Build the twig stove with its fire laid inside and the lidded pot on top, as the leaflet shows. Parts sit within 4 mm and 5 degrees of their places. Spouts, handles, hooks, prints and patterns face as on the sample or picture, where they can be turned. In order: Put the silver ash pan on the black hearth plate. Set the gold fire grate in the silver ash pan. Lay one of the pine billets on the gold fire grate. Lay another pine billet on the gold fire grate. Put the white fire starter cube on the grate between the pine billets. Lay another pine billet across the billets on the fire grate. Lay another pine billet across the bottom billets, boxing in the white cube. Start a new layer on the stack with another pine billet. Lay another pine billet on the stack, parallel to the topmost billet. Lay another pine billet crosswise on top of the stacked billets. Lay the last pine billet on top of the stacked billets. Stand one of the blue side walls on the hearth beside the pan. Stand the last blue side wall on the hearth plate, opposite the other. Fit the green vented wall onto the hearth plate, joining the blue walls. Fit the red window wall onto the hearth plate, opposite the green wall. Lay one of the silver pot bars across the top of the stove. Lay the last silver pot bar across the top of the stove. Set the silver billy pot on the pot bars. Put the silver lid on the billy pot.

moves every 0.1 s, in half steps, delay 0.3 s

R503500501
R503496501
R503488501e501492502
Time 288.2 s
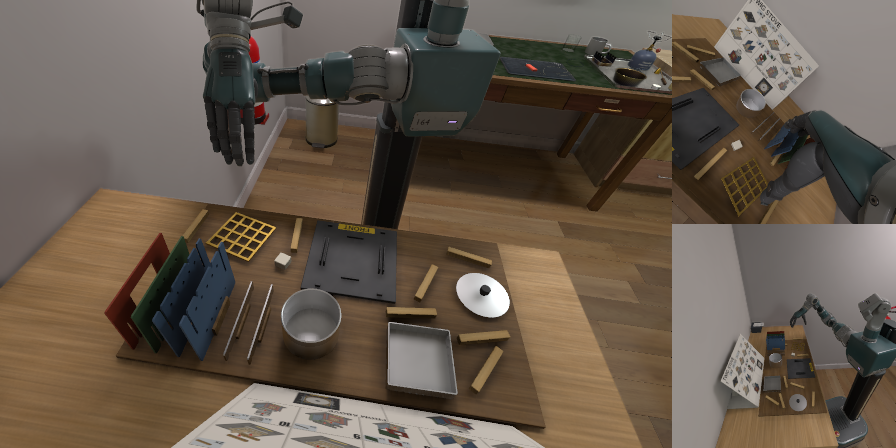C545 R466583379501600500512500401096t515488623i521606624m504606625r487607622l472604602e439593455

R503476501e501478502
R503466501e500468504
R503458501e500464500
R503448501e500458496
R503446501e499454498
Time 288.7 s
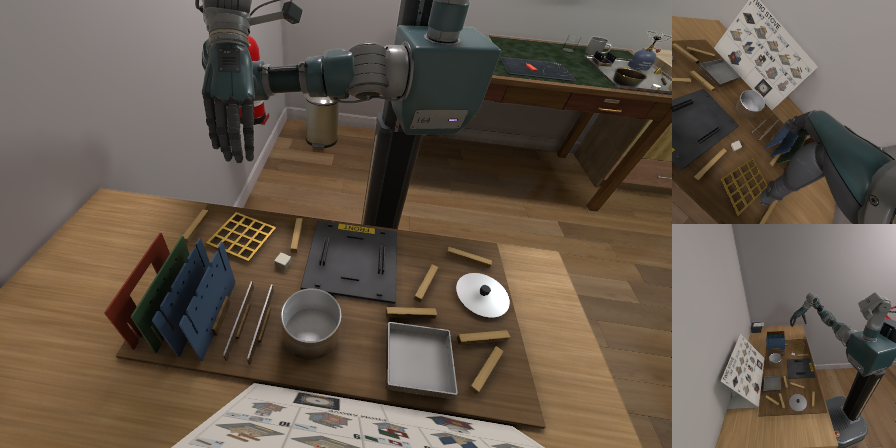C545 R466581379501600500512500401096t515488623i521606624m504606625r487607622l472604602e439590455

R503456501e501458502
R501456502e501460502
R501454502e502458504
R503454501e500456504
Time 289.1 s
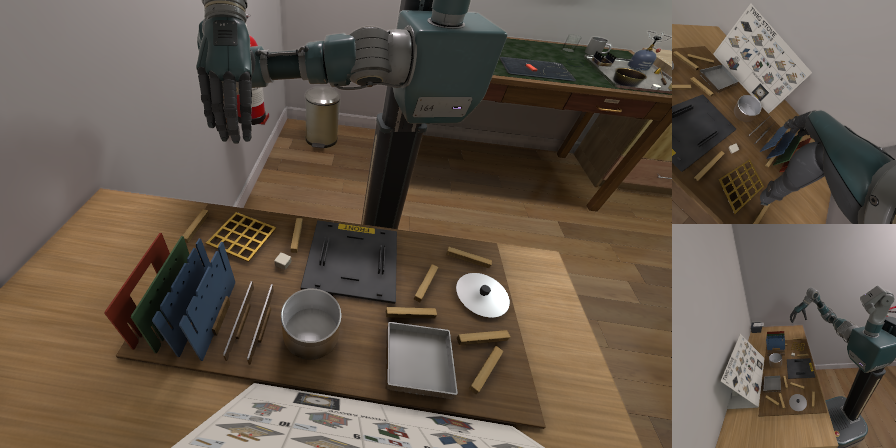C545 R466571379501600500512500401096t515488623i521606624m504606625r487607622l472604602e439581454

R503460501e501462506
R503456501e501460502
R503454501e502458504
R503450501e501454502
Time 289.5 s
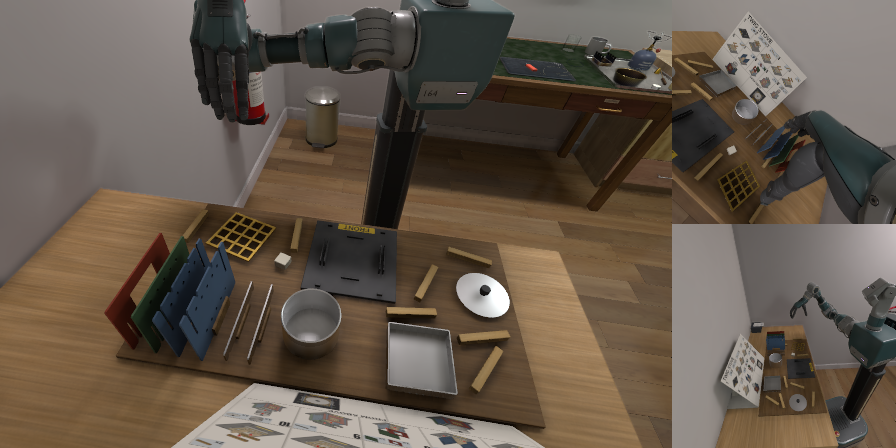C545 R466562379501600500512500401096t515488623i521606624m504606625r487607622l472604602e439572454

R503452503e500454504
R503458503e500460504
R503464501e501466502
R502462499e501466502
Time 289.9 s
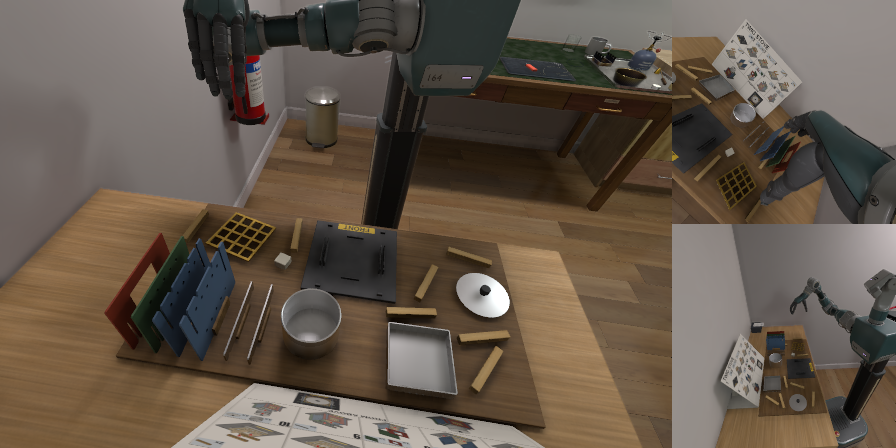C545 R466553379501600500512500401096t515488623i521606624m504606625r487607622l472604602e439563454

R503460501e502462504
R503456503e502460504
R503452503e502456504
R503452501e500454504
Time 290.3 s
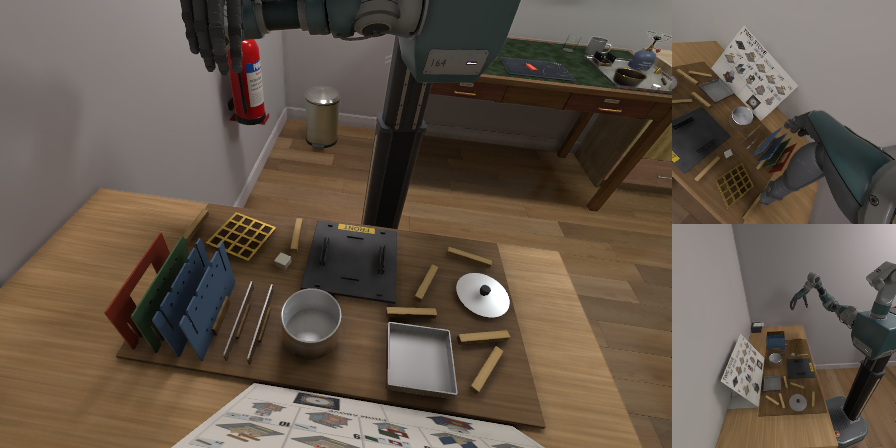C545 R466545379501600500512500401096t515488623i521606624m504606625r487607622l472604602e439555454

R503456501e500458504
R503460501e502464504
R503466501e502466508
R503474501e503472512
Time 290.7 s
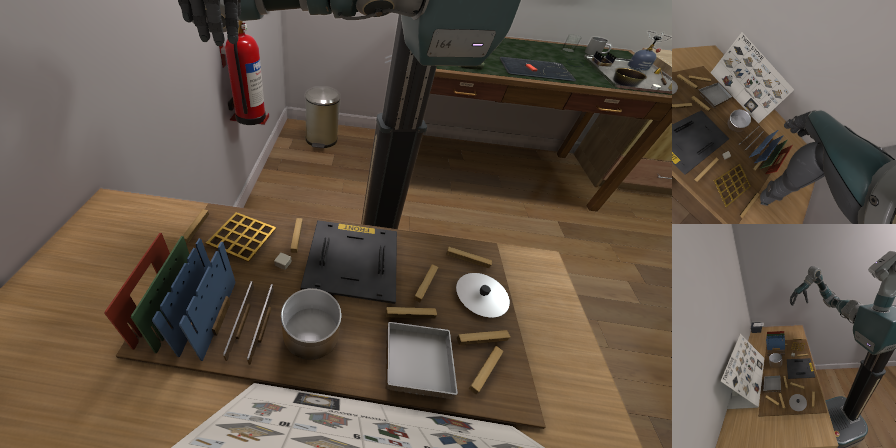C545 R466536379501600500512500401096t515488623i521606624m504606625r487607622l472604602e439546454

R503486501e501484513
Re501496506
hold
R503496501
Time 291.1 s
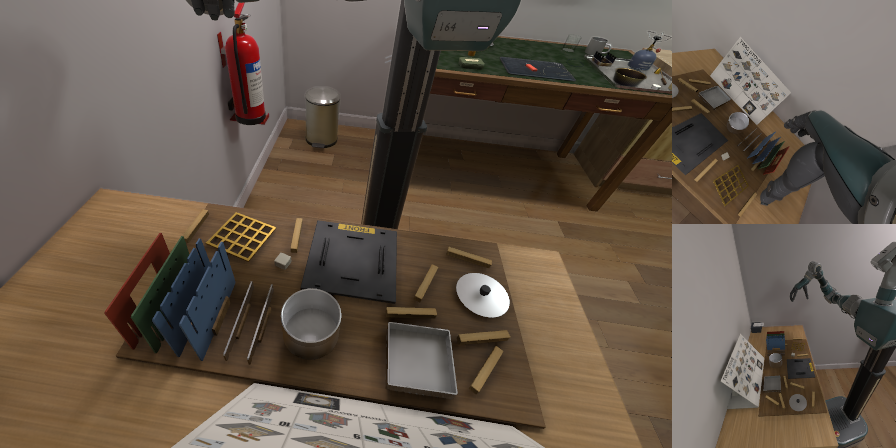C545 R466529379501600500512500401096t515488623i521606624m504606625r487607622l472604602e439538455

hold
hold
B500498496
B500490486
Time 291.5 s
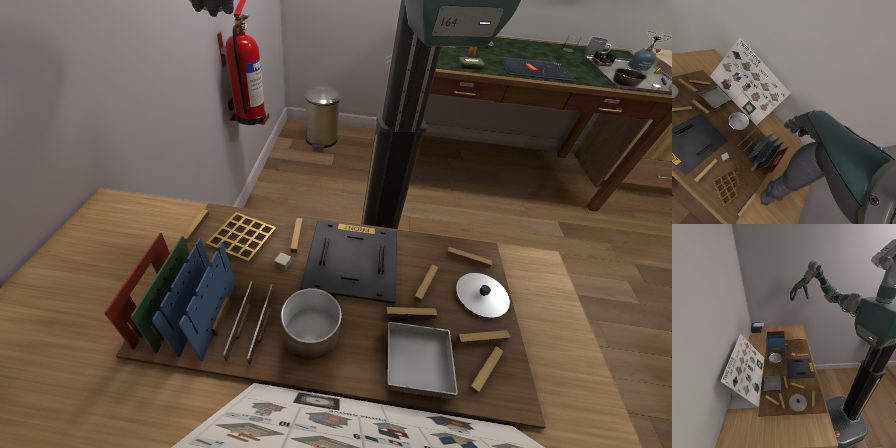C545 R466528379501600500512500401096t515488623i521606624m504606625r487607622l472604602e439538455

B499480472
B498470458
B498464448
B498460443
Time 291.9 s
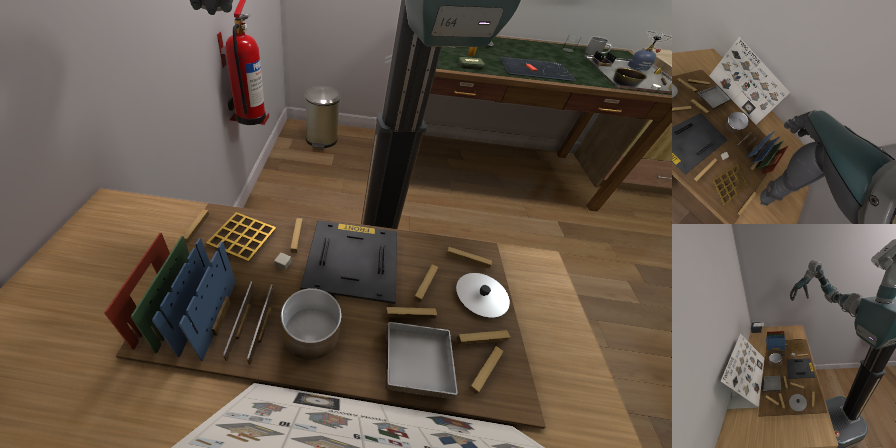C545 R465528380501600500511500401096t515488623i521606624m504606625r487607622l472604602e438537456

B497461445
B497466452
B498475464
B499486478
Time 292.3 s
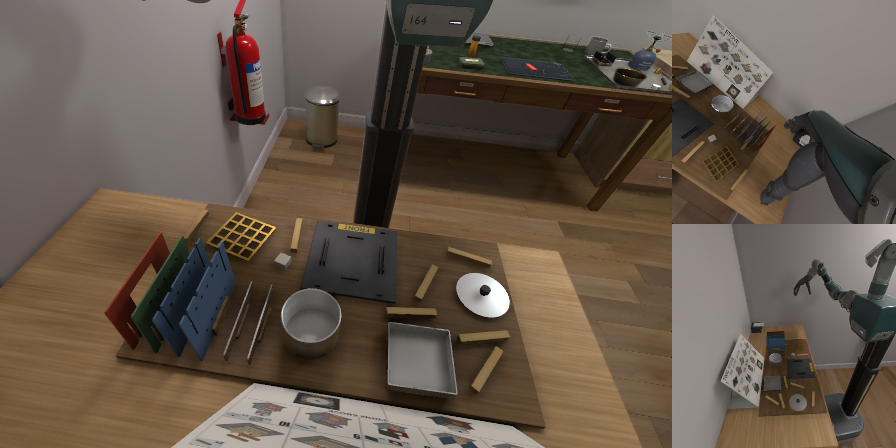C545 R439528394501600500497500400096t515488623i521606624m504606625r487607622l472604602e424538473

hold
hold
hold
hold
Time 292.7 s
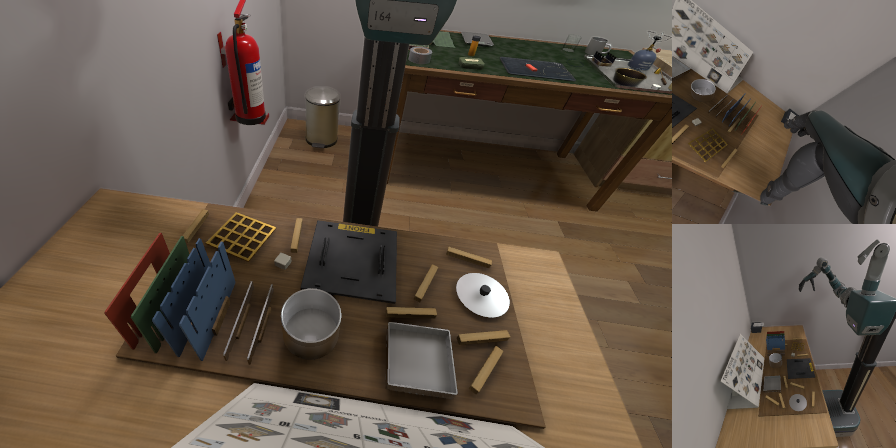C545 R420528408501600500486500401096t515488623i521606624m504606625r487607622l472604602e414537487

hold
hold
hold
hold
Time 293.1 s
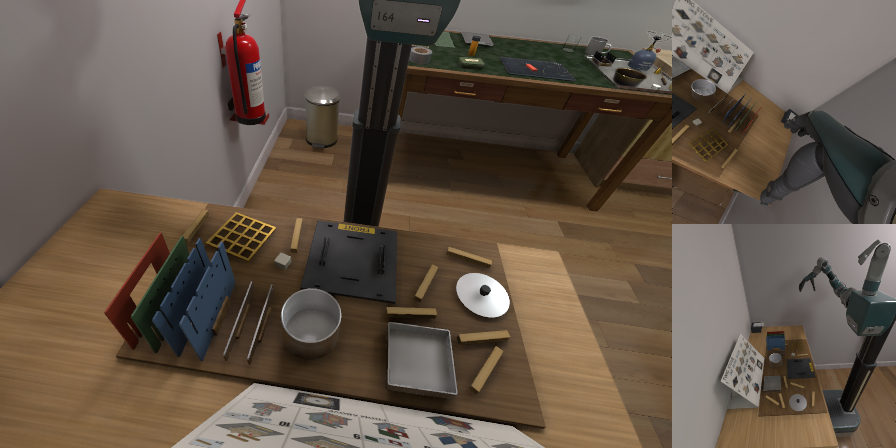C545 R422528407501600500487500401096t515488623i521606624m504606625r487607622l472604602e414537487

hold
R503500500t500498499i500503498m500501499
Rt500491496i500511495m500507497r500504498l500501499
Rt498484491i500517490m500514492r500511493l499507495
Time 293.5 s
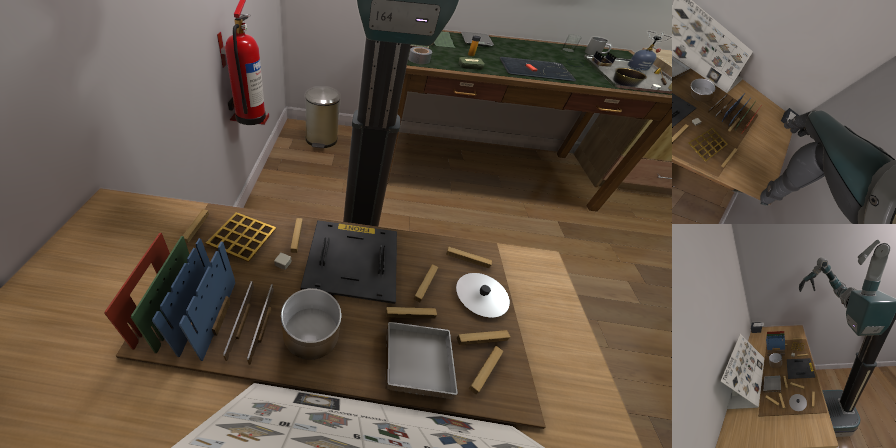C545 R421528408501600500486500401096t515488623i521606624m504606625r487607622l472604602e414537488

Rt499482488i500521485m500520486r500515491l499511492
Rt502485488m500513489r500515489l498518484
Rt502491492i500509491m500509492
Rt500496496m500505496r500507494
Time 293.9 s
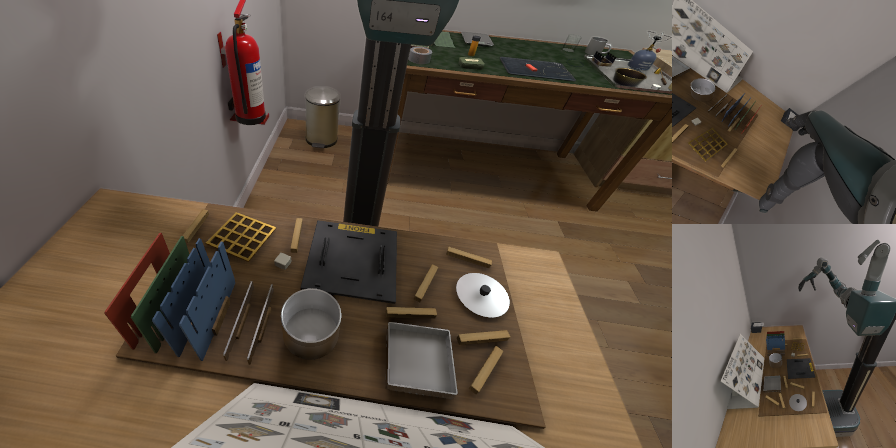C545 R421528408501600500486500401096t514479619i521614621m504614622r487612619l472605602e414538488

Ri500501498r500506495
Ri500500499l499504496
Rt500500499
R503502500500502497500l499504496
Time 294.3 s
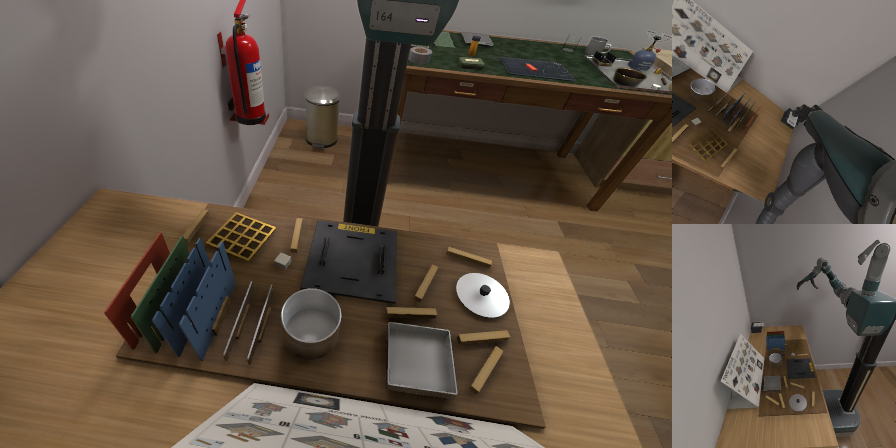C545 R421528408501600500486500401096t516464607i521630608m504629609r487627608l471620589e414538488

R500506500501502494500l499503496
R500510500501504492500
R499514498501504492500e504516502
R497518497501506489500e504522502
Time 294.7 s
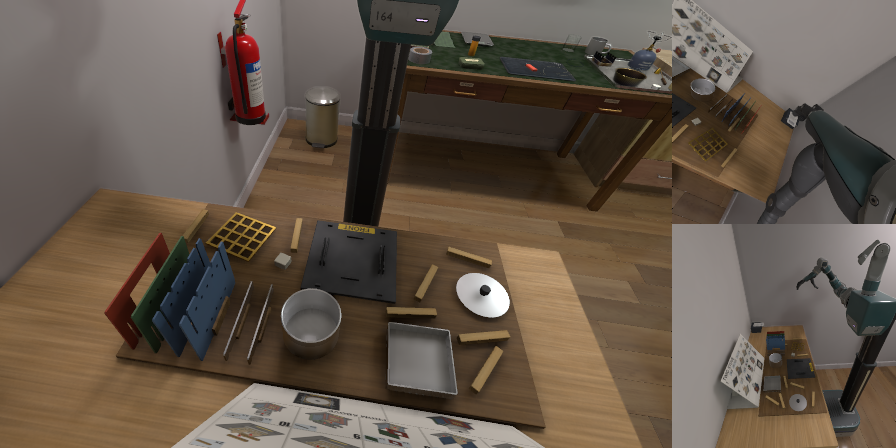C545 R421528408502600500486500401096t515464606i521630607m504631608r487631604l470623586e414538488

R496524495502508483500e506526501
R498530494503508479500e506528498
R499534493503508479500e507530499
R501538492504510476500e509534498
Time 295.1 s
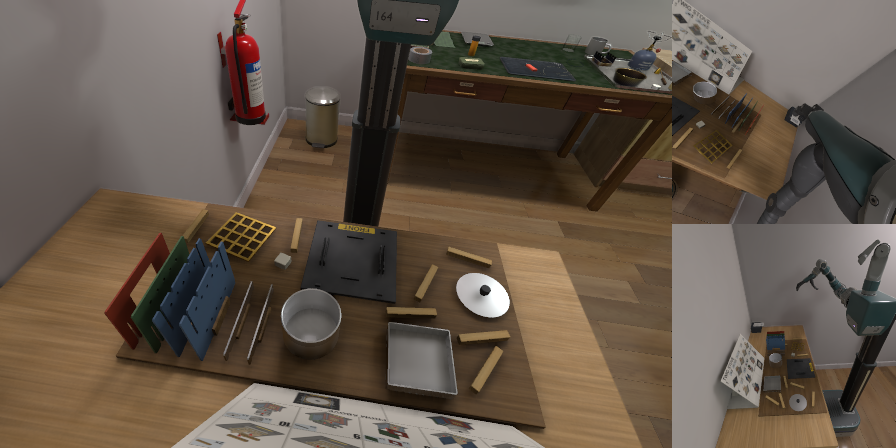C545 R420531407508600500483502401096t515464606i521630607m504631608r487631604l469625583e415540488

R503542487504510473500e509538495
R506546485504510471500e509540490
R509552480506508469500e511544488
R514554476506508466500e512546483
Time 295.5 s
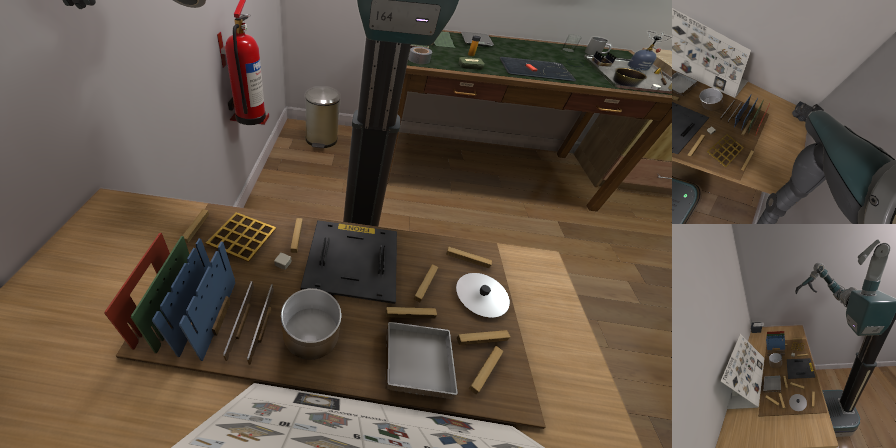C545 R420538406524597502478507403096t515464606i521630607m504631608r487631604l469625583e416546487

R520558471507508465500e513548478
R526560465507508465500e514550473
R533560462509506464500e516552469
R541562455511504463500e516552463
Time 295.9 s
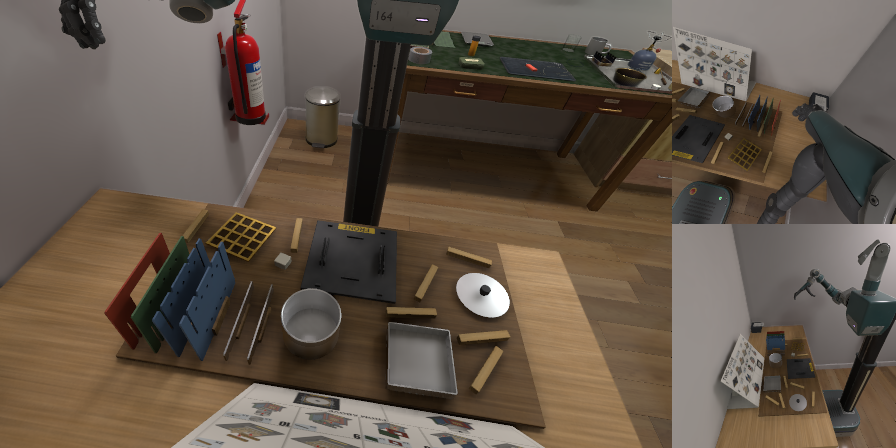C545 R422548402545589503475516405096t515464606i521630607m504631608r487631604l469625583e418554485

R552560449512500461500e517550455
R560558444513498463500e517548449
R571554441515496464500e521546444
R578550438516496466500e521544438
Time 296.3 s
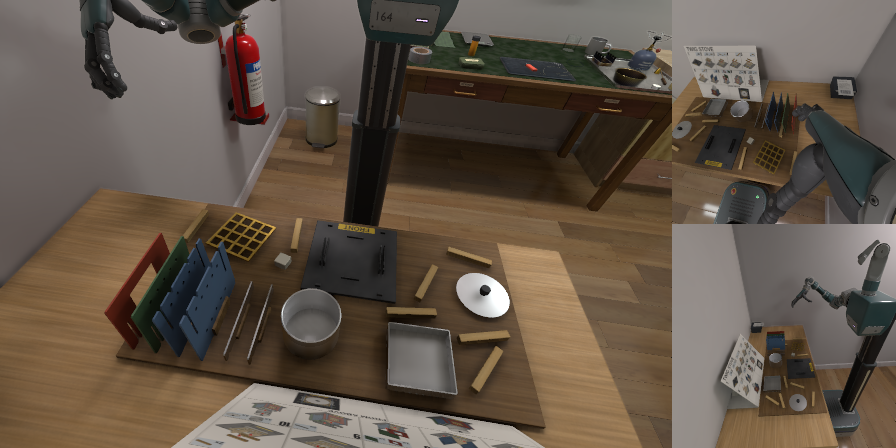C545 R429560394567574507477529407096t515464606i521630607m504631608r487631604l469625583e421564478

R587548436518494469500e523542431
R594546432518492475500e525538424
R602544428517490480500e529532419
R606546425518490487500e533528415
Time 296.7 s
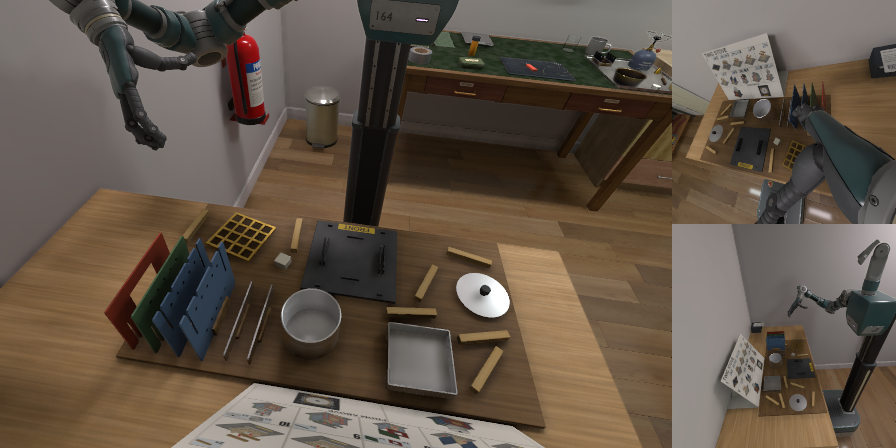C545 R443570382583554516489544411096t515464606i521630607m504631608r487631604l469625583e425573467

R612548422516490497500e538524408
R620546419514490507500
R627542418510488515500
R630536418505488522500
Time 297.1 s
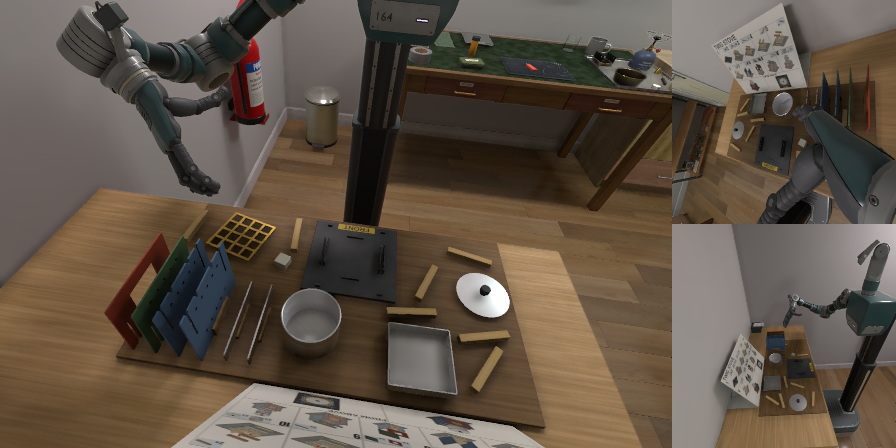C545 R463579368588537528503556417096t515464606i521630607m504631608r487631604l469625583e430580450

R631528423500488528500
R629518429496488532500e553482398
R624510436491488536500e552472402
R616504440485488538500e553464407
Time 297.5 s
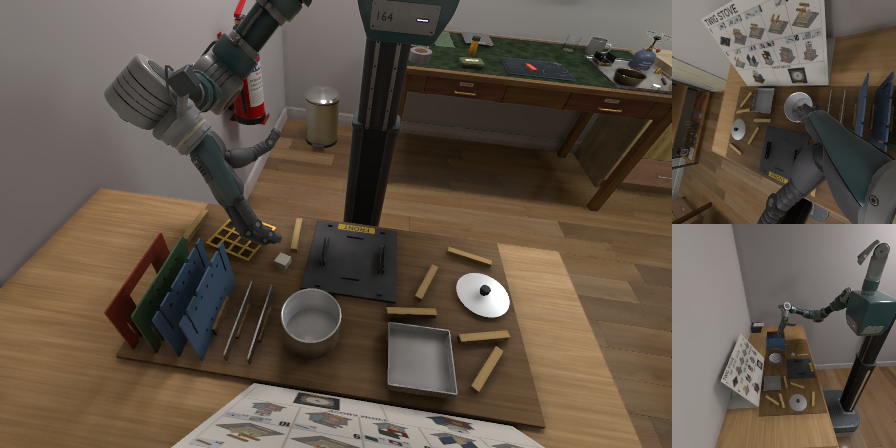C545 R488588351582542539505563422096t515464606i521630607m504631608r487631604l469625583e440582429

R609496443482488541500e555458413
R598490449479490541500e554452418
R589486454476492540500e552450428
R580482459472492539500e550448435
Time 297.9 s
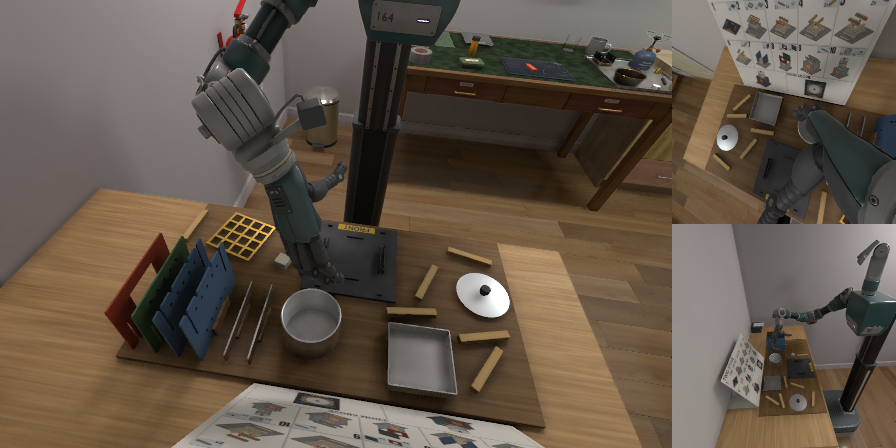C545 R512592337566562544498559419096t515464606i521630607m504631608r487631604l469625583e451578408

R572476461471492537500e548446442
R564474465471492534500e546446449
R556472467473492533500e544448456
R548472470473494530500e540450464
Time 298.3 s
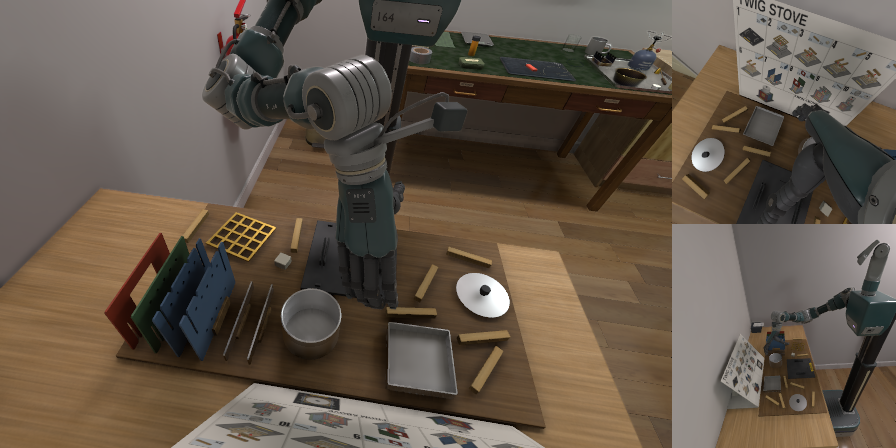C545 R530590327542583536489544411096t515464606i521630607m504631608r487631604l469625583e462567393

R541472474475494526500e537454469
R535472479477496522500e532460476
R529474481480496519500e527466480
R526476484480496517500e523468484
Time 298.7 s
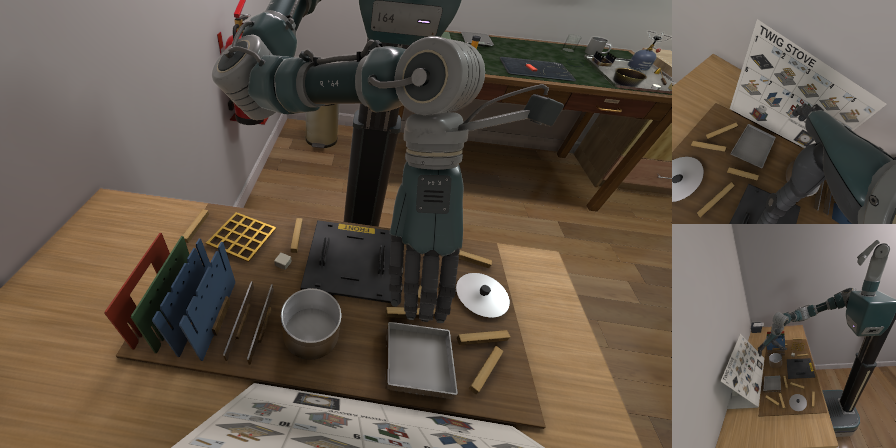C545 R541586319519596520487523404096t515464606i521630607m504631608r487631604l469625583e471557384

R518482487485498513500
R515486493489498509500
R509492498494498505500
R506496501
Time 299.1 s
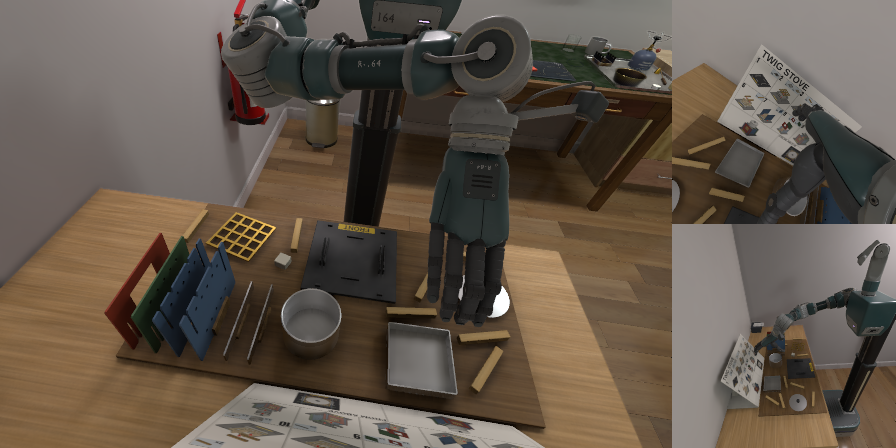C545 R546581314505600506487506401096t515464606i521630607m504631608r487631604l469625583e477549380

R503498500498500501500
R501500502
hold
hold
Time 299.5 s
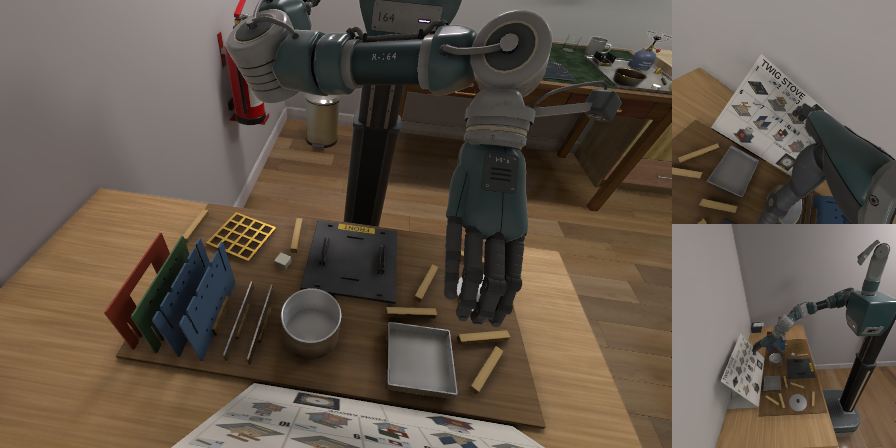C545 R548579313500600500489500401096t515464606i521630607m504631608r487631604l469625583e479547379

hold
R503498503
R504498505
hold
R505498503
hold
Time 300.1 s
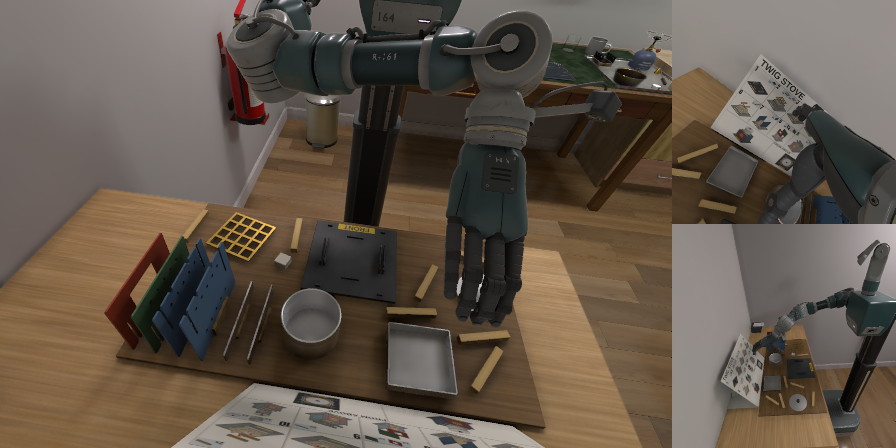C545 R547579313500600500488500401096t515464606i521630607m504631608r487631604l469625583e479547379

hold
R501518502t500504504i500496504m500496504r500496504l501497504
R501538502t500510508i500490508m500490508r500490508l502493509
R500568503t500511509i500488509m500488509r500488510l502491510
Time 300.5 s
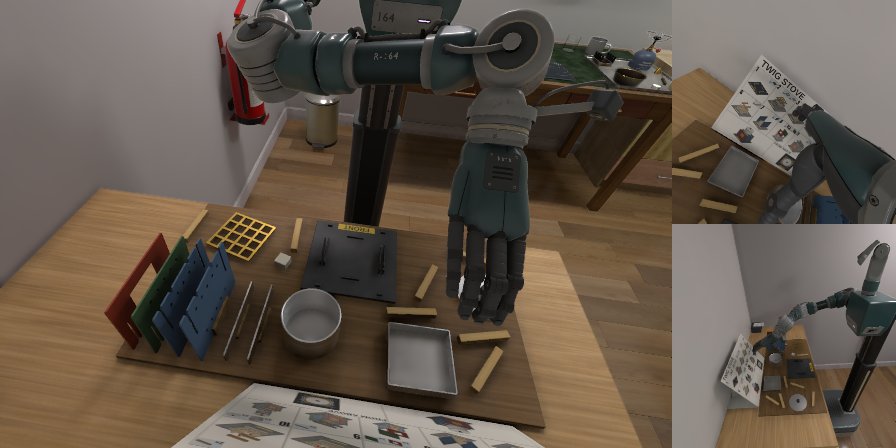C545 R548579313500600500488500401096t515464606i521630607m504631608r487631604l469625583e479547379

R501584502t500509506i500494504m500494504r500495504l501496504e500536513
R501600504t500503503i500500501m500499500r500496503l501496503e502540514
R501602502t500499499i500497501m500498500
R500606503t500494496i500498501m500498502
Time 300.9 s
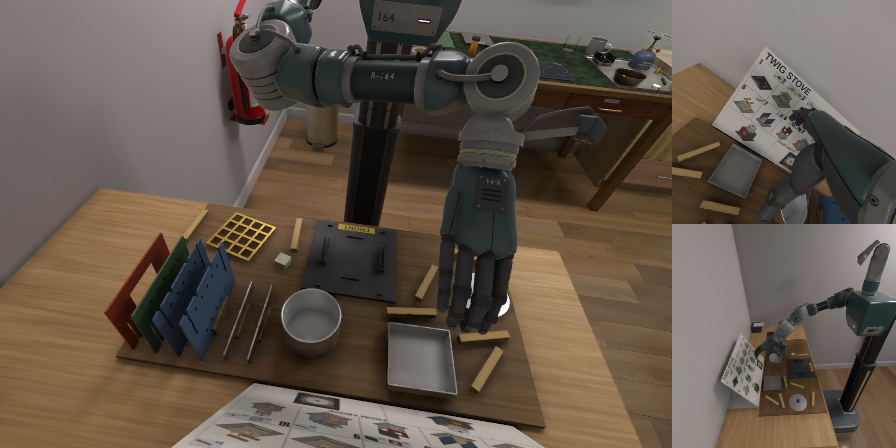C545 R548588313500600500488500401096t515473614i521619615m504620617r487621613l471617592e479551380

R501608502t500501500i500498501
R501608502498500501500t500504502i500499500m500500499
R503606503t500516507i500493503m500497500e521536516
R500600503t500501501i500500501m500500501
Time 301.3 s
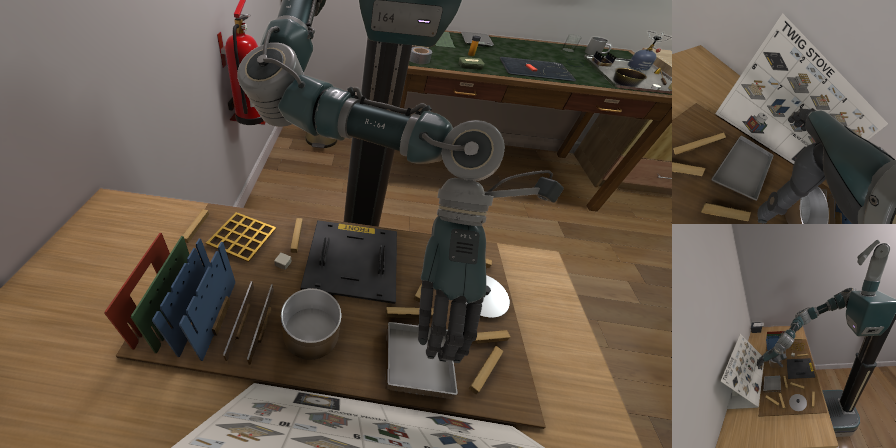C545 R548609313500600500488500401096t515472614i521617616m504618618r487618615l473612597e480560383

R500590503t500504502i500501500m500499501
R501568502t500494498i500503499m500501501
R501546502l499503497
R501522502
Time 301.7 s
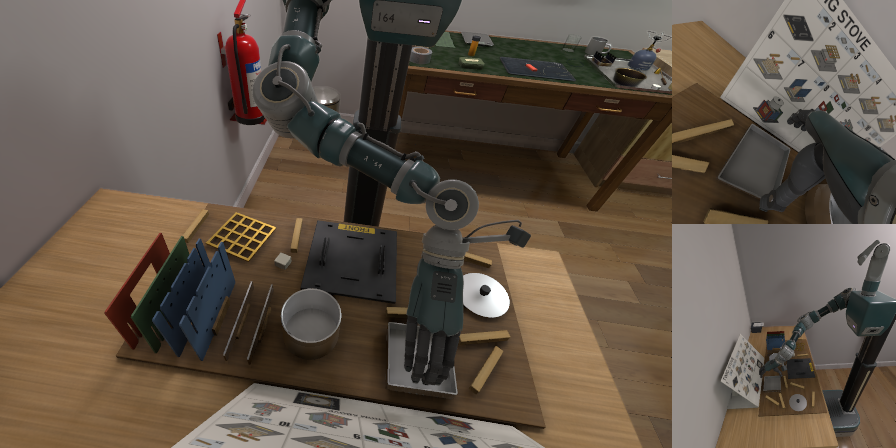C545 R548631313500600500488500401096t515481619i521615618m504617618r487618615l473612597e483568387

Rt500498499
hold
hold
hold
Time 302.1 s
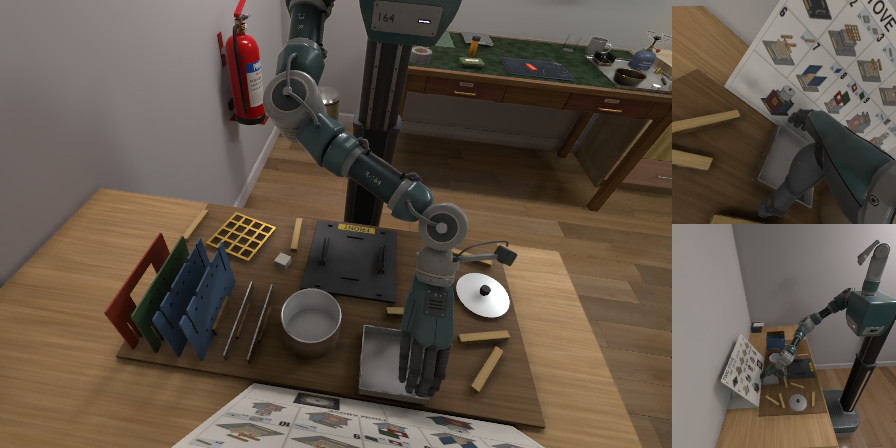C545 R548639313500600500488500401096t515477617i521617617m504618619r487618615l473612597e487572389

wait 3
R489496499
R476494496
R461492494
R455494493500502500500
R461500494e476492499
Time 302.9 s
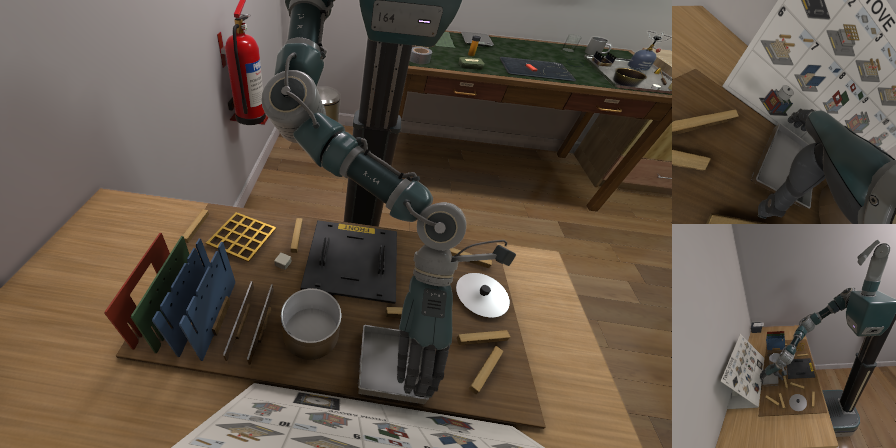C545 R546639312500600500488500401096t515477617i521617617m504618619r487618615l473612597e486572389

R475504498
hold
R498502501501500502500
hold
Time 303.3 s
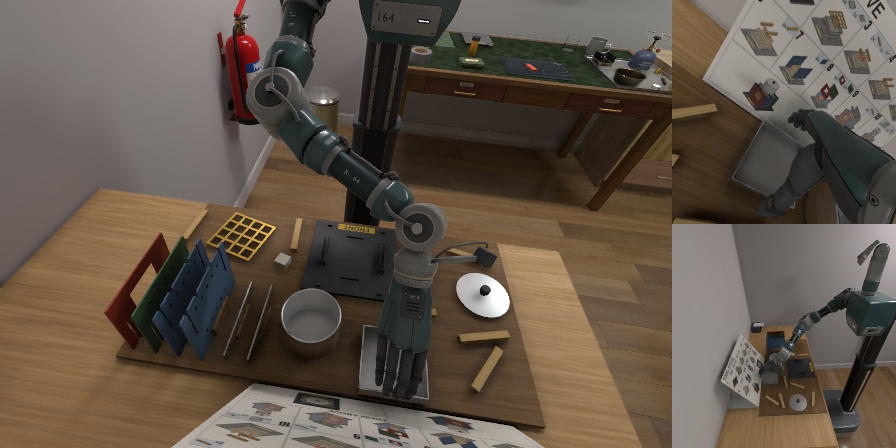C545 R538638311500600500487500401096t515477617i521617617m504618619r487618615l473612597e480571390

hold
R503516503499500498500
R503532503
R503542503500498497500
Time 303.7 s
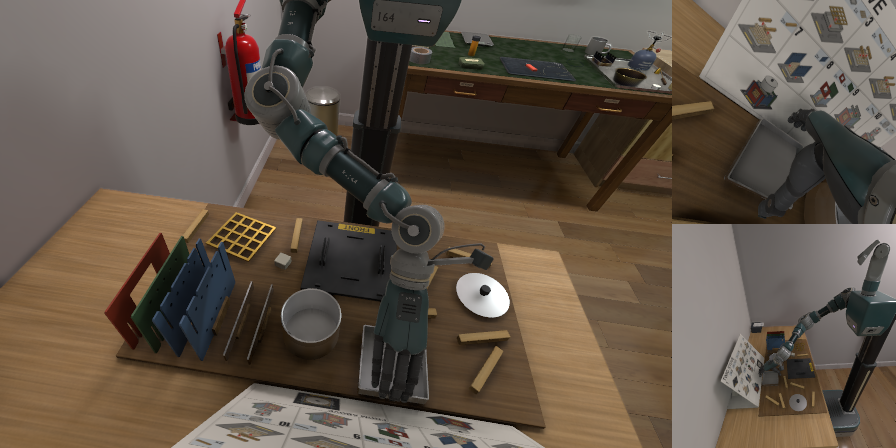C545 R537639310500600500487500401096t515477617i521617617m504618619r487618615l473612597e479571390

R504538502
R504524502
R503508503
hold
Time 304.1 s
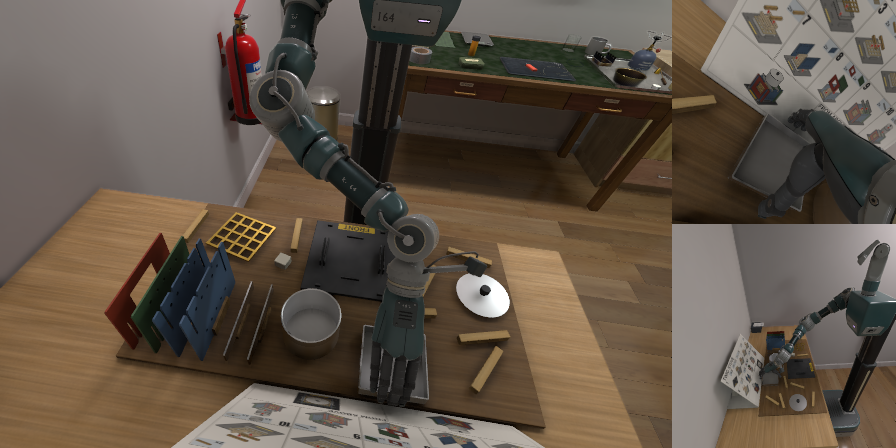C545 R537645310501600500488501401096t515477617i521617617m504618619r487618615l473612597e481573391

hold
Rt492499500m500494505
Rt489507503m500487503
Rt492516506m500486503
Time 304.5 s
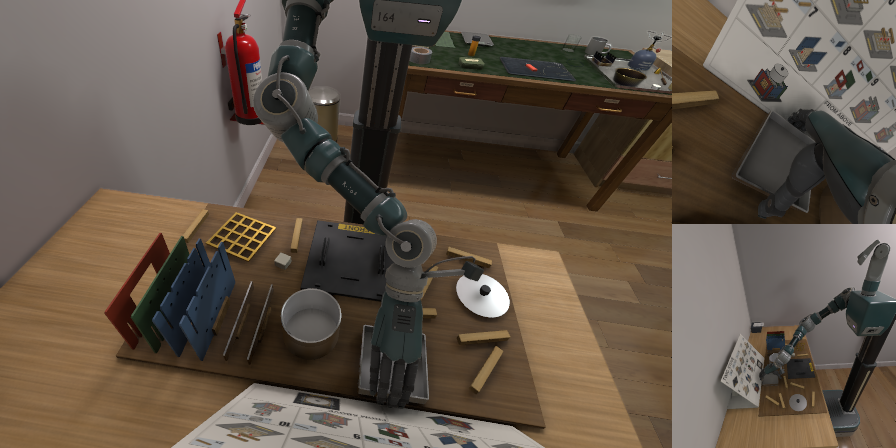C545 R538647311501600500488500401096t515477617i521617617m504618619r487618615l473612597e482574391

Rt498516505m500499502
Rt501521506m500490503
Rt501517504m500484502
Rt500512503m500480502
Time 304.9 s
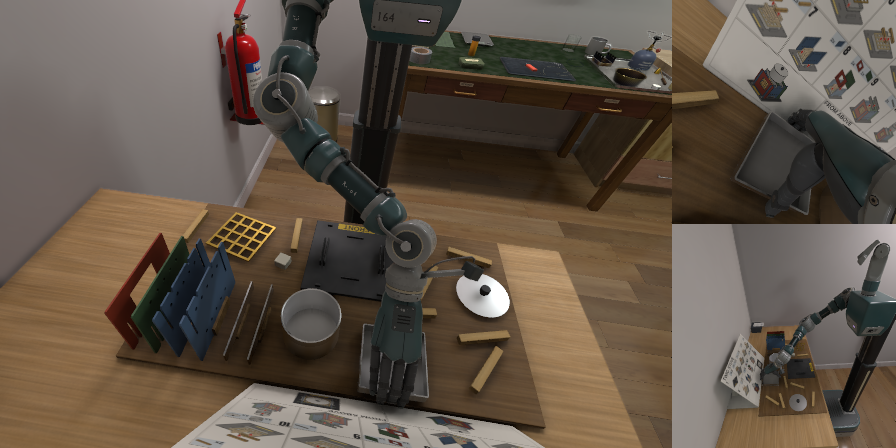C545 R538647311501600500488501401096t505481619i521617617m504610622r487618615l473612597e482574392

hold
Rm501482502
hold
R501500502
hold
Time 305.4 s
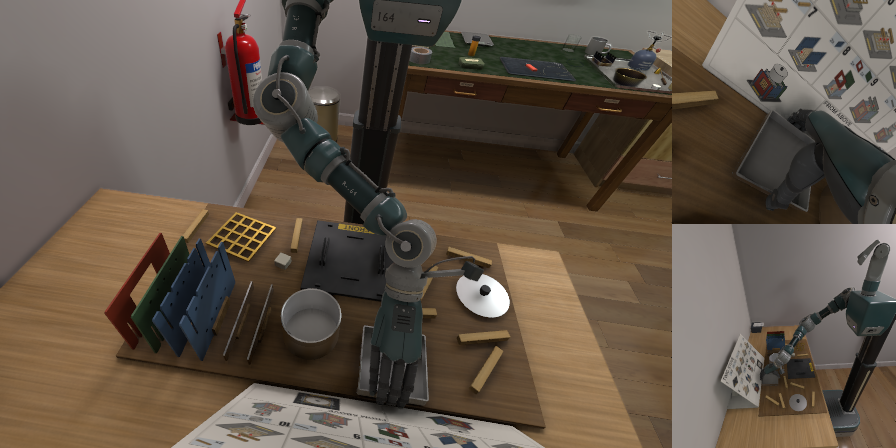C545 R538647311501600500488500401096t506485620i521617617m503612623r487618615l473612597e482574391

R501496502
R502482506
R499462514
R494442534e452486501
R486432558e433486507
R481434581498502501500e426492517
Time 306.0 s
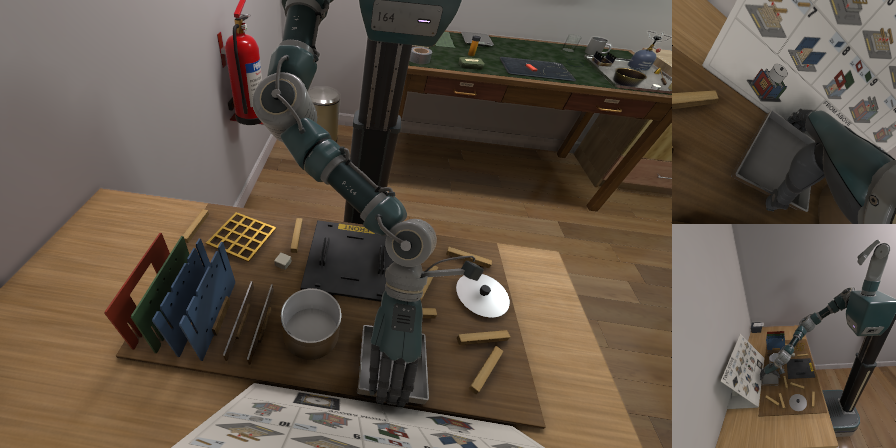C545 R538646311501600500488501401096t506485620i521617617m504612623r487618615l472612596e481574392

R479440593e427498525
R478450599e432500531
R478460602e436500532
R478480604e443504537
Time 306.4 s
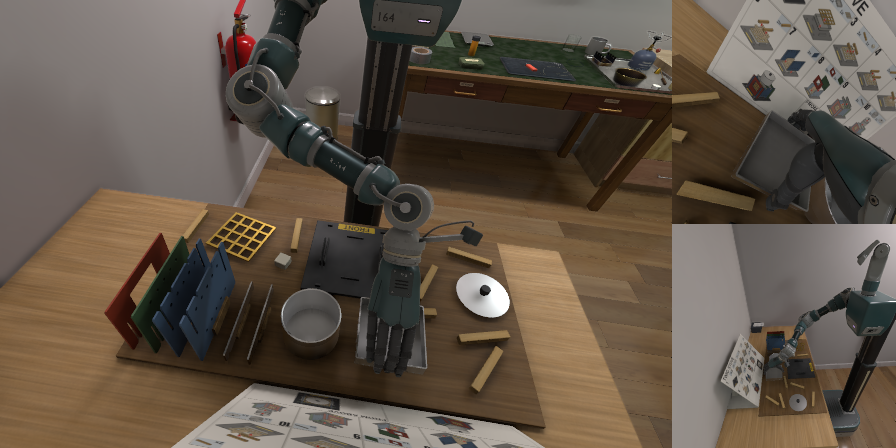C545 R535634321501600499487500401096t506485620i521617617m504612623r487618615l472613596e469572393

R475500607e448510543
R473520608e454518551
R475530604501500502500e458520553
R478538599e467520551
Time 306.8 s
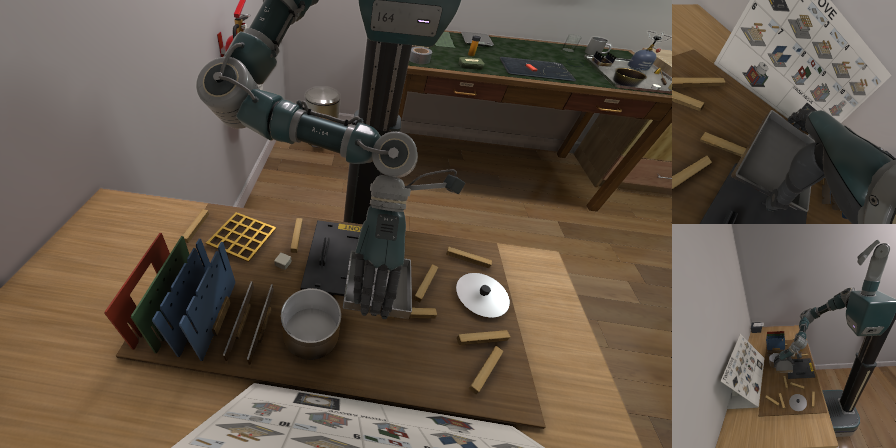C545 R529626341501600499487499401096t506485620i521617617m504612623r487618615l472613596e455572400

R481540586e472516547
R487540560501500502500
R493534532
R499520511
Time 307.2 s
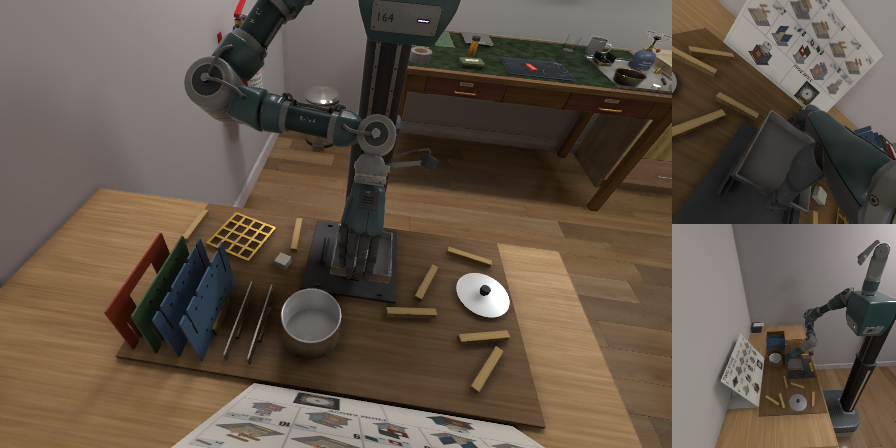C545 R524631362500600499487499401096t506485620i521617617m504611623r487618615l472613596e446576411

R501508504
hold
hold
R501500502
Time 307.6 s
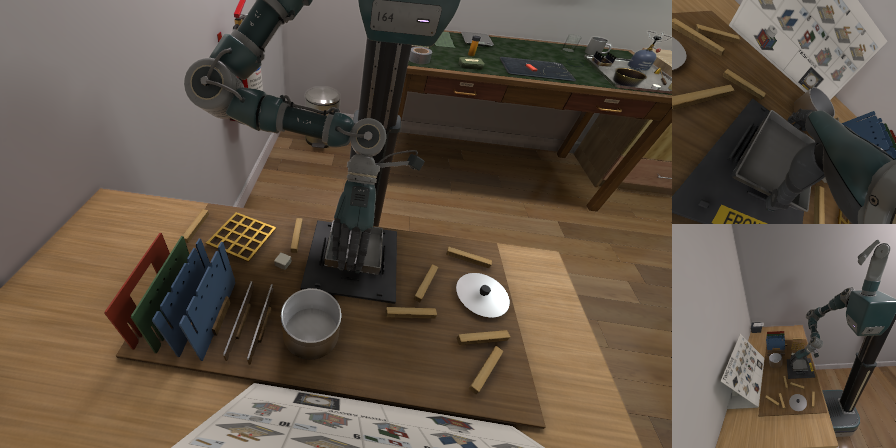C545 R521638370500600500487500401096t506485620i521617617m504611623r487618615l472613596e444578416

R500502503500500497500
R500504503501500494500
R500504503
hold
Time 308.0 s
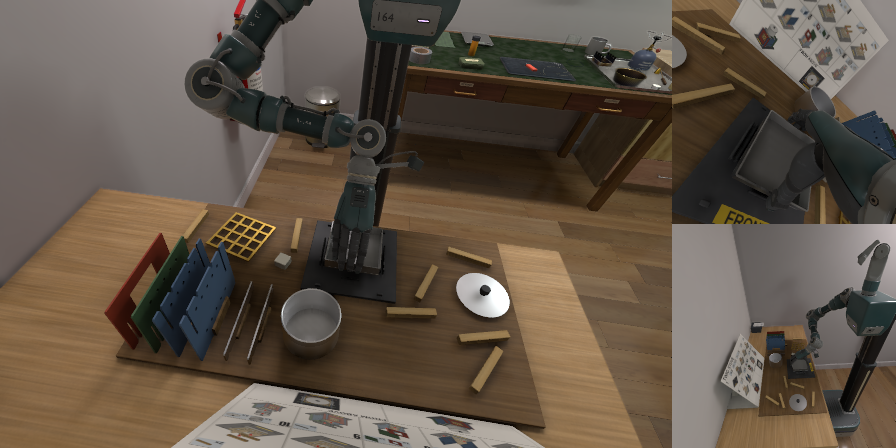C545 R521639370500600500487500401096t506485620i521617617m504611623r487618615l472613596e444579416

R503500500
hold
hold
hold
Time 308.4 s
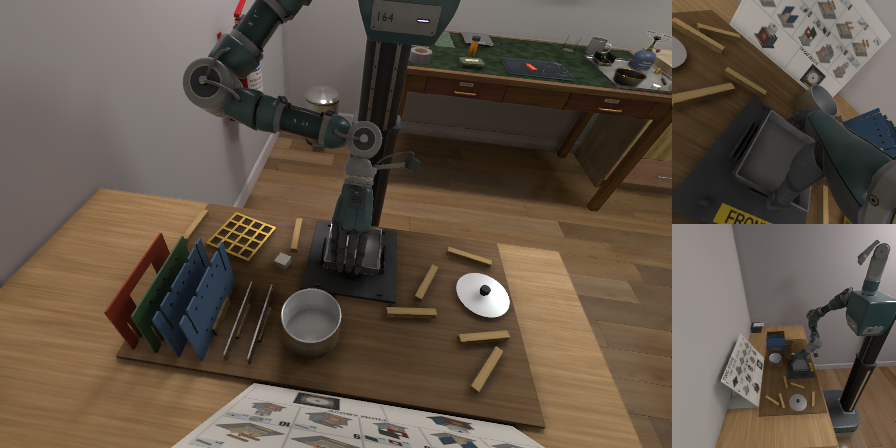C545 R521640370503600500487501401096t506485620i521617617m504611623r487618615l472613596e443579418

hold
R503508503499498498500
R503518503
R503522503
R504516502
R504514502
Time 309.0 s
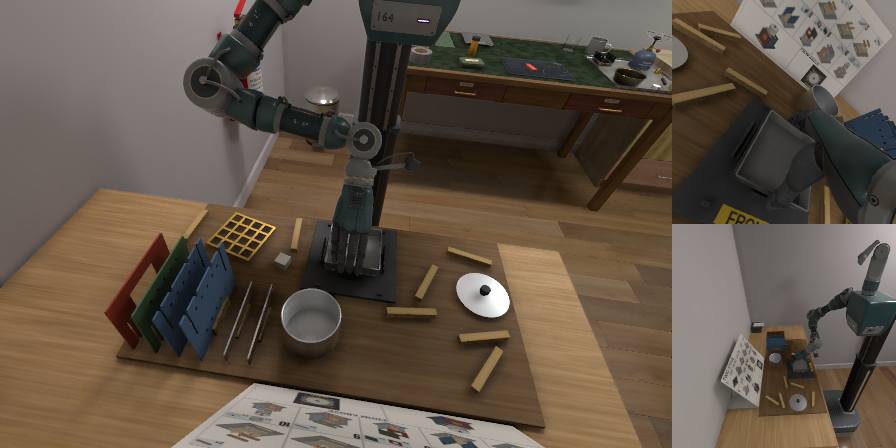C545 R521641370503600500488500401096t506485620i521617617m504611623r487618615l472614595e443579418

R501512502
R501506502
R501502502500500500500
hold
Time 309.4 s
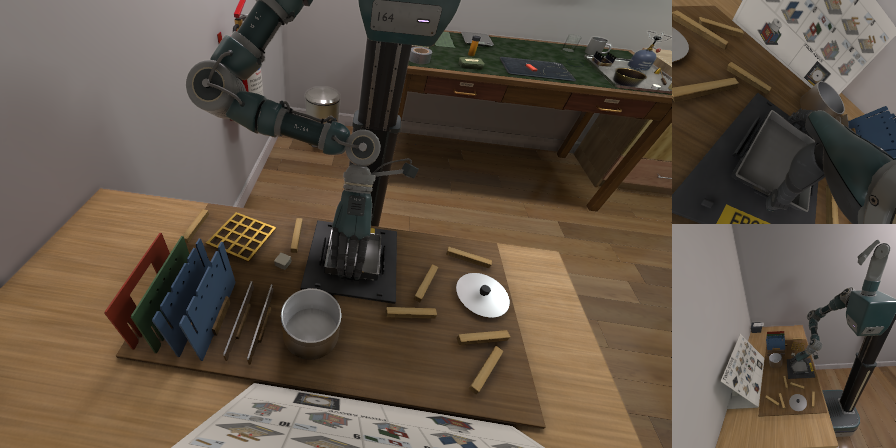C545 R522645371503600500488500401096t506485620i521617617m504611623r487618615l472614595e444580419

hold
Rt500507502m500491501l500501500
Rt500501500m500500501
Rt500499499i500501499m500501499r500501499l500501499
Rt500498499i500502498m500501499r500502498l500502498
Rt500498499i500503498m500502498r500503498l500502498
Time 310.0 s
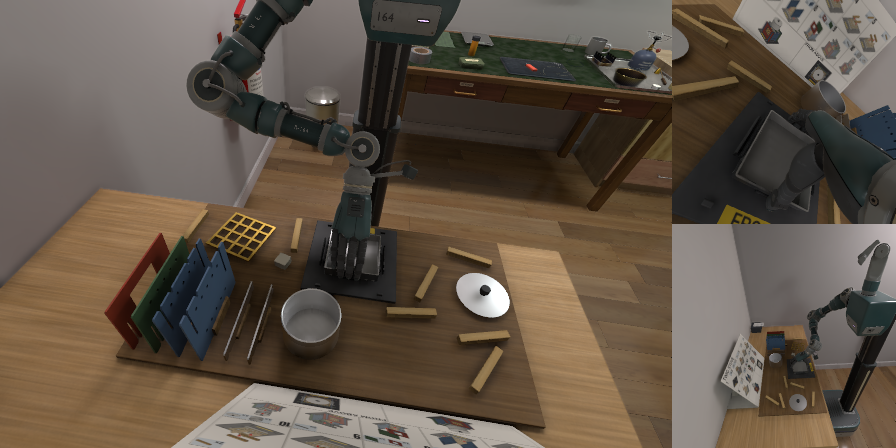C545 R522645371504600500488501401096t506485620i521617617m504612623r487618615l472614595e444580419

Rt500497499i500503498r500503498l500502498
R503496500t500498499i500501500m500502499r500501500l500501500
R503486500t501497499i500498502m500503498r500498502l500498502
R503474500t504497499i500497503r500497502l500498502
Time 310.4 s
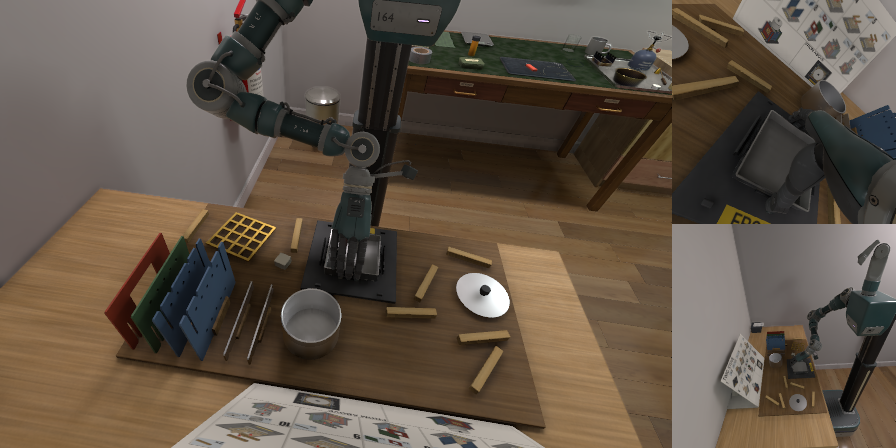C545 R521645371504600500488501401096t506483619i521619616m504614621r487620613l472616593e444580419

R501468502t507496499i500497502e491486492
R503470503e492486491
R503480503t504498499
hold
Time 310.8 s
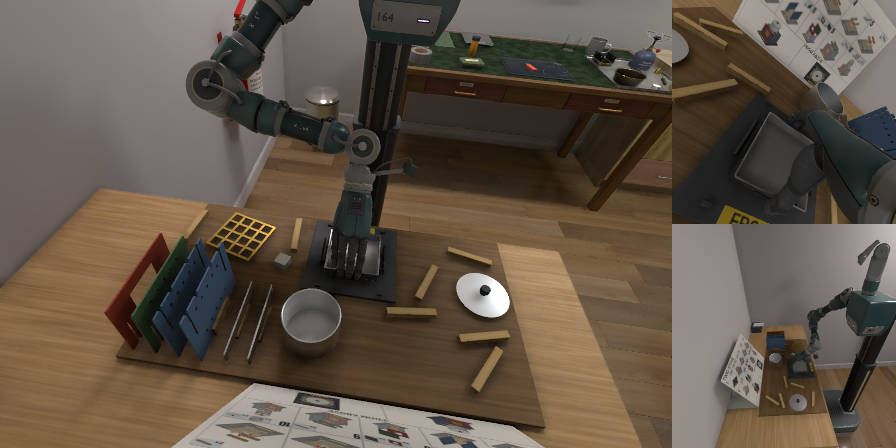C545 R522643370504600500488500401096t508479618i521618617m504617619r487620614l472614595e444580419

hold
hold
hold
hold
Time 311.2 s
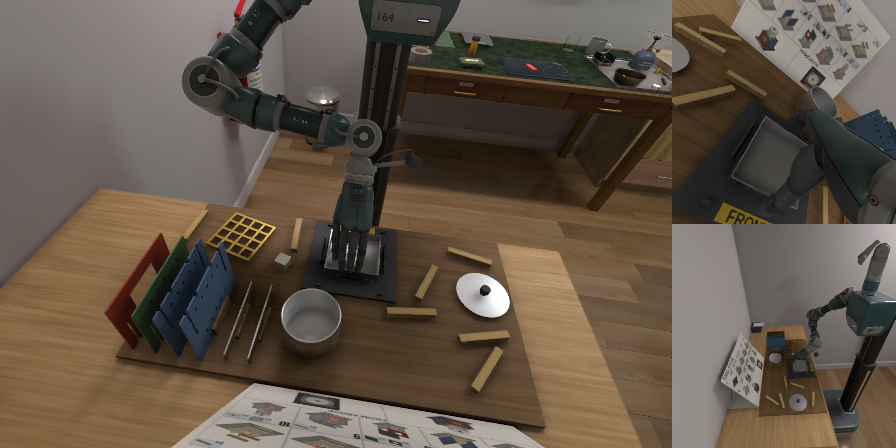C545 R521639371504600500488501401096t515476617i521617618m504618619r487619614l472615594e443578418

R503502500
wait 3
Rm500499500
Rt500503502i498497502m499484502r500491503l500498501
Rt501506504i496493504m500447491r500457502l501479511
Rt503510506i495491505m502434468r502429477l504444506
Rt501509505i496492504m502451457r502440456l507431477
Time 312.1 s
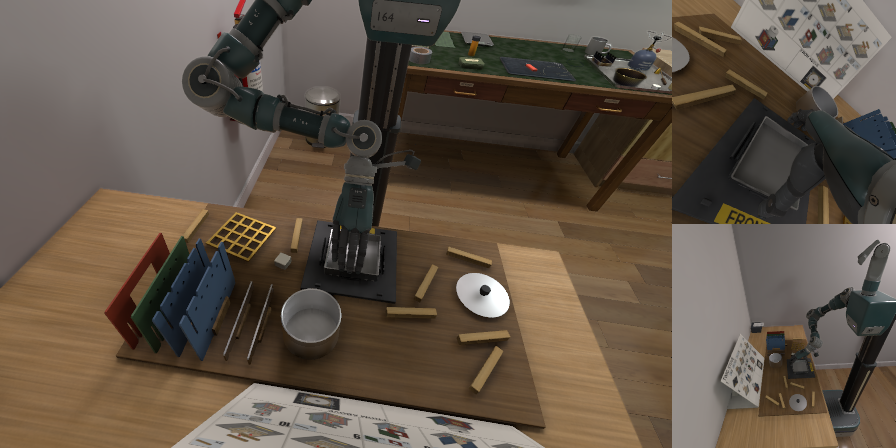C545 R522639370504600500488501401096t515476617i521616618m504616619r487618615l472615594e443578418

Rt499506502i498495502m502480472r504470454l505453456
Rm501496489r501493478l504484462
Rt499500500m500499494r500499494
Rr500500496l501500495
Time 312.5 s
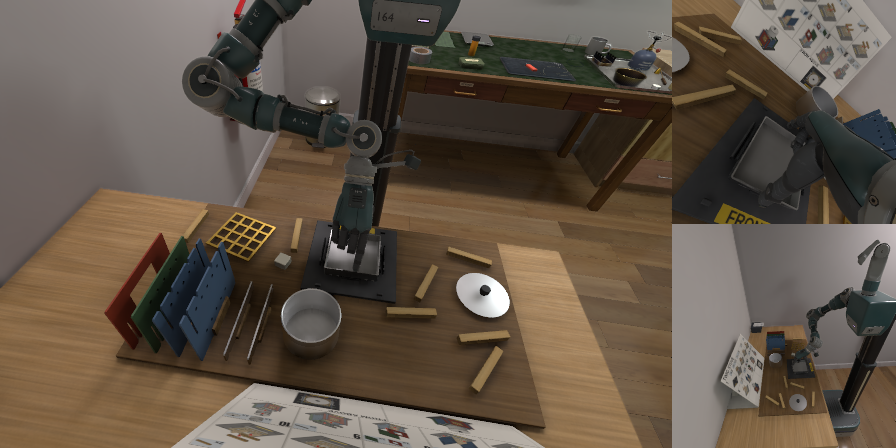C545 R522639370504600500488501401075t516487623i515607623m506546583r490543583l477545588e443578418

Rr500501497l500500498
Rr500500498
Rr500500499
R500496503t500509501i500496501
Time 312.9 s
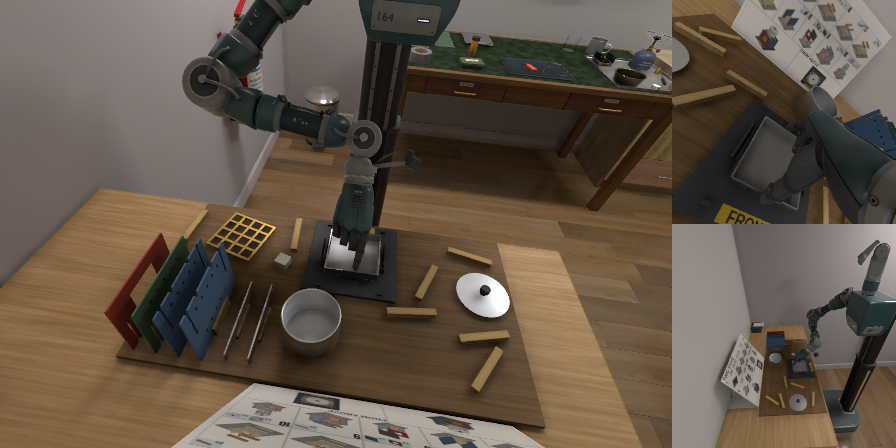C545 R522639370504600500488501401071t515487623i515604624m506544575r490540568l479539561e443578418

R493492504500498500500t500515502i500490501r500500499
R484490506500496500500t500514499i500489500
R470492507500494500500t500512493i500492498
R456494510500490500500t500511486i500491490
R443498513498488501500t501510485i501488483
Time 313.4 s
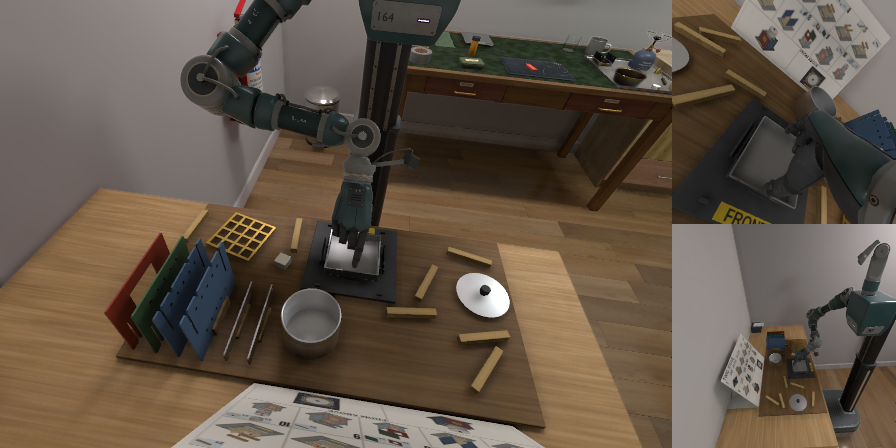C545 R520638371504600500489501401055t515499624i515595626m506544575r490540566l478539560e442578418

R438500516498486501500t501510489i501490485e441454536
R433502517501486502500t501513495i501491492
R433502514501486502500i501490498
R432504515500486503500t501510500i501489500
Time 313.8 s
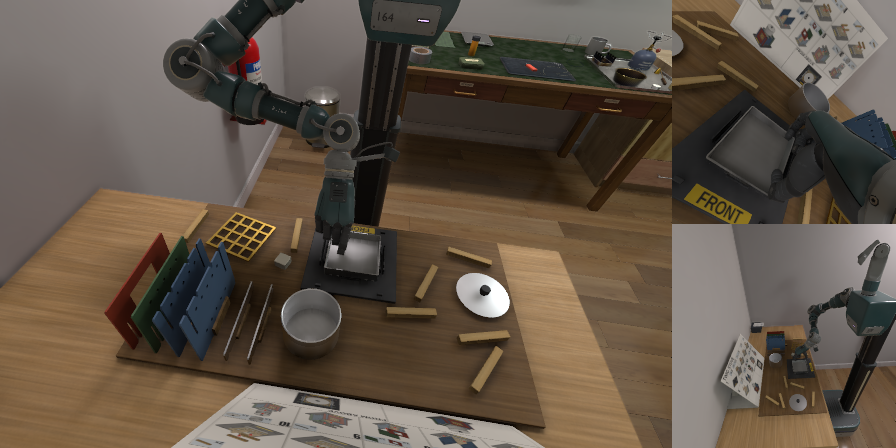C545 R511637373503600500495500400032t516514610i516579612m506544575r490540566l478539560e434572423

R433506517498486501500t501506500i501495500
R433506517500486500500i501495500
R433506517500484500500t499495499i500497499
R432506515500484503500t500499498i501491497m500500498r500500498l501500498
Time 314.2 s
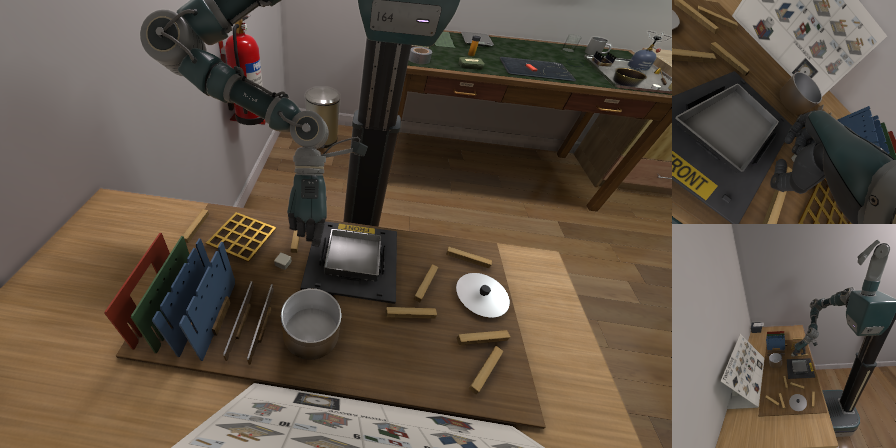C545 R497638375502600500505500400013t517527607i517567608m506543575r490540566l478539560e423563431

R433508517500486503500t501500500i500499500m501500500r500500499l501500500
R435506515501486502500t501503500m500500501r500500501e475452536
R433506517500486500500t500502500i500499500m500500501r500500501e480452535
R432506515500486500500t500508497i501492497m500500497r500500497l500500498
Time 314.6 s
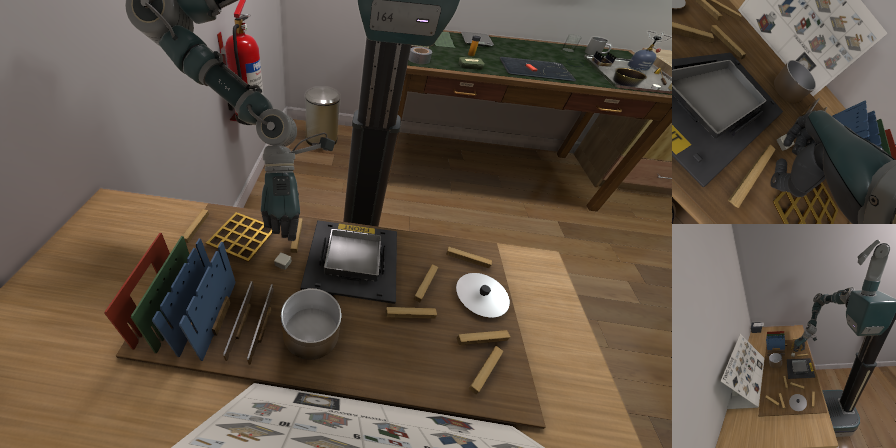C545 R482640378501600500516500401010t517527606i518561606m506543573r490540565l479539559e416554441

R433508517501486502500t500501500i500501500m500501500r500500499l499500500
R436508514500486503500t500499501m500500501r500500501l500500501
R441510513498488501500i499505502m500500502
R451512513500490500500
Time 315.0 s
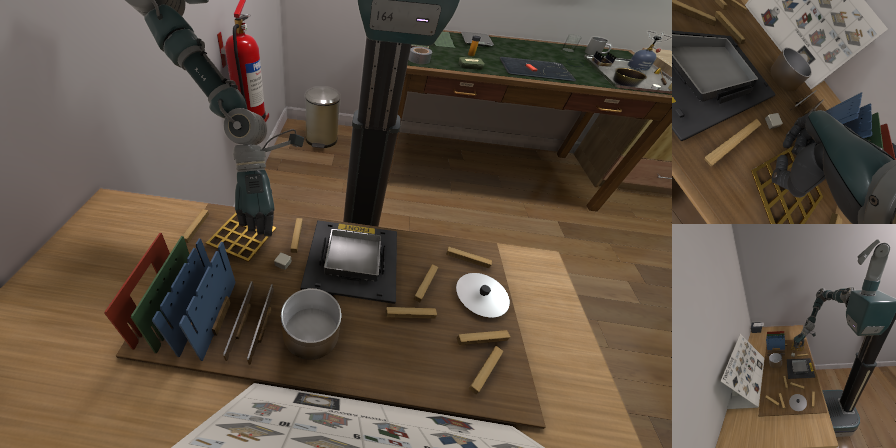C545 R469641381501600500526500403003t518533605i519558606m506543572r490540564l479539558e412545448

R464514509501492502500
R480514507501494502500
R491512505
R497506503
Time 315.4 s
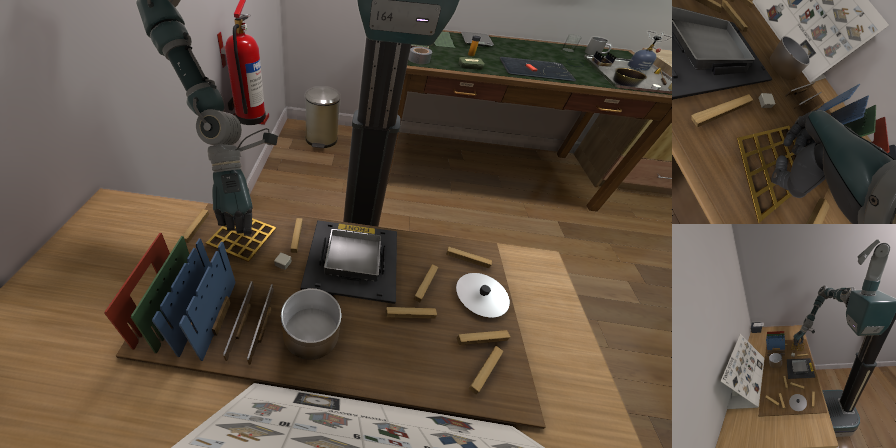C545 R457644383501600500534500406008t518531606i518564608m506543574r490540566l479539560e410540453

hold
hold
hold
R503512497500500497500
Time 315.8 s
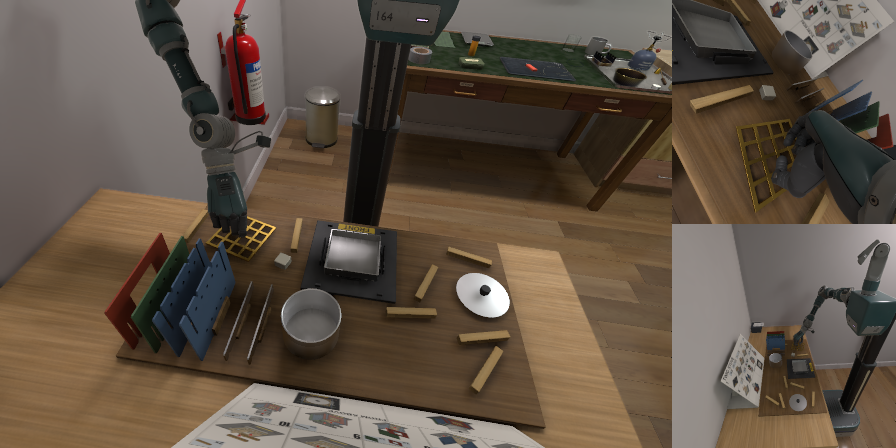C545 R454646384500600500535500406008t518531606i518564608m506543574r490540566l479539560e410540453

R506524495
R505530496500500497500
R503526500
R501516502
hold
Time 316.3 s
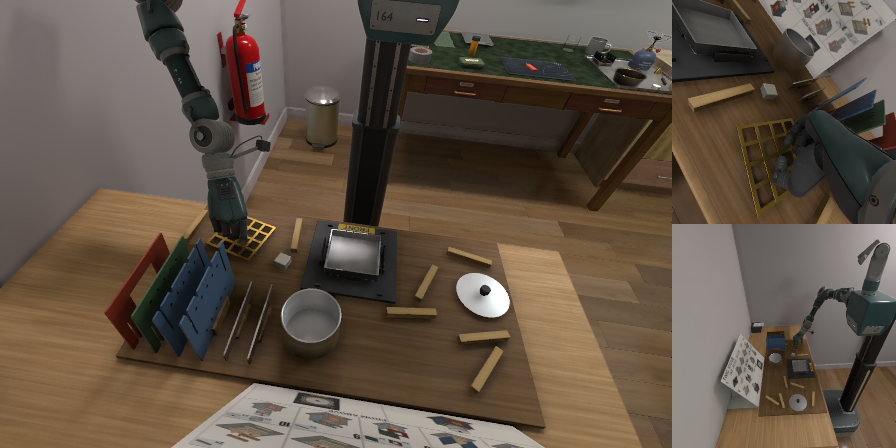C545 R455649383502600501535500406008t518531606i518564608m506543574r490540566l479539560e410541452

R503502503
hold
Rt500503500i500497500
Rt500505500i501495500
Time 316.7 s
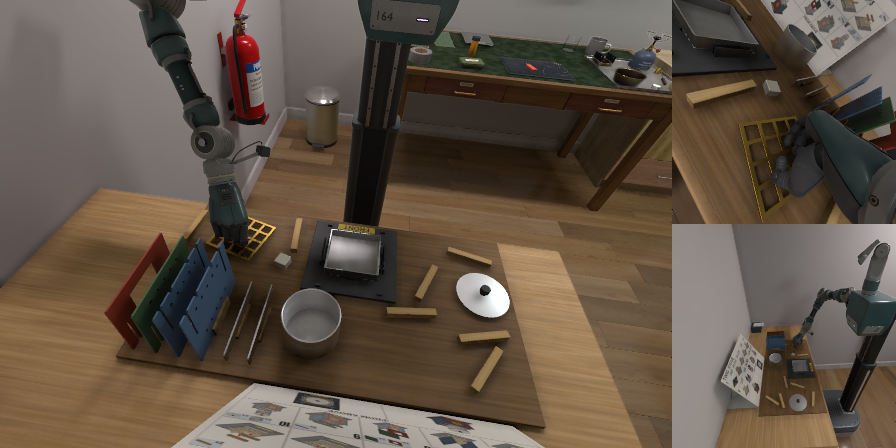C545 R455652383503600500535499406008t518531606i518564608m506543574r490540566l479539560e411544451

Rt500499500
Rt500499500i500499500
Rt500502498i500498498m500500499r500500499l500500499
Rt501507497i501495497m500500497r500500497l500500497
Rt501509496i501492496l501500497
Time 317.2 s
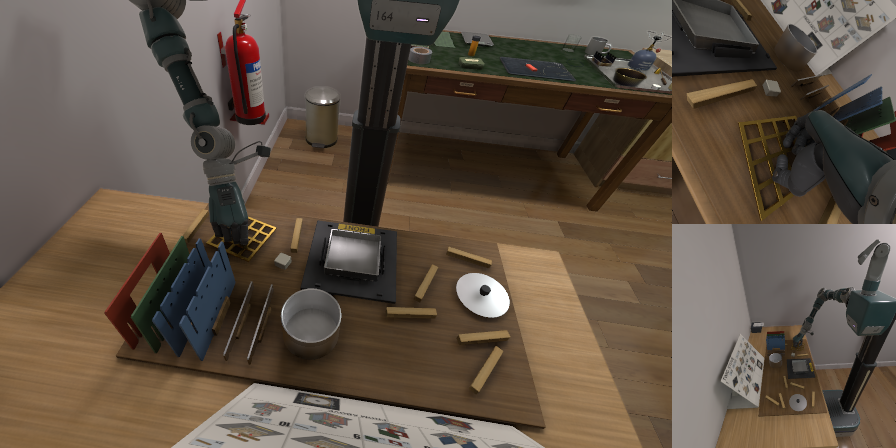C545 R455652383503600500535499406005t517532607i518560608m506543574r490540566l479539560e411544452

Rm500500497r500500497l501501497
Rt501509496i502491496m500500497r500500497l501501497
Rm500500497r500500497
Rm500500497r500500497l500500498
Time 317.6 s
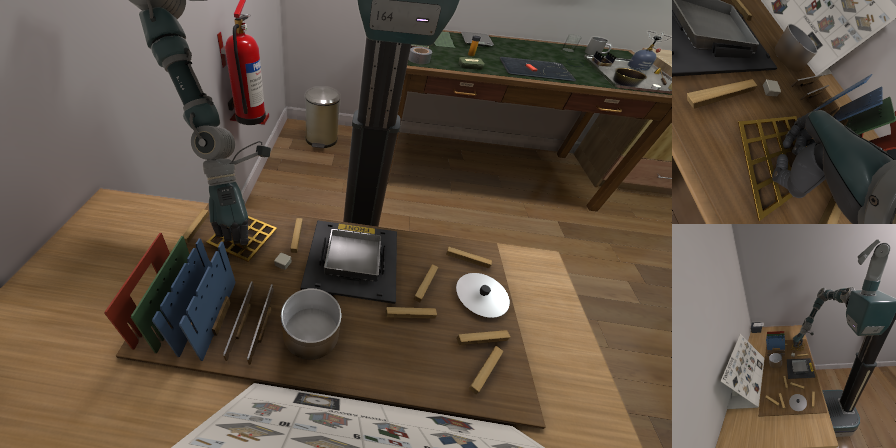C545 R455652383503600500535499406004t518533606i518560607m506543572r490540564l479539557e411544452

R504498502m500500497r500501497l500500498
R508486501500498500500
R522472498500496500500m500500497r500501498l500501498
R548464492500494500500
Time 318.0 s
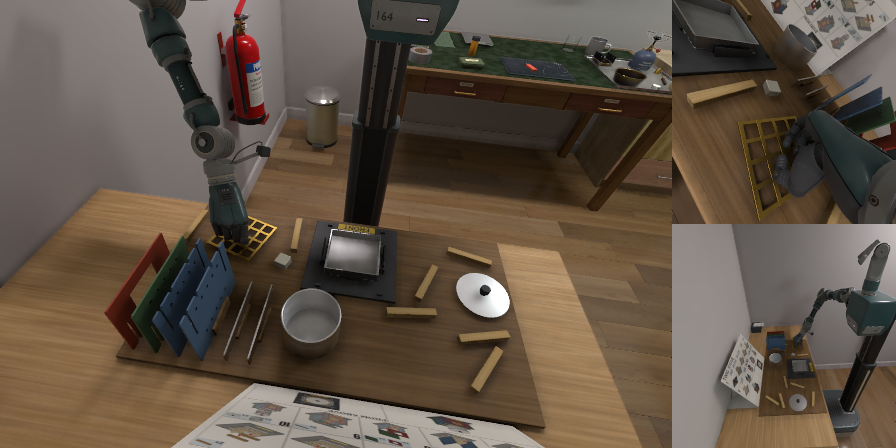C545 R455652383503600500535499406004t518533606i519560608m506543568r490540560l479540554e411544452

R577464486501490502500
R597472482501486502500m500501498r499501499l500501499e508510454
R604480478498484501500e515522446
R604486478498486501500e520528442
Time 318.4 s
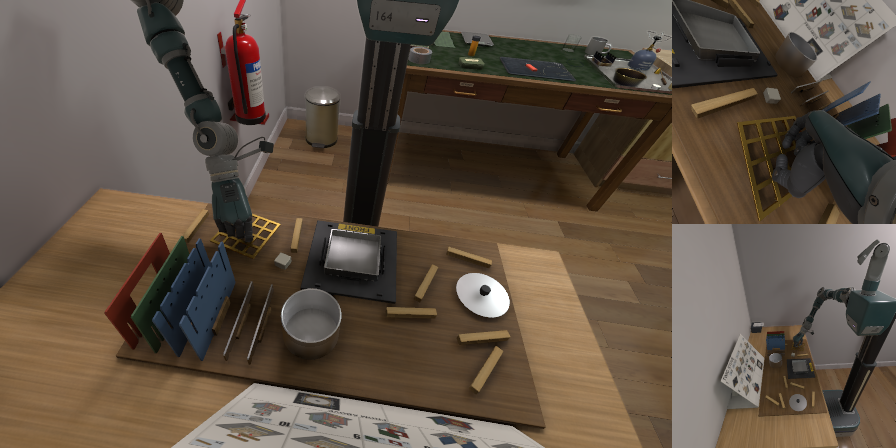C545 R459648382503600501537500407004t518533607i519559608m506544565r490541557l478541552e411542451

R606486480500486500500m500501500r500501499e524530441
R607484479500486500500e527528436
R607484479498484501500e533530433
R608484480498484501500e539530431
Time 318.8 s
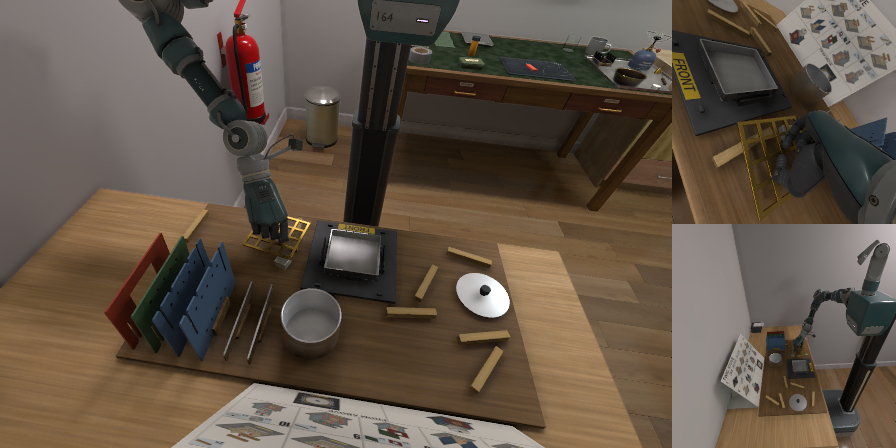C545 R479644378501600501547500412004t518533607i519559608m506544563r490542557l478542551e413547440

R606484480500486500500e543526430
R598488481500486500500e546524433
R588494484500488500500e545520439
R566502489500490500500
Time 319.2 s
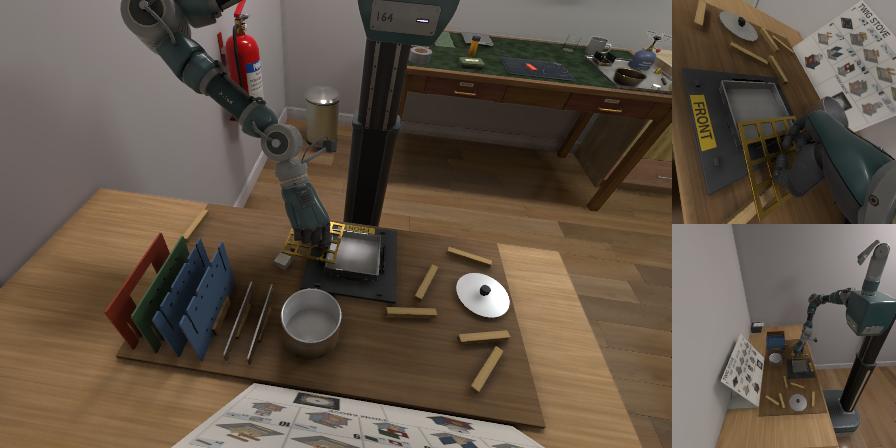C545 R500641374501600501556500417005t518533607i519559608m506545563r490543556l478542551e420553426

R542510494
R519508497
hold
hold
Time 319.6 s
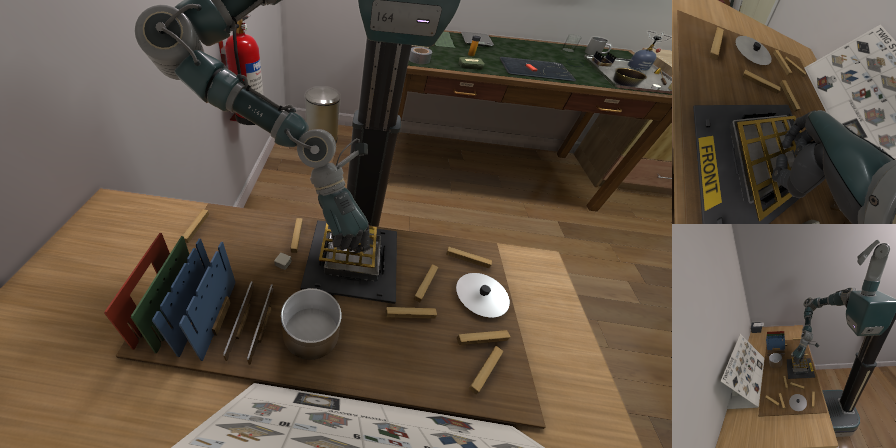C545 R517640370500600501563501422005t518533607i519559608m506545563r490543556l478542551e430558414

hold
R501506502497502500500
R500514503
R498518504
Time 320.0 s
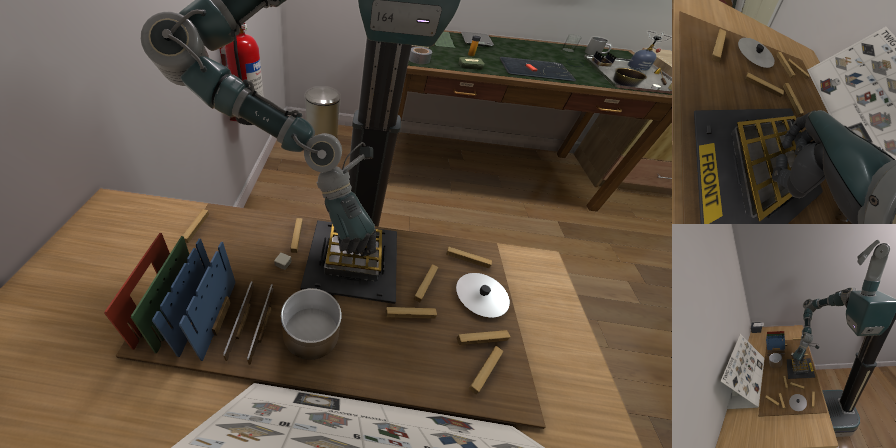C545 R519641370501600501563500423005t518533607i519559608m506545563r490543556l478542551e431559413

R501512502
R503506500
R503500500
hold
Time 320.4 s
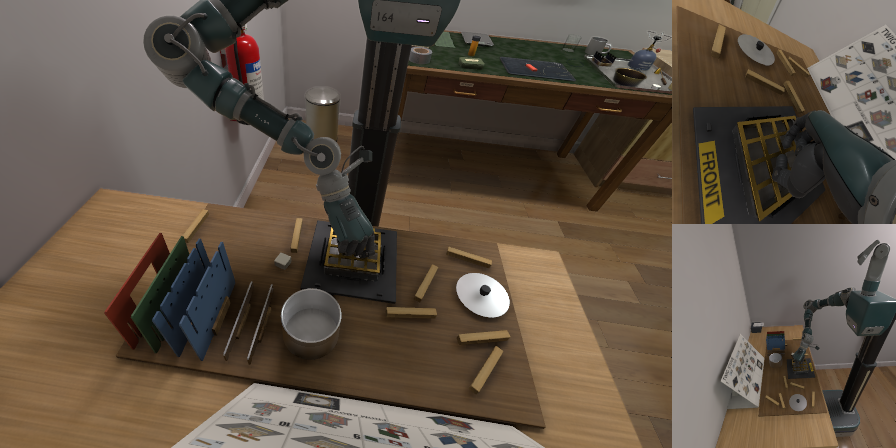C545 R519644370501600500563500422005t518533607i519559608m506545563r490543556l478542551e432561414

hold
R501500502t500505498i500496498
Rt500499500i500499500
Ri500501500
Rt500498500i500502500
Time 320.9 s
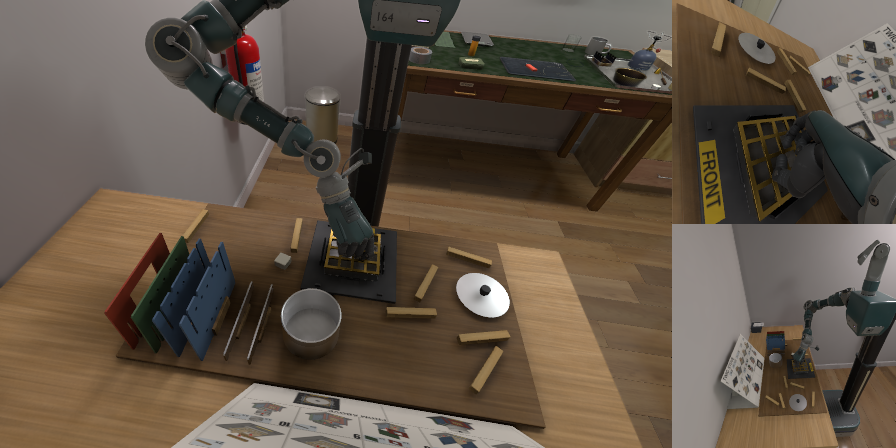C545 R519645370501600500563499422005t518533607i519559608m506545563r490543556l478542551e432562414

Rt500497500i500503500
Rt500499500i500503500
hold
Ri500502500
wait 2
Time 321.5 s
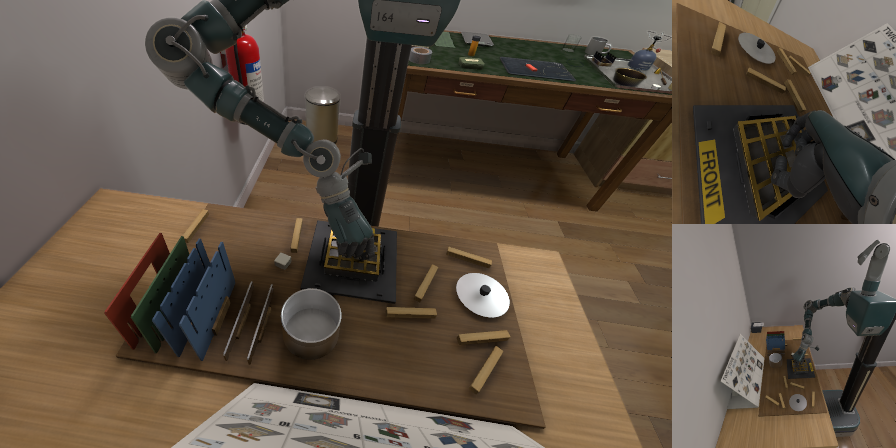C545 R519645370501600500563499422009t518530607i519562608m506545563r490543556l478542551e432562414

R503484503
R503470503
R503462500m500499503r500499502l500499502
R503468500i499500500m500499506r500499504l501498503
R503480500m500500506r500497505l501498506
R503492503m500500506r500499506l500500504
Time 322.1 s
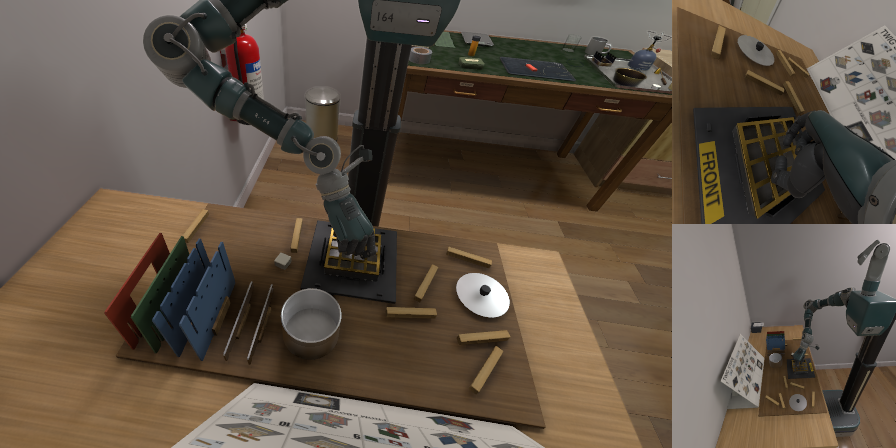C545 R519642370501600500563499422009t518531607i519564608m506545563r490543556l478542551e431560414

Rm500499505l500500503
Rm500499504r500501503l500500502
Rm500500501r500500502
Rt500497504i499504506
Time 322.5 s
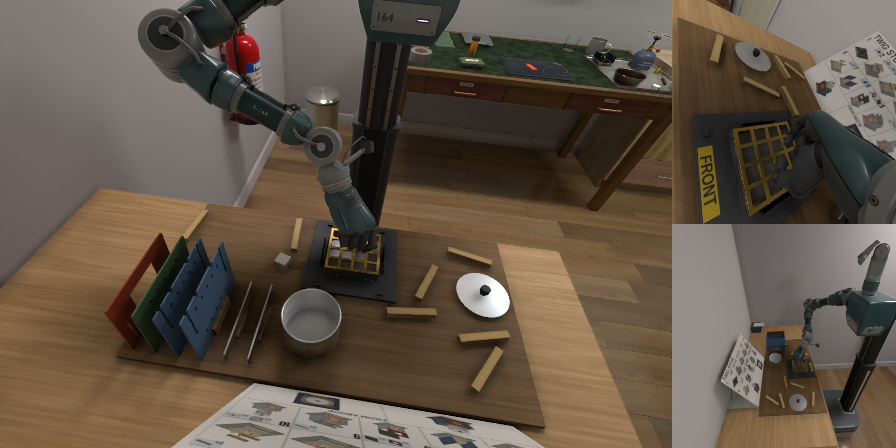C545 R519638370501600500563499422009t518530607i518564608m506544570r490540562l478540556e430558414

Rt500486514i497517515m500501500l501500501
Rt499472517i497532516m500500501
Rt498465511i499534508r500500501l500499501
R501498502500502500500t499473502l500499501
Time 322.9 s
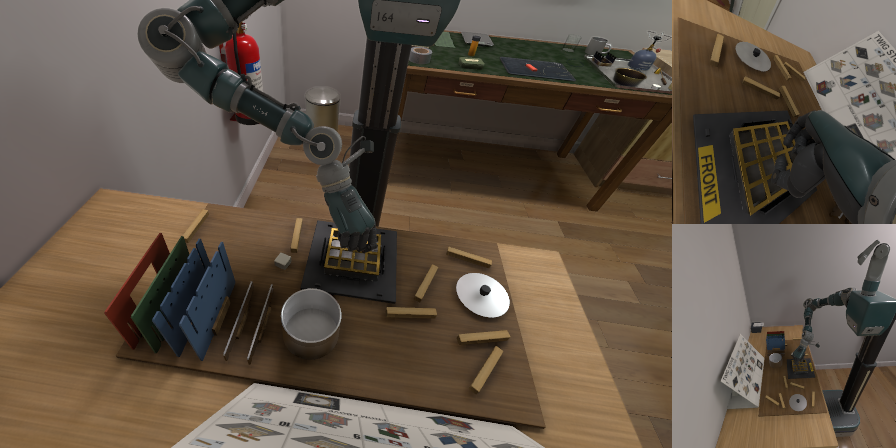C545 R519638370501600500563499422012t518528610i517567613m506544573r490540565l478540558e430558414

Rt498486498i501509498
hold
hold
Rt500499500
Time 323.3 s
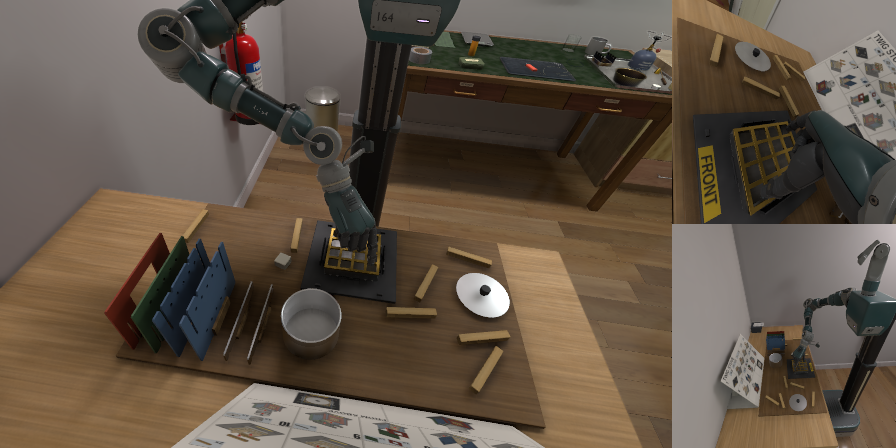C545 R519638370501600500562499422068t517491624i515604624m506544574r490540566l478539560e430558414

hold
Rt500502501i500498501
R496496501498498501500t500511502i500488502
R486490502496494501500t500511501i500483502
R466490500490488503500t500511500i500486500
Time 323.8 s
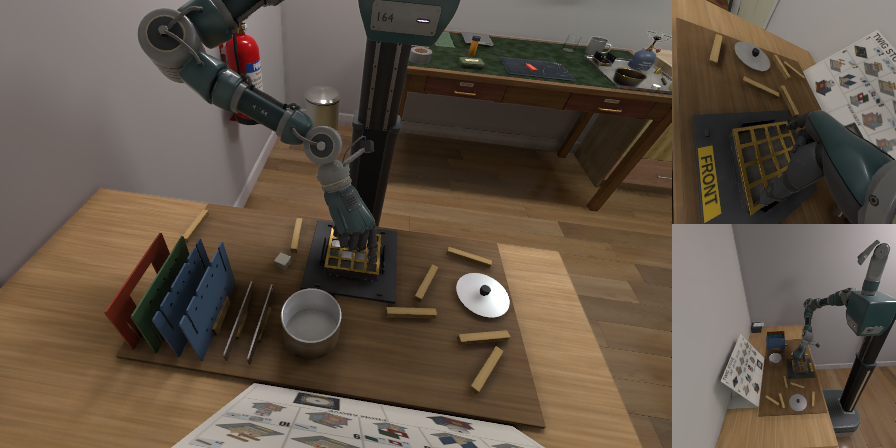C545 R519638370501600500562499421072t515488623i515606624m506544574r490540566l479539560e430558414

R446494501485484504500t500510500i500490500
R428500500481480505500t500511500i500489500e456462544
R418504501480476507500t500513500i500488500
R412506500478474508500t500511500i500489500
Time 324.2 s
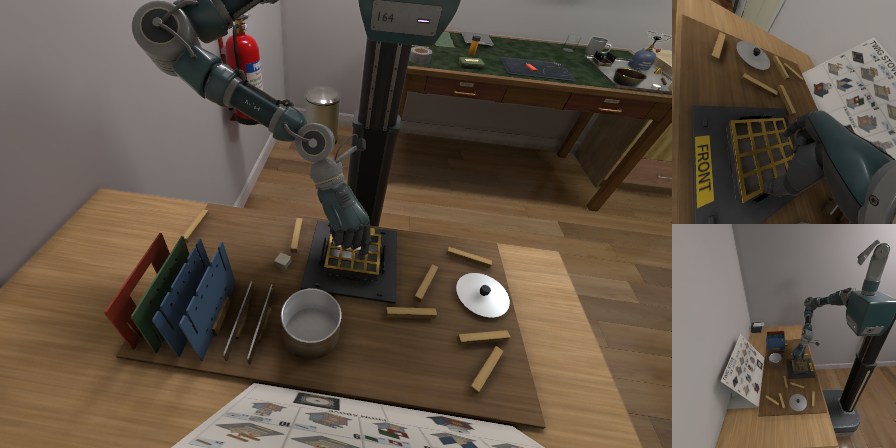C545 R514636369500600495566497425049t515501624i515588625m506544574r490540566l479539560e427556416

R411508499476474509500t500510500i500488500
R412510500478474511500t500509500i500495500
R412510500479476512500t500509500i500495500
R413508499477476514500t500501499i500495499
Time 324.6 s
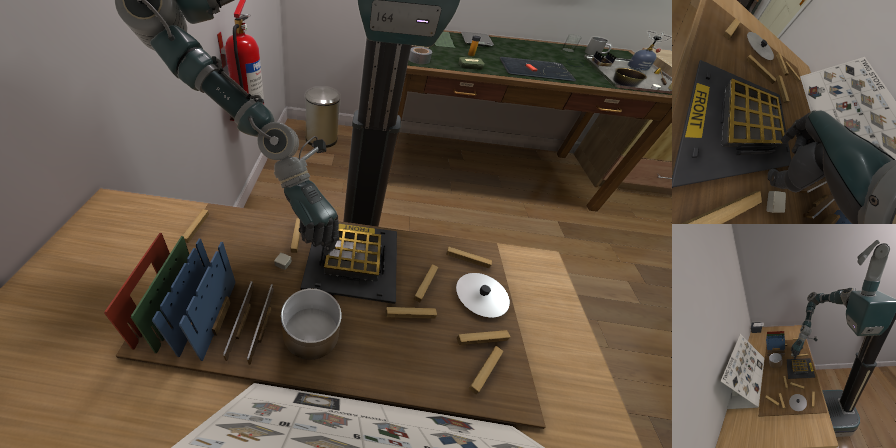C545 R497637368497598480578489438028t515516625i515573626m506544574r490540566l479539560e419549426

R413510499477476514500t500506499i501489498m500500498r500500498l500501498
R412510500479476515500t500503500i500499500m500500501r500501500l501500500
R412510500479478515500t500505499i500497499m499500500r500500499l501500500
R412510500480478517500t500500501i499505501m500500501r500500501l500500501
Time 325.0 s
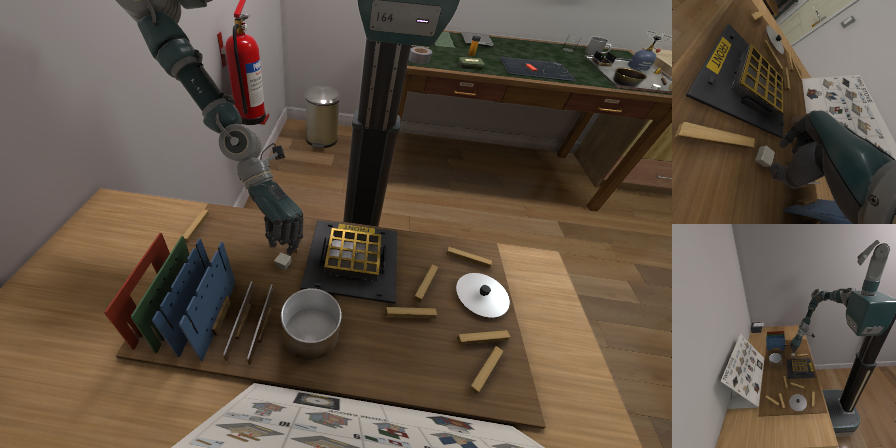C545 R479639367494593464588488455016t515523624i515565625m507544574r490540566l479539560e414544437

R412510500478478518500t499500501
R418508498481480518500
R428508500483482517500i500501500
R443504498486486514500
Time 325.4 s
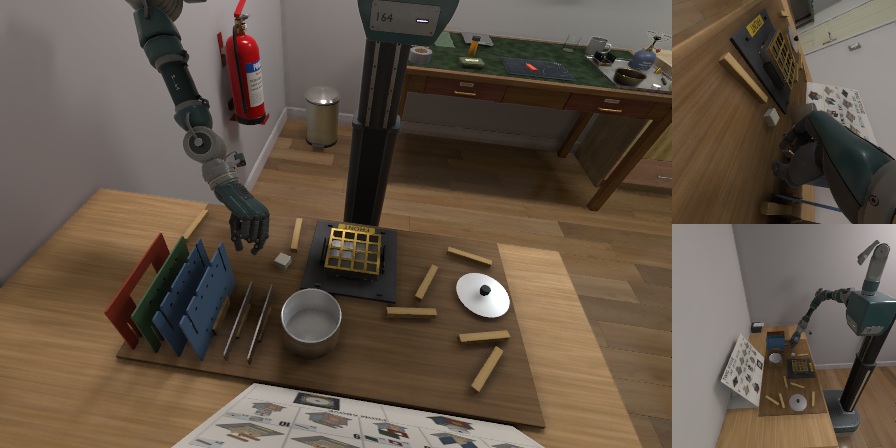C545 R460641366492586449595492471012t515527624i515564625m506544574r490540566l479539559e411544446

R459504500489490509500
R477502501494496505500
hold
hold
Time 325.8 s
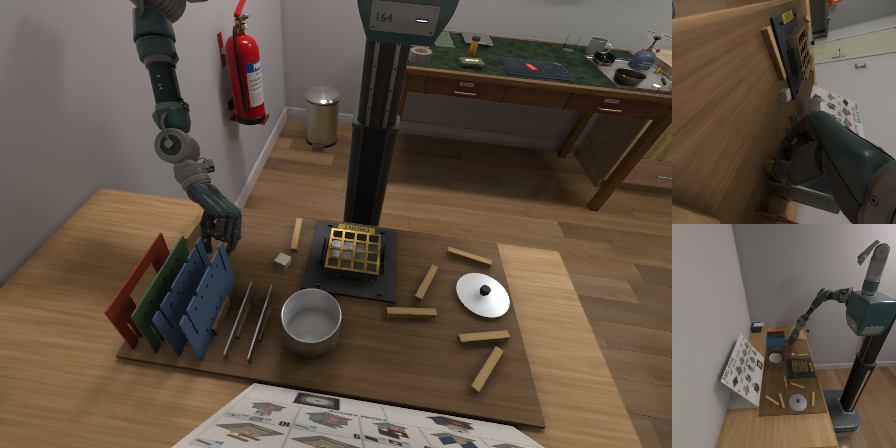C545 R446642365490578438599499483013t515527625i515566625m507544574r490540566l478539560e411544452

hold
hold
R502500499
R501506492502498499500
R500514482
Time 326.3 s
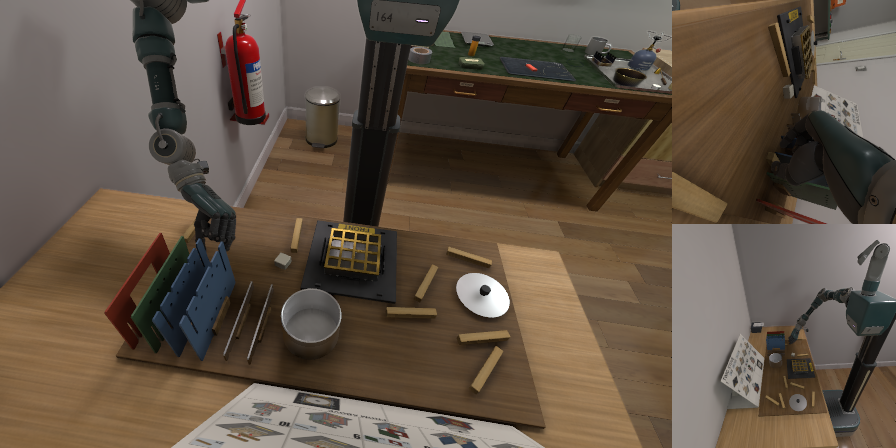C545 R444643365490577437599500484013t515527625i515566625m507544574r490540566l478539560e411545453

R499520477500498497500
R499520477
R499516480
R500512484
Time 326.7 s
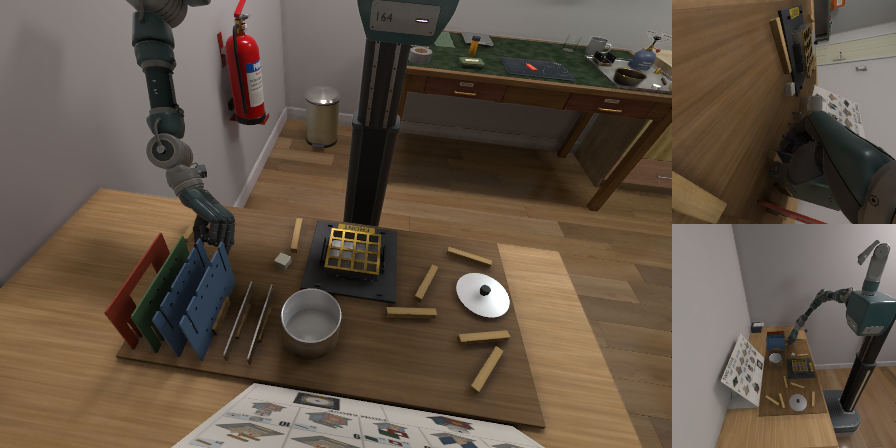C545 R444645363491577437599499485013t515527625i515566625m507544574r490540566l478539560e412546450

hold
R503502497
hold
hold
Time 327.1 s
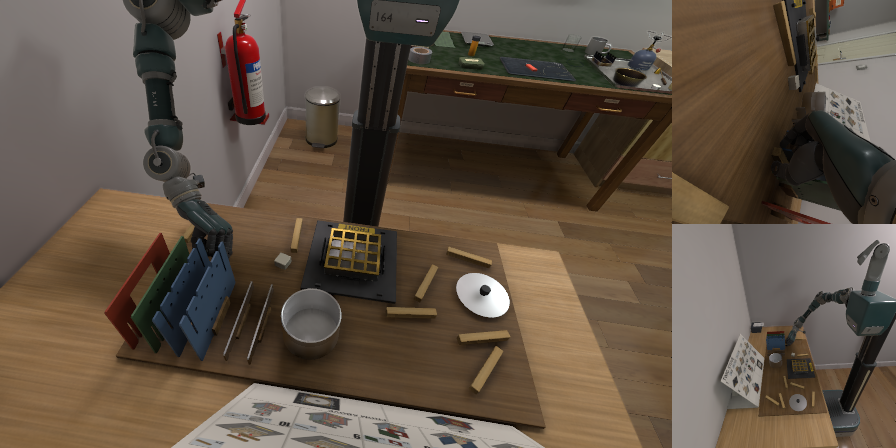C545 R443648359492577437599498485013t515527625i515566625m507544574r490540566l478539560e413550446

R501498502t501505499i500498500
Rt500507499i500496500
Ri500496500
Rt500504500i500495500
Rt500503500i500495500
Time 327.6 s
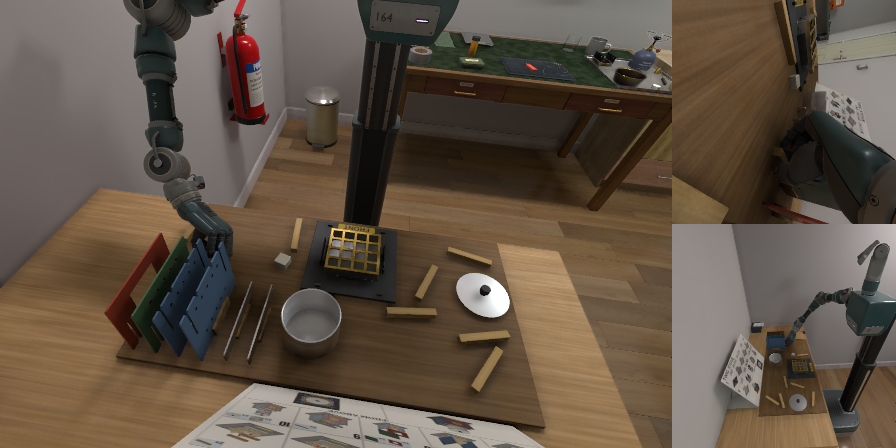C545 R443649358492577437599498485011t515528625i515566625m507544574r490540566l478539560e414551446

Rt500499500i500499500
Rt501504498i501496498m500500499r500500499l501500499
Rt501509497i501492497m500500497r500500497l501500497
Rt501511497i501490497
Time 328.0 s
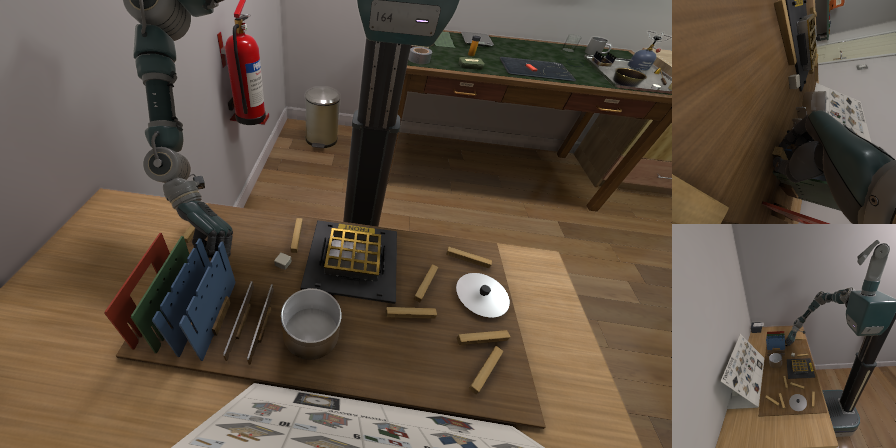C545 R443648358492577437599498485004t515534624i515561626m507544574r490540566l478539560e414551446

Rm500500497r500500497l501500497
Ri502490497m500500497r500500497
Rm500500497r500500497l500500498
Rt501510497m500500497r500500497l500500498
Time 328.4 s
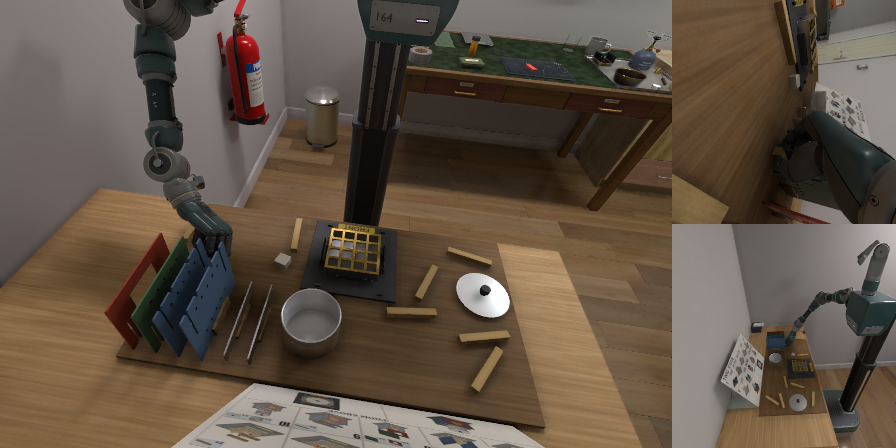C545 R443648358492577437599498485002t515535624i516560625m507544572r490540564l479539557e414551446

R502498506
R504498520m500500497r500501497l500501498
R508498538
R511498554m500500497l500501498
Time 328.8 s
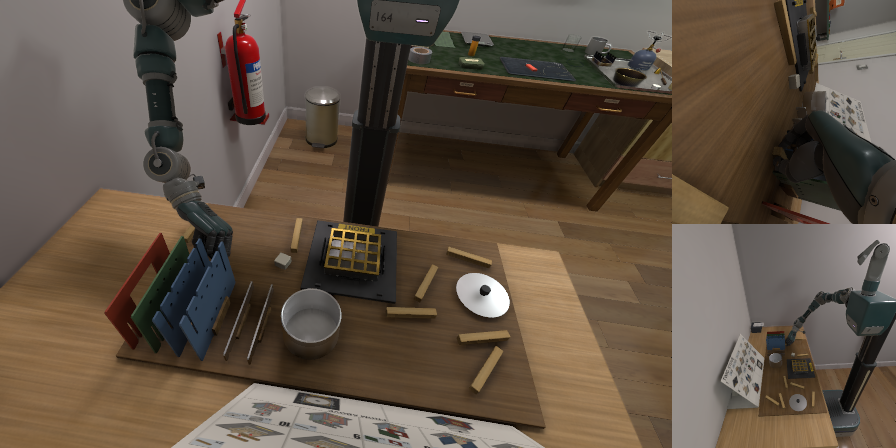C545 R443648358492577437599498485002t515535624i516560625m507544568r490540560l479539554e414551446

R510498559r499501498
R511498561
R513498559m500501499r500501499l500501499
R511498561
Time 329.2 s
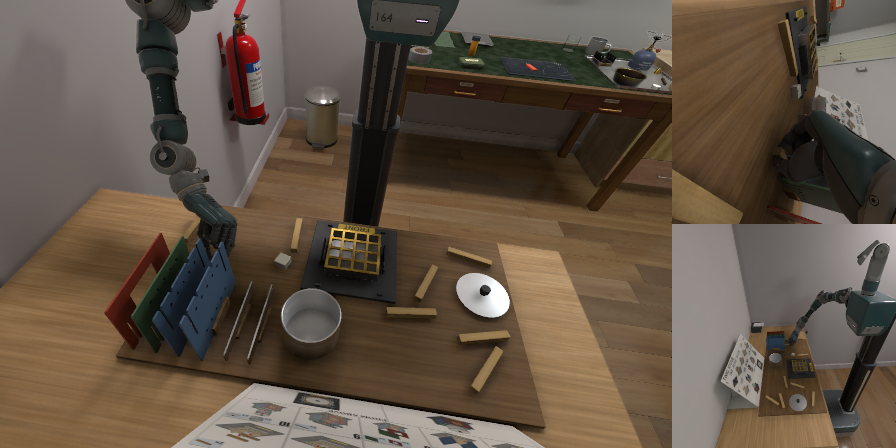C545 R444648366492577437599498485002t515535624i516560625m507544564r490541557l479541552e412549451

R511500561501498502500
R511500554
R510498544
R507498528
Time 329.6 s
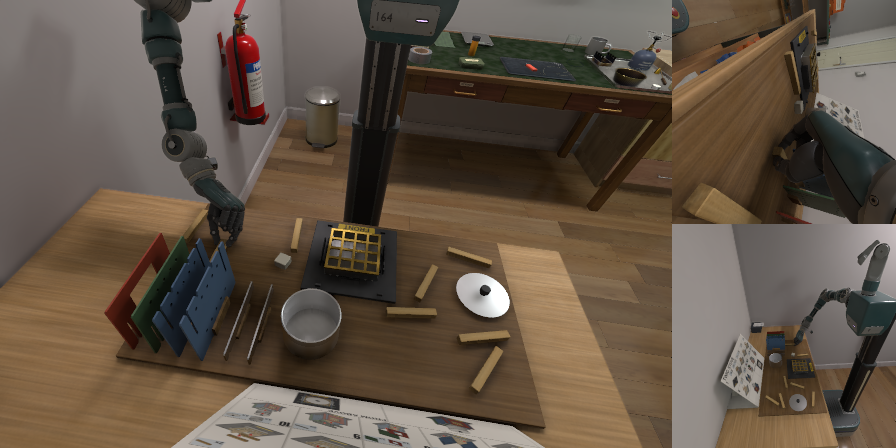C545 R446648378492577437599498485003t515535624i516560625m507545563r490542556l478542551e411546459

hold
hold
hold
hold
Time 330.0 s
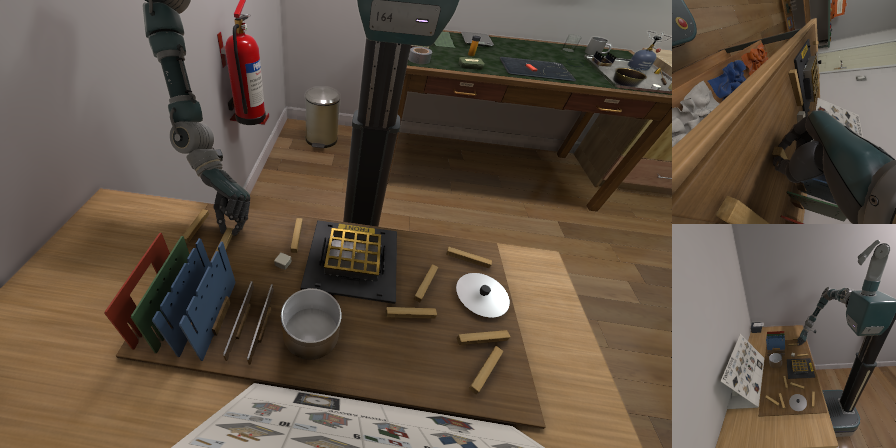C545 R447648386492577437599499486003t515535624i516560625m507545563r490542556l478542551e411543463

Rt501507498i500493498r500501500
Rt500503499i500497499
Rt500499500i500501500r500499500
Rt500499500r500499500
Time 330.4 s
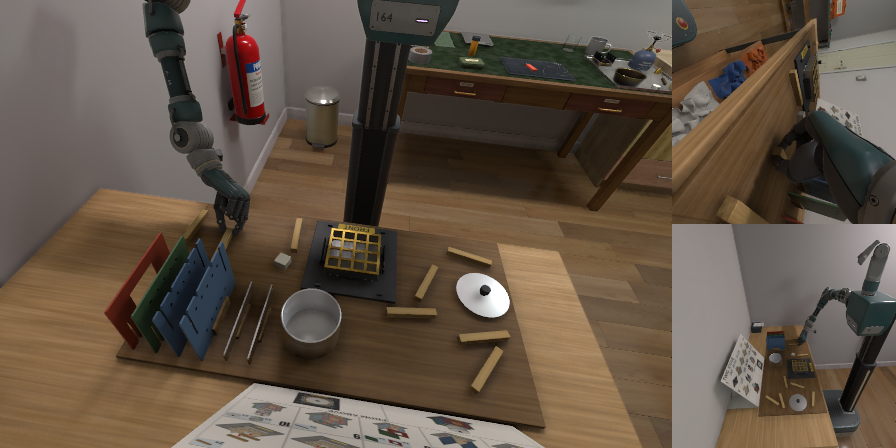C545 R447648386492577437599499486003t515535624i516560625m507545563r490542556l478542551e410543463

Rt500498500i500502500
Rt500498500i500502500
Rt500495500i500505500m500500502r500500501l500499501
Rt500495500m500501504r500498503
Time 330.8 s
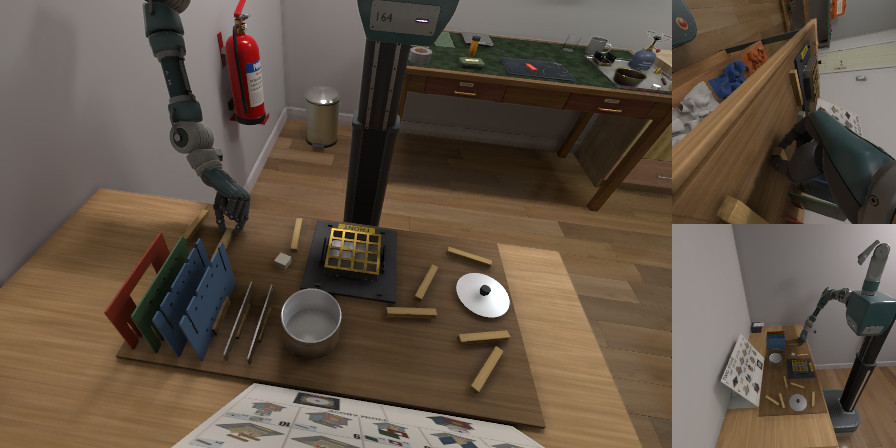C545 R447648386492577437599499486005t515533624i516562625m507545563r490542556l478542551e410543463

Rt500496500i499503500m500498507r500499506l501498505
Rm499498508r500499504l501499504
Rm499498505r500500503
Rm500500502r500500502l500500502
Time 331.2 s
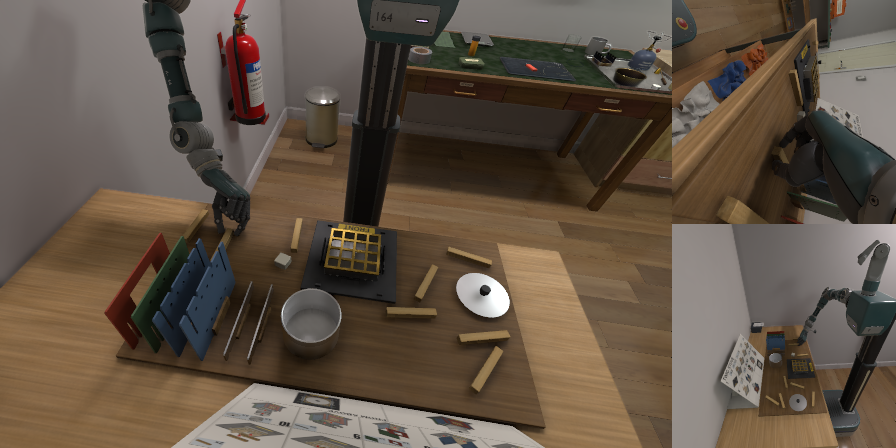C545 R447648386492577437599499486013t515528624i516567625m507545566r491540558l478541552e410543463

Rm500501502
Rr499500502l500500502
Rr499500502l500500502
Rr500500502
R501488502r500500502l500500501
R501476502l500500501
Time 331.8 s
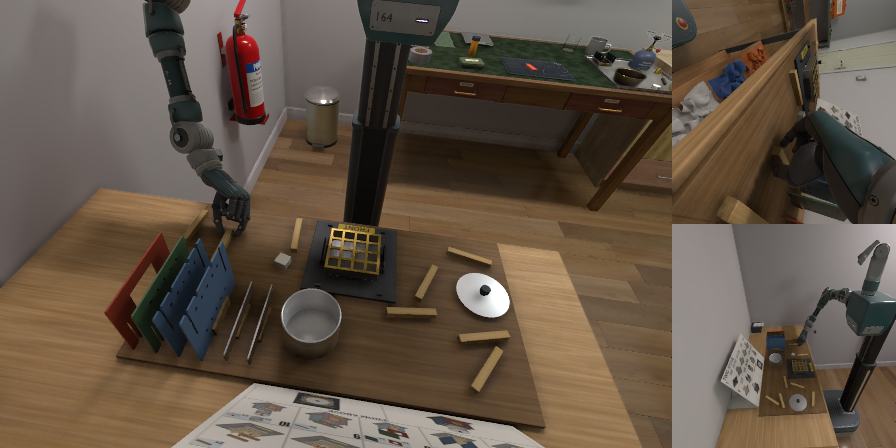C545 R447648386492577437599499486014t515527624i515567625m506544574r490540564l479540557e410543463

R503470500
R504472502
R503482503
hold
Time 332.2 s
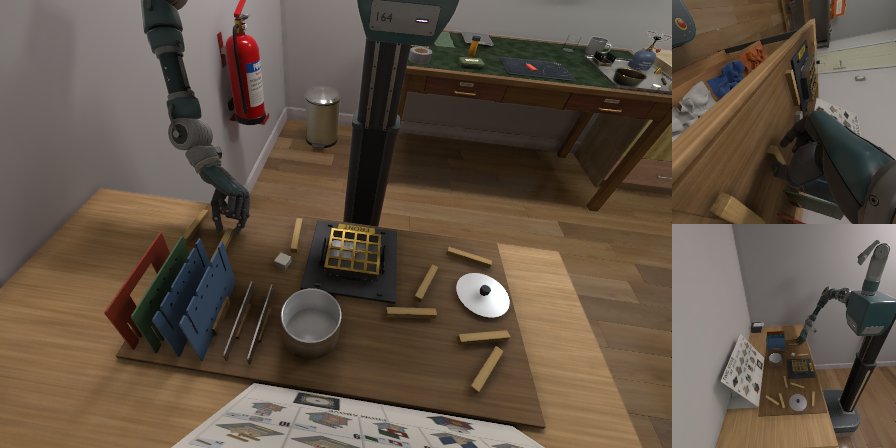C545 R447645386492577437599499486014t515527624i515567625m506544574r490540566l478539559e410542463

hold
hold
Rt500498500i500502500m500500501
Rt500490502i500511502m499500509
Rt500477502i502523502m498513533
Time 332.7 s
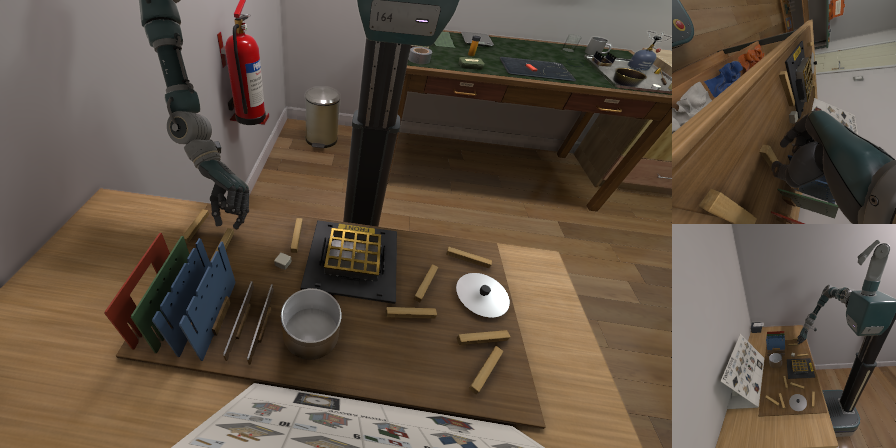C545 R447642386492577437599499486014t515527624i515567625m506544574r490540566l478539559e410539464

Rt500468500i506530499m498541547
Rt501473497i504523497m499554537
Rt501484497i506515497m502545516
Rm502525501
Rm502511499
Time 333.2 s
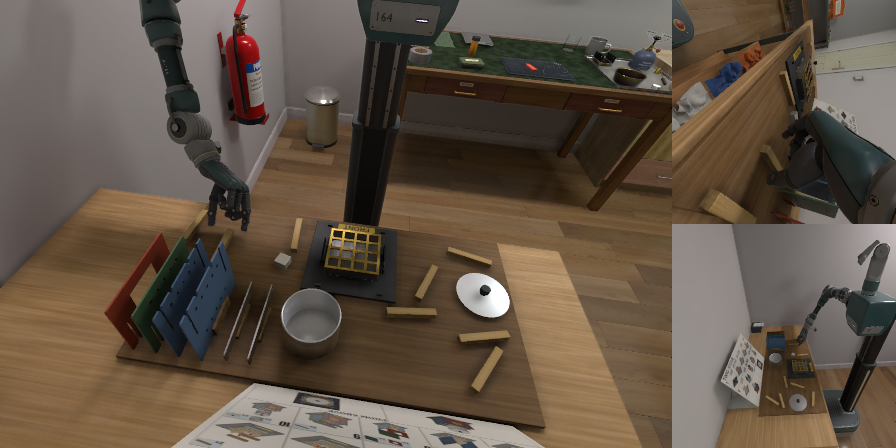C545 R448642386492577437599499486056t514504626i517591627m504558610r490540566l478539559e410539464

hold
hold
hold
hold
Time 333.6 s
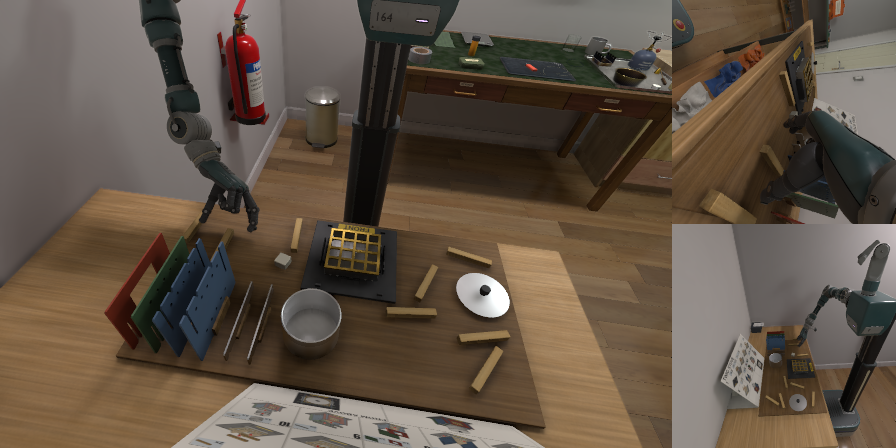C545 R448642386492577437599499486096t515488623i523606624m506605625r490540566l478539559e410539464

R502496499502500499500t500509501i500493501m500495500
R501494494506500498500t500514501i500487501m500490500
R501492492510500497500t499514501i500486501m500488500
R501492489514502498500t499512500i500488500m500488500
R500492487517502499500t500513500i500489500m500488500
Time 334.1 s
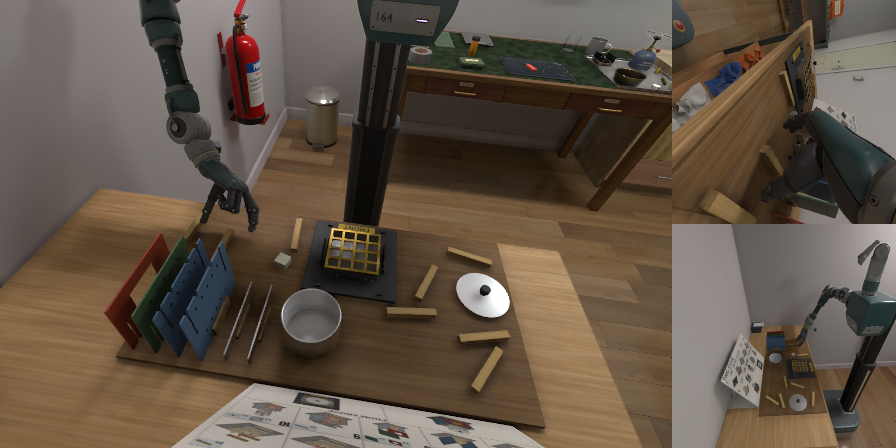C545 R448642385492578438599498486093t516494624i523601625m507603625r490540566l478539559e410539464

R500492484519502497500t500513500i500489500m500488500
R500492484520500496500t500512500i500489500m500488500
R502492483522500495500t500510500i500488500m500488500
R502492483523502496500t500509500i500488500m500488500
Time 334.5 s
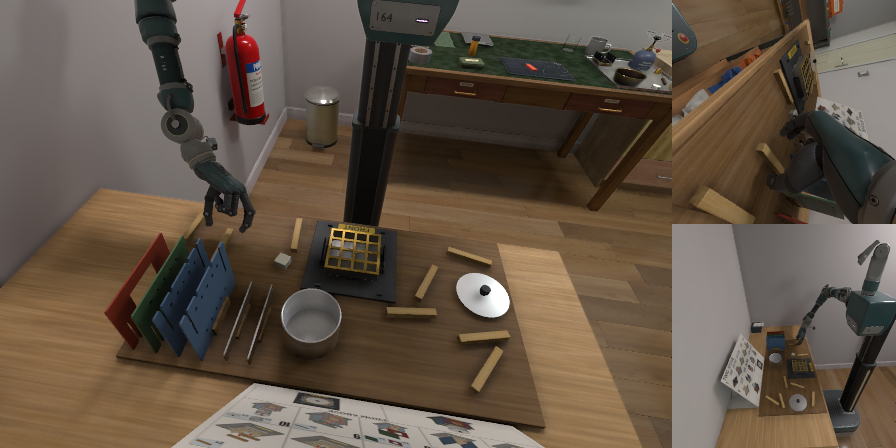C545 R447641383493584446599499485059t515511624i523584626m507587625r490540566l478539559e409537462

R502494483523502496500t500507500i500494500m500489500
R500494484522502498500t500503500i500496500m500495500
R500494484522502498500i500497500m500499500
R500494484523502496500t501505499i500495499m500498499r500500499l501500499
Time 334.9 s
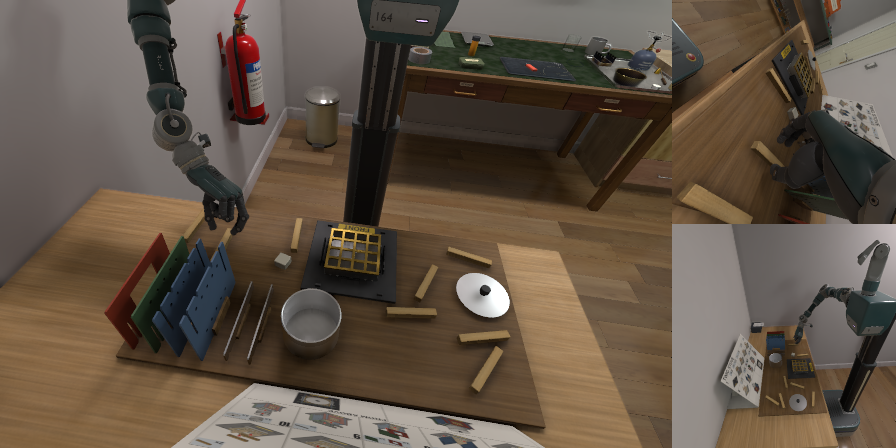C545 R447640380495591460599499485031t515524625i523569626m507571625r490540566l478539559e409537457

R500494484523500496500t500502500i500499500m500499500r500500499l501500500
R502496483522500498500i500501500m500499500r500501500
R502496483522500498500r500500501
R500498484520502496500e508506460
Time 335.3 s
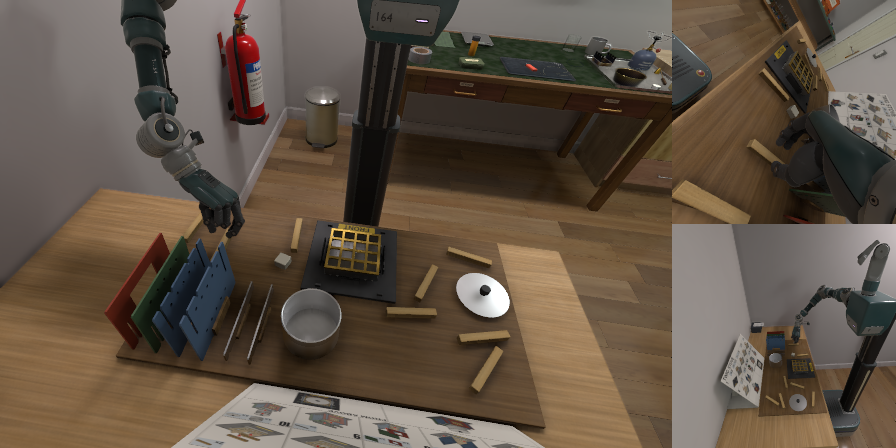C545 R446640377497597475599499484023t515528624i523564625m507567625r490540566l479539559e410538451

R500498484520502496500
R501498486519500497500
R502500490514500498500
R502504493510500499500
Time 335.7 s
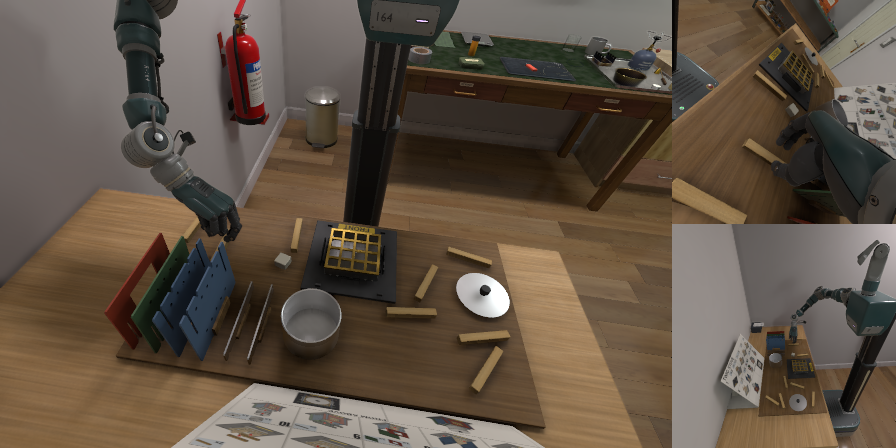C545 R446639374499599490599499484024t515528625i523566625m507567625r490540566l479539559e411540443

R503506497507500499500
hold
hold
hold
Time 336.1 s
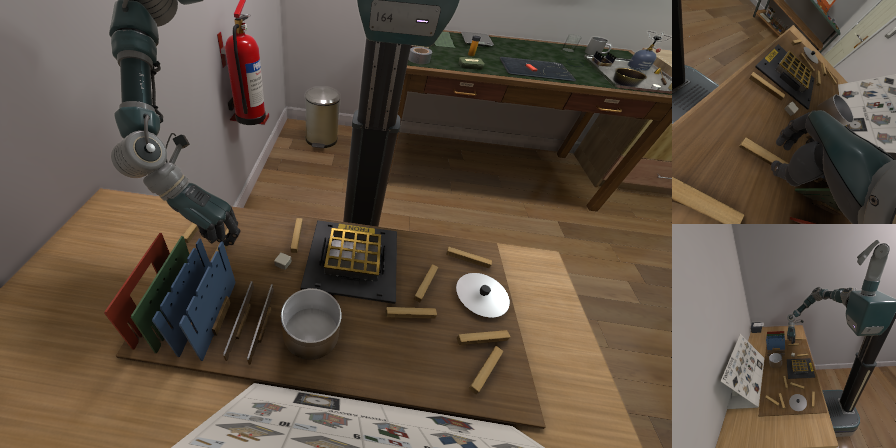C545 R446640372500600499599500484024t515528625i523566625m507567625r490540566l479539559e413541437

R499514506502498499500
R498528507
R498536504503498500500
R501532502
R504520502
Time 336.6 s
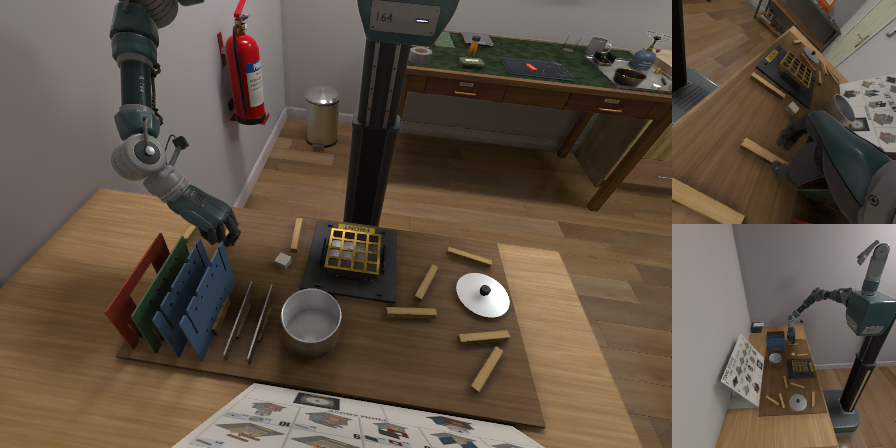C545 R446641373501600501599499484024t515528625i523566625m507567625r490540566l479539559e413542436

hold
hold
hold
hold
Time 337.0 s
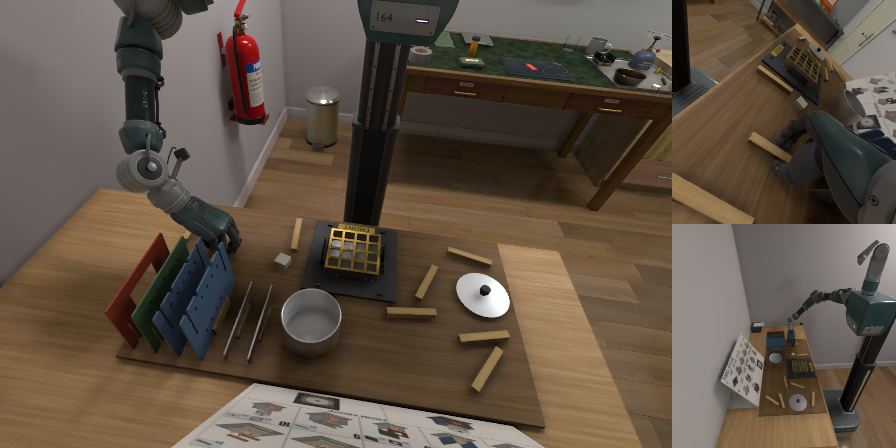C545 R445648373501600502599499485024t515528625i523566625m507567625r490540566l479539559e415546433

Rt500504500i500497500m500497500
Rt500506500i500495500m500495500
Ri500495500m500495500
Rt500505500i500495500m500495500
Rt500505500i500495500m500495500
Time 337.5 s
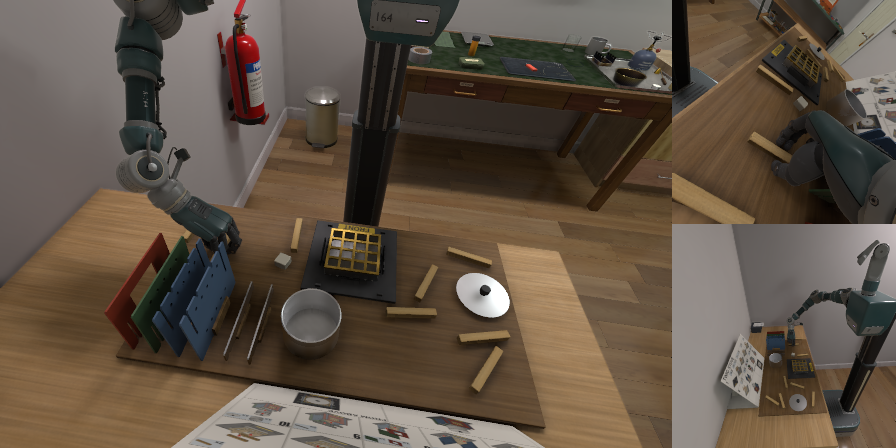C545 R445648373501600502599499485022t515528625i523565625m507566625r490540566l479539559e415546433

Rt500502500i500499500m500499500
Rt501508497i499497498m499498498r500500499
Rt501515494i499494497m499495497r500500497l500500497
Rt502518493i499491497m499492496
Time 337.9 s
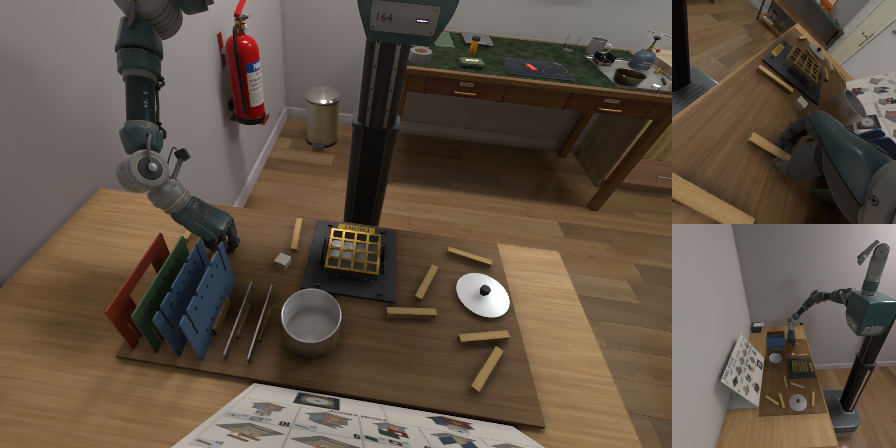C545 R445648373501600502599499485012t515533625i524560626m507560626r490540566l479539559e415546433

Rr500500497
Rt501516495r500500497l501501498
Rm500492497r500500497l501501498
Rr500500497l500501498
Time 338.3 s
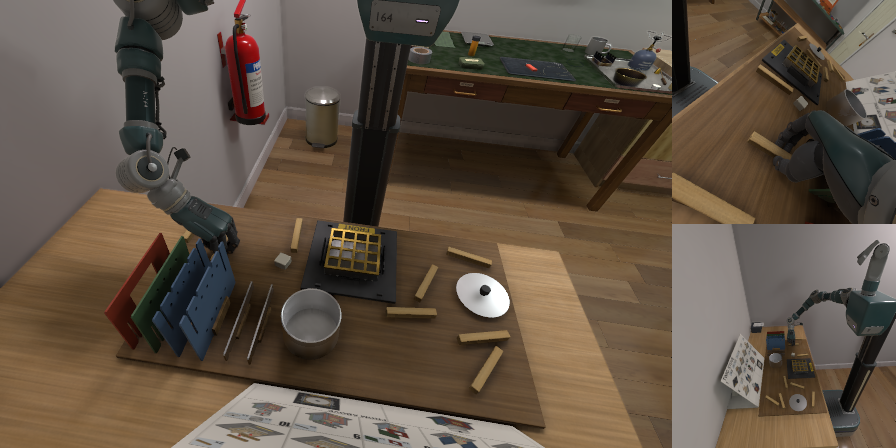C545 R445648373501600502599499485010t515535624i524560625m506560625r490540564l479540557e415546433

R503496503
R504480502499502498500t502516494r500501497l500500498
R511462501496504498500
R530450498489514493500r500501498l500501498
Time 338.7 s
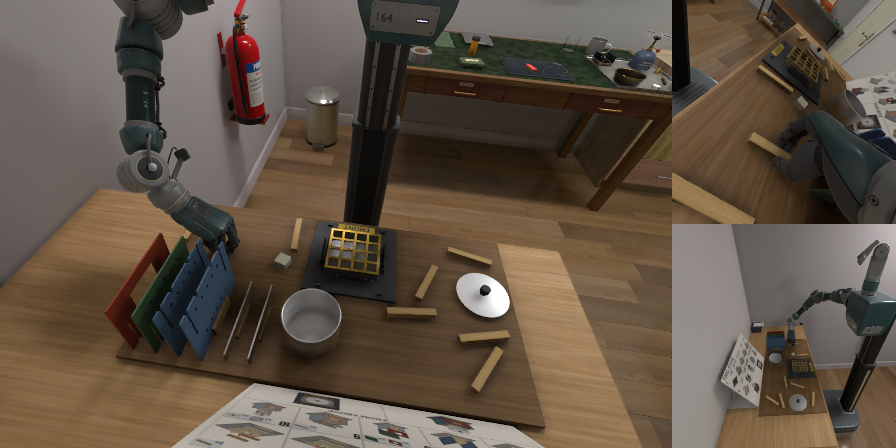C545 R445648373501600502599499485010t515535624i524560625m506560625r490540560l479541554e415546433

R551450496483526488500
R564458496479534484500r500501499l500501499
R569464495476534481500
R571468495478534479500
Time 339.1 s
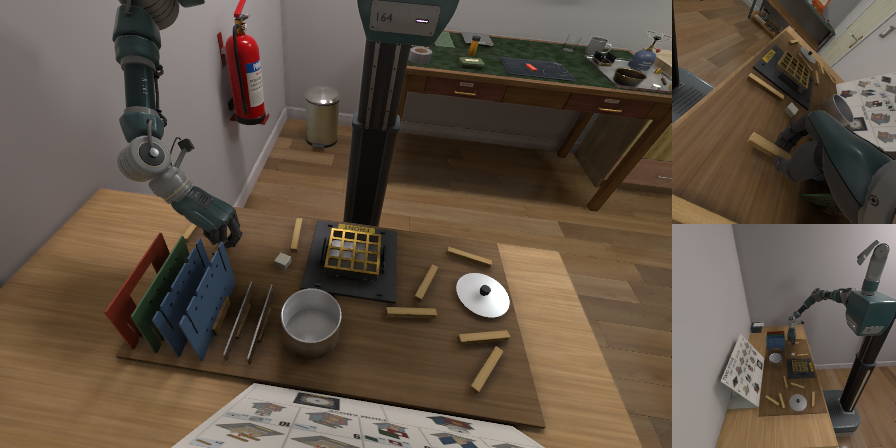C545 R449641373504600497598495479010t515535624i524560625m506560625r490541557l478541552e413543437

R573468494478536479500i498491497r499501499
R582470492485544479500
R590476490493550480500
R593482487504554483500
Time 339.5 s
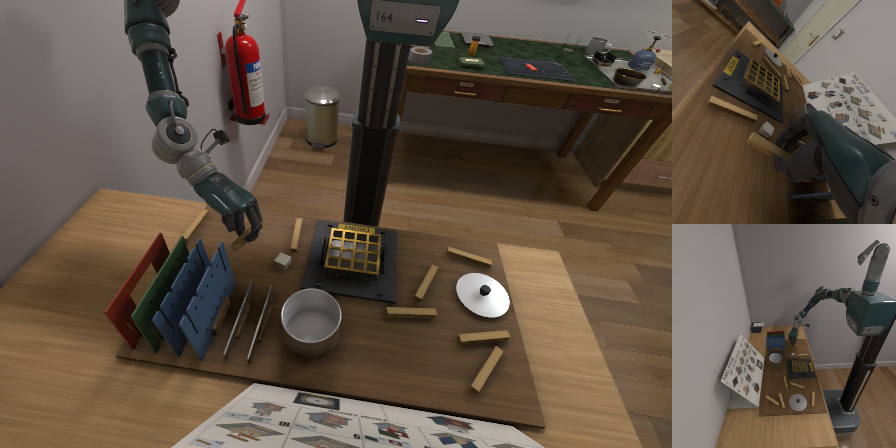C545 R463633371514597480588478458010t515535624i524560625m506560625r490542557l478542551e411540447

R591488484514554488500
R586492481520554493500e516514432
R581498485524554498500
R579502489524552501500
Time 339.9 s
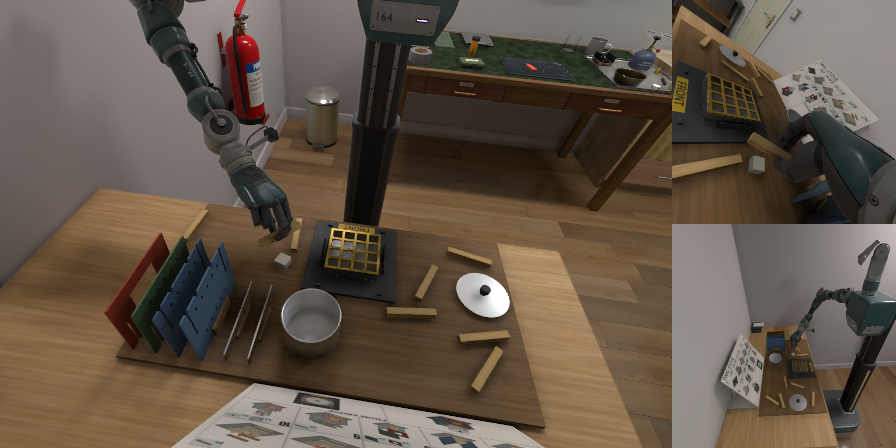C545 R481629368518595473565468431010t515535624i523560625m506560625r490542556l478542551e411543449

R576502489523552502500
R576502489521554503500
R578500487519554505500e572556409
R575504487518552509500e581554409
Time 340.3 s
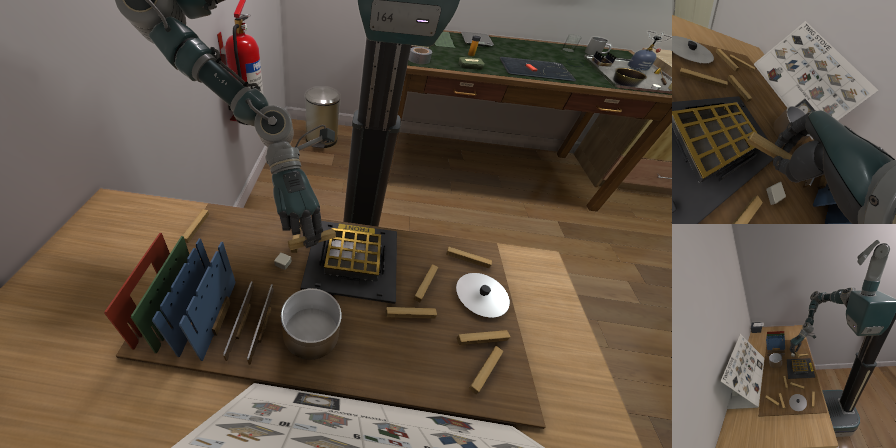C545 R497629365511598484534481408010t515535624i523560625m506560625r490542556l478542551e416549434

R567508486515546508500e585550421
R549518493511534507500
R529522497507522505500
R513518500
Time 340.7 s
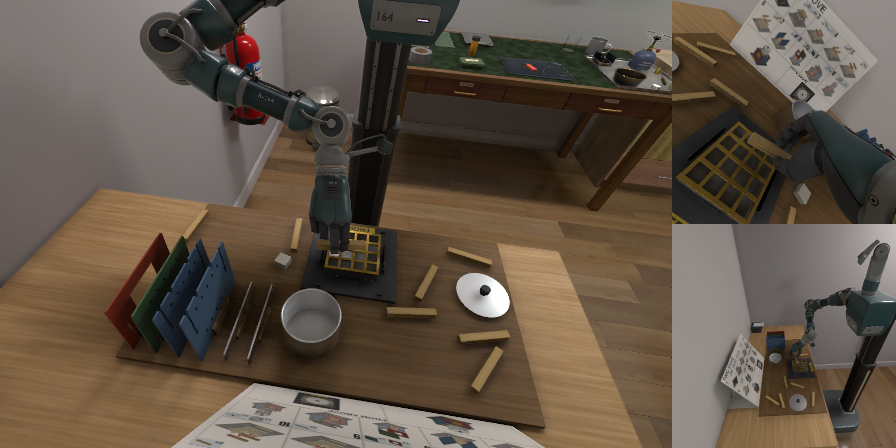C545 R512630363504600496499496400010t515535624i523560625m506560625r490542556l478542551e430560416

R504506499501504502500
hold
R501498502
R503500500
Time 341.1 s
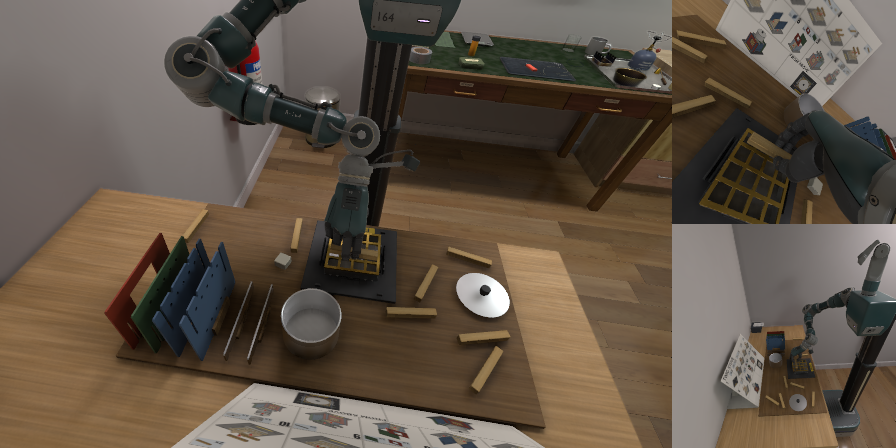C545 R517633363501600500486500401010t515535624i523560625m506560625r490542556l478542551e441567408

R503512500
R501524502502500499500
R501526502
R501520502
R503510500
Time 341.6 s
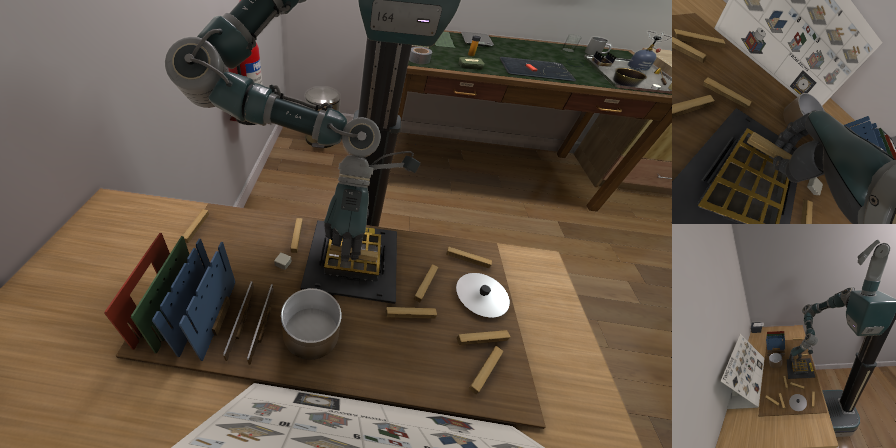C545 R517634362501600501486501401010t515535624i523560625m506560625r490542556l478542551e441568408

hold
hold
hold
Rt501508498i499495499m500496499
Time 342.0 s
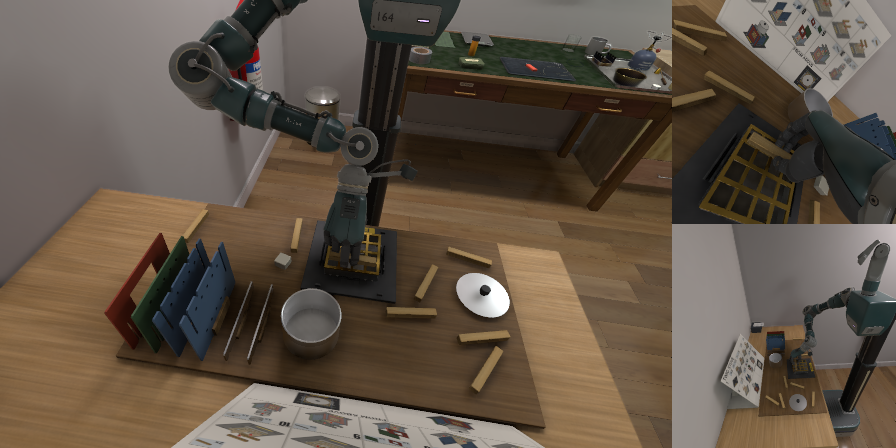C545 R517639362501600501485502401010t515535624i523560625m506560625r490542556l478542551e442569409

Rt499500500i500499500m500499500
Rt500499500i500501500m500501500
Rt500499500i500502500m500502500
Rt500499500i500503500m500502500
Rt500498500i500503500m500503500
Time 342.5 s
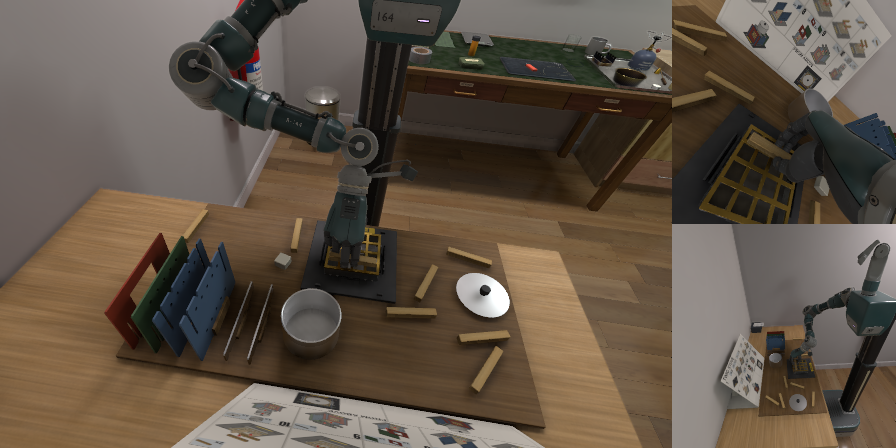C545 R517639362501600501485501401012t515534624i523560626m506561626r490542556l478542551e442569409

Rt500495500i500504500m500504500r500500503l501498502
Rr500499504l500499503
Rr501497504l500498505
Rr500499505l500499503
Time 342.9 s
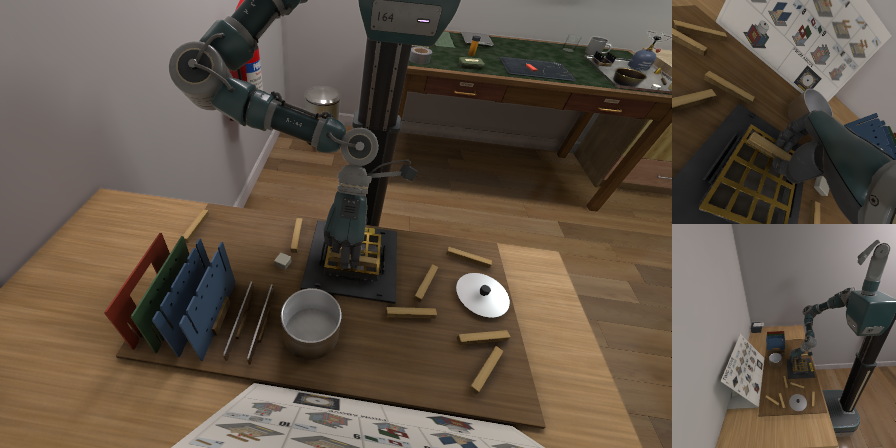C545 R517639362501600501485501401016t515532625i524563626m506563626r490542556l478542551e442569409

Rr500500504
Rr500501503l501500502
Rr500500502
Rr500500502
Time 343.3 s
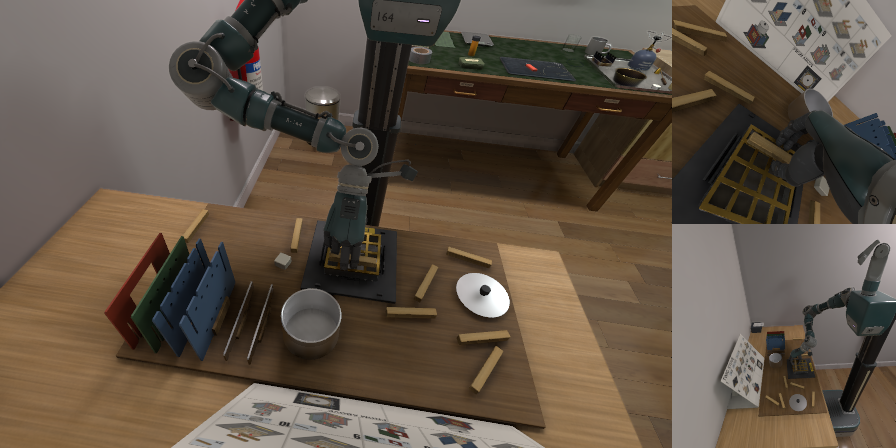C545 R517639362501600501485501401023t515528624i524566626m506566626r490540562l478540556e442569409

Rl500500502
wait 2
R507482496
R518466487500498500500
R544466466500494500500e529486460
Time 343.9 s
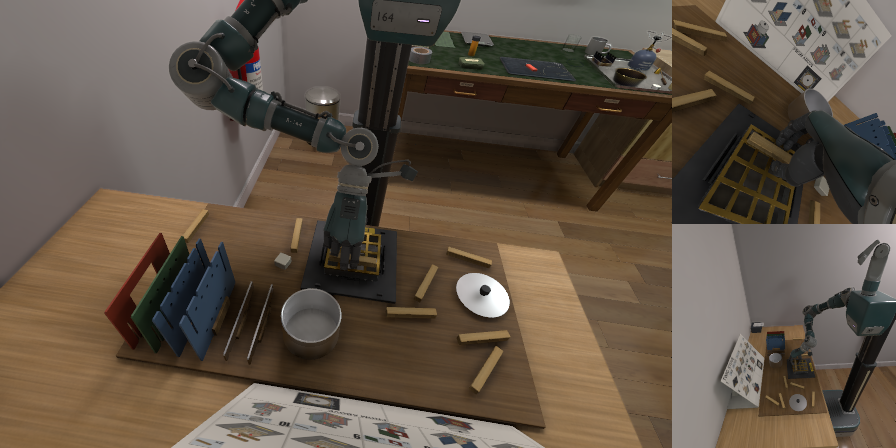C545 R517639362501600501485501401024t515528624i524566626m506566626r490541566l478539559e442569409

R569482445498490501500
R586500428498488501500
R589514426498488501500
R583520428498488501500e584504454
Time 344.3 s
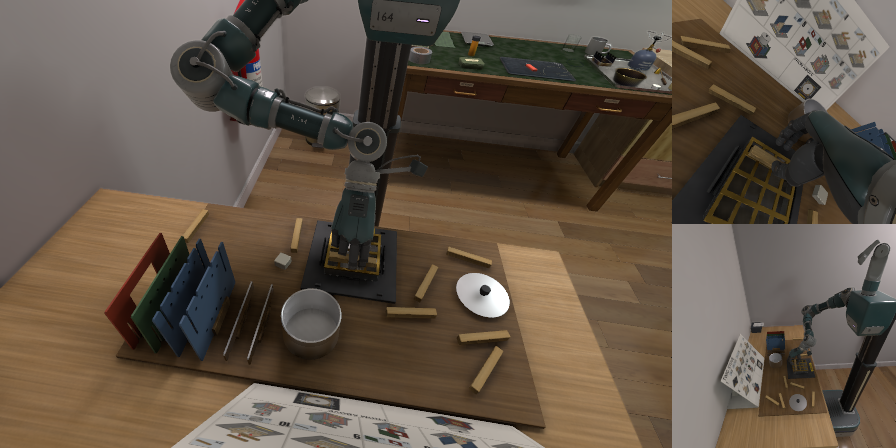C545 R522633358501600501488501401024t515528624i524566626m506566626r490541566l478540559e444568406

R576522435498488501500
R558524451498490501500
R540522470
R518514487
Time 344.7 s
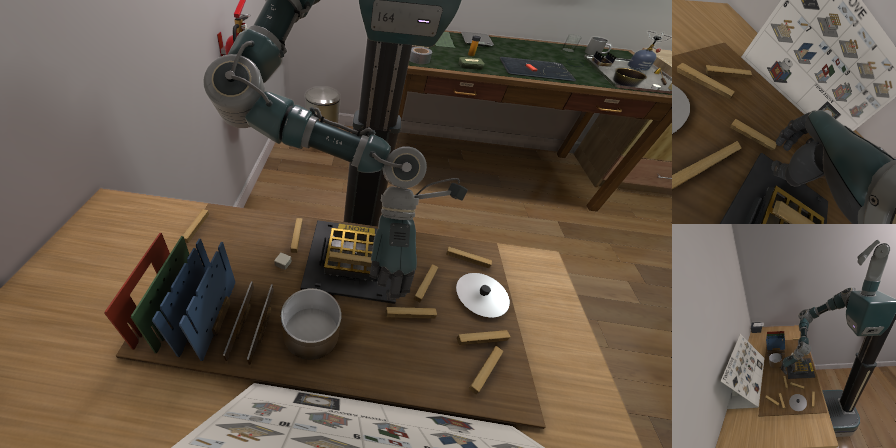C545 R539636342500600501497501400024t515528624i524566626m506566626r490541566l478540559e460569395

hold
hold
hold
hold
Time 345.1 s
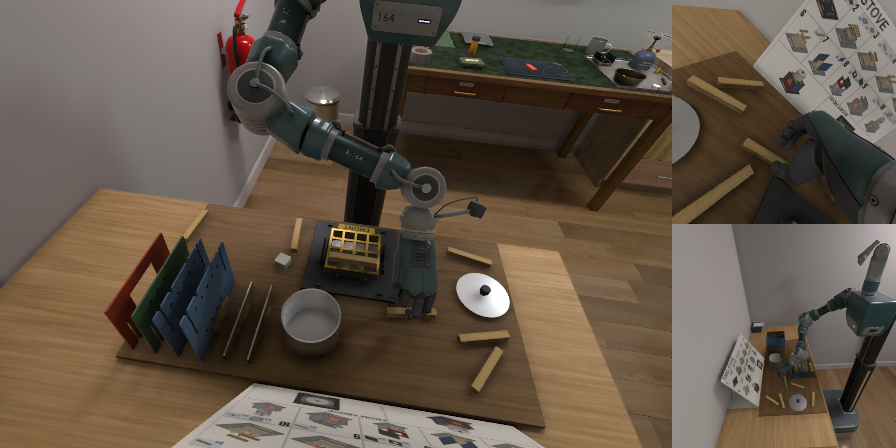C545 R546640337500600501500501400024t515528624i524566626m506566626r490541566l478540559e471570392

R501516502500498497500
R500532503502496496500
R500540503
R501532502499498498500
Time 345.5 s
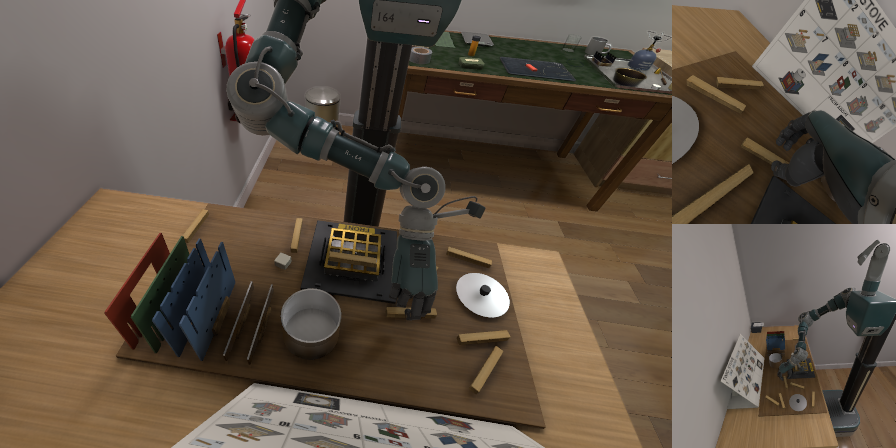C545 R546640337500600500500500400024t515528624i524566626m506566626r490541566l478540559e470570392

R504520502
hold
hold
hold
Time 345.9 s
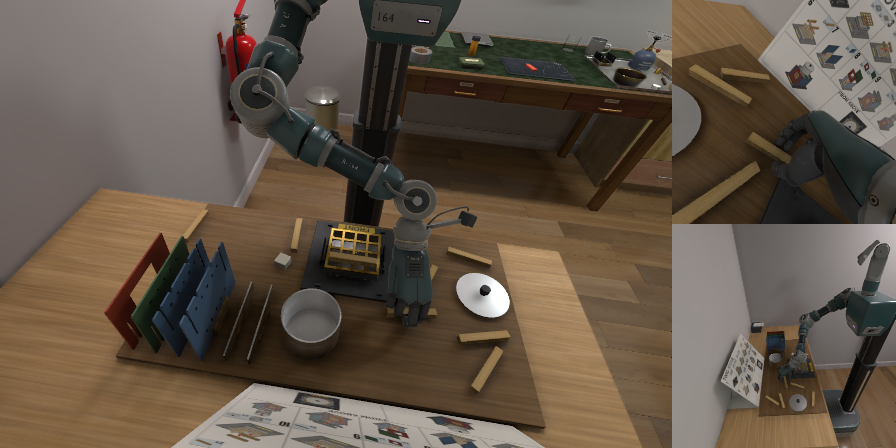C545 R546647337502600501502501400024t515528624i524566626m506566626r490541566l478540559e471573394

Rt500505500i500493500m500494500
hold
Rt500505500i500493500m500494500
Rt500505500i500493500m500494500
R501500502t500500499i500498499m500494499
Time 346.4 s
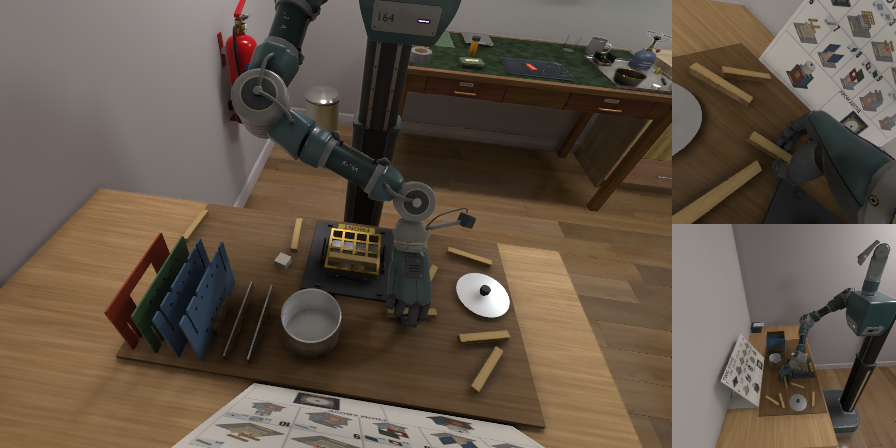C545 R546648337502600500502500400018t515530625i524563626m506563626r490541566l478540559e471574394

Rt501505498i499496498m500498498
Rt502513496i499494497m499497497r500500498l501500498
Rt502519494i499492497m499495497r500500497
Rt502519494i498491497m499493497r500500497l501500497
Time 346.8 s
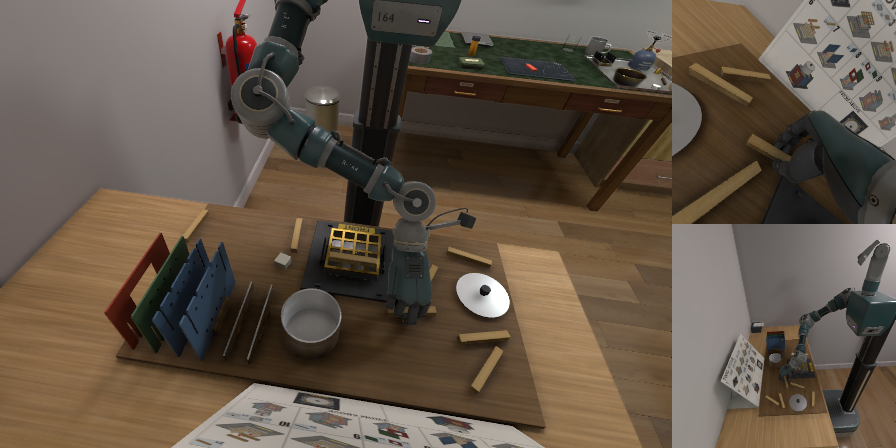C545 R546648337502600500502500400012t515530625i524558626m507558626r490541566l478540559e471574394

Rm500492497r500500497
Rr500500497l500500498
Rr500500497l500500498
hold
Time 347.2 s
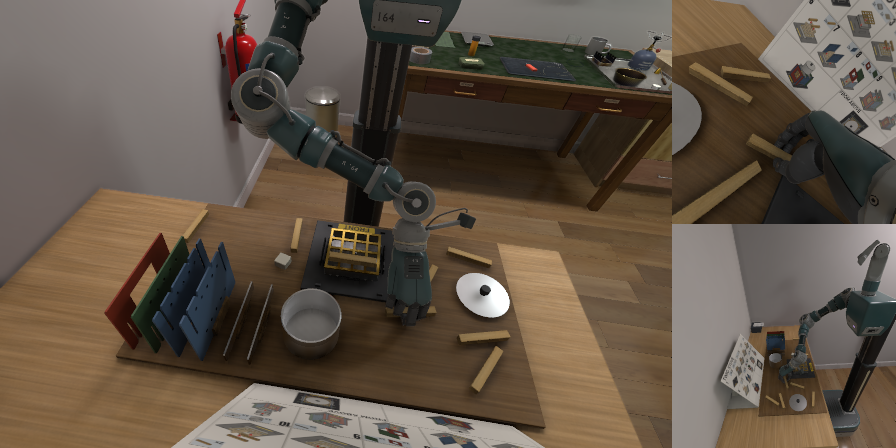C545 R546648337502600500502500400010t514533624i524558626m506559625r490541563l479540557e471574394

R501490504r500501497l500501498e498490494
R498474507
R490458519500502500500r500501497l500501498
R478448539500506500500
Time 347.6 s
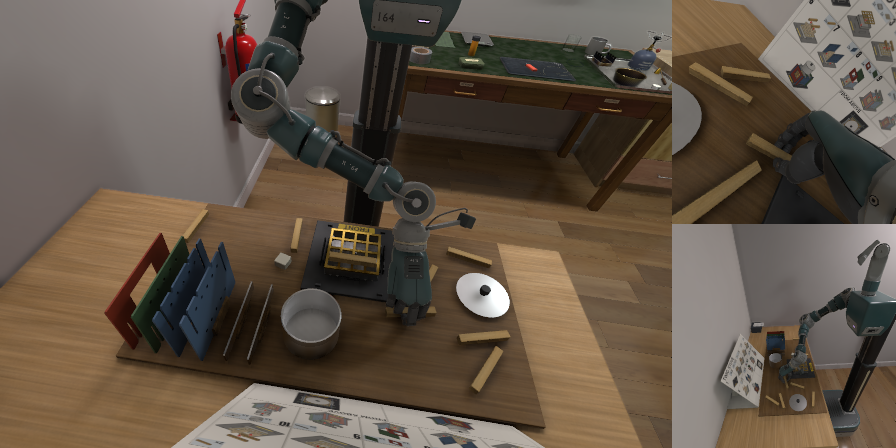C545 R546648337502600500502500400010t515533624i523558626m507559625r490540560l479540554e471574394

R466444559501508502500
R456448573500510503500r499501499l500501499e440486519
R450460581500510503500e440490524
R448470585500512503500e440496531
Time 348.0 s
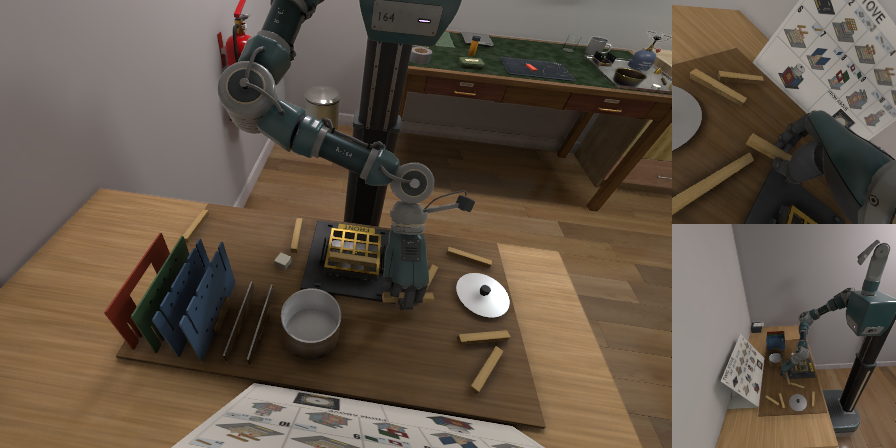C545 R543639342502600500500500400010t515533624i523558626m507559625r490542557l478541552e466571394

R446480589501512502500e444502539
R446490592501512502500e445502543
R448500588501512502500e450506547
R453506581500510503500e457506546
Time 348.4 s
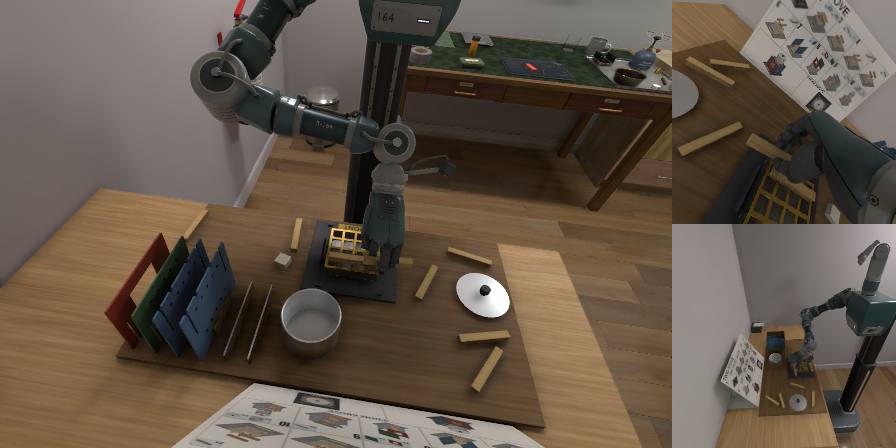C545 R532631358501600500492500400010t515533624i523558626m507559625r490542556l478542551e454569399

R463516565500508503500e467508538
R476524540
R490522519
R498512507
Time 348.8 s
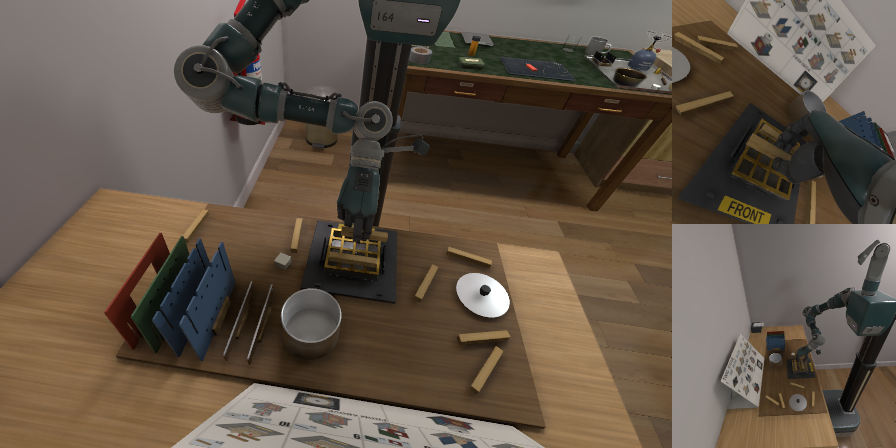C545 R521631375500600500484500401010t515533624i523558626m507559625r490542556l478542551e444571408

hold
R501500502500502500500
hold
hold
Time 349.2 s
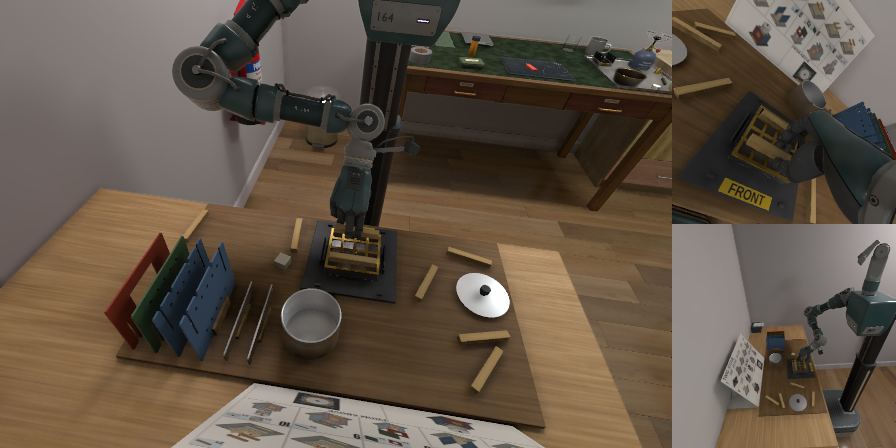C545 R519635378500600500483500401010t515533624i523558626m507559625r490542556l478542551e441572412

R503508500502500499500
R502518499500500497500
R501522502500500497500
R501516502
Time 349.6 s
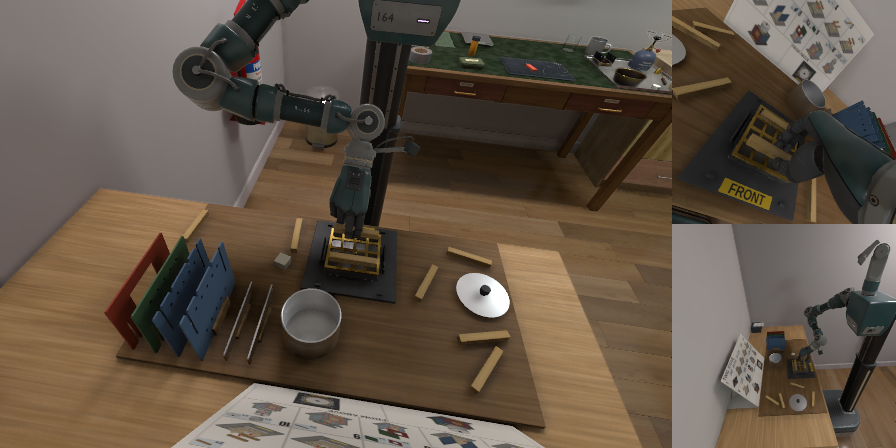C545 R519635378500600500482500402010t515533624i523558626m507559625r490542556l478542551e441572412

R503508503
hold
hold
hold
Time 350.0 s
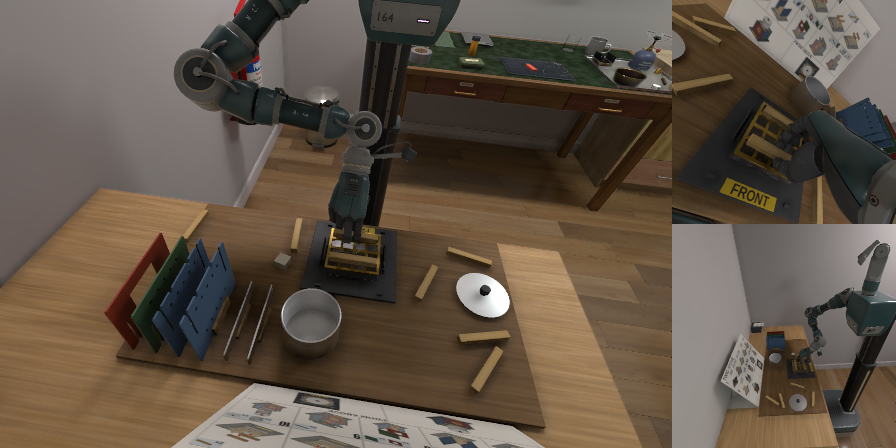C545 R519639378502600501482501402010t515533624i523558626m507559625r490542556l478542551e441573414

R503500500t501509497i499495498m500496498
Rt501500500i500499500m500499500
Rt500499500i500501500m500501500
Rt500499500i500502500m500502500
Rt500499500i500503500m500503500
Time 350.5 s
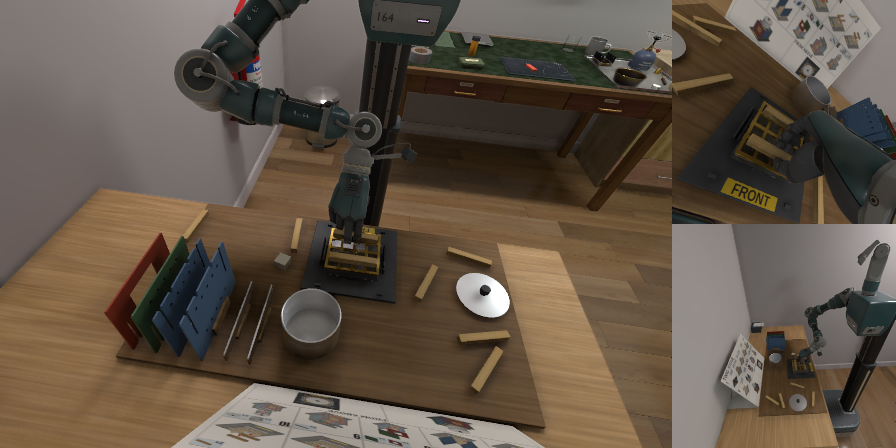C545 R519639378502600501482501402011t514533624i523558626m507559625r490542556l478542551e441573414

Rt500498500i500503500m500503500
Rt500494500i500508500m500506500r500500503l501498502
Rt500496500i500506500r500499504l500499503
Rr501497504l501498505
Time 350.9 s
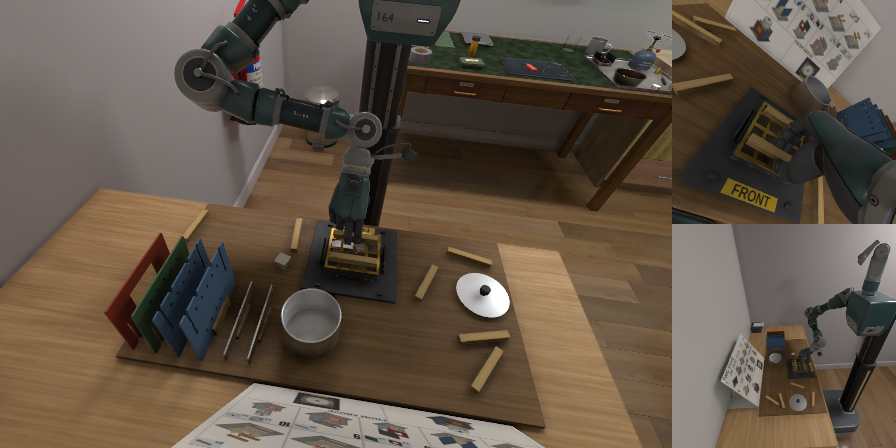C545 R519639378502600501482501402016t515531624i524561626m507562625r490542556l478542551e441573414

Rr500499505l500499504
Rr500500504l500500503
Rr500501503l500500502
Rr500500502l501500502
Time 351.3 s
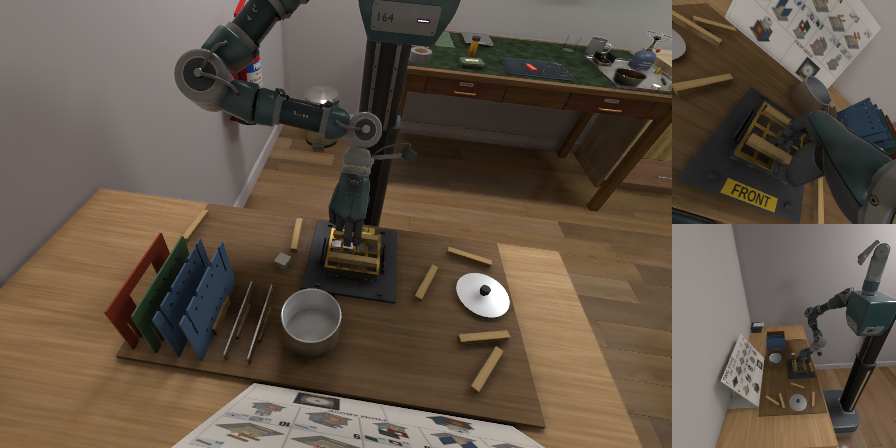C545 R519639378502600501482501402026t514526624i524567626m507567625r490540561l478540556e441573414

Rr500500502
hold
Re497506513
Rl500499501e498526535
R501500504e500544557
Re504550564
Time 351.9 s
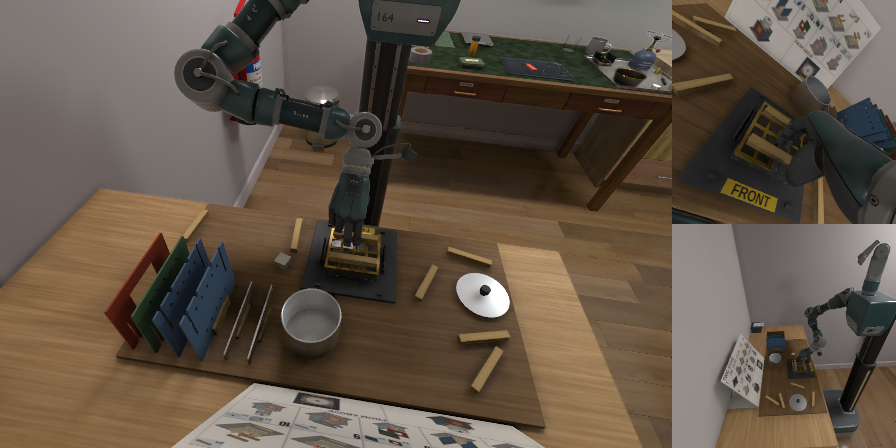C545 R519639378502600501482501402026t514526624i524567626m507567625r490541565l479540559e441573414

Re509550568
Re515548568
R503502503e521546569
R503502503500500500500e525544568
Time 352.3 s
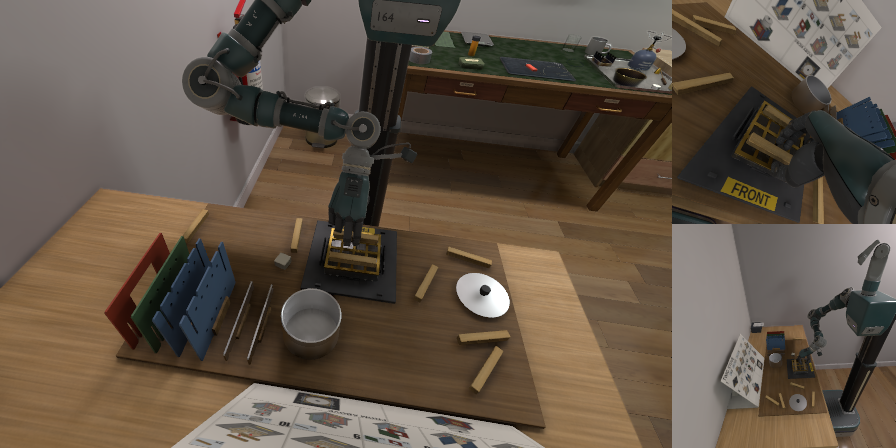C545 R519639378502600501482501402026t514526624i524567626m507567625r490541566l478539560e442581423

Re531542568
Re536540569
R503500503e542538569
Re546538568
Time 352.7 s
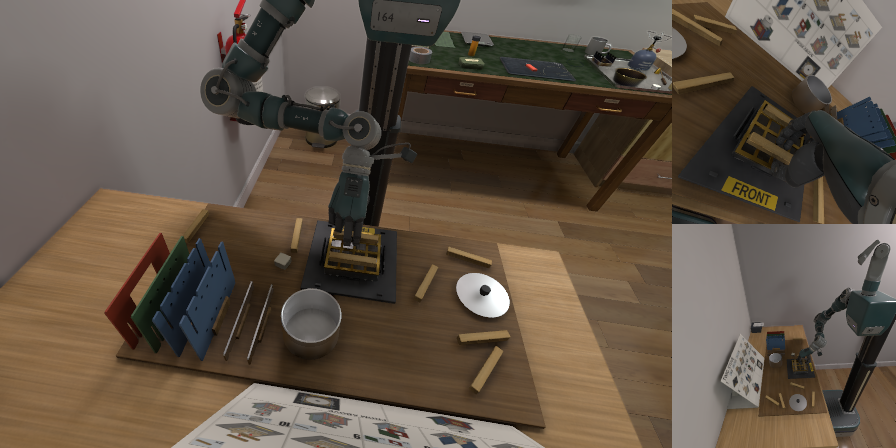C545 R519639378502600501482501402026t514526624i524567626m507567625r490541566l478539560e446590437

R503500503501500502500e553534567
R503500503e561532567
R503498503498498501500t501498500i500502500m500502500e560526562
R498482501498494501500t501495500i500505500m500506500e529512535
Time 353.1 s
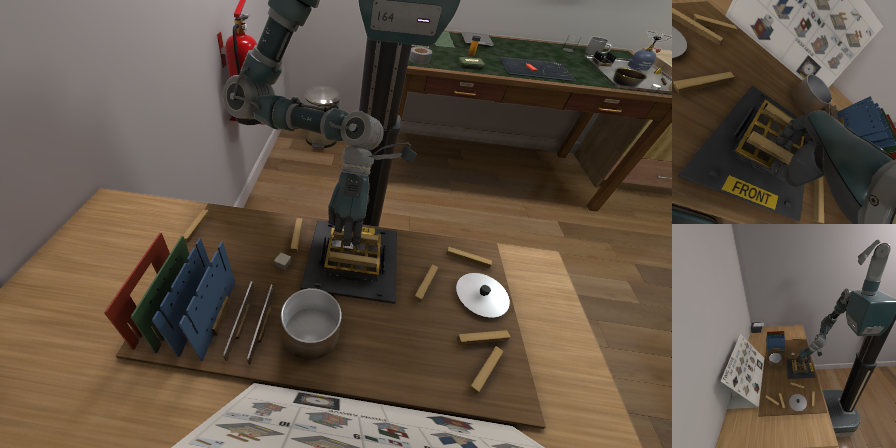C545 R519639378502600500482501402026t514526624i524567626m507567625r490541566l478539560e454598450

R489464496500486500500t500495500e489496506
R466466487500468500500e436472486
R446480482500450500500e394450479
R435494478498438501500
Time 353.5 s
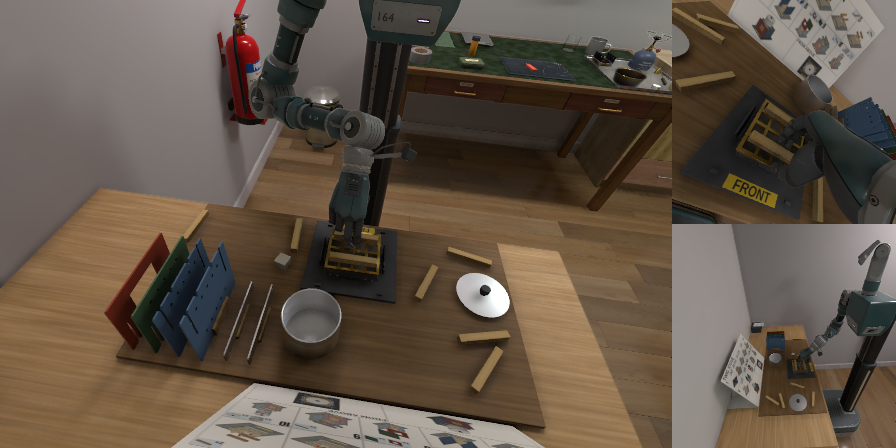C545 R519637378502600501484501401031t515524624i524569626m507569625r490541566l478539560e464603462

R432502478500432500500
R432508478500432500500
R432508478500432500500
R432510478502432499500
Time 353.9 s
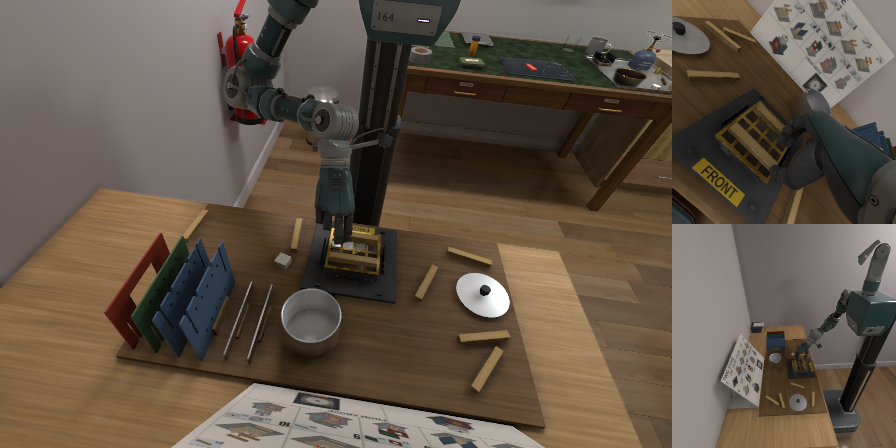C545 R509633375501600500515500401037t515521624i524572626m507573625r490541566l478539560e447595458

R431510479502432499500
R431512479502436499500
R438514482500440500500
R454514486500454500500
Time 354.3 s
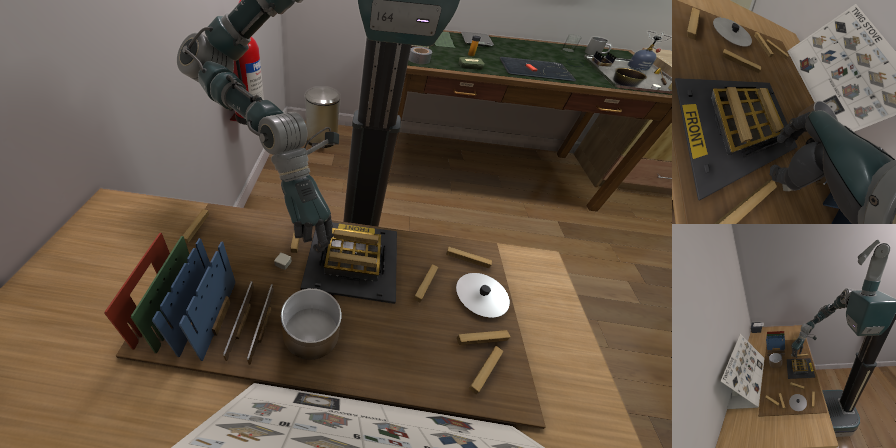C545 R496635371500600501559500419037t515521624i524572626m507573625r490541566l478539560e427577451

R472514492500468500500
R487510497500482500500
hold
hold
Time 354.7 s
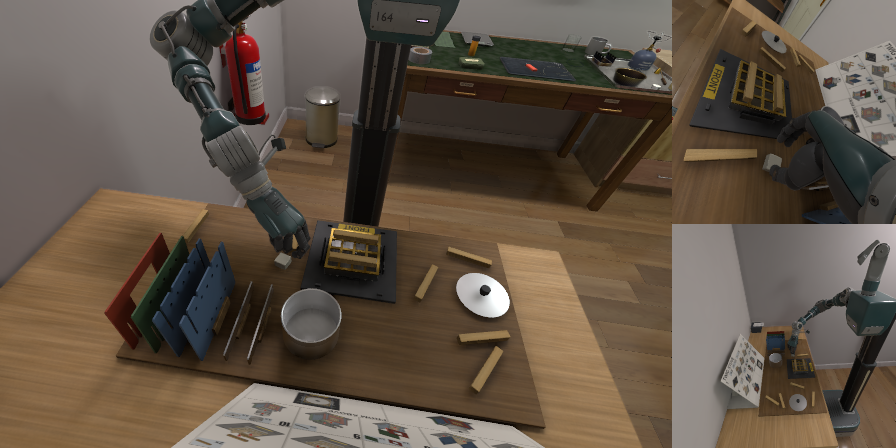C545 R483638366500600500586500449037t515521624i524572626m507573625r490541566l478539560e421567444

hold
R503516500500500497500
R503532500502498496500
R503540500
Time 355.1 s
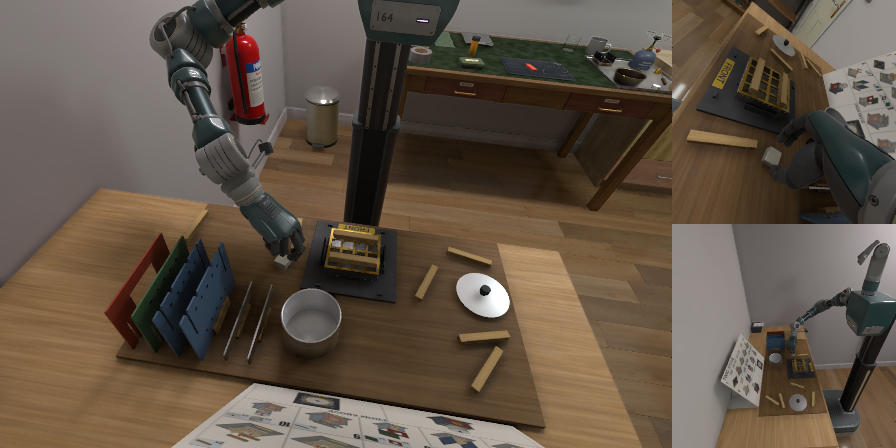C545 R481639366500600500590500455037t515521624i524572626m507573625r490541566l478539560e422567443

R503534500
R504522502
R503508503
hold
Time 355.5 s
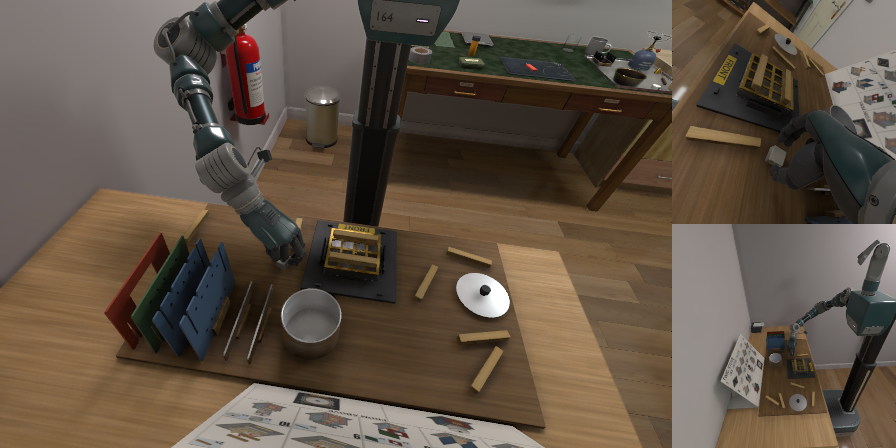C545 R481644365502600501590499456037t515521624i524572626m507573625r490541566l478539560e424570442

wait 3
Rt500506500i500493500m500494500
hold
Rt500506500i500493500m500494500
Rt500505500i500493500m500494500
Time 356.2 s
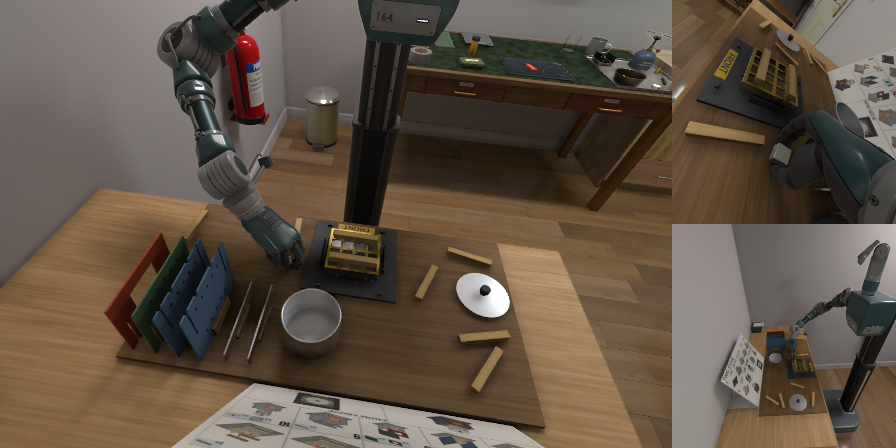C545 R481647365502600501590499456037t515521624i524572626m507573625r490541566l478539560e425571442

Rt500501500i500497500m499499500
Rt501506498i499496498m499498498l500501499
Rt501513496i499494497m499496497r500500497l501500497
Rt502516495i499492497m500494497l501500497
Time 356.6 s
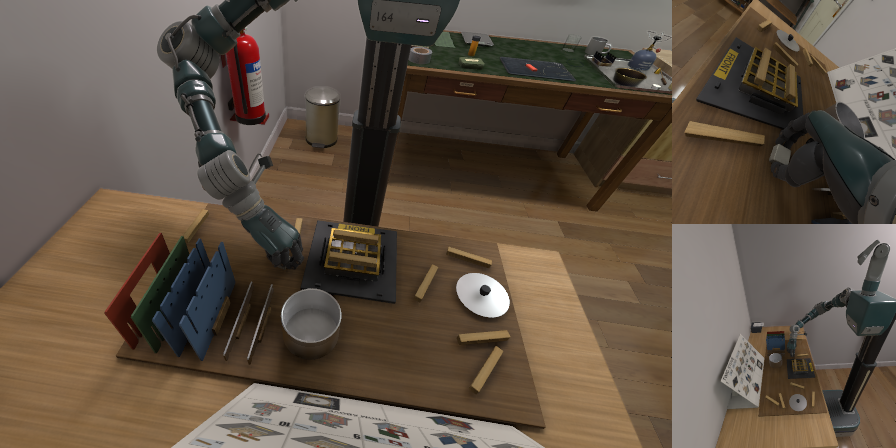C545 R481647365502600501590499456025t515526625i524565626m507566626r490541566l478539560e425571442

Rt501515496m500494498r500500497l501501497
Rr500500497l501501497
hold
Rr500500497l500500498
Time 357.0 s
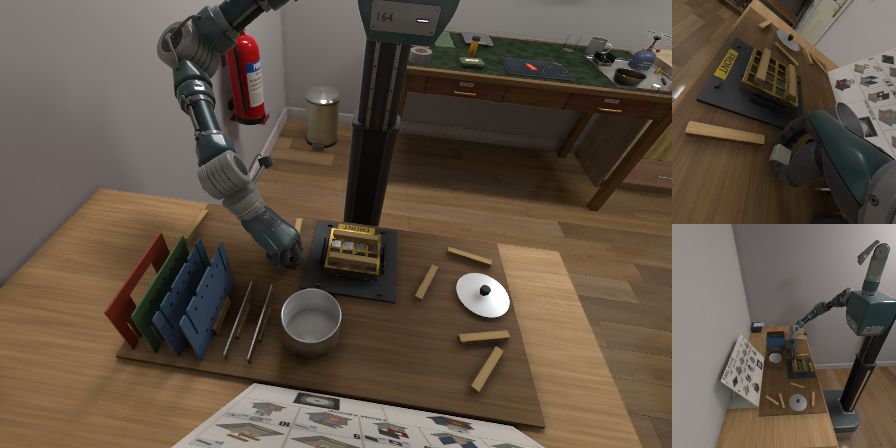C545 R481647365502600501590499456023t515527624i524565625m506566625r490541563l479539557e425571442

hold
R506490501r500501497l500500498
R510476502
R527462504498496501500
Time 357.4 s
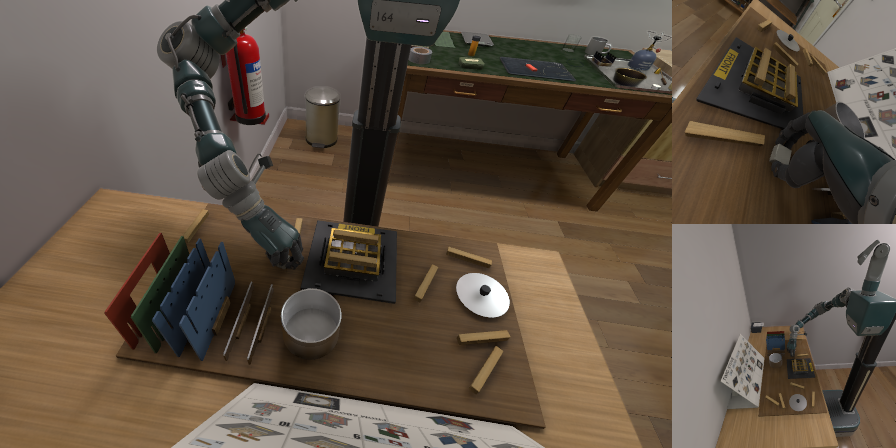C545 R481647365502600501590499456023t515527624i524564625m506566625r490541560l479540554e425571442

R549452509498490501500t502514497r499501498l500501499
R574450511500484500500
R587454511500482500500
R596462512500482500500r500501499l500501499
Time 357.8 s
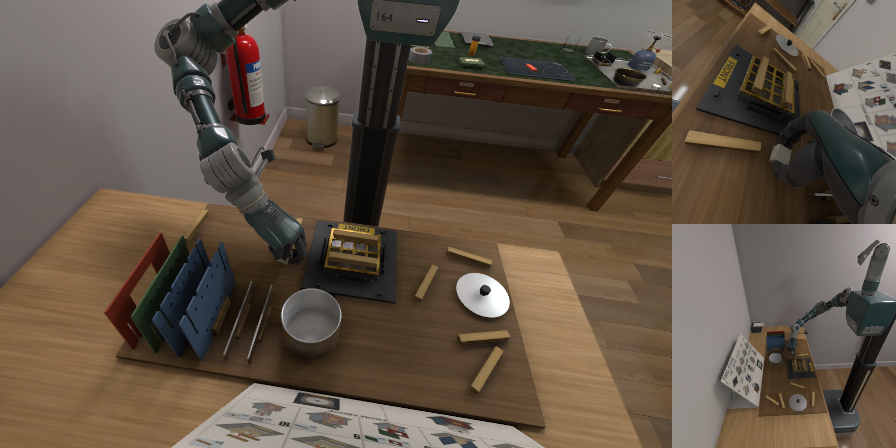C545 R484642366501600500591499458023t515527624i524564625m506566625r490541557l479540552e424570442

R600466513500482500500
R598472515501480502500
R591480513500482503500
R574494511498486501500
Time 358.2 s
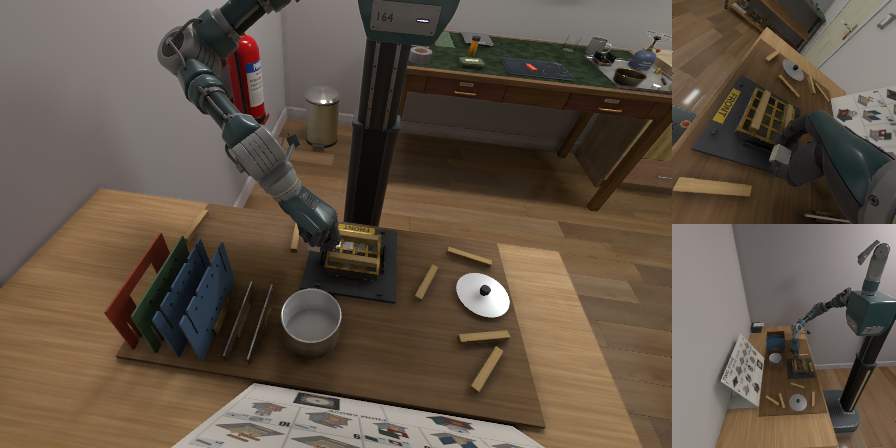C545 R501633368501600500595499469023t515527624i524564625m506566625r490542556l478542551e427572437

R552508509500490500500
R526512507500494500500
R510506502
hold
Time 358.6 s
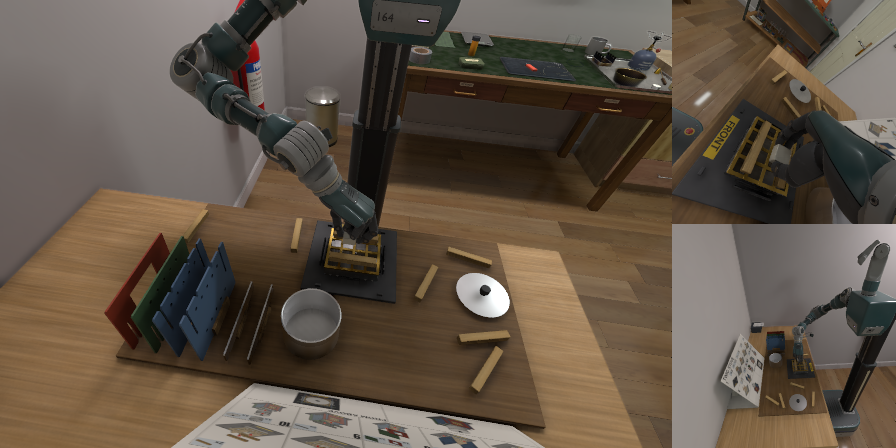C545 R518630371500600500598500481023t515527624i524564625m506566625r490543556l478542551e434577429

hold
R501508502496500498500
R503518503
R503524503496502498500
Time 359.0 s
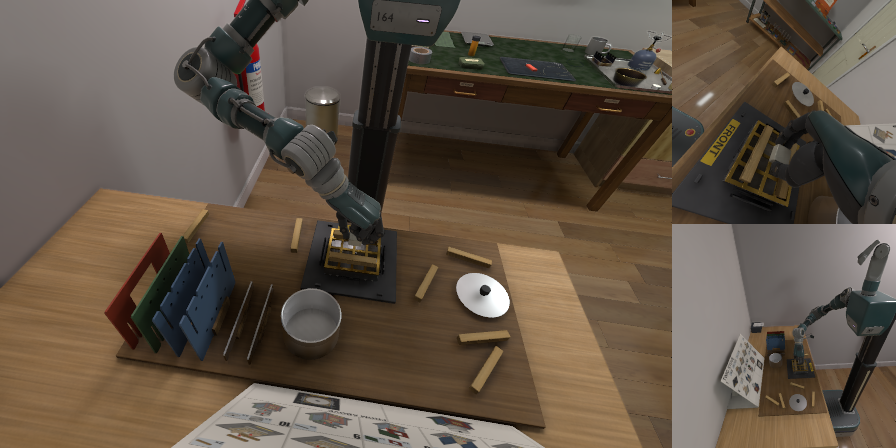C545 R520632371500600500598500482023t515527624i524564625m506566625r490543556l478542551e436578428

R504526502
R503522500497500500500
R501516502
hold
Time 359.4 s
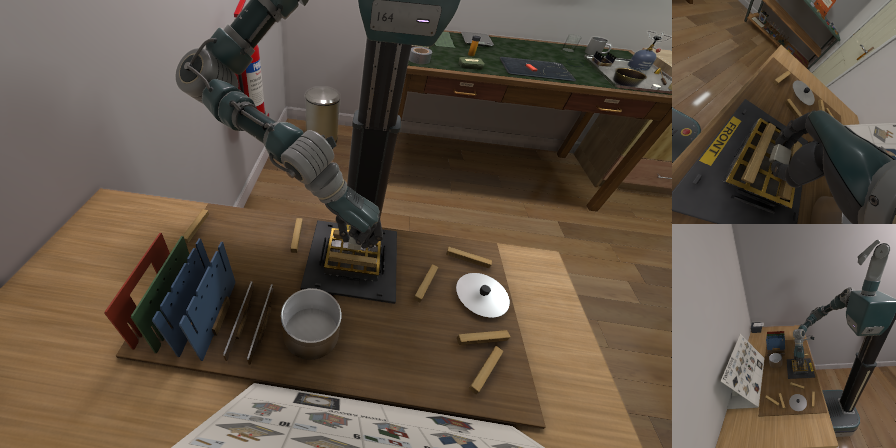C545 R520635371501600498598498482023t515527624i524564625m506566625r490543556l478542551e436579429

R503502503
hold
hold
Rt501507498i499496499m500497499
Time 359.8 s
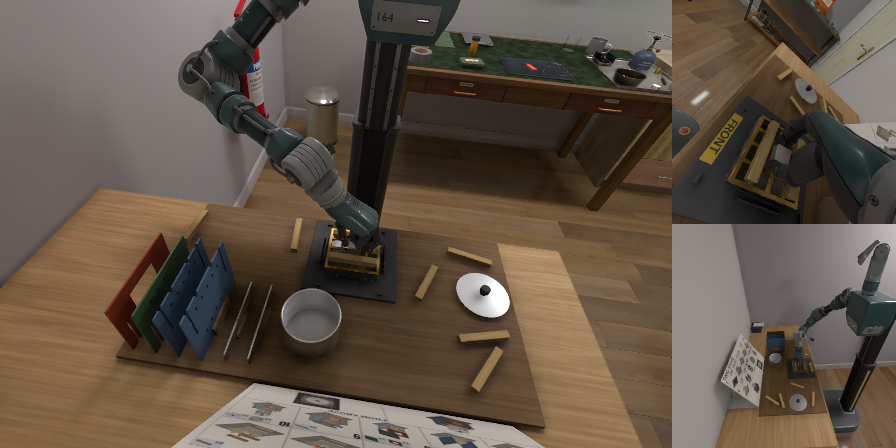C545 R520638371501600497598498482023t515527624i524564625m506566625r490543556l478542551e437580430

Rt501500500i500500501m500499500
Rt500499500i500501500m500501500
Rt500499500i500502500m500502500
Rt500498500i500502499m500503500
Rt500498500i500503500m500503500
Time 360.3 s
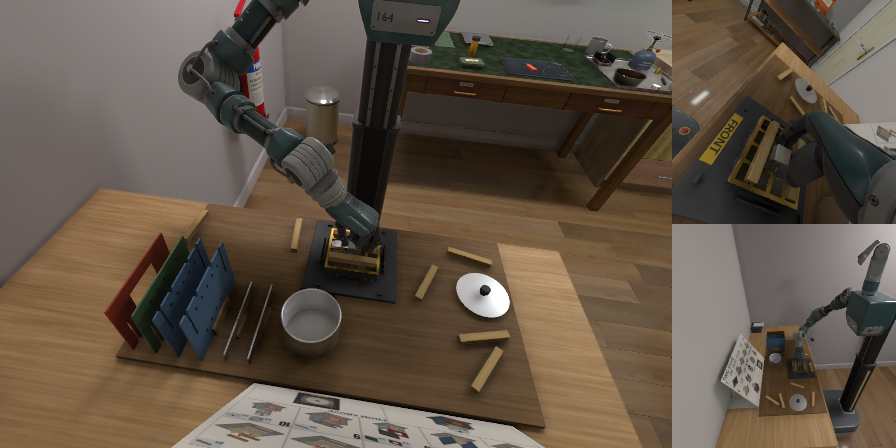C545 R520638371501600497598498482025t515526624i524565626m506566625r490543556l478542551e437580430

Rt500496500i500506500m500504500r500499504l500499503
Rr500499503
Rt500498500m500502500r500498506l501498506
Rr500499504l501499503
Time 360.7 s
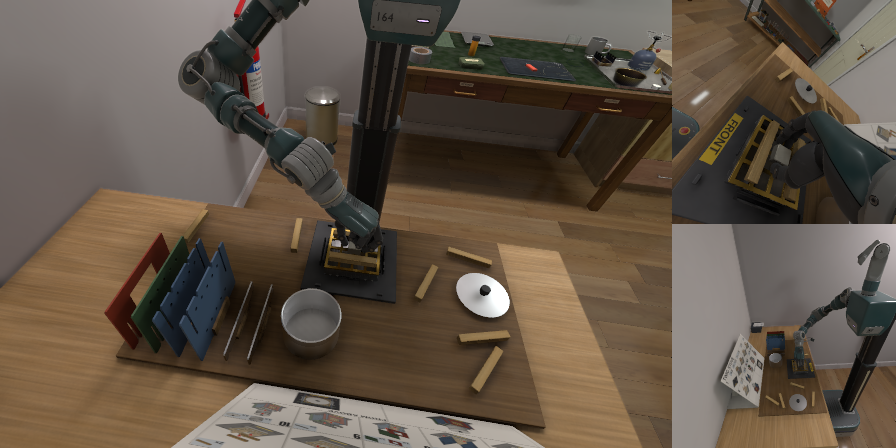C545 R520638371501600497598498482030t515524624i524568625m506569625r490543556l478542551e437580430

Rl500500503
Rr500500502l500500502
Rr500500502
Rr500500502l501500501
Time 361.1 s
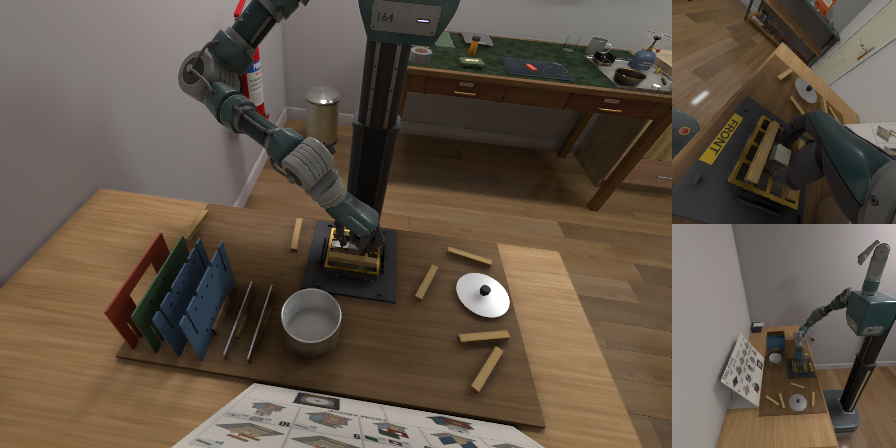C545 R520638371501600497598498482037t515521624i524573626m506572625r490541562l478540556e437580430

Rr500500502l501500501
R498488501
R494470502
R474456506501498502500r500500501l500499501
R440456516501494502500
R410470520501490502500
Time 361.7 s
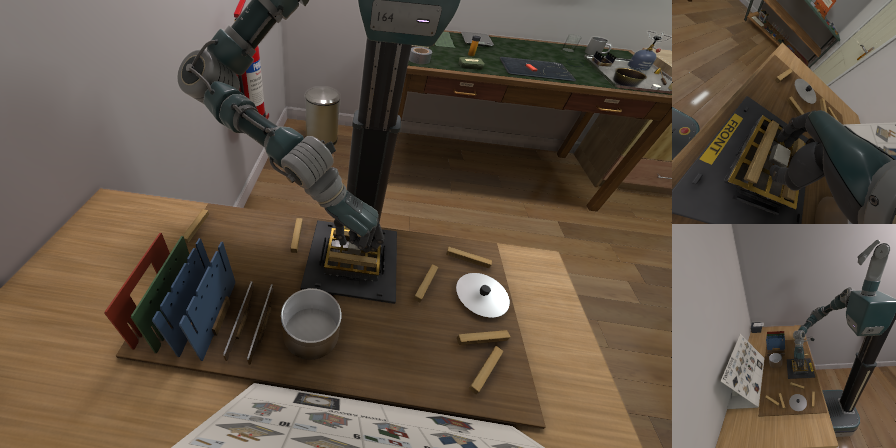C545 R520637371501600497598498482037t515521624i524573626m506572625r490541565l479540559e437580430

R394492526503488500500
R394514526504488502500
R400532523504488502500
R423542520504490502500
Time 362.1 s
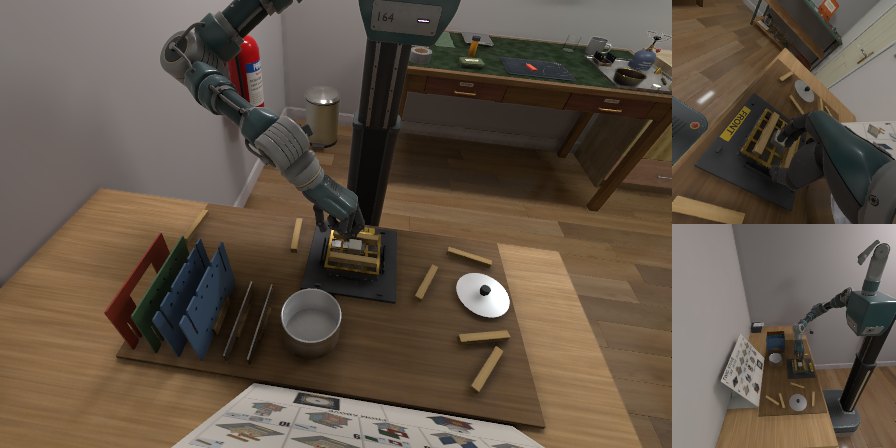C545 R506630374501600498599499487037t515521624i524573626m506572625r490540566l479539560e429573434

R455544511
R482534507
hold
R501504502
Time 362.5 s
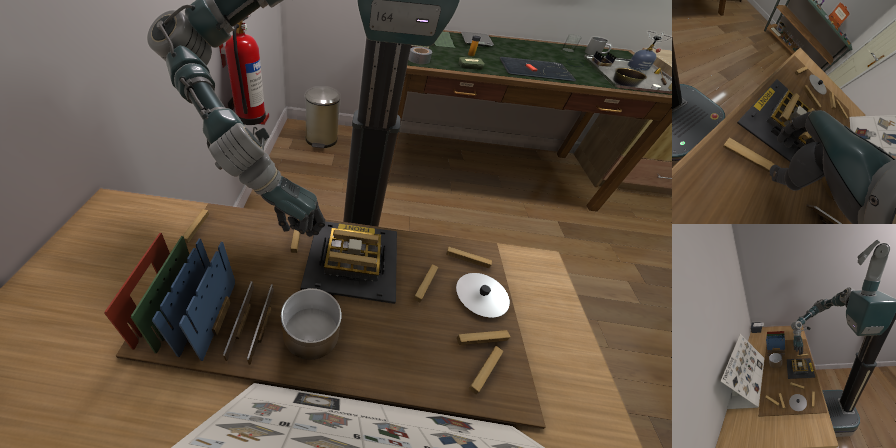C545 R487636378500600500600500494037t515521624i524573626m506572625r490540566l479539560e422566442

hold
hold
R501514502t500505500i500494500m500495500
R503528500502498499500
R504536502t500505500i500495500m500495500
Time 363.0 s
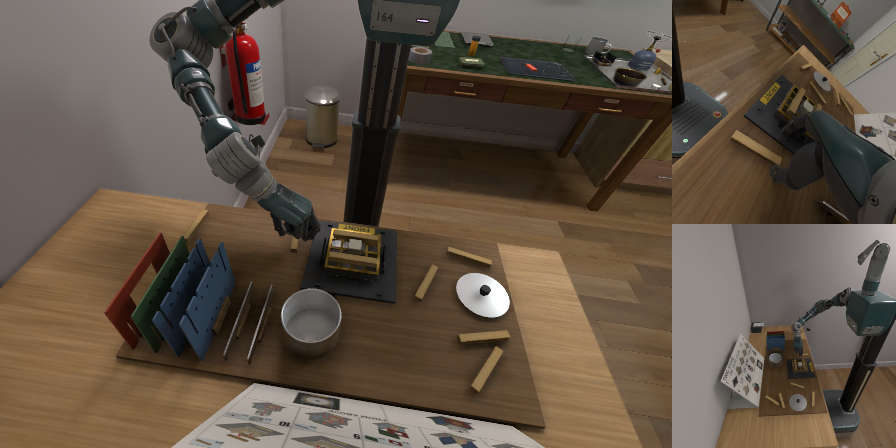C545 R486640378500600500600500494037t515521624i524573626m506572625r490540566l479539560e422567443

R501532502m500499500
R501520502t501507499i499496499m500497499r500500498l500501498
Rt500501500i500499500m500499500r500499500l501500500
Ri500501500r500500501
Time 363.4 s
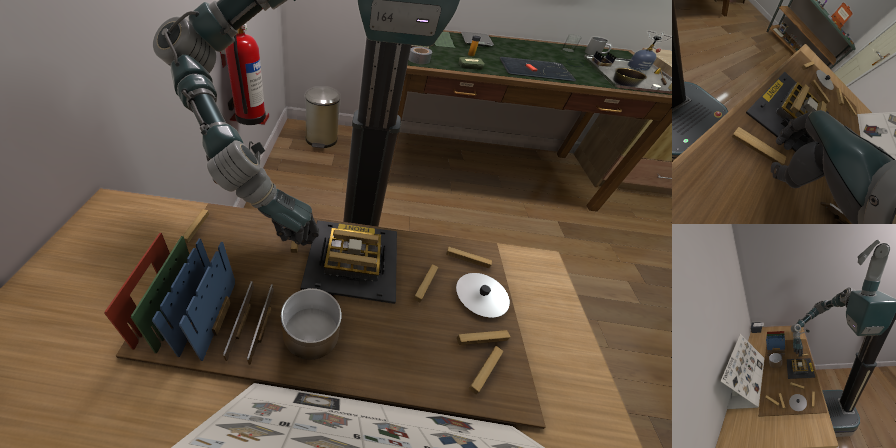C545 R486644378501600501600499495027t515525624i524567626m506567625r490540566l479539560e424570442

Rr500500501l500500501
hold
hold
Rt500505500i500495500m500496500
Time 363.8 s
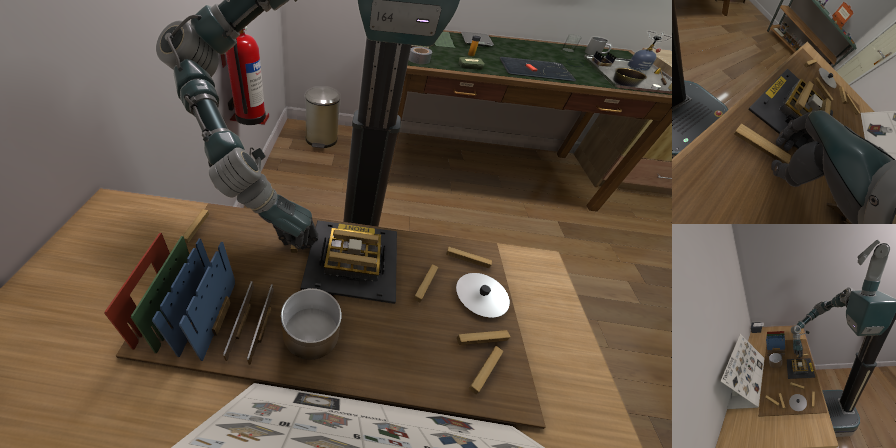C545 R486647378501600501600499495023t515528624i524566625m506566625r490540566l479539560e425571442

hold
Rt500505500i500494500m500495500
Rt500504500i500494500m500495500
Rt500504500i500494500m500495500
Rt500501500i500498500m500499500
Rt501508497i499497498m500498498r500500499l501500499
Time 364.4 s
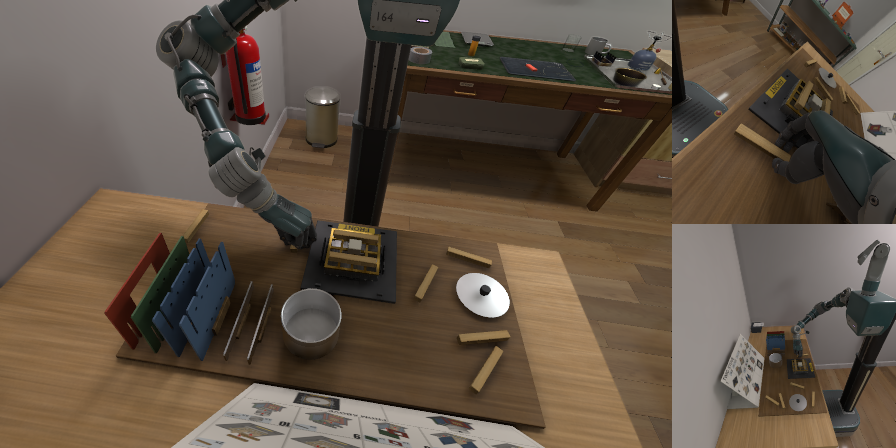C545 R486647378501600501600499495015t515532624i524561626m506562625r490540566l478539560e425571442

Rt501515495i498494497m499495497r500500497l501500497
Rt502518494i498492497m499493497
Ri499491497r500500497l501500497
Rm500492497r500500497
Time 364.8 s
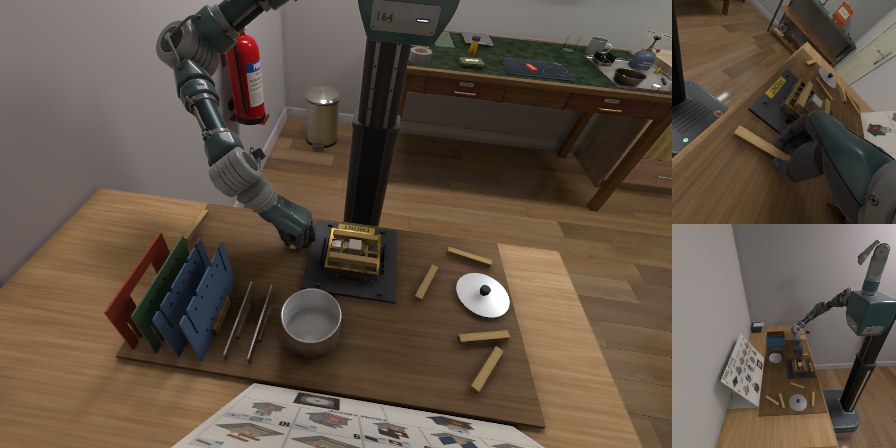C545 R486647378501600501600499495012t515532625i524559626m507560625r490540566l479539560e424571442

Rr500500497l501500498
Ri498491497r500500497l500500498
hold
Rr500501497l500500498
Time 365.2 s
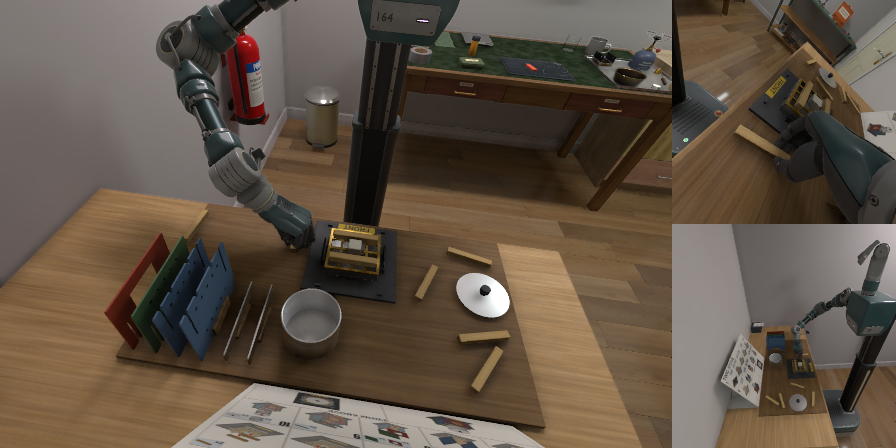C545 R486647378501600501600499495010t515534624i524559625m506559625r490540562l479539556e425571442

R506490501
R512474498
R528458490498502501500r499501499l500501499e494486487
R551446481498504501500
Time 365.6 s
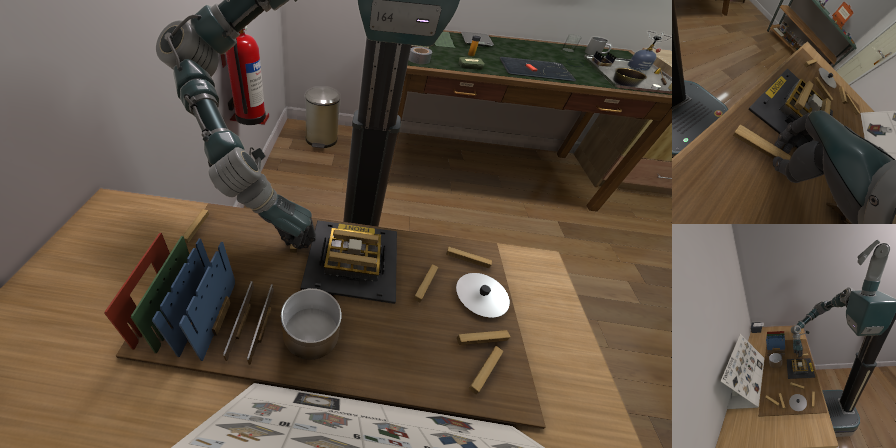C545 R486647378501600501600499495010t515534624i524559625m506559625r490540558l479539553e425571442

R575446471500506500500
R591450466500506500500r500501499l500501499
R599458462498506501500
R600466461498508501500
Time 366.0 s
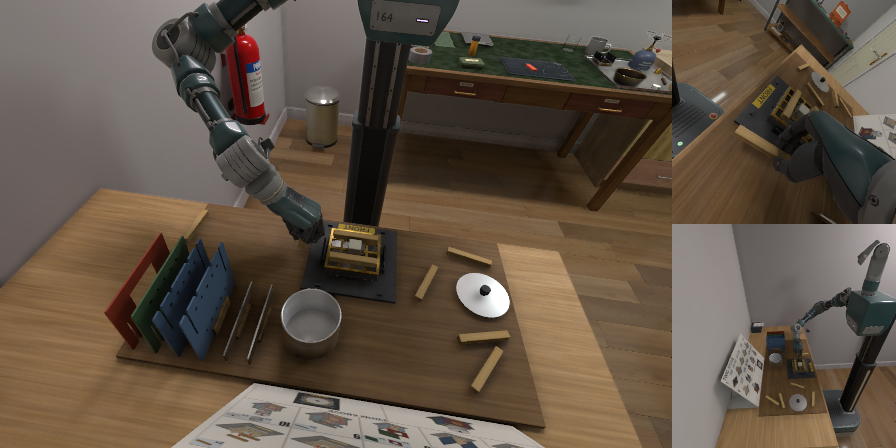C545 R493638375500600500600500493010t515534624i524559625m506559625r490541557l479540552e424569439

R597476461500508500500
R594482463500506500500
R579492470498506501500
R556504480498504501500
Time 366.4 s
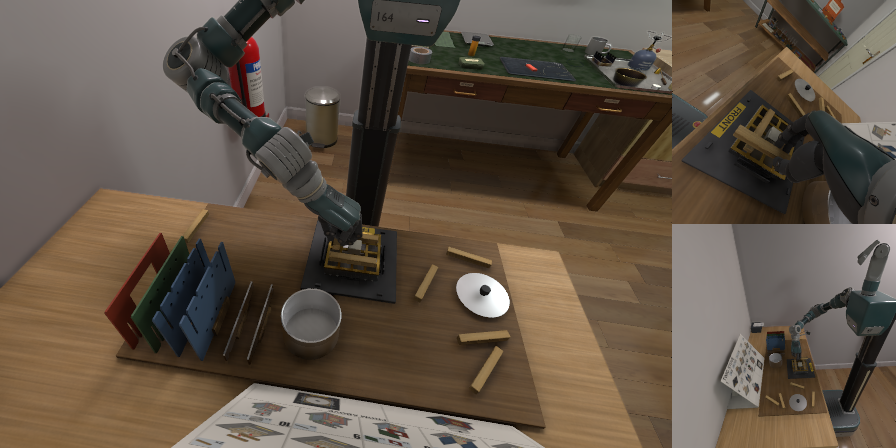C545 R512630367500600500599500488010t515534624i524559625m506559625r490542556l478541551e432574428

R531510490
R513506497
hold
hold
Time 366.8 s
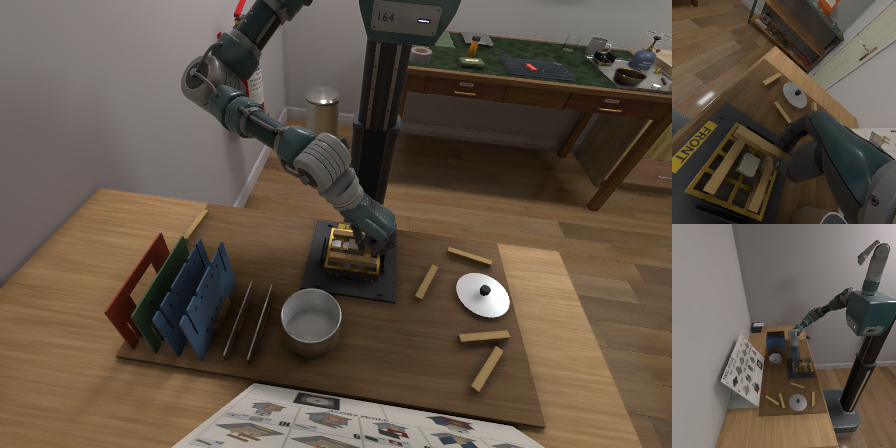C545 R526630361499600501599501485010t515534624i524559625m506559625r490542556l478541551e442578418

hold
R501502502500500497500
R500506503501500494500
R498512501502498493500
R500516503502498493500
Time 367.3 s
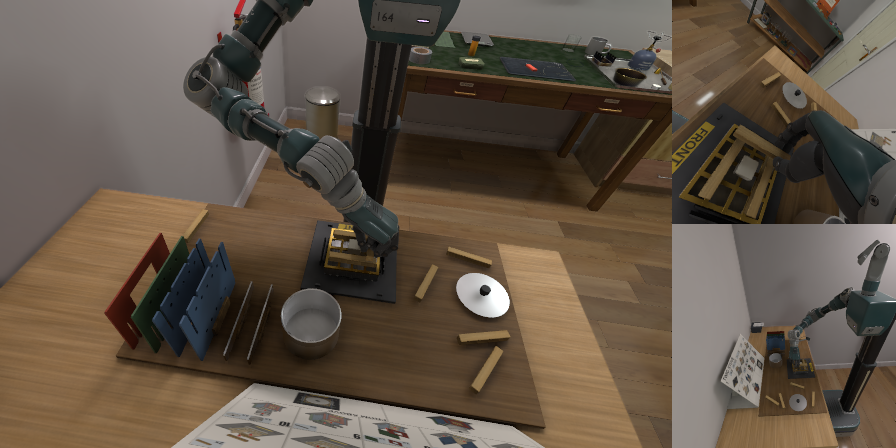C545 R527630361499600500599501485010t515534624i524559625m506559625r490542556l478541551e444579418

R501516502
R503512503
R503506503
hold
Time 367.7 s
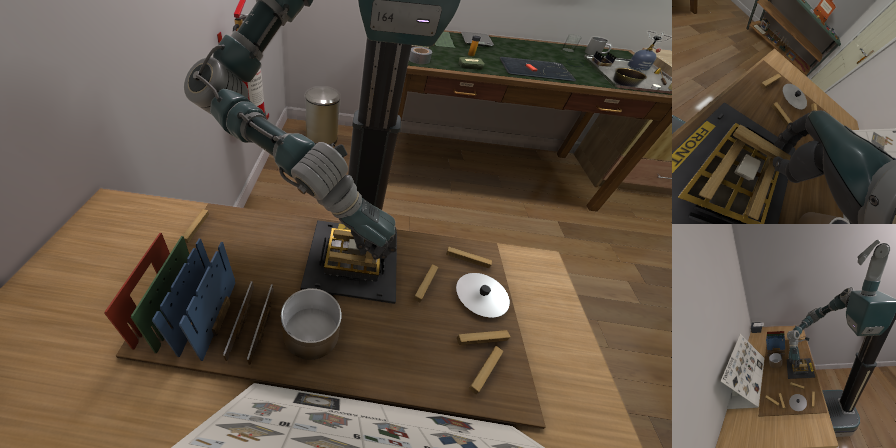C545 R527632361504600501599497486010t515534624i524559625m506559625r490542556l478541551e444580419

R501500502
hold
Rt501512496i499493498m499494498r500501499l500501500
Rt500504499i500498499m500498499r500501500l500501500
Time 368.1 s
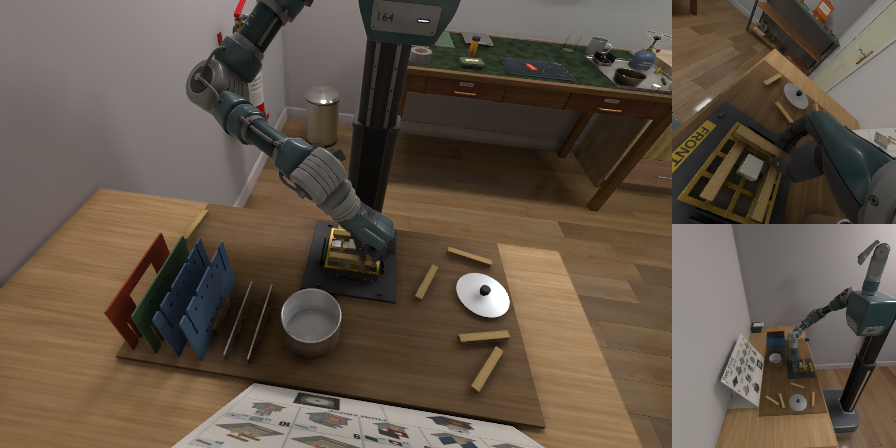C545 R527634361504600501599496486010t515534624i524559625m506559625r490542556l478541551e444580420

Rt500499500i500501500m500501500r500499500l500499500
Rt500499500i500501500r500499500l500499500
Rt500498500i500502500m500502500
Rt500498500i500502500m500502500
Rt500495500i500506500m500505500r500500502l501500501
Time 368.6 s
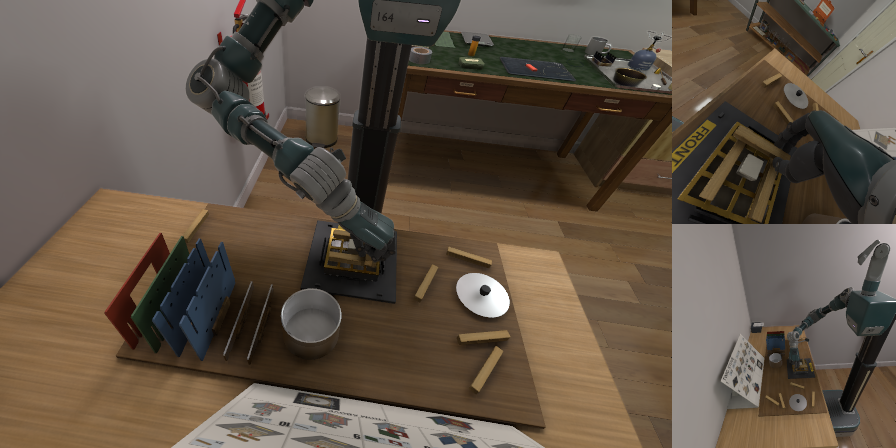C545 R527634361504600501599496486012t515533624i524560626m506560625r490542556l478542551e444580419

Rt500496500r500499504l501498503
Rr500501505l501499505
Rr500499505
Rr500499505l500500502
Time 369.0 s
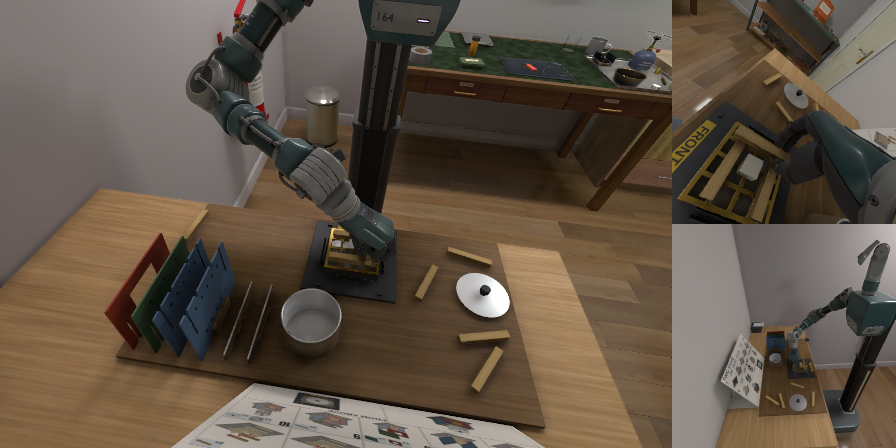C545 R527634361504600501599496486019t515530624i524563626m506563625r490542557l478541551e444580420

Rl500500502
hold
Rr500500502l500500502
hold
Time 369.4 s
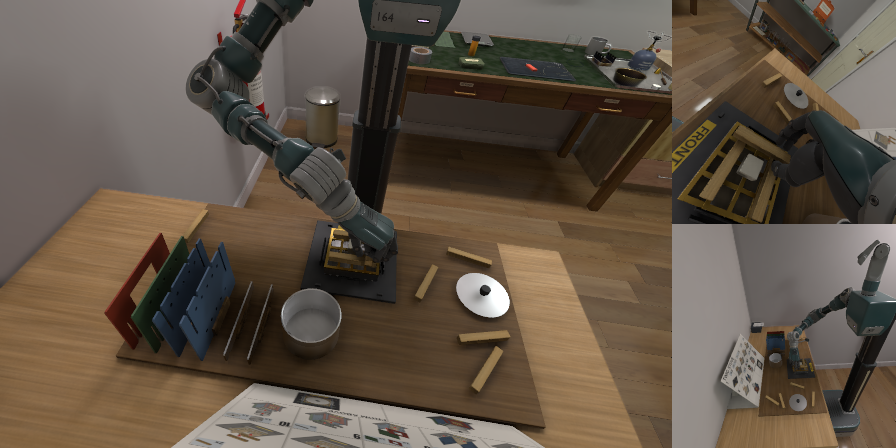C545 R527634361504600501599496486024t515527624i524567626m506566625r490540563l478540556e444580420

R503496500
R506482501l501500501
R513468497500504500500
R540472485500516503500
R568488472498528504500
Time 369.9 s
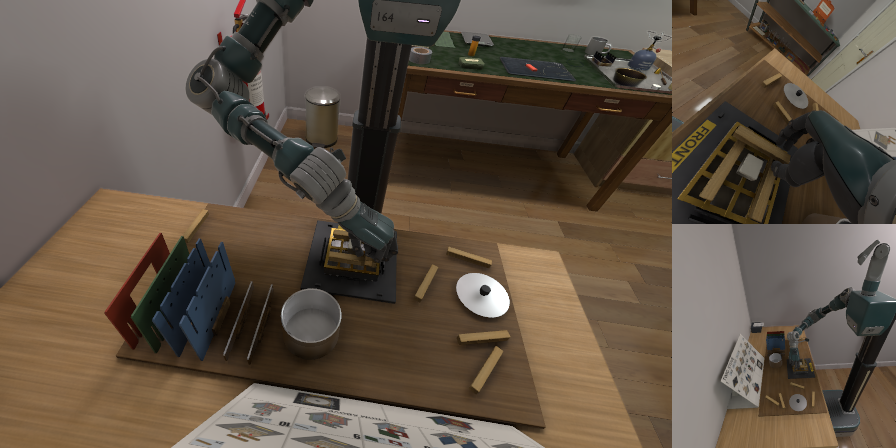C545 R527634361504600502599496486024t515527624i524567626m506566625r490540566l478539559e444580419

R588512465498534504500
R591528463498538504500
R587538467498536504500
R578538469498532504500
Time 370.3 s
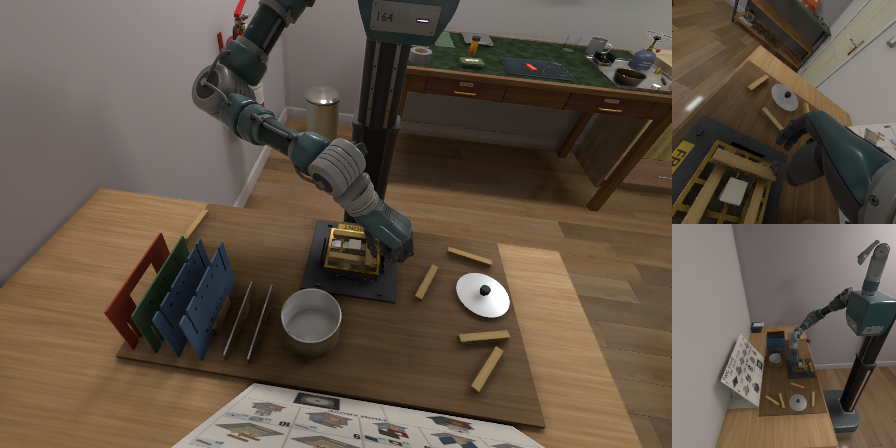C545 R536630357503600501596497473024t515527624i524567626m506566625r490540566l479539559e448581416

R556534477497524503500
R535528486497516503500
R516518497
hold
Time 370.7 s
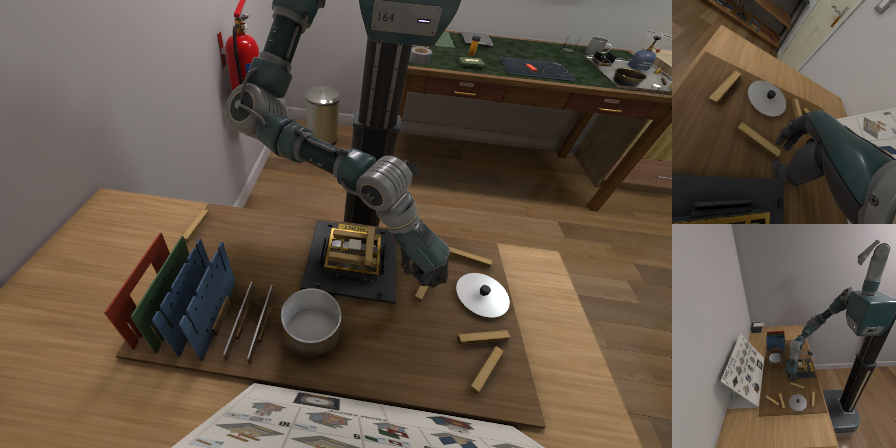C545 R552637350500600501587500451024t515527624i524567626m506566625r490540566l479539559e464588411

hold
R501500502
R501502502
R500514500500500497500
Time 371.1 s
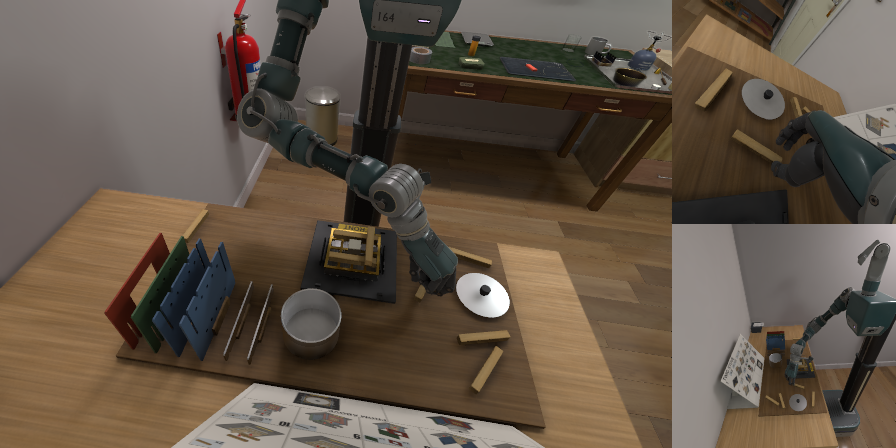C545 R555640349500600500585500447024t515527624i524567626m506566625r490540566l479539559e470590411

R500528500502500496500
R500534500
R503530500
R504518502
R503508503
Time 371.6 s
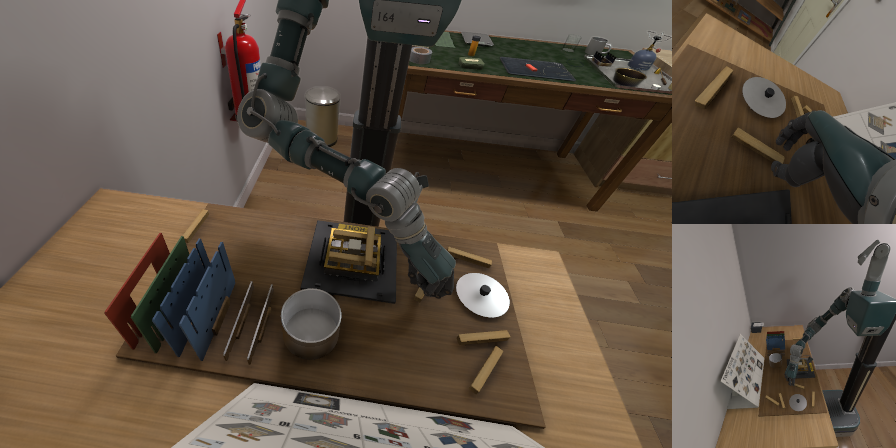C545 R555643348501600500585499447024t515527624i524567626m506566625r490540566l479539559e470590412

hold
hold
Rt500503500i499496500m500497500
Rt500505500i499494500m500495500
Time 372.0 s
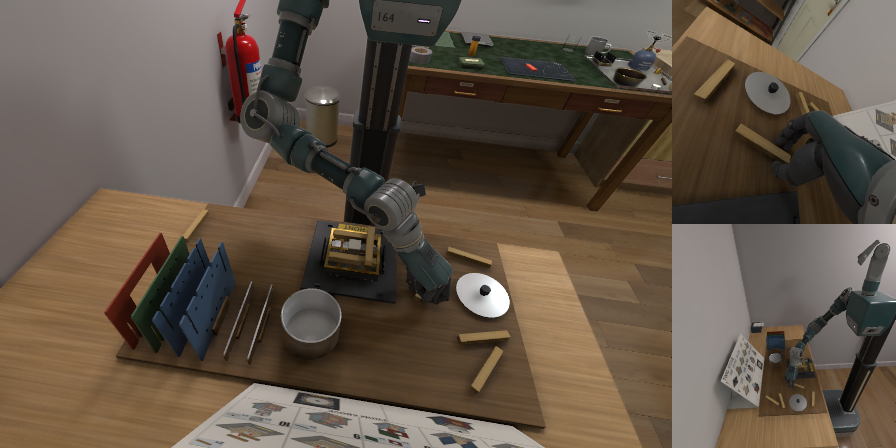C545 R555647348502600500585499447024t515527624i524567626m506566625r490540566l479539559e471591413

Rt500505500i500494500m500495500
Rt500504500i500494500m500495500
Rt500504500i500494500m500495500
Rt500499500i500498500m500494500
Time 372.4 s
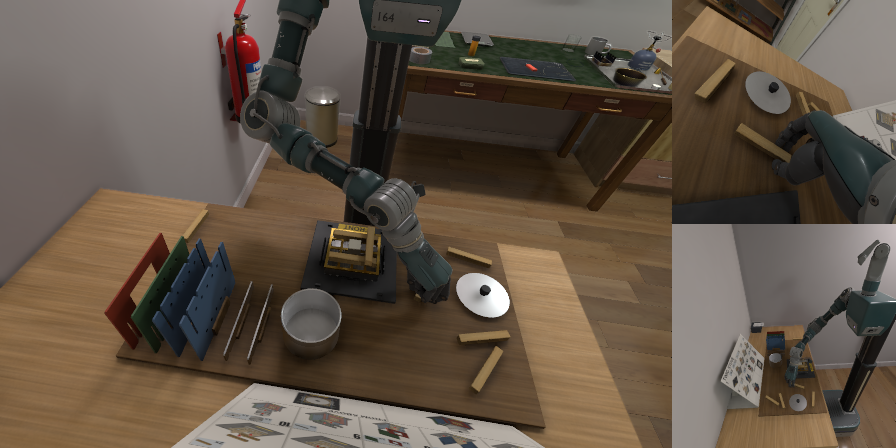C545 R555647348502600500585499447017t515531624i523562626m506562625r490540566l479539559e471591413

Rt501507498i499496498m500498498r500500499
Rt502514495i499494497m500496497r500500497l500500498
Rt502520493i499492497m499495496
Rt502518494m499493497r500500497l501500497
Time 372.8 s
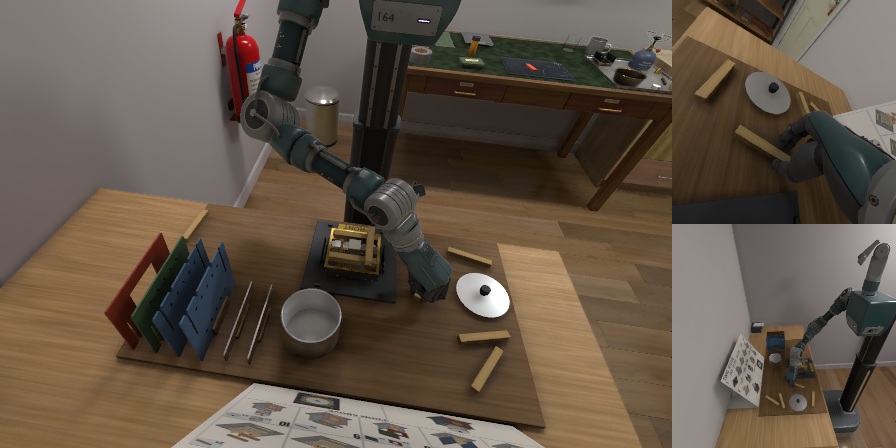C545 R555647348502600500585499447013t515530625i524558626m506558626r490540566l479539559e471591413

Ri498491497r500500497
Rt502516495r500500497l501500498
Rr500500497l500500498
R501496502
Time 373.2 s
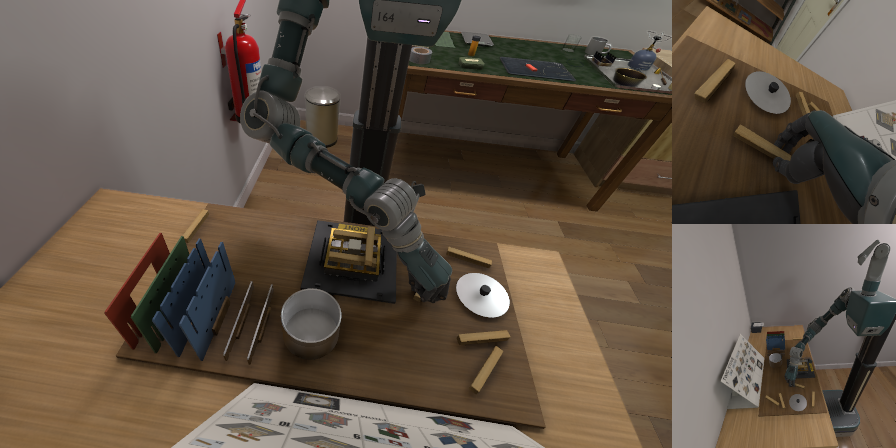C545 R555647348502600500585499447010t515534624i524558626m506559625r490540563l479539557e471591413

R497480503500498500500r500500497l500500498
R487458506500496500500
R462440514500490500500r500501498l500501498
R434434524500484500500
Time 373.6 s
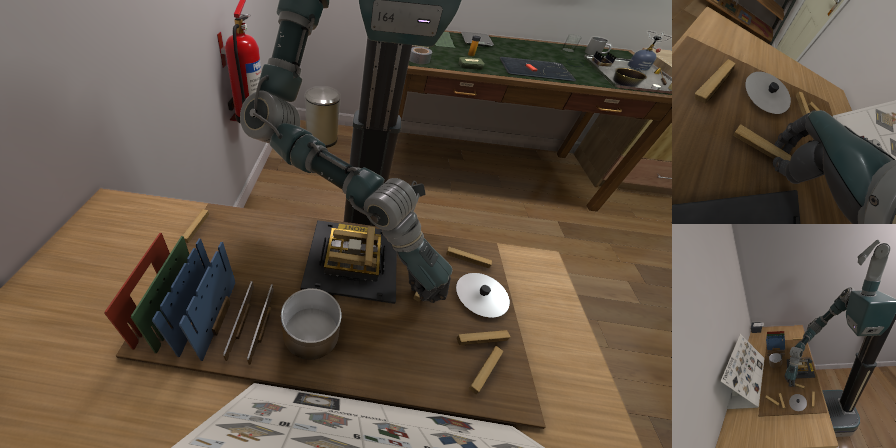C545 R555646348502600500585499447010t515534624i524558626m506559625r491540560l479540554e471591413

R413436530500478500500
R402444535500474500500r499501499l500501499
R396456537500472503500
R393468537500470503500
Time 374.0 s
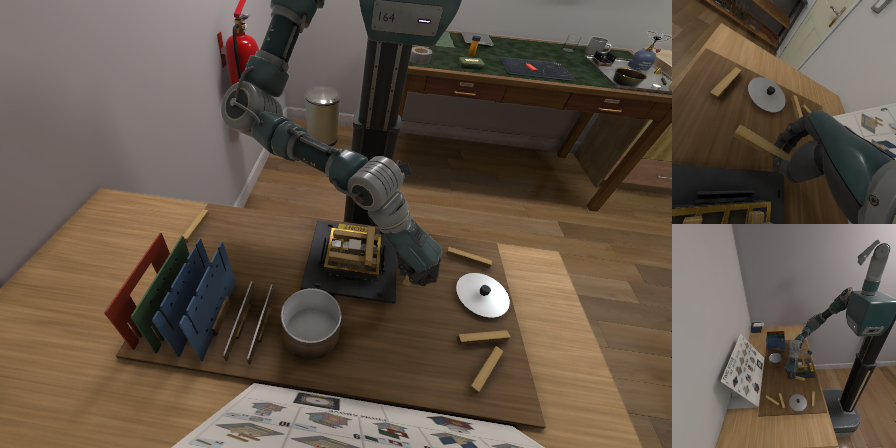C545 R545635352502600500589499454010t515534624i524558626m506559625r491541557l479541552e461588413

R396484537501470502500r500502499
R402500535503474500500
R429516528503480500500
R459526516501488502500e478486518
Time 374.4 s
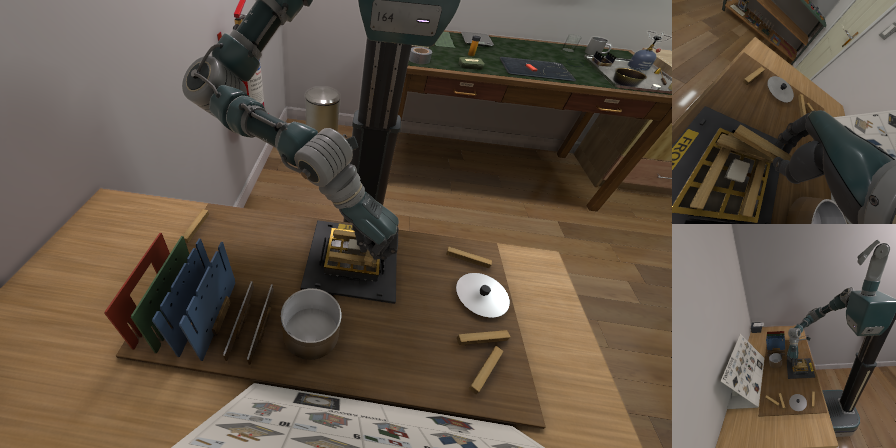C545 R524627359500600499596499473010t515534624i524558626m506559625r490541557l478541551e443579419

R485520507
hold
hold
hold
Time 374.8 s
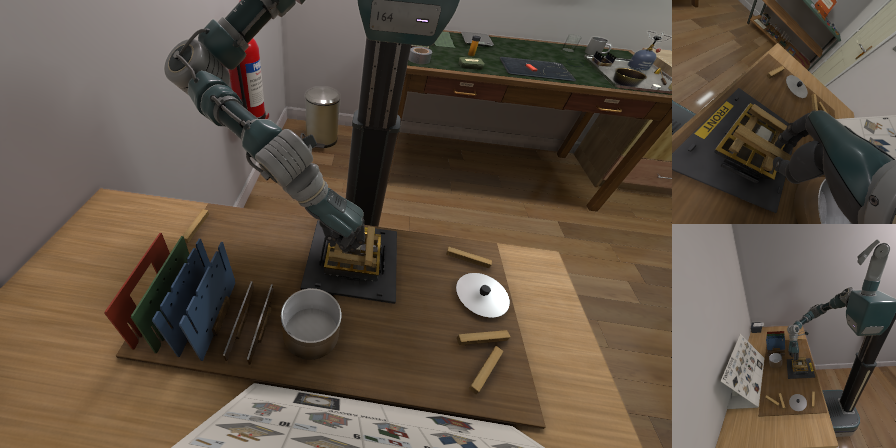C545 R510630363500600500599500485010t515534624i524558626m506559625r490543556l478541551e434574425

R504504502501498494500
R504510502501498492500
R504518502
R503520503500500497500
R503514503
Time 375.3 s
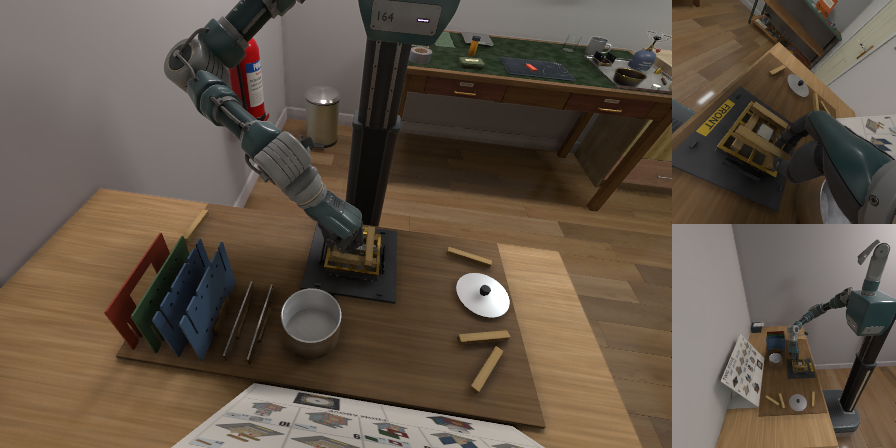C545 R510631363501600500599499485010t515534624i524558626m506559625r490543556l478541551e433574426

R501506502
hold
hold
Rt501512496i499493497m500494497
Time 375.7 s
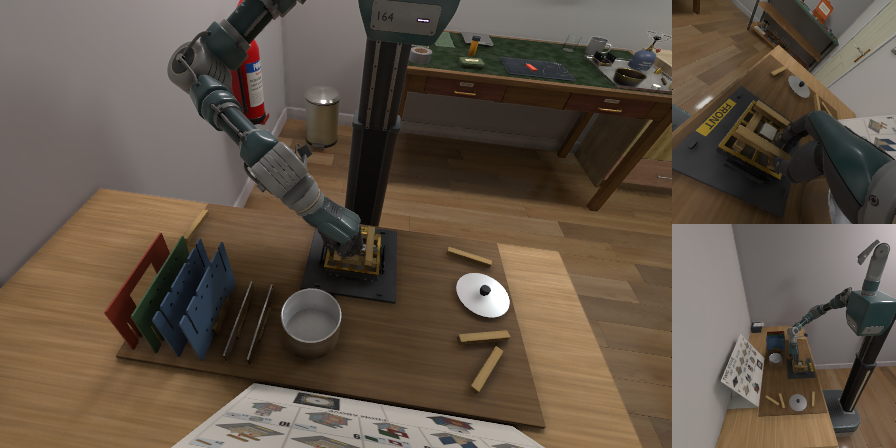C545 R511634363505600501599495485010t515534624i524558626m506559625r490543556l478541551e434575427

Rt500504499i500498499m500498499
Rt500499500i500501500m500501500
Rt500499500i500501500m500501500
Rt500499500i500502500m500502500
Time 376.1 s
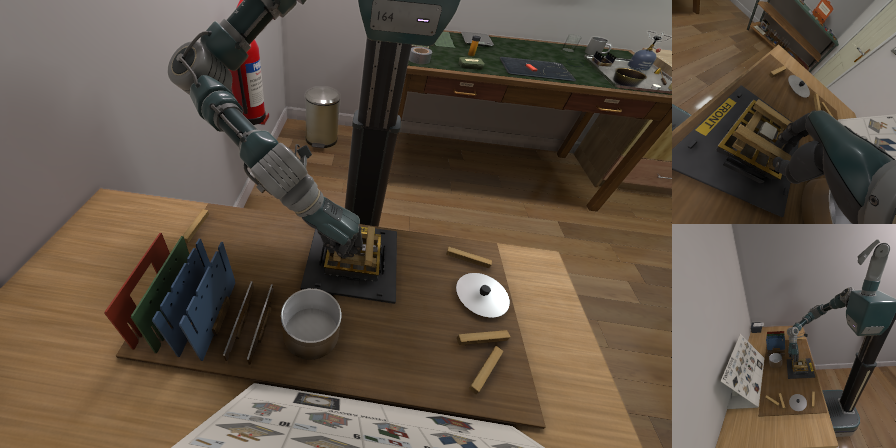C545 R511635363505600501599495485010t515533624i524558625m506559625r490543556l478541551e434575427

Rt500498500i500503500m500502500
Rt500495500i500507500m500506500r500499501l500499501
Rr500499502l500499504
Rt500498500r500498506l500499503
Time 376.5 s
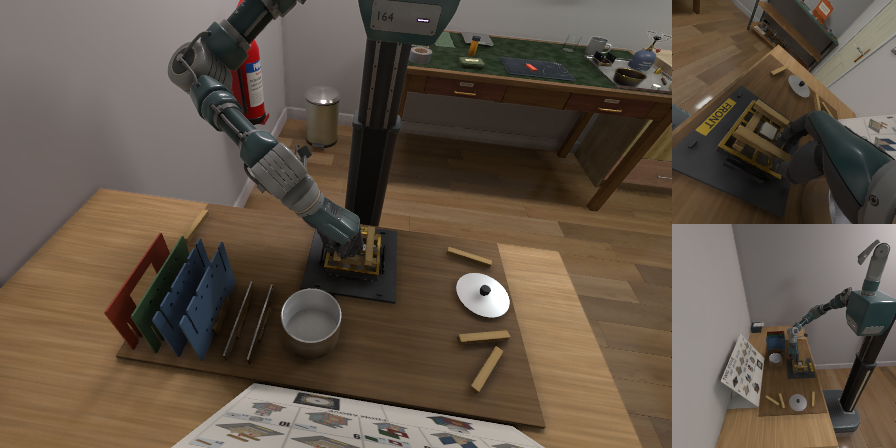C545 R511635363505600501599495485015t515531624i524561625m506561625r490543556l478541551e434575427

Rr500499504l501499505
Rl501499504
Rr500498503l501499504
Rr500498503l500500502
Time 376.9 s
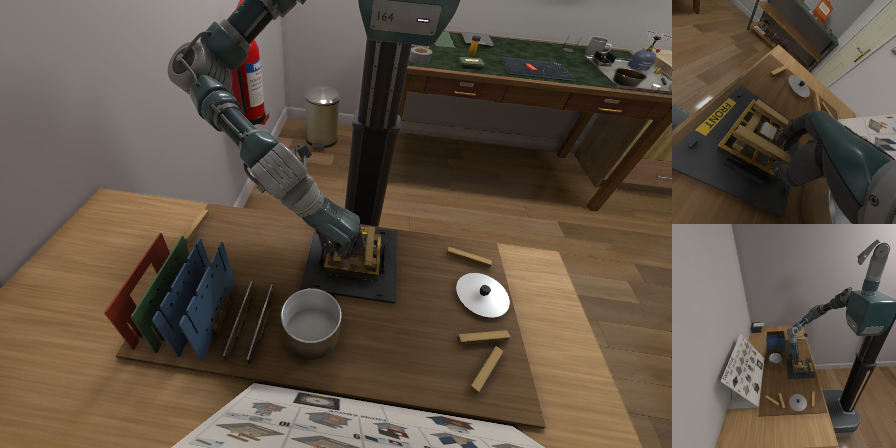C545 R511635363505600501599495485025t514527624i524567625m506567625r490541560l478540554e434575427

Rr500499503
Rl500500501
Rr500501501
Rr500501501e490482488
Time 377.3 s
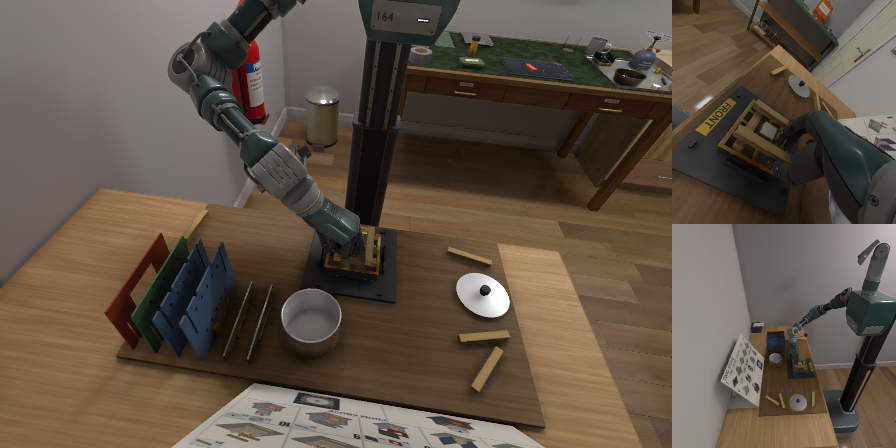C545 R511635363505600501599495485025t514527624i524567625m506567625r490539564l479539559e434575427

R503498500e482464478
Re480454473
Re483454473
Re483454473
R503498503499500498500e485456473
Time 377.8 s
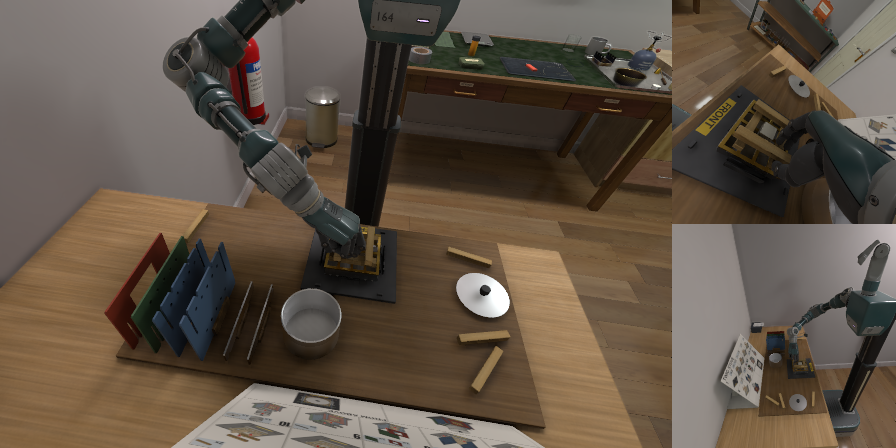C545 R511635363505600501599496485025t515527624i524567625m506567625r490540566l479539560e433572424

Re490458475
R504492502e493464480
R508476501500504500500e492474491
R521462503501512502500e493484498
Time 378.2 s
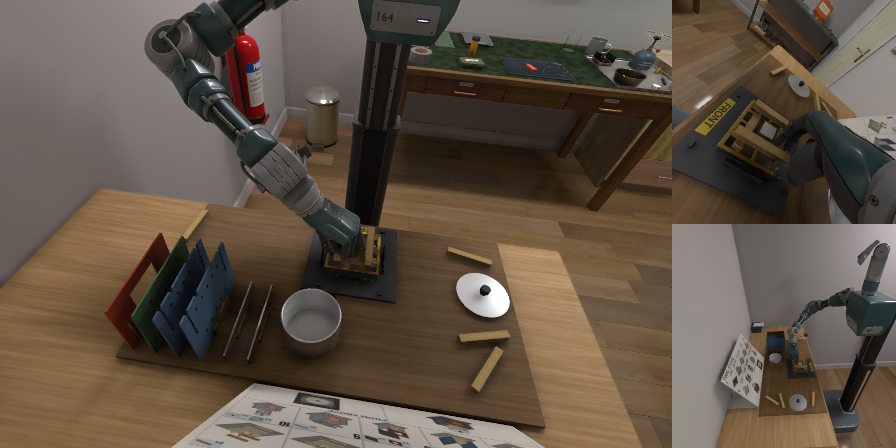C545 R511635363505600500599495485025t515527624i524567625m506567625r490540566l479539560e429563419

R546454508501530502500
R571460514501546502500e509508492
R587478516501556502500e526546500
R591494515501562502500e547576503
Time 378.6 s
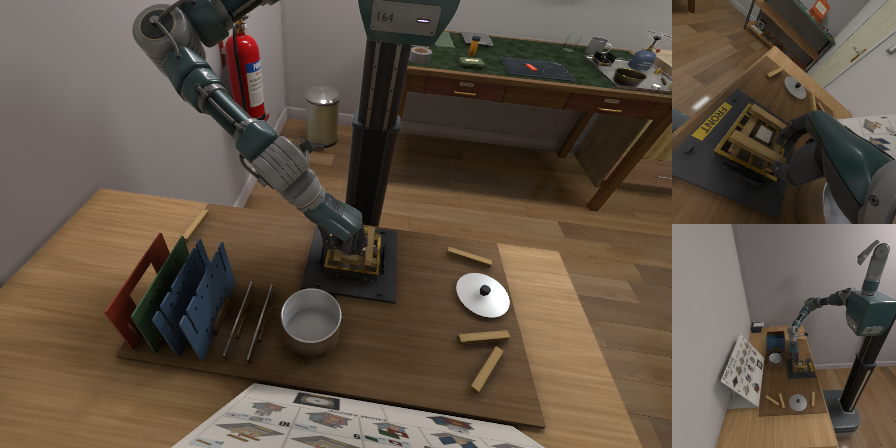C545 R512631363505600501598495482025t515527624i524567625m506567625r490540566l479539560e428557416

R592502514501564502500e564590502
R594506513500566503500
R595512514500566503500
R597514516498566501500
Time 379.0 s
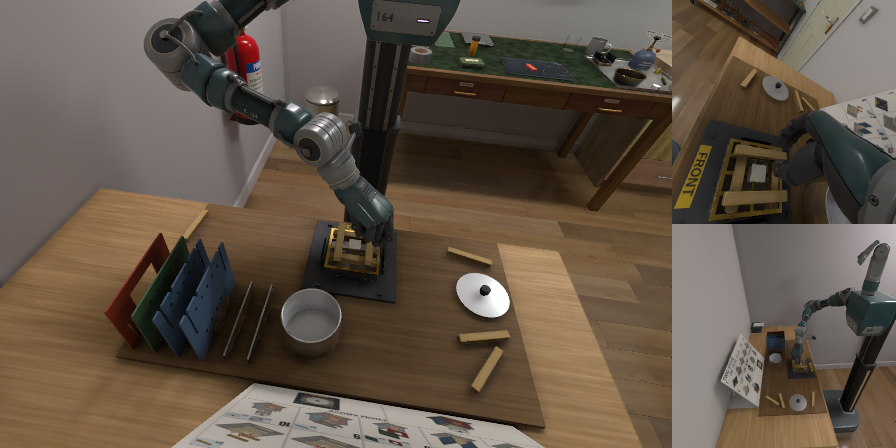C545 R527626366504600501586497449025t515527624i524567625m506567625r490540566l479539560e433565415

R595516517498566501500
R595518517500566503500e637572506
R595518517501566504500e640550496
R595518517500564503500e645536499
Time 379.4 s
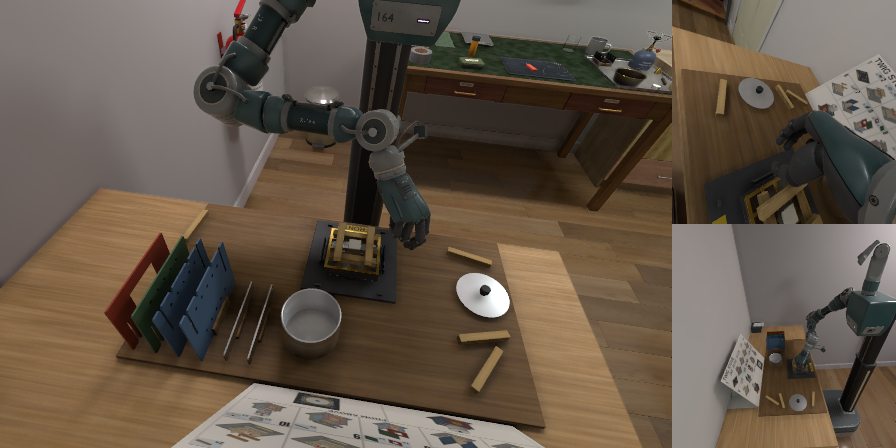C545 R546627369503600501555499417025t515527624i524567625m506567625r490540566l479539560e452584415

R595518517500564503500e650530511
R593518519500562503500e647512505
R589522517500560503500e636490491
R576528513498552501500e615478488
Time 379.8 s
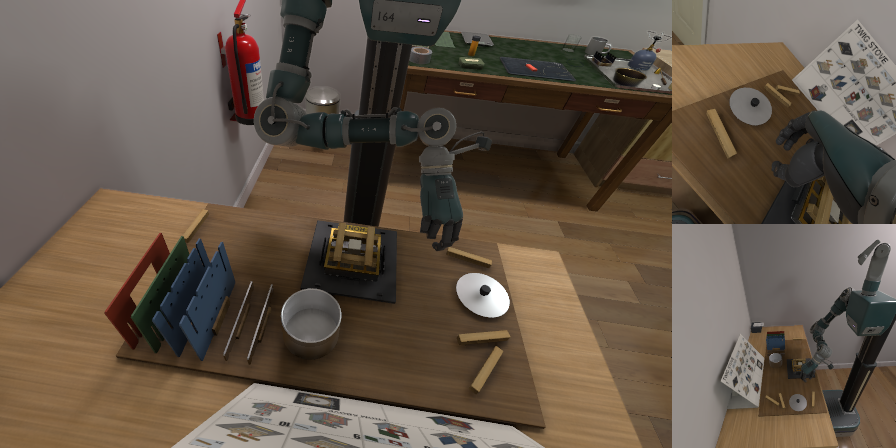C545 R565630372502600500513500401025t515527624i524567625m506567625r490540566l479539560e480595416

R550532510498536501500e577482496
R526528507498518501500e540488498
R508518504500506500500e513494497
hold
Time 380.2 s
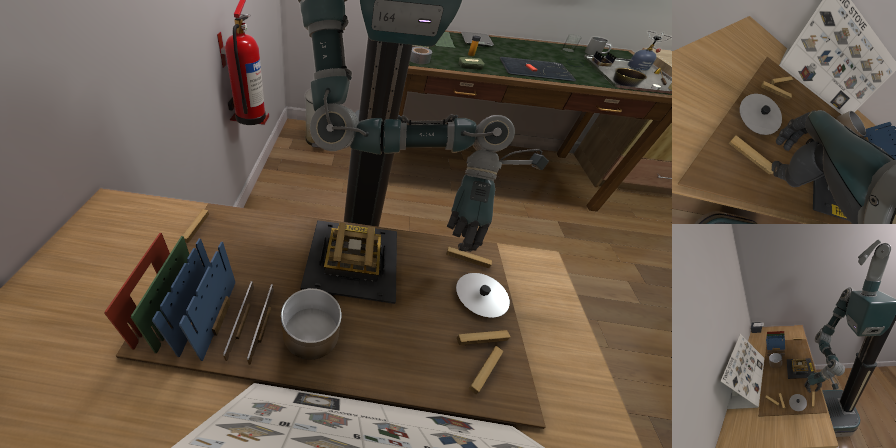C545 R583635374501600500471501404025t515527624i524567625m506567625r490540566l479539560e507595415

hold
hold
hold
hold
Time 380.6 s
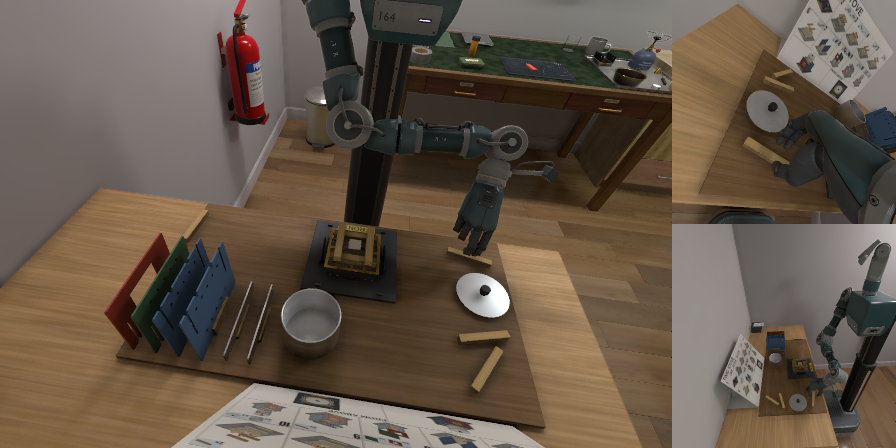C545 R586639375500600500463500407025t515527624i524567625m506567625r490540566l479539560e513593415

R498498501
R497498503
hold
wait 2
R500518500499500498500
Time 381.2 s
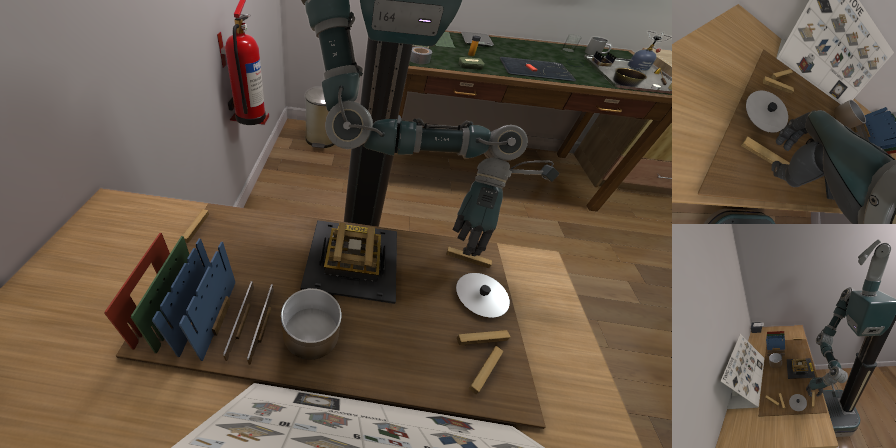C545 R586639375500600500464500407025t515527624i524567625m506567625r490540566l479539560e512593415

R500534497
R499544498
R500538500e499498496
R500524503e498496491
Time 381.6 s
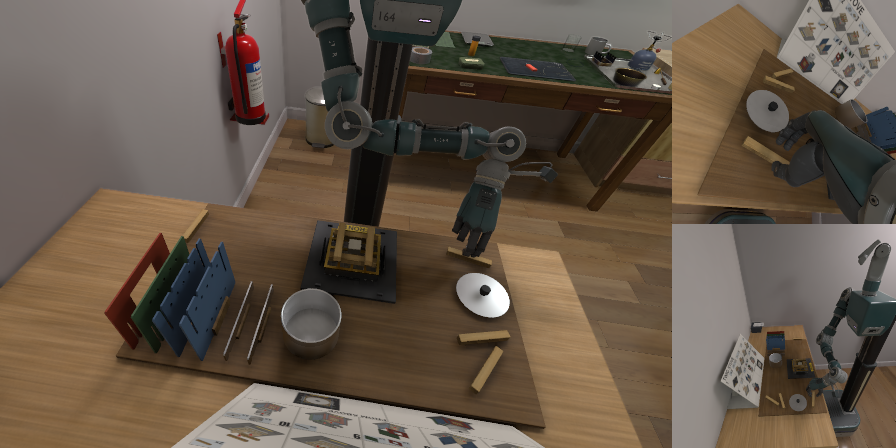C545 R586641375501600500463500407025t515527624i524567625m506567625r490540566l479539560e512594415

hold
hold
hold
Rt500505500i500494500m500495500
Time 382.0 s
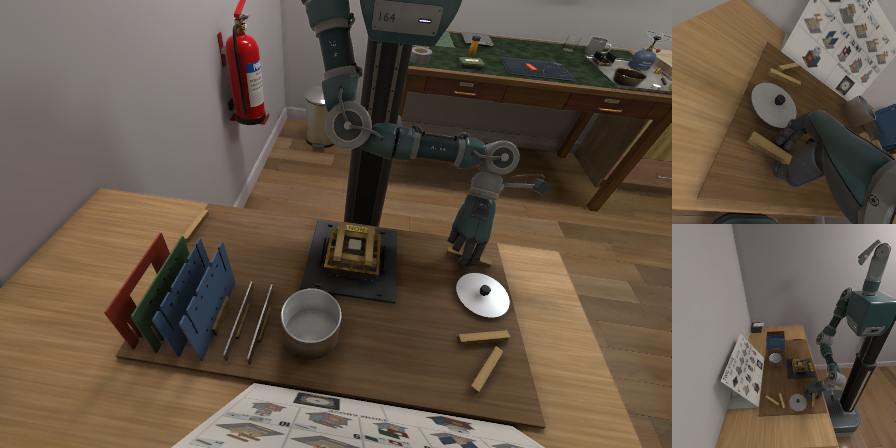C545 R586648375501600500464500407025t515527624i524567625m506567625r490540566l479539560e512594415

hold
Ri500494500m500495500
Rt500504500i499494500m500495500
Rt500504500i499494500m500495500
Rt500499500i500499500m500497500
Rt501506498i499497498m500498498l500500499
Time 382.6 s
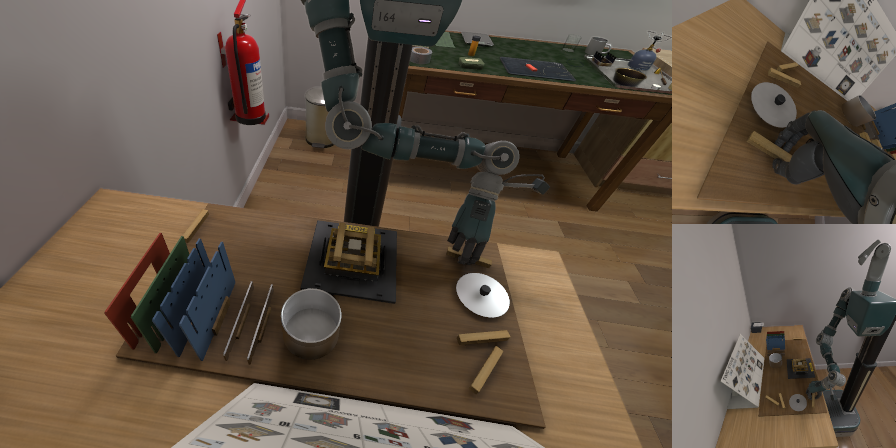C545 R586647375501600500464500407015t515532624i524561626m506562625r490540566l479539560e512594415

Rt502514495i499494497m500495497r500500497l501500497
Rt502519494i499492497m499493497
Rt502517494m499493497r500500497l501501497
Rt502516495i498491497r500500497l501500497
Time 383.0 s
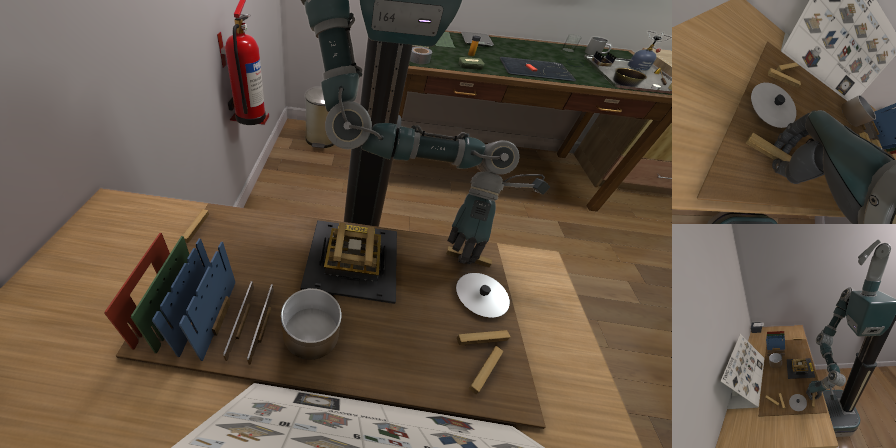C545 R586647375501600500464500407012t515531625i524559626m506559626r490540566l479539560e512594415

Rr500500497l500500498
Rr500500497l500500498
hold
Rr500501497l500501498
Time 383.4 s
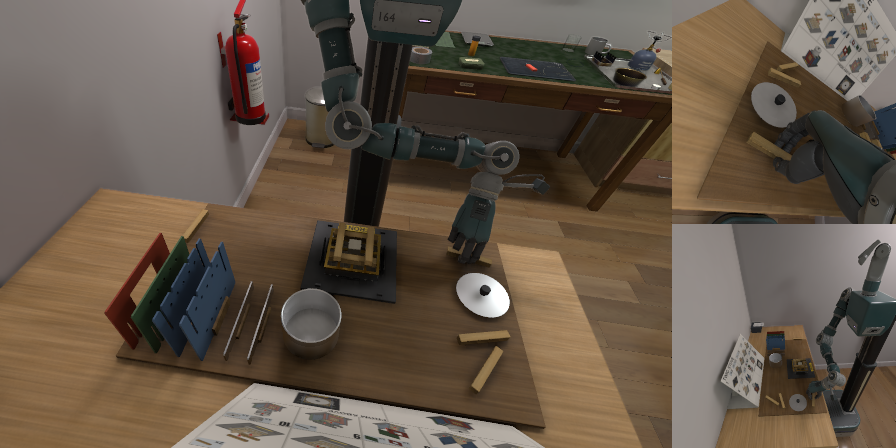C545 R586647375501600500464500407010t515534624i524559625m506559625r490540562l479540556e512594415

R496490501
R489474499
R466460494500496500500r499501499l500501499
R437454490500494500500
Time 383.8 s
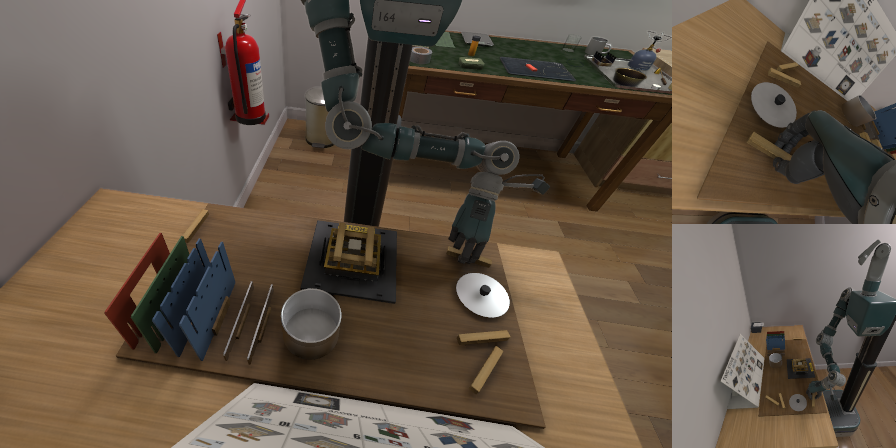C545 R586647375501600500464500407010t515534624i524558625m506559625r491540558l479540553e512594415

R410458486500492500500e404500478
R396462485500490500500t501516495r500501499l500501499e391494481
R392466483500490500500e386488485
R392468483500490500500e387484492
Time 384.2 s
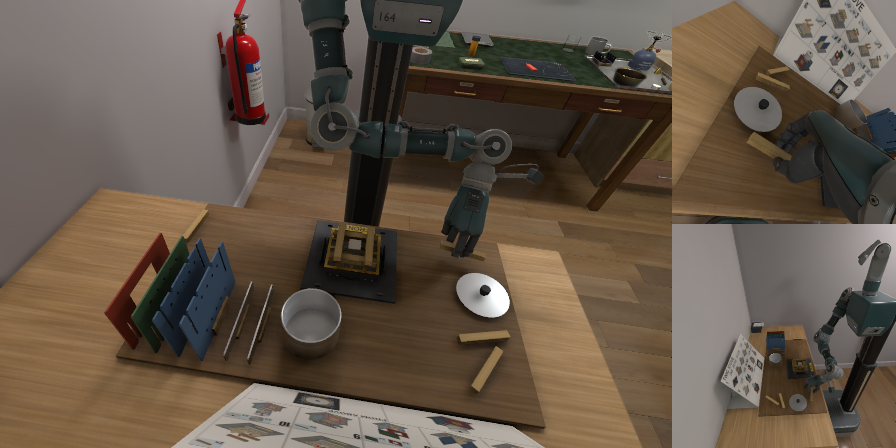C545 R577640373501600500466500406010t515534624i524558625m506559625r490541557l478541552e505594413

R394468482501490502500e389478498
R394470482500490503500e390472503
R394472482500490503500e390466508
R392476483501490502500e391462516
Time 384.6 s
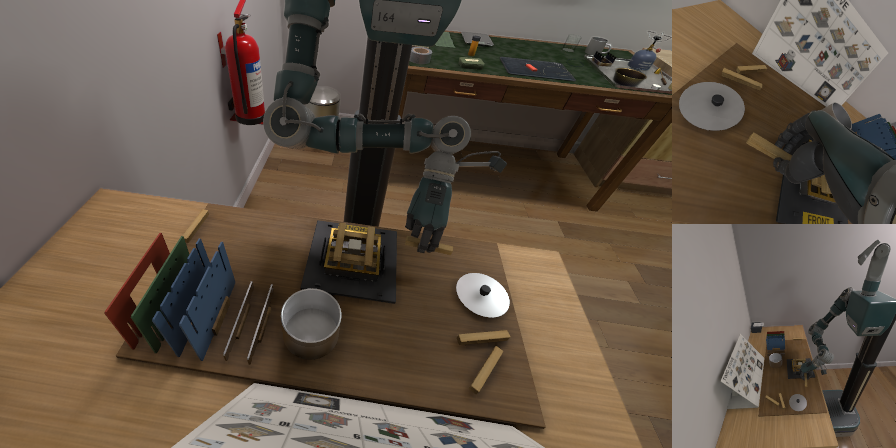C545 R555633369502600500473500404010t514534624i523558625m506559625r490542556l478542551e482592410

R395478483501490502500e394458523
R399482485500490500500e401456528
R416492487498492501500e419462528
R443506490498494501500
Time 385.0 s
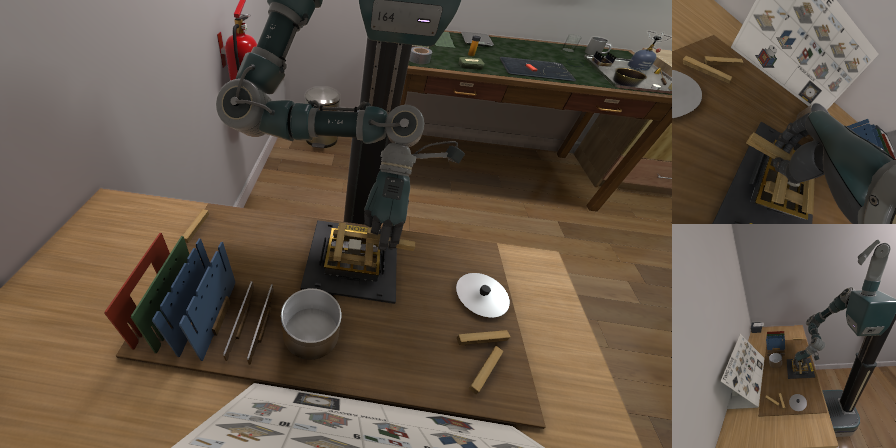C545 R533628365501600500480500402010t514534624i523558625m506559625r490542556l478542551e459586412

R471510496
hold
R498502501
hold
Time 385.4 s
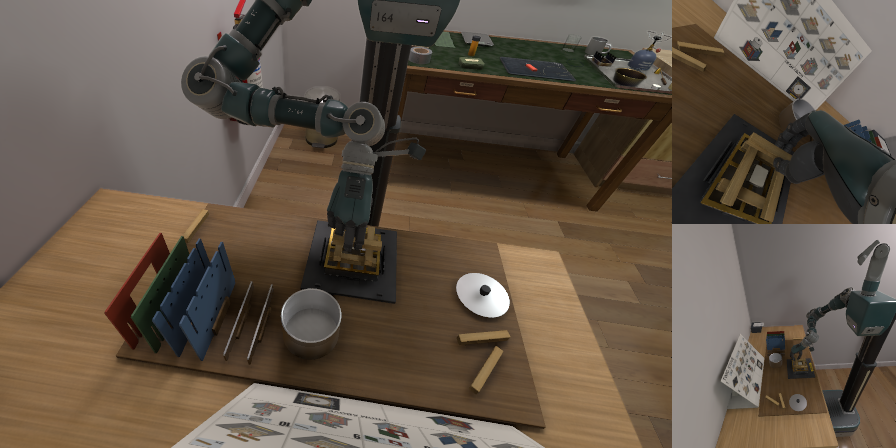C545 R517627362500600499486499401010t514534624i523558625m506559625r490542556l478542551e443578418

R501500502
R503504500
R506512498502502499500
R507518499
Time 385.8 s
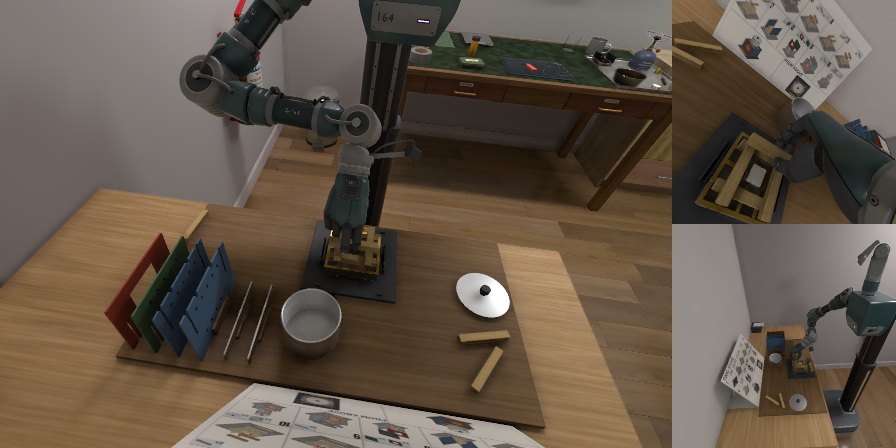C545 R516628362500600499486499401010t514534624i523558625m506559625r490542556l478542551e442578419

R506518501
R504512502
hold
R501500502
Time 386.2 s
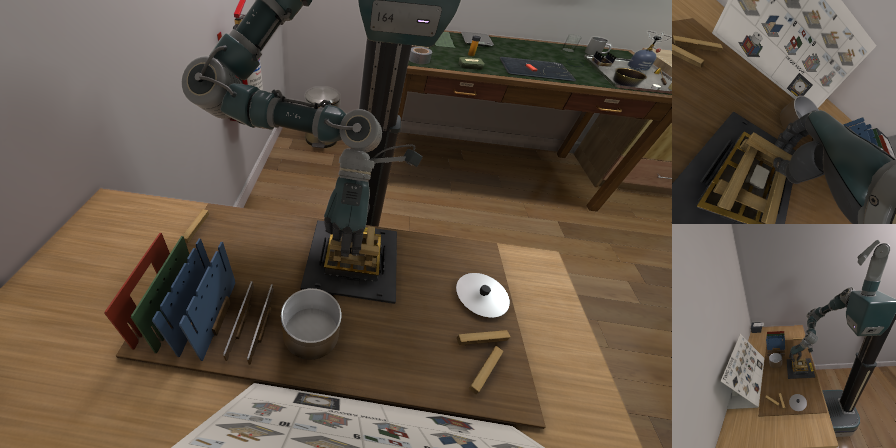C545 R517630362501600500485500401010t514534624i523558625m506559625r490542556l478542551e443579419

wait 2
Rt501508498i499496499m500496499
Rt501500500i500499500m500499500
Rt500499500i500501500m500501500
Rt500499500i500502500m500502500
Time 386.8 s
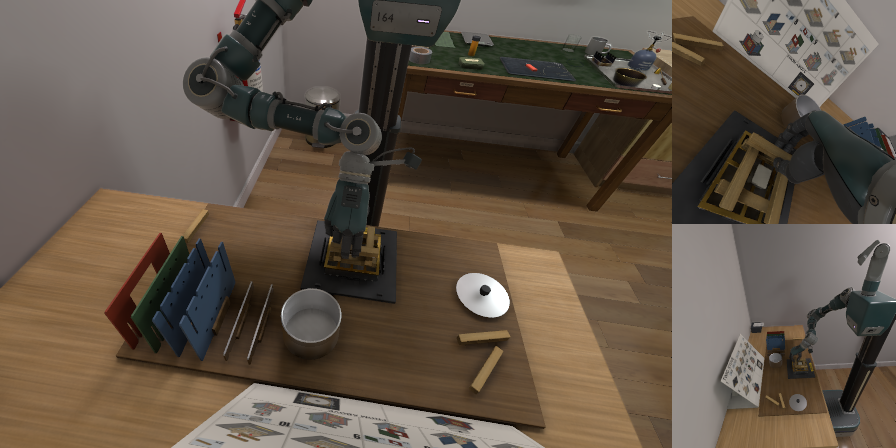C545 R517631362501600500485500401010t514534624i523558625m506559625r490542556l478542551e443579419

Rt500499500i500502500m500503500
Rt500498500i500503500m500503500
Rt500495500i500506500m500505500r500500503l501498502
Rt500496500r500499504l500499503
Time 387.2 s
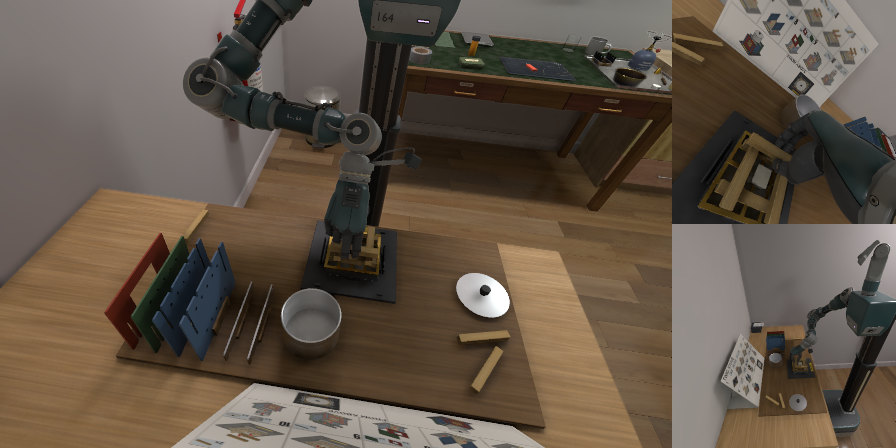C545 R517631362501600500485500401014t514531624i523560626m506561626r490542556l478542551e443579419

Rt501498500r500498507l501498506
Rl500499504
Rr500499504
Rr500500502l500500502
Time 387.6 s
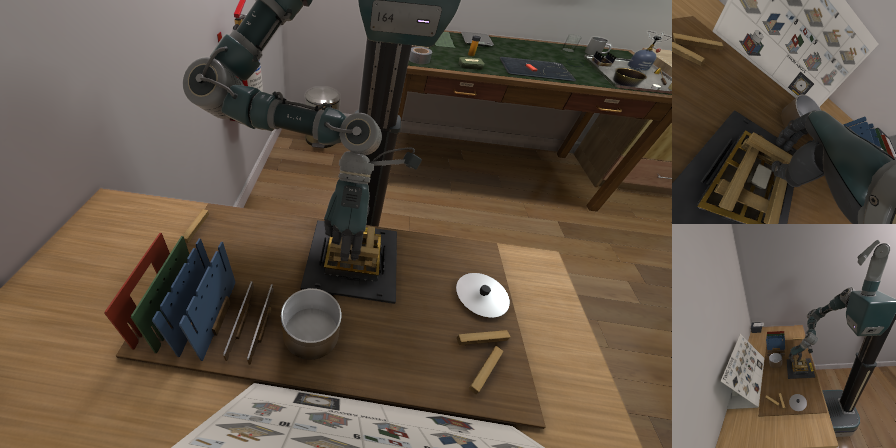C545 R517631362501600500485500401024t514527624i524566626m506566626r490541559l478541553e443579419

Rr500500502
hold
Rr500500501l500500501
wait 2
R504500502
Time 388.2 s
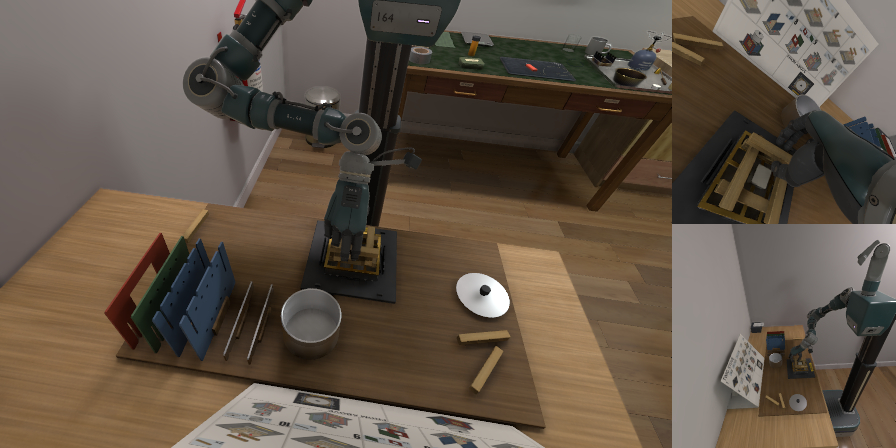C545 R517631362501600500485500401025t515527624i524567626m506566626r490540566l478540559e443579419

Rl501499501
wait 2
R507480499
R515462493500498500500
R544456474500494500500e526492460
R572468458500490500500e554496442
R592488444500488500500e575502437
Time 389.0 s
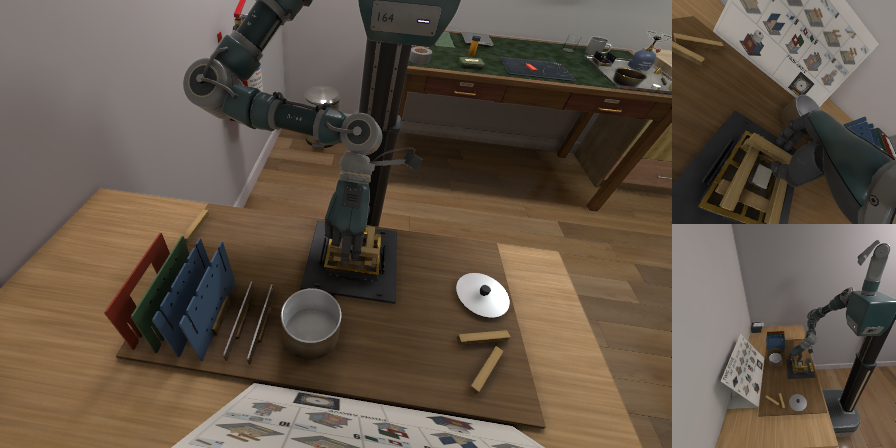C545 R517630362501600500485500401025t515527624i524567626m506566626r490540566l479539560e443579419

R599506441500488500500e583506444
R599518441500488500500e587506448
R598522442498486501500
R596526441498486501500
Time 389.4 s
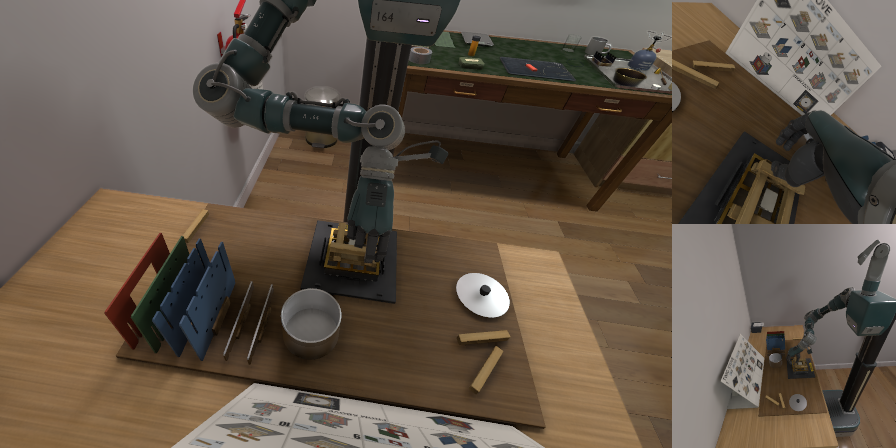C545 R529624354501600500490500400025t515527624i524567626m506566626r490540566l479539560e453579409

R596526441500488500500
R596526441500488500500e597490466
R596526441499488498500e598480468
R593528443497488500500e598466465
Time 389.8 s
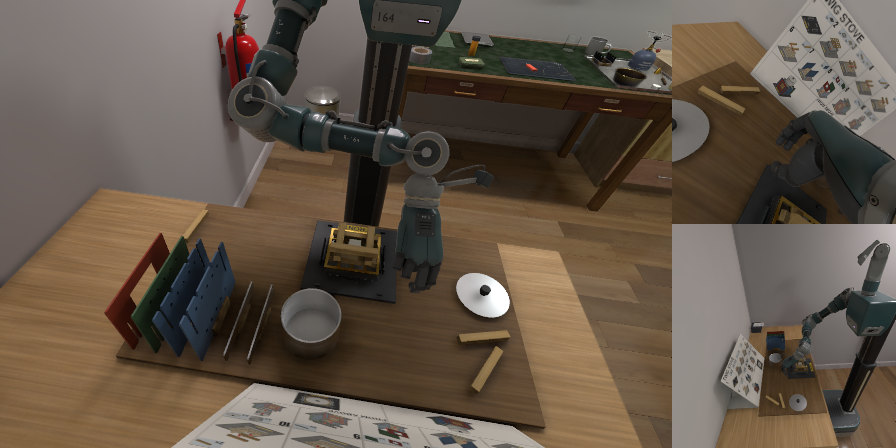C545 R549628342500600500500500400025t515527624i524567626m506566626r490540566l479539560e471580399

R583530449497488500500e595466473
R560532463e576480489
R535530479499496498500
R513520494
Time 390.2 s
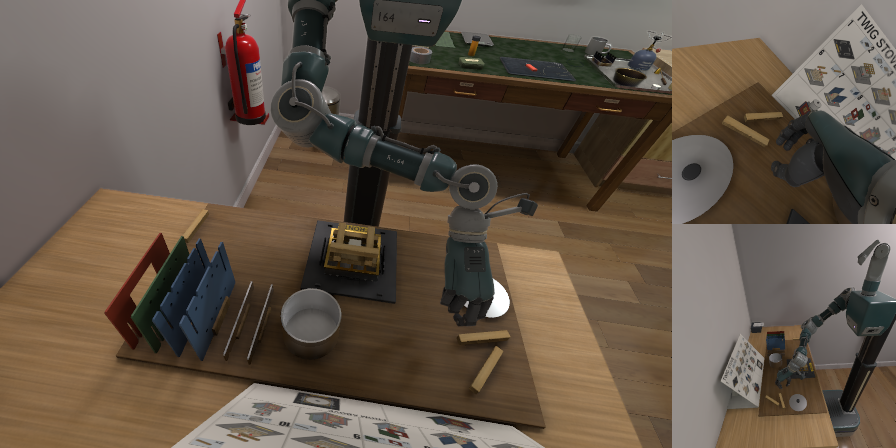C545 R568634330500600501508501400025t515527624i524567626m506566626r490540566l479539560e492576392

R502508499
R498502501
hold
hold
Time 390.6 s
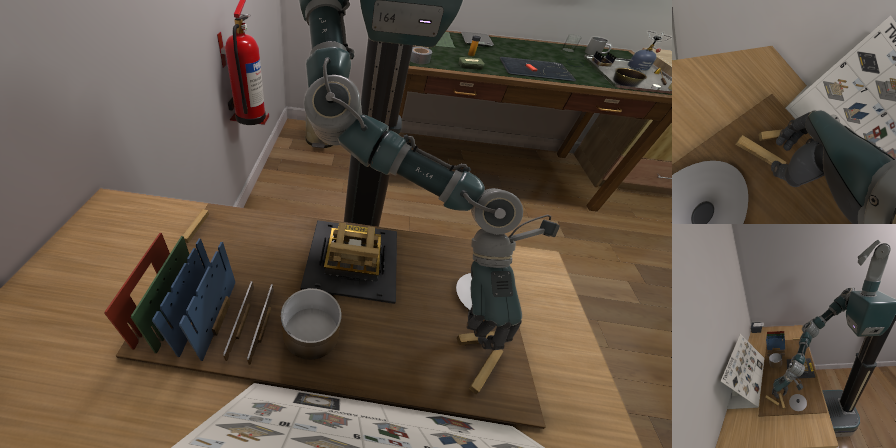C545 R578639324500600500512500401025t515527624i524567626m506566626r490540566l479539560e503573391

hold
hold
R497500503
hold
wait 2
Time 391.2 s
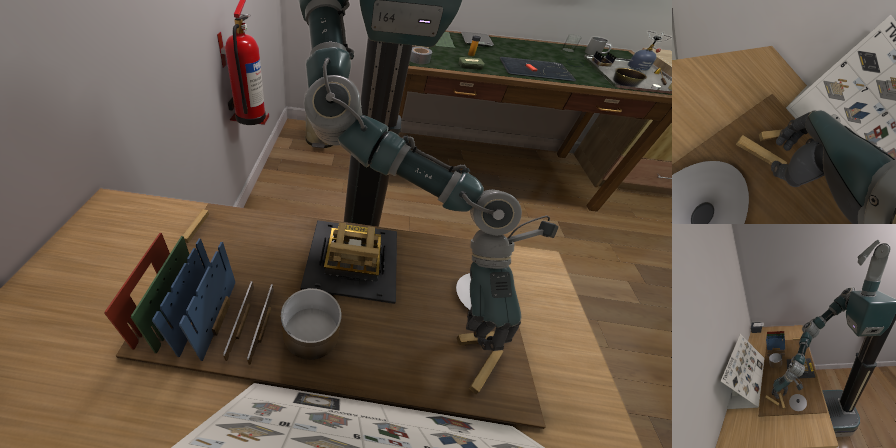C545 R577640324500600500512500401025t515527624i524567626m506566626r490540566l479539560e503573391

R501514504500498500500
R499528506500498497500
R498536504
R498532501
R501520502
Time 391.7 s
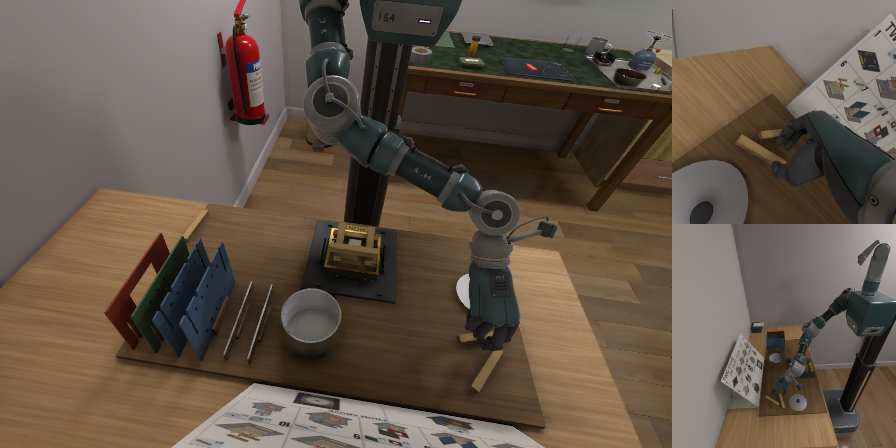C545 R577641324501600500512500401025t515527624i524567626m506566626r490540566l479539560e503574391

hold
hold
hold
Rt500503500i500496500m500496500
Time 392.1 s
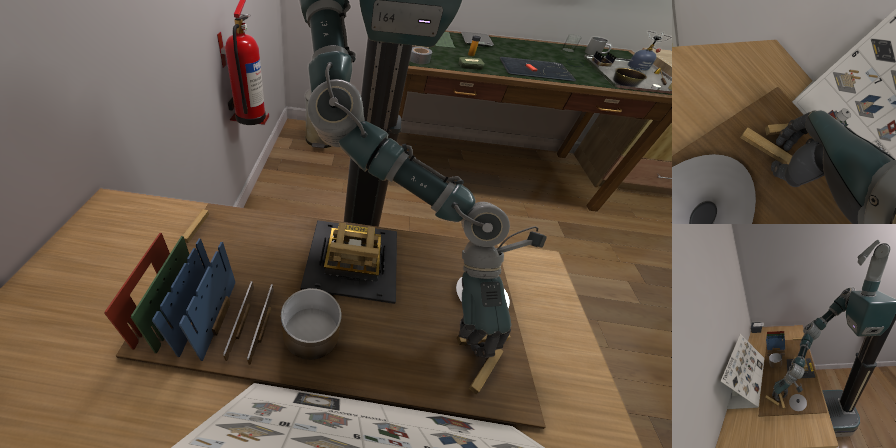C545 R577647324502600500513500401025t515527624i524567626m506566626r490540566l479539560e505576393

Rt500505500i500494500m500494500
Rt500505500i500494500m500494500
Rt500504500i500493500m500494500
Rt500504500i500494500m500494500
Rt500501499i500498499m500499499
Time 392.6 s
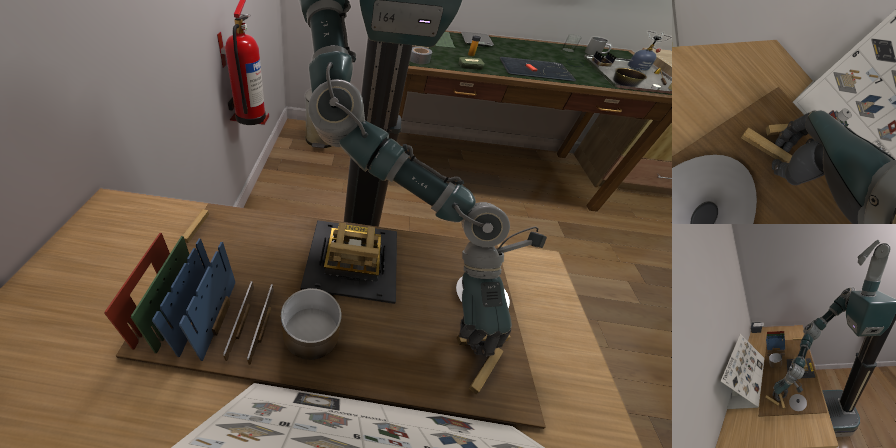C545 R577647324502600500513500401017t515531624i524562626m506562626r490540566l479539560e505576393

Rt501508498i499497498m500497498r500500499l500500499
Rt501515495i499494497m500495496r500500497l500500497
Rt502519494i499492497m500492496l501500497
Rt502517494r500500497
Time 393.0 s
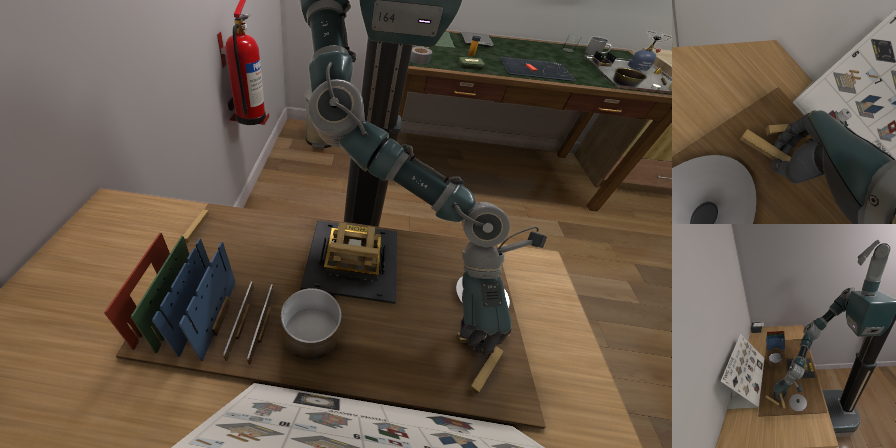C545 R577647324502600500513500401013t515531625i524558626m506559626r490540566l479539560e505576393

Ri498491497m499492497r500500497l501501497
Rr500500497
Rr500500497l500500498
R500496503r500500497l500500498
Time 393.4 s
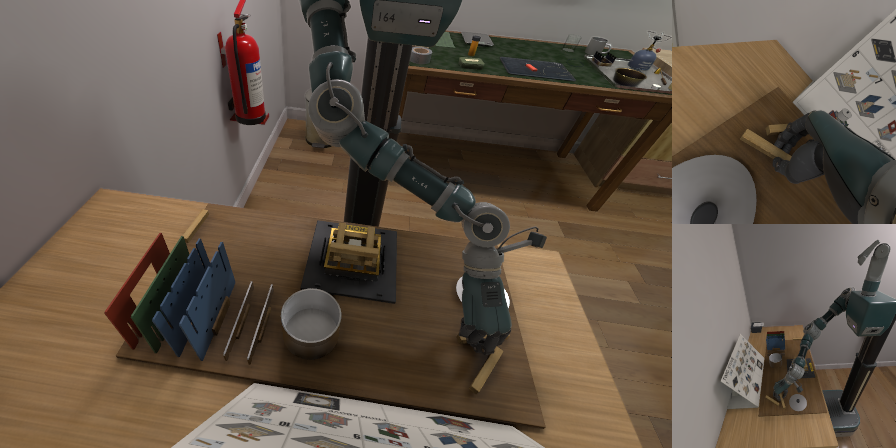C545 R577647324502600500513500401010t515533624i524558625m507558625r490540562l479539557e505576393

R495480507
R487462513
R466448531500504500500r500501499l500501499e435496491
R446444550500508500500
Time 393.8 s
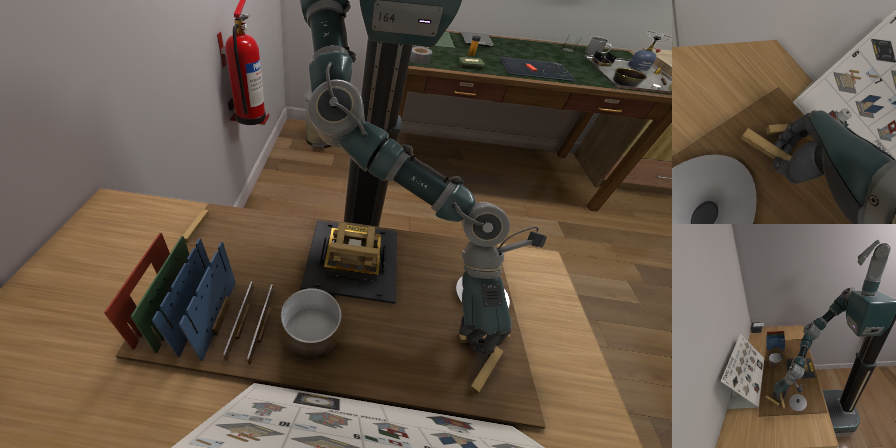C545 R577647324502600500513500401010t515534624i524558625m506558625r491540559l479540553e505576393

R427450566501510502500
R421456574501510502500r499501499l500501499
R418462576501510502500e403506521
R418462576501510502500e407502526
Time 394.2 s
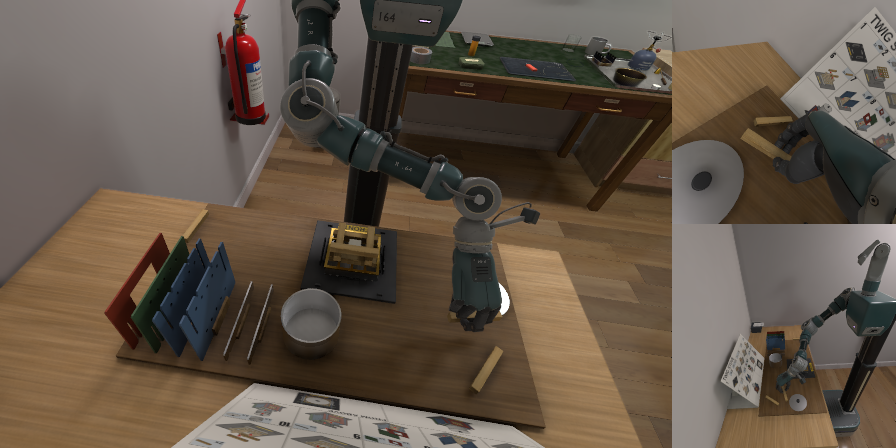C545 R569637331502600500509500400010t515534624i524558625m506558625r491540558l479541552e493576392

R418462576501510502500r500502499e412500529
R418464576501512502500e416498533
R416470578500512503500e418496539
R417478579500510503500e421496545
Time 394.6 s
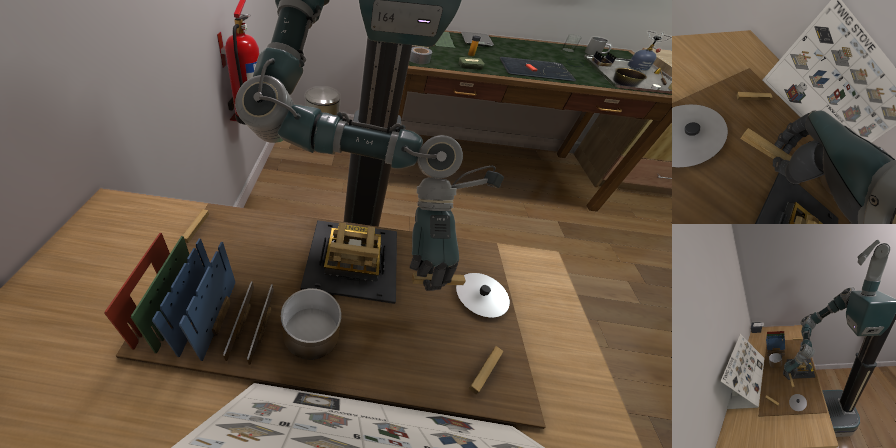C545 R552629346501600500502500400010t515534624i524558625m506558625r490541557l478541551e473577397

R416486580501510502500e421496552
R415494579501512502500e421494558
R418502576501512502500e425490563
R425510570501510502500e432488562
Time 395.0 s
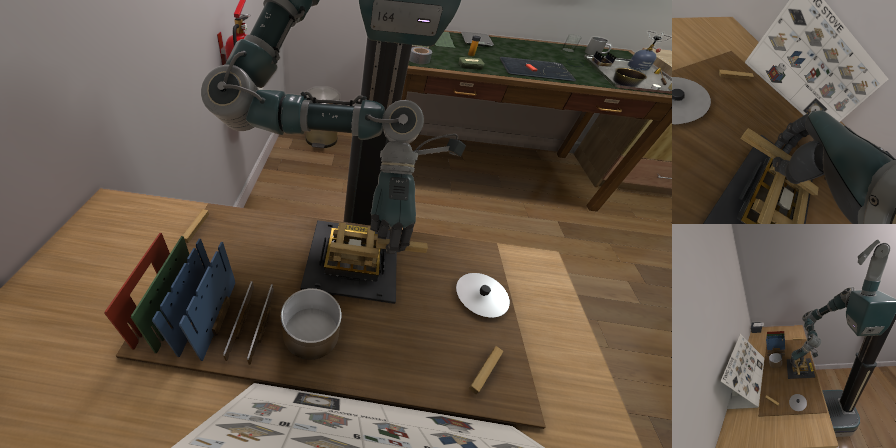C545 R535623362501600499495499400010t515534624i524558625m506558625r490543556l478541551e456577405

R448520551501506502500
R470526530
R490520513
R498508504501502502500
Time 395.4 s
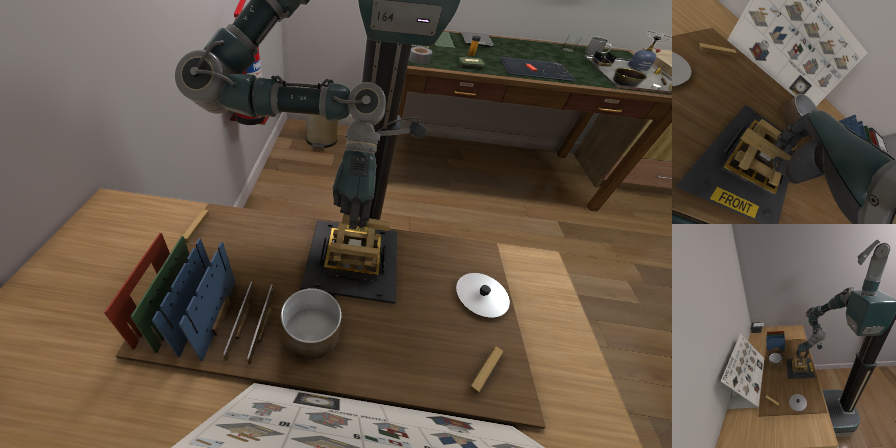C545 R518623376500600500487500401010t515534624i524558625m506558625r490543556l478541551e441575417

hold
hold
hold
hold
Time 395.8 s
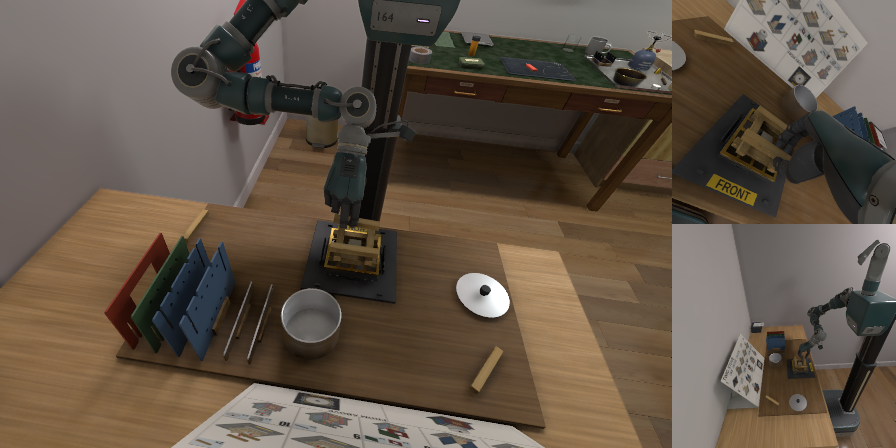C545 R516627378500600501486501401010t515534624i524558625m506558625r490543556l478541551e437575421

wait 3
R504510502500498500500
R507520502502496499500
R505522503
R504516502
hold
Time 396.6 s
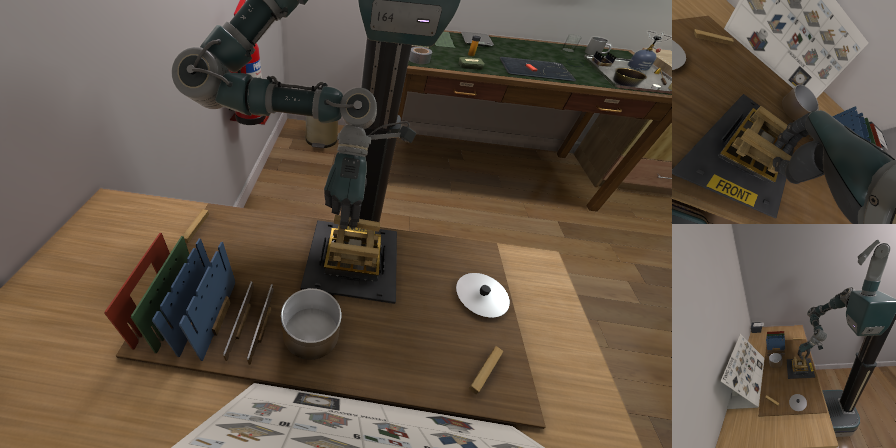C545 R516628378500600501487501401010t515534624i524558625m506558625r490543556l478541551e438576421

hold
R503500503
hold
Rt501512496i499493497m500494497
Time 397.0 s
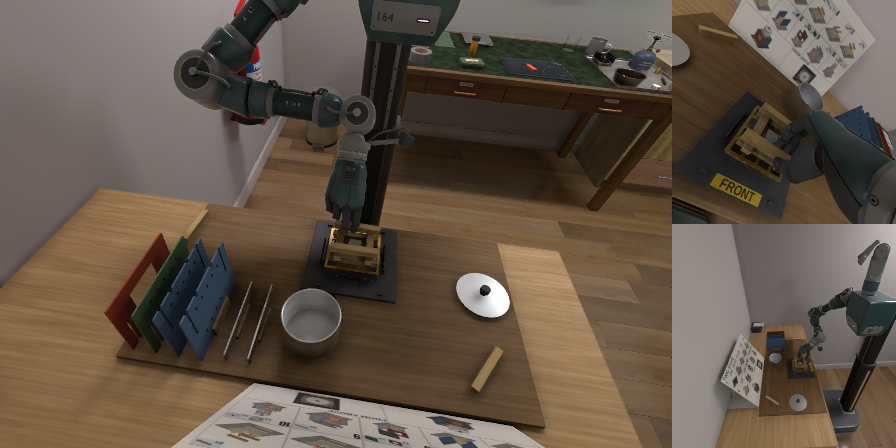C545 R516631378500600502488502401010t515534624i524558625m506558625r490543556l478541551e438577422

Rt500504499i500498499m500498499
Rt500499500i500501500m500501500
Rt500499500i500502500m500501500
Rt500499500i500502500m500502500
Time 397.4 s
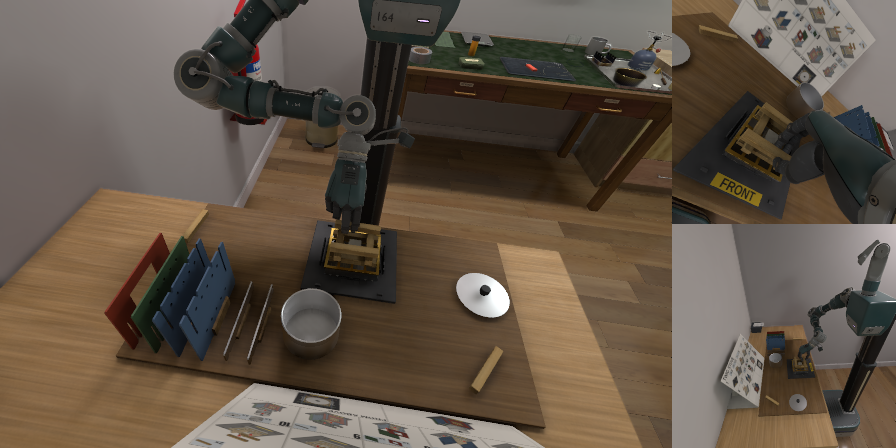C545 R517631379501600501488502401010t515533624i524558625m506558625r490543556l478541551e438577422

Rt500498500i500502500m500502500
Rt500495500i500506500m500506500r500499501l500499501
Rt500496500r500497503l500499504
Rt500498500r500498506l500499503
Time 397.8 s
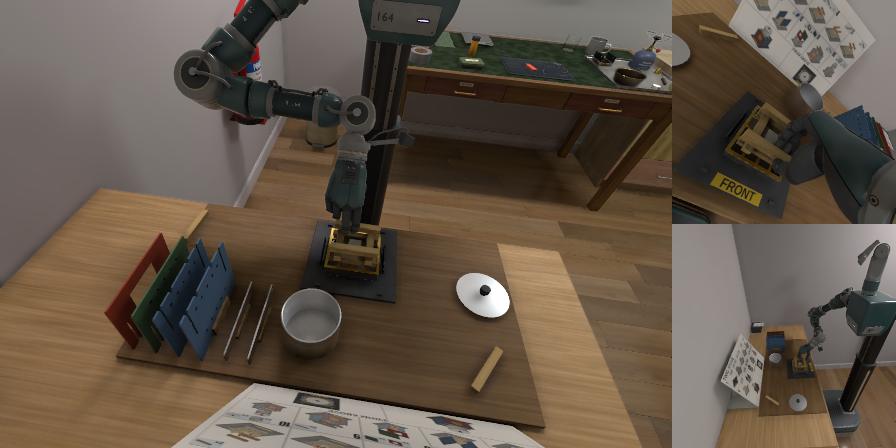C545 R516631379500600502488502401015t515531624i524561625m506561625r490543556l478541551e438577422

Rl501499506
Rr500500503
Rr500500502l501499504
Rr500500502
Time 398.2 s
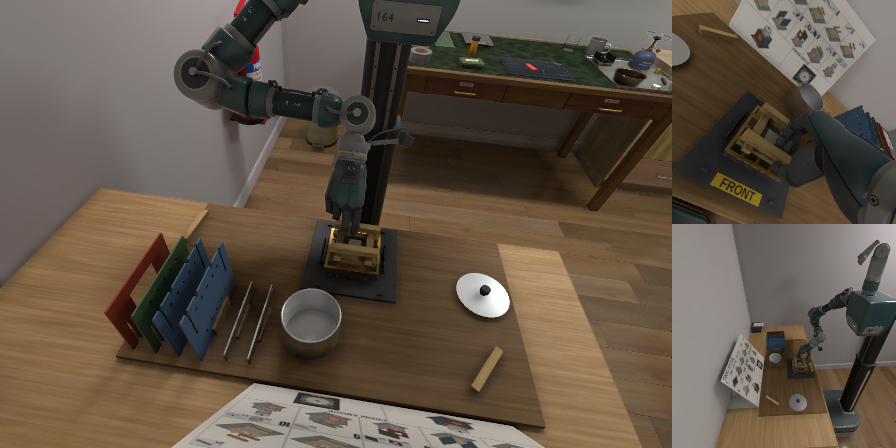C545 R516631379500600502488502401024t515527624i524566625m506566625r490540561l478540555e438577422

Rr500500502l500500501
Rr500500502
R501496502r500500502
R496482501500496500500
R484468503500492500500
R455468506500478500500
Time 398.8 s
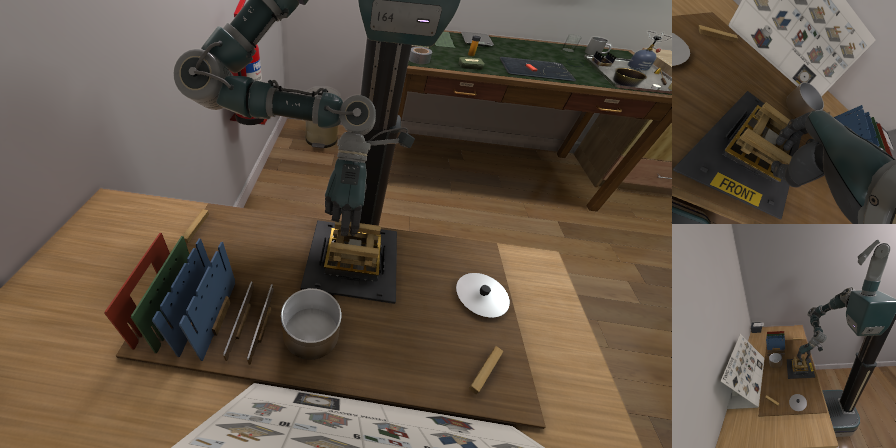C545 R516631379500600502488502401024t515527624i524566625m506566625r490540565l479539560e438577422

R422480510500464500500e408412555
R398496512500454500500e396390578
R392508514500450500500e409388591
R393516516500448500500e429394593
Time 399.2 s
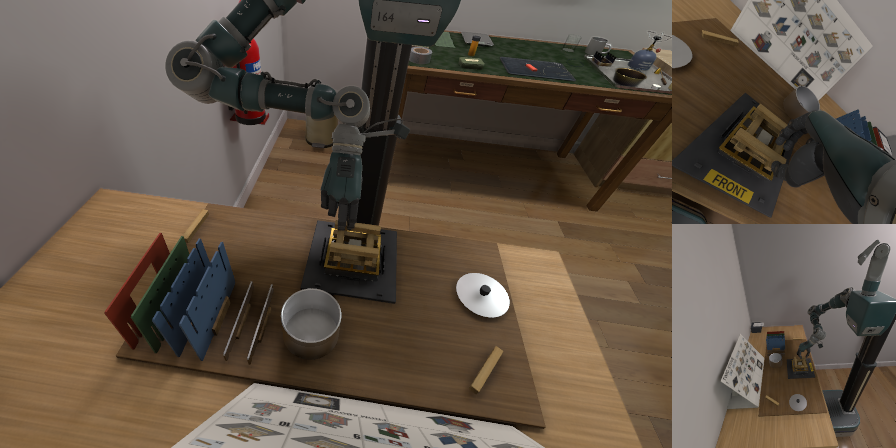C545 R513626379500600502495502400024t515527624i524566625m506566625r490540566l479539560e432572424

R393516516502448499500
R397516513502450499500
R401514512502452499500
R420510510499460498500
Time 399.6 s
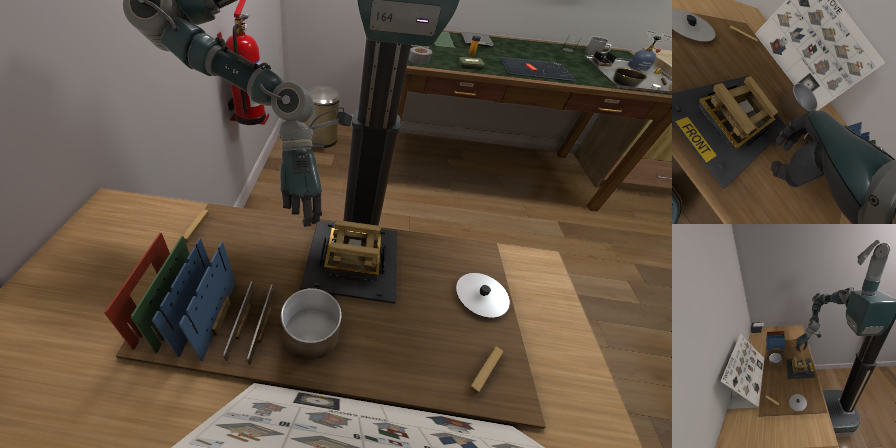C545 R491627381500600501528501404024t515527624i524566625m506566626r490540566l479539560e415550441

R440506509499470498500e492456515
R455506509500476500500e495470507
R457506507500476500500e497476503
R458508509500476500500e498486507
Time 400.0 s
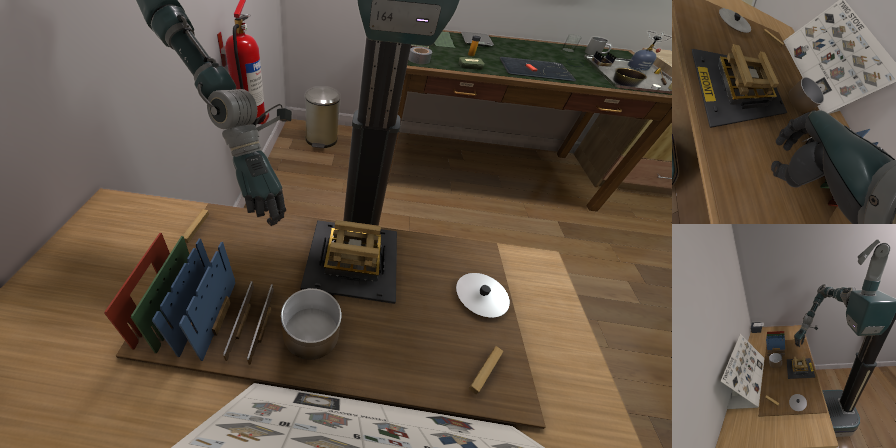C545 R471630383500600501557501418024t515527624i524566625m506566625r490540566l479539560e409536452

R454508507500476500500e499496511
R452508508500474500500e500504516
R451506510500472500500e500506516
R445506509500470500500e501508510
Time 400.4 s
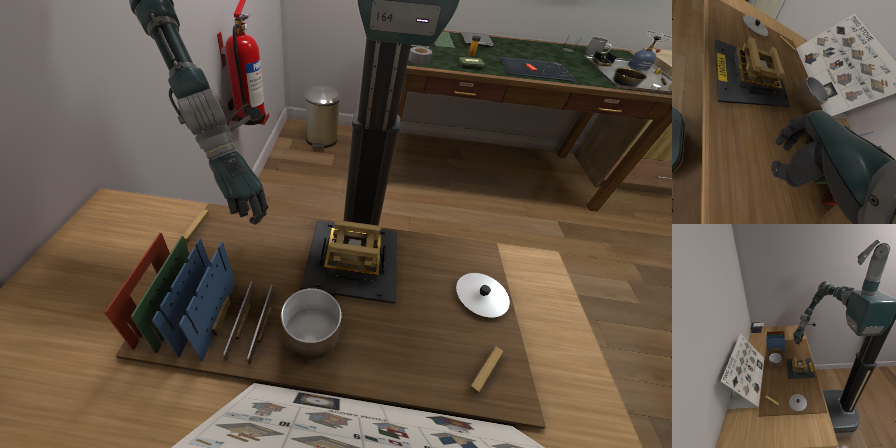C545 R460632384500600500570500428024t515527624i524566625m506566626r490540566l479539560e409531453

R424510511500462500500e501512502
R407512513500454500500
R404516512499452498500
R415520511499456498500
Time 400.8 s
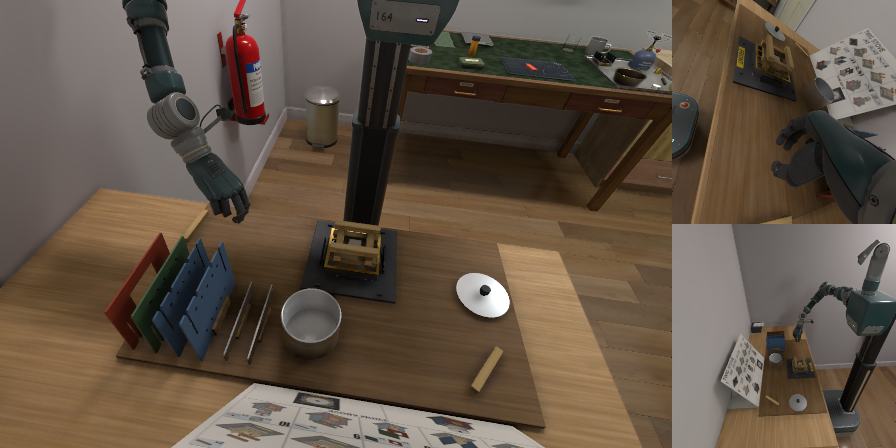C545 R449634385500600501582500442024t515527624i524566625m506566625r490540566l479539560e409532456

R441524507500470500500
R468522506501482502500
R491514505
hold
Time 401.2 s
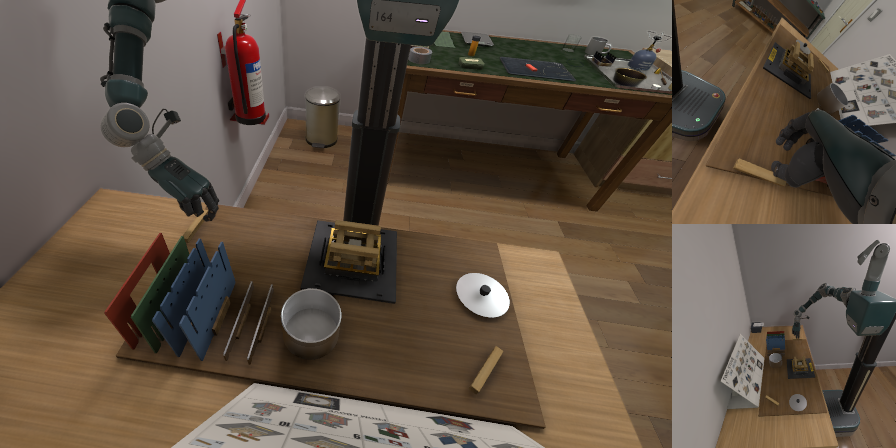C545 R430637387501600500595499470024t515527624i524566625m506566626r490540566l479539560e409535453

R501498502
R501498502498500501500
hold
hold
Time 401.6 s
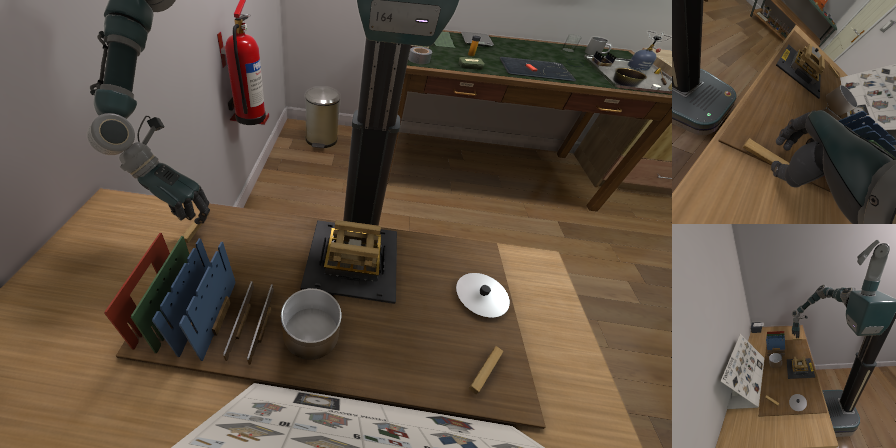C545 R426641388501600500597499478024t515527624i524566625m506566625r490540566l479539560e410538449

R502512499
R499528496
R500536497
R502532499
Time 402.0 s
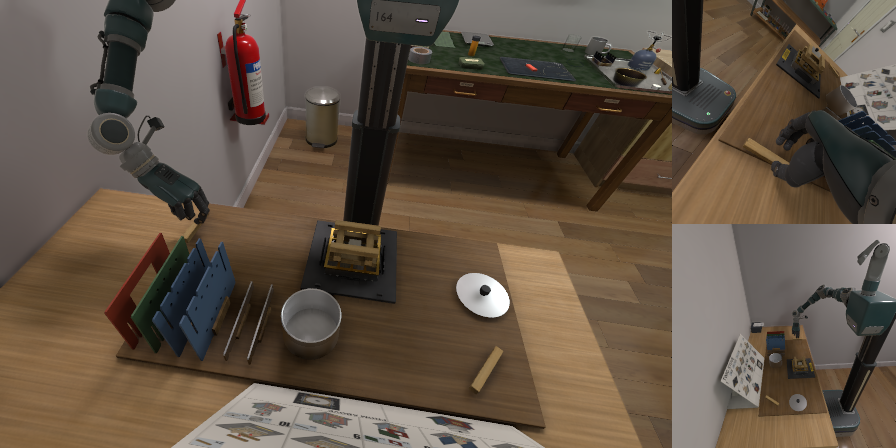C545 R426641388500600500597500478024t515527624i524566625m506566626r490540566l479539560e410538450

R504518502
hold
R501498502500500500500
R501498502
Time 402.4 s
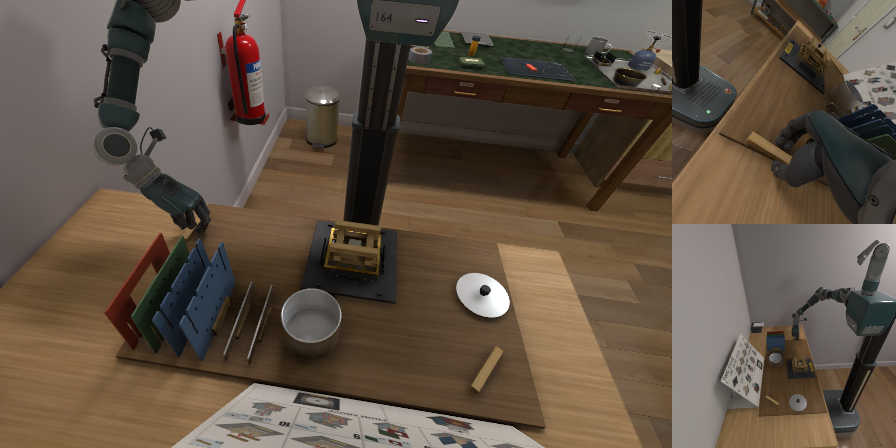C545 R425648387500600500597500478024t515527624i524566625m506566626r490540566l479539560e411542446

hold
hold
hold
Rt500504500i500495500m500495500
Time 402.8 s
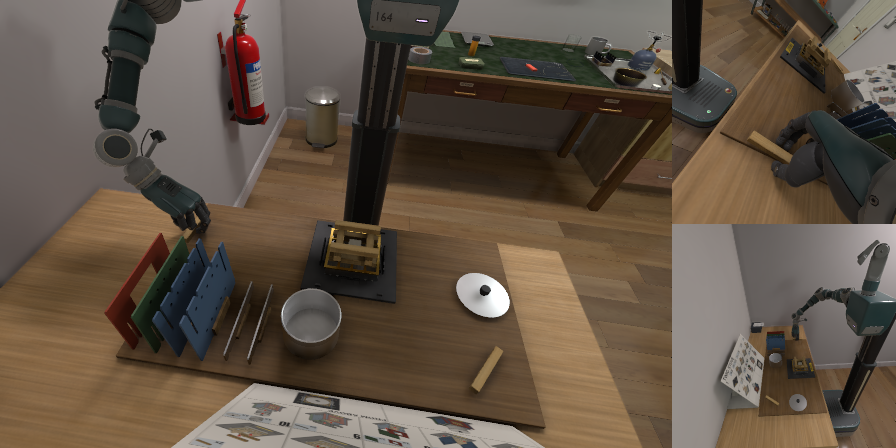C545 R425648387501600500597499478024t515527624i524566625m506566626r490540566l479539560e411542446

hold
Rt500504500i500495500m500494500
Rt500504500i500495500m500494500
Rt500504500i500495500m500494500
Rt500499500i500494500m500499499
Rt500506498i499498499m500497498r500500499
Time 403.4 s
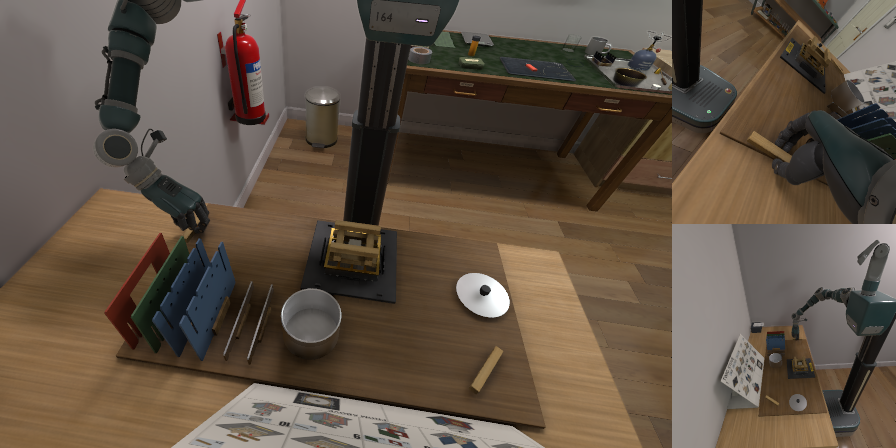C545 R425648387501600500597499478016t515531624i524562625m506561626r490540566l479539560e411542446

Rt501514496i498496498m499494497r500500497l500500497
Rt502519494i498494497m499492497l501500497
Rr500500497
Ri499492497m500491496r500500497l501501498
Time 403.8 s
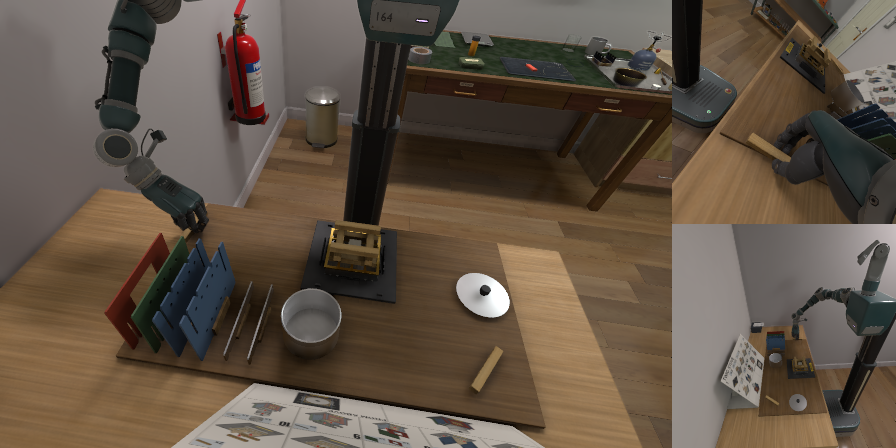C545 R425648387501600500597499478012t515531625i524558626m507558625r490540566l479539560e411542446

Rr500500497l500500498
Rr500500497l500500498
Rr500500497l500500498
hold
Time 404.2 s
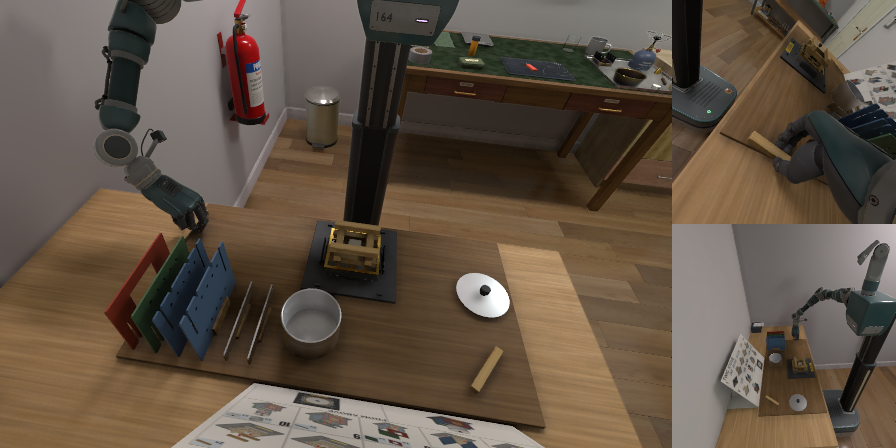C545 R425648387501600500597499478010t515533624i524558625m506558625r490540562l479540556e411542446

R507490502r500501498l500501498
R514474498
R536462493
R568458488500498500500r499501499l500501499
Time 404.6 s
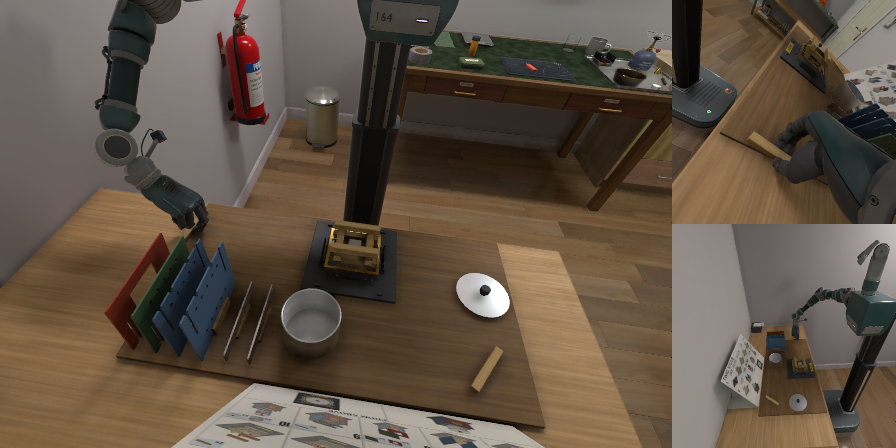C545 R425648387501600500597499478010t515533624i524558625m507558625r490540559l479540553e411542446

R594464484500496500500
R606470480500496500500e500488484
R610474479500496500500r500501499
R611476478500496500500
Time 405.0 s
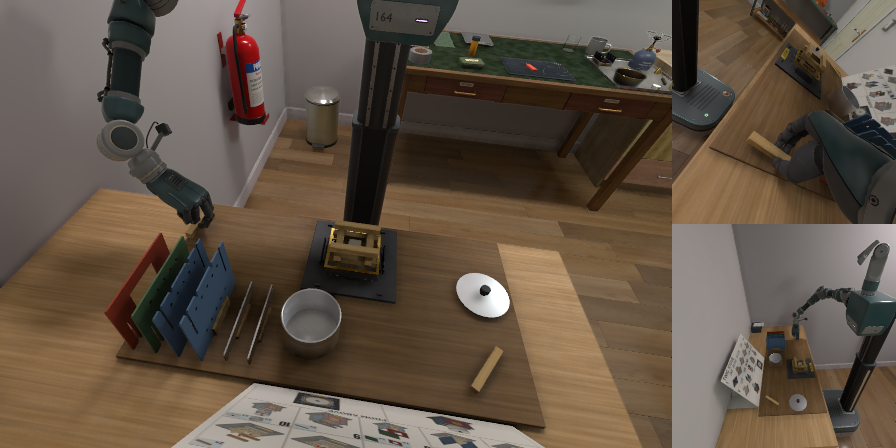C545 R432642386501600500598499478010t515533624i524558625m507558625r490541557l479541552e410539448

R613476479500496500500
R611476480498496501500
R610476479498496501500
R611476480500496500500e516504445
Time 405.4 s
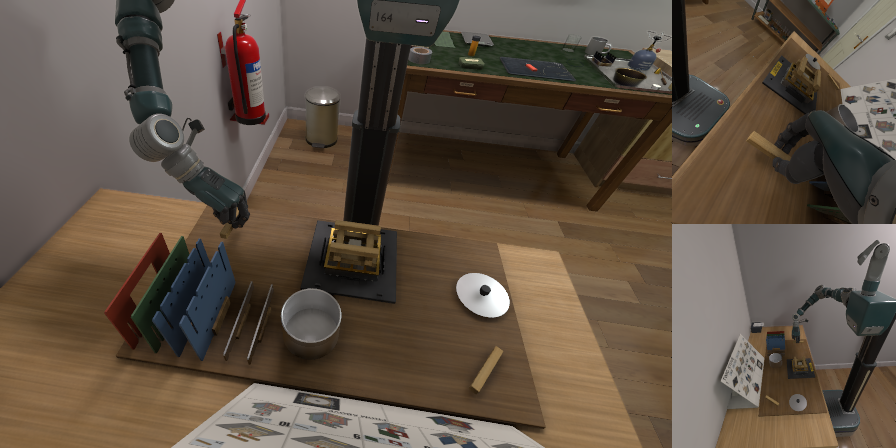C545 R454636381500600500598500481010t515533624i524558625m507558625r490542556l478542551e411538444

R611474478e522502435
R611474478499496498500e526502431
R613476479
R613476479498496501500
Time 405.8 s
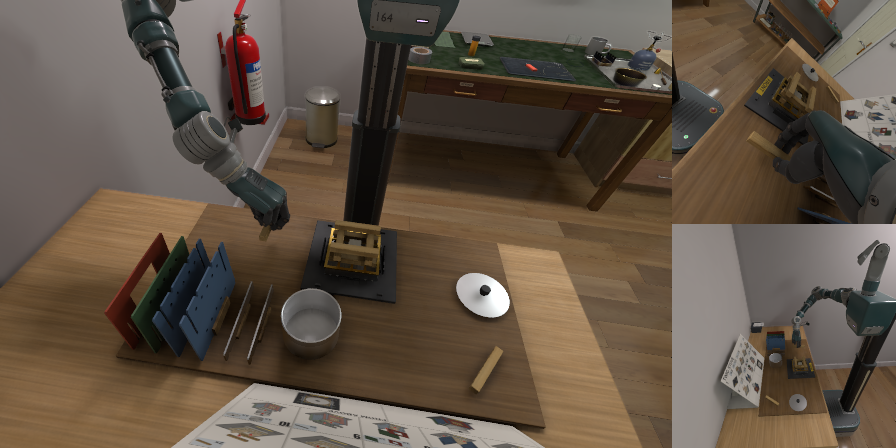C545 R476632377500600500599500484010t515533624i524558625m507558625r490542556l478542551e413539435

R613476479
R613476479500496500500e547500422
R608476480
R604480481499498498500
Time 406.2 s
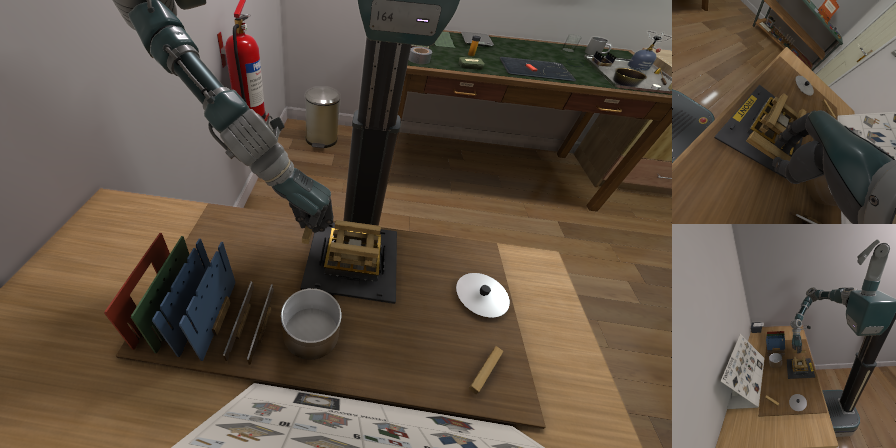C545 R498627372500600500599500487010t515533624i524558625m507558625r490542556l478542551e419540420

R587488485497498500500
R562502490
R535508495
hold
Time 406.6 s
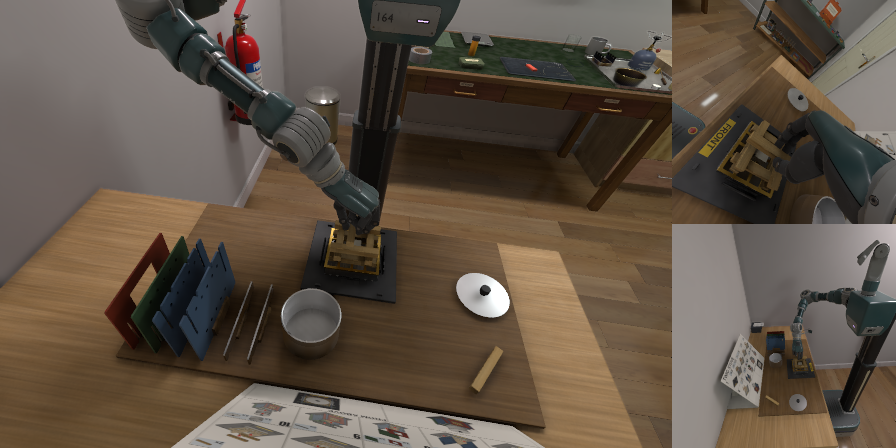C545 R520622368500600500599500489010t515533624i524558625m507558625r490542556l478542551e430540404

hold
hold
R503500503
hold
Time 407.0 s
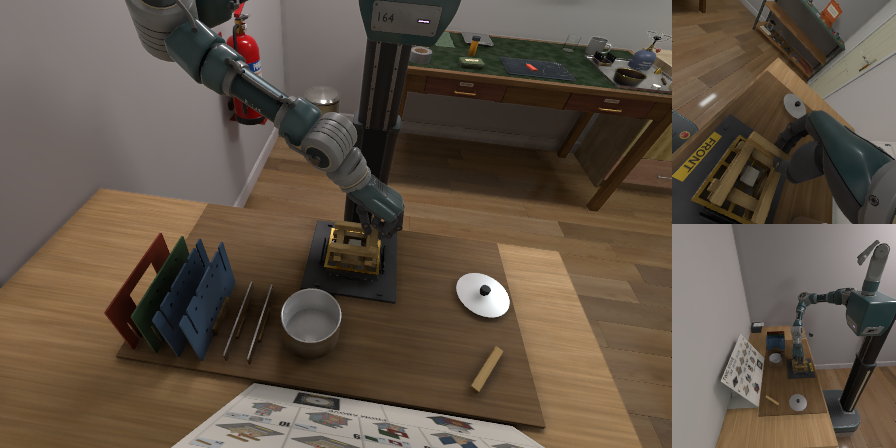C545 R528623367500600499599500490010t515533624i524558625m507558625r490542556l478542551e436542399

R503502503
hold
R503500503
hold
hold
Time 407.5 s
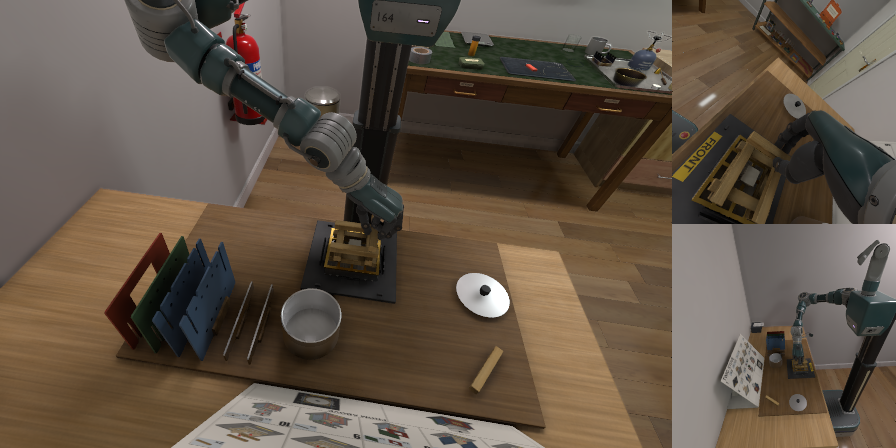C545 R528623367500600499599500490010t515533624i524558625m507558625r490542556l478542551e436542399

R501508504500498497500
R497516505501496494500
R497520505501498494500
R500516503e501506502
R503510503
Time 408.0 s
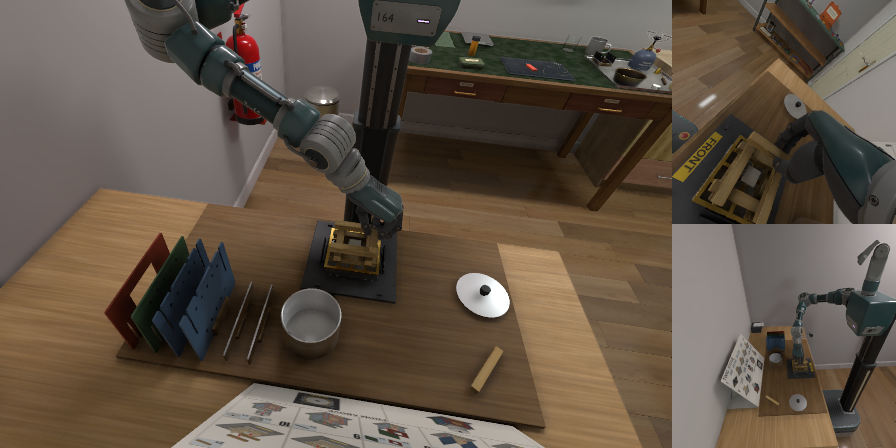C545 R528624367501600499600499491010t515533624i524558625m507558625r490542556l478542551e436543399

hold
R504500502
hold
Rt501513496i499494498m499494497
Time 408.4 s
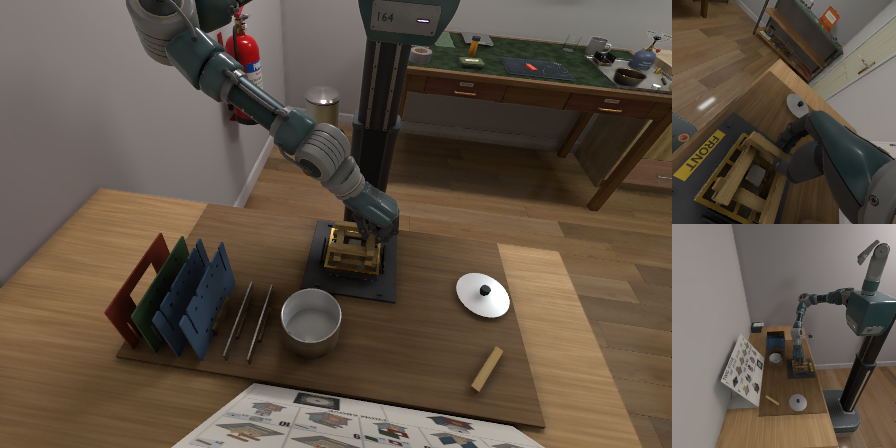C545 R528627367503600499600497491010t515533624i524558625m507558625r490542556l478542551e435544400

Rt500504499i500498499m500498499
Rt500499500i500501500m500501500
Rt500499500i500501500m500501500
Rt500499500i500502500m500502500
Rt500498500i500502500m500502500
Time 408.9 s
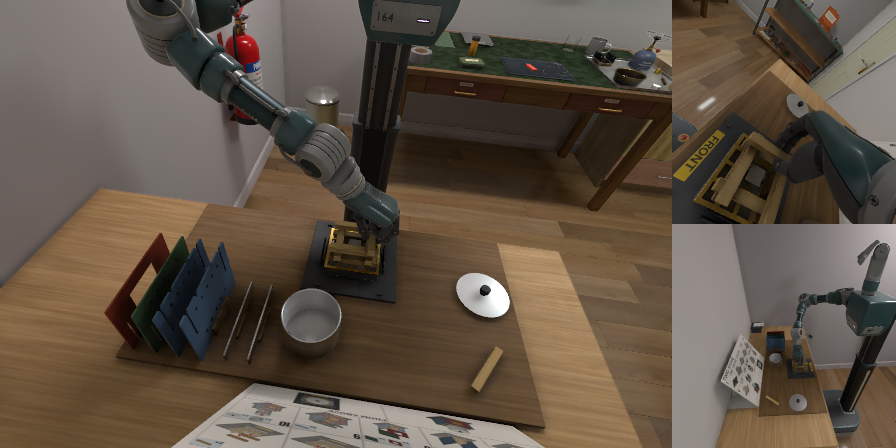C545 R528627367503600499600497491012t515532624i524559625m507558625r490542556l478542551e436544400

Rt500495500i500506500m500506500r500499501l500499501
Rm500506500r500497503l500499504
Rt500498500r500499506l500499503
Rr500500505l501498503
Ri499501500r500499503l501498503
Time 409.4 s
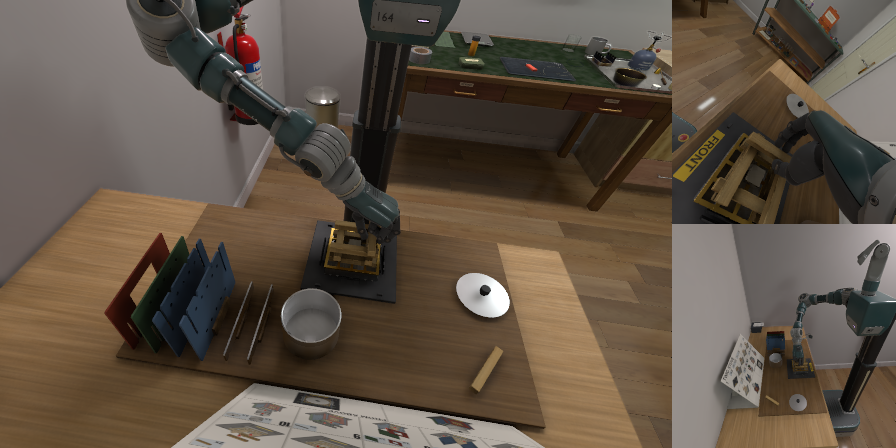C545 R528627367503600499600497491019t515529624i524562625m507562626r490542556l478541552e436544400

Rr500500502l501499503
Rr500500502
Rr500500502l500500502
Rr500500502
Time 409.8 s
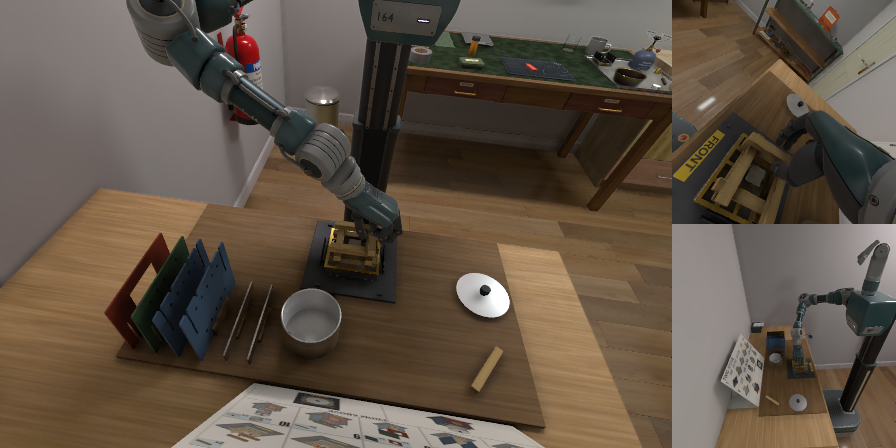C545 R528627367503600499600497491025t515527624i524566625m507566626r490540562l479539556e436544400

R501496502
R504482499
R511466494500502500500l500501501
R527458473500510500500
R544462450501518502500
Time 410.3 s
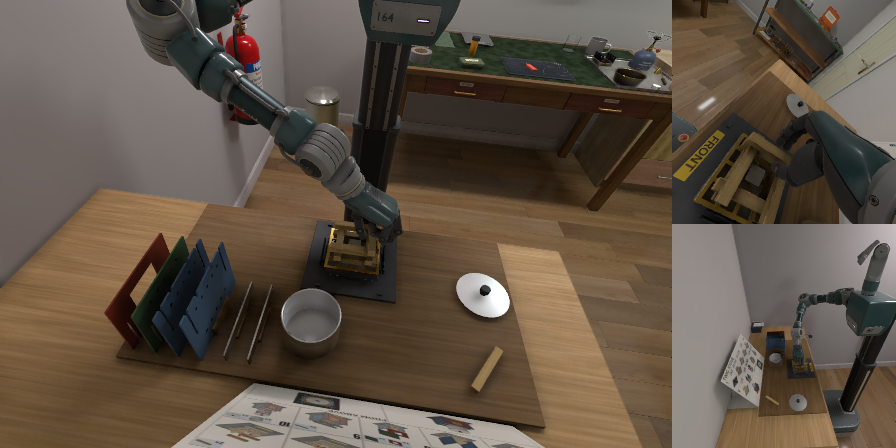C545 R528627367503600499600497491025t515527624i523567625m507566626r490540566l479538559e435544400

R562478430500522503500
R570496421500524503500
R571506420500526500500e576508450
R570508421500528500500e581510453
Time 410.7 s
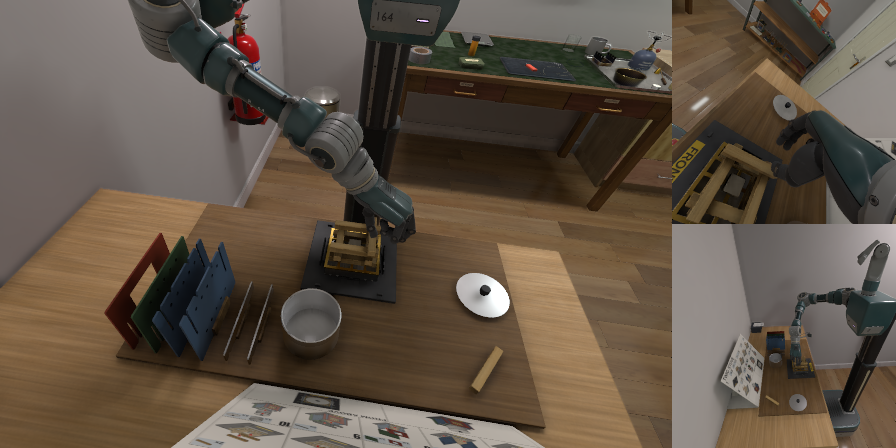C545 R533619360503600500598497483025t515527624i523567625m507566626r490540566l478539560e438541397

R568508420498528501500e580508459
R571510420498528501500
R570508418498526501500
R570508418498526501500
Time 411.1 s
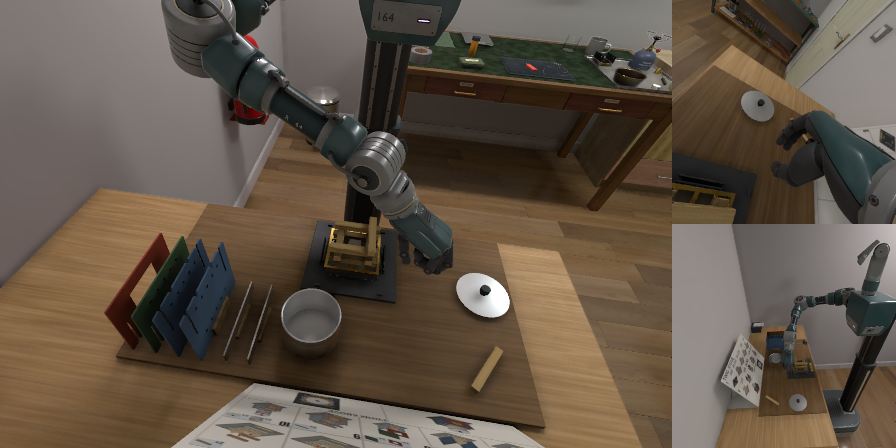C545 R548620343502600500594499465025t515527624i523567625m507566626r490540566l478539560e453542386

R568508420498526501500
R570510421498528501500
R567508424498526501500
R560508432498522501500e612534506
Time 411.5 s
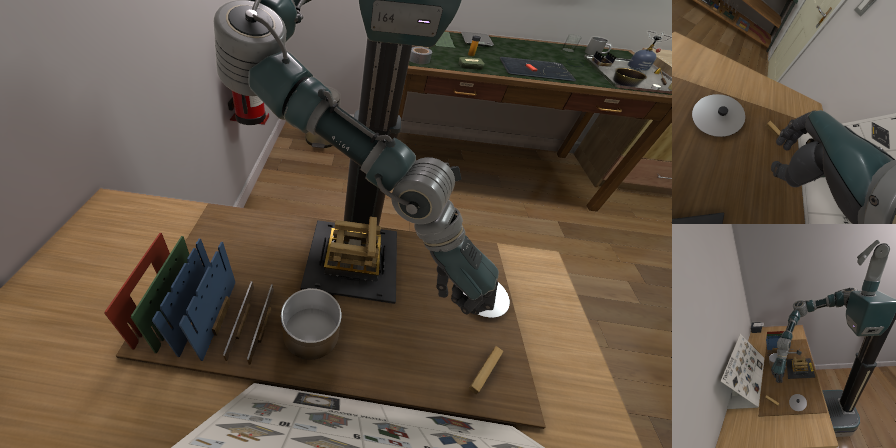C545 R562622327501600500586500449025t515527624i523567625m507566626r490540566l478539560e471545380

R544508450498518501500e594536513
R528508469498512501500e571526514
R513504484498506501500
hold
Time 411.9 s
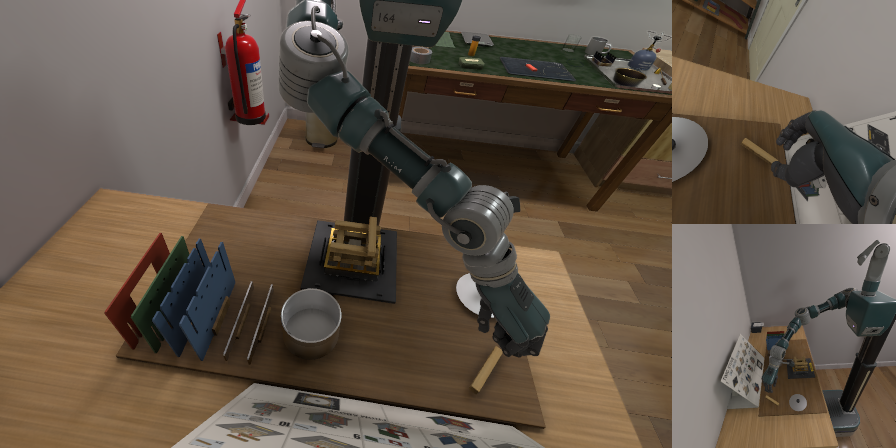C545 R575624311500600501576500435025t515527624i523567625m507566626r490540566l478539560e494550378

hold
hold
hold
hold
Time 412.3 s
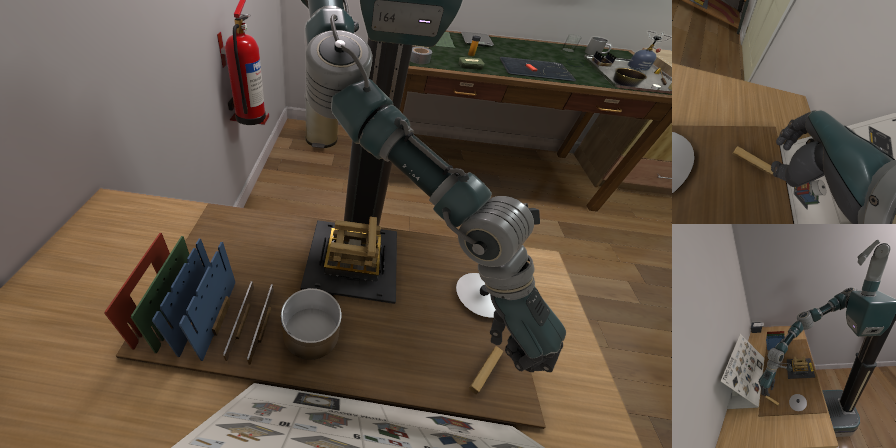C545 R577625308500600501573501432025t515527624i523567625m507566626r490540566l478539560e503553380

hold
R498498504
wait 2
R500498503
hold
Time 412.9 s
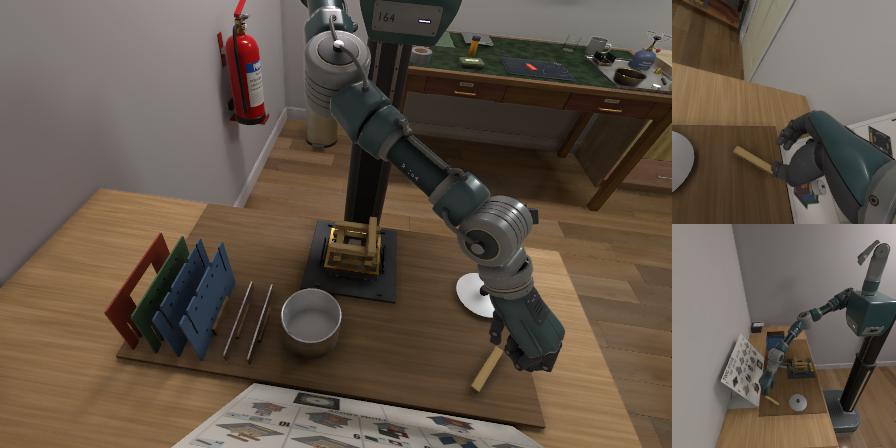C545 R577625308499600500573501432025t515527624i523567625m507566626r490540566l478539560e503553380

R500502503
R500516503e503518500
R501534504e503536500
R500548503e504550502
R501550502e507552502
R501550502e505552503
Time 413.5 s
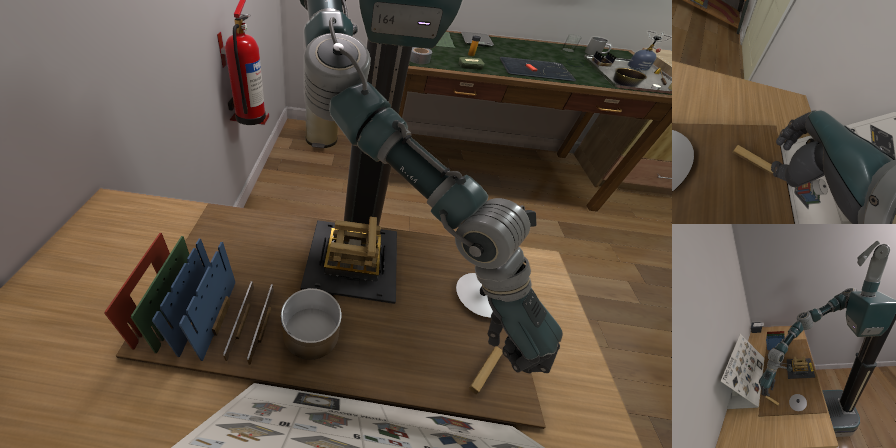C545 R577627308500600500573501432025t515527624i523567625m507566626r490540566l478539560e503554380

R501540504e500546500
R500524503e499530498
hold
R500498503
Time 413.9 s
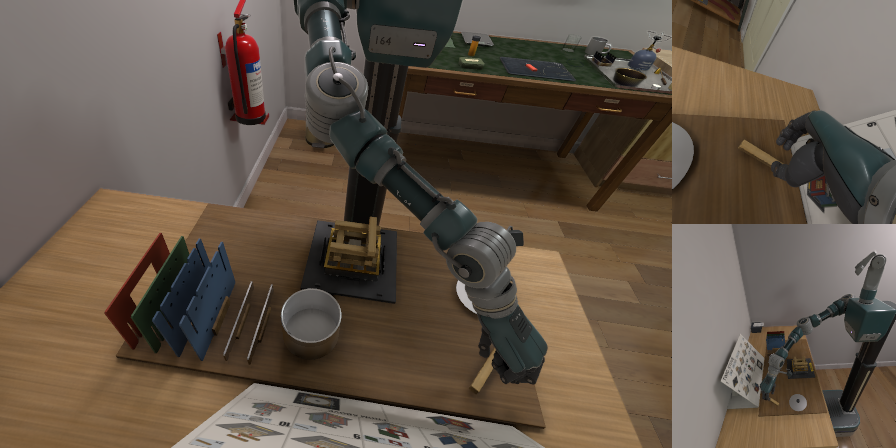C545 R577638308500600500573500432025t515527624i523567625m507566626r490540566l478539560e503564380

hold
hold
hold
R499516506499502498500
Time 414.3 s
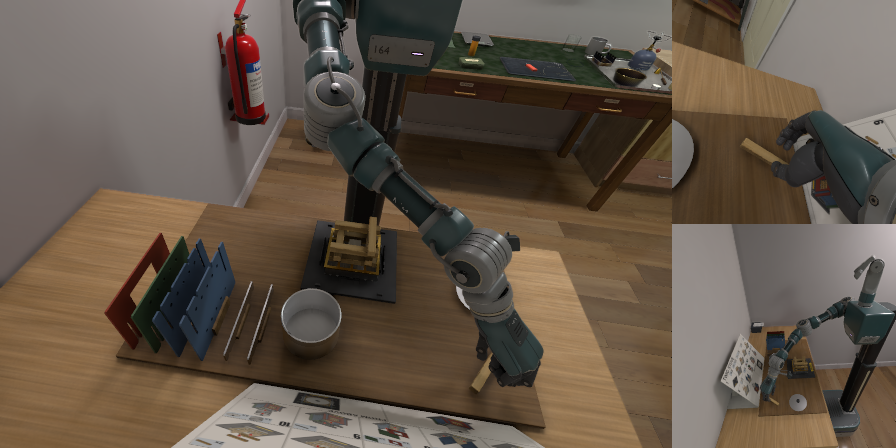C545 R577639308500600500574500432025t515527624i523567625m507566626r490540566l478539560e502568379

R499530508
R498540507
R499534506
R501522504
hold
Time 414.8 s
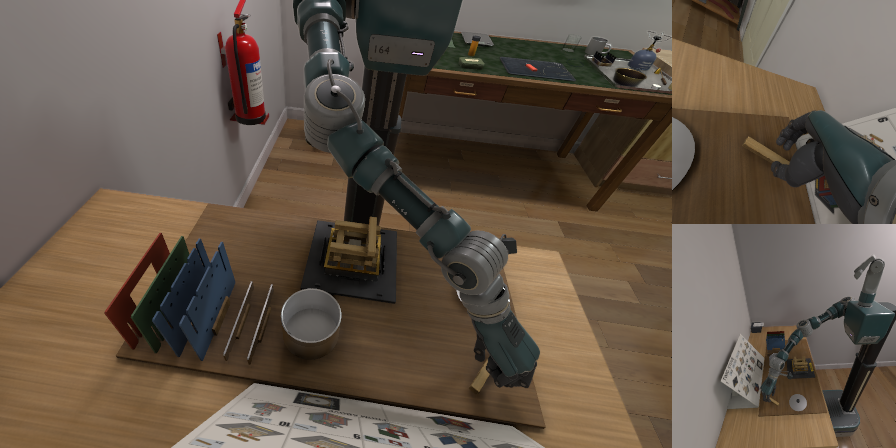C545 R577642308500600500573500432025t515527624i523567625m507566626r490540566l478539560e503569380

hold
hold
R500498503
Rt500503500i500497500m499496500
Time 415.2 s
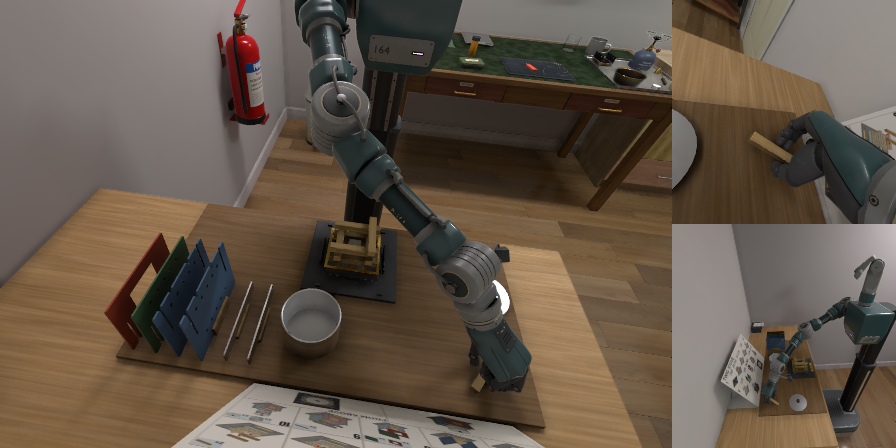C545 R577647308500600500573500431025t515527624i523567625m507566626r490540566l478539560e505572382

Rt500505500i500495500m499494500
Rt500505500i500495500m500494500
Rt500504500i500495500m500494500
Rt500504500i500495500m500494500
Rt500499500i500495500m500499499
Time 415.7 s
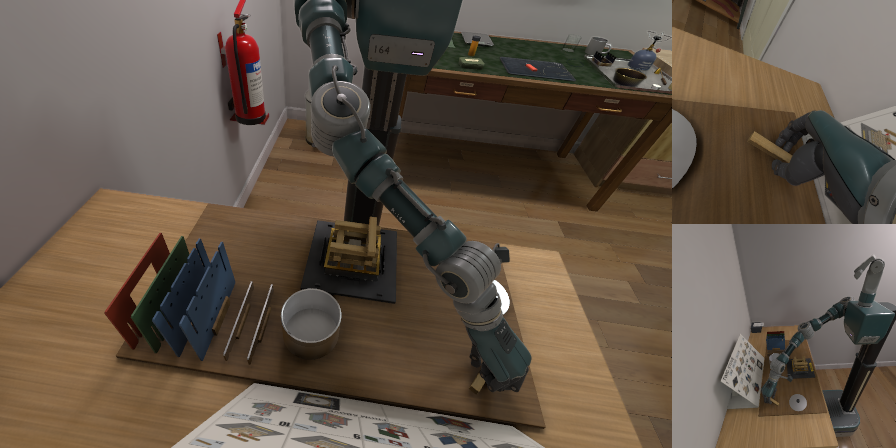C545 R577647308500600500573500431017t515530624i523563625m506562626r490540566l478539560e505572382

Rt500502500i500499500m500498499
Rt501509498i500498499m500495498r500500499l501500499
Rt502517495i499495498m500493497r500500497l501500497
Rt502519493i499492497m499491496
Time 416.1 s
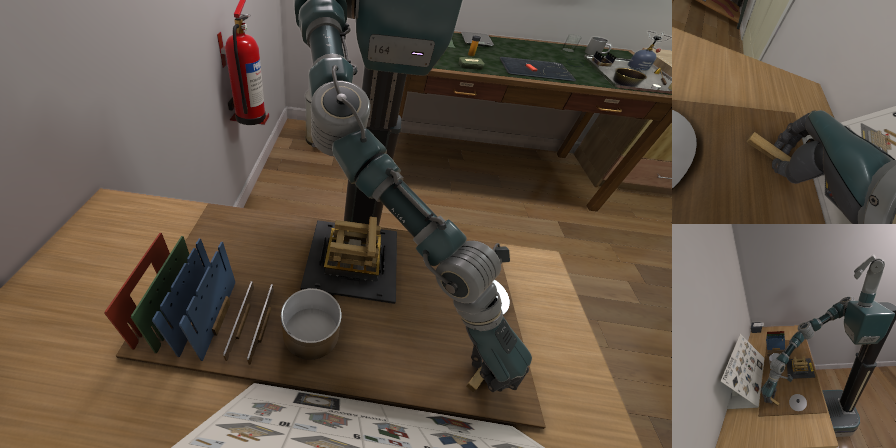C545 R577647308500600500573500431013t515530625i524558626m506558626r490540566l478539560e505572382

Rr500500497l501500497
Ri498491497m499490496r500500497
Rr500500497l500500498
Rr500500497l500500498
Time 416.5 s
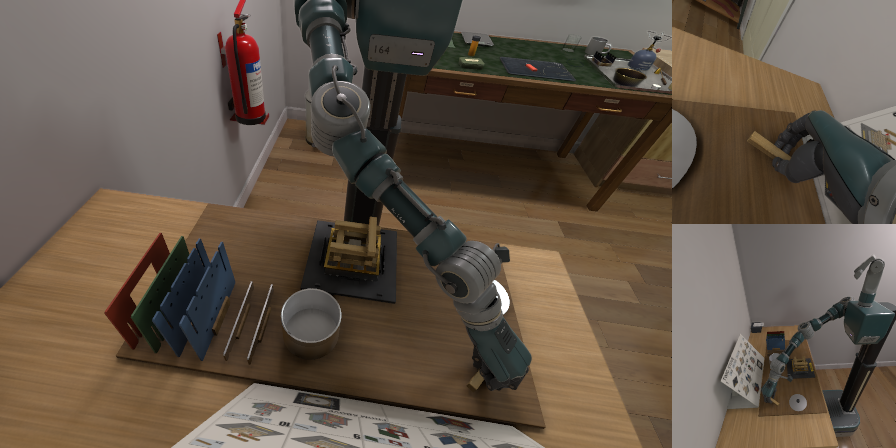C545 R577647308500600500573500432010t515533624i524559626m506558626r490540563l479539557e505572382

hold
R500496503r500501498l500501498
R495480507
R489462512500496500500
R469448531500490500500r499501498l500501498
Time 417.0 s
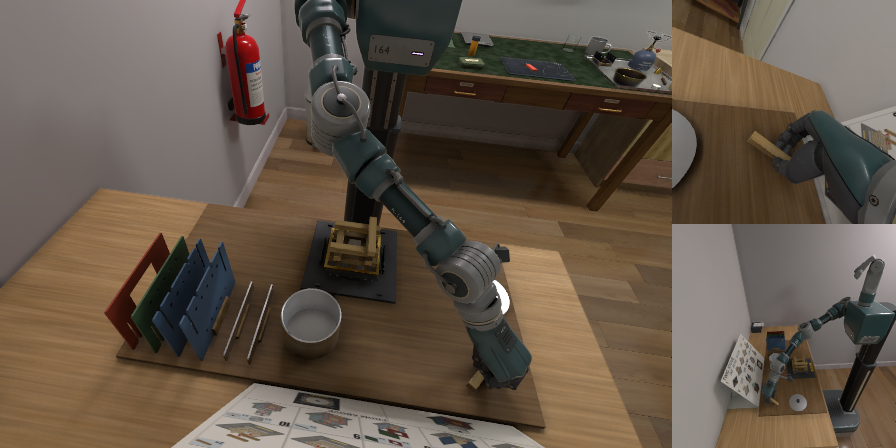C545 R577647308500600500573500432010t515533624i523558625m506557626r490540559l479539554e505572382

R450446552500484500500e388486494
R430450566500480500500e373490504
R424458571502478499500t501518495r500502499
R422462575502476499500
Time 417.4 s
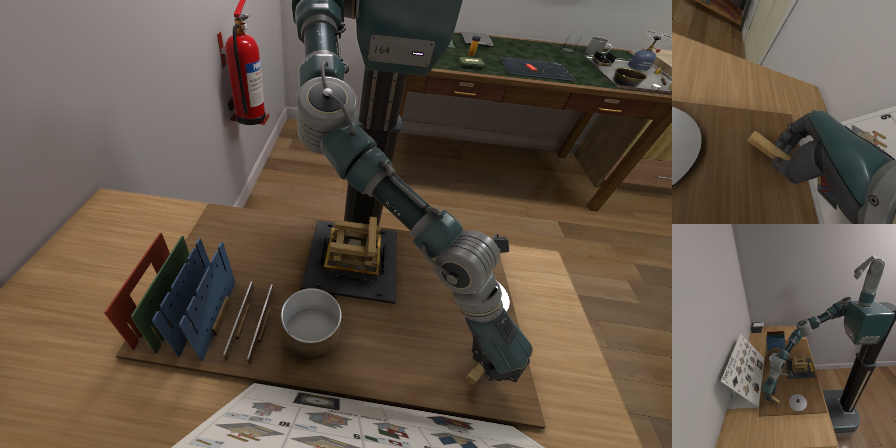C545 R575641311500600500575500434010t515533624i523559626m506557626r490541557l478541552e496569380

R423464577501476502500
R423464577501476502500
R423466577503476500500
R423466577503476500500e410478541
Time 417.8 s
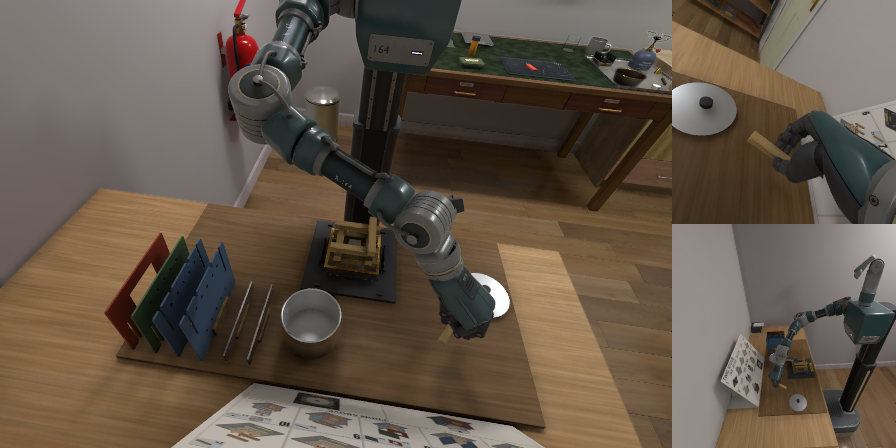C545 R559632324501600499584499445010t515533625i523558626m506557626r490543556l478541551e471567382

R423464577501474502500e415474545
R423466577500474500500e417474551
R423472577502474499500
R422482578503476500500
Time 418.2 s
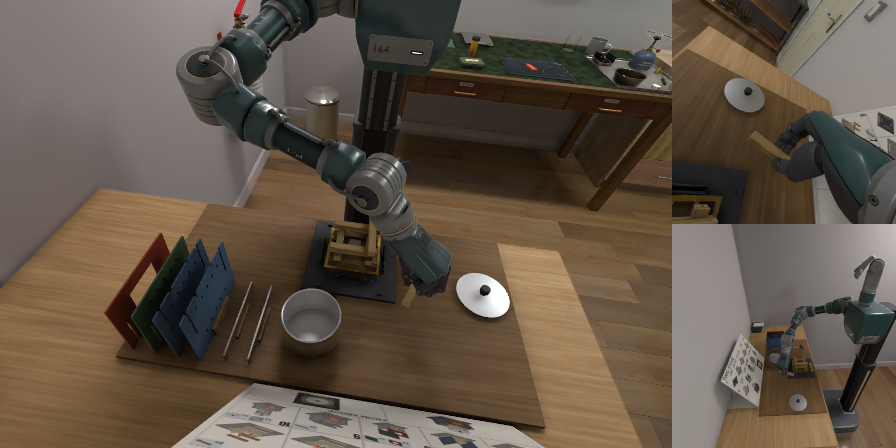C545 R543625340500600499592499460010t515533625i523558626m506557626r490543556l478541551e451563390

R422488578503476500500
R425498575501476502500
R430508569501476502500
R451520551501482502500
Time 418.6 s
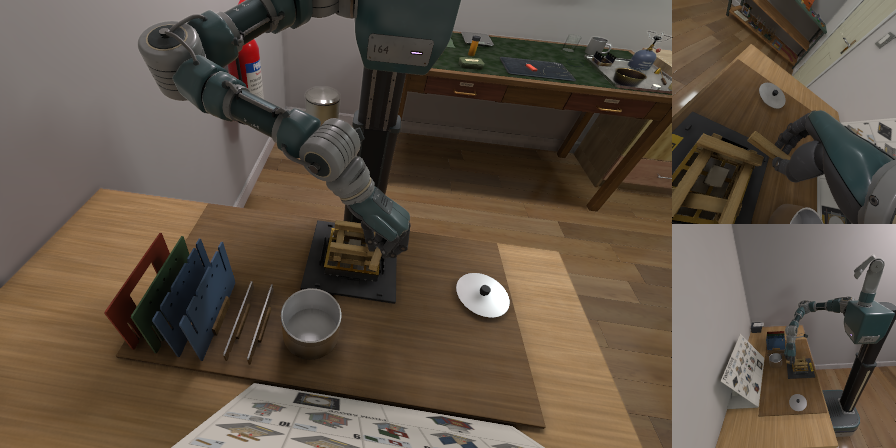C545 R527620355501600499597499476010t515533625i523558626m506557626r490543556l478541551e434559401

R473524530
R492520512503496500500
Rt500518494
hold
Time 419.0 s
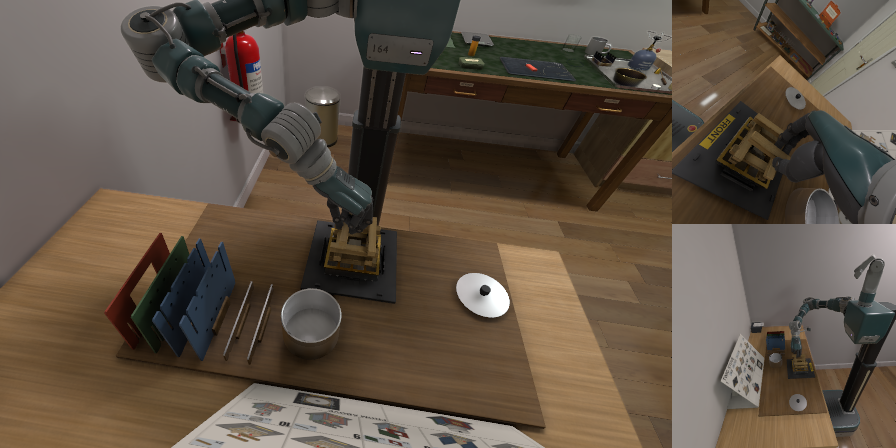C545 R513621368500600499600499491010t515533625i523558626m506557626r490543556l478541551e423558414

hold
hold
hold
R501506504499500496500
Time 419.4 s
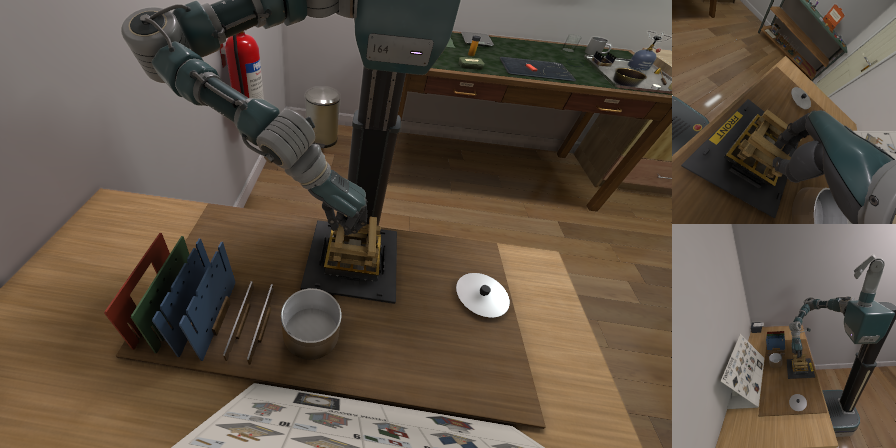C545 R511623369500600500600500493010t515533625i523558626m506558626r490543556l478541551e423559416

R499514506498500494500
R499520506498500494500
R501518502e500504503
R503512500
hold
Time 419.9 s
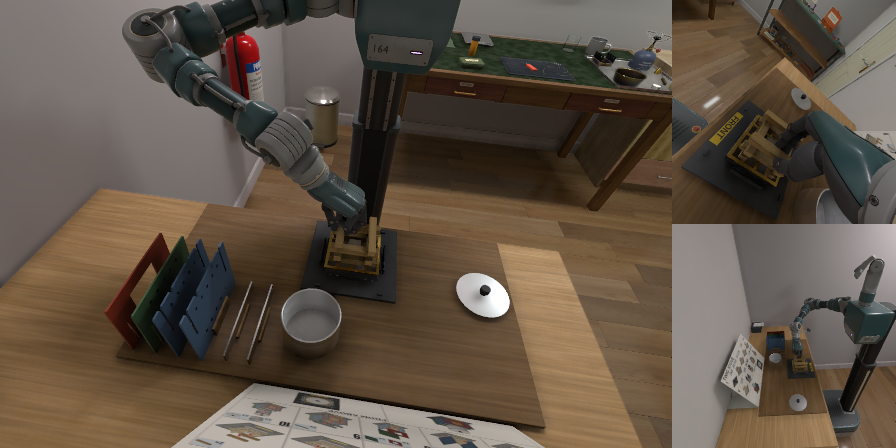C545 R511624370503600500600497493010t515533625i523558626m506558626r490543556l478541551e422559417

hold
R503500503
hold
hold
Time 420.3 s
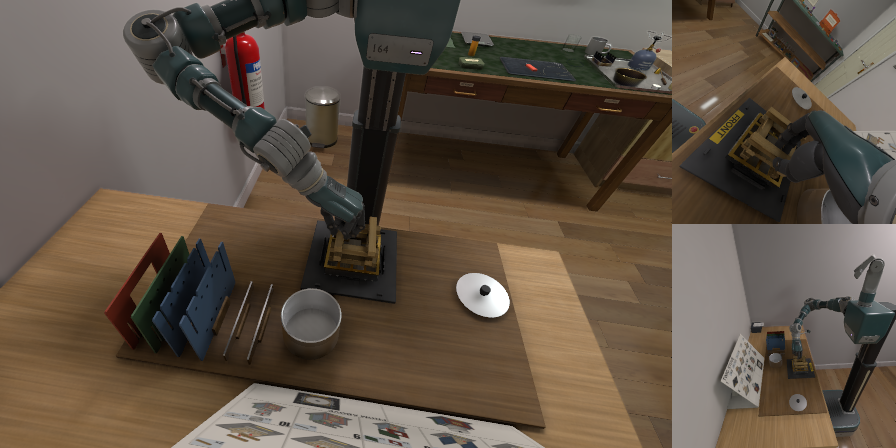C545 R511627369504600499600496493010t515533625i523558626m506558626r490543556l478541551e422560417

hold
R504500502
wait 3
Rt501517494m500491496
Rt500508498i500496499m500496499
Rt500499500i500501500m499500500
Rm499501500
Rt500499500i500502500m500502500
Rt500499500i500502500m500502500
Rt500497500i500503500m500503500
Rt500494500i500506500m500508499r500499502l501498502
Rt500496500m500506499r500498506l501498505
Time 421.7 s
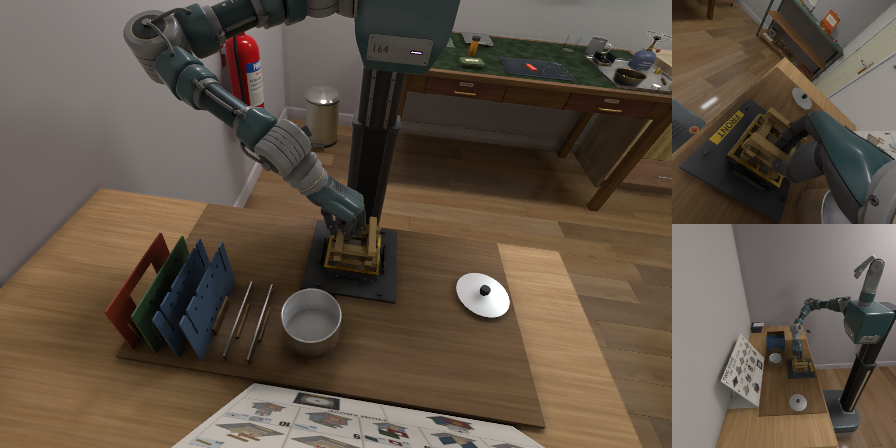C545 R512627370504600499600496493014t515531625i523560626m506560626r490543556l478541551e422560417

Rr500499505l500498505
Rr500499503
Rt501501500r500500502l500500502
Rr500500502l501500502
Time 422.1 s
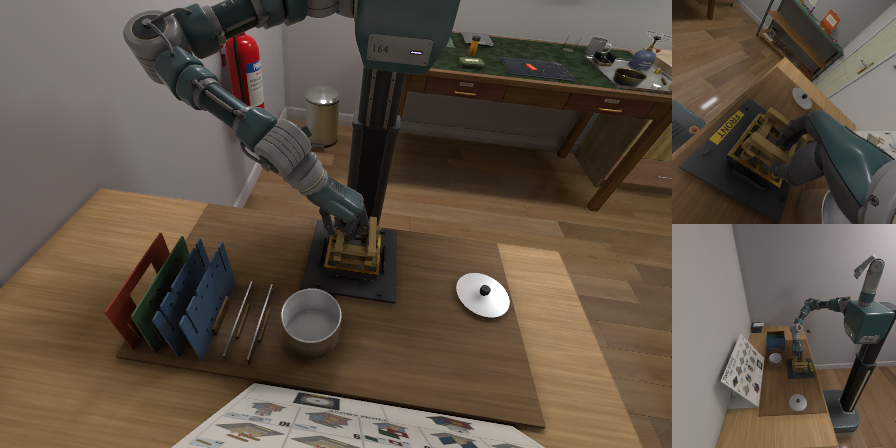C545 R512627370504600499600496493025t514526625i524566626m506567625r490541560l479539555e422560417

Rr500500502
Rr500500502l501500502
Rr500500502
Rr500500502l500500501
hold
R500488500r500499501
R495472497
R476458484500502500500
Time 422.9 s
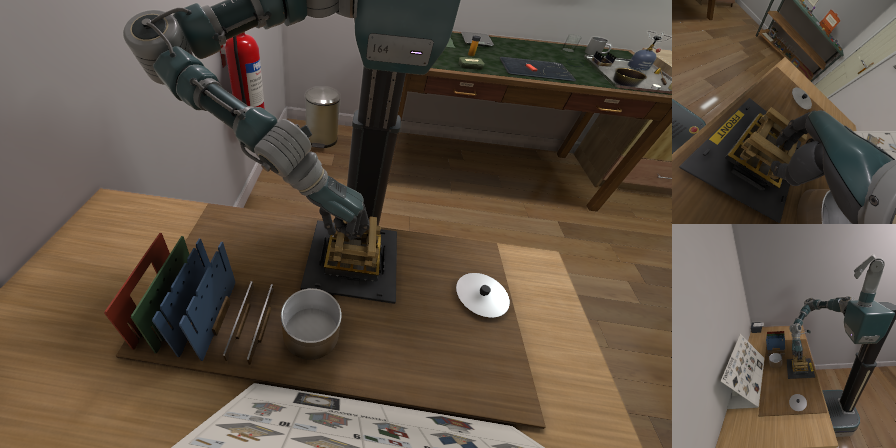C545 R512627370504600499600496493025t515527625i524567626m506567625r490541565l479539559e422560417

R449454467
R425460453500504500500
R413472445500504500500
R410482442502504499500
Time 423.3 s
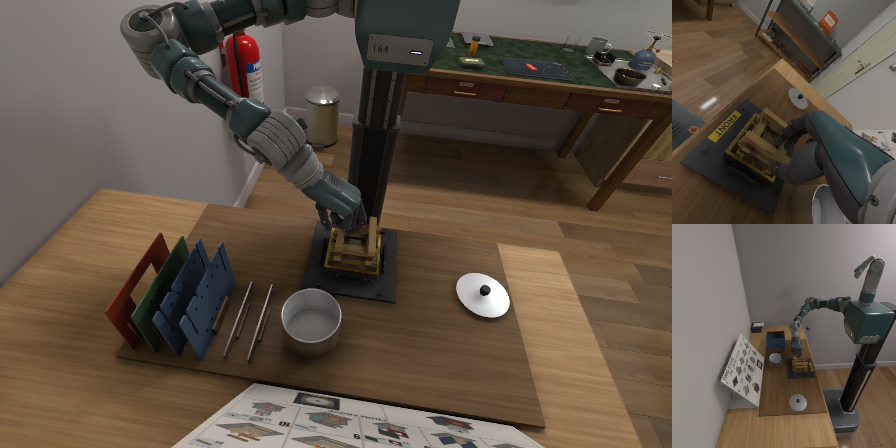C545 R508621367504600499600496492025t515527625i524567626m506567625r490540566l479539559e421558418

R409484441501504502500e495488504
R409484441501504502500e501490494
R409482441500506500500e502490490
R409484443500506500500
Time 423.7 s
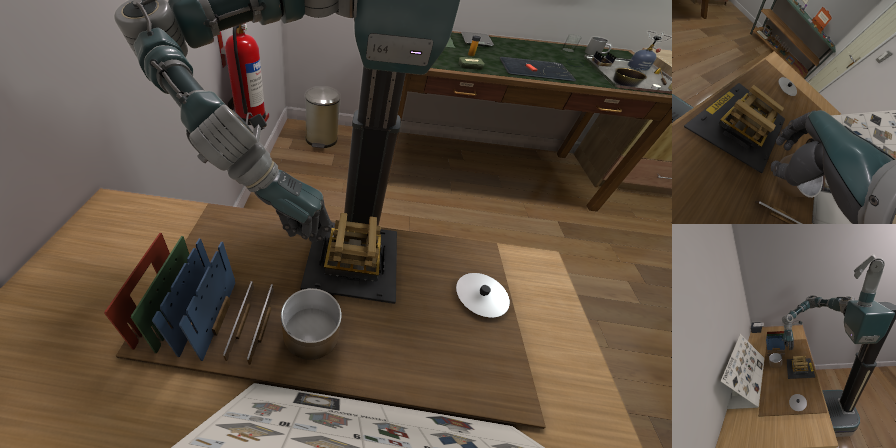C545 R490616356505600499599495489025t515527625i524567626m506567625r490540566l479539559e419555421

R409484443
R411486444501504502500
R417490444
R433500457501504502500
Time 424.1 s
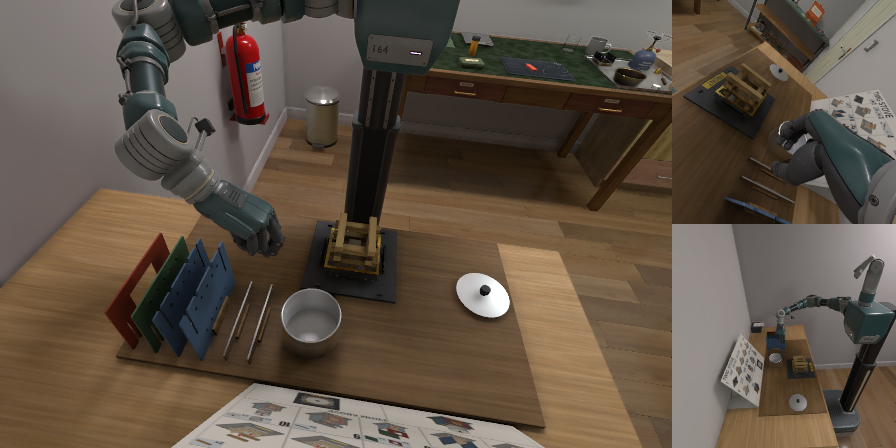C545 R471613343505600499599495486025t515527625i524567626m506567625r490540566l479539559e419553420

R456510472
R480512488498502501500
R493506498
hold
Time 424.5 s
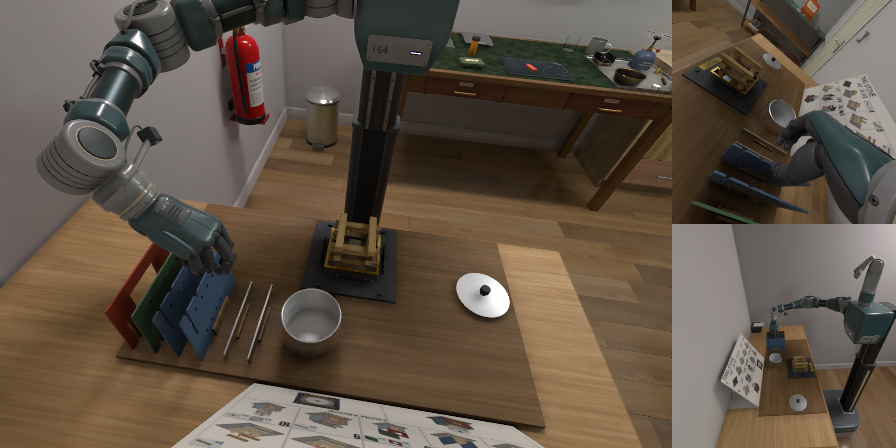C545 R455612332505600500598495483025t515527625i524567626m506567625r490540566l479539559e423554414

hold
R504502502t500502500i500498500m500499500
R504514499t500503500i500497500m500497500
R505528496t500507498i500496499m500497499r500500499
R503534497t500503500i500497500m500498500r500501500
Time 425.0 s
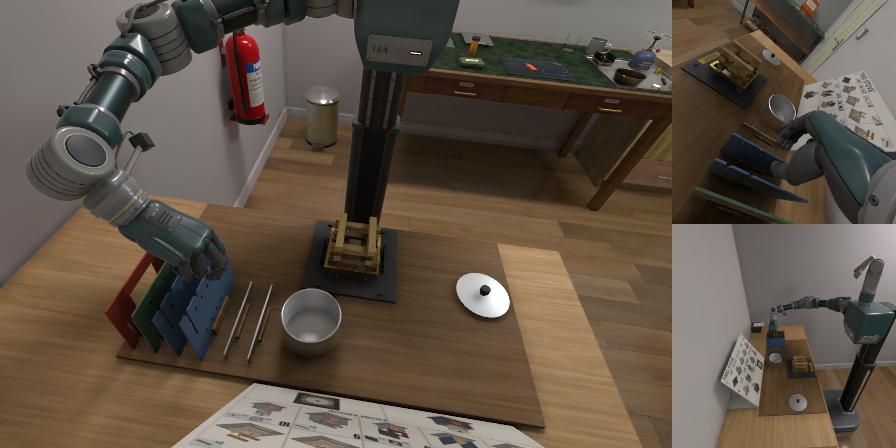C545 R453614331504600500598496483025t515527625i524567626m506567625r490540566l479539559e424555412

R503532500500498500500t500503499i500498499e511508488
R501518502t500508498i500496499m500496499r500500499l500501499e508504491
R503506500500500500500t499500500i500499500m500499500r500499500l500501500
Rt500504499i500498500m500498499r500500499l500500499
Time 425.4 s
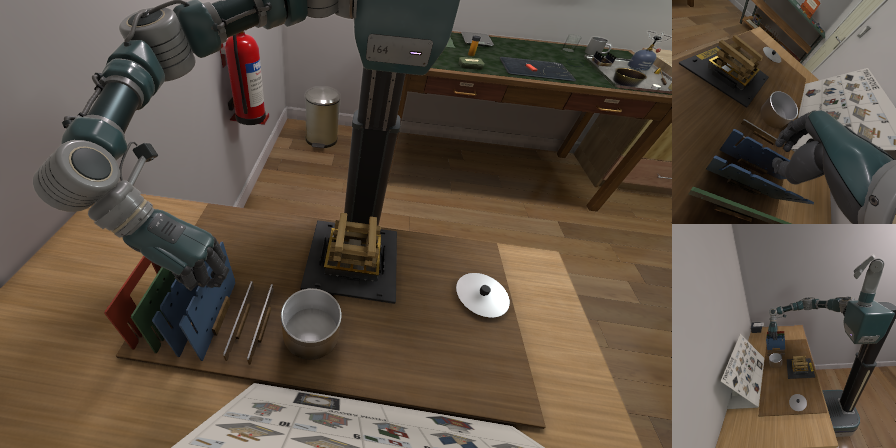C545 R453619330504600500598496483016t515532624i524563625m506564625r490540566l479539559e425557411

R503498503t500496502i500501501m500500501r500500501l500500501
Rt500497501
Rt500499501i500499501m500499501
Rt500505500i500494500m500495500
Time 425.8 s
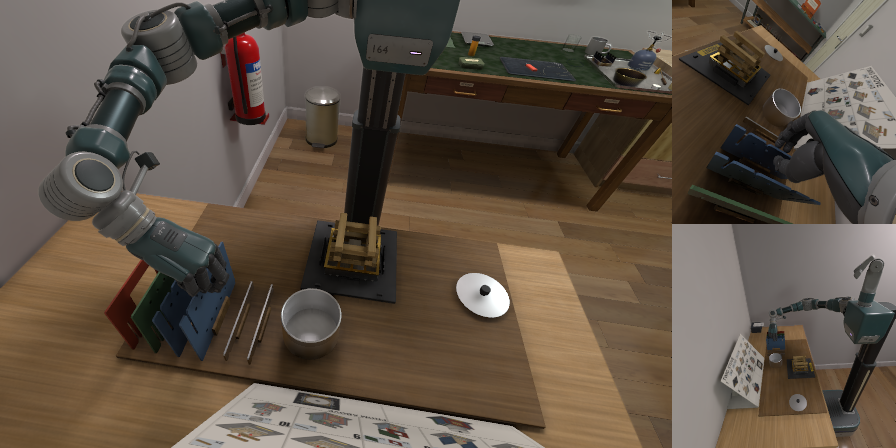C545 R453621330505600500598495483010t515536623i524560625m506562625r490540565l478539559e426557410

Ri500493500m500494500
Rt500505500i500493500m500494500
Rt500505500i500494500m500494500
Rt500502500i500497499m500497499
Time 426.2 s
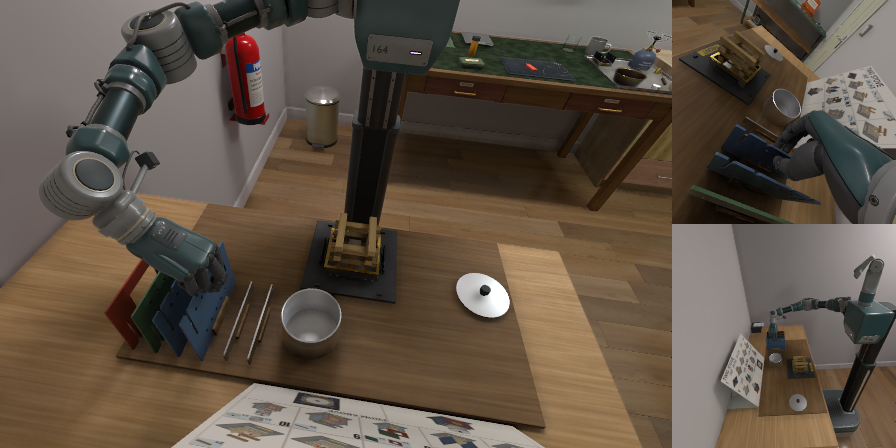C545 R453621330505600500598495483007t515536625i524557626m506559626r490540566l478539560e426557410

Rt501513495i498492497m500495497r500500499l501500499
Rt503525488i497488494m499490493r500500497l501500497
Rt504533482i495483492m499486491
Rr500500497l501500497
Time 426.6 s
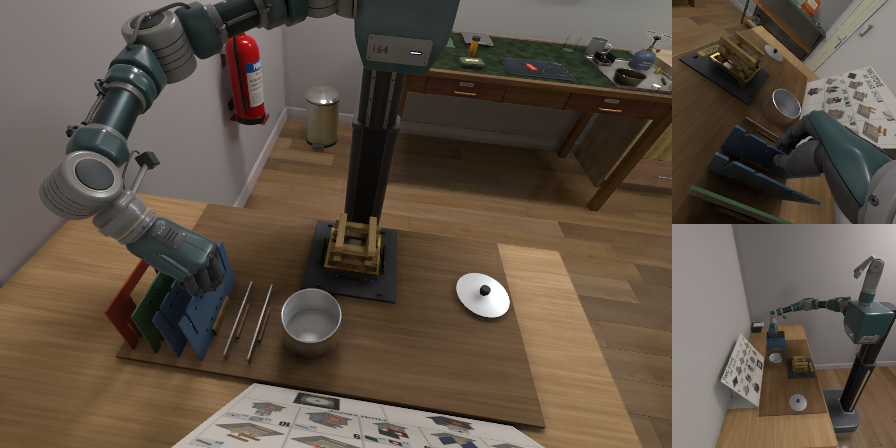C545 R453621330505600500598495483000t515538625i524553626m506554626r490540566l478539560e426557410

Rm500486492r500500497
Rr500500497l500500498
Ri491484492r500500497l500500498
hold
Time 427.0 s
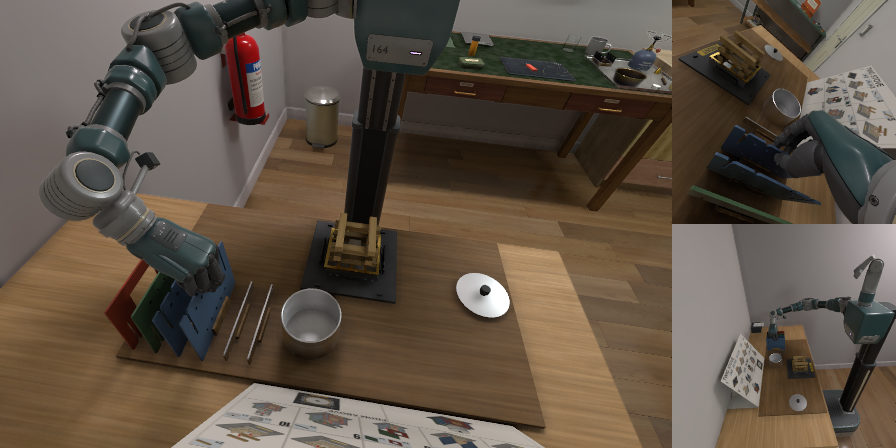C545 R453621330505600500598495483000t515540624i528551625m505553624r490540563l479539556e426557410

Rt505532483i493482491r500501497l500501498
hold
R501494502
Rr499501499l500501498
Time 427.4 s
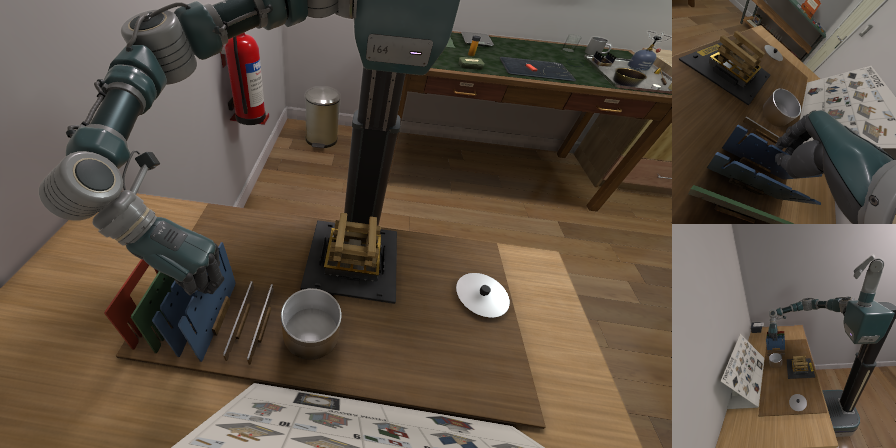C545 R453621330505600500598495483000t514541624i522552626m502553624r491540559l479540554e426557411

hold
hold
Rr500501499l501498504
R504498502
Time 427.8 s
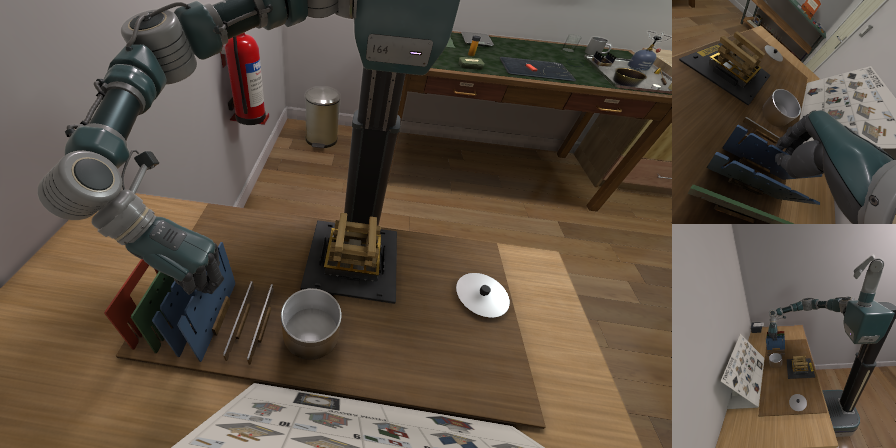C545 R453621330505600500598495483000t514541624i522552626m502553624r490541557l478541552e426557410

hold
Rl502498503
hold
Rl502498502
hold
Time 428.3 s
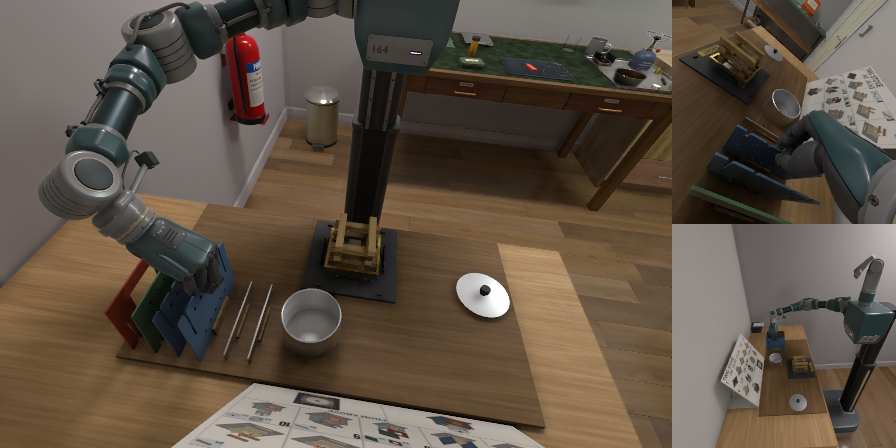C545 R453621330505600500598495483000t514541624i522552626m502553624r490542557l479539555e426557410

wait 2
R500486503499500496500
R500474503498500491500
R500462503498500488500
R501458504497500487500
R501458502497500487500
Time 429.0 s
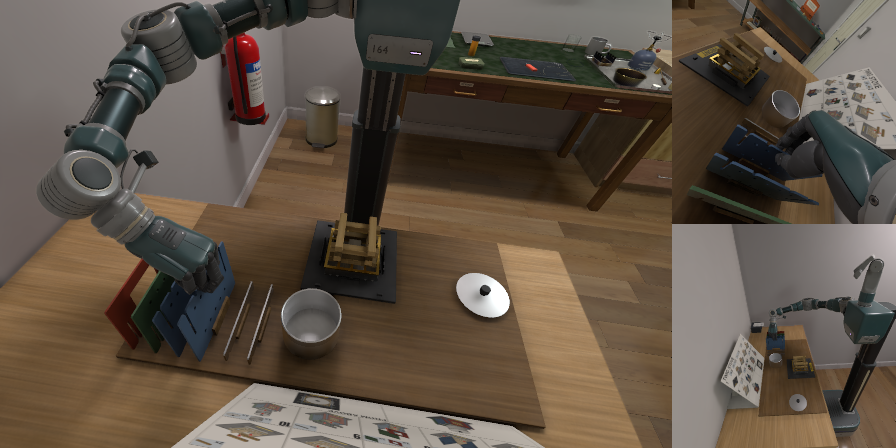C545 R453620330507600500598493483000t514541624i522552626m502553624r490542556l480537557e426557410

R503468503498500491500
R503482503499500496500
hold
hold
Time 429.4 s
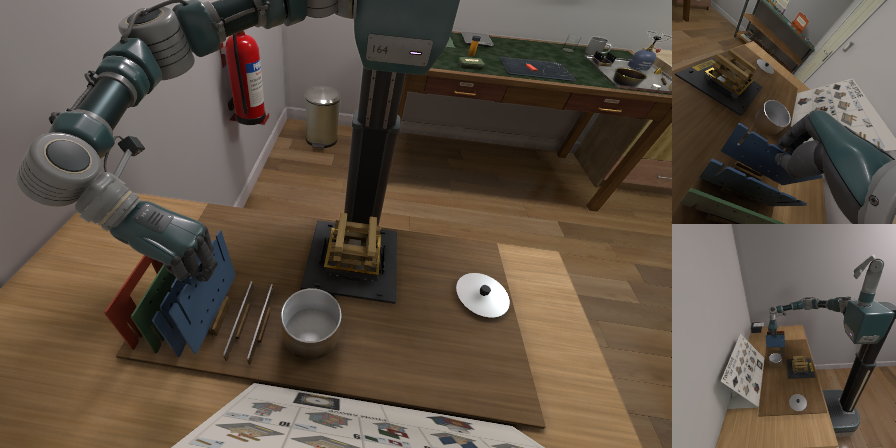C545 R453612330515599498597485484000t514541624i522552626m502553624r490542556l480537557e424556412

hold
hold
hold
R504500502
hold
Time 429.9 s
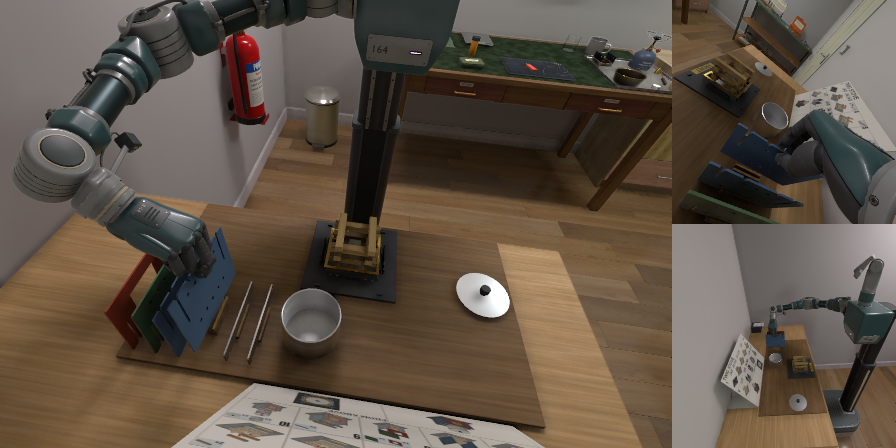C545 R453611330517599498597483484000t514541624i522553626m502553624r490542556l480537557e424556412

hold
hold
R519492510
R537484519
R561476530501500502500e484488521
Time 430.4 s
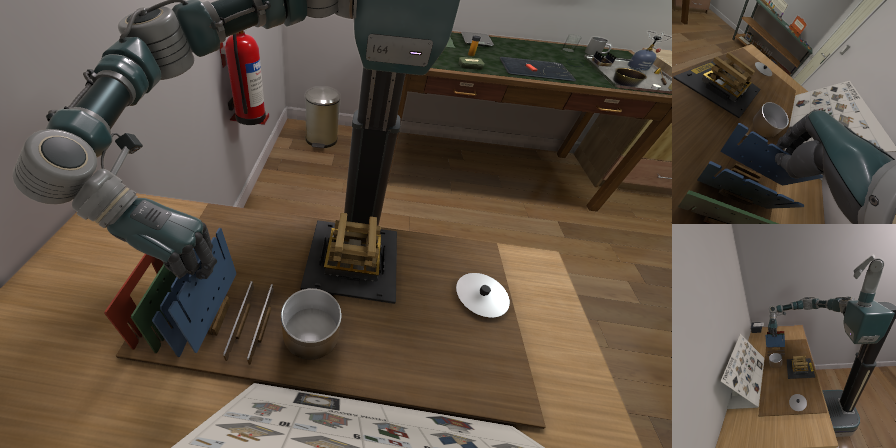C545 R453611330516599498597483484000t514541624i522553626m502553624r490542556l480537557e424556412

R580470537500500503500e482486523
R594466541500498503500e484484521
R597466544e487484516
R597466544501498502500
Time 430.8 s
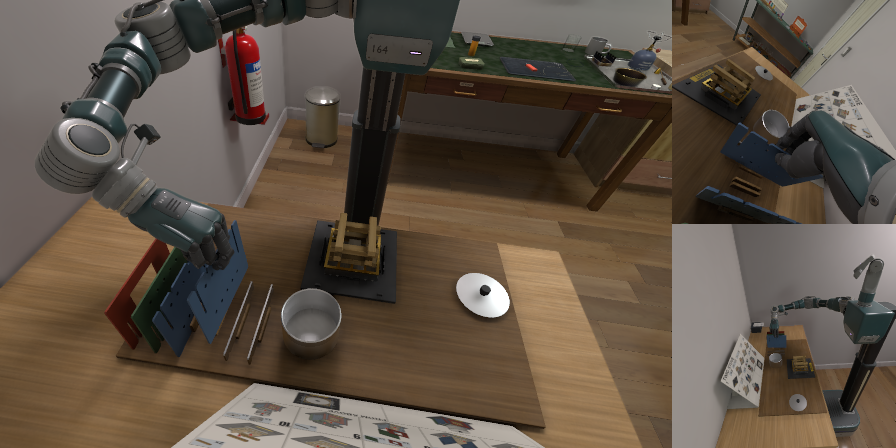C545 R462608334516599499597484484000t514541624i522553626m502553624r490542556l480537557e422555415

R597464544
R600464545501498502500
R600464545501500502500
R600468545500500503500
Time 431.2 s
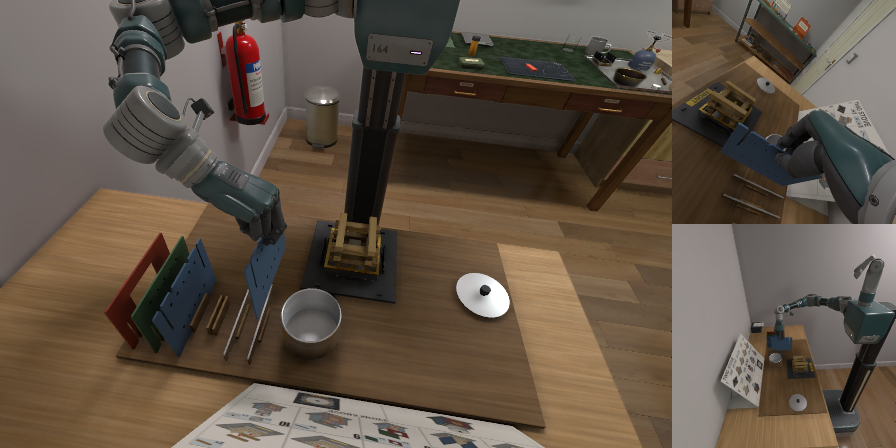C545 R481602343514599499598486485000t514541624i522553626m502553624r490542556l480537557e419551419

R600472545500498503500e511486478
R601478546501498502500e515486472
R602486545501498502500e522490464
R604496546501498502500e528496459
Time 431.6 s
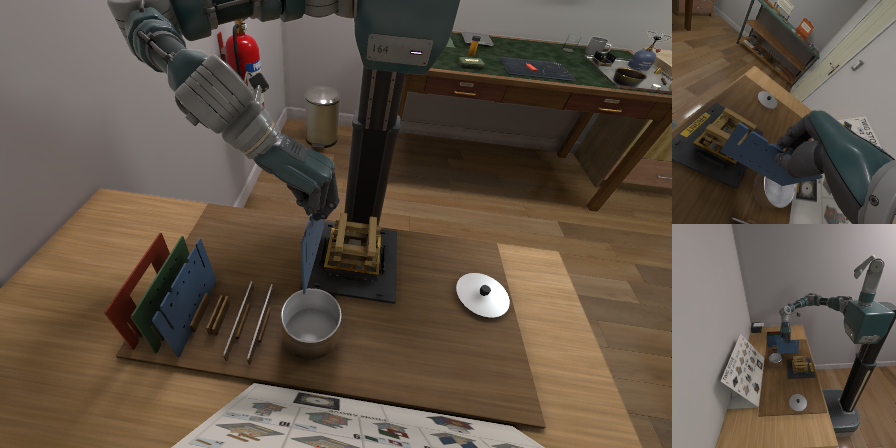C545 R500595352512599499598488485000t514541624i522553626m502553624r490542556l480537557e420550418

R604502546e534498453
R598514546500500503500
R589534541
R560560528
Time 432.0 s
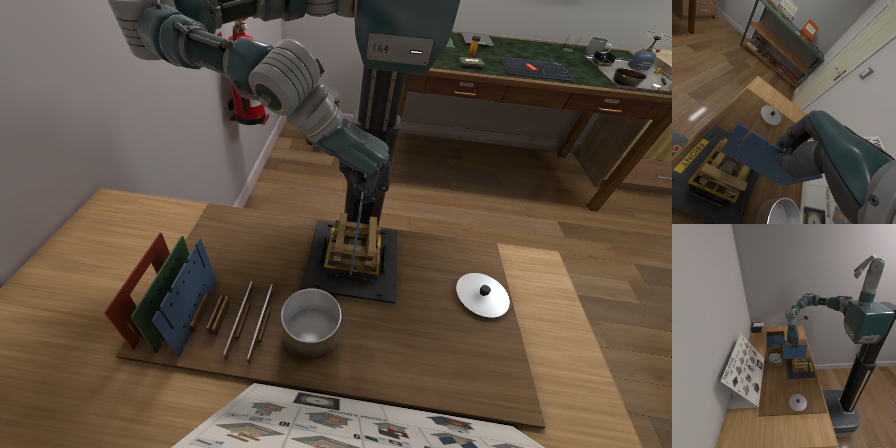C545 R520593361511599501599490487000t514541624i522553626m502553624r490542556l480537557e424547410

R530578514500498500500
R507572505
R503550503500500500500e506522501
R503524503e498504501
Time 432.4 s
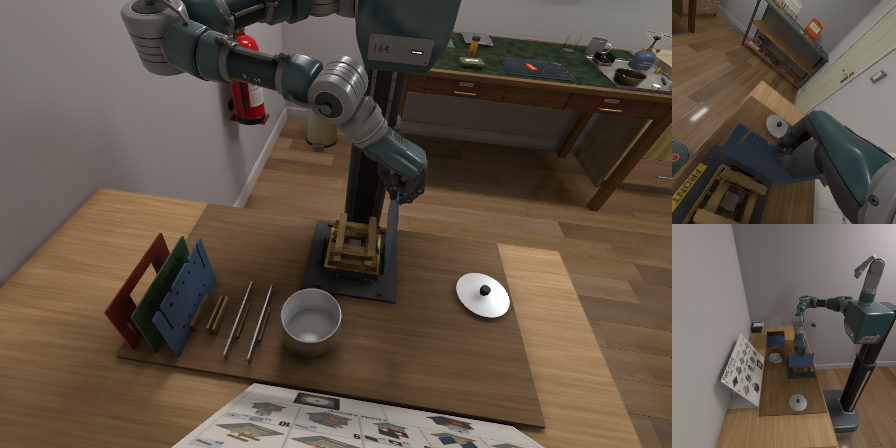C545 R535602368509600501599491487000t514541624i522553626m502553624r490542556l480537557e431550401

hold
hold
R501498502
hold
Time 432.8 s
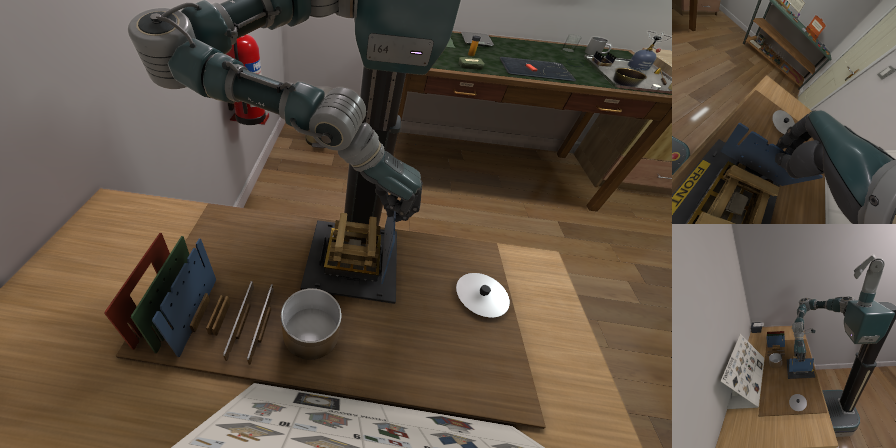C545 R536611369509600501599491487000t514541624i522553626m502553624r490542556l480537557e433555401

hold
hold
R501498502
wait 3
R501504502502498499500
R500508503
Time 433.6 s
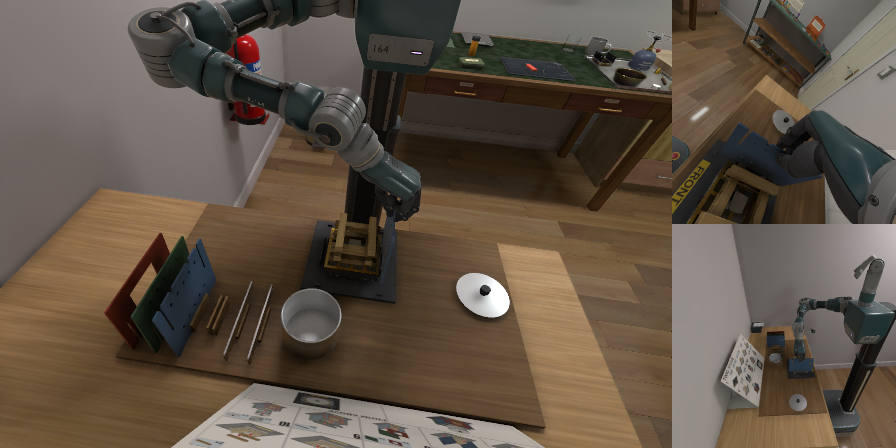C545 R535611368509600501599491487000t514541624i522553626m502553624r490542556l480537557e433554401

R500512503502498499500
R501512504
R503508503
hold
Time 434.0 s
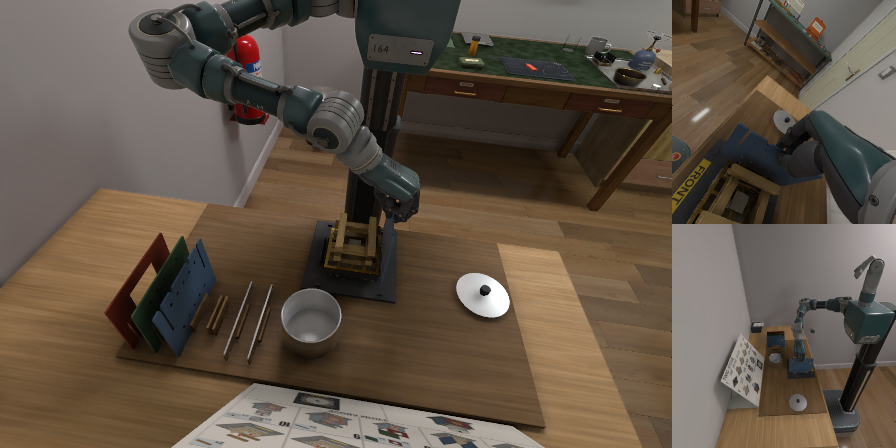C545 R535612368510599502599490488000t514541624i522553626m502553624r490542556l480537557e432555402

hold
R504498502499500498500
R504500502
R504500502
hold
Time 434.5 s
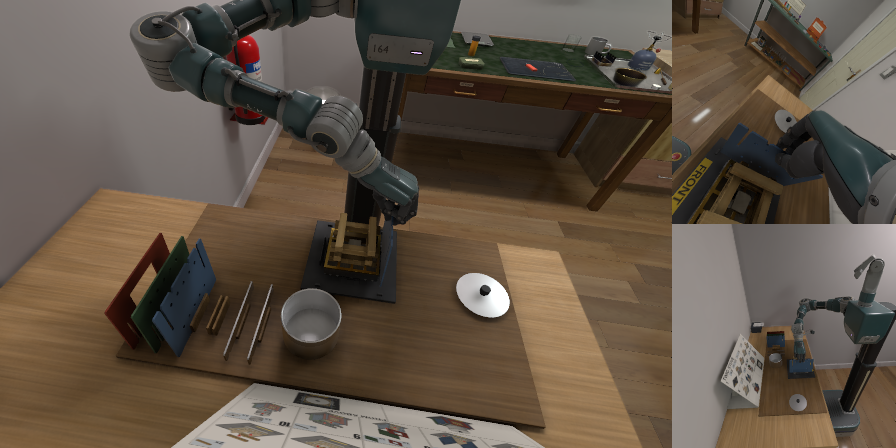C545 R535614369510599502599490488000t514541624i522553626m502553624r490542556l480537557e433556402

hold
R503504503
R503510503502500499500
R503516503
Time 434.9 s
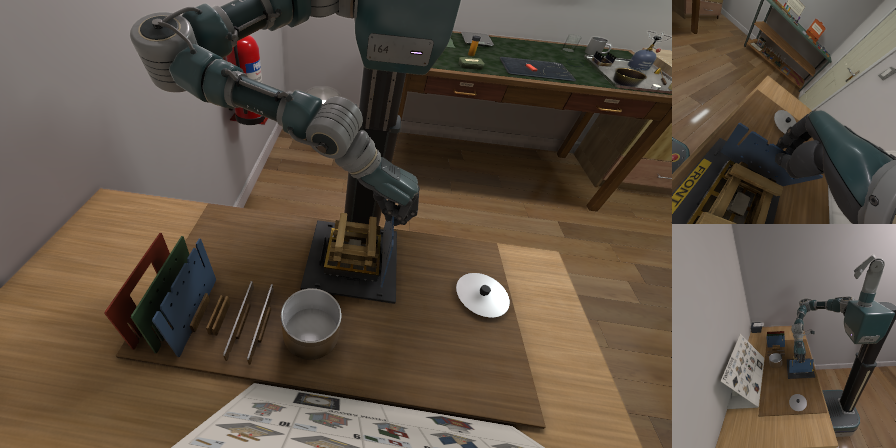C545 R535614369511599502599489488000t514541624i522553626m502553624r490542556l480537557e432556402

R501518502
R501518502
R501518504
hold
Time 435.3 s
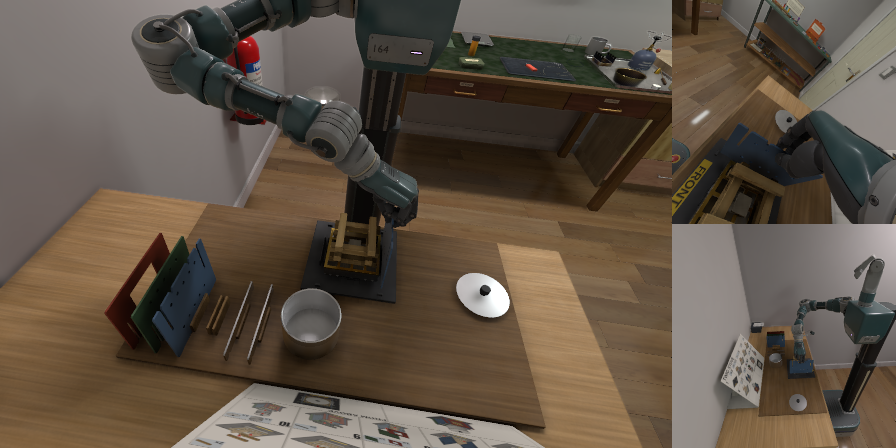C545 R535616369512599503599489488000t514541624i522553626m502553624r490542556l480537557e433558402

R503504503
R501500502
hold
Rt504524489i498486494m502490495l500499501
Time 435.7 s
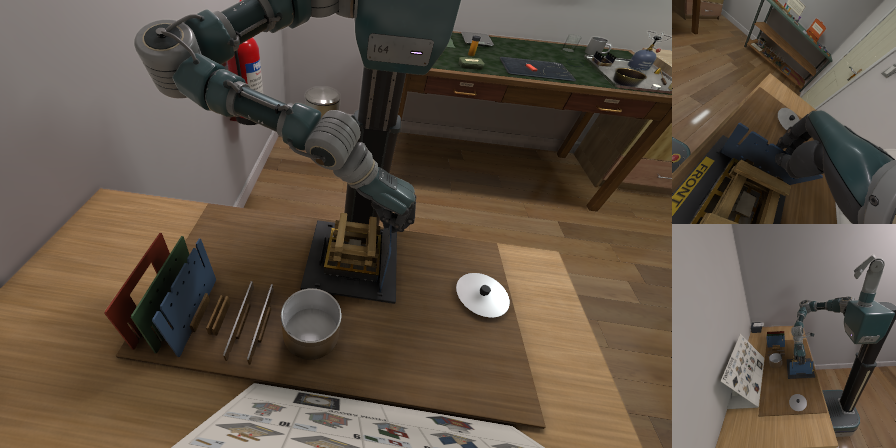C545 R535619369512599502599489488000t514541624i522553626m502553624r490542556l480537557e433560403

Rt501509497i499495498m501496498
Rt500499500i500501500m500501500l500501500
Rt500499500l500501499
Rt500499500i500501500m499502500
Rt500498500i499502500m499502500l501500500
Rt500495500i500507500m500506500r500499502
Rt501494500i501507499m501506500l500501501
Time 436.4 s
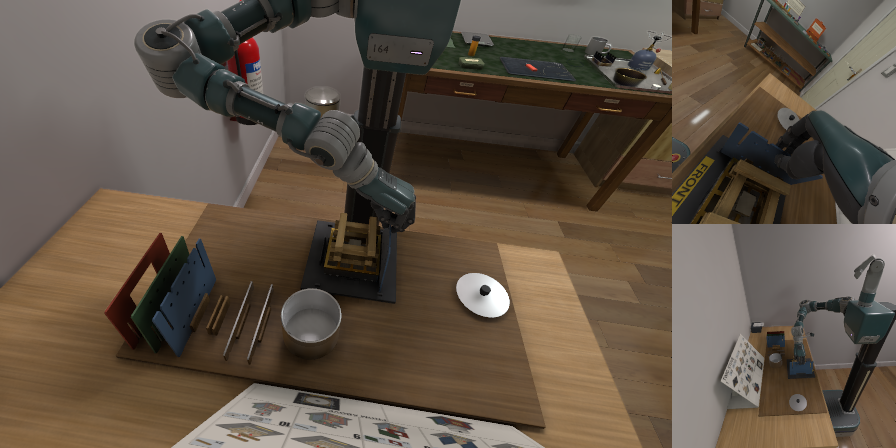C545 R535619369512599502599489488001t514539624i522555626m502554625r490542556l480537557e433560403

Rt501496500i501504499m503504500r500499506l500502502
Ri501501500m502501501r500499504l500502502
Rm502500500l500501501
Rm502500500r500500502
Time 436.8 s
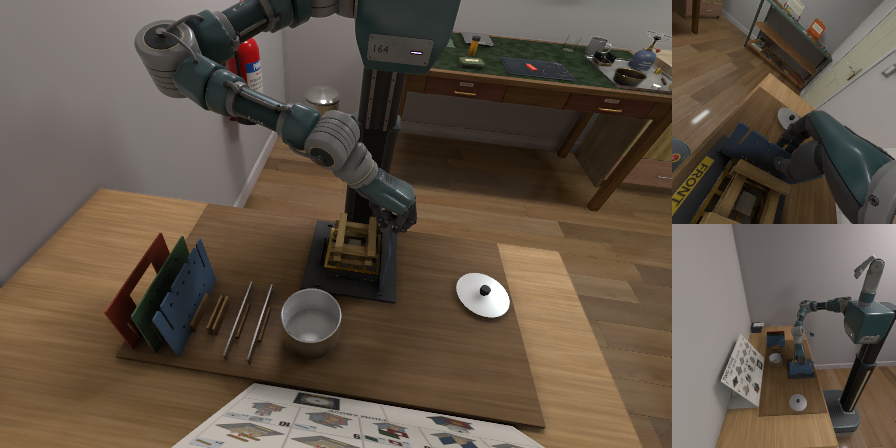C545 R535619369512599503599489488011t514534624i522560626m502560625r490542558l480537558e433560403

Rr500500502
Rr500500502
Rr500500502
R504496502r500500502l500501500
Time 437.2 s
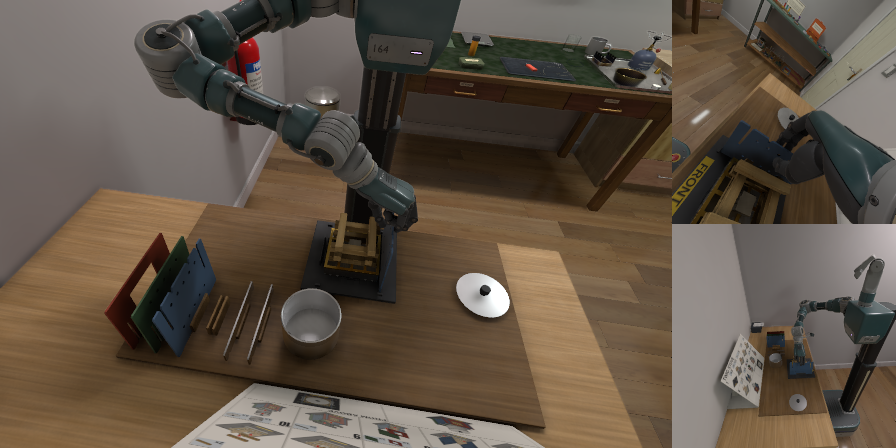C545 R535619369512599503599489488014t515533624i523561626m505561625r490541562l479538559e433560403

R501482502r500500502
R496462498
R474446491500500503500
R451440481
R424458472500502503500
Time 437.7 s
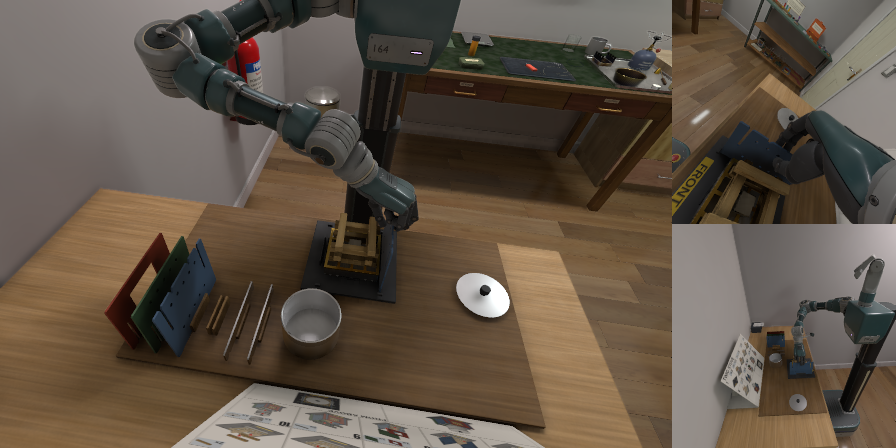C545 R535618369512599503599489488014t515533624i523561626m506561625r490541565l479539559e433559403

R408482465
R400500461500502503500e466490544
R399502459e472492539
R399502459500502503500e475492536
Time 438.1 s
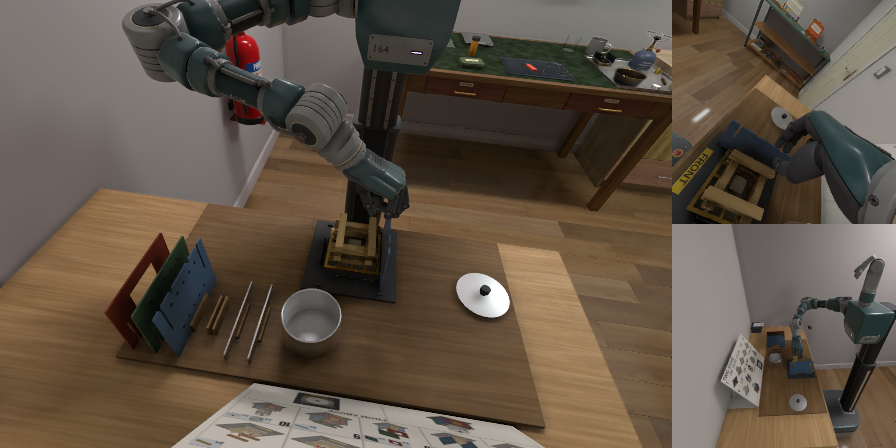C545 R526608365510599502599490488014t515533624i523561626m506561625r490541566l479539559e427554407

R400502461500502503500
R398502462
R401502463498500504500
R400502464499502506500
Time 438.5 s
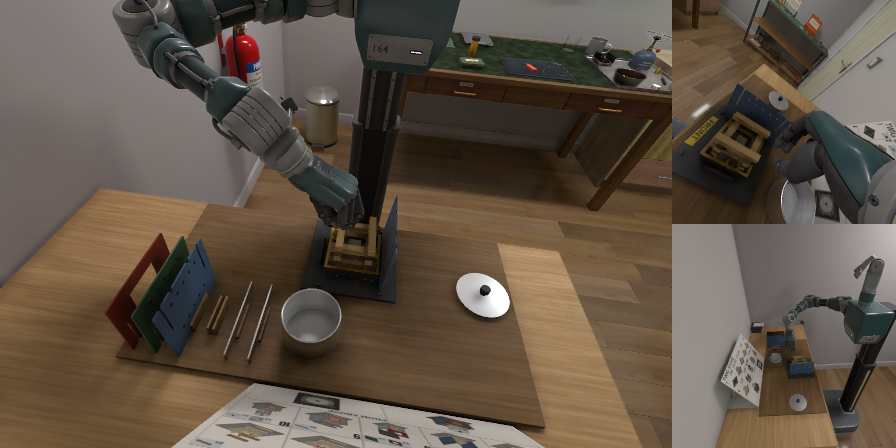C545 R505608356509600502599491487014t515533624i523561626m506561625r490541566l479539559e421552415

R400500461
R400502461500502503500e500494497
R400502461500502503500
R400500461498502504500
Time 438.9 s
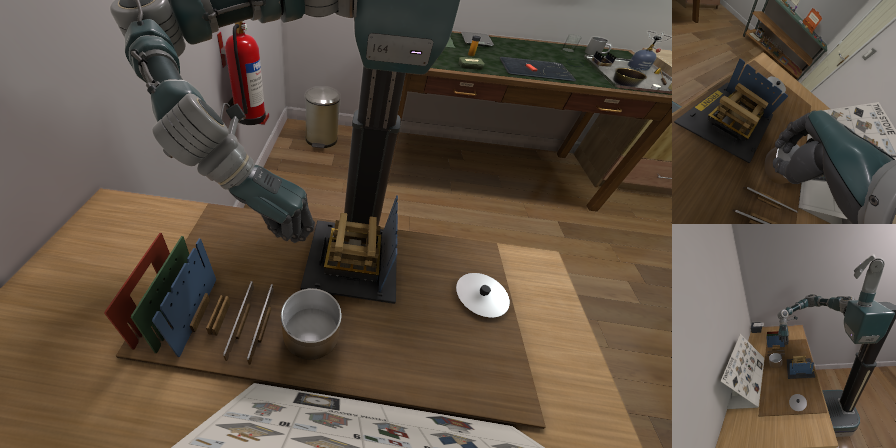C545 R484609348507600501599493486014t515533624i523561626m506561625r490541566l479539559e419552420

R403500461
R408504465498502504500
R416510468
R440516477
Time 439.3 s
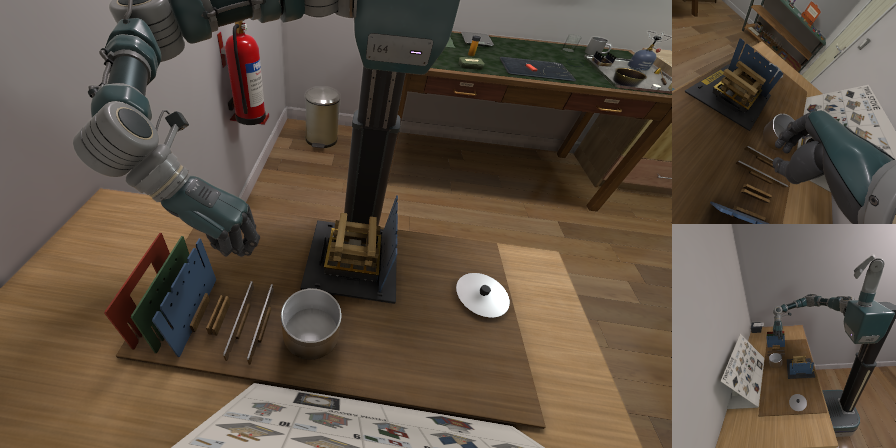C545 R463609339506600500599494484014t515533624i523561626m506561625r490541566l479539559e419551419

R464520488500500503500
R486514496
hold
hold
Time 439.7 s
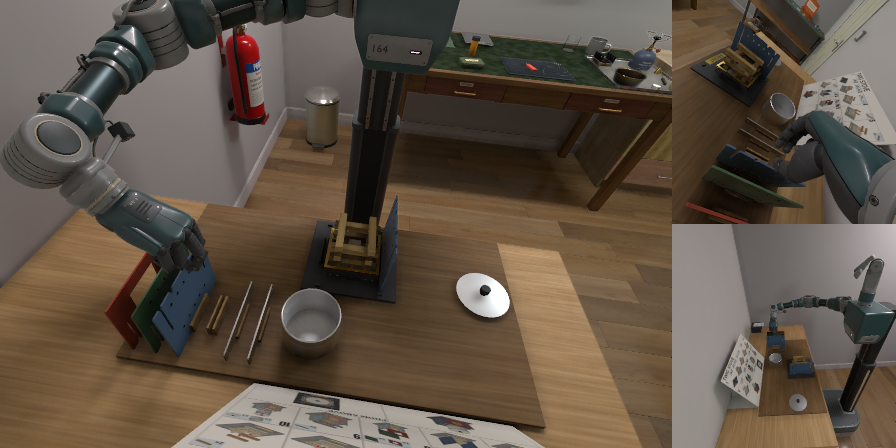C545 R445611332505600499599495483014t515533624i523561626m506561625r490541566l479539559e423553413

hold
hold
hold
hold
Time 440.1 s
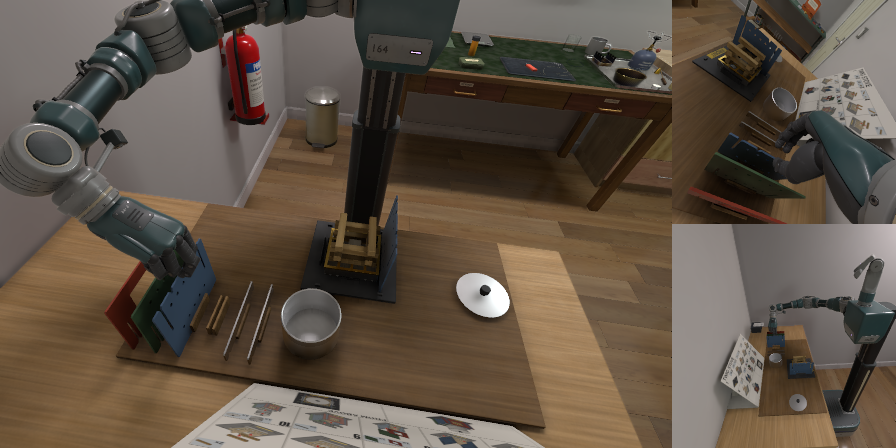C545 R443613331503600499599496484014t515533624i523561626m506561625r490541566l479539559e424554412

R504496502
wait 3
R504516505500500497500e505504491
R502532506502500496500
R501540504
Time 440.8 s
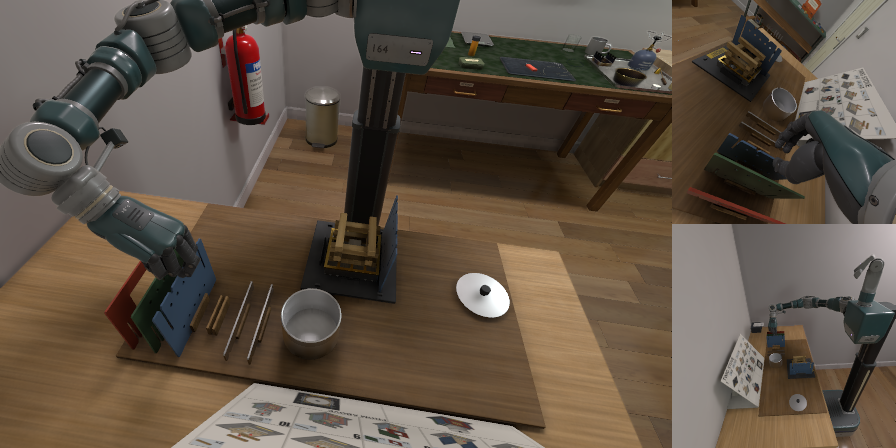C545 R443613331503600499599497484014t515533624i523561626m506561625r490541566l479539559e424554412

R503536503
R503522503
hold
hold
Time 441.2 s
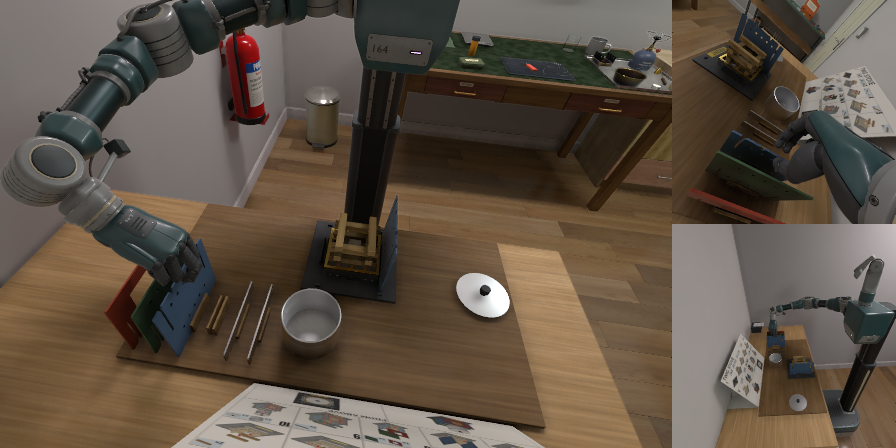C545 R443618331505600500598495484014t515533624i523561626m506561625r490541566l479539559e425555411

Rt500502501i500497500m500498501
Rt500504501i500494500m500496501
Rt500505500m500495500
Rt500506500i500494500m500494500
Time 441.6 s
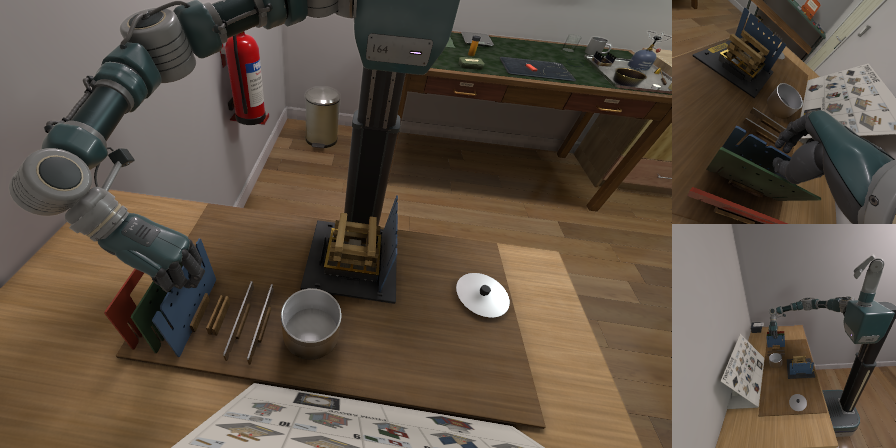C545 R443621332505600500598495483014t515533624i523561626m506561625r490541566l479539559e425557411

Rt500506500i500494500m500494500
Rt500505500m500495500
Rt501512495i499494497m500495497r500500499l500500499
Rt503525488i497489494m499490493r500500497l500500497
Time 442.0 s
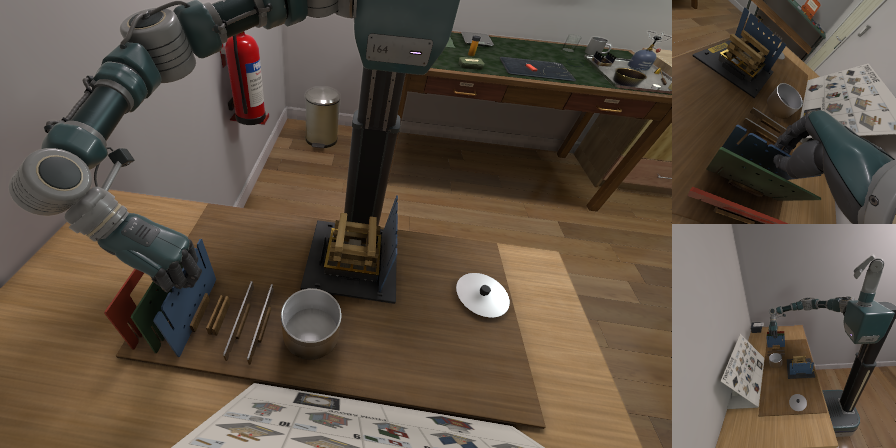C545 R443621331505600500598495483002t515538625i523554626m506555626r490541566l479539559e425557411

Rt505534481i496484491m499485490
Rt505532483i496484492r500500497l501501497
Ri497483492r500500497
Rl501501498
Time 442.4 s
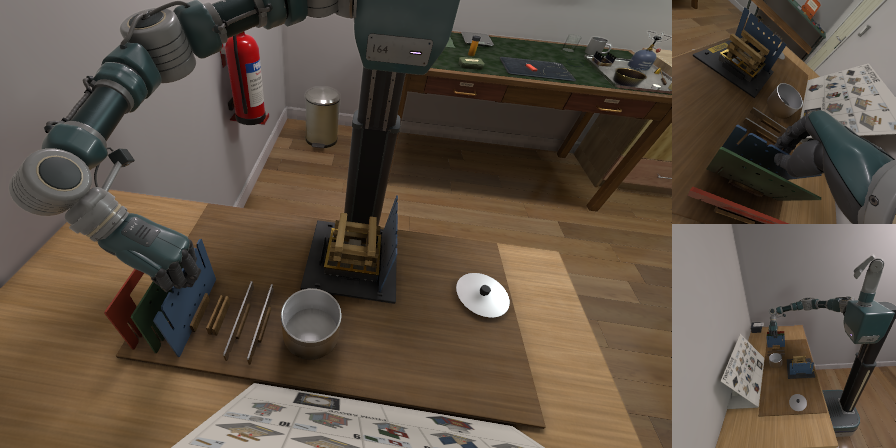C545 R443621331505600500598495483000t515541624i523553625m506553625r490541564l478539557e425557411

Rm502484491r500500497l500500498
Rl502498502
Rt506531484
Rl502498502
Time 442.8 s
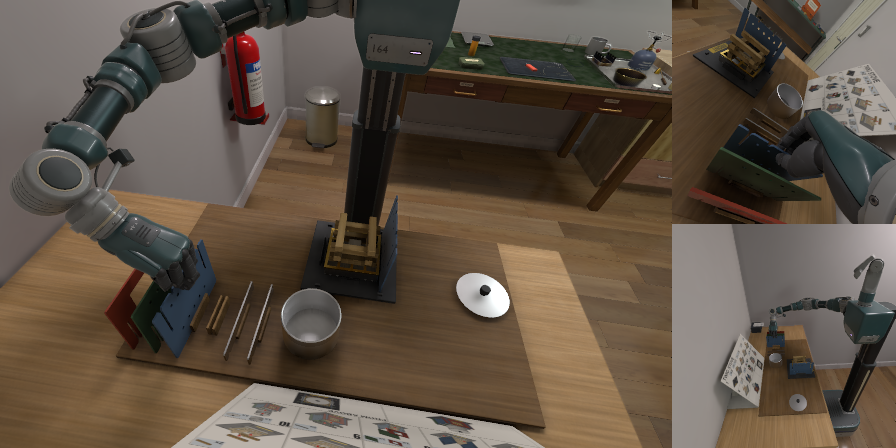C545 R443621332505600500599495484000t513541624i520553625m503553625r490541561l479540555e425557411

Rl501498502
Rm497484490l501498502
Rl502498503
hold
hold
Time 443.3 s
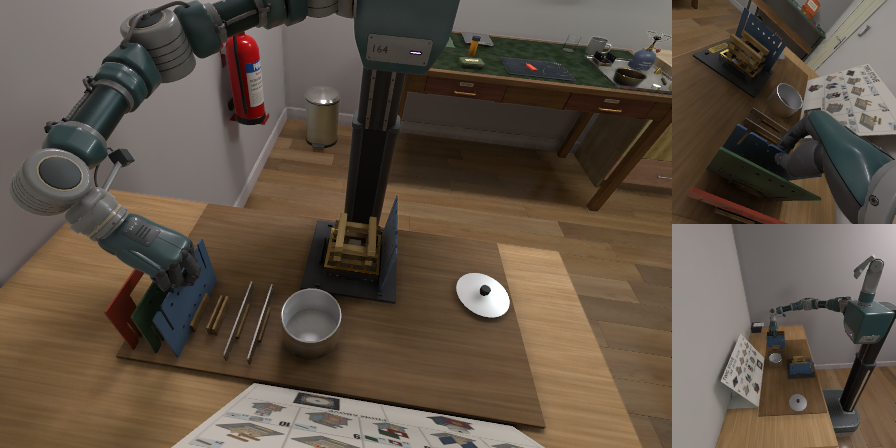C545 R443621331505600500598495484000t515541624i520553625m508553625r491540559l480537557e425557411

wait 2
R503486503499502496500
R503474503498502491500
R500462503497500487500
R500456503498500486500
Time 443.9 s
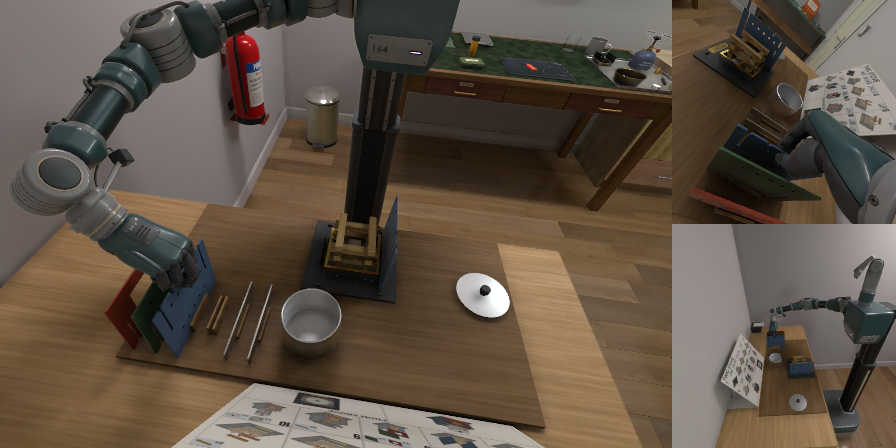C545 R443621331505600500599495484000t514541624i520553625m506553625r491541559l481535559e425557411

R500460503498500488500
R500470503498502491500
R501484504
R503492503500500497500
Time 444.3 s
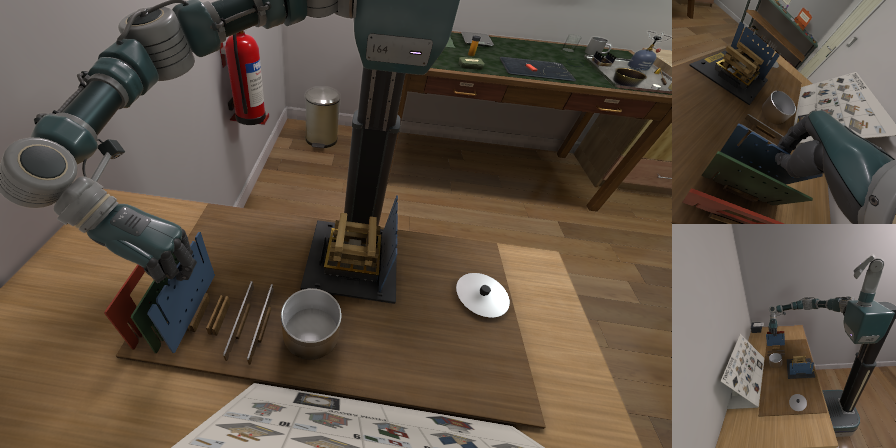C545 R443615331513599499598487483000t514541624i520553625m506553625r491541559l481535559e425556412

hold
hold
R519496513
R536496525
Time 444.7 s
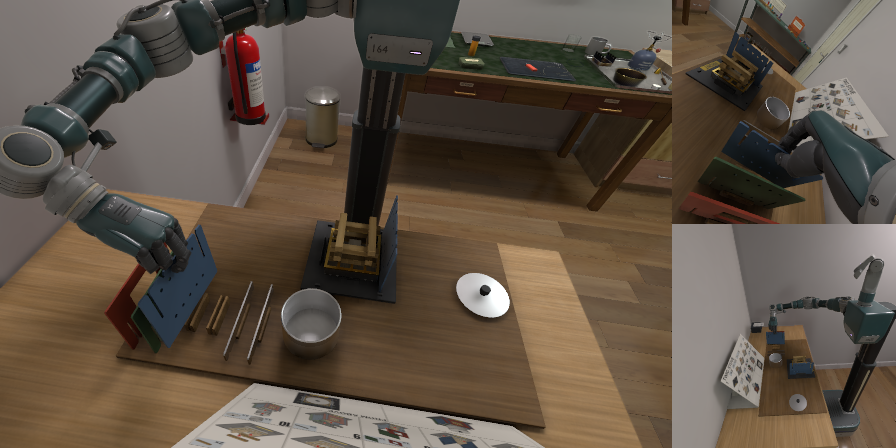C545 R443611332517598498597483483000t514541624i520553625m506553625r491541559l481535559e424555412

R559496542500498503500e474494540
R575494552500496503500e472490544
R588494559500496503500e473488546
R592494561500496503500
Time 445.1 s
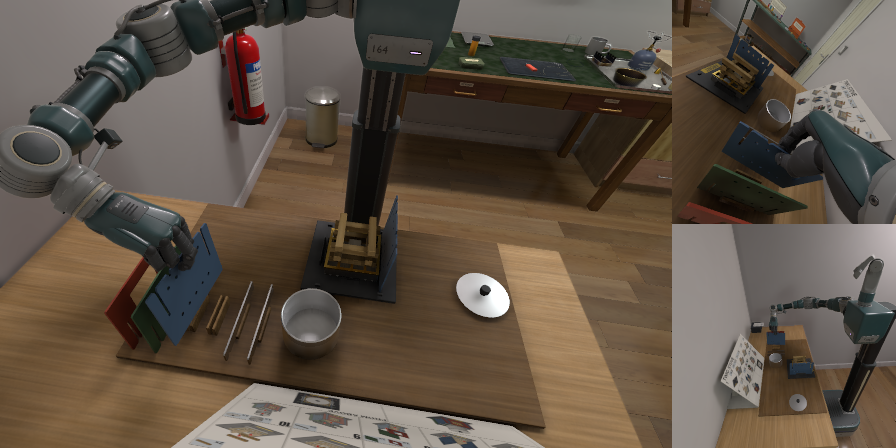C545 R446611333518598499597482483000t514541624i520553625m506553625r491541559l481535559e422555415

R594494563503496503500
R594494563503496503500
R595494561501496502500
R595494561500496503500
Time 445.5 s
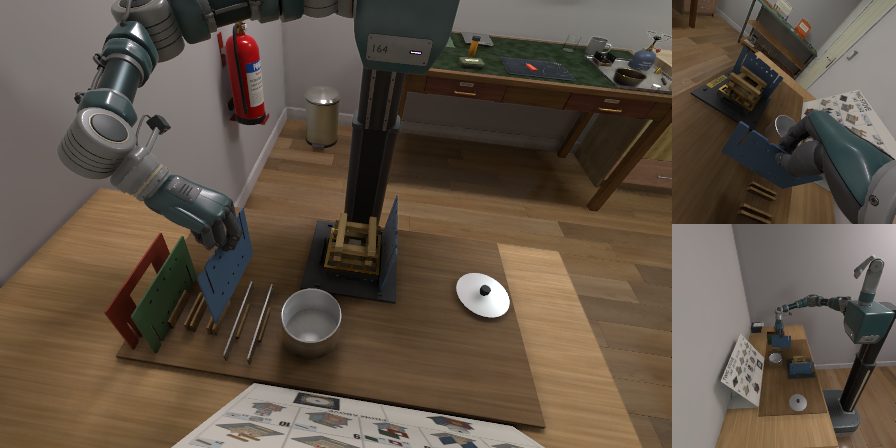C545 R462610345515599499598485486000t514541624i520553625m506553625r491541559l481535559e417553424

R594494563500496503500
R594494563501496502500e498494501
R588498559501496502500e501494494
R580502553
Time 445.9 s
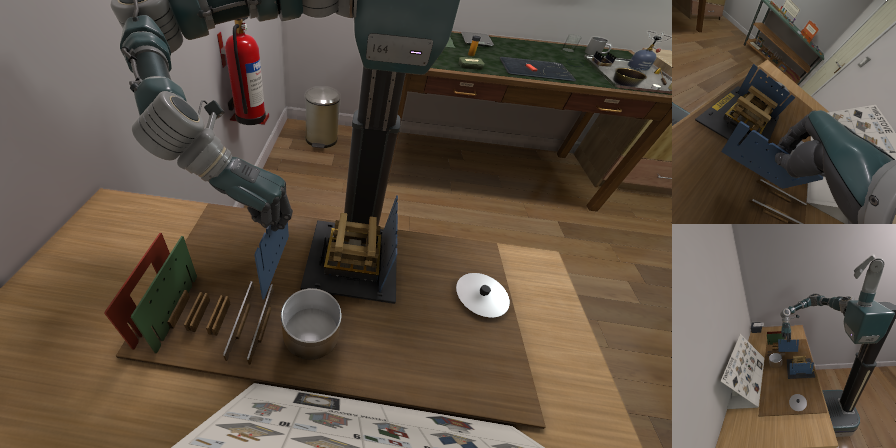C545 R481610357513599501598487488000t514541624i520553625m506553625r491541559l481535559e415553429

R562510540501498502500
R540514526
R519510513
hold
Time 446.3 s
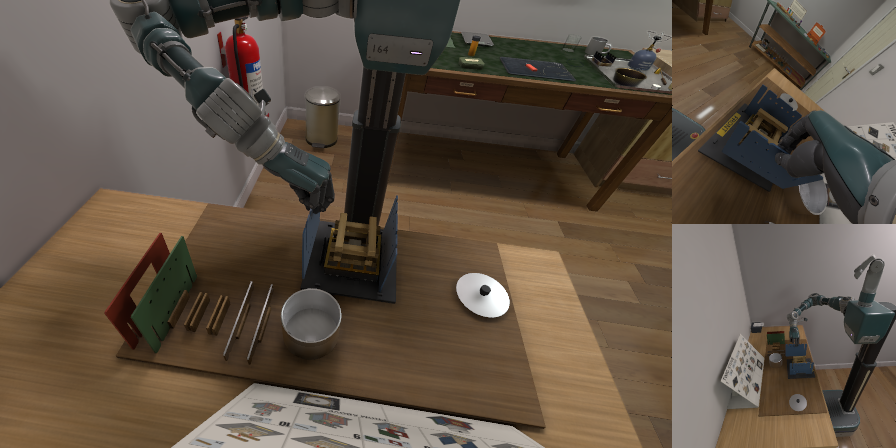C545 R498609369511599501599489491000t514541624i520553625m506553625r491541559l481535559e415552428

hold
hold
R501508502500498500500
R500516500502496499500
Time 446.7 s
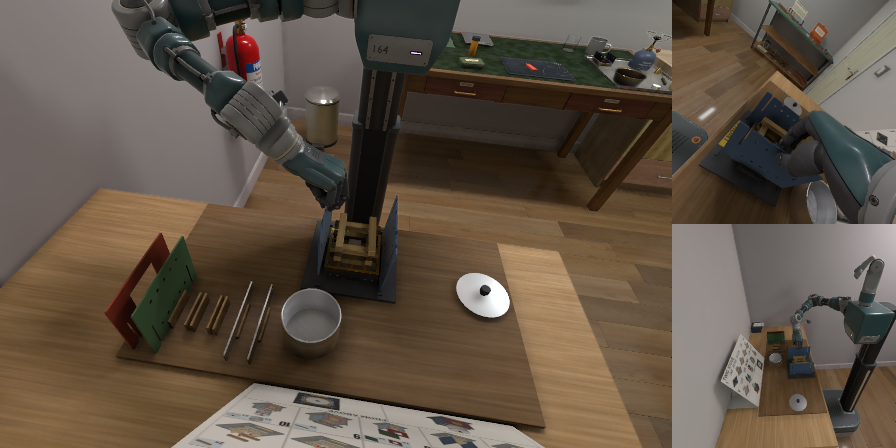C545 R503611373511599502599489491000t514541624i520553625m506553625r491541559l481535559e416553427

R501514502
R503504500
hold
hold
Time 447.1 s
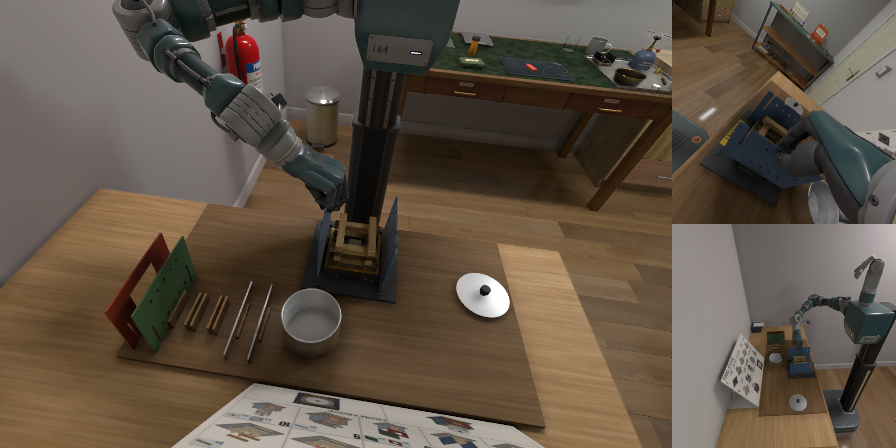C545 R503613373511599503599489492000t514541624i520553625m506553625r491541559l481535559e416554426

R503502500
R503506500500502500500
R504510502
R503512503
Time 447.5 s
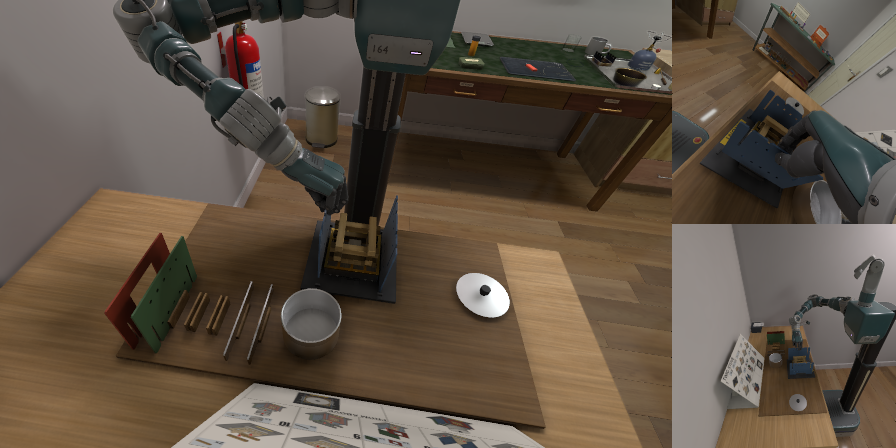C545 R503614373512599503599488493000t514541624i520553625m506553625r491541559l481535559e416554426

R503514503
R501514502
R501514502
R501512502
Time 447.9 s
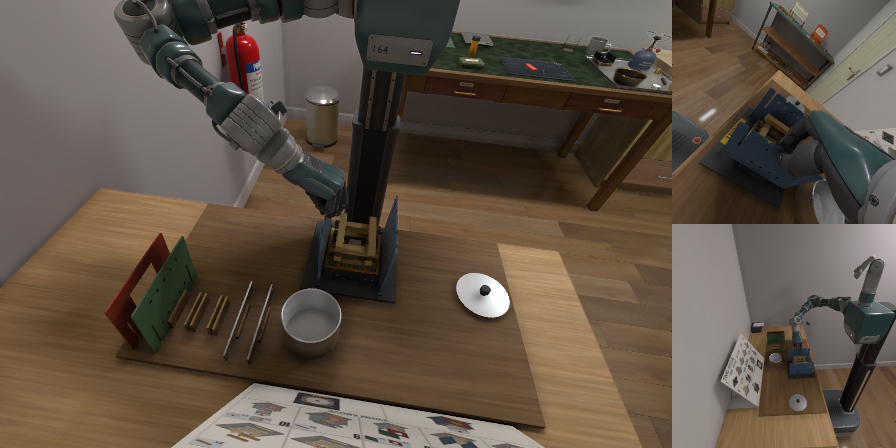C545 R503616373512599503599488492000t514541624i520553625m506553625r491541559l481535559e416555426

R503508503
hold
hold
R501502502501500502500t502516494i500491497m500492496l500500501
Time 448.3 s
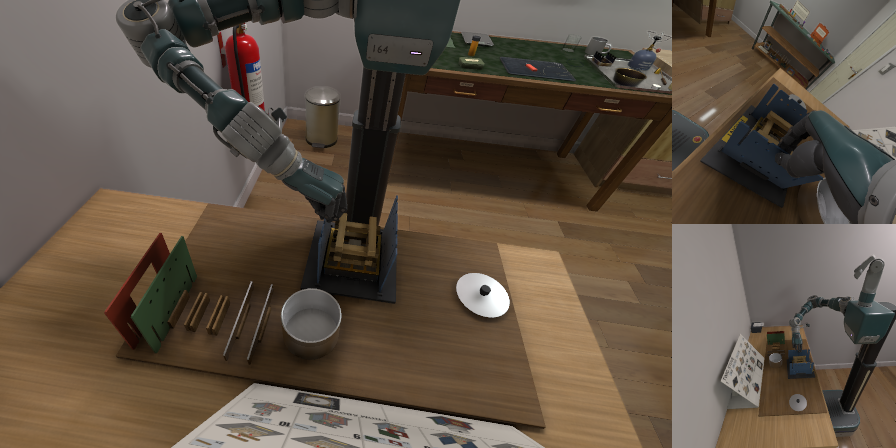C545 R503619373512599503599488492000t514541624i520553625m506553625r491541559l481535559e417556426

Rt499500500i500499500m500499500l500501500
Rt500499500i500501500m500501500l501500500
Rt500499500i500501500m499502500l501500500
Rt500499499i499502499
Rt500498500i499502500m500503500
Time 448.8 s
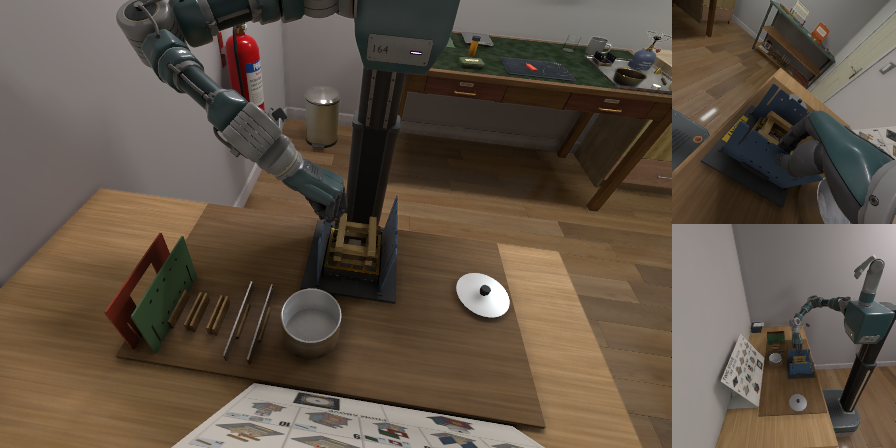C545 R503619373512599504599489492000t514539624i520554626m506554625r491541559l481536559e417557426

Rt501494500i501506500m500505500r500500502l500501500
Ri503505500m501505500r500500504l499501500
hold
Ri503501500r499500503l500501500
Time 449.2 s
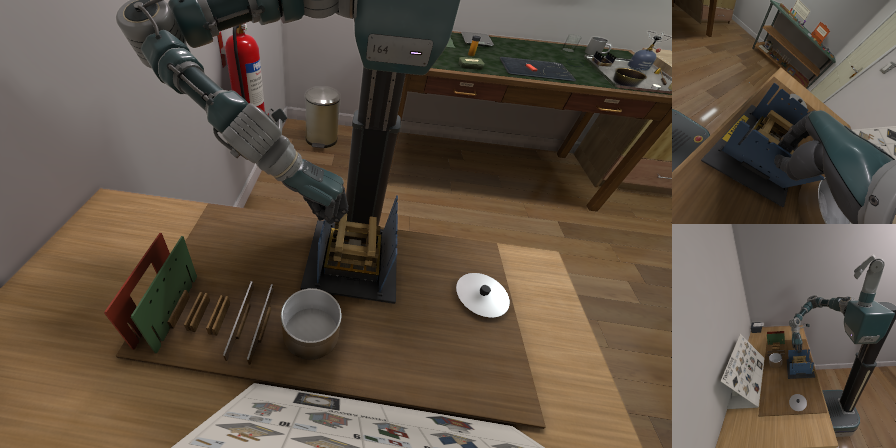C545 R503620373511599504599489492005t514537624i519557626m505557625r491541559l481535559e417557426

Rm500501500l500501500
Rr500500502l500501500
Rr500500502l500501500
Rr500500502l500501500
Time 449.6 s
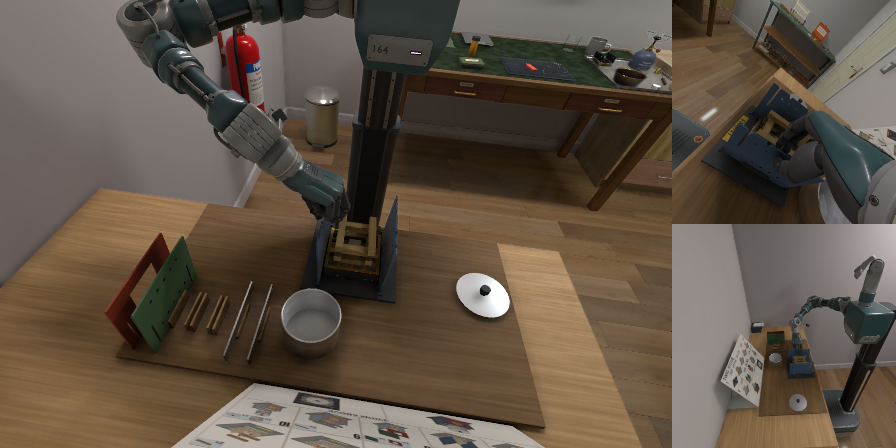C545 R503620373511599504599489492013t515533624i523561625m506561625r490541563l480537559e417557426

Rl500501500
R503494503l500501500e498492501
R503480503l500501500e498478501
R503464500e498464501
R503454500e500458503
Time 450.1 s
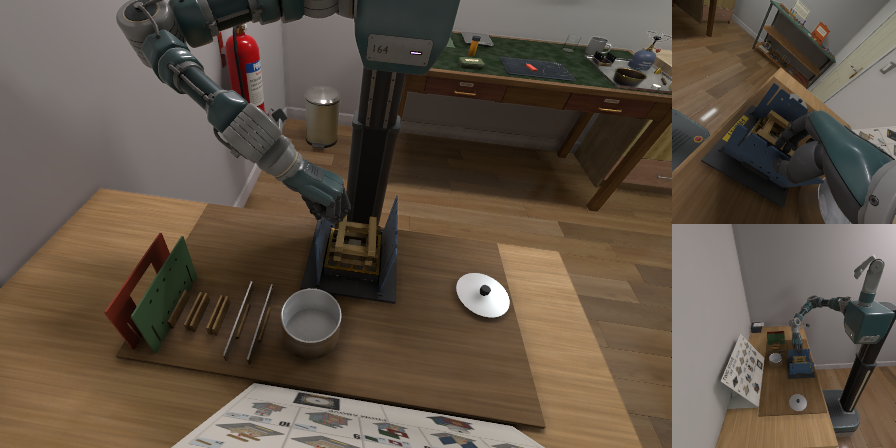C545 R503619373511599504599489492014t515533624i523561625m506561625r490541566l479538560e417557426

R503456500e501456502
R503470503e500466503
R503488503
R503498503
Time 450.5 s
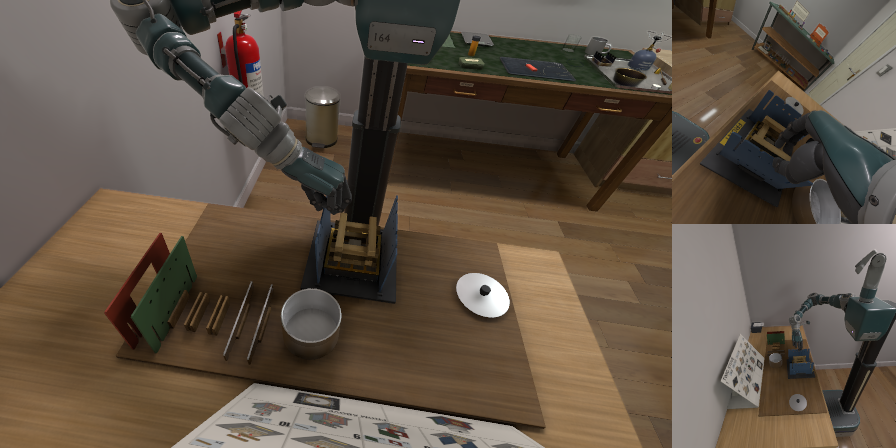C545 R503612373512599504599489492014t515533624i523561625m506561625r490541566l479539560e417551426

hold
hold
hold
B500499500
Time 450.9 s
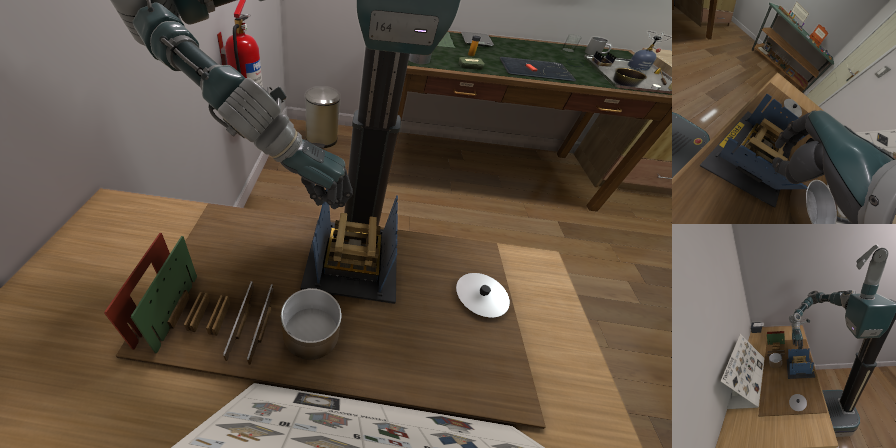C545 R503610373511599504599489492014t515533624i523561625m506561625r490541566l479539560e417546426

B500492500
B500481500
B500469500
B500461500
B500458500
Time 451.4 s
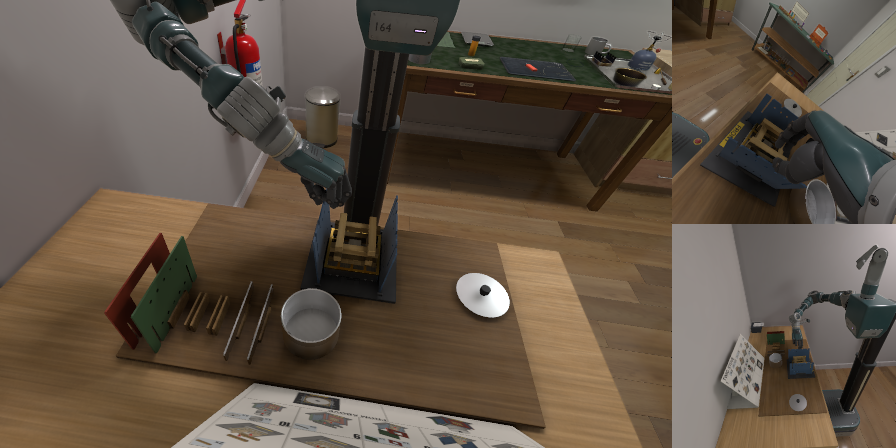C545 R502609373511599504599489492014t515533624i523561625m506561625r490541566l479539560e416546426

B500460500
B500467500
B500478501
B500490501
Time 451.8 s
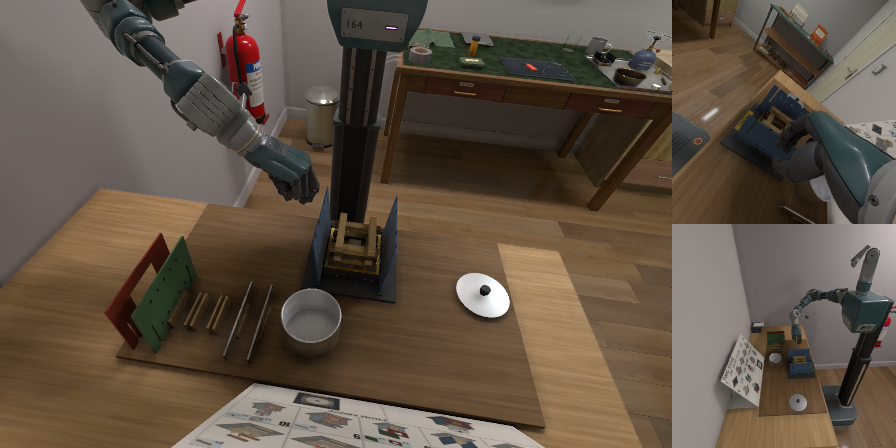C545 R485610375512599504599489492014t515533624i523561625m506561625r490541566l479539560e402546428

hold
hold
hold
hold
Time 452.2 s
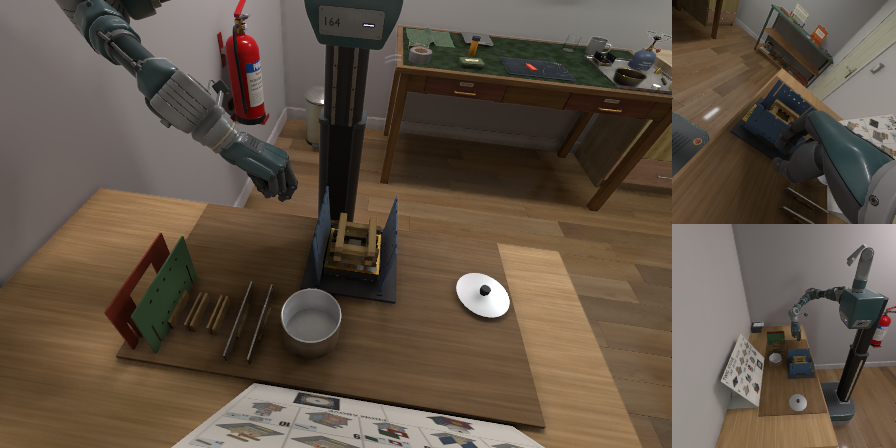C545 R478609376512599504599489492014t515533624i523561625m506561625r490541566l479539560e392546429

hold
hold
hold
hold
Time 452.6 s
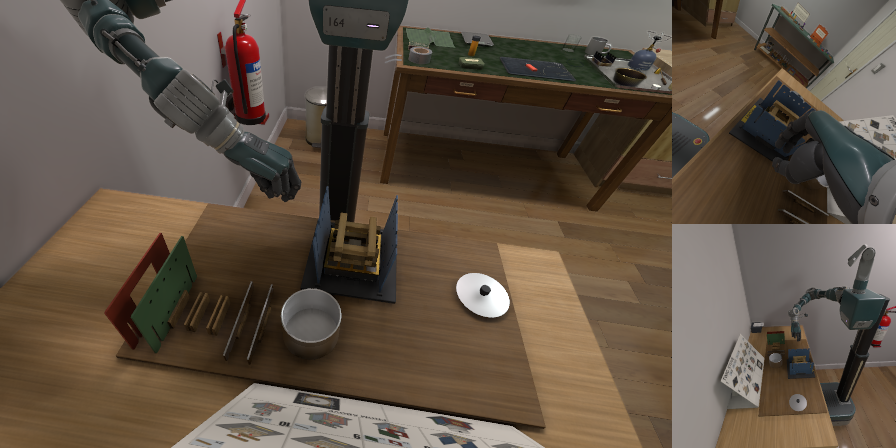C545 R479609376511599504599489492014t515533624i523561625m506561625r490541566l479539560e392546429

R490500491
R474500475498502501500
R453500456498504501500
R439502442498504501500
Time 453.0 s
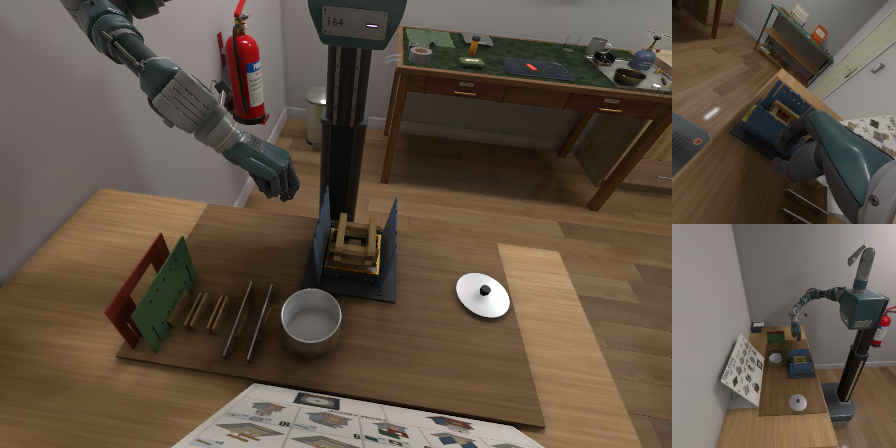C545 R478609376511599504599489492014t515533624i523561625m506561625r490541566l479539560e392546429

R428502432498504501500
R426502429498504501500
R424500428498504501500
R423500429498504501500e512500474
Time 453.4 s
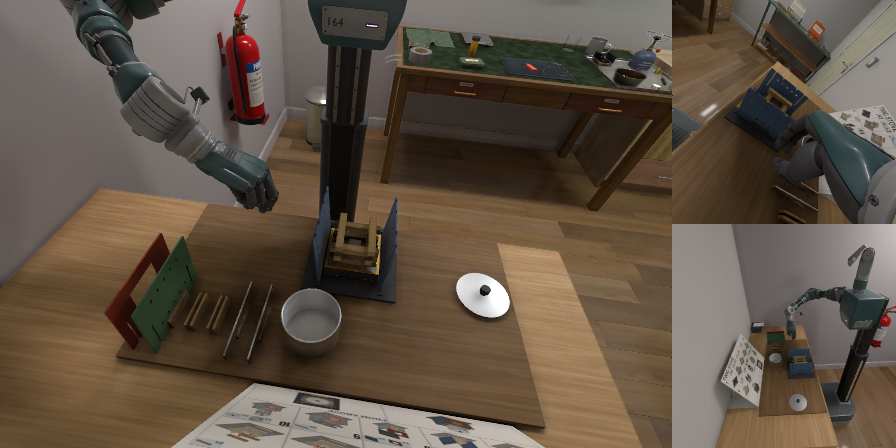C545 R468610366511599502599489490014t515533624i523561625m506561625r490541566l479539560e392546429

R424500428497506503500e516498469
R424502428497506503500e521500462
R428502432497504503500
R435504440497504503500
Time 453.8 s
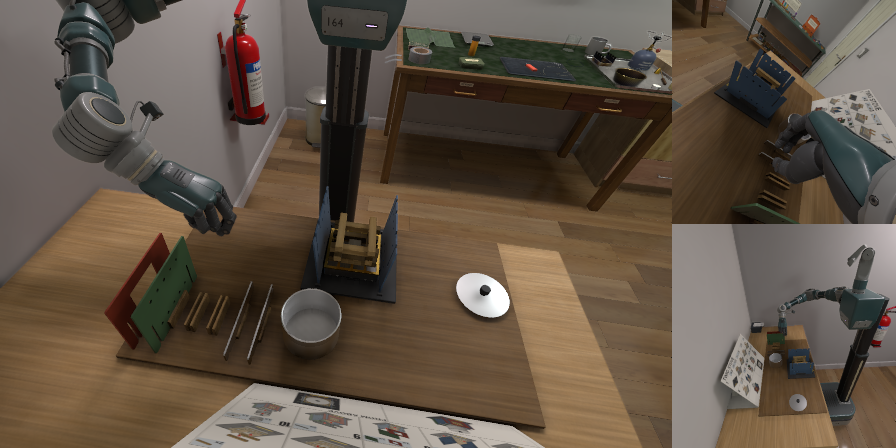C545 R452611350511599501599489487014t515533624i523561625m506561625r490541566l479539560e394547425

R453508456
R470512470498502501500
R487508487
hold
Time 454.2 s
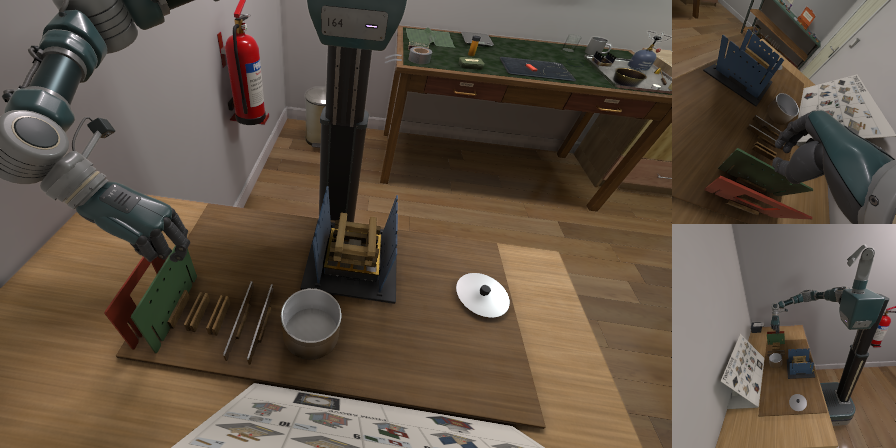C545 R437612336510600499598490484014t515533624i523561625m506561625r490541566l479539560e399548417

hold
hold
hold
hold
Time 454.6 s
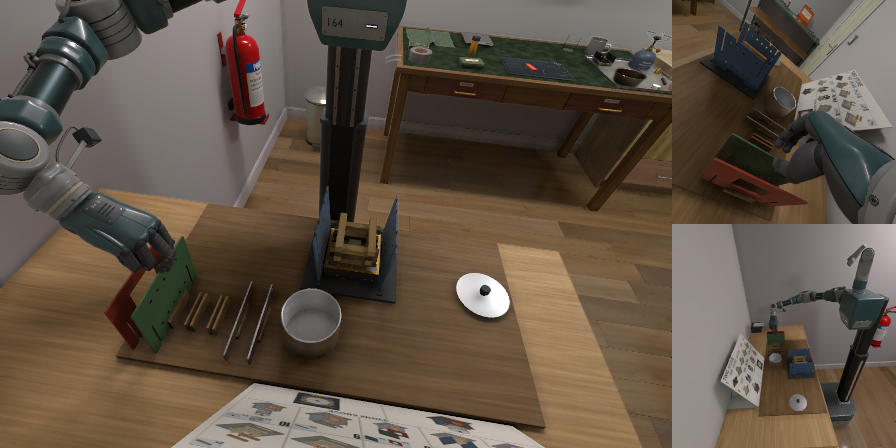C545 R434613333510600499598490484014t515533624i523561625m506561625r490541566l479539560e402549414

R504516499
R505532496
R504540499502500499500
R504534499
R503522503
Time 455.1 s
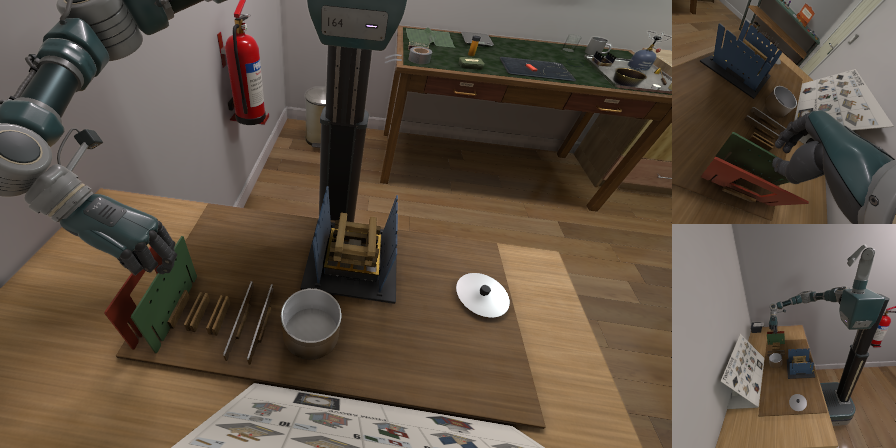C545 R434615333509600499598491483014t515533624i523561625m506561625r490541566l479539560e402549414

hold
hold
hold
Rt500502500i500497500m500498500
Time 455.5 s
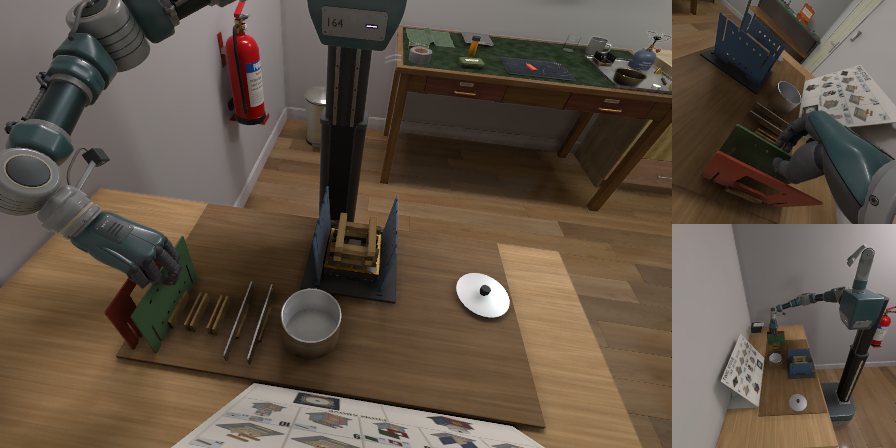C545 R435622333510599499598490483014t515533624i523561625m506561625r490541566l479539560e405553412

Rt500504500i500495500m500496500
Ri500495500m500496500
Rt500504500i500495500m500495500
Rt500504500i500495500m500495500
Ri500495500m500495500
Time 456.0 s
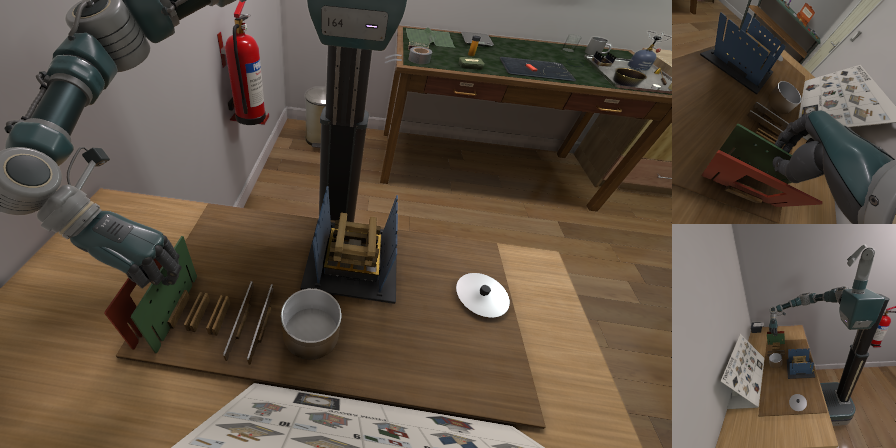C545 R434622333510599499598490483010t515534624i523558626m506559625r490541566l479539560e404553412

Rt500501500i500497500m500498500
Rt501512496i499494497m500496497r500500499l500500499
Rt503524489i497489494m499490494r500500497l501500497
Rt504532483i496485492m499486492
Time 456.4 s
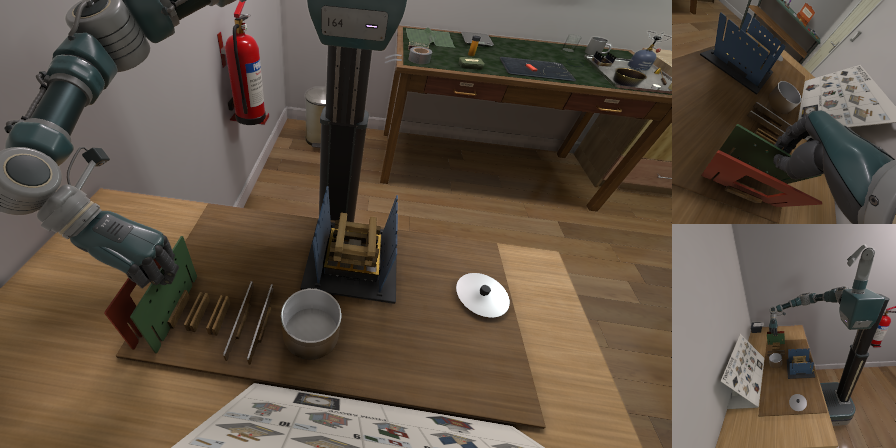C545 R434621333510599499598490483001t515538625i524553626m506554626r490541566l479539560e404553412

Rt504530484r500500497l501501497
R504496502i495484493m501486492l502498501
Rm503486492r500500498
Rt504530485i493484492
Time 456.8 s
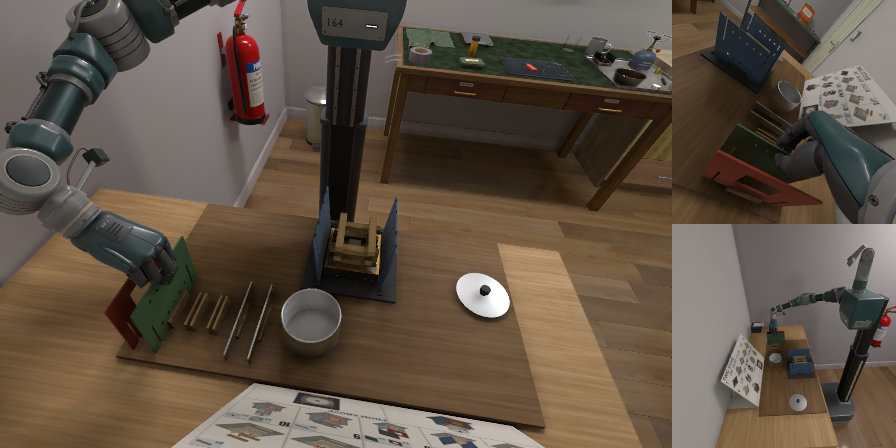C545 R434622333510599499598490483000t515541623i524552625m504553625r490541563l479539557e404553412

Ri491484492l502498502
Rl502498502
Ri498484492l502499502
hold
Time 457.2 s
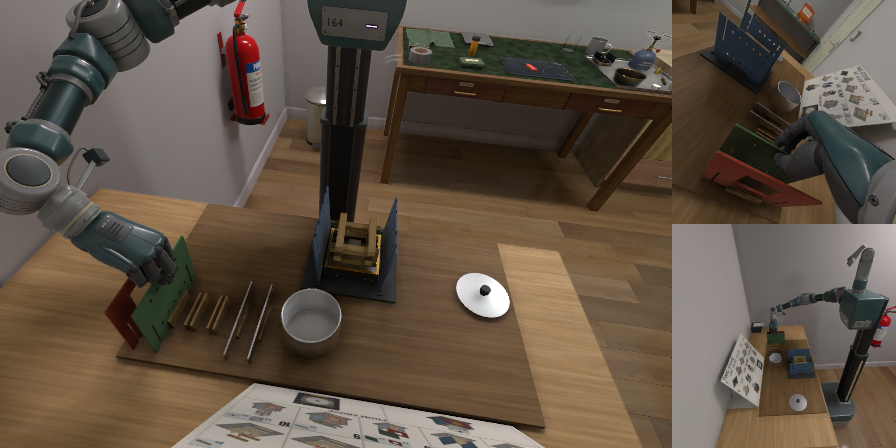C545 R435622333510599499598490483000t515540623i526552625m507553625r490541562l480537558e404553412

hold
Rm497488493l500499501
hold
hold
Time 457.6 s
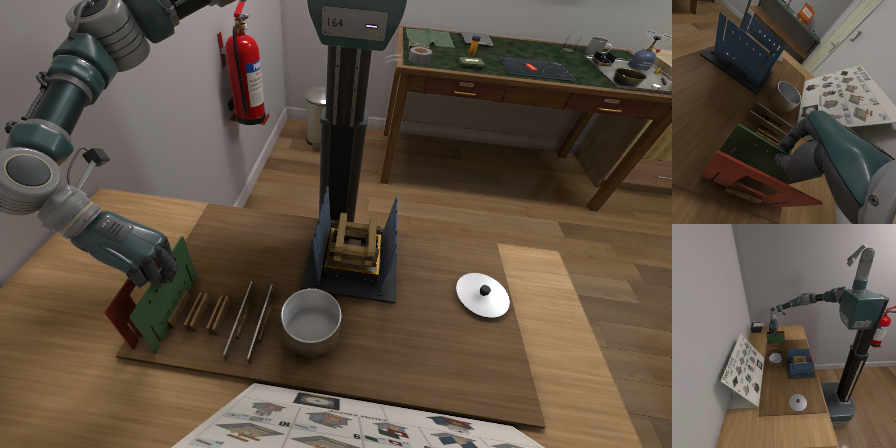C545 R435622333510599499598490483000t514540624i518551625m508552624r490541561l481535560e404553412

R504476502
R504456502
R504446502e489476506
R504452505e491478502
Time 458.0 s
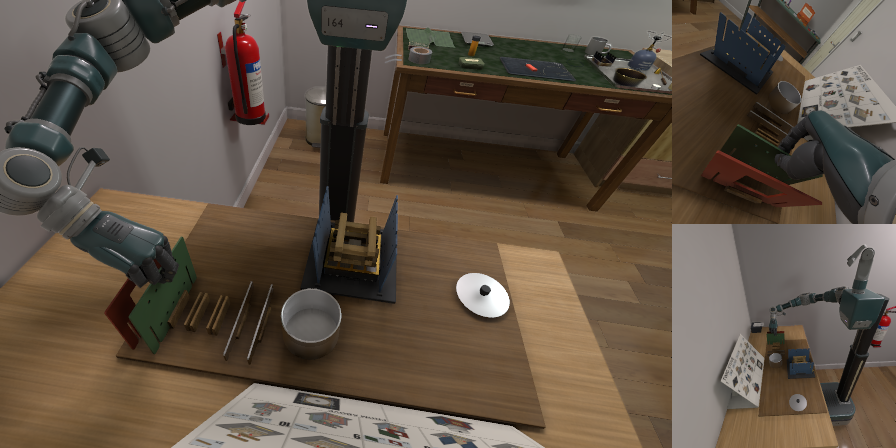C545 R435622333510599499598490483000t514540624i518551625m508552624r490541561l481534560e405553412

R504468502e496482501
hold
hold
hold
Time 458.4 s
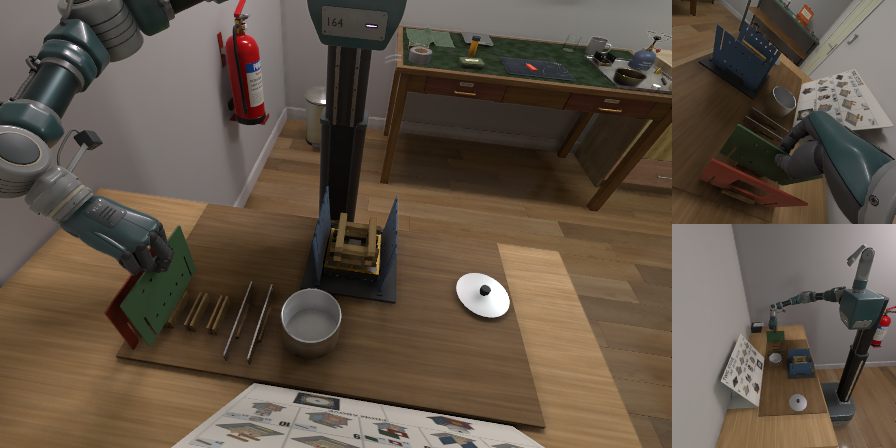C545 R435613333510599499598490483000t514540624i518551625m508552624r490541561l481534560e402549413

R518488506500510500500
R537476511500520500500
R561460517500534500500
R578448521500544500500
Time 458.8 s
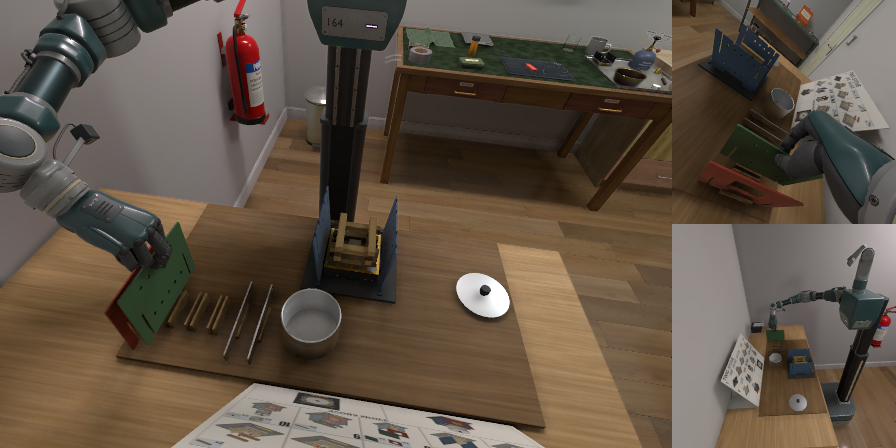C545 R435611333510599499598490483000t514540624i518551625m508552624r490541561l481534560e402548413

R591440526500552500500
R596438525502554499500
R594440523500552497500e488456510
R589444522502550496500
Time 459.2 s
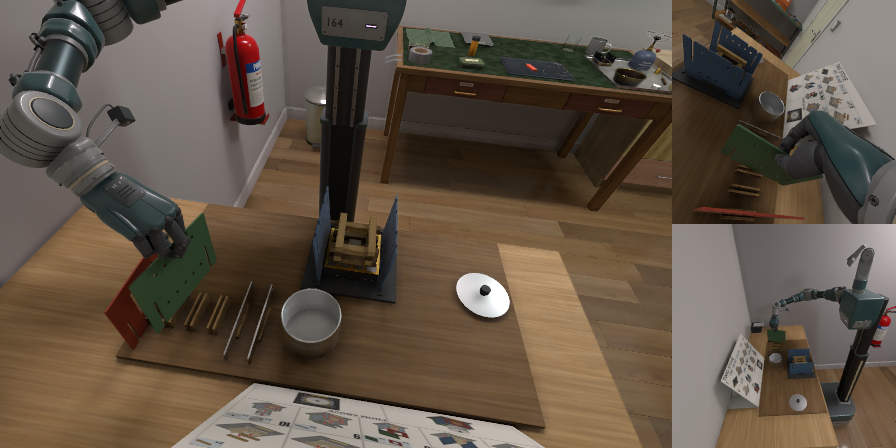C545 R445605335509600498592490463000t514540624i518551625m508552624r490541561l481534560e396545420

R586448522502548496500
R586452522502548496500
R589456522500550497500e519496466
R594462523502556496500
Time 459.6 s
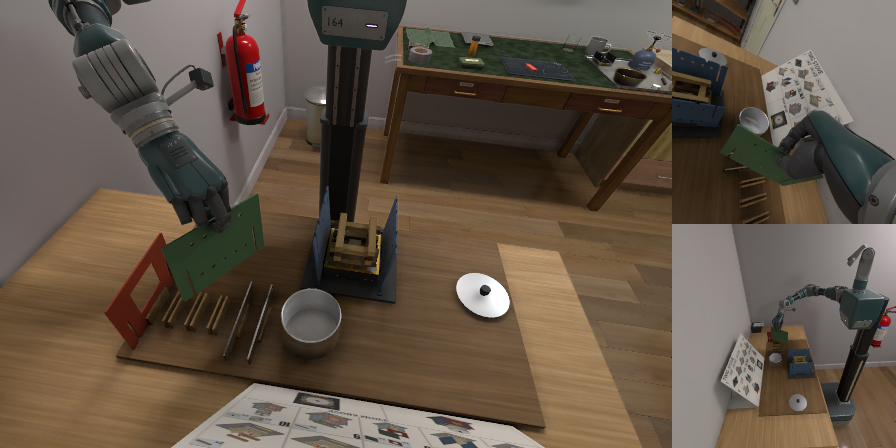C545 R463593340509599495573490433000t514540624i518551625m508552624r490541561l481534560e393536423

R603466524501560494500
R609472524501562494500
R611478527501564494500
R608484527499562493500
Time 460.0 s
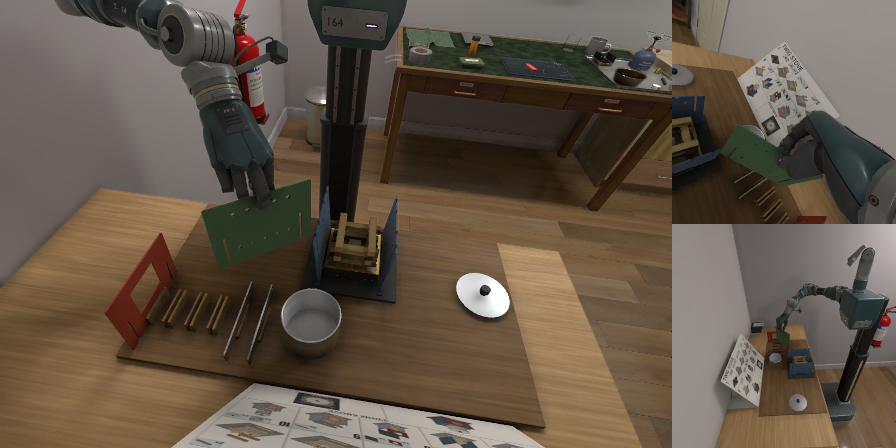C545 R481585345509599494546490412000t514540624i518551625m508552624r490541561l481534560e397534417

R596494525501554494500e612512412
R567510518502538496500e585512443
R537518511502522499500e548512470
R512514505500510500500
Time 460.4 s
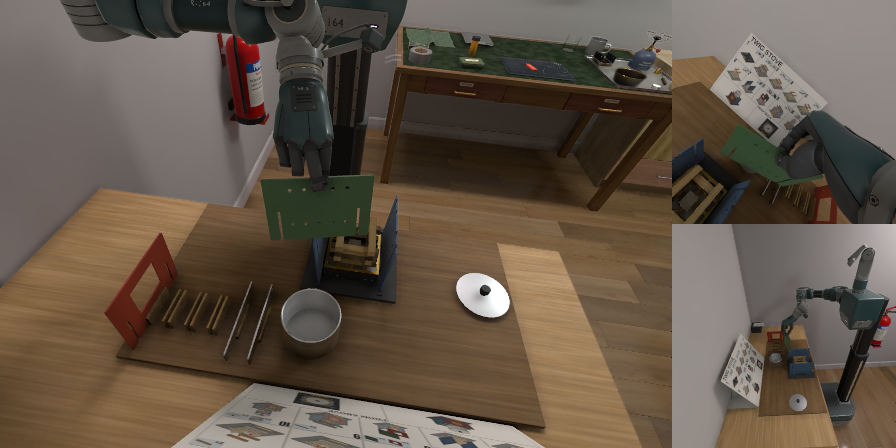C545 R502580350510599490505490401000t514540624i518551625m508552624r490541561l481534560e414538397

R503504503
hold
hold
hold
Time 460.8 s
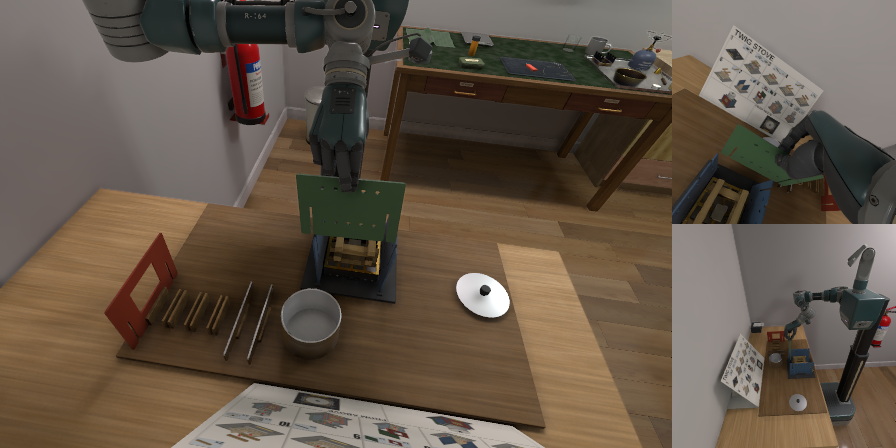C545 R512583352509599489486491401000t514540624i518551625m508552624r490541561l481534560e427540389

hold
hold
R503500503
hold
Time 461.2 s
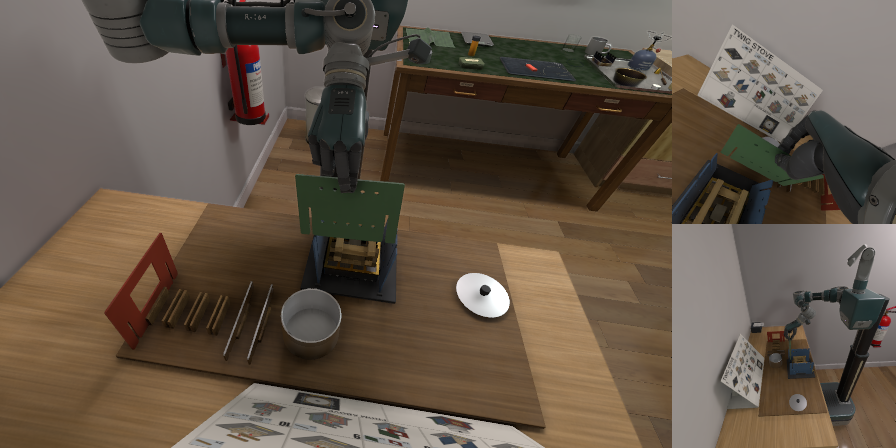C545 R511583352509599489486490401000t514540624i518551625m508552624r490541561l481534560e427540389

hold
hold
R503498503502500499500
R504500505502498496500
R504500505502498496500
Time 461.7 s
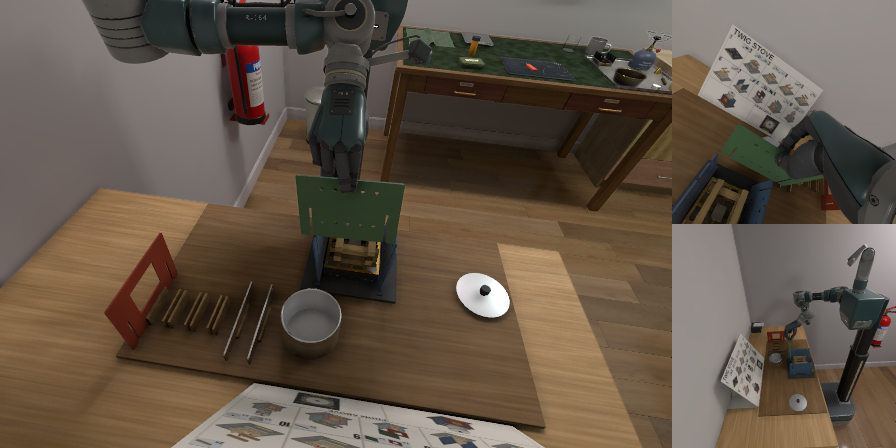C545 R511583352509599489486491401000t514540624i518551625m508552624r490541561l481534560e427540389

R504500505502498496500
hold
hold
hold
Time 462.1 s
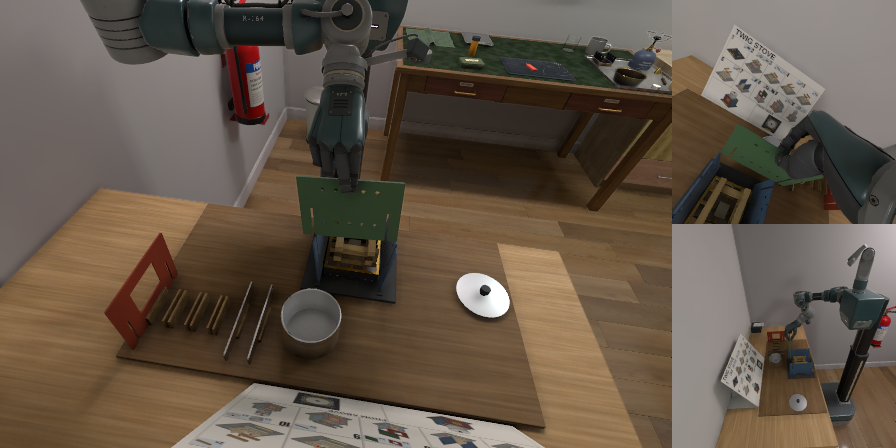C545 R512583352512599491487492401000t514540624i518551625m508552624r490541561l481534560e426541390

R503510503
R501520504500498500500
R500522503
R501514502
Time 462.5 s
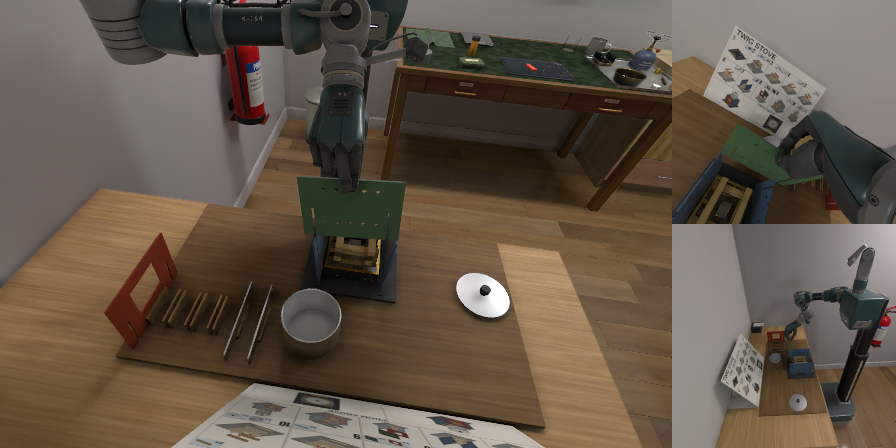C545 R512583353513599491487493401000t514540624i518551625m508552624r490541561l481534560e426541390

R511508501
R518502500
R521498501
R520498499
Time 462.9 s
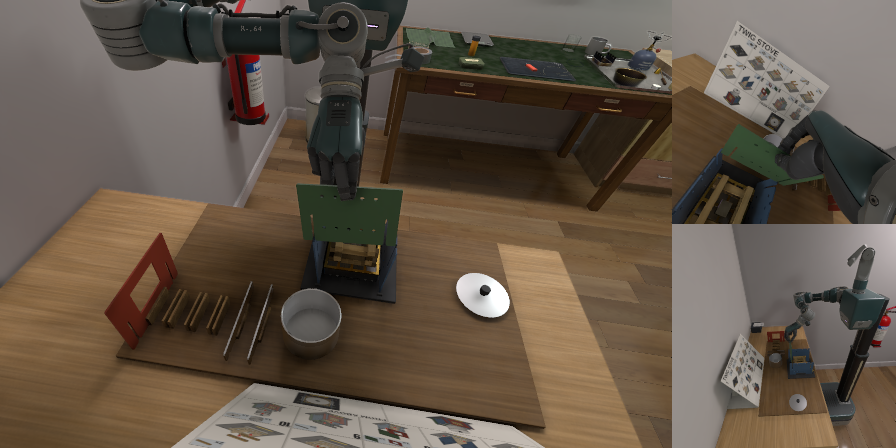C545 R512587353513599491488493401000t514540624i518551625m508552624r490541561l481534560e425543391

R520498499
R518498500
R517500502500500503500
R514502501502500506500
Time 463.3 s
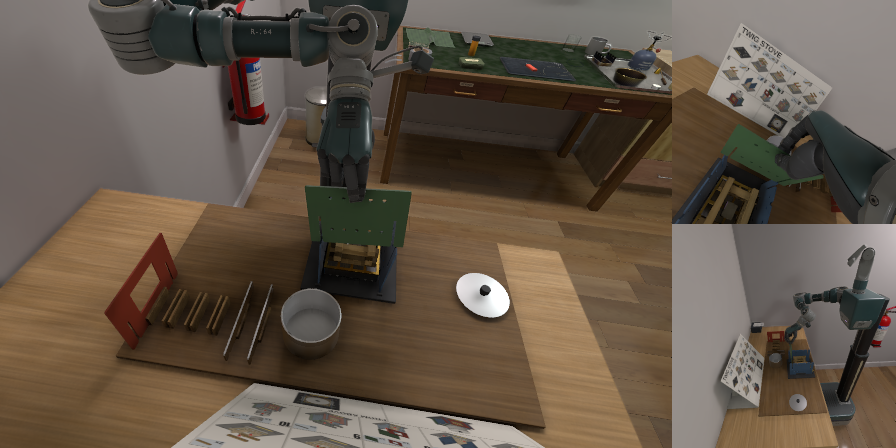C545 R515587352513599491488493401000t514540624i518551625m508552624r490541561l481534560e428544389

R513504500502500509500
R514502501501500507500e519490489
R514502501499500508500
R511502501501500507500
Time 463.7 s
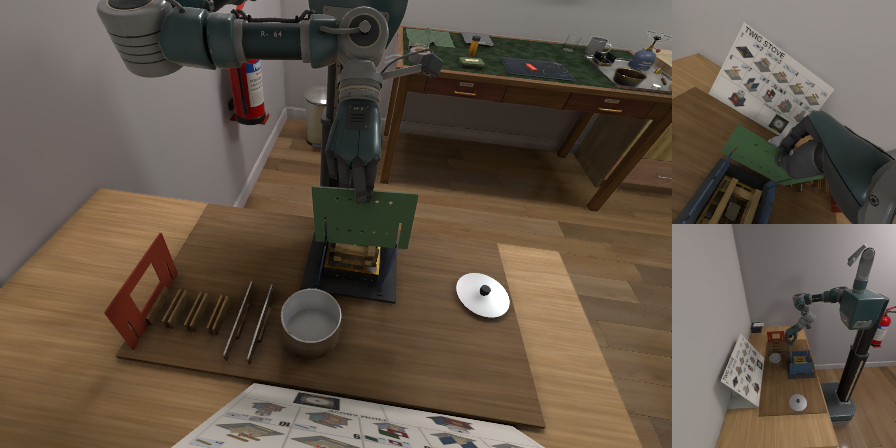C545 R518588352510599492488494401000t514540624i518551625m508552624r490541561l481534560e432544387

R503508503
R493510504500500503500
R488510505
R490508503
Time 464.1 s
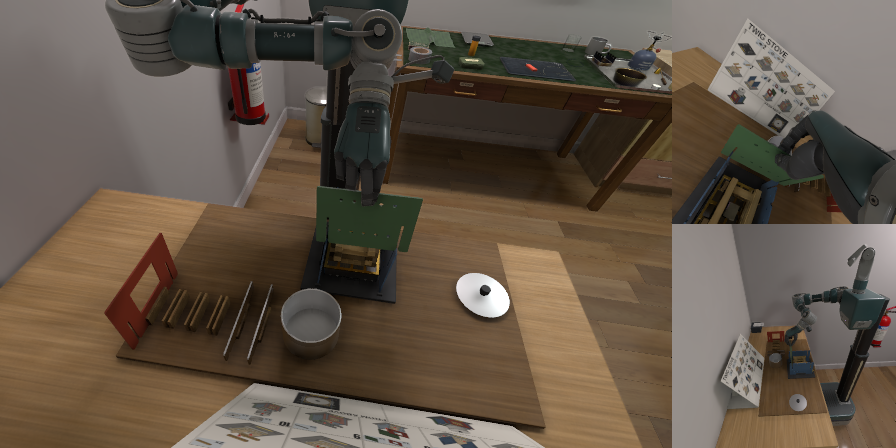C545 R520589352505600493488493401000t514540624i518551625m508552624r490541561l481534560e436543385

hold
R501502502
hold
hold
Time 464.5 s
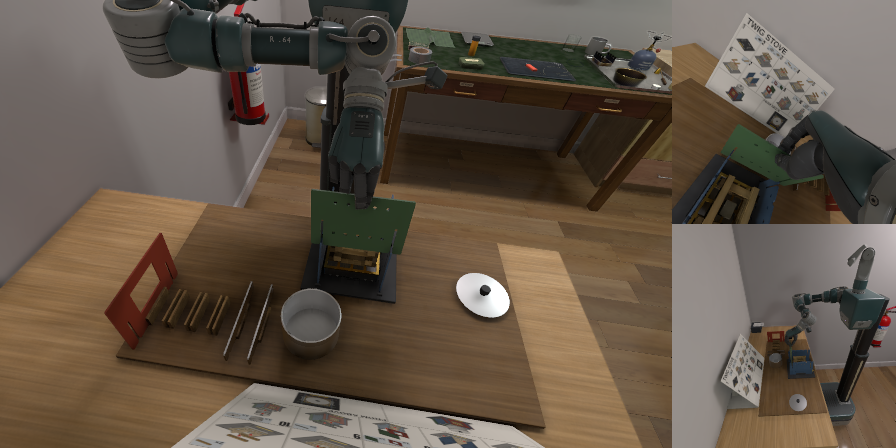C545 R517591352504600492488493401000t514540624i518551625m508552624r490541561l481534560e435544386

hold
hold
R501512504
R502528506
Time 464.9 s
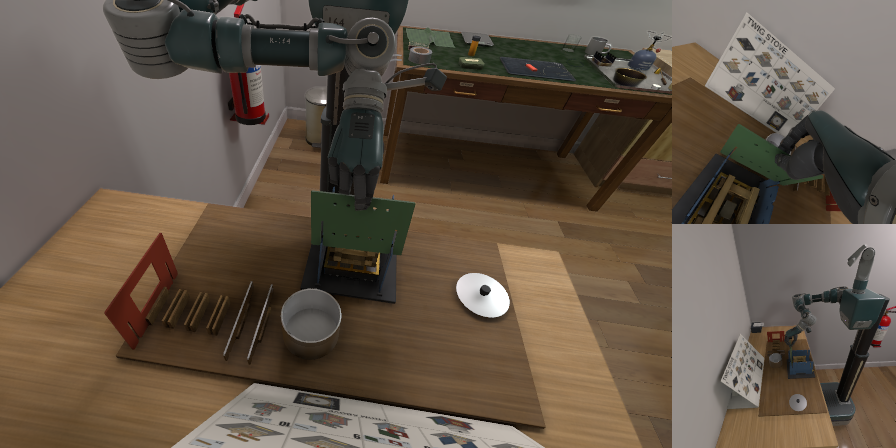C545 R517591352504600492488493401000t514540624i518551625m508552624r490541561l481534560e435544386

R502540506501502502500
R502542506500502503500
R504536507e504514502
R505528509
R505518506
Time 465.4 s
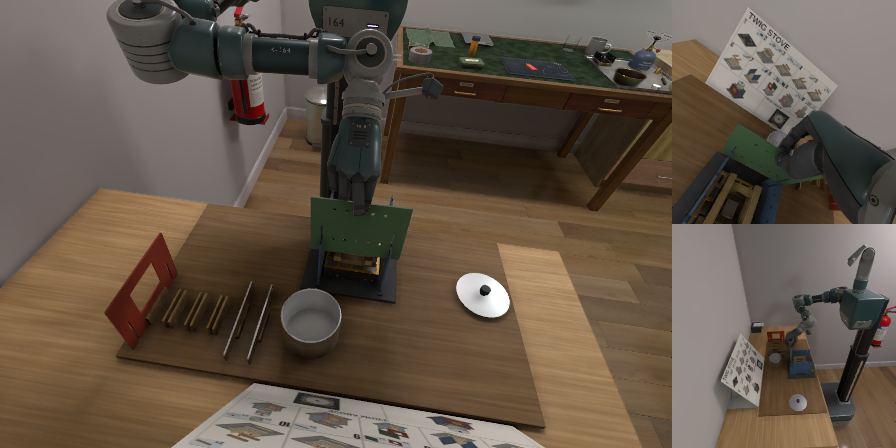C545 R517596353504600493488493401000t514540624i518551625m508552624r490541561l481534560e435547386

R504516505501500502500
R503512503
R503510503
hold
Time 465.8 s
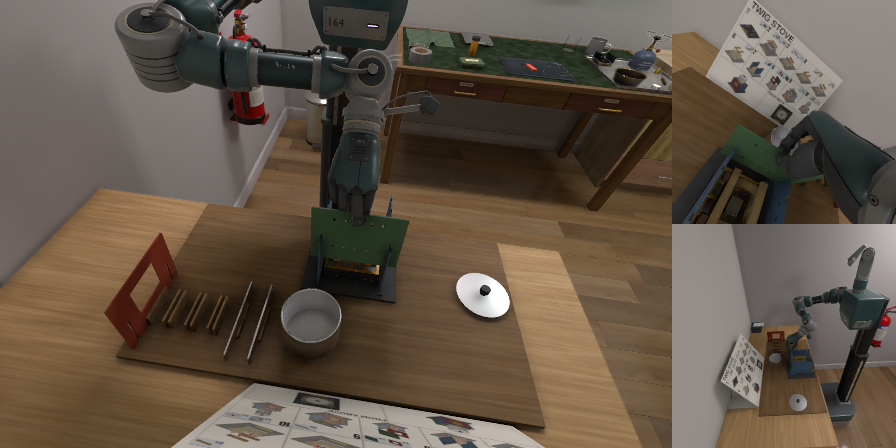C545 R518602354503600492488493401000t514540624i518551625m508552624r490541561l481534560e436550387

R503502503
R504500505
R502502506
R502502506
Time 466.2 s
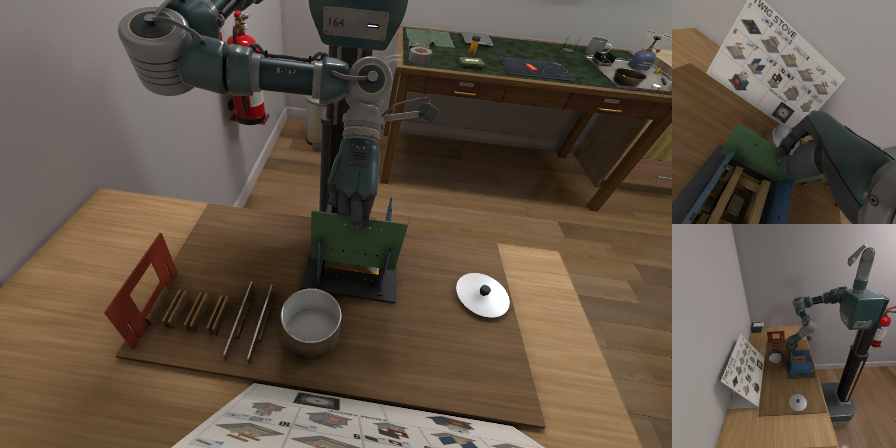C545 R518605354503600493488493401000t514540624i518551625m508552624r490541561l481534560e436551387

hold
R503502503
R504504502
hold
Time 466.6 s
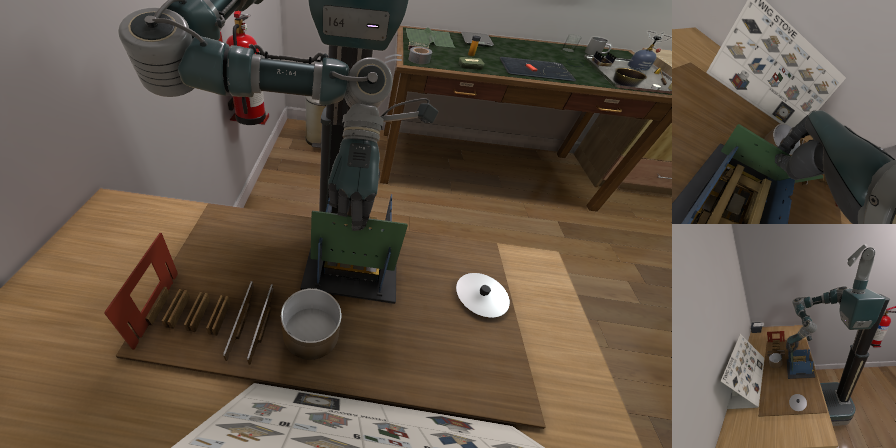C545 R518605355503600493488493401000t514540624i518551625m508552624r490541561l481534560e436551387

hold
hold
R501514502497500500500
R501528502
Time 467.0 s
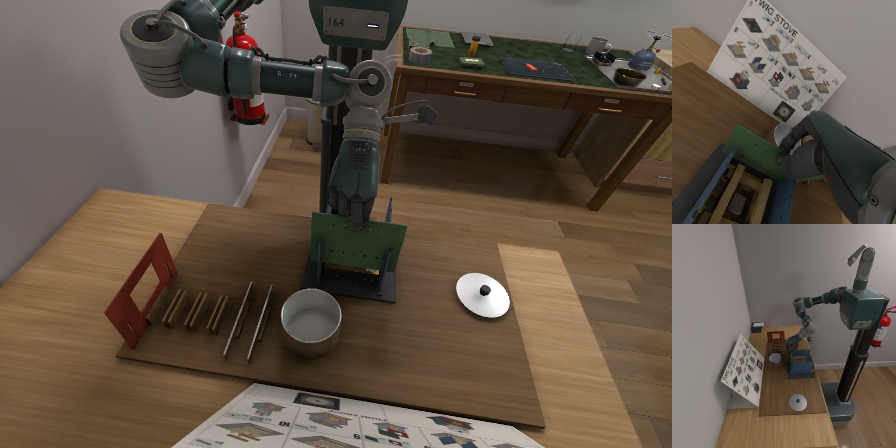C545 R518606355503600493488493401000t514540624i518551625m508552624r490541561l481534560e436552387

R500540503496500501500e499518506
R501542502e502518506
R503540500497500500500e502518506
R503534500e502516506
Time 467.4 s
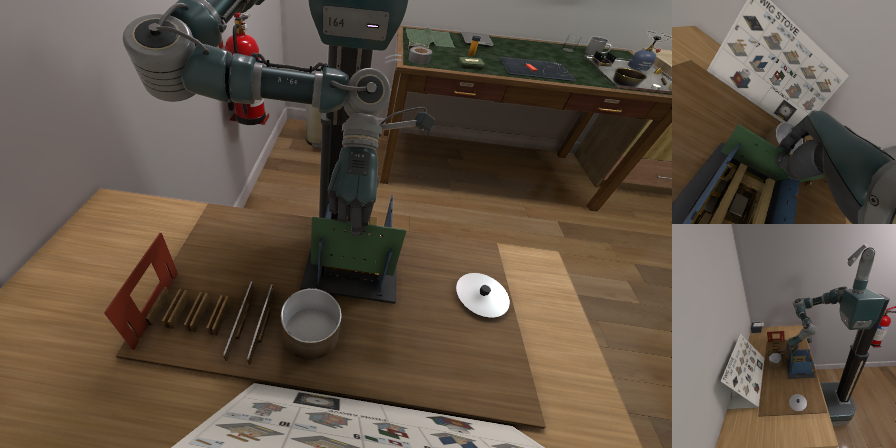C545 R518610355503600492488492401000t514540624i518551625m508552624r490541561l481534560e436554388

R501526502
R503518503
R503510503
hold
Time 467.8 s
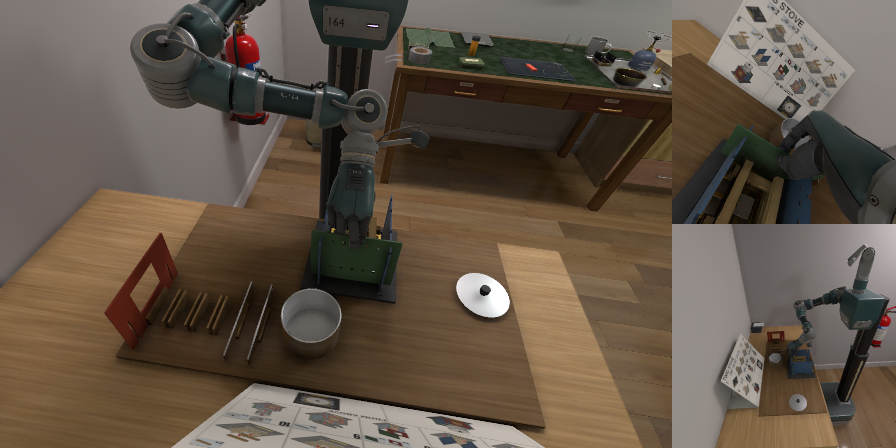C545 R518618354503599490487491401000t514540624i518551625m508552624r490541561l481534560e437557389

hold
Rt503524490i501488495m498491495
Rt501508497i500496498m499497498
Rt500499500i501500500m499500500l500501500
Rt500499500i501501500m500501500l500501500
Rt500499500i500502500m500501500l501500500
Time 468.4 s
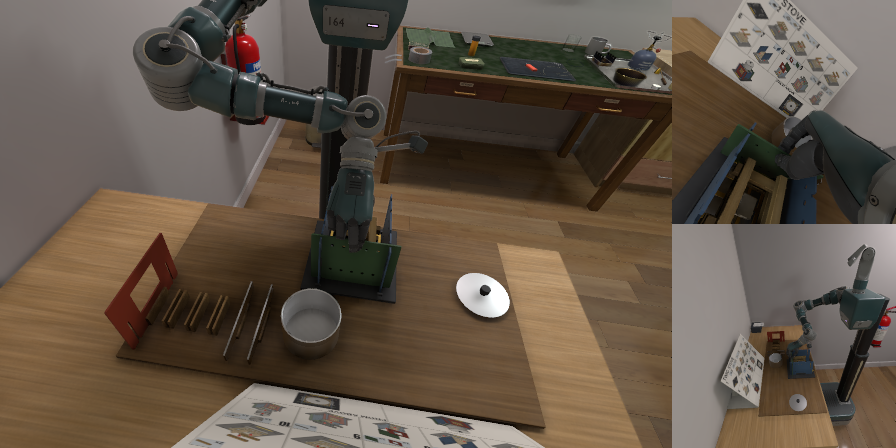C545 R518620354503599490487491401000t514539624i518551625m507552624r490541561l481534560e437559389

Rt500498500i500502500m500502500l501499500
Rt501495500i500506500m500506500r500500502l500501500
Rt501495500i502507500m500506500
Rt501497501i503506501m500505501r500500502
Ri503504501r500500502l500502500
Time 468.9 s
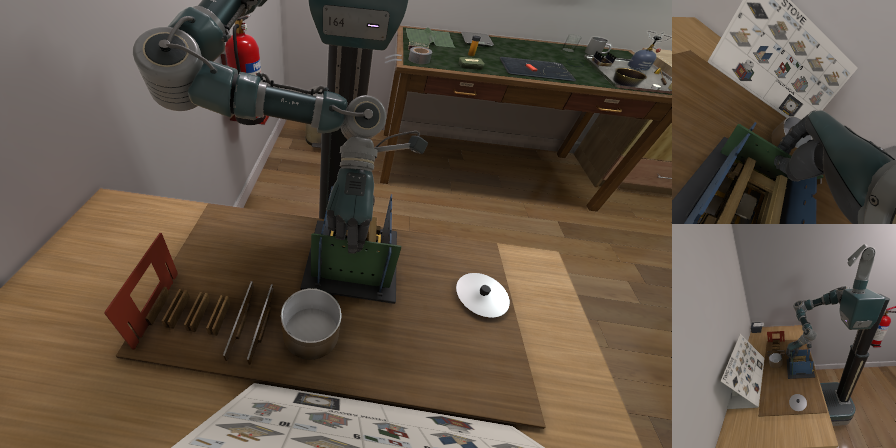C545 R518620354503599490487491401003t514536624i519553625m507555624r490541561l480534560e437559389

Ri503502500r500500502
Ri502501500m499500500r500500502
Rr500500502l500501500
Rl500501500
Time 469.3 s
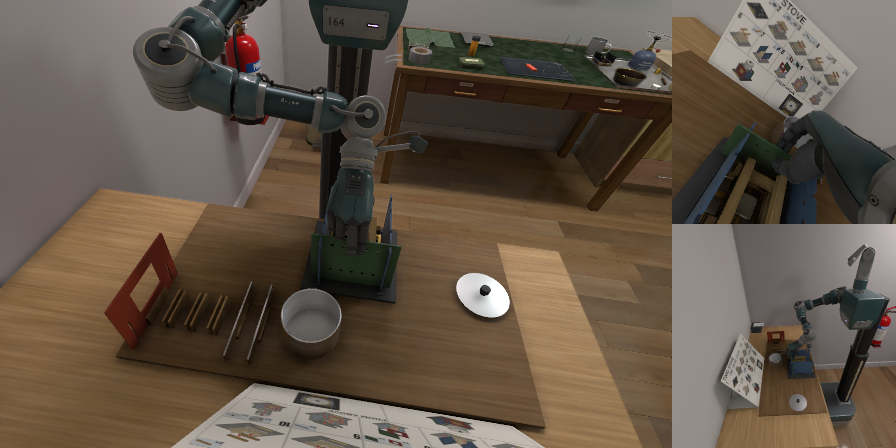C545 R518620354503599490487491401014t515532625i521560625m507561625r490541563l480536560e437559389

Rl500501500
R501496502l500501500
R501480502
R497462500500498500500
R479442497501488502500l500501499
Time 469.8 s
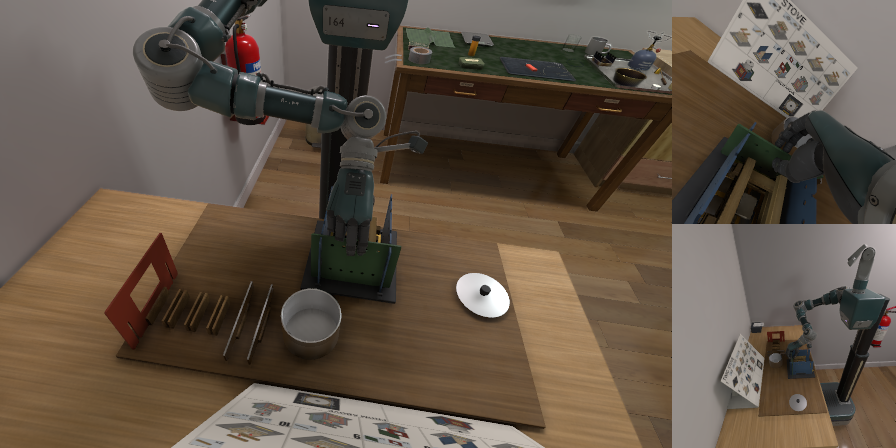C545 R518620354503599490487491401015t515532625i523562625m506561625r490541566l479538560e437559389

R454434491501478502500e431440513
R423450486500464503500e396432537
R404476481500456503500e382440561
R391494478503450503500e380448581
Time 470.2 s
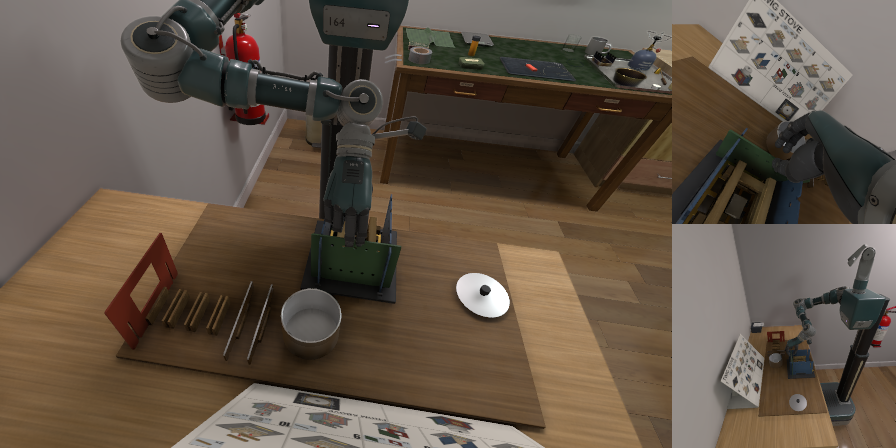C545 R515611354503600491493491401015t515532625i523562625m506561625r490541566l479539560e434555389

R391500478503448503500e393446587
R393502477503448503500e416446580
R398500481501450502500e434444573
R409498482500456500500e454446557
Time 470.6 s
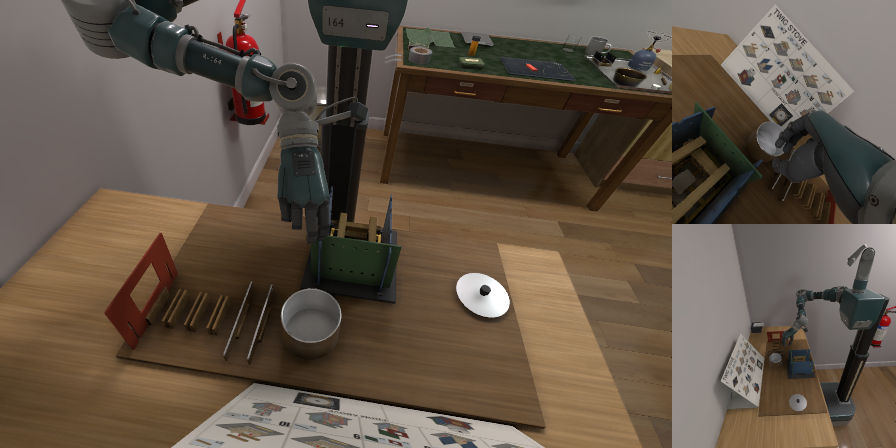C545 R495607350504600492524492403015t515532625i523562625m506561625r490541566l479539559e412543400

R423500486500462500500
R433500488501464502500
R440498487500468500500
R443498488498472501500
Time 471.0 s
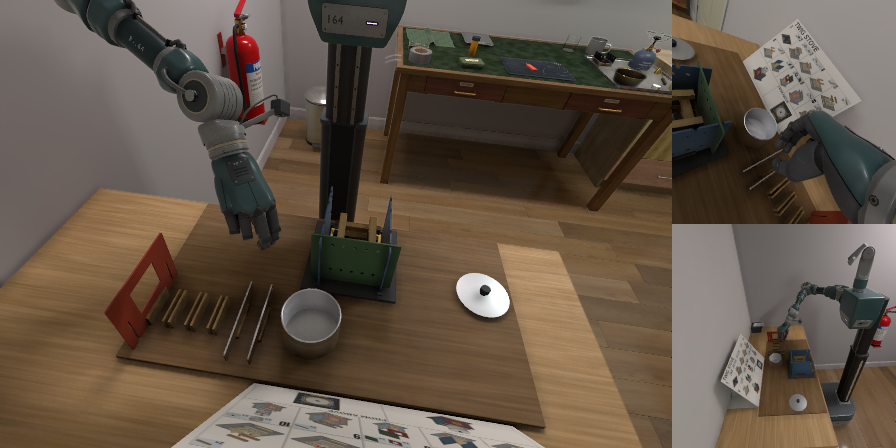C545 R475607345506600494553492416015t515532625i523562625m506561625r490541566l479539559e398532415

R445500491498474501500e487522521
R444498492501472502500
R430500491503464500500e486562527
R412498485500454500500
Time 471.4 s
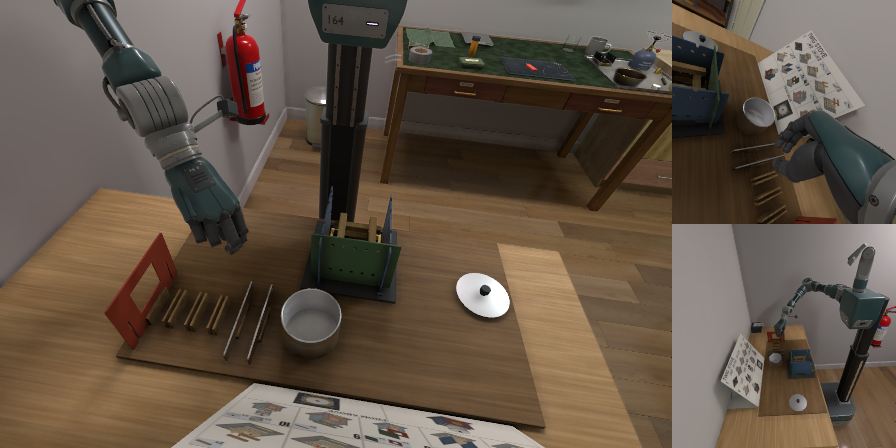C545 R462607342506600495570492429015t515532625i523562625m506561625r490541566l479539559e396524418

R398500483499450498500
R398498481499448498500
R405508483499450498500
R413518483498456501500
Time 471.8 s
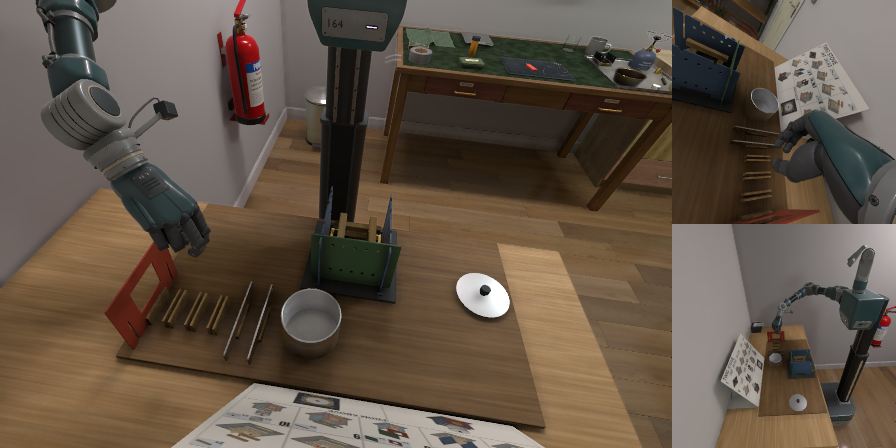C545 R445607339507600497586492449015t515532625i523562625m506561625r490541566l479539559e393534423

R440528490498470501500
R471532496500484500500e530518467
R491524502
R500508503500498503500
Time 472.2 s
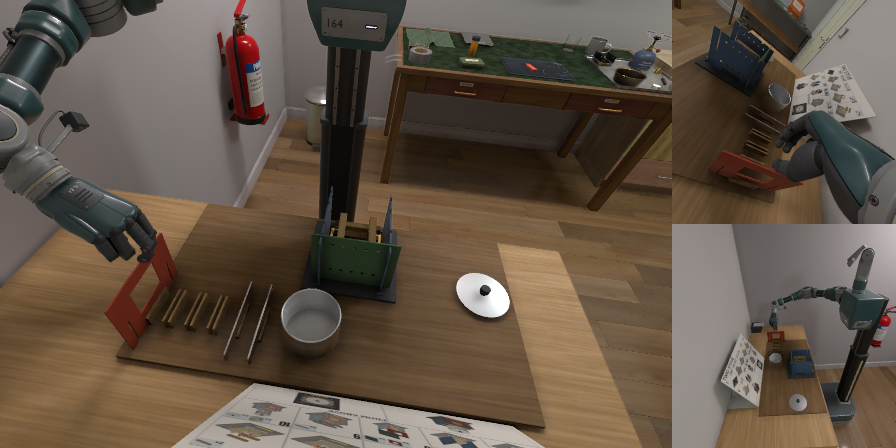C545 R426610334509600498597491479015t515532625i523562625m506561625r490541566l479539559e398541417

hold
hold
hold
hold
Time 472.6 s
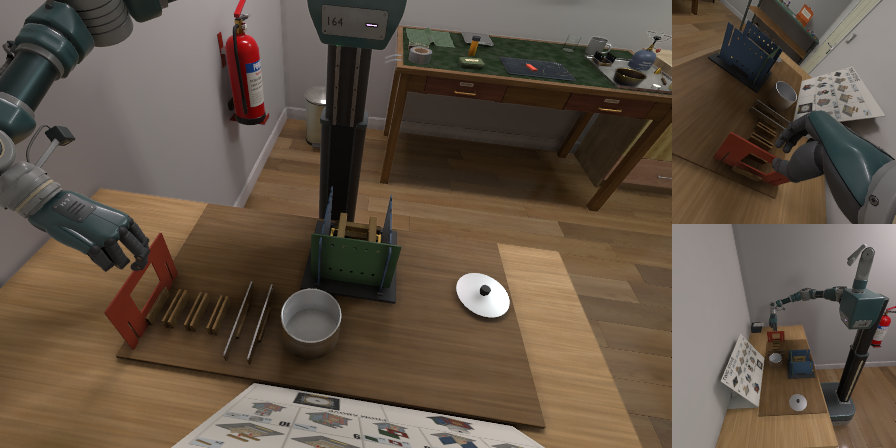C545 R424614334509600498598490483015t515532625i523562625m506561625r490541566l479539559e401543413

R501498502
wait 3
R504514505
R504528505500500497500
R504536505
R504532502
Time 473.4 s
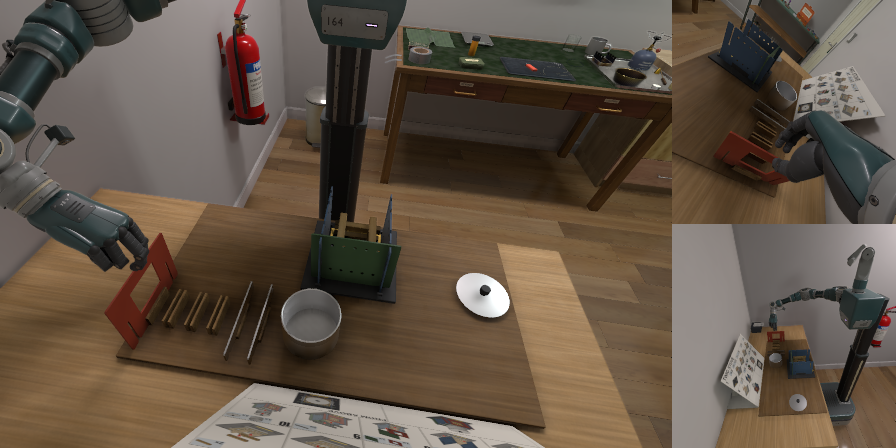C545 R424614334509600498598491483015t515532625i523562625m506561625r490541566l479539559e401543412

R505520503
hold
hold
hold
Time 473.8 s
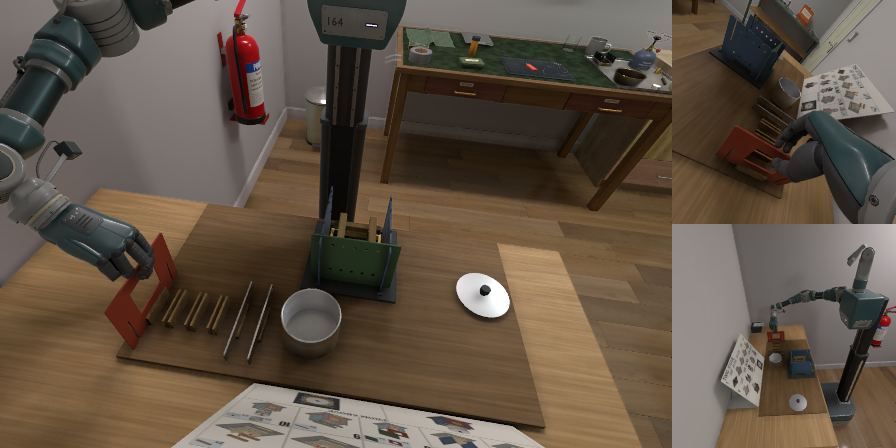C545 R424621334511599499598489483015t515532625i523562625m506561625r490541566l479539559e403547411

Rt500505499i500497500m500497500
Rt500507499i500495500m500495500
Ri500495500m500495500
Rt500504500i500494500m500495500
Rt500503500i500494500m500495500
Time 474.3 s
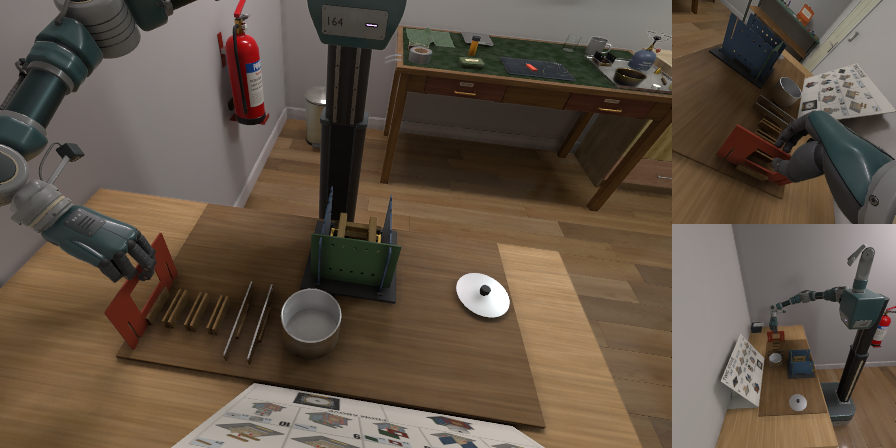C545 R424621334510599499598490483013t515533625i524561626m506561625r490541566l479539559e403547411

Rt500502500i500495500m500495500
Rt501511496i499495497m500495497r500500499l500500499
Rt503524490i497490495m499491494r500500497l500500498
Rt505533482i496486492m499487491l501500497
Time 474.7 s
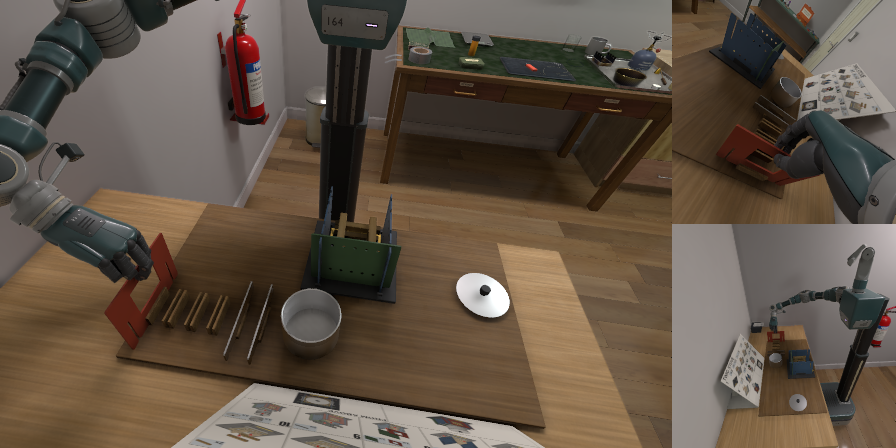C545 R424621334510599499598490483001t515538625i524554626m506555626r490541566l479539559e403547411

Rt504530484r500500497
Rt504530484i497484492m498485491r500500497l501501497
Rt504529485r500500497
Ri496484493m497484491r500500497l500500498
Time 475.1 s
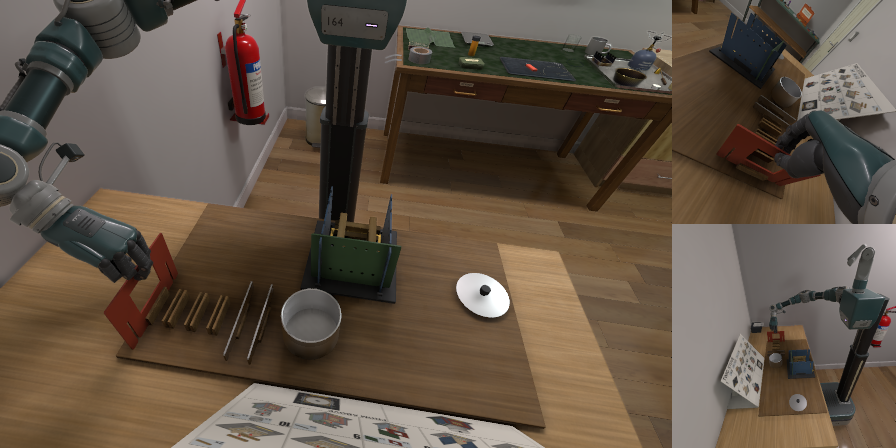C545 R424621334510599499598490483000t515541624i523553625m507554625r490541564l479539557e403547411

Rr500500497l500500498
hold
Rt507529485i502483493l502498503
Ri503483492
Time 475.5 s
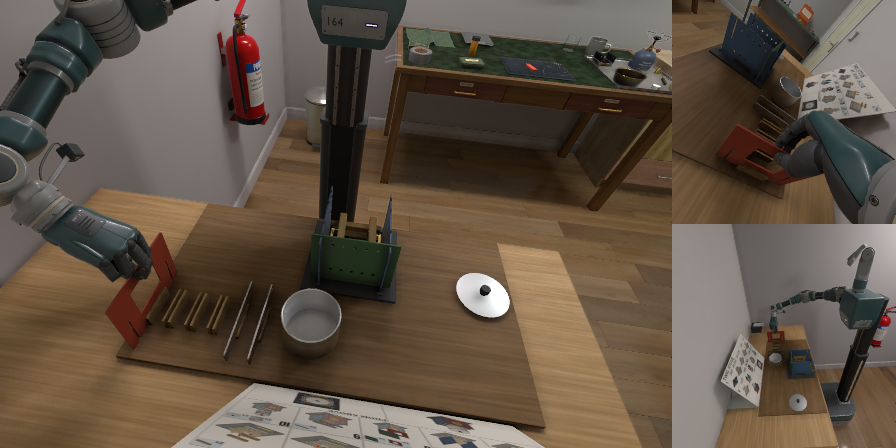C545 R424621334510599499598490483000t514542623i523553625m506554625r490540560l479540554e403547411

hold
Ri501483492l501498503
Rt504530485i498484493
Rl502498503
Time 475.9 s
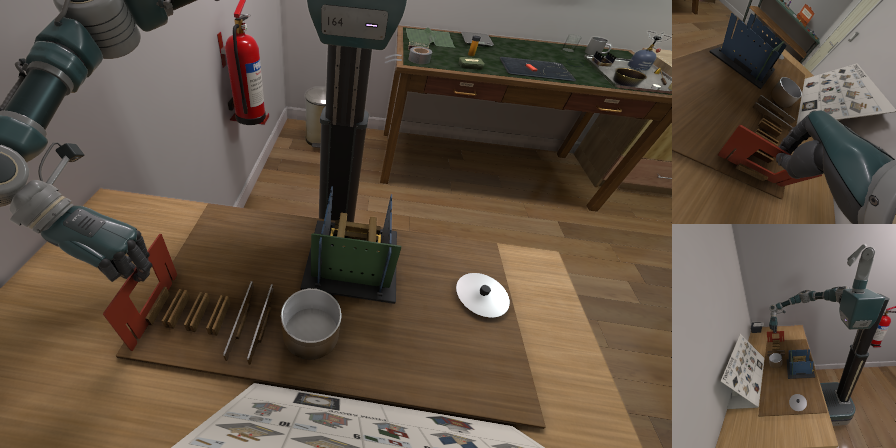C545 R424621334510599499598490483000t513542623i519553625m504554625r491540558l480538555e403547411

hold
hold
hold
hold
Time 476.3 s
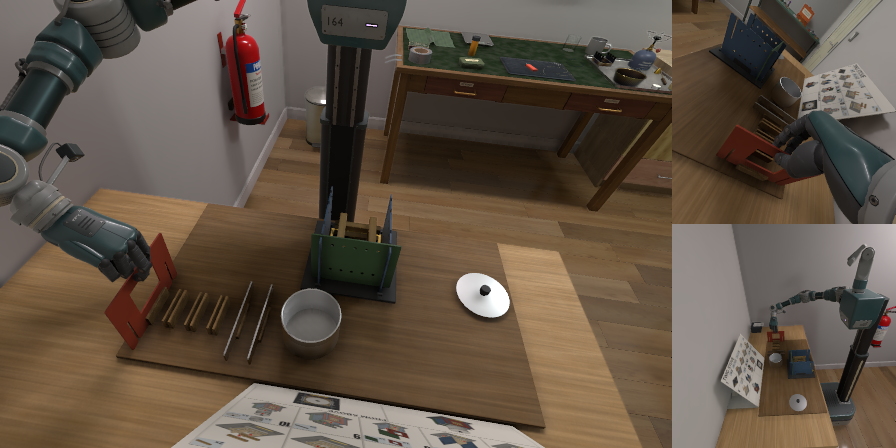C545 R424621334510599499598490483000t515541624i529552625m504553625r491540558l481536558e403547411

R503478503
R504456502
R504444502
R505450503e492476499
R504470502
hold
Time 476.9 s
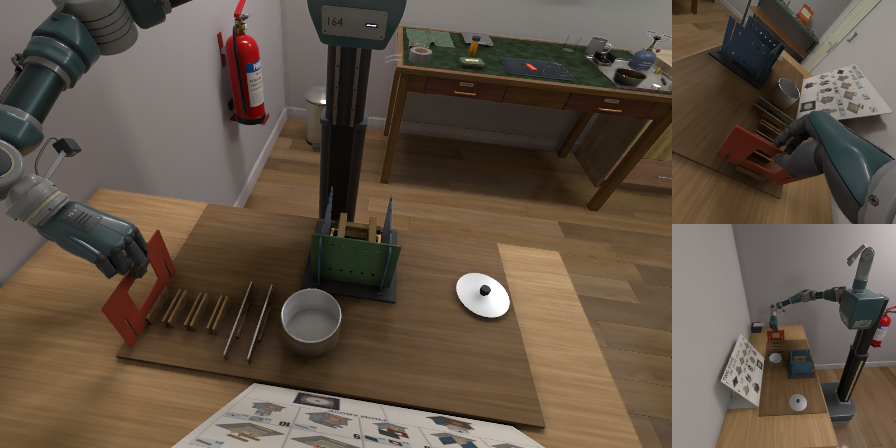C545 R424617334510599499598490483000t515541624i528551625m504553625r491540558l481535559e402545412

hold
R503498503
R507496505
R520490512501508502500
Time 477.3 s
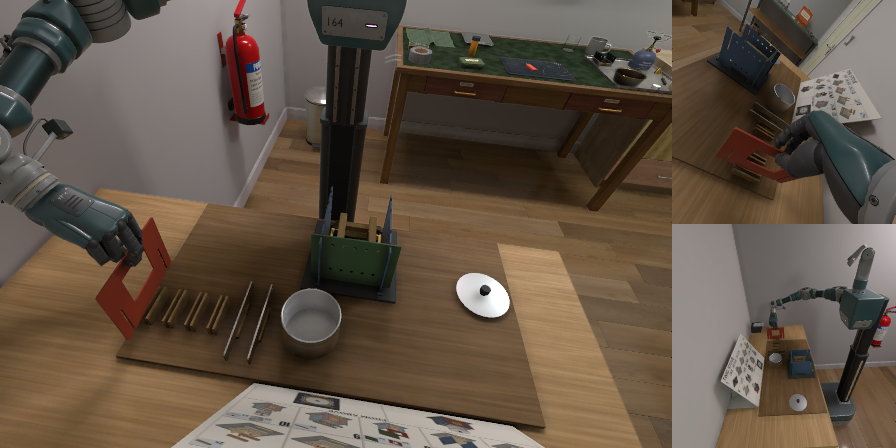C545 R424611334510599499598490483000t514540624i528551625m504553625r491540558l481535559e400542413

R538480521501518502500
R562468537500530503500
R582462549500538503500
R594456554500544503500e463460565
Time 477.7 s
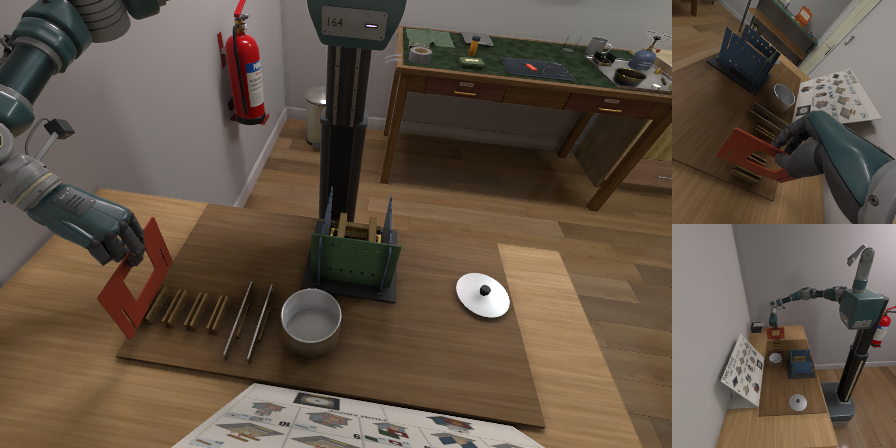C545 R426611335510599499598490481000t514540624i528551625m504553625r491540558l481535559e399541414

R599454553501546502500e474454547
R596456550500544500500
R591460547500540500500
R584462545500538500500
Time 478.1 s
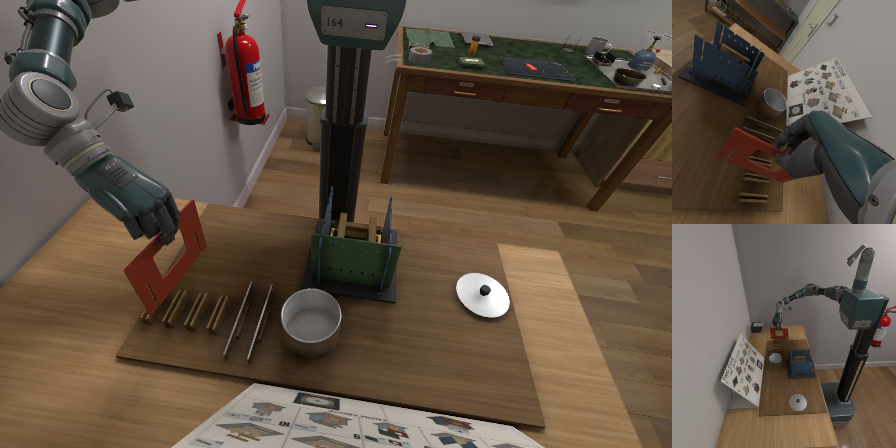C545 R440604343507600497590492458000t514540624i528551625m504553625r491540558l481535559e391535427

R581462542500538500500
R580462540500538500500
R585462536498540501500
R590460537498542501500
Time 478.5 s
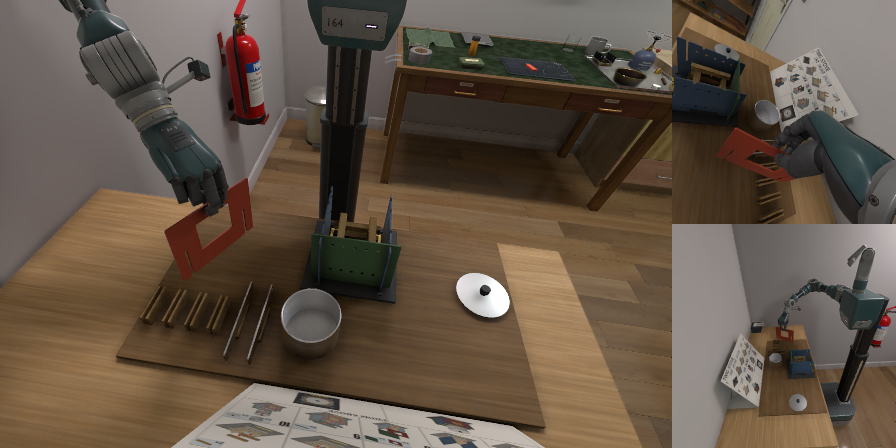C545 R457596353505600496575493434000t514540624i528551625m504553625r491540558l481535559e389527433

R599460535497546500500
R606464534496550498500
R621472530496552498500
R631480529497552497500
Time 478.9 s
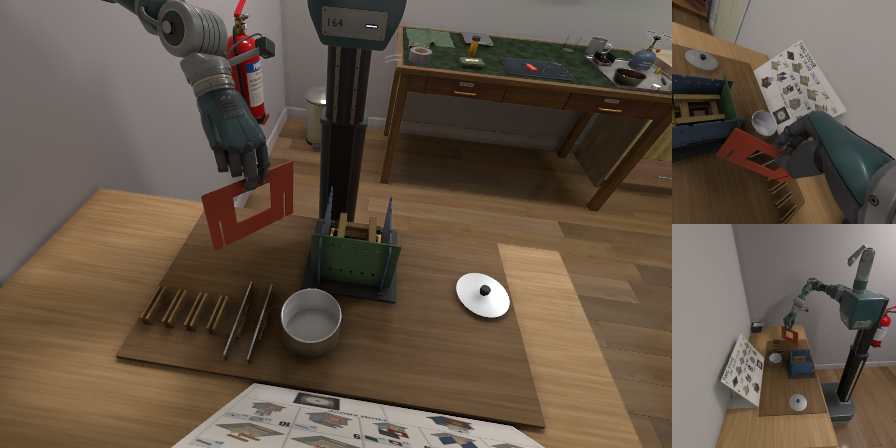C545 R474588361503600494555494417000t514540624i528551625m504553625r491540558l481535559e391524428

R634486542497550497500e657504351
R627490566497550500500e686508367
R611490587497550500500e697488393
R590494597496548498500e696464426
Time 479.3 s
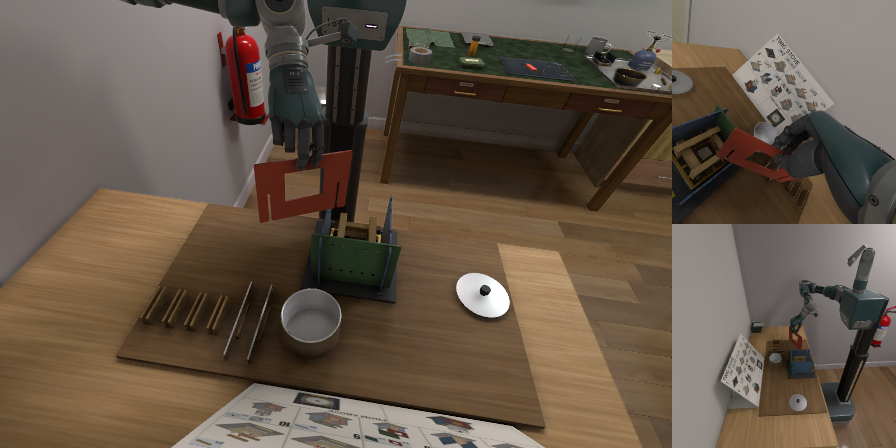C545 R497582367501600492524492403000t514540624i528551625m504553625r491540558l481535559e408525403

R556502581497536500500e653456462
R526512556498524501500e595468483
R506514529500514500500e545482494
R499508511
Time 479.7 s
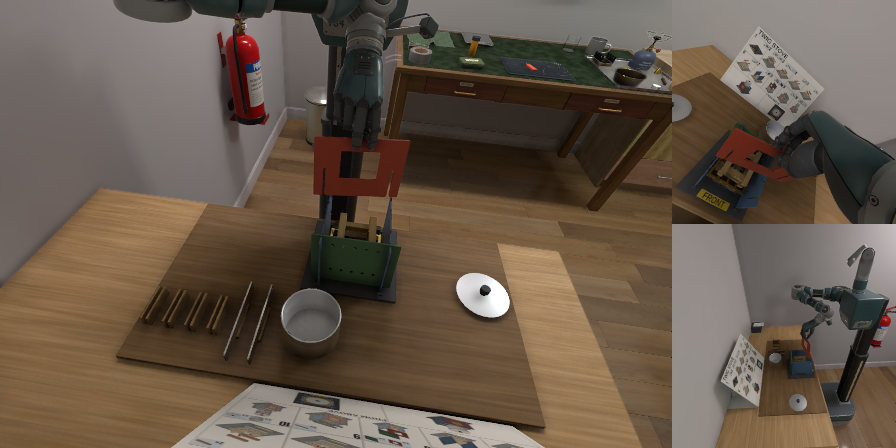C545 R519581382499599489490489401000t514540624i528551625m504553625r491540558l481535559e447523380

hold
R500500503501500502500
hold
hold
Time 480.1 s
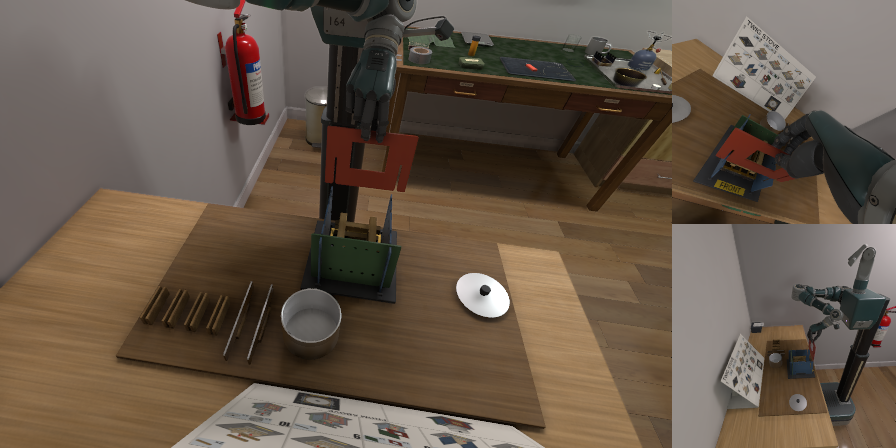C545 R522583390498599488478488403000t514540624i528551625m504553625r491540558l481535559e460519378

R499502498503502500500e491494502
R496508495506502501500e487488503
R496508495506502501500e490488503
hold
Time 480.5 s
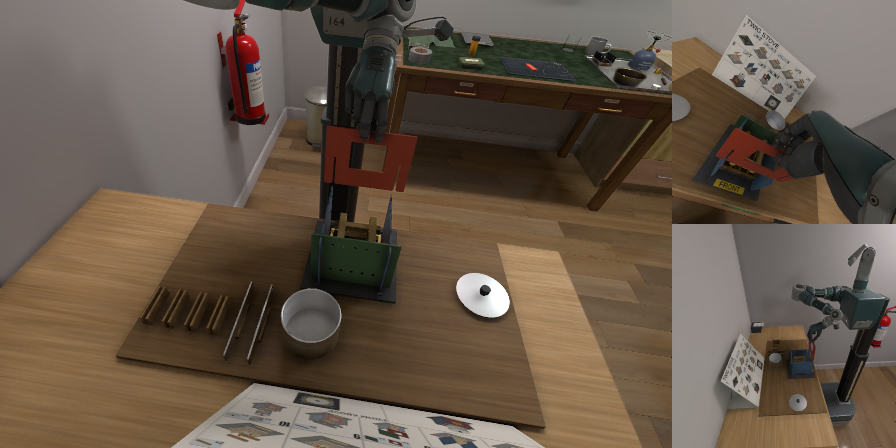C545 R522583390498599489478489403000t514540624i528551625m504553625r491540558l481535559e460519378

hold
hold
R503508503499500498500e504498502
R504518505e504494499
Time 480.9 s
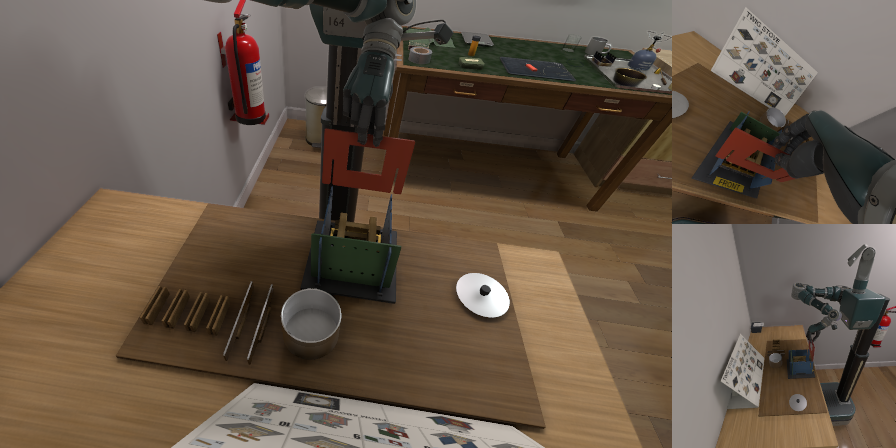C545 R521584389497600492477492403000t514540624i528551625m504553625r491540558l481535559e459517378

R503522503499498498500e506490501
R504518502e508488501
R501514502e506494501
R503514503e504504499
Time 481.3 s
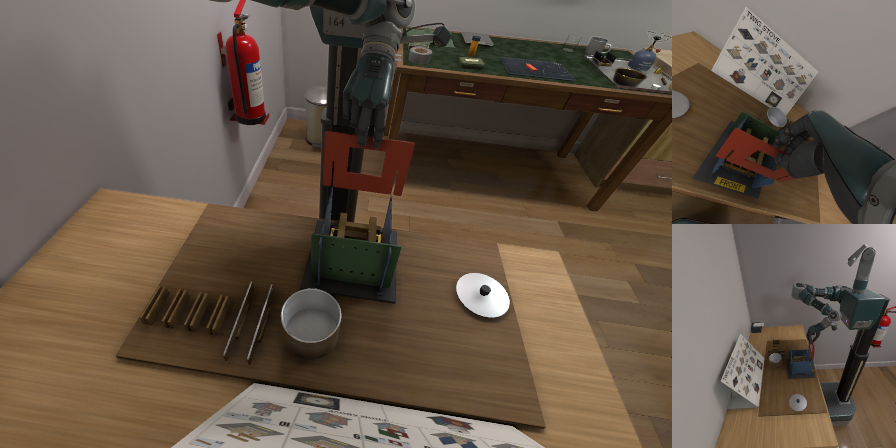C545 R521586389498600492477491403000t514540624i528551625m504553625r491540558l481535559e460516378

R503510503
hold
hold
hold
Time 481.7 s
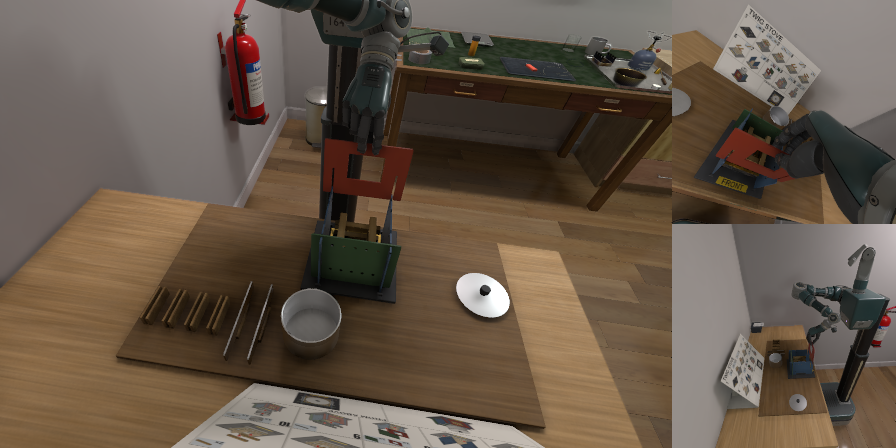C545 R521590389498600491478491403000t514540624i528551625m504553625r491540558l481535559e461515378

R502514499
R500532497
R499544496
R501544494498502501500
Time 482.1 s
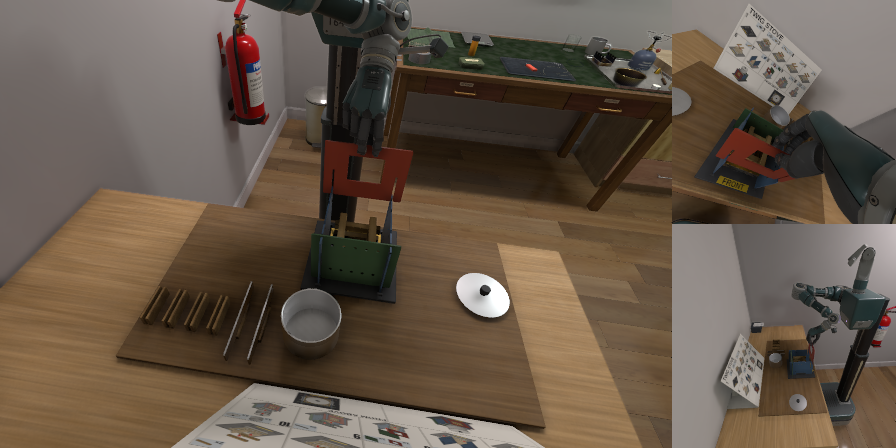C545 R521590389498600491478491403000t514540624i528551625m504553625r491540558l481535559e462516378

R502540496
R502532496e503514497
R500522497e499506498
R500514500e499502498
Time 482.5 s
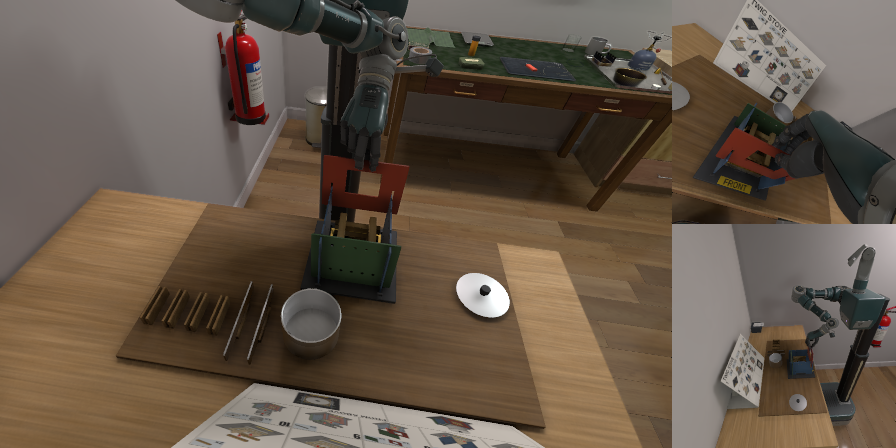C545 R521599388498600491477491403000t514540624i528551625m504553625r491540558l481535559e462521378

R501512502
R501510502
R503506500
R503504500
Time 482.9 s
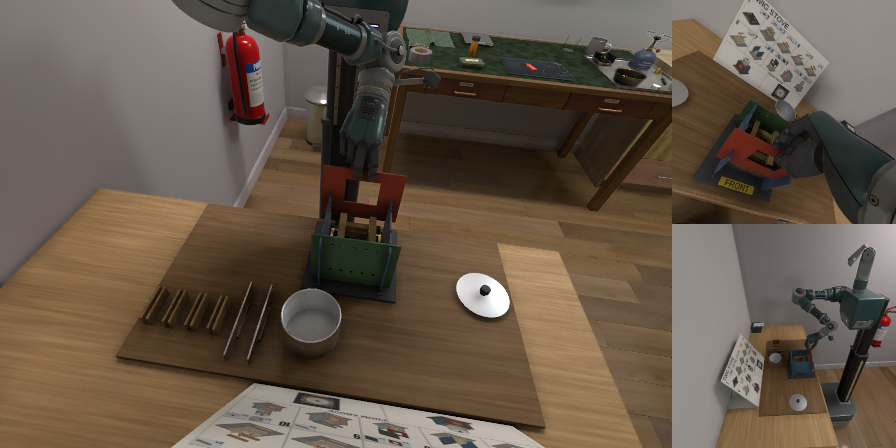C545 R521604387498600491477491403000t514540624i528551625m504553625r491540558l481535559e463524377

hold
R500502500
hold
R502502499
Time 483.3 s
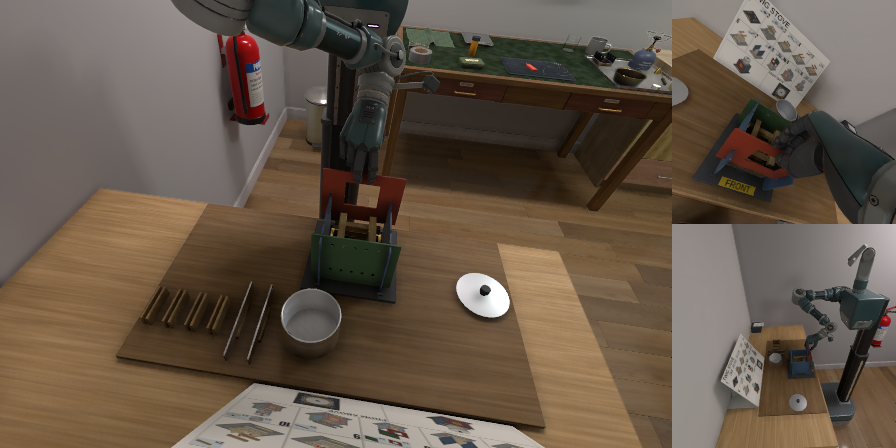C545 R521605387498600491477491403000t514540624i528551625m504553625r491540558l481535559e464525377

R503504500
R501504502
hold
R501500502
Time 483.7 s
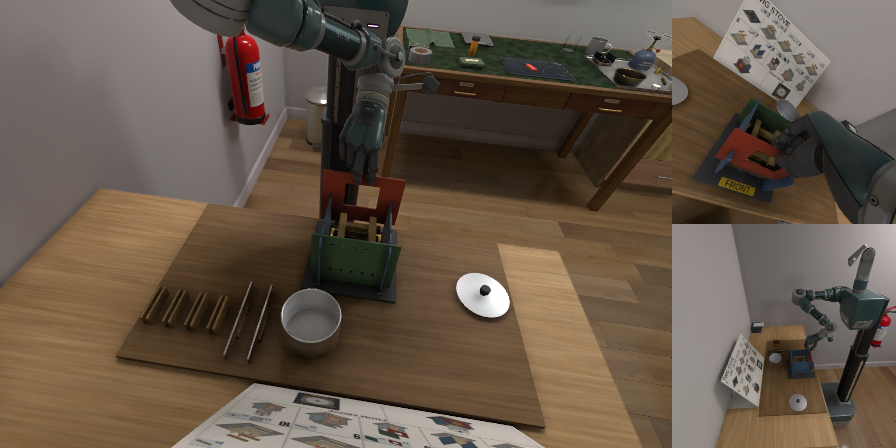C545 R521606386498600491477491403000t514540624i528551625m504553625r491540558l481535559e464525377

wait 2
R503514503503500500500
R503530503
R500540503503500500500e493538501
R501542502e487554503
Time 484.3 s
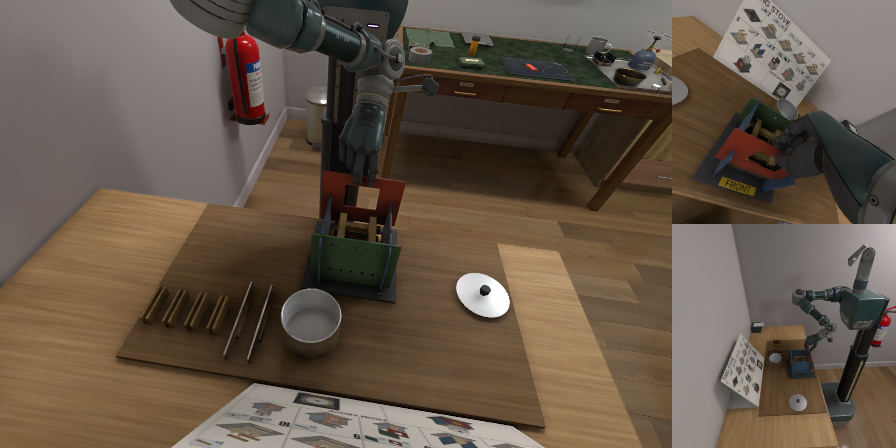C545 R521606386498600491477491403000t514540624i528551625m504553625r491540558l481535559e464525377

R500540503
R500534503
R503524503500500500500e497524503
R503520503e493526504
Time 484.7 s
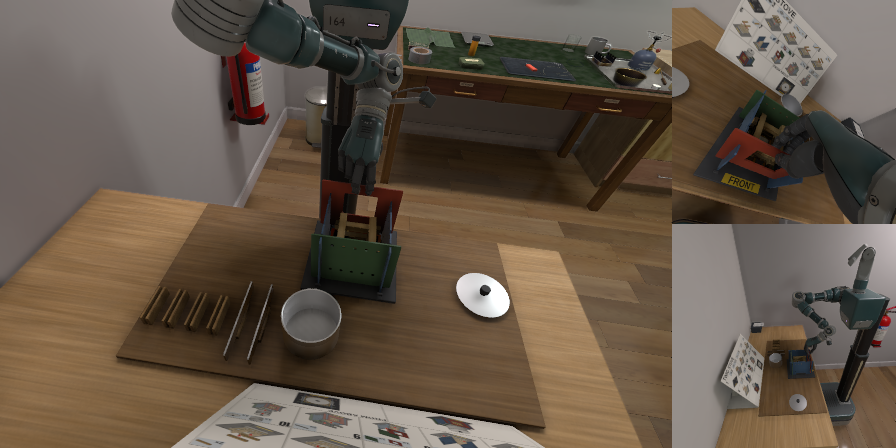C545 R521613387498600493477493403000t514540624i528551625m504553625r491540558l481535559e463533378

Re491516502
hold
hold
R501502502
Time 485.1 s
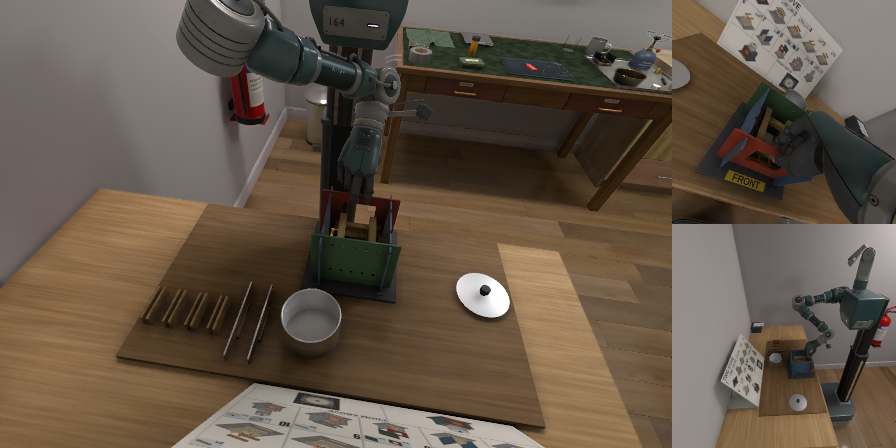C545 R521619387498600493477493403000t514540624i528551625m504553625r491540558l481535559e462539378

Rt503524489i494489495m501488493l500500501
Rt501508497i498496499m500496498
Rt500499500i500501500m500501500l501500500
Rt500499500i500501500l501500500
Rt500499500i500502500m500502500
Rt500499500i500502500m500502500
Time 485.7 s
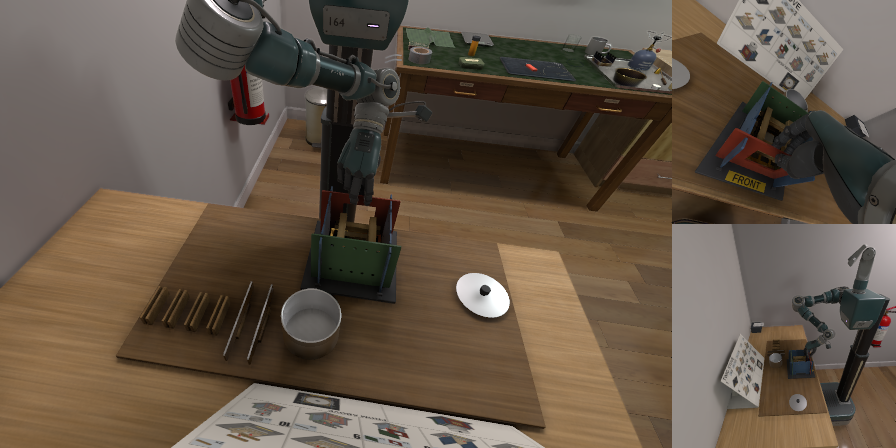C545 R521619387498600493477493403000t514539624i528551625m503554625r491540558l481535560e462540378

Rt501495500i502507499m500506500r500500501l500501500
Rt501494500i498508500m501506500r500499503
Rt501496500m502503500r500500506l499502502
Ri497503501m502501500
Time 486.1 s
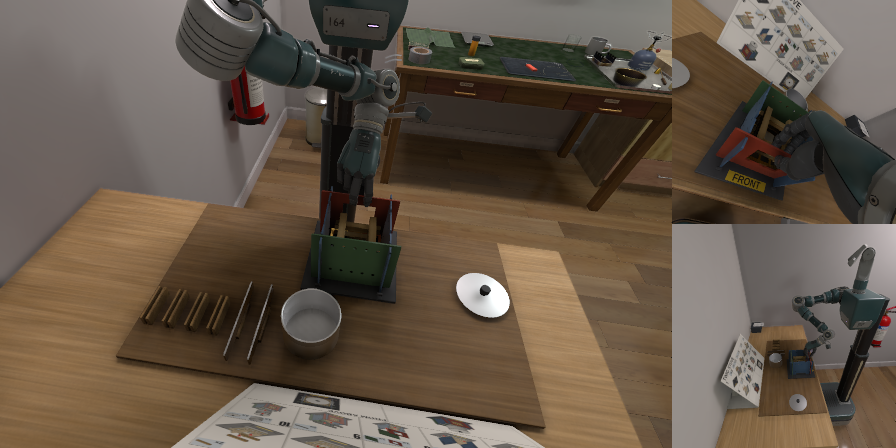C545 R521620387498600493477493403003t514537624i528554625m503557625r491540558l481535560e462540378

R501500502i497501500m502500500l500501500
Ri498500500r499500502l500501500
Rl500501500
Rl500501500
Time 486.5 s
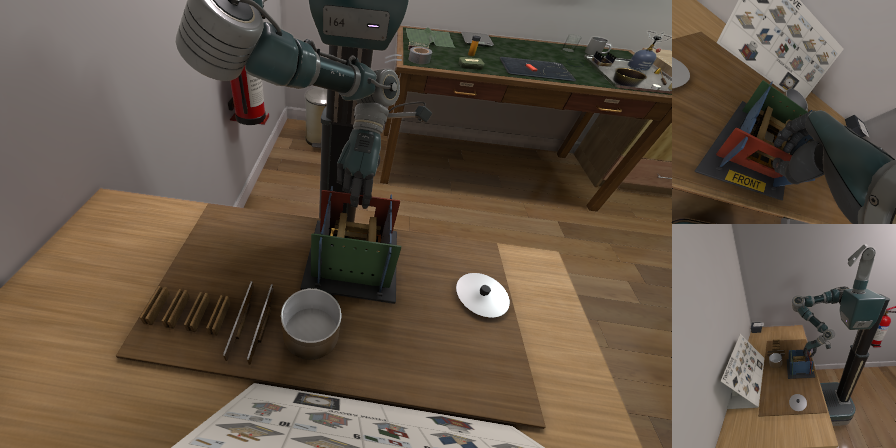C545 R521620387498600493477493403014t515532624i526561625m505561625r491540564l479537561e462540378

Rr500500501
R501496502l500501499
R501480502
R497460497500496500500
R481444480500482500500
R458440459502464499500e395426514
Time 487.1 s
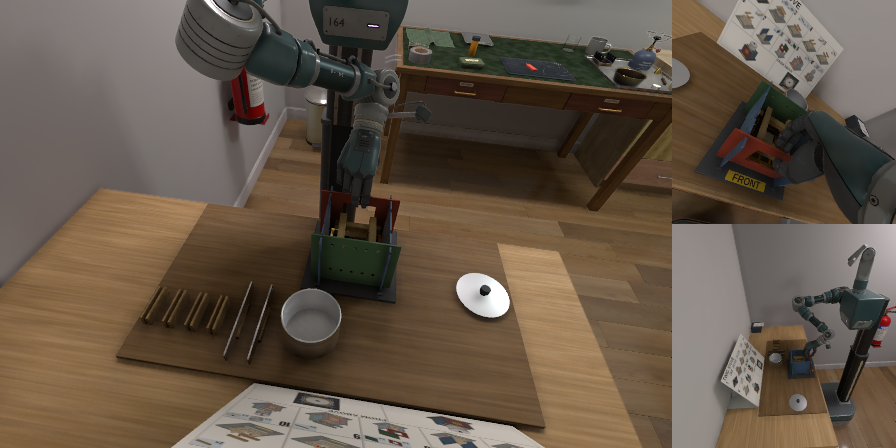C545 R521619387498600493477493403014t515532624i524561625m506561625r490540566l479538560e461540378

R438458437503450500500e348430535
R424482428503440500500e335438558
R421496423502434499500
R421500423500434497500e354464590
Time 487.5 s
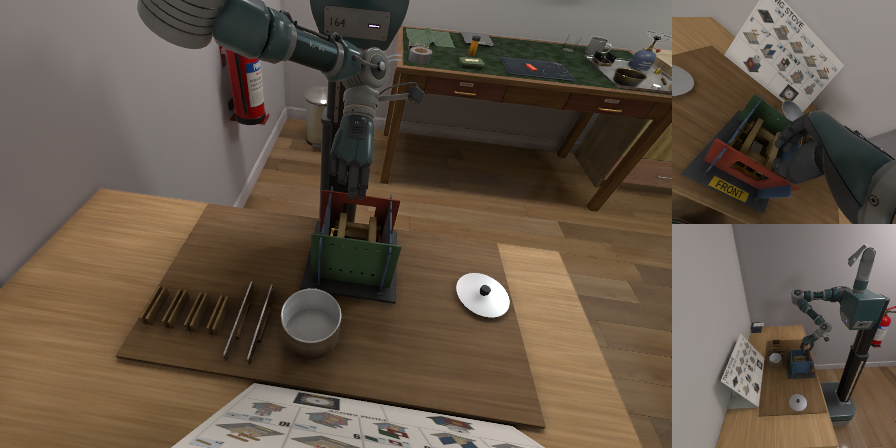C545 R515609381499600494493494400014t515532624i524561625m506561625r490540566l479538560e451530379

R422506422500434497500e381482588
R422516422499434498500e421472568
R423530423497434497500e473460533
R429540427497440497500
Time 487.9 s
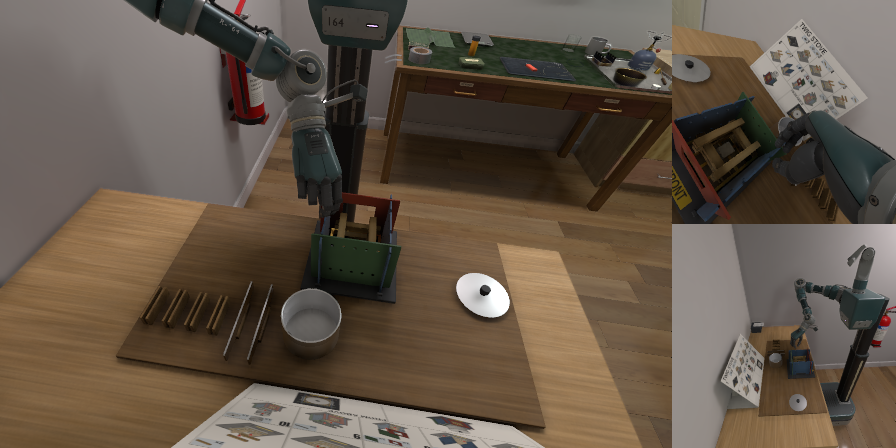C545 R500608365503600496537495407014t515532624i524561625m506561625r490540566l479538560e420519393

R446538444497454497500
R464528460497468497500
R475524474497474497500e514508486
R475524476499476498500e505524491
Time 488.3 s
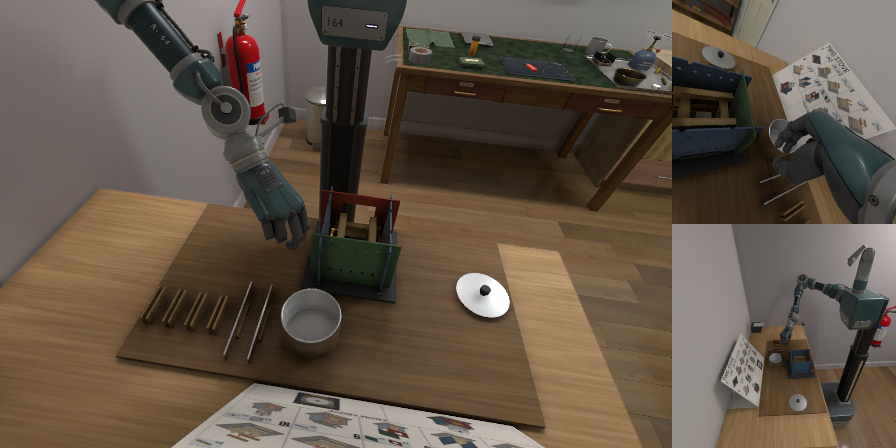C545 R484614350507600496572492431014t515532624i524561625m506561625r490540566l479538560e412512401

R470530473500474500500e500544490
R456542456497464500500e497572490
R444556442496452498500e501600489
R440570443496452498500
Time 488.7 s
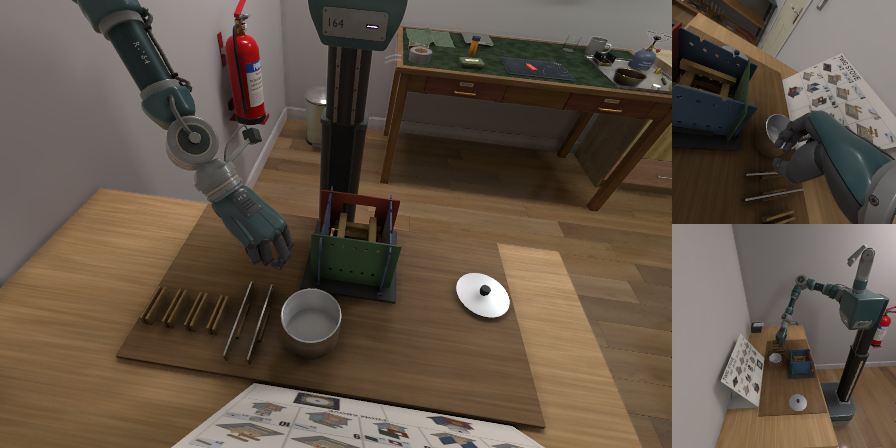C545 R479619343510599497584490446014t515532624i524561625m506561625r490540566l479538560e415513398

R448570453497460500500e527622488
R469558472497474500500e528598493
R484544490498488501500
R499520498
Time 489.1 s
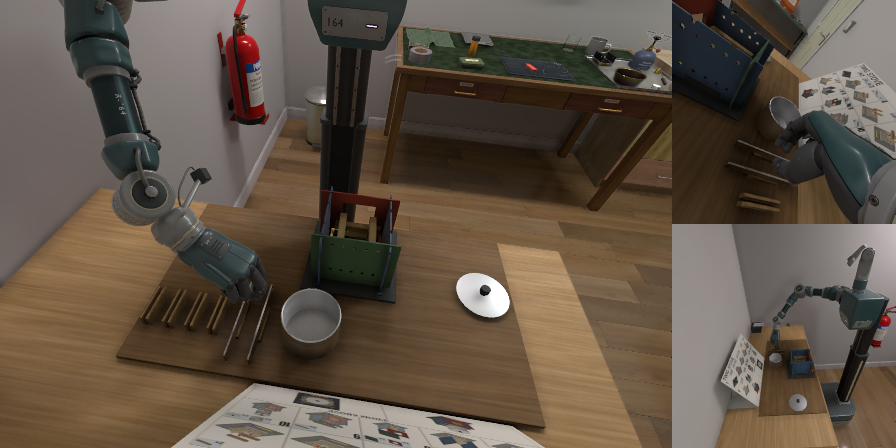C545 R468631332513599498596487475014t515532624i524561625m506561625r490540566l479538560e416530395

hold
hold
R501500502500500500500
R501512504503500500500
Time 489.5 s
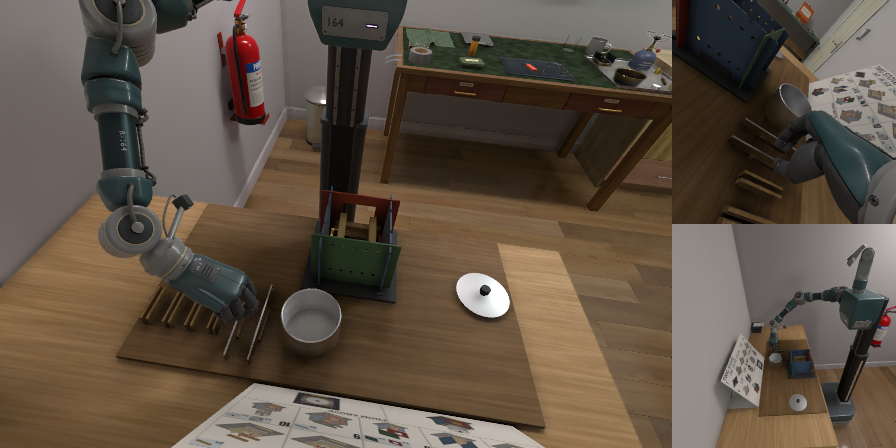C545 R465639329513599498598487483014t515532624i524561625m506561625r490540566l479538560e420544394

R501524507
R502526506
R503520503
R503516503
R503514503
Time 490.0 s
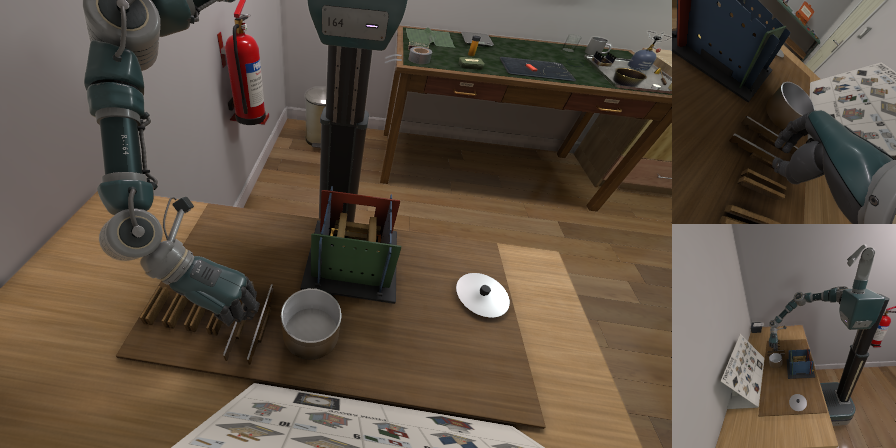C545 R465641330513599499598487483014t515532624i524561625m506561625r490540566l479538560e421546394

R501508502
hold
hold
hold
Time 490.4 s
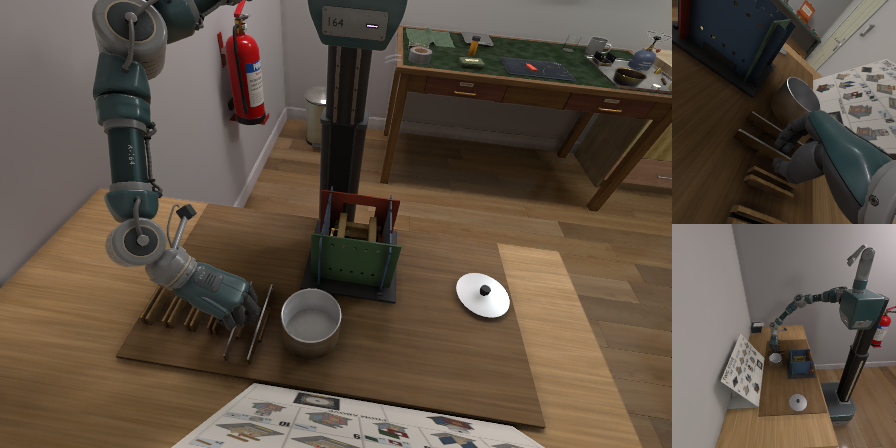C545 R465645330513599499598487483014t515532624i524561625m506561625r490540566l479538560e423549394

Rt500504500i500495500m500495500
hold
Rt500504500i499495500m500495500
Rt500504500i499495500m500495500
Rt500504500i500495500m500495500
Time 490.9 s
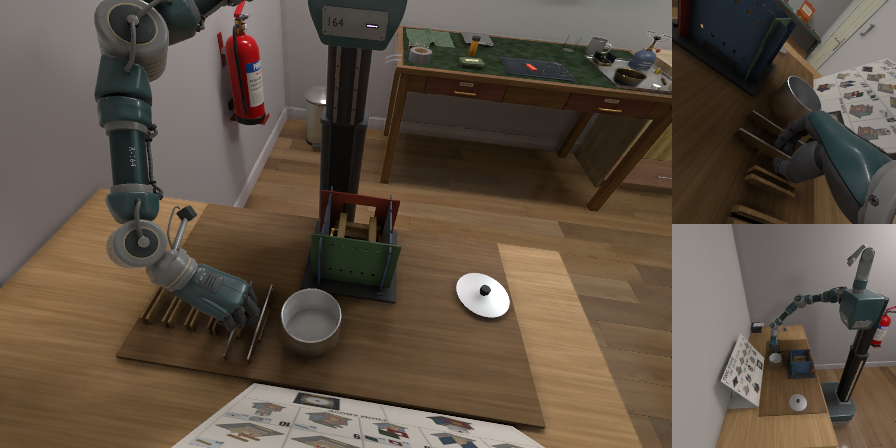C545 R465646330513599499598487483010t515534624i524559625m506559625r490540566l479538560e423550394

Rt500504500i500495500m500495500
Rt501505498i499497499m500497498l500501499
Rt502518493i498492496m499492495r500500498l500501498
Rt504529485i497487493m498487491r500500497l501500497
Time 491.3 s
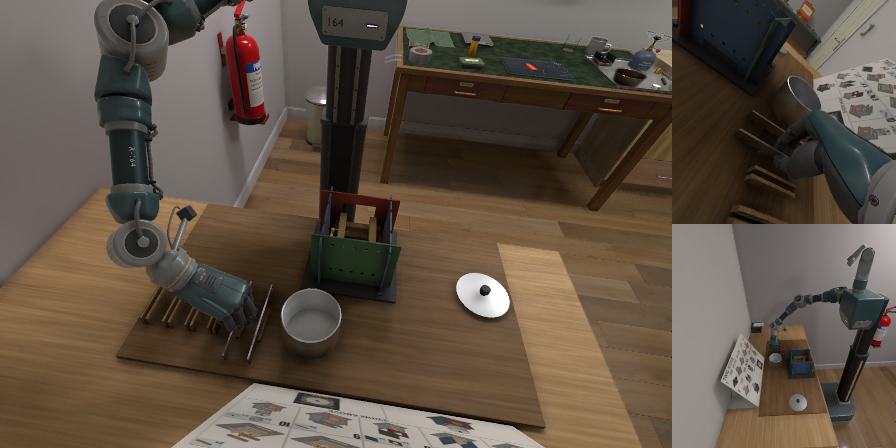C545 R465646330513599499598487483001t515538625i524553626m506553626r490540566l479538560e423550394

Rt504531484i496486493m498485491r500500497l501500497
Ri495485493r500500497
Rl502498501
Rm497485491
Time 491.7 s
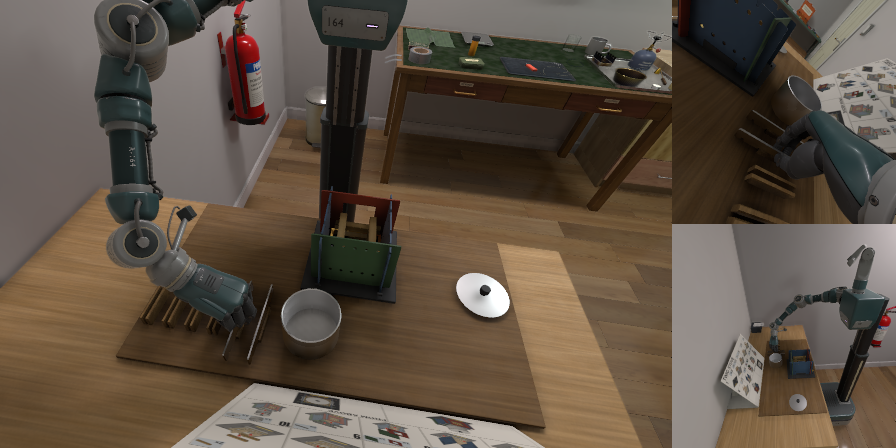C545 R465646330513599499598487483000t515540623i524552625m506552625r490540564l479539558e423550394

Rt504531484i502483492m498484491l502498502
Rl502498502
Rt504530485m498484491l502498502
Ri499484492
hold
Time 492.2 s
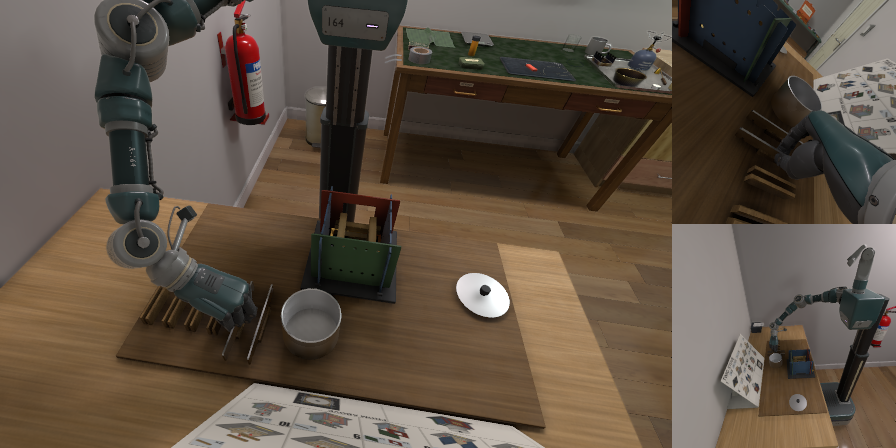C545 R465646330513599499598487483000t515540623i518552625m507552625r490540562l480537558e423550393

hold
hold
hold
hold
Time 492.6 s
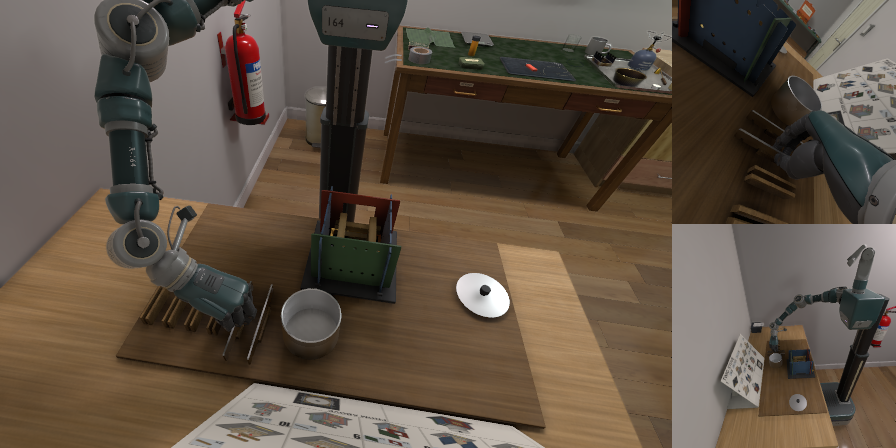C545 R465646330513599499598487483000t515540624i527551625m506552625r490540562l481535560e423550393

R503484503
R503470503
R501464502
R503468503
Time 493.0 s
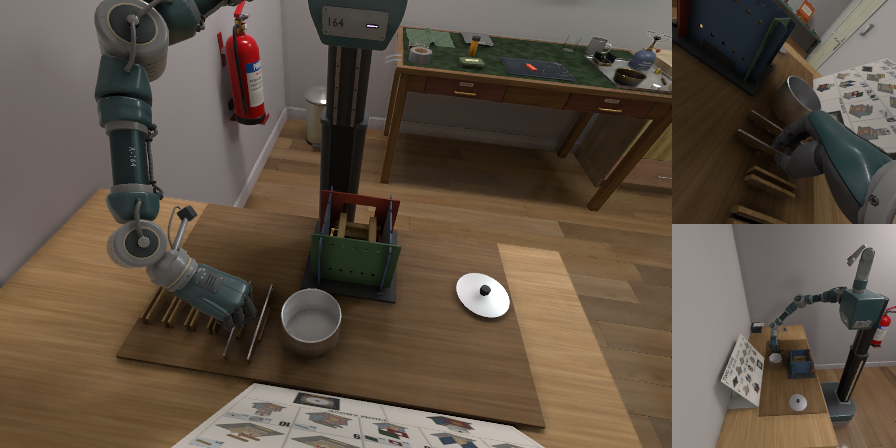C545 R465646330513599499598487483000t515539624i528550625m506552625r490540562l481535560e423550394

R504480502
hold
hold
R512480508499508496500
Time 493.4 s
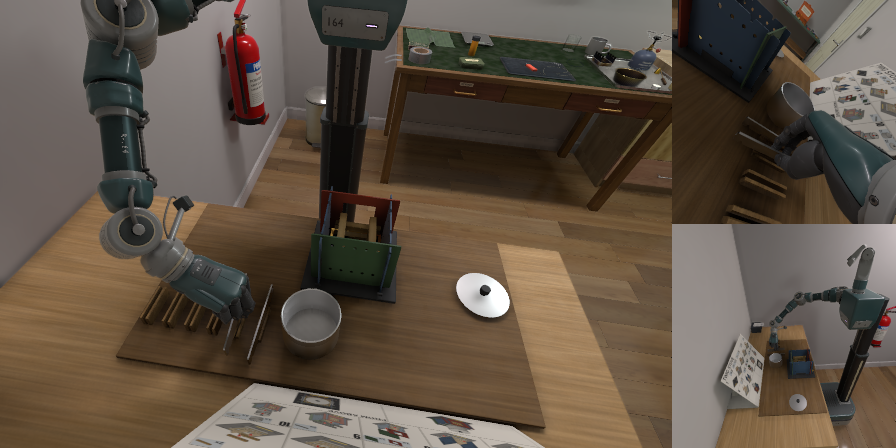C545 R465640330513599499598487483000t514539624i527550624m506552625r490540562l481535560e420545394

R521456516497520490500
R535426526495532481500
R547408534494540477500
R555396538495546475500
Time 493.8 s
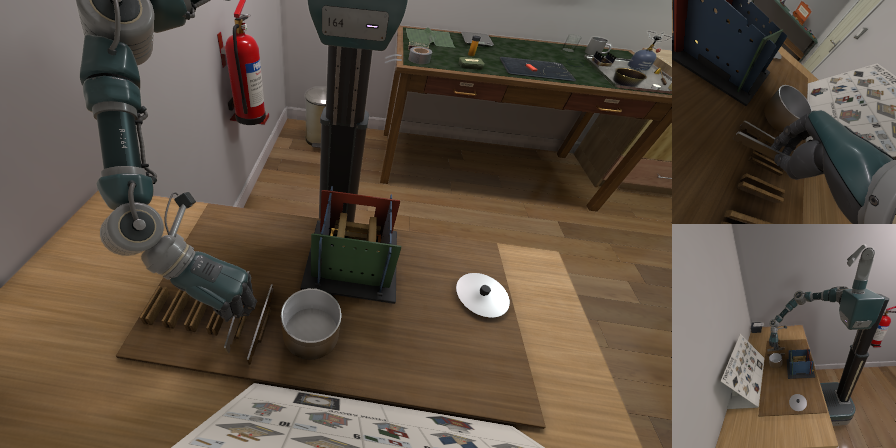C545 R466637330514599498597486480000t514539624i527550624m506552625r490540562l481535560e419543395

R560394538501548479500
R569404539507552486500
R579420541513558494500
R585446546517562502500
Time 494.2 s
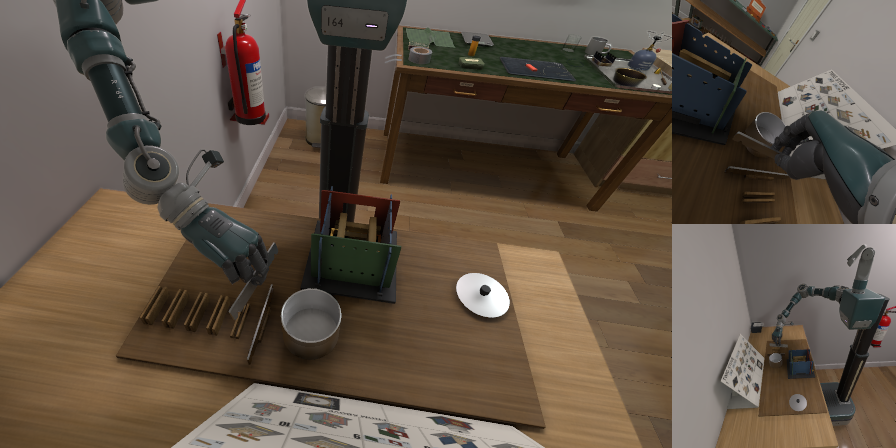C545 R475619337527596489584471454000t514539624i527550624m506552625r490540562l481535560e405533405

R586468548516564507500e554438452
R584486548516566513500e564482442
R579496549517568517500e580512431
R581500550514570517500e604516419
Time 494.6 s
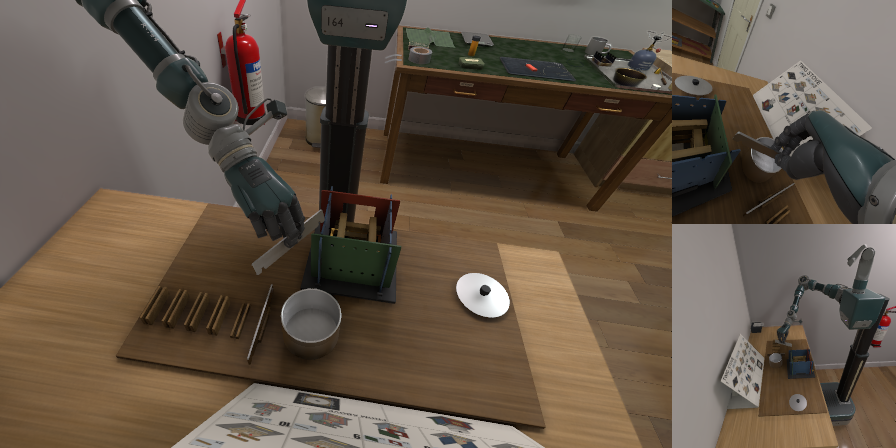C545 R490604345525596488557475422000t514539624i527550624m506552625r490540562l481535560e406517406

R582500549511568517500e631522417
R584504548507566512500e639534426
R575512544502562509500e620570444
R554524533498544504500
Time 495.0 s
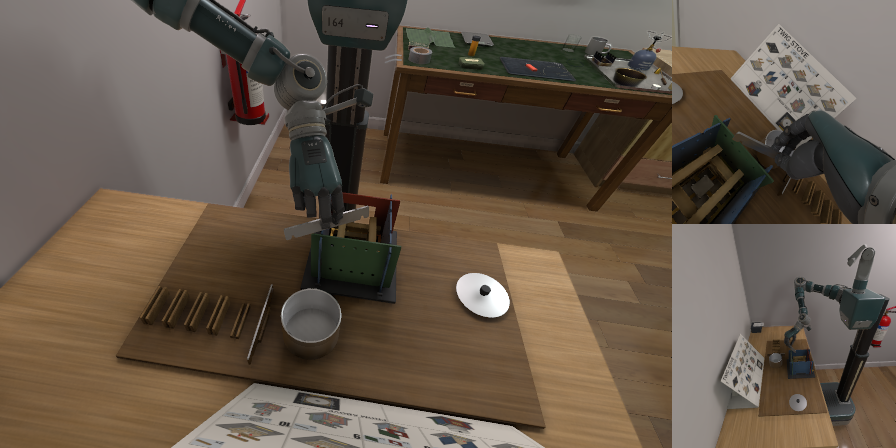C545 R505604355508599491516489402000t514539624i527550624m506552625r490540562l481535560e422516392

R529532520498526501500
R511520507498512501500
R504508502
R503500500
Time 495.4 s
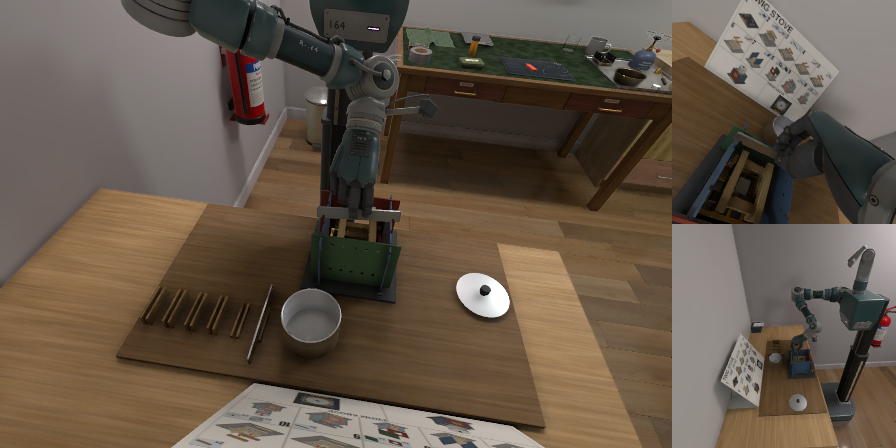C545 R518607363500600491481492402000t514539624i527550624m506552625r490540562l481535560e446527380

hold
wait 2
R500512500502498499500
R498524501502498496500
R498526501
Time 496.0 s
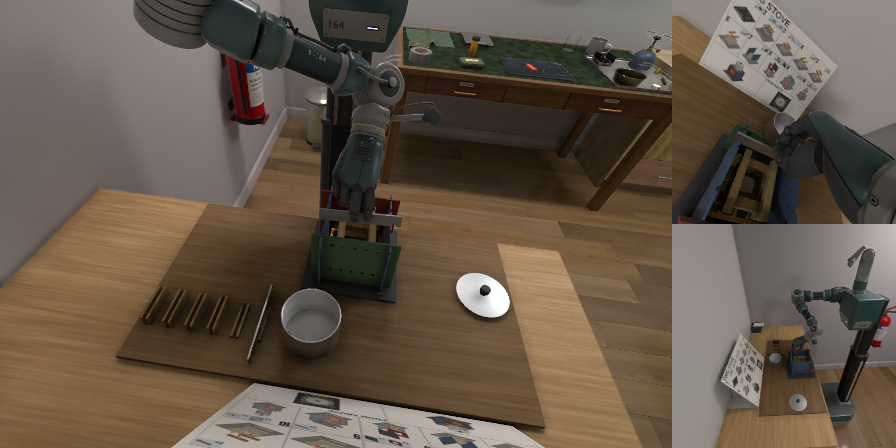C545 R518609363499600491477491403000t514539624i527550624m506552625r490540562l481535560e450530379

R500520503e493528504
R503516503e491534505
R503516503e494532505
R503510500e500518503
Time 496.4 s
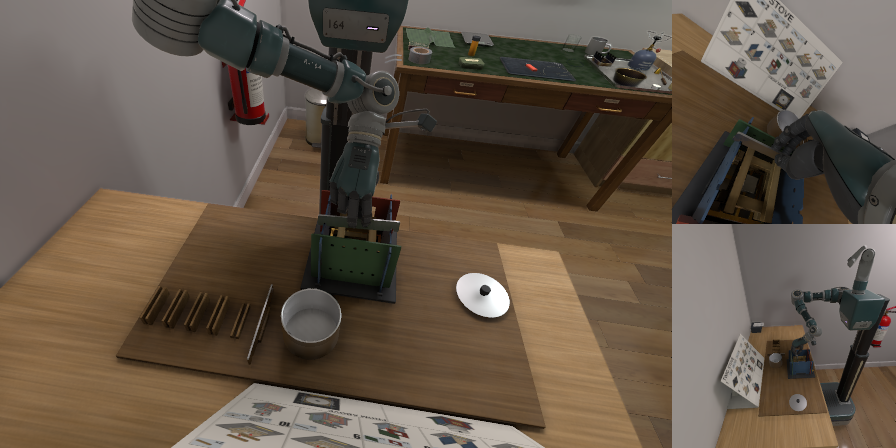C545 R518613363501600492478492403000t514539624i527550624m506552625r490540562l481535560e448532380

Re498508501
R503500503
hold
Rt503524490i494489495m499488494l500500501
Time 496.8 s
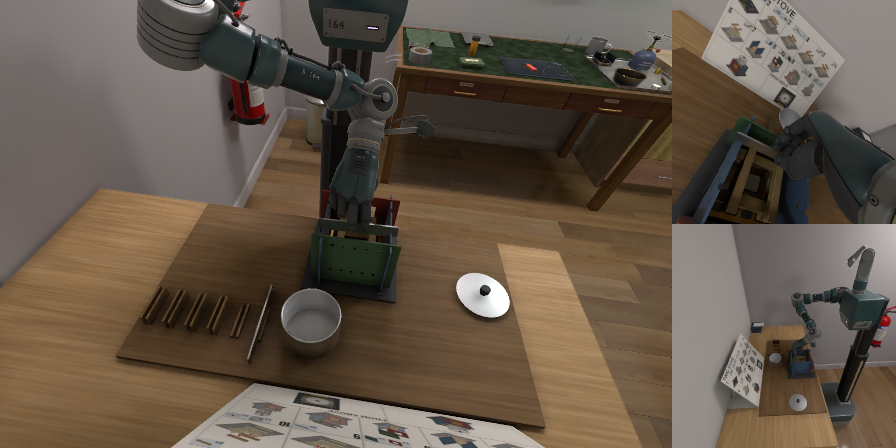C545 R518616363501600492478492403000t514539624i527550624m506552625r490540562l481535560e447538380

Rt501508497i498496498m500496498l500500501
Rt501500500i500501500m501500500l501500500
Rt501499500m501501500l501500500
Rt500499500i500502500m500502500
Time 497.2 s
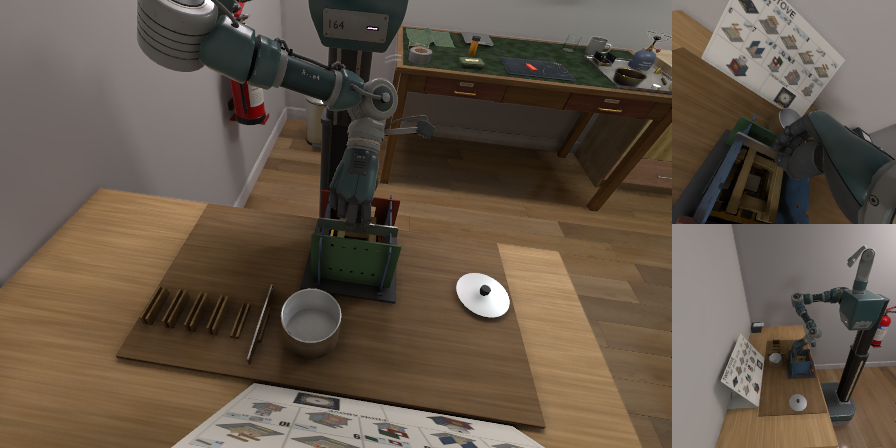C545 R518616363501600492478492403000t514539624i528550624m504552625r490540562l481535560e447538380

Rt500499499i500502499m500502499
Rt500495500i502507500m501506500r500500501l500501500
Ri499508501m501506500r500500502
Rt501497500i497507501l500502501
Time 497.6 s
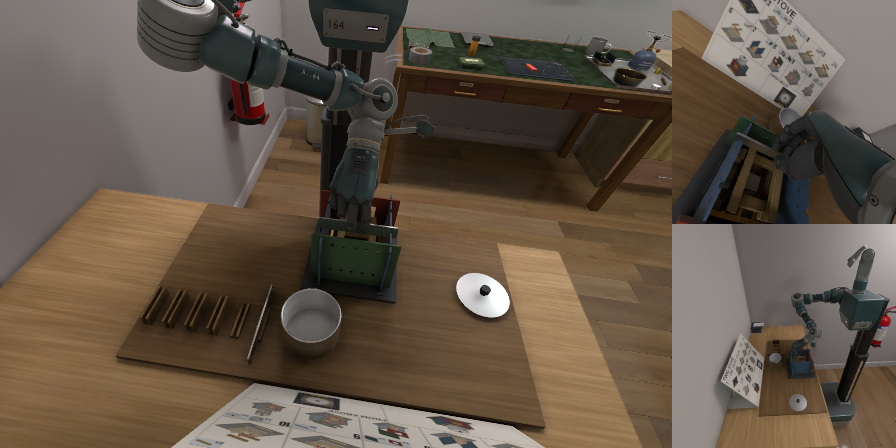C545 R518616363501600492478492403002t514536624i528552624m505555625r490540562l481535560e447538380

Rm500502500r500500502l500502501
Rt501500500i497501500r500500502
Rr500500502l500501500
Rl500501500
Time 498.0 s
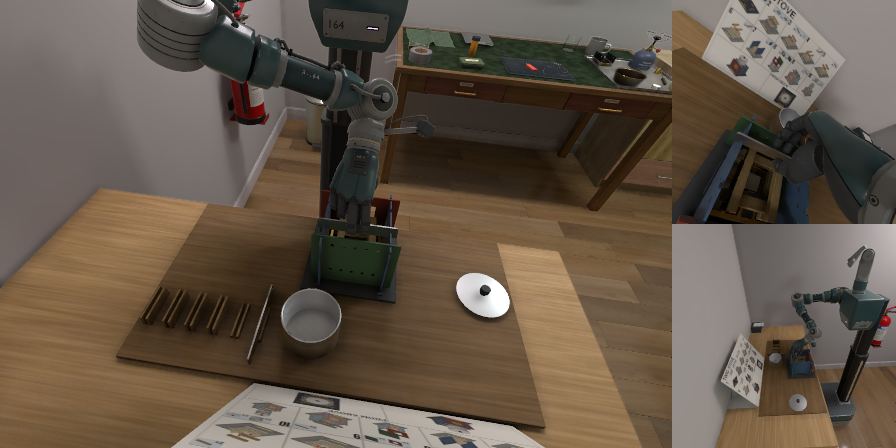C545 R518616363501600492478492403014t515532624i526561625m506561625r490540563l480536560e447538380

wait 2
R501480502500498500500l500501499
R497460497500494500500
R478454482500476500500
R459466469502456499500e412444529
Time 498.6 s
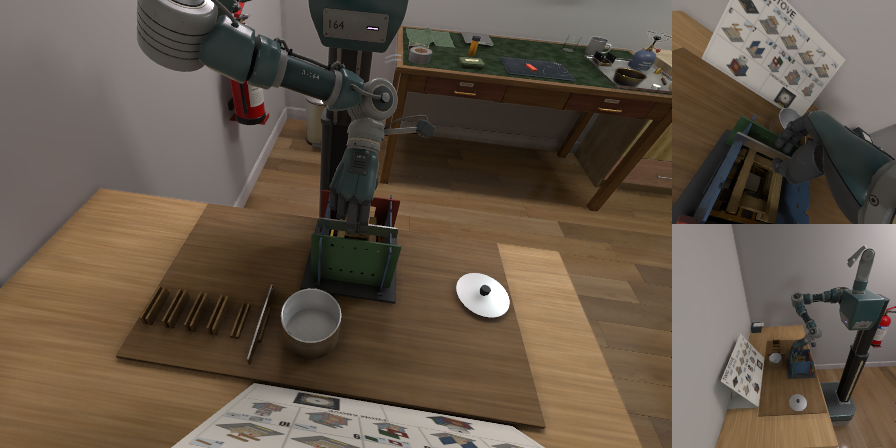C545 R518616363501600492478492403014t515532624i524561625m506561625r490540566l479538561e447538380

R441484458500442497500e391448547
R436500454497436497500e387458558
R436514454497434497500e398474561
R438522453497434497500e421478555
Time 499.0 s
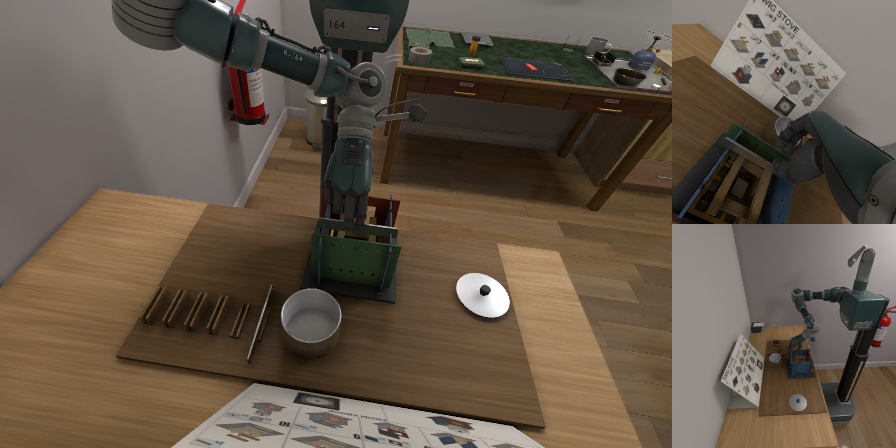C545 R514608360502600493494493400014t515532624i524561625m506561625r490540566l479539560e437530383

R439532452496434495500e446478542
R439542452495432494500
R436550451493432495500
R436554451492434496500
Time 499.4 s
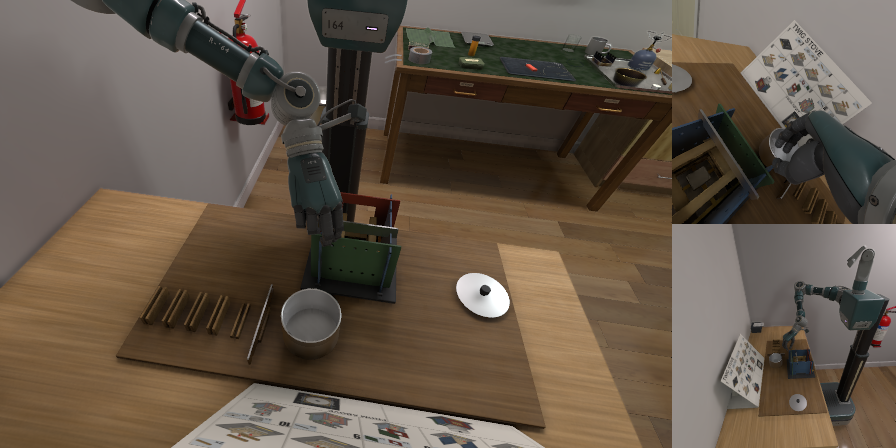C545 R501610350508599494537491408014t515532624i524561625m506561625r490540566l479539560e417524394

R438556453491434495500
R440558453491434495500e526556475
R441562458491438495500
R445566465492444496500e522610489
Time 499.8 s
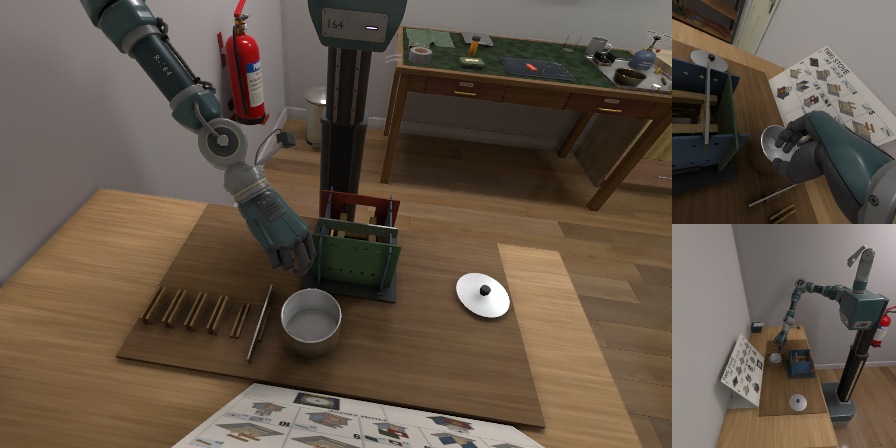C545 R489620340515599495574485435014t515532624i524561625m506561625r490540566l479539560e416520396

R462558477495462497500e520606496
R478548489499480498500e517580504
R495524497
hold
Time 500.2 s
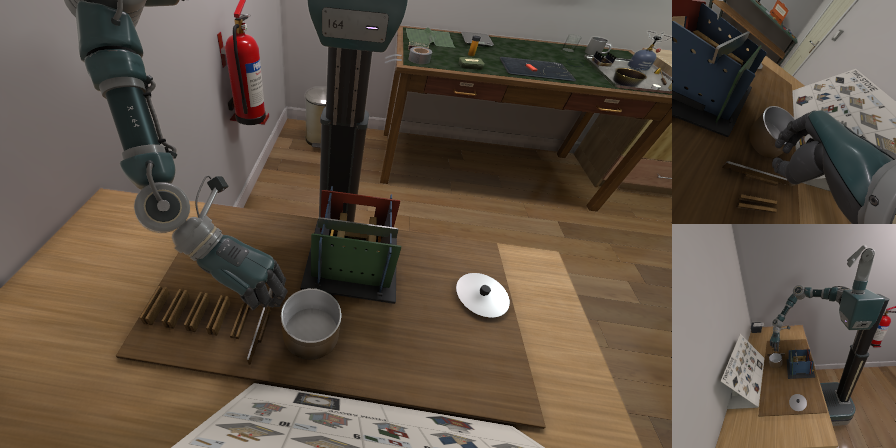C545 R477632330521598495594478474014t515532624i524561625m506561625r490540566l479539560e421534391

hold
hold
R501512502499500498500
R500528503500498497500e511542504
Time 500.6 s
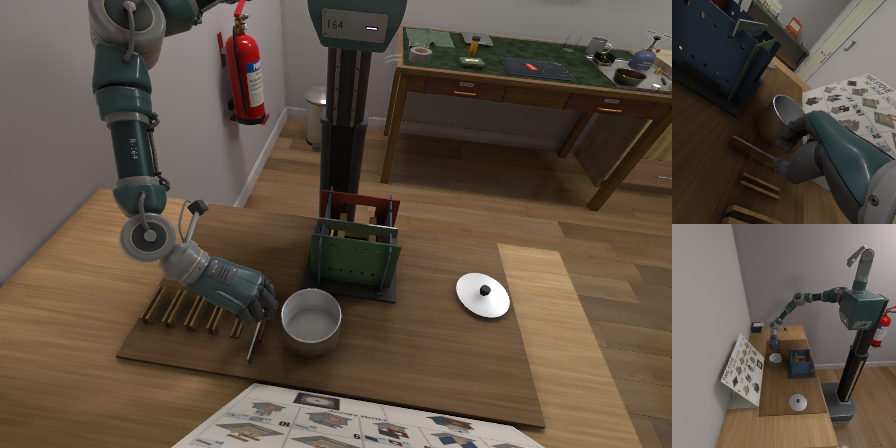C545 R474639329523597497596477483014t515532624i524561625m506561625r490540566l479539560e423545392

R501536504e515552503
R503532503
R503518503
R503506503
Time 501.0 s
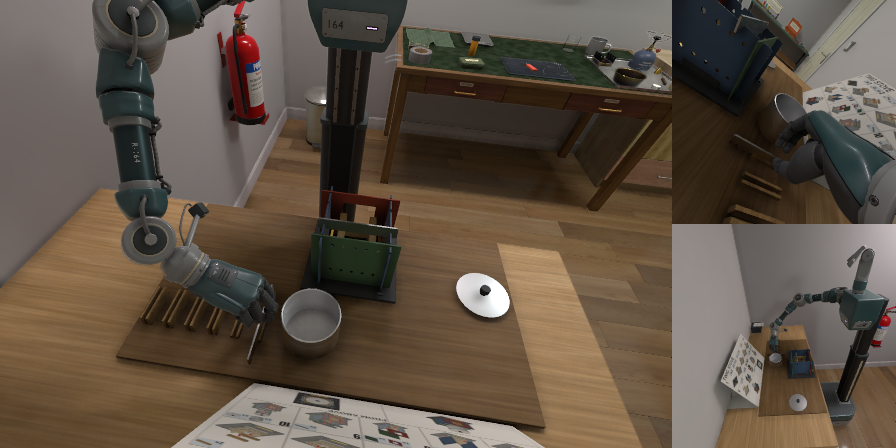C545 R474641329524597497596476483014t515532624i524561625m506561625r490540566l479539560e424548392

hold
hold
Rt500504500i500496500m500495500
hold
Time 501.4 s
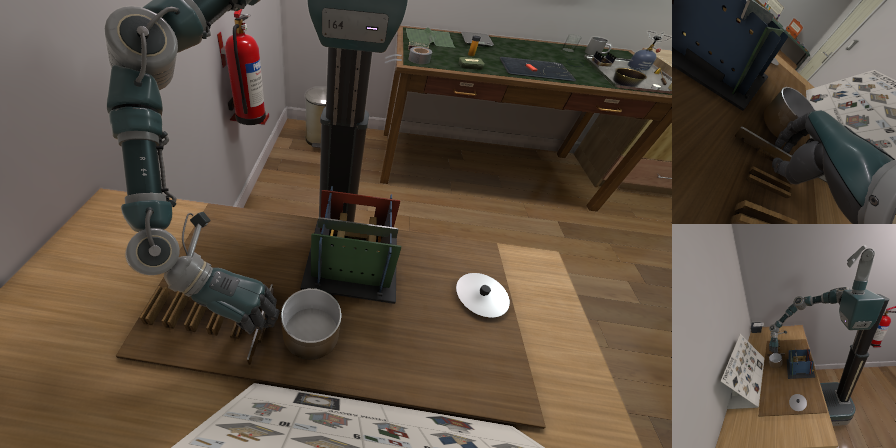C545 R474646329524597497596476483014t515532624i524561625m506561625r490540566l479539560e426553392

Rt500504500i500496500m500495500
Rt500504500i500496500m500495500
Rt500504500i500496500m500495500
Rt500504500i500496500m500495500
Rt499500500i500497500m500499499
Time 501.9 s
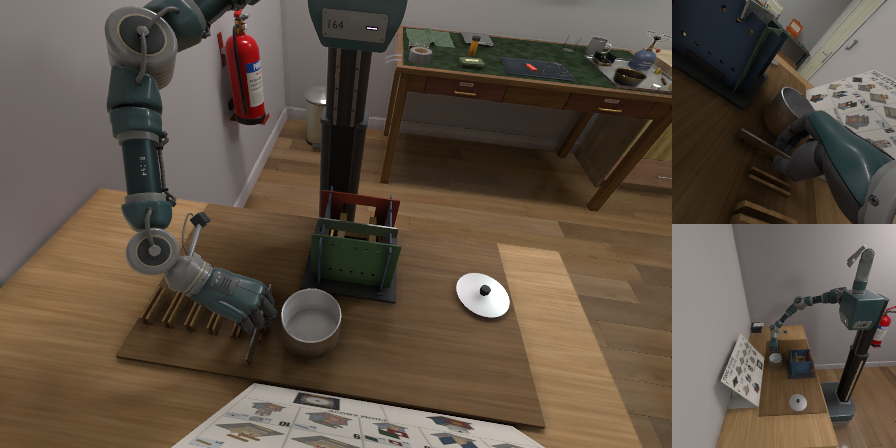C545 R474646329524597497596476483006t515536624i524557625m506556625r490540566l479539560e426553392

Rt501512496i498496498m500494496r500500499l500501499
Rt503524489i497491495m499488493r500500497l500500497
Rt504532483i497486493m498484490
Rt504530484r500500497l501500497
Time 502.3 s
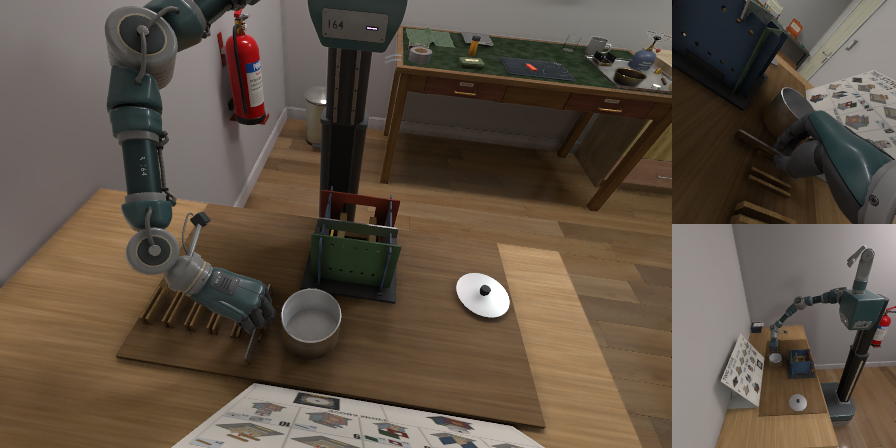C545 R474646329524597497596476483001t515538625i524553625m506553626r490540566l479539560e426553392

Rt504529485i496486494m498483490r500500497
Ri494487494r500500497l501501497
Rr500500497
hold
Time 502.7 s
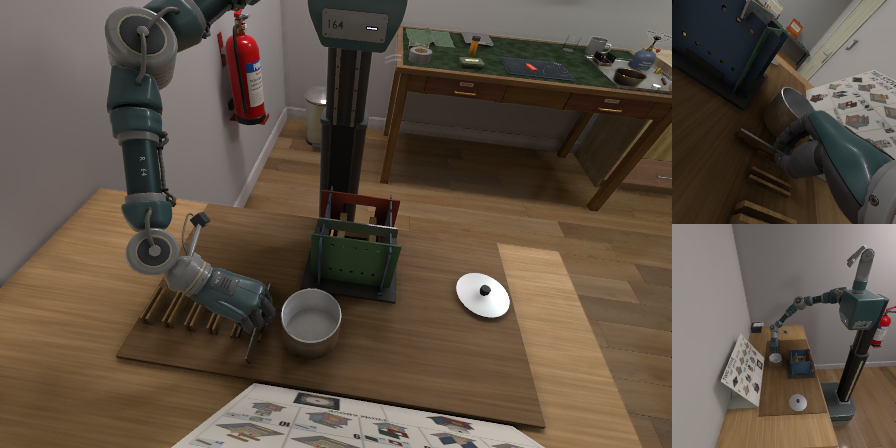C545 R474646329524597497596476483000t516541623i526552624m508553625r490540562l479539557e426553392

Rl501498503
hold
Rr500501499
Rl502498502
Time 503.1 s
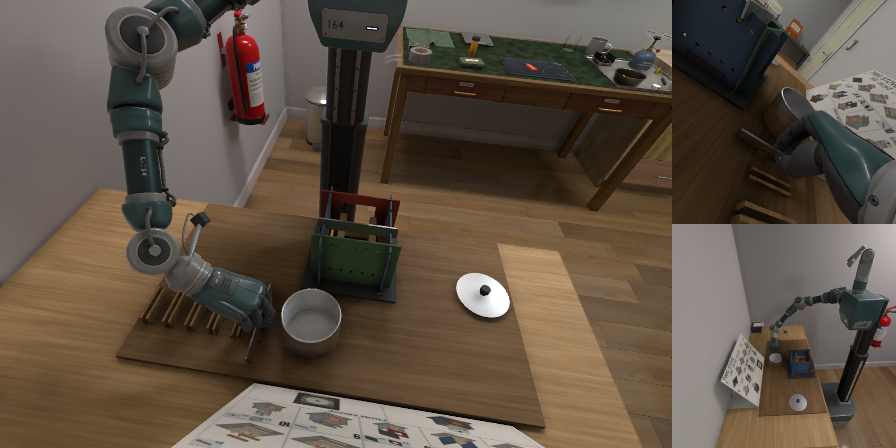C545 R474646329524597497596476483000t515541623i525552625m506553625r490540559l479540554e426553392

Rl502498502
Rl502498502
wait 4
R503484503501500507500
R504472502502500512500
R504462499502500514500e494458492
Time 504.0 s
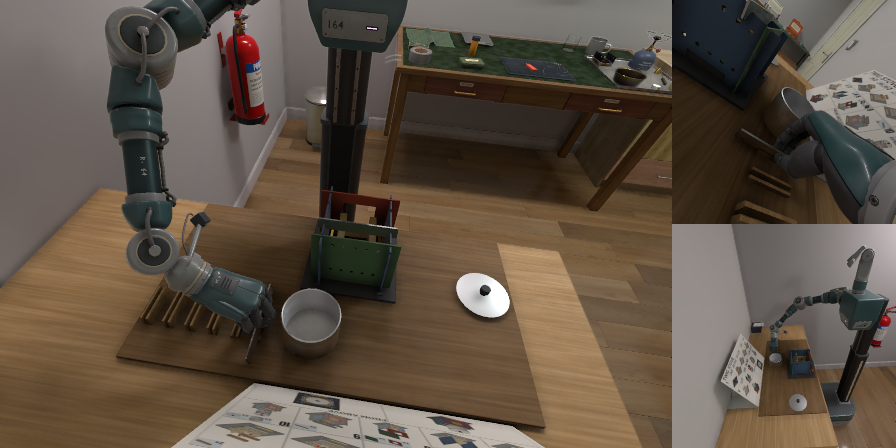C545 R474646329524597497596476483000t515541623i525552625m506553625r491541558l481535559e426553392

R507468502503500513500e496470493
R504478502502500509500
R503492503501500504500
hold
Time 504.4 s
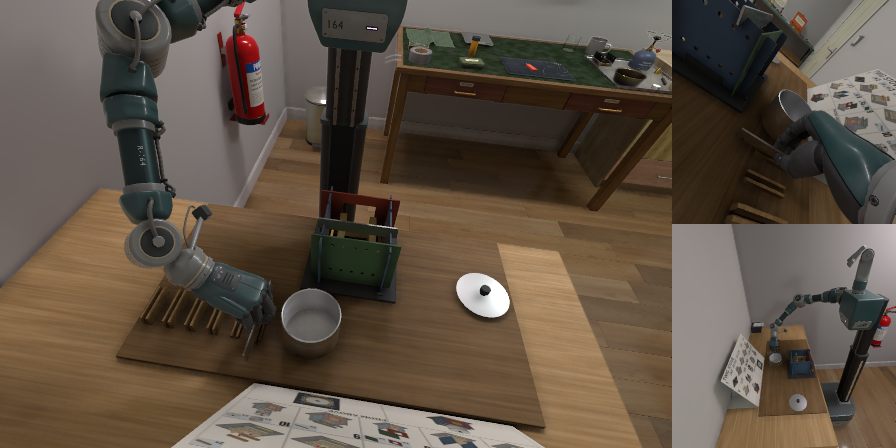C545 R474642329518598498597482483000t515541623i525552625m506553625r491541558l481535559e425547392

hold
R508482509500506500500
R516462516500512500500e470472514
R525434524501520502500e458446522
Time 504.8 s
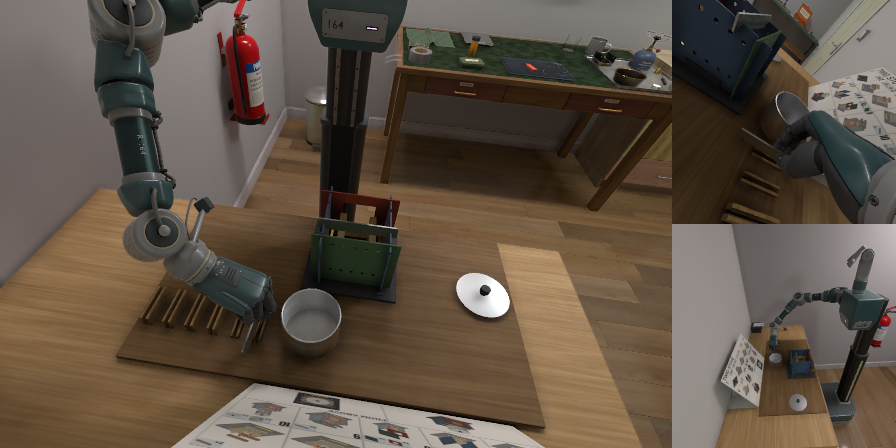C545 R474639329514599499598486483000t515541623i525552625m506553625r491541558l481535559e424544391

R531416531501524502500e461420522
R537402535501528502500
R539402538501532502500
R546404543503536500500
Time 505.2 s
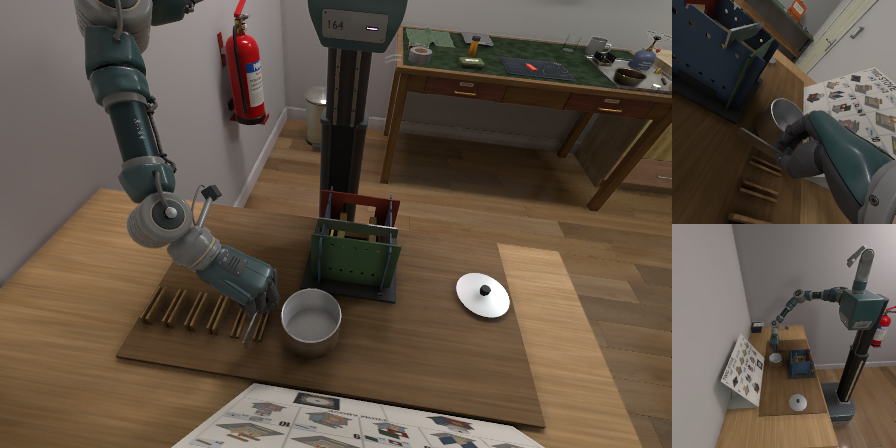C545 R476633331513599499596487476000t515541623i525552625m506553625r491541558l481535559e419538394

R547414547503538500500
R538444539503532500500
R525474526501522502500
R518490516500514500500
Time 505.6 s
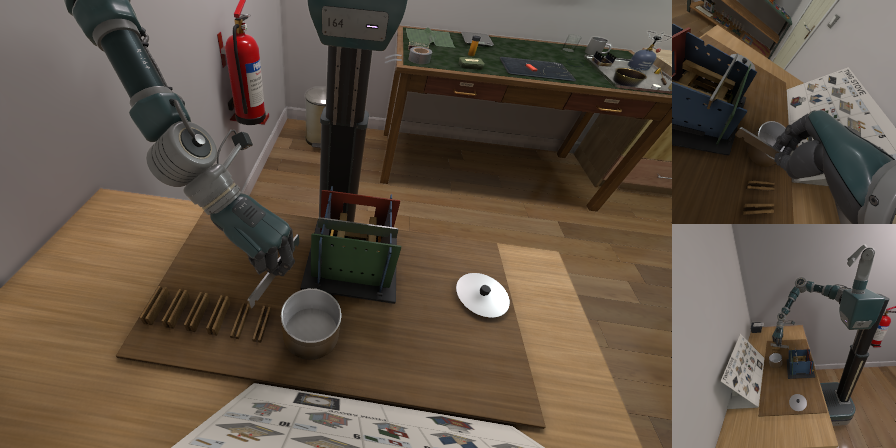C545 R483613339511599497588489455000t515541623i525552625m506553625r491541558l481535559e415515397

R517494514500512500500e508490501
R515496518501514502500e503496503
R515496521503514503500
R517492520501514502500
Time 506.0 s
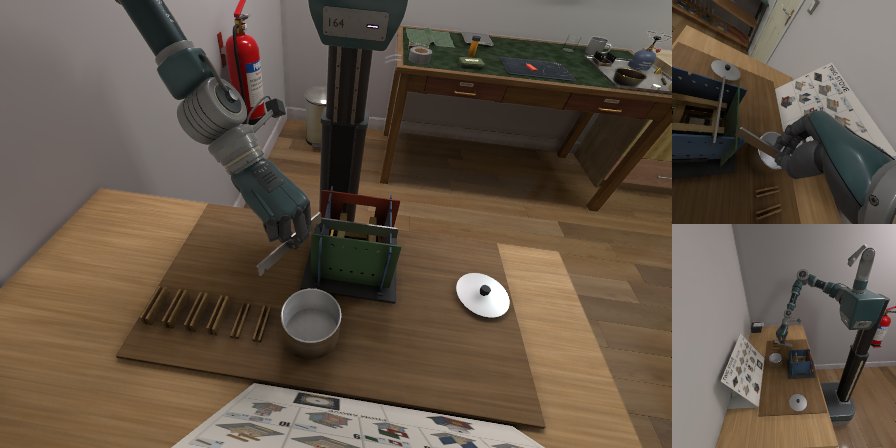C545 R489606344510599496579490439000t515541623i525552625m506553625r491541558l481535559e420502397

R517494517500514500500
R521494519500516500500
R537494535501532502500
R557494556501550502500e491556486
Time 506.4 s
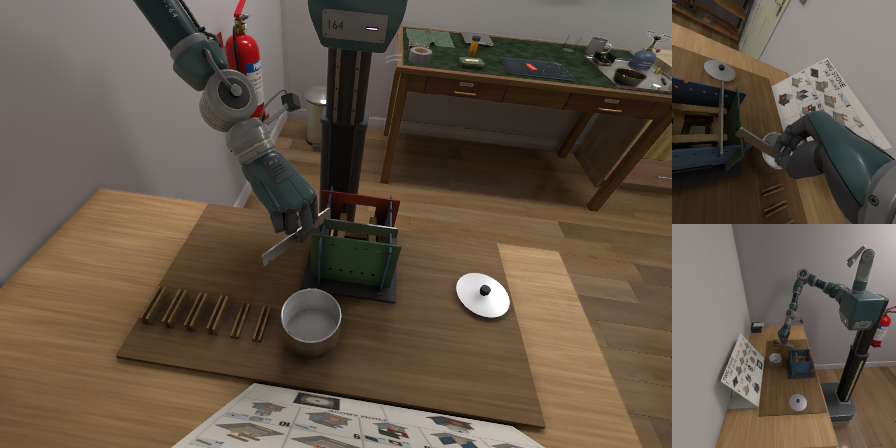C545 R491605348509600496573491432000t515541623i525552625m506553625r491541558l481535559e420501398

R567496572501560502500e500582474
R565498576500562503500e531578456
R567500572498562501500e577558439
R570500569497564500500e610550432
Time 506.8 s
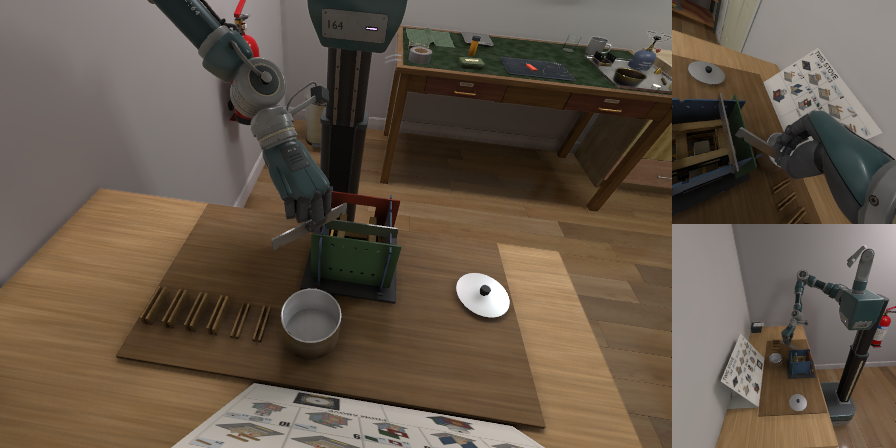C545 R498604354507600495557492418000t515541623i525552625m506553625r491541558l481535559e419506397

R568508566497562500500e621566439
R561516564497556503500
R541526546497540503500e582590474
R522530526498522501500
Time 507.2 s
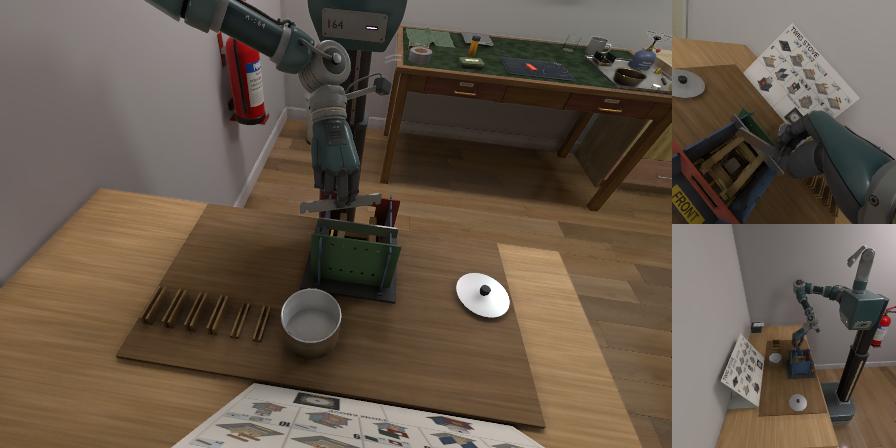C545 R511604369503600493517492402000t515541623i525552625m506553625r491541558l481535559e432519386

R506524511
hold
hold
R504500502
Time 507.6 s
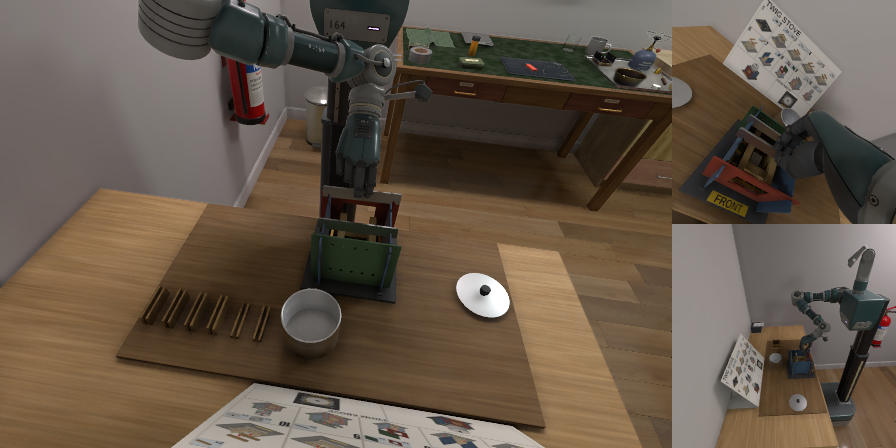C545 R520608378500600491488491401000t515541623i525552625m506553625r491541558l481535559e449535380

hold
R503512500
R500522500503500500500
R500526500
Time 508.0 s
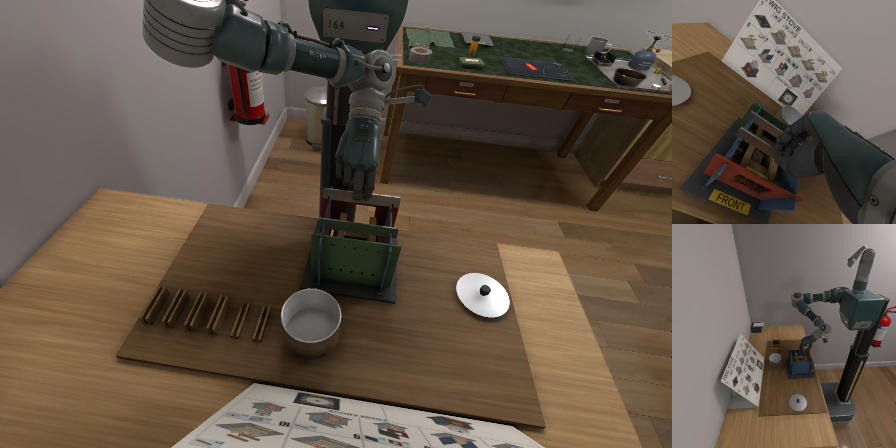C545 R520609378500600491487491401000t515541623i525552625m506553625r491541558l481535559e450536379

R501520502
R503518503
R503514503
R503508500
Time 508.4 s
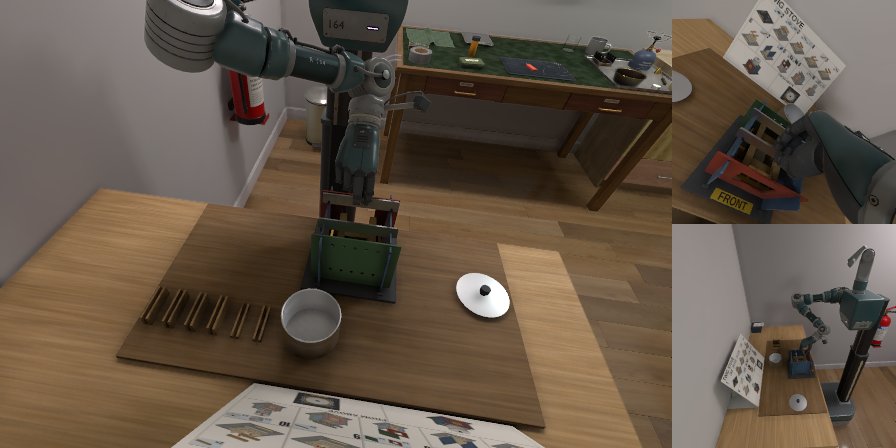C545 R520613378500600492487492401000t515541623i525552625m506553625r491541558l481535559e450538380

hold
hold
Rt503524489i497489495m499487492l500500501
R501500502t501509497i499496499m500495498
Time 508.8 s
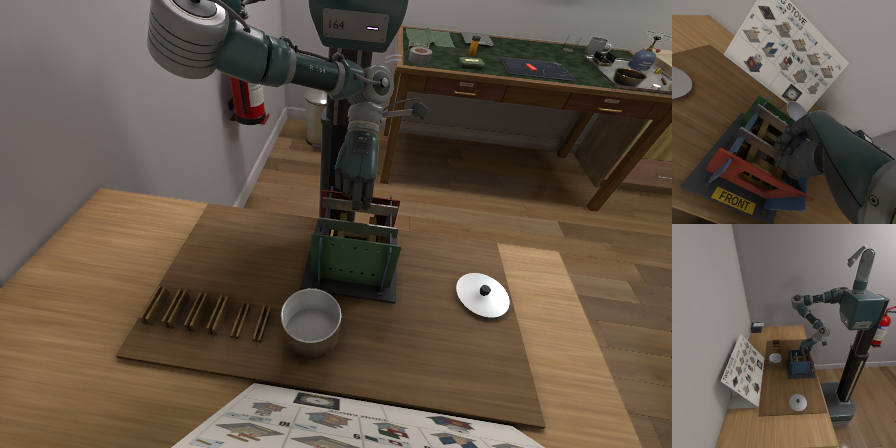C545 R520616378500600492487492401000t515541623i525552625m506553625r491541558l481535559e450541380

Rt499500500i500501500m499500500l501500500
Rt499499500m497501500l501500499
R503502503t499499500i500502500m499502500
Rt500498500i500502500m499502500
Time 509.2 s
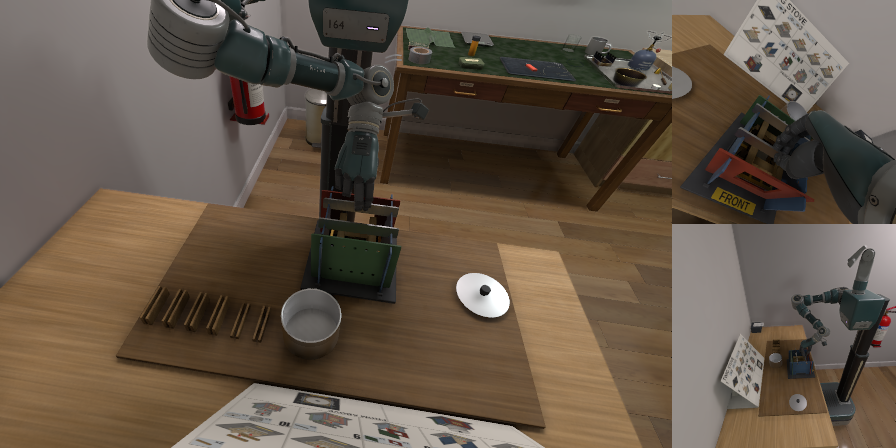C545 R520616378500600492487492401000t516540624i525553625m508553625r491541558l481535559e450541380

Rt500495500i500505500m500506500r500500501l500501500
Rt500495500i499506500m500506500r500499504
Rl499501500
Rr499499504
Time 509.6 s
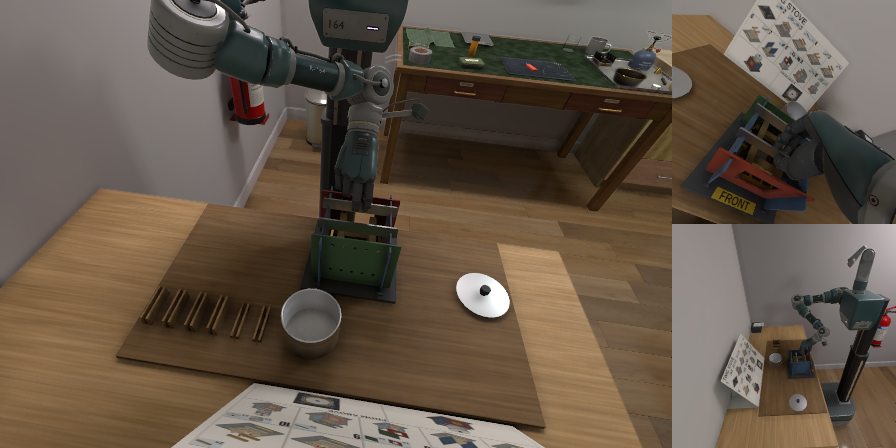C545 R520616378500600492487492401003t515538624i525555625m506555626r491541558l481535559e450541380

Rr499501503l500501500
Rr500501503l500501500
Rr500500502l500501500
Rl500501500
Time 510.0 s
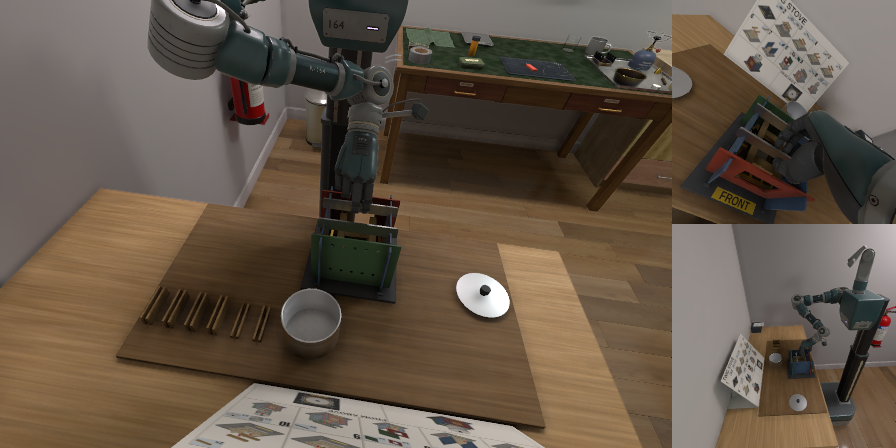C545 R520616378500600492487492401013t515533624i524561625m506561626r490540562l480536559e450541380

Rr500499501l500501500
R501498502r500500501l500501500
R501490502l500501500
R503482500e496484498
R503478500l500501501e497478497
R504480502
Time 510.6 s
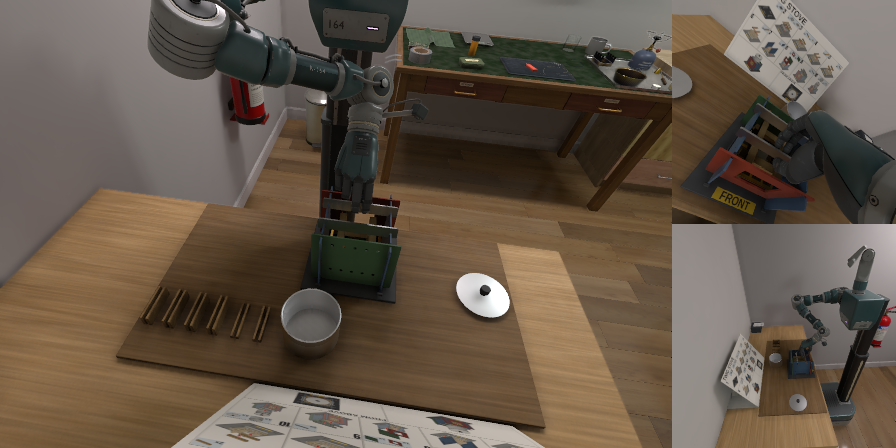C545 R520616378500600492487492401014t515533624i524561625m506561626r490540566l479538559e450541380

R503488503
R503494503
R501498502
hold
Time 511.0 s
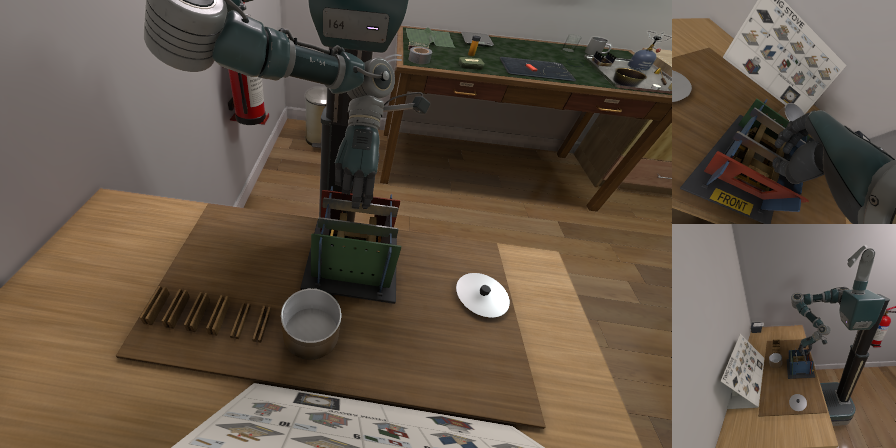C545 R520612378500600492487492401014t515533624i524561625m506561626r490540566l479539560e450538380

hold
Rt500493501i500510501m501504500
Rt499472502i501532500m501515501r499501511l500500502
Rt499450495i499551492m500545496r497520539l499505526
Rt499447486i499550484m498557487r494561546l495536545
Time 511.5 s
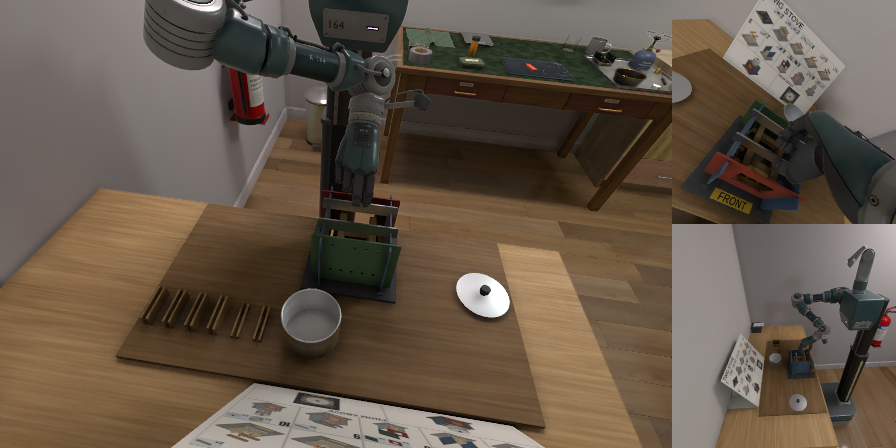C545 R520611378500600492487492401014t515532624i524562625m506561626r490540566l479539560e450537380

Rt500460482i496531486m497547483r497583523l490578525
Rt499479485i497518488r500562500l491578494
Rt501492492m499510493r503527492
Rr502512493l500514487
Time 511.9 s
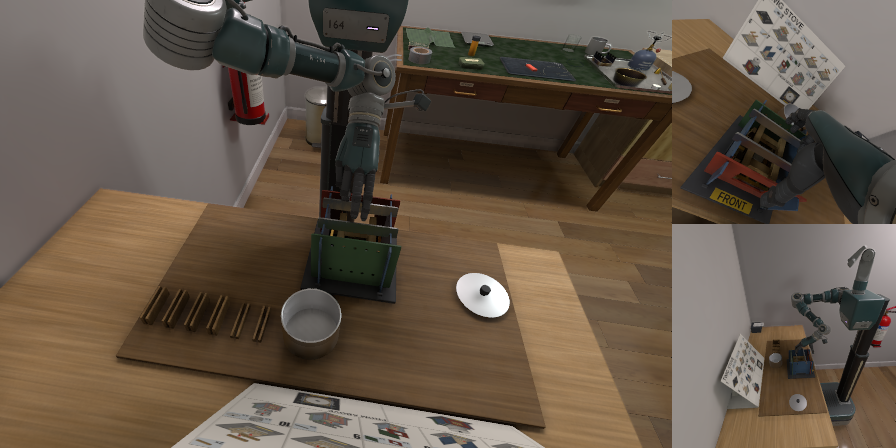C545 R520611378500600492487492401096t514477618i524618615m505614619r486581615l478560601e450537380

R503498500t501501501i500498502m500497502r501502500l502497503
R497492487500496500500t500507507i500491508m500490508r500494506l503490510
R490482469500490500500t500511509i500488510m500488510r500489509l502490510
R477480441503482500500t500512508i500487509m500488509r500489509l501496504
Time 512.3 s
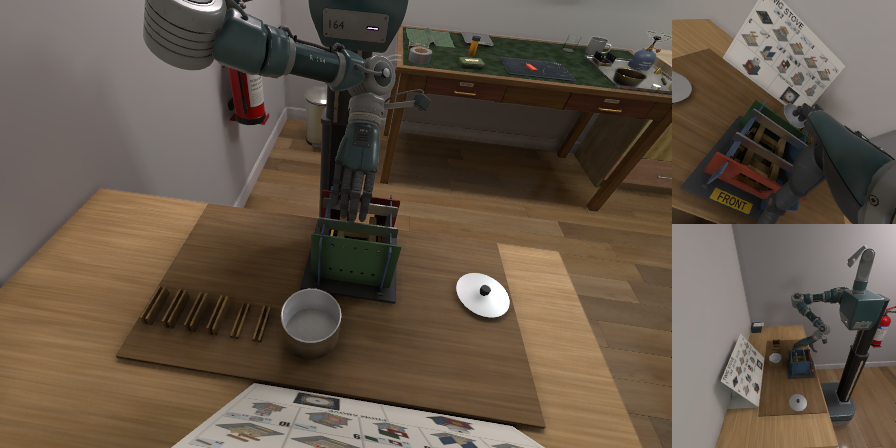C545 R520611378500600492487492401096t515464606i521630607m504630609r488628606l469624585e450537380

R468484417504476502500t500509505i500494504m500494504r500495503l500496503e429450520
R461490400504472502500t500505503i500495503m500496502r500496502e424450527
R459494394504470502500t500503502i500499501m500499500e435456528
R459504394504470502500t500499500i500496502m500496502e446474526
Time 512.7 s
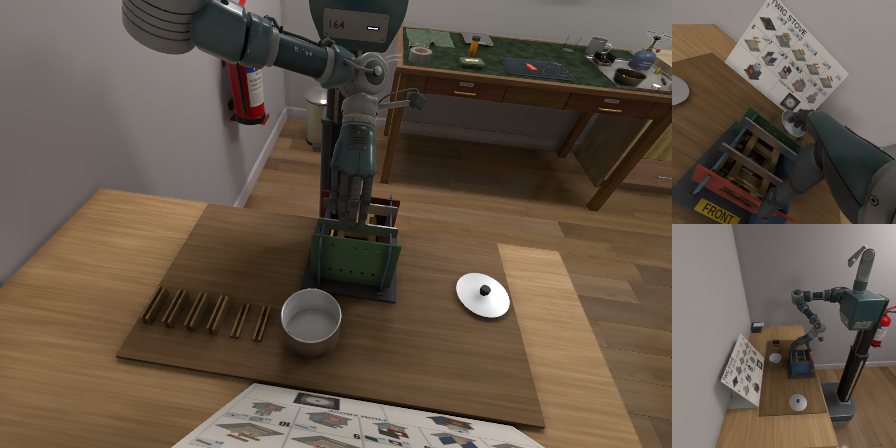C545 R517609370500600494496494400096t515476616i521616618m504616620r488616616l472614595e444533381

R460514395504470502500t500494497i500499501m500499501e464486519
R461530400504470502500t500501500e482498510
R463544406504472502500t500509503i500496501m500498500e494506502
R470566421503476500500t500501500i501500500m500501500e508530494
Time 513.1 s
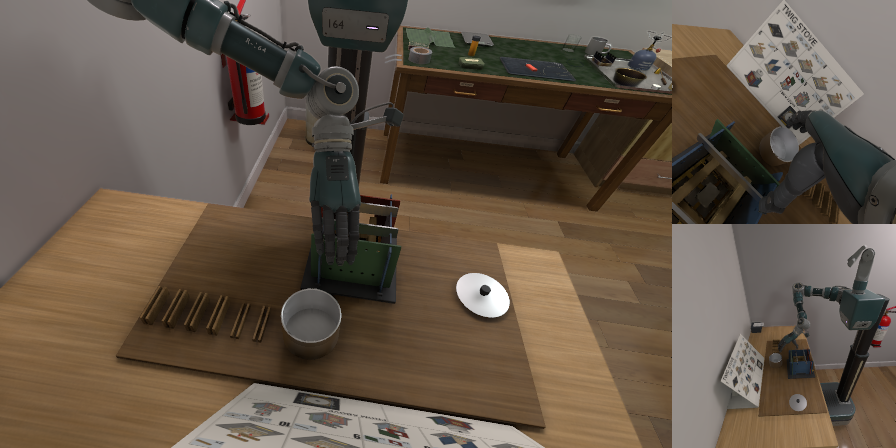C545 R508609348500600497517497401096t515479618i521612620m504613622r488614617l472611597e431524386

R479580440502482499500t500499500i500499500m500499500e518544487
R486572465500490500500t500505501i500497501m500498500
R494556484500494500500t500514505i499493503m500496501
R502528496t500499500i500503499m500502500
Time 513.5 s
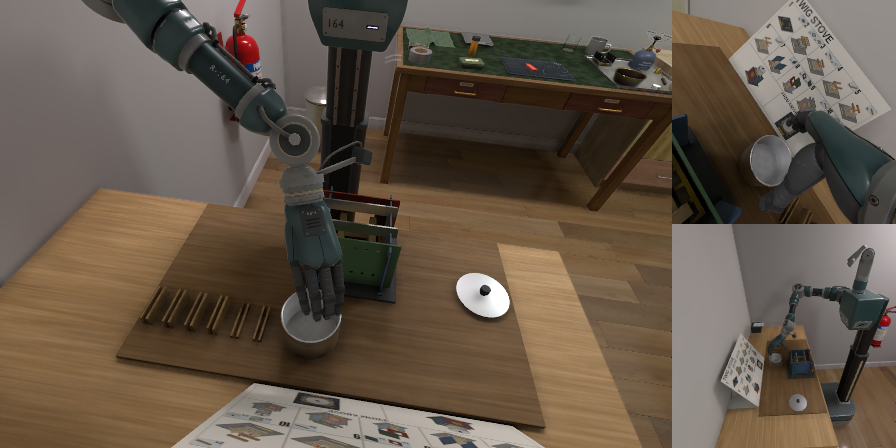C545 R501619330500600500535500406096t515481619i521611621m504613622r488614617l472611597e429525387

hold
hold
hold
R501516504501500502500
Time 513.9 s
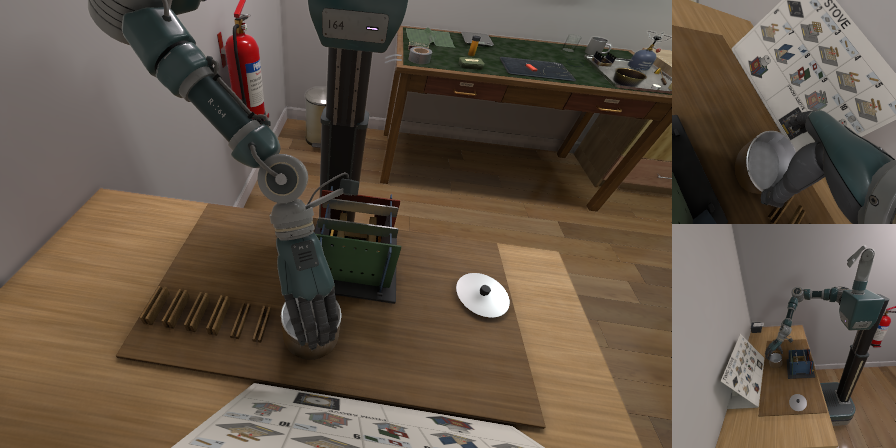C545 R500628326501600500539500408096t515486621i521609622m504612622r488614617l472611597e432532385

R499530506
R501538504
R501534502
R503522503
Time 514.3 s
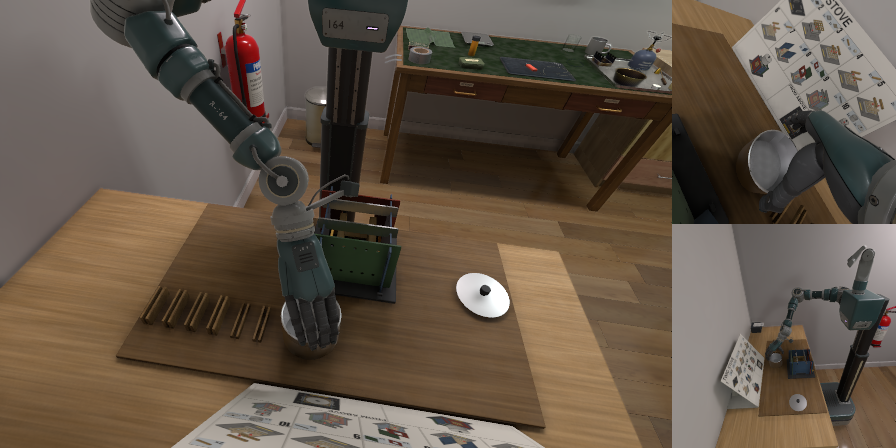C545 R500630326500600501538500408096t515482620i521613620m504613622r488614617l472611597e432533385

hold
hold
hold
Rt500506503m500487503
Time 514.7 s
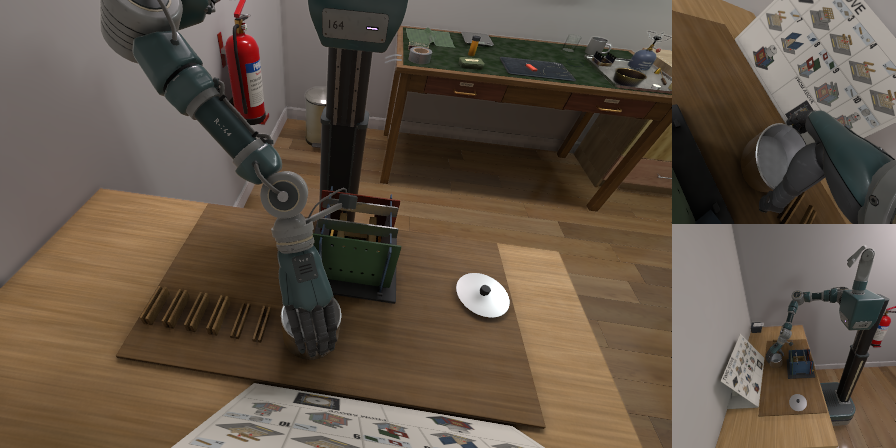C545 R500636326500600501539500408096t515482620i521613620m504613622r488614617l472611597e433538385

Rt501512505m500486502
Rt502513504m500486502
Rt502514503
Rt502513503m500486501
Rt500511502
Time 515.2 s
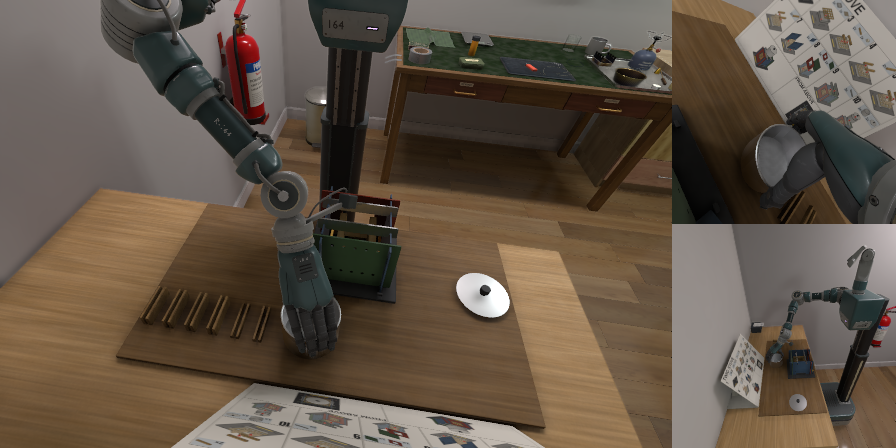C545 R500636326500600500538500408096t515486622i521613620m504604624r488614617l472611597e433539386

Rt499510502m501485500
Rt498510502
hold
Rt497512502m501488500
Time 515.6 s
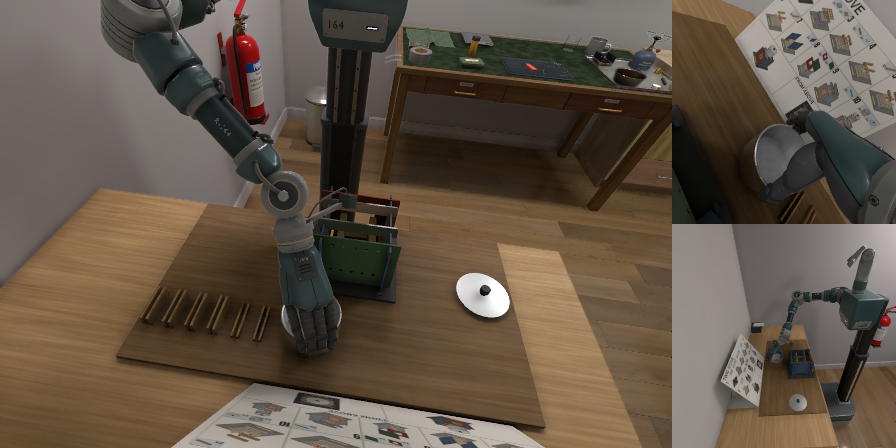C545 R500636327500600500538500408096t518490623i521613620m503604624r488614617l472611597e433539386

hold
hold
R503478503
R505454506e496462498
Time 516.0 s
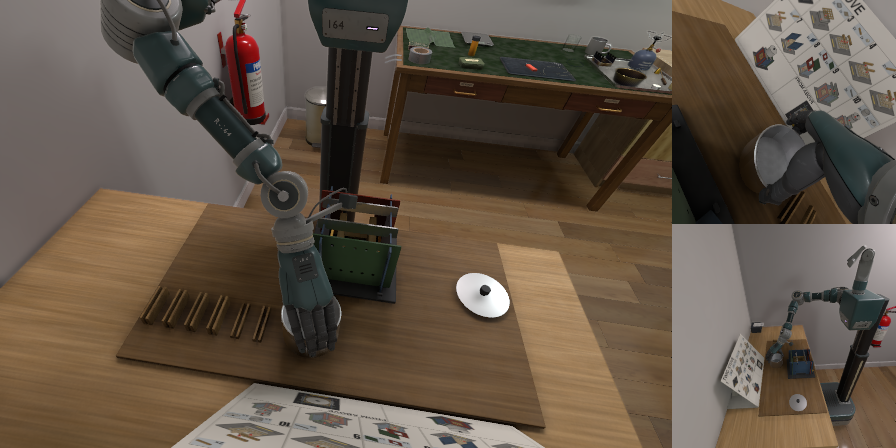C545 R500636327500600500538500408096t517488623i521613620m504602624r488614617l472611597e433539386

R509422511500498500500e493434498
R512402521
R517388530500496500500
R519388539500494500500e486416514
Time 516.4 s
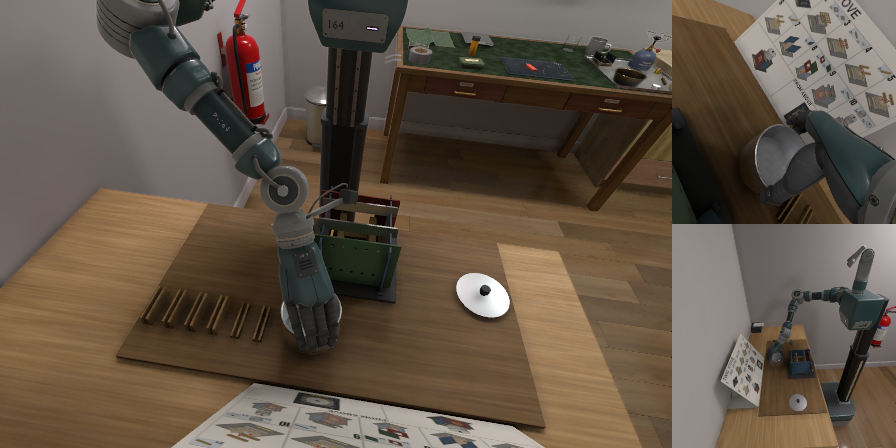C545 R500632327500600500538500408096t516489622i521613620m504603624r488614617l472611597e432535386

R525394546500492500500
R530402555500490500500
R538422575501486502500e491446518
R544442591500484503500e496456514
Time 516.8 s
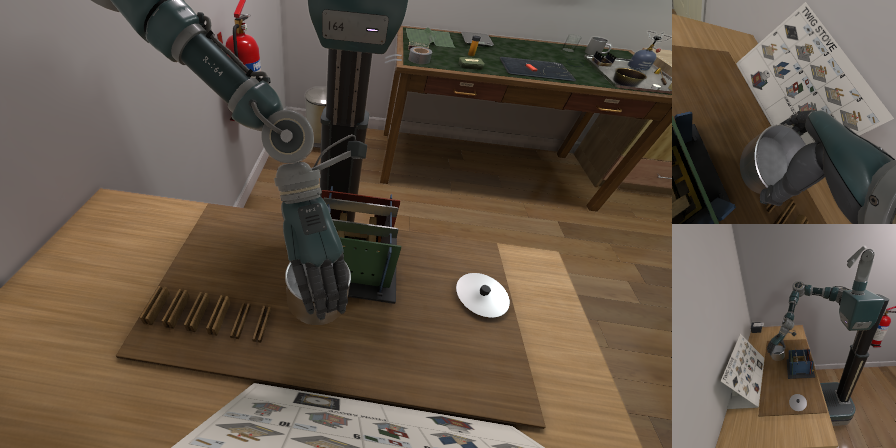C545 R502612332500600500541500409096t516489622i521613620m504603624r488614617l472611597e429520388

R550462601498484501500e505470506
R553472604500484500500e507478502
R553482602500482500500e515490496
R547492591500484500500e521500491
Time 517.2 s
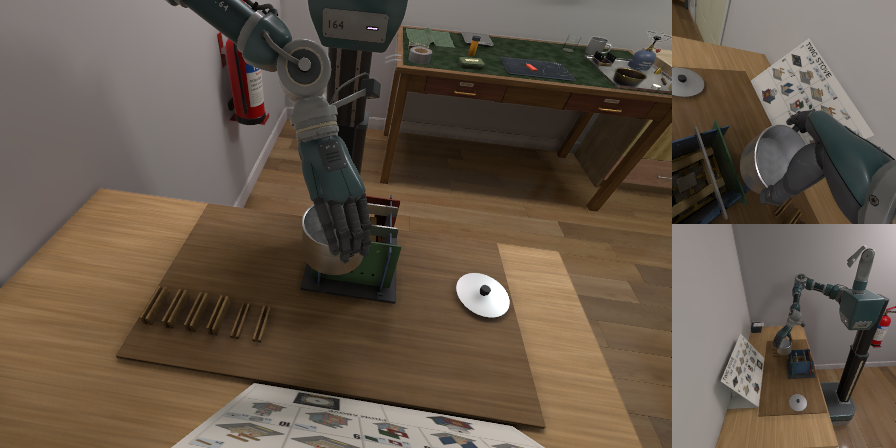C545 R509595346500600500549500413096t516489622i521613620m504603624r488614617l472611597e427508391

R534512566501490502500
R521524537501494502500
R510522515
hold
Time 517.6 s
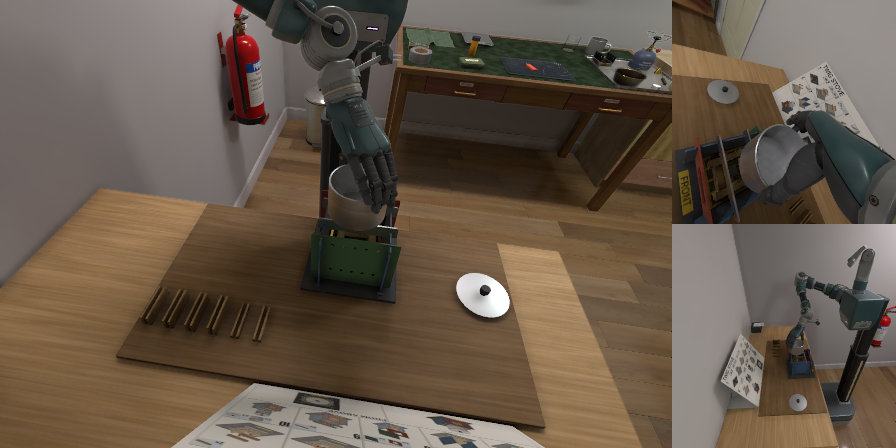C545 R518591366500600499558499419096t516489622i521613620m504603624r488614617l472611597e429505391

hold
hold
R499510506
R498522507498498501500
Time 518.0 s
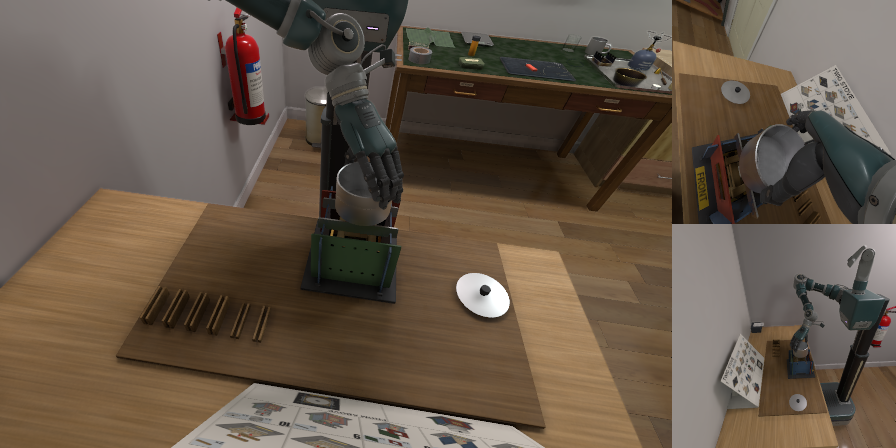C545 R520595371499600499561500420096t516489622i521613620m504603624r488614617l472611597e431508388

R498526507
R501518504
R503510503
hold
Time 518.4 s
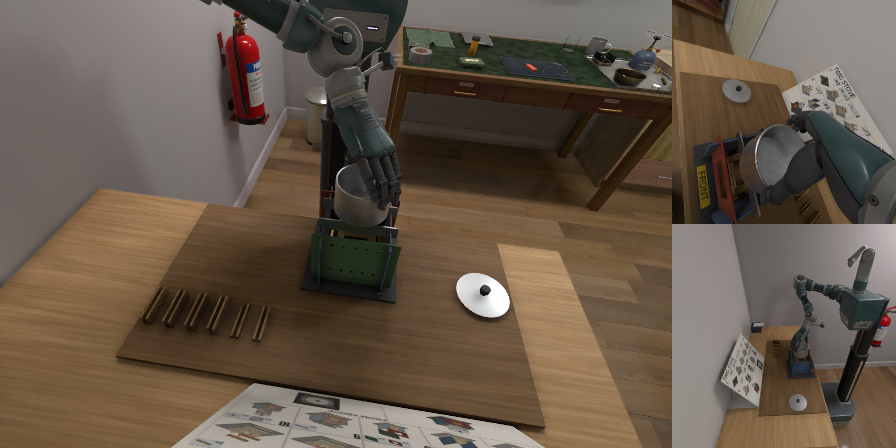C545 R520597371499600499561500421096t516489622i521613620m504603624r488614617l472611597e431510388

hold
Rt499506501m500494500
Rt501500500m500499500
Rt500499499i500501499m500501500r500501499l500501499
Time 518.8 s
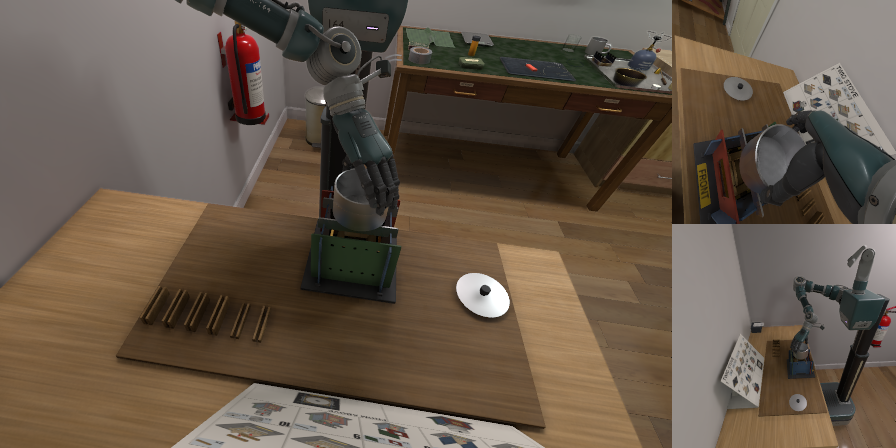C545 R520599372499600499561500421096t516489622i521613620m504603624r488614617l472611597e431512388

Rt500498499i500502498m500501500r500502499l500502498
Rt500498499i500503498m500502500r500503498l500503498
Rt500497499i500504498m500503500r500504498l500503498
Rt500498499i500502499r500502499l500501499
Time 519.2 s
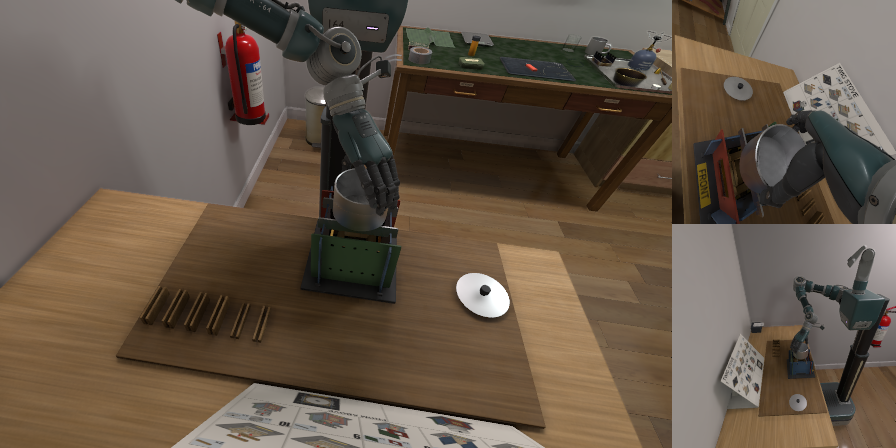C545 R520599372499600499561500421096t516487621i521613620m504605623r488614617l472611597e431513387

R501490502t499498499i500499501m500505499r500499500l500498501e500486500
R501476502t499498499i500497502m500507497r500498502l500497503e500470500
R504458502t499498499i500496502m500505498r500497502e500456500
R504448502t500498499r500497502e498450501
R504438502i500499501e498442504
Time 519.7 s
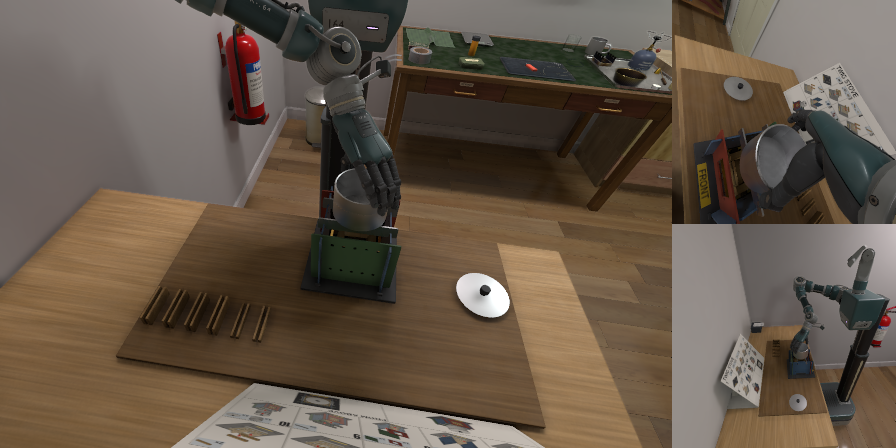C545 R520599372499600499561500421096t516484620i521616618m504609623r488617615l472613595e431512388

R501446502t500499500e497448503
R503454503e498454501
R503460503e497460500
R503470503e500468497
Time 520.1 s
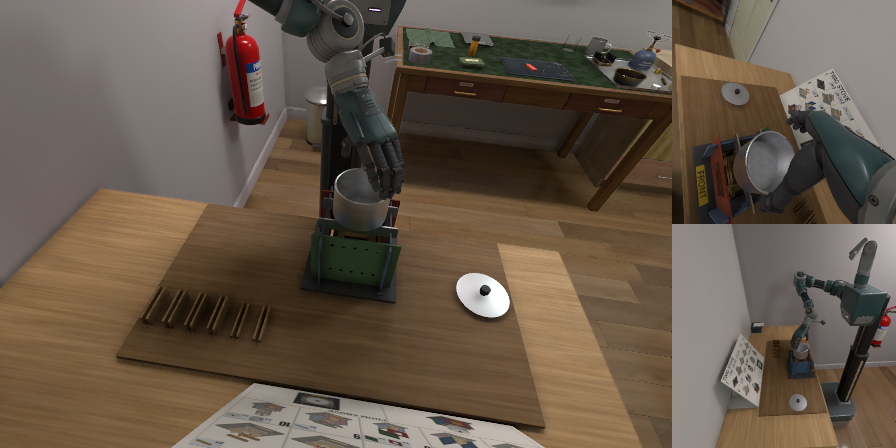C545 R520589372499600499561500421096t515482619i521613620m504613621r488614617l472611597e431502388

hold
hold
hold
R503496500
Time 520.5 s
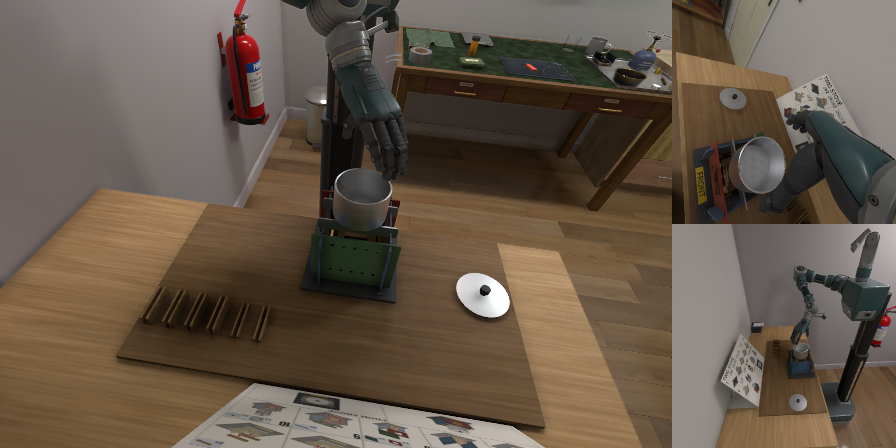C545 R520580372499600499561500421096t515481619i521613620m504613621r488614618l472611598e431493388

hold
hold
Rt500501501i499499501m500491501r500498501
Rt500503502i497496502m500461496r499474503l501489506
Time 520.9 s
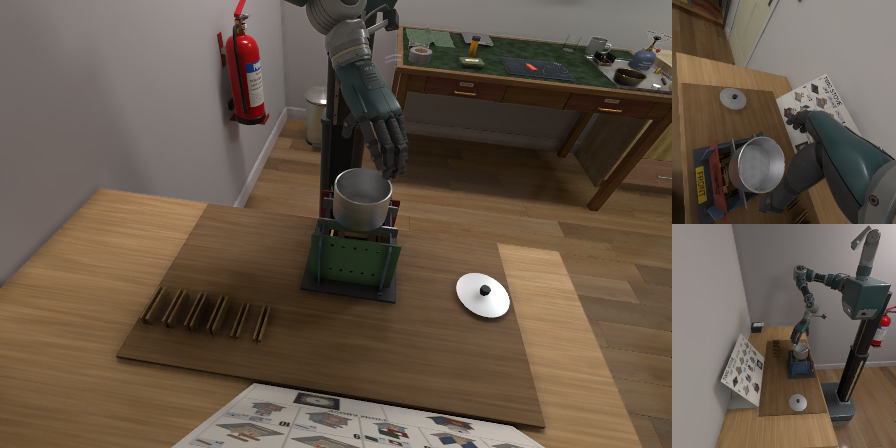C545 R520580372499600499561500421096t515481619i521613620m504613621r488614618l472611598e431493387

Rt500505503i495494503m501441477r500444489l503459509
Rt500507503i495494502m502447456r502435458l506434487
Rt500504502m503472461r503458451l506445457
Rr501486468l502473459
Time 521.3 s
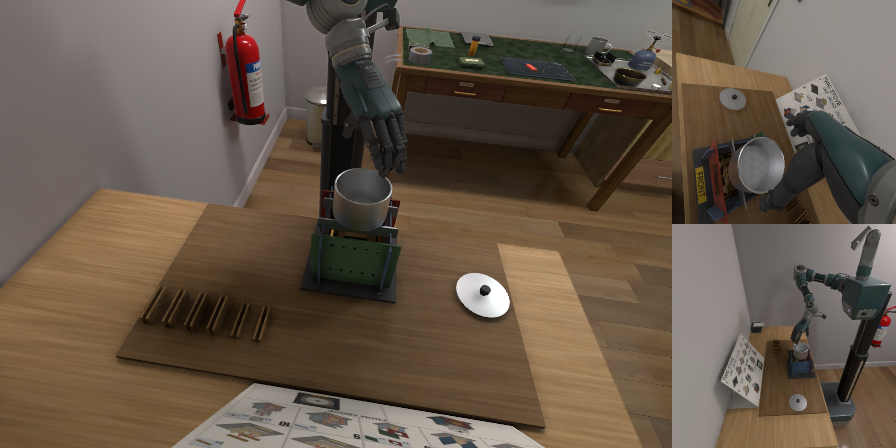C545 R520580372499600499561500421096t515483620i519610622m503584620r487595621l472603603e431493387

Rm500498493r501498489l502497477
Rr500500494l502500494
Rr500500498l501500498
Rr500500498l500500498 B500502500
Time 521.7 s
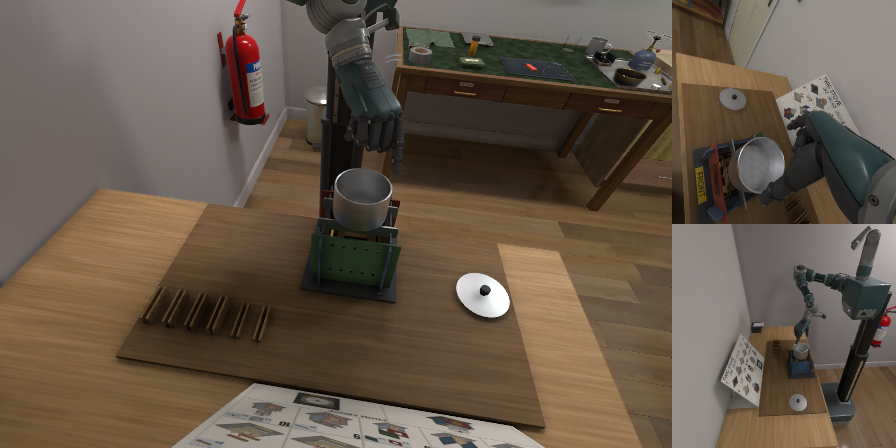C545 R520580372499600499561500421072t515487623i515605623m506544576r490540571l478538565e431493388

Rr500500498 B500508500
B500520500
Rr500501499l500501499 B500533500
B500545500
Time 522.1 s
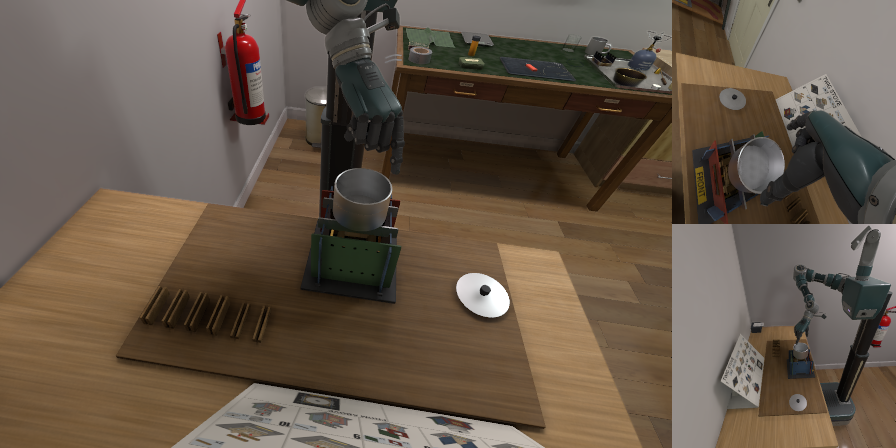C545 R520580372499600499561500421072t515488623i515605623m506543575r490539568l479538561e432493387

B500554501
B500560501
B500562501
B500561500
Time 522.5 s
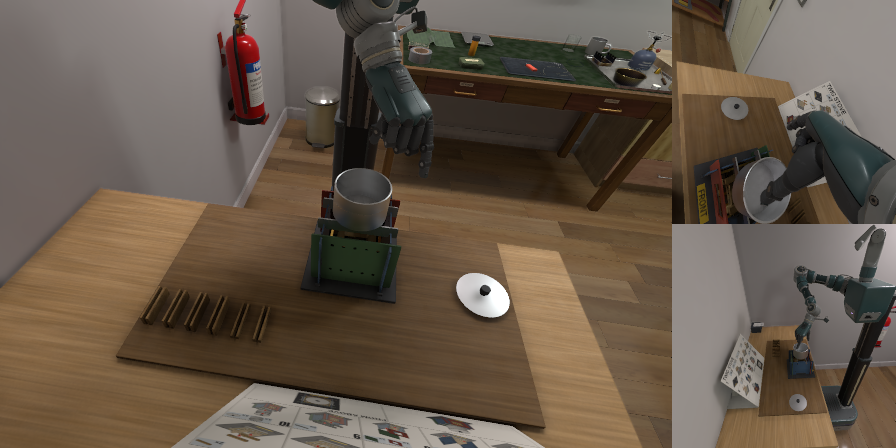C545 R534580370499600499561500421072t515488623i515605623m506543575r490540566l478539559e444493385

R497500503 B500557500
B500551500
B500542500
B500532500
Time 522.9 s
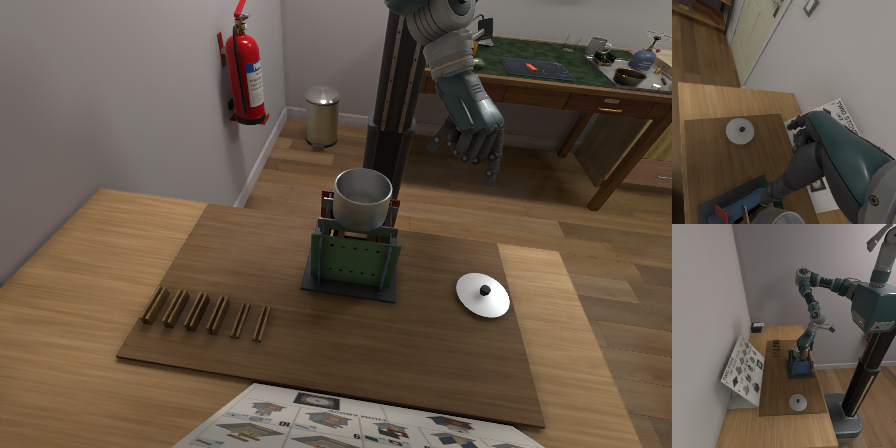C545 R559580366498600499561500421072t515488623i515605623m506543575r490540566l478539559e468493382

B500519500
hold
hold
hold
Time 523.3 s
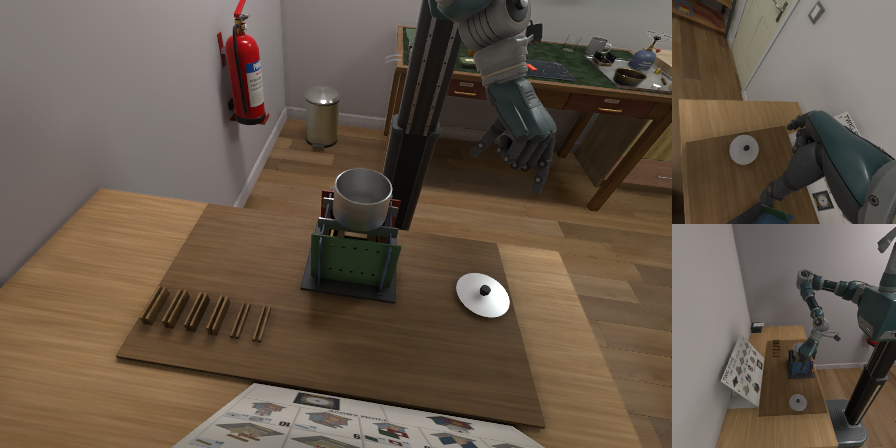C545 R576580364498600499561500421072t515488623i515605623m506543575r490540566l478539559e486493380

hold
hold
hold
hold
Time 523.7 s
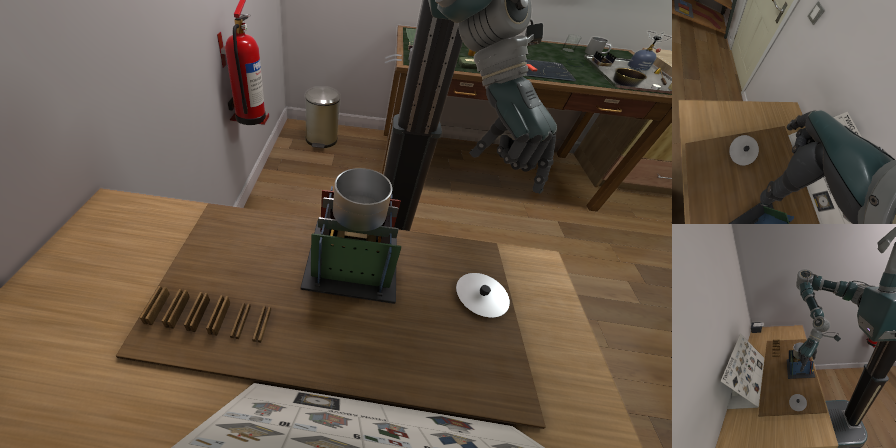C545 R575580364499600499561500421072t515488623i515605623m506543575r490540566l478539559e487493380

hold
hold
hold
hold
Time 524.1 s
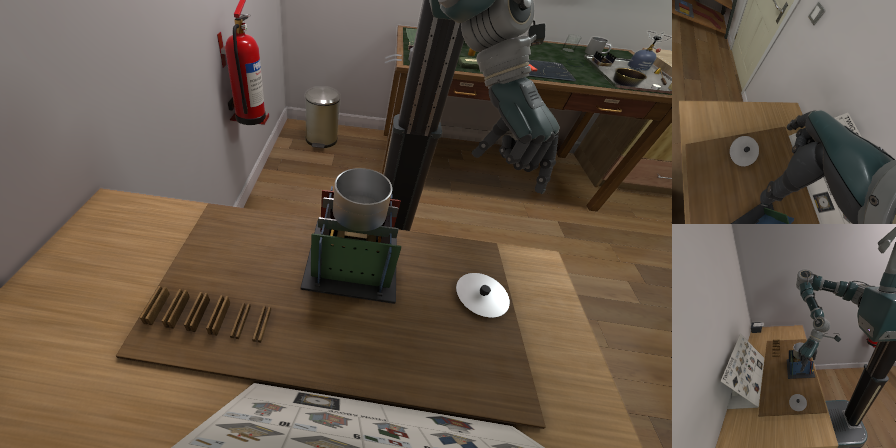C545 R576580364499600499561500421072t515488623i515605623m506543575r490540566l478539559e487493380

hold
hold
hold
hold
hold
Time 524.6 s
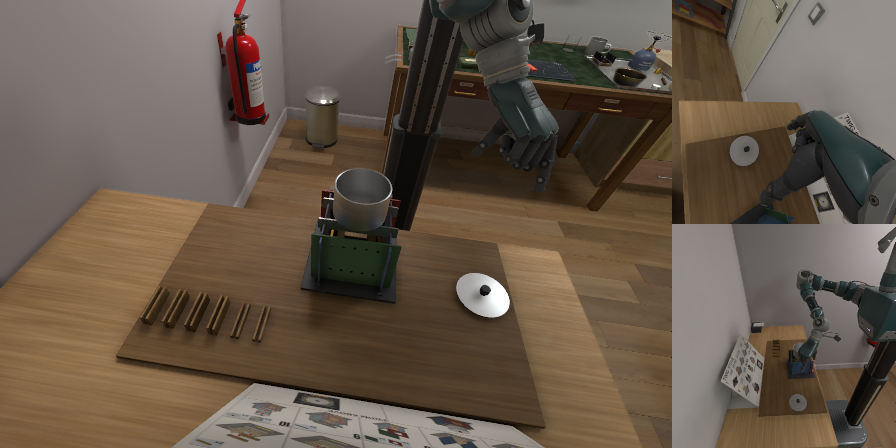C545 R576580364499600499561500421072t515488623i515605623m506543575r490540566l478539559e487493380

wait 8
R504510499500504500500t500501500i500496501
R507524496500508500500t500506502i500487502
R511540494500514500500t500512501i500482496
R511552491500520500500t500514501i500485493
R514564489500524500500t500511497i501489485e526564481
R514572486499528498500t500509492i501489487e534570482
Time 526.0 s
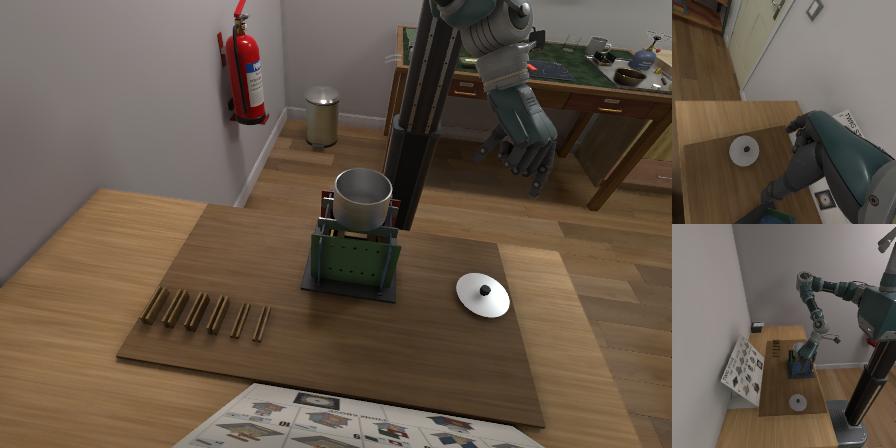C545 R576583363499600499559500419063t515491624i515596625m506543575r490540566l478539559e488495379

R516576484499528498500t500511485i501490492e535574486
R516576484499528498500t501510485i501497497
R514578486500528500500t501511490i501496499e524596501
R515578487500530500500t499502500e517614512
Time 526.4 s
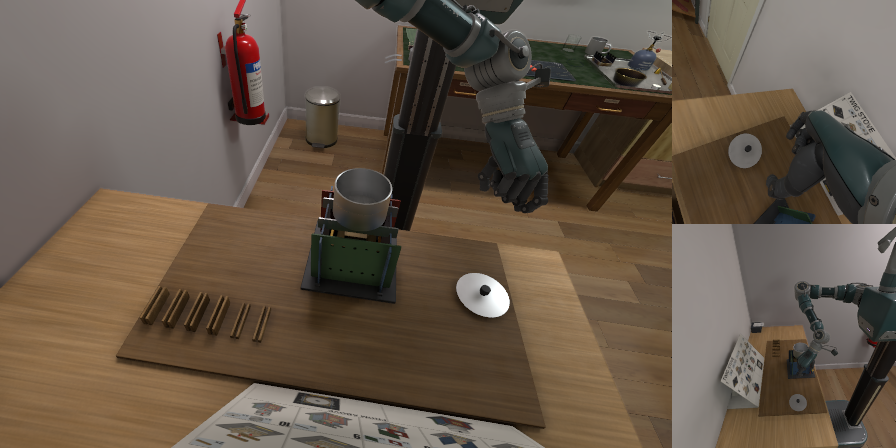C545 R579596360499600499543500410037t515508619i516577609m506543575r490540566l478539559e494507375

R514578486500530500500t499506500i501490498m500500498r500500498l500500499e518614519
R514576486497528500500t501504498i500499500m501500500r500500499l501500500
R514578486497528500500t501500498r500500501
R516576484500528500500t501501499m500500501r500500501l500500501
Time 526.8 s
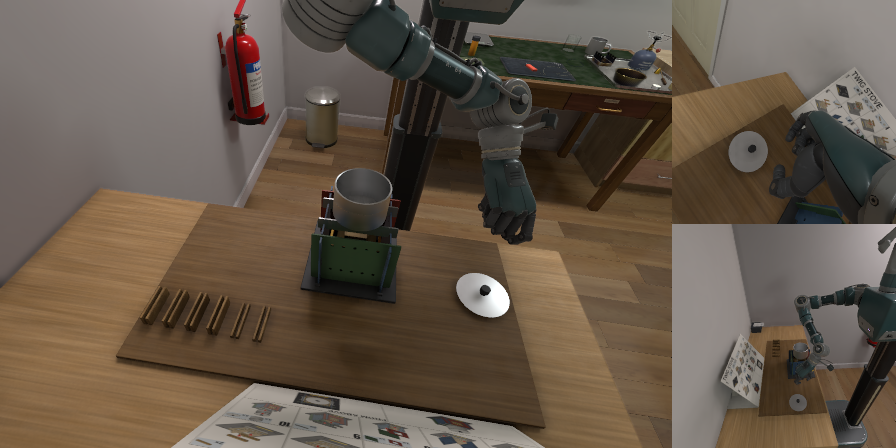C545 R582612357499600500524500403024t516518609i517571607m506543574r490540566l478539559e499527375

R516574484500528500500t500502499i500497499m500500499l500499500e548556515
R514572486500528500500t500509497i501490497m500500497r500500497l500500497e550550516
R512566490499524498500t500501500i500501501m500501500r500500499l501500500e542546517
R509556492499518498500m500500501r500500501l500500501e535540518
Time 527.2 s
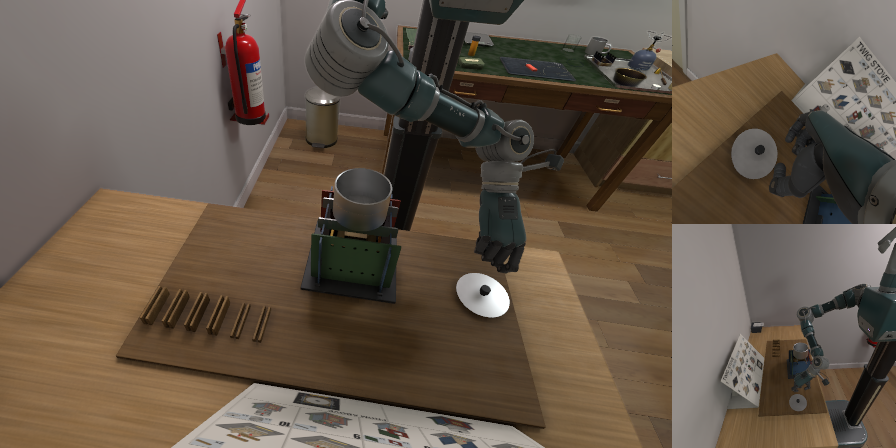C545 R585628354500600501505501400021t517521607i517571607m506543574r490540566l479539560e506543379

R506540495498512501500e526528512
R505526496498508501500e518518509
R502514499e508508504
hold
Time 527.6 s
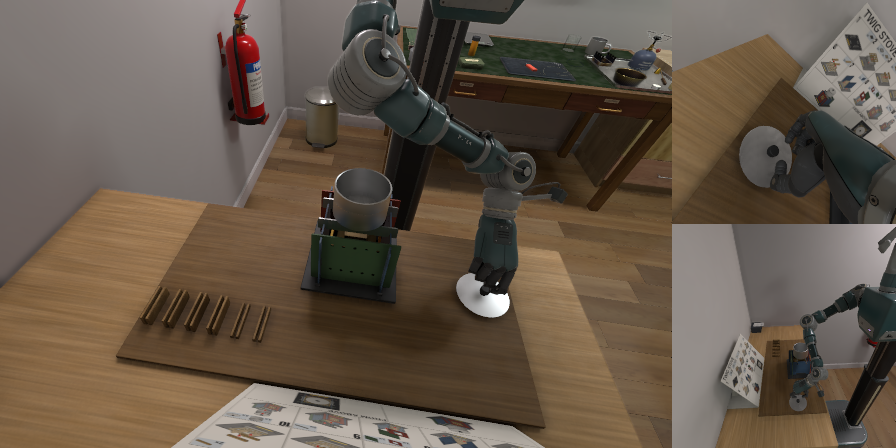C545 R587641351500600500489500401018t517524606i517570608m506544574r490540566l479539559e514553382

hold
hold
hold
hold
R501500502
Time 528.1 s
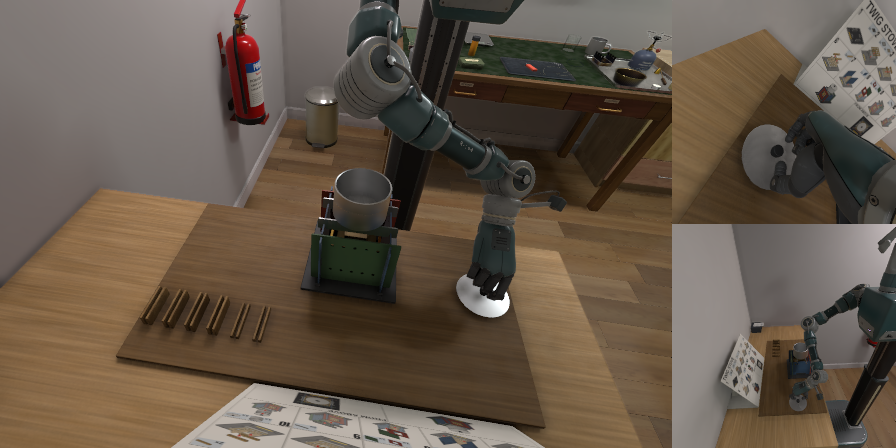C545 R587643351500600500487500401019t517523606i517571608m506543574r490540566l478539560e517555383

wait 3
R503512497502500499500
R503524495502498496500
R505532496
R502528499
R501518502
hold
hold
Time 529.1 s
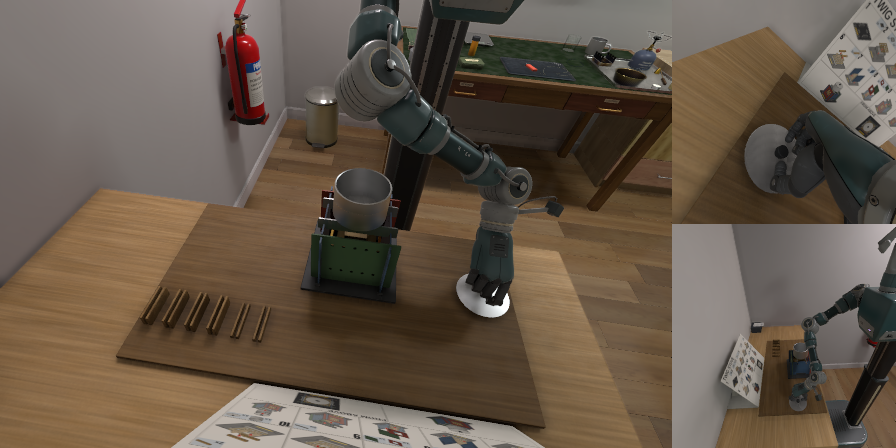C545 R587647350501600501487501401019t517523606i517571608m506543574r490540566l478539560e518557384

hold
Rt501505500i501495500
hold
Ri500495500
Ri500495500
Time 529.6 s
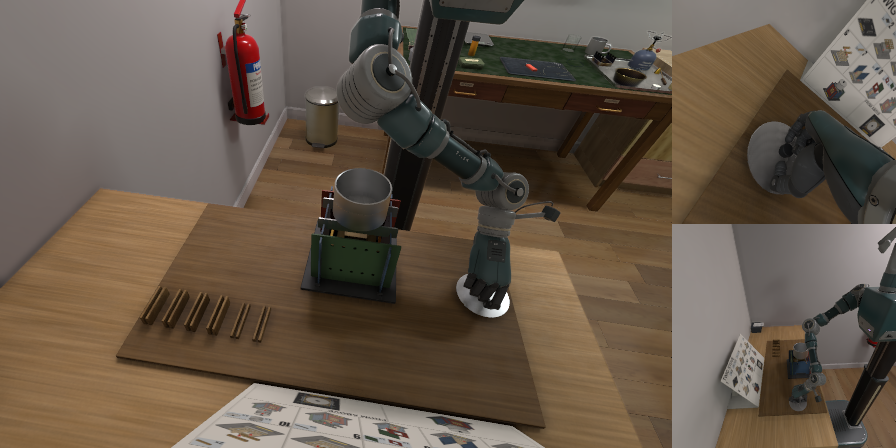C545 R587650350502600501488501401018t517524606i517570608m506543574r490540566l478539560e518558385

Rt500501500i500495500
Rt500502500i501495500
Rt500503500i501495500
Rt500500499i500498499
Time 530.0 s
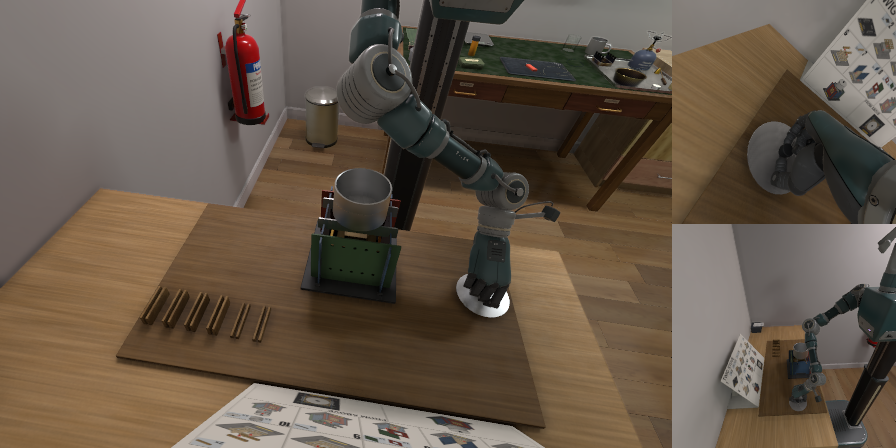C545 R587650350502600501487501401010t518529606i518563608m506543574r490540566l478539560e518558385

Rt500504498i500496497m500500499r500500498l501500499
Rt501508496i501493495m500500497r500500497l501500497
Rt501509496i502492495r500500497
Rt501509497i502490496m500500497r500500497l501500497
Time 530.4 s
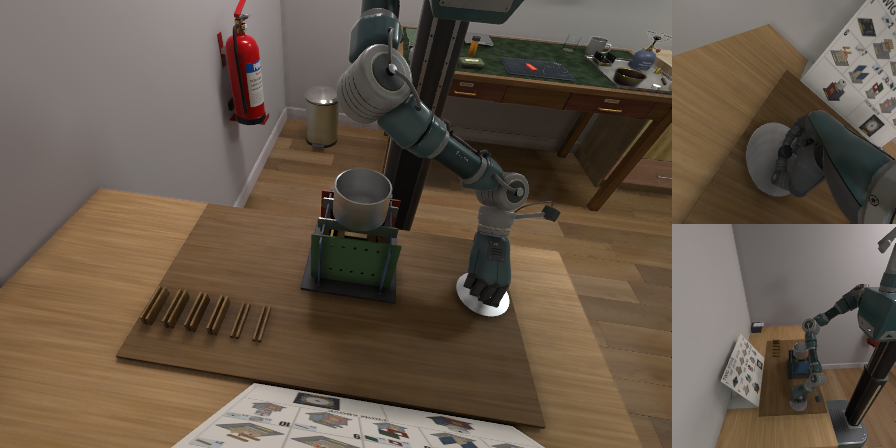C545 R587650350502600501487501401008t517529606i518561608m506543574r490540566l478539560e518558385

Rm500500497r500500497
Rm500500497r500500497l501501498
Rt501508496m500500497r500500497l500500498
R500490503
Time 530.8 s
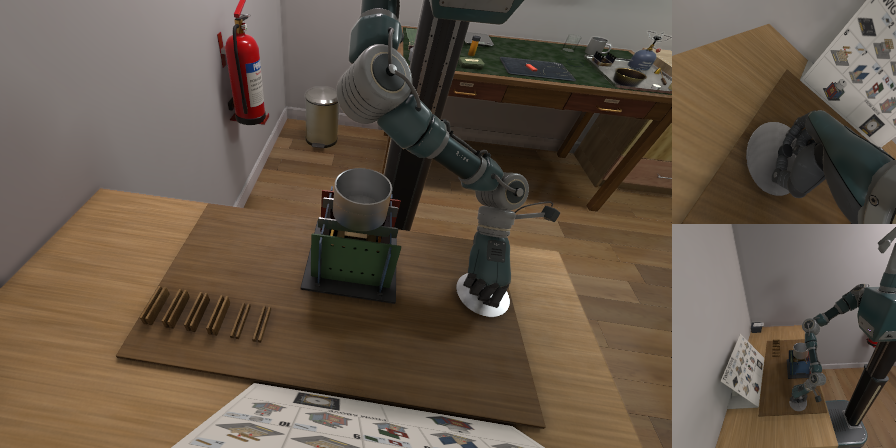C545 R587650350502600501487501401006t518531606i519560608m507543570r490540562l479539556e518558385

R497470503m500500497r500501497l500500498
R485444507500496500500e466464481
R469422513500488500500e441446476
R450410518500482500500m500501498r499501499l500501499e420434478
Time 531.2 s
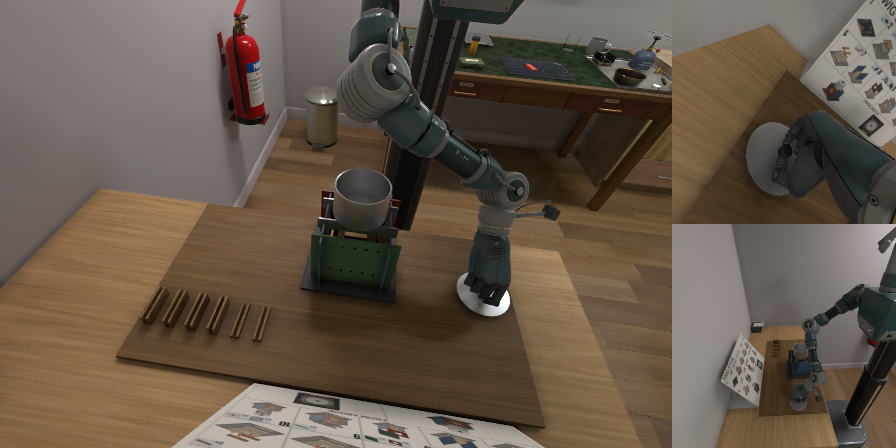C545 R587649350502600501487501401005t518532606i518560608m507543567r490540559l479539554e518558385

R437408521501480502500e408430485
R431410523501478502500e402426495
R431412526501476502500m500501499r500501499l500501499e404422504
R432410525500476500500e405418514
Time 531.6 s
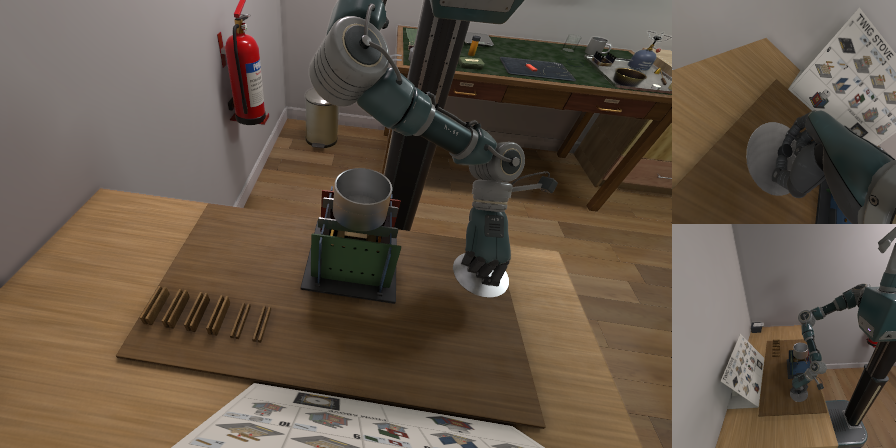C545 R580633352502600500496500400006t518532606i518560608m507544564r490541557l479540552e507549381

R432410525500476500500e405416524
R432410525501476502500e406414534
R431412526501476502500e408412545
R427416524501474502500e408414561
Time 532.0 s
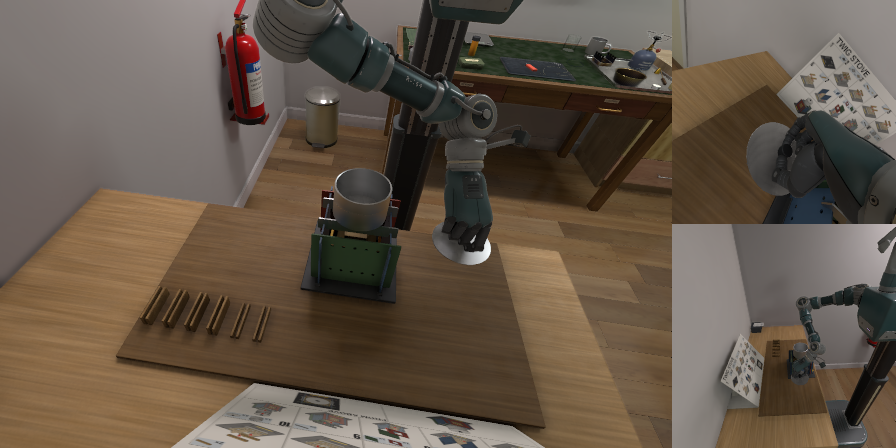C545 R565615357501600500512500401006t518532606i518560608m507545563r490542556l478541551e487533382

R421424527501472502500e404418579
R410440530501470502500
R402458535501468502500e401460628
R398478537501466502500e405490649
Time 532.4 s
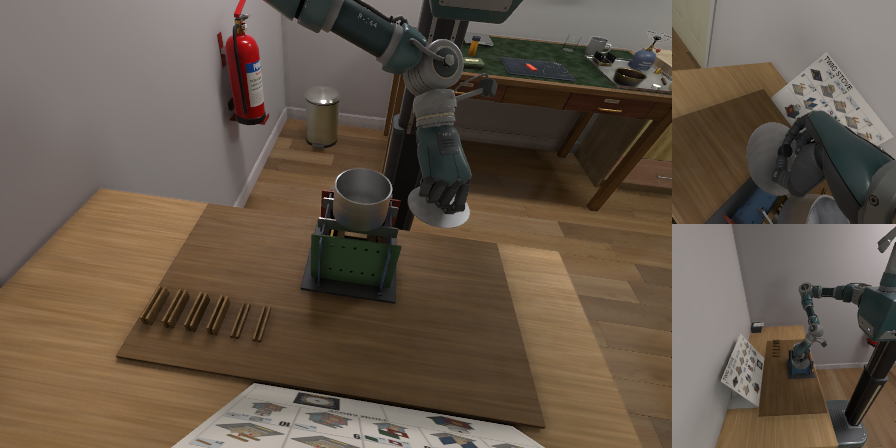C545 R550597361500600501530500405006t518532606i518560608m507545563r490542556l478541551e469516391

R398492537501466502500e425504650
R418506529501472502500e449514620
R447518518501482502500e473518577
R476520509501490502500e489516537
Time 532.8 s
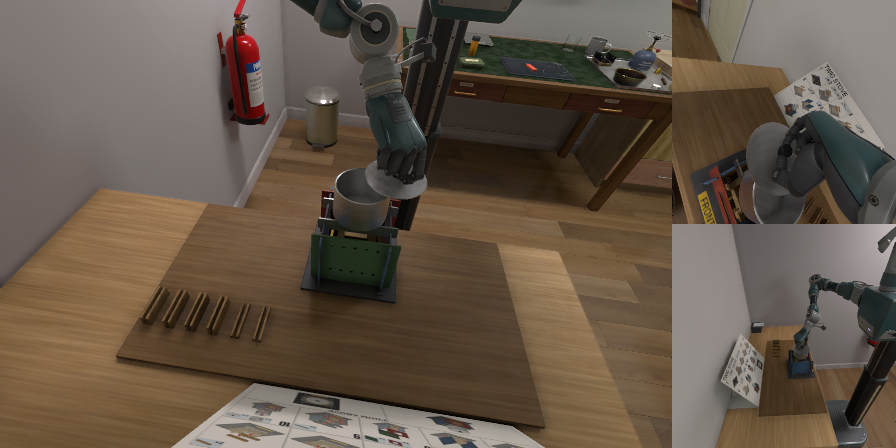C545 R529590368500600501551501414006t518532606i518560609m507545563r490542556l478541551e449507415

R493512504
hold
hold
R503500503
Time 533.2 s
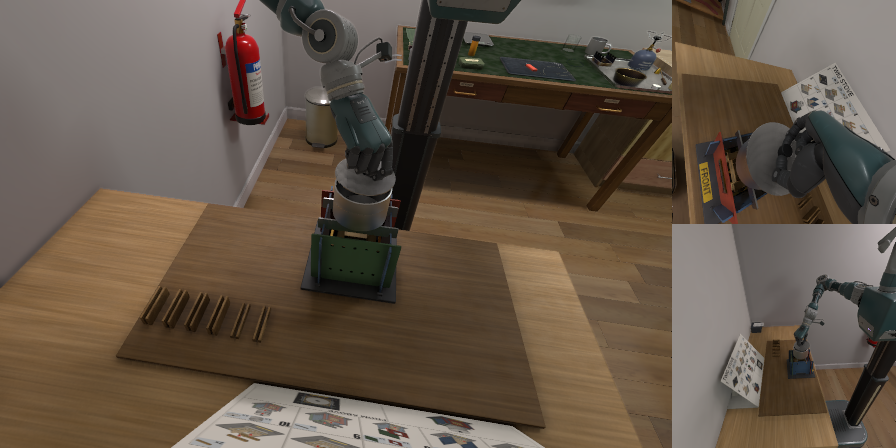C545 R519593371500600501560501420006t518532606i518560609m507545563r490542556l478541551e442510432

R503500500497498500500
R503500497496498498500
R503500497495498497500
R503500497
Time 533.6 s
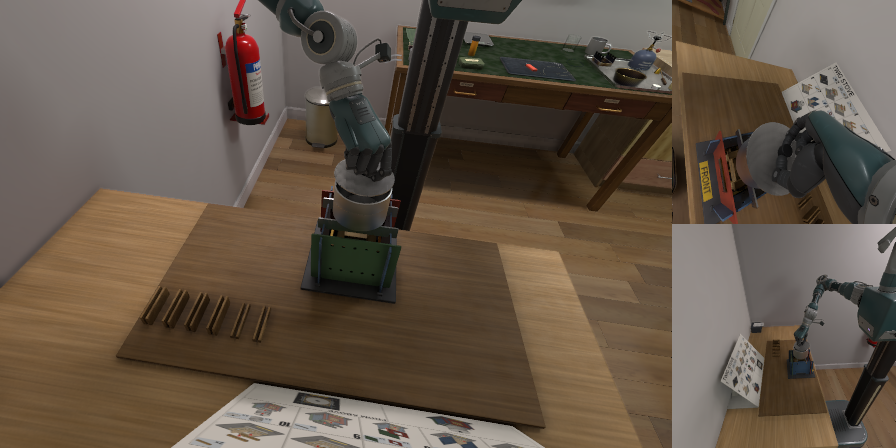C545 R519593371500600501560501420006t518532606i518560609m507545563r490542556l478541551e442511433

R503500497496500498500
hold
hold
hold
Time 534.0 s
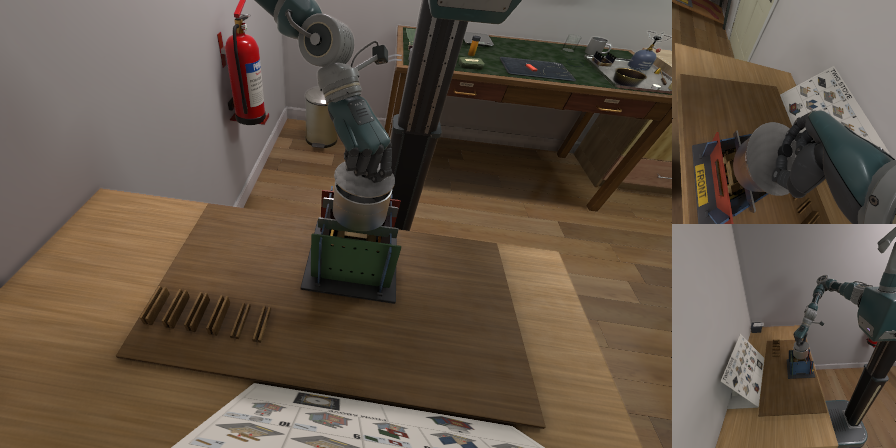C545 R519593370502600498561498421006t518532606i518560609m507545563r490542556l478541551e442511434

hold
hold
R505500503
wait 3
R501508502502500499500
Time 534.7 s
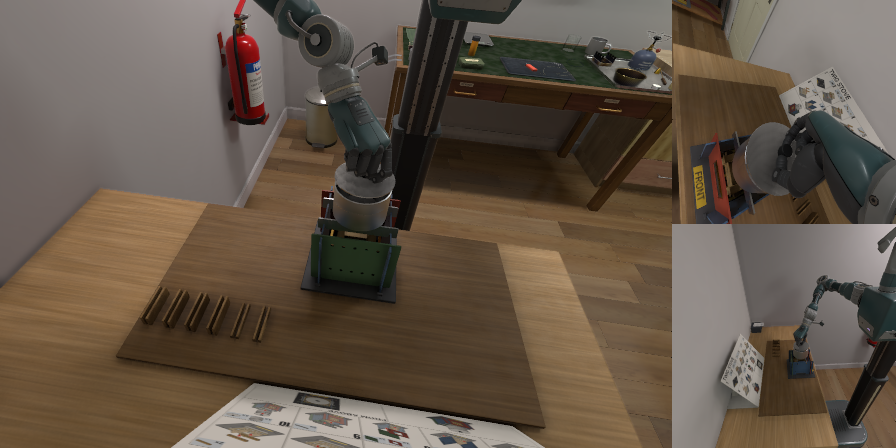C545 R519593370502600497561497421006t518532606i518560609m507545563r490542556l478541551e442511434

R503516500
R503518500502500499500
R504512502i502489494r500501500
R503506503
R503502503
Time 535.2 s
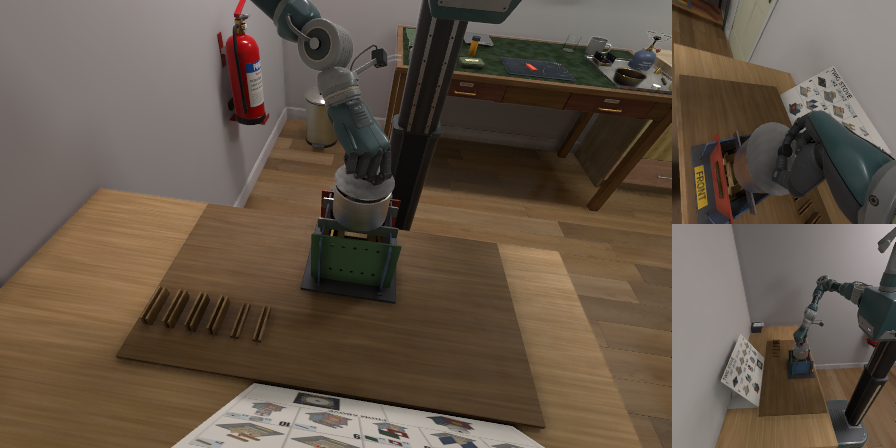C545 R519595370503600498561497421006t518532606i518560609m507545563r490542556l478541551e442512433

hold
hold
Rt500504498i500494497
Rt500500499i500499500
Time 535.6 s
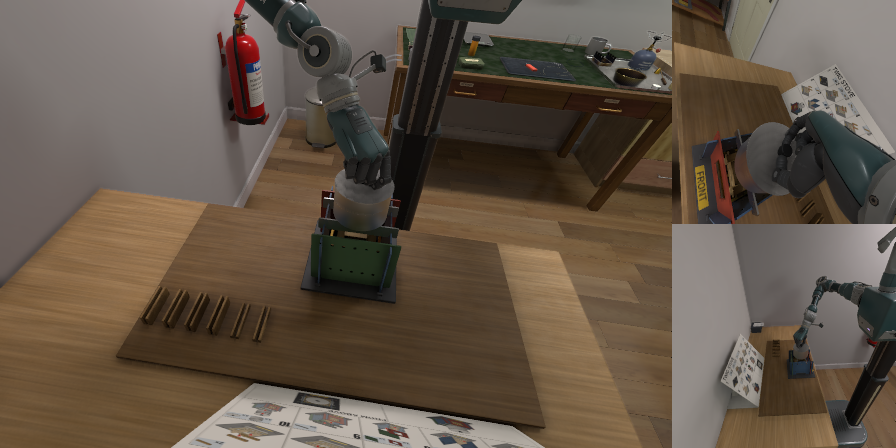C545 R519597370503600498561497421006t518532606i519560608m507545563r490543556l478541551e442513433

Rt500499500i500501500
Rt500498500i501501500
Rt500497500i500502499
Rt500497500i500502499
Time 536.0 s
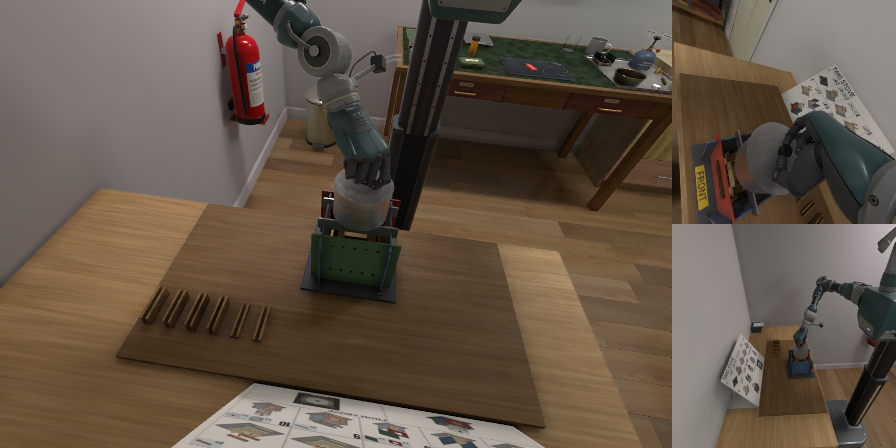C545 R519597370503600498561497421007t518531606i519561609m507545563r490543556l478541551e442513432

Rt499492500i499509499m500499504r500499502l500500502
Rt499495501i498508500m500498507r500498506l500499503
Rt499497500i498505500m500498507r500499505l501498506
Rm500500506
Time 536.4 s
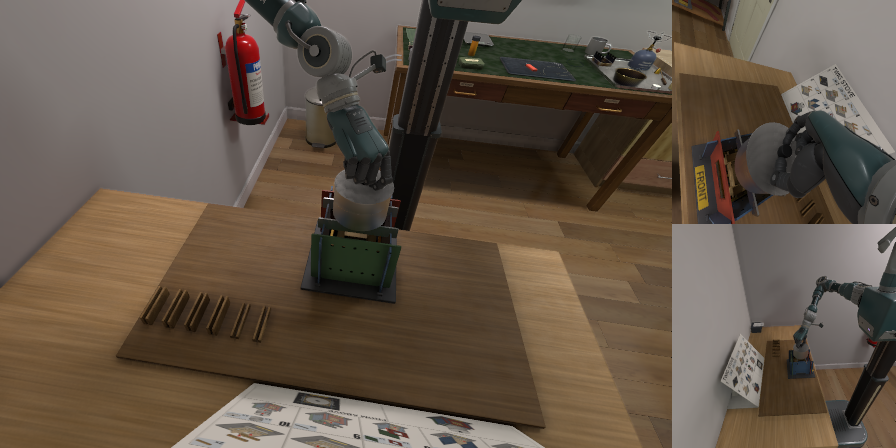C545 R519597370503600498561497421013t518527607i519564608m507545563r490543556l478541551e442513432

Rm500500505r500500502l500500503
Rr500500502l500500502
Rr500500502
Rr500500502l500500502
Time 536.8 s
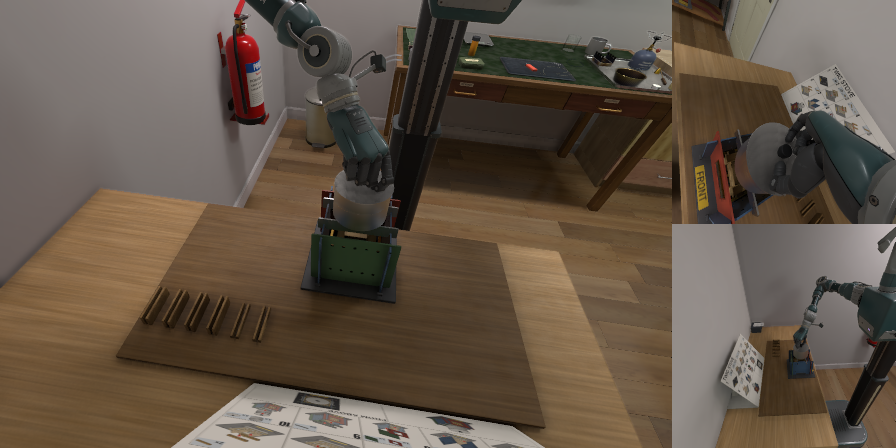C545 R519597370503600498561497421019t517523607i517571608m507543572r490541562l479539557e442513432

hold
R501490502t499495500i499505500r500499501l501500501
R497474503t498489505i498511505r500499501
R479460507r500499501
R455450511
R433452514i500501500
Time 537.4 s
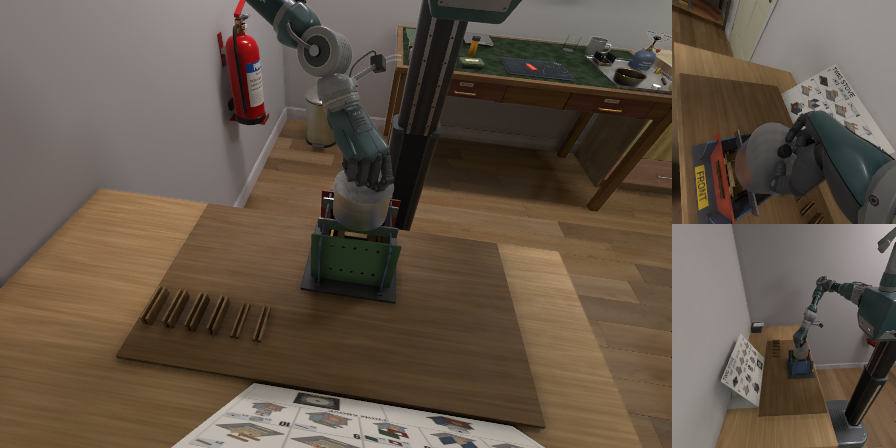C545 R519596370503600498561497421021t517521607i517572608m507543574r490541565l478539560e442513433

R421460514
R429472512
R450480508503498500500
R473488505
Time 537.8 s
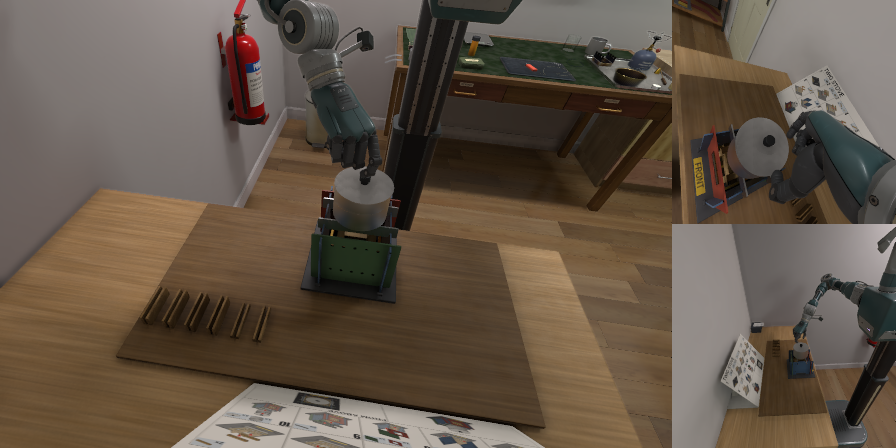C545 R511587371503600498561496421036t515512612i515582613m507543574r490540566l479539560e440509445

hold
hold
R503500503
hold
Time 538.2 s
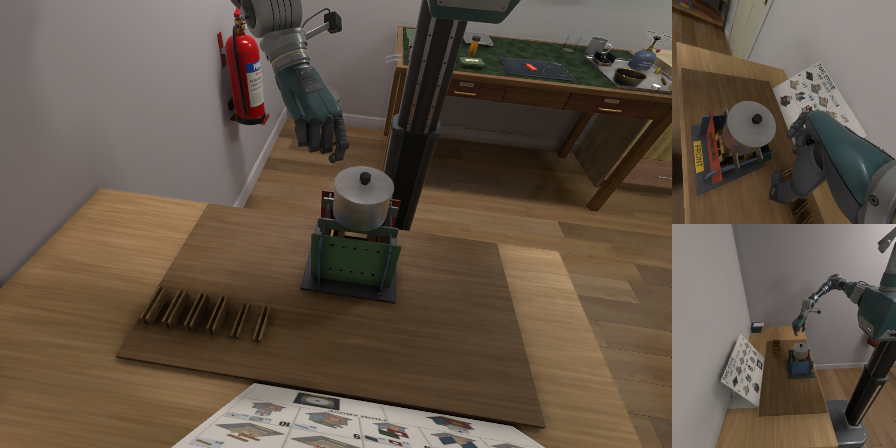C545 R499583372503600499561497421036t515512612i515582613m507543574r490540566l479539560e439510457

hold
hold
hold
hold
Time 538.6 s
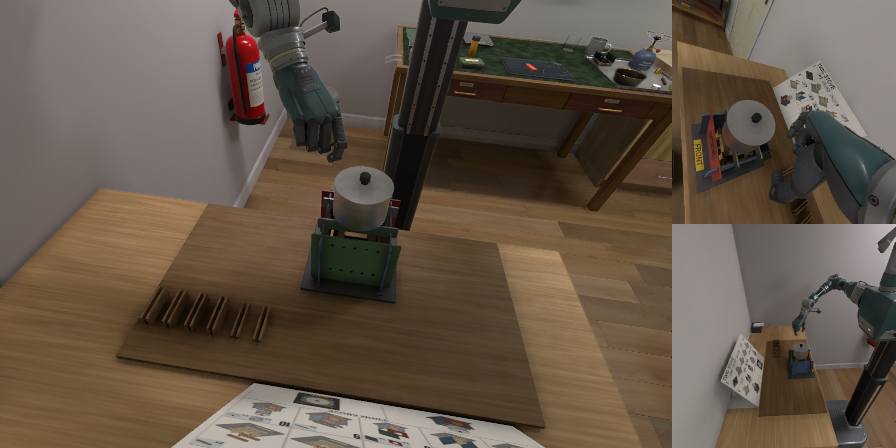C545 R498583372503600499562497421036t515512612i515582613m507543574r490540566l479539560e439510457

hold
hold
hold
hold
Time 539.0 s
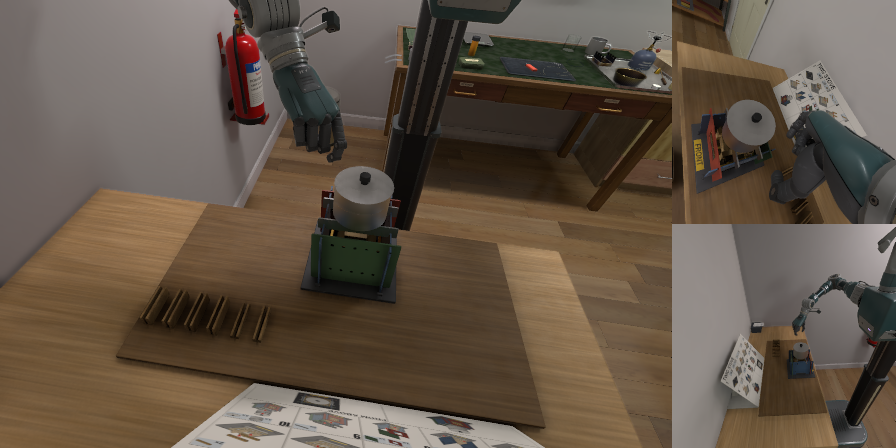C545 R498583372503600499561497421036t515512612i515582613m507543574r490540566l479539560e439510457

hold
hold
hold
hold
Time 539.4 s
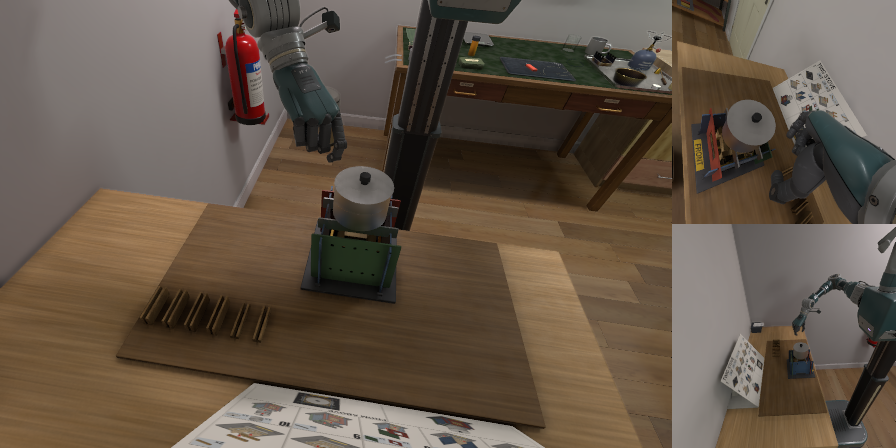C545 R498583372503600499561497421036t515512612i515582613m507543574r490540566l479539560e439510457

done
